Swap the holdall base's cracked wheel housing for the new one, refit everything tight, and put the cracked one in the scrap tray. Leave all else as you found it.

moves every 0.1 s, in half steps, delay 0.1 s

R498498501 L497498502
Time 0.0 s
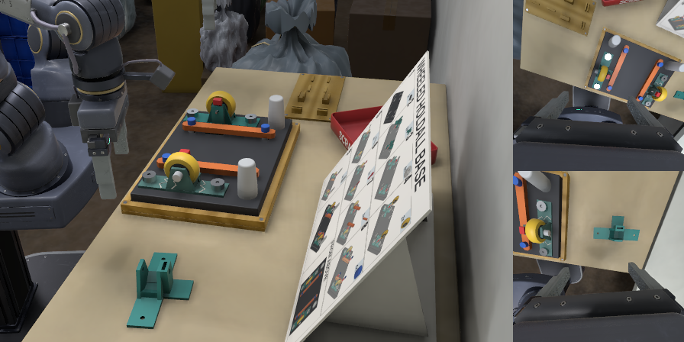C532 R447621443500600500503500400110e378549480 L476599548500600500503500400110e416554596

B502496496
B508487487
L500500500 B515473476
B521461465
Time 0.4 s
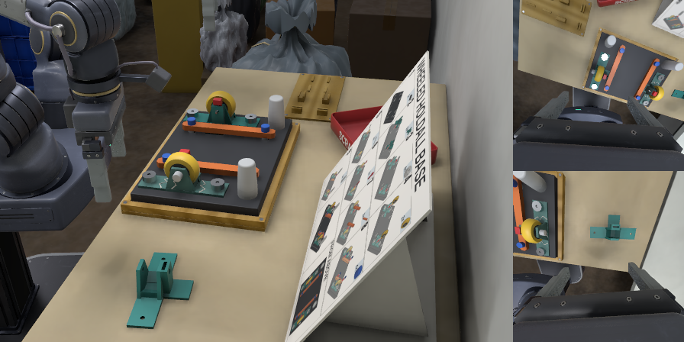C532 R446621439500600500501500400110e379549477 L478599543500600500501500400110e417554594

B525451457
B528448452
B528447452
B525452455
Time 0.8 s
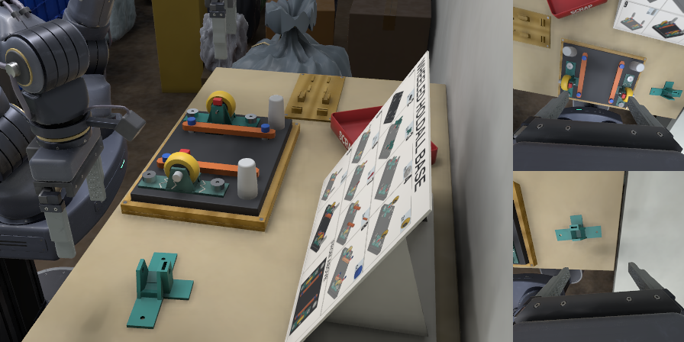C532 R441621408500600500488500401110e380549458 L486599508500600500488500401110e432554568

B521460463
B516469472
L499498506 B510482484
hold
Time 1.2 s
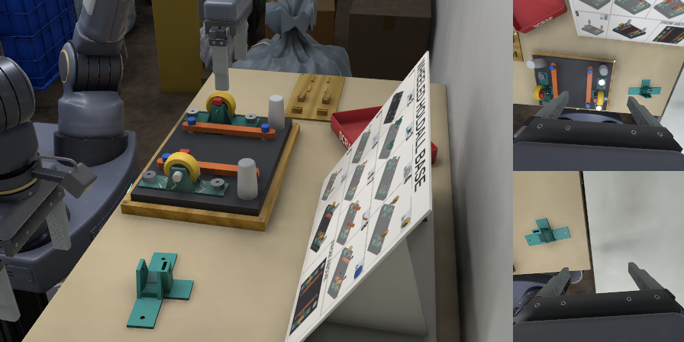C532 R435621386500600500478500402110e377549439 L489599480500600500478500402110e442554544

hold
hold
hold
hold
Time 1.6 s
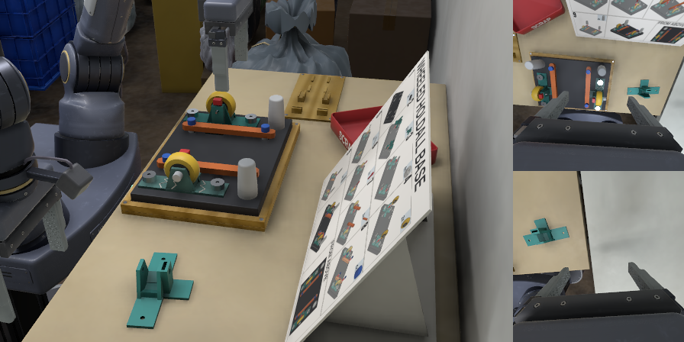C532 R434621386500600500478500402110e377549438 L489599480500600500478500402110e443554542

hold
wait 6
L498498504
L496498505
hold
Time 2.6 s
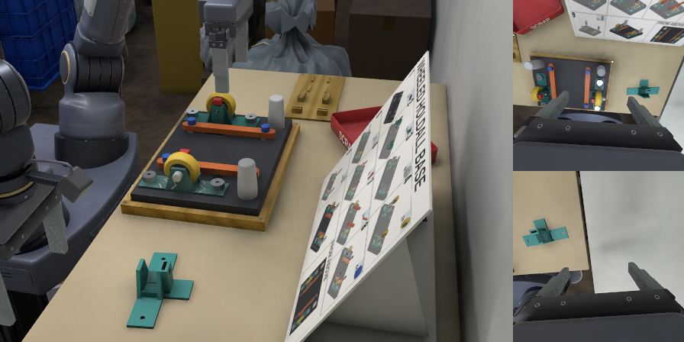C532 R434621385500600500478500402110e378549438 L489599480500600500478500402110e443554541

hold
hold
R510498522500492500460 L500516512496516500460
R523498547500480500460 L500536522489536502460
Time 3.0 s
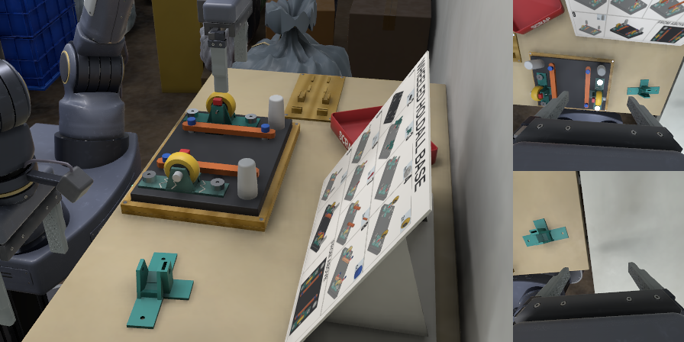C532 R435621386500600500478500402110e378549438 L489599480500600500477500403110e443554542

R540498574500470500460 L501558535484554501460
R548500590500462500500 L501572542480566499500
R554500599500458500500 L500580545478574495460
R554500599499458498460 L499580543477576493460
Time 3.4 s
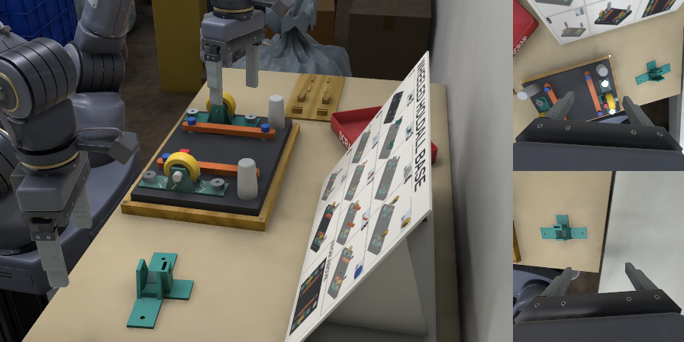C532 R443621401500600500502500400092e376549438 L490613487498599489440489421084e443552554

R555500600502458499460 L499580543476576492460
R555500600502460499460 L500578545476574489460
R554500599500460500473 L502578544474574486460
R553502601500458500500 L502580544474574481466
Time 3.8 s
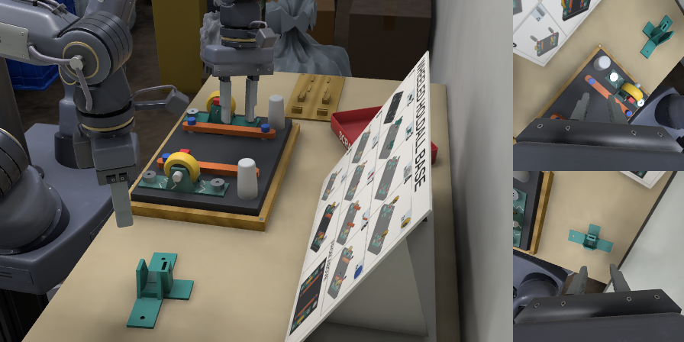C532 R455622422500600500532500405034e378550436 L490630496494596474407485467027e444552567

R554502599502458499500 L501580542475570480500
R554500599502458499500 L500578540477562479500
R554502599502458499500 L499564529483544485500
R555504600500458500500 L499550517489526490500
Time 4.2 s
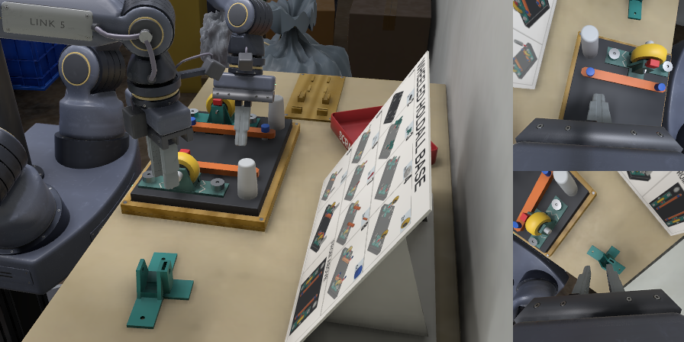C532 R467622443500600500559500419029e389550433 L490647504491591461401497515000e447555576

R555508600500456500500 L499538506495512496500
R553510597502458499500 L498528501
R551514595502458499500 L498514501
R551520595501460497500
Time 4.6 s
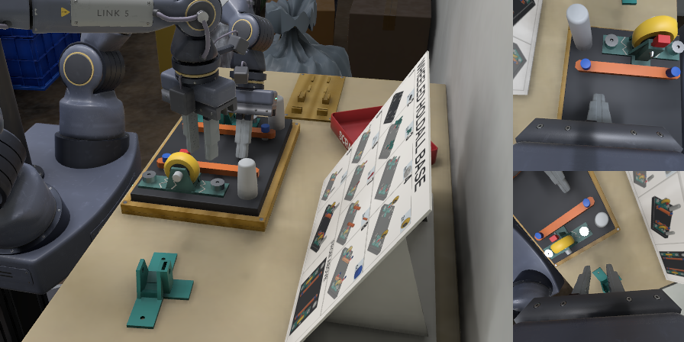C532 R478624464500600500581500442029e406553432 L491653505490590458403500523000e451557578

R553530594501460497500
R552540593500462500500
R543556579500466500500
R534568564502472499500
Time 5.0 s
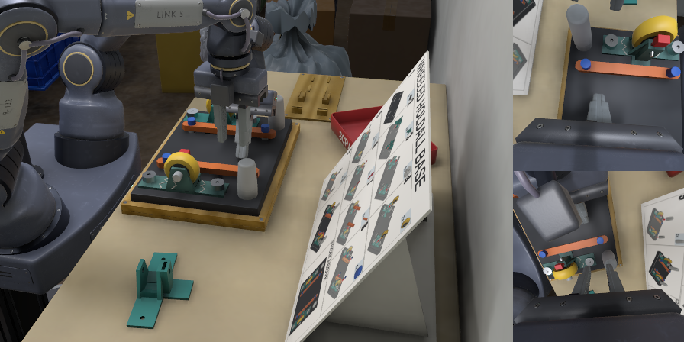C532 R490632483499600500594500467029e425558438 L491653505490590458403500523000e451557578

R520562539502484499500e550530511
R508548516502494499500
R502526503
hold
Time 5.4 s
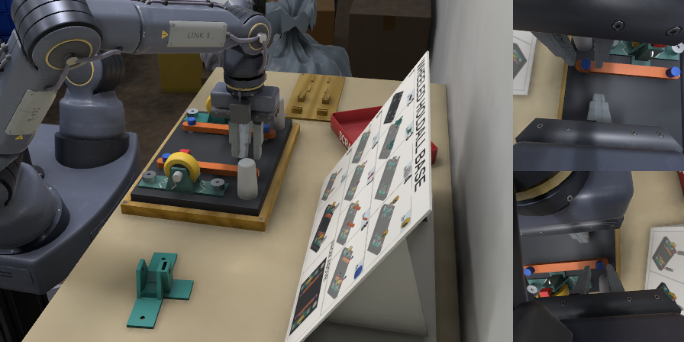C532 R493644491499600500597501477029e436564441 L491653505490590458403500523000e451557578

R499500498499500498500
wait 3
R498498501
R498496501
hold
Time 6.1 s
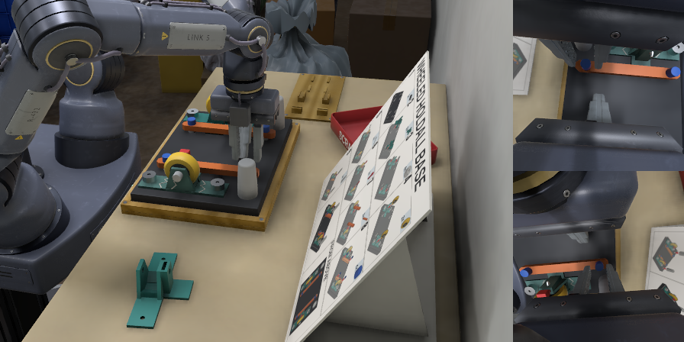C532 R494644490500600500597500477029e437564441 L491653505490590458403500523000e451557578

hold
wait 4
R499510498 L498518501
R500520496 L500526500
R500526496
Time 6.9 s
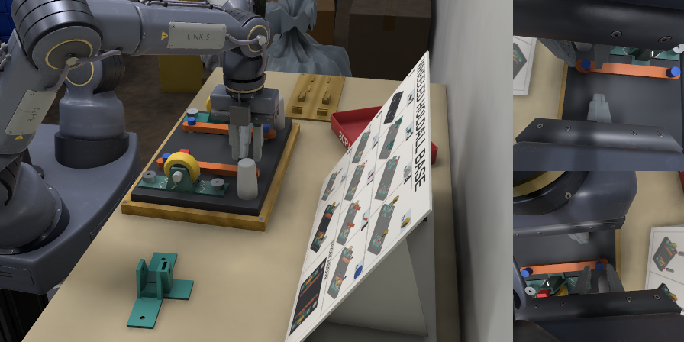C532 R494645491500600500597500477029e437564441 L491653505490590458403500523000e451557578

R502524499
R500514500
hold
hold
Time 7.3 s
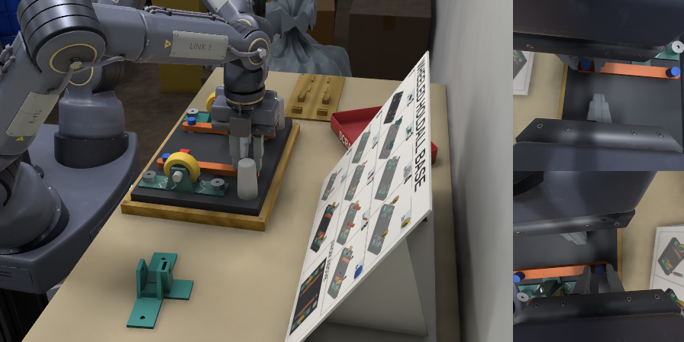C532 R494649490500600500597500477029e438565441 L491653505490590457403500523000e452558578

R500498500500498500471
hold
hold
hold
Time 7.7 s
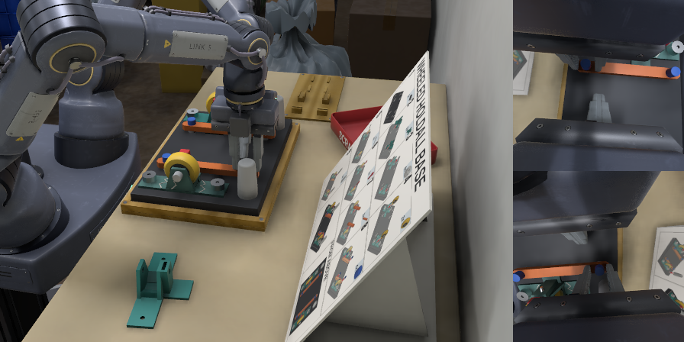C532 R493649490500600500598500478028e438565441 L491653505490590457403500523000e452558578

hold
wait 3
R497492499
R497484499
R498478501
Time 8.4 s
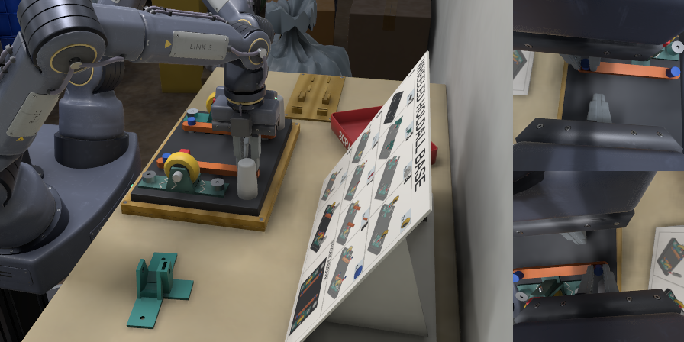C532 R494649490500600500598500478016e438565441 L491653505490590457403500523000e452558578

R498480501
R500482500
R502482499
R502482499
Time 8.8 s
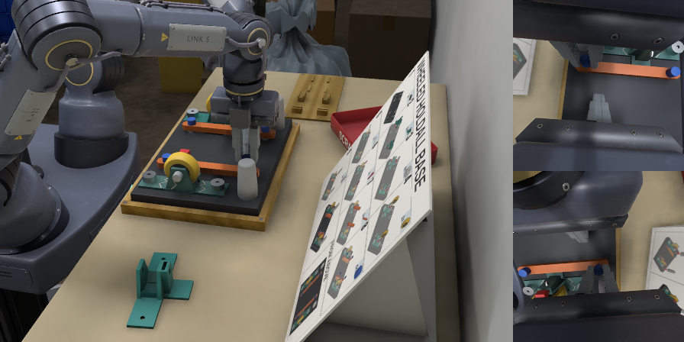C532 R494645490500600500598500478016e437564441 L491653505490590457403500523000e452558578

R500482500
hold
R499496498
hold
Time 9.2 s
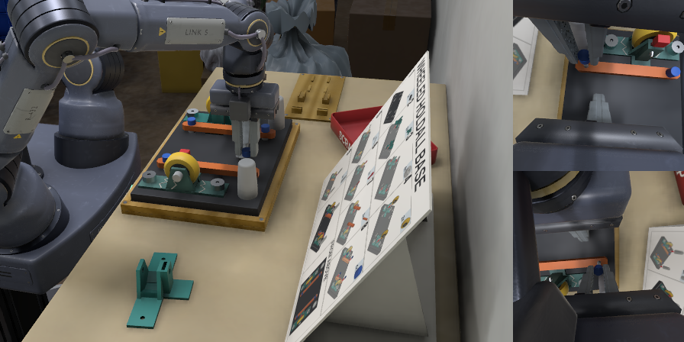C532 R494641490500600500598500478016e436563441 L491653505490590457403500523000e452558578

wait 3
R502500499
R502502499
R502502499
hold
hold
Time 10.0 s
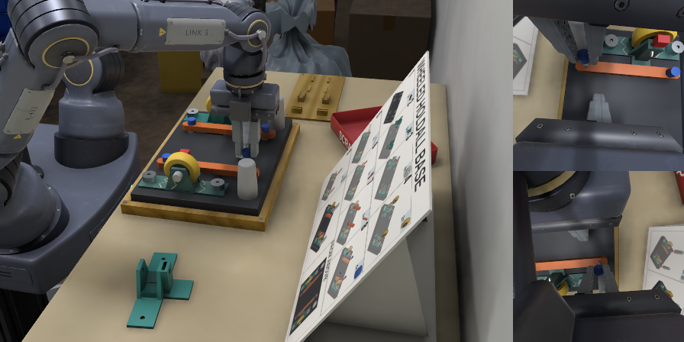C532 R494642490500600500598500478016e436563441 L491653505490590457403500523000e452558578

hold
L500508500
L497488499
L483470504
L459458507
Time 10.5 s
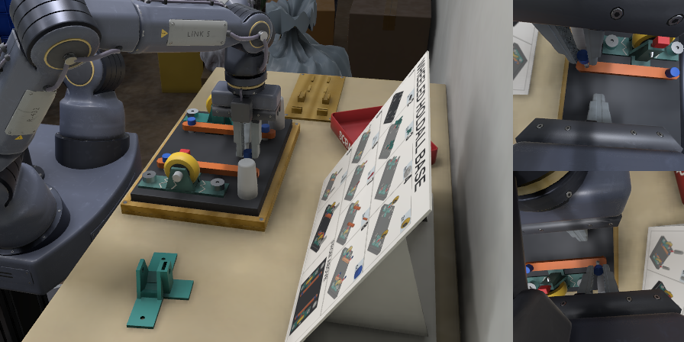C532 R494642490500600500598500478016e436564441 L491652505490590458403499522000e451558578

L429472515
R499500503 L407494522
R504506514 L396510524
R510512527 L399516524
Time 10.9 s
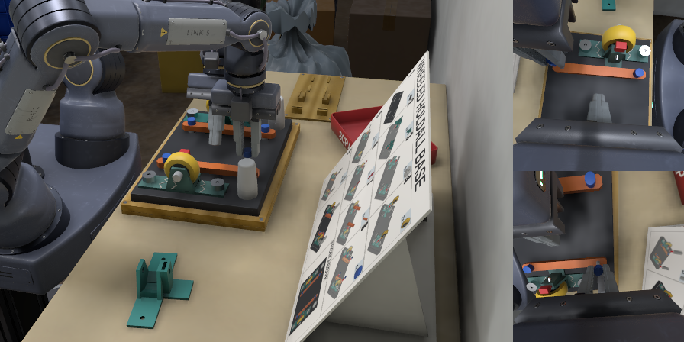C532 R494642490500600500598500478016e436563441 L475648509490590458403500522000e439553582

R516522540 L419516518
R517534546 L445510511
R513540535 L471506507
R507542519
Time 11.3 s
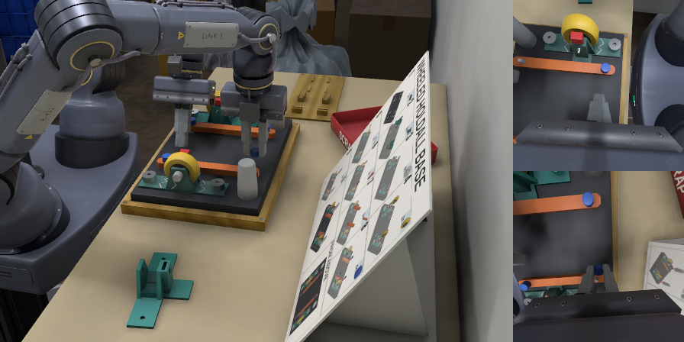C532 R498647499500600500598500478016e442567446 L460650512491590458402500522000e428550586

R502532506
R498522501
R497512499
hold
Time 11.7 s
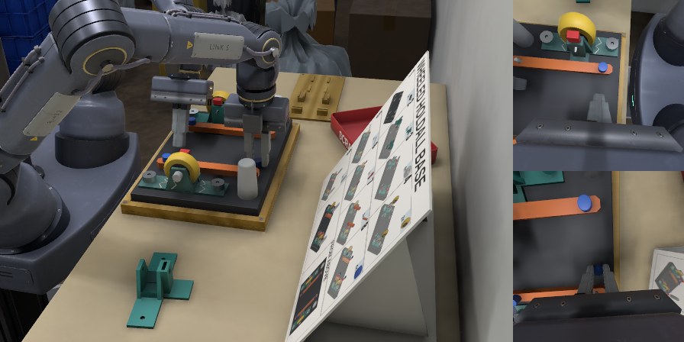C532 R498653500500600500598500478016e445569448 L460651512490590458403500522000e427550586

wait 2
L499500498
L498500497
L498500497
hold
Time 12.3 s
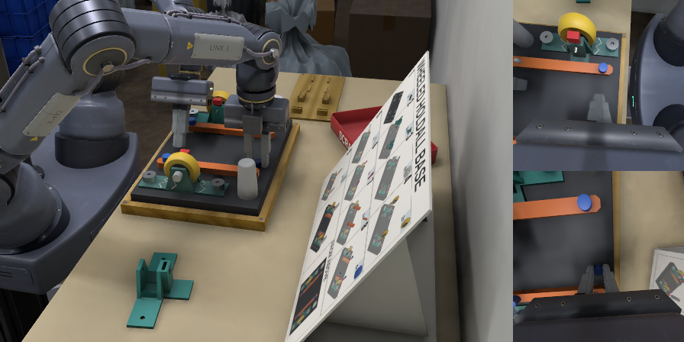C532 R498654500500600500598500478016e445569448 L460651512490590458403500522000e428550586

hold
R497502499500500500512
hold
hold
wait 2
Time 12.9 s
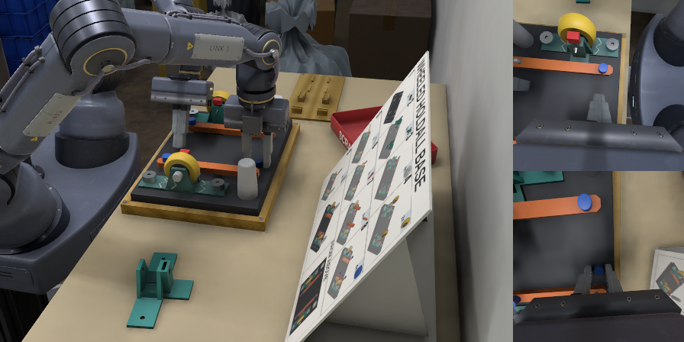C532 R498654500500600500598500478028e445569448 L460651512490590458403500522000e428550586

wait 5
R497496499
hold
hold
hold
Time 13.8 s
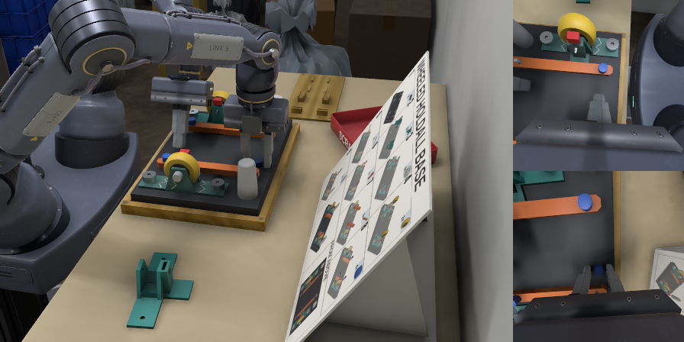C532 R498654500500600500598500478028e445569448 L460651512490590458403500522000e428550586

R497482499
R496464498
R486448490
R474446478
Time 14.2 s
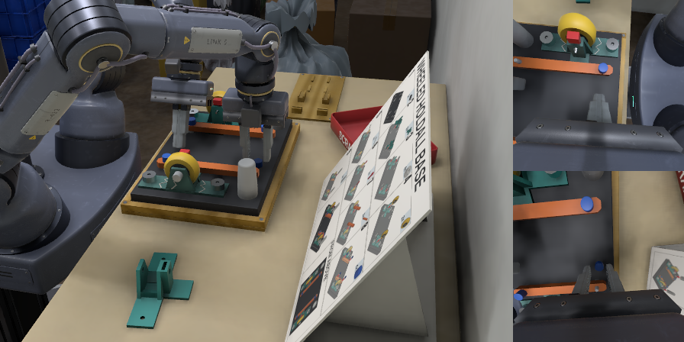C532 R498649500500600500598500478028e444568448 L460651512490590458403500522000e428550586

R454456465
R435472461
R417482475
R407488500
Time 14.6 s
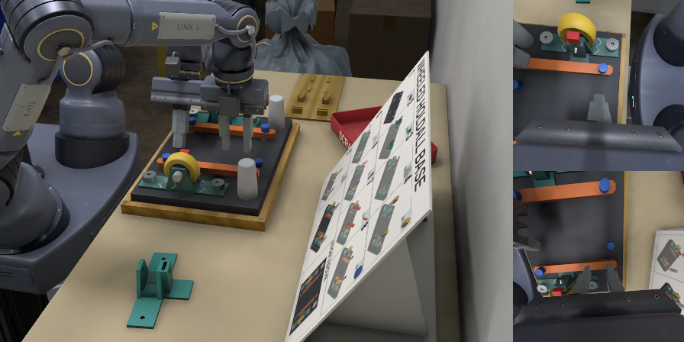C532 R487641493500600500598500478028e433561442 L460651512490590458403500522000e428550586

R403492515
R400496521
R405502523
R416512521
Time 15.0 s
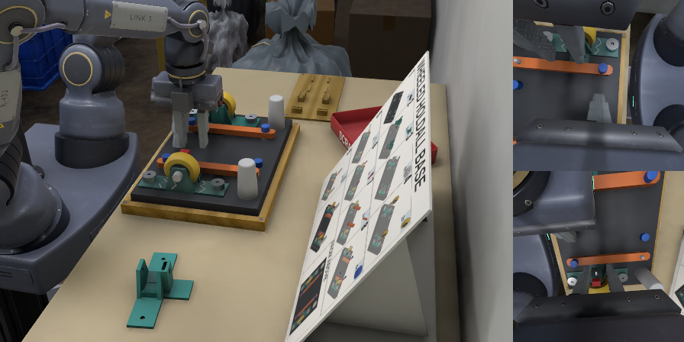C532 R467640496501600500598499478028e420555440 L460651512490590458403500522000e428550586

R440522514
R465526508
R485516502
hold
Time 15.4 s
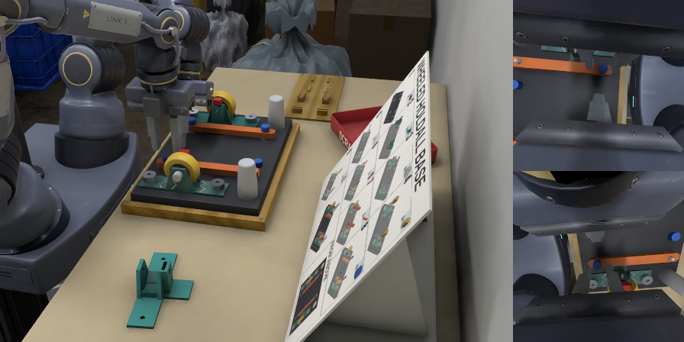C532 R456644498500600500598500478028e415553440 L460651512490590458403500522000e428550586

hold
R498498501
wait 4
R497510499 L497510499
R497520499 L497520499
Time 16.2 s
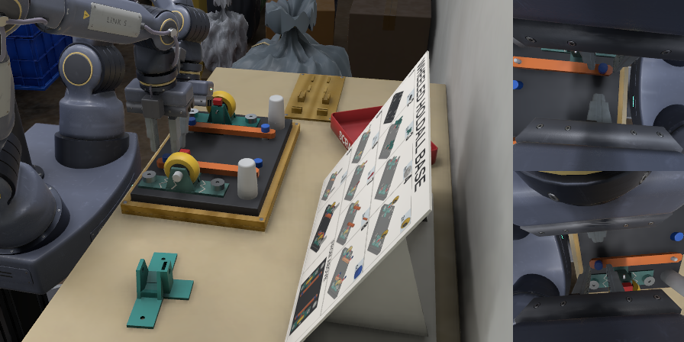C532 R456644499500600500598500478028e415553440 L460651512490590458403500522000e428550586

R498524501500502500500e518508498 L498524501
R498520501 L498522501
R500514500 L498524501
hold
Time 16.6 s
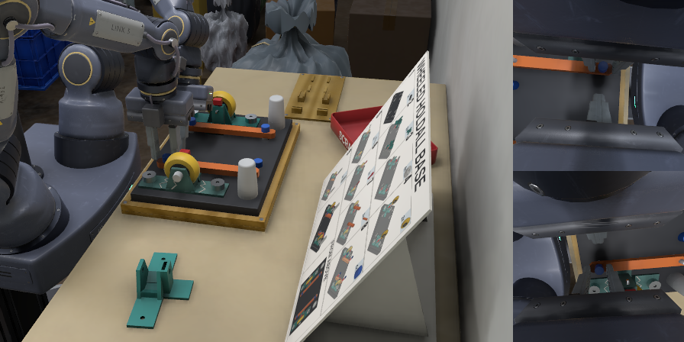C532 R456649499500600500597500477028e418554440 L460653512491590458403500522000e430551585

R500500500
R500498500500500500472
hold
hold
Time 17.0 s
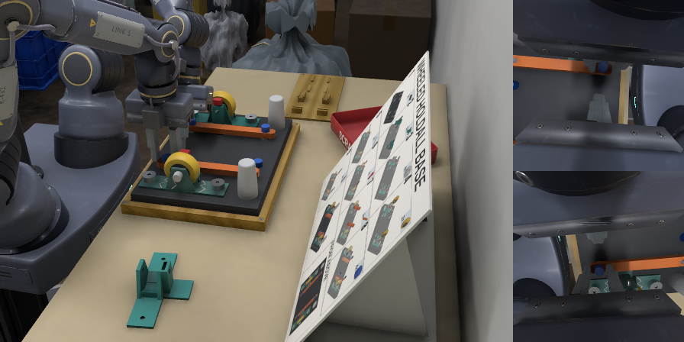C532 R456649499500600500597500477028e419554441 L460653512490590457403500522000e430551586

hold
hold
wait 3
R497490499
R497484499
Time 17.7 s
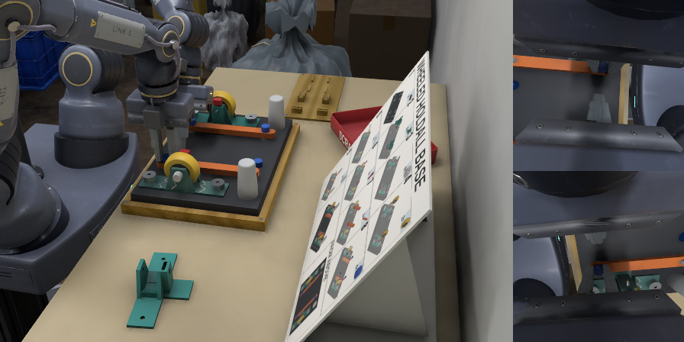C532 R456649499500600500597500477016e419554441 L460653512490590457403500522000e430551586

R498480501
R498480501
R500480500
R502480499
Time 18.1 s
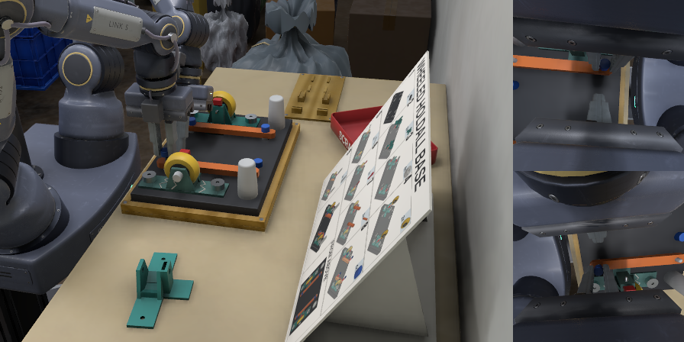C532 R456646499500600500597500477016e417553440 L460653512490590457403500522000e430551586

R502482499
R500484500
R500490500
hold
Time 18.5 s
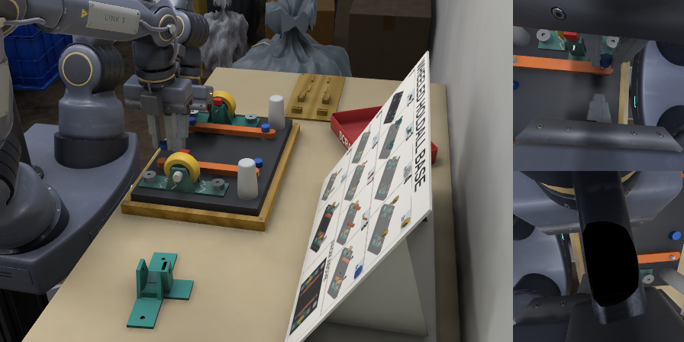C532 R455642499500600500597500477016e415553440 L460653512490590457403500522000e430551586

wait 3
R502500499
R504500500
hold
hold
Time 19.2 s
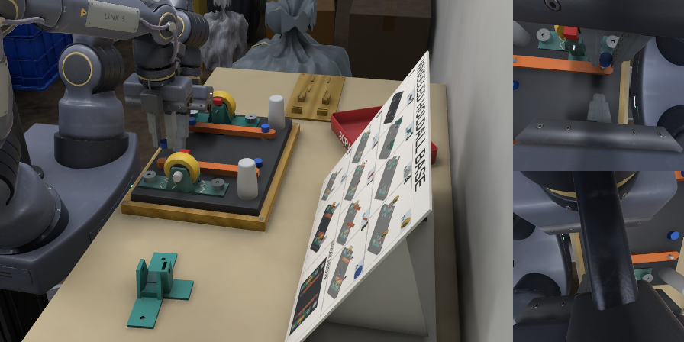C532 R456642499500600500597500477016e415553440 L460653512490590457403500522000e430551586

hold
L498504501
L500484504
L506458520508500497500
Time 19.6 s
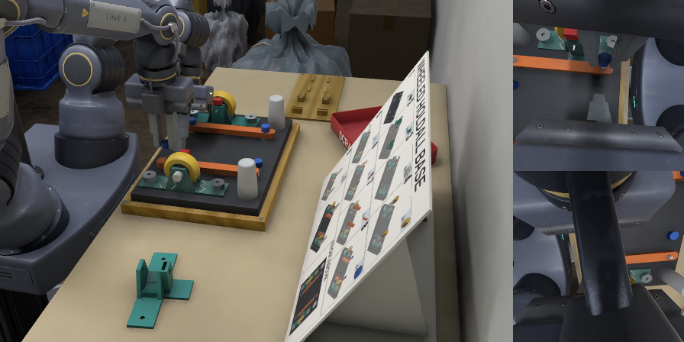C532 R456642499500600500597500477016e415553440 L460653512490590458403500523000e430551586

R497500502 L511440543514500496500
R497504514 L519444571520500494500
R498512530 L528452592527500494500
R500524545 L531460604530500495500
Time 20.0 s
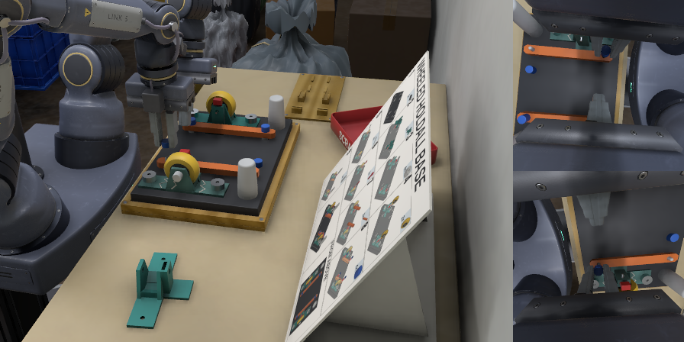C532 R456642501500600500597500477016e416553440 L463642523493595468403500522000e419550589

R501534549 L533464607532500494500
R499540536 L532466605531500492500
R499542520502500499500 L531468601531500492500
R499534506 L523474580525500494500
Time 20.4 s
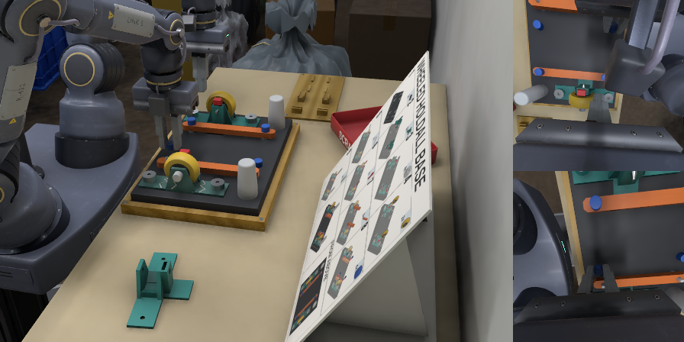C532 R457650509500600500597500477016e425555447 L470634545498599489403500522000e410550591

R498524501 L516482554517500496500
R497512499 L508490531511500498500
hold
hold
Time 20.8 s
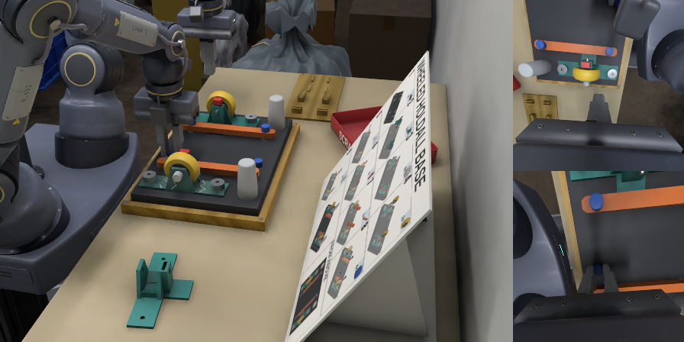C532 R457654510500600500597500477016e427556448 L474631555500600500402500522000e408550591

hold
hold
R499502498500500500512
hold
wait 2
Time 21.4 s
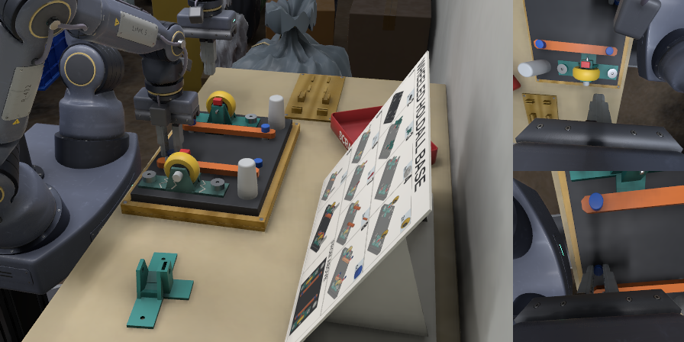C532 R457654510500600500597500477017e427556448 L474631555500600500403500522000e408550591

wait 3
R497498499
R496498500
hold
hold
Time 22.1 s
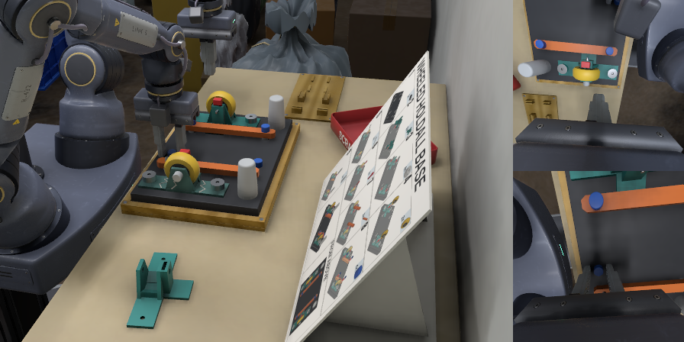C532 R456654510500600500597500477028e427556448 L474631555500600500403500522000e408550591

R497498499
hold
R497496499
R497482499
R501464497500504500500
R510452489500526500500
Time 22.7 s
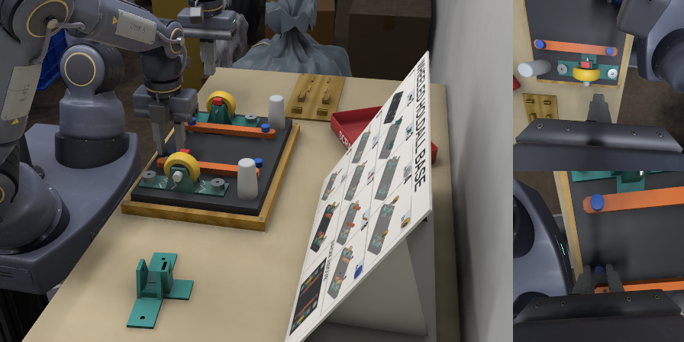C532 R456652510500600500597500477028e426556448 L474631555500600500403500522000e408550591

R520448483500552500503
R525452477500570500500
R530458473500578500500
R532460472500580500500
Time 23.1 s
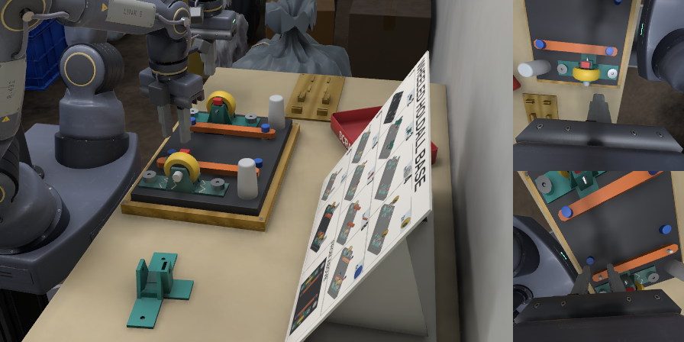C532 R461641506500600500581500442031e420553446 L474631555500600500403500522000e408550591

R532462472500584500500
R531464471500584500500
R531470471500582500500
R532484472500582500500
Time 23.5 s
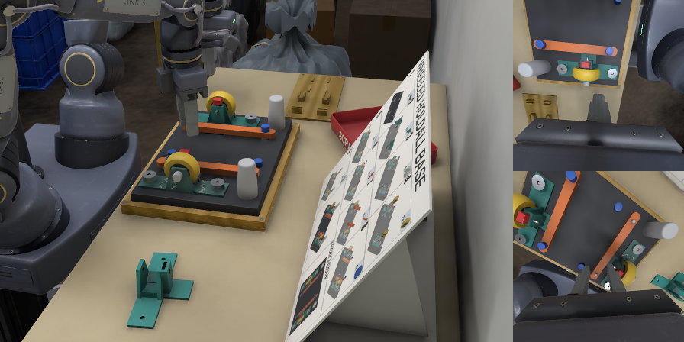C532 R468634500500600501534501406031e416552446 L474631555500600500403500522000e408550591

R530506473499576498500
R522542479497560499500
R515568486500542500500
R507566493500524500500
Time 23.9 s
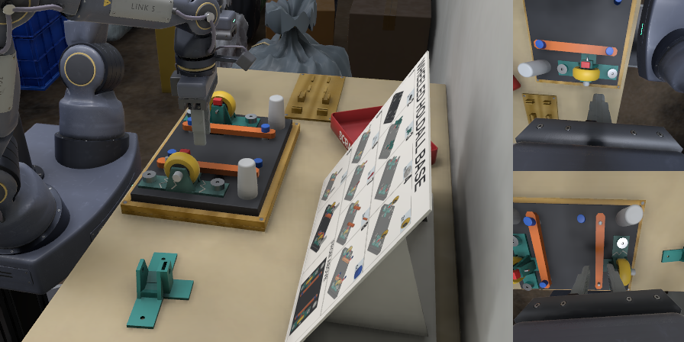C532 R474638495500600500485500401031e417552447 L474631555500600500403500522000e408550591

R502548496
R497526499
hold
hold
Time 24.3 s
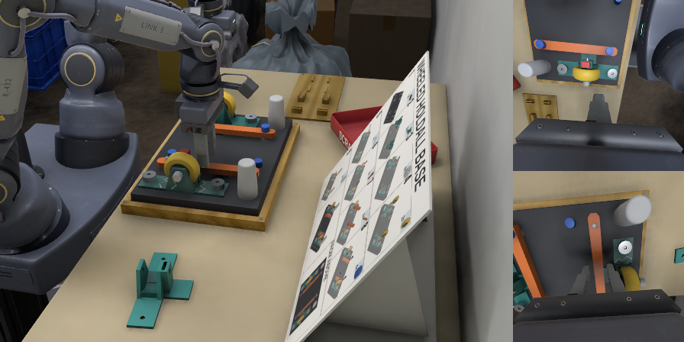C532 R475647494500600500478500403031e422553449 L474631555500600500403500522000e408550591

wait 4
R497508499
R497518499
R499524498
R500520500
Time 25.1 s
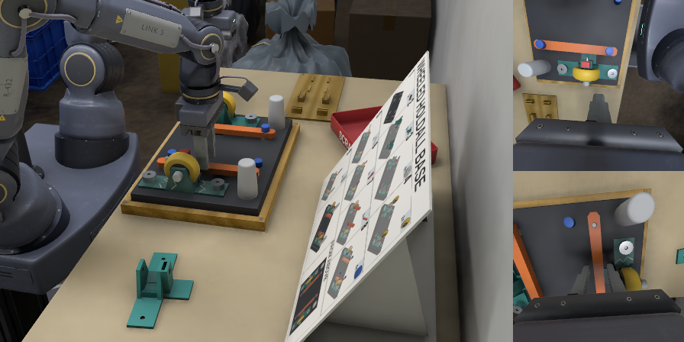C532 R475649494500600500478500402031e423554449 L474631555500600500403500522000e408550591

R497510499
R497502499
hold
R498500501500500500469
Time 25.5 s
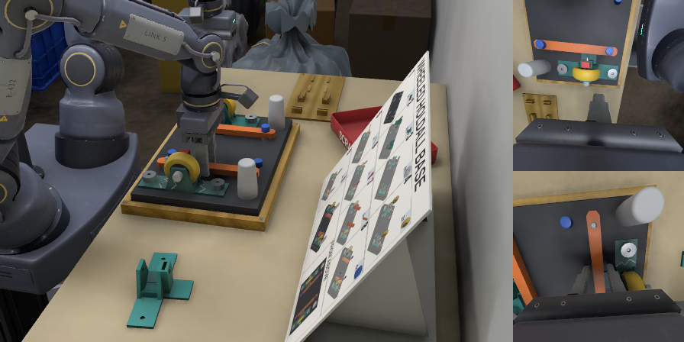C532 R475652494500600500478500402031e424554450 L474631555500600500403500522000e408550591

R497500499
hold
hold
hold
hold
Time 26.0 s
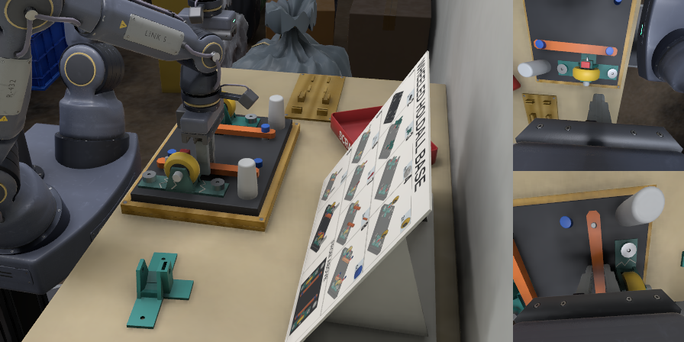C532 R475652494500600500478500402019e424554450 L474631555500600500403500522000e408550591

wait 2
R498482501
R498464501
R500452504
R501452513
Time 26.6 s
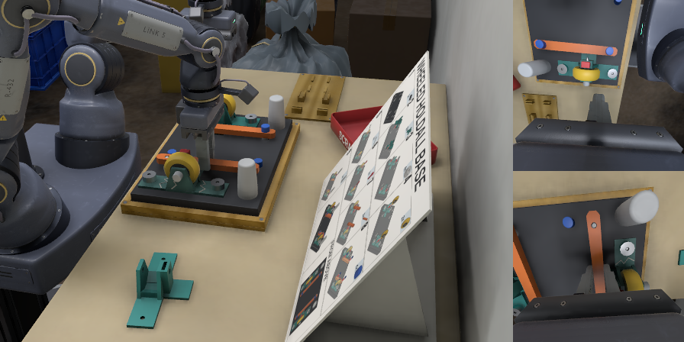C532 R475649494500600500478500402018e422554449 L474631555500600500403500522000e408550591

R506472539e515504512
R513494565
R518518581
R518530584
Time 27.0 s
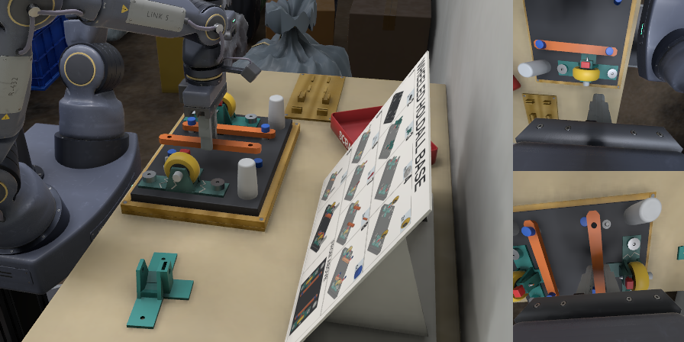C532 R477643502500600500478499402018e425554452 L474631555500600500402500522000e408550591

R515536571
R509536551
R504532528
R501524509
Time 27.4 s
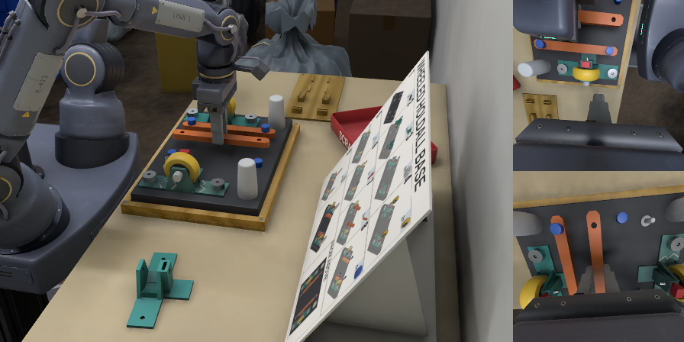C532 R480650517500600499478499402018e434559463 L474631555500600500403500522000e408550591

R498512501502500499500
hold
hold
hold
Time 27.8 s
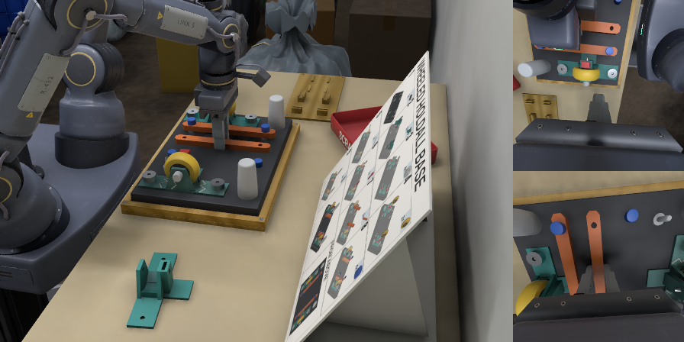C532 R480654519500600500478500402018e436560465 L474631555500600500402500522000e408550591

R499500498500500500512
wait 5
R497498499
hold
hold
R497480499
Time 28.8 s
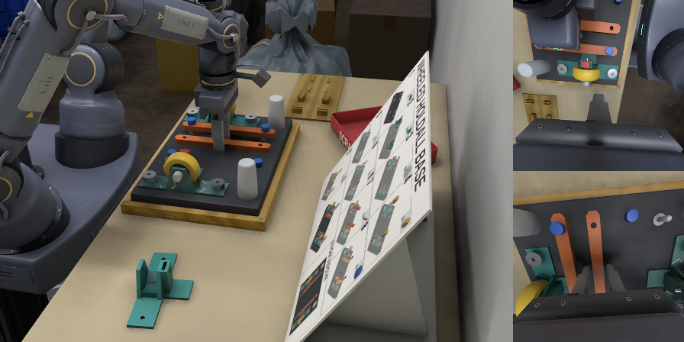C532 R480654519500600500478500402030e436560465 L474631555500600500403500522000e408550591

R493462497502498499500
R479450490505482497500
R460446478510464496470
R441446467515446493500
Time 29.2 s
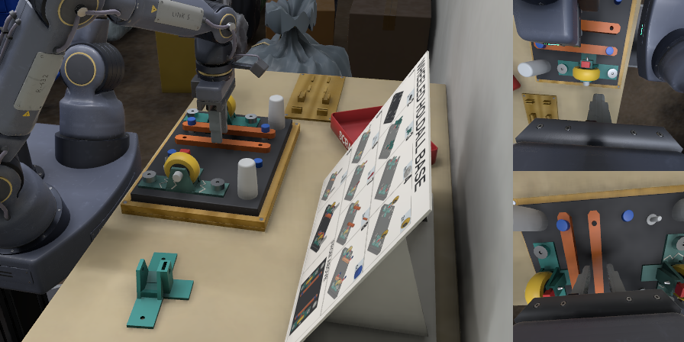C532 R479647518501600501483502401030e432557462 L474631555500600500403500522000e408550591

R428446458518432491500 L497498495500500500528
R425446450519424488500 L495500477
R431446444518420484500 L493502452
R443446437516420480500 L490504425
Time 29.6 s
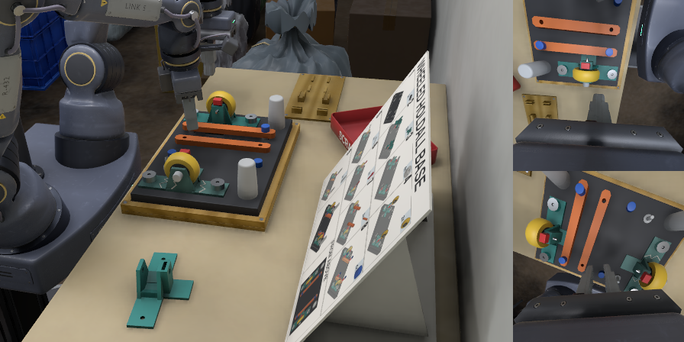C532 R465636510504599515528513405012e416552445 L473631554500600500402500522000e409550591

R456448431517424478500 L487504406
R468448423517426478500 L486504397
R479454423514430477500 L487506399
R486482430511440476500 L487506399
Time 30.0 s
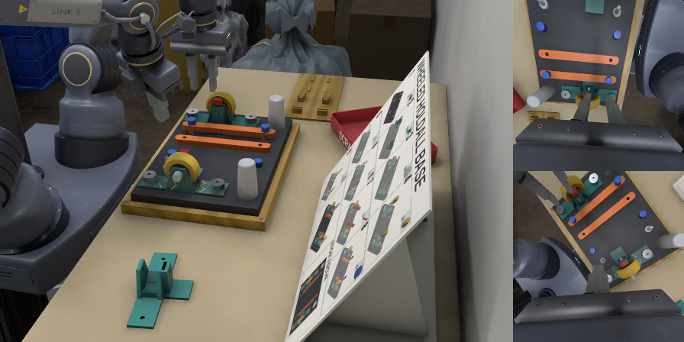C532 R456625495507595530576514437000e390550434 L471632535500600501403499522028e420550588

R492516439509448477500 L486506397
R493556452507460481500 L486506393
R497584469504474488500 L487506394
R498600482502486492500 L488506396
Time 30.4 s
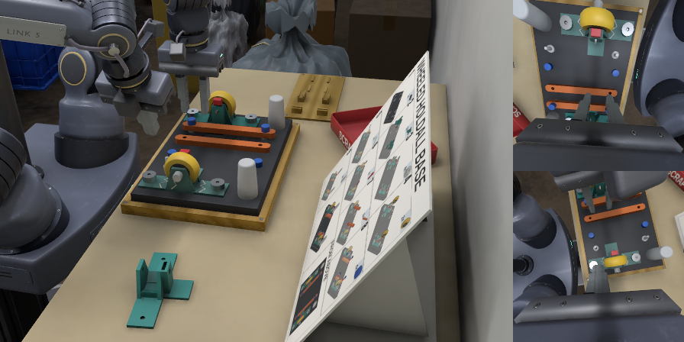C532 R454628483509591540595504470000e378550436 L469634513500600501402499522028e435551579

R498594489501492494500 L488504403
R495578496 L488504422
R497554499 L491502444
R498526501 L494500473
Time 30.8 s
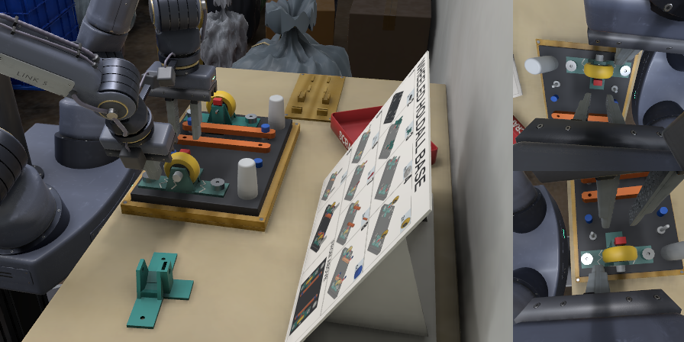C532 R454647480509590542597500478000e387550433 L466635493499600501403499522028e446553565

R498508501
hold
hold
hold
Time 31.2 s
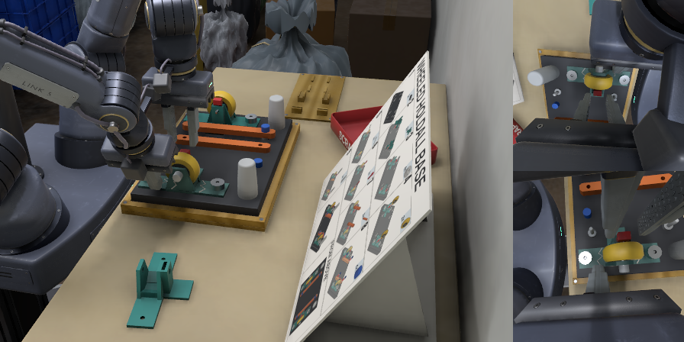C532 R453651480510590542597500478000e390551432 L466635489500600500402500522028e448554562

hold
R499498503 L499498503
L500498504
hold
hold
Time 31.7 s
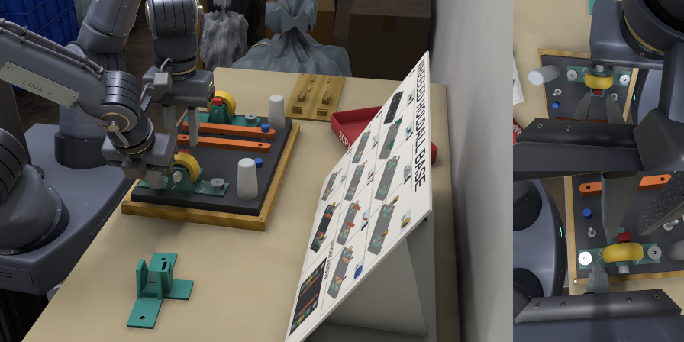C532 R454651480510590542597500478000e390551432 L466635490500600500403500522028e447554562

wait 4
R498508501 L497512499
R498518501 L498522497
R500522500 L498528497
R500518500 L497522499
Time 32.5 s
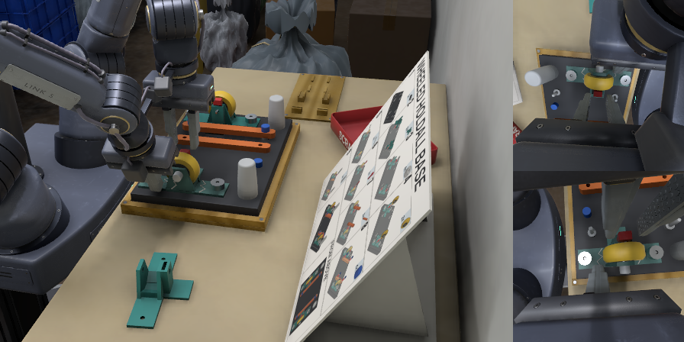C532 R454653480509590542597500478000e392551432 L466637489500600500402500522028e448554561

R498516501 L498514501
hold
hold
L500498500499500498472
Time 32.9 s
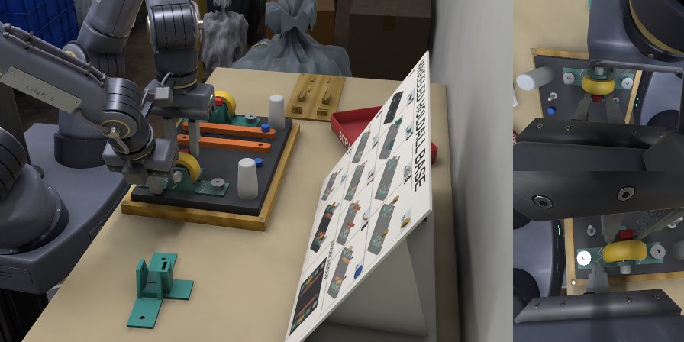C532 R454653480510590542597500478000e392551431 L466641489500600500402500522028e449554560

hold
hold
hold
hold
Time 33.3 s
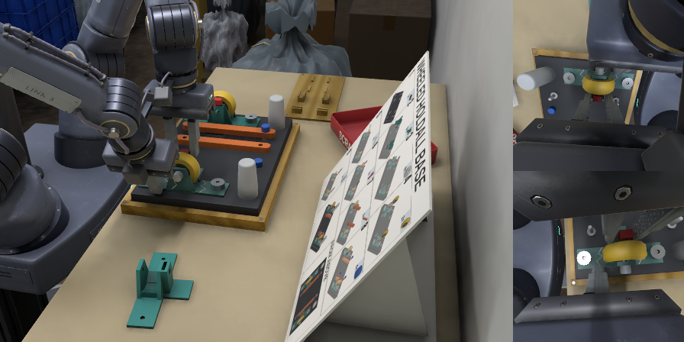C532 R454653480510590542597500478000e392551432 L466641489500600500402500522020e449554560

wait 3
L498490501
L498478501
L498470501
L498460501
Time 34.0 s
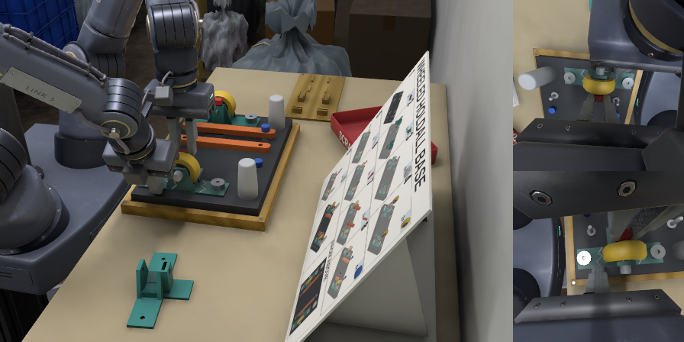C532 R454653480510590543597500478000e392551432 L466640489500600500402500522016e449554561

L497456499
L497446499
L497458499
L501492502
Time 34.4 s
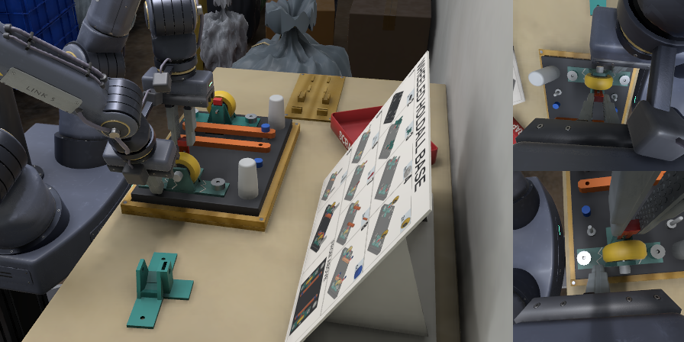C532 R454653480510590542597500478000e392551431 L466633489500600500403500522016e447553562

L501514502
hold
L500504500
R498512501 L501498502
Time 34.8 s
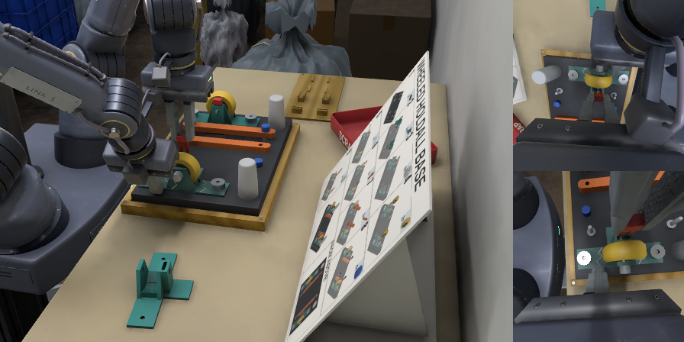C532 R454653480510590542597500478000e392551432 L466633489500600500403500522016e447553562

R497496499 L508484512
R497474495497500502500 L516470525
R493450471491500501500 L532468551
R488440441483500504500 L545476574
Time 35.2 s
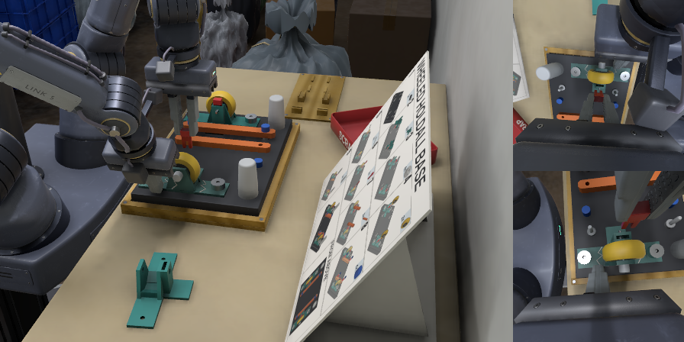C532 R454651479509590542597501478000e390551432 L468630492500600500402500522016e446553565

R483444411477500505500 L554488589
R481454396473500506500 L558496591
R480462387471500507500 L561500592
R478468388469500508500 L557500589
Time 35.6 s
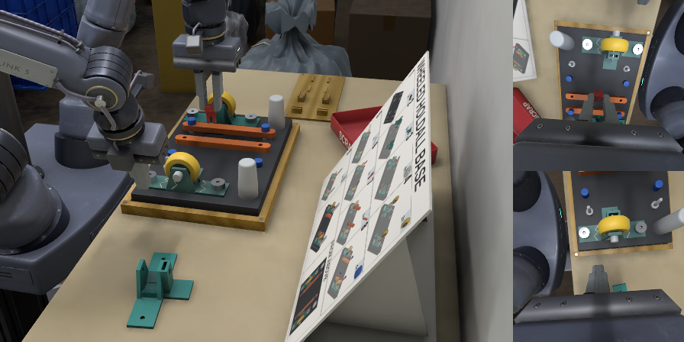C532 R451640463507596528597500477000e377550436 L479627508500600499402500522016e441552575

R479468385469500508500 L558500591
R480470394471500507500 L556500588
R483474414477500505500 L557502589
R487482439483500504500 L557504589
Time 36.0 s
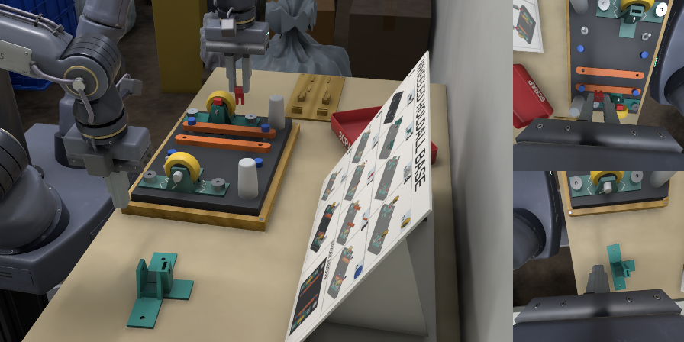C532 R447633440502600508597500477000e372550439 L492627527500600499402500522016e438552582

R493490467 L560506590
L559510588
R497500499498500501500 L557518589
L556524588
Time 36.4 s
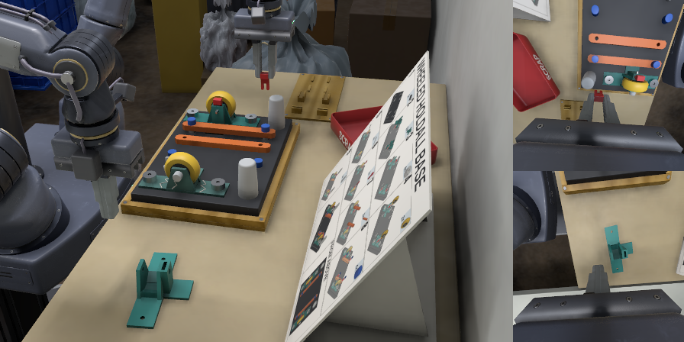C532 R446631431500600501597500477000e371550440 L504628546500600500402500522016e438553585

L553534583
L549546576
L541562564
L529572545
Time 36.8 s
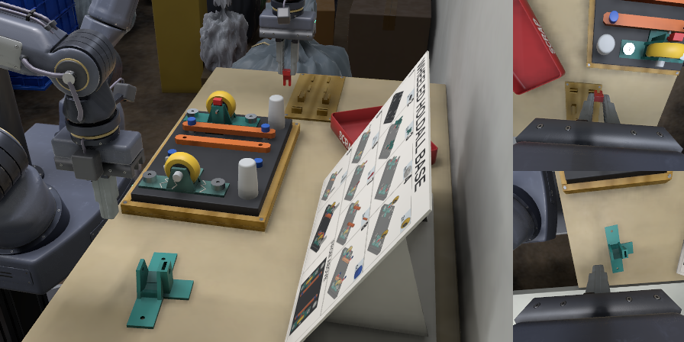C532 R446631431500600500597500477000e371550440 L516636563500600500403500522016e444557588

L514566526
L505548511
L499526503
hold
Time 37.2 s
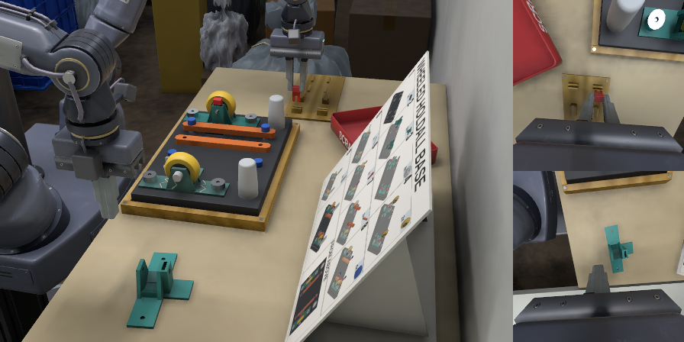C532 R446631432500600500597500477000e371550440 L520649570500600500402500522016e450560589

hold
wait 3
L498498497
R497500499
hold
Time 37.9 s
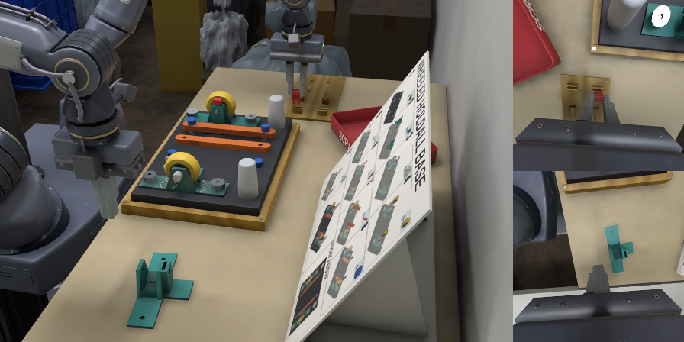C532 R446631432500600500597500477000e371550440 L520650570500600500402500522016e451561589

hold
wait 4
L498500501
L501504502
L502508503
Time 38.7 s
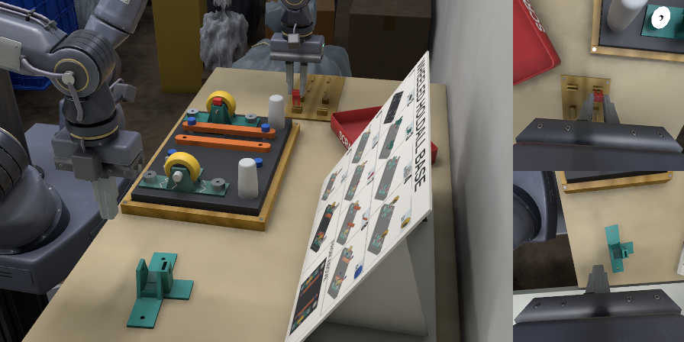C532 R445631431500600500597500477000e371550440 L520650570500600500402500522016e451561589

L502506503500502500500
L499504503
L497502499500500500500
L496502498
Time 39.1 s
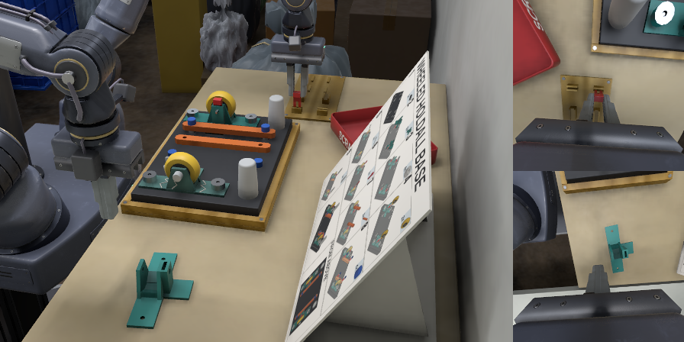C532 R445631431500600500597500477000e371550440 L521652570500600500403500523016e452561589

L497502495
hold
L497502495
hold
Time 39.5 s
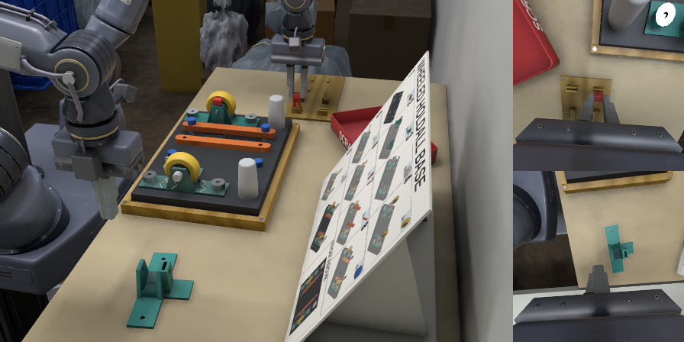C532 R446631431500600500597500477000e371550440 L521652570500600500403500523016e452561589

L498500497
hold
L497504499
L498506501
L498508501
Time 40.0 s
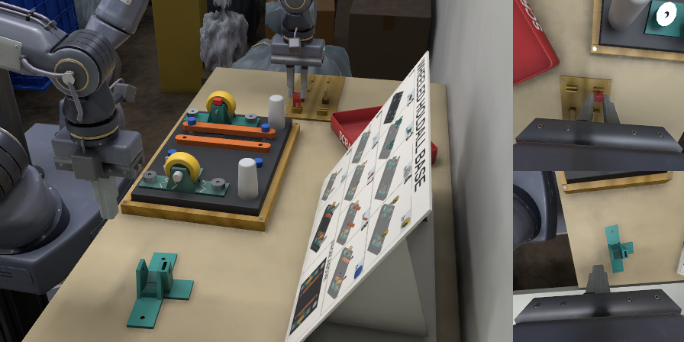C532 R446631431500600500597500477000e371550440 L521653570500600500403500523016e452561589

L498508501
L498508501
L498506501
L498504501
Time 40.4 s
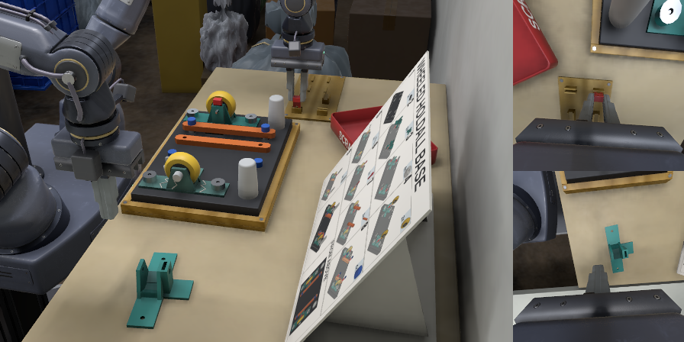C532 R445631431500600500597500477000e371550440 L521655570500600500403500523016e453562589

hold
hold
L498500501500500500512
hold
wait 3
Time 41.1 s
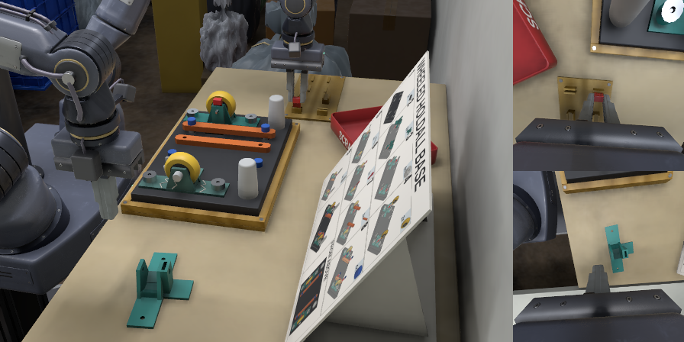C532 R445631431500600500597500477000e371550440 L521655570500600500403500523020e453562589

hold
L499498498
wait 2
L498494501
L498478501
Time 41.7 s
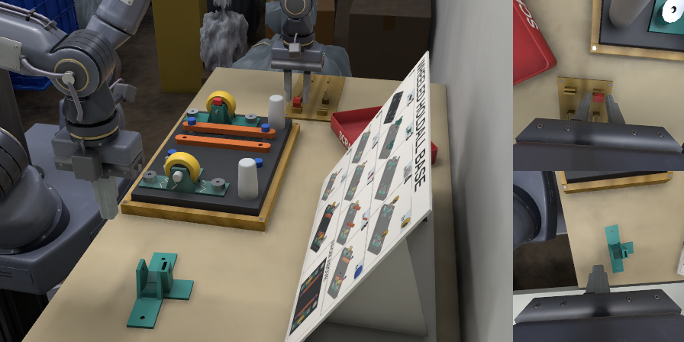C532 R446631431500600500597500477000e371550440 L521655570500600500403500523028e453562589

L496458498
L488438481
L476426463
L461430439
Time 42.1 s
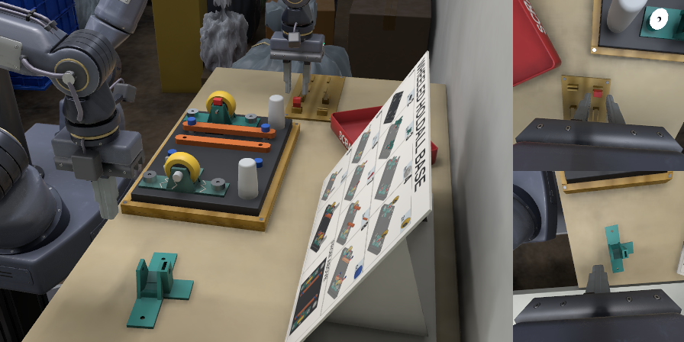C532 R446631431500600500597500477000e371550440 L520648568500600500403500523028e450560589

L450444423
L443460411
L443470408
L441476405
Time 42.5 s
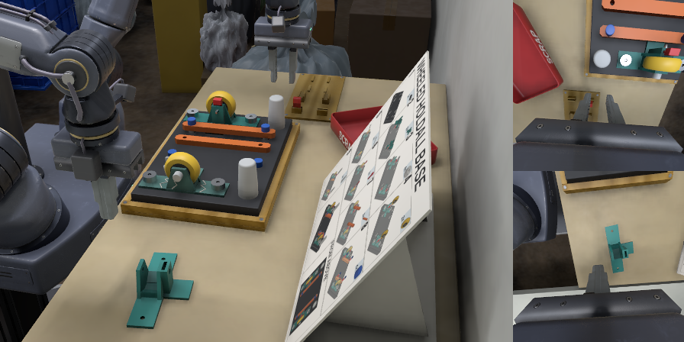C532 R445631431500600500597500477000e371550440 L511636553500600500403500523028e442555586

L440482406
L437486402
L440488406
L440488403
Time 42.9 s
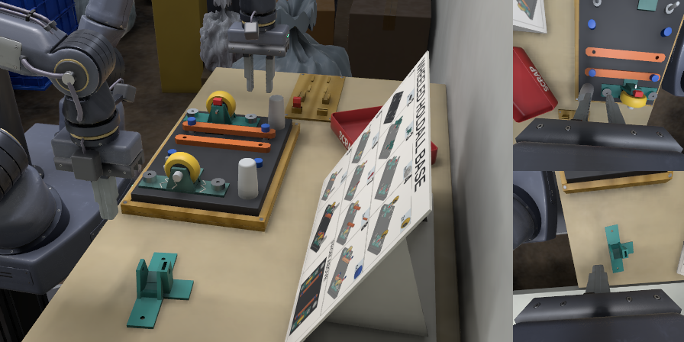C532 R445631431500600500597500477000e371550440 L498632533500600500403500523028e440553582

L439488404
L439488404
L440490406
L441492405
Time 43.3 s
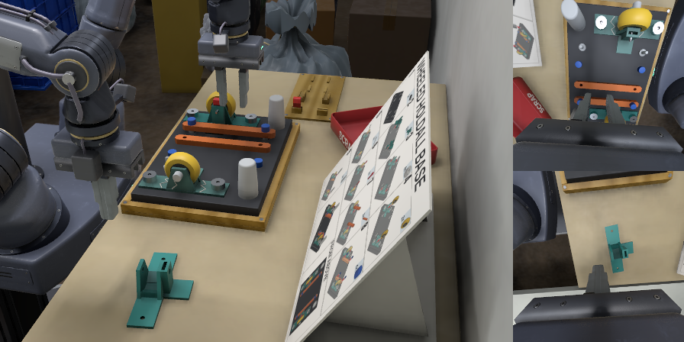C532 R446631431500600500597500477000e371550440 L486629513500600500403500523028e442553575

L441496405
L440504406
L441512407
L443528411
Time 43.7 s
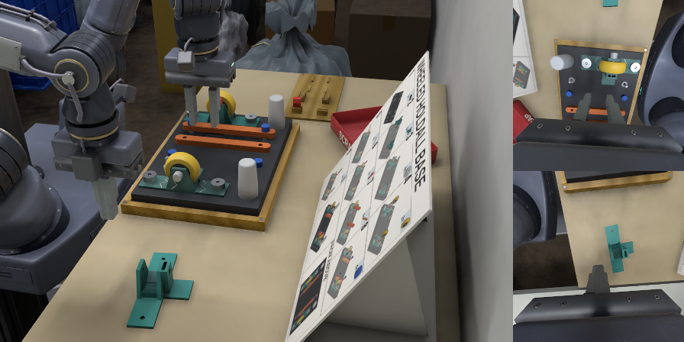C532 R446631431500600500597500477000e371550440 L474629492500600500403500523028e447553564

L450542423
L465548449
L483544477
L495526496
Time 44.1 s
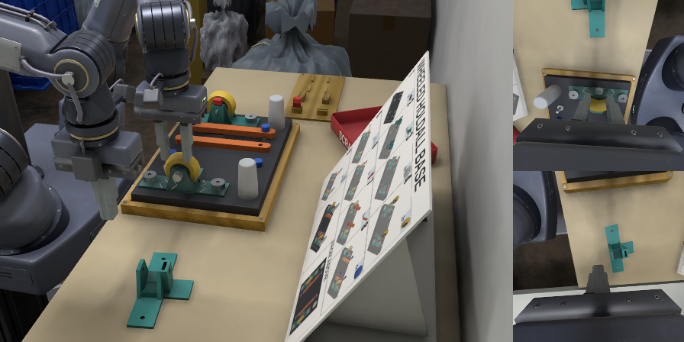C532 R445631431500600500597500477000e371550440 L464637476500600500403500523028e450556550

hold
L498498501500500500500
hold
hold
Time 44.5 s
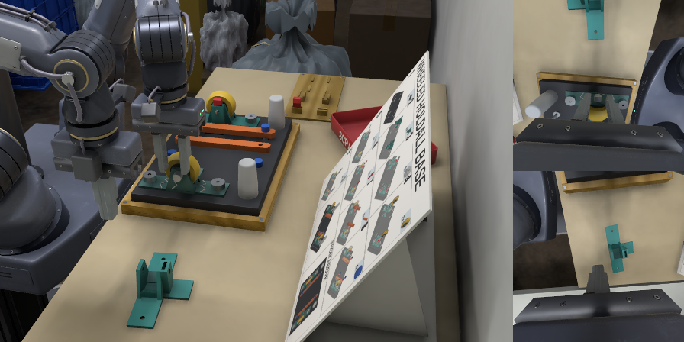C532 R445631431500600500597500477000e371550440 L463640475500600500403500523028e451557548

hold
hold
L500498504
hold
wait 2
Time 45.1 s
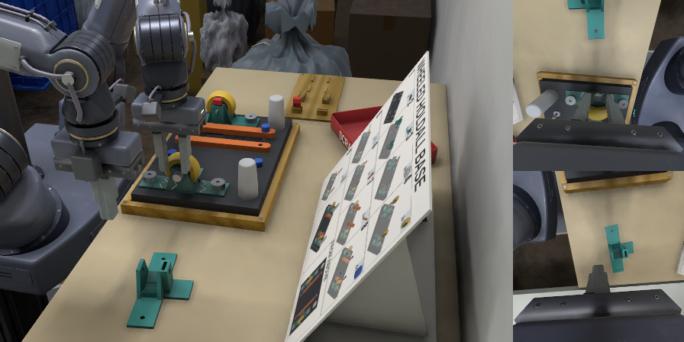C532 R445631431500600500597500477000e371550440 L463640476500600500403500523028e451557549

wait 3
L499512503
L499524503
L499530503
L499526503
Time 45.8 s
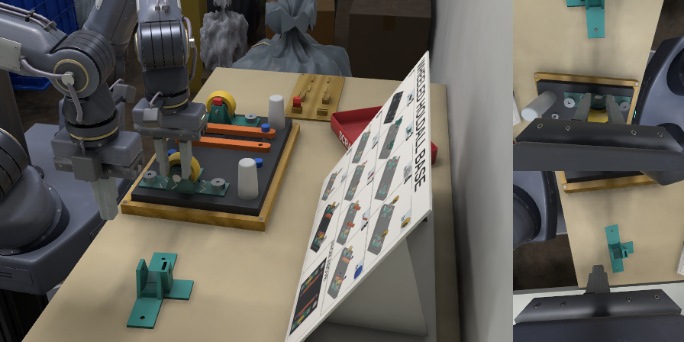C532 R445631431500600500597500477000e371550440 L463644476500600500403500523028e452557548

L498514501
hold
hold
L499500503499500498472
hold
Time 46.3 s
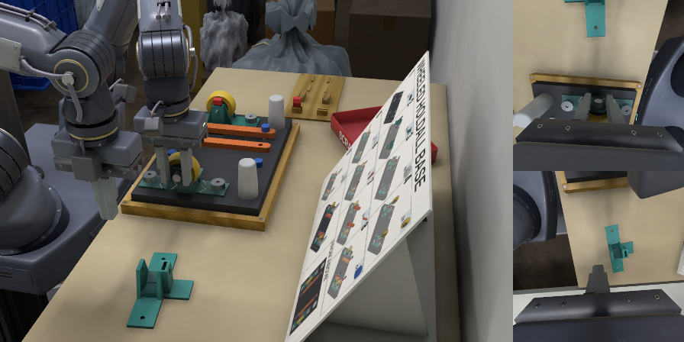C532 R445631431500600500597500477000e371550440 L463647476500600500403500523028e452558547

L498498501500500500500
hold
hold
hold
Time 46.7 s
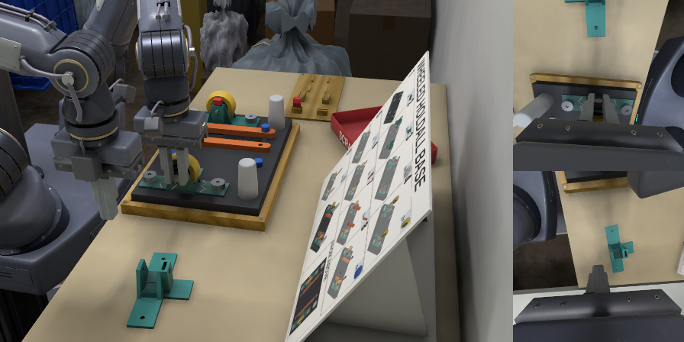C532 R445631431500600500597500477000e371550440 L463647476500600500403500523014e452558547

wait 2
L496500490
L493500478
L491498470
L491498470
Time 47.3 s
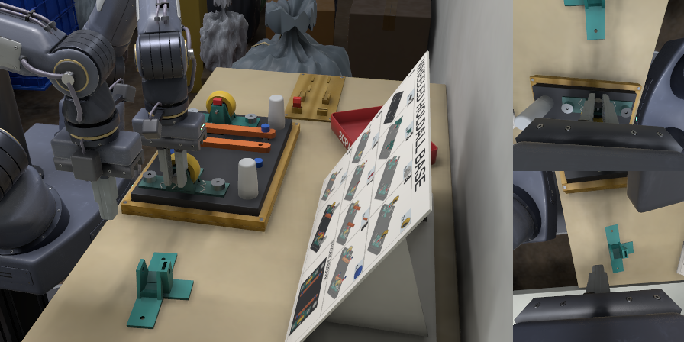C532 R445631431500600500597500477000e371550440 L463647473500600500403500523013e453558545

L491498470
L493500471
L492500469
L492496472
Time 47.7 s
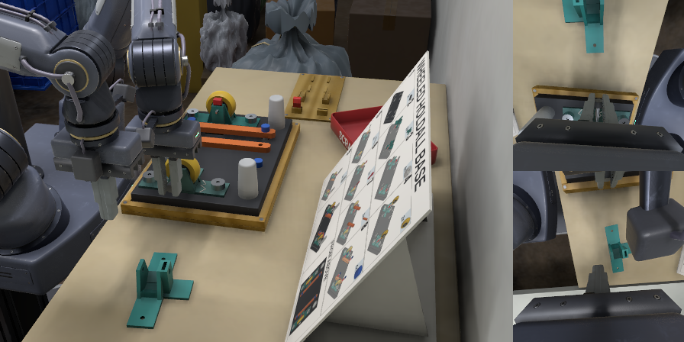C532 R445631431500600500597500477000e371550440 L461647467500600500403500523013e453560539

L492488479
L496474490
L502450506
L507430526
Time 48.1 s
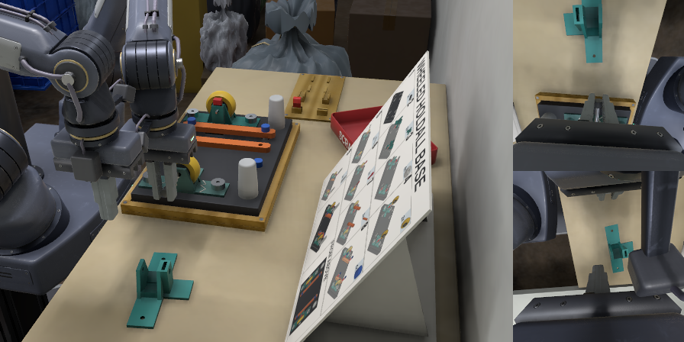C532 R445631431500600500597500477000e371550440 L460644462500600500403500523013e452561536

L516426554
L522442579
L528462596
L530482602
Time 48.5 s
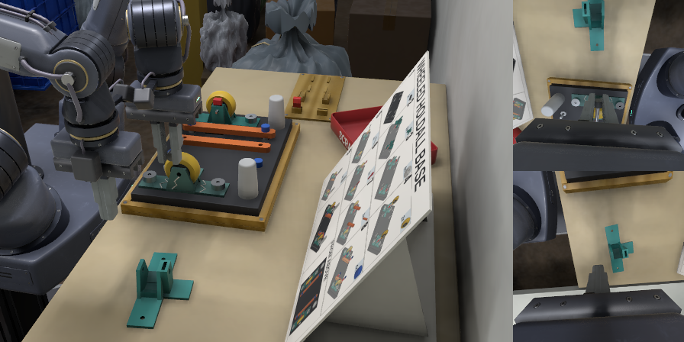C532 R445631431500600500597500477000e371550440 L463631472500600500403500523013e449556547

L532498605
L531508604
R498498501 L532512603
L537512602
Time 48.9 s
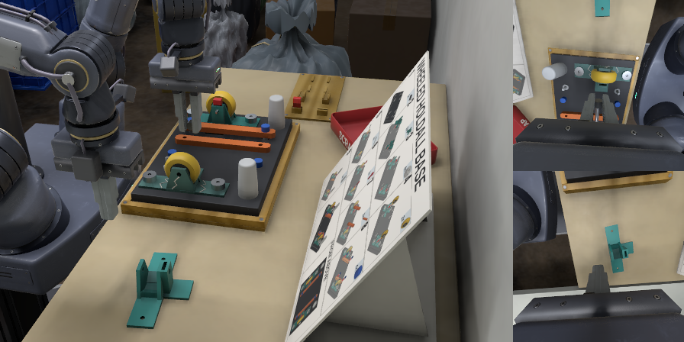C532 R445631431500600500597500477000e371550440 L470629493500600500403500523013e445552565

L540512603
L542512599
L545512600
L545512597
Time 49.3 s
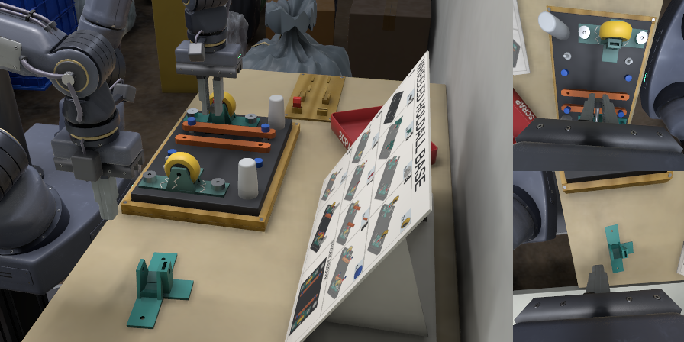C532 R446631431500600500597500477000e371550440 L479632514500600500403500523013e438551577

L549512595
L552510593
L555510590
L557512589
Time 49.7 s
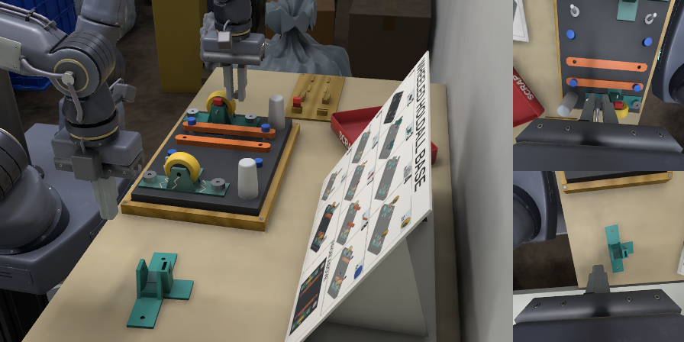C532 R445631431500600500597500477000e371550440 L489635534500600500403500523013e434551584

L560512590
L559512585
L563514583
L564518582
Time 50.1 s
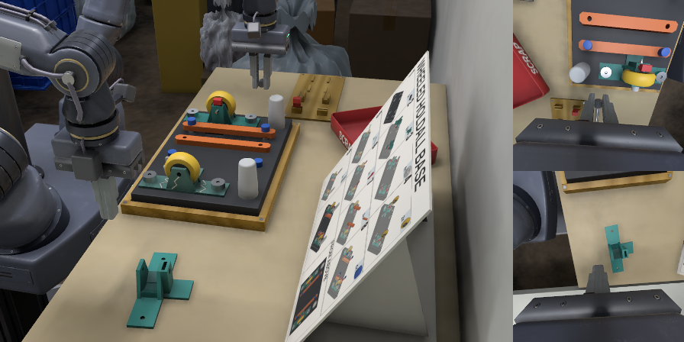C532 R446631431500600500597500477000e371550440 L502638553500600500403500523013e436553586

L564526582
L561534580
L553550568
L544562557e550534518
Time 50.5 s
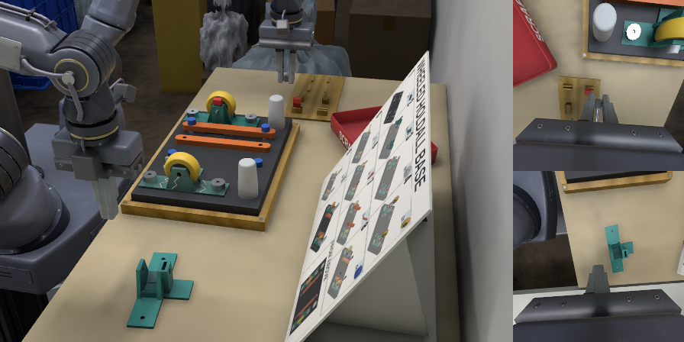C532 R446631431500600500597500477000e371550440 L516643570500600500403500523013e445557588

L527562535
L511552517
L502538503
L498528501
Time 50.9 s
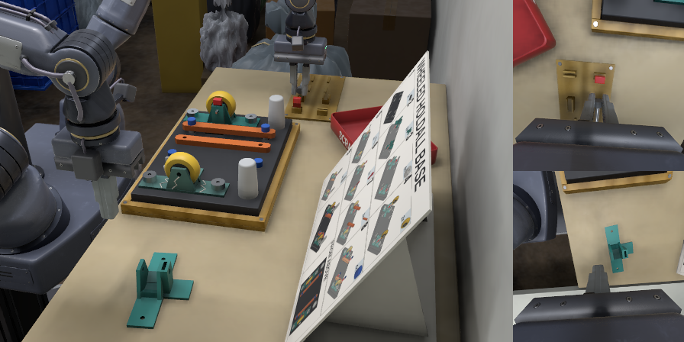C532 R446631431500600500597500477000e371550440 L523656578500600500403500523013e453563591

L497514499
hold
hold
hold
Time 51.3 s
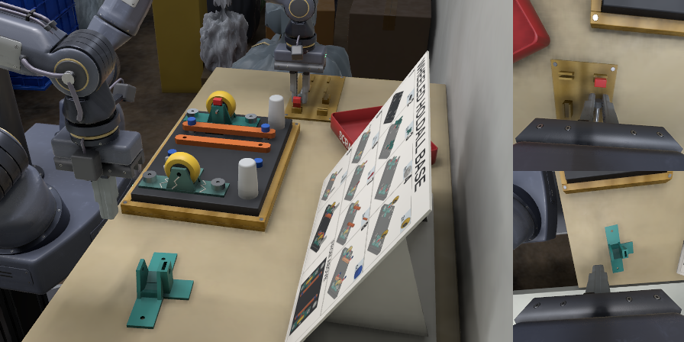C532 R446631431500600500597500477000e371550440 L523660578500600500403500523013e455564591

L497500499500500500513
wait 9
L499498498
hold
hold
hold
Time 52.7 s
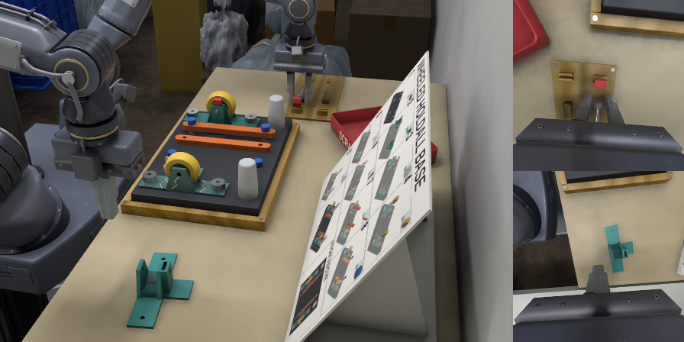C532 R446631431500600500597500477000e371550440 L523660578500600500403500523026e455564591

L500480500
L499458498
L496438493500496500500
L488430484500492500500
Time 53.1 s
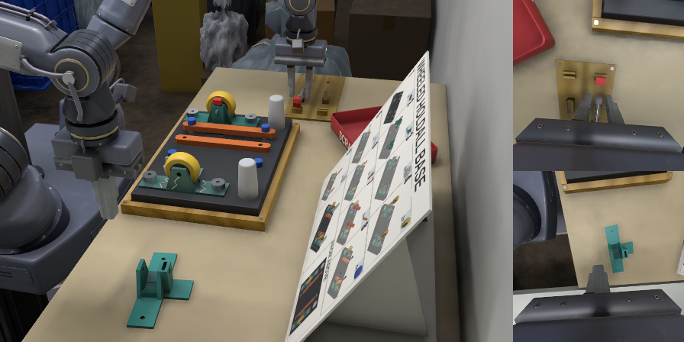C532 R446631431500600500597500477000e371550440 L523655578500600500403500523026e453563591

L477426465500484500500
L464428444500474500500
L454440428500466500500
L448454419500462500509
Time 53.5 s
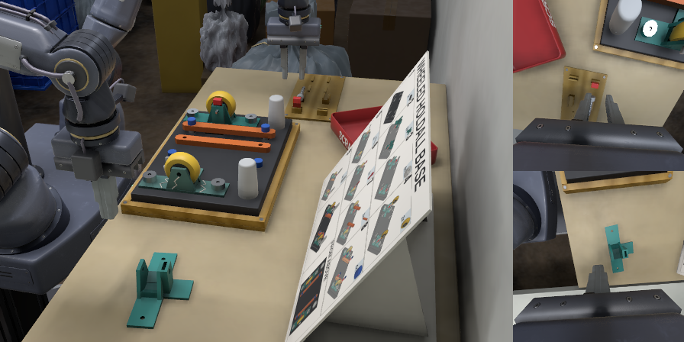C532 R445631431500600500597500477000e371550440 L517640569500600500400500508026e446558588

L448466415498460501500
L448474415498458501500
L443478411500456500500
L443484411500456500500
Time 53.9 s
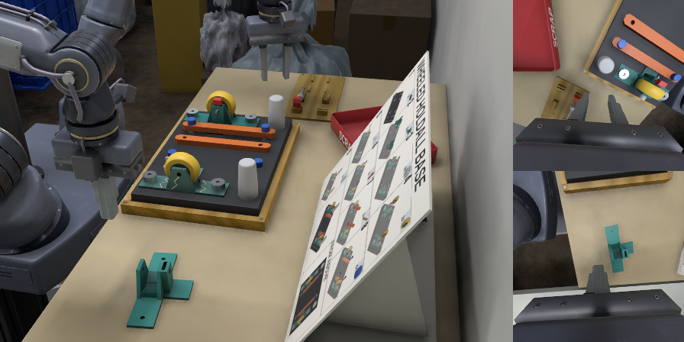C532 R446631431500600500597500477000e371550440 L506633551500600500402500479035e439553585

L445488410498456501500
L443490408498456501500
L442492409500456500500
L443494411500456500500
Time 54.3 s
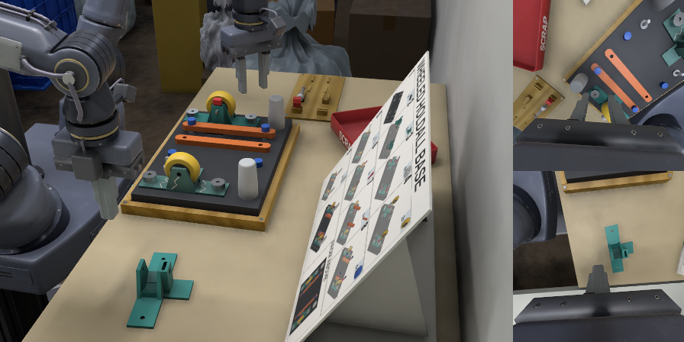C532 R446631431500600500597500477000e371550440 L495631532500600500414500449035e437552581

L446494411498456501500
L443494411498456501500
L442494409500456500500
L442494409500456500500
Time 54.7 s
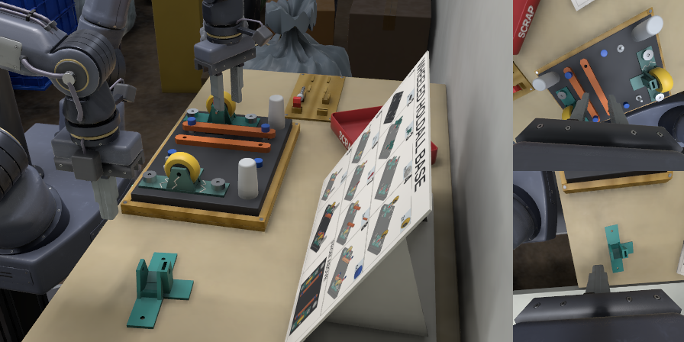C532 R446631431500600500597500477000e371550440 L483630513500600500434500425035e438551575

L445496410498456501500
L446498411498456501500
L445504414500458500500
L450512423499462498500
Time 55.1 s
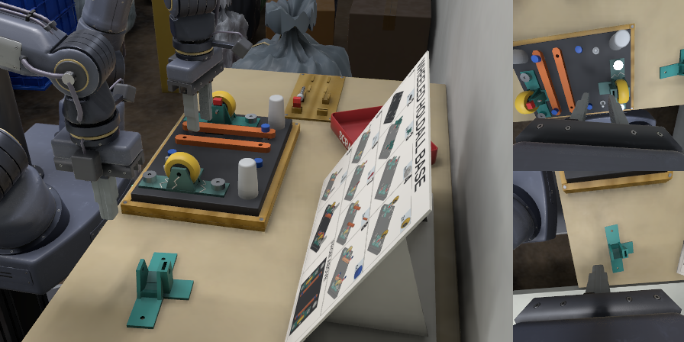C532 R446631431500600500597500477000e371550440 L472629494500600501461500408035e441551564

L462524444497472499500
L481526470498484501500
L492518491
L496506498
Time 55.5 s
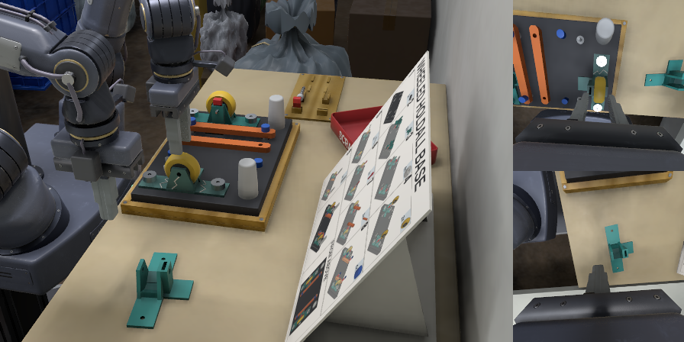C532 R445631431500600500597500477000e371550440 L465634483500600501477501403035e442551554

hold
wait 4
L498500504
hold
hold
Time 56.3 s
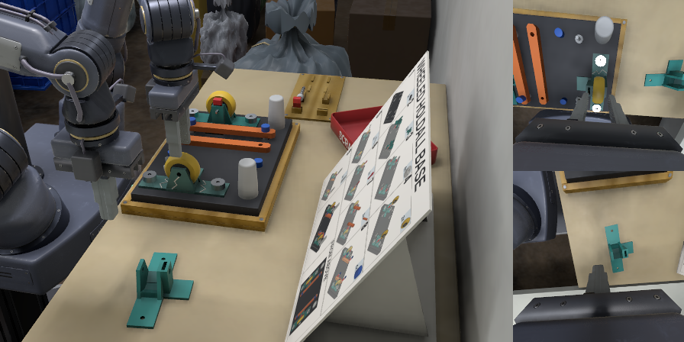C532 R445631431500600500597500477000e371550440 L465635483500600500477500403035e442551554

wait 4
L498510501499498498500
L498524501
L498530501
L498526501
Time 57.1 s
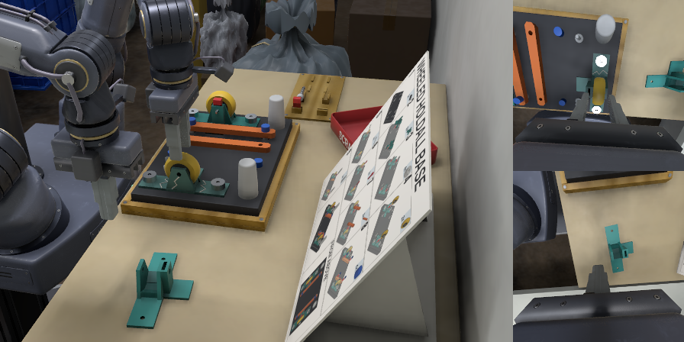C532 R445631431500600500597500477000e371550440 L465637483500600500478500402035e442552553

L498514501
hold
hold
L499498503500500500465
hold
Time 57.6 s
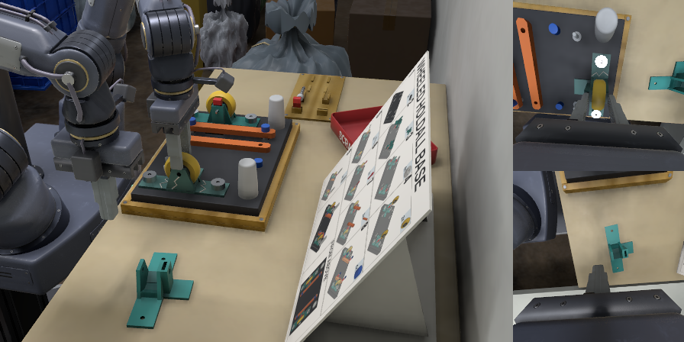C532 R445631431500600500597500477000e371550440 L465641483500600500478500402035e443552552

hold
hold
hold
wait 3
L498480501
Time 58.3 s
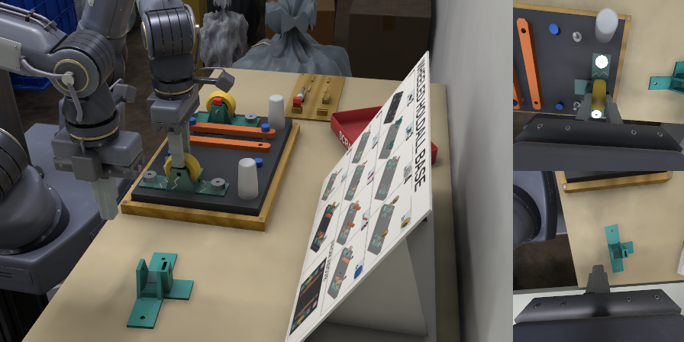C532 R445631431500600500597500477000e371550440 L465641483500600500478500402023e443552552

L498458501
L497444502
L498442504
L506440517
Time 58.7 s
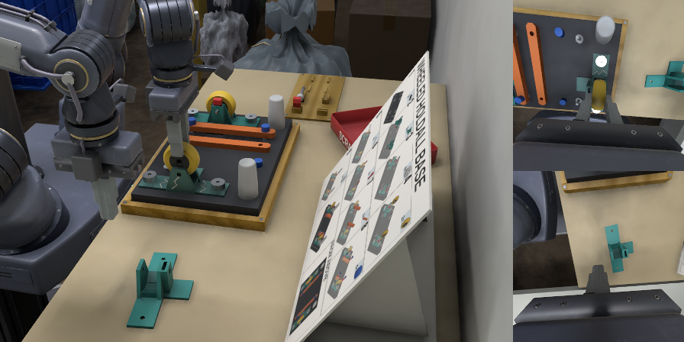C532 R445631431500600500597500477000e371550440 L465634483500600500478500402023e441551554

L520438535
L537452562
L549470585
L555486598
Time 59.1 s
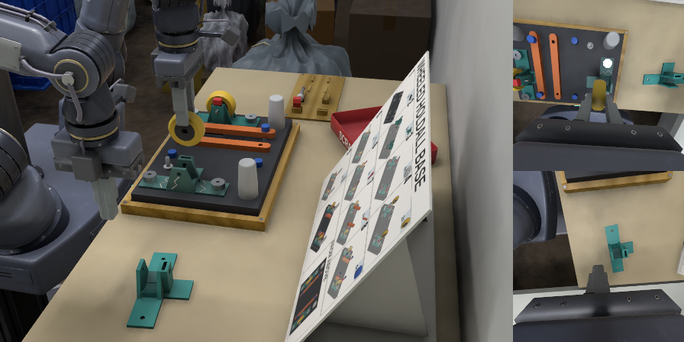C532 R445631431500600500597500477000e371550440 L469622490500600500478500402023e439550561

L556496599
L557502601
L555504598
L556504595
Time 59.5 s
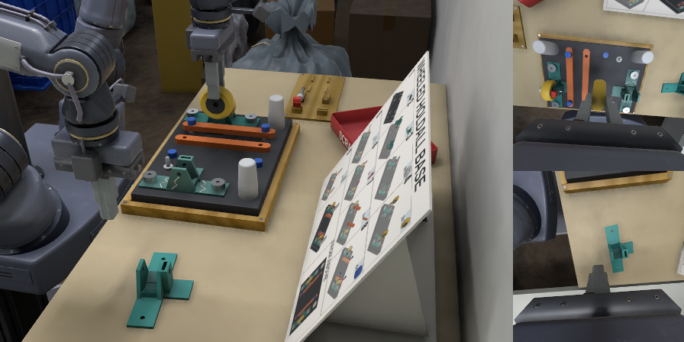C532 R446631431500600500597500477000e371550440 L482621511500600500478500402023e435549573

L558504598
L559506600
L558506598
L558506598
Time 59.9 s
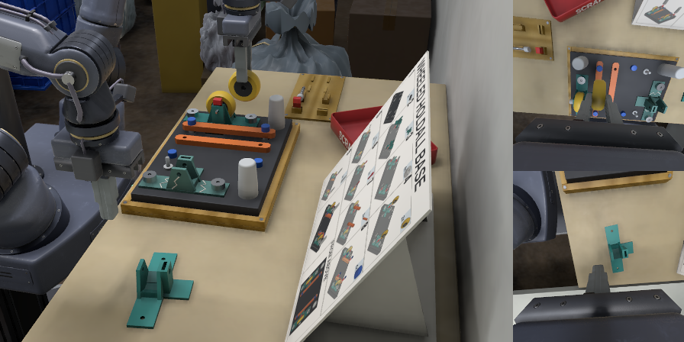C532 R446631431500600500597500477000e371550440 L494622531500600500478500402023e433550579

L558504598
L554506596
L555508598
L557510596
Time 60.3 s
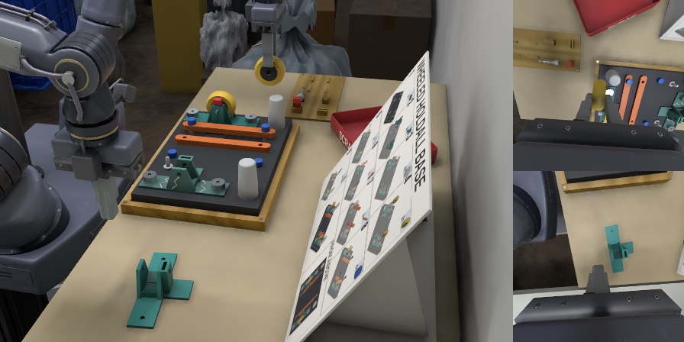C532 R446631431500600500597500477000e371550440 L506624552500600500478500402023e435551582

L558512598
L556518595
L555522593
L553528594
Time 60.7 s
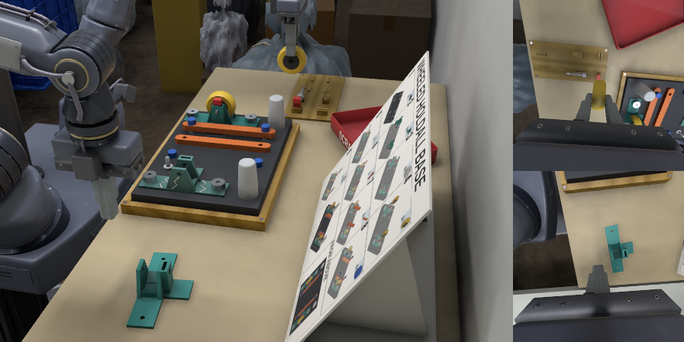C532 R446631431500600500597500477000e371550440 L519627572500600500478500402023e443554583

L553536590
L549552585
L542564573
L527568549
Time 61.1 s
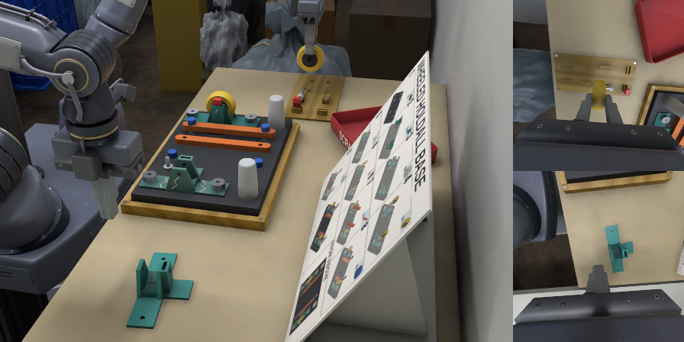C532 R446631431500600500597500477000e371550440 L530635591500600500478500402023e454561586

L514562526
L505548508
L501534502
L497514499
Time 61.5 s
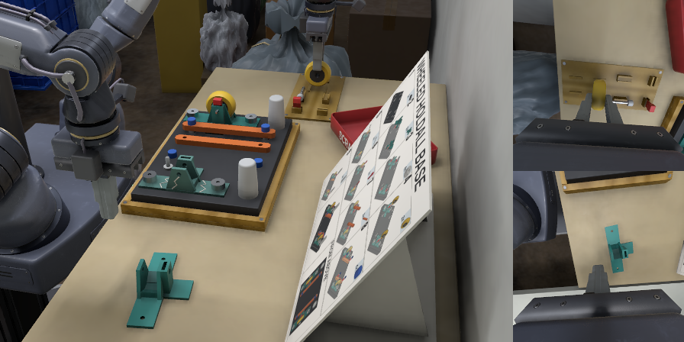C532 R446631431500600500597500477000e371550440 L535648598500600500478500402023e460567588

hold
hold
hold
L497500499500500500512
hold
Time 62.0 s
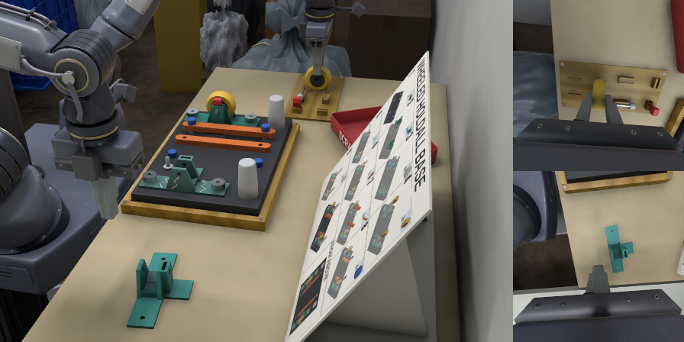C532 R446631431500600500597500477000e371550440 L535650598500600500478500402023e461567588

hold
hold
hold
hold
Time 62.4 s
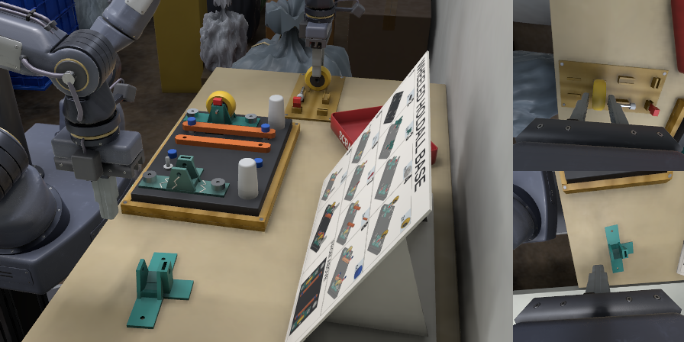C532 R446631431500600500597500477000e371550440 L535651598500600500478500402035e461567588

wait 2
L501498497
hold
L499498498
hold
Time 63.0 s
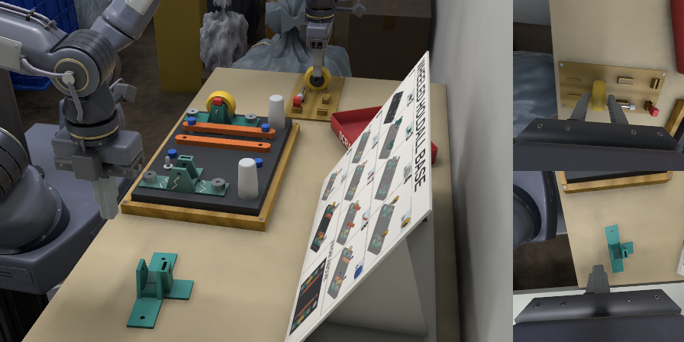C532 R446631431500600500597500477000e371550440 L535650598500600500478500402035e461567588

hold
L497478499
L496458498500502500500
L491440487500512500500
L485438469500526500500
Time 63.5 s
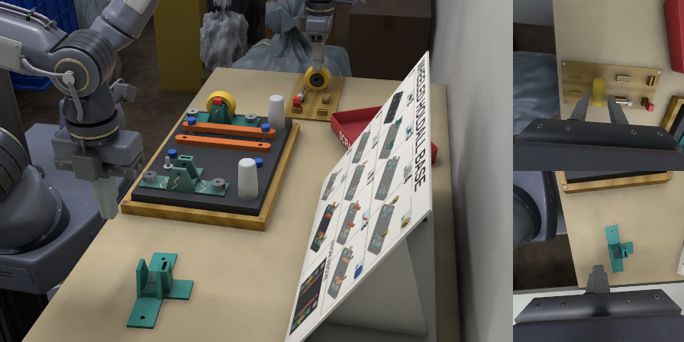C532 R446631431500600500597500477000e371550440 L534645598500600500477500403035e460566588

L473446439500548500500
L461460416500568500496
L454474401500580500500
L454484401500582500500
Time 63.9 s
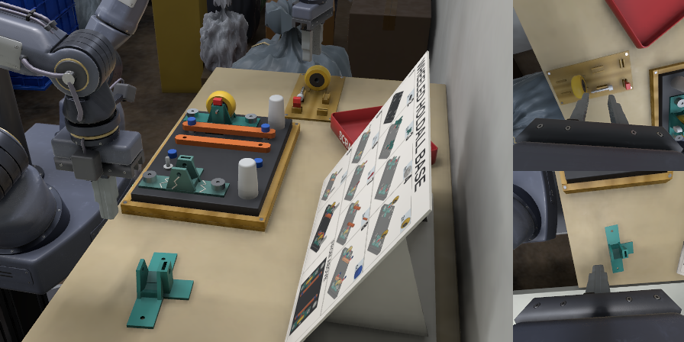C532 R445631431500600500597500477000e371550440 L529635584501600500441500419034e453561586

L453492400500582500500
L453494400500582500500
L451496398500584500500
L451496398498584501500
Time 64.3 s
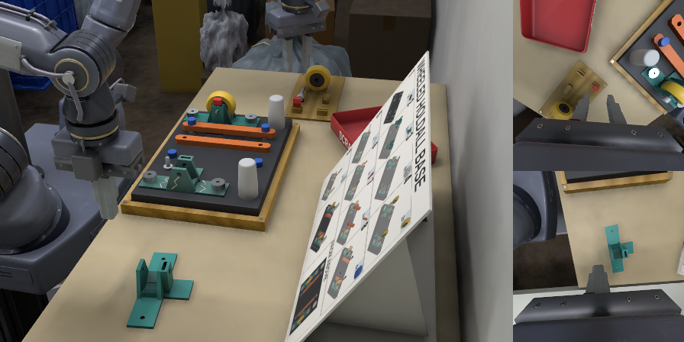C532 R446631431500600500597500477000e371550440 L519634563501600500405501468031e446556584

L454498401498582501500
L451498398500584500500
L453496400500582500500
L454496401500580500500
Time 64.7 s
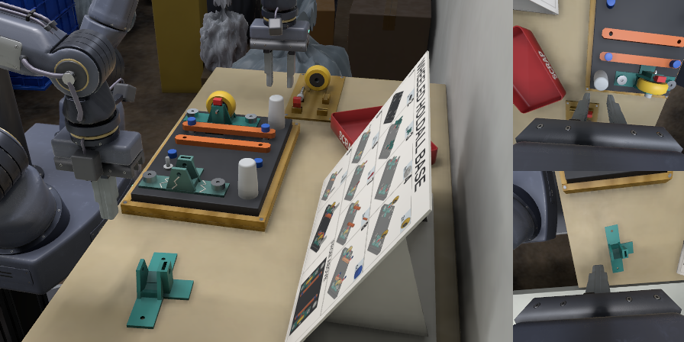C532 R446631431500600500597500477000e371550440 L509633541500600500404500527031e444555582

L451498398498584501500
L451498398500584500500
L452498403500582500500
L453498400500584500500
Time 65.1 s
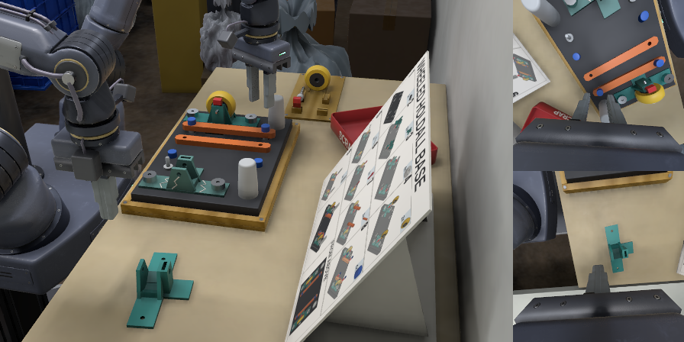C532 R446631431500600500597500477000e371550440 L499633520500600500436500577031e447555577

L453502400498584501500
L453506400498584501500e543520456
L453514400500582500500e546524449
L455522403500578500500
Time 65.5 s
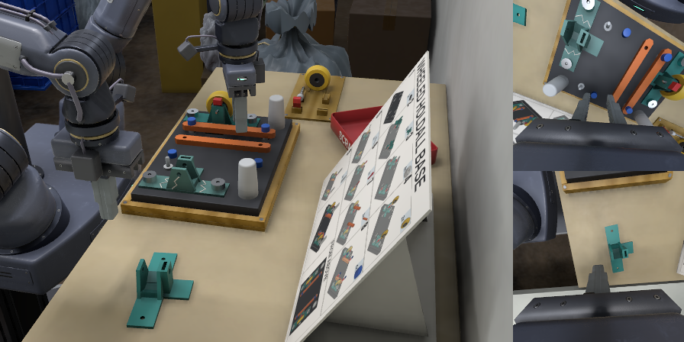C532 R445631431500600500597500477000e371550440 L489634499500600500493500600031e455558569

L457536411498574501500
L463548424498564501500
L476550451497542499500
L488544477499520498500
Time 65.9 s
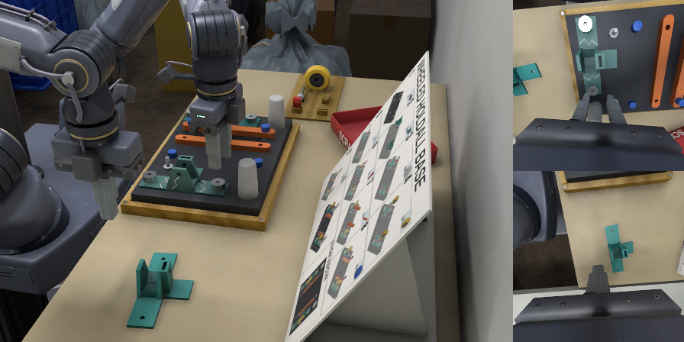C532 R446631431500600500597500477000e371550440 L481642481499600501542500591031e464564556

L495526496
hold
hold
hold
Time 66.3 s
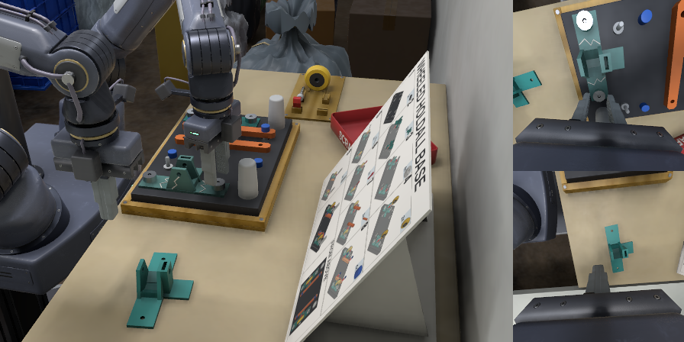C532 R445631431500600500597500477000e371550440 L481647479500600501547500588031e466567553

hold
hold
hold
L499500503
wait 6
L499508503
L499518503
L498524501
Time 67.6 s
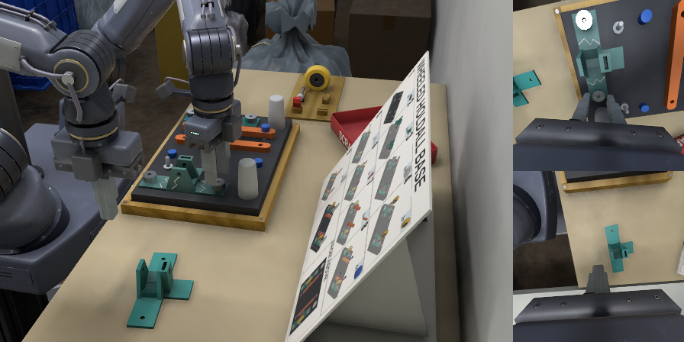C532 R445631431500600500597500477000e371550440 L481648480500600500546500589031e466567553

L498520501
L498510501
hold
L498500501498502501500
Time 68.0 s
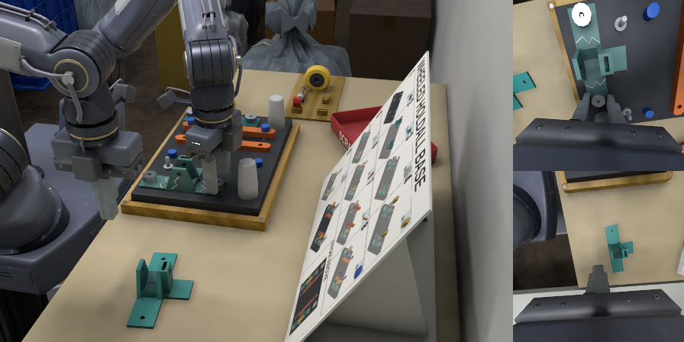C532 R445631431500600500597500477000e371550440 L481652480500600500546500589031e467568552

L499500503498502501469
L499498503500500500500
hold
hold
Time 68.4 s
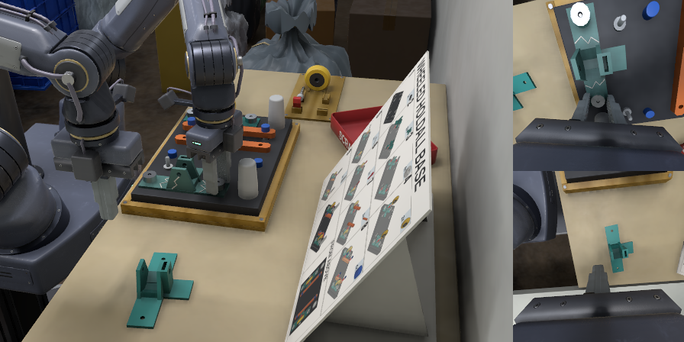C532 R445631431500600500597500477000e371550440 L481652480499600500547500588031e467568553

hold
hold
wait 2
L498500501500454500500
L498500501500408500500
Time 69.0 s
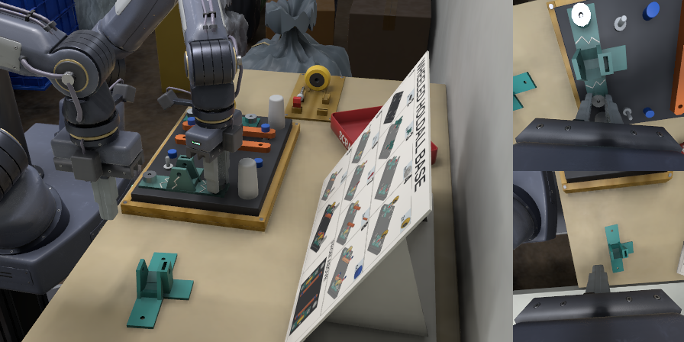C532 R445631431500600500597500477000e371550440 L481652480500600500547500588023e467568552

L498500501500386500500
L498500501500386500500
L498500501500388500500
L499500503500386500500
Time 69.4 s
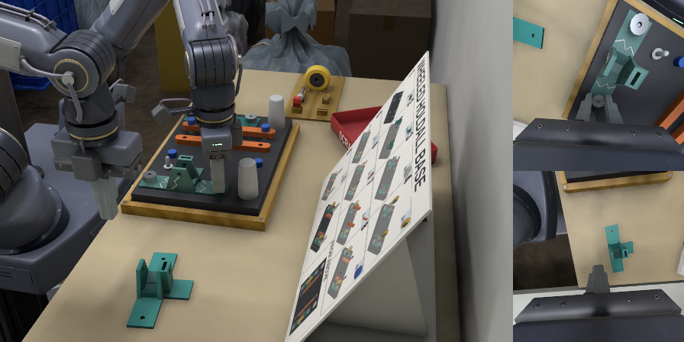C532 R445631431500600500597500477000e371550440 L481652480499600500477500597023e463564550

L499500503502388499500
L499500503502388499500
L499500503502388499500
L499500503500386500500
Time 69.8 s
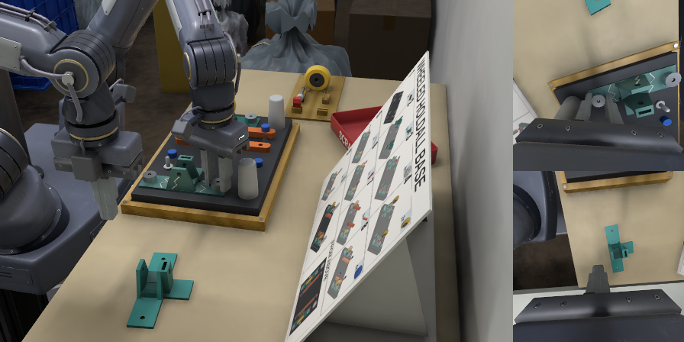C532 R445631431500600500597500477000e371550440 L481652480500600500413500550023e457560547

L499500503500388500500
L499500503500386500500
L499500503500388500500
L499500503500388500500
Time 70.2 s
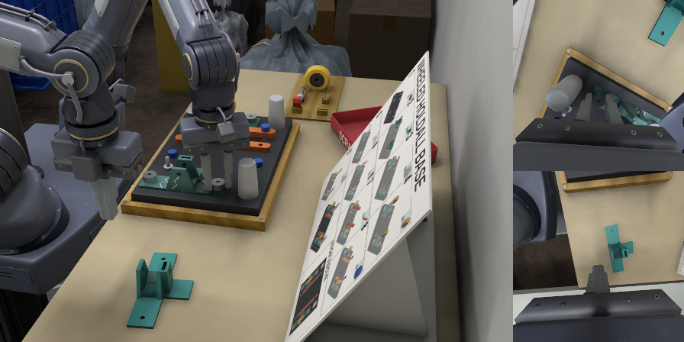C532 R445631431500600500597500477000e371550440 L481652480500600500405500470023e451558543

L499500503502386499500
L499500503502386499500
L498500501500386500500
L498500501500388500500
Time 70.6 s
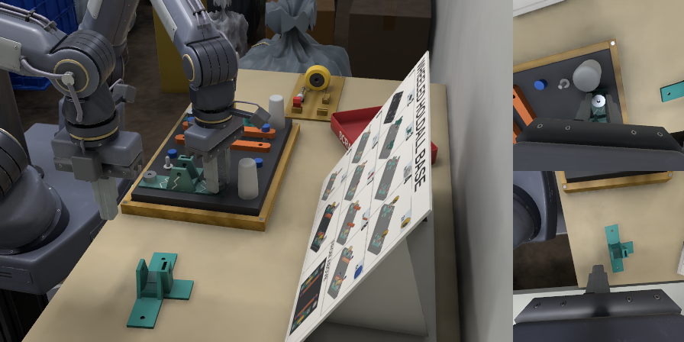C532 R445631431500600500597500477000e371550440 L481652480500600500457500410023e446556539

L498500501500390500500
L498500501500388500500
L498500501500386500500
L498500501502388499500
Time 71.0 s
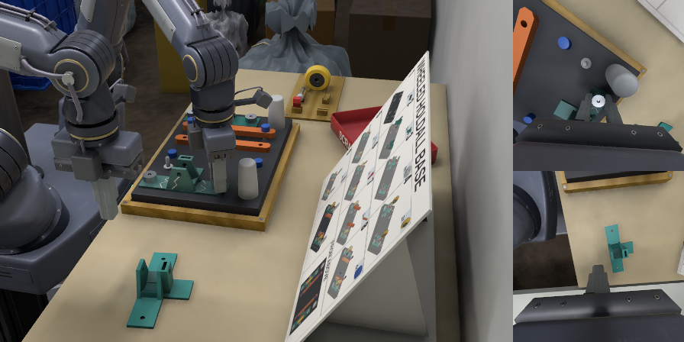C532 R445631431500600500597500477000e371550440 L481652480500600500536500407023e440555534

L498500501502386499500
L498500501500388500500
L498500501500388500500
L498500501500394500510
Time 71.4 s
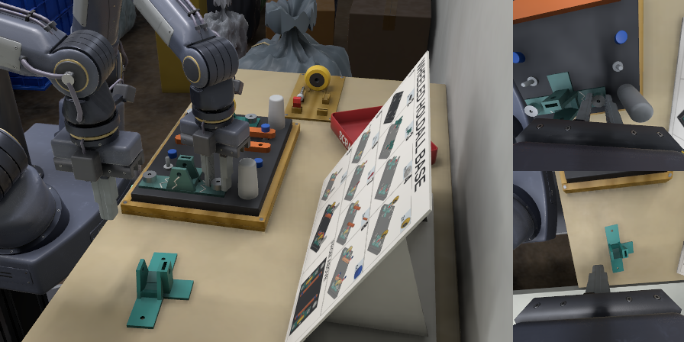C532 R445631431500600500597500477000e371550440 L481652480500600500593500463023e434555529

L498500501500434500509
L498500501500476500500
hold
hold
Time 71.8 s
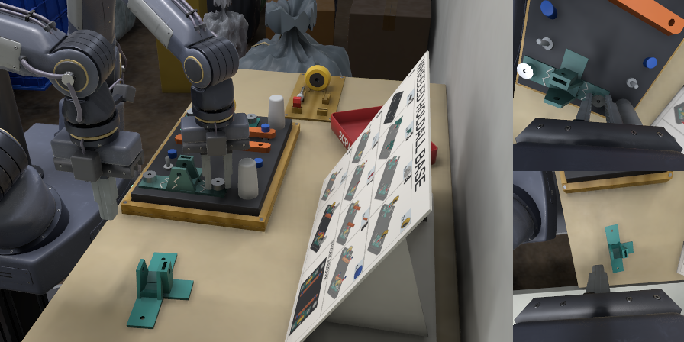C532 R445631431500600500597500477000e371550440 L481652480500600500599500512025e430555525

hold
L499498503500508500500
L499498503500546500500
L499498503500588500500
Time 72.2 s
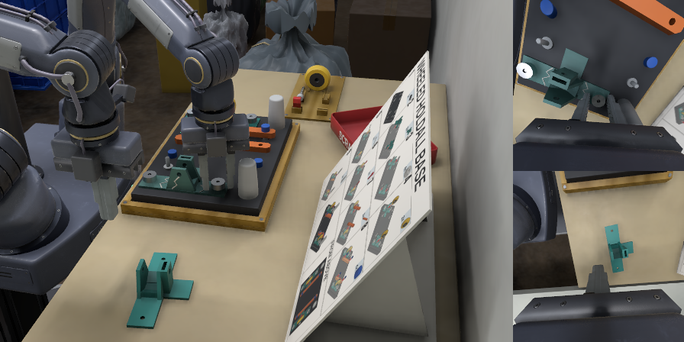C532 R445631431500600500597500477000e371550440 L481652480500600501599500510032e430555525

L499498503500608500500
L498498501498610501500
L498498501498612501500
L497498502500614500500
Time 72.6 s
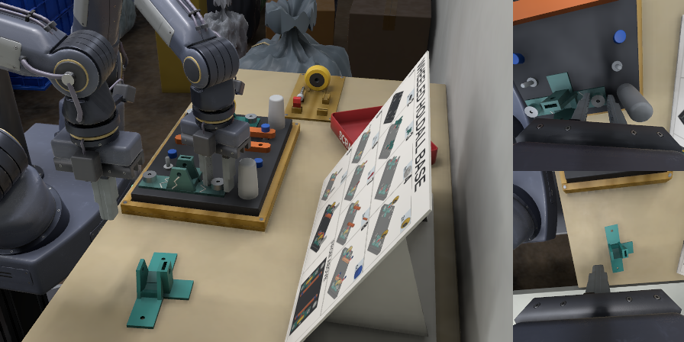C532 R445631431500600500597500477000e371550440 L481652480500600501583501444032e436555530

L497498502499612498500
L498500501500612500500
L499500503500612500500
L499498503500614500500
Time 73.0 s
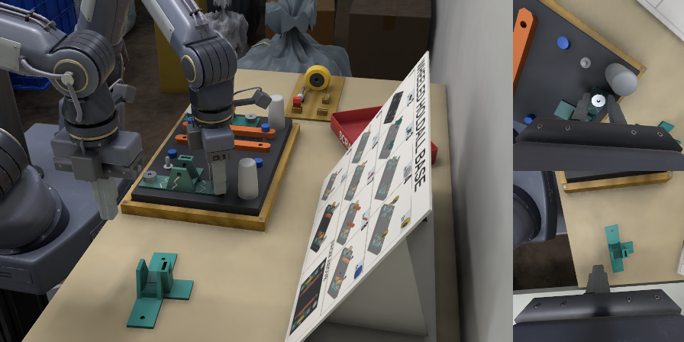C532 R445631431500600500597500477000e371550440 L481652480500600501515500401032e441555536

L499498503498614501500
L498498501500614500500
L498498501500612500500
L498498501500612500500
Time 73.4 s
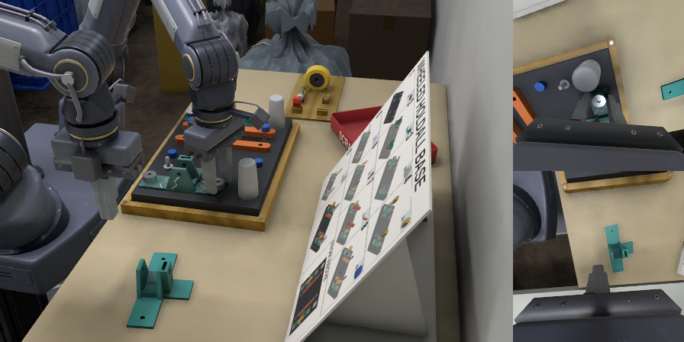C532 R445631431500600500597500477000e371550440 L481652480500600500437500422032e448556541

L501500502500614500500
L498500501500614500500
L498500501500612500500
L498498501500614500500
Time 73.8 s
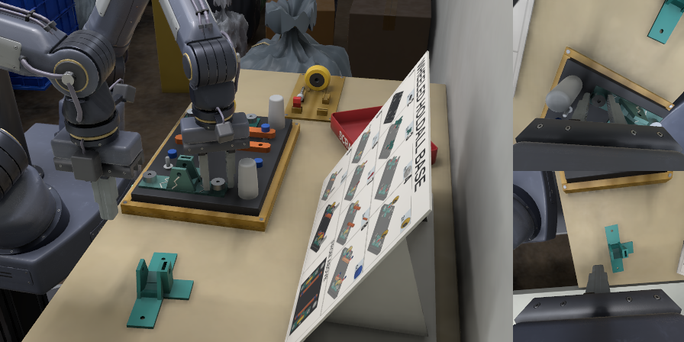C532 R445631431500600500597500477000e371550440 L481652480500600500400500493032e453559544

L498498501500612500500
L497498502500612500500
L498500501500614500500
L499500503500612500500
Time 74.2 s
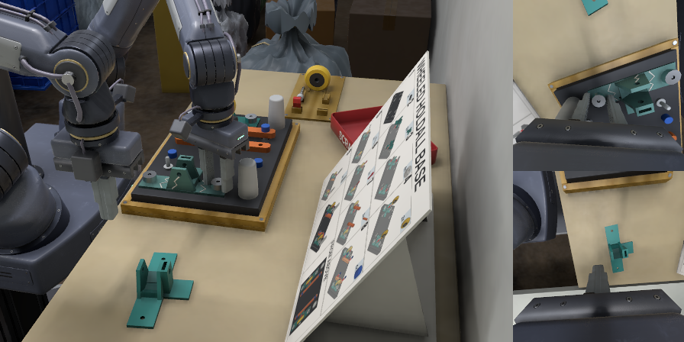C532 R445631431500600500597500477000e371550440 L481652480500600500427500569032e459562548

L499500503500612500500
L498498501500614500500
L498498501500612500500
L498500501498614501500
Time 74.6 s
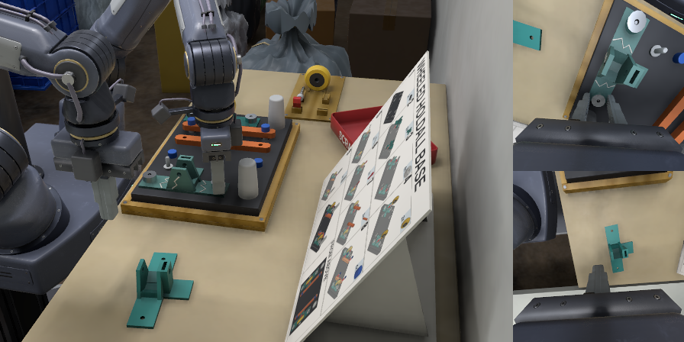C532 R445631431500600500597500477000e371550440 L481652480500600500500500600032e464566551

L499500503500614500500
L499498503500604500500
L498498501500568500500
L498498501500526500500
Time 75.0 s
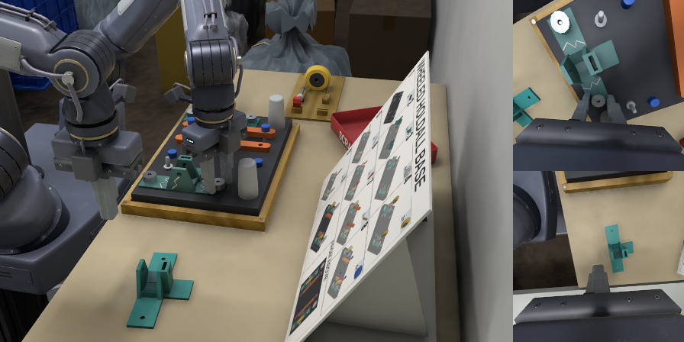C532 R445631431500600500597500477000e371550440 L481652480500600500572500569032e470570553

hold
L498500501500500500468
L498500501
hold
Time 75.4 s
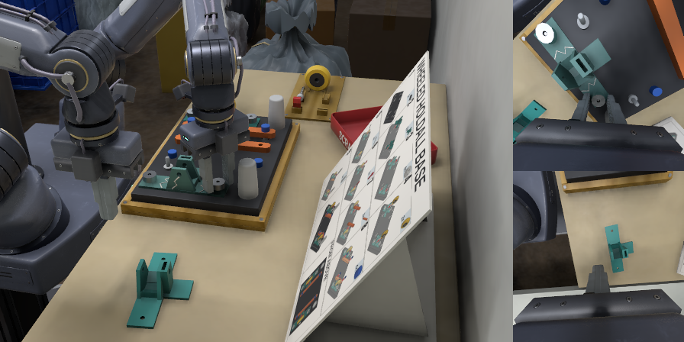C532 R445631431500600500597500477000e371550440 L481652480500600501580500560032e470571554

hold
hold
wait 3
L498498501500454500500
L498498501500408500500
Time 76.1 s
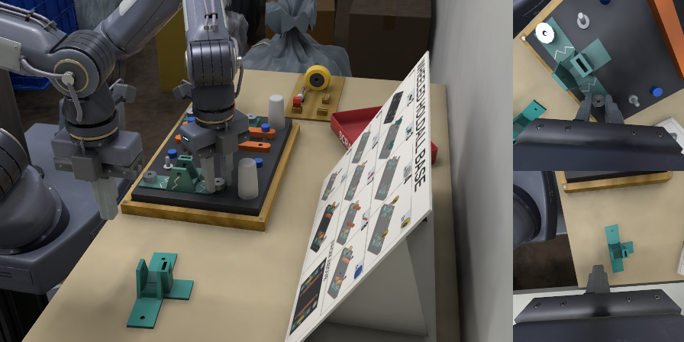C532 R445631431500600500597500477000e371550440 L481652480500600500580500560024e470571554

L498498501500390500500
L498498501500390500500
L498498501500388500500
L498498501500386500500
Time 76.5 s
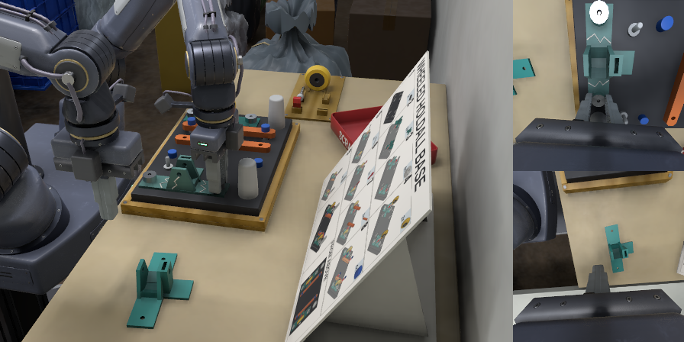C532 R445631431500600500597500477000e371550440 L481652480499600500520500598024e466567552

L498498501500384500500
L498498501502388499500
L498498501502386499500
L498498501500386500500
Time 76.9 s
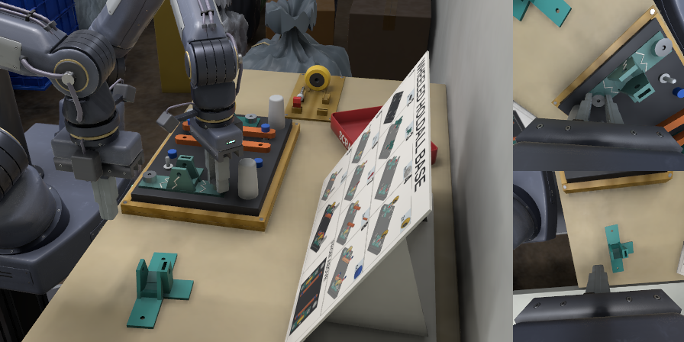C532 R445631431500600500597500477000e371550440 L481652480499600500442500581024e460562549

L498498501500386500500
L498498501500388500500
L498498501500388500500
L498498501500386500500
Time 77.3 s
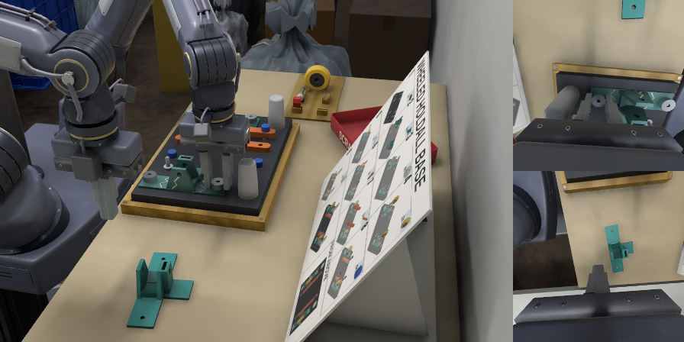C532 R445631431500600500597500477000e371550440 L481652480500600499401500513024e454559545

L498498501500388500500
L498498501502388499500
L499498503500386500500
L499498503500386500500
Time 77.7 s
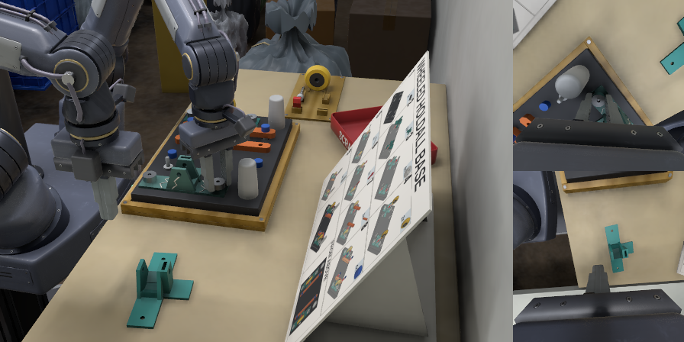C532 R445631431500600500597500477000e371550440 L481652480500600500423500436024e449557541

L499498503500386500500
L499498503500386500500
L499498503500388500500
L499498503500386500500
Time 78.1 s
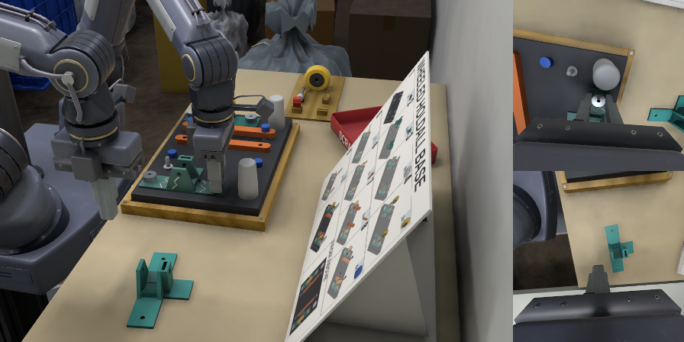C532 R445631431500600500597500477000e371550440 L481652480500600500495500400024e443555537

L499498503502388499500
L499498503502390499500
L499498503500388500500
L499498503500388500500
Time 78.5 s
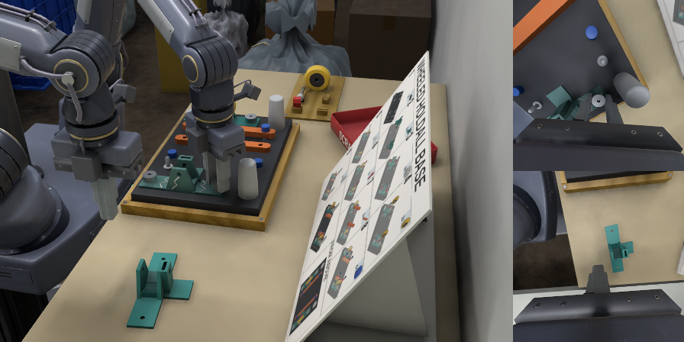C532 R445631431500600500597500477000e371550440 L481652479500600500570500429024e437555532

L499498503500384500500
L499498503502396499510
L499498503502432499508
L499498503500474500500
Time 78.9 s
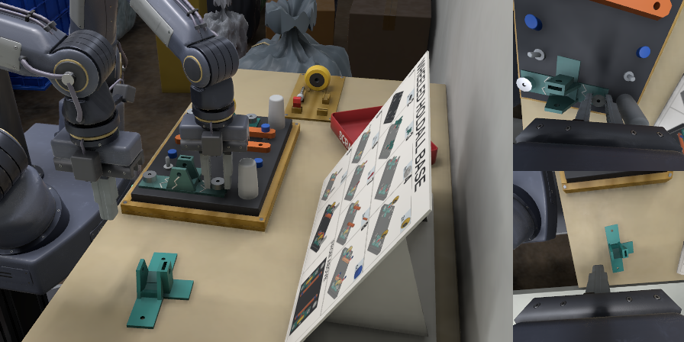C532 R445631431500600500597500477000e371550440 L481652479500600500600500501024e431555526

hold
hold
hold
L497500502500508500500
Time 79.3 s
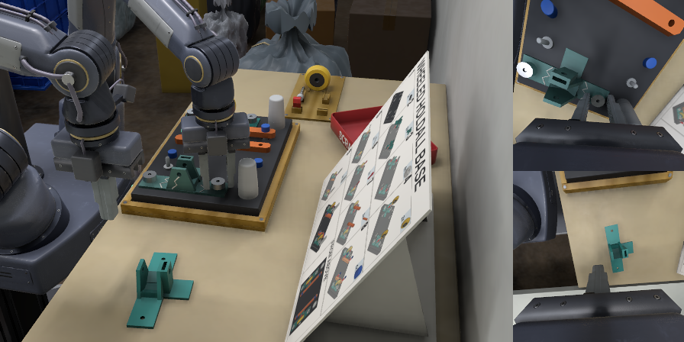C532 R446631431500600500597500477000e371550440 L481652480500600500599500513032e430555525

L497500502500546500500
L498498501500588500500
L499498503500610500500
L499498503500612500500
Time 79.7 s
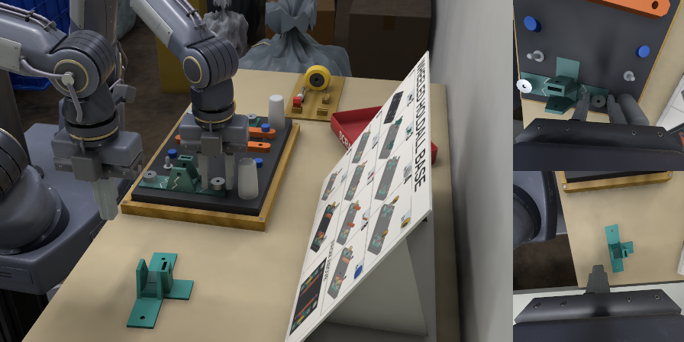C532 R445631431500600500597500477000e371550440 L481652480500600500598500480032e432555528

L498498501500612500500
L498498501500614500500
L498498501500614500500
L498500504500614500500
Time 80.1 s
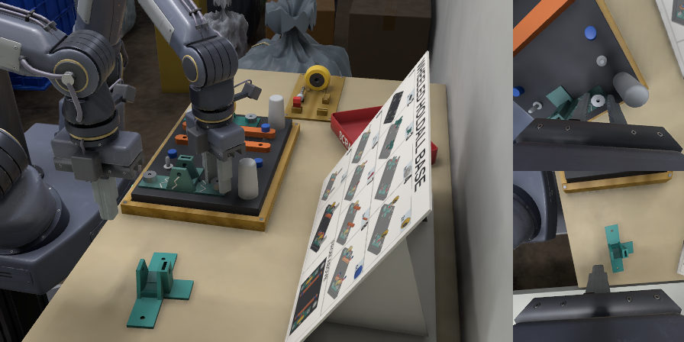C532 R445631431500600500597500477000e371550440 L481652479500600501553500415032e439555533

L499498503498612501500
L498498501498612501500
L498498501500614500500
L498500501500616500500
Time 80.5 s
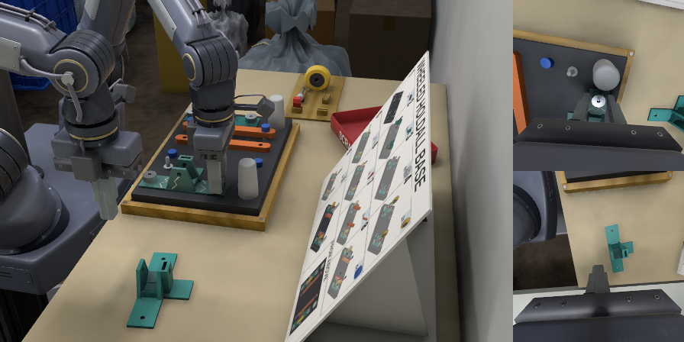C532 R445631431500600500597500477000e371550440 L481652480500600500474500403032e445556539

L499500503500614500500
L499500503500614500500
L498498501500612500500
L498498501500612500500
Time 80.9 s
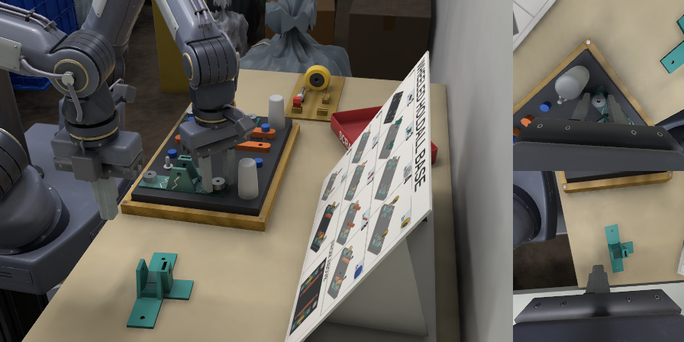C532 R445631431500600500597500477000e371550440 L481652480500600500411500454032e451557543

L498498501500612500500
L498500501500614500500
L498500501500614500500
L498498501500612500500
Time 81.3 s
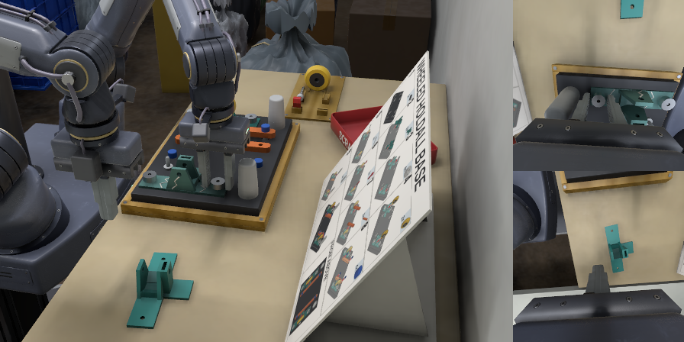C532 R445631431500600500597500477000e371550440 L481652480500600500406500535032e456560546

L498498501498612501500
L499500503498612501500
L499500503500612500500
L497498502499612498500
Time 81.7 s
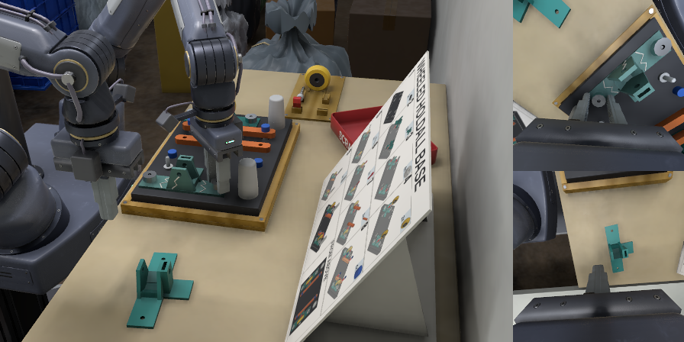C532 R445631431500600500597500477000e371550440 L481652480499600500461500592032e462564550

L498498501500612500500
L498500501500614500500
L498500501500612500500
L498498501500604500500
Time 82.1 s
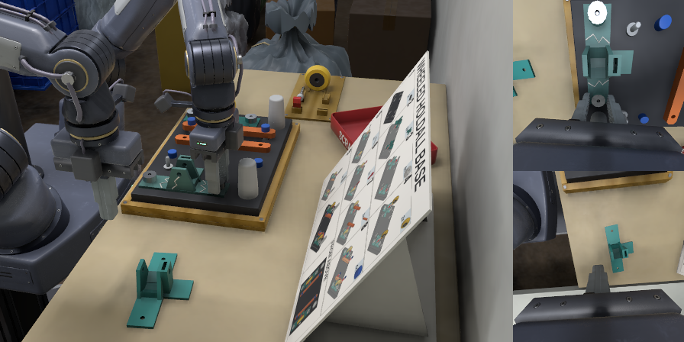C532 R445631431500600500597500477000e371550440 L481652480500600500541500591032e467568552

L499498503500570500500
hold
hold
L498500501500500500468
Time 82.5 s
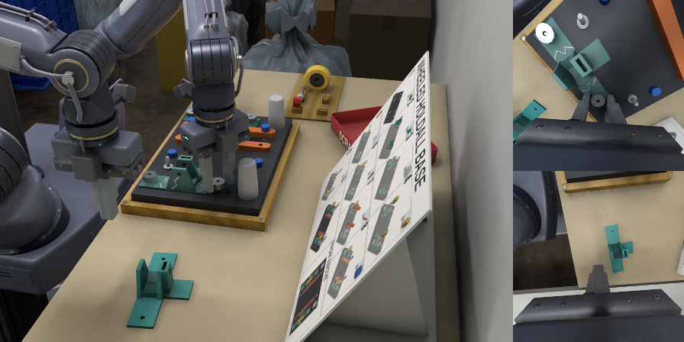C532 R445631431500600500597500477000e371550440 L481652480500600500580500560032e471571554

hold
L498498501
hold
hold
hold
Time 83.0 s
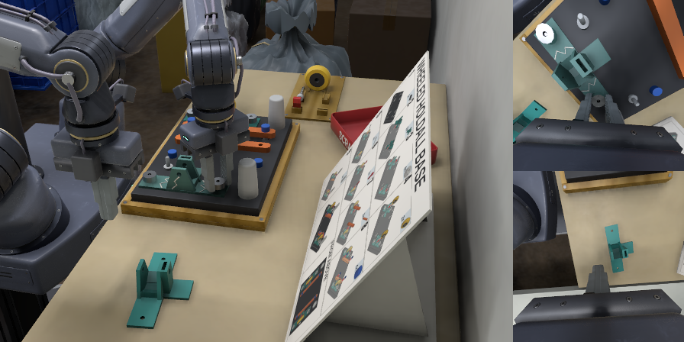C532 R445631431500600500597500477000e371550440 L481652480500600500580500560024e471571554

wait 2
L498498501500454500500
L498498501500408500500
L498498501500388500500
L498498501500388500500
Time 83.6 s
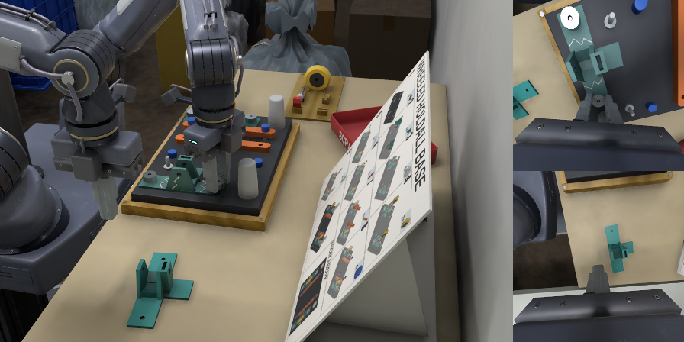C532 R445631431500600500597500477000e371550440 L481652480499600500548500587024e469569553

L498498501500388500500
L498498501500386500500
L498498501500386500500
L498498501502386499500
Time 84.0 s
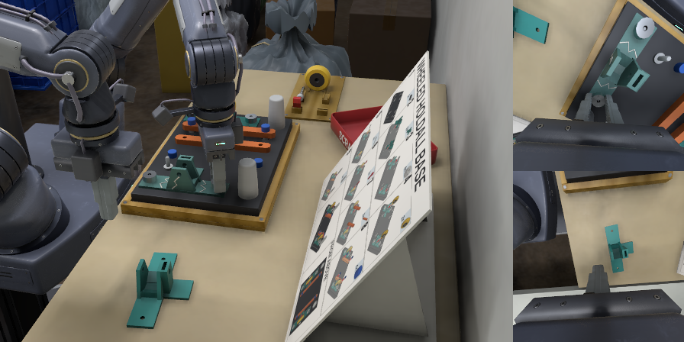C532 R445631431500600500597500477000e371550440 L481652480499600500470500595024e463564550

L498498501502386499500
L498498501500386500500
L498498501500384500500
L498498501500386500500
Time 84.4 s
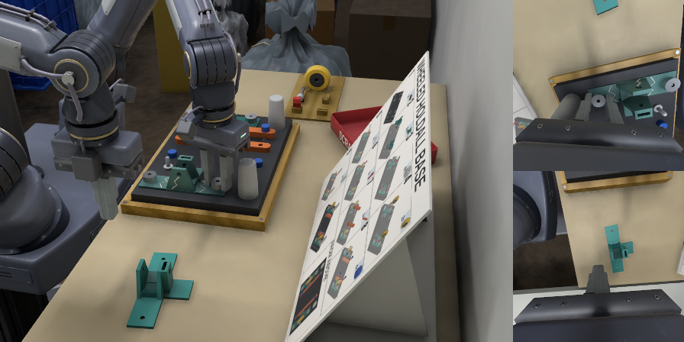C532 R445631431500600500597500477000e371550440 L481652480500600500409500542024e457561547

L498498501500386500500
L498498501500386500500
L498498501500386500500
L499498503500384500500
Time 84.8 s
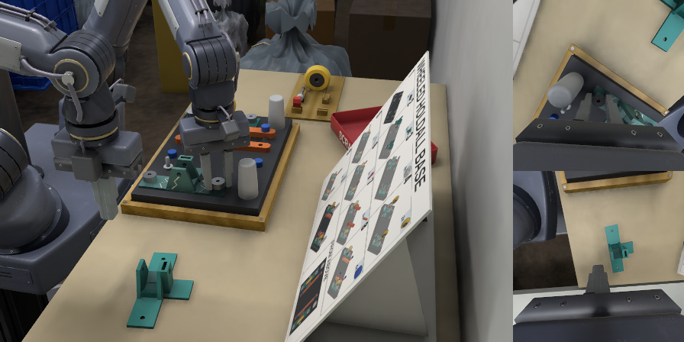C532 R445631431500600500597500477000e371550440 L481652480500600500407500462024e452558544

L499498503500386500500
L499498503500386500500
L499498503500386500500
L499498503500388500500
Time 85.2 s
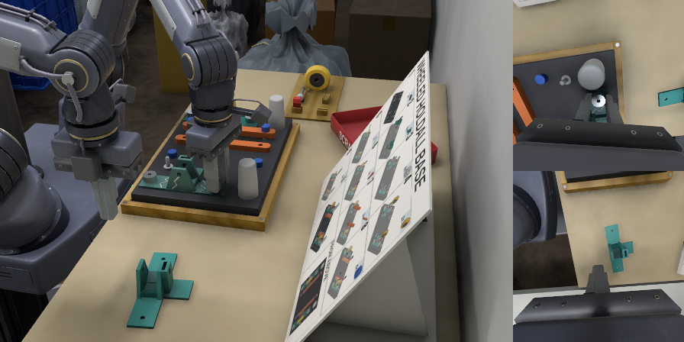C532 R445631431500600500597500477000e371550440 L481652480500600500465500406024e446556540

L499498503500386500500
L499498503500386500500
L499498503500388500500
L499498503500388500500
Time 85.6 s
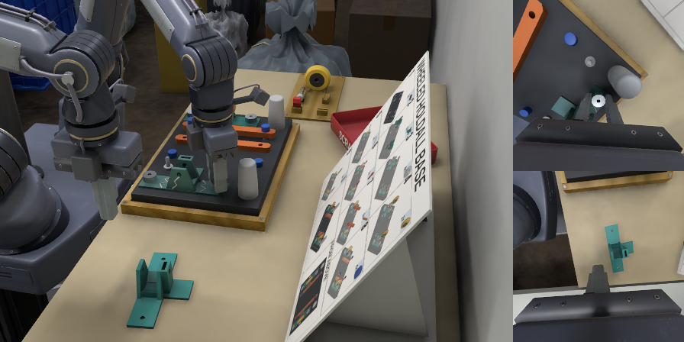C532 R445631431500600500597500477000e371550440 L481652480500600500545500411024e440555535

L499498503500386500500
L499498503500388500500
L499498503500388500500
L499498503500394500510
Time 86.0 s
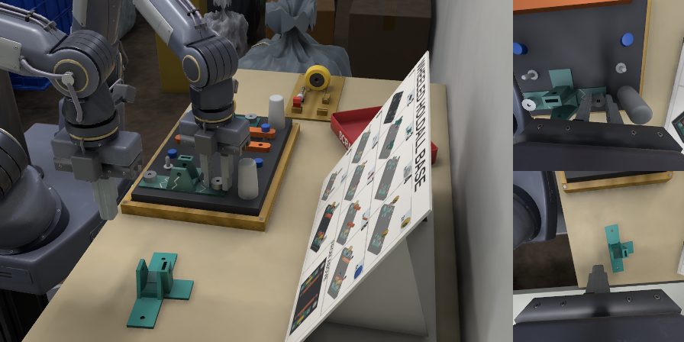C532 R445631431500600500597500477000e371550440 L481652480500600500596500472024e434555529

L499498503500434500507
L499498503500474500500
hold
hold
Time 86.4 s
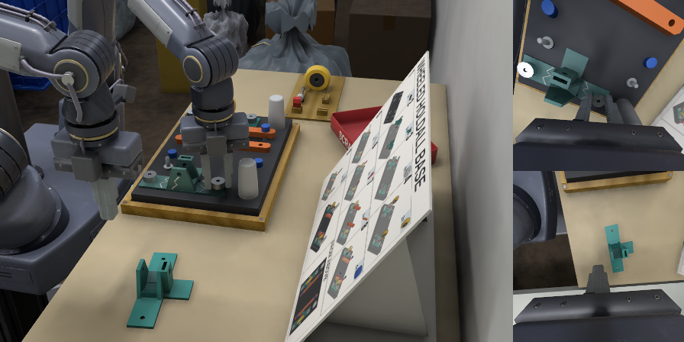C532 R445631431500600500597500477000e371550440 L481651480500600500599500513030e430555526

hold
L497498502500508500500
L497498502500546500500
L498500501500588500500
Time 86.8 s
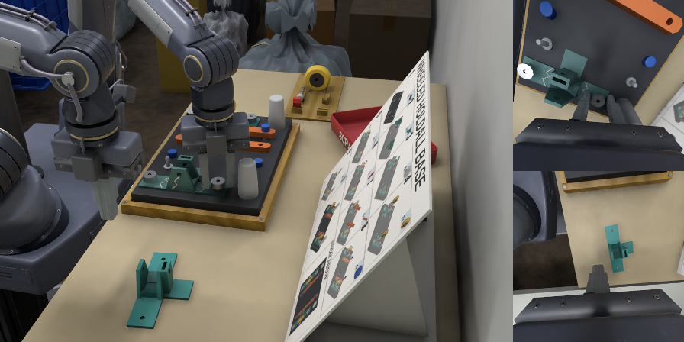C532 R445631431500600500597500477000e371550440 L481651480500600500600500507031e430555526

L499500503500608500500
L498498501500614500500
L498498501500614500500
L498498501498614501500
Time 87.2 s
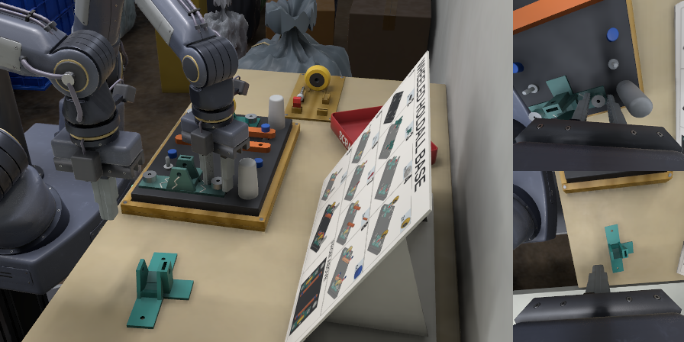C532 R446631431500600500597500477000e371550440 L481652479500600501576500435031e436555531

L499498503500612500500
L499498503500610500500
L498498501500612500500
L498500501500612500500
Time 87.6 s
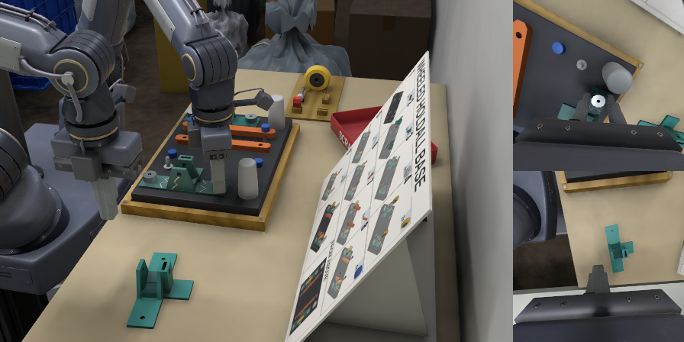C532 R445631431500600500597500477000e371550440 L481651480500600500504500400031e442555536

L499500503500614500500
L499498503500612500500
L498498501500612500500
L498500501500614500500
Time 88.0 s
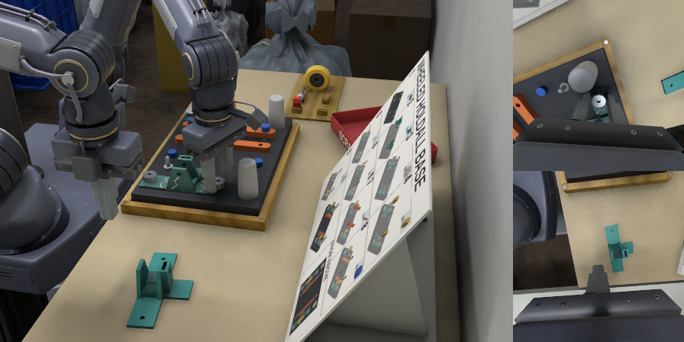C532 R445631431500600500597500477000e371550440 L481651480501600500430500429031e448556541

L498500501500612500500
L497498502500614500500
L497498502500612500500
L499500503500614500500
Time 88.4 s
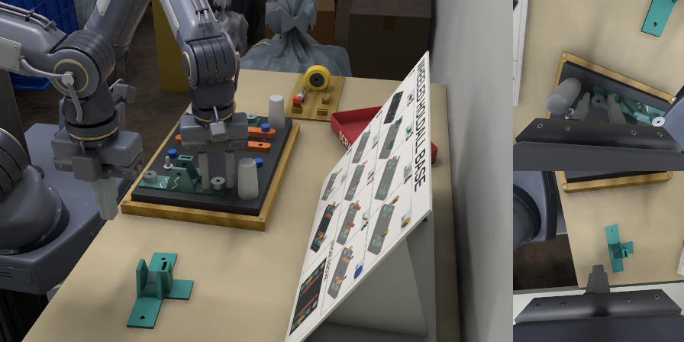C532 R445631431500600500597500477000e371550440 L481651480500600500400500504031e453559545

L498500501500612500500
L498498501500612500500
L498498501500612500500
L499498503500614500500
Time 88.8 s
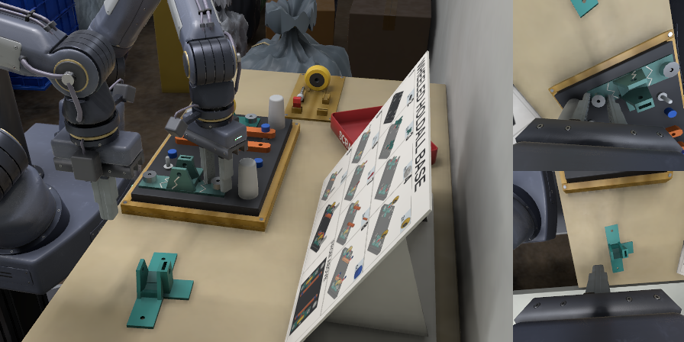C532 R445631431500600500597500477000e371550440 L481651480500600500434500575031e459562548

L498500501500614500500
L498498501500614500500
L498498501500614500500
L498500501498612501500
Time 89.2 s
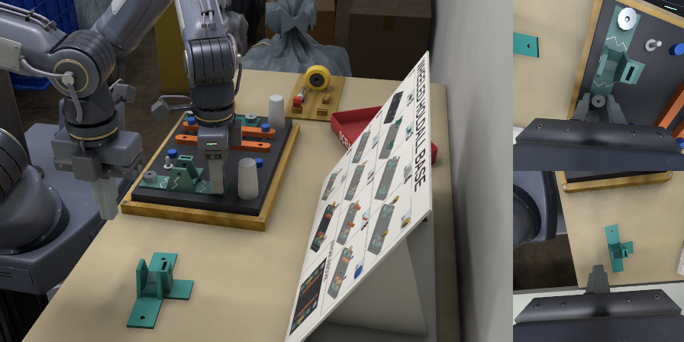C532 R445631431500600500597500477000e371550440 L481651480500600500512500599031e465566551

L499500503498612501500
L499498503500606500500
L498498501500568500500
L498498501500524500500
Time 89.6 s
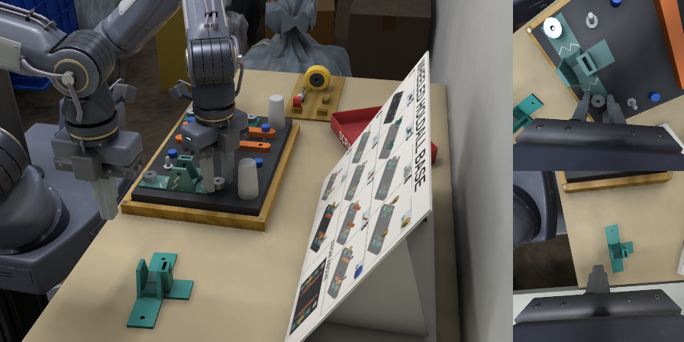C532 R446631431500600500597500477000e371550440 L481651480499600500577500564031e470570554

hold
L498500501500500500469
L498500501
hold
hold
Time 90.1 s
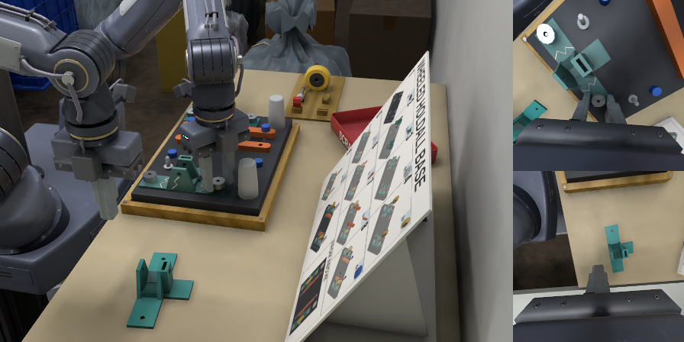C532 R445631431500600500597500477000e371550440 L481651480499600500580500560031e471571554

hold
hold
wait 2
L498498501499454498500
L498498501500408500500
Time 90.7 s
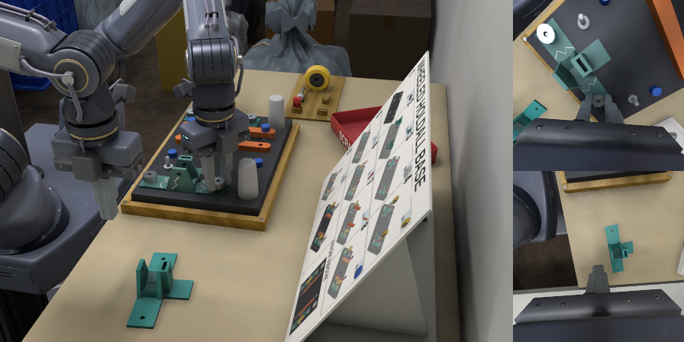C532 R445631431500600500597500477000e371550440 L481651480499600500578500562022e471571554

L498498501500388500500
L498498501500388500500
L498498501500386500500
L498498501502386499500
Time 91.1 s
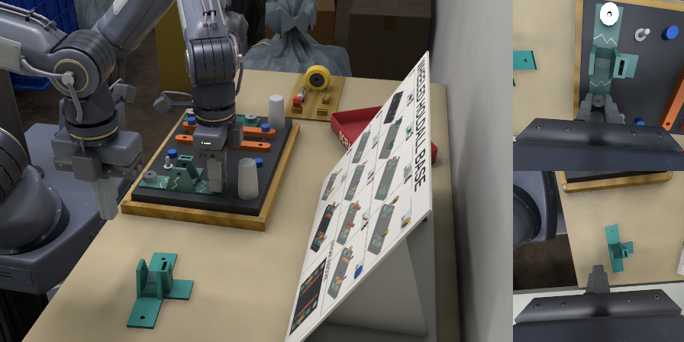C532 R445631431500600500597500477000e371550440 L481651480499600500509500600022e466566552

L498498501502388499500
L498498501500386500500
L498498501500386500500
L498498501500388500500
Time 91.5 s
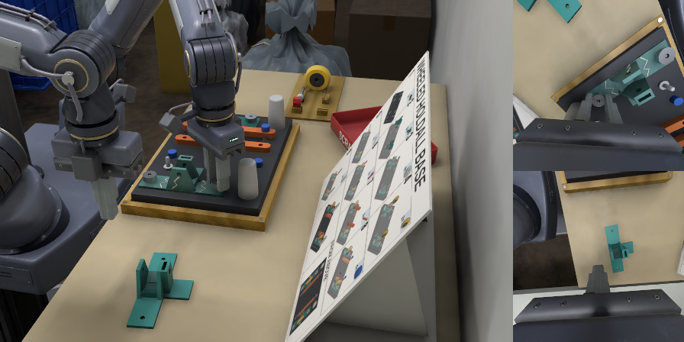C532 R445631431500600500597500477000e371550440 L481651480500600499434500575022e460562549

L498498501500386500500
L498498501500386500500
L498498501500386500500
L498498501500388500500
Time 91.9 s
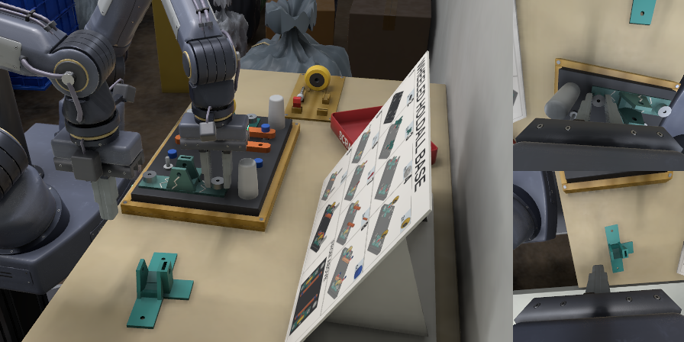C532 R445631431500600500597500477000e371550440 L481651480500600499400500502022e454559546

L498498501500388500500
L499498503500388500500
L499498503500386500500
L499498503500384500500
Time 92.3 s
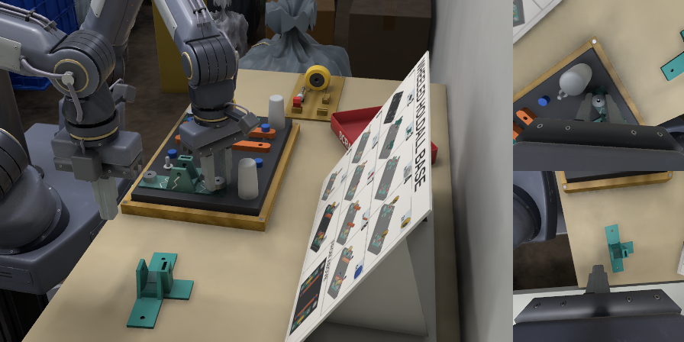C532 R445631431500600500597500477000e371550440 L481651480501600500430500429022e449557542

L499498503500386500500
L499498503500388500500
L499498503500388500500
L499498503500386500500
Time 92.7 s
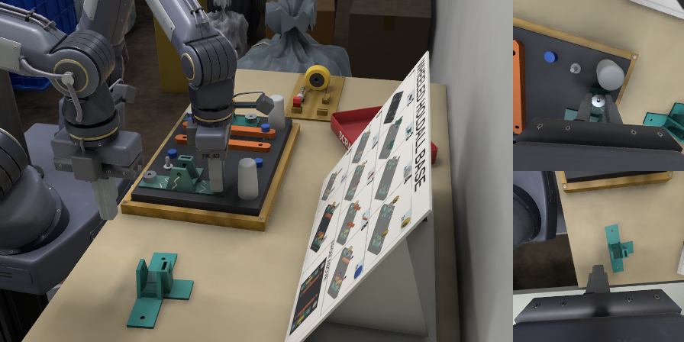C532 R445631431500600500597500477000e371550440 L481651480500600500506500400022e443555537

L499498503500388500500
L499498503500388500500
L499498503500386500500
L499496503500388500500
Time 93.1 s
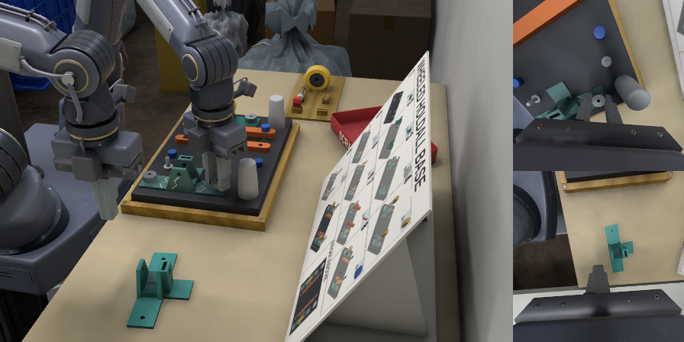C532 R445631431500600500597500477000e371550440 L481651480500600500577500437022e437555532

L499496503500388500500
L499496503500394500500
L499496503500434500500
hold
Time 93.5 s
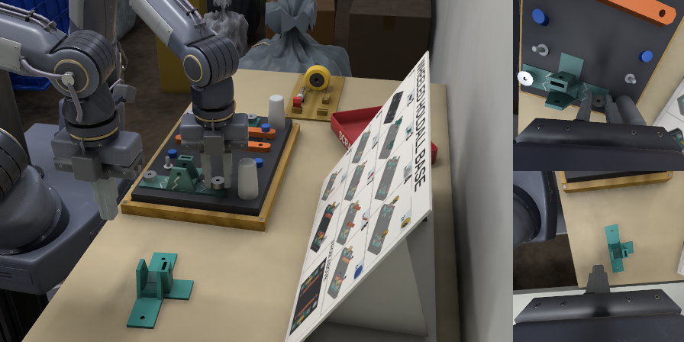C532 R445631431500600500597500477000e371550440 L481651480500600500600500507022e431555527

hold
hold
L499498503500500500500
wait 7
L499498503500500500510
L499498503500500500509
hold
hold
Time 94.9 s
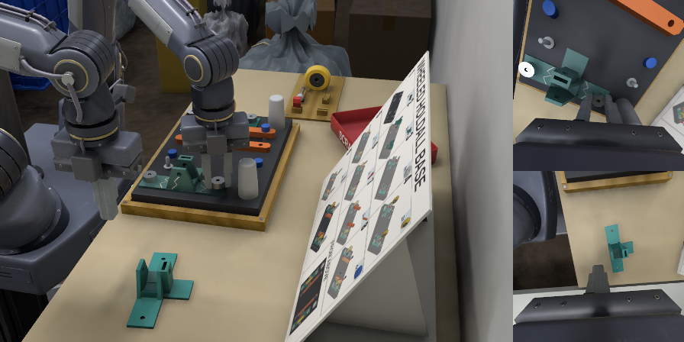C532 R445631431500600500597500477000e371550440 L481651480500600500599500513022e430555526

hold
hold
L497500502500512500500
L497498502500552500500
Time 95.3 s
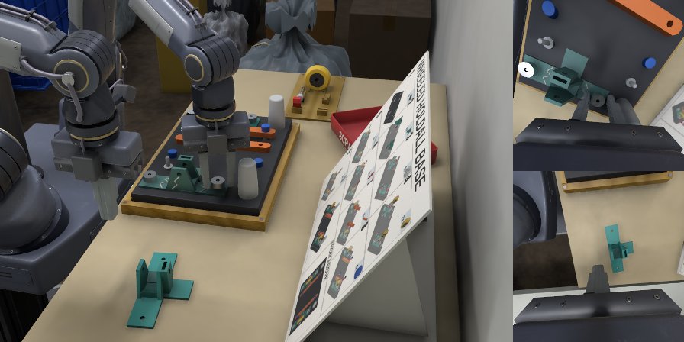C532 R446631431500600500597500477000e371550440 L481651480500600500599500513031e430555526

L498496501500590500500
L498496501500608500500
L499498503500612500500
L499500503498614501500
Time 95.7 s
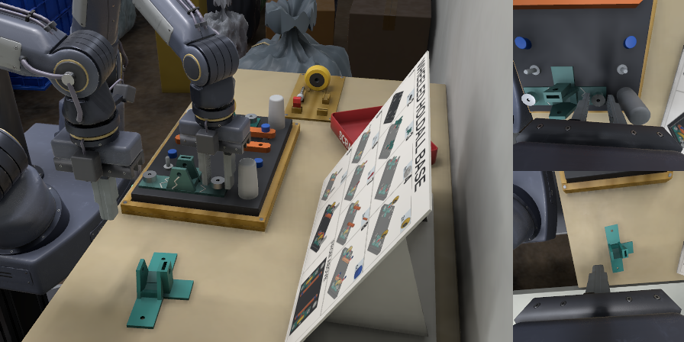C532 R446631431500600500597500477000e371550440 L481651480500600501591500459031e434555530

L498500501498612501500
L497498502500614500500
L497498502500612500500
L499498503500610500500
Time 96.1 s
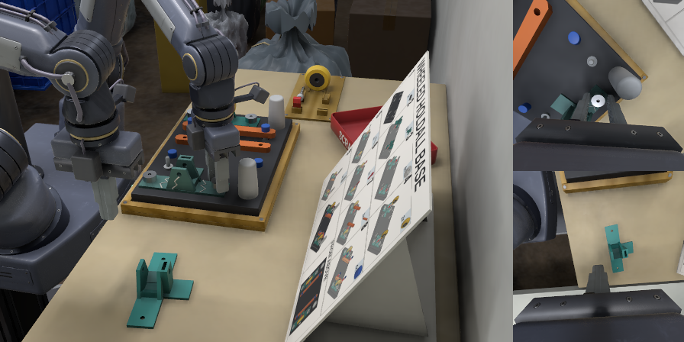C532 R446631431500600500597500477000e371550440 L481651480500600501531500405031e441555535

L499500503500612500500
L498500501500612500500
L498500501498614501500
L498498501498614501500
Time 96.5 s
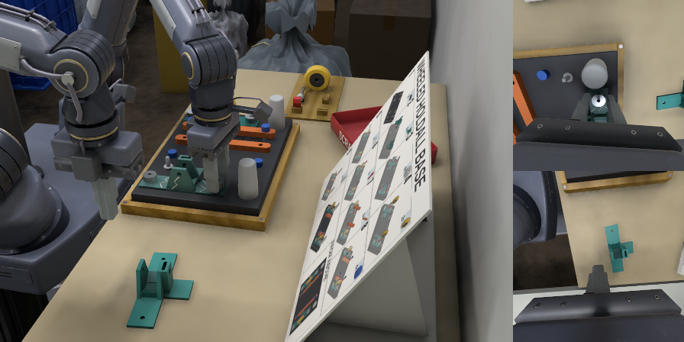C532 R445631431500600500597500477000e371550440 L481651480501600500453501412031e446556540

L499498503500614500500
L498498501500612500500
L498500501500614500500
L498500501500612500500
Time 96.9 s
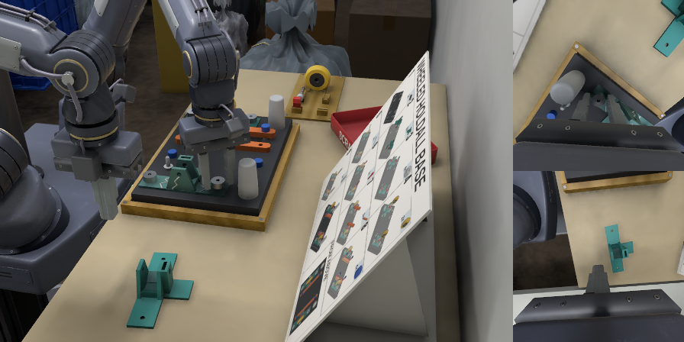C532 R445631431500600500597500477000e371550440 L481651480500600500403500475031e452558544

L498500501500614500500
L498498501500612500500
L499498503500612500500
L499500503500612500500
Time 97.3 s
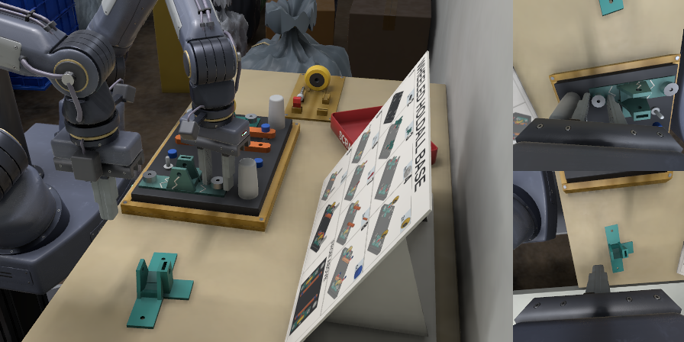C532 R445631431500600500597500477000e371550440 L481651479500600500416500554031e458561548

L498500501498614501500
L498500501498612501500
L498498501499614498500
L498498501499614498500
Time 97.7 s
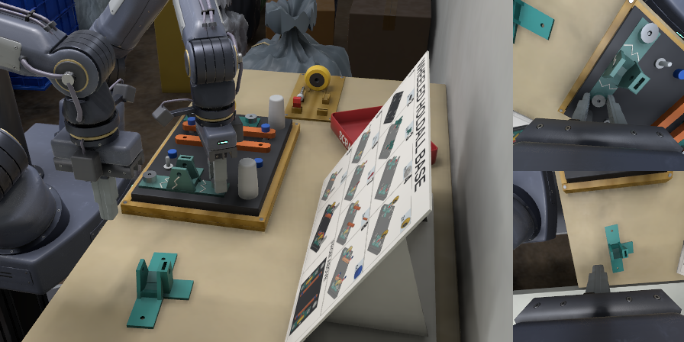C532 R445631431500600500597500477000e371550440 L481651480499600500482500598031e464565551

L497500502500612500500
L499500503500612500500
L499498503500604500500
L498498501500562500500
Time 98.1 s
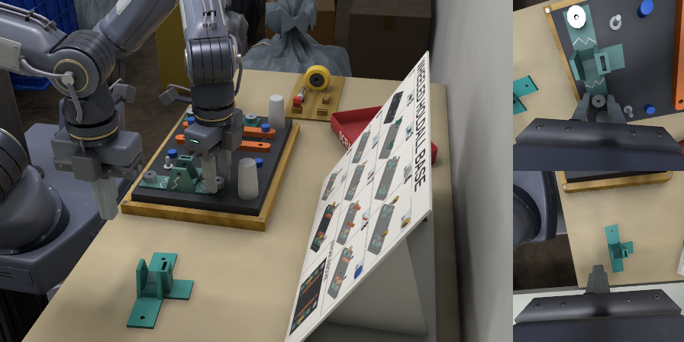C532 R445631431500600500597500477000e371550440 L481651480500600500561500580031e469569553

hold
L498500501
L499500503500500500469
hold
hold
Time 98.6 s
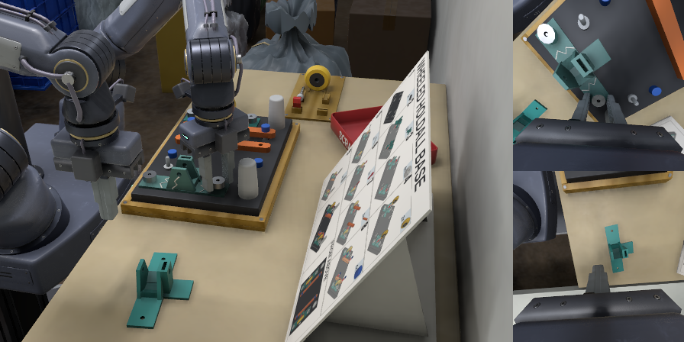C532 R445631431500600500597500477000e371550440 L481651480500600500580500560031e470571554

hold
hold
hold
L498498501500488500500
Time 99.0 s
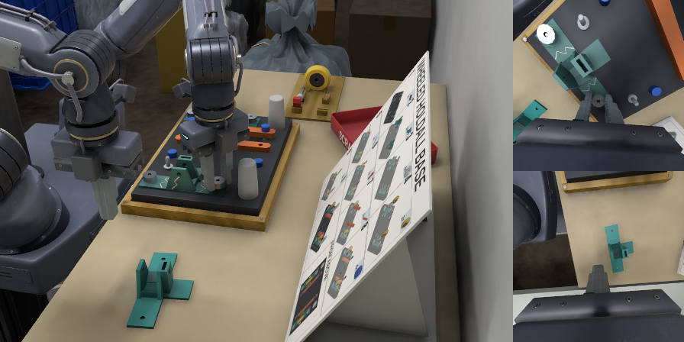C532 R445631431500600500597500477000e371550440 L481651480500600500580500560024e470571554

L498498501500450500500
L498498501500410500500
L498498501500392500500
L498498501500386500500
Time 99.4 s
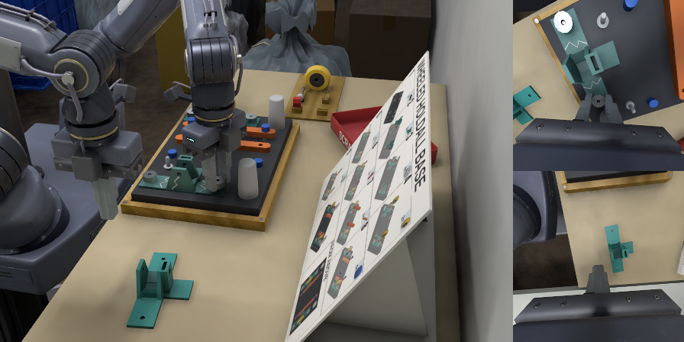C532 R445631431500600500597500477000e371550440 L481651480499600500556500583024e468569553

L498498501500384500500
L498498501500386500500
L498498501500388500500
L498498501500388500500
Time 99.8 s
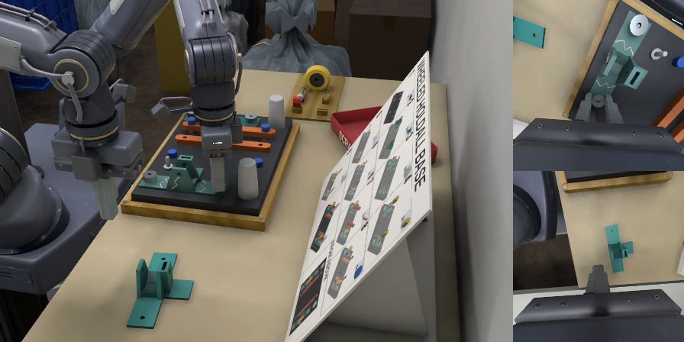C532 R445631431500600500597500477000e371550440 L481651480499600500476500597024e463564550

L498498501500388500500
L498498501500386500500
L498498501500386500500
L498498501500388500500
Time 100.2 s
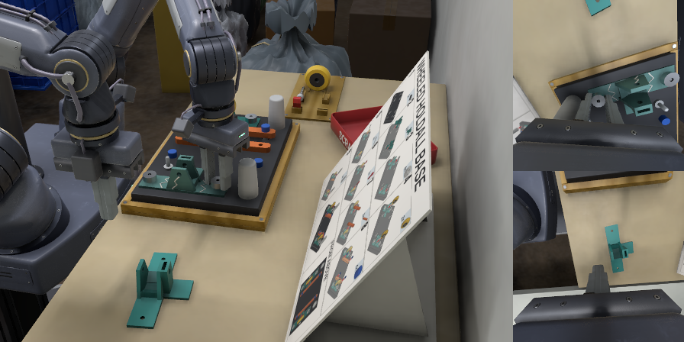C532 R445631431500600500597500477000e371550440 L481651480500600499413500549024e457560547

L498498501500386500500
L498498501500386500500
L499498503500386500500
L499498503500386500500
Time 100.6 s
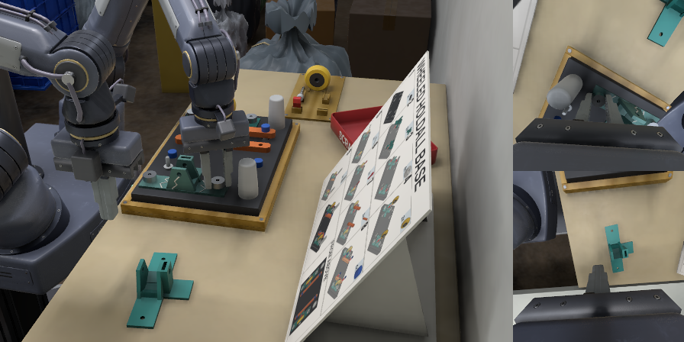C532 R445631431500600500597500477000e371550440 L481651480500600500405500470024e451558544

L499498503500386500500
L498498501500386500500
L498500501500388500500
L498500501500386500500
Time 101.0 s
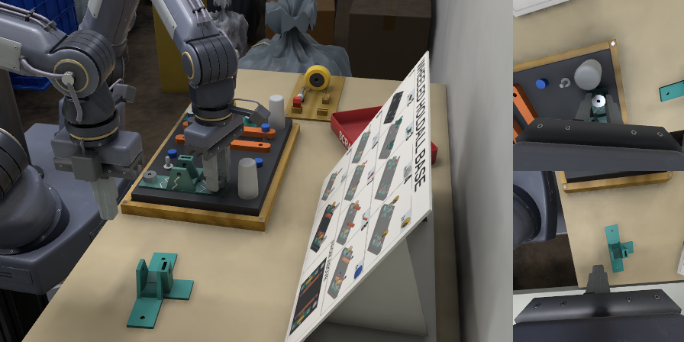C532 R445631431500600500597500477000e371550440 L481651480500600500457500410024e446556540

L498498501500386500500
L499498503500388500500
L499498503500386500500
L498498501500390500500
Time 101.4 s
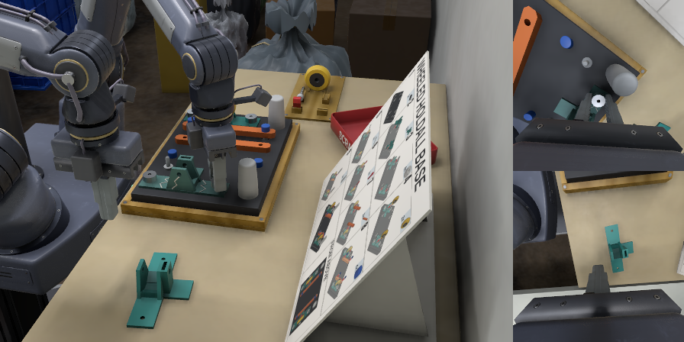C532 R445631431500600500597500477000e371550440 L481651480500600500538500408024e440555535

L498496501500388500500
L498496501500388500500
L498498501500388500500
L499498503500398500500
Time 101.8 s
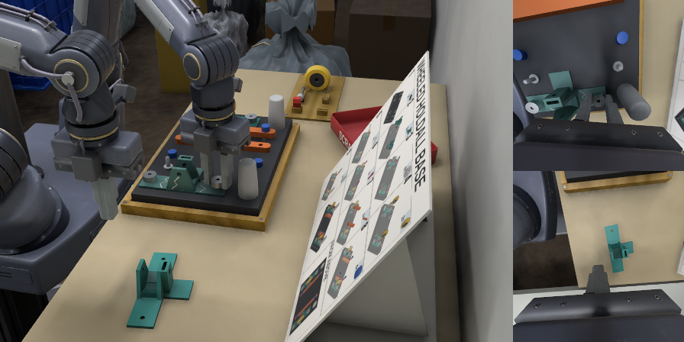C532 R445631431500600500597500477000e371550440 L481651480499600500594501465024e434555529

L499498503500438500500
L498498501499478498500
hold
hold
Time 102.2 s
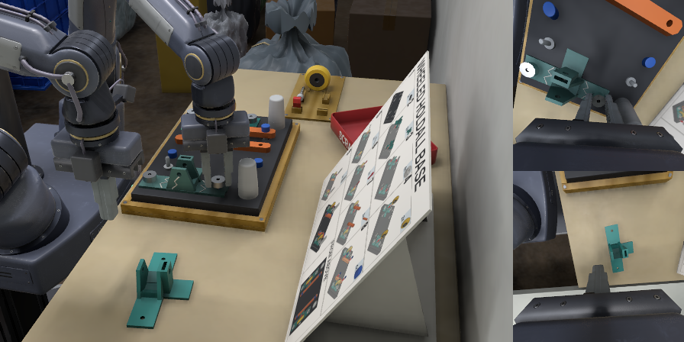C532 R445631431500600500597500477000e371550440 L481651480499600500599501512024e430555526

L499484503500502500500
L499470506500508500500
L500472512500528500500
L499482517500550500500
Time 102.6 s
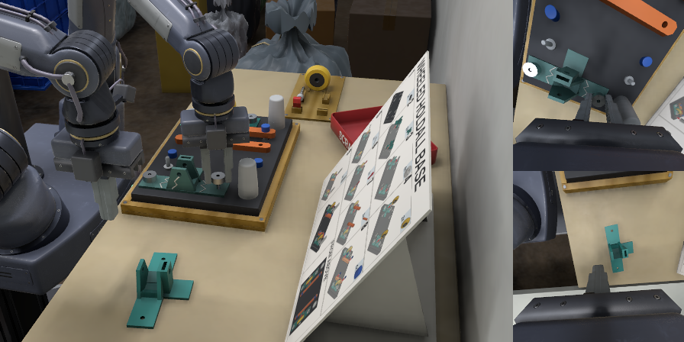C532 R446631431500600500597500477000e371550440 L481648480500600500599500510024e430554528

L502492522500566500500
L503496527500578500500
L502498529500586500500
L502500529500586500500
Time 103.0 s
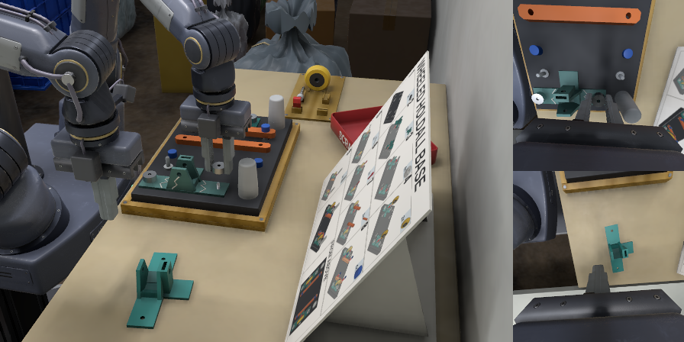C532 R445631431500600500597500477000e371550440 L482646484500600500594500465024e433552534

L502502529500586500500
L502502529500586500500
L501502528500584500500
L503502527500584500500
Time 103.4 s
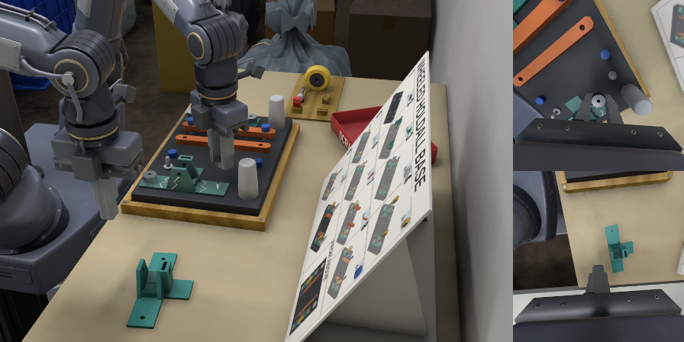C532 R446631431500600500597500477000e371550440 L482646490500600500555500416024e437551542

L503502527500586500500
L504502528500586500500
L502504529500584500500
L502506529500586500500
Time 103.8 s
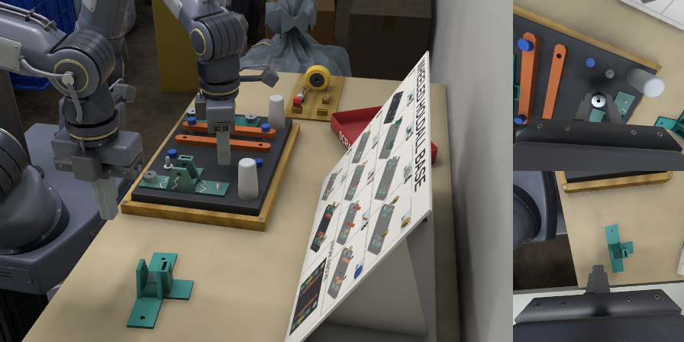C532 R445631431500600500597500477000e371550440 L483647495500600500496500400024e440551549

L501508528500588500500
L503508527500586500500
L503510524500574500500
L501514521500564500500
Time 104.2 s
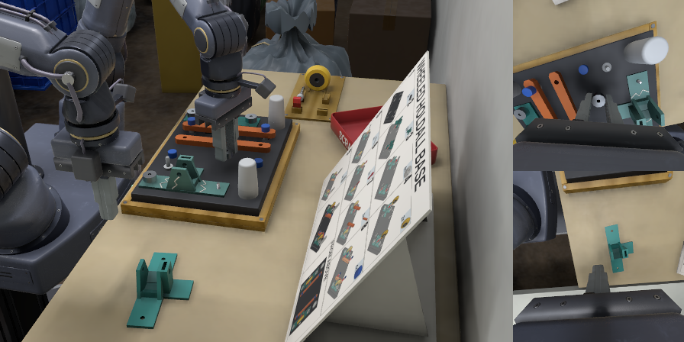C532 R445631431500600500597500477000e371550440 L484649501500600500438500421024e443552556

L499518513500540500500
L499520506500516500500
L498514504500504500500
hold
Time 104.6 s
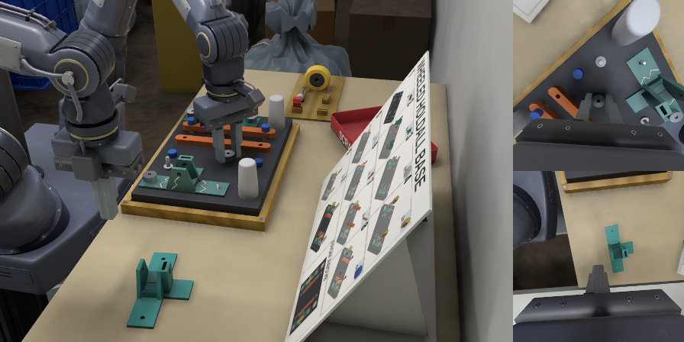C532 R445631431500600500597500477000e371550440 L484653504500600500417500444024e446553558

hold
L498498501500500500500
L500498500500500500510
L500498500500500500508
L498500501
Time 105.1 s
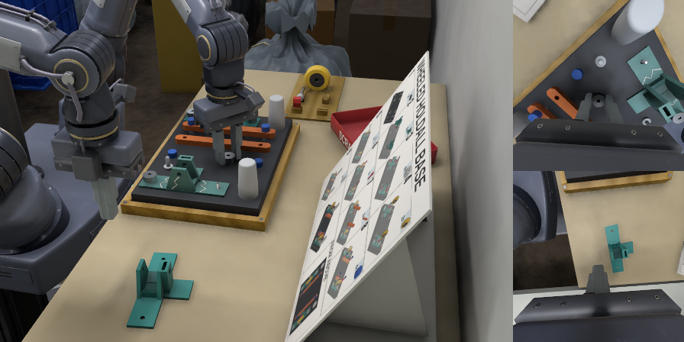C532 R445631431500600500597500477000e371550440 L484653504500600500417500445024e446553558

hold
hold
L498498501
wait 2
L498478501
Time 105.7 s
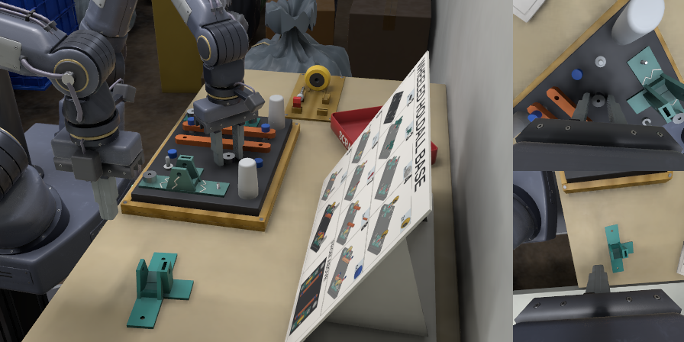C532 R445631431500600500597500477000e371550440 L484653504500600500417500445032e446553558

L497458499500506500500
L491448496499526498500
L480450491500548500500
L471458488500570500500
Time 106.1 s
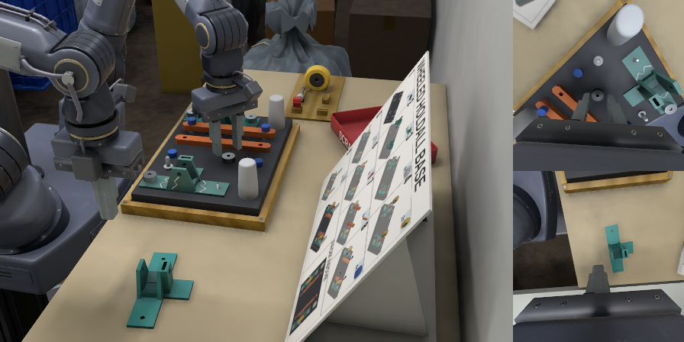C532 R445631431500600500597500477000e371550440 L484647503500600500413500451032e443552560

L467470486500582500500
L465482487500586500500
L465488487500586500500
L467490486500586500500
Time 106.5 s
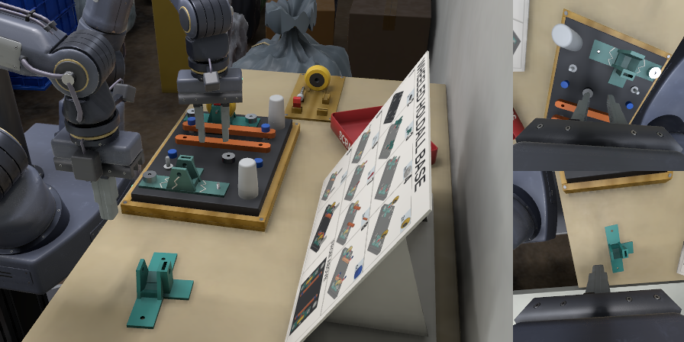C532 R445631431500600500597500477000e371550440 L477640500500600500400500505032e442551563

L466492484500588500500
L464494485500588500500
L465494487500586500500
L464496485500586500500
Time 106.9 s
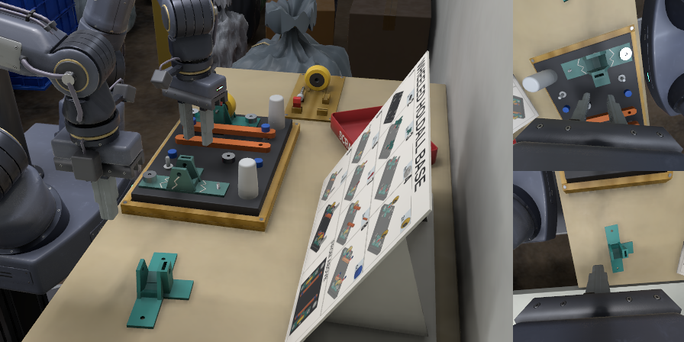C532 R446631431500600500597500477000e371550440 L471638497500600500422500563032e443551564

L464498485500588500500
L465500487498586501500
L465500487498588501500
L464502485500586500500
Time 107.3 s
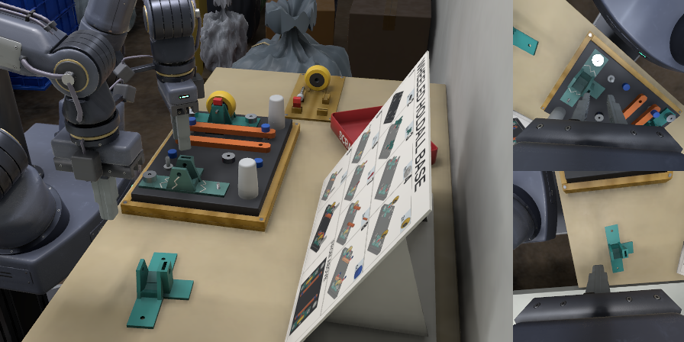C532 R445631431500600500597500477000e371550440 L464638494500600500474500597032e444552565

L466504484500586500500
L466506484500588500500
L465510487500586500500e511506488
L465518487500586500500
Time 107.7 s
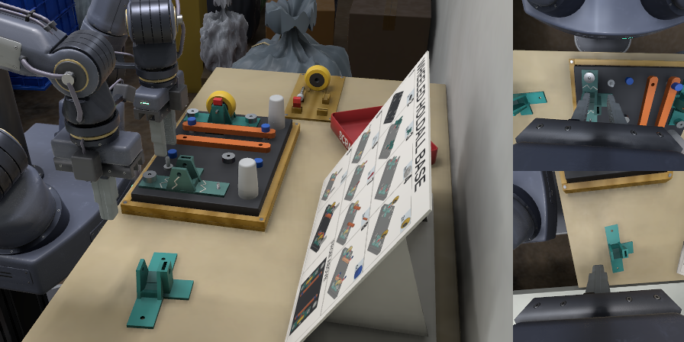C532 R445631431500600500597500477000e371550440 L457639490500600500536500593032e448554563

L468524487500580500500
L475532490498562501500
L485534495498536501500
L493522500500518500500
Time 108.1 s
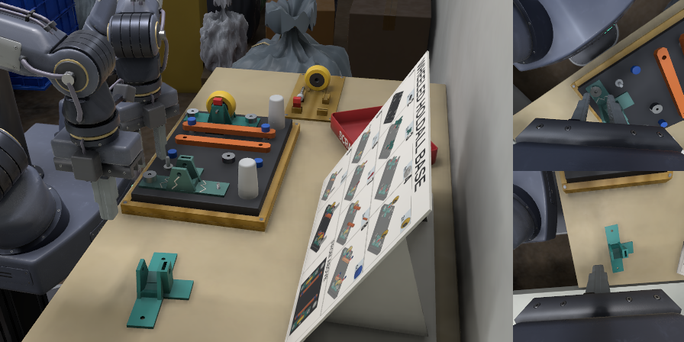C532 R445631431500600500597500477000e371550440 L450644487500600500580500560032e452556559

L496508500
hold
hold
hold
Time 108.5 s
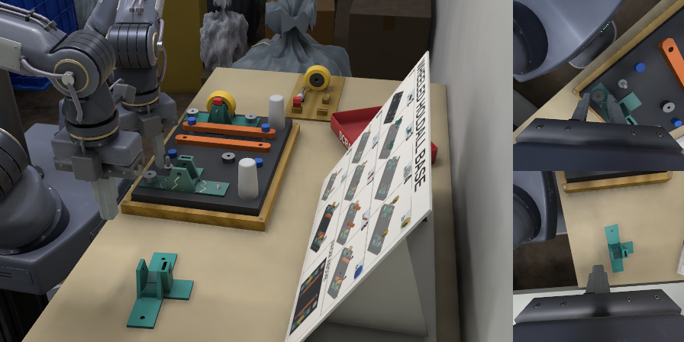C532 R445631431500600500597500477000e371550440 L450647487500600500585500553032e453557558

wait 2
L498508501
L498518501
L498524501
L498520501
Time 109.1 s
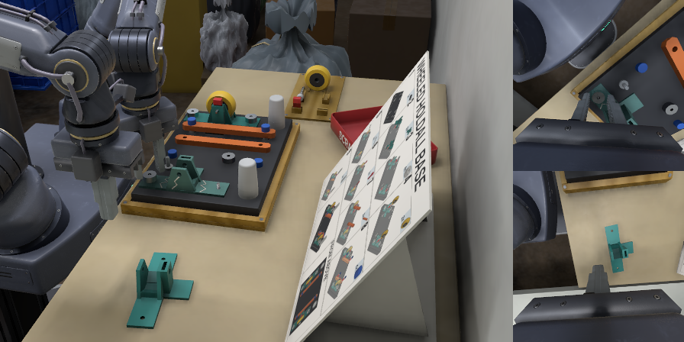C532 R445631431500600500597500477000e371550440 L450650487500600500585500553032e454557557

L498512501
hold
hold
L499498503499500498468
hold
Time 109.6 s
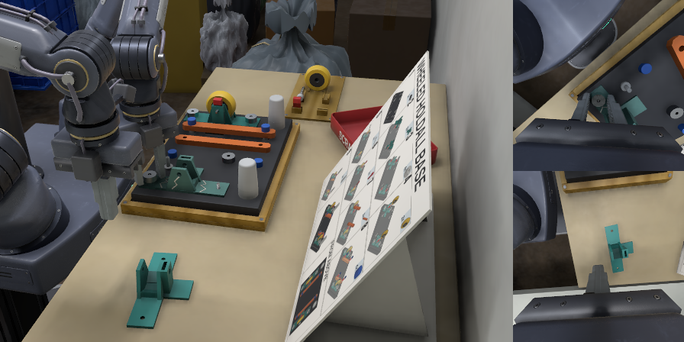C532 R446631431500600500597500477000e371550440 L450652487500600500585500553032e455558556

hold
hold
hold
hold
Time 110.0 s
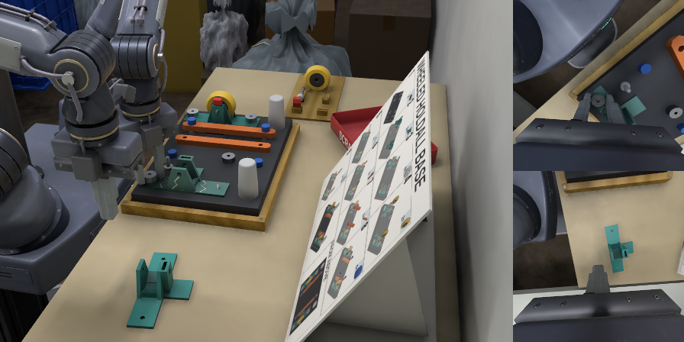C532 R445631431500600500597500477000e371550440 L450652487500600500585500553025e455558556

hold
hold
L498500501500456500500
L498500501500410500500
L498500501500388500500
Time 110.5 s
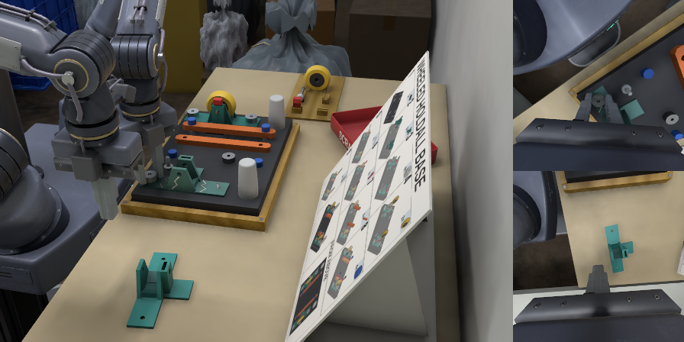C532 R445631431500600500597500477000e371550440 L450652487500600500573500569024e454557556

L498500501500388500500
L498500501500388500500
L498500501500390500500
L498500501500388500500
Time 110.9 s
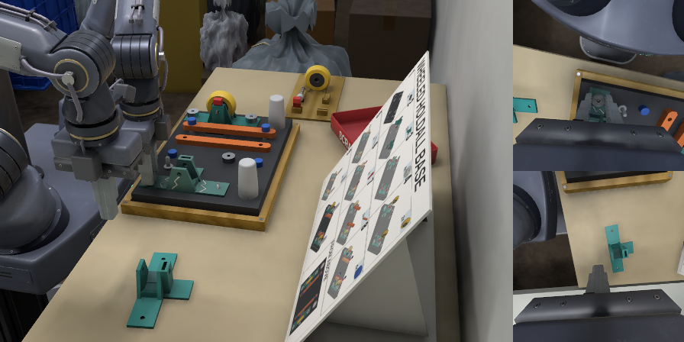C532 R445631431500600500597500477000e371550440 L450652487500600500499500600024e448554554

L498500501500392500500
L498500501500390500500
L498500501500388500500
L498500501500388500500
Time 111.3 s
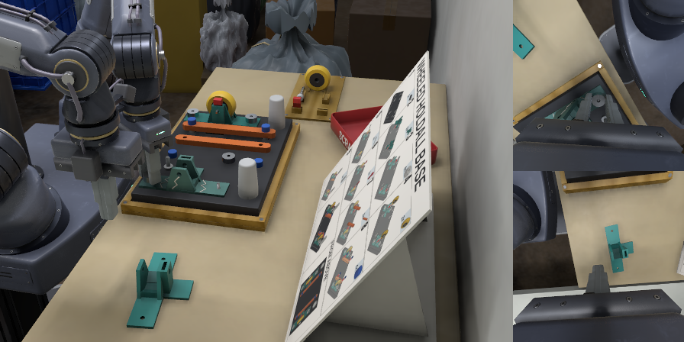C532 R445631431500600500597500477000e371550440 L450652487500600500428500570024e442551553

L500500500500390500500
L500500500500390500500
L500500500500390500500
L500500500500388500500e468492483
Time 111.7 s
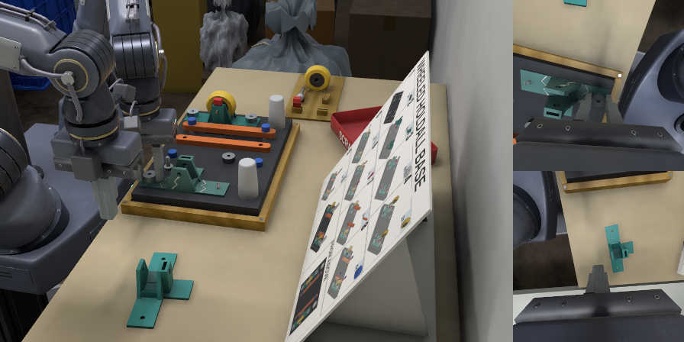C532 R445631431500600500597500477000e371550440 L449652487500600500400500496024e436550551

L500500500500390500500
L500500500500390500500
L500500500500388500500
L500500500500390500500
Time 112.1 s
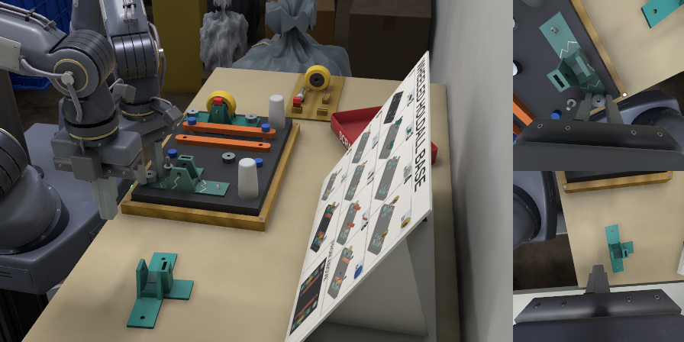C532 R445631431500600500597500477000e371549440 L449652487500600500434500425024e430548548

L500500500500392500500
L500500500500390500500
L500500500500388500500
L501500502500390500500
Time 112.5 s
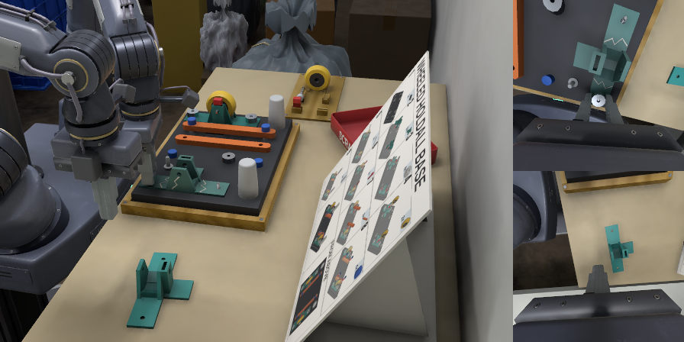C532 R445631431500600500597500477000e371549440 L449652487500600500507500400024e424547545

L501500502500390500500
L501500502500390500500
L501500502500388500500
L501500502500388500500e459504474
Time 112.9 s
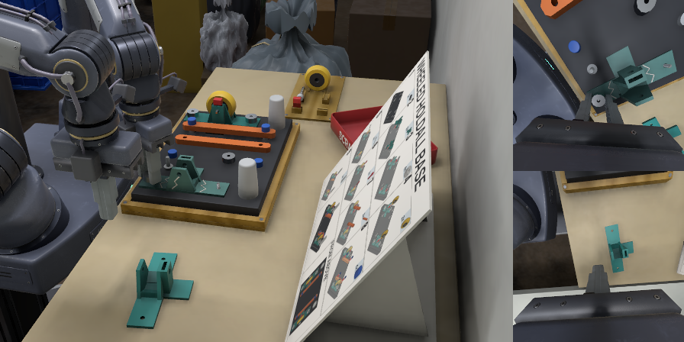C532 R445631431500600500597500477000e371549440 L449652487500600500577500436024e418547542

L499500503500398500510
L499500503500436500507
L499500503501474502500
hold
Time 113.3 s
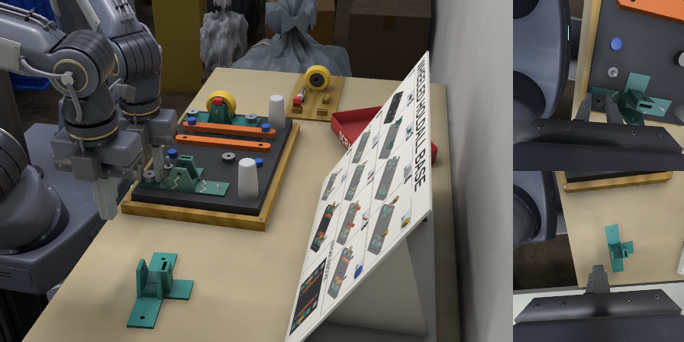C532 R445631431500600500597500477000e371549440 L449652487500600499599500490025e411548538

hold
hold
L498498501499508498500
L498498501499546498500
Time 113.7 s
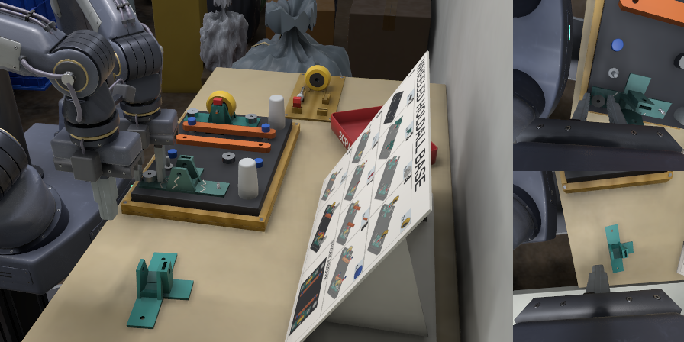C532 R445631431500600500597500477000e371549440 L450652487499600500600501490031e411548537

L498500501500588500500
L501500502500608500500
L501498502500612500500
L499498503500614500500
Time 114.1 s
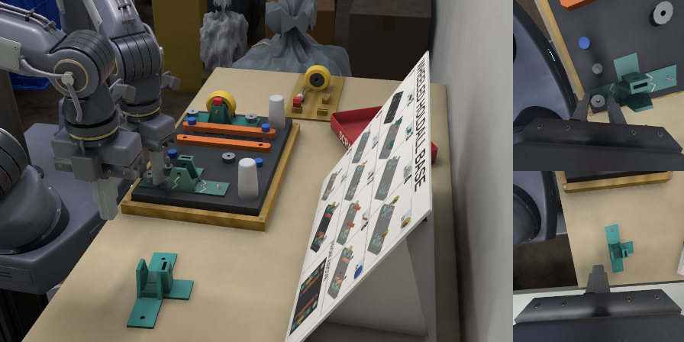C532 R445631431500600500597500477000e371549440 L450652487500600500575500434031e416547540

L498500501500614500500
L498500501500612500500
L498498501500610500500
L499498503500612500500
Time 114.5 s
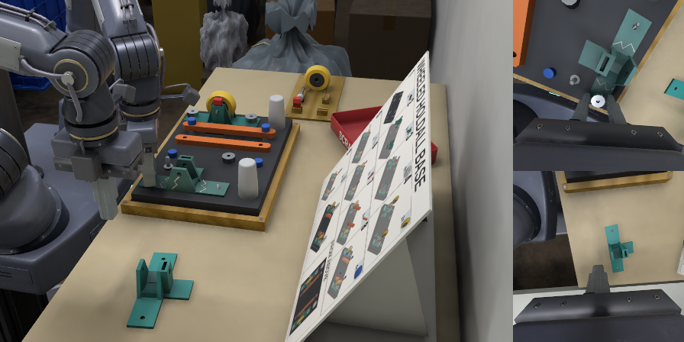C532 R445631431500600500597500477000e371549440 L450652487500600500502500400031e423547544

L499498503500612500500
L498500501500614500500
L498500501500612500500
L498500501500612500500
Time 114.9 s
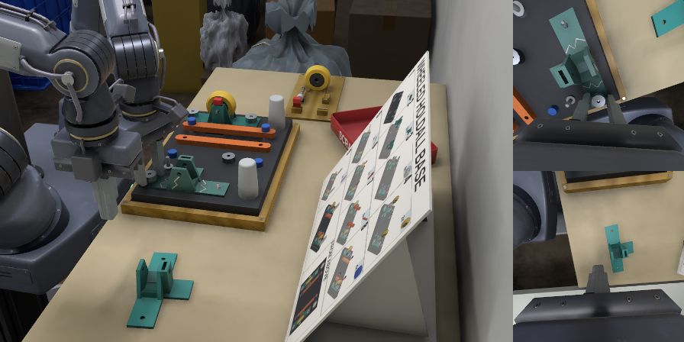C532 R445631431500600500597500477000e371549440 L450652487500600500428500430031e430548547

L499498503500614500500
L499498503500614500500
L498498501500614500500e523506509
L498500501500612500500
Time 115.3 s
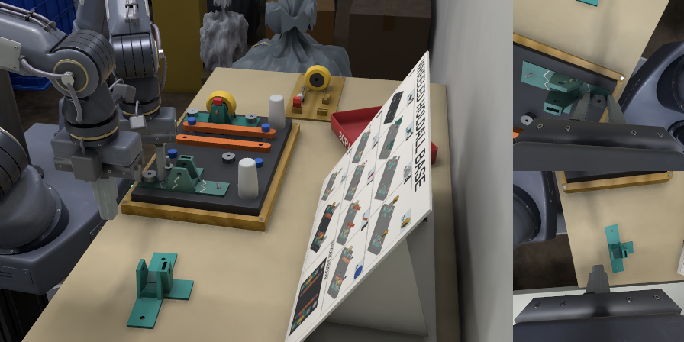C532 R445631431500600500597500477000e371549440 L450652487501600500400501505031e436549550

L498500501500614500500
L498500501500612500500
L498498501500612500500
L499498503500612500500
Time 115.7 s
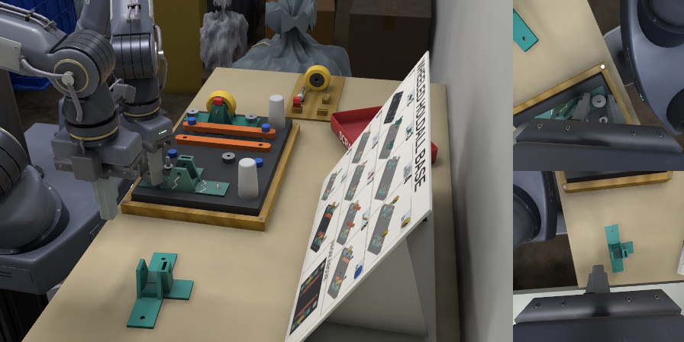C532 R445631431500600500597500477000e371549440 L450652487500600500436500577031e441551552

L499500503500612500500
L498500501500610500500
L497500502500614500500
L498498501500612500500
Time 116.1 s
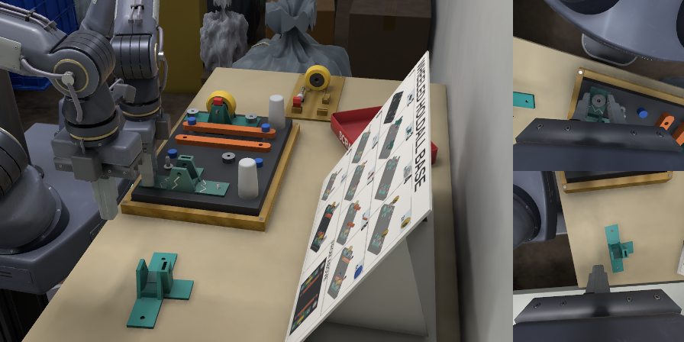C532 R445631431500600500597500477000e371549440 L450652487500600500513500599031e448554554

L498498501500612500500e526514507
L498500501500612500500
L498500501500606500500
L499500503500568500500
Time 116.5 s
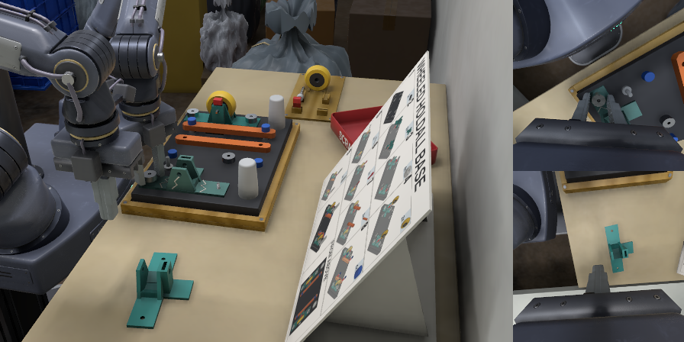C532 R445631431500600500597500477000e371549440 L450652487500600500581500559031e453557556

L499498503498526501500
hold
L498498501500500500469
hold
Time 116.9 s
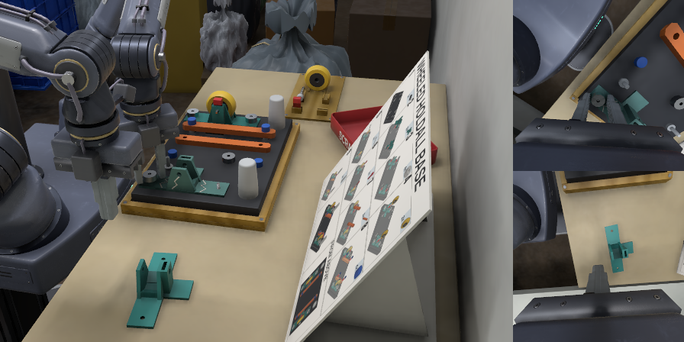C532 R446631431500600500597500477000e371549440 L450652487500600500591501541031e456559557

hold
hold
hold
hold
L498500501500454500500
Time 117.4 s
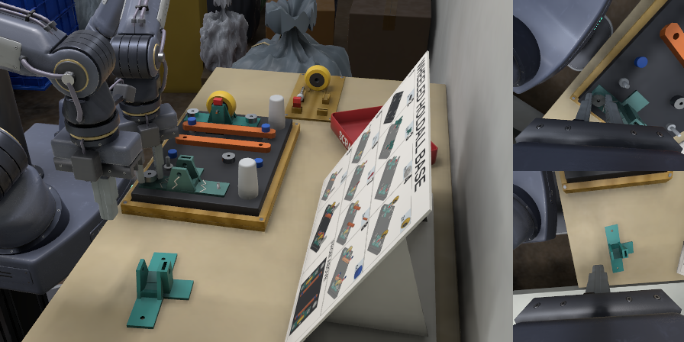C532 R445631431500600500597500477000e371549440 L450652487500600500591500541023e456559557

L498500501500408500500
L498500501500388500500
L498500501500386500500
L498500501500386500500
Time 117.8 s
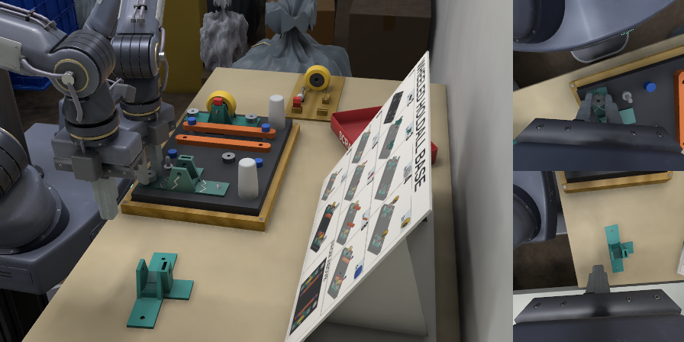C532 R445631431500600500597500477000e371549440 L450652487499600500549500587023e452556556

L498500501502390499500
L498500501502388499500
L498500501500384500500
L498500501500386500500
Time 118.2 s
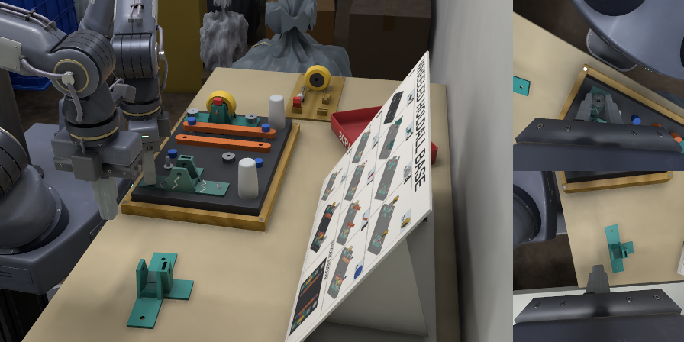C532 R445631431500600500597500477000e371549440 L450652487500600500470500596023e446553554

L498500501500388500500
L498500501500386500500
L500500500502386499500
L500500500502386499500e464490485
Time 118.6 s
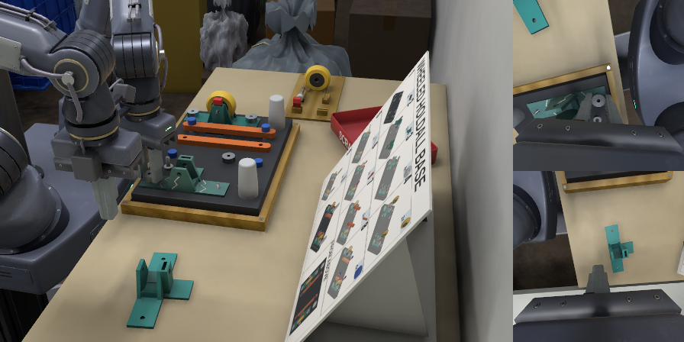C532 R445631431500600500597500477000e371549440 L450652487500600500410500543023e440551552

L500500500499388498500
L500500500499386498500
L500500500499388498500
L500500500500388500500
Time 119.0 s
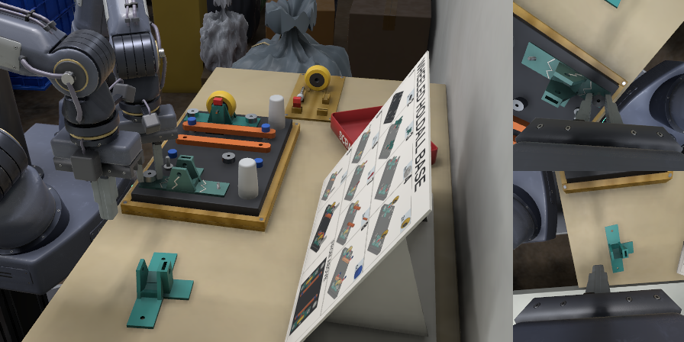C532 R445631431500600500597500477000e371550440 L449652487500600500407500464023e433549549

L500500500500386500500
L500500500502388499500
L500500500502386499500
L500500500500386500500
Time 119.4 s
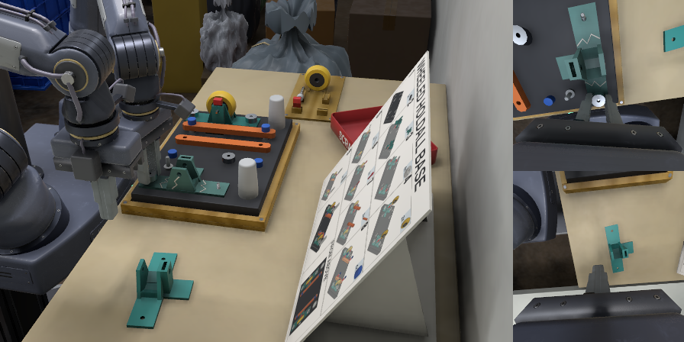C532 R445631431500600500597500477000e371550440 L449652487500600500464500407023e428548547

L501500502500388500500
L501500502502386499500
L501500502502386499500
L501500502502386499500
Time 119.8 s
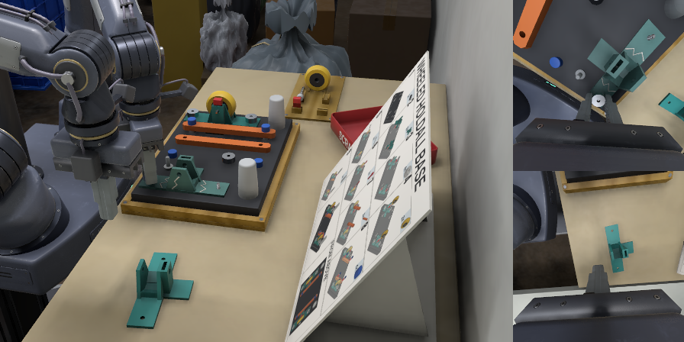C532 R445631431500600500597500477000e371550440 L449652487500600500544500410023e422547544

L501500502500388500500e461500475
L499500503500388500500
L499500503502392499510
L499500503502432499509
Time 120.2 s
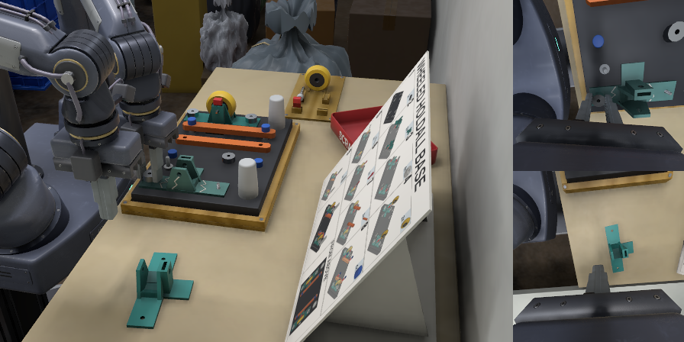C532 R445631431500600500597500477000e371549440 L449652487500600500595500470023e414547539

L499500503500476500500
L499500503500496500500
hold
hold
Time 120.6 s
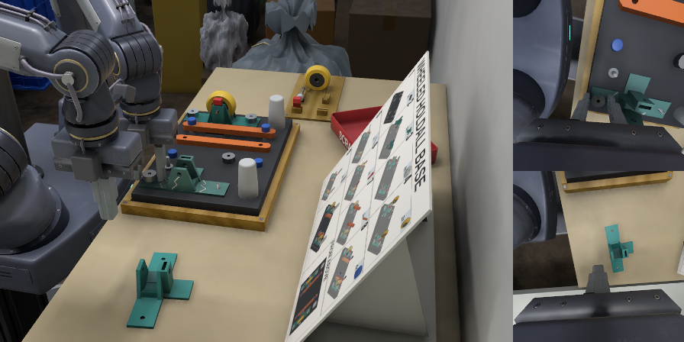C532 R445631431500600500597500477000e371549440 L450652487499600500600501490032e411548538

L498498501500508500500
L498498501500546500500
L498498501500588500500
L501500502500608500500
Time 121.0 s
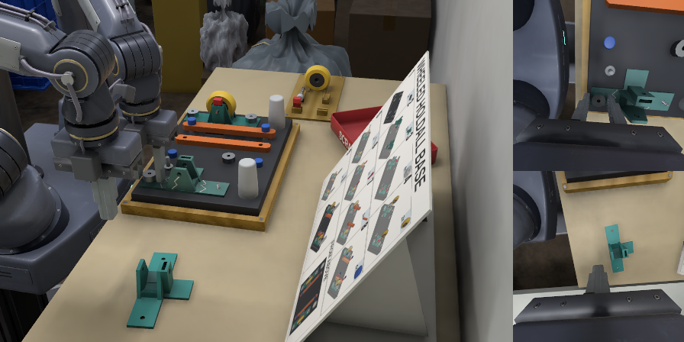C532 R445631431500600500597500477000e371549440 L449652487500600500595501469032e412548538

L501500502500614500500
L499498503498612501500
L498498501498612501500
L498500501500614500500
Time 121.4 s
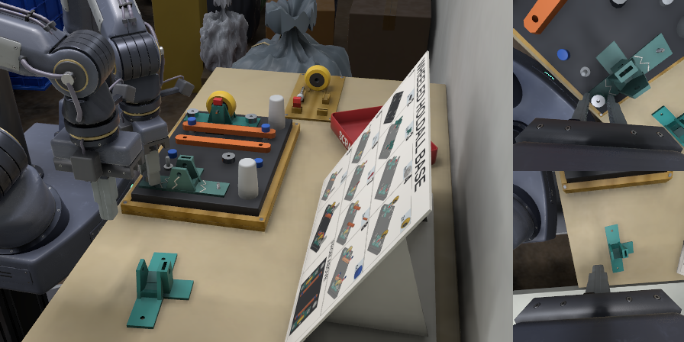C532 R445631431500600500597500477000e371549440 L450652487500600500543500410032e420547542

L498500501500616500500
L499498503500614500500
L499498503500614500500
L498500501500612500500
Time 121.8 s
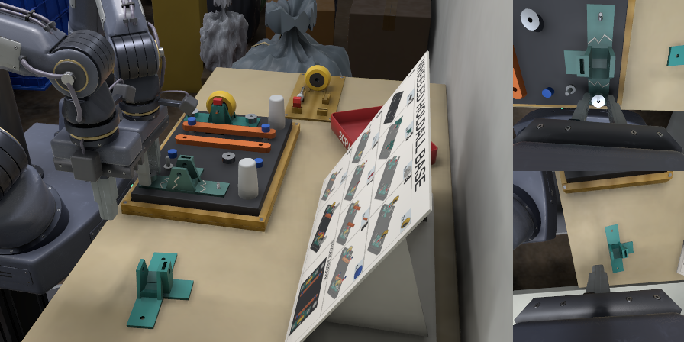C532 R445631431500600500597500477000e371549440 L450652487500600500462500407032e427548546

L498500501500612500500
L498498501500612500500
L498498501500612500500
L499500503500614500500
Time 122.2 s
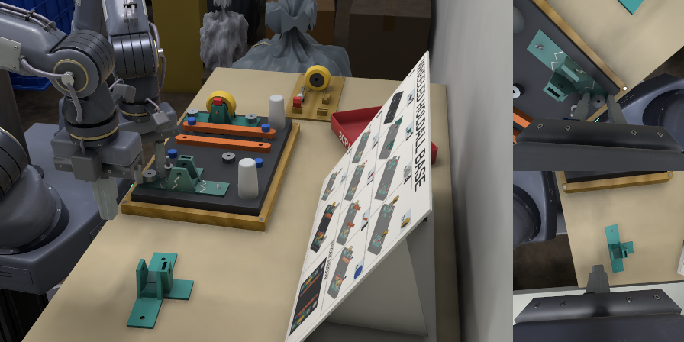C532 R445631431500600500597500477000e371549440 L450652487501600500406501465032e433549549

L499500503500612500500
L498500501500612500500e521508508
L498500501500614500500
L498498501500612500500
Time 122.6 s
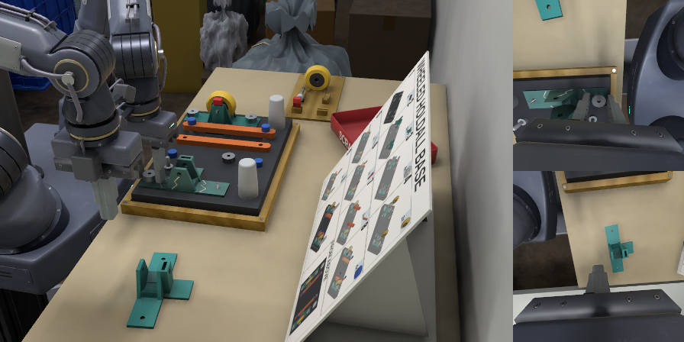C532 R445631431500600500597500477000e371549440 L450652487500600500411500545032e438550551

L499498503500612500500
L499498503500612500500
L498500501500612500500
L498500501500614500500
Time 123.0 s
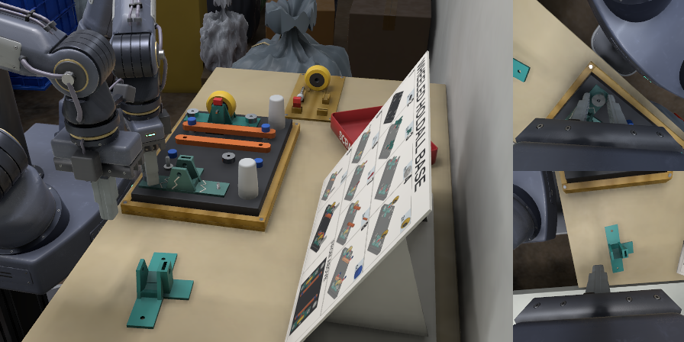C532 R445631431500600500597500477000e371550440 L450652487500600500471500596032e444552554

L498500501500616500500
L498498501500614500500
L498498501500610500500
L499500503500612500500
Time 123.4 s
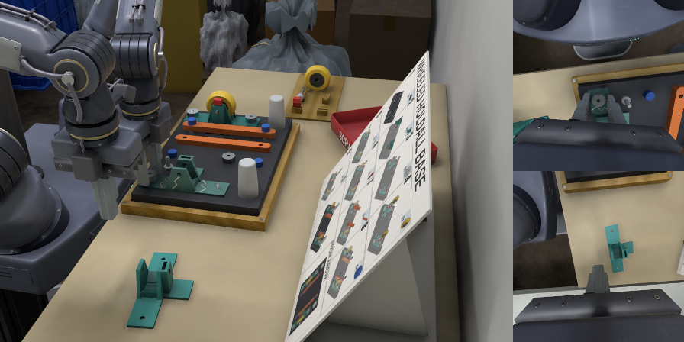C532 R445631431500600500597500477000e371550440 L450652487500600500551500586032e451555555

L498500501498606501500
L497500502500566500500
L498498501500526500500
hold
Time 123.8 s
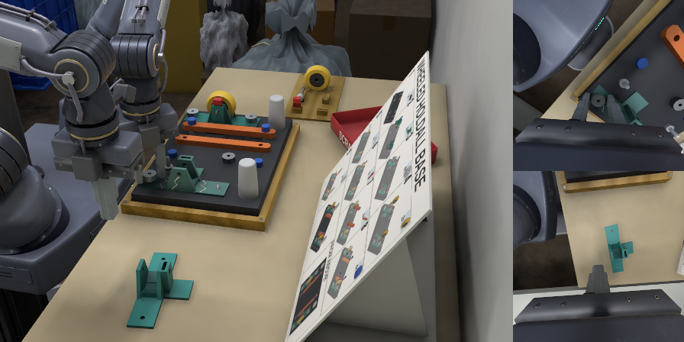C532 R446631431500600500597500477000e371550440 L450652487500600500591500541032e457559557

L498498501500500500468
hold
hold
hold
hold
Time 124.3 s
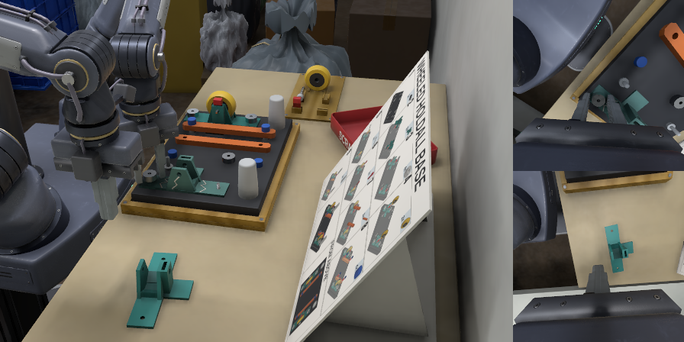C532 R446631431500600500597500477000e371550440 L450652487500600500591500541027e457559557

hold
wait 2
L499500503500454500500e479486497
L499500503500408500500
L499500503500386500500
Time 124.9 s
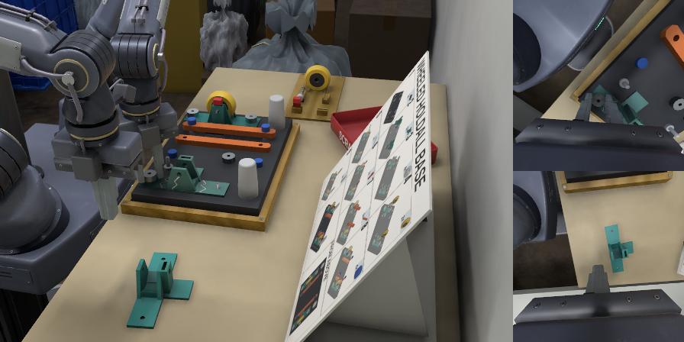C532 R446631431500600500597500477000e371550440 L450652487500600500586500550024e455558556

L498500501500386500500
L498500501500384500500
L498500501500388500500
L498500501500386500500
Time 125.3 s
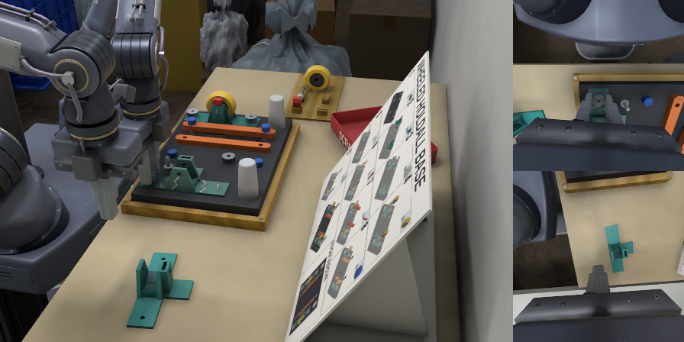C532 R445631431500600500597500477000e371550440 L450652487500600500521500598024e448554555

L498500501500386500500
L498500501502386499500
L498500501502386499500
L498500501500386500500
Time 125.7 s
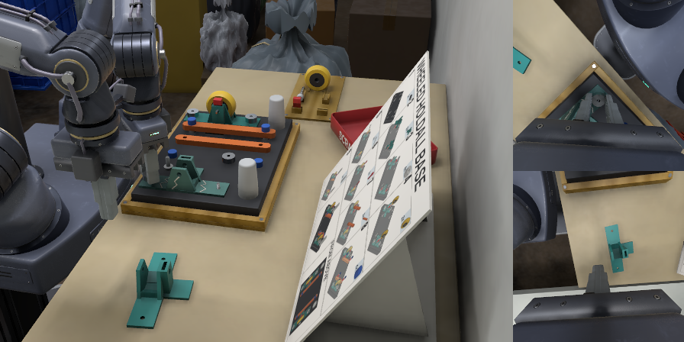C532 R445631431500600500597500477000e371550440 L450652487500600500443500582024e442552553

L498500501500386500500
L498500501500386500500
L500500500500386500500
L500500500500386500500
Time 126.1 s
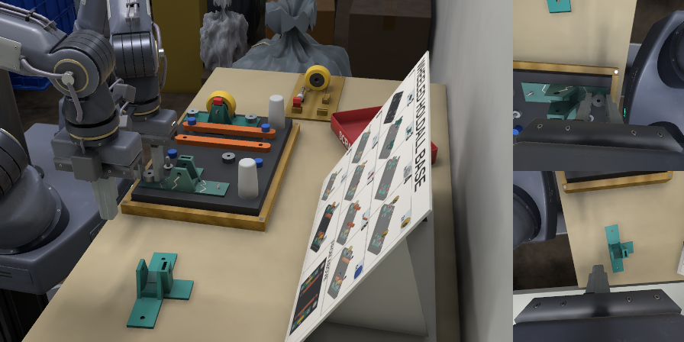C532 R445631431500600500597500477000e371550440 L449651487500600500401500514024e437550551

L500500500500386500500
L500500500500386500500
L500500500500388500500
L500500500500386500500e465494482
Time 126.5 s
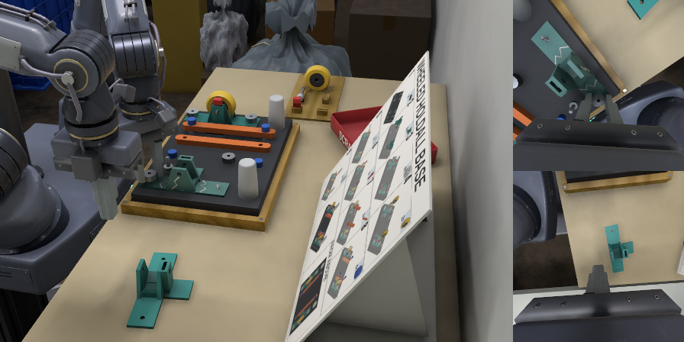C532 R445631431500600500597500477000e371550440 L449651487500600500422500437024e431548549

L500500500500386500500
L501500502502386499500
L501500502500388500500
L501500502500386500500
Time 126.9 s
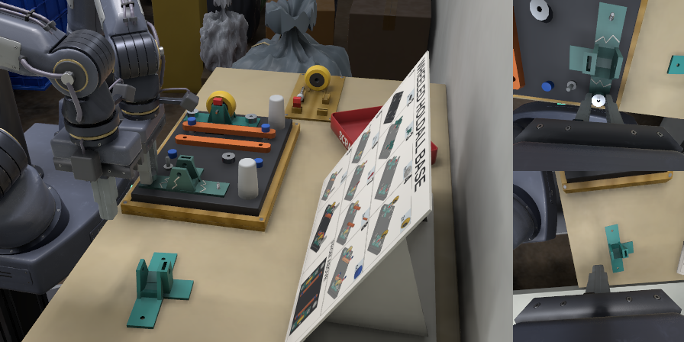C532 R445631431500600500597500477000e371549440 L449651487500600500493500400024e424547545

L501500502502386499500
L501500502502388499500
L501500502502384499500
L501500502502386499500
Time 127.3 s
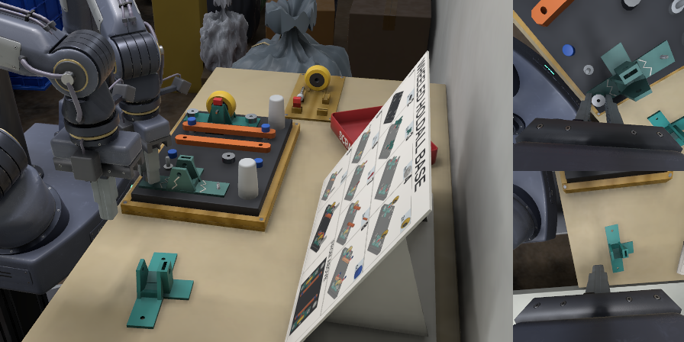C532 R445631431500600500597500477000e371549440 L449651487499600500568500427024e418547542

L499500503502396499510
L499500503500434500508
hold
L499500503500496500500
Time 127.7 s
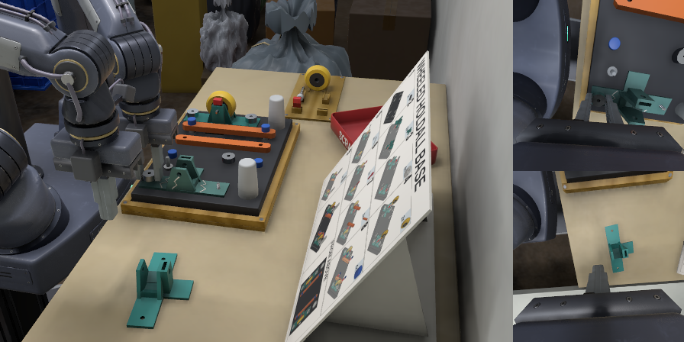C532 R445631431500600500597500477000e371549440 L449651487500600500599500488024e412548538

hold
hold
L499498503500508500500
L499498503500546500500
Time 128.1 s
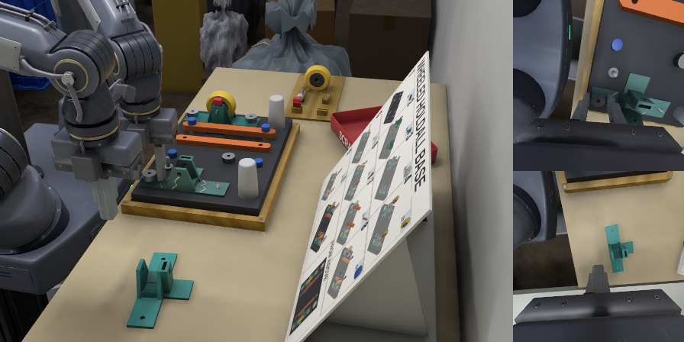C532 R445631431500600500597500477000e371549440 L450651487500600500600500490032e412548538

L498500501500588500500
L498500501500608500500
L500498500500614500500
L501498502500612500500
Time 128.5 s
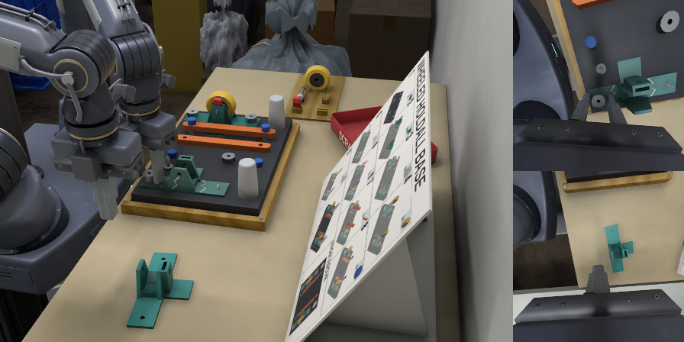C532 R445631431500600500597500477000e371549440 L449652487500600500581501441032e417547541

L499498503500614500500
L498498504498612501500
L498500501498612501500
L498500501500612500500
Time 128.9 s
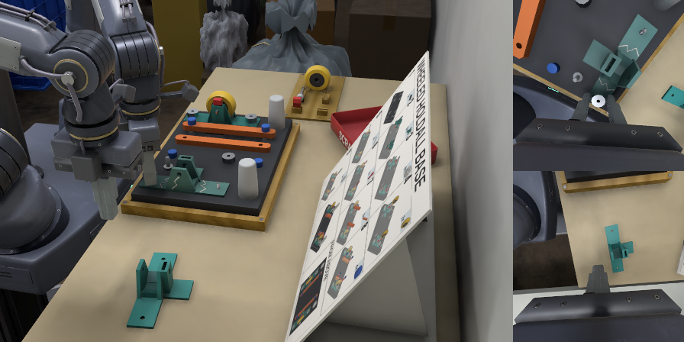C532 R445631431500600500597500477000e371549440 L450651487500600500512500401032e424547545

L498498501500612500500
L499498503500614500500
L499500503500612500500
L498500501500612500500e520504509
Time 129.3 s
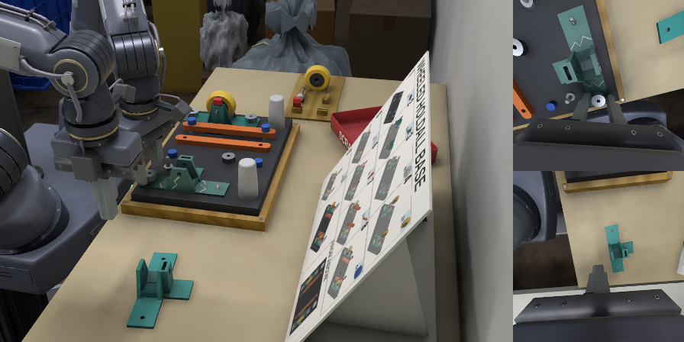C532 R445631431500600500597500477000e371549440 L450651487500600500435500424032e430548548

L498500501500612500500
L498498501500612500500
L499498503500614500500
L499500503500614500500
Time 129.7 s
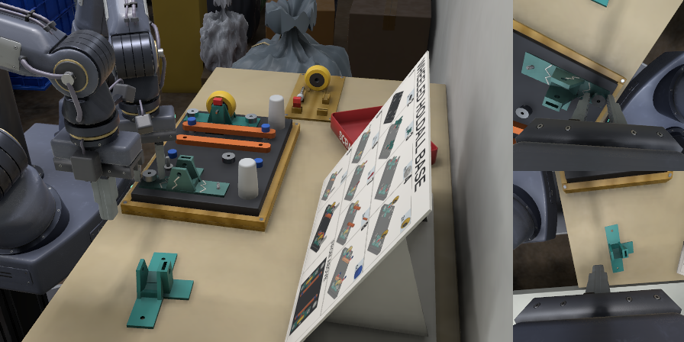C532 R445631431500600500597500477000e371550440 L449651487500600500400500495032e435549550

L498500501500614500500
L498500501500612500500
L498498501500612500500
L499498503500614500500
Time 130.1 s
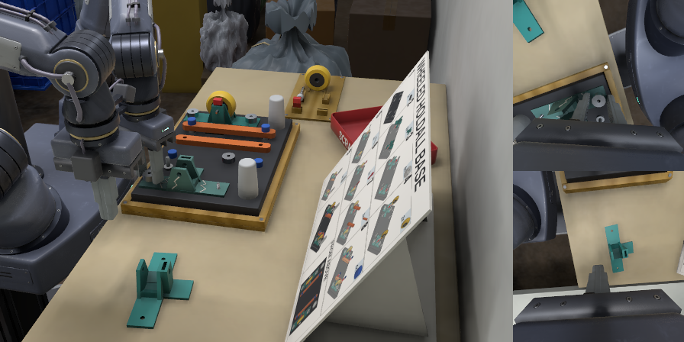C532 R445631431500600500597500477000e371550440 L450651487500600500428500569032e441551552

L498498501498614501500
L498500501498612501500
L498500501500612500500
L499500503500612500500
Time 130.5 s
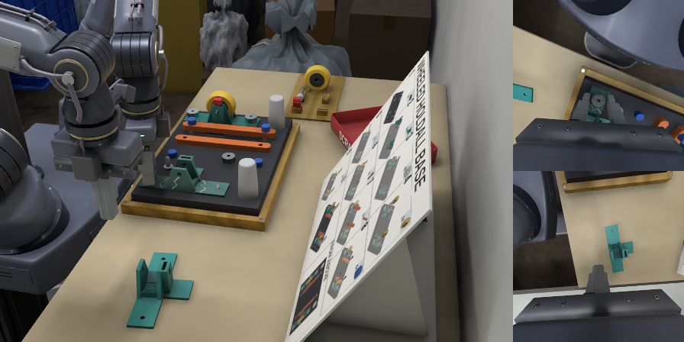C532 R445631431500600500597500477000e371550440 L450651487500600500503500600032e447554555

L498498501500614500500
L498500501500614500500e526514507
L498500501500608500500
L499500503500570500500
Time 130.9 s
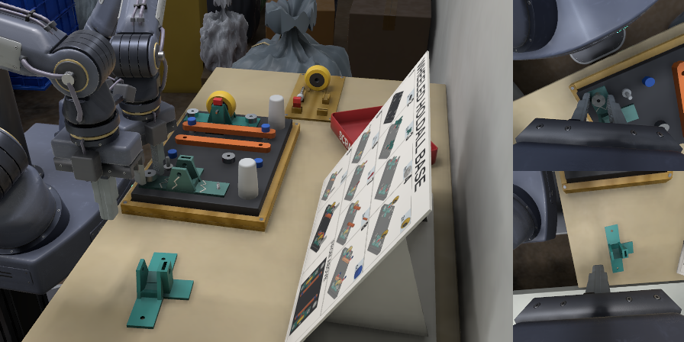C532 R446631431500600500597500477000e371550440 L450651487500600500574500567032e454557556

L498498501
hold
L498498501500500500468
hold
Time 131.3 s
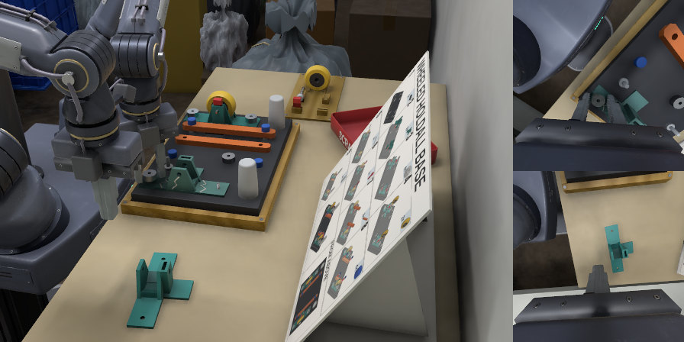C532 R445631431500600500597500477000e371550440 L449651487500600500591500541032e456558557

hold
hold
hold
hold
hold
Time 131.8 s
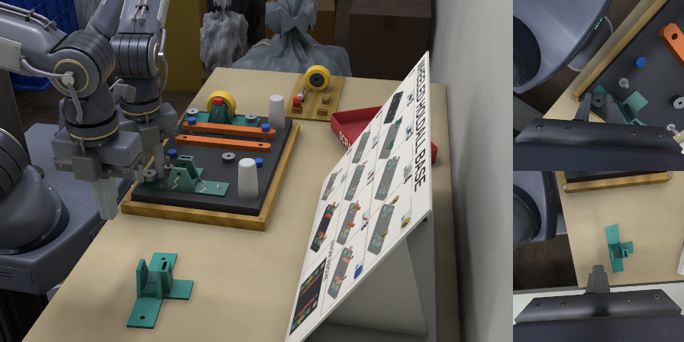C532 R445631431500600500597500477000e371550440 L450651487499600500591500541024e456559557

hold
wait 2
L499500503499454498500
L499500503499408498500
L498500501500390500500
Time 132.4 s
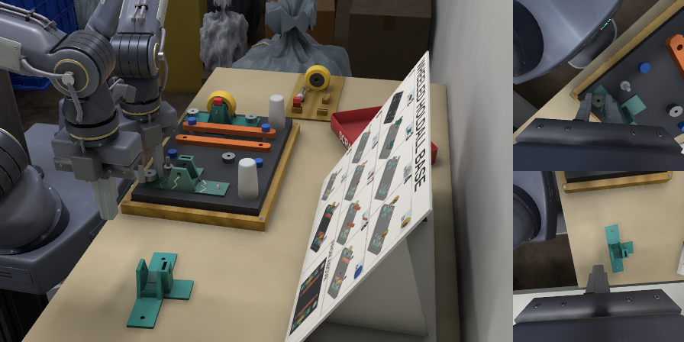C532 R445631431500600500597500477000e371550440 L450651487500600500581500559024e455558556

L498500501500386500500
L498500501500386500500
L498500501500386500500
L498500501500388500500
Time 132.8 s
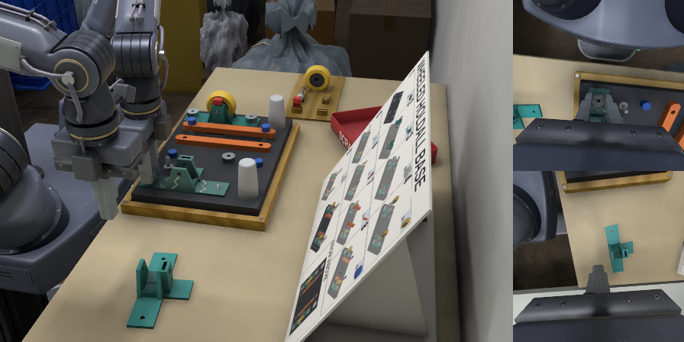C532 R445631431500600500597500477000e371550440 L450651487500600500511500599024e448554555

L498500501500386500500
L498500501500386500500
L498500501500388500500
L498500501502388499500
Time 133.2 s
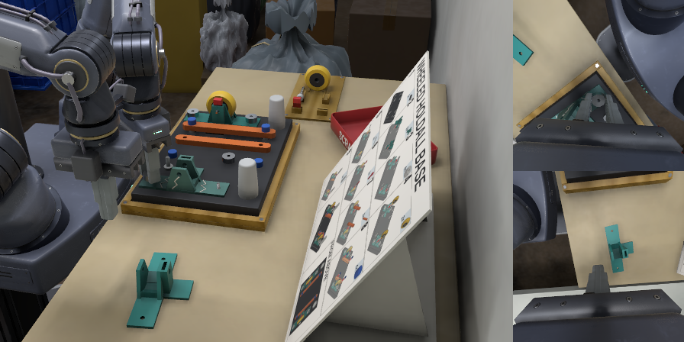C532 R445631431500600500597500477000e371550440 L450651487500600500435500576024e443552553

L498500501502386499500
L500500500500388500500
L500500500500388500500
L500500500500386500500
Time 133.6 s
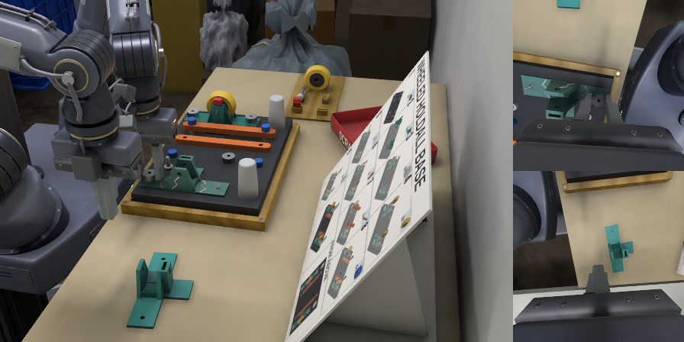C532 R445631431500600500597500477000e371550440 L449651487500600500400500504024e437550551

L500500500500386500500e467492486
L500500500500386500500
L500500500500388500500
L500500500500386500500
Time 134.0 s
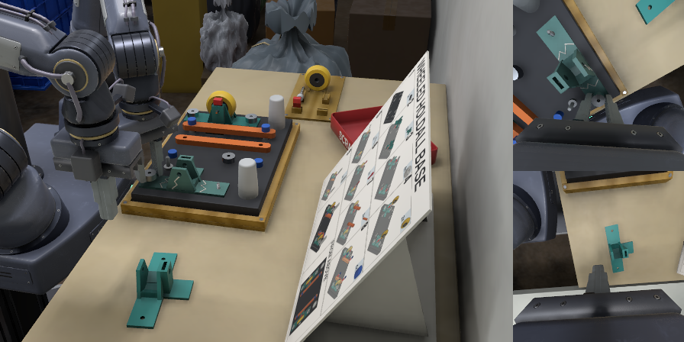C532 R445631431500600500597500477000e371550440 L449651487500600500429500429024e431548548

L500500500500386500500
L500498500500388500500
L501498502500386500500
L501498502502388499500
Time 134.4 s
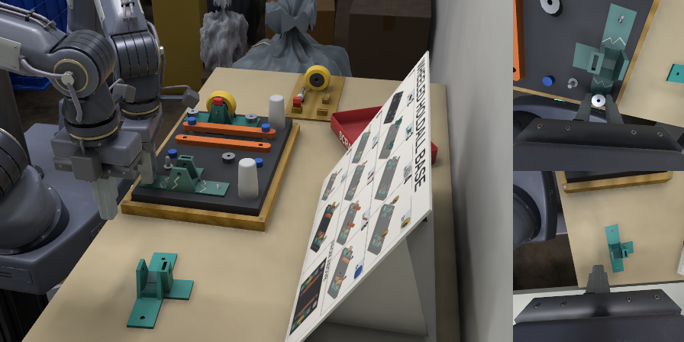C532 R445631431500600500597500477000e371550440 L449651487499600500504500400024e425547546

L501498502502388499500
L501498502502388499500
L501498502502388499500
L501496502502388499500
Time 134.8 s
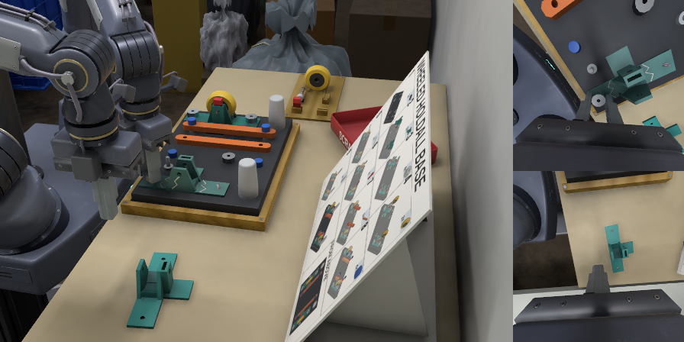C532 R445631431500600500597500477000e371550440 L449651487500600500576500435024e419547542

L501496502500394500500
L499496503500432500500
L499496503500474500500
L499496503500496500500
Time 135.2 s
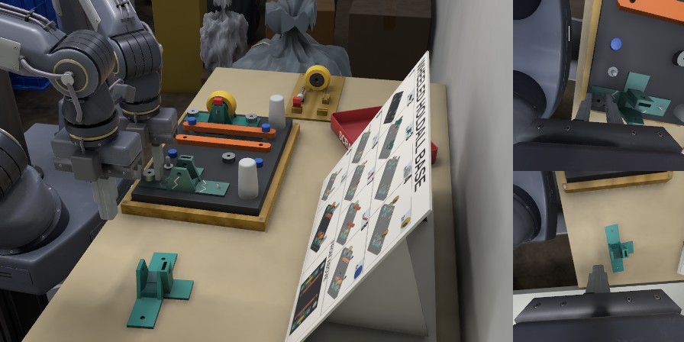C532 R445631431500600500597500477000e371550440 L449651487499600500599500489024e412548539

hold
L499498503
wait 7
L499498503500500500510
L499498503500500500508
hold
hold
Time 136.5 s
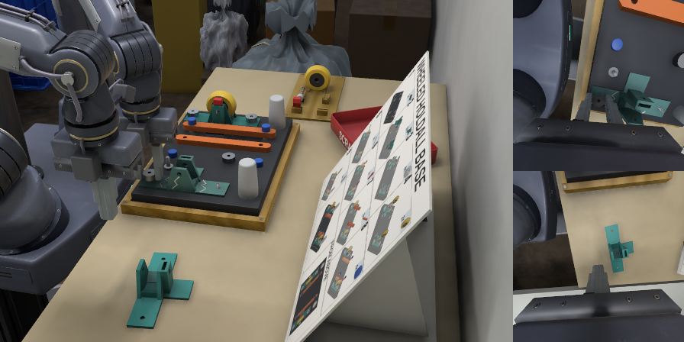C532 R445631431500600500597500477000e371550440 L450651487500600500600500490028e412548539

L498500501
L498500501500528500500
L498498501500572500500
L498496501500604500500
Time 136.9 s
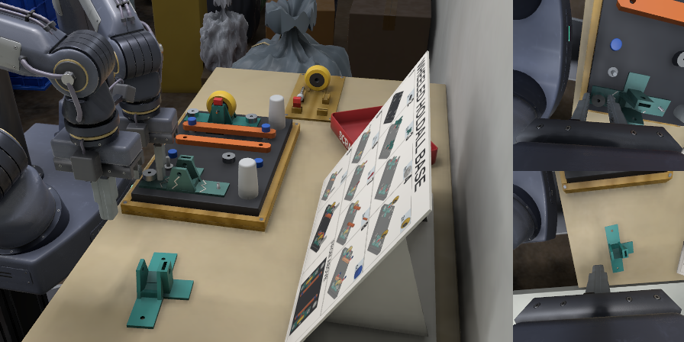C532 R445631431500600500597500477000e371550440 L449651487499600500599501483032e413548539

L499498503500612500500
L499500503500614500500
L498500501498614501500
L498498501498614501500
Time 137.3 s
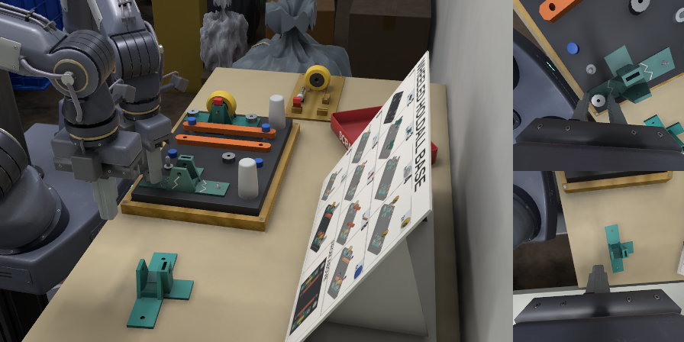C532 R445631431500600500597500477000e371550440 L450651487500600501558501419032e420547543

L499498503500612500500
L499498503500612500500
L500500500500614500500
L500500500500614500500
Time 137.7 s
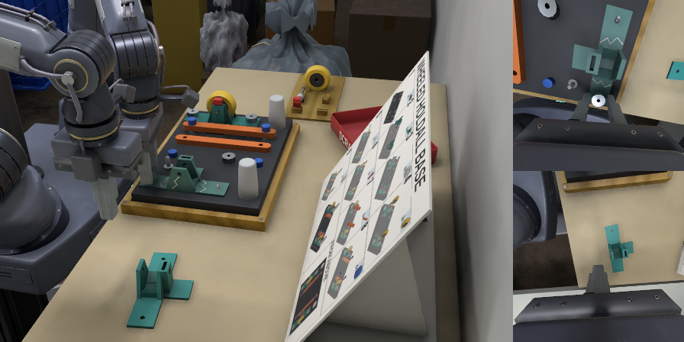C532 R445631431500600500597500477000e371550440 L449651487500600500480500402032e427548547

L498500501500614500500
L498498504500612500500
L498500504500614500500
L498500501500614500500
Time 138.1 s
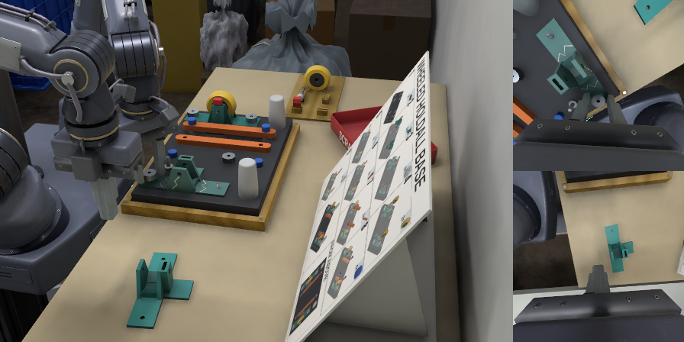C532 R445631431500600500597500477000e371550440 L450651487500600500415500447032e433549549

L500500500500612500500
L498498501500612500500
L498500501500616500500e523506509
L498500501500616500500
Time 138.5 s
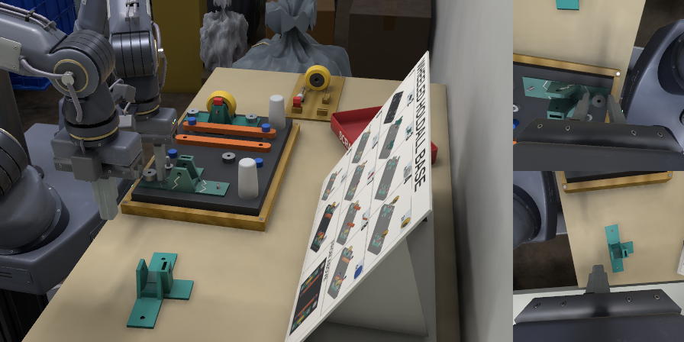C532 R445631431500600500597500477000e371550440 L450651487500600500404500526032e439550552

L498500501500614500500
L499498503500612500500
L499498503500612500500
L498500501500612500500
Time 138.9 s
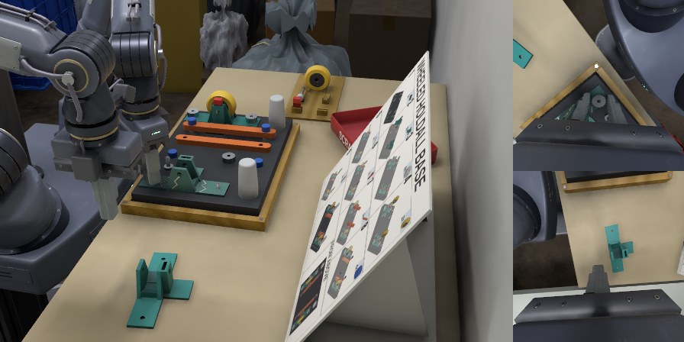C532 R445631431500600500597500477000e371550440 L450651487500600500455500589032e444552554

L498500501500612500500
L498500501500614500500
L499498503500614500500
L499500503500612500500
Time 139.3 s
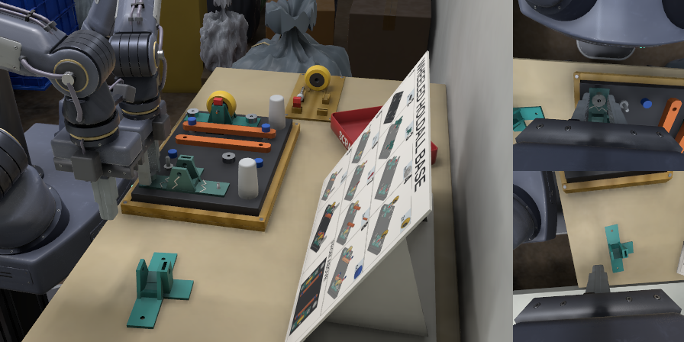C532 R445631431500600500597500477000e371550440 L450651487500600500535500594032e450555555

L498500501498614501500
L498500501500586500500
L498498501500542500500
hold
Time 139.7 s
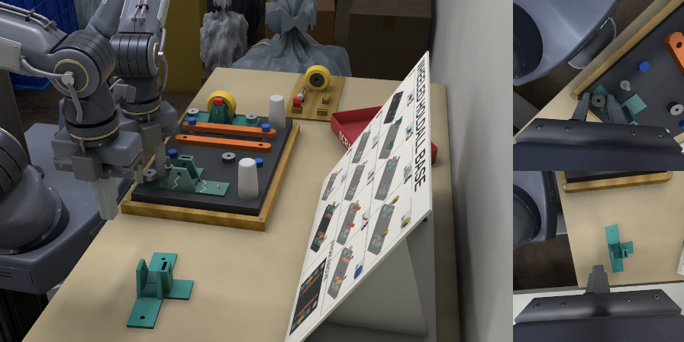C532 R446631431500600500597500477000e371550440 L450651487500600500589500545032e457559557

L497498502500500500468
L498500501500498500500
hold
hold
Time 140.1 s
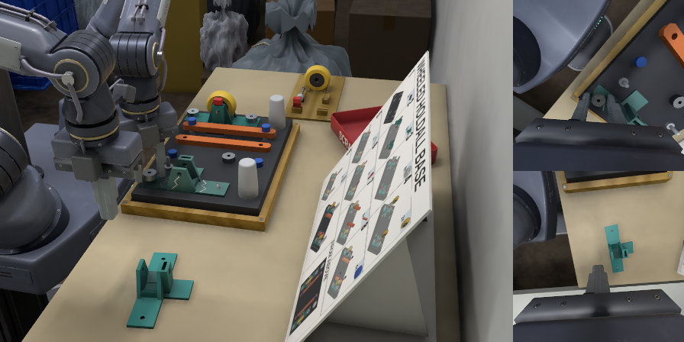C532 R445631431500600500597500477000e371550440 L450651487500600500591500541026e457559557

hold
L498498501500472500500
L498498501500432500500e473484496
L498498501500402500500
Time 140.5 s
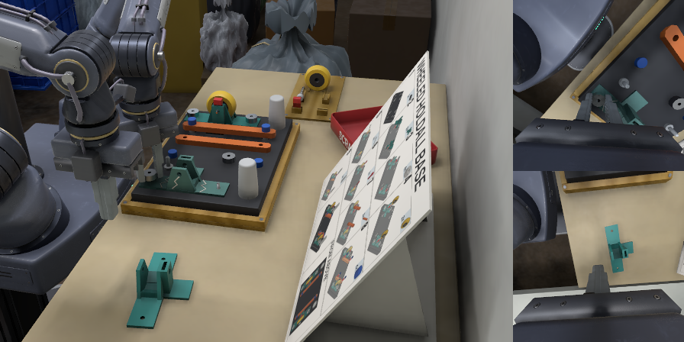C532 R446631431500600500597500477000e371550440 L450651487500600500588500547022e457559557

L498498501500396500500
L498498501500392500500
L498498501500392500500
L498498501500394500500
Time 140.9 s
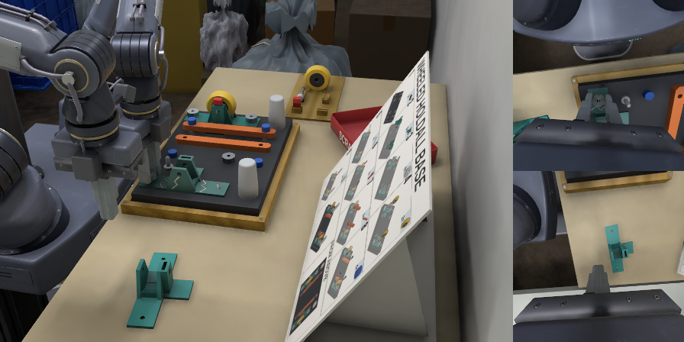C532 R446631431500600500597500477000e371550440 L450651487500600500533500594022e450555555

L498498501500392500500
L498498501500392500500
L498498501500392500500
L498498501500394500500
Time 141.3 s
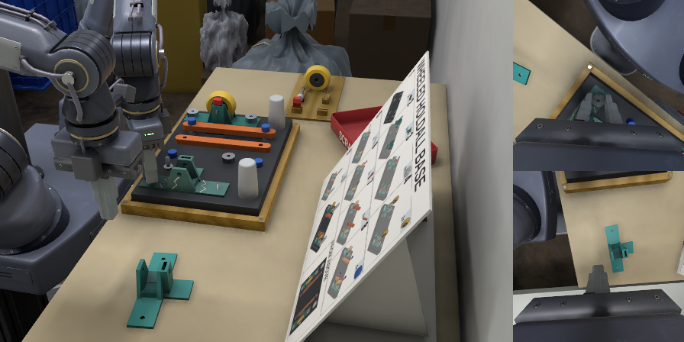C532 R445631431500600500597500477000e371550440 L450651487500600500457500590022e444552554

L498498501500394500500
L498498501500392500500
L498498501500394500500
L498500501500394500500
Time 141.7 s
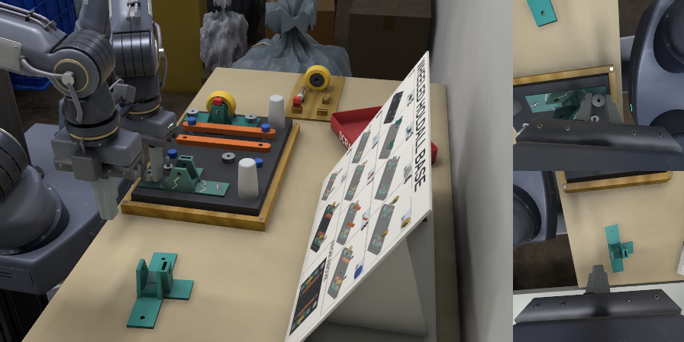C532 R445631431500600500597500477000e371550440 L450651487500600500406500534022e439550552

L498500501500394500500
L500498500500392500500
L500498500500392500500
L500500500500394500500e469492484
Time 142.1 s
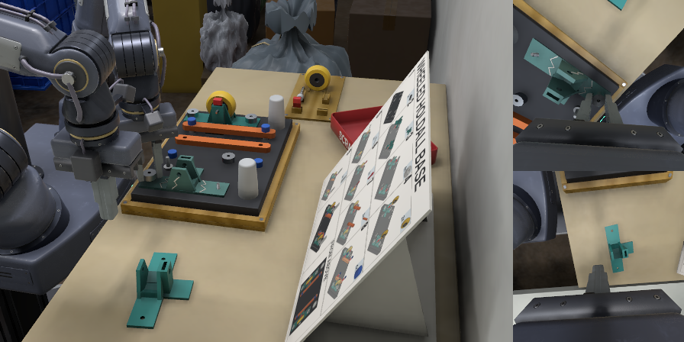C532 R445631431500600500597500477000e371550440 L449651487500600500409500458022e434549550

L501500502500394500500
L501498502500392500500
L501498502501394497500
L501498502501394497500
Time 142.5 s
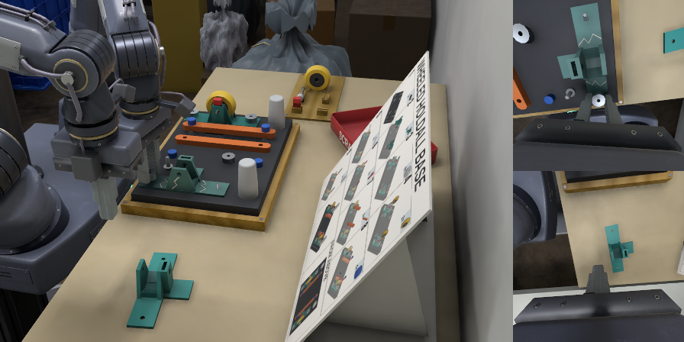C532 R445631431500600500597500477000e371549440 L449651487499600500465500406022e428548547

L501498502500392500500
L501498502500394500500
L501498502500394500500
L499498503501394497500
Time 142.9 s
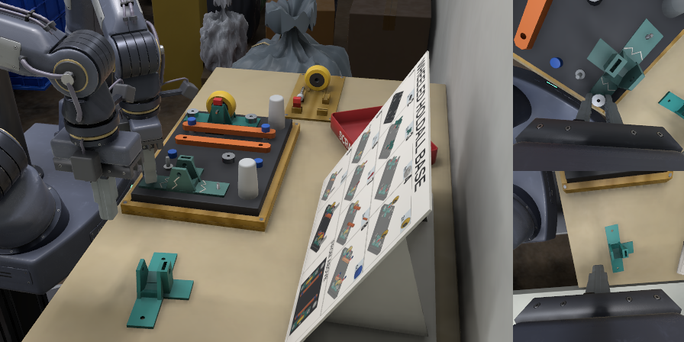C532 R445631431500600500597500477000e371549440 L449651487499600500541501409022e422547544

L499498503502394499500
L499498503500420500500
L499498503500460500500
hold
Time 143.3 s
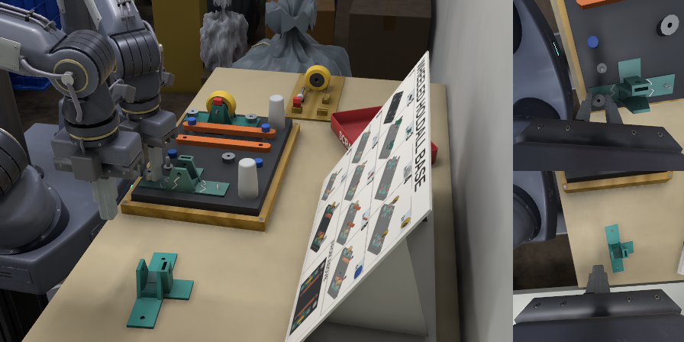C532 R445631431500600500597500477000e371549440 L449651486499600500590501457022e416547541

L499500503
hold
hold
L499480503500502500500
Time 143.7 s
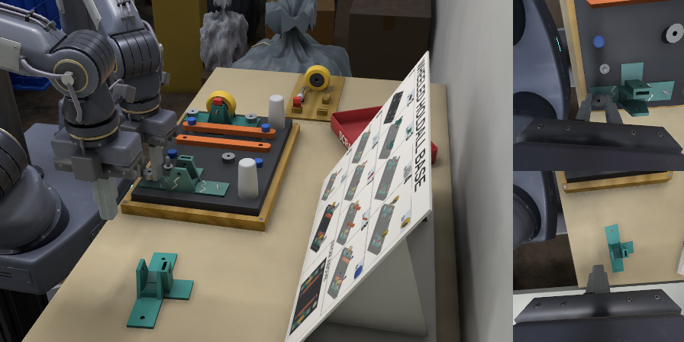C532 R445631431500600500597500477000e371549440 L449651487500600500592501461022e416547541

L502460506500506500500
L506450510499526498500
L514450515500550500500
L520460520500568500500
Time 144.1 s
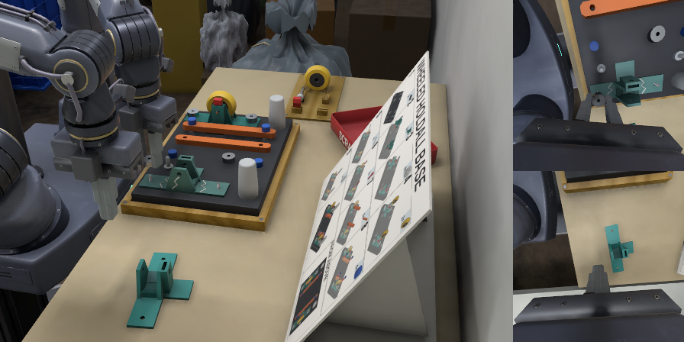C532 R445631431500600500597500477000e371549440 L451643488500600500587500450022e416546546

L525474524500576500500
L523484525500578500500
L523488525500580500500
L523490525500580500500
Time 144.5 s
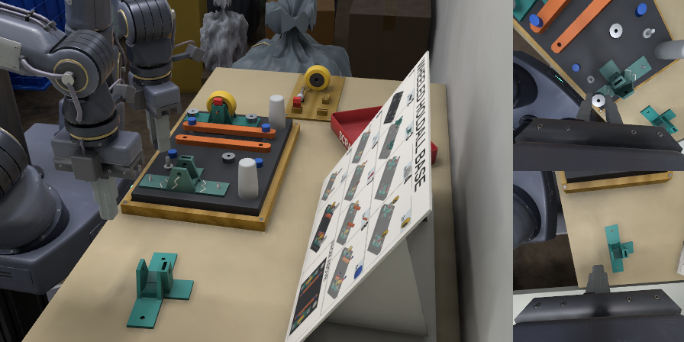C532 R445631431500600500597500477000e371549440 L456638492500600500547500412022e420546553

L523494525500580500500
L524496523500580500500
L522500524500578500500
L523502525500580500500
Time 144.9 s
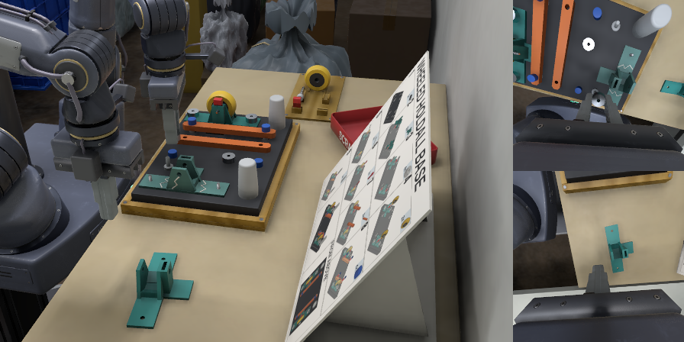C532 R445631431500600500597500477000e371549440 L461637497500600500491500400022e425546558

L523504525500580500500
L525508524500578500500e509502511
L525514524500580500500
L522526524499582498500
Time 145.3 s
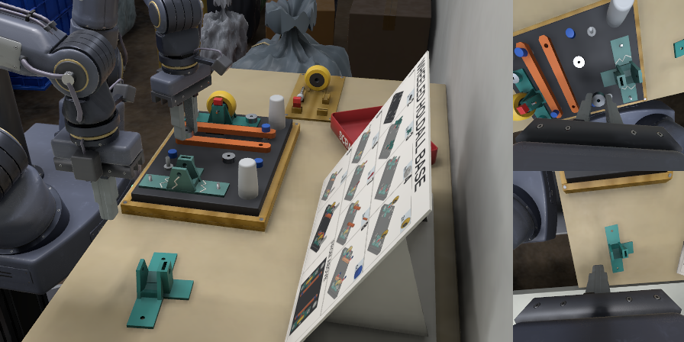C532 R445631431500600500597500477000e371550440 L466638502500600500438500421022e428546562

L522538524499578498500
L516550518500558500500
L510556512502538499500
L504548507502520499500
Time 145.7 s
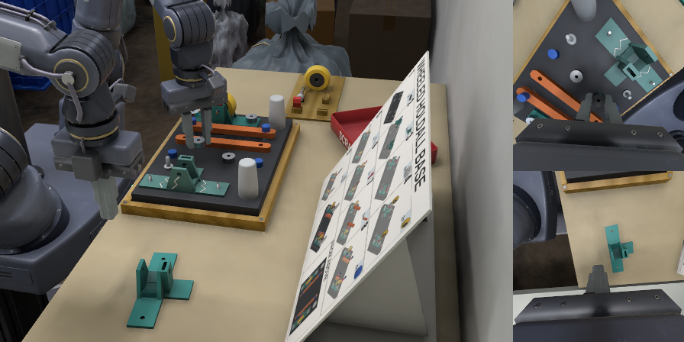C532 R445631431500600500597500477000e371550440 L471647506500600500409500459022e432548562

L499530503
L498514501
hold
hold
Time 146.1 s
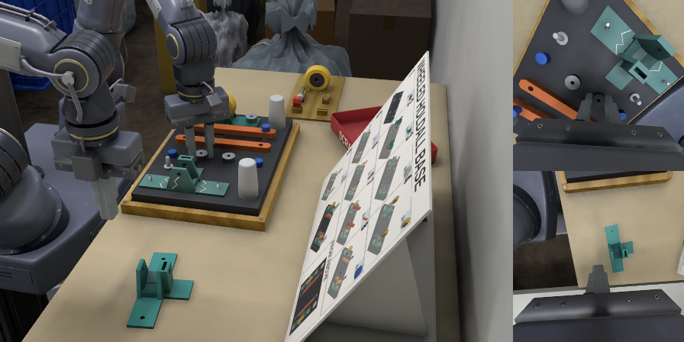C532 R445631431500600500597500477000e371550440 L471653507500600501407500464022e435549559

L498498501498500501510
L498498501498500501509
hold
hold
hold
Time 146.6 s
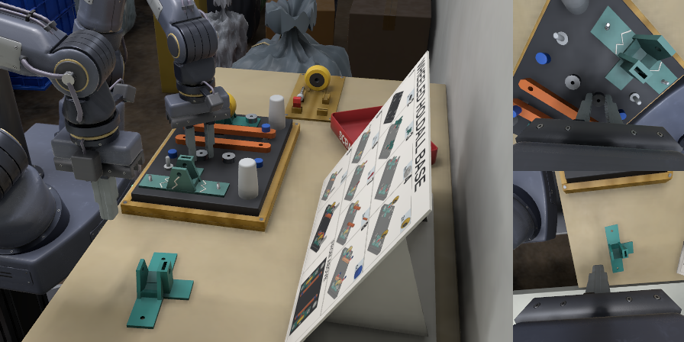C532 R445631431500600500597500477000e371550440 L471653507500600500407500464028e435549559

hold
hold
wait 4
L498482501
L498464501
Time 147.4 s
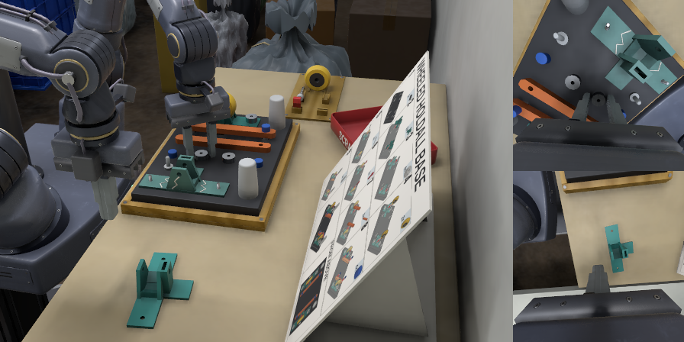C532 R446631431500600500597500477000e371550440 L471653507500600500407500464031e435549559

L496446493499490498500
L494440483500478496528
L490446466498456494500
L488460451497438492500
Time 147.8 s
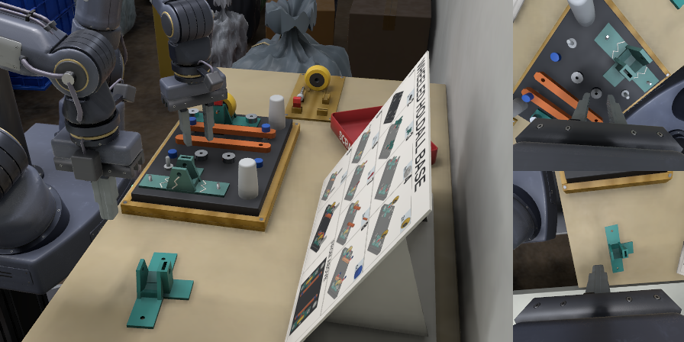C532 R445631431500600500597500477000e371550440 L470642504502600500411501454031e432547562

L485476443496428493500
L485486443493426493500
L486494445493428493500
L485500448493432493500
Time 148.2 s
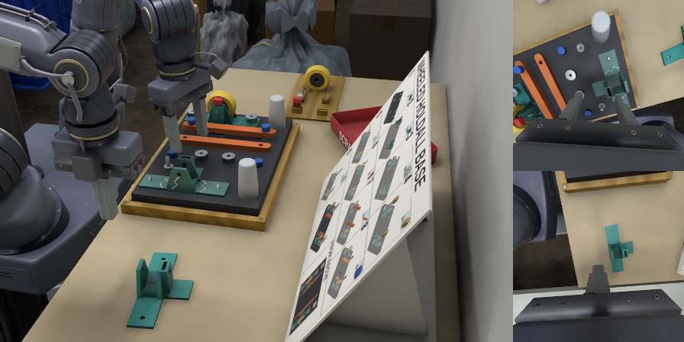C532 R445631431500600500597500477000e371550440 L468637492508600498446503416059e428547556

L489508460494448494500
L491512475493464497500e483500470
L495508489496482498500e489500483
hold
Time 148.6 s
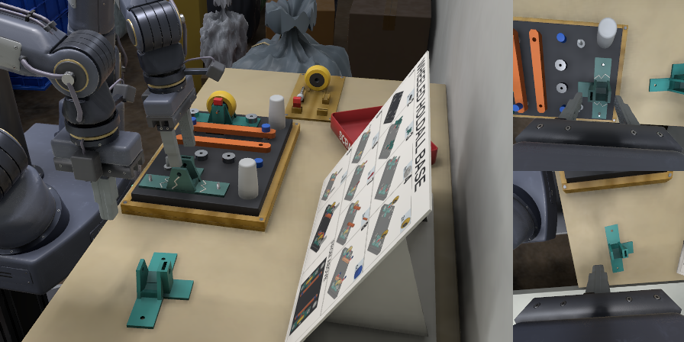C532 R445631431500600500597500477000e371550440 L466639484511599498477501403059e425547548

hold
hold
L499500503
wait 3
L498512501
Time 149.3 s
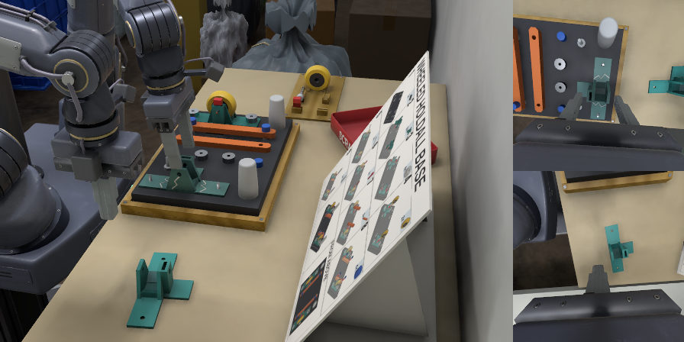C532 R445631431500600500597500477000e371550440 L466639484512599498478501402059e425547547

L498528501
L498534504
L498530504
L498516501
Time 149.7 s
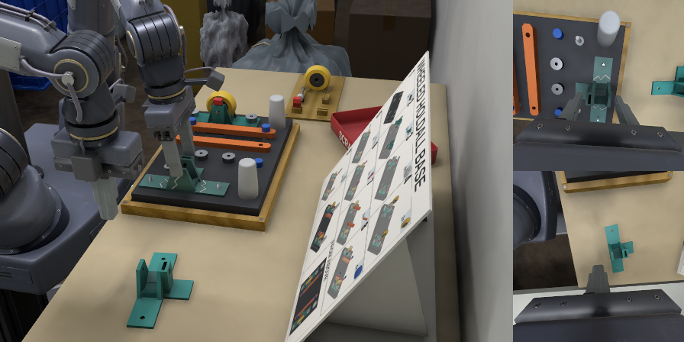C532 R445631431500600500597500477000e371550440 L466644484512599498478501402059e426548545

hold
hold
L499498503498500501460
L499498503498500501460
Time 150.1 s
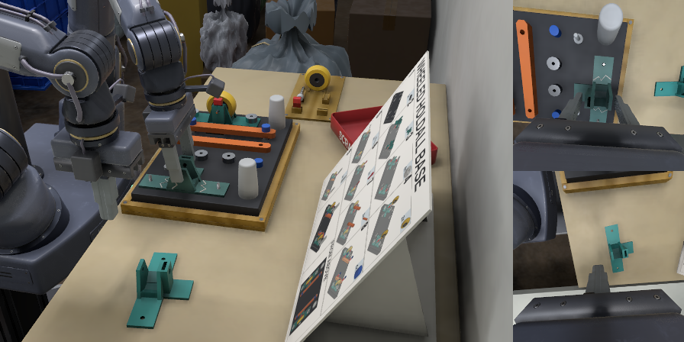C532 R445631431500600500597500477000e371550440 L466646484512599498478501402059e426548544

L499500503500500500460
hold
L498498501500500500460
L498498501499500498490
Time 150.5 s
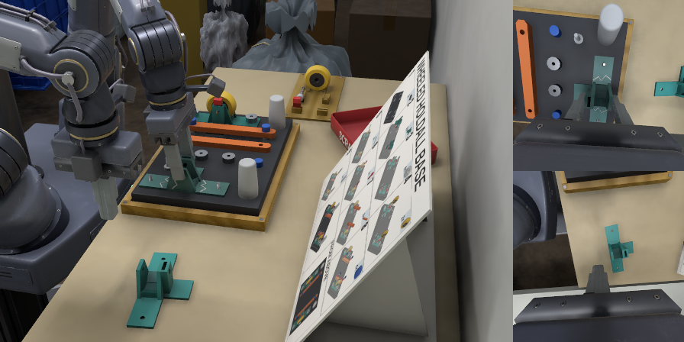C532 R445631431500600500597500477000e371549440 L466646484511599498478500402046e426548545

L498498501499500498490
L499500503500500500490
L499500503
hold
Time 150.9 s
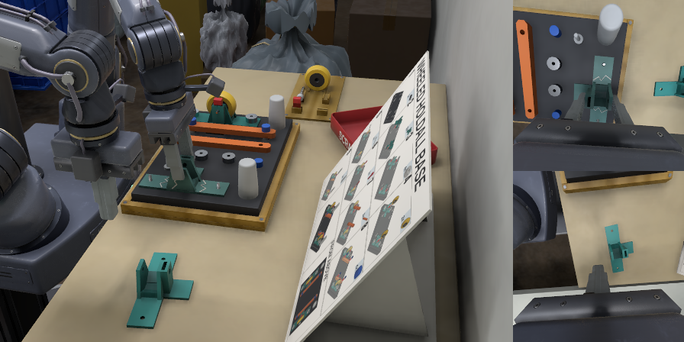C532 R445631431500600500597500477000e371550440 L466646484512599497478500402046e426548545

hold
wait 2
L498480501
L499460503
L502440506500502500500
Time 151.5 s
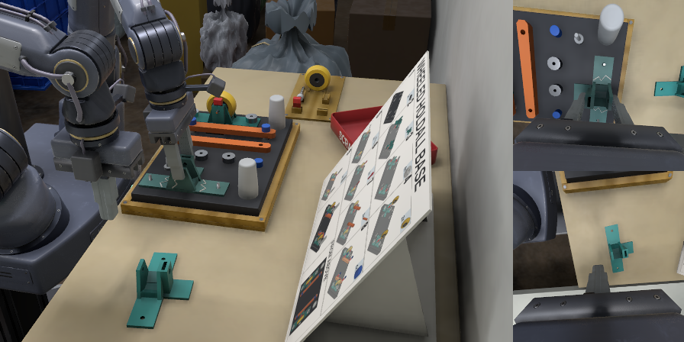C532 R445631431500600500597500477000e371550440 L466645484511599498478500402046e426548545

L509428513500506500500
L527430535500512500500
L547438555500520500500
L562456572501526502500
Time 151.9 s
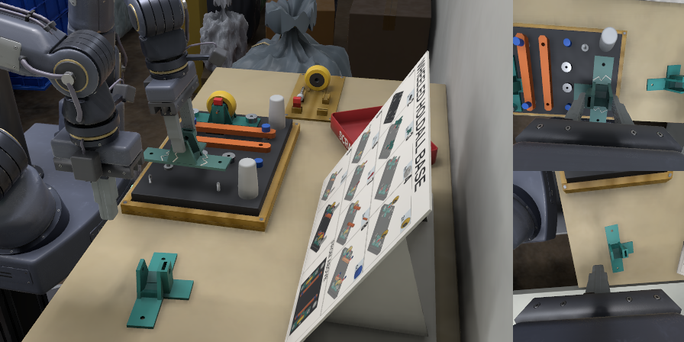C532 R445631431500600500597500477000e371550440 L468632487511599497474500404046e425546553

L566476577501528502500
L570488579500528500500
L571496578500530500500
L576498570500530500500
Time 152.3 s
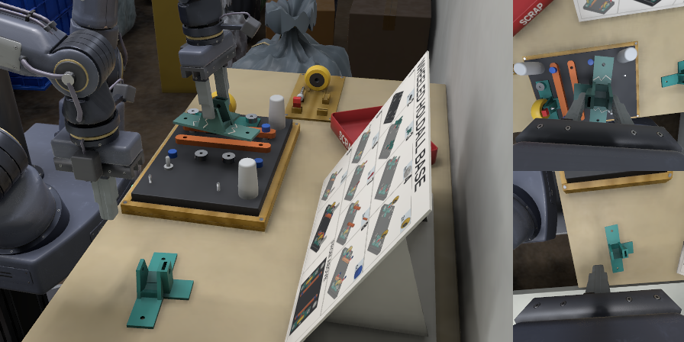C532 R445631431500600500597500477000e371550440 L482625503509599495455500411046e428547564

L583500566502532499500
L586498557502532499500
L592498551500534500500
L597498540500534500500
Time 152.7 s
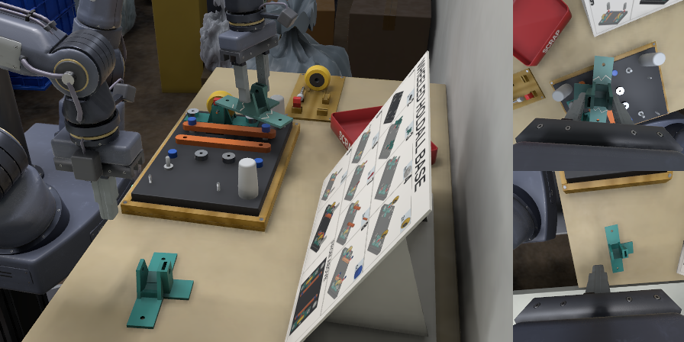C532 R445631431500600500597500477000e371550440 L500626517508599493436500423046e434548566

L601500532499534498500
L603500520499532498500
L605498511499532498500
L605498504499532498500
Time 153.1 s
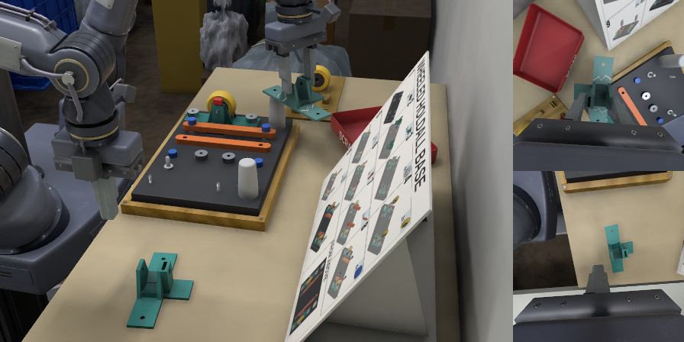C532 R446631431500600500597500477000e371550440 L521626524505599491419499441046e448554561

L605502497499530498500
L603510494499528498500
L600520493498528497500
L589540495498524497500
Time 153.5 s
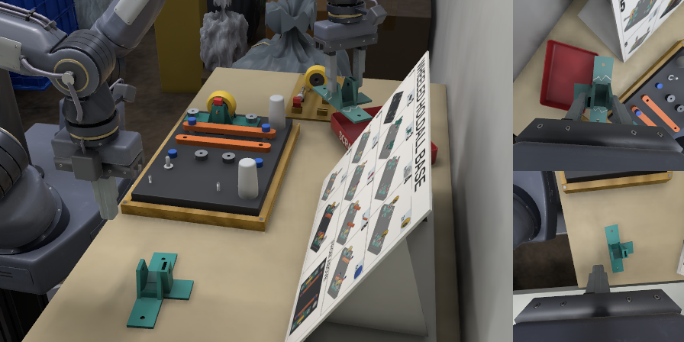C532 R446631431500600500597500477000e371550440 L543627523503599490408499460046e467567554

L569556496498520497500
L541556497
L518544498501504497500
L502520499
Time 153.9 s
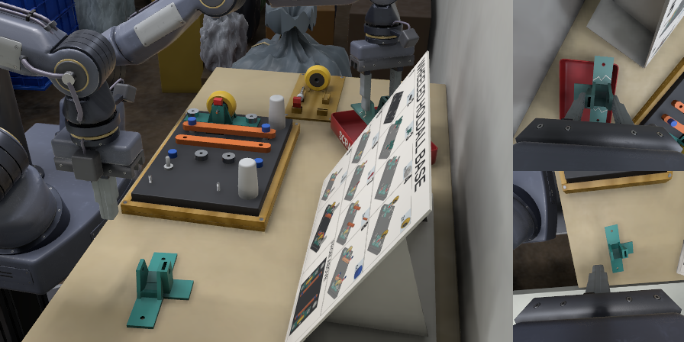C532 R446631431500600500597500477000e371550440 L558638522502599488403499474046e481586550

hold
L498498501500500500500
hold
L498498501
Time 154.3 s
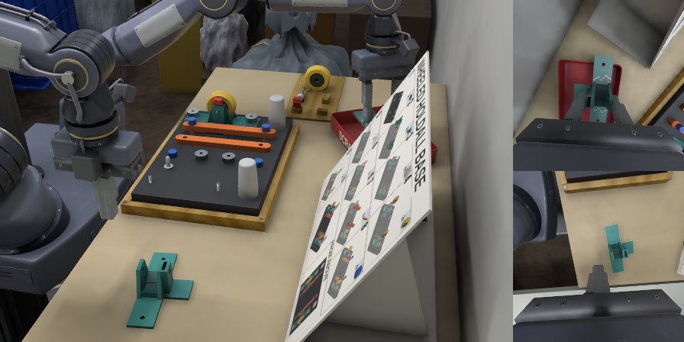C532 R445631431500600500597500477000e371550440 L559641522503599489403500475046e482586549

hold
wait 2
L496496500
hold
hold
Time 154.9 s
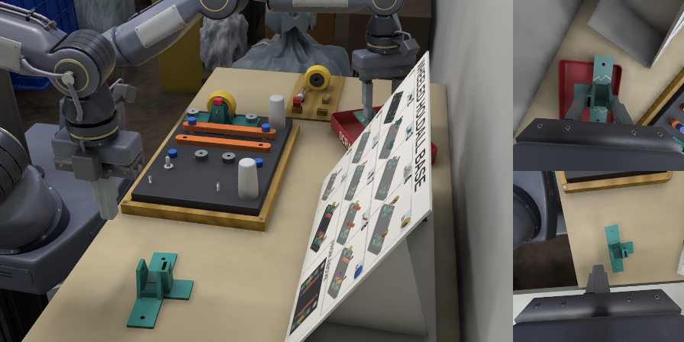C532 R446631431500600500597500477000e371550440 L559641522503599489403500475046e482586549

hold
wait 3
L496504519
L495512537
L495524544
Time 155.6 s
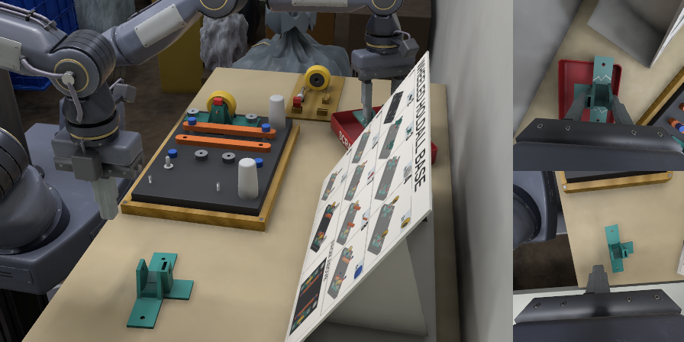C532 R446631431500600500597500477000e371550440 L559641523503599489403500475046e481585550

L494534539
L496542524e498496508
L498546508
L497540499
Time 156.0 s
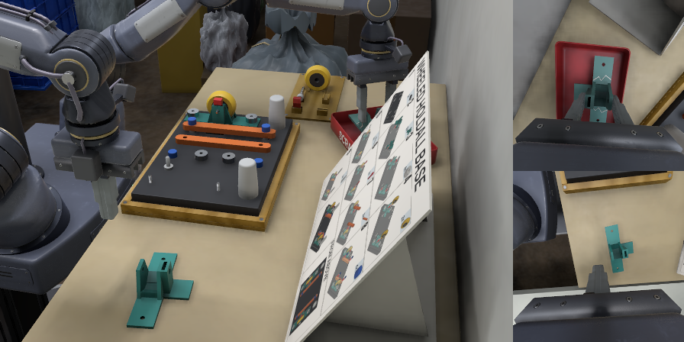C532 R445631431500600500597500477000e371549440 L558648531503599488403500474046e480583555

L498530501
hold
L498502501
hold
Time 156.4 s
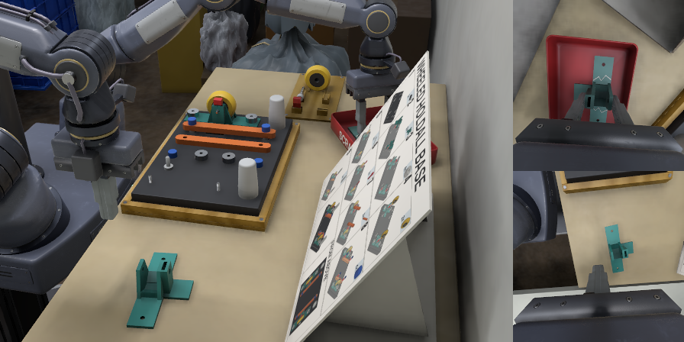C532 R445631431500600500597500477000e371549440 L558654531503599489403500474047e481584555

hold
L497500499500498500513
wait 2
L498500501
hold
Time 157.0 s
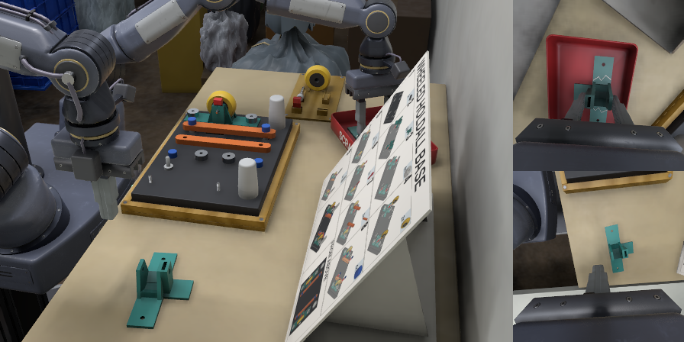C532 R445631431500600500597500477000e371549440 L558654531503599489403500474047e481584555

hold
hold
hold
R512518497500496500540 L498478501
R531538492500492500540 L497456502
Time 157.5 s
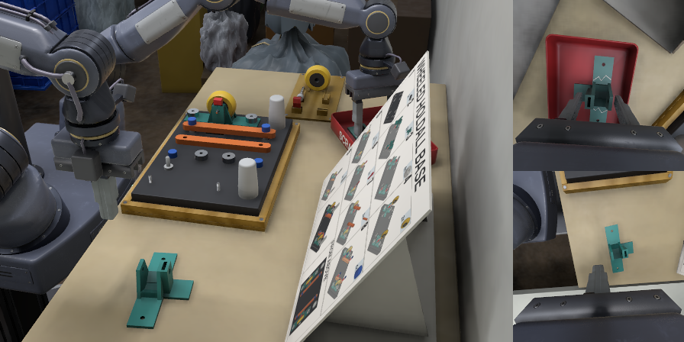C532 R446631431500600500597500478000e371549440 L558655531503599489404500474059e481584554

R546560487500488500540 L489442505
R555570482500486500540 L473438510
R547560484500488500540 L443440522503500501500
R534544490499492498527 L416448532506500501500
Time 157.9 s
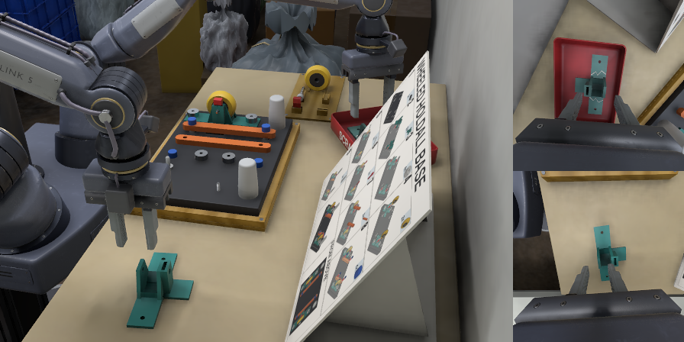C532 R456645428499600500599501486042e384550433 L554643532503599489404500474059e478579556

R515522498 L397462540506500501500
R504506500499498498500 L394472542506500501500
L392480543507500503500
L394484542505502504500
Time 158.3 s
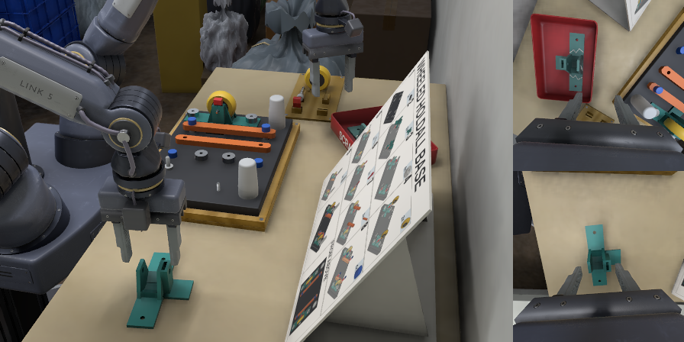C532 R459649427500600500599500489062e391551430 L534635540503600493404501474059e460561564

L394486542505502504500
L394488542507500503500
R498500501 L394488542507500503500
L402488539507500503500
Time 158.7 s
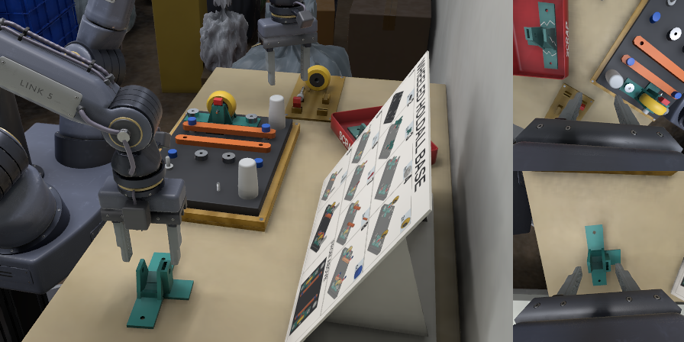C532 R459649427500600500599500489062e391551430 L512633549502600497403501474059e442552574

L421490532
L445494521
L471496511
L489498505501500502500
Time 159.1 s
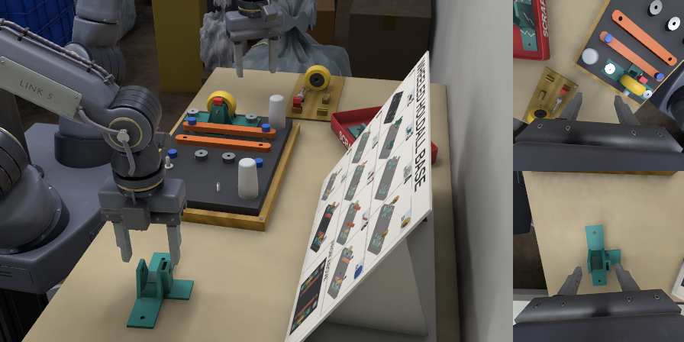C532 R459649427500600500599500489062e391551430 L497631555501600499403500474059e428549582

hold
hold
R498498501
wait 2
R500512500
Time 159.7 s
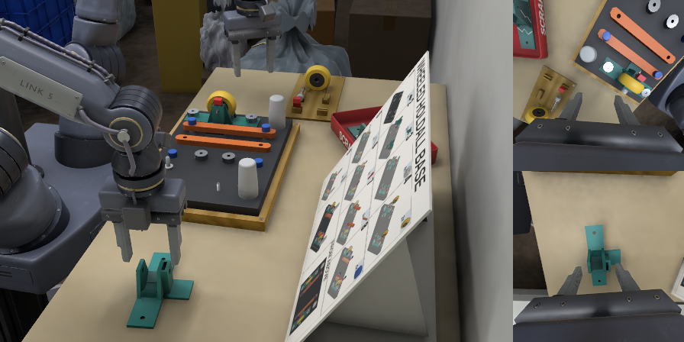C532 R459649427500600500599500489062e391551430 L497631555500600500403500474059e427549583

R500526500
R499534498
R499530498
L497498499
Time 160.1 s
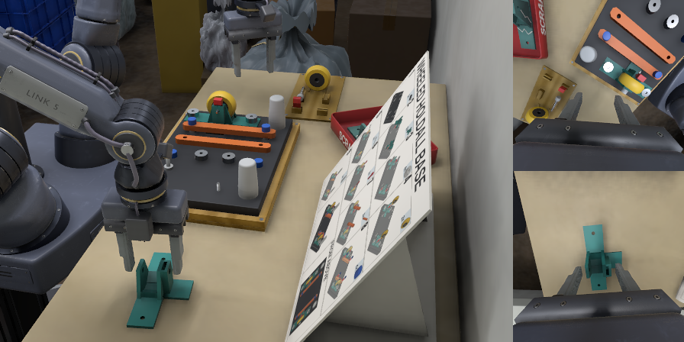C532 R460654427500600500599500489062e394552429 L497631555500600500403500474059e427549583

R498504501
hold
R498500501502498499460
R498498501502498499460
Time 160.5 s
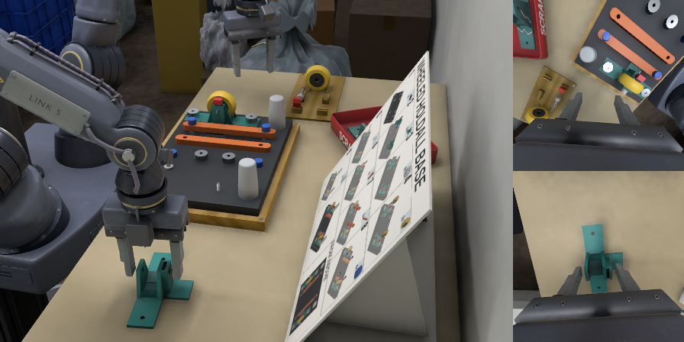C532 R460656427500600500599500489062e395552429 L497631555500600500403500474059e427549583

R498498501500500500460
hold
R498500501500500500460
R500498500500500500490
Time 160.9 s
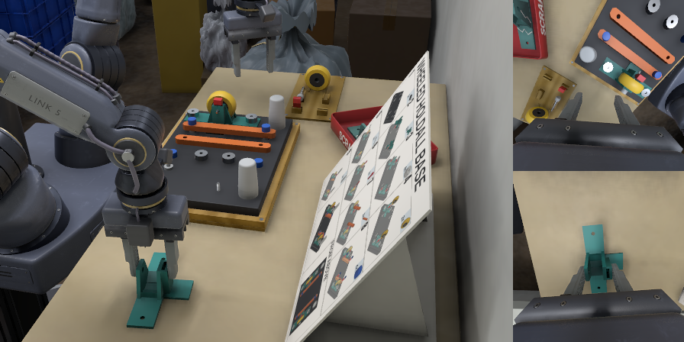C532 R460656427500600500599500490046e395552429 L497631555500600500403500474059e427549583

R498498501500500500490
R498498501500500500490
hold
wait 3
R499478506500496500500
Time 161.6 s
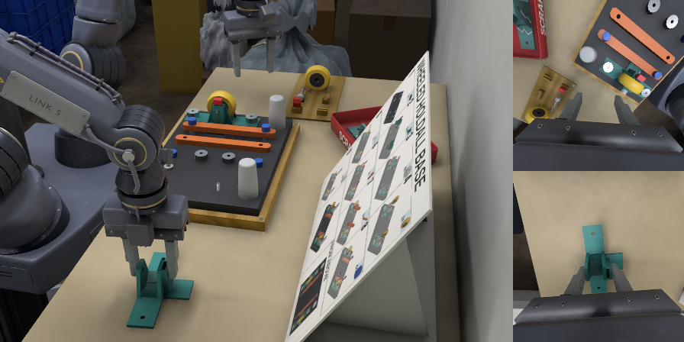C532 R460656427500600500599500490046e395552428 L497631555500600500403500474059e427549583

R500456519500486500500
R505446549499464498500
R507448578500444500500
R509456599500430500500
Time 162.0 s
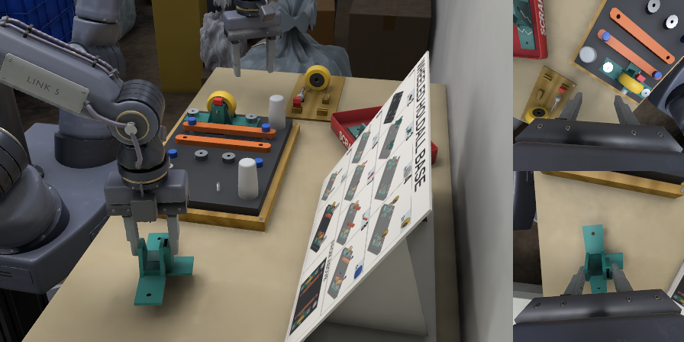C532 R460647434500600500600500508046e392551430 L497631555500600500403500474059e427549583

R509464603502426499500
R508470609502422499500
R509470611500422500500
R510474608500422500500
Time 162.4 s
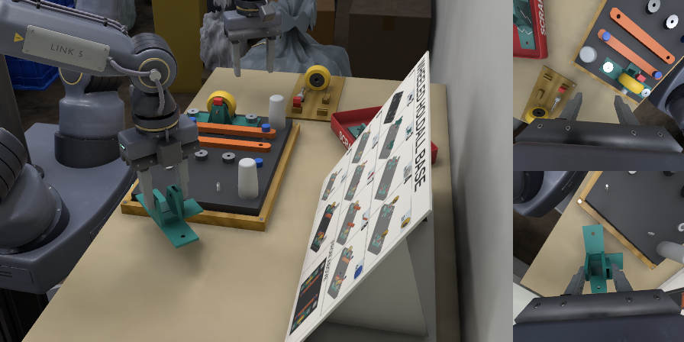C532 R462640456500600500581500558046e394551432 L497631555500600500403500474059e427549583

R510476608501422502500
R508486602503426501500
R507498593502434499500
R504516566502454499500
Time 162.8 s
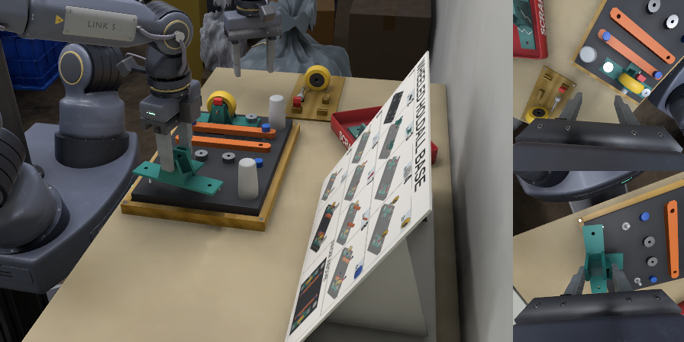C532 R465636478499600500538500593046e404552433 L497631555500600500403500474059e427549583

R503528531500478500500
R498522508500492500500
hold
R497498499
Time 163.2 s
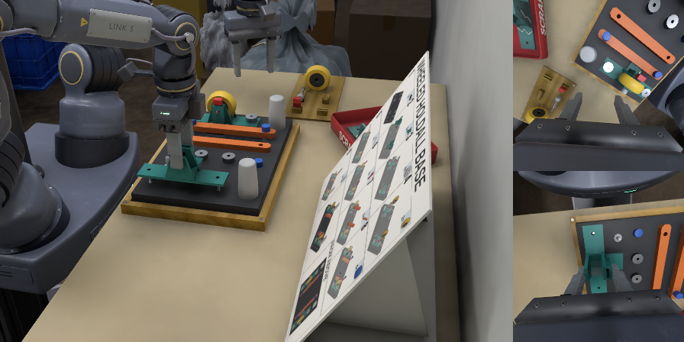C532 R465641485499600500522501598046e413553435 L497631555500600500403500474059e427549583

hold
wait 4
R499502498
R499506498
R499508498
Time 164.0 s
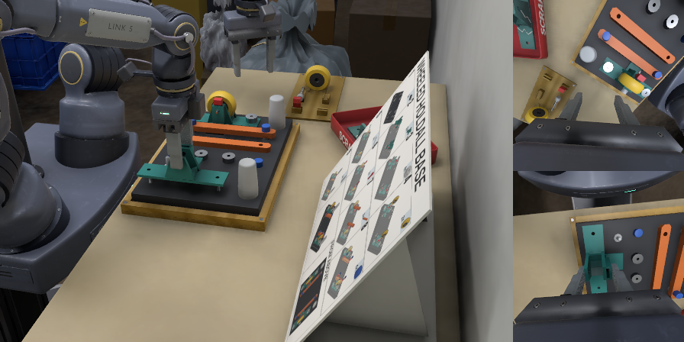C532 R465641484500600500523500597046e413553435 L497631555500600500403500474059e427549583

R499510498
R497510499
R497510499
R499510498
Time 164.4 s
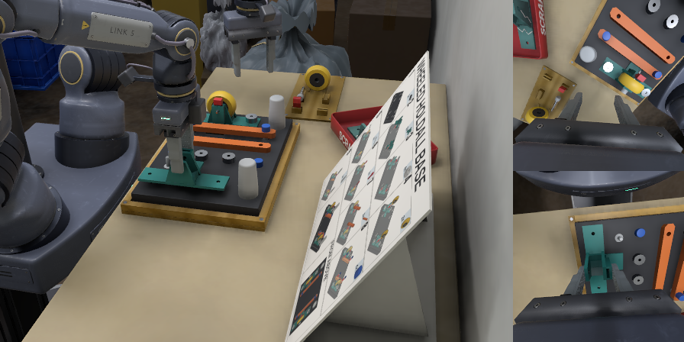C532 R465643484500600500522500597046e413554434 L497631555500600500403500474059e427549583

R499510498
R497510499
R497510499
R497508499
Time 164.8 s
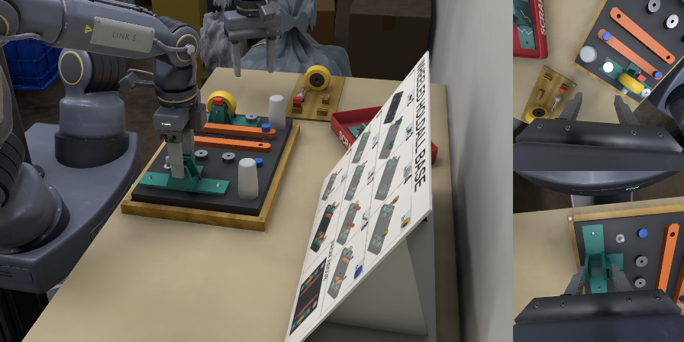C532 R465645484500600500522500597046e415554434 L497631555500600500403500474059e427549583

hold
hold
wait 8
R497498499500500500515
hold
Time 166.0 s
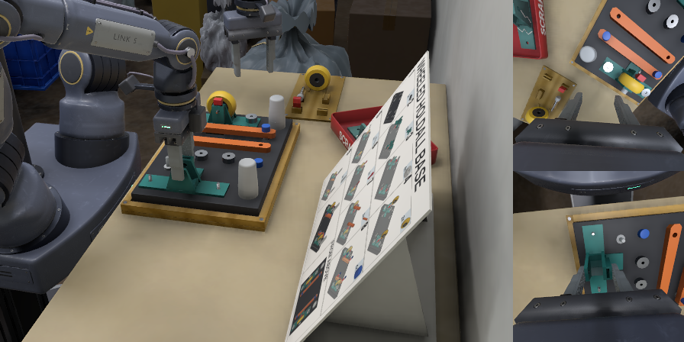C532 R465646484500600500522500597046e415554434 L497631555500600500403500474059e427549583

hold
hold
hold
R500500500
hold
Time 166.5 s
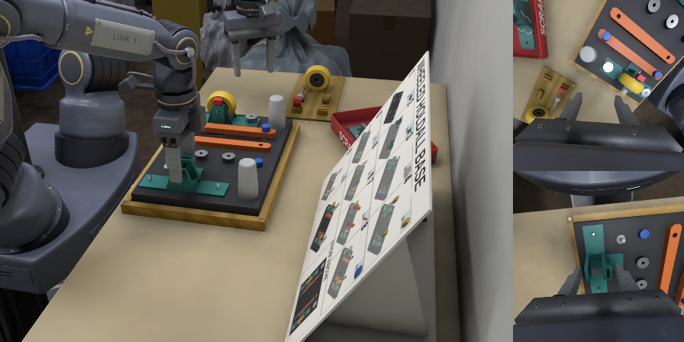C532 R465646484500600500522500597061e415554434 L497631555500600500403500474059e427549583

hold
R498496501
R498480501
R498464501500502500500
R499462503500510500500
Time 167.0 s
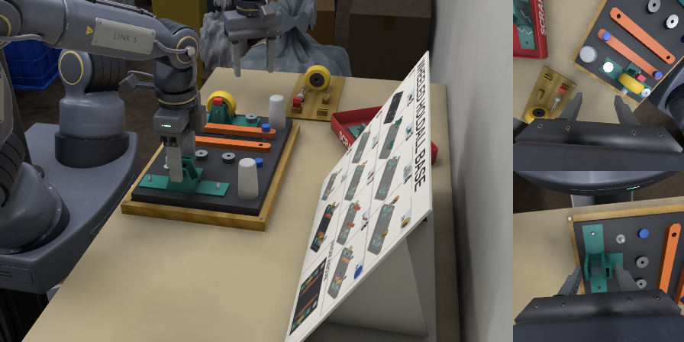C532 R465645484500600500522500597061e415554434 L497631555500600500403500474059e427549583

R501468509500522500500
R504480517500542500500
R506488525500562500470
R505494530500576500500
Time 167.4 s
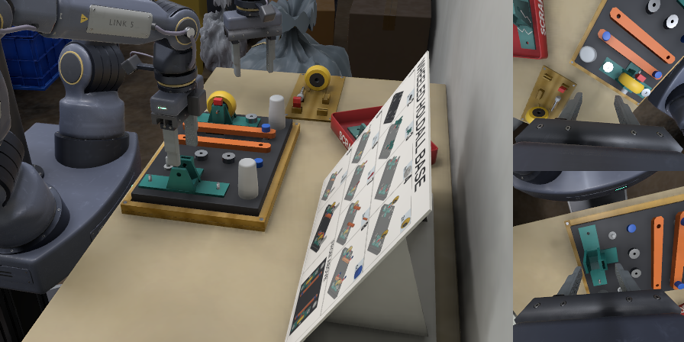C532 R466638486500600500538500592061e413553436 L497631555500600500403500474059e427549583

R507496533500582500500
R507498533500582500500
R506500532499582498500
R506502532499584498500
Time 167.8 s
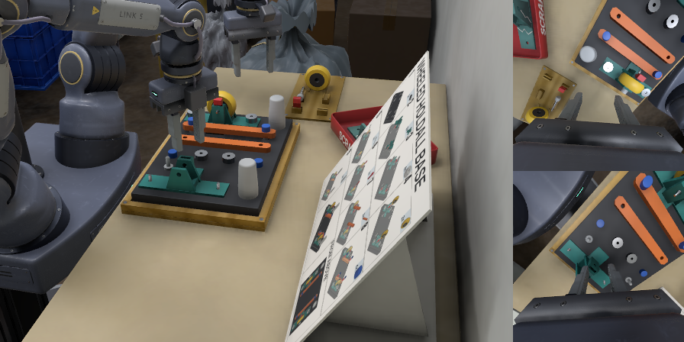C532 R468638493499600500582500557031e416553441 L497631555500600500403500474059e427549583

R507504533500584500500
R507508533500584500500
R506514532500582500500
R506522532501582497500
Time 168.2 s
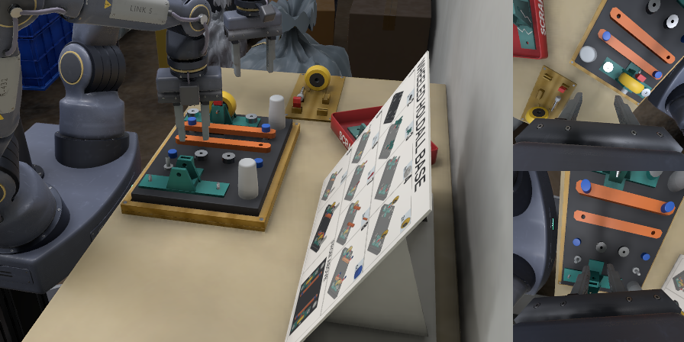C532 R470639500499600500600501500031e419552447 L497631555500600500403500474059e427549583

R507532529502576499500
R504540521500556500500
R502538511500530500500
R498524504500512500500
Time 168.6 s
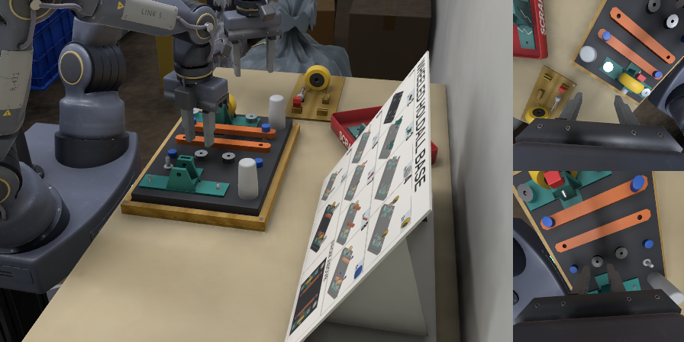C532 R471645506500600500587500450031e423553454 L497631555500600500403500474059e427549583

R498508501
hold
hold
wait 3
R497510499
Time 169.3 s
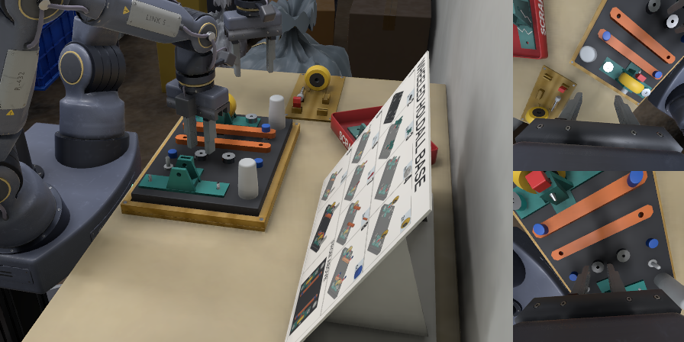C532 R471648506500600500584500446031e425553456 L497631555500600500403500474059e427549583

R497520499
R497524499
R497520499
hold
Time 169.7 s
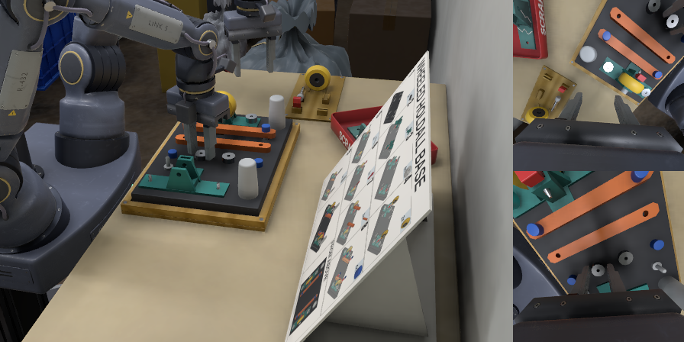C532 R471652507500600500584500445031e426554456 L497631555500600500403500474059e427549583

R497502499
hold
R497500499501500497469
hold
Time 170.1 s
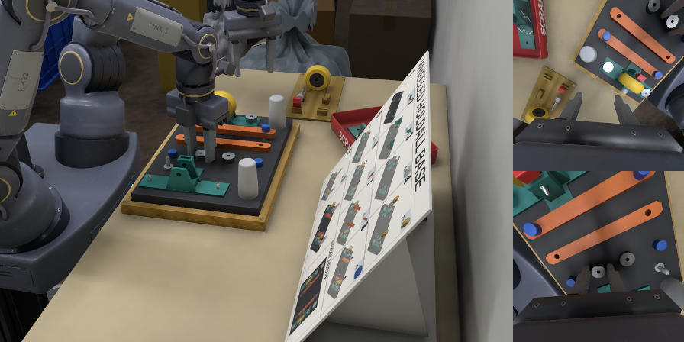C532 R471653507500600500584500445031e427554457 L497631555500600500403500474059e427549583

R499498498500500500500
hold
hold
hold
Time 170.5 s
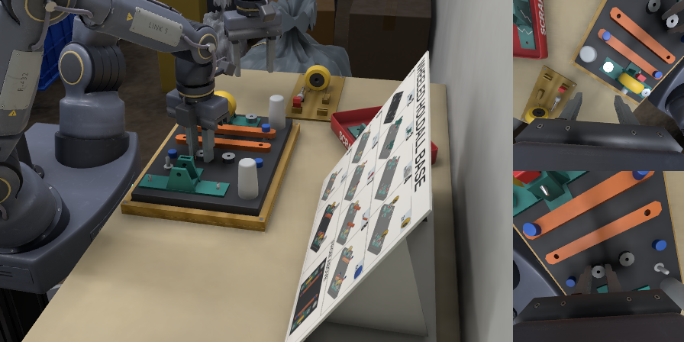C532 R471653506500600500584500445023e426554456 L497631555500600500403500474059e427549583

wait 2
R497478499500498500500
R495456496500490500500
R486440490500468500500
R479444482500444500500
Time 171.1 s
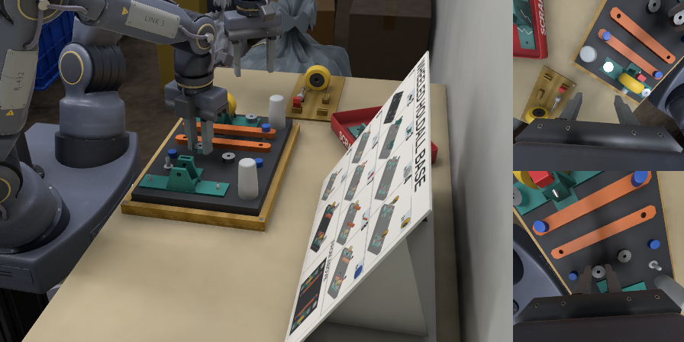C532 R471648506500600500587500451023e424553455 L497631555500600500403500474059e427549583

R475458480500428500500
R473474477500420500500
R472488475500418500500
R473496477500418500500
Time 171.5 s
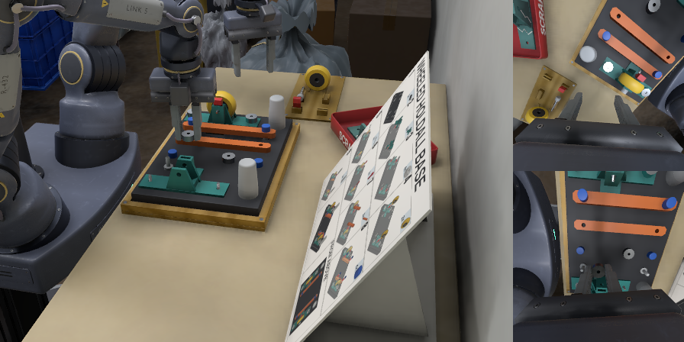C532 R466640502500600500600500502023e418552448 L497631555500600499403500474059e427549583

R473500477500420500500
R473502477500418500500
R472506475500418500500
R473506477500418500500
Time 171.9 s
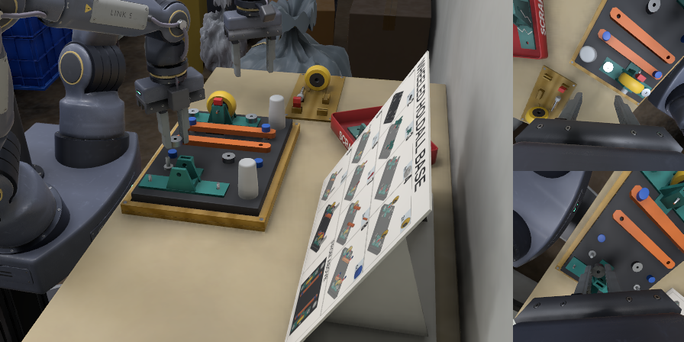C532 R460640497500600500582500558023e414552442 L497631555500600500403500474059e427549583

R473506477500418500500
R472508475500418500500
R472510475500418500500
R473510477500418500500
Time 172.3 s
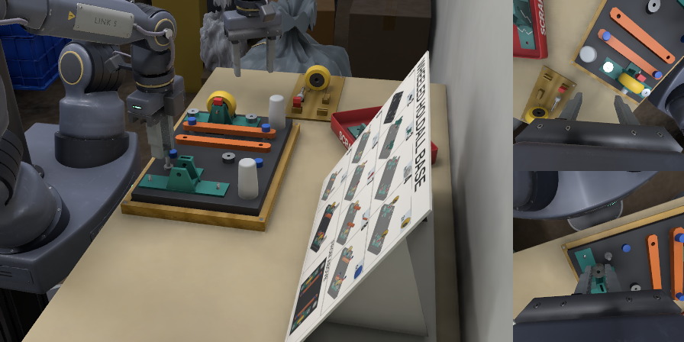C532 R455642492500600500536500593023e410552437 L497631555500600500403500474059e427549583

R474512478500422500500
R476516482500430500500
R481522486500450500500
R488522493500472500500
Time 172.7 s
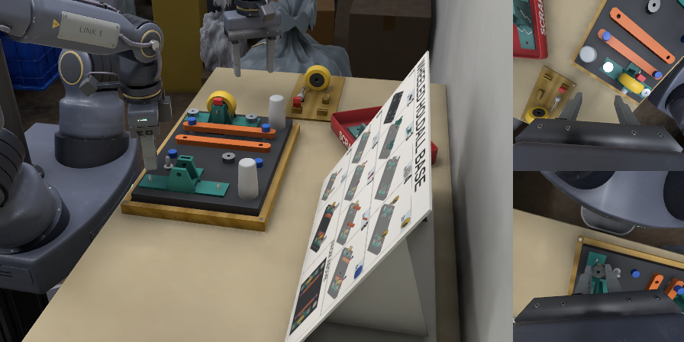C532 R450645487500600500483500599023e406552434 L497631555500600500403500474059e427549583

R494514499
hold
R499500498500500500500
hold
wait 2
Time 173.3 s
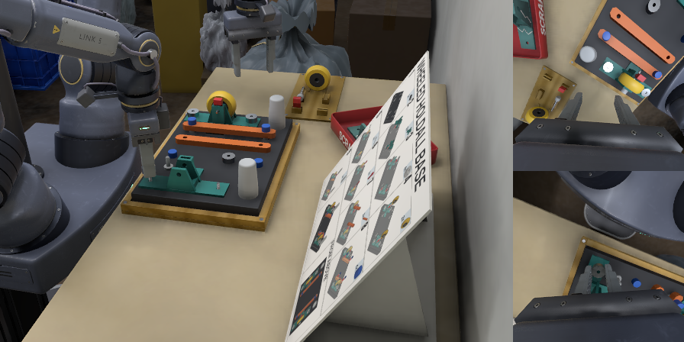C532 R449648487499600500475500597023e406552433 L497631555500600500403500474059e427549583

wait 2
R498502501
R498508501
R498510501
R498510501
R497510499
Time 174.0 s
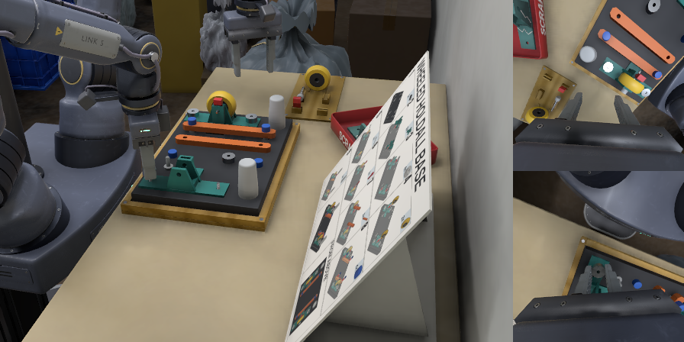C532 R450649487499600500476500597023e408553433 L497631555500600500403500474059e427549583

R497508499
R499504498
hold
hold
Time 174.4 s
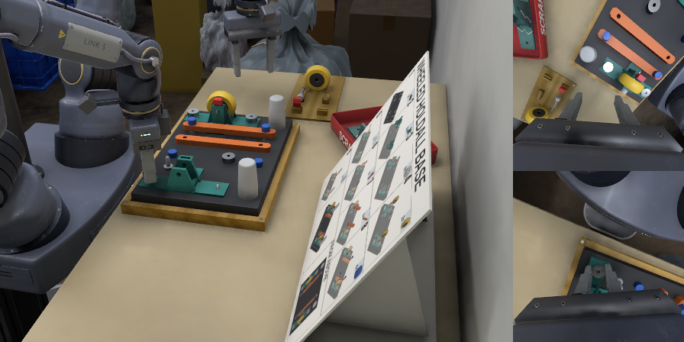C532 R449651487499600500475500597023e409553433 L497631555500600500403500474059e427549583

R498500501499544498500
R498500501499588498500
R498500501500608500500
R497500499500608500500
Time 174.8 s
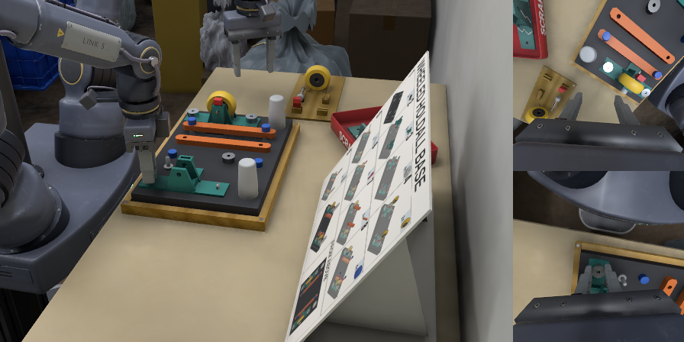C532 R449651487500600500506500600023e408552434 L497631555500600500403500474059e427549583

R498500501500610500500
R498500501500610500500
R498500501500612500500
R498500501500608500500
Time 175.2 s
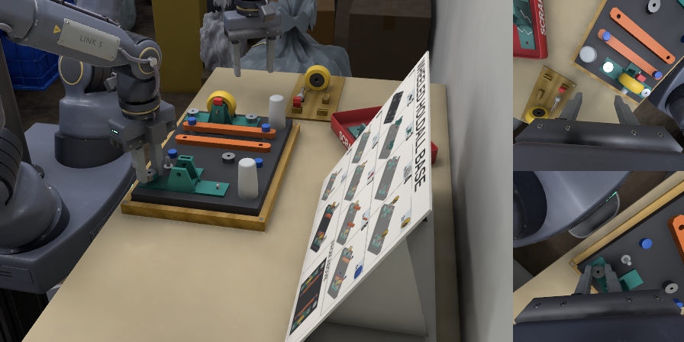C532 R449651487500600500576500566023e406551437 L497631555500600500403500474059e427549583

R500500500500610500500
R500500500500610500500
R500500500500612500500
R498500501500610500500
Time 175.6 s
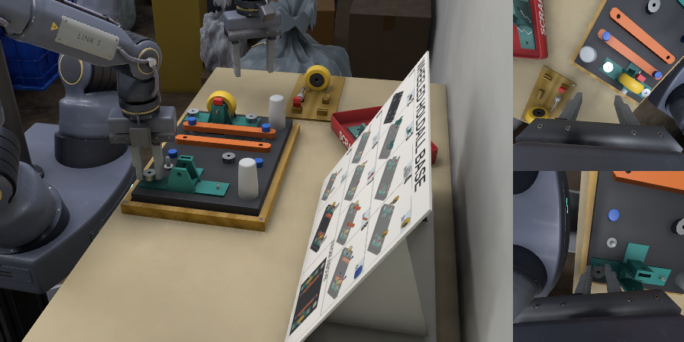C532 R449651487500600500600500492023e405550439 L497631555500600500403500474059e427549583

R498500501500610500500
R498500501500608500500
R498500501500608500500
R498500501500612500500
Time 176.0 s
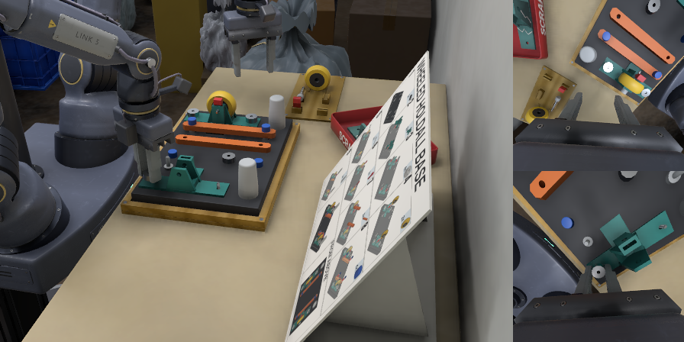C532 R449651487500600500565500424023e403549442 L497631555500600500403500474059e427549583

R498500501500610500500
R498500501500610500500
R498500501500610500500
R498500501500610500500
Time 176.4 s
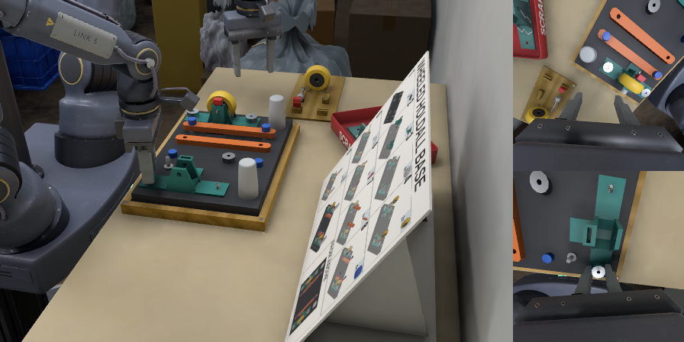C532 R449651487500600500490500401023e402548444 L497631555500600500403500474059e427549583

R498500501500612500500
R498500501500610500500
R498500501500610500500
R498500501500608500500
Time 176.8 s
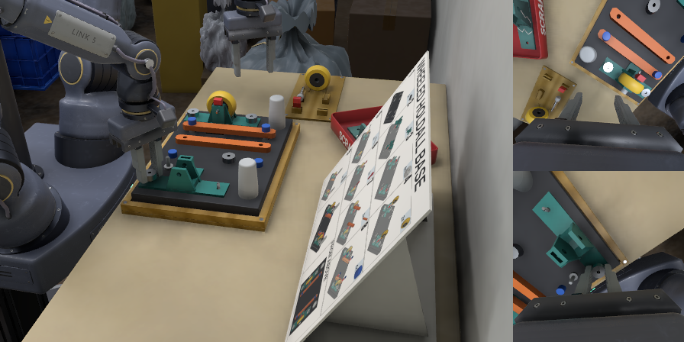C532 R449651487500600500421500438023e401547446 L497631555500600500403500474059e427549583

R498500501500610500500
R498500501500608500500
R498500501500610500500
R500500500500602500510
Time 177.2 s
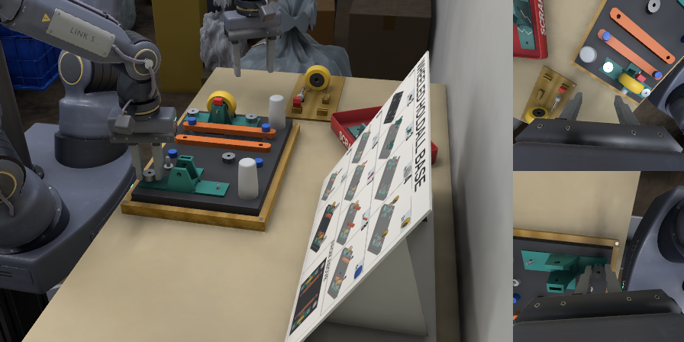C532 R449651487500600500401500513023e400547448 L497631555500600500403500474059e427549583

R500500500500566500509
R500500500500524500500
hold
R497500499500492500500
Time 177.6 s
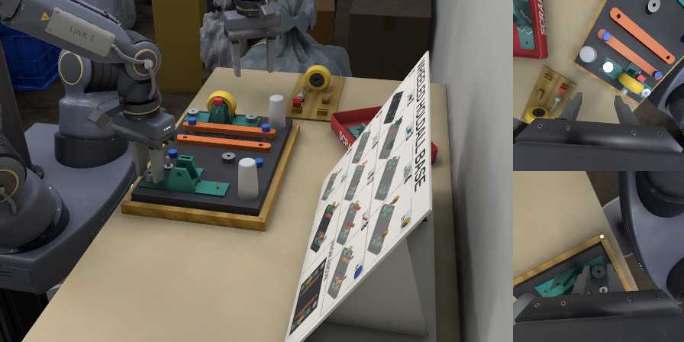C532 R450652487500600500419500558033e399546449 L497631555500600500403500474059e427549583

R497498499500454500500
R497498499500412500500
R497498499500392500500
R497500499500388500500
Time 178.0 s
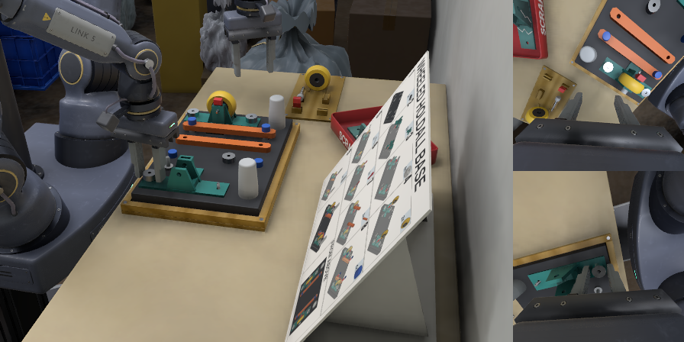C532 R450651487500600500404500529032e400547448 L497631555500600500403500474059e427549583

R497500499500388500500
R497500499500386500500
R497498499500384500500
R499498498500386500500
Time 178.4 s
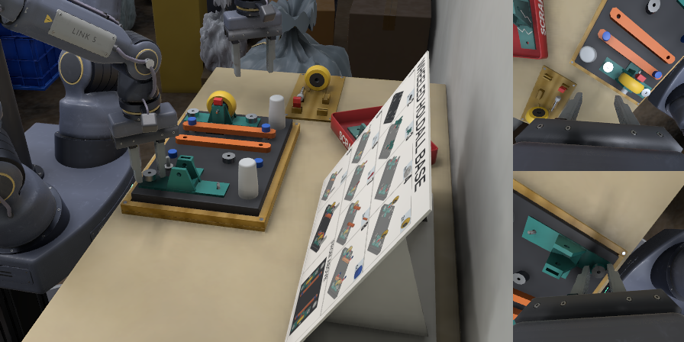C532 R449652487500600500413500450032e401547446 L497631555500600500403500474059e427549583

R500500500500388500500
R498500501501386502500
R498500501500386500500
R497498499500388500500
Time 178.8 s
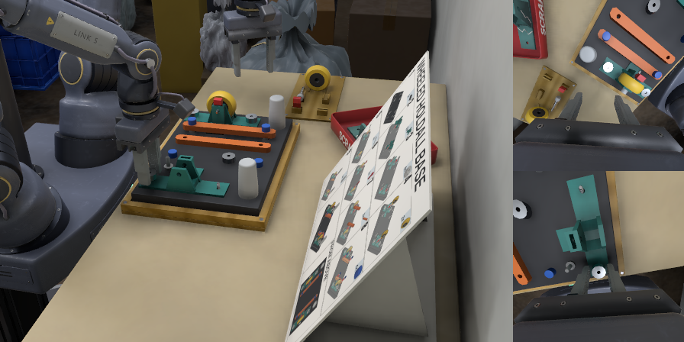C532 R450652487500600500478500403032e402548444 L497631555500600500403500474059e427549583

R497498499500388500500
R499498498500386500500
R499500498500384500500
R497500499500386500500
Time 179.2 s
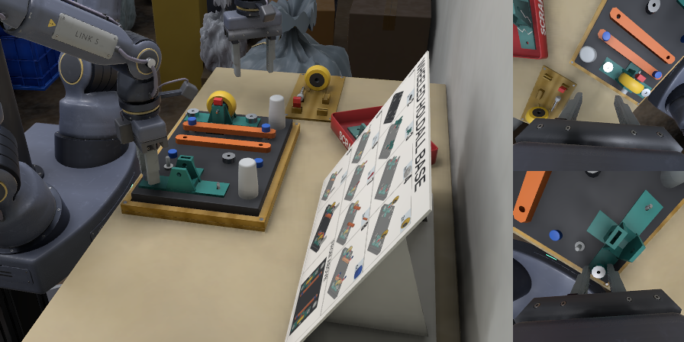C532 R450651487500600500556500417032e403549442 L497631555500600500403500474059e427549583

R498500501500388500500
R498500501500388500500
R500498500500386500500
R497498499500386500500
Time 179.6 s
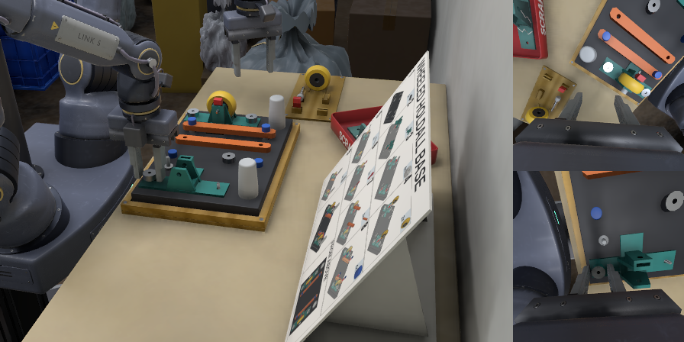C532 R450652487500600500599500484032e405550440 L497631555500600500403500474059e427549583

R497500499500386500500
R497500499500388500500
R498500501500388500500
R498498501502388499500
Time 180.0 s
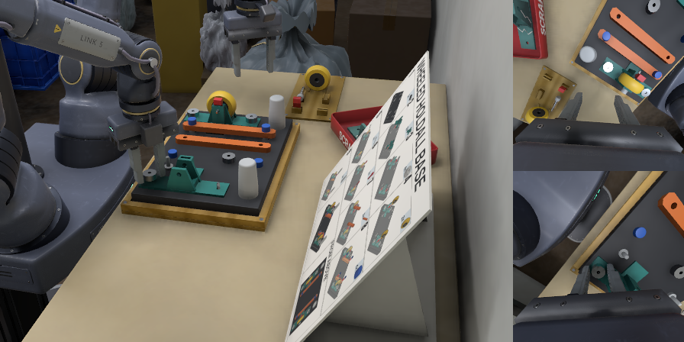C532 R449652487500600500578500562032e407551437 L497631555500600500403500474059e427549583

R499498498502386499500
R499498498500388500500
R498500501500388500500
R498500501500394500500
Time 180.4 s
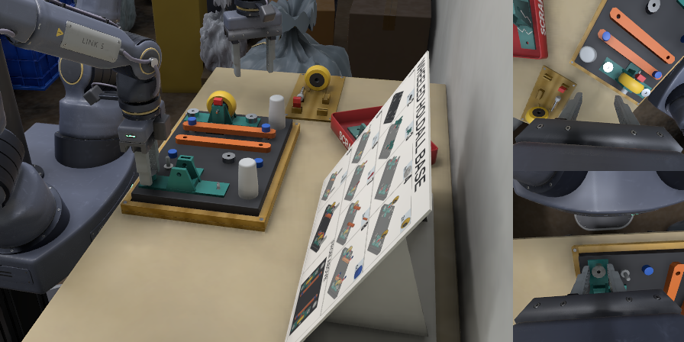C532 R449651487500600500508500600032e408552434 L497631555500600500403500474059e427549583

R497500499500432500500
R497498499500474500500
hold
R500500500500500500468
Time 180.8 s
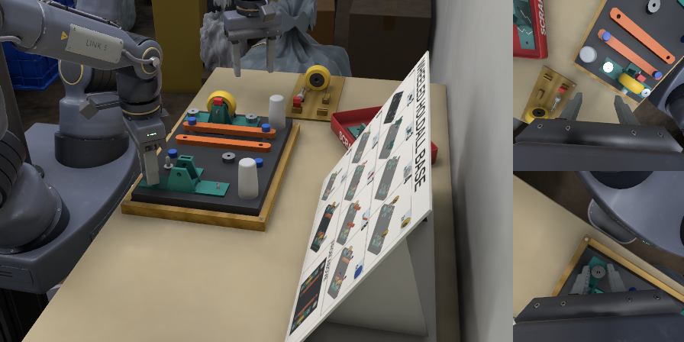C532 R449652487500600500458500591032e410554432 L497631555500600500403500474059e427549583

R500500500
hold
hold
hold
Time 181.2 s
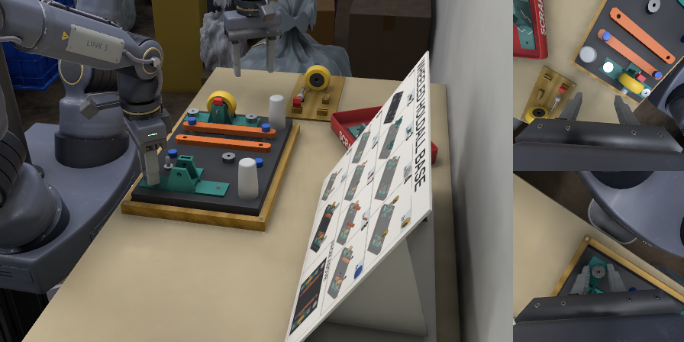C532 R450652487499600500458500591032e410554432 L497631555500600500403500474059e427549583

hold
hold
hold
R497500499500546500500
R497500499500592500500
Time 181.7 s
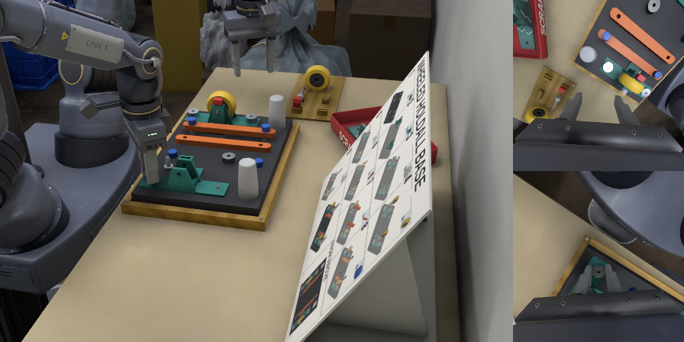C532 R450652487499600500461500592024e410554432 L497631555500600500403500474059e427549583

R497500499499610498500
R497500499499610498500
R497500499500614500500
R498500501500614500500
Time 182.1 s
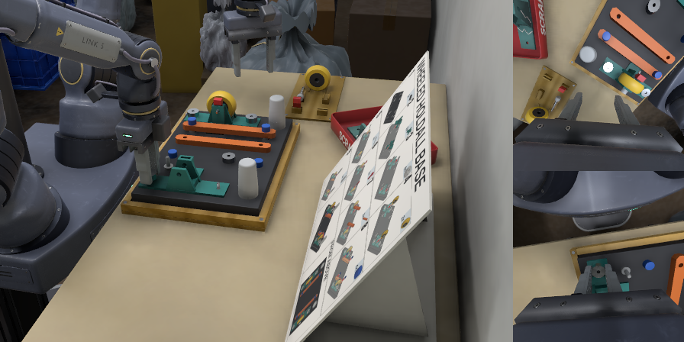C532 R450652487500600500539500592024e408552435 L497631555500600500403500474059e427549583

R498500501500614500500
R498500501500614500500
R498500501500612500500
R498500501500612500500
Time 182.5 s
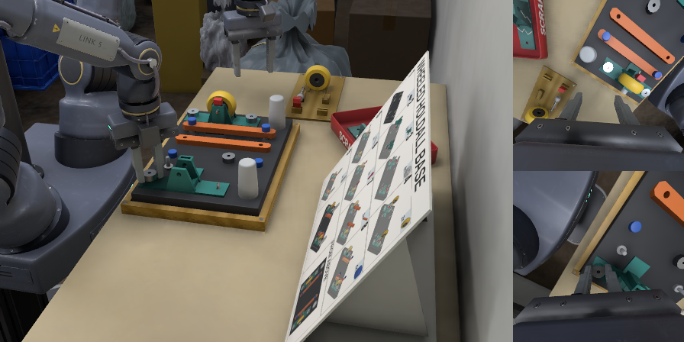C532 R449652487500600500594500534024e406550438 L497631555500600500403500474059e427549583

R498500501500612500500
R498500501500614500500
R498500501500616500500
R498500501500614500500
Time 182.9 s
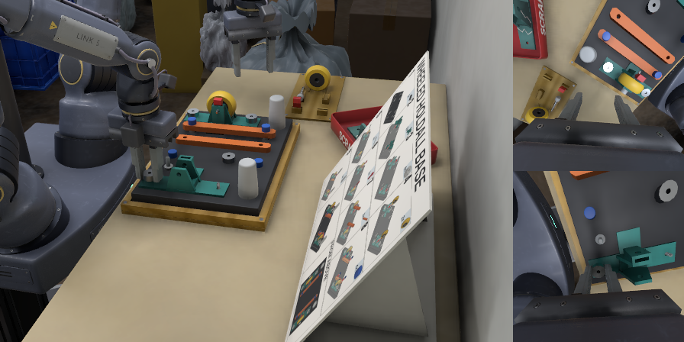C532 R449652487500600500589500454024e404549440 L497631555500600500403500474059e427549583

R500500500500612500500
R500500500500612500500
R500500500500616500500
R500500500500614500500
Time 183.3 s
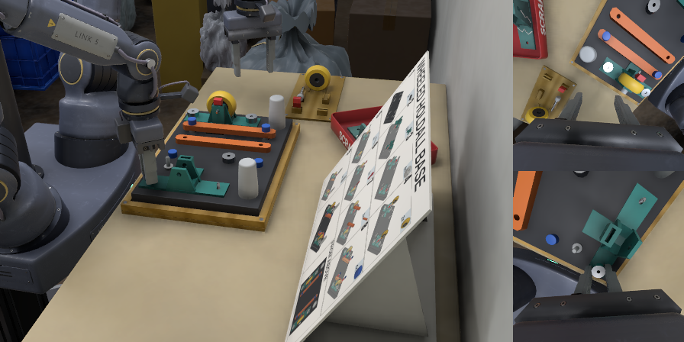C532 R449652487500600500528500404024e403548442 L497631555500600500403500474059e427549583

R500500500500614500500
R500500500499614498500
R500500500499614498500
R500500500500614500500
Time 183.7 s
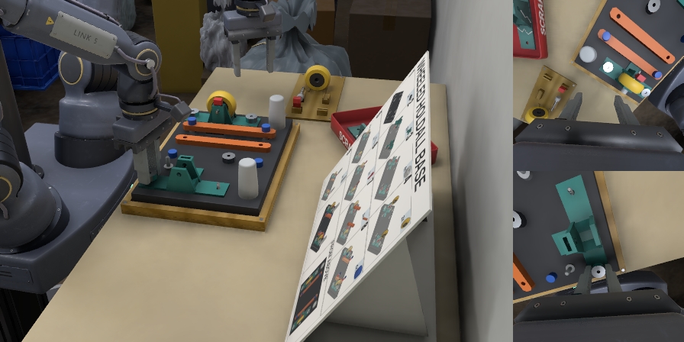C532 R449652487500600500448500415024e402548445 L497631555500600500403500474059e427549583

R500500500500612500500
R499500498499612498500
R499500498499614498500
R499500498500614500500
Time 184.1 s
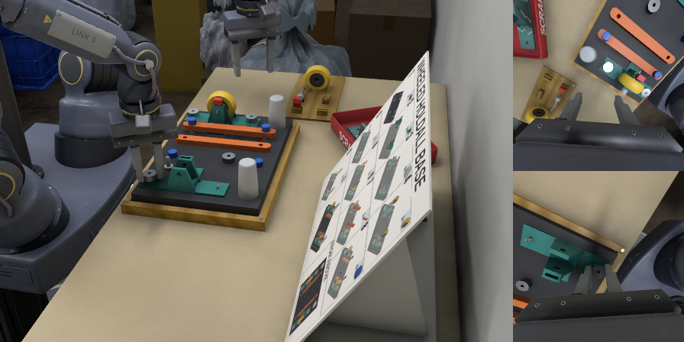C532 R449652487500600500402500480024e401547447 L497631555500600500403500474059e427549583

R499500498500614500500
R499500498500606500510
R499500498500568500508
hold
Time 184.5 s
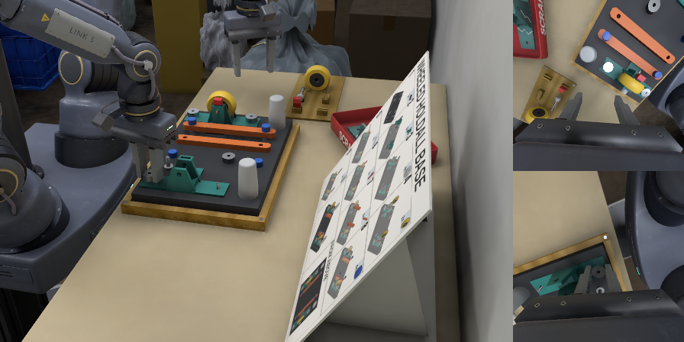C532 R450652487500600501416499554024e399546449 L497631555500600500403500474059e427549583

R497498499
R497498499500492500500
R498498501500454500500
R498500501499412498500
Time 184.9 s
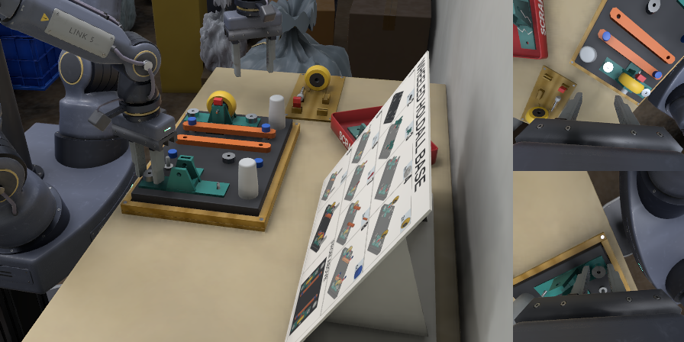C532 R450652487500600501416499554032e399546449 L497631555500600500403500474059e427549583

R497500499499390498500
R497498499500388500500
R497498499500386500500
R499500498500386500500
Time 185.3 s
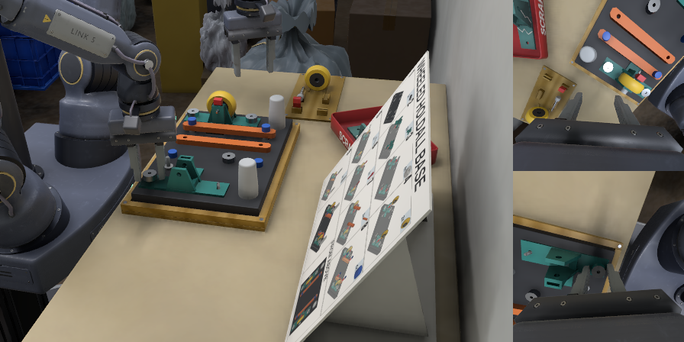C532 R450652487500600500402500479032e400547447 L497631555500600500403500474059e427549583

R497500499500388500500
R498498501500388500500
R498498501500388500500
R499500498500386500500
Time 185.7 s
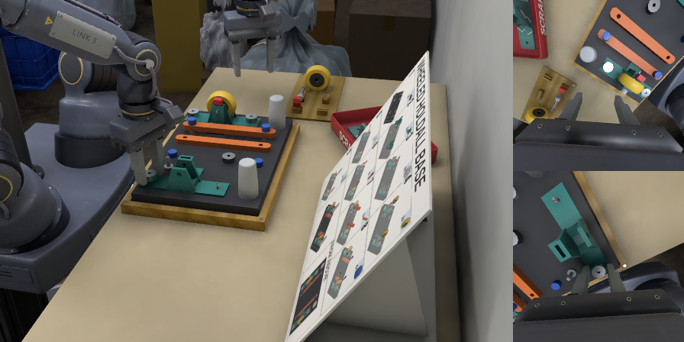C532 R449652487500600500449500414032e401548445 L497631555500600500403500474059e427549583

R499500498500388500500
R497500499500386500500
R498498501500388500500
R497500499500386500500
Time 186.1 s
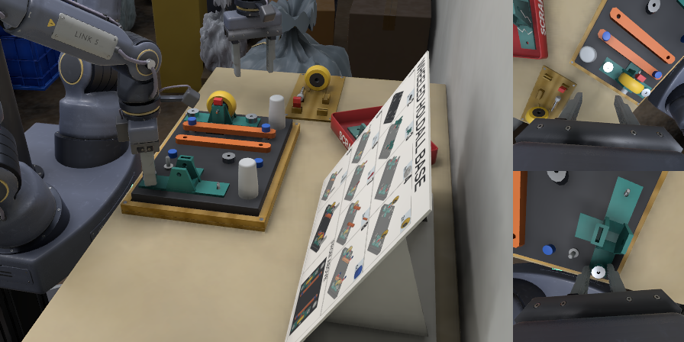C532 R449652487500600500528500404032e403548443 L497631555500600500403500474059e427549583

R499500498500388500500
R497500499500386500500
R498498501500386500500
R498498501500388500500
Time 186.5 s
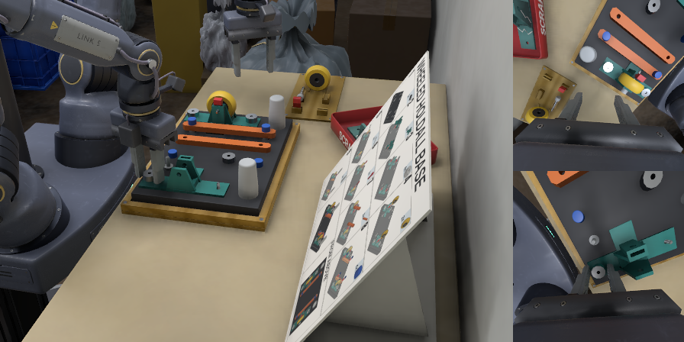C532 R449652487500600500590500456032e404549441 L497631555500600500403500474059e427549583

R500498500499388498500
R499500498502386499500
R497500499500388500500
R497500499500388500500
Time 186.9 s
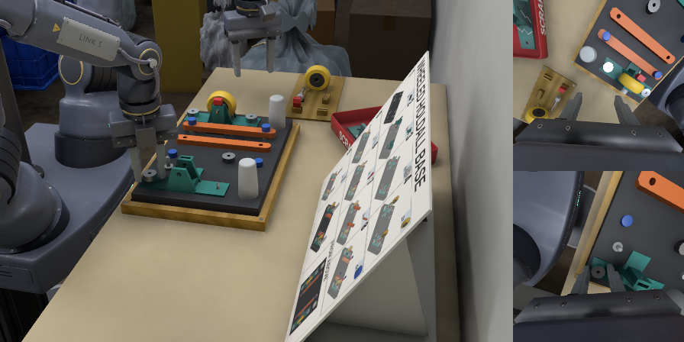C532 R450652487500600500593500535032e406550438 L497631555500600500403500474059e427549583

R498498501500386500500
R497498499500386500500
R498500501500386500500
R497500499500384500500
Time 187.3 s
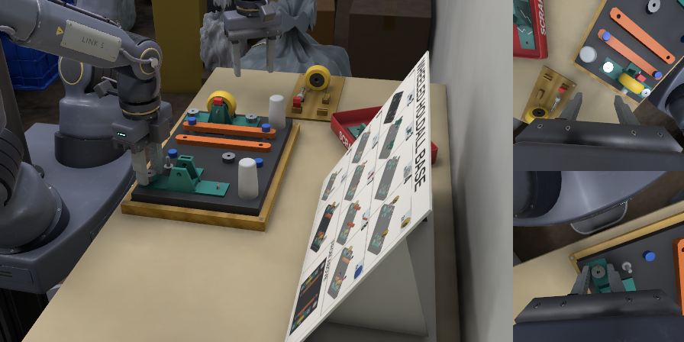C532 R449652487500600500538500593032e407551436 L497631555500600500403500474059e427549583

R500500500502388499500
R499498498502394499500
R497498499500434500500
R497498499500474500500
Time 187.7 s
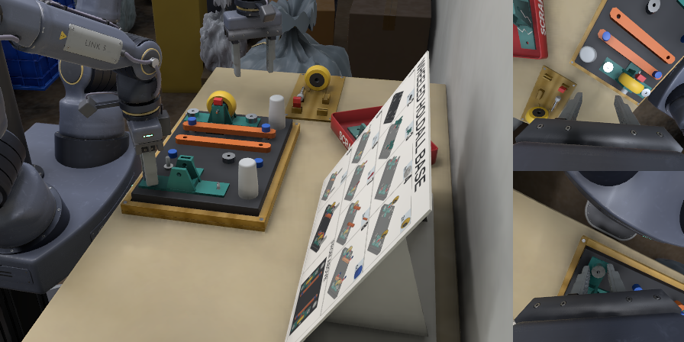C532 R449652487500600500462500593032e409553433 L497631555500600500403500474059e427549583

hold
R500500500500500500468
hold
hold
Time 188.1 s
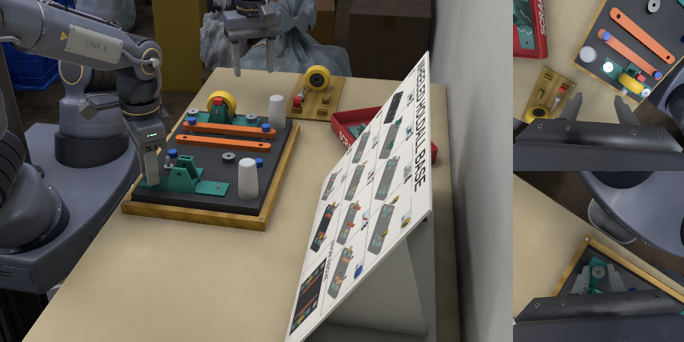C532 R450652487500600500458500591032e410554432 L497631555500600500403500474059e427549583

hold
hold
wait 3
R497498499500546500500
R497498499500592500500
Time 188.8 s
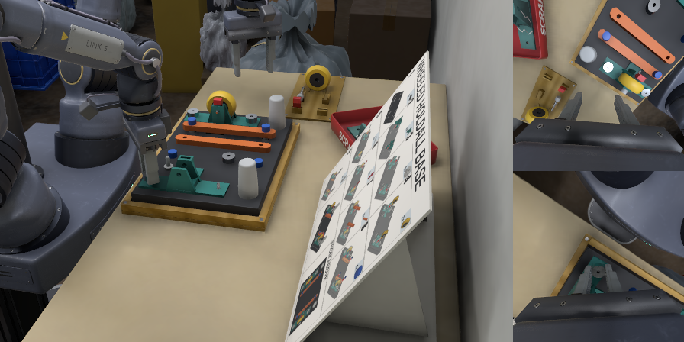C532 R450652487500600500461500592024e410554432 L497631555500600500403500474059e427549583

R497498499500612500500
R497498499500614500500
R498498501500612500500
R498498501500612500500
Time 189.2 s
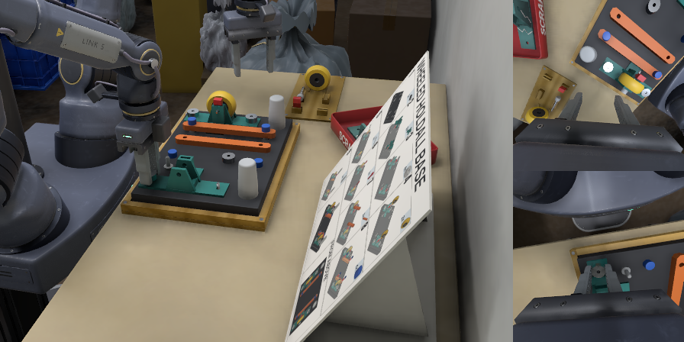C532 R450652487500600500539500592024e408552435 L497631555500600500403500474059e427549583

R498498501500614500500
R498500501500612500500
R498498501500612500500
R498498501500614500500
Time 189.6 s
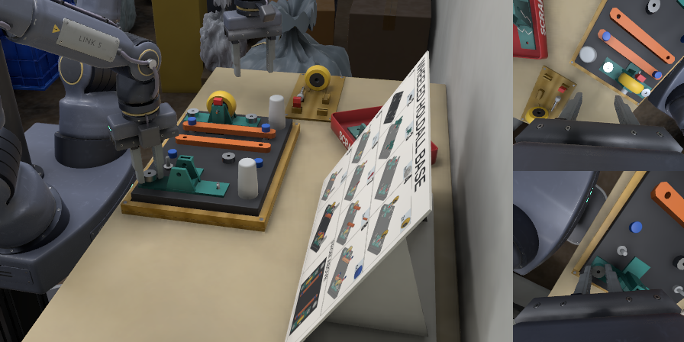C532 R449652487500600500594500534024e406550438 L497631555500600500403500474059e427549583

R498498501500614500500
R498498501500614500500
R498498501500612500500
R500500500500614500500
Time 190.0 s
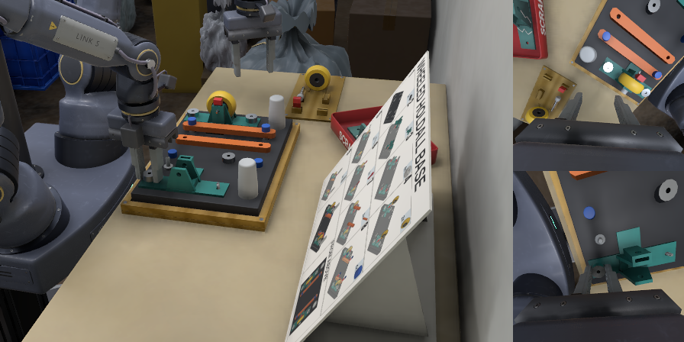C532 R449652487500600500589500455024e404549440 L497631555500600500403500474059e427549583

R500498500500614500500
R500498500500614500500
R500498500500612500500
R500498500500612500500
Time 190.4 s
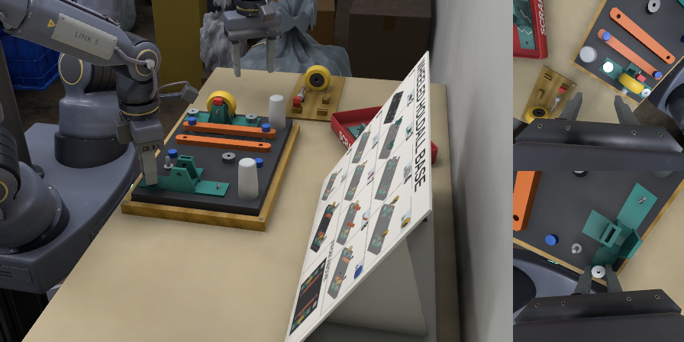C532 R449652487500600500527500404024e403548442 L497631555500600500403500474059e427549583

R500498500500614500500
R500500500500612500500
R500498500500614500500
R500498500500612500500
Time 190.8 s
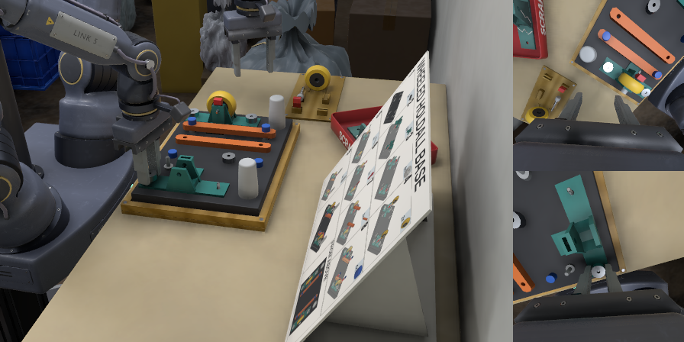C532 R449652487500600500448500415024e402548445 L497631555500600500403500474059e427549583

R500498500500614500500
R499498498500612500500
R499500498500612500500
R499500498500614500500
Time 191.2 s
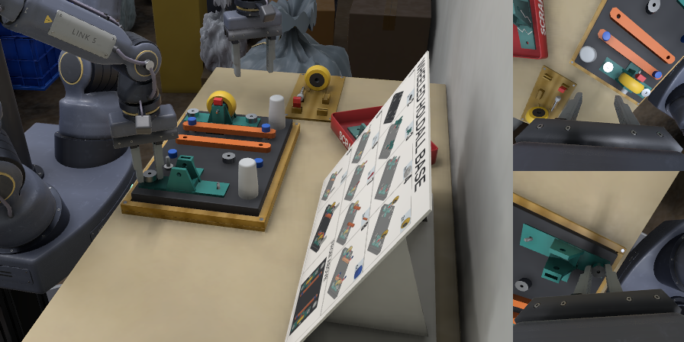C532 R449652487500600500402500480024e401547447 L497631555500600500403500474059e427549583

R499498498500612500500
R499498498500606500510
R499498498500568500507
R497498499500526500500
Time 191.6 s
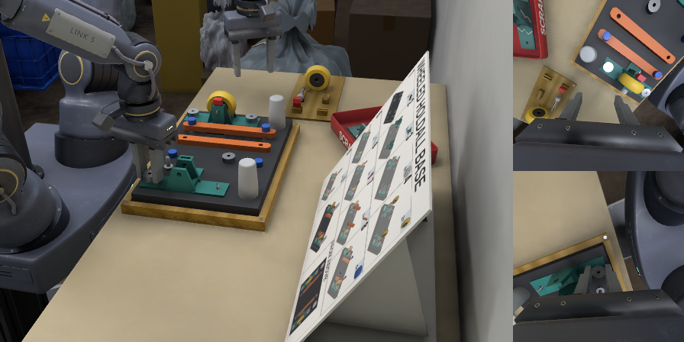C532 R450652487500600500416500554024e400546449 L497631555500600500403500474059e427549583

hold
hold
hold
R497500499500492500500
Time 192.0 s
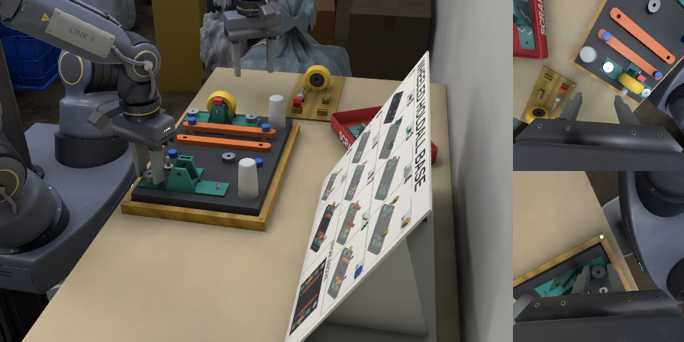C532 R449652487500600500419500558031e399546449 L497631555500600500403500474059e427549583

R497500499500454500500
R497500499500412500500
R500498500500392500500
R500498500500388500500
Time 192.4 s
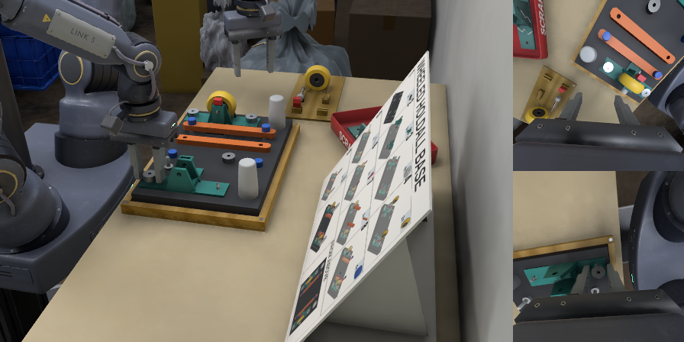C532 R449652487500600500402500519031e400547448 L497631555500600500403500474059e427549583

R497500499500388500500
R497500499500386500500
R497498499500386500500
R497498499500388500500
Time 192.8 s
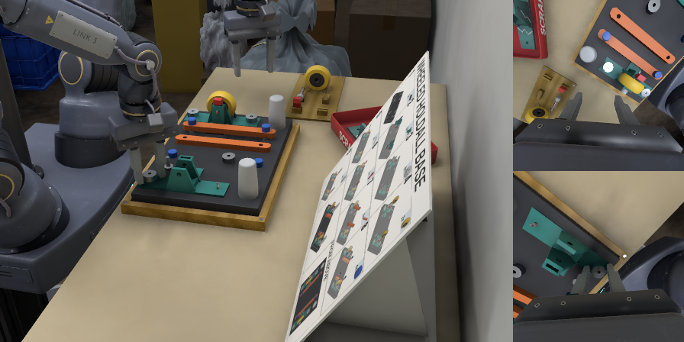C532 R450652487500600500419499441031e401547446 L497631555500600500403500474059e427549583

R497500499500388500500
R500500500500388500500
R500500500500386500500
R497498499500386500500
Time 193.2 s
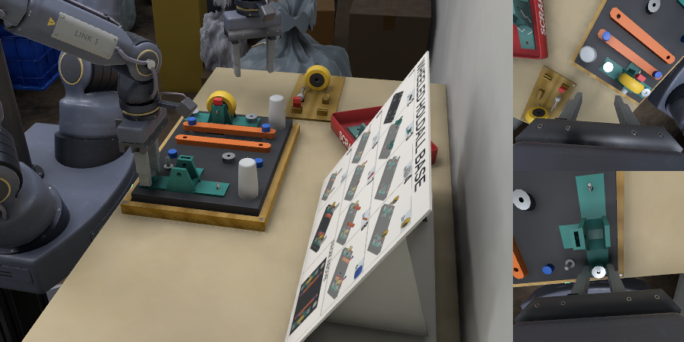C532 R450652487500600500487499401031e403548444 L497631555500600500403500474059e427549583

R497498499500384500500
R497500499500386500500
R500500500500388500500
R497500499500386500500
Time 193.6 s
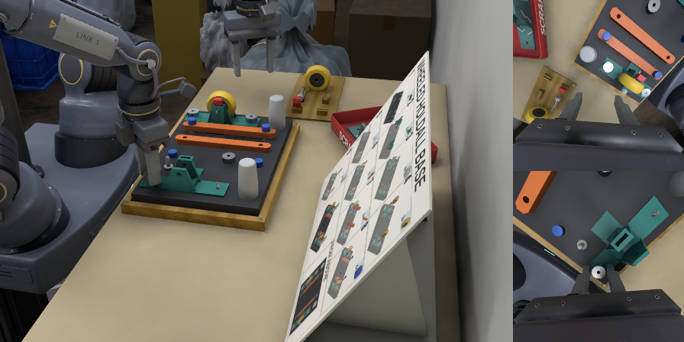C532 R449652487500600500564500423031e404549442 L497631555500600500403500474059e427549583

R498498501500386500500
R497498499500386500500
R500498500500386500500
R499500498500386500500
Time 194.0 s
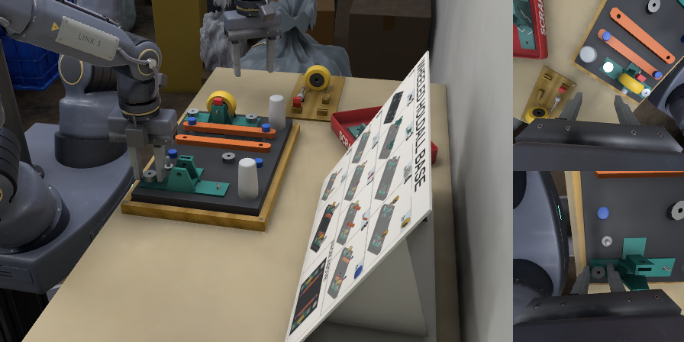C532 R449652487500600500600500496031e405550440 L497631555500600500403500474059e427549583

R498500501500388500500
R497500499500388500500
R498498501500388500500
R497498499500388500500
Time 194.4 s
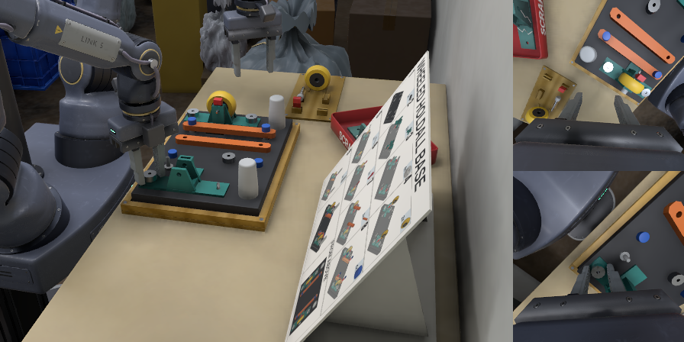C532 R450652487500600500571500570031e407551437 L497631555500600500403500474059e427549583

R497500499500388500500
R497500499500388500500
R500500500500388500500
R500498500502394499500
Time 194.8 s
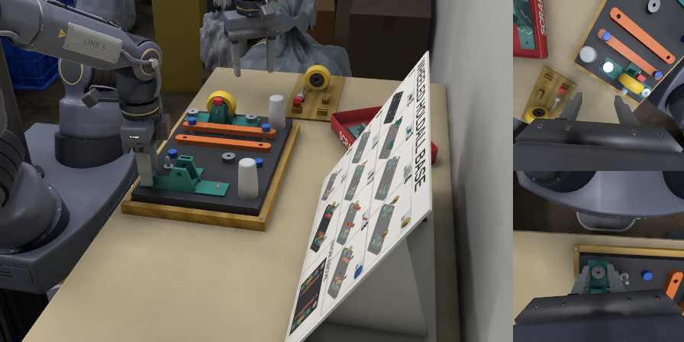C532 R449652487500600500497500600031e409552434 L497631555500600500403500474059e427549583

R498498501502434499500
R497500499500472500500
hold
R498498501500500500469
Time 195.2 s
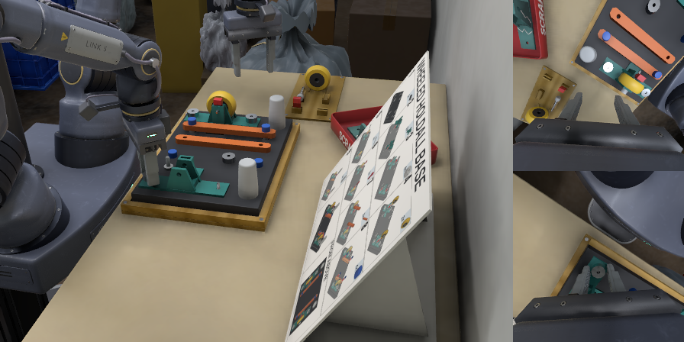C532 R449652487500600500458500591031e410554432 L497631555500600500403500474059e427549583

R498498501
hold
hold
hold
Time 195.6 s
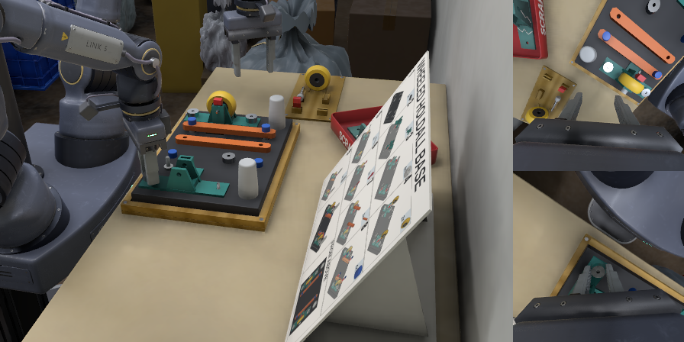C532 R450652487500600500458500591024e410554432 L497631555500600500403500474059e427549583

hold
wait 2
R497500499500546500500
R497500499500592500500
R497500499500612500500
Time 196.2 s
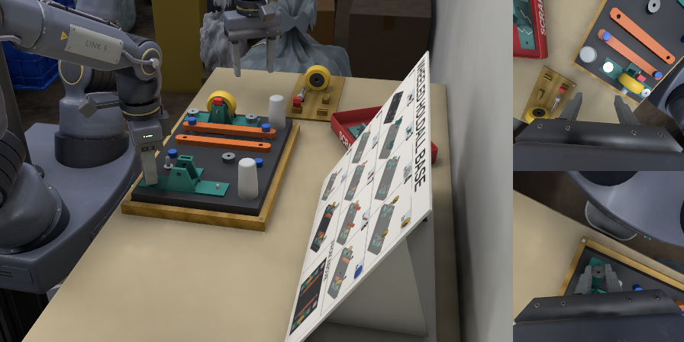C532 R450652487500600500479500598023e410553433 L497631555500600500403500474059e427549583

R497500499500612500500
R498500501500614500500
R498500501500614500500
R498500501500614500500
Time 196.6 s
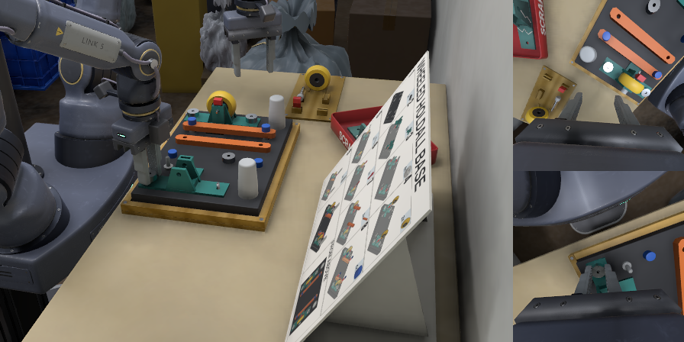C532 R449652487500600500557500582023e407551436 L497631555500600500403500474059e427549583

R498500501500614500500
R498500501500614500500
R498500501500612500500
R498500501500614500500
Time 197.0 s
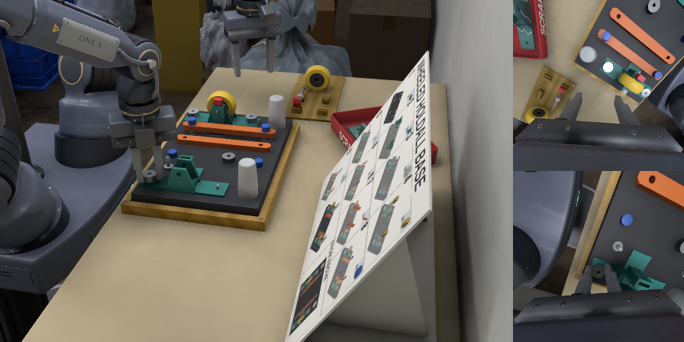C532 R449652487500600500599500514023e406550438 L497631555500600500403500474059e427549583

R498500501500614500500
R500500500500616500500
R500500500500614500500
R498500501500612500500
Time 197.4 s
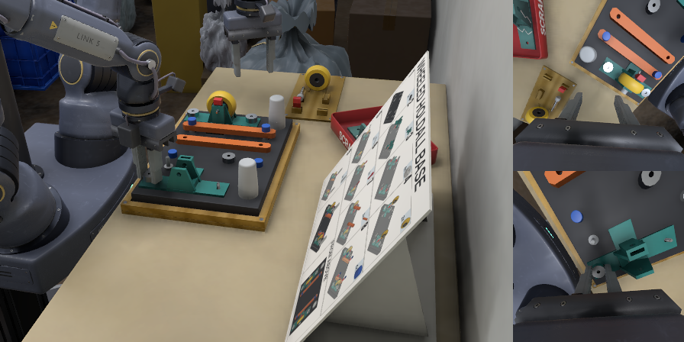C532 R449652487500600500577500437023e404549441 L497631555500600500403500474059e427549583

R500500500500612500500
R500500500500612500500
R500500500500612500500
R500500500500612500500
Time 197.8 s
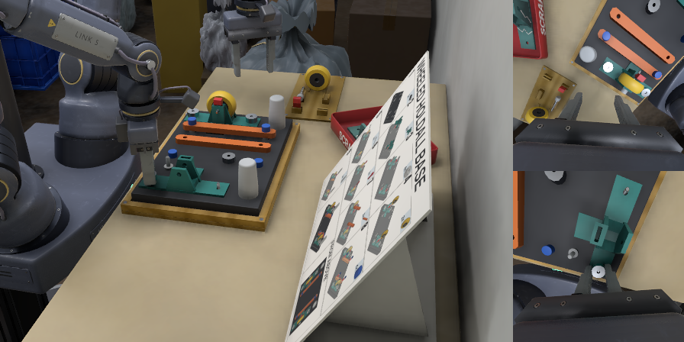C532 R449652487500600500506500400023e403548443 L497631555500600500403500474059e427549583

R500500500500612500500
R500500500500614500500
R500500500500612500500
R500500500500614500500
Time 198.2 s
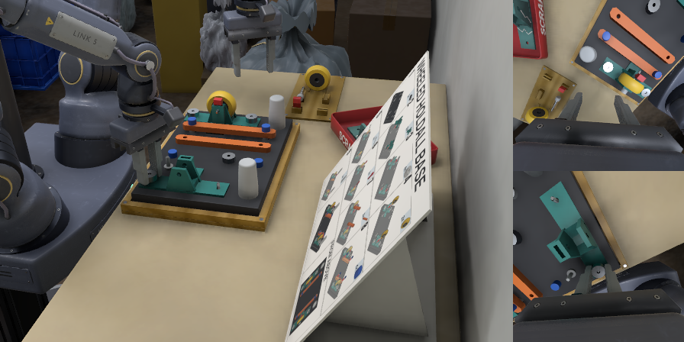C532 R449652487500600500432500427023e402548445 L497631555500600500403500474059e427549583

R499500498500614500500
R499500498500614500500
R499500498498616501500
R499500498498612501500
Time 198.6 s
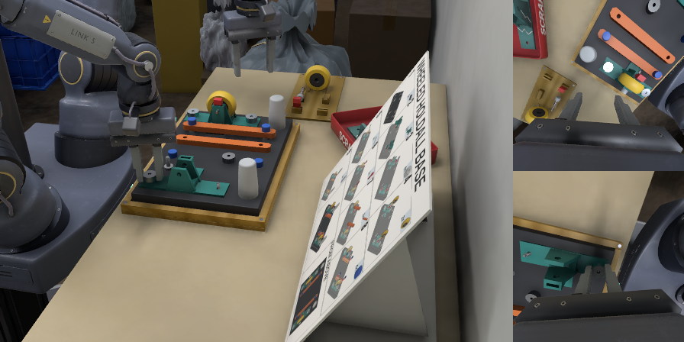C532 R449652487500600500400500500023e400547447 L497631555500600500403500474059e427549583

R499500498500606500500
R499500498500566500500
R497500499500526500500
hold
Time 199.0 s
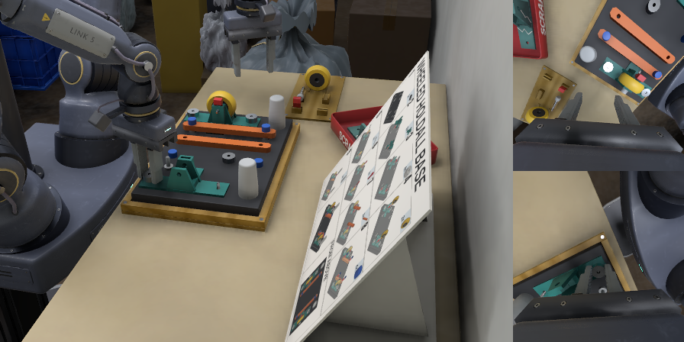C532 R450652487500600500418500557023e400546450 L497631555500600500403500474059e427549583

hold
R497500499500500500510
R497500499500500500509
hold
hold
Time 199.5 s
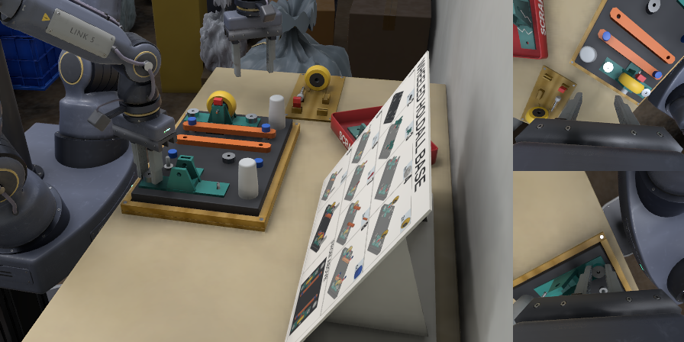C532 R449652487500600500419500558030e399546450 L497631555500600500403500474059e427549583

R500498500500492500500
R500498500500454500500
R500498500500412500500
R497498499500392500500
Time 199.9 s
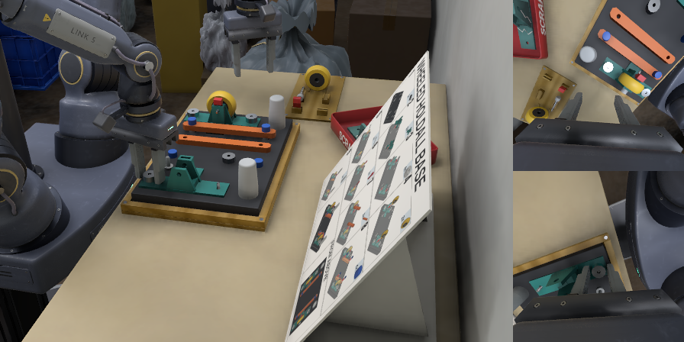C532 R450652487500600500408500539032e400546449 L497631555500600500403500474059e427549583

R497500499500386500500
R497500499500386500500
R497500499500388500500
R497498499500388500500
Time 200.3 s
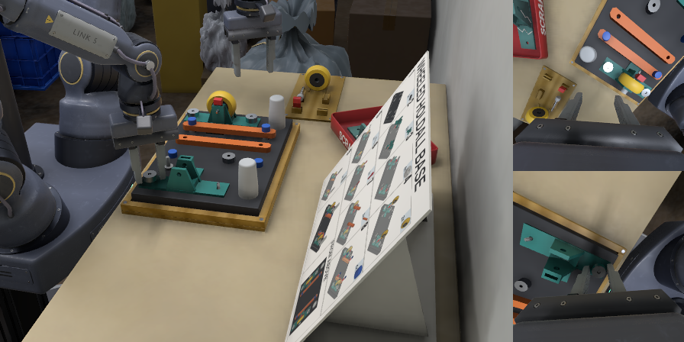C532 R450652487500600500409500459032e401547447 L497631555500600500403500474059e427549583

R497498499500388500500
R500498500500386500500
R500500500500386500500
R497500499500386500500
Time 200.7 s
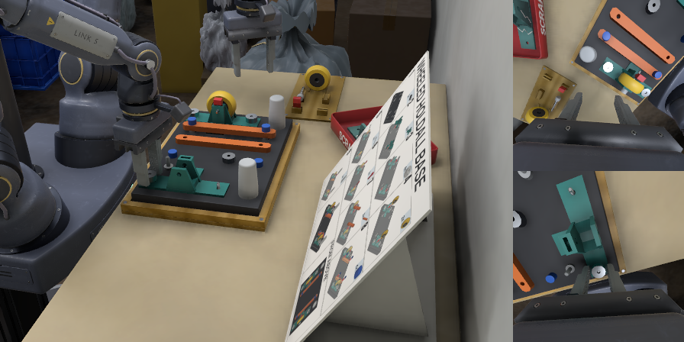C532 R450652487500600500468500405032e402548445 L497631555500600500403500474059e427549583

R497500499500388500500
R497498499500386500500
R500500500500386500500
R500500500500386500500
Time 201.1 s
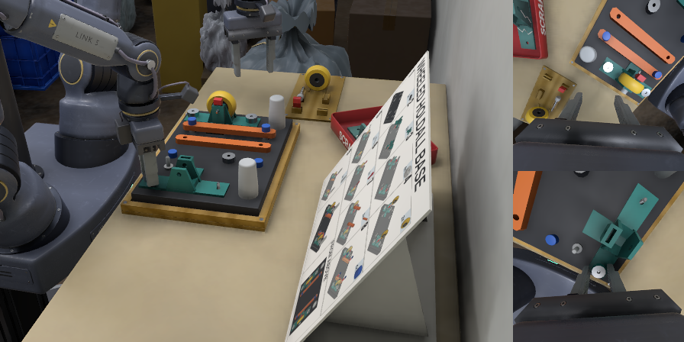C532 R449652487500600500547500412032e403549442 L497631555500600500403500474059e427549583

R498500501500388500500
R497498499500386500500
R497498499500384500500
R499498498500386500500
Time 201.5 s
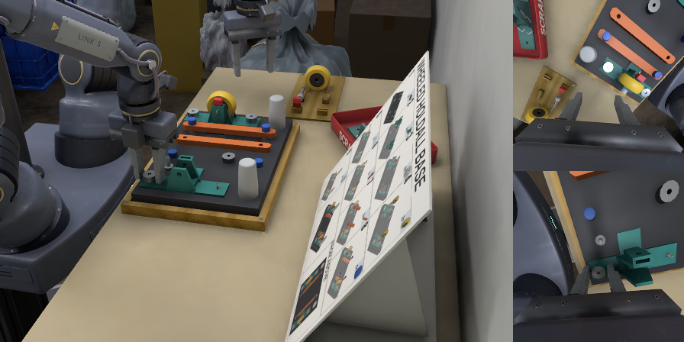C532 R449652487500600500597500475032e405549440 L497631555500600500403500474059e427549583

R497500499500388500500
R498500501500386500500
R498500501500386500500
R500498500500386500500
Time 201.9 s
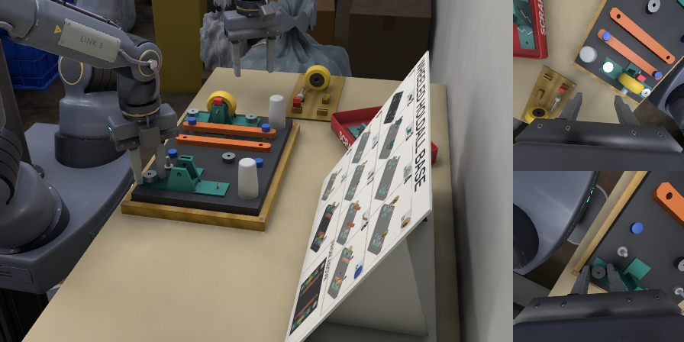C532 R450652487500600500584500554032e406551438 L497631555500600500403500474059e427549583

R497498499500388500500
R497500499500388500500
R497500499500388500500
R498500501502388499500
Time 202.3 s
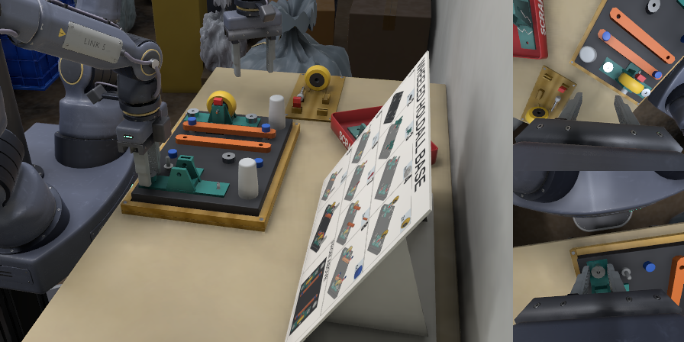C532 R449652487500600500518500598032e409552435 L497631555500600500403500474059e427549583

R498498501502394499500
R497498499500430500500
R499500498
hold
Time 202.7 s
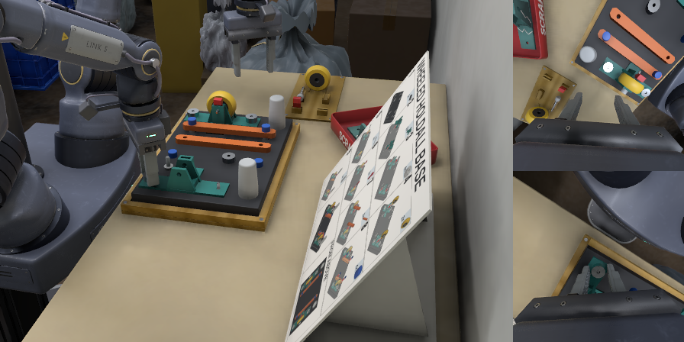C532 R449652487500600500458500591032e410554432 L497631555500600500403500474059e427549583

R498500501500500500468
R498498501
hold
hold
hold
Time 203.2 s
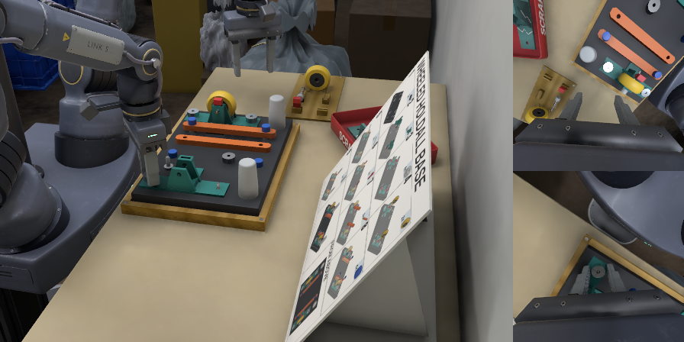C532 R450652487500600500458500591026e411554432 L497631555500600500403500474059e427549583

hold
R497500499502508499500
R497500499502546499500
R497500499500588500500
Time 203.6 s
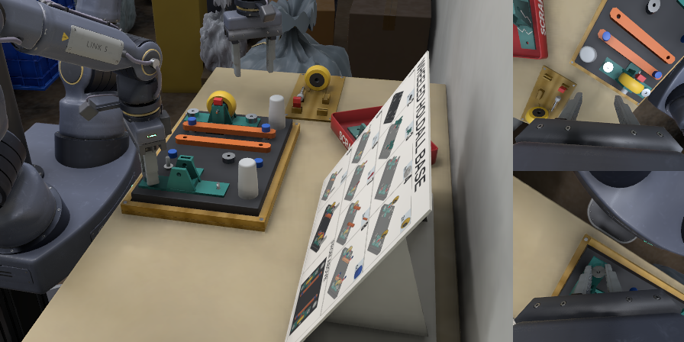C532 R450652487500600500463500593024e410554432 L497631555500600500403500474059e427549583

R497500499500610500500
R497500499500614500500
R498500501500612500500
R498500501500614500500
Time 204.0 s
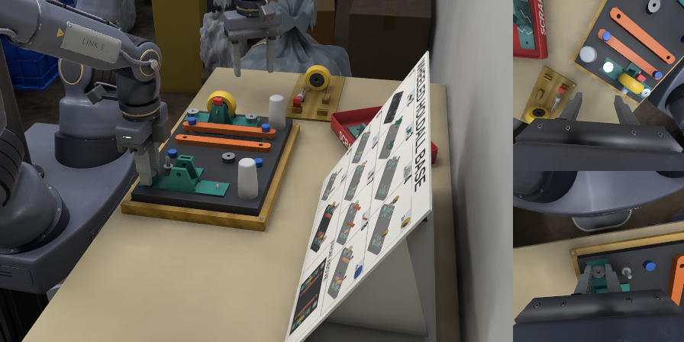C532 R450652487500600500538500592024e408552435 L497631555500600500403500474059e427549583

R498500501500614500500
R498500501500614500500
R498500501500616500500
R498500501500614500500
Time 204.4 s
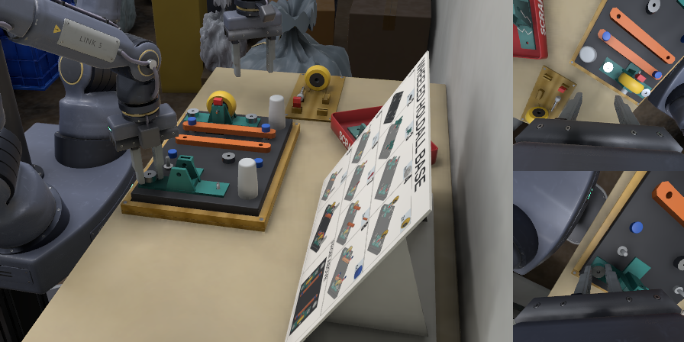C532 R449652487500600500594500534024e406550438 L497631555500600500403500474059e427549583

R498500501500612500500
R498500501500614500500
R500500500500612500500
R500500500500614500500
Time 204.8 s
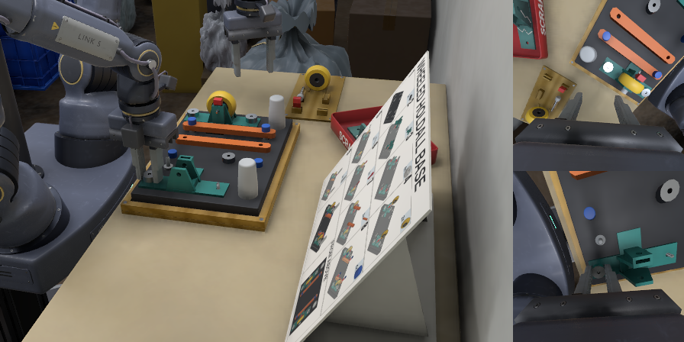C532 R449652487500600500589500454023e405549440 L497631555500600500403500474059e427549583

R500500500502614499500
R497500499500482500500
hold
hold
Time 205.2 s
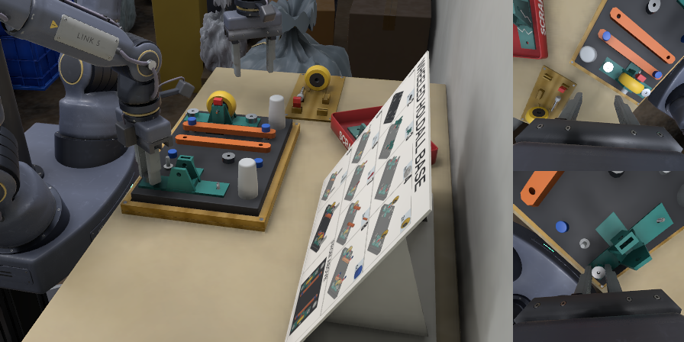C532 R449652487500600500573500431023e404549442 L497631555500600500403500474059e427549583

hold
hold
R498498501500516500500
R498498501500536500500
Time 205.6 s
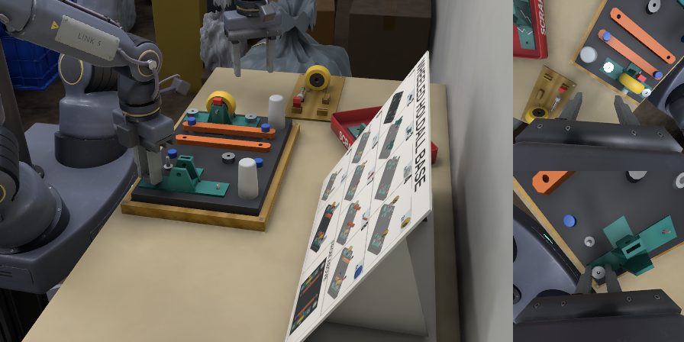C532 R449652487500600500576500435023e404549441 L497631555500600500403500474059e427549583

R500498500500550500500
R499498498500550500500
R499498498500534500500
hold
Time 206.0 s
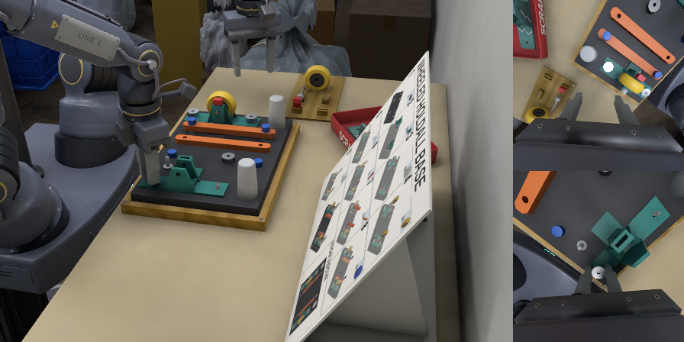C532 R449652487499600500554500416023e404549442 L497631555500600500403500474059e427549583

hold
R499500498499504498500
hold
R499500498500514500500
R499500498500532500500
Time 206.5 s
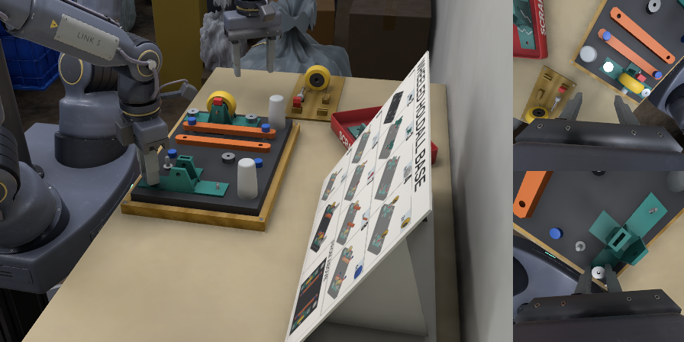C532 R449652487499600500551500414023e404549442 L497631555500600500403500474059e427549583

R499500498499544498500
R497498499499548498500
R497498499500538500500
R498498501500520500500
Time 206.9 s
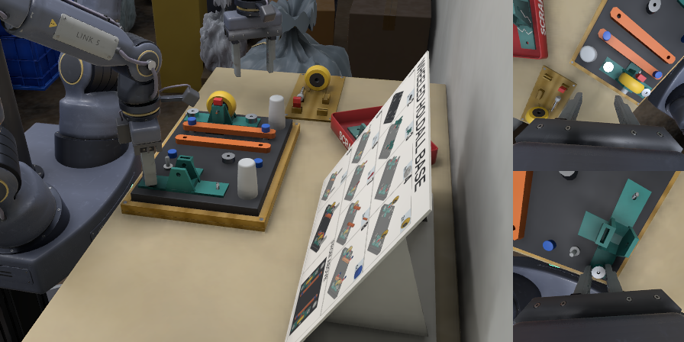C532 R449652487500600499524500403024e403548443 L497631555500600500403500474059e427549583

hold
hold
hold
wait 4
R498498501500528500500
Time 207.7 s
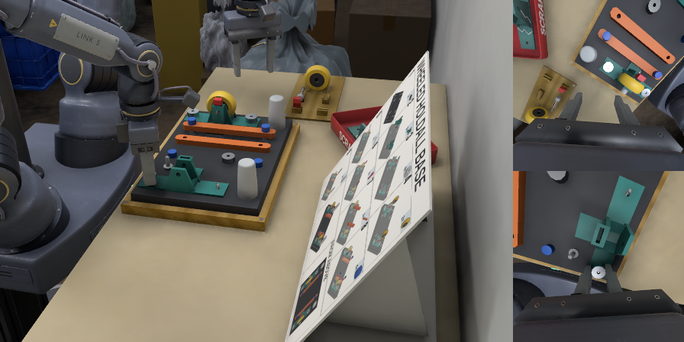C532 R449652487499600500519500402024e404548443 L497631555500600500403500474059e427549583

R498498501500556500500
R498498501500568500500
R498498501500564500500
R498498501502542499500
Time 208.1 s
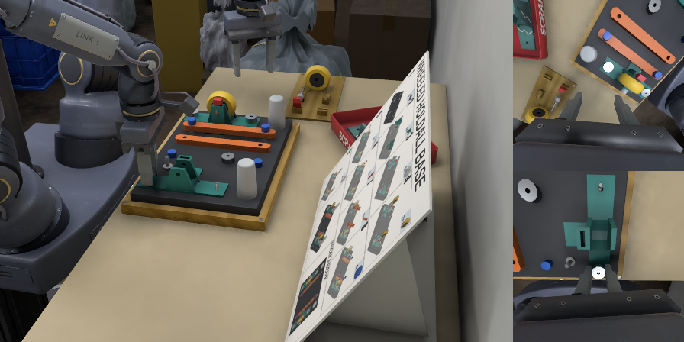C532 R449652487499600500483499402023e403548444 L497631555500600500403500474059e427549583

R498498501502520499500
hold
hold
R498498501500520500500
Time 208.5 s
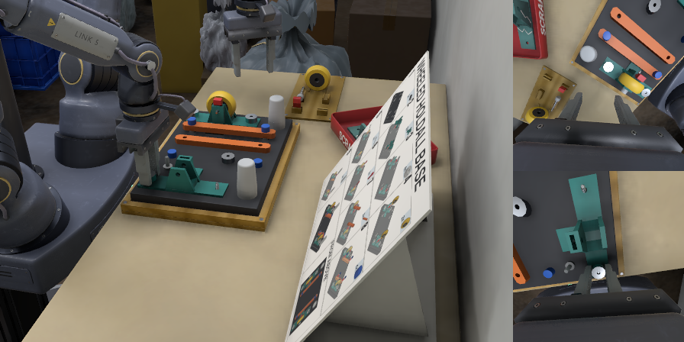C532 R449652487499600500470500405024e403548444 L497631555500600500403500474059e427549583

R498498501500536500500
R498498501500544500500
R499498503500542500500
R499498503500528500500
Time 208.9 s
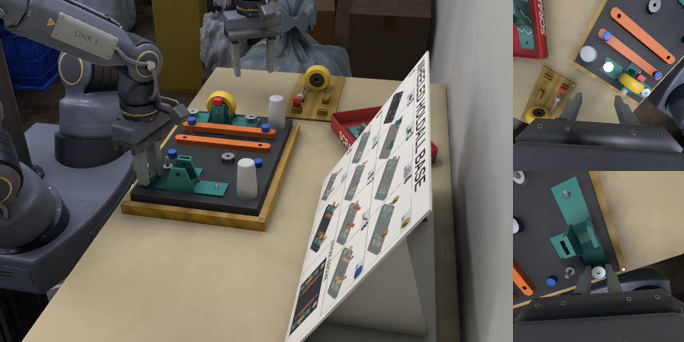C532 R449652487499600500449499414024e402548445 L497631555500600500403500474059e427549583

hold
hold
R499498503501528497500
R499498503501556497500
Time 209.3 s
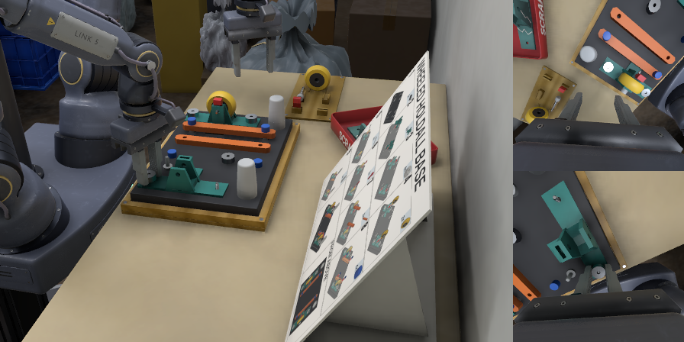C532 R449652487499600500441499420024e402548445 L497631555500600500403500474059e427549583

R499498503502570499500
R501498502500564500500
R501498502500542500500
hold
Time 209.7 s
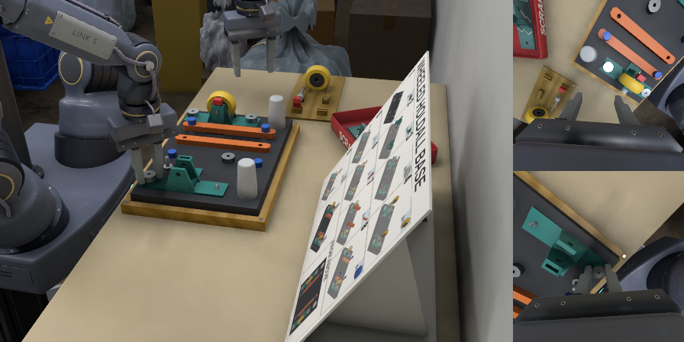C532 R449652487499600500412499453024e401547446 L497631555500600500403500474059e427549583

R501498502502506499500
hold
R501498502501506497500
R501498502499520498500
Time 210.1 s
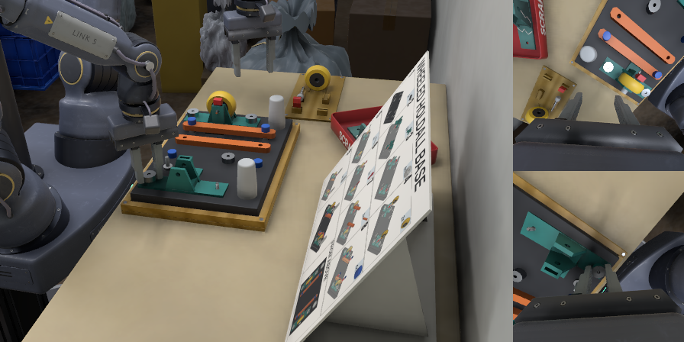C532 R449652487499600500410499456024e401547447 L497631555500600500403500474059e427549583

R501498502500536500500
R501498502502542499500
R501498502502540499500
R500498500500528500500
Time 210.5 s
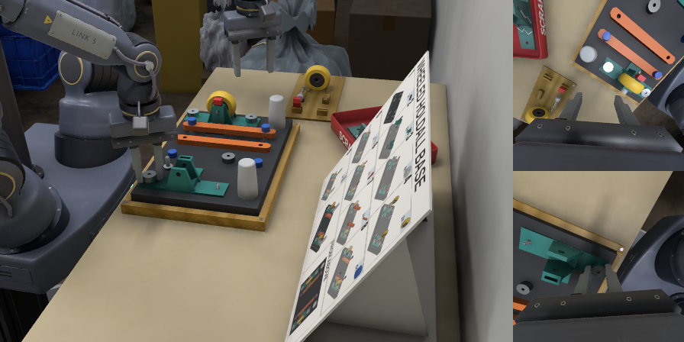C532 R449652487499600501403500478024e401547447 L497631555500600500403500474059e427549583

hold
hold
R500498500499500498510
R500498500499500498508
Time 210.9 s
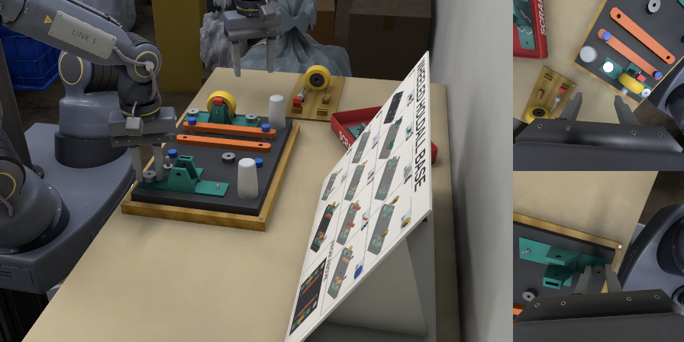C532 R449652487499600501401499486024e401547447 L497631555500600500403500474059e427549583

hold
hold
R497500499500494500500
R497500499500462500500
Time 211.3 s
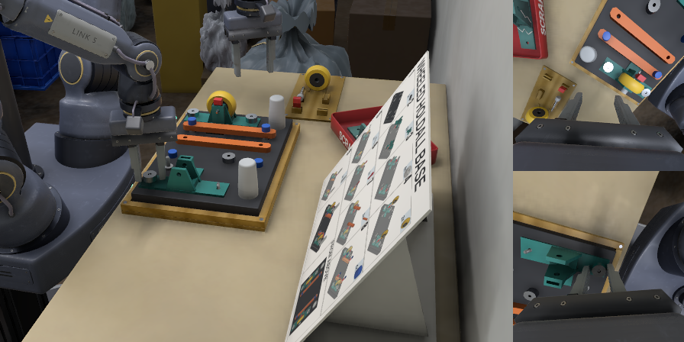C532 R450652487500600500401500486032e401547448 L497631555500600500403500474059e427549583

R497500499500426500500
R497500499500408500500
R497498499500404500500
R497498499500402500500
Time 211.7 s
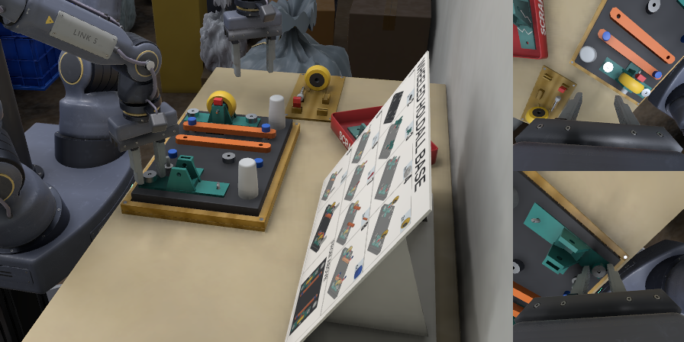C532 R449652487500600500422500438032e401547446 L497631555500600500403500474059e427549583

R497498499500412500468
R497500499500442500500
hold
hold
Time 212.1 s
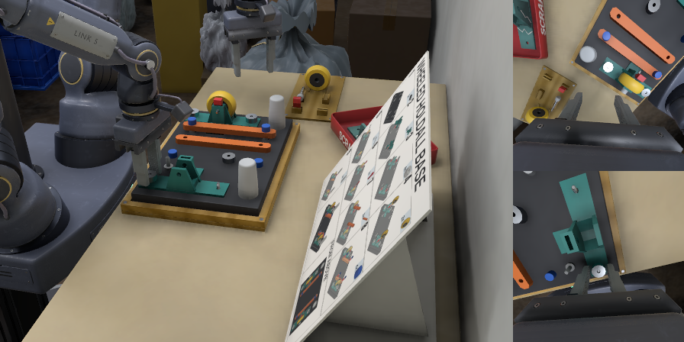C532 R449652487500600500462500407031e402548445 L497631555500600500403500474059e427549583

hold
hold
R500498500500506500500
R500498500500540500500
R500500500500578500500
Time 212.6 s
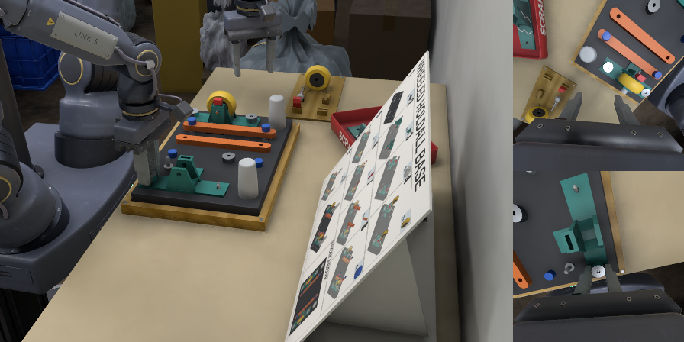C532 R449652487499600500462499408024e402548445 L497631555500600500403500474059e427549583

R498500501500596500500
R498500501502596499500
R498498501502572499500
R498500501500500500500
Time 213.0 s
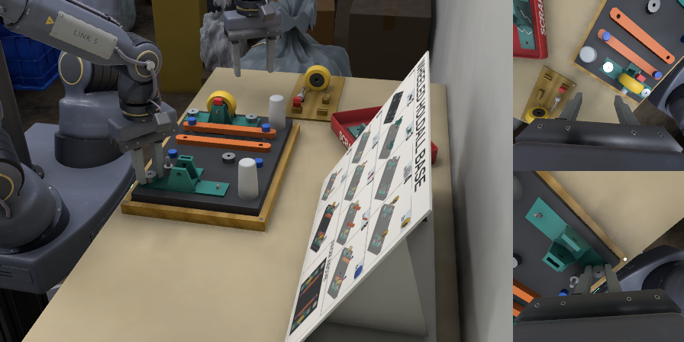C532 R449652487499600500416500445024e401547446 L497631555500600500403500474059e427549583

hold
R499500498
hold
hold
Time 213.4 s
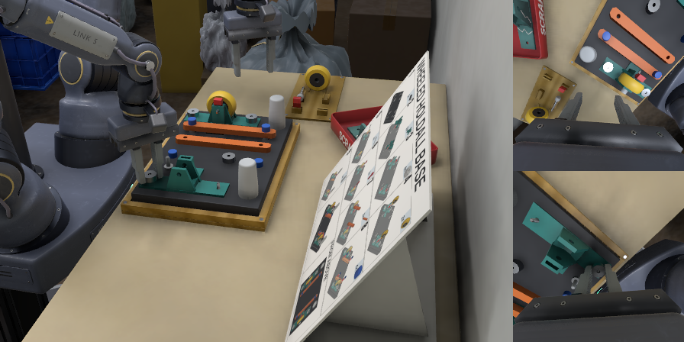C532 R449652487499600500416500446023e402547446 L497631555500600500403500474059e427549583

R499498498500502500500
R499498498500520500500
R499498498500540500500
R500498500500550500500
R500498500499548498500
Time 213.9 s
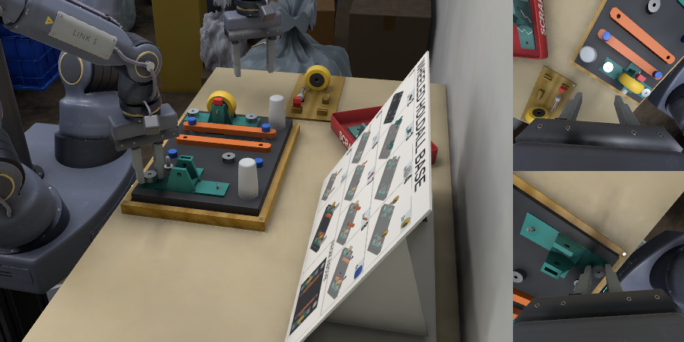C532 R449652487499600501408499461024e401547446 L497631555500600500403500474059e427549583

R498500501499532498500
hold
hold
hold
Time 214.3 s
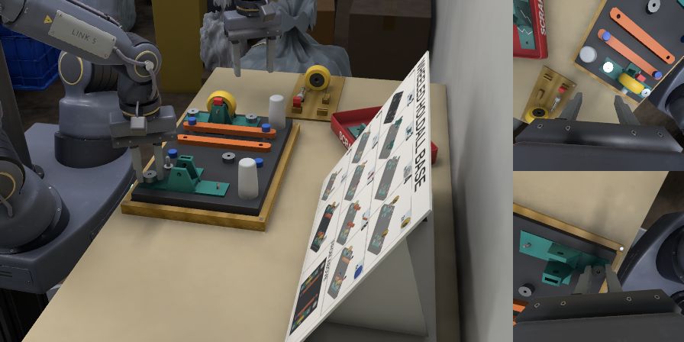C532 R449652487500600500402500478024e401547447 L497631555500600500403500474059e427549583

R500500500500528500500
R500500500500556500500
R500498500500568500500
R500498500500566500500
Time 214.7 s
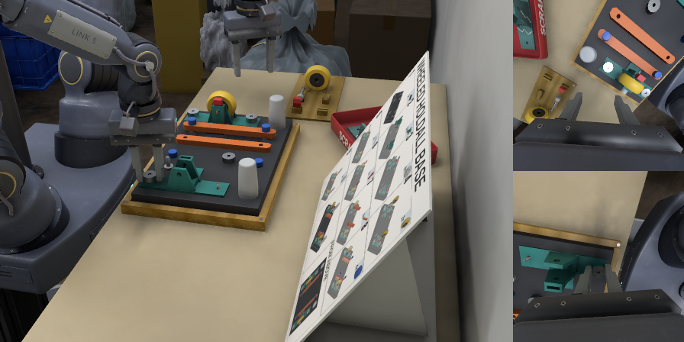C532 R449652487499600500400499503023e401547448 L497631555500600500403500474059e427549583

R500498500502542499500
R500498500502520499500
hold
hold
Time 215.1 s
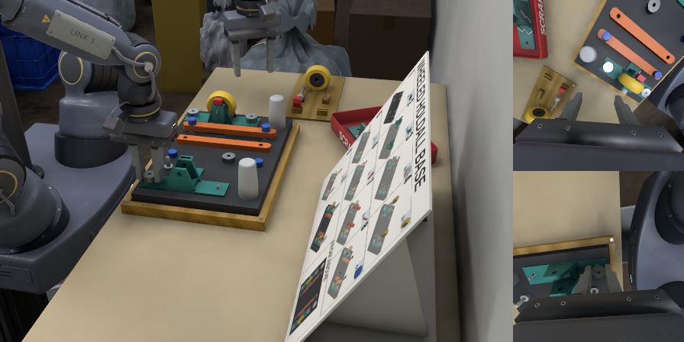C532 R449652487500600501404499526023e400547448 L497631555500600500403500474059e427549583

R500498500500518500500
R500498500500532500500
R500500500499538498500
R500500500499536498500
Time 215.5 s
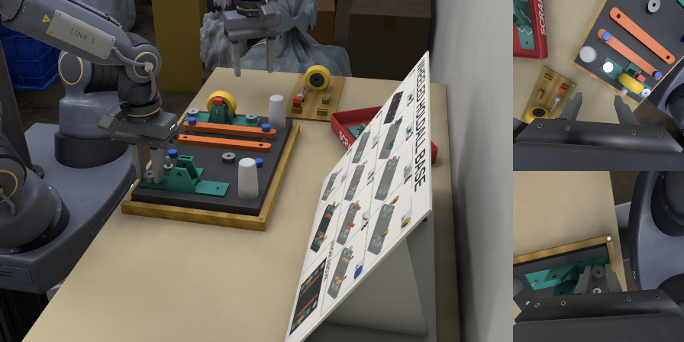C532 R450652487500600501408499539024e400547449 L497631555500600500403500474059e427549583

R500500500500524500500
hold
hold
R499498498500528500500
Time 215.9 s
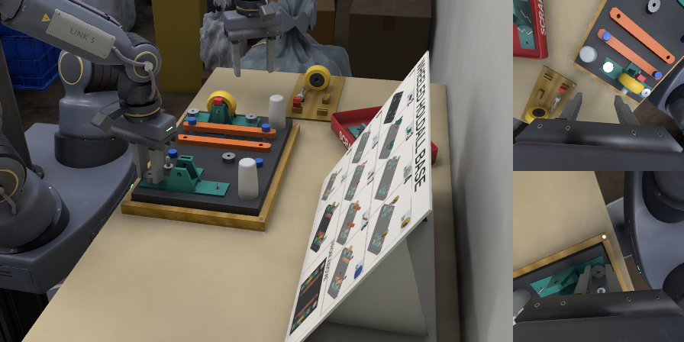C532 R450652487500600501414499551024e400546449 L497631555500600500403500474059e427549583

R499498498500552500500
R500500500500554500500e491496520
R500500500500542500500e480492543
R499500498499536498500e473490562
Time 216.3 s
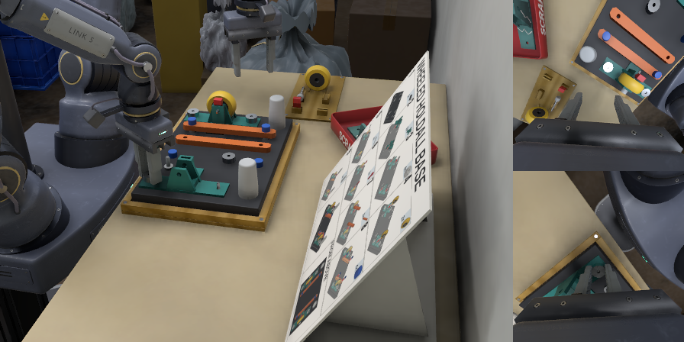C532 R450652487500600501434499575023e399546451 L497631555500600500403500474059e427549583

R499500498499532498500e473492562
hold
R499500498500510500500
hold
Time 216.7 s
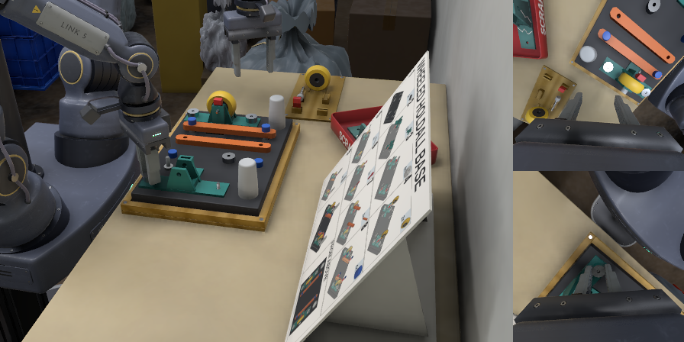C532 R450652487500600501446500584023e394545461 L497631555500600500403500474059e427549583

hold
R499500498500504500510
R499500498500504500508
hold
hold
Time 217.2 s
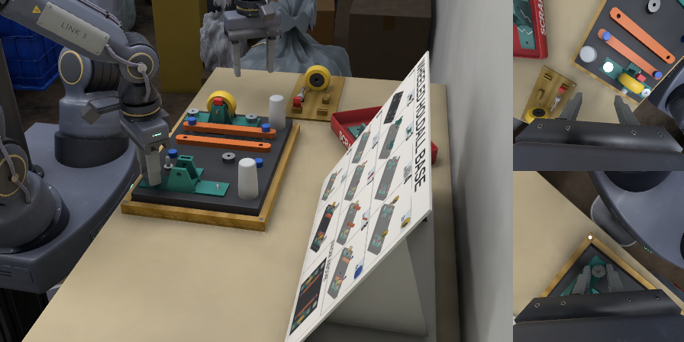C532 R450652487500600501447500585032e394545461 L497631555500600500403500474059e427549583

hold
hold
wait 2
R497478499e486500497
R500458500500496500500e474500488
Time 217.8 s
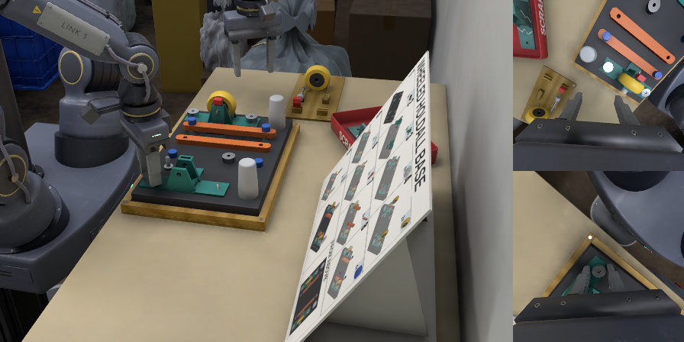C532 R450652487500600501448500585031e394545461 L497631555500600500403500474059e427549583

R505442504500480500500e476500477
R513438506500460500500e488502477
R521448510499438498500
R525466513499424498500
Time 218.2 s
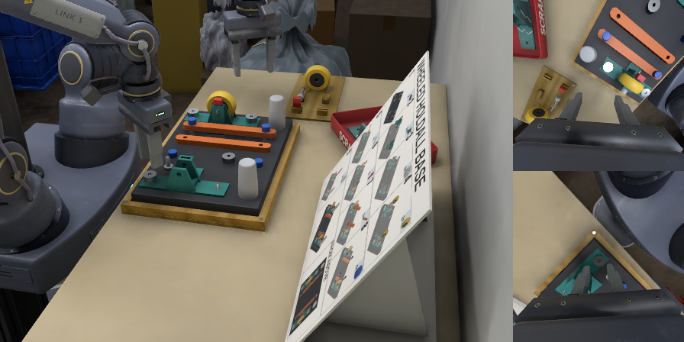C532 R451641488500600501436499577031e390545457 L497631555500600500403500474059e427549583

R529480515500416500500
R529490515500416500500
R527494513500414500500
R527498513499414498500
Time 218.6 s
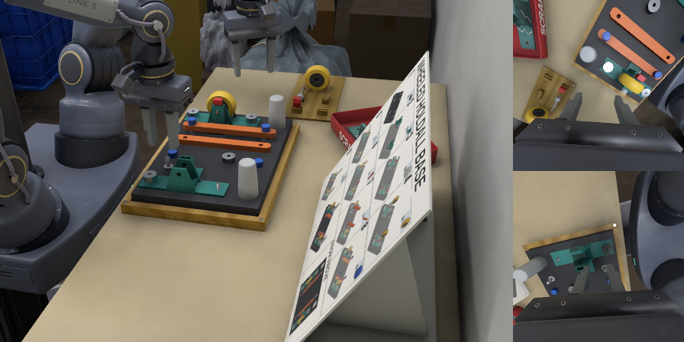C532 R458637491500600501404500529031e394545459 L497631555500600500403500474059e427549583

R529502515499416498500
R529502515500414500500
R527504513500416500500
R527506513502414499500
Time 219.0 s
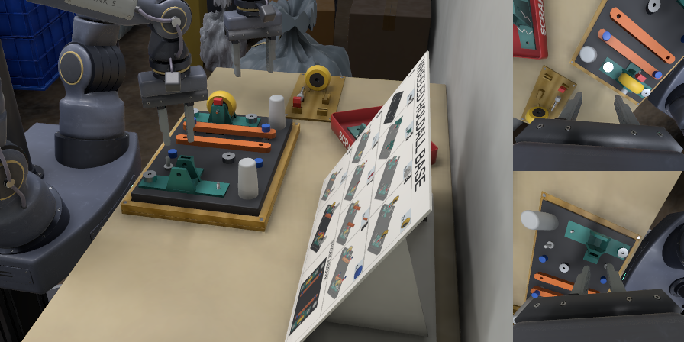C532 R464637494500600500405500467031e400546461 L497631555500600500403500474059e427549583

R527508516502414499500
R527508513500416500500
R527508513499414498500
R527508513499414498500
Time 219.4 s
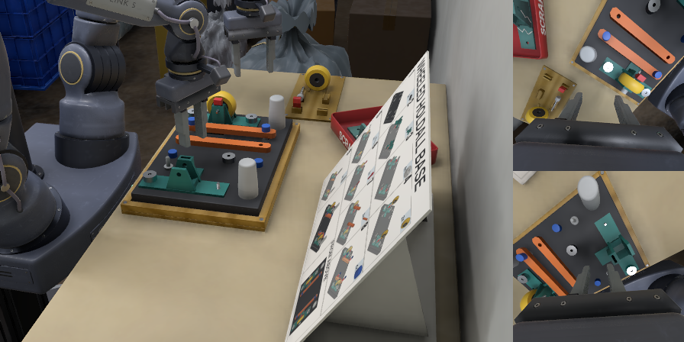C532 R470638497500600501442500419031e408547462 L497631555500600500403500474059e427549583

R529508515500414500500
R527512513500416500500
R527514513502414499500
R527514513502414499500
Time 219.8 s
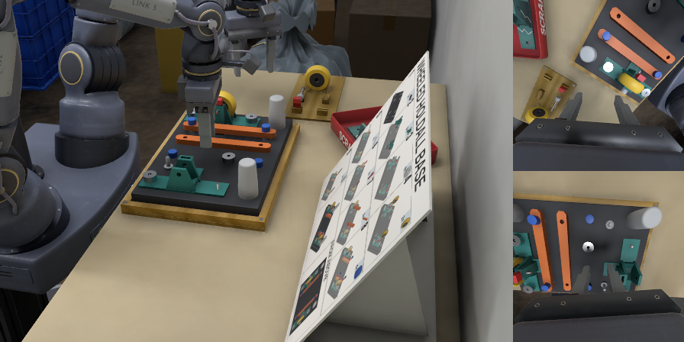C532 R476641500500600500500500400031e415549463 L497631555500600500403500474059e427549583

R527518513500416500500
R527522513499420498500
R521526510500438500500e533514510
R512526507500458500500
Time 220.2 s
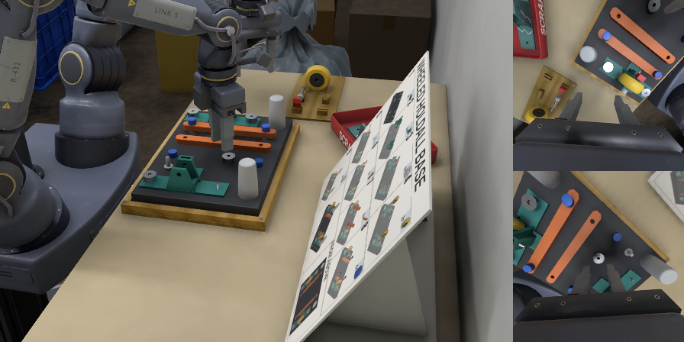C532 R483645503500600500557500418031e424553463 L497631555500600500403500474059e427549583

R504516502500478500500
R500506500
hold
hold
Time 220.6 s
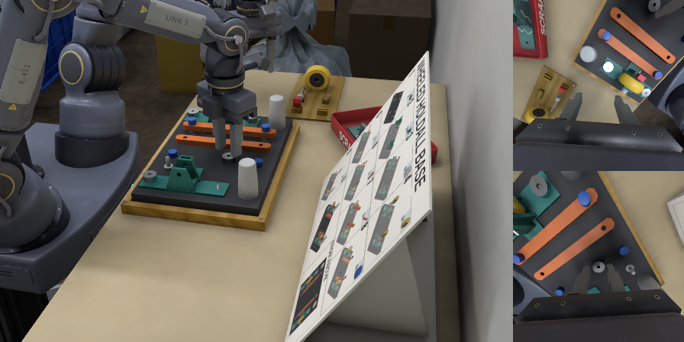C532 R485648504499600500572501431031e427554464 L497631555500600500403500474059e427549583

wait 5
R498500497
hold
hold
hold
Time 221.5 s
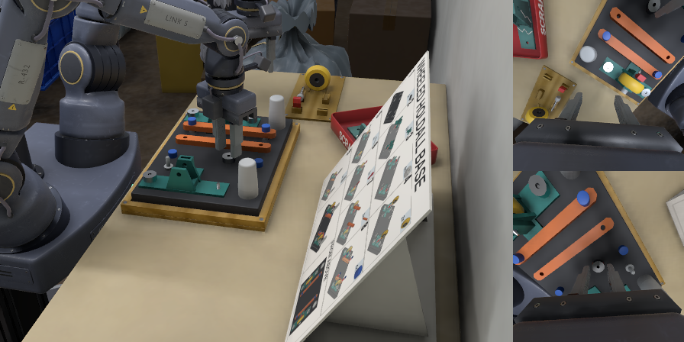C532 R484649504499600500572501431031e427554464 L497631555500600500403500474059e427549583

R497508499
R496518498
R498524497
R499520498501500497500
R497512499
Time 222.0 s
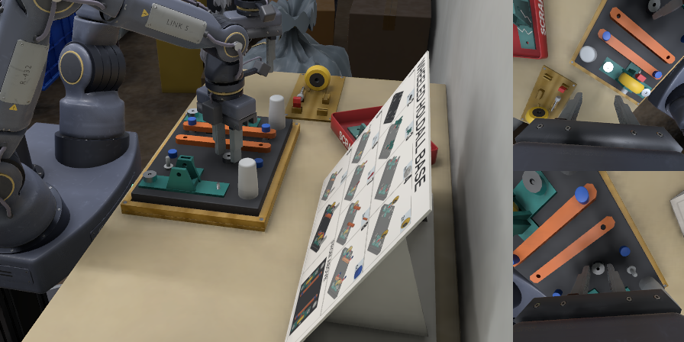C532 R484652503499600500572501431031e428555464 L497631555500600500403500474059e427549583

R497502499
hold
R499498498500500500469
hold
hold
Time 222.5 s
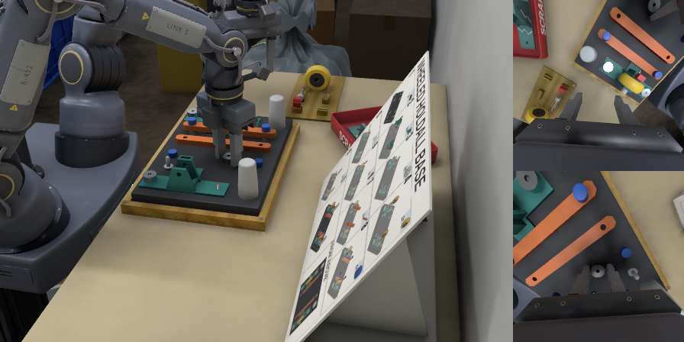C532 R484653503500600500572500431031e429555465 L497631555500600500403500474059e427549583

hold
hold
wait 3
R498488497500492500500
R497476492500480500500
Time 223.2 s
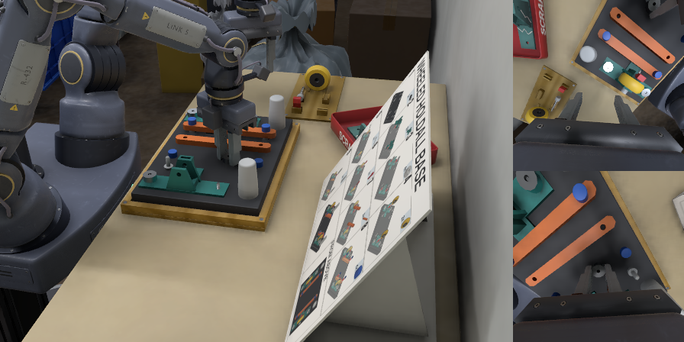C532 R484653503500600500572500431022e429555465 L497631555500600500403500474059e427549583

R495474484500460500500
R493480478500438500500
R494486473500426500500
R495488470500420500500
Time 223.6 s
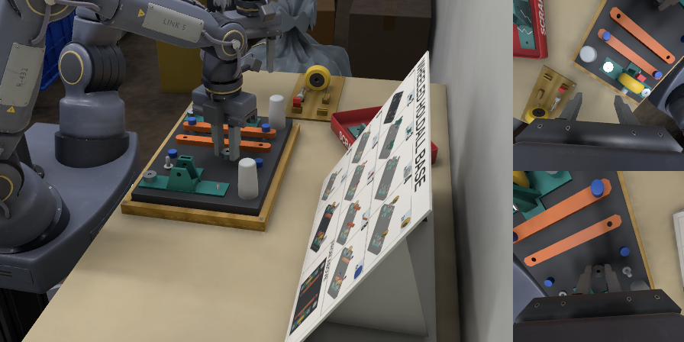C532 R484649501500600500588500453022e427554460 L497631555500600499403500474059e427549583

R493488471500420500500
R493490471500420500500
R493490471500418500500
R493492471500418500500
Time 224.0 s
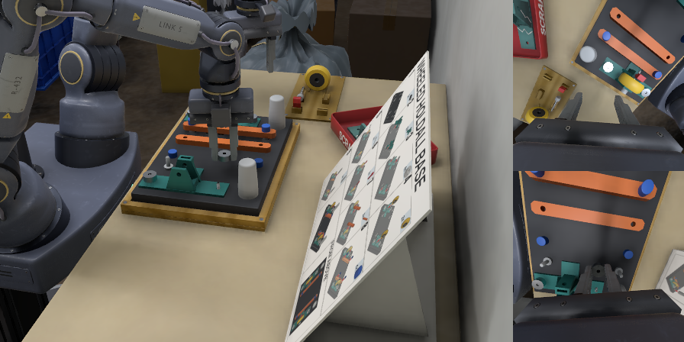C532 R483647495500600500600500509022e426554452 L497631555500600499403500474059e427549583

R494494473500420500500
R494492473500420500500
R493492471500420500500
R493494471500418500500
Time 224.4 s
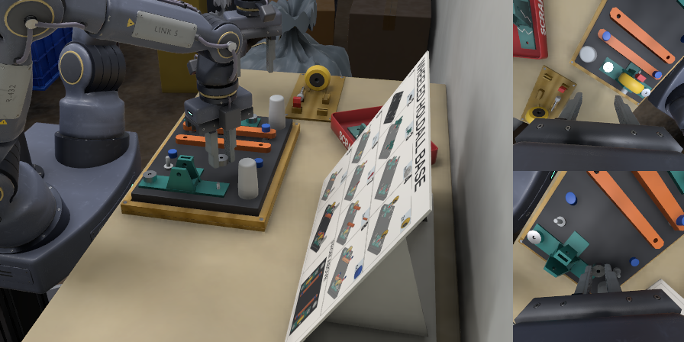C532 R482646489500600500577500563022e425555445 L497631555500600500403500474059e427549583

R494496473500418500500
R494498473500420500500
R494500473500428500500
R495504477500434500500
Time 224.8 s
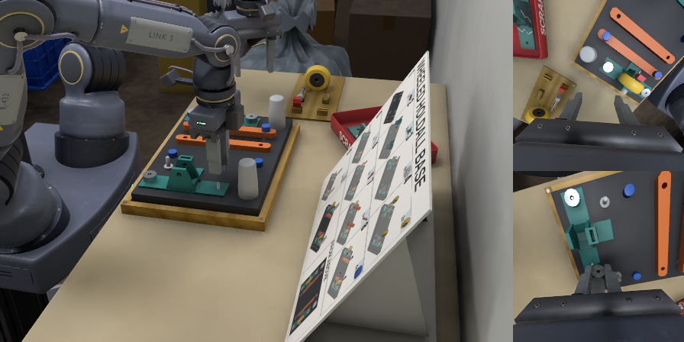C532 R481645483499600500529500596022e424556439 L497631555500600500403500474059e427549583

R496512486500456500500
R497518492500476500500
R498512497500490500500
hold
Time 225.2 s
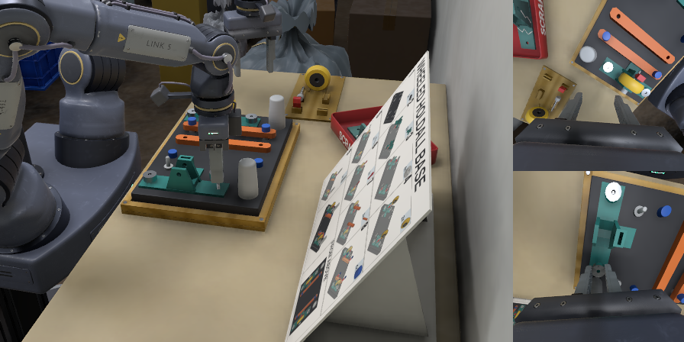C532 R481647479499600500495500600022e424558436 L497631555500600500403500474059e427549583

hold
hold
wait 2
R498504501
R499508503
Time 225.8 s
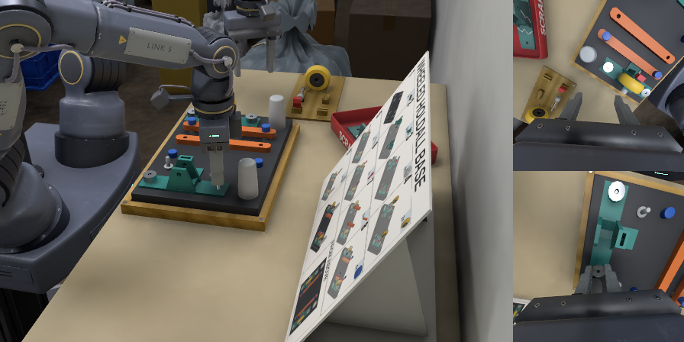C532 R481648479499600500494500600022e424558436 L497631555500600500403500474059e427549583

R499510503
R500508500
R500510500
R497510499
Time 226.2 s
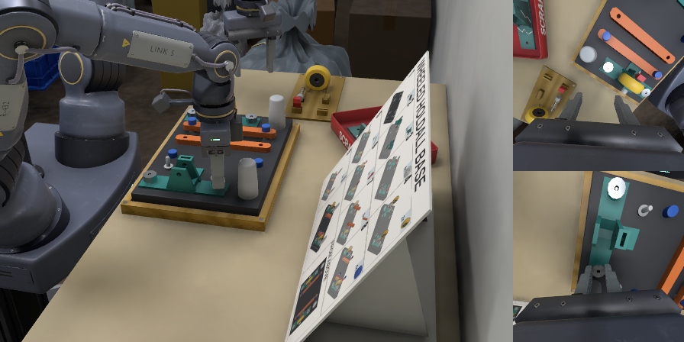C532 R481650480499600500494500600022e425558436 L497631555500600500403500474059e427549583

R497506499
hold
hold
R499500498501544497500
R499500498499588498500
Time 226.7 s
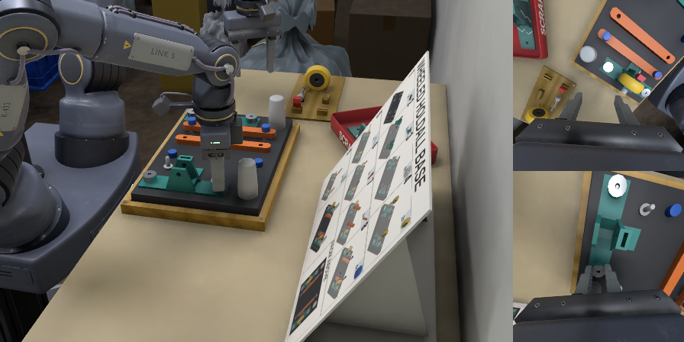C532 R481651480499600500494500600022e426559436 L497631555500600500403500474059e427549583

R497500499500610500500
R497500499500612500500
R497500499500610500500
R497500499500610500500
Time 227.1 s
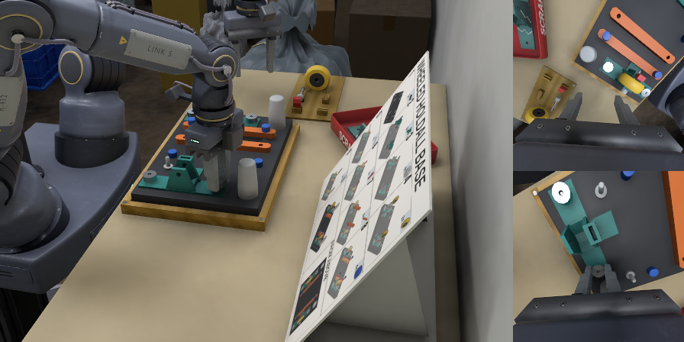C532 R481651480500600500560500580022e424556440 L497631555500600500403500474059e427549583

R497500499500610500500e491488530
R498500501500610500500
R498500501500610500500
R498500501500610500500
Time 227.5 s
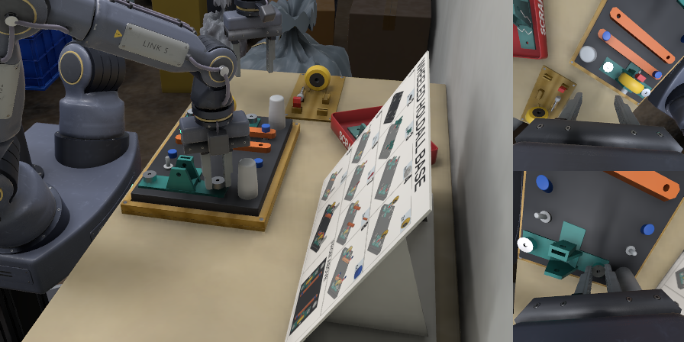C532 R481651479500600500599500513022e422554445 L497631555500600500403500474059e427549583

R498500501500610500500
R498500501500608500500
R498500501500610500500
R498500501500608500500
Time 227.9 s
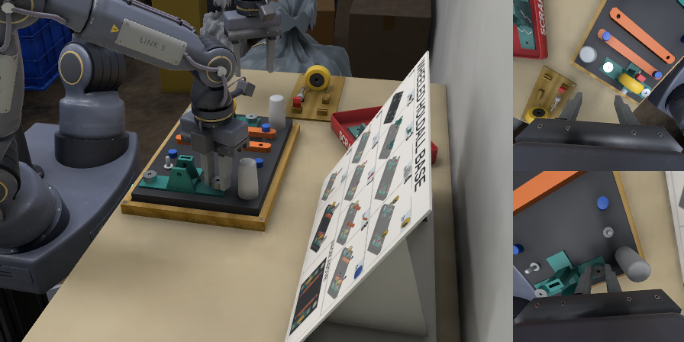C532 R481651480500600500578500438022e420552450 L497631555500600500403500474059e427549583

R498500501500612500500
R498500501500610500500
R500500500500610500500
R500500500500610500500
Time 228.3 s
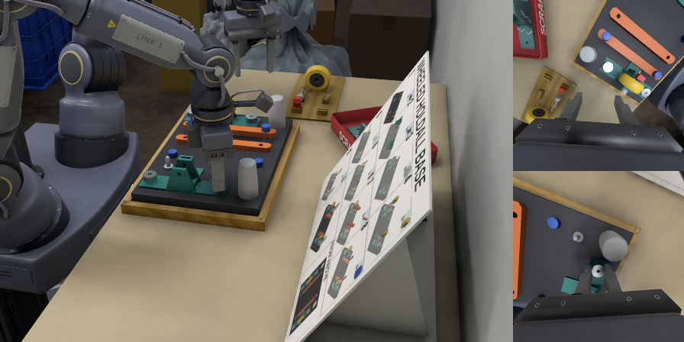C532 R480651480500600500511500401022e419551455 L497631555500600500403500474059e427549583

R500500500500608500500
R500500500500608500500
R500500500500610500500
R500500500500610500500
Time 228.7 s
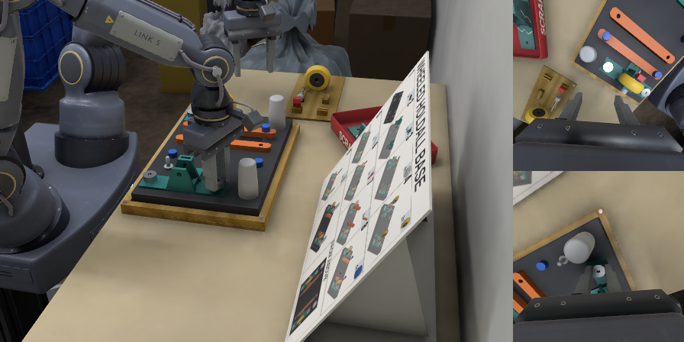C532 R481651480500600500436500423022e418550461 L497631555500600500403500474059e427549583

R499500498500610500500e495500541
R499500498500608500500
R499500498500608500500
R499500498500608500500
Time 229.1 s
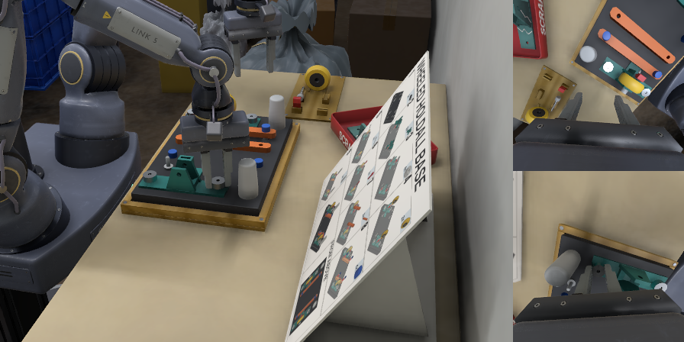C532 R481651480500600500400500492022e416550469 L497631555500600500403500474059e427549583

R499500498500608500500
R499500498500602500510
R499500498500566500509
hold
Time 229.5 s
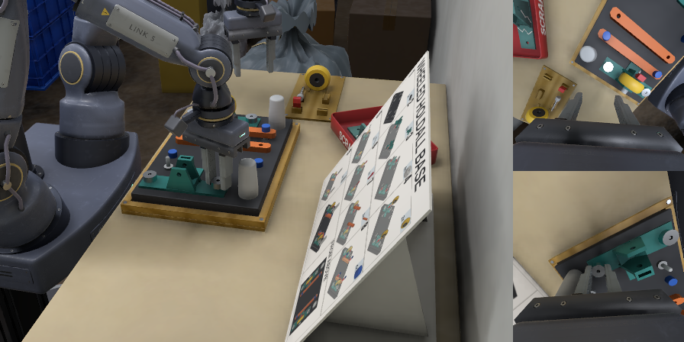C532 R481651480500600500423500564022e415550477 L497631555500600500403500474059e427549583

R497500499500504500500
R497500499500492500500
R497500499500454500500
R497498499500412500500
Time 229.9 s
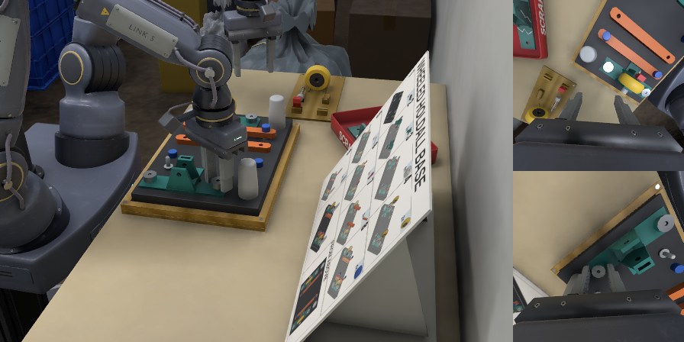C532 R481652480500600500430500571031e415551478 L497631555500600500403500474059e427549583

R497498499500390500500
R499498498500388500500
R499498498500386500500
R497498499502388499500
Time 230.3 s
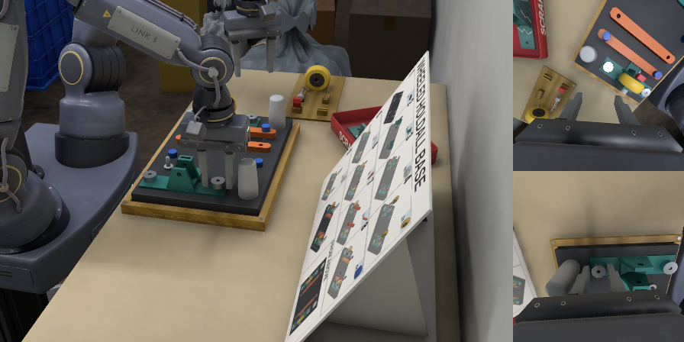C532 R481652480500600500400500507031e416550470 L497631555500600500403500474059e427549583

R497500499500386500500
R497500499500386500500
R500498500500388500500
R497498499500388500500
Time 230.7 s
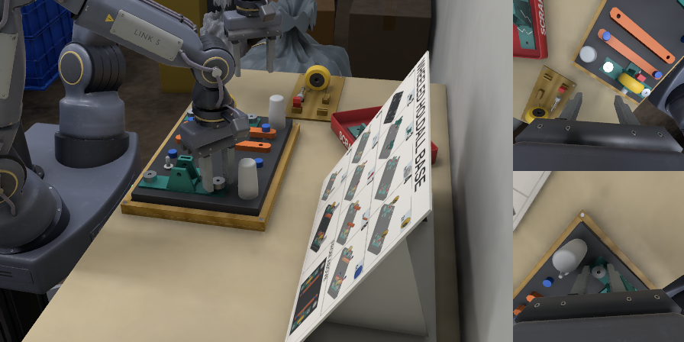C532 R481652480500600500427500432031e418550462 L497631555500600499403500474059e427549583

R497500499500386500500
R497500499500386500500
R499500498500386500500
R499498498500386500500
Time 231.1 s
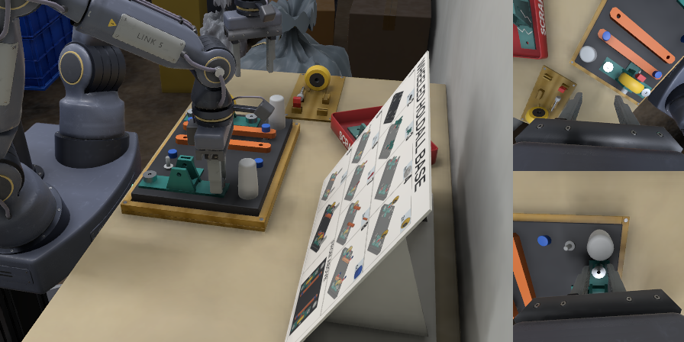C532 R481652480500600500499500400031e419551455 L497631555500600500403500474059e427549583

R497498499500386500500
R498498501500388500500
R497500499500386500500
R499500498500388500500e508506483
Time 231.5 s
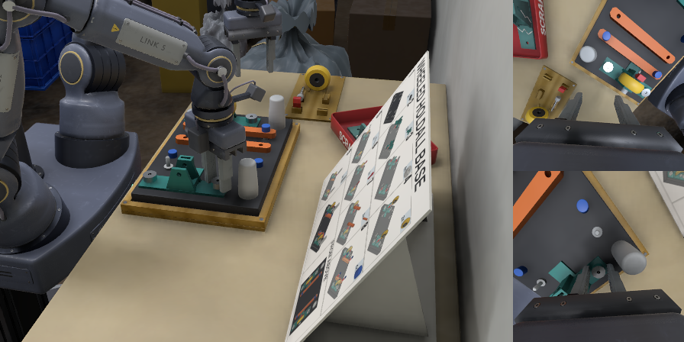C532 R481651480500600500573500432031e421552450 L497631555500600500403500474059e427549583

R497498499500388500500
R498498501500388500500
R497500499500388500500
R497500499500388500500
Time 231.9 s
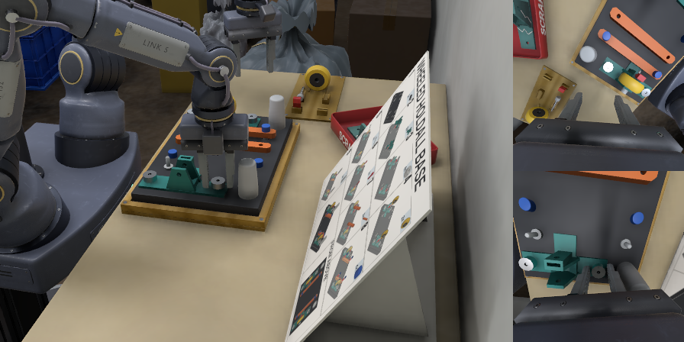C532 R481651480500600500600500507031e422554445 L497631555500600500403500474059e427549583

R497500499500386500500
R499498498500386500500
R500498500500388500500
R498500501500388500500
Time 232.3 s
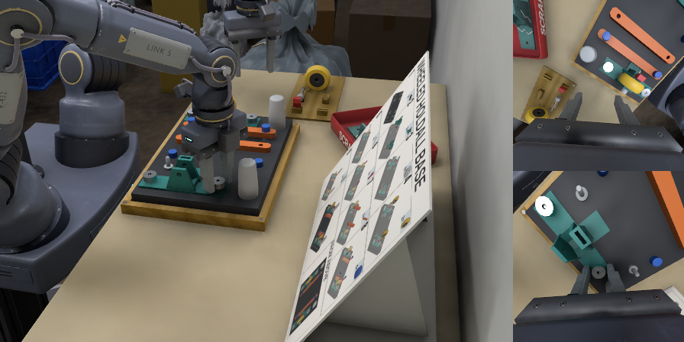C532 R481652480500600500562500578031e424556440 L497631555500600500403500474059e427549583

R497500499500384500500
R497498499502396499500
R497498499502432499500
hold
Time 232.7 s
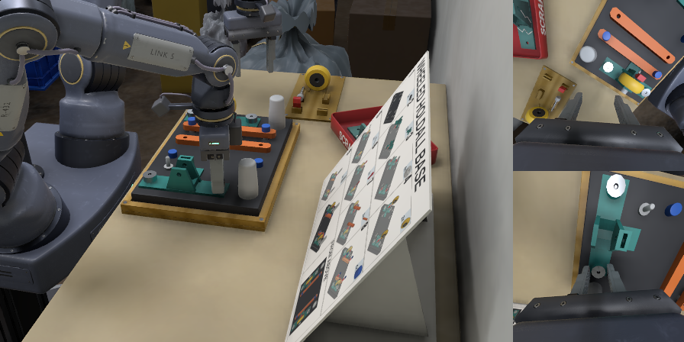C532 R481651480500600500487500599031e426559435 L497631555500600500403500474059e427549583

hold
R498500501500500500469
hold
hold
hold
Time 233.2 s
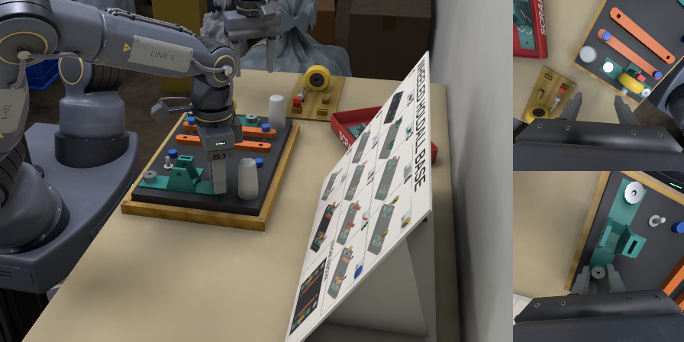C532 R481652480500600500476500597031e426559435 L497631555500600500403500474059e427549583

hold
hold
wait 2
R499498498500546500500
R499498498500592500500
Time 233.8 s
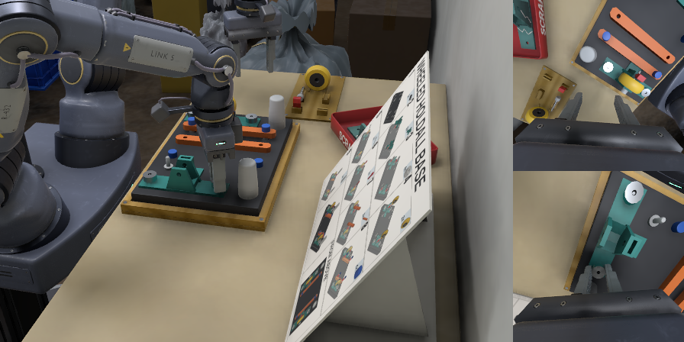C532 R481652480500600500479500598024e426559435 L497631555500600500403500474059e427549583

R499498498500610500500
R498498501500614500500
R498498501500612500500
R497498499500612500500
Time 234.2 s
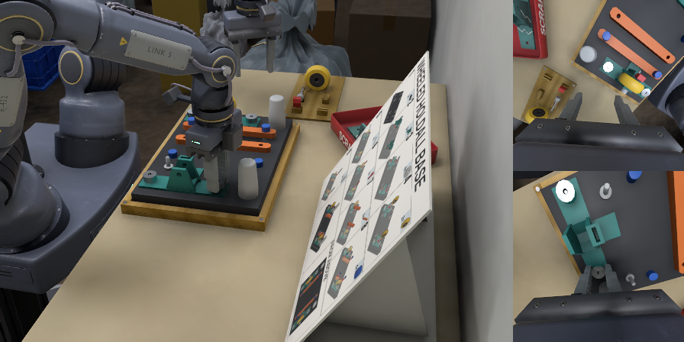C532 R481652480500600500556500583024e424557439 L497631555500600500403500474059e427549583

R499498498500612500500
R499498498500612500500
R499498498500612500500e492490529
R497498499500614500500
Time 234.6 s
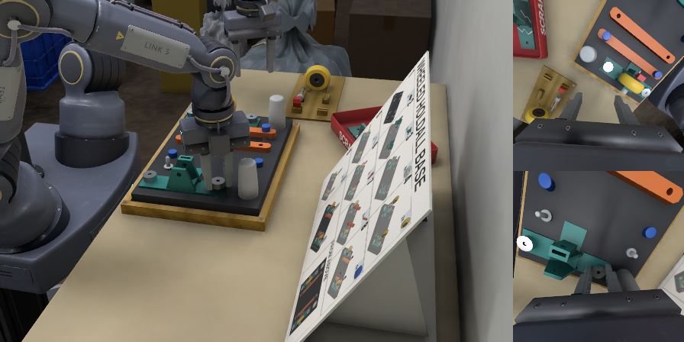C532 R481652480500600500599500516024e423555444 L497631555500600500403500474059e427549583

R497498499500614500500
R497498499500614500500
R497498499500614500500
R497498499500612500500
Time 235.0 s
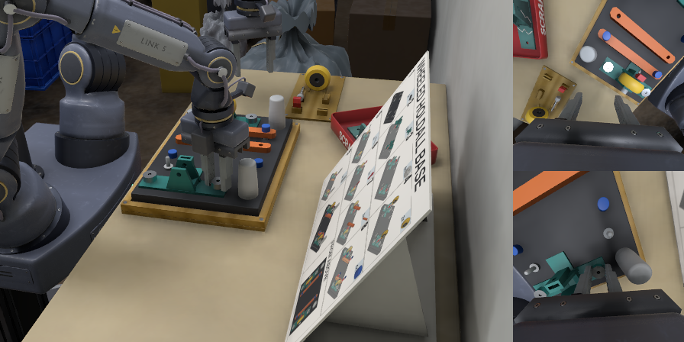C532 R481652480500600500579500438024e421553449 L497631555500600500403500474059e427549583

R500498500500614500500
R500498500500612500500
R498498501500612500500
R497498499500614500500
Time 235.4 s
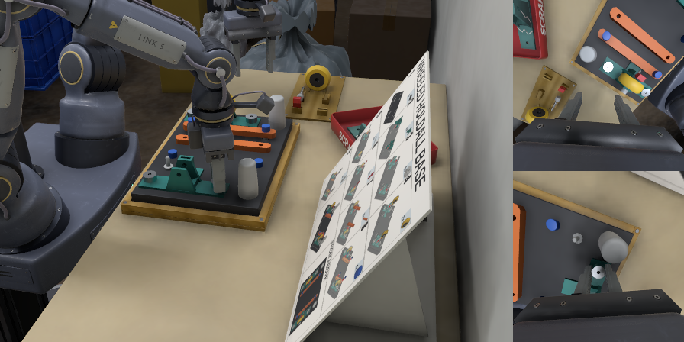C532 R481652480500600500508500400024e420551454 L497631555500600500403500474059e427549583

R497498499500612500500
R497498499500614500500
R497498499500612500500e493496538
R497498499500612500500
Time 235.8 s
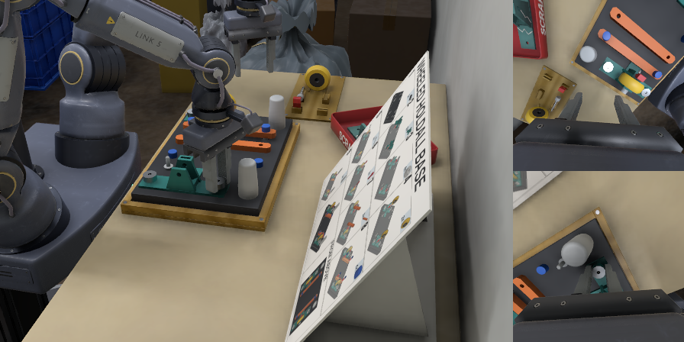C532 R481652480500600500432500426024e418550460 L497631555500600500403500474059e427549583

R498498501500612500500
R498498501500612500500
R498498501500612500500
R499498498500610500500
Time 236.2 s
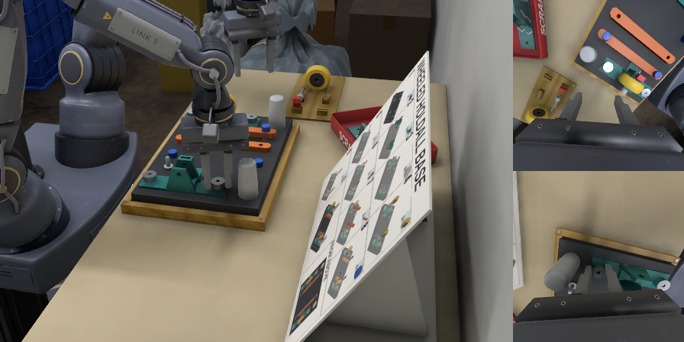C532 R481652480500600500400500499024e417550468 L497631555500600500403500474059e427549583

R499498498500614500500
R499498498500608500510
R497498499500568500508
R498498501500526500500
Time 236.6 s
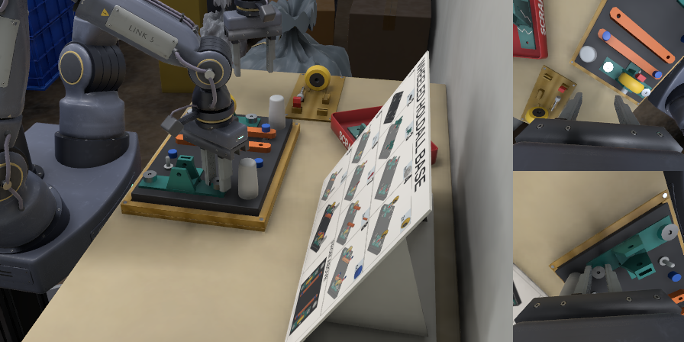C532 R481652480500600500428500569024e415550476 L497631555500600500403500474059e427549583

hold
R499498498500492500500
R498500497500452500500
R496500498500412500500
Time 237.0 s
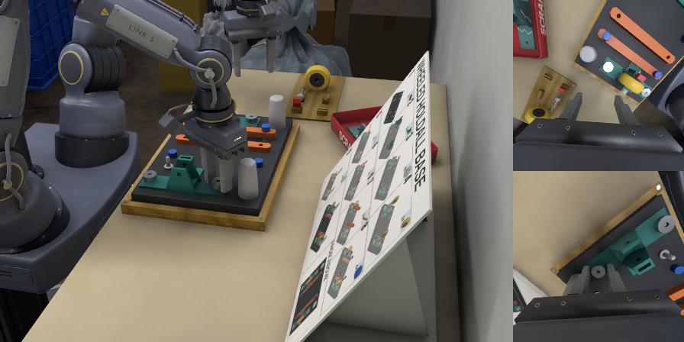C532 R481652480500600500427500569032e415550478 L497631555500600500403500474059e427549583

R497500499500390500500
R497498499500386500500
R499498498500388500500
R499498498500388500500
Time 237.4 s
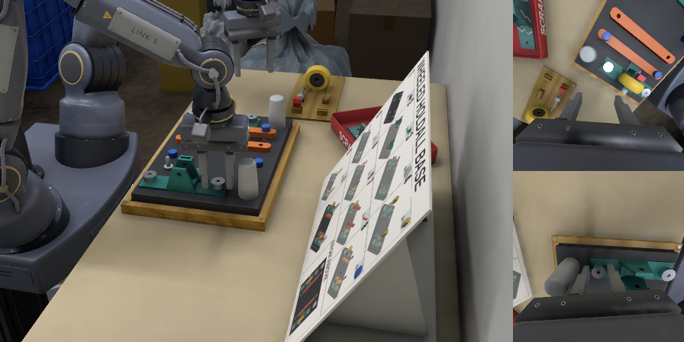C532 R481652480500600500400500498032e416550470 L497631555500600500403500474059e427549583

R498498501500386500500
R498498501500388500500
R497500499500388500500
R499500498500386500500
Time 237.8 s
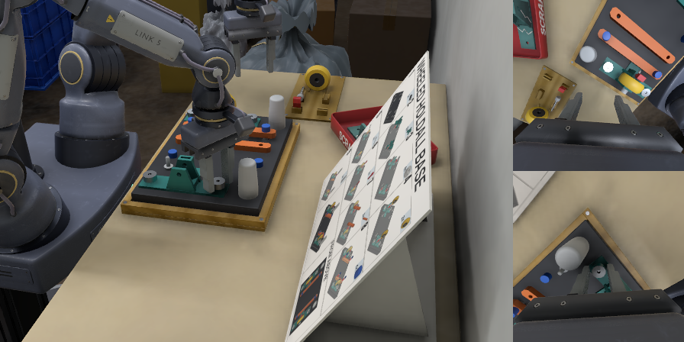C532 R481652480500600500434500425032e418550462 L497631555500600500403500474059e427549583

R497498499500386500500
R497498499500388500500
R497500499500386500500
R499500498500388500500
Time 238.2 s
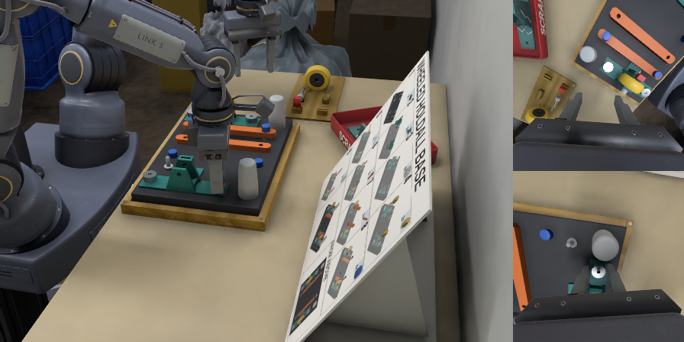C532 R481652480500600500510500400032e419551455 L497631555500600500403500474059e427549583

R499498498500386500500
R498498501500386500500
R498498501500388500500e507506481
R497500499500386500500
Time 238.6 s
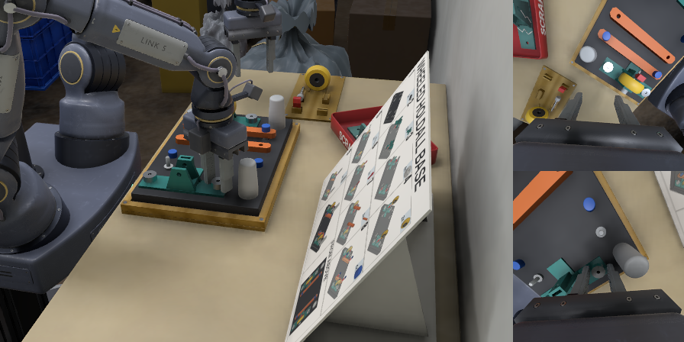C532 R481652480500600500580500440032e421552450 L497631555500600500403500474059e427549583

R497500499500388500500
R497500499500386500500
R499498498500388500500
R500498500500388500500
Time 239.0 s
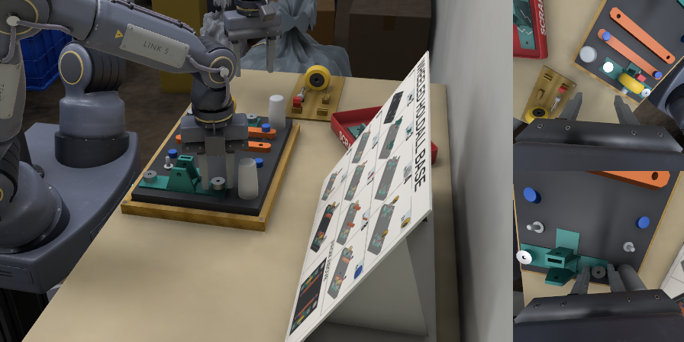C532 R481652480500600500599500517032e422554445 L497631555500600500403500474059e427549583

R498498501500386500500
R497500499500386500500
R497500499500384500500
R497500499500386500500
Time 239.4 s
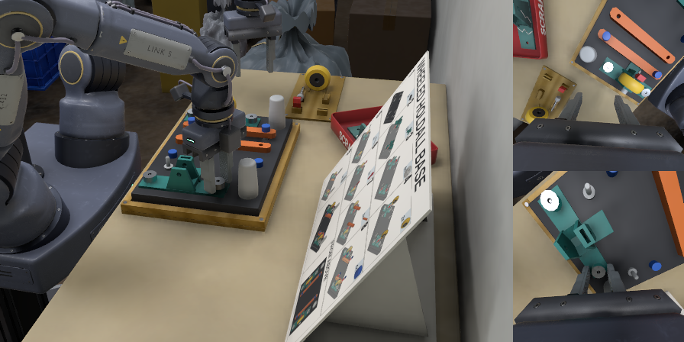C532 R481652480500600500555500584032e424556440 L497631555500600500403500474059e427549583

R498498501500386500500
R498498501500394500500
R500498500500434500500
R497500499500474500500
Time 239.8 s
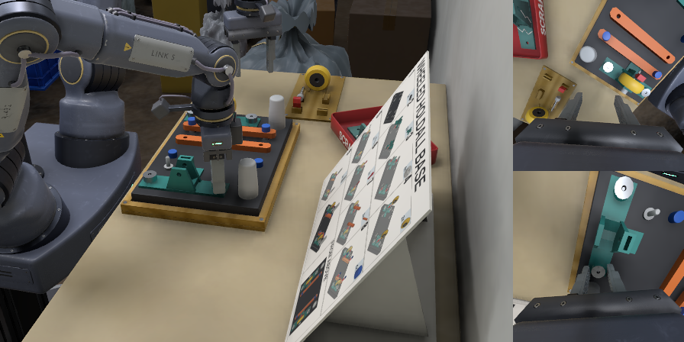C532 R481652480500600500481500598032e426559435 L497631555500600500403500474059e427549583

hold
R497498499502500499468
hold
hold
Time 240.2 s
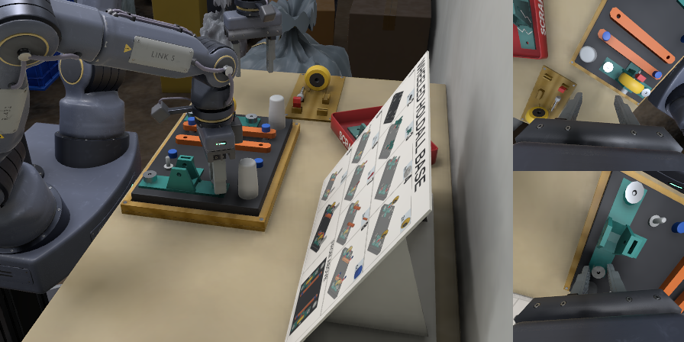C532 R481652480500600500476500597032e426560434 L497631555500600500403500474059e427549583

hold
hold
hold
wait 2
R500500500500546500500
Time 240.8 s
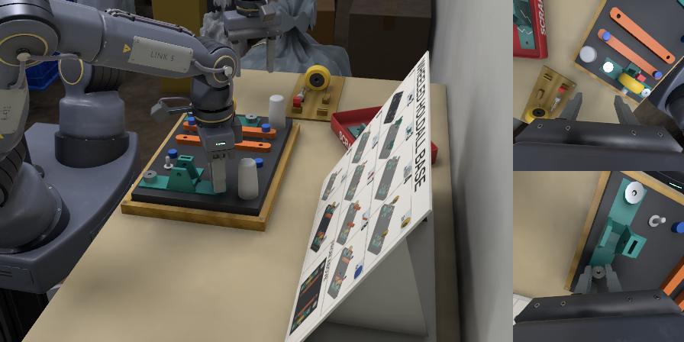C532 R481652480500600500476500597024e426559434 L497631555500600500403500474059e427549583

R500500500500592500500
R500500500500614500500
R500500500500616500500
R499500498500614500500e492486531
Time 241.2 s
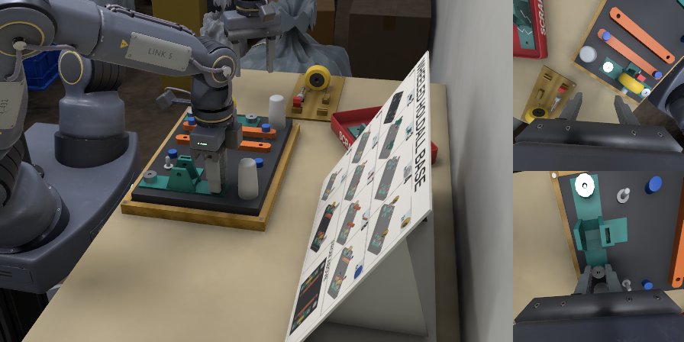C532 R481652480500600500538500593024e425558437 L497631555500600500403500474059e427549583

R499500498500612500500
R499500498500614500500
R499500498500614500500
R499500498500614500500
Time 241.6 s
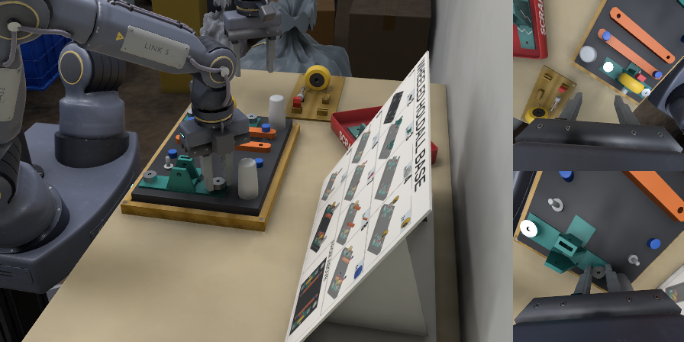C532 R481652480500600500594500535024e423555443 L497631555500600500403500474059e427549583

R499500498500612500500
R499500498500614500500
R497500499500612500500
R497500499500612500500
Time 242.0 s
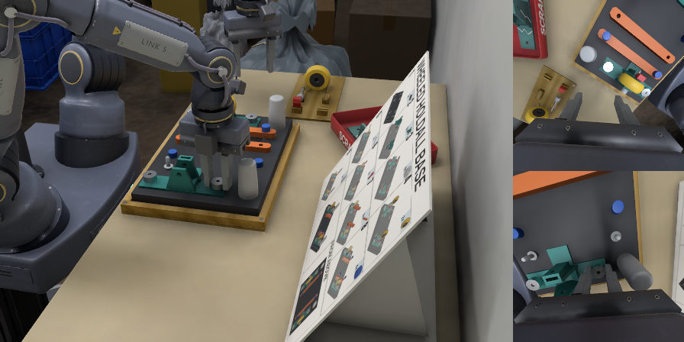C532 R481652480500600500590500456024e421553448 L497631555500600500403500474059e427549583

R497500499501612502500
R497500499501610502500
R497500499500614500500
R497500499500614500500
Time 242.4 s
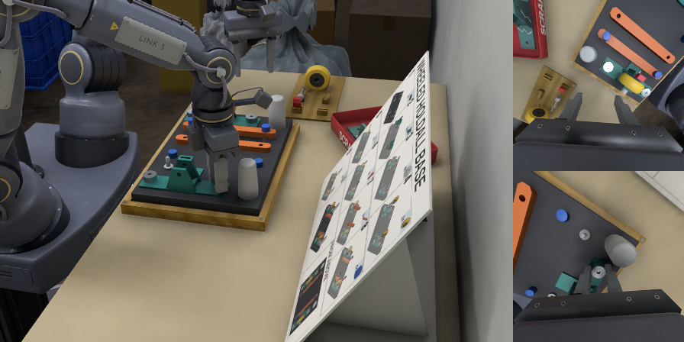C532 R481652480500600500529500404024e420552453 L497631555500600500403500474059e427549583

R497500499500614500500
R497500499500614500500
R497500499500614500500
R497500499500612500500e493496538
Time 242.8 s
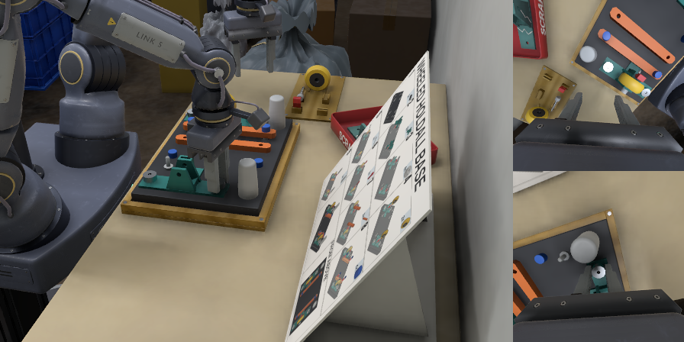C532 R481652480500600500449500414024e419550458 L497631555500600500403500474059e427549583

R497500499500614500500
R498500501500612500500
R498500501500612500500
R498500501500612500500
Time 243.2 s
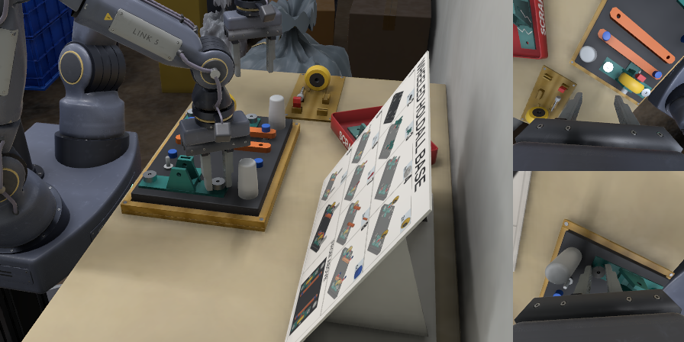C532 R481652480500600500402500478024e417550466 L497631555500600500403500474059e427549583

R498500501500614500500
R498500501500614500500
R500500500500608500510
R500500500500570500507
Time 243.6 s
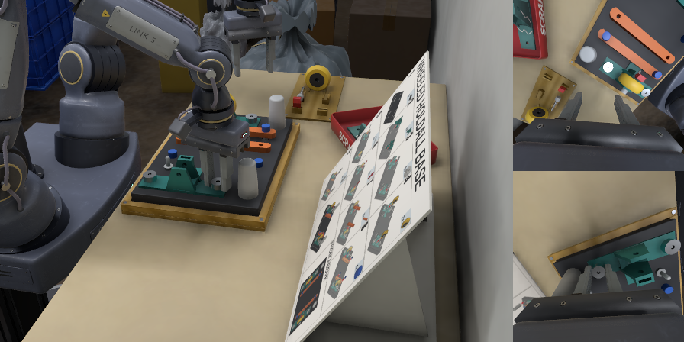C532 R481652480500600500418500557024e416550474 L497631555500600500403500474059e427549583

hold
hold
R496498498500492500500
R496498498500454500500
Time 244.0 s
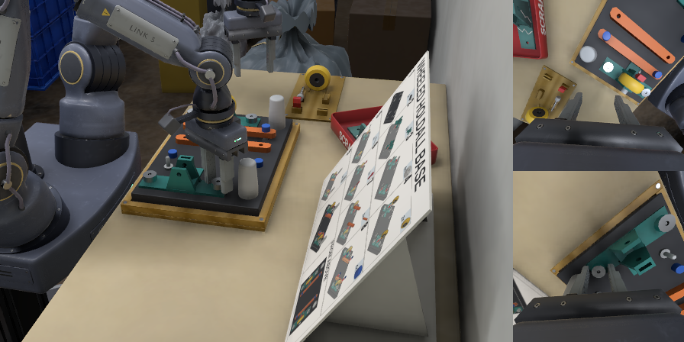C532 R481652480500600500431500572031e415550478 L497631555500600500403500474059e427549583

R497500499500412500500
R499500498500390500500
R499498498500388500500
R497498499500388500500
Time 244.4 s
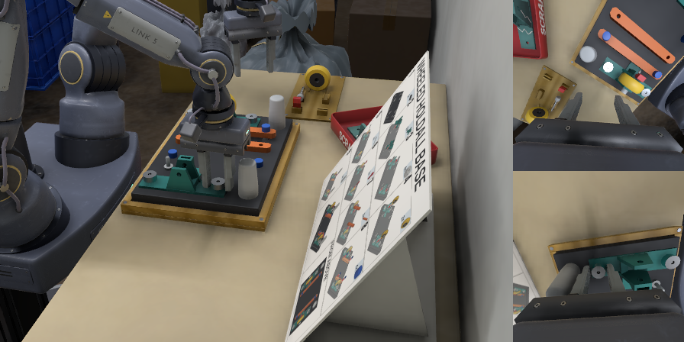C532 R481652480500600500402500518031e416550472 L497631555500600500403500474059e427549583

R498498501502388499500
R497498499502386499500
R499500498500388500500
R497500499500388500500
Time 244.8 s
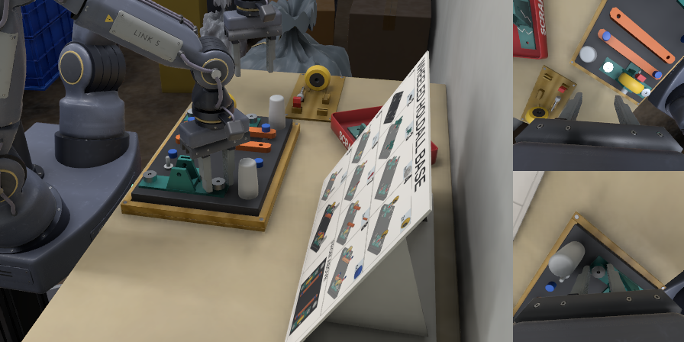C532 R481652480500600500420500440031e418550463 L497631555500600500403500474059e427549583

R498498501500388500500
R497498499500388500500
R499498498500384500500
R499500498500384500500
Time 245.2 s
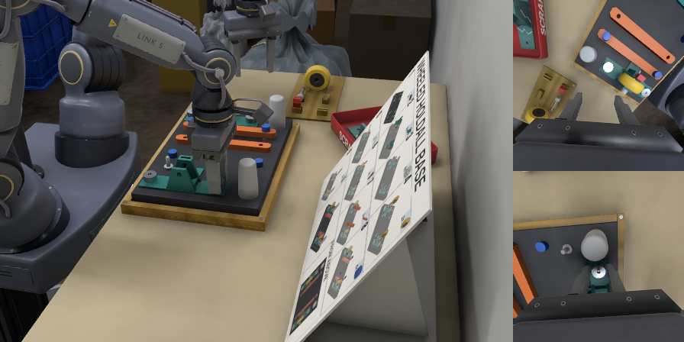C532 R481652480500600500490500401031e419551457 L497631555500600500403500474059e427549583

R497500499500388500500
R497500499500388500500
R498498501500388500500
R500498500500388500500e505506482
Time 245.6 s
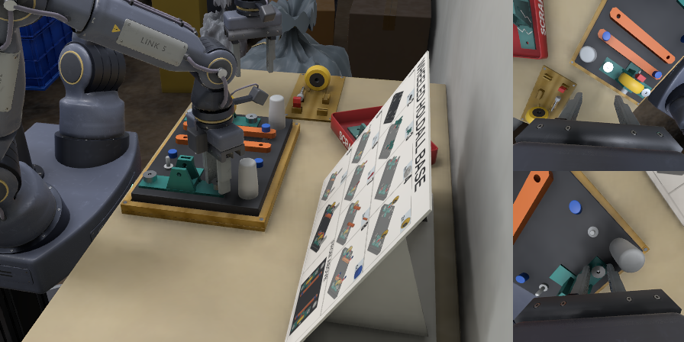C532 R481652480500600500566500425031e421552451 L497631555500600500403500474059e427549583

R497498499500388500500
R497500499500390500500
R497500499500388500500
R499500498500386500500
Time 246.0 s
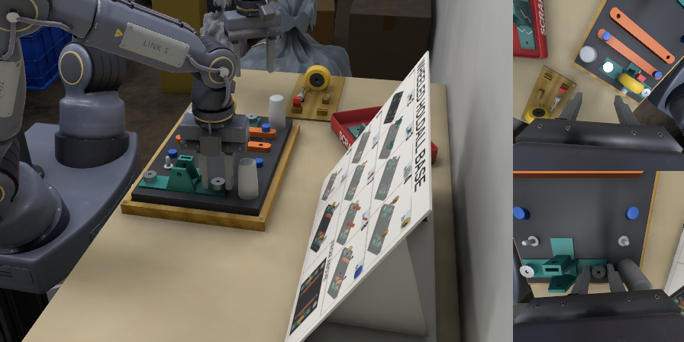C532 R481652480500600500600500497031e422554446 L497631555500600500403500474059e427549583

R498498501500388500500
R498498501500388500500
R497500499500388500500
R499500498502386499500
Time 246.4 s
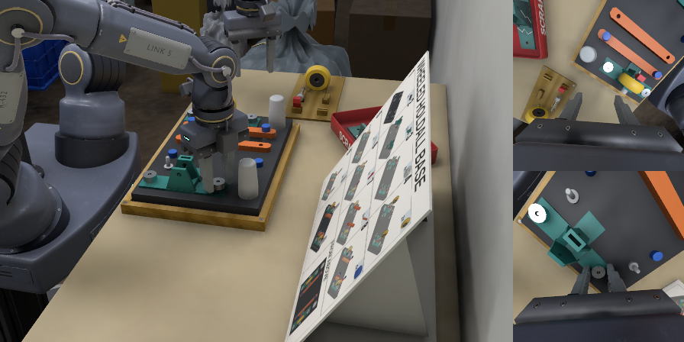C532 R481652480500600500570500572031e424556441 L497631555500600500403500474059e427549583

R497498499502388499500
R498498501500390500500
R498500501500396500500
R500500500500434500500
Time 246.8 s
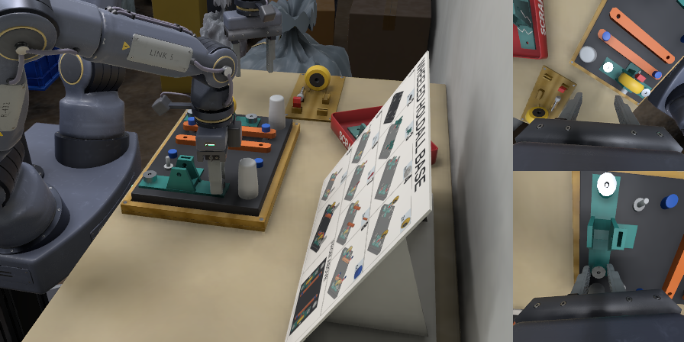C532 R481652480500600500496500600031e426558436 L497631555500600500403500474059e427549583

R497498499500474500500
hold
R497498499500500500469
hold
hold
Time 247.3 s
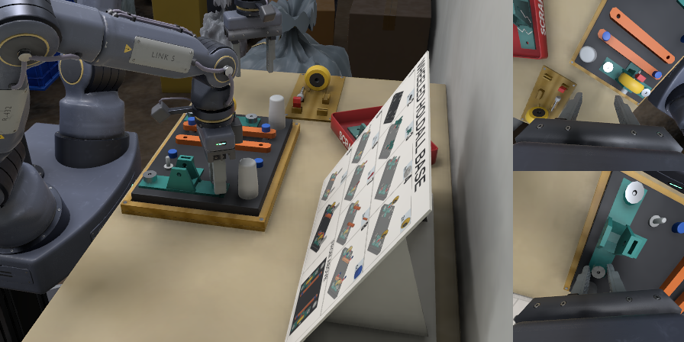C532 R481652480500600500475500597031e426560434 L497631555500600500403500474059e427549583

hold
hold
hold
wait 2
R500500500500546500500
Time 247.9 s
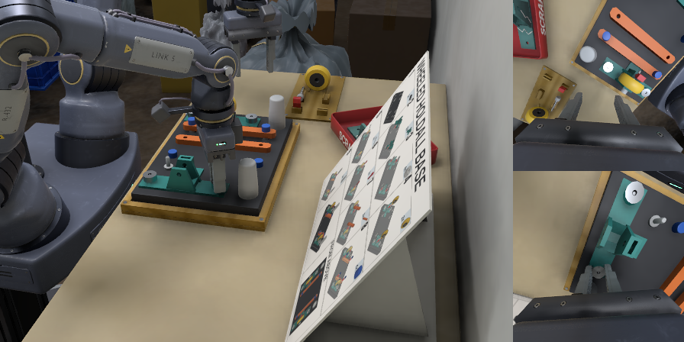C532 R481652480500600500476500597022e426560434 L497631555500600500403500474059e427549583

R500500500500592500500
R500500500500614500500
R499500498500612500500
R499500498500612500500
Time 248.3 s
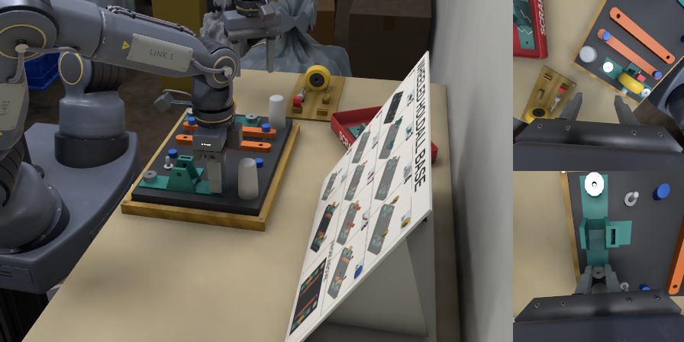C532 R481652480500600500528500596022e425558437 L497631555500600500403500474059e427549583

R499500498500614500500
R499500498500614500500
R499500498500614500500
R499500498500614500500
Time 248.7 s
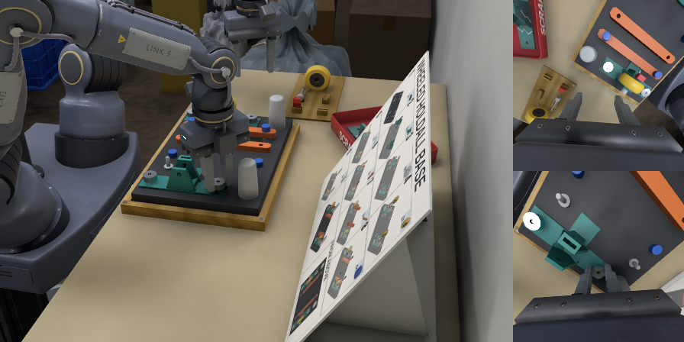C532 R481652480500600500589500545022e423555442 L497631555500600500403500474059e427549583

R499500498500612500500e492488531
R499500498500614500500
R499500498500614500500
R497500499500612500500
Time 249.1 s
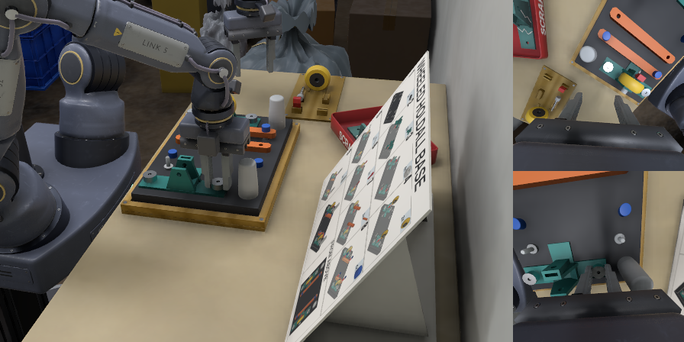C532 R481652480500600500594500465022e422553448 L497631555500600500403500474059e427549583

R497500499500614500500
R497500499500614500500
R497500499500612500500
R497500499500612500500
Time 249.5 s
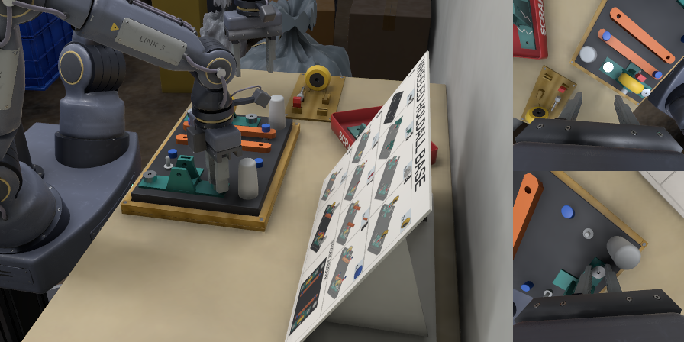C532 R481652480500600500538500408022e420551453 L497631555500600500403500474059e427549583

R497500499500614500500
R497500499500614500500
R497500499500614500500
R497500499500614500500
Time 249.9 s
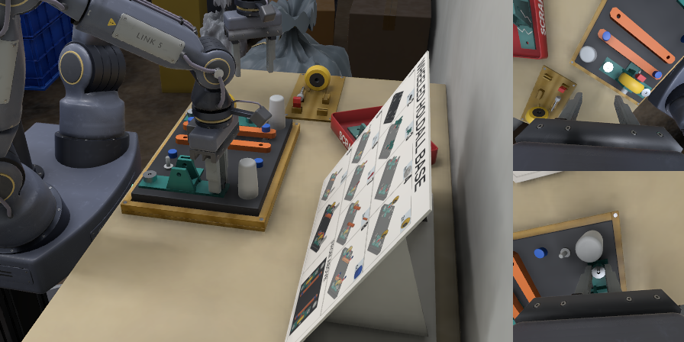C532 R481652480500600500459500409022e419550459 L497631555500600500403500474059e427549583

R497500499500614500500
R497500499500614500500
R498500501500614500500
R498500501500614500500
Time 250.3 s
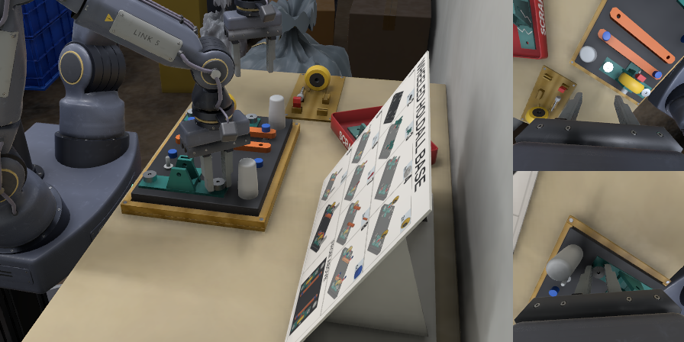C532 R481652480500600500405500468022e417550465 L497631555500600500403500474059e427549583

R498500501500612500500
R498500501500614500500e494504549
R500500500500604500510
R500500500500566500509
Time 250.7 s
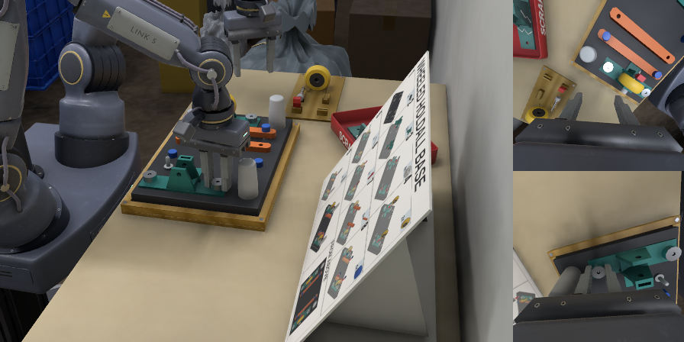C532 R481652480500600500413500549022e416550474 L497631555500600500403500474059e427549583

R500500500500524500500
hold
R496498498500494500500
R496498498500458500500
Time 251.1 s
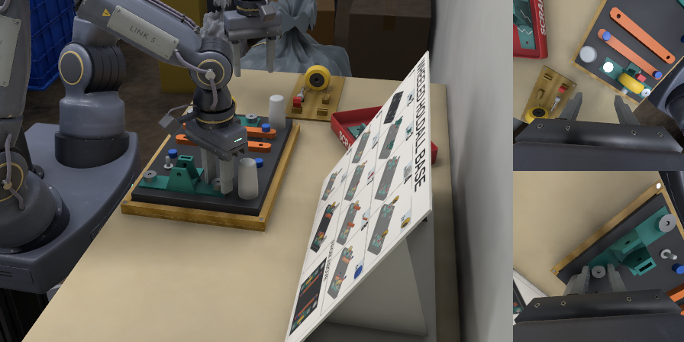C532 R481652480500600500431500572031e416551478 L497631555500600500403500474059e427549583

R497498499500418500500
R499500498500398500500
R499500498502396499500
R497498499502398499500
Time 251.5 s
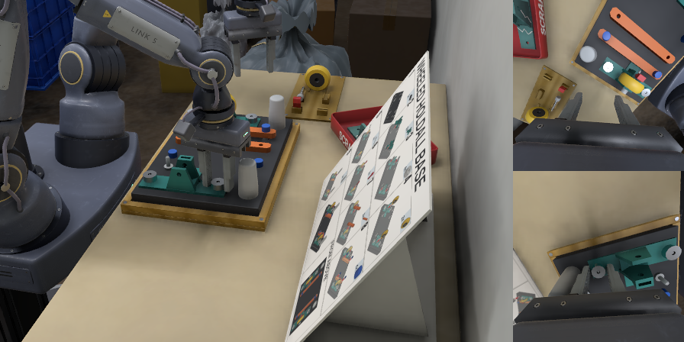C532 R481652480500600500405500531031e416550472 L497631555500600500403500474059e427549583

R497498499500396500500
R498498501500394500500
R500500500500394500500
R497498499500394500500
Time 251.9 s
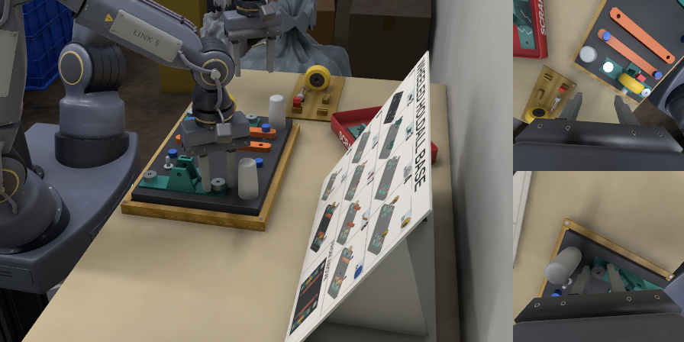C532 R481652480500600500409500458031e418550465 L497631555500600500403500474059e427549583

R497498499500394500500
R497500499500394500500
R499500498500396500500
R497498499500398500500
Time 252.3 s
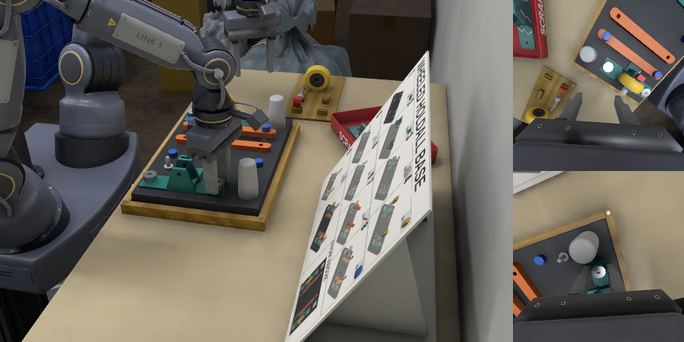C532 R481652480500600500465500406031e419551458 L497631555500600500403500474059e427549583

R498498501500396500500
R497500499500396500500
R499500498500396500500
R497498499500394500500
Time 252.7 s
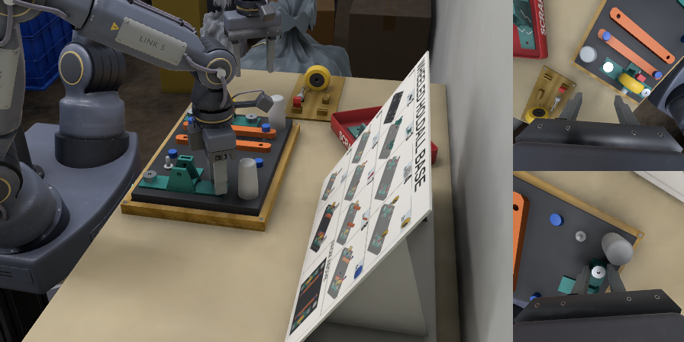C532 R481652480500600500538500407031e420552452 L497631555500600500403500474059e427549583

R498498501500396500500
R498500501500396500500
R499500498500396500500
R499498498500396500500
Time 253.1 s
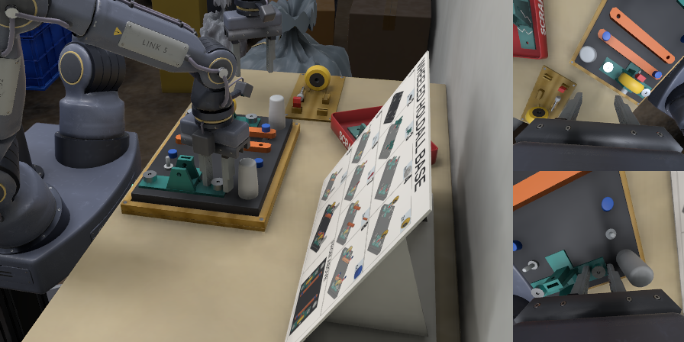C532 R481652480500600500592500460031e422553447 L497631555500600500403500474059e427549583

R497498499500400500500
R498500501500438500500
R497500499500478500500
hold
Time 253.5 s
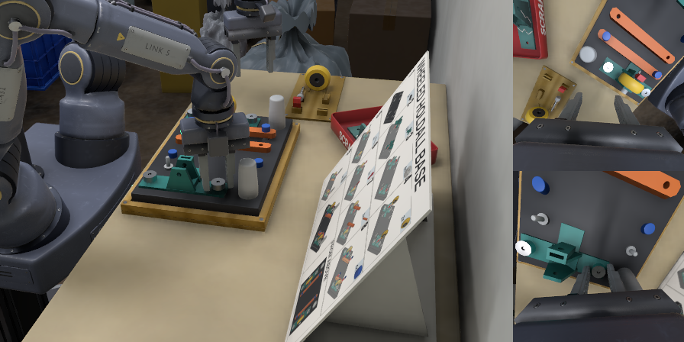C532 R481652480500600500597500523031e423555443 L497631555500600500403500474059e427549583

R497498499500500500469
hold
hold
hold
hold
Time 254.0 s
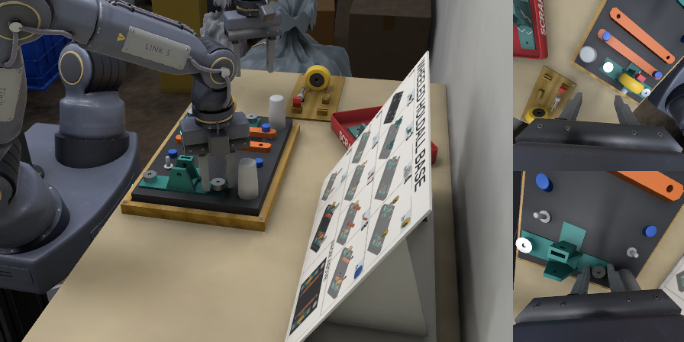C532 R481652480500600500597500524026e423555443 L497631555500600500403500474059e427549583

hold
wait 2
R500500500500542500500e496494517
R500500500500586500500
R500500500500604500500
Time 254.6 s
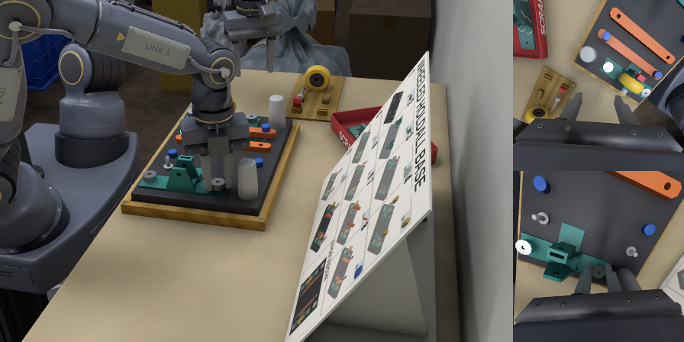C532 R481652480500600500599500514024e423555444 L497631555500600500403500474059e427549583

R497500499500606500500
R497500499500604500500
R497500499500606500500
R497500499500604500500
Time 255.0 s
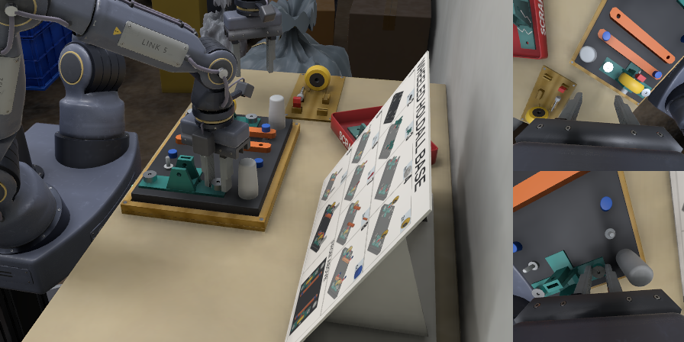C532 R481652480500600500581500442024e421553449 L497631555500600500403500474059e427549583

R497500499500604500500
R497500499500606500500
R497500499500604500500
R497500499500602500500
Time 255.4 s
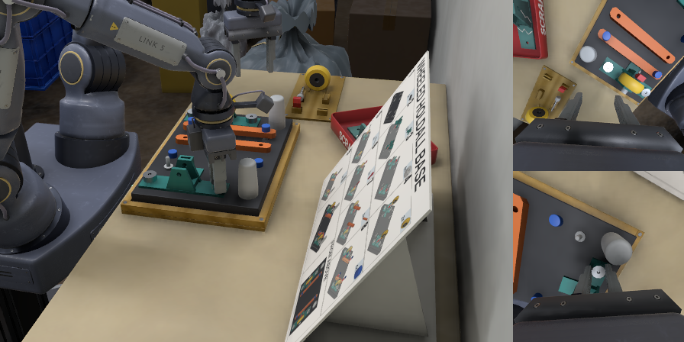C532 R481652480500600500518500402024e420551454 L497631555500600500403500474059e427549583

R497500499500606500500
R497500499500604500500
R499500498500606500500
R499500498500604500500
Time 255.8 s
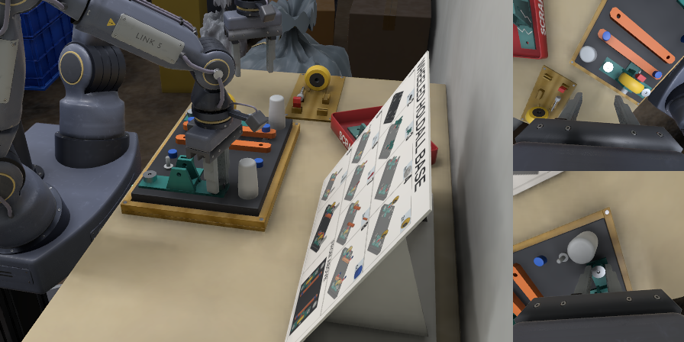C532 R481652480500600500446500416024e418550459 L497631555500600500403500474059e427549583

R499500498500606500500
R499500498500608500500
R497498499500470500500
R498498501
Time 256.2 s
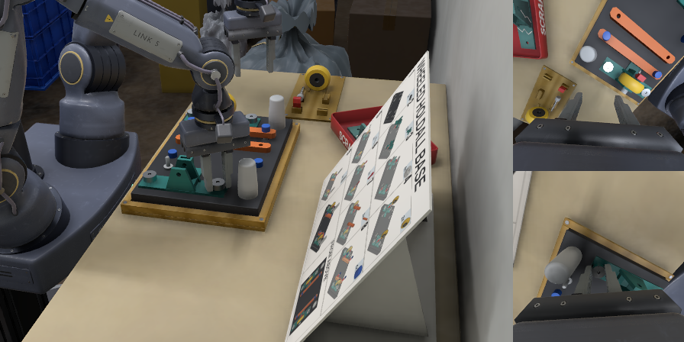C532 R481652480500600500403500475024e417550465 L497631555500600500403500474059e427549583

hold
hold
hold
R500498500500520500500
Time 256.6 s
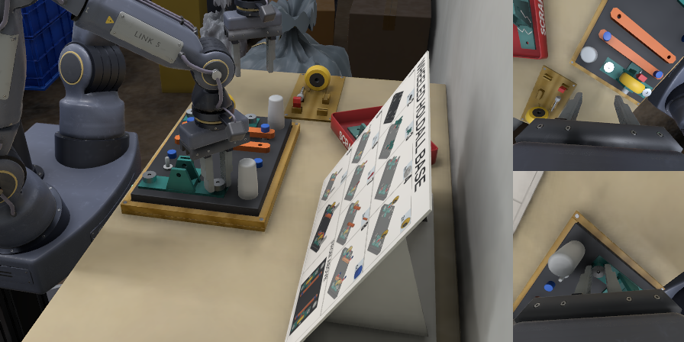C532 R481652480500600500415500447023e418550462 L497631555500600500403500474059e427549583

R500498500500542500500
R498498501499554498500
R498498501499554498500
R498498501502538499500
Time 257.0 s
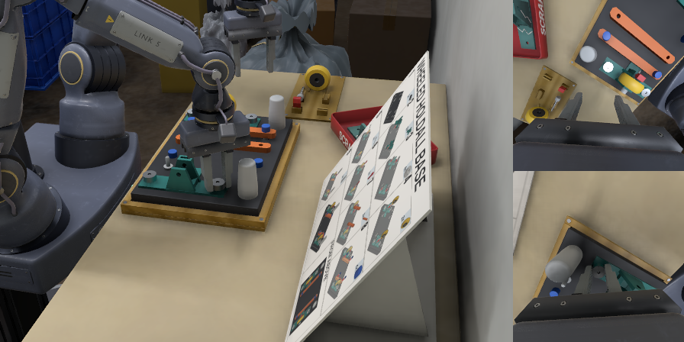C532 R481652480500600500406500466023e417550464 L497631555500600500403500474059e427549583

hold
hold
R499498498500520500500
R499498498500532500500
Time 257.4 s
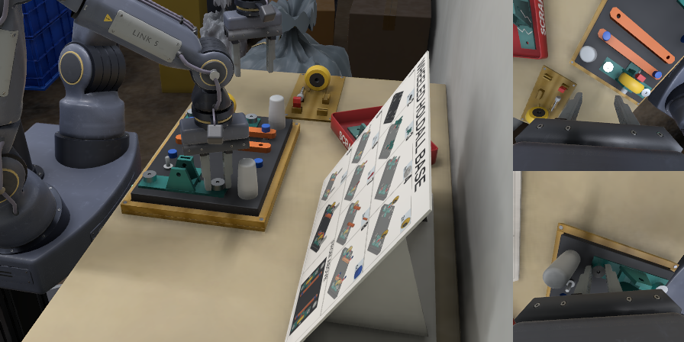C532 R481652480500600501402500481024e417550466 L497631555500600500403500474059e427549583

R498498501499526498500
R498498501499512498500
R498498501500504500500
hold
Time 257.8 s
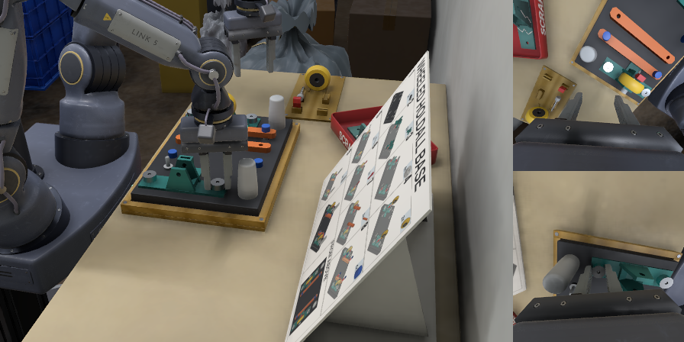C532 R481652480500600500400500496024e417550467 L497631555500600500403500474059e427549583

hold
R498498501500500500510
R498498501500500500507
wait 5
R499500498
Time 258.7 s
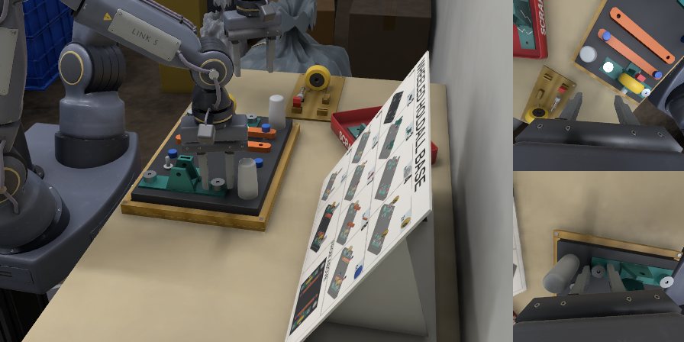C532 R481652480500600500400500497031e417550467 L497631555500600500403500474059e427549583

hold
hold
hold
R497480499 L510502512500490500476
R496460493 L524508530500478500500
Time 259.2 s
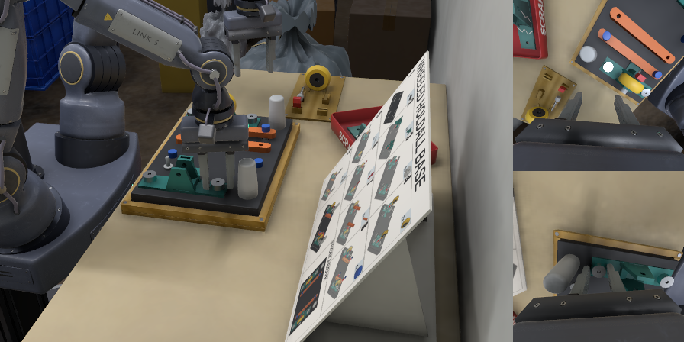C532 R481652480500600500400500497031e417550467 L497631555500600500403500474059e427549583

R492446472 L541514550500466500500
R484448446 L550516560500456500500
R479456419 L559518569502450499500
R475468405 L560520571502450499500
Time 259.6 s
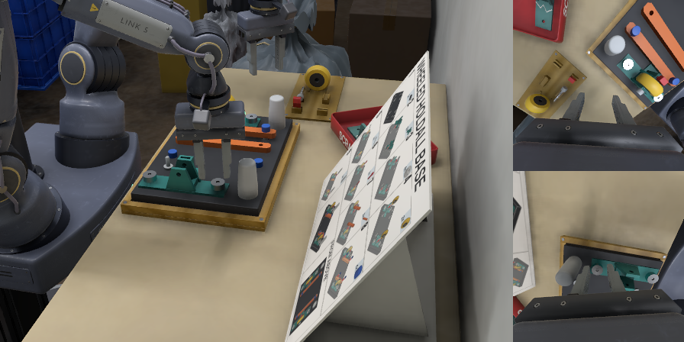C532 R479643474500600500400500496031e411548462 L505634564500600499412499453044e433550581

R472476397 L560520571502450499500
R473480394 L562520572499448498500
R473484394 L560518571499448498500
R472484392 L561520573502448499500
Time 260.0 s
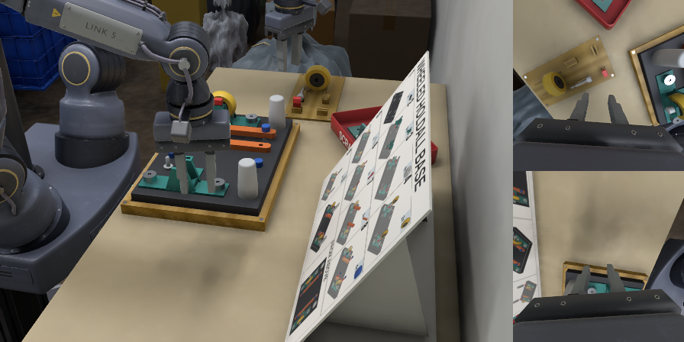C532 R474637453500600501400500497031e402547451 L518638579500600499435499424035e444554578

R471482395 L558518568502452499500
R474482396 L553518564502456499500
R472484397 L541512550499464498500
R475484405 L529508534499476498500
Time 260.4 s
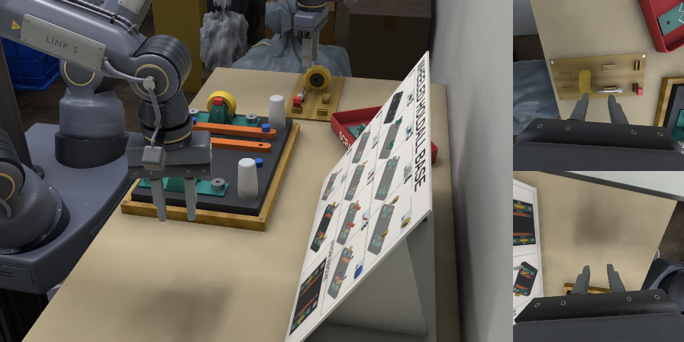C532 R469634431500600501400500496031e396547443 L531643594500600500466500406035e457561578

R478486424 L514504517502488499500
R485490448 L503500505502496499500
R492496472
hold
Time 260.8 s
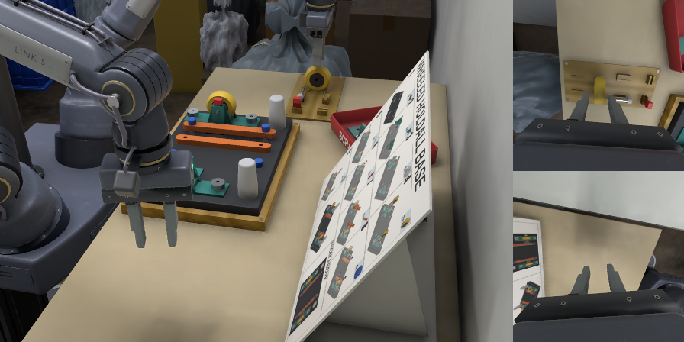C532 R465631414500600501400500496031e394548440 L535644599500600500478500403035e462565578

hold
hold
hold
hold
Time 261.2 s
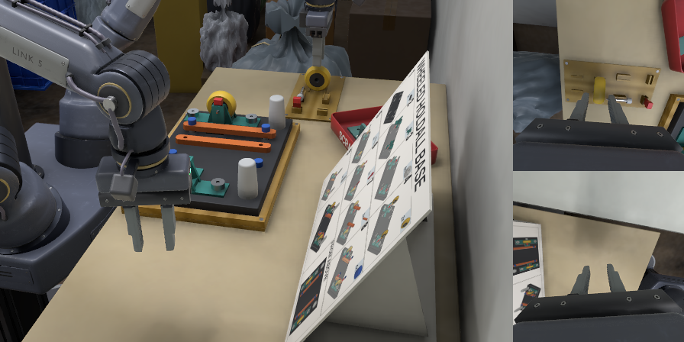C532 R464631413500600500400500497031e395548440 L535644599500600500477500403035e462564578

R499500503
hold
hold
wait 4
L497512499
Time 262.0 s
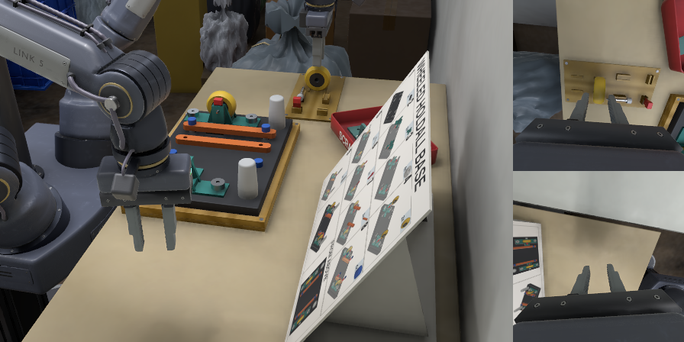C532 R464631414500600500400500497031e395548440 L535644599500600500477500403035e461564578

L497524499
L497530499
L499524498
L499516498
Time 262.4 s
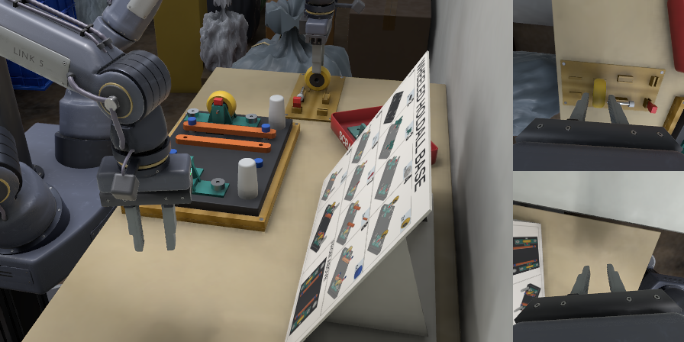C532 R464631414500600500400500497031e395548440 L534649598500600500477500403035e462565578

hold
hold
L497496499500498500465
hold
L497498499500500500500
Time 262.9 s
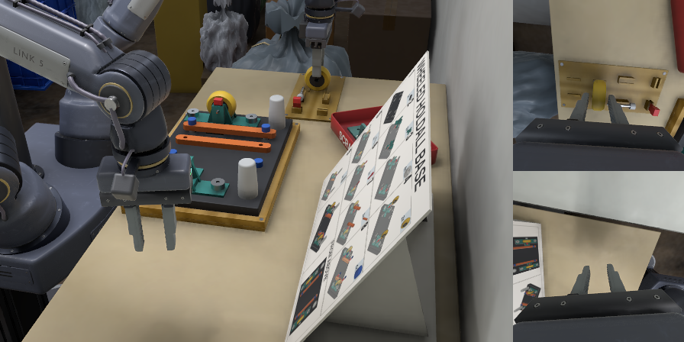C532 R464631414500600500400500497031e395548440 L535651598500600500478500402035e463566578

hold
hold
hold
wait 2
L497474499
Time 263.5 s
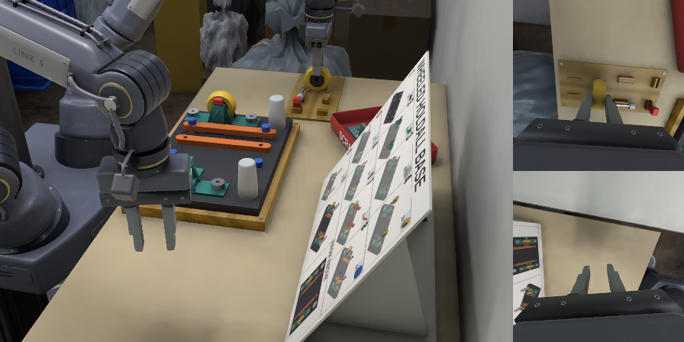C532 R464631414500600500400500497031e395548440 L534650598500600500478500402023e463566578

L495448496
L487424480
L475414461
L464420440
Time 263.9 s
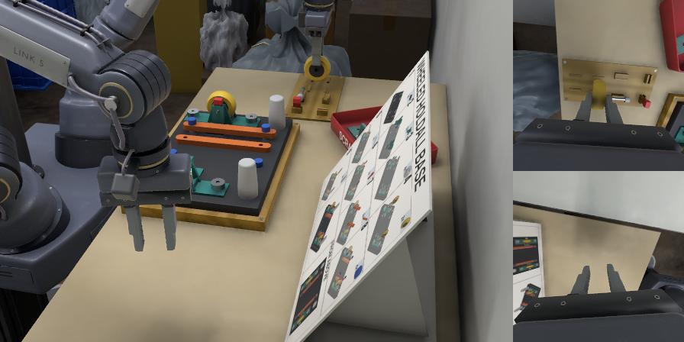C532 R465631414500600500400500497031e395548440 L533641597500600500478500402023e460563578

L453434426
L446450416
L442460409
L442470406
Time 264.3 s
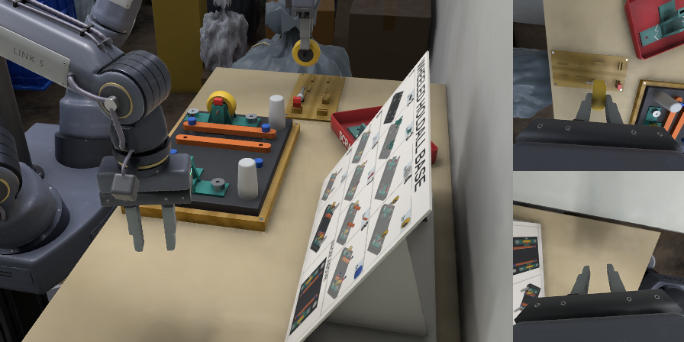C532 R464631414500600500400500497031e395548440 L525627582501600500478500402023e447554575

L442478406
L441484405
L441488405
L441490405
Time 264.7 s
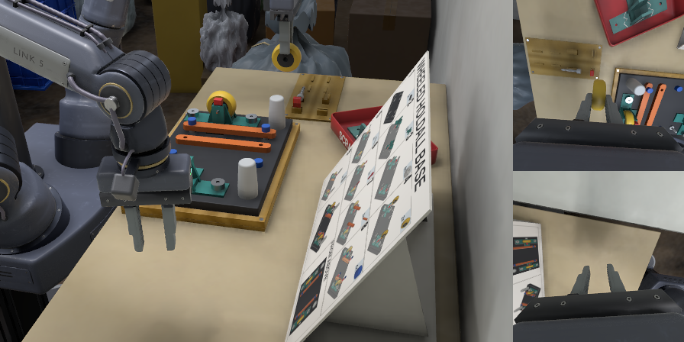C532 R464631414500600500400500497031e395548440 L513622562501600500478501402023e436550575

L439494404
L439496404e478492488
R498498501 L441498405
L441498405
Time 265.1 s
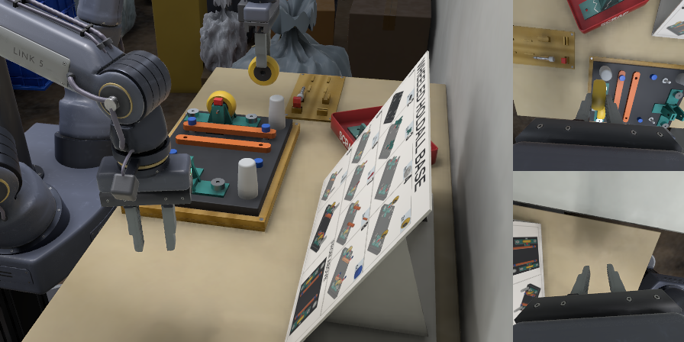C532 R464631414500600500400500497031e395548440 L500621542501600500478501402023e430548574

L441500407
L439498404
L442500406
L442500406
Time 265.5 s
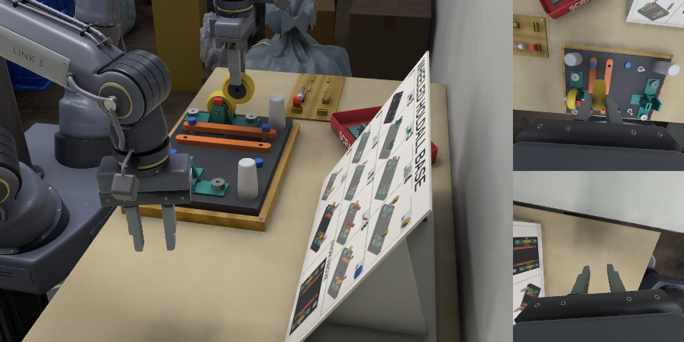C532 R464631414500600500400500497031e395548440 L488621521500600500478500402023e429547570

L441500405
L440500403
L442502406
L442512409
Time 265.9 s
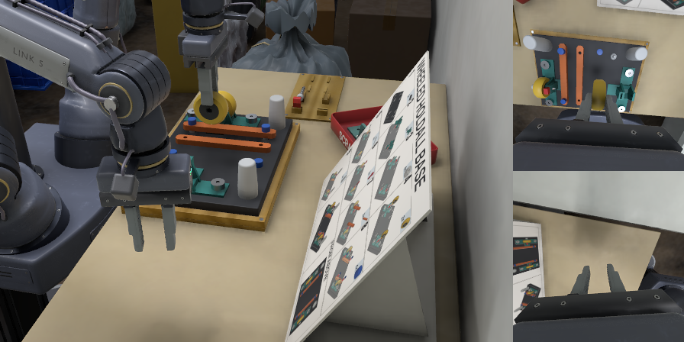C532 R464631414500600500400500497031e395548440 L476621501500600500478501402023e429547562

L447522417
L464532444
L480536472
L493524493
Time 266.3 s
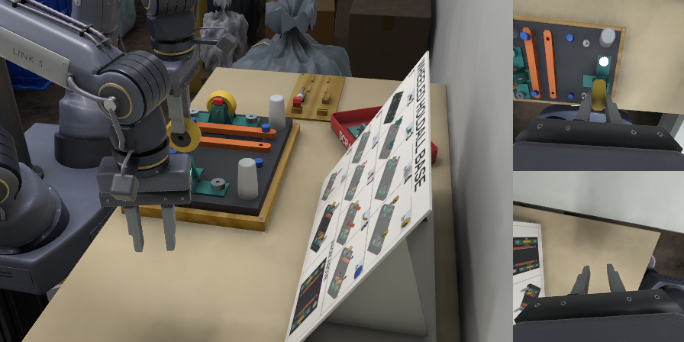C532 R464631413500600500400500497031e395548440 L466626484500600501478501402023e429547551

L498508501
hold
hold
hold
hold
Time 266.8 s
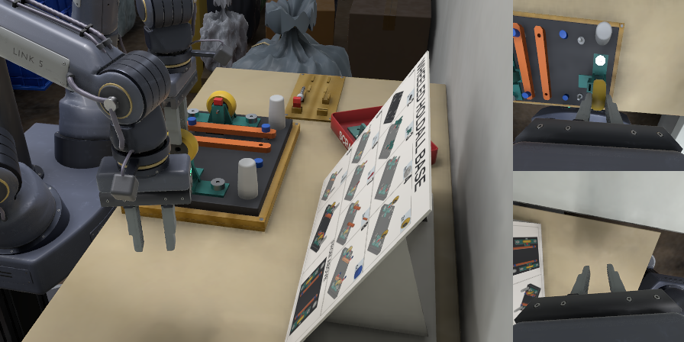C532 R464631413500600500400500497031e395548440 L465629483500600500478500402023e430548549

hold
L499500503
hold
hold
L499498503
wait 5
L498500501
L497506499
L496510500500502500500
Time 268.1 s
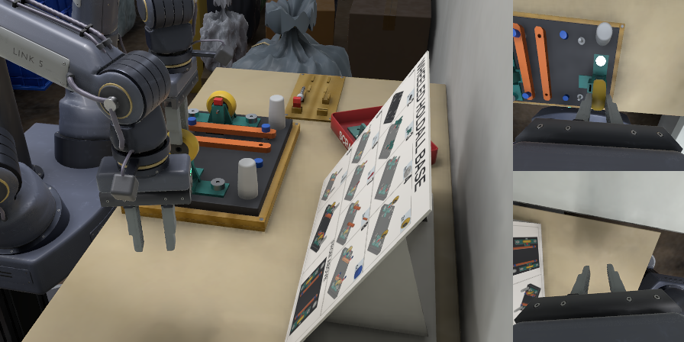C532 R464631413500600500400500497031e395548440 L465629483500600500478500402023e430548549

L497510502
L499510503
L499510503
L498510501
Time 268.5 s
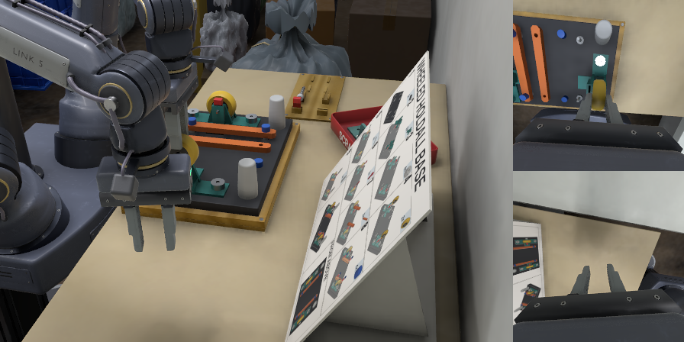C532 R464631413500600500400500497031e395548440 L465632483500600500477500403023e430548549

L498510501
L498510501
L498510504e494500494
L498510504
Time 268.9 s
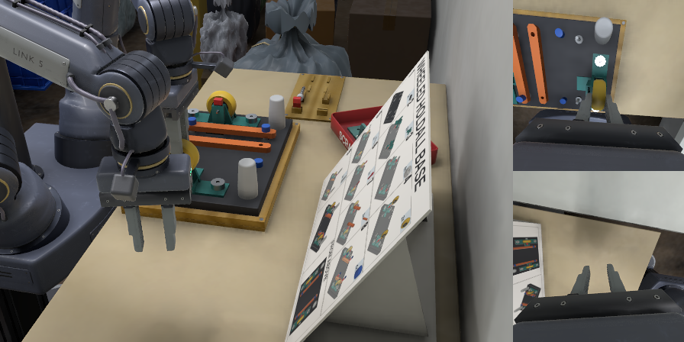C532 R464631413500600500400500497031e395548440 L465634483500600500477500403023e430548548

L498510501
L498510501
L499510503
L499510503
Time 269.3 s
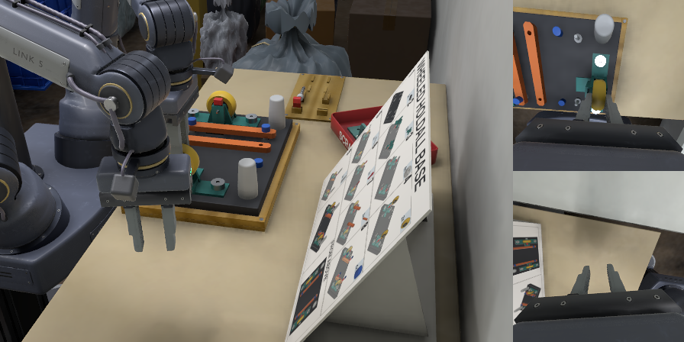C532 R464631413500600500400500497031e395548440 L465637483500600500477500403023e430548547

L499510503
L498510501
L498510501
L498510501
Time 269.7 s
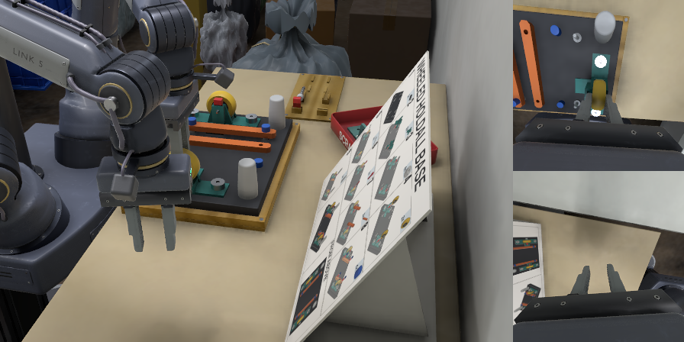C532 R464631413500600500400500497031e395548440 L465639483500600500477500403023e430549546

L499510503
L499508503
hold
L498498501
hold
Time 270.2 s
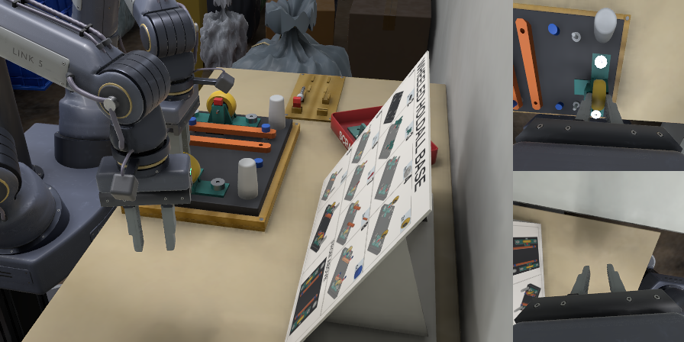C532 R464631413500600500400500497031e395548440 L465641483500600500477500403023e431549545

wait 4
L499498503500500500512
hold
hold
hold
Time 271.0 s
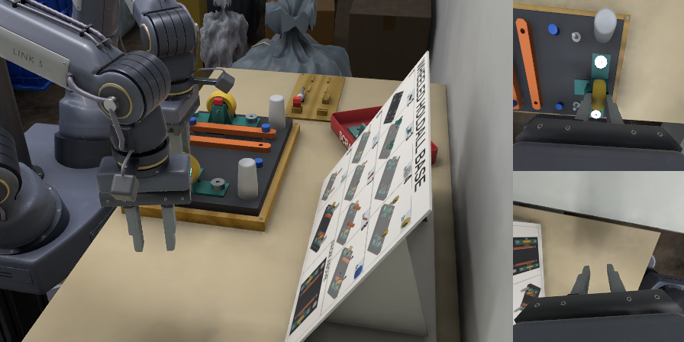C532 R464631413500600500400500497031e395548440 L465641483500600500477500403031e431549545

hold
L497500502
hold
hold
hold
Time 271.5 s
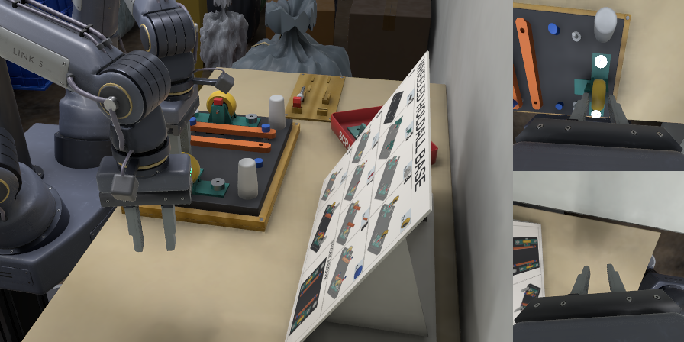C532 R464631413500600500400500497031e395548440 L465641483500600500477500403035e431549545

L499480503
L500460504
L507450515497506499500
L517452530498514501500
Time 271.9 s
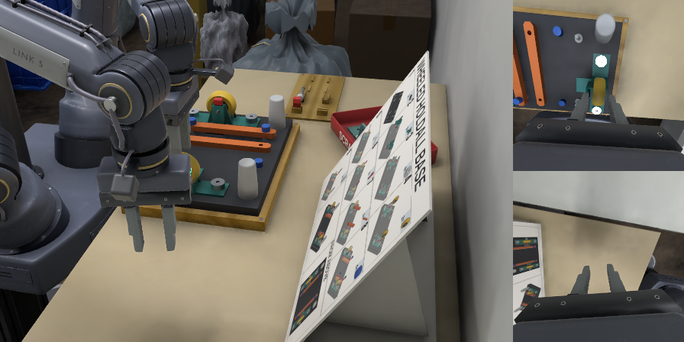C532 R464631413500600500400500497031e395548440 L465636484500600500477500403035e430548547

L532464558500526500500
L546478580500536500492
L552492593500542500500
L554498596500544500500
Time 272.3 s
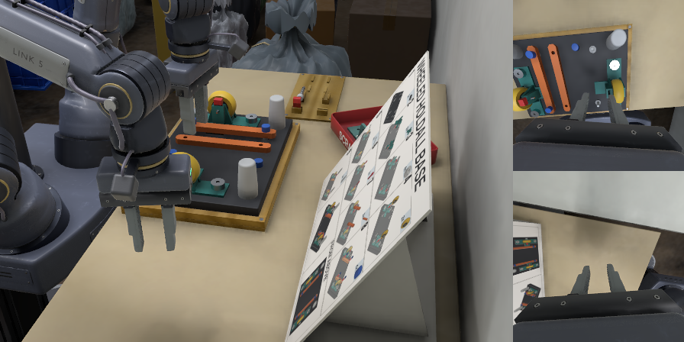C532 R464631413500600500400500497031e395548440 L473629496500600499457499410035e431547557

L552502593502544499500
L554502591502544499500
L554502591500544500500
L553504594500544500500
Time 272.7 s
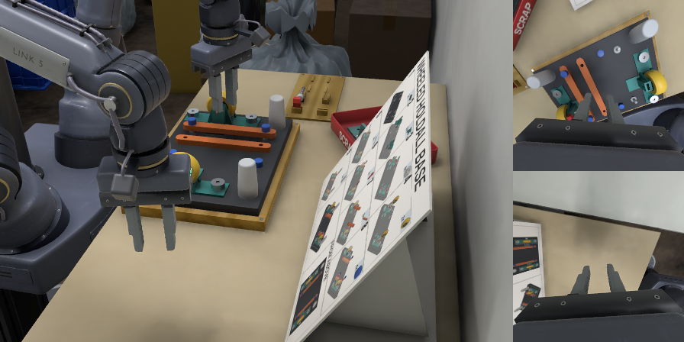C532 R464631413500600500400500497031e395548440 L485630516500600500431499428027e432548568

L553504594502542499500
L554504591502542499500
L554504591500544500500
L555506593500546500500
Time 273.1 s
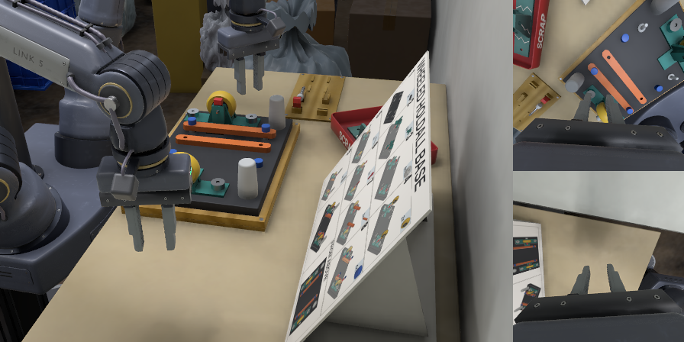C532 R464631414500600500400500497031e395548440 L496631535499600500412499452027e433549574

L555510593500544500500
L554514591502542499500
L554518591501544497500
L551524591499544498500
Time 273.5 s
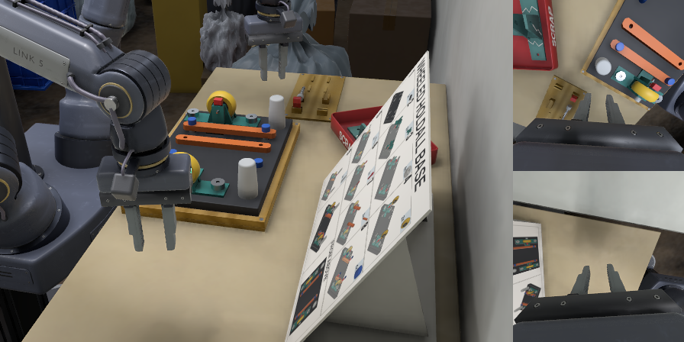C532 R464631414500600500400500497031e395548440 L508634555499600500402499482027e437551577

L548532586500542500500
L547542581502538499500
L541558568502532499500
L530566554500526500500e548524500
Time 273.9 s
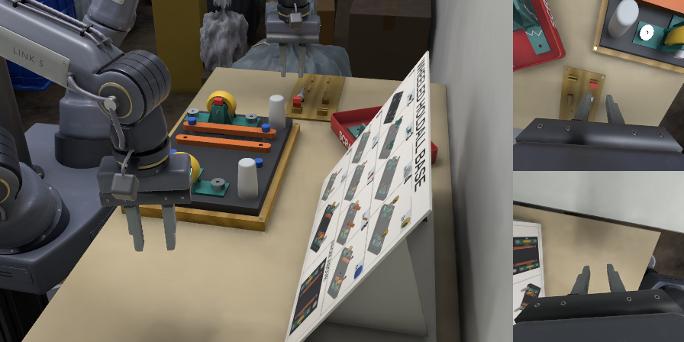C532 R464631414500600500400500497031e395548440 L519642573499600500401499511027e445554579

L519560533499518498500
L508546516
L499524503
L497508499
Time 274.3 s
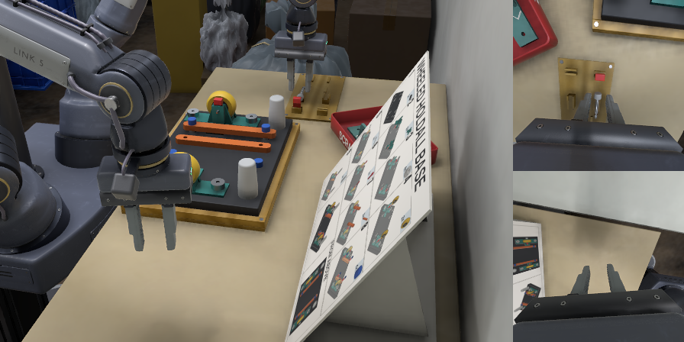C532 R465631414500600500400500497031e395548440 L522653579499600500402499522027e453559580

hold
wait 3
L499498498
L498498497
hold
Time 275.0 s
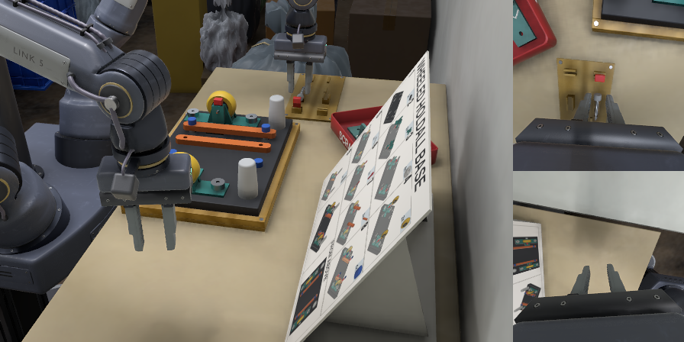C532 R464631414500600500400500497031e395548440 L522654579500600500402500522027e453559580

hold
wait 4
L500510500
L500522500
L498528501
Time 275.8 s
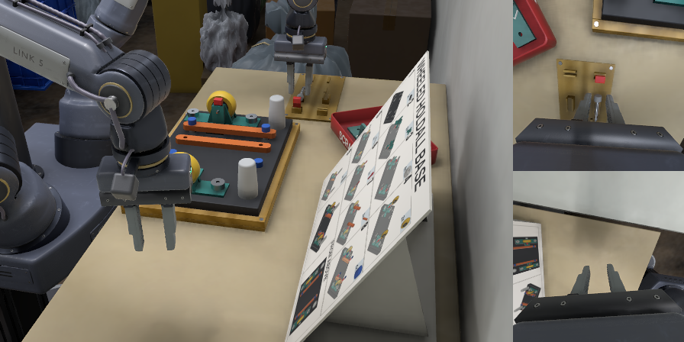C532 R464631414500600500400500497031e395548440 L523655578499600500402500522027e453559579

L498524501
L498516501502502499500
hold
L497498499500500500500
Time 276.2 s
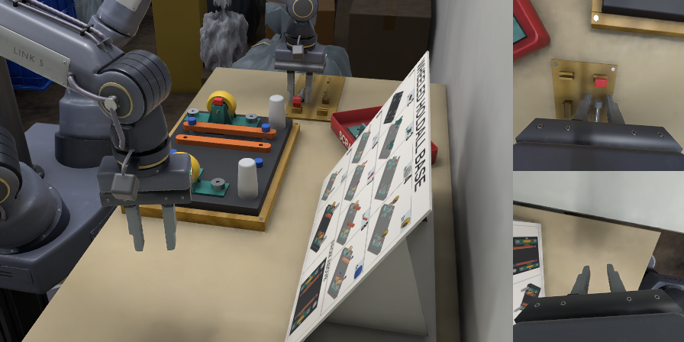C532 R465631414500600500400500497031e395548440 L523660578500600500403500523027e456560579

L498496501500500500473
L500498500
hold
hold
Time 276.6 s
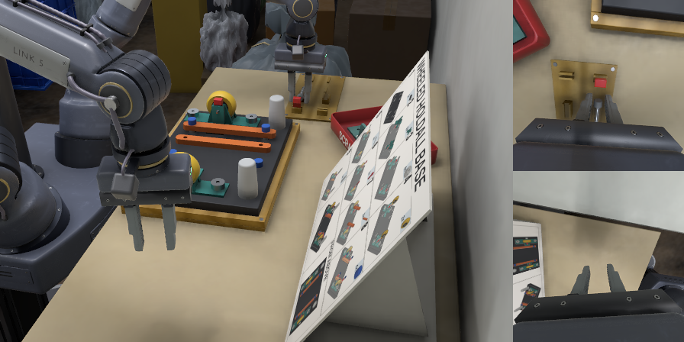C532 R464631414500600500400500497031e395548440 L523660578500600500403499523016e456560579

hold
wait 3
L496476498
L491454494
L476440473
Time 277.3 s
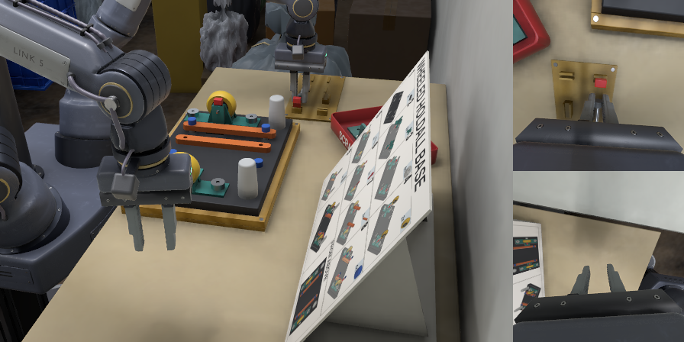C532 R465631414500600500400500497031e395548440 L523658578499600500403499523013e455560579

L458438449
L444444431
L436454422
L432466420
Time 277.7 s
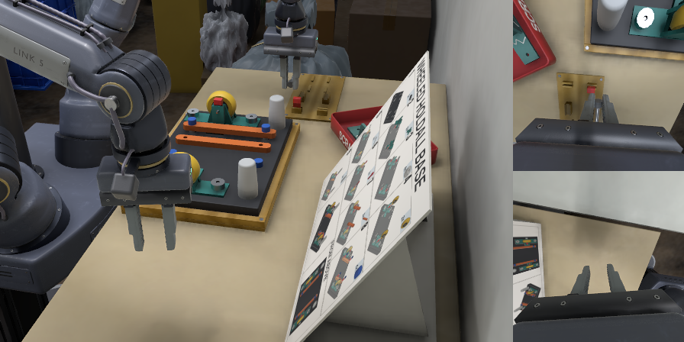C532 R464631414500600500400500497031e395548440 L515646569500600500403500523013e445554579

L434474419
L433476414
L433476414
L435476413
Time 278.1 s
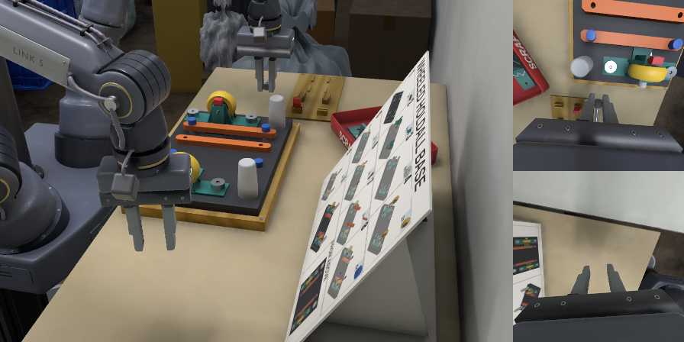C532 R464631414500600500400500497031e395548440 L501640552500600501403500522013e435550579

L440476413
L443476411
L445476410
L446476409
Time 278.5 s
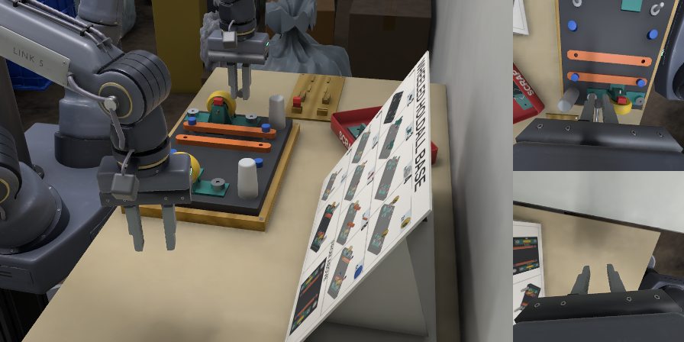C532 R464631414500600500400500497031e395548440 L489635533500600501403500523013e431549578

L450476406
L453478404
L455476403
L455476400e509500444
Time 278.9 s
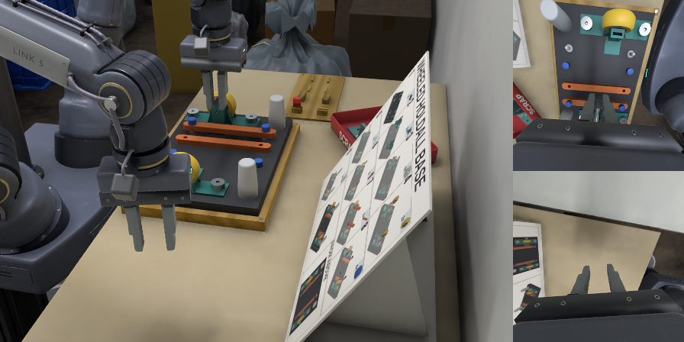C532 R464631414500600500400500497031e395548440 L478630513500600501403500523013e432548572

L459476403e508500438
L462478401
L465480401
L467490400
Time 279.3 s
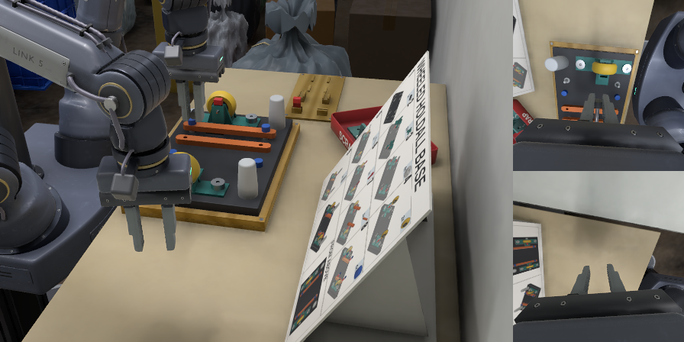C532 R464631413500600500400500497031e395548440 L470625491500600501403500523013e435548559

L466502398
L468528406
L472552418
L479574442
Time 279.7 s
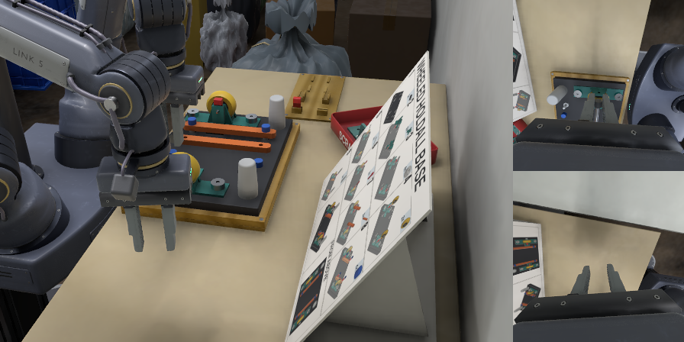C532 R464631413500600500400500497031e395548440 L463627470500600501403499523013e437551542

L487584465
L493574485
L497552495
L498526501
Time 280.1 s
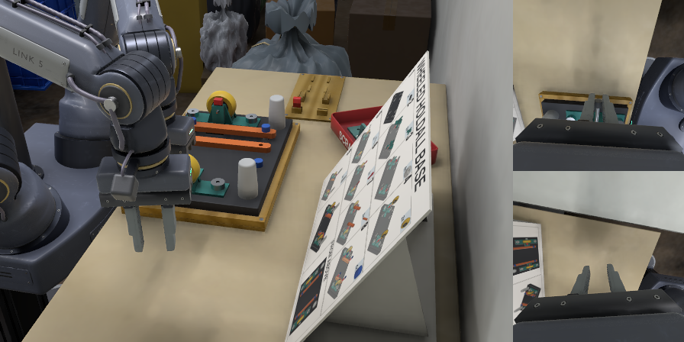C532 R464631413500600500400500497031e395548440 L460643461500600501403499523013e440556531

hold
hold
hold
hold
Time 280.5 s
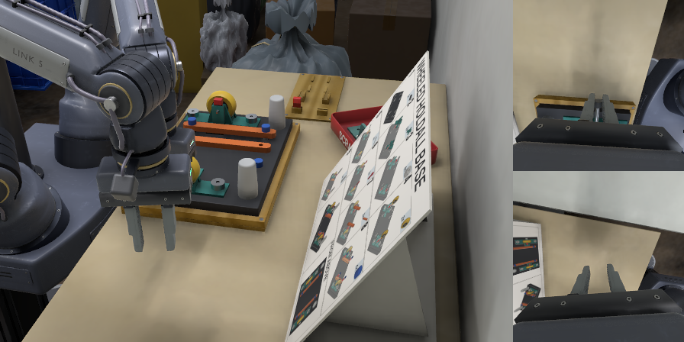C532 R464631413500600500400500497031e395548440 L460646461500600500403499523013e441557530

hold
L499498506
hold
L499498503
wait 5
L499498506
L501500509500502500500
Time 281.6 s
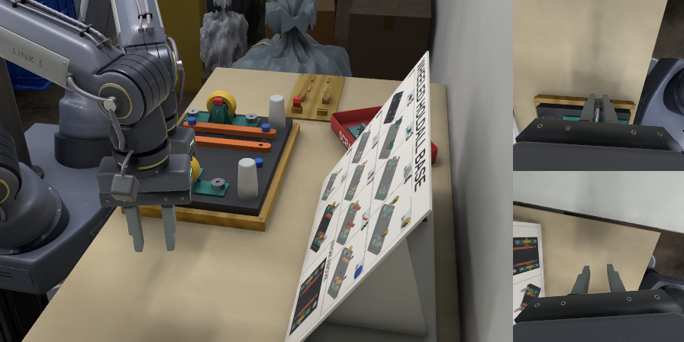C532 R464631413500600500400500497031e395548440 L460646461500600500403500523013e441557530

L502500511
L501498513
L501498513
L501498513
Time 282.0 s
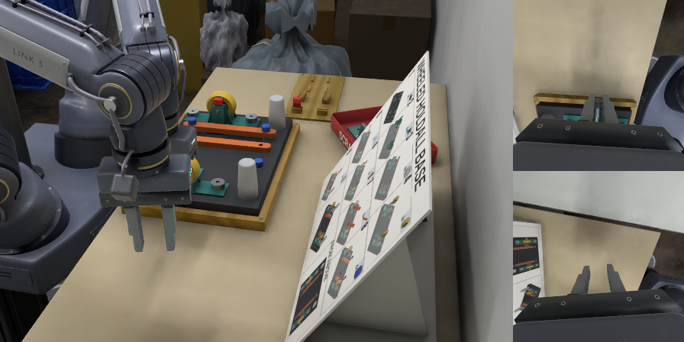C532 R464631413500600500400500497031e395548440 L460646463500600500403499523013e441556532

L501498513
L501498513
L501500513
L501500513
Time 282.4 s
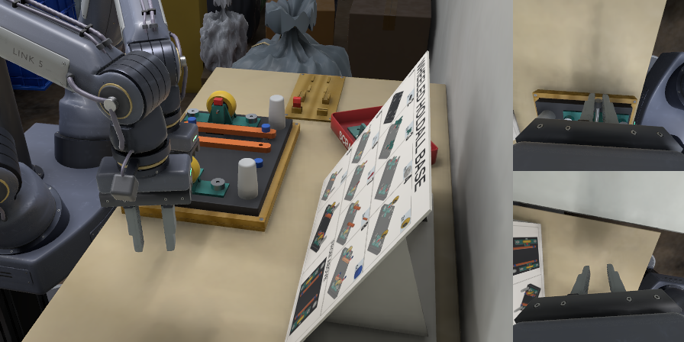C532 R464631413500600500400500497031e395548440 L461646465500600500403499523013e441555533

L501498513
L500498512
L500498512
L501498513
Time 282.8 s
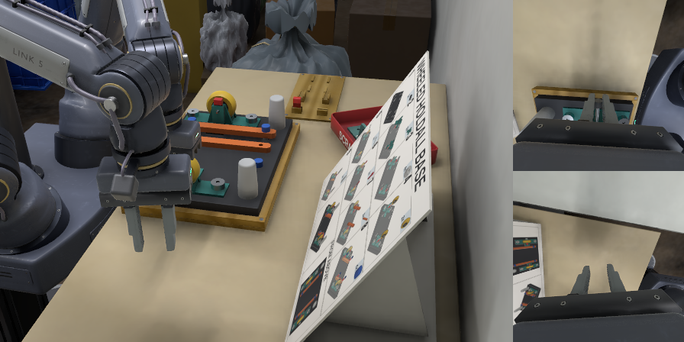C532 R464631413500600500400500497031e395548440 L461646467499600501403499523013e441555535

L501498513
L501498513
L501498513
L501500513
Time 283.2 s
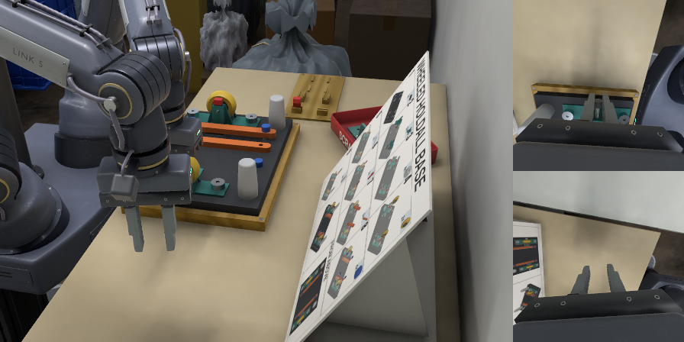C532 R464631413500600500400500497031e395548440 L462646470500600500403499524013e441554537

L501500513
L501498513
L500498512
L500498512
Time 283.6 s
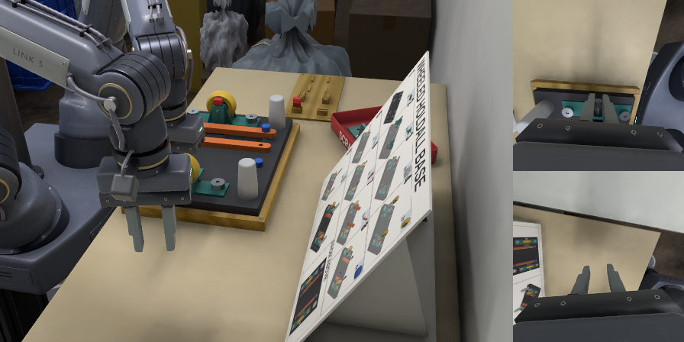C532 R464631413500600500400500497031e395548440 L462646472500600501403499523013e441554539

L501498513
L501498513
L500498512
L500498512
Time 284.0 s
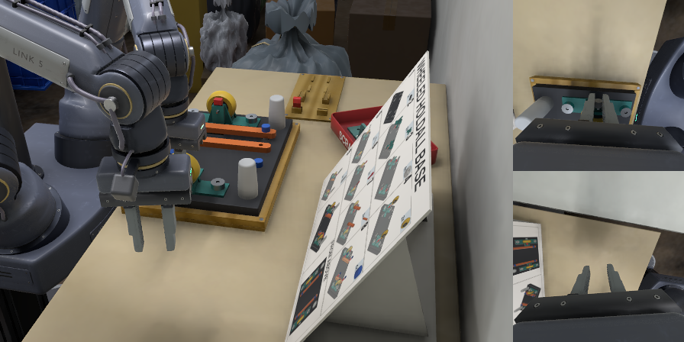C532 R464631413500600500400500497031e395548440 L463646474500600501403499523013e441553541

L502500511
hold
hold
hold
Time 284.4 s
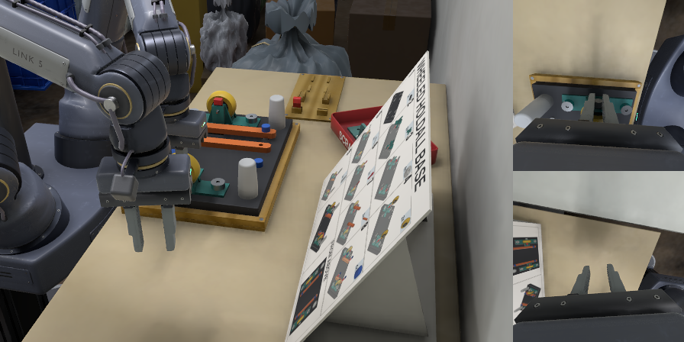C532 R464631413500600500400500497031e395548440 L463646475500600500403499524013e441553542

L499500506500500500513
hold
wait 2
L499498503
hold
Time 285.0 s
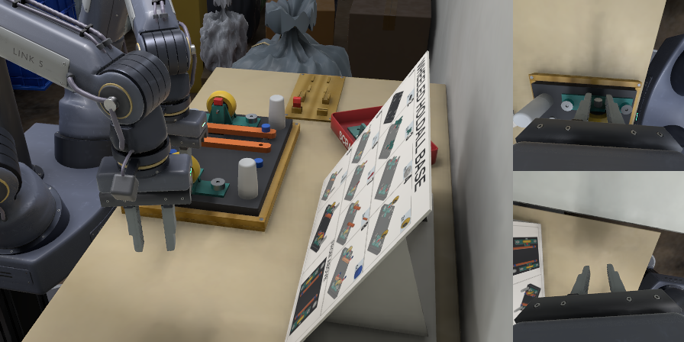C532 R464631413500600500400500497031e395548440 L463646476499600500403499524026e441553542

hold
hold
L498480501
L499460503
L505442511
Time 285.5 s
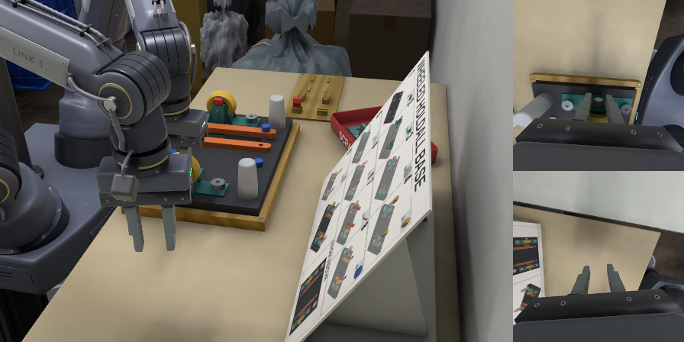C532 R464631413500600500400500497031e395548440 L463645476499600500403499524026e440552543

L512436523
L527444549
L542452573500500500503
L550468589
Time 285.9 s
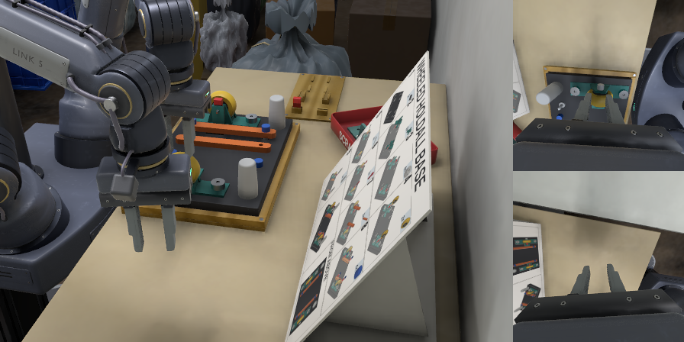C532 R464631413500600500400500497031e395548440 L466633481500600500403500524026e438550550

L554482591
L553494590
L554498591
L555502593
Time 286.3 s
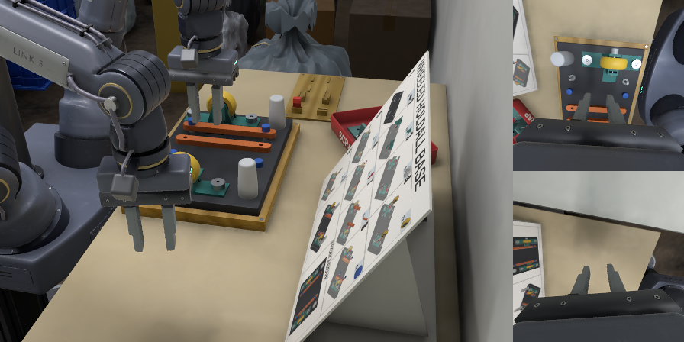C532 R464631413500600500400500497031e395548440 L478629499499600500403499524029e437549563

L554506591e490500533
L554508591
L553506590
L553508594
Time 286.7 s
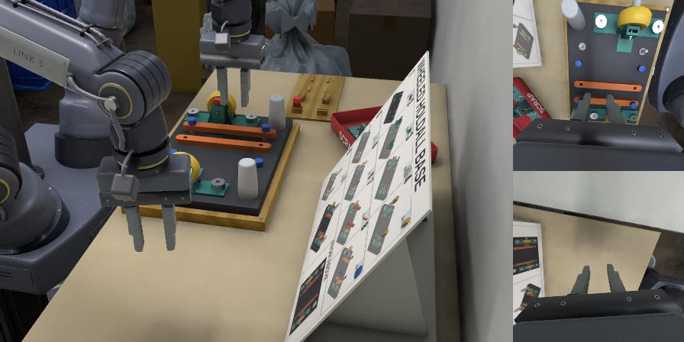C532 R464631414500600500400500497031e395548440 L489630518499600500403499524029e435549571

L554508591
L553508590501498497500
L553510590
L553514590
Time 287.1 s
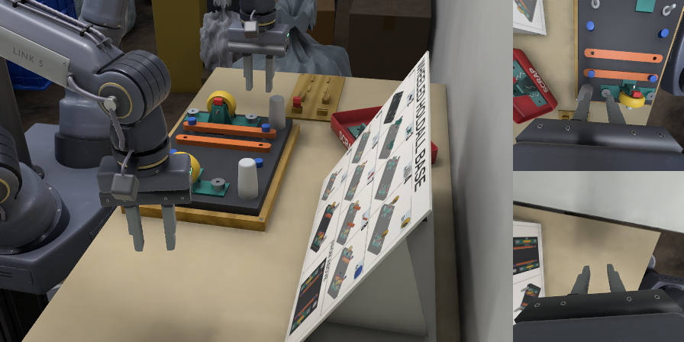C532 R464631414500600500400500497031e395548440 L501632537500600500403500523029e436550575

L552518588500500500500
L551524586
L548532583
L544546576
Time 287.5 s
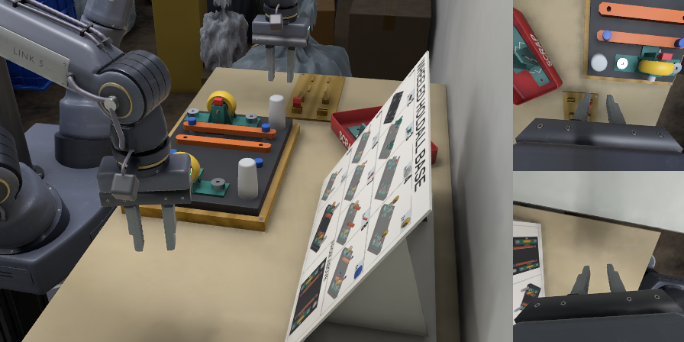C532 R464631414500600500400500497031e395548440 L512636556500600500403500523029e441552578

L537554562
L524554542
L510544520
L502524506
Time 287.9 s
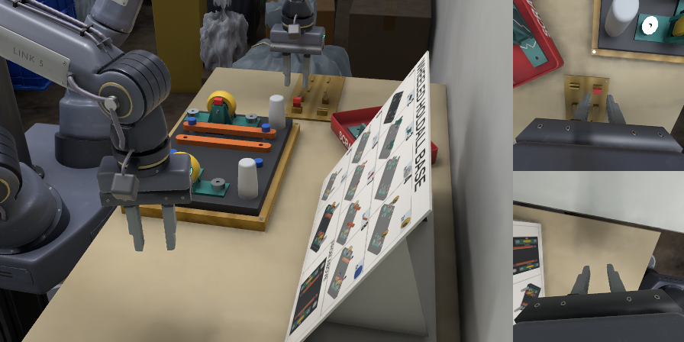C532 R465631414500600500400500497031e395548440 L520647569499600500403500523029e449556579

L498506501
hold
hold
hold
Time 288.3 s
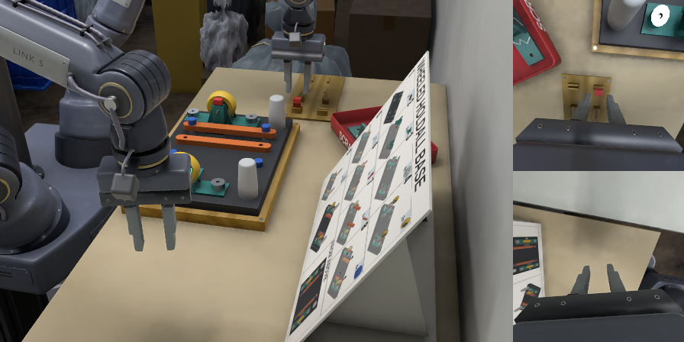C532 R464631414500600500400500497031e395548440 L521650570500600500403500523029e451557579

hold
hold
L499498498
hold
hold
L497500499
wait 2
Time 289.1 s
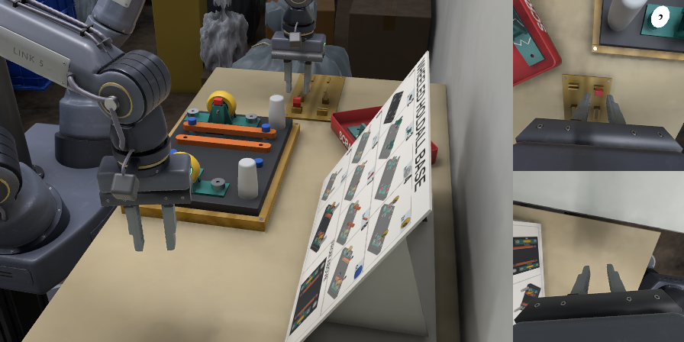C532 R464631414500600500400500497031e395548440 L521650570500600500403500523029e451557579

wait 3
L498510501
L498520501
L498524501500498500500
L497522499
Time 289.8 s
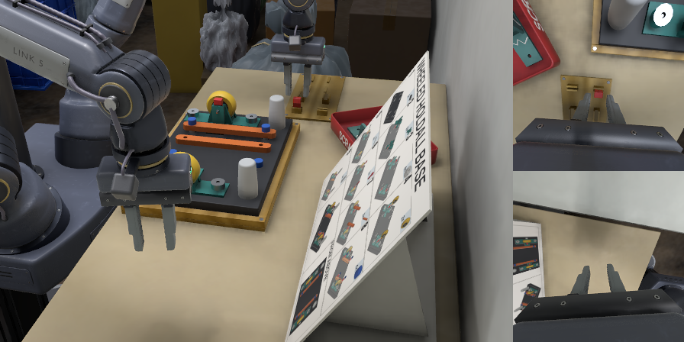C532 R464631414500600500400500497031e395548440 L521652570500600500403500523029e451558578

L497514499
hold
hold
L498498501500500500471
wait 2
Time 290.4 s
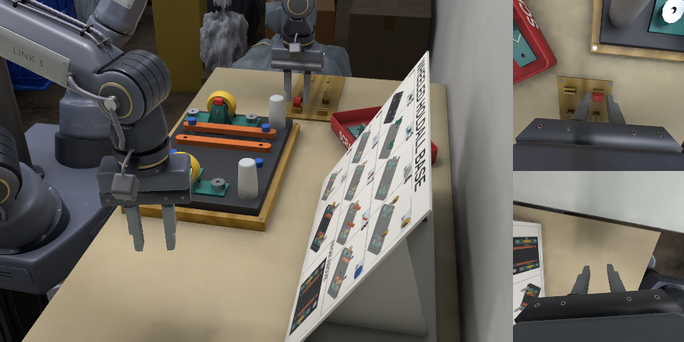C532 R464631414500600500400500497031e395548440 L521655570500600500402500522029e453558578

hold
hold
hold
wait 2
L497478499
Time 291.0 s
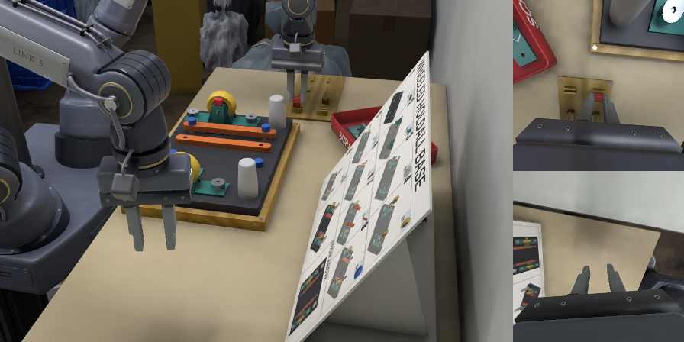C532 R464631414500600500400500497031e395548440 L521655570500600500402500522016e453558578

L495458496
L478446481
L456446461
L436454444
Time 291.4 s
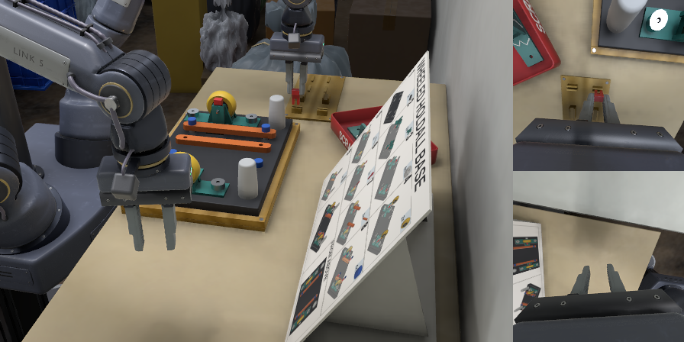C532 R465631414500600500400500497031e395548440 L519648568500600500402500522016e449556579

L425466434
L420474430
L419476426
L423478421
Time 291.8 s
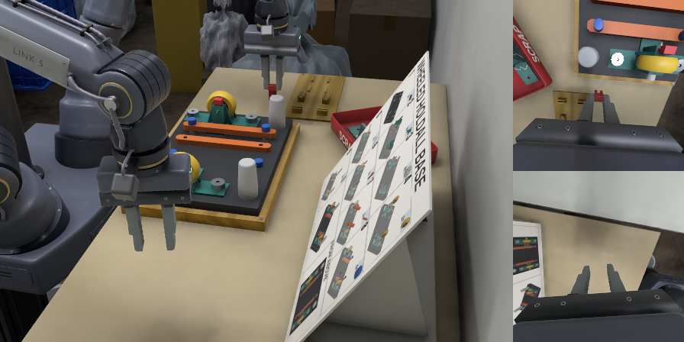C532 R464631414500600500400500497031e395548440 L505641555500600500402500522016e437551580

L428480420
L431480414
L435478413
L441478412
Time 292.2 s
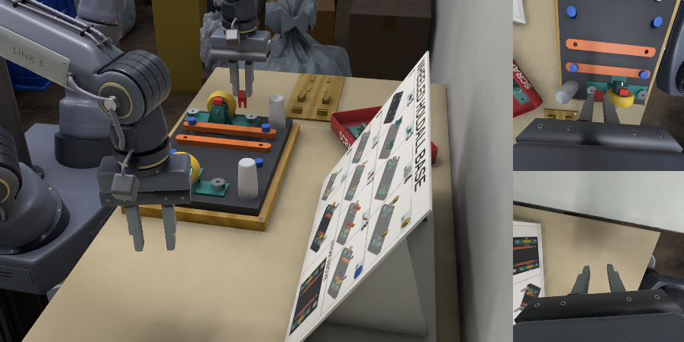C532 R464631414500600500400500497031e395548440 L489636538500600500402500522016e430549580

L443478408
L449480405
L455480403500502500500
L458480401e516496447
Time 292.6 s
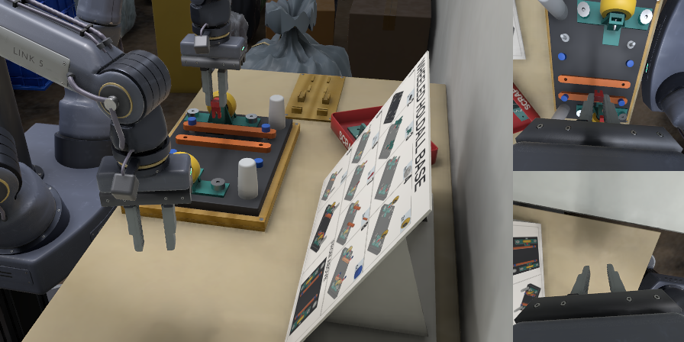C532 R464631414500600500400500497031e395548440 L478632519500600500402500522016e430548576

L460482397e515498438
L464494402
L467506412
L477522441
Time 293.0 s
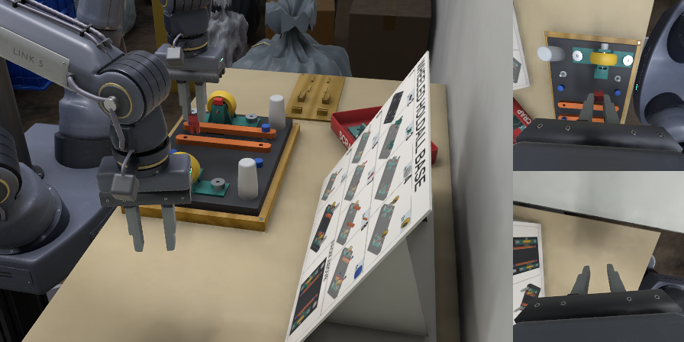C532 R464631414500600500400500497031e395548440 L469629497500600501403500523016e434548563

L487530473
L496520493
L498508501
hold
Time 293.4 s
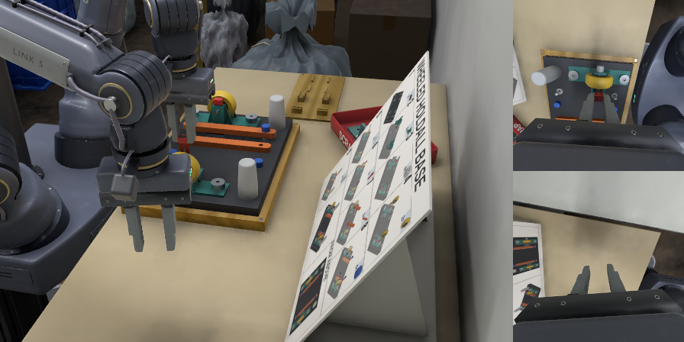C532 R464631413500600500400500497031e395548440 L466634489500600501403500523016e437549556

hold
hold
hold
L499498503
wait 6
L498502504
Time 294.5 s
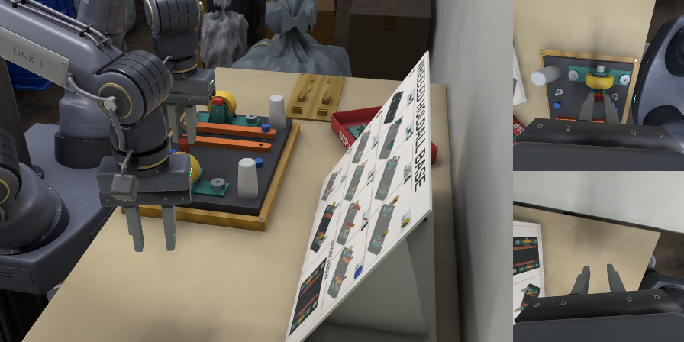C532 R464631413500600500400500497031e395548440 L467634489500600501403500523016e437549557

L499506506
L499508506498500501500
L498506504
L498504501
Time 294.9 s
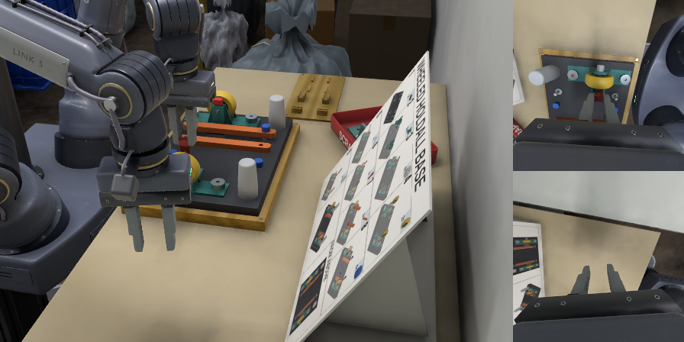C532 R464631413500600500400500497031e395548440 L467635490499600500403499523016e437549557

L497502499
hold
L498502497
L498502497
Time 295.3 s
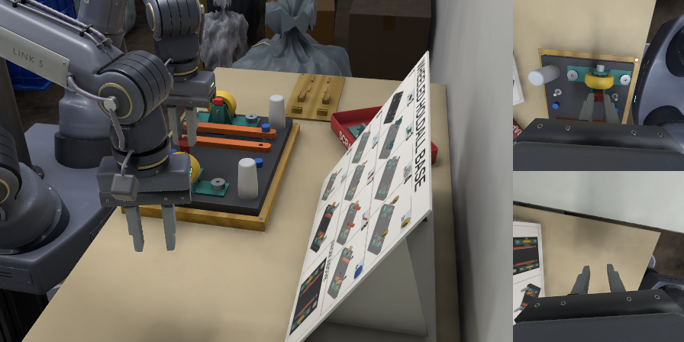C532 R464631414500600500400500497031e395548440 L467635490499600500403499523016e437549557

L498502497
L497502499
hold
L498502501
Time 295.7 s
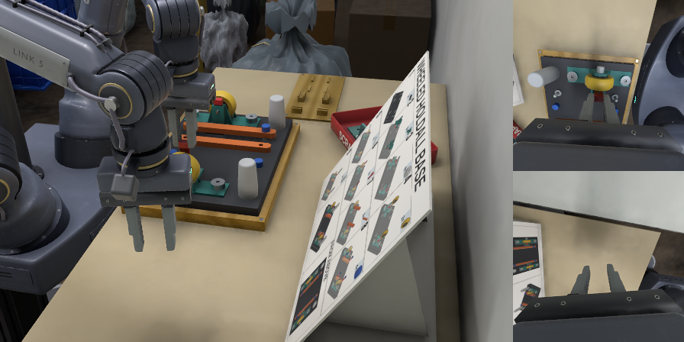C532 R464631414500600500400500497031e395548440 L466636489499600500403499523016e437549556

L498504504
L499506506
L500508504
L499510503
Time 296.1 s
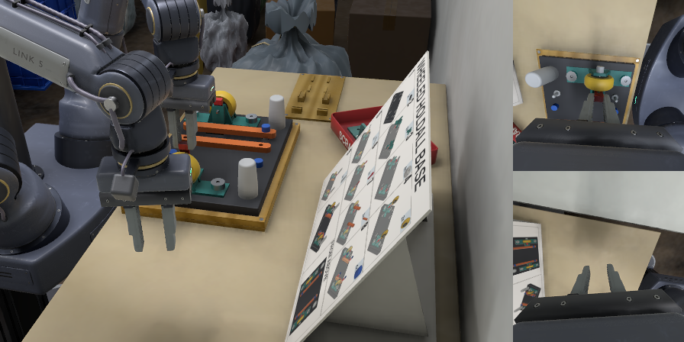C532 R464631413500600500400500497031e395548440 L466637489499600500403499523016e437549556

L498512501
L498514504
L498520504
L499522503
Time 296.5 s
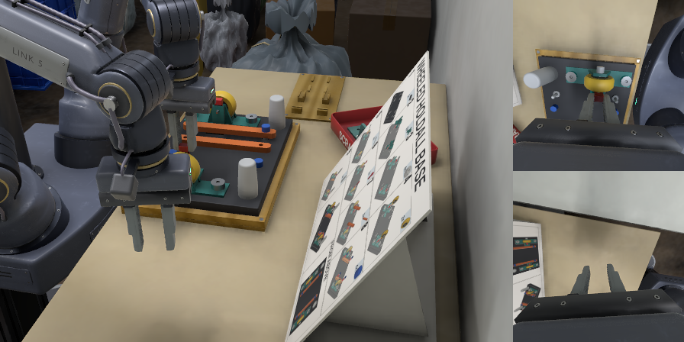C532 R464631414500600500400500497031e395548440 L466638489499600499403500523016e438549556

L499498503
hold
hold
hold
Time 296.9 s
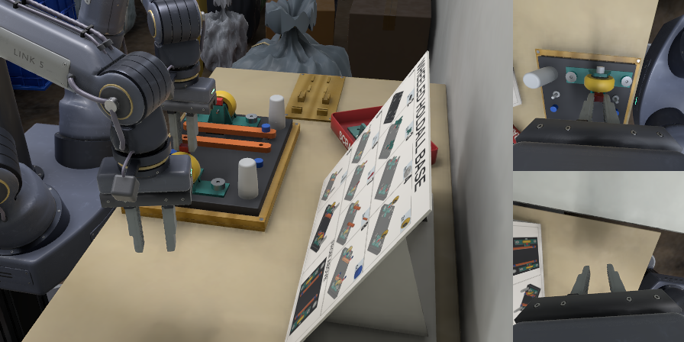C532 R465632413500600500400500497031e395548440 L467638489499600500403499523016e438550556

hold
hold
L499500503
L499504503
L499508503
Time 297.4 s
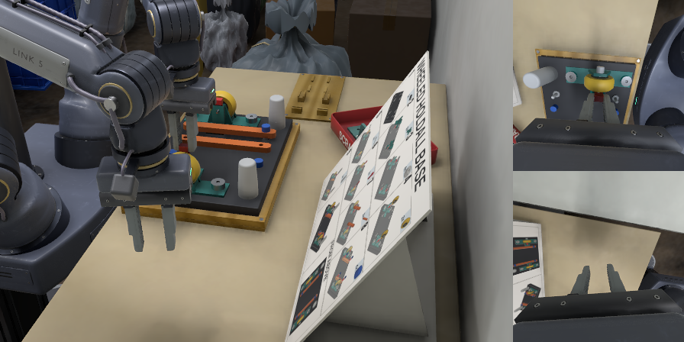C532 R464631413500600500400500497031e395548440 L466638489499600500403499523016e438550556

L499512503
L499518503
L499522503
L499526503
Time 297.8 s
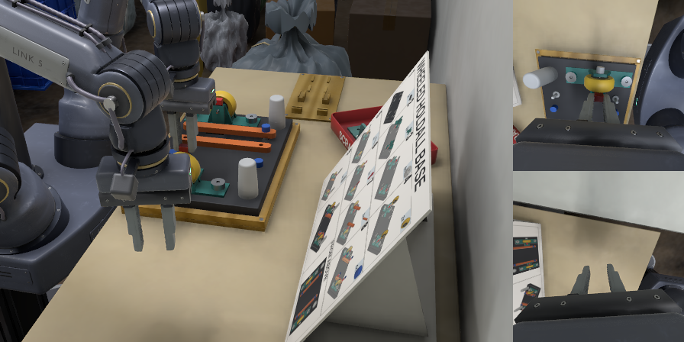C532 R464631414500600500400500497031e395548440 L466638489499600499403500523016e438549556

L499532503
L498536504
L498538504
L498540504
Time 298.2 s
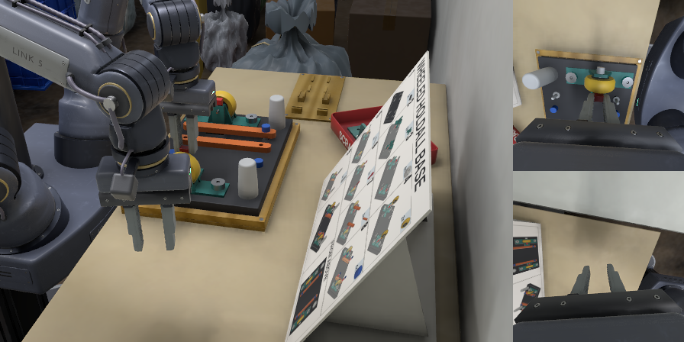C532 R464631414500600500400500497031e395548440 L467639489500600499403500523016e438550556

L498538504503500501500
hold
hold
L500500500500500500500
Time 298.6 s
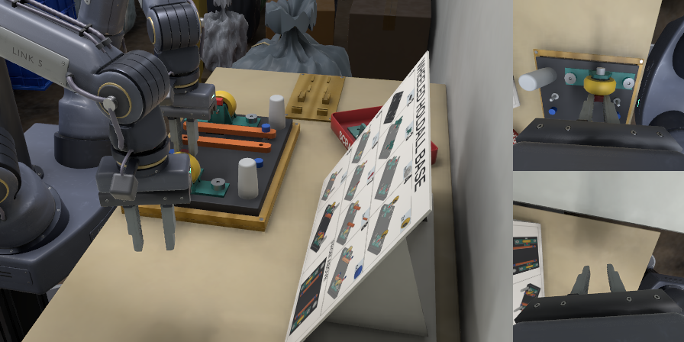C532 R464631414500600500400500497031e395548440 L467641489500600499403501523016e438550555

hold
hold
hold
hold
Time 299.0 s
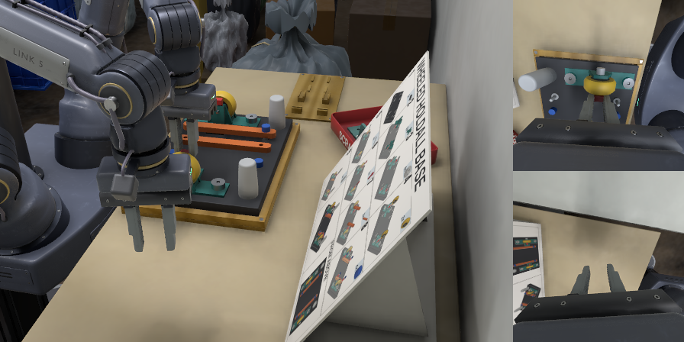C532 R464631413500600500400500497031e395548440 L467641489500600499403500523016e438550555

L498498501500500500500
hold
hold
hold
L498500501500500500512
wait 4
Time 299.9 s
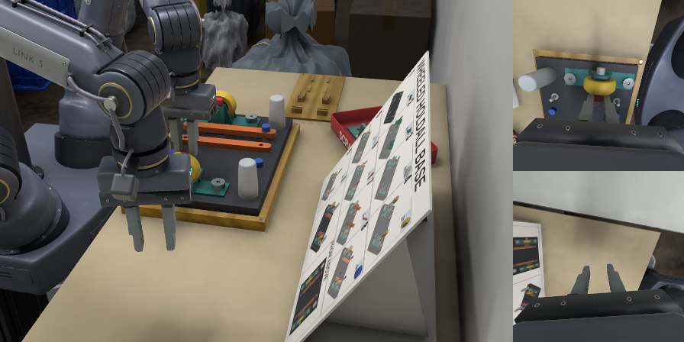C532 R464631413500600500400500497031e395548440 L467641489500600499403500523021e439550555

hold
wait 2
L498496504
L499490506502498499500
L500478512502490499500
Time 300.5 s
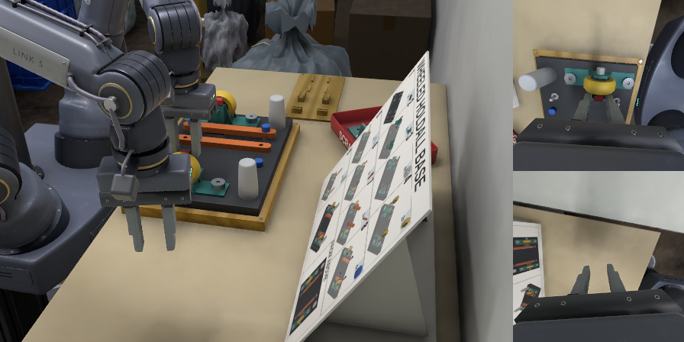C532 R464631413500600500400500497031e395548440 L467640489500600499403500523028e438550555

L505472518500478500500
L512480530500458500500
L519496540500440500503
L521510548500428500500
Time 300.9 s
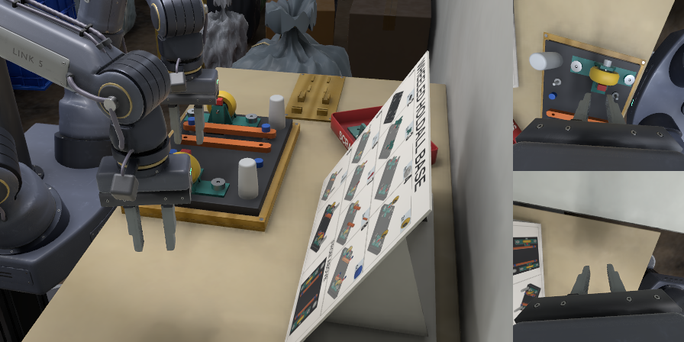C532 R464631413500600500400500497031e395548440 L469636494500600500400500500028e436549558

L523518551500424500500
L523522551502424499500
L523526551502422499500
L522526550502422499500
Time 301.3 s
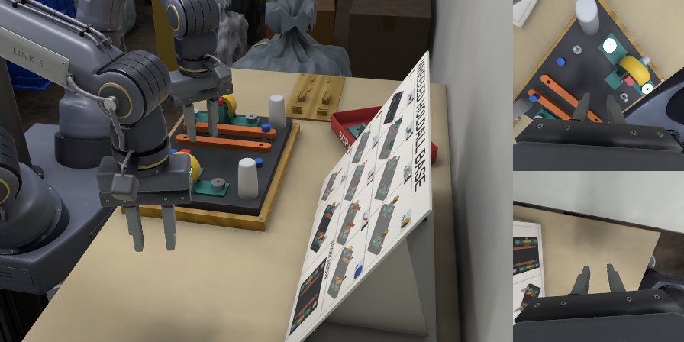C532 R464631414500600500400500497031e395548440 L474640504500600500415500448031e434548562

L522526550500424500500
L521524551500426500500
L520524549500428500500
L517518537502444499500
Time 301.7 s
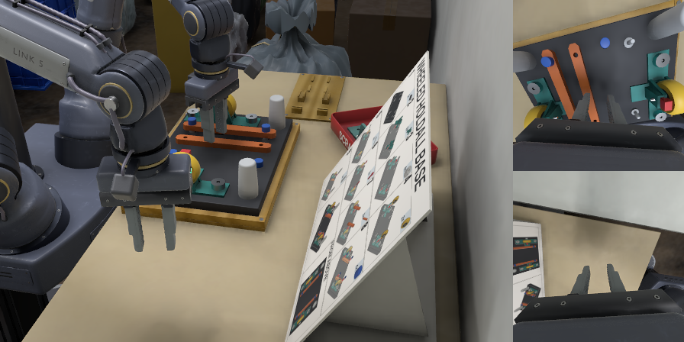C532 R464631414500600500400500497031e395548440 L479646514500600500455500411031e433548564

L512512526502460499500
L504506514499480498500
hold
L498498501500500500500
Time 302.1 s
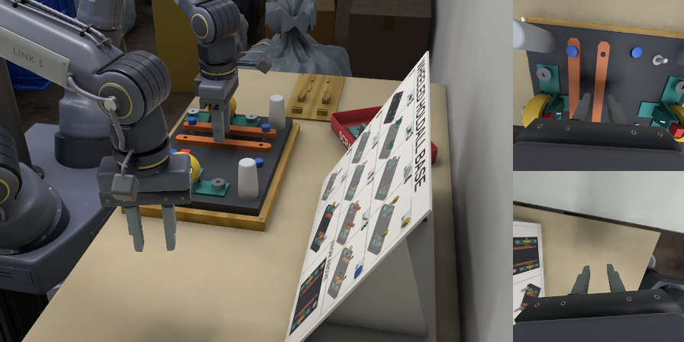C532 R464631414500600500400500497031e395548440 L481649519500600500478500402031e433548565

hold
hold
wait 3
L497500499
hold
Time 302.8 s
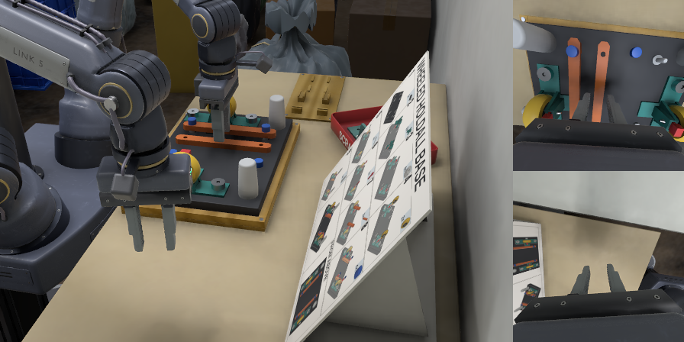C532 R464631414500600500400500497031e395548440 L481648519500600501478501402031e433548565

hold
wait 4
L500510500
L501520502
L499524503
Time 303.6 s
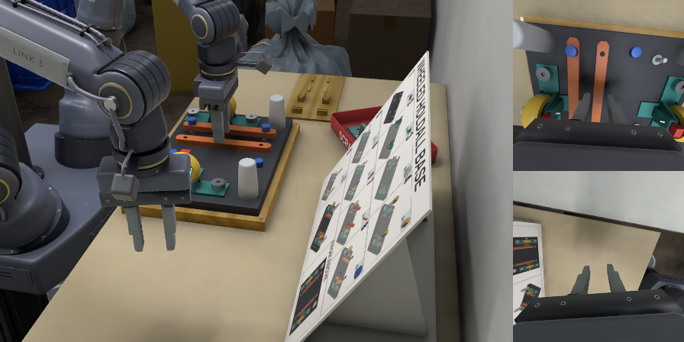C532 R464631414500600500400500497031e395548440 L481649519500600501478501402031e434548564

L499520503
L498512501
hold
hold
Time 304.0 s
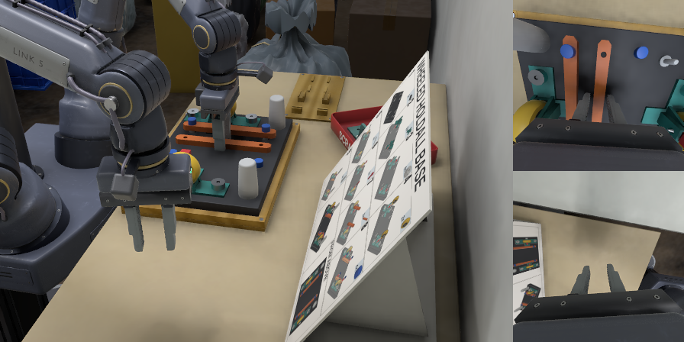C532 R464631414500600500400500497031e395548440 L481654519500600501478501402031e436549562

L498498501499500498469
hold
hold
hold
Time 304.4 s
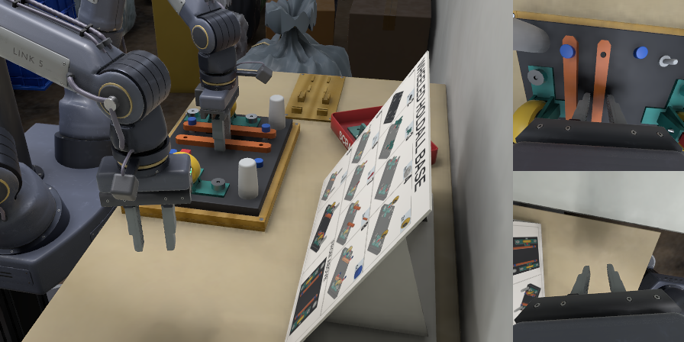C532 R464631414500600500400500497031e395548440 L481653519500600500478500402031e435549563

hold
hold
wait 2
L498482501
L499466498
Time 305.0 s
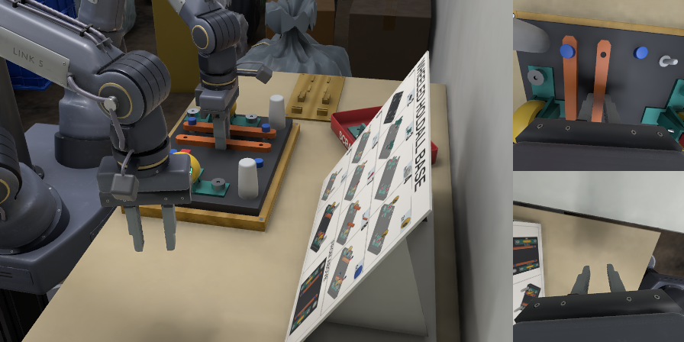C532 R464631414500600500400500497031e395548440 L481653519500600500478500402018e435549563

L494460480
L487464458
L483470433
L479476416
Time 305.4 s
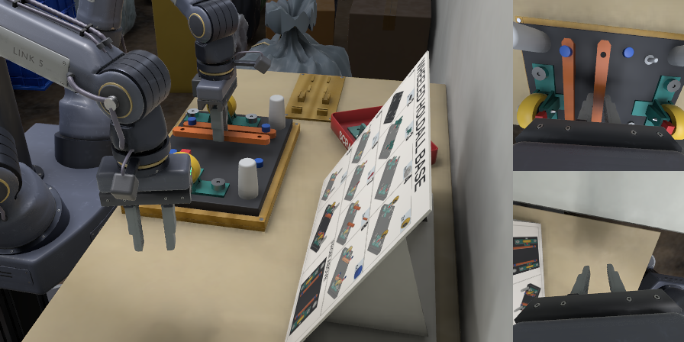C532 R464631414500600500400500497031e395548440 L480647514500600500478500402018e433548563

L479486416
L481494429e503506448
L487508454
L493518478
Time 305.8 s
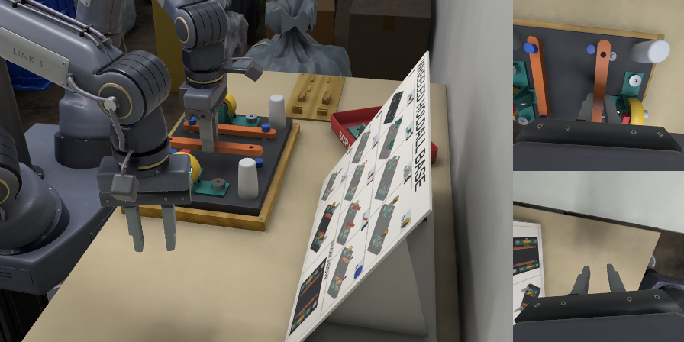C532 R464631413500600500400500497031e395548440 L476643498500600501478501402018e434549553

L497514495
L498504501
hold
hold
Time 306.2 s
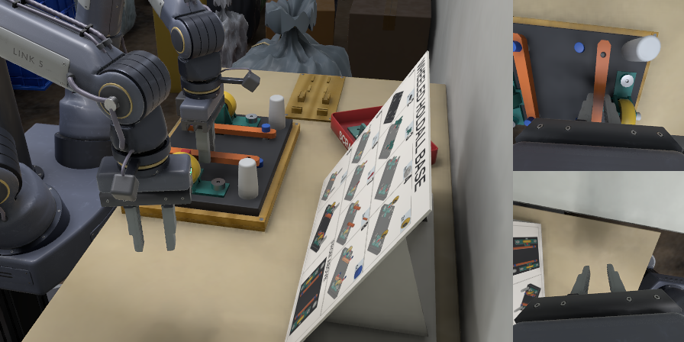C532 R464631413500600500400500497031e395548440 L475646494500600500478500402018e435549550

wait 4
L498502501
L498506501
L498508501499500498500
L498508501
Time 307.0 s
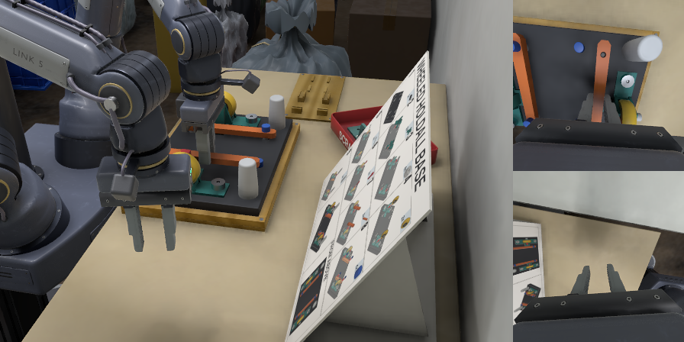C532 R464631413500600500400500497031e395548440 L475647494500600500478500402018e435549550

L498508501
L499508503
L499508503
L498510501
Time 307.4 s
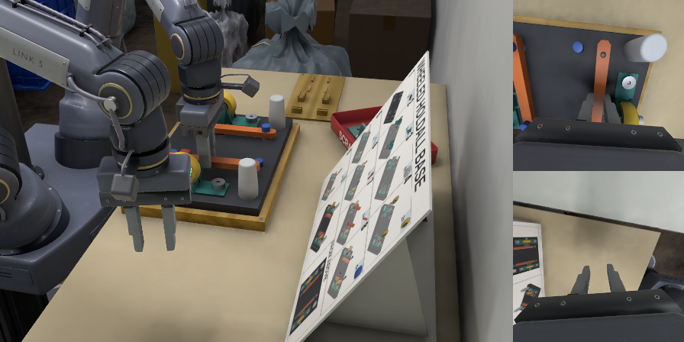C532 R464631413500600500400500497031e395548440 L475649494501600500478500402018e435550549

L498510501
L498508501
L498508501
L498510501
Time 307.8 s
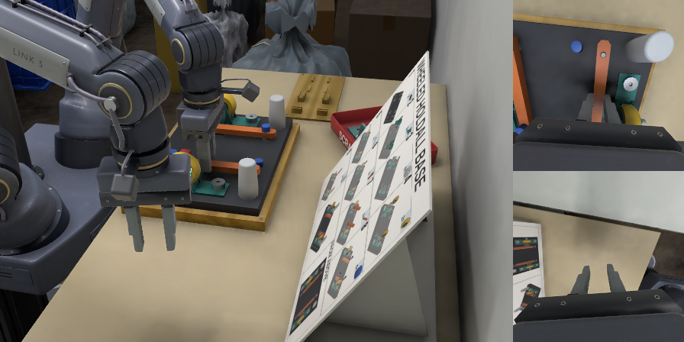C532 R464631413500600500400500497031e395548440 L475651494501600500478500402018e436550548

hold
L498498501
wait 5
L499498503500500500512
hold
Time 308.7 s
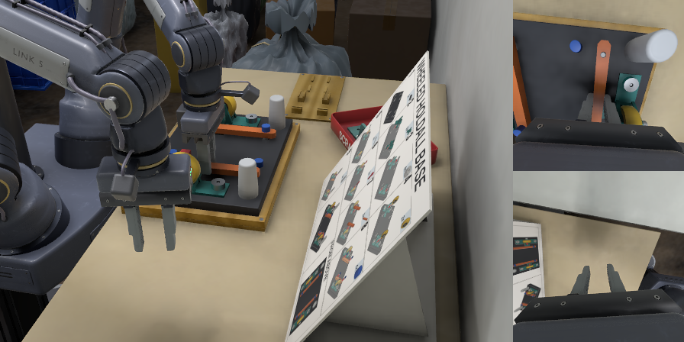C532 R464631413500600500400500497031e395548440 L475652494501600500478500402018e436550547

hold
L498500501
hold
hold
L498496501
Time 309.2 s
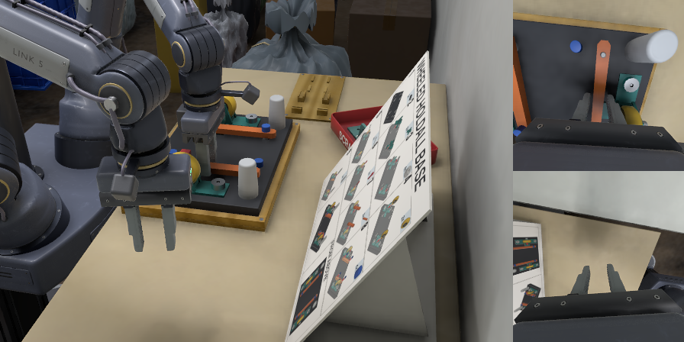C532 R464631413500600500400500497031e395548440 L475652494501600500478500402030e436550547

L498480501
L497458502
L496436505
L493422507
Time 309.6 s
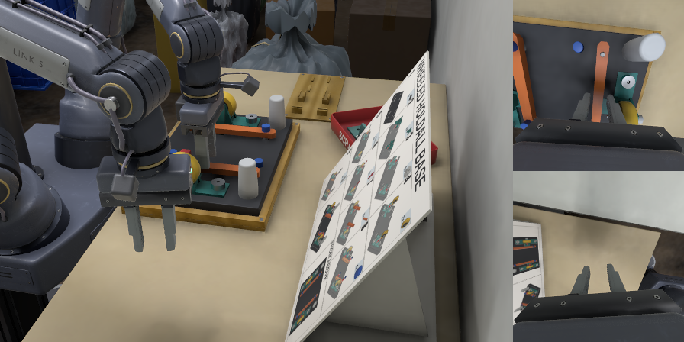C532 R464631413500600500400500497031e395548440 L475646494501600500478500402030e435550549

L484428515
L471446526500500500497
L459492536501500502500
L447532543
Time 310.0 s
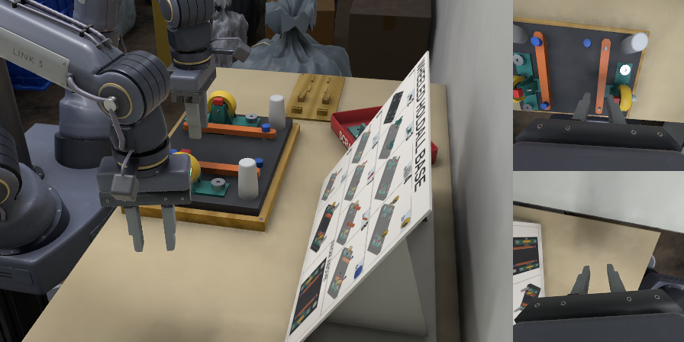C532 R464631413500600500400500497031e395548440 L471634498501600500478500402030e430547558

L443558548
L445562547
L455552538
L468536528
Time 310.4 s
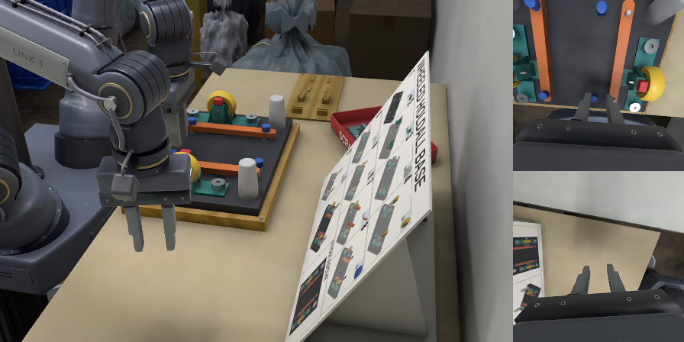C532 R464631414500600500400500497031e395548440 L460645507501600500478500402027e426546565

L484518515
hold
hold
hold
hold
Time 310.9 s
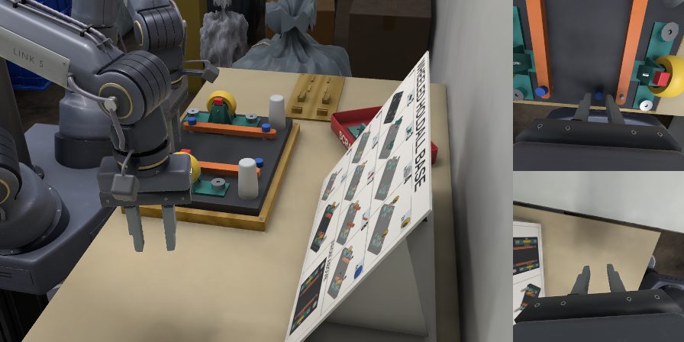C532 R464631413500600500400500497031e395548440 L457649510500600500478500402027e425546567

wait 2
L498510501
L497520499
L498522501
L498518501498500501500
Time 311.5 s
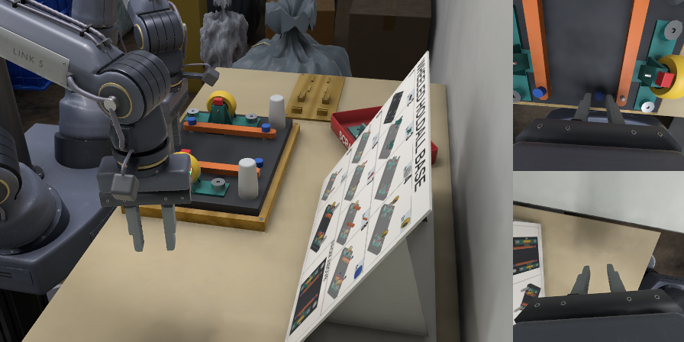C532 R464631414500600500400500497031e395548440 L457651510500600500478500402027e426546565

L497512502
hold
hold
L498498501500500500473
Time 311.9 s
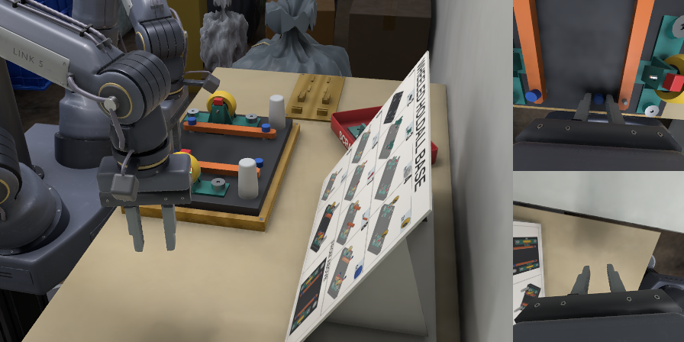C532 R464631414500600500400500497031e395548440 L457654510500600500478500402027e427547564

hold
hold
hold
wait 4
L500484500
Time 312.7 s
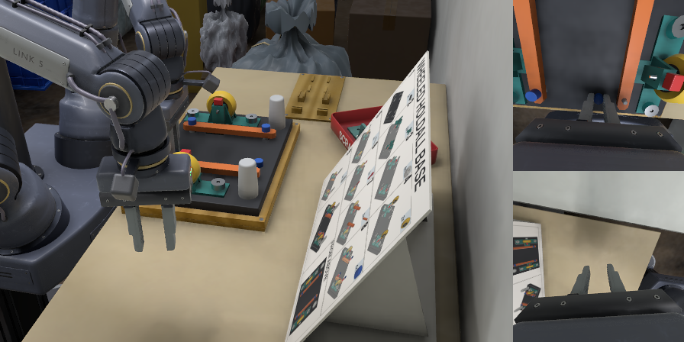C532 R464631414500600500400500497031e395548440 L457654510500600500478500402016e427547564

L500466496
L497452481
L493452464
L494464454
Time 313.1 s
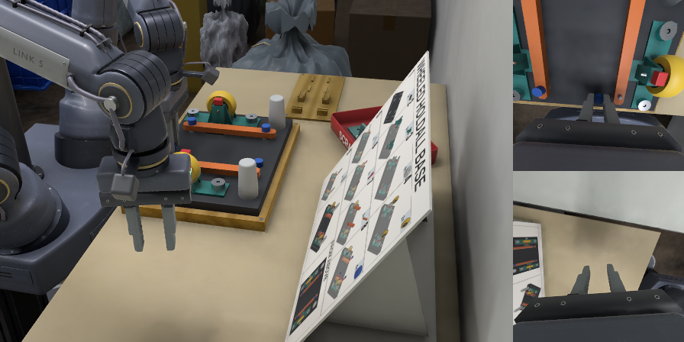C532 R464631414500600500400500497031e395548440 L457648508500600500478500402016e426546566

L494484454
L495506470
L497518488
L497516499
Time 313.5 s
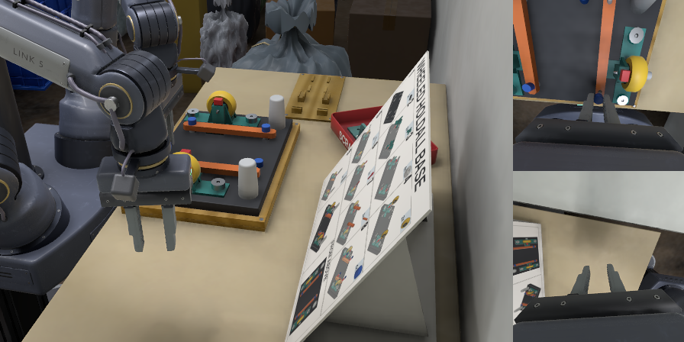C532 R464631413500600500400500497031e395548440 L456644499500600500478500402016e426546561

hold
hold
hold
hold
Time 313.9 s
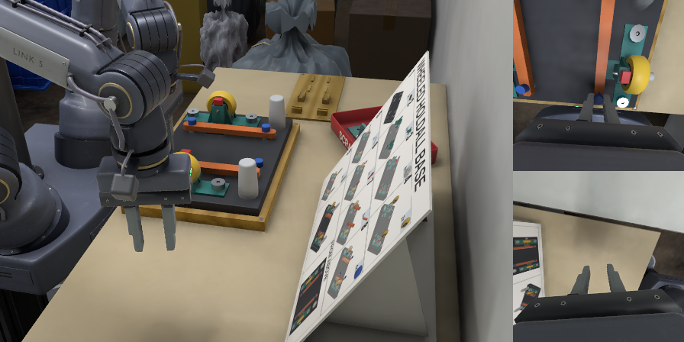C532 R464631413500600500400500497031e395548440 L456646499500600500478500402016e427547559

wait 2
L500500500
L500506500500502500500
L500510500
L498510501
L498510501
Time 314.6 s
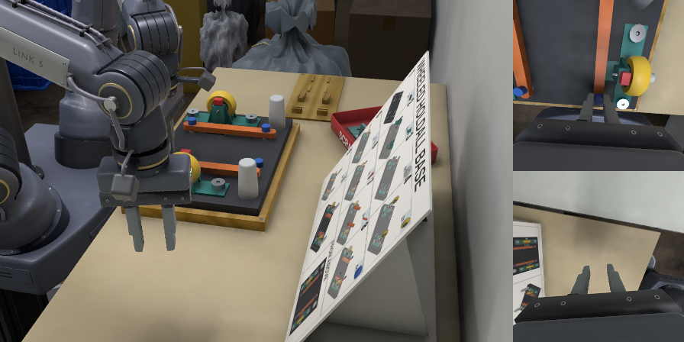C532 R464631413500600500400500497031e395548440 L456647499500600500477500403016e427547558

L498510501
L498510501
L498510501
L498514501
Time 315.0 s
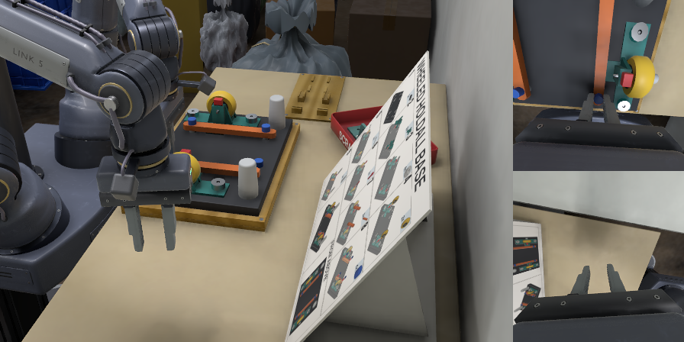C532 R464631414500600500400500497031e395548440 L456649499500600500477500403016e428547557

L498518501
L500520500
L498526501
L500500500
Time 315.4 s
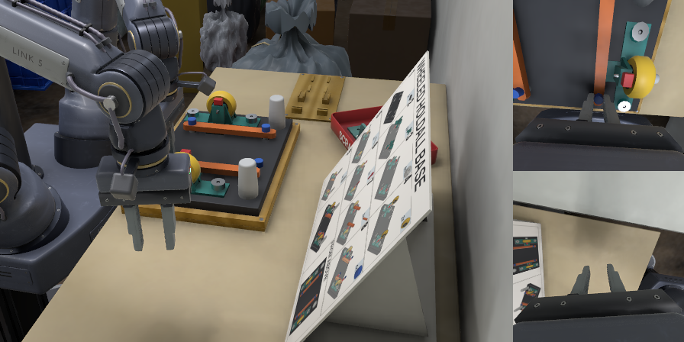C532 R464631414500600500400500497031e395548440 L456649499500600500477500403017e428547557

hold
hold
hold
hold
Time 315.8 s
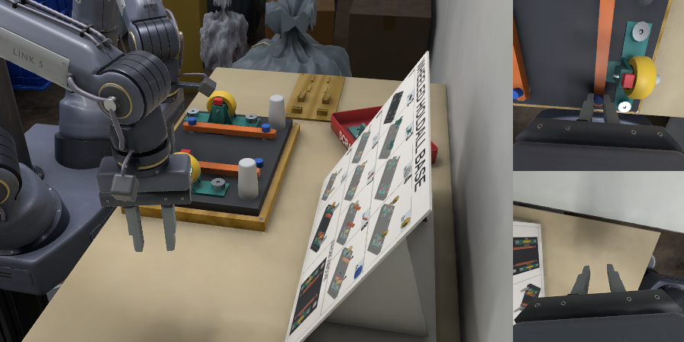C532 R464631414500600500400500497031e395548440 L456650499499600500477500403016e428547557

hold
hold
L498494501
hold
L498492501
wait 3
L498500501
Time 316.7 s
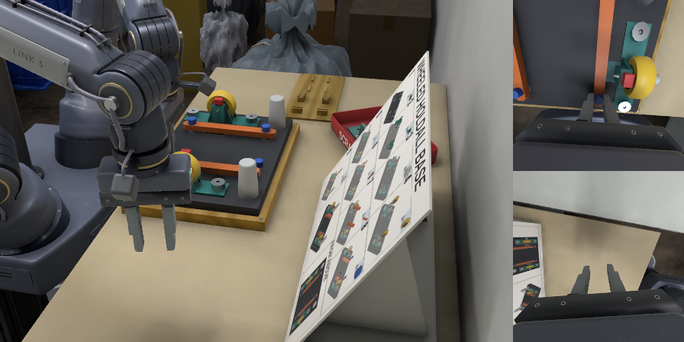C532 R464631413500600500400500497031e395548440 L456649499499600500477500403016e428547557

hold
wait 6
L498500501500500500512
hold
hold
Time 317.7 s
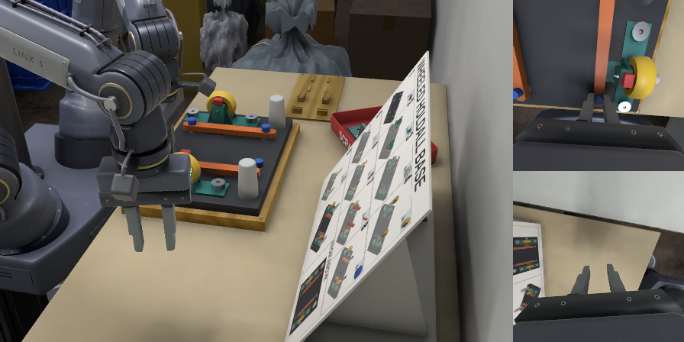C532 R464631413500600500400500497031e395548440 L456650499500600500477500403016e428547557

hold
hold
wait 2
L499494503
L499478503
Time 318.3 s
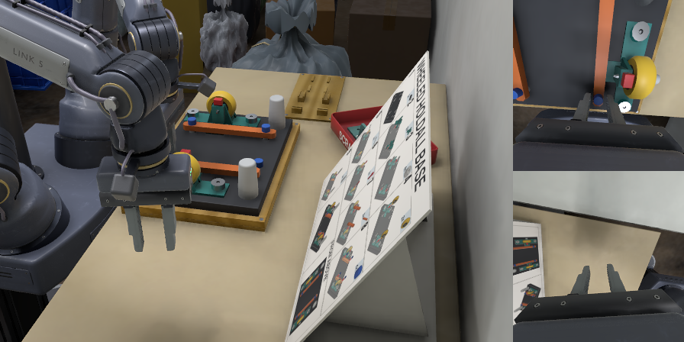C532 R464631413500600500400500497031e395548440 L456650499499600500477500403028e428547557

L501458502
L507440500
L522434500
L549446502
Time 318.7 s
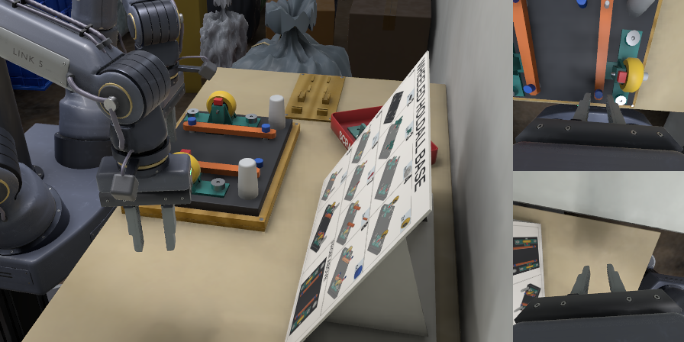C532 R464631413500600500400500497031e395548440 L457640499500600500477500403028e427546561

L576468504
L591494506
L596512505501498497500
L593524505
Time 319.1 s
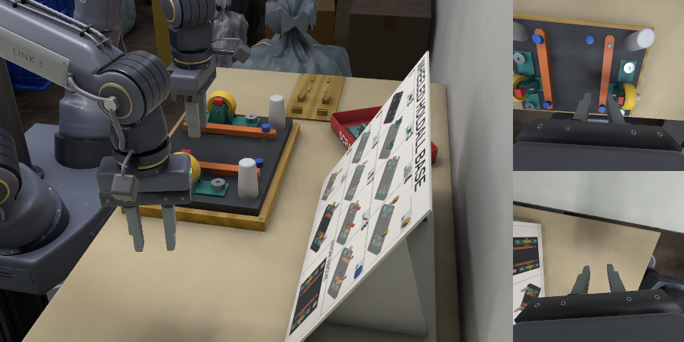C532 R465631413500600500400500497031e395548440 L474635499499600500477500403028e431547559

L591530506
L589538505
L576542504
L552540503
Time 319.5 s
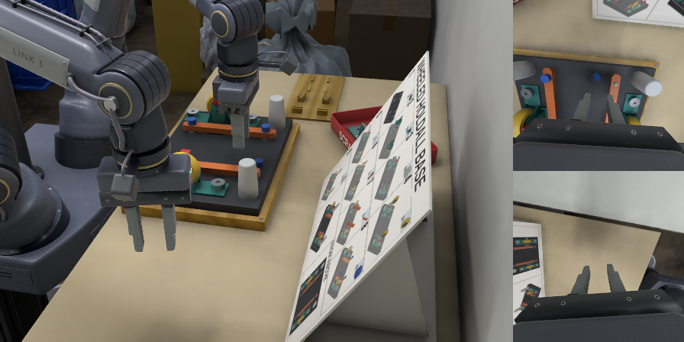C532 R465631413500600500400500497031e395548440 L493642500500600500478500402028e441551551

L527534502
L508520502
hold
hold
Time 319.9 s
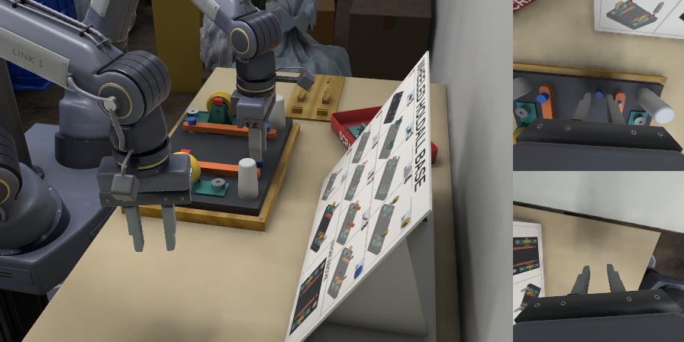C532 R464631413500600500400500497031e395548440 L499649500500600500478500402028e447555547

hold
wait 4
L498508501
L498520501
L498524501
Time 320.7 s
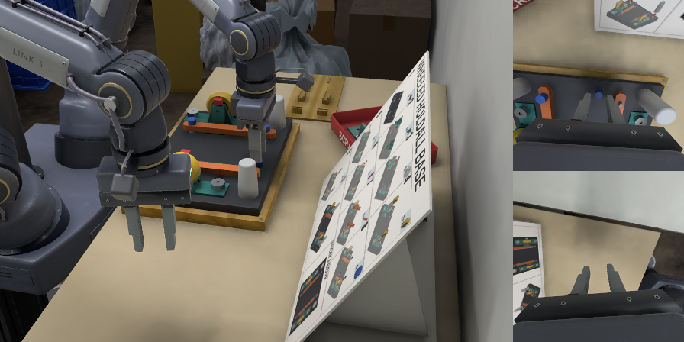C532 R464631413500600500400500497031e395548440 L499650500501600500478500402028e447555547

L500520500
L500512500
L498504501
hold
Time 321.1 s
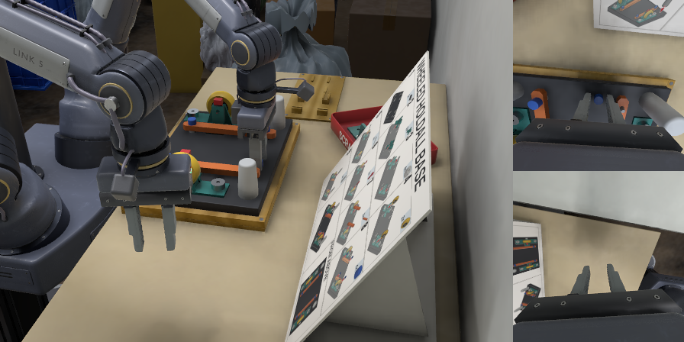C532 R464631413500600500400500497031e395548440 L499654500500600500478500402028e448556546

L498498501500500500472
hold
hold
hold
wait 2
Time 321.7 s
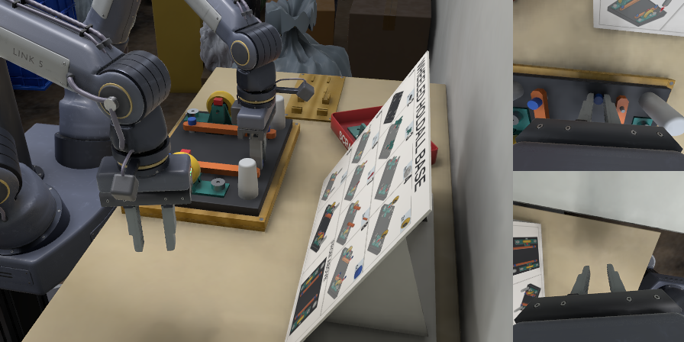C532 R464631413500600500400500497031e395548440 L499654500500600500478500402017e448556546

hold
hold
L498482501
L496466498
L491452482
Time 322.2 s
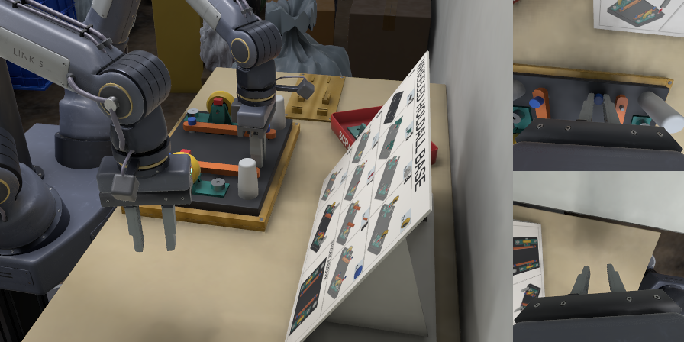C532 R464631413500600500400500497031e395548440 L499651500500600500478500402016e448555546

L483452466
L479464459
L479484459
L487504473
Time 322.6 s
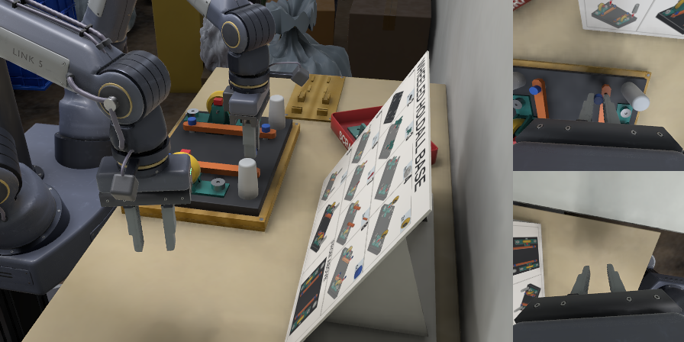C532 R464631413500600500400500497031e395548440 L495643493500600500478500402016e445554545

L492518488
L497514499
hold
L499500503
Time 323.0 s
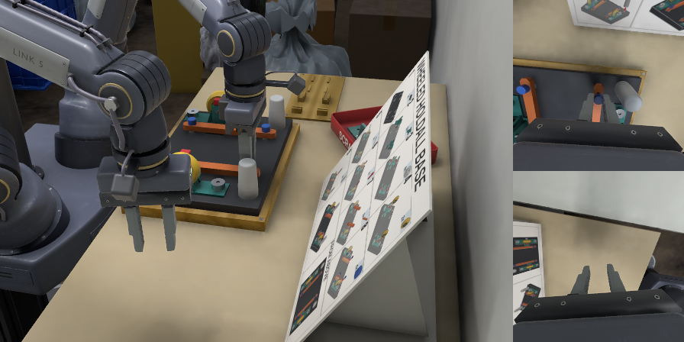C532 R464631413500600500400500497031e395548440 L494646490500600500478500402016e445555543

hold
hold
hold
hold
L499498503
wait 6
L498502501
L498506501498500501500
L498510501
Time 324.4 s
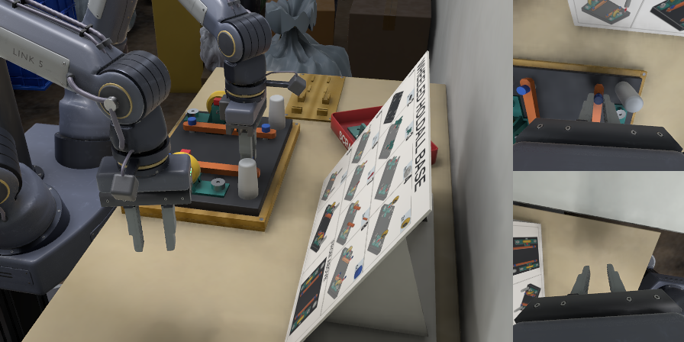C532 R464631413500600500400500497031e395548440 L494646490500600500478500402016e446555543

L498510501
L497510502
L499510503
L499510503
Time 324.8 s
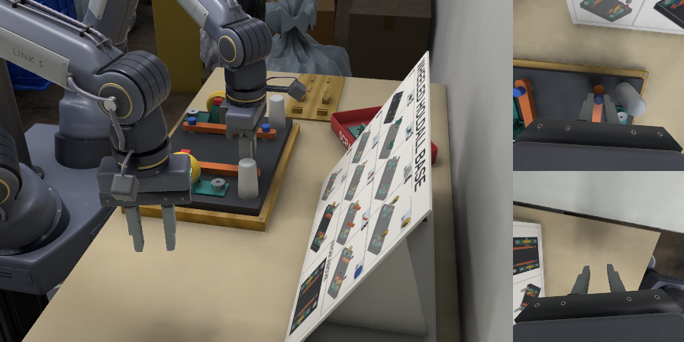C532 R464631413500600500400500497031e395548440 L494648490500600500478500402016e446556542

L498510501
L498514501
L498518501
L499522503
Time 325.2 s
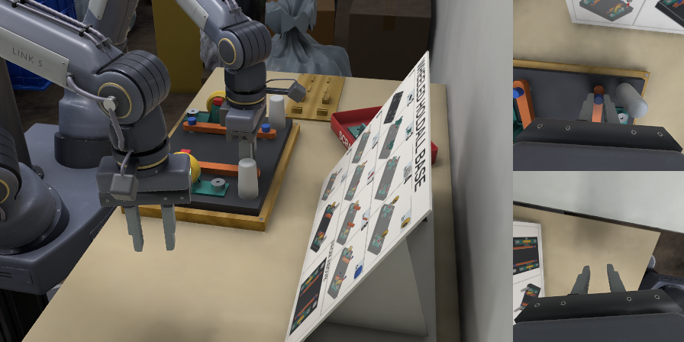C532 R464631414500600500400500497031e395548440 L494649490500600500478500402016e447556542

L499526503
L499528503
L499500503
hold
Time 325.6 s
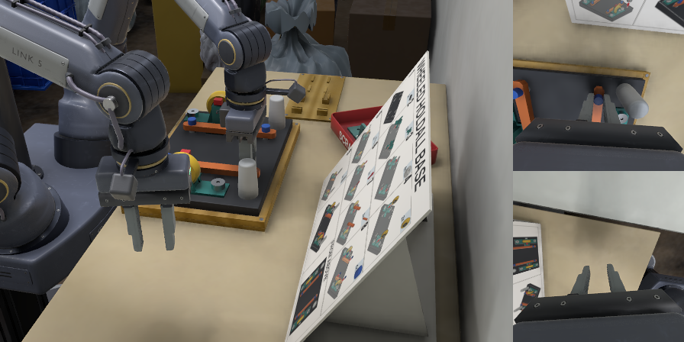C532 R464631414500600500400500497031e395548440 L494650490500600499478499402017e447556542

L498496501
hold
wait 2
L498494501
hold
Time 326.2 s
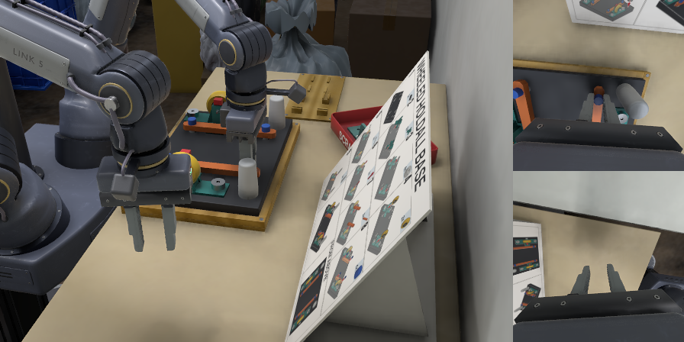C532 R465631413500600500400500497031e395548440 L494650490500600500478500402016e447556542

hold
L498498501
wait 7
L498498501500500500512
hold
hold
hold
hold
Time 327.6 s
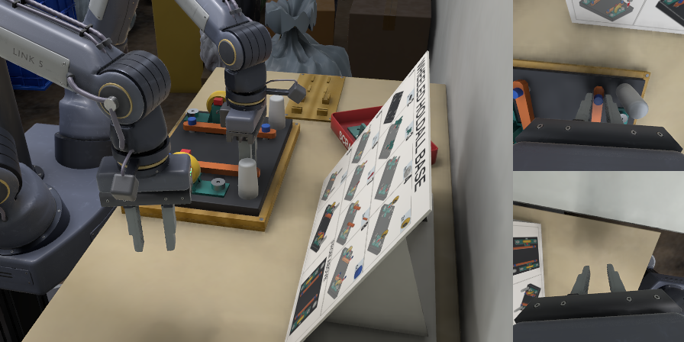C532 R464631413500600500400500497031e395548440 L494650490500600500478500402028e447556542

hold
L499500503
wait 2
L498496501
L498478501
L498458501
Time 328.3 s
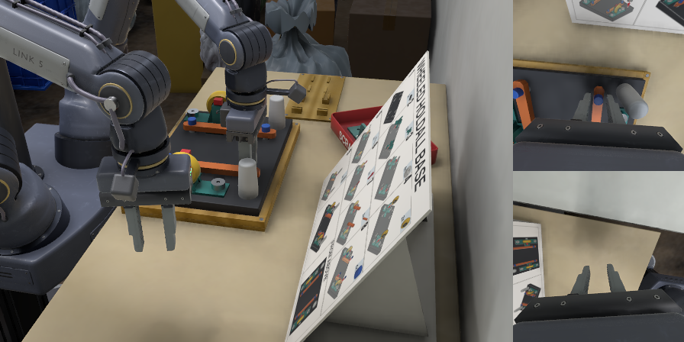C532 R464631413500600500400500497031e395548440 L494649490500600500478500402028e447556542

L498438501
L494428502
L473424503
L450430503500500500540
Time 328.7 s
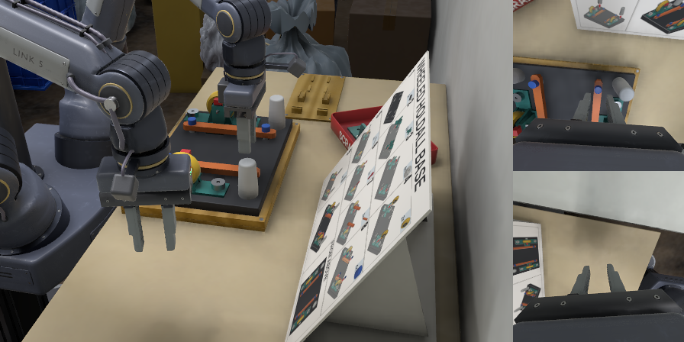C532 R464631413500600500400500497031e395548440 L493636490500600500478500402028e444554545

L432440505500500500540
L425452505500500500540
L437466505500500500540
L454476503500500500540
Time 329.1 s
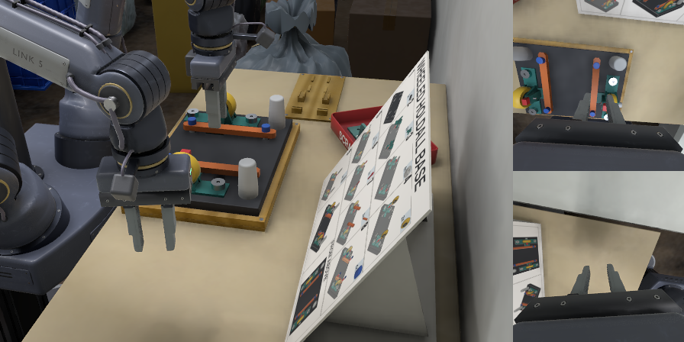C532 R464631413500600500400500497031e395548440 L480624491500600499478499402034e435549552

L478488502501500502529
hold
L498500501
hold
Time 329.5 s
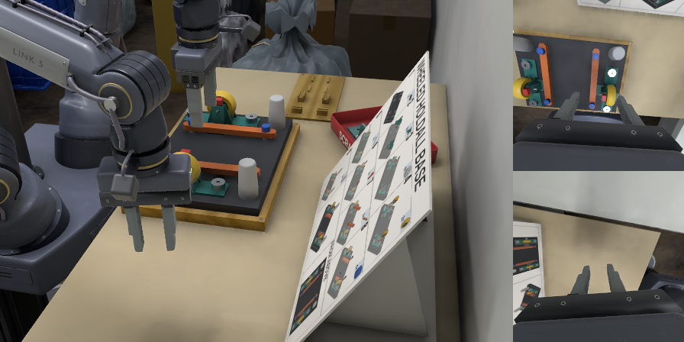C532 R464631413500600500400500497031e395548440 L476622491500600500478500402070e432548554

hold
hold
hold
hold
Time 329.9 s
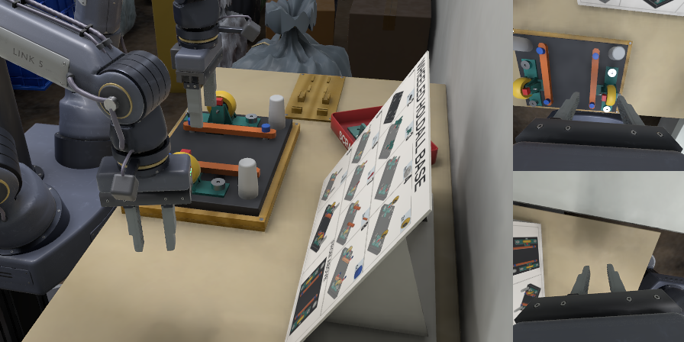C532 R464631413500600500400500497031e395548440 L476622491500600500478500402070e432548554

hold
hold
hold
hold
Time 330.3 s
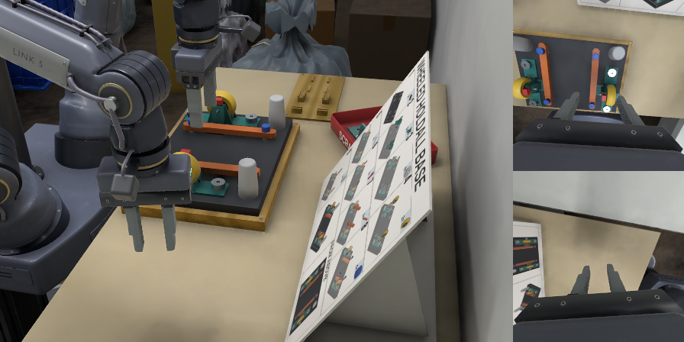C532 R464631413500600500400500497031e395548440 L476622491500600500478500402070e432548554

done
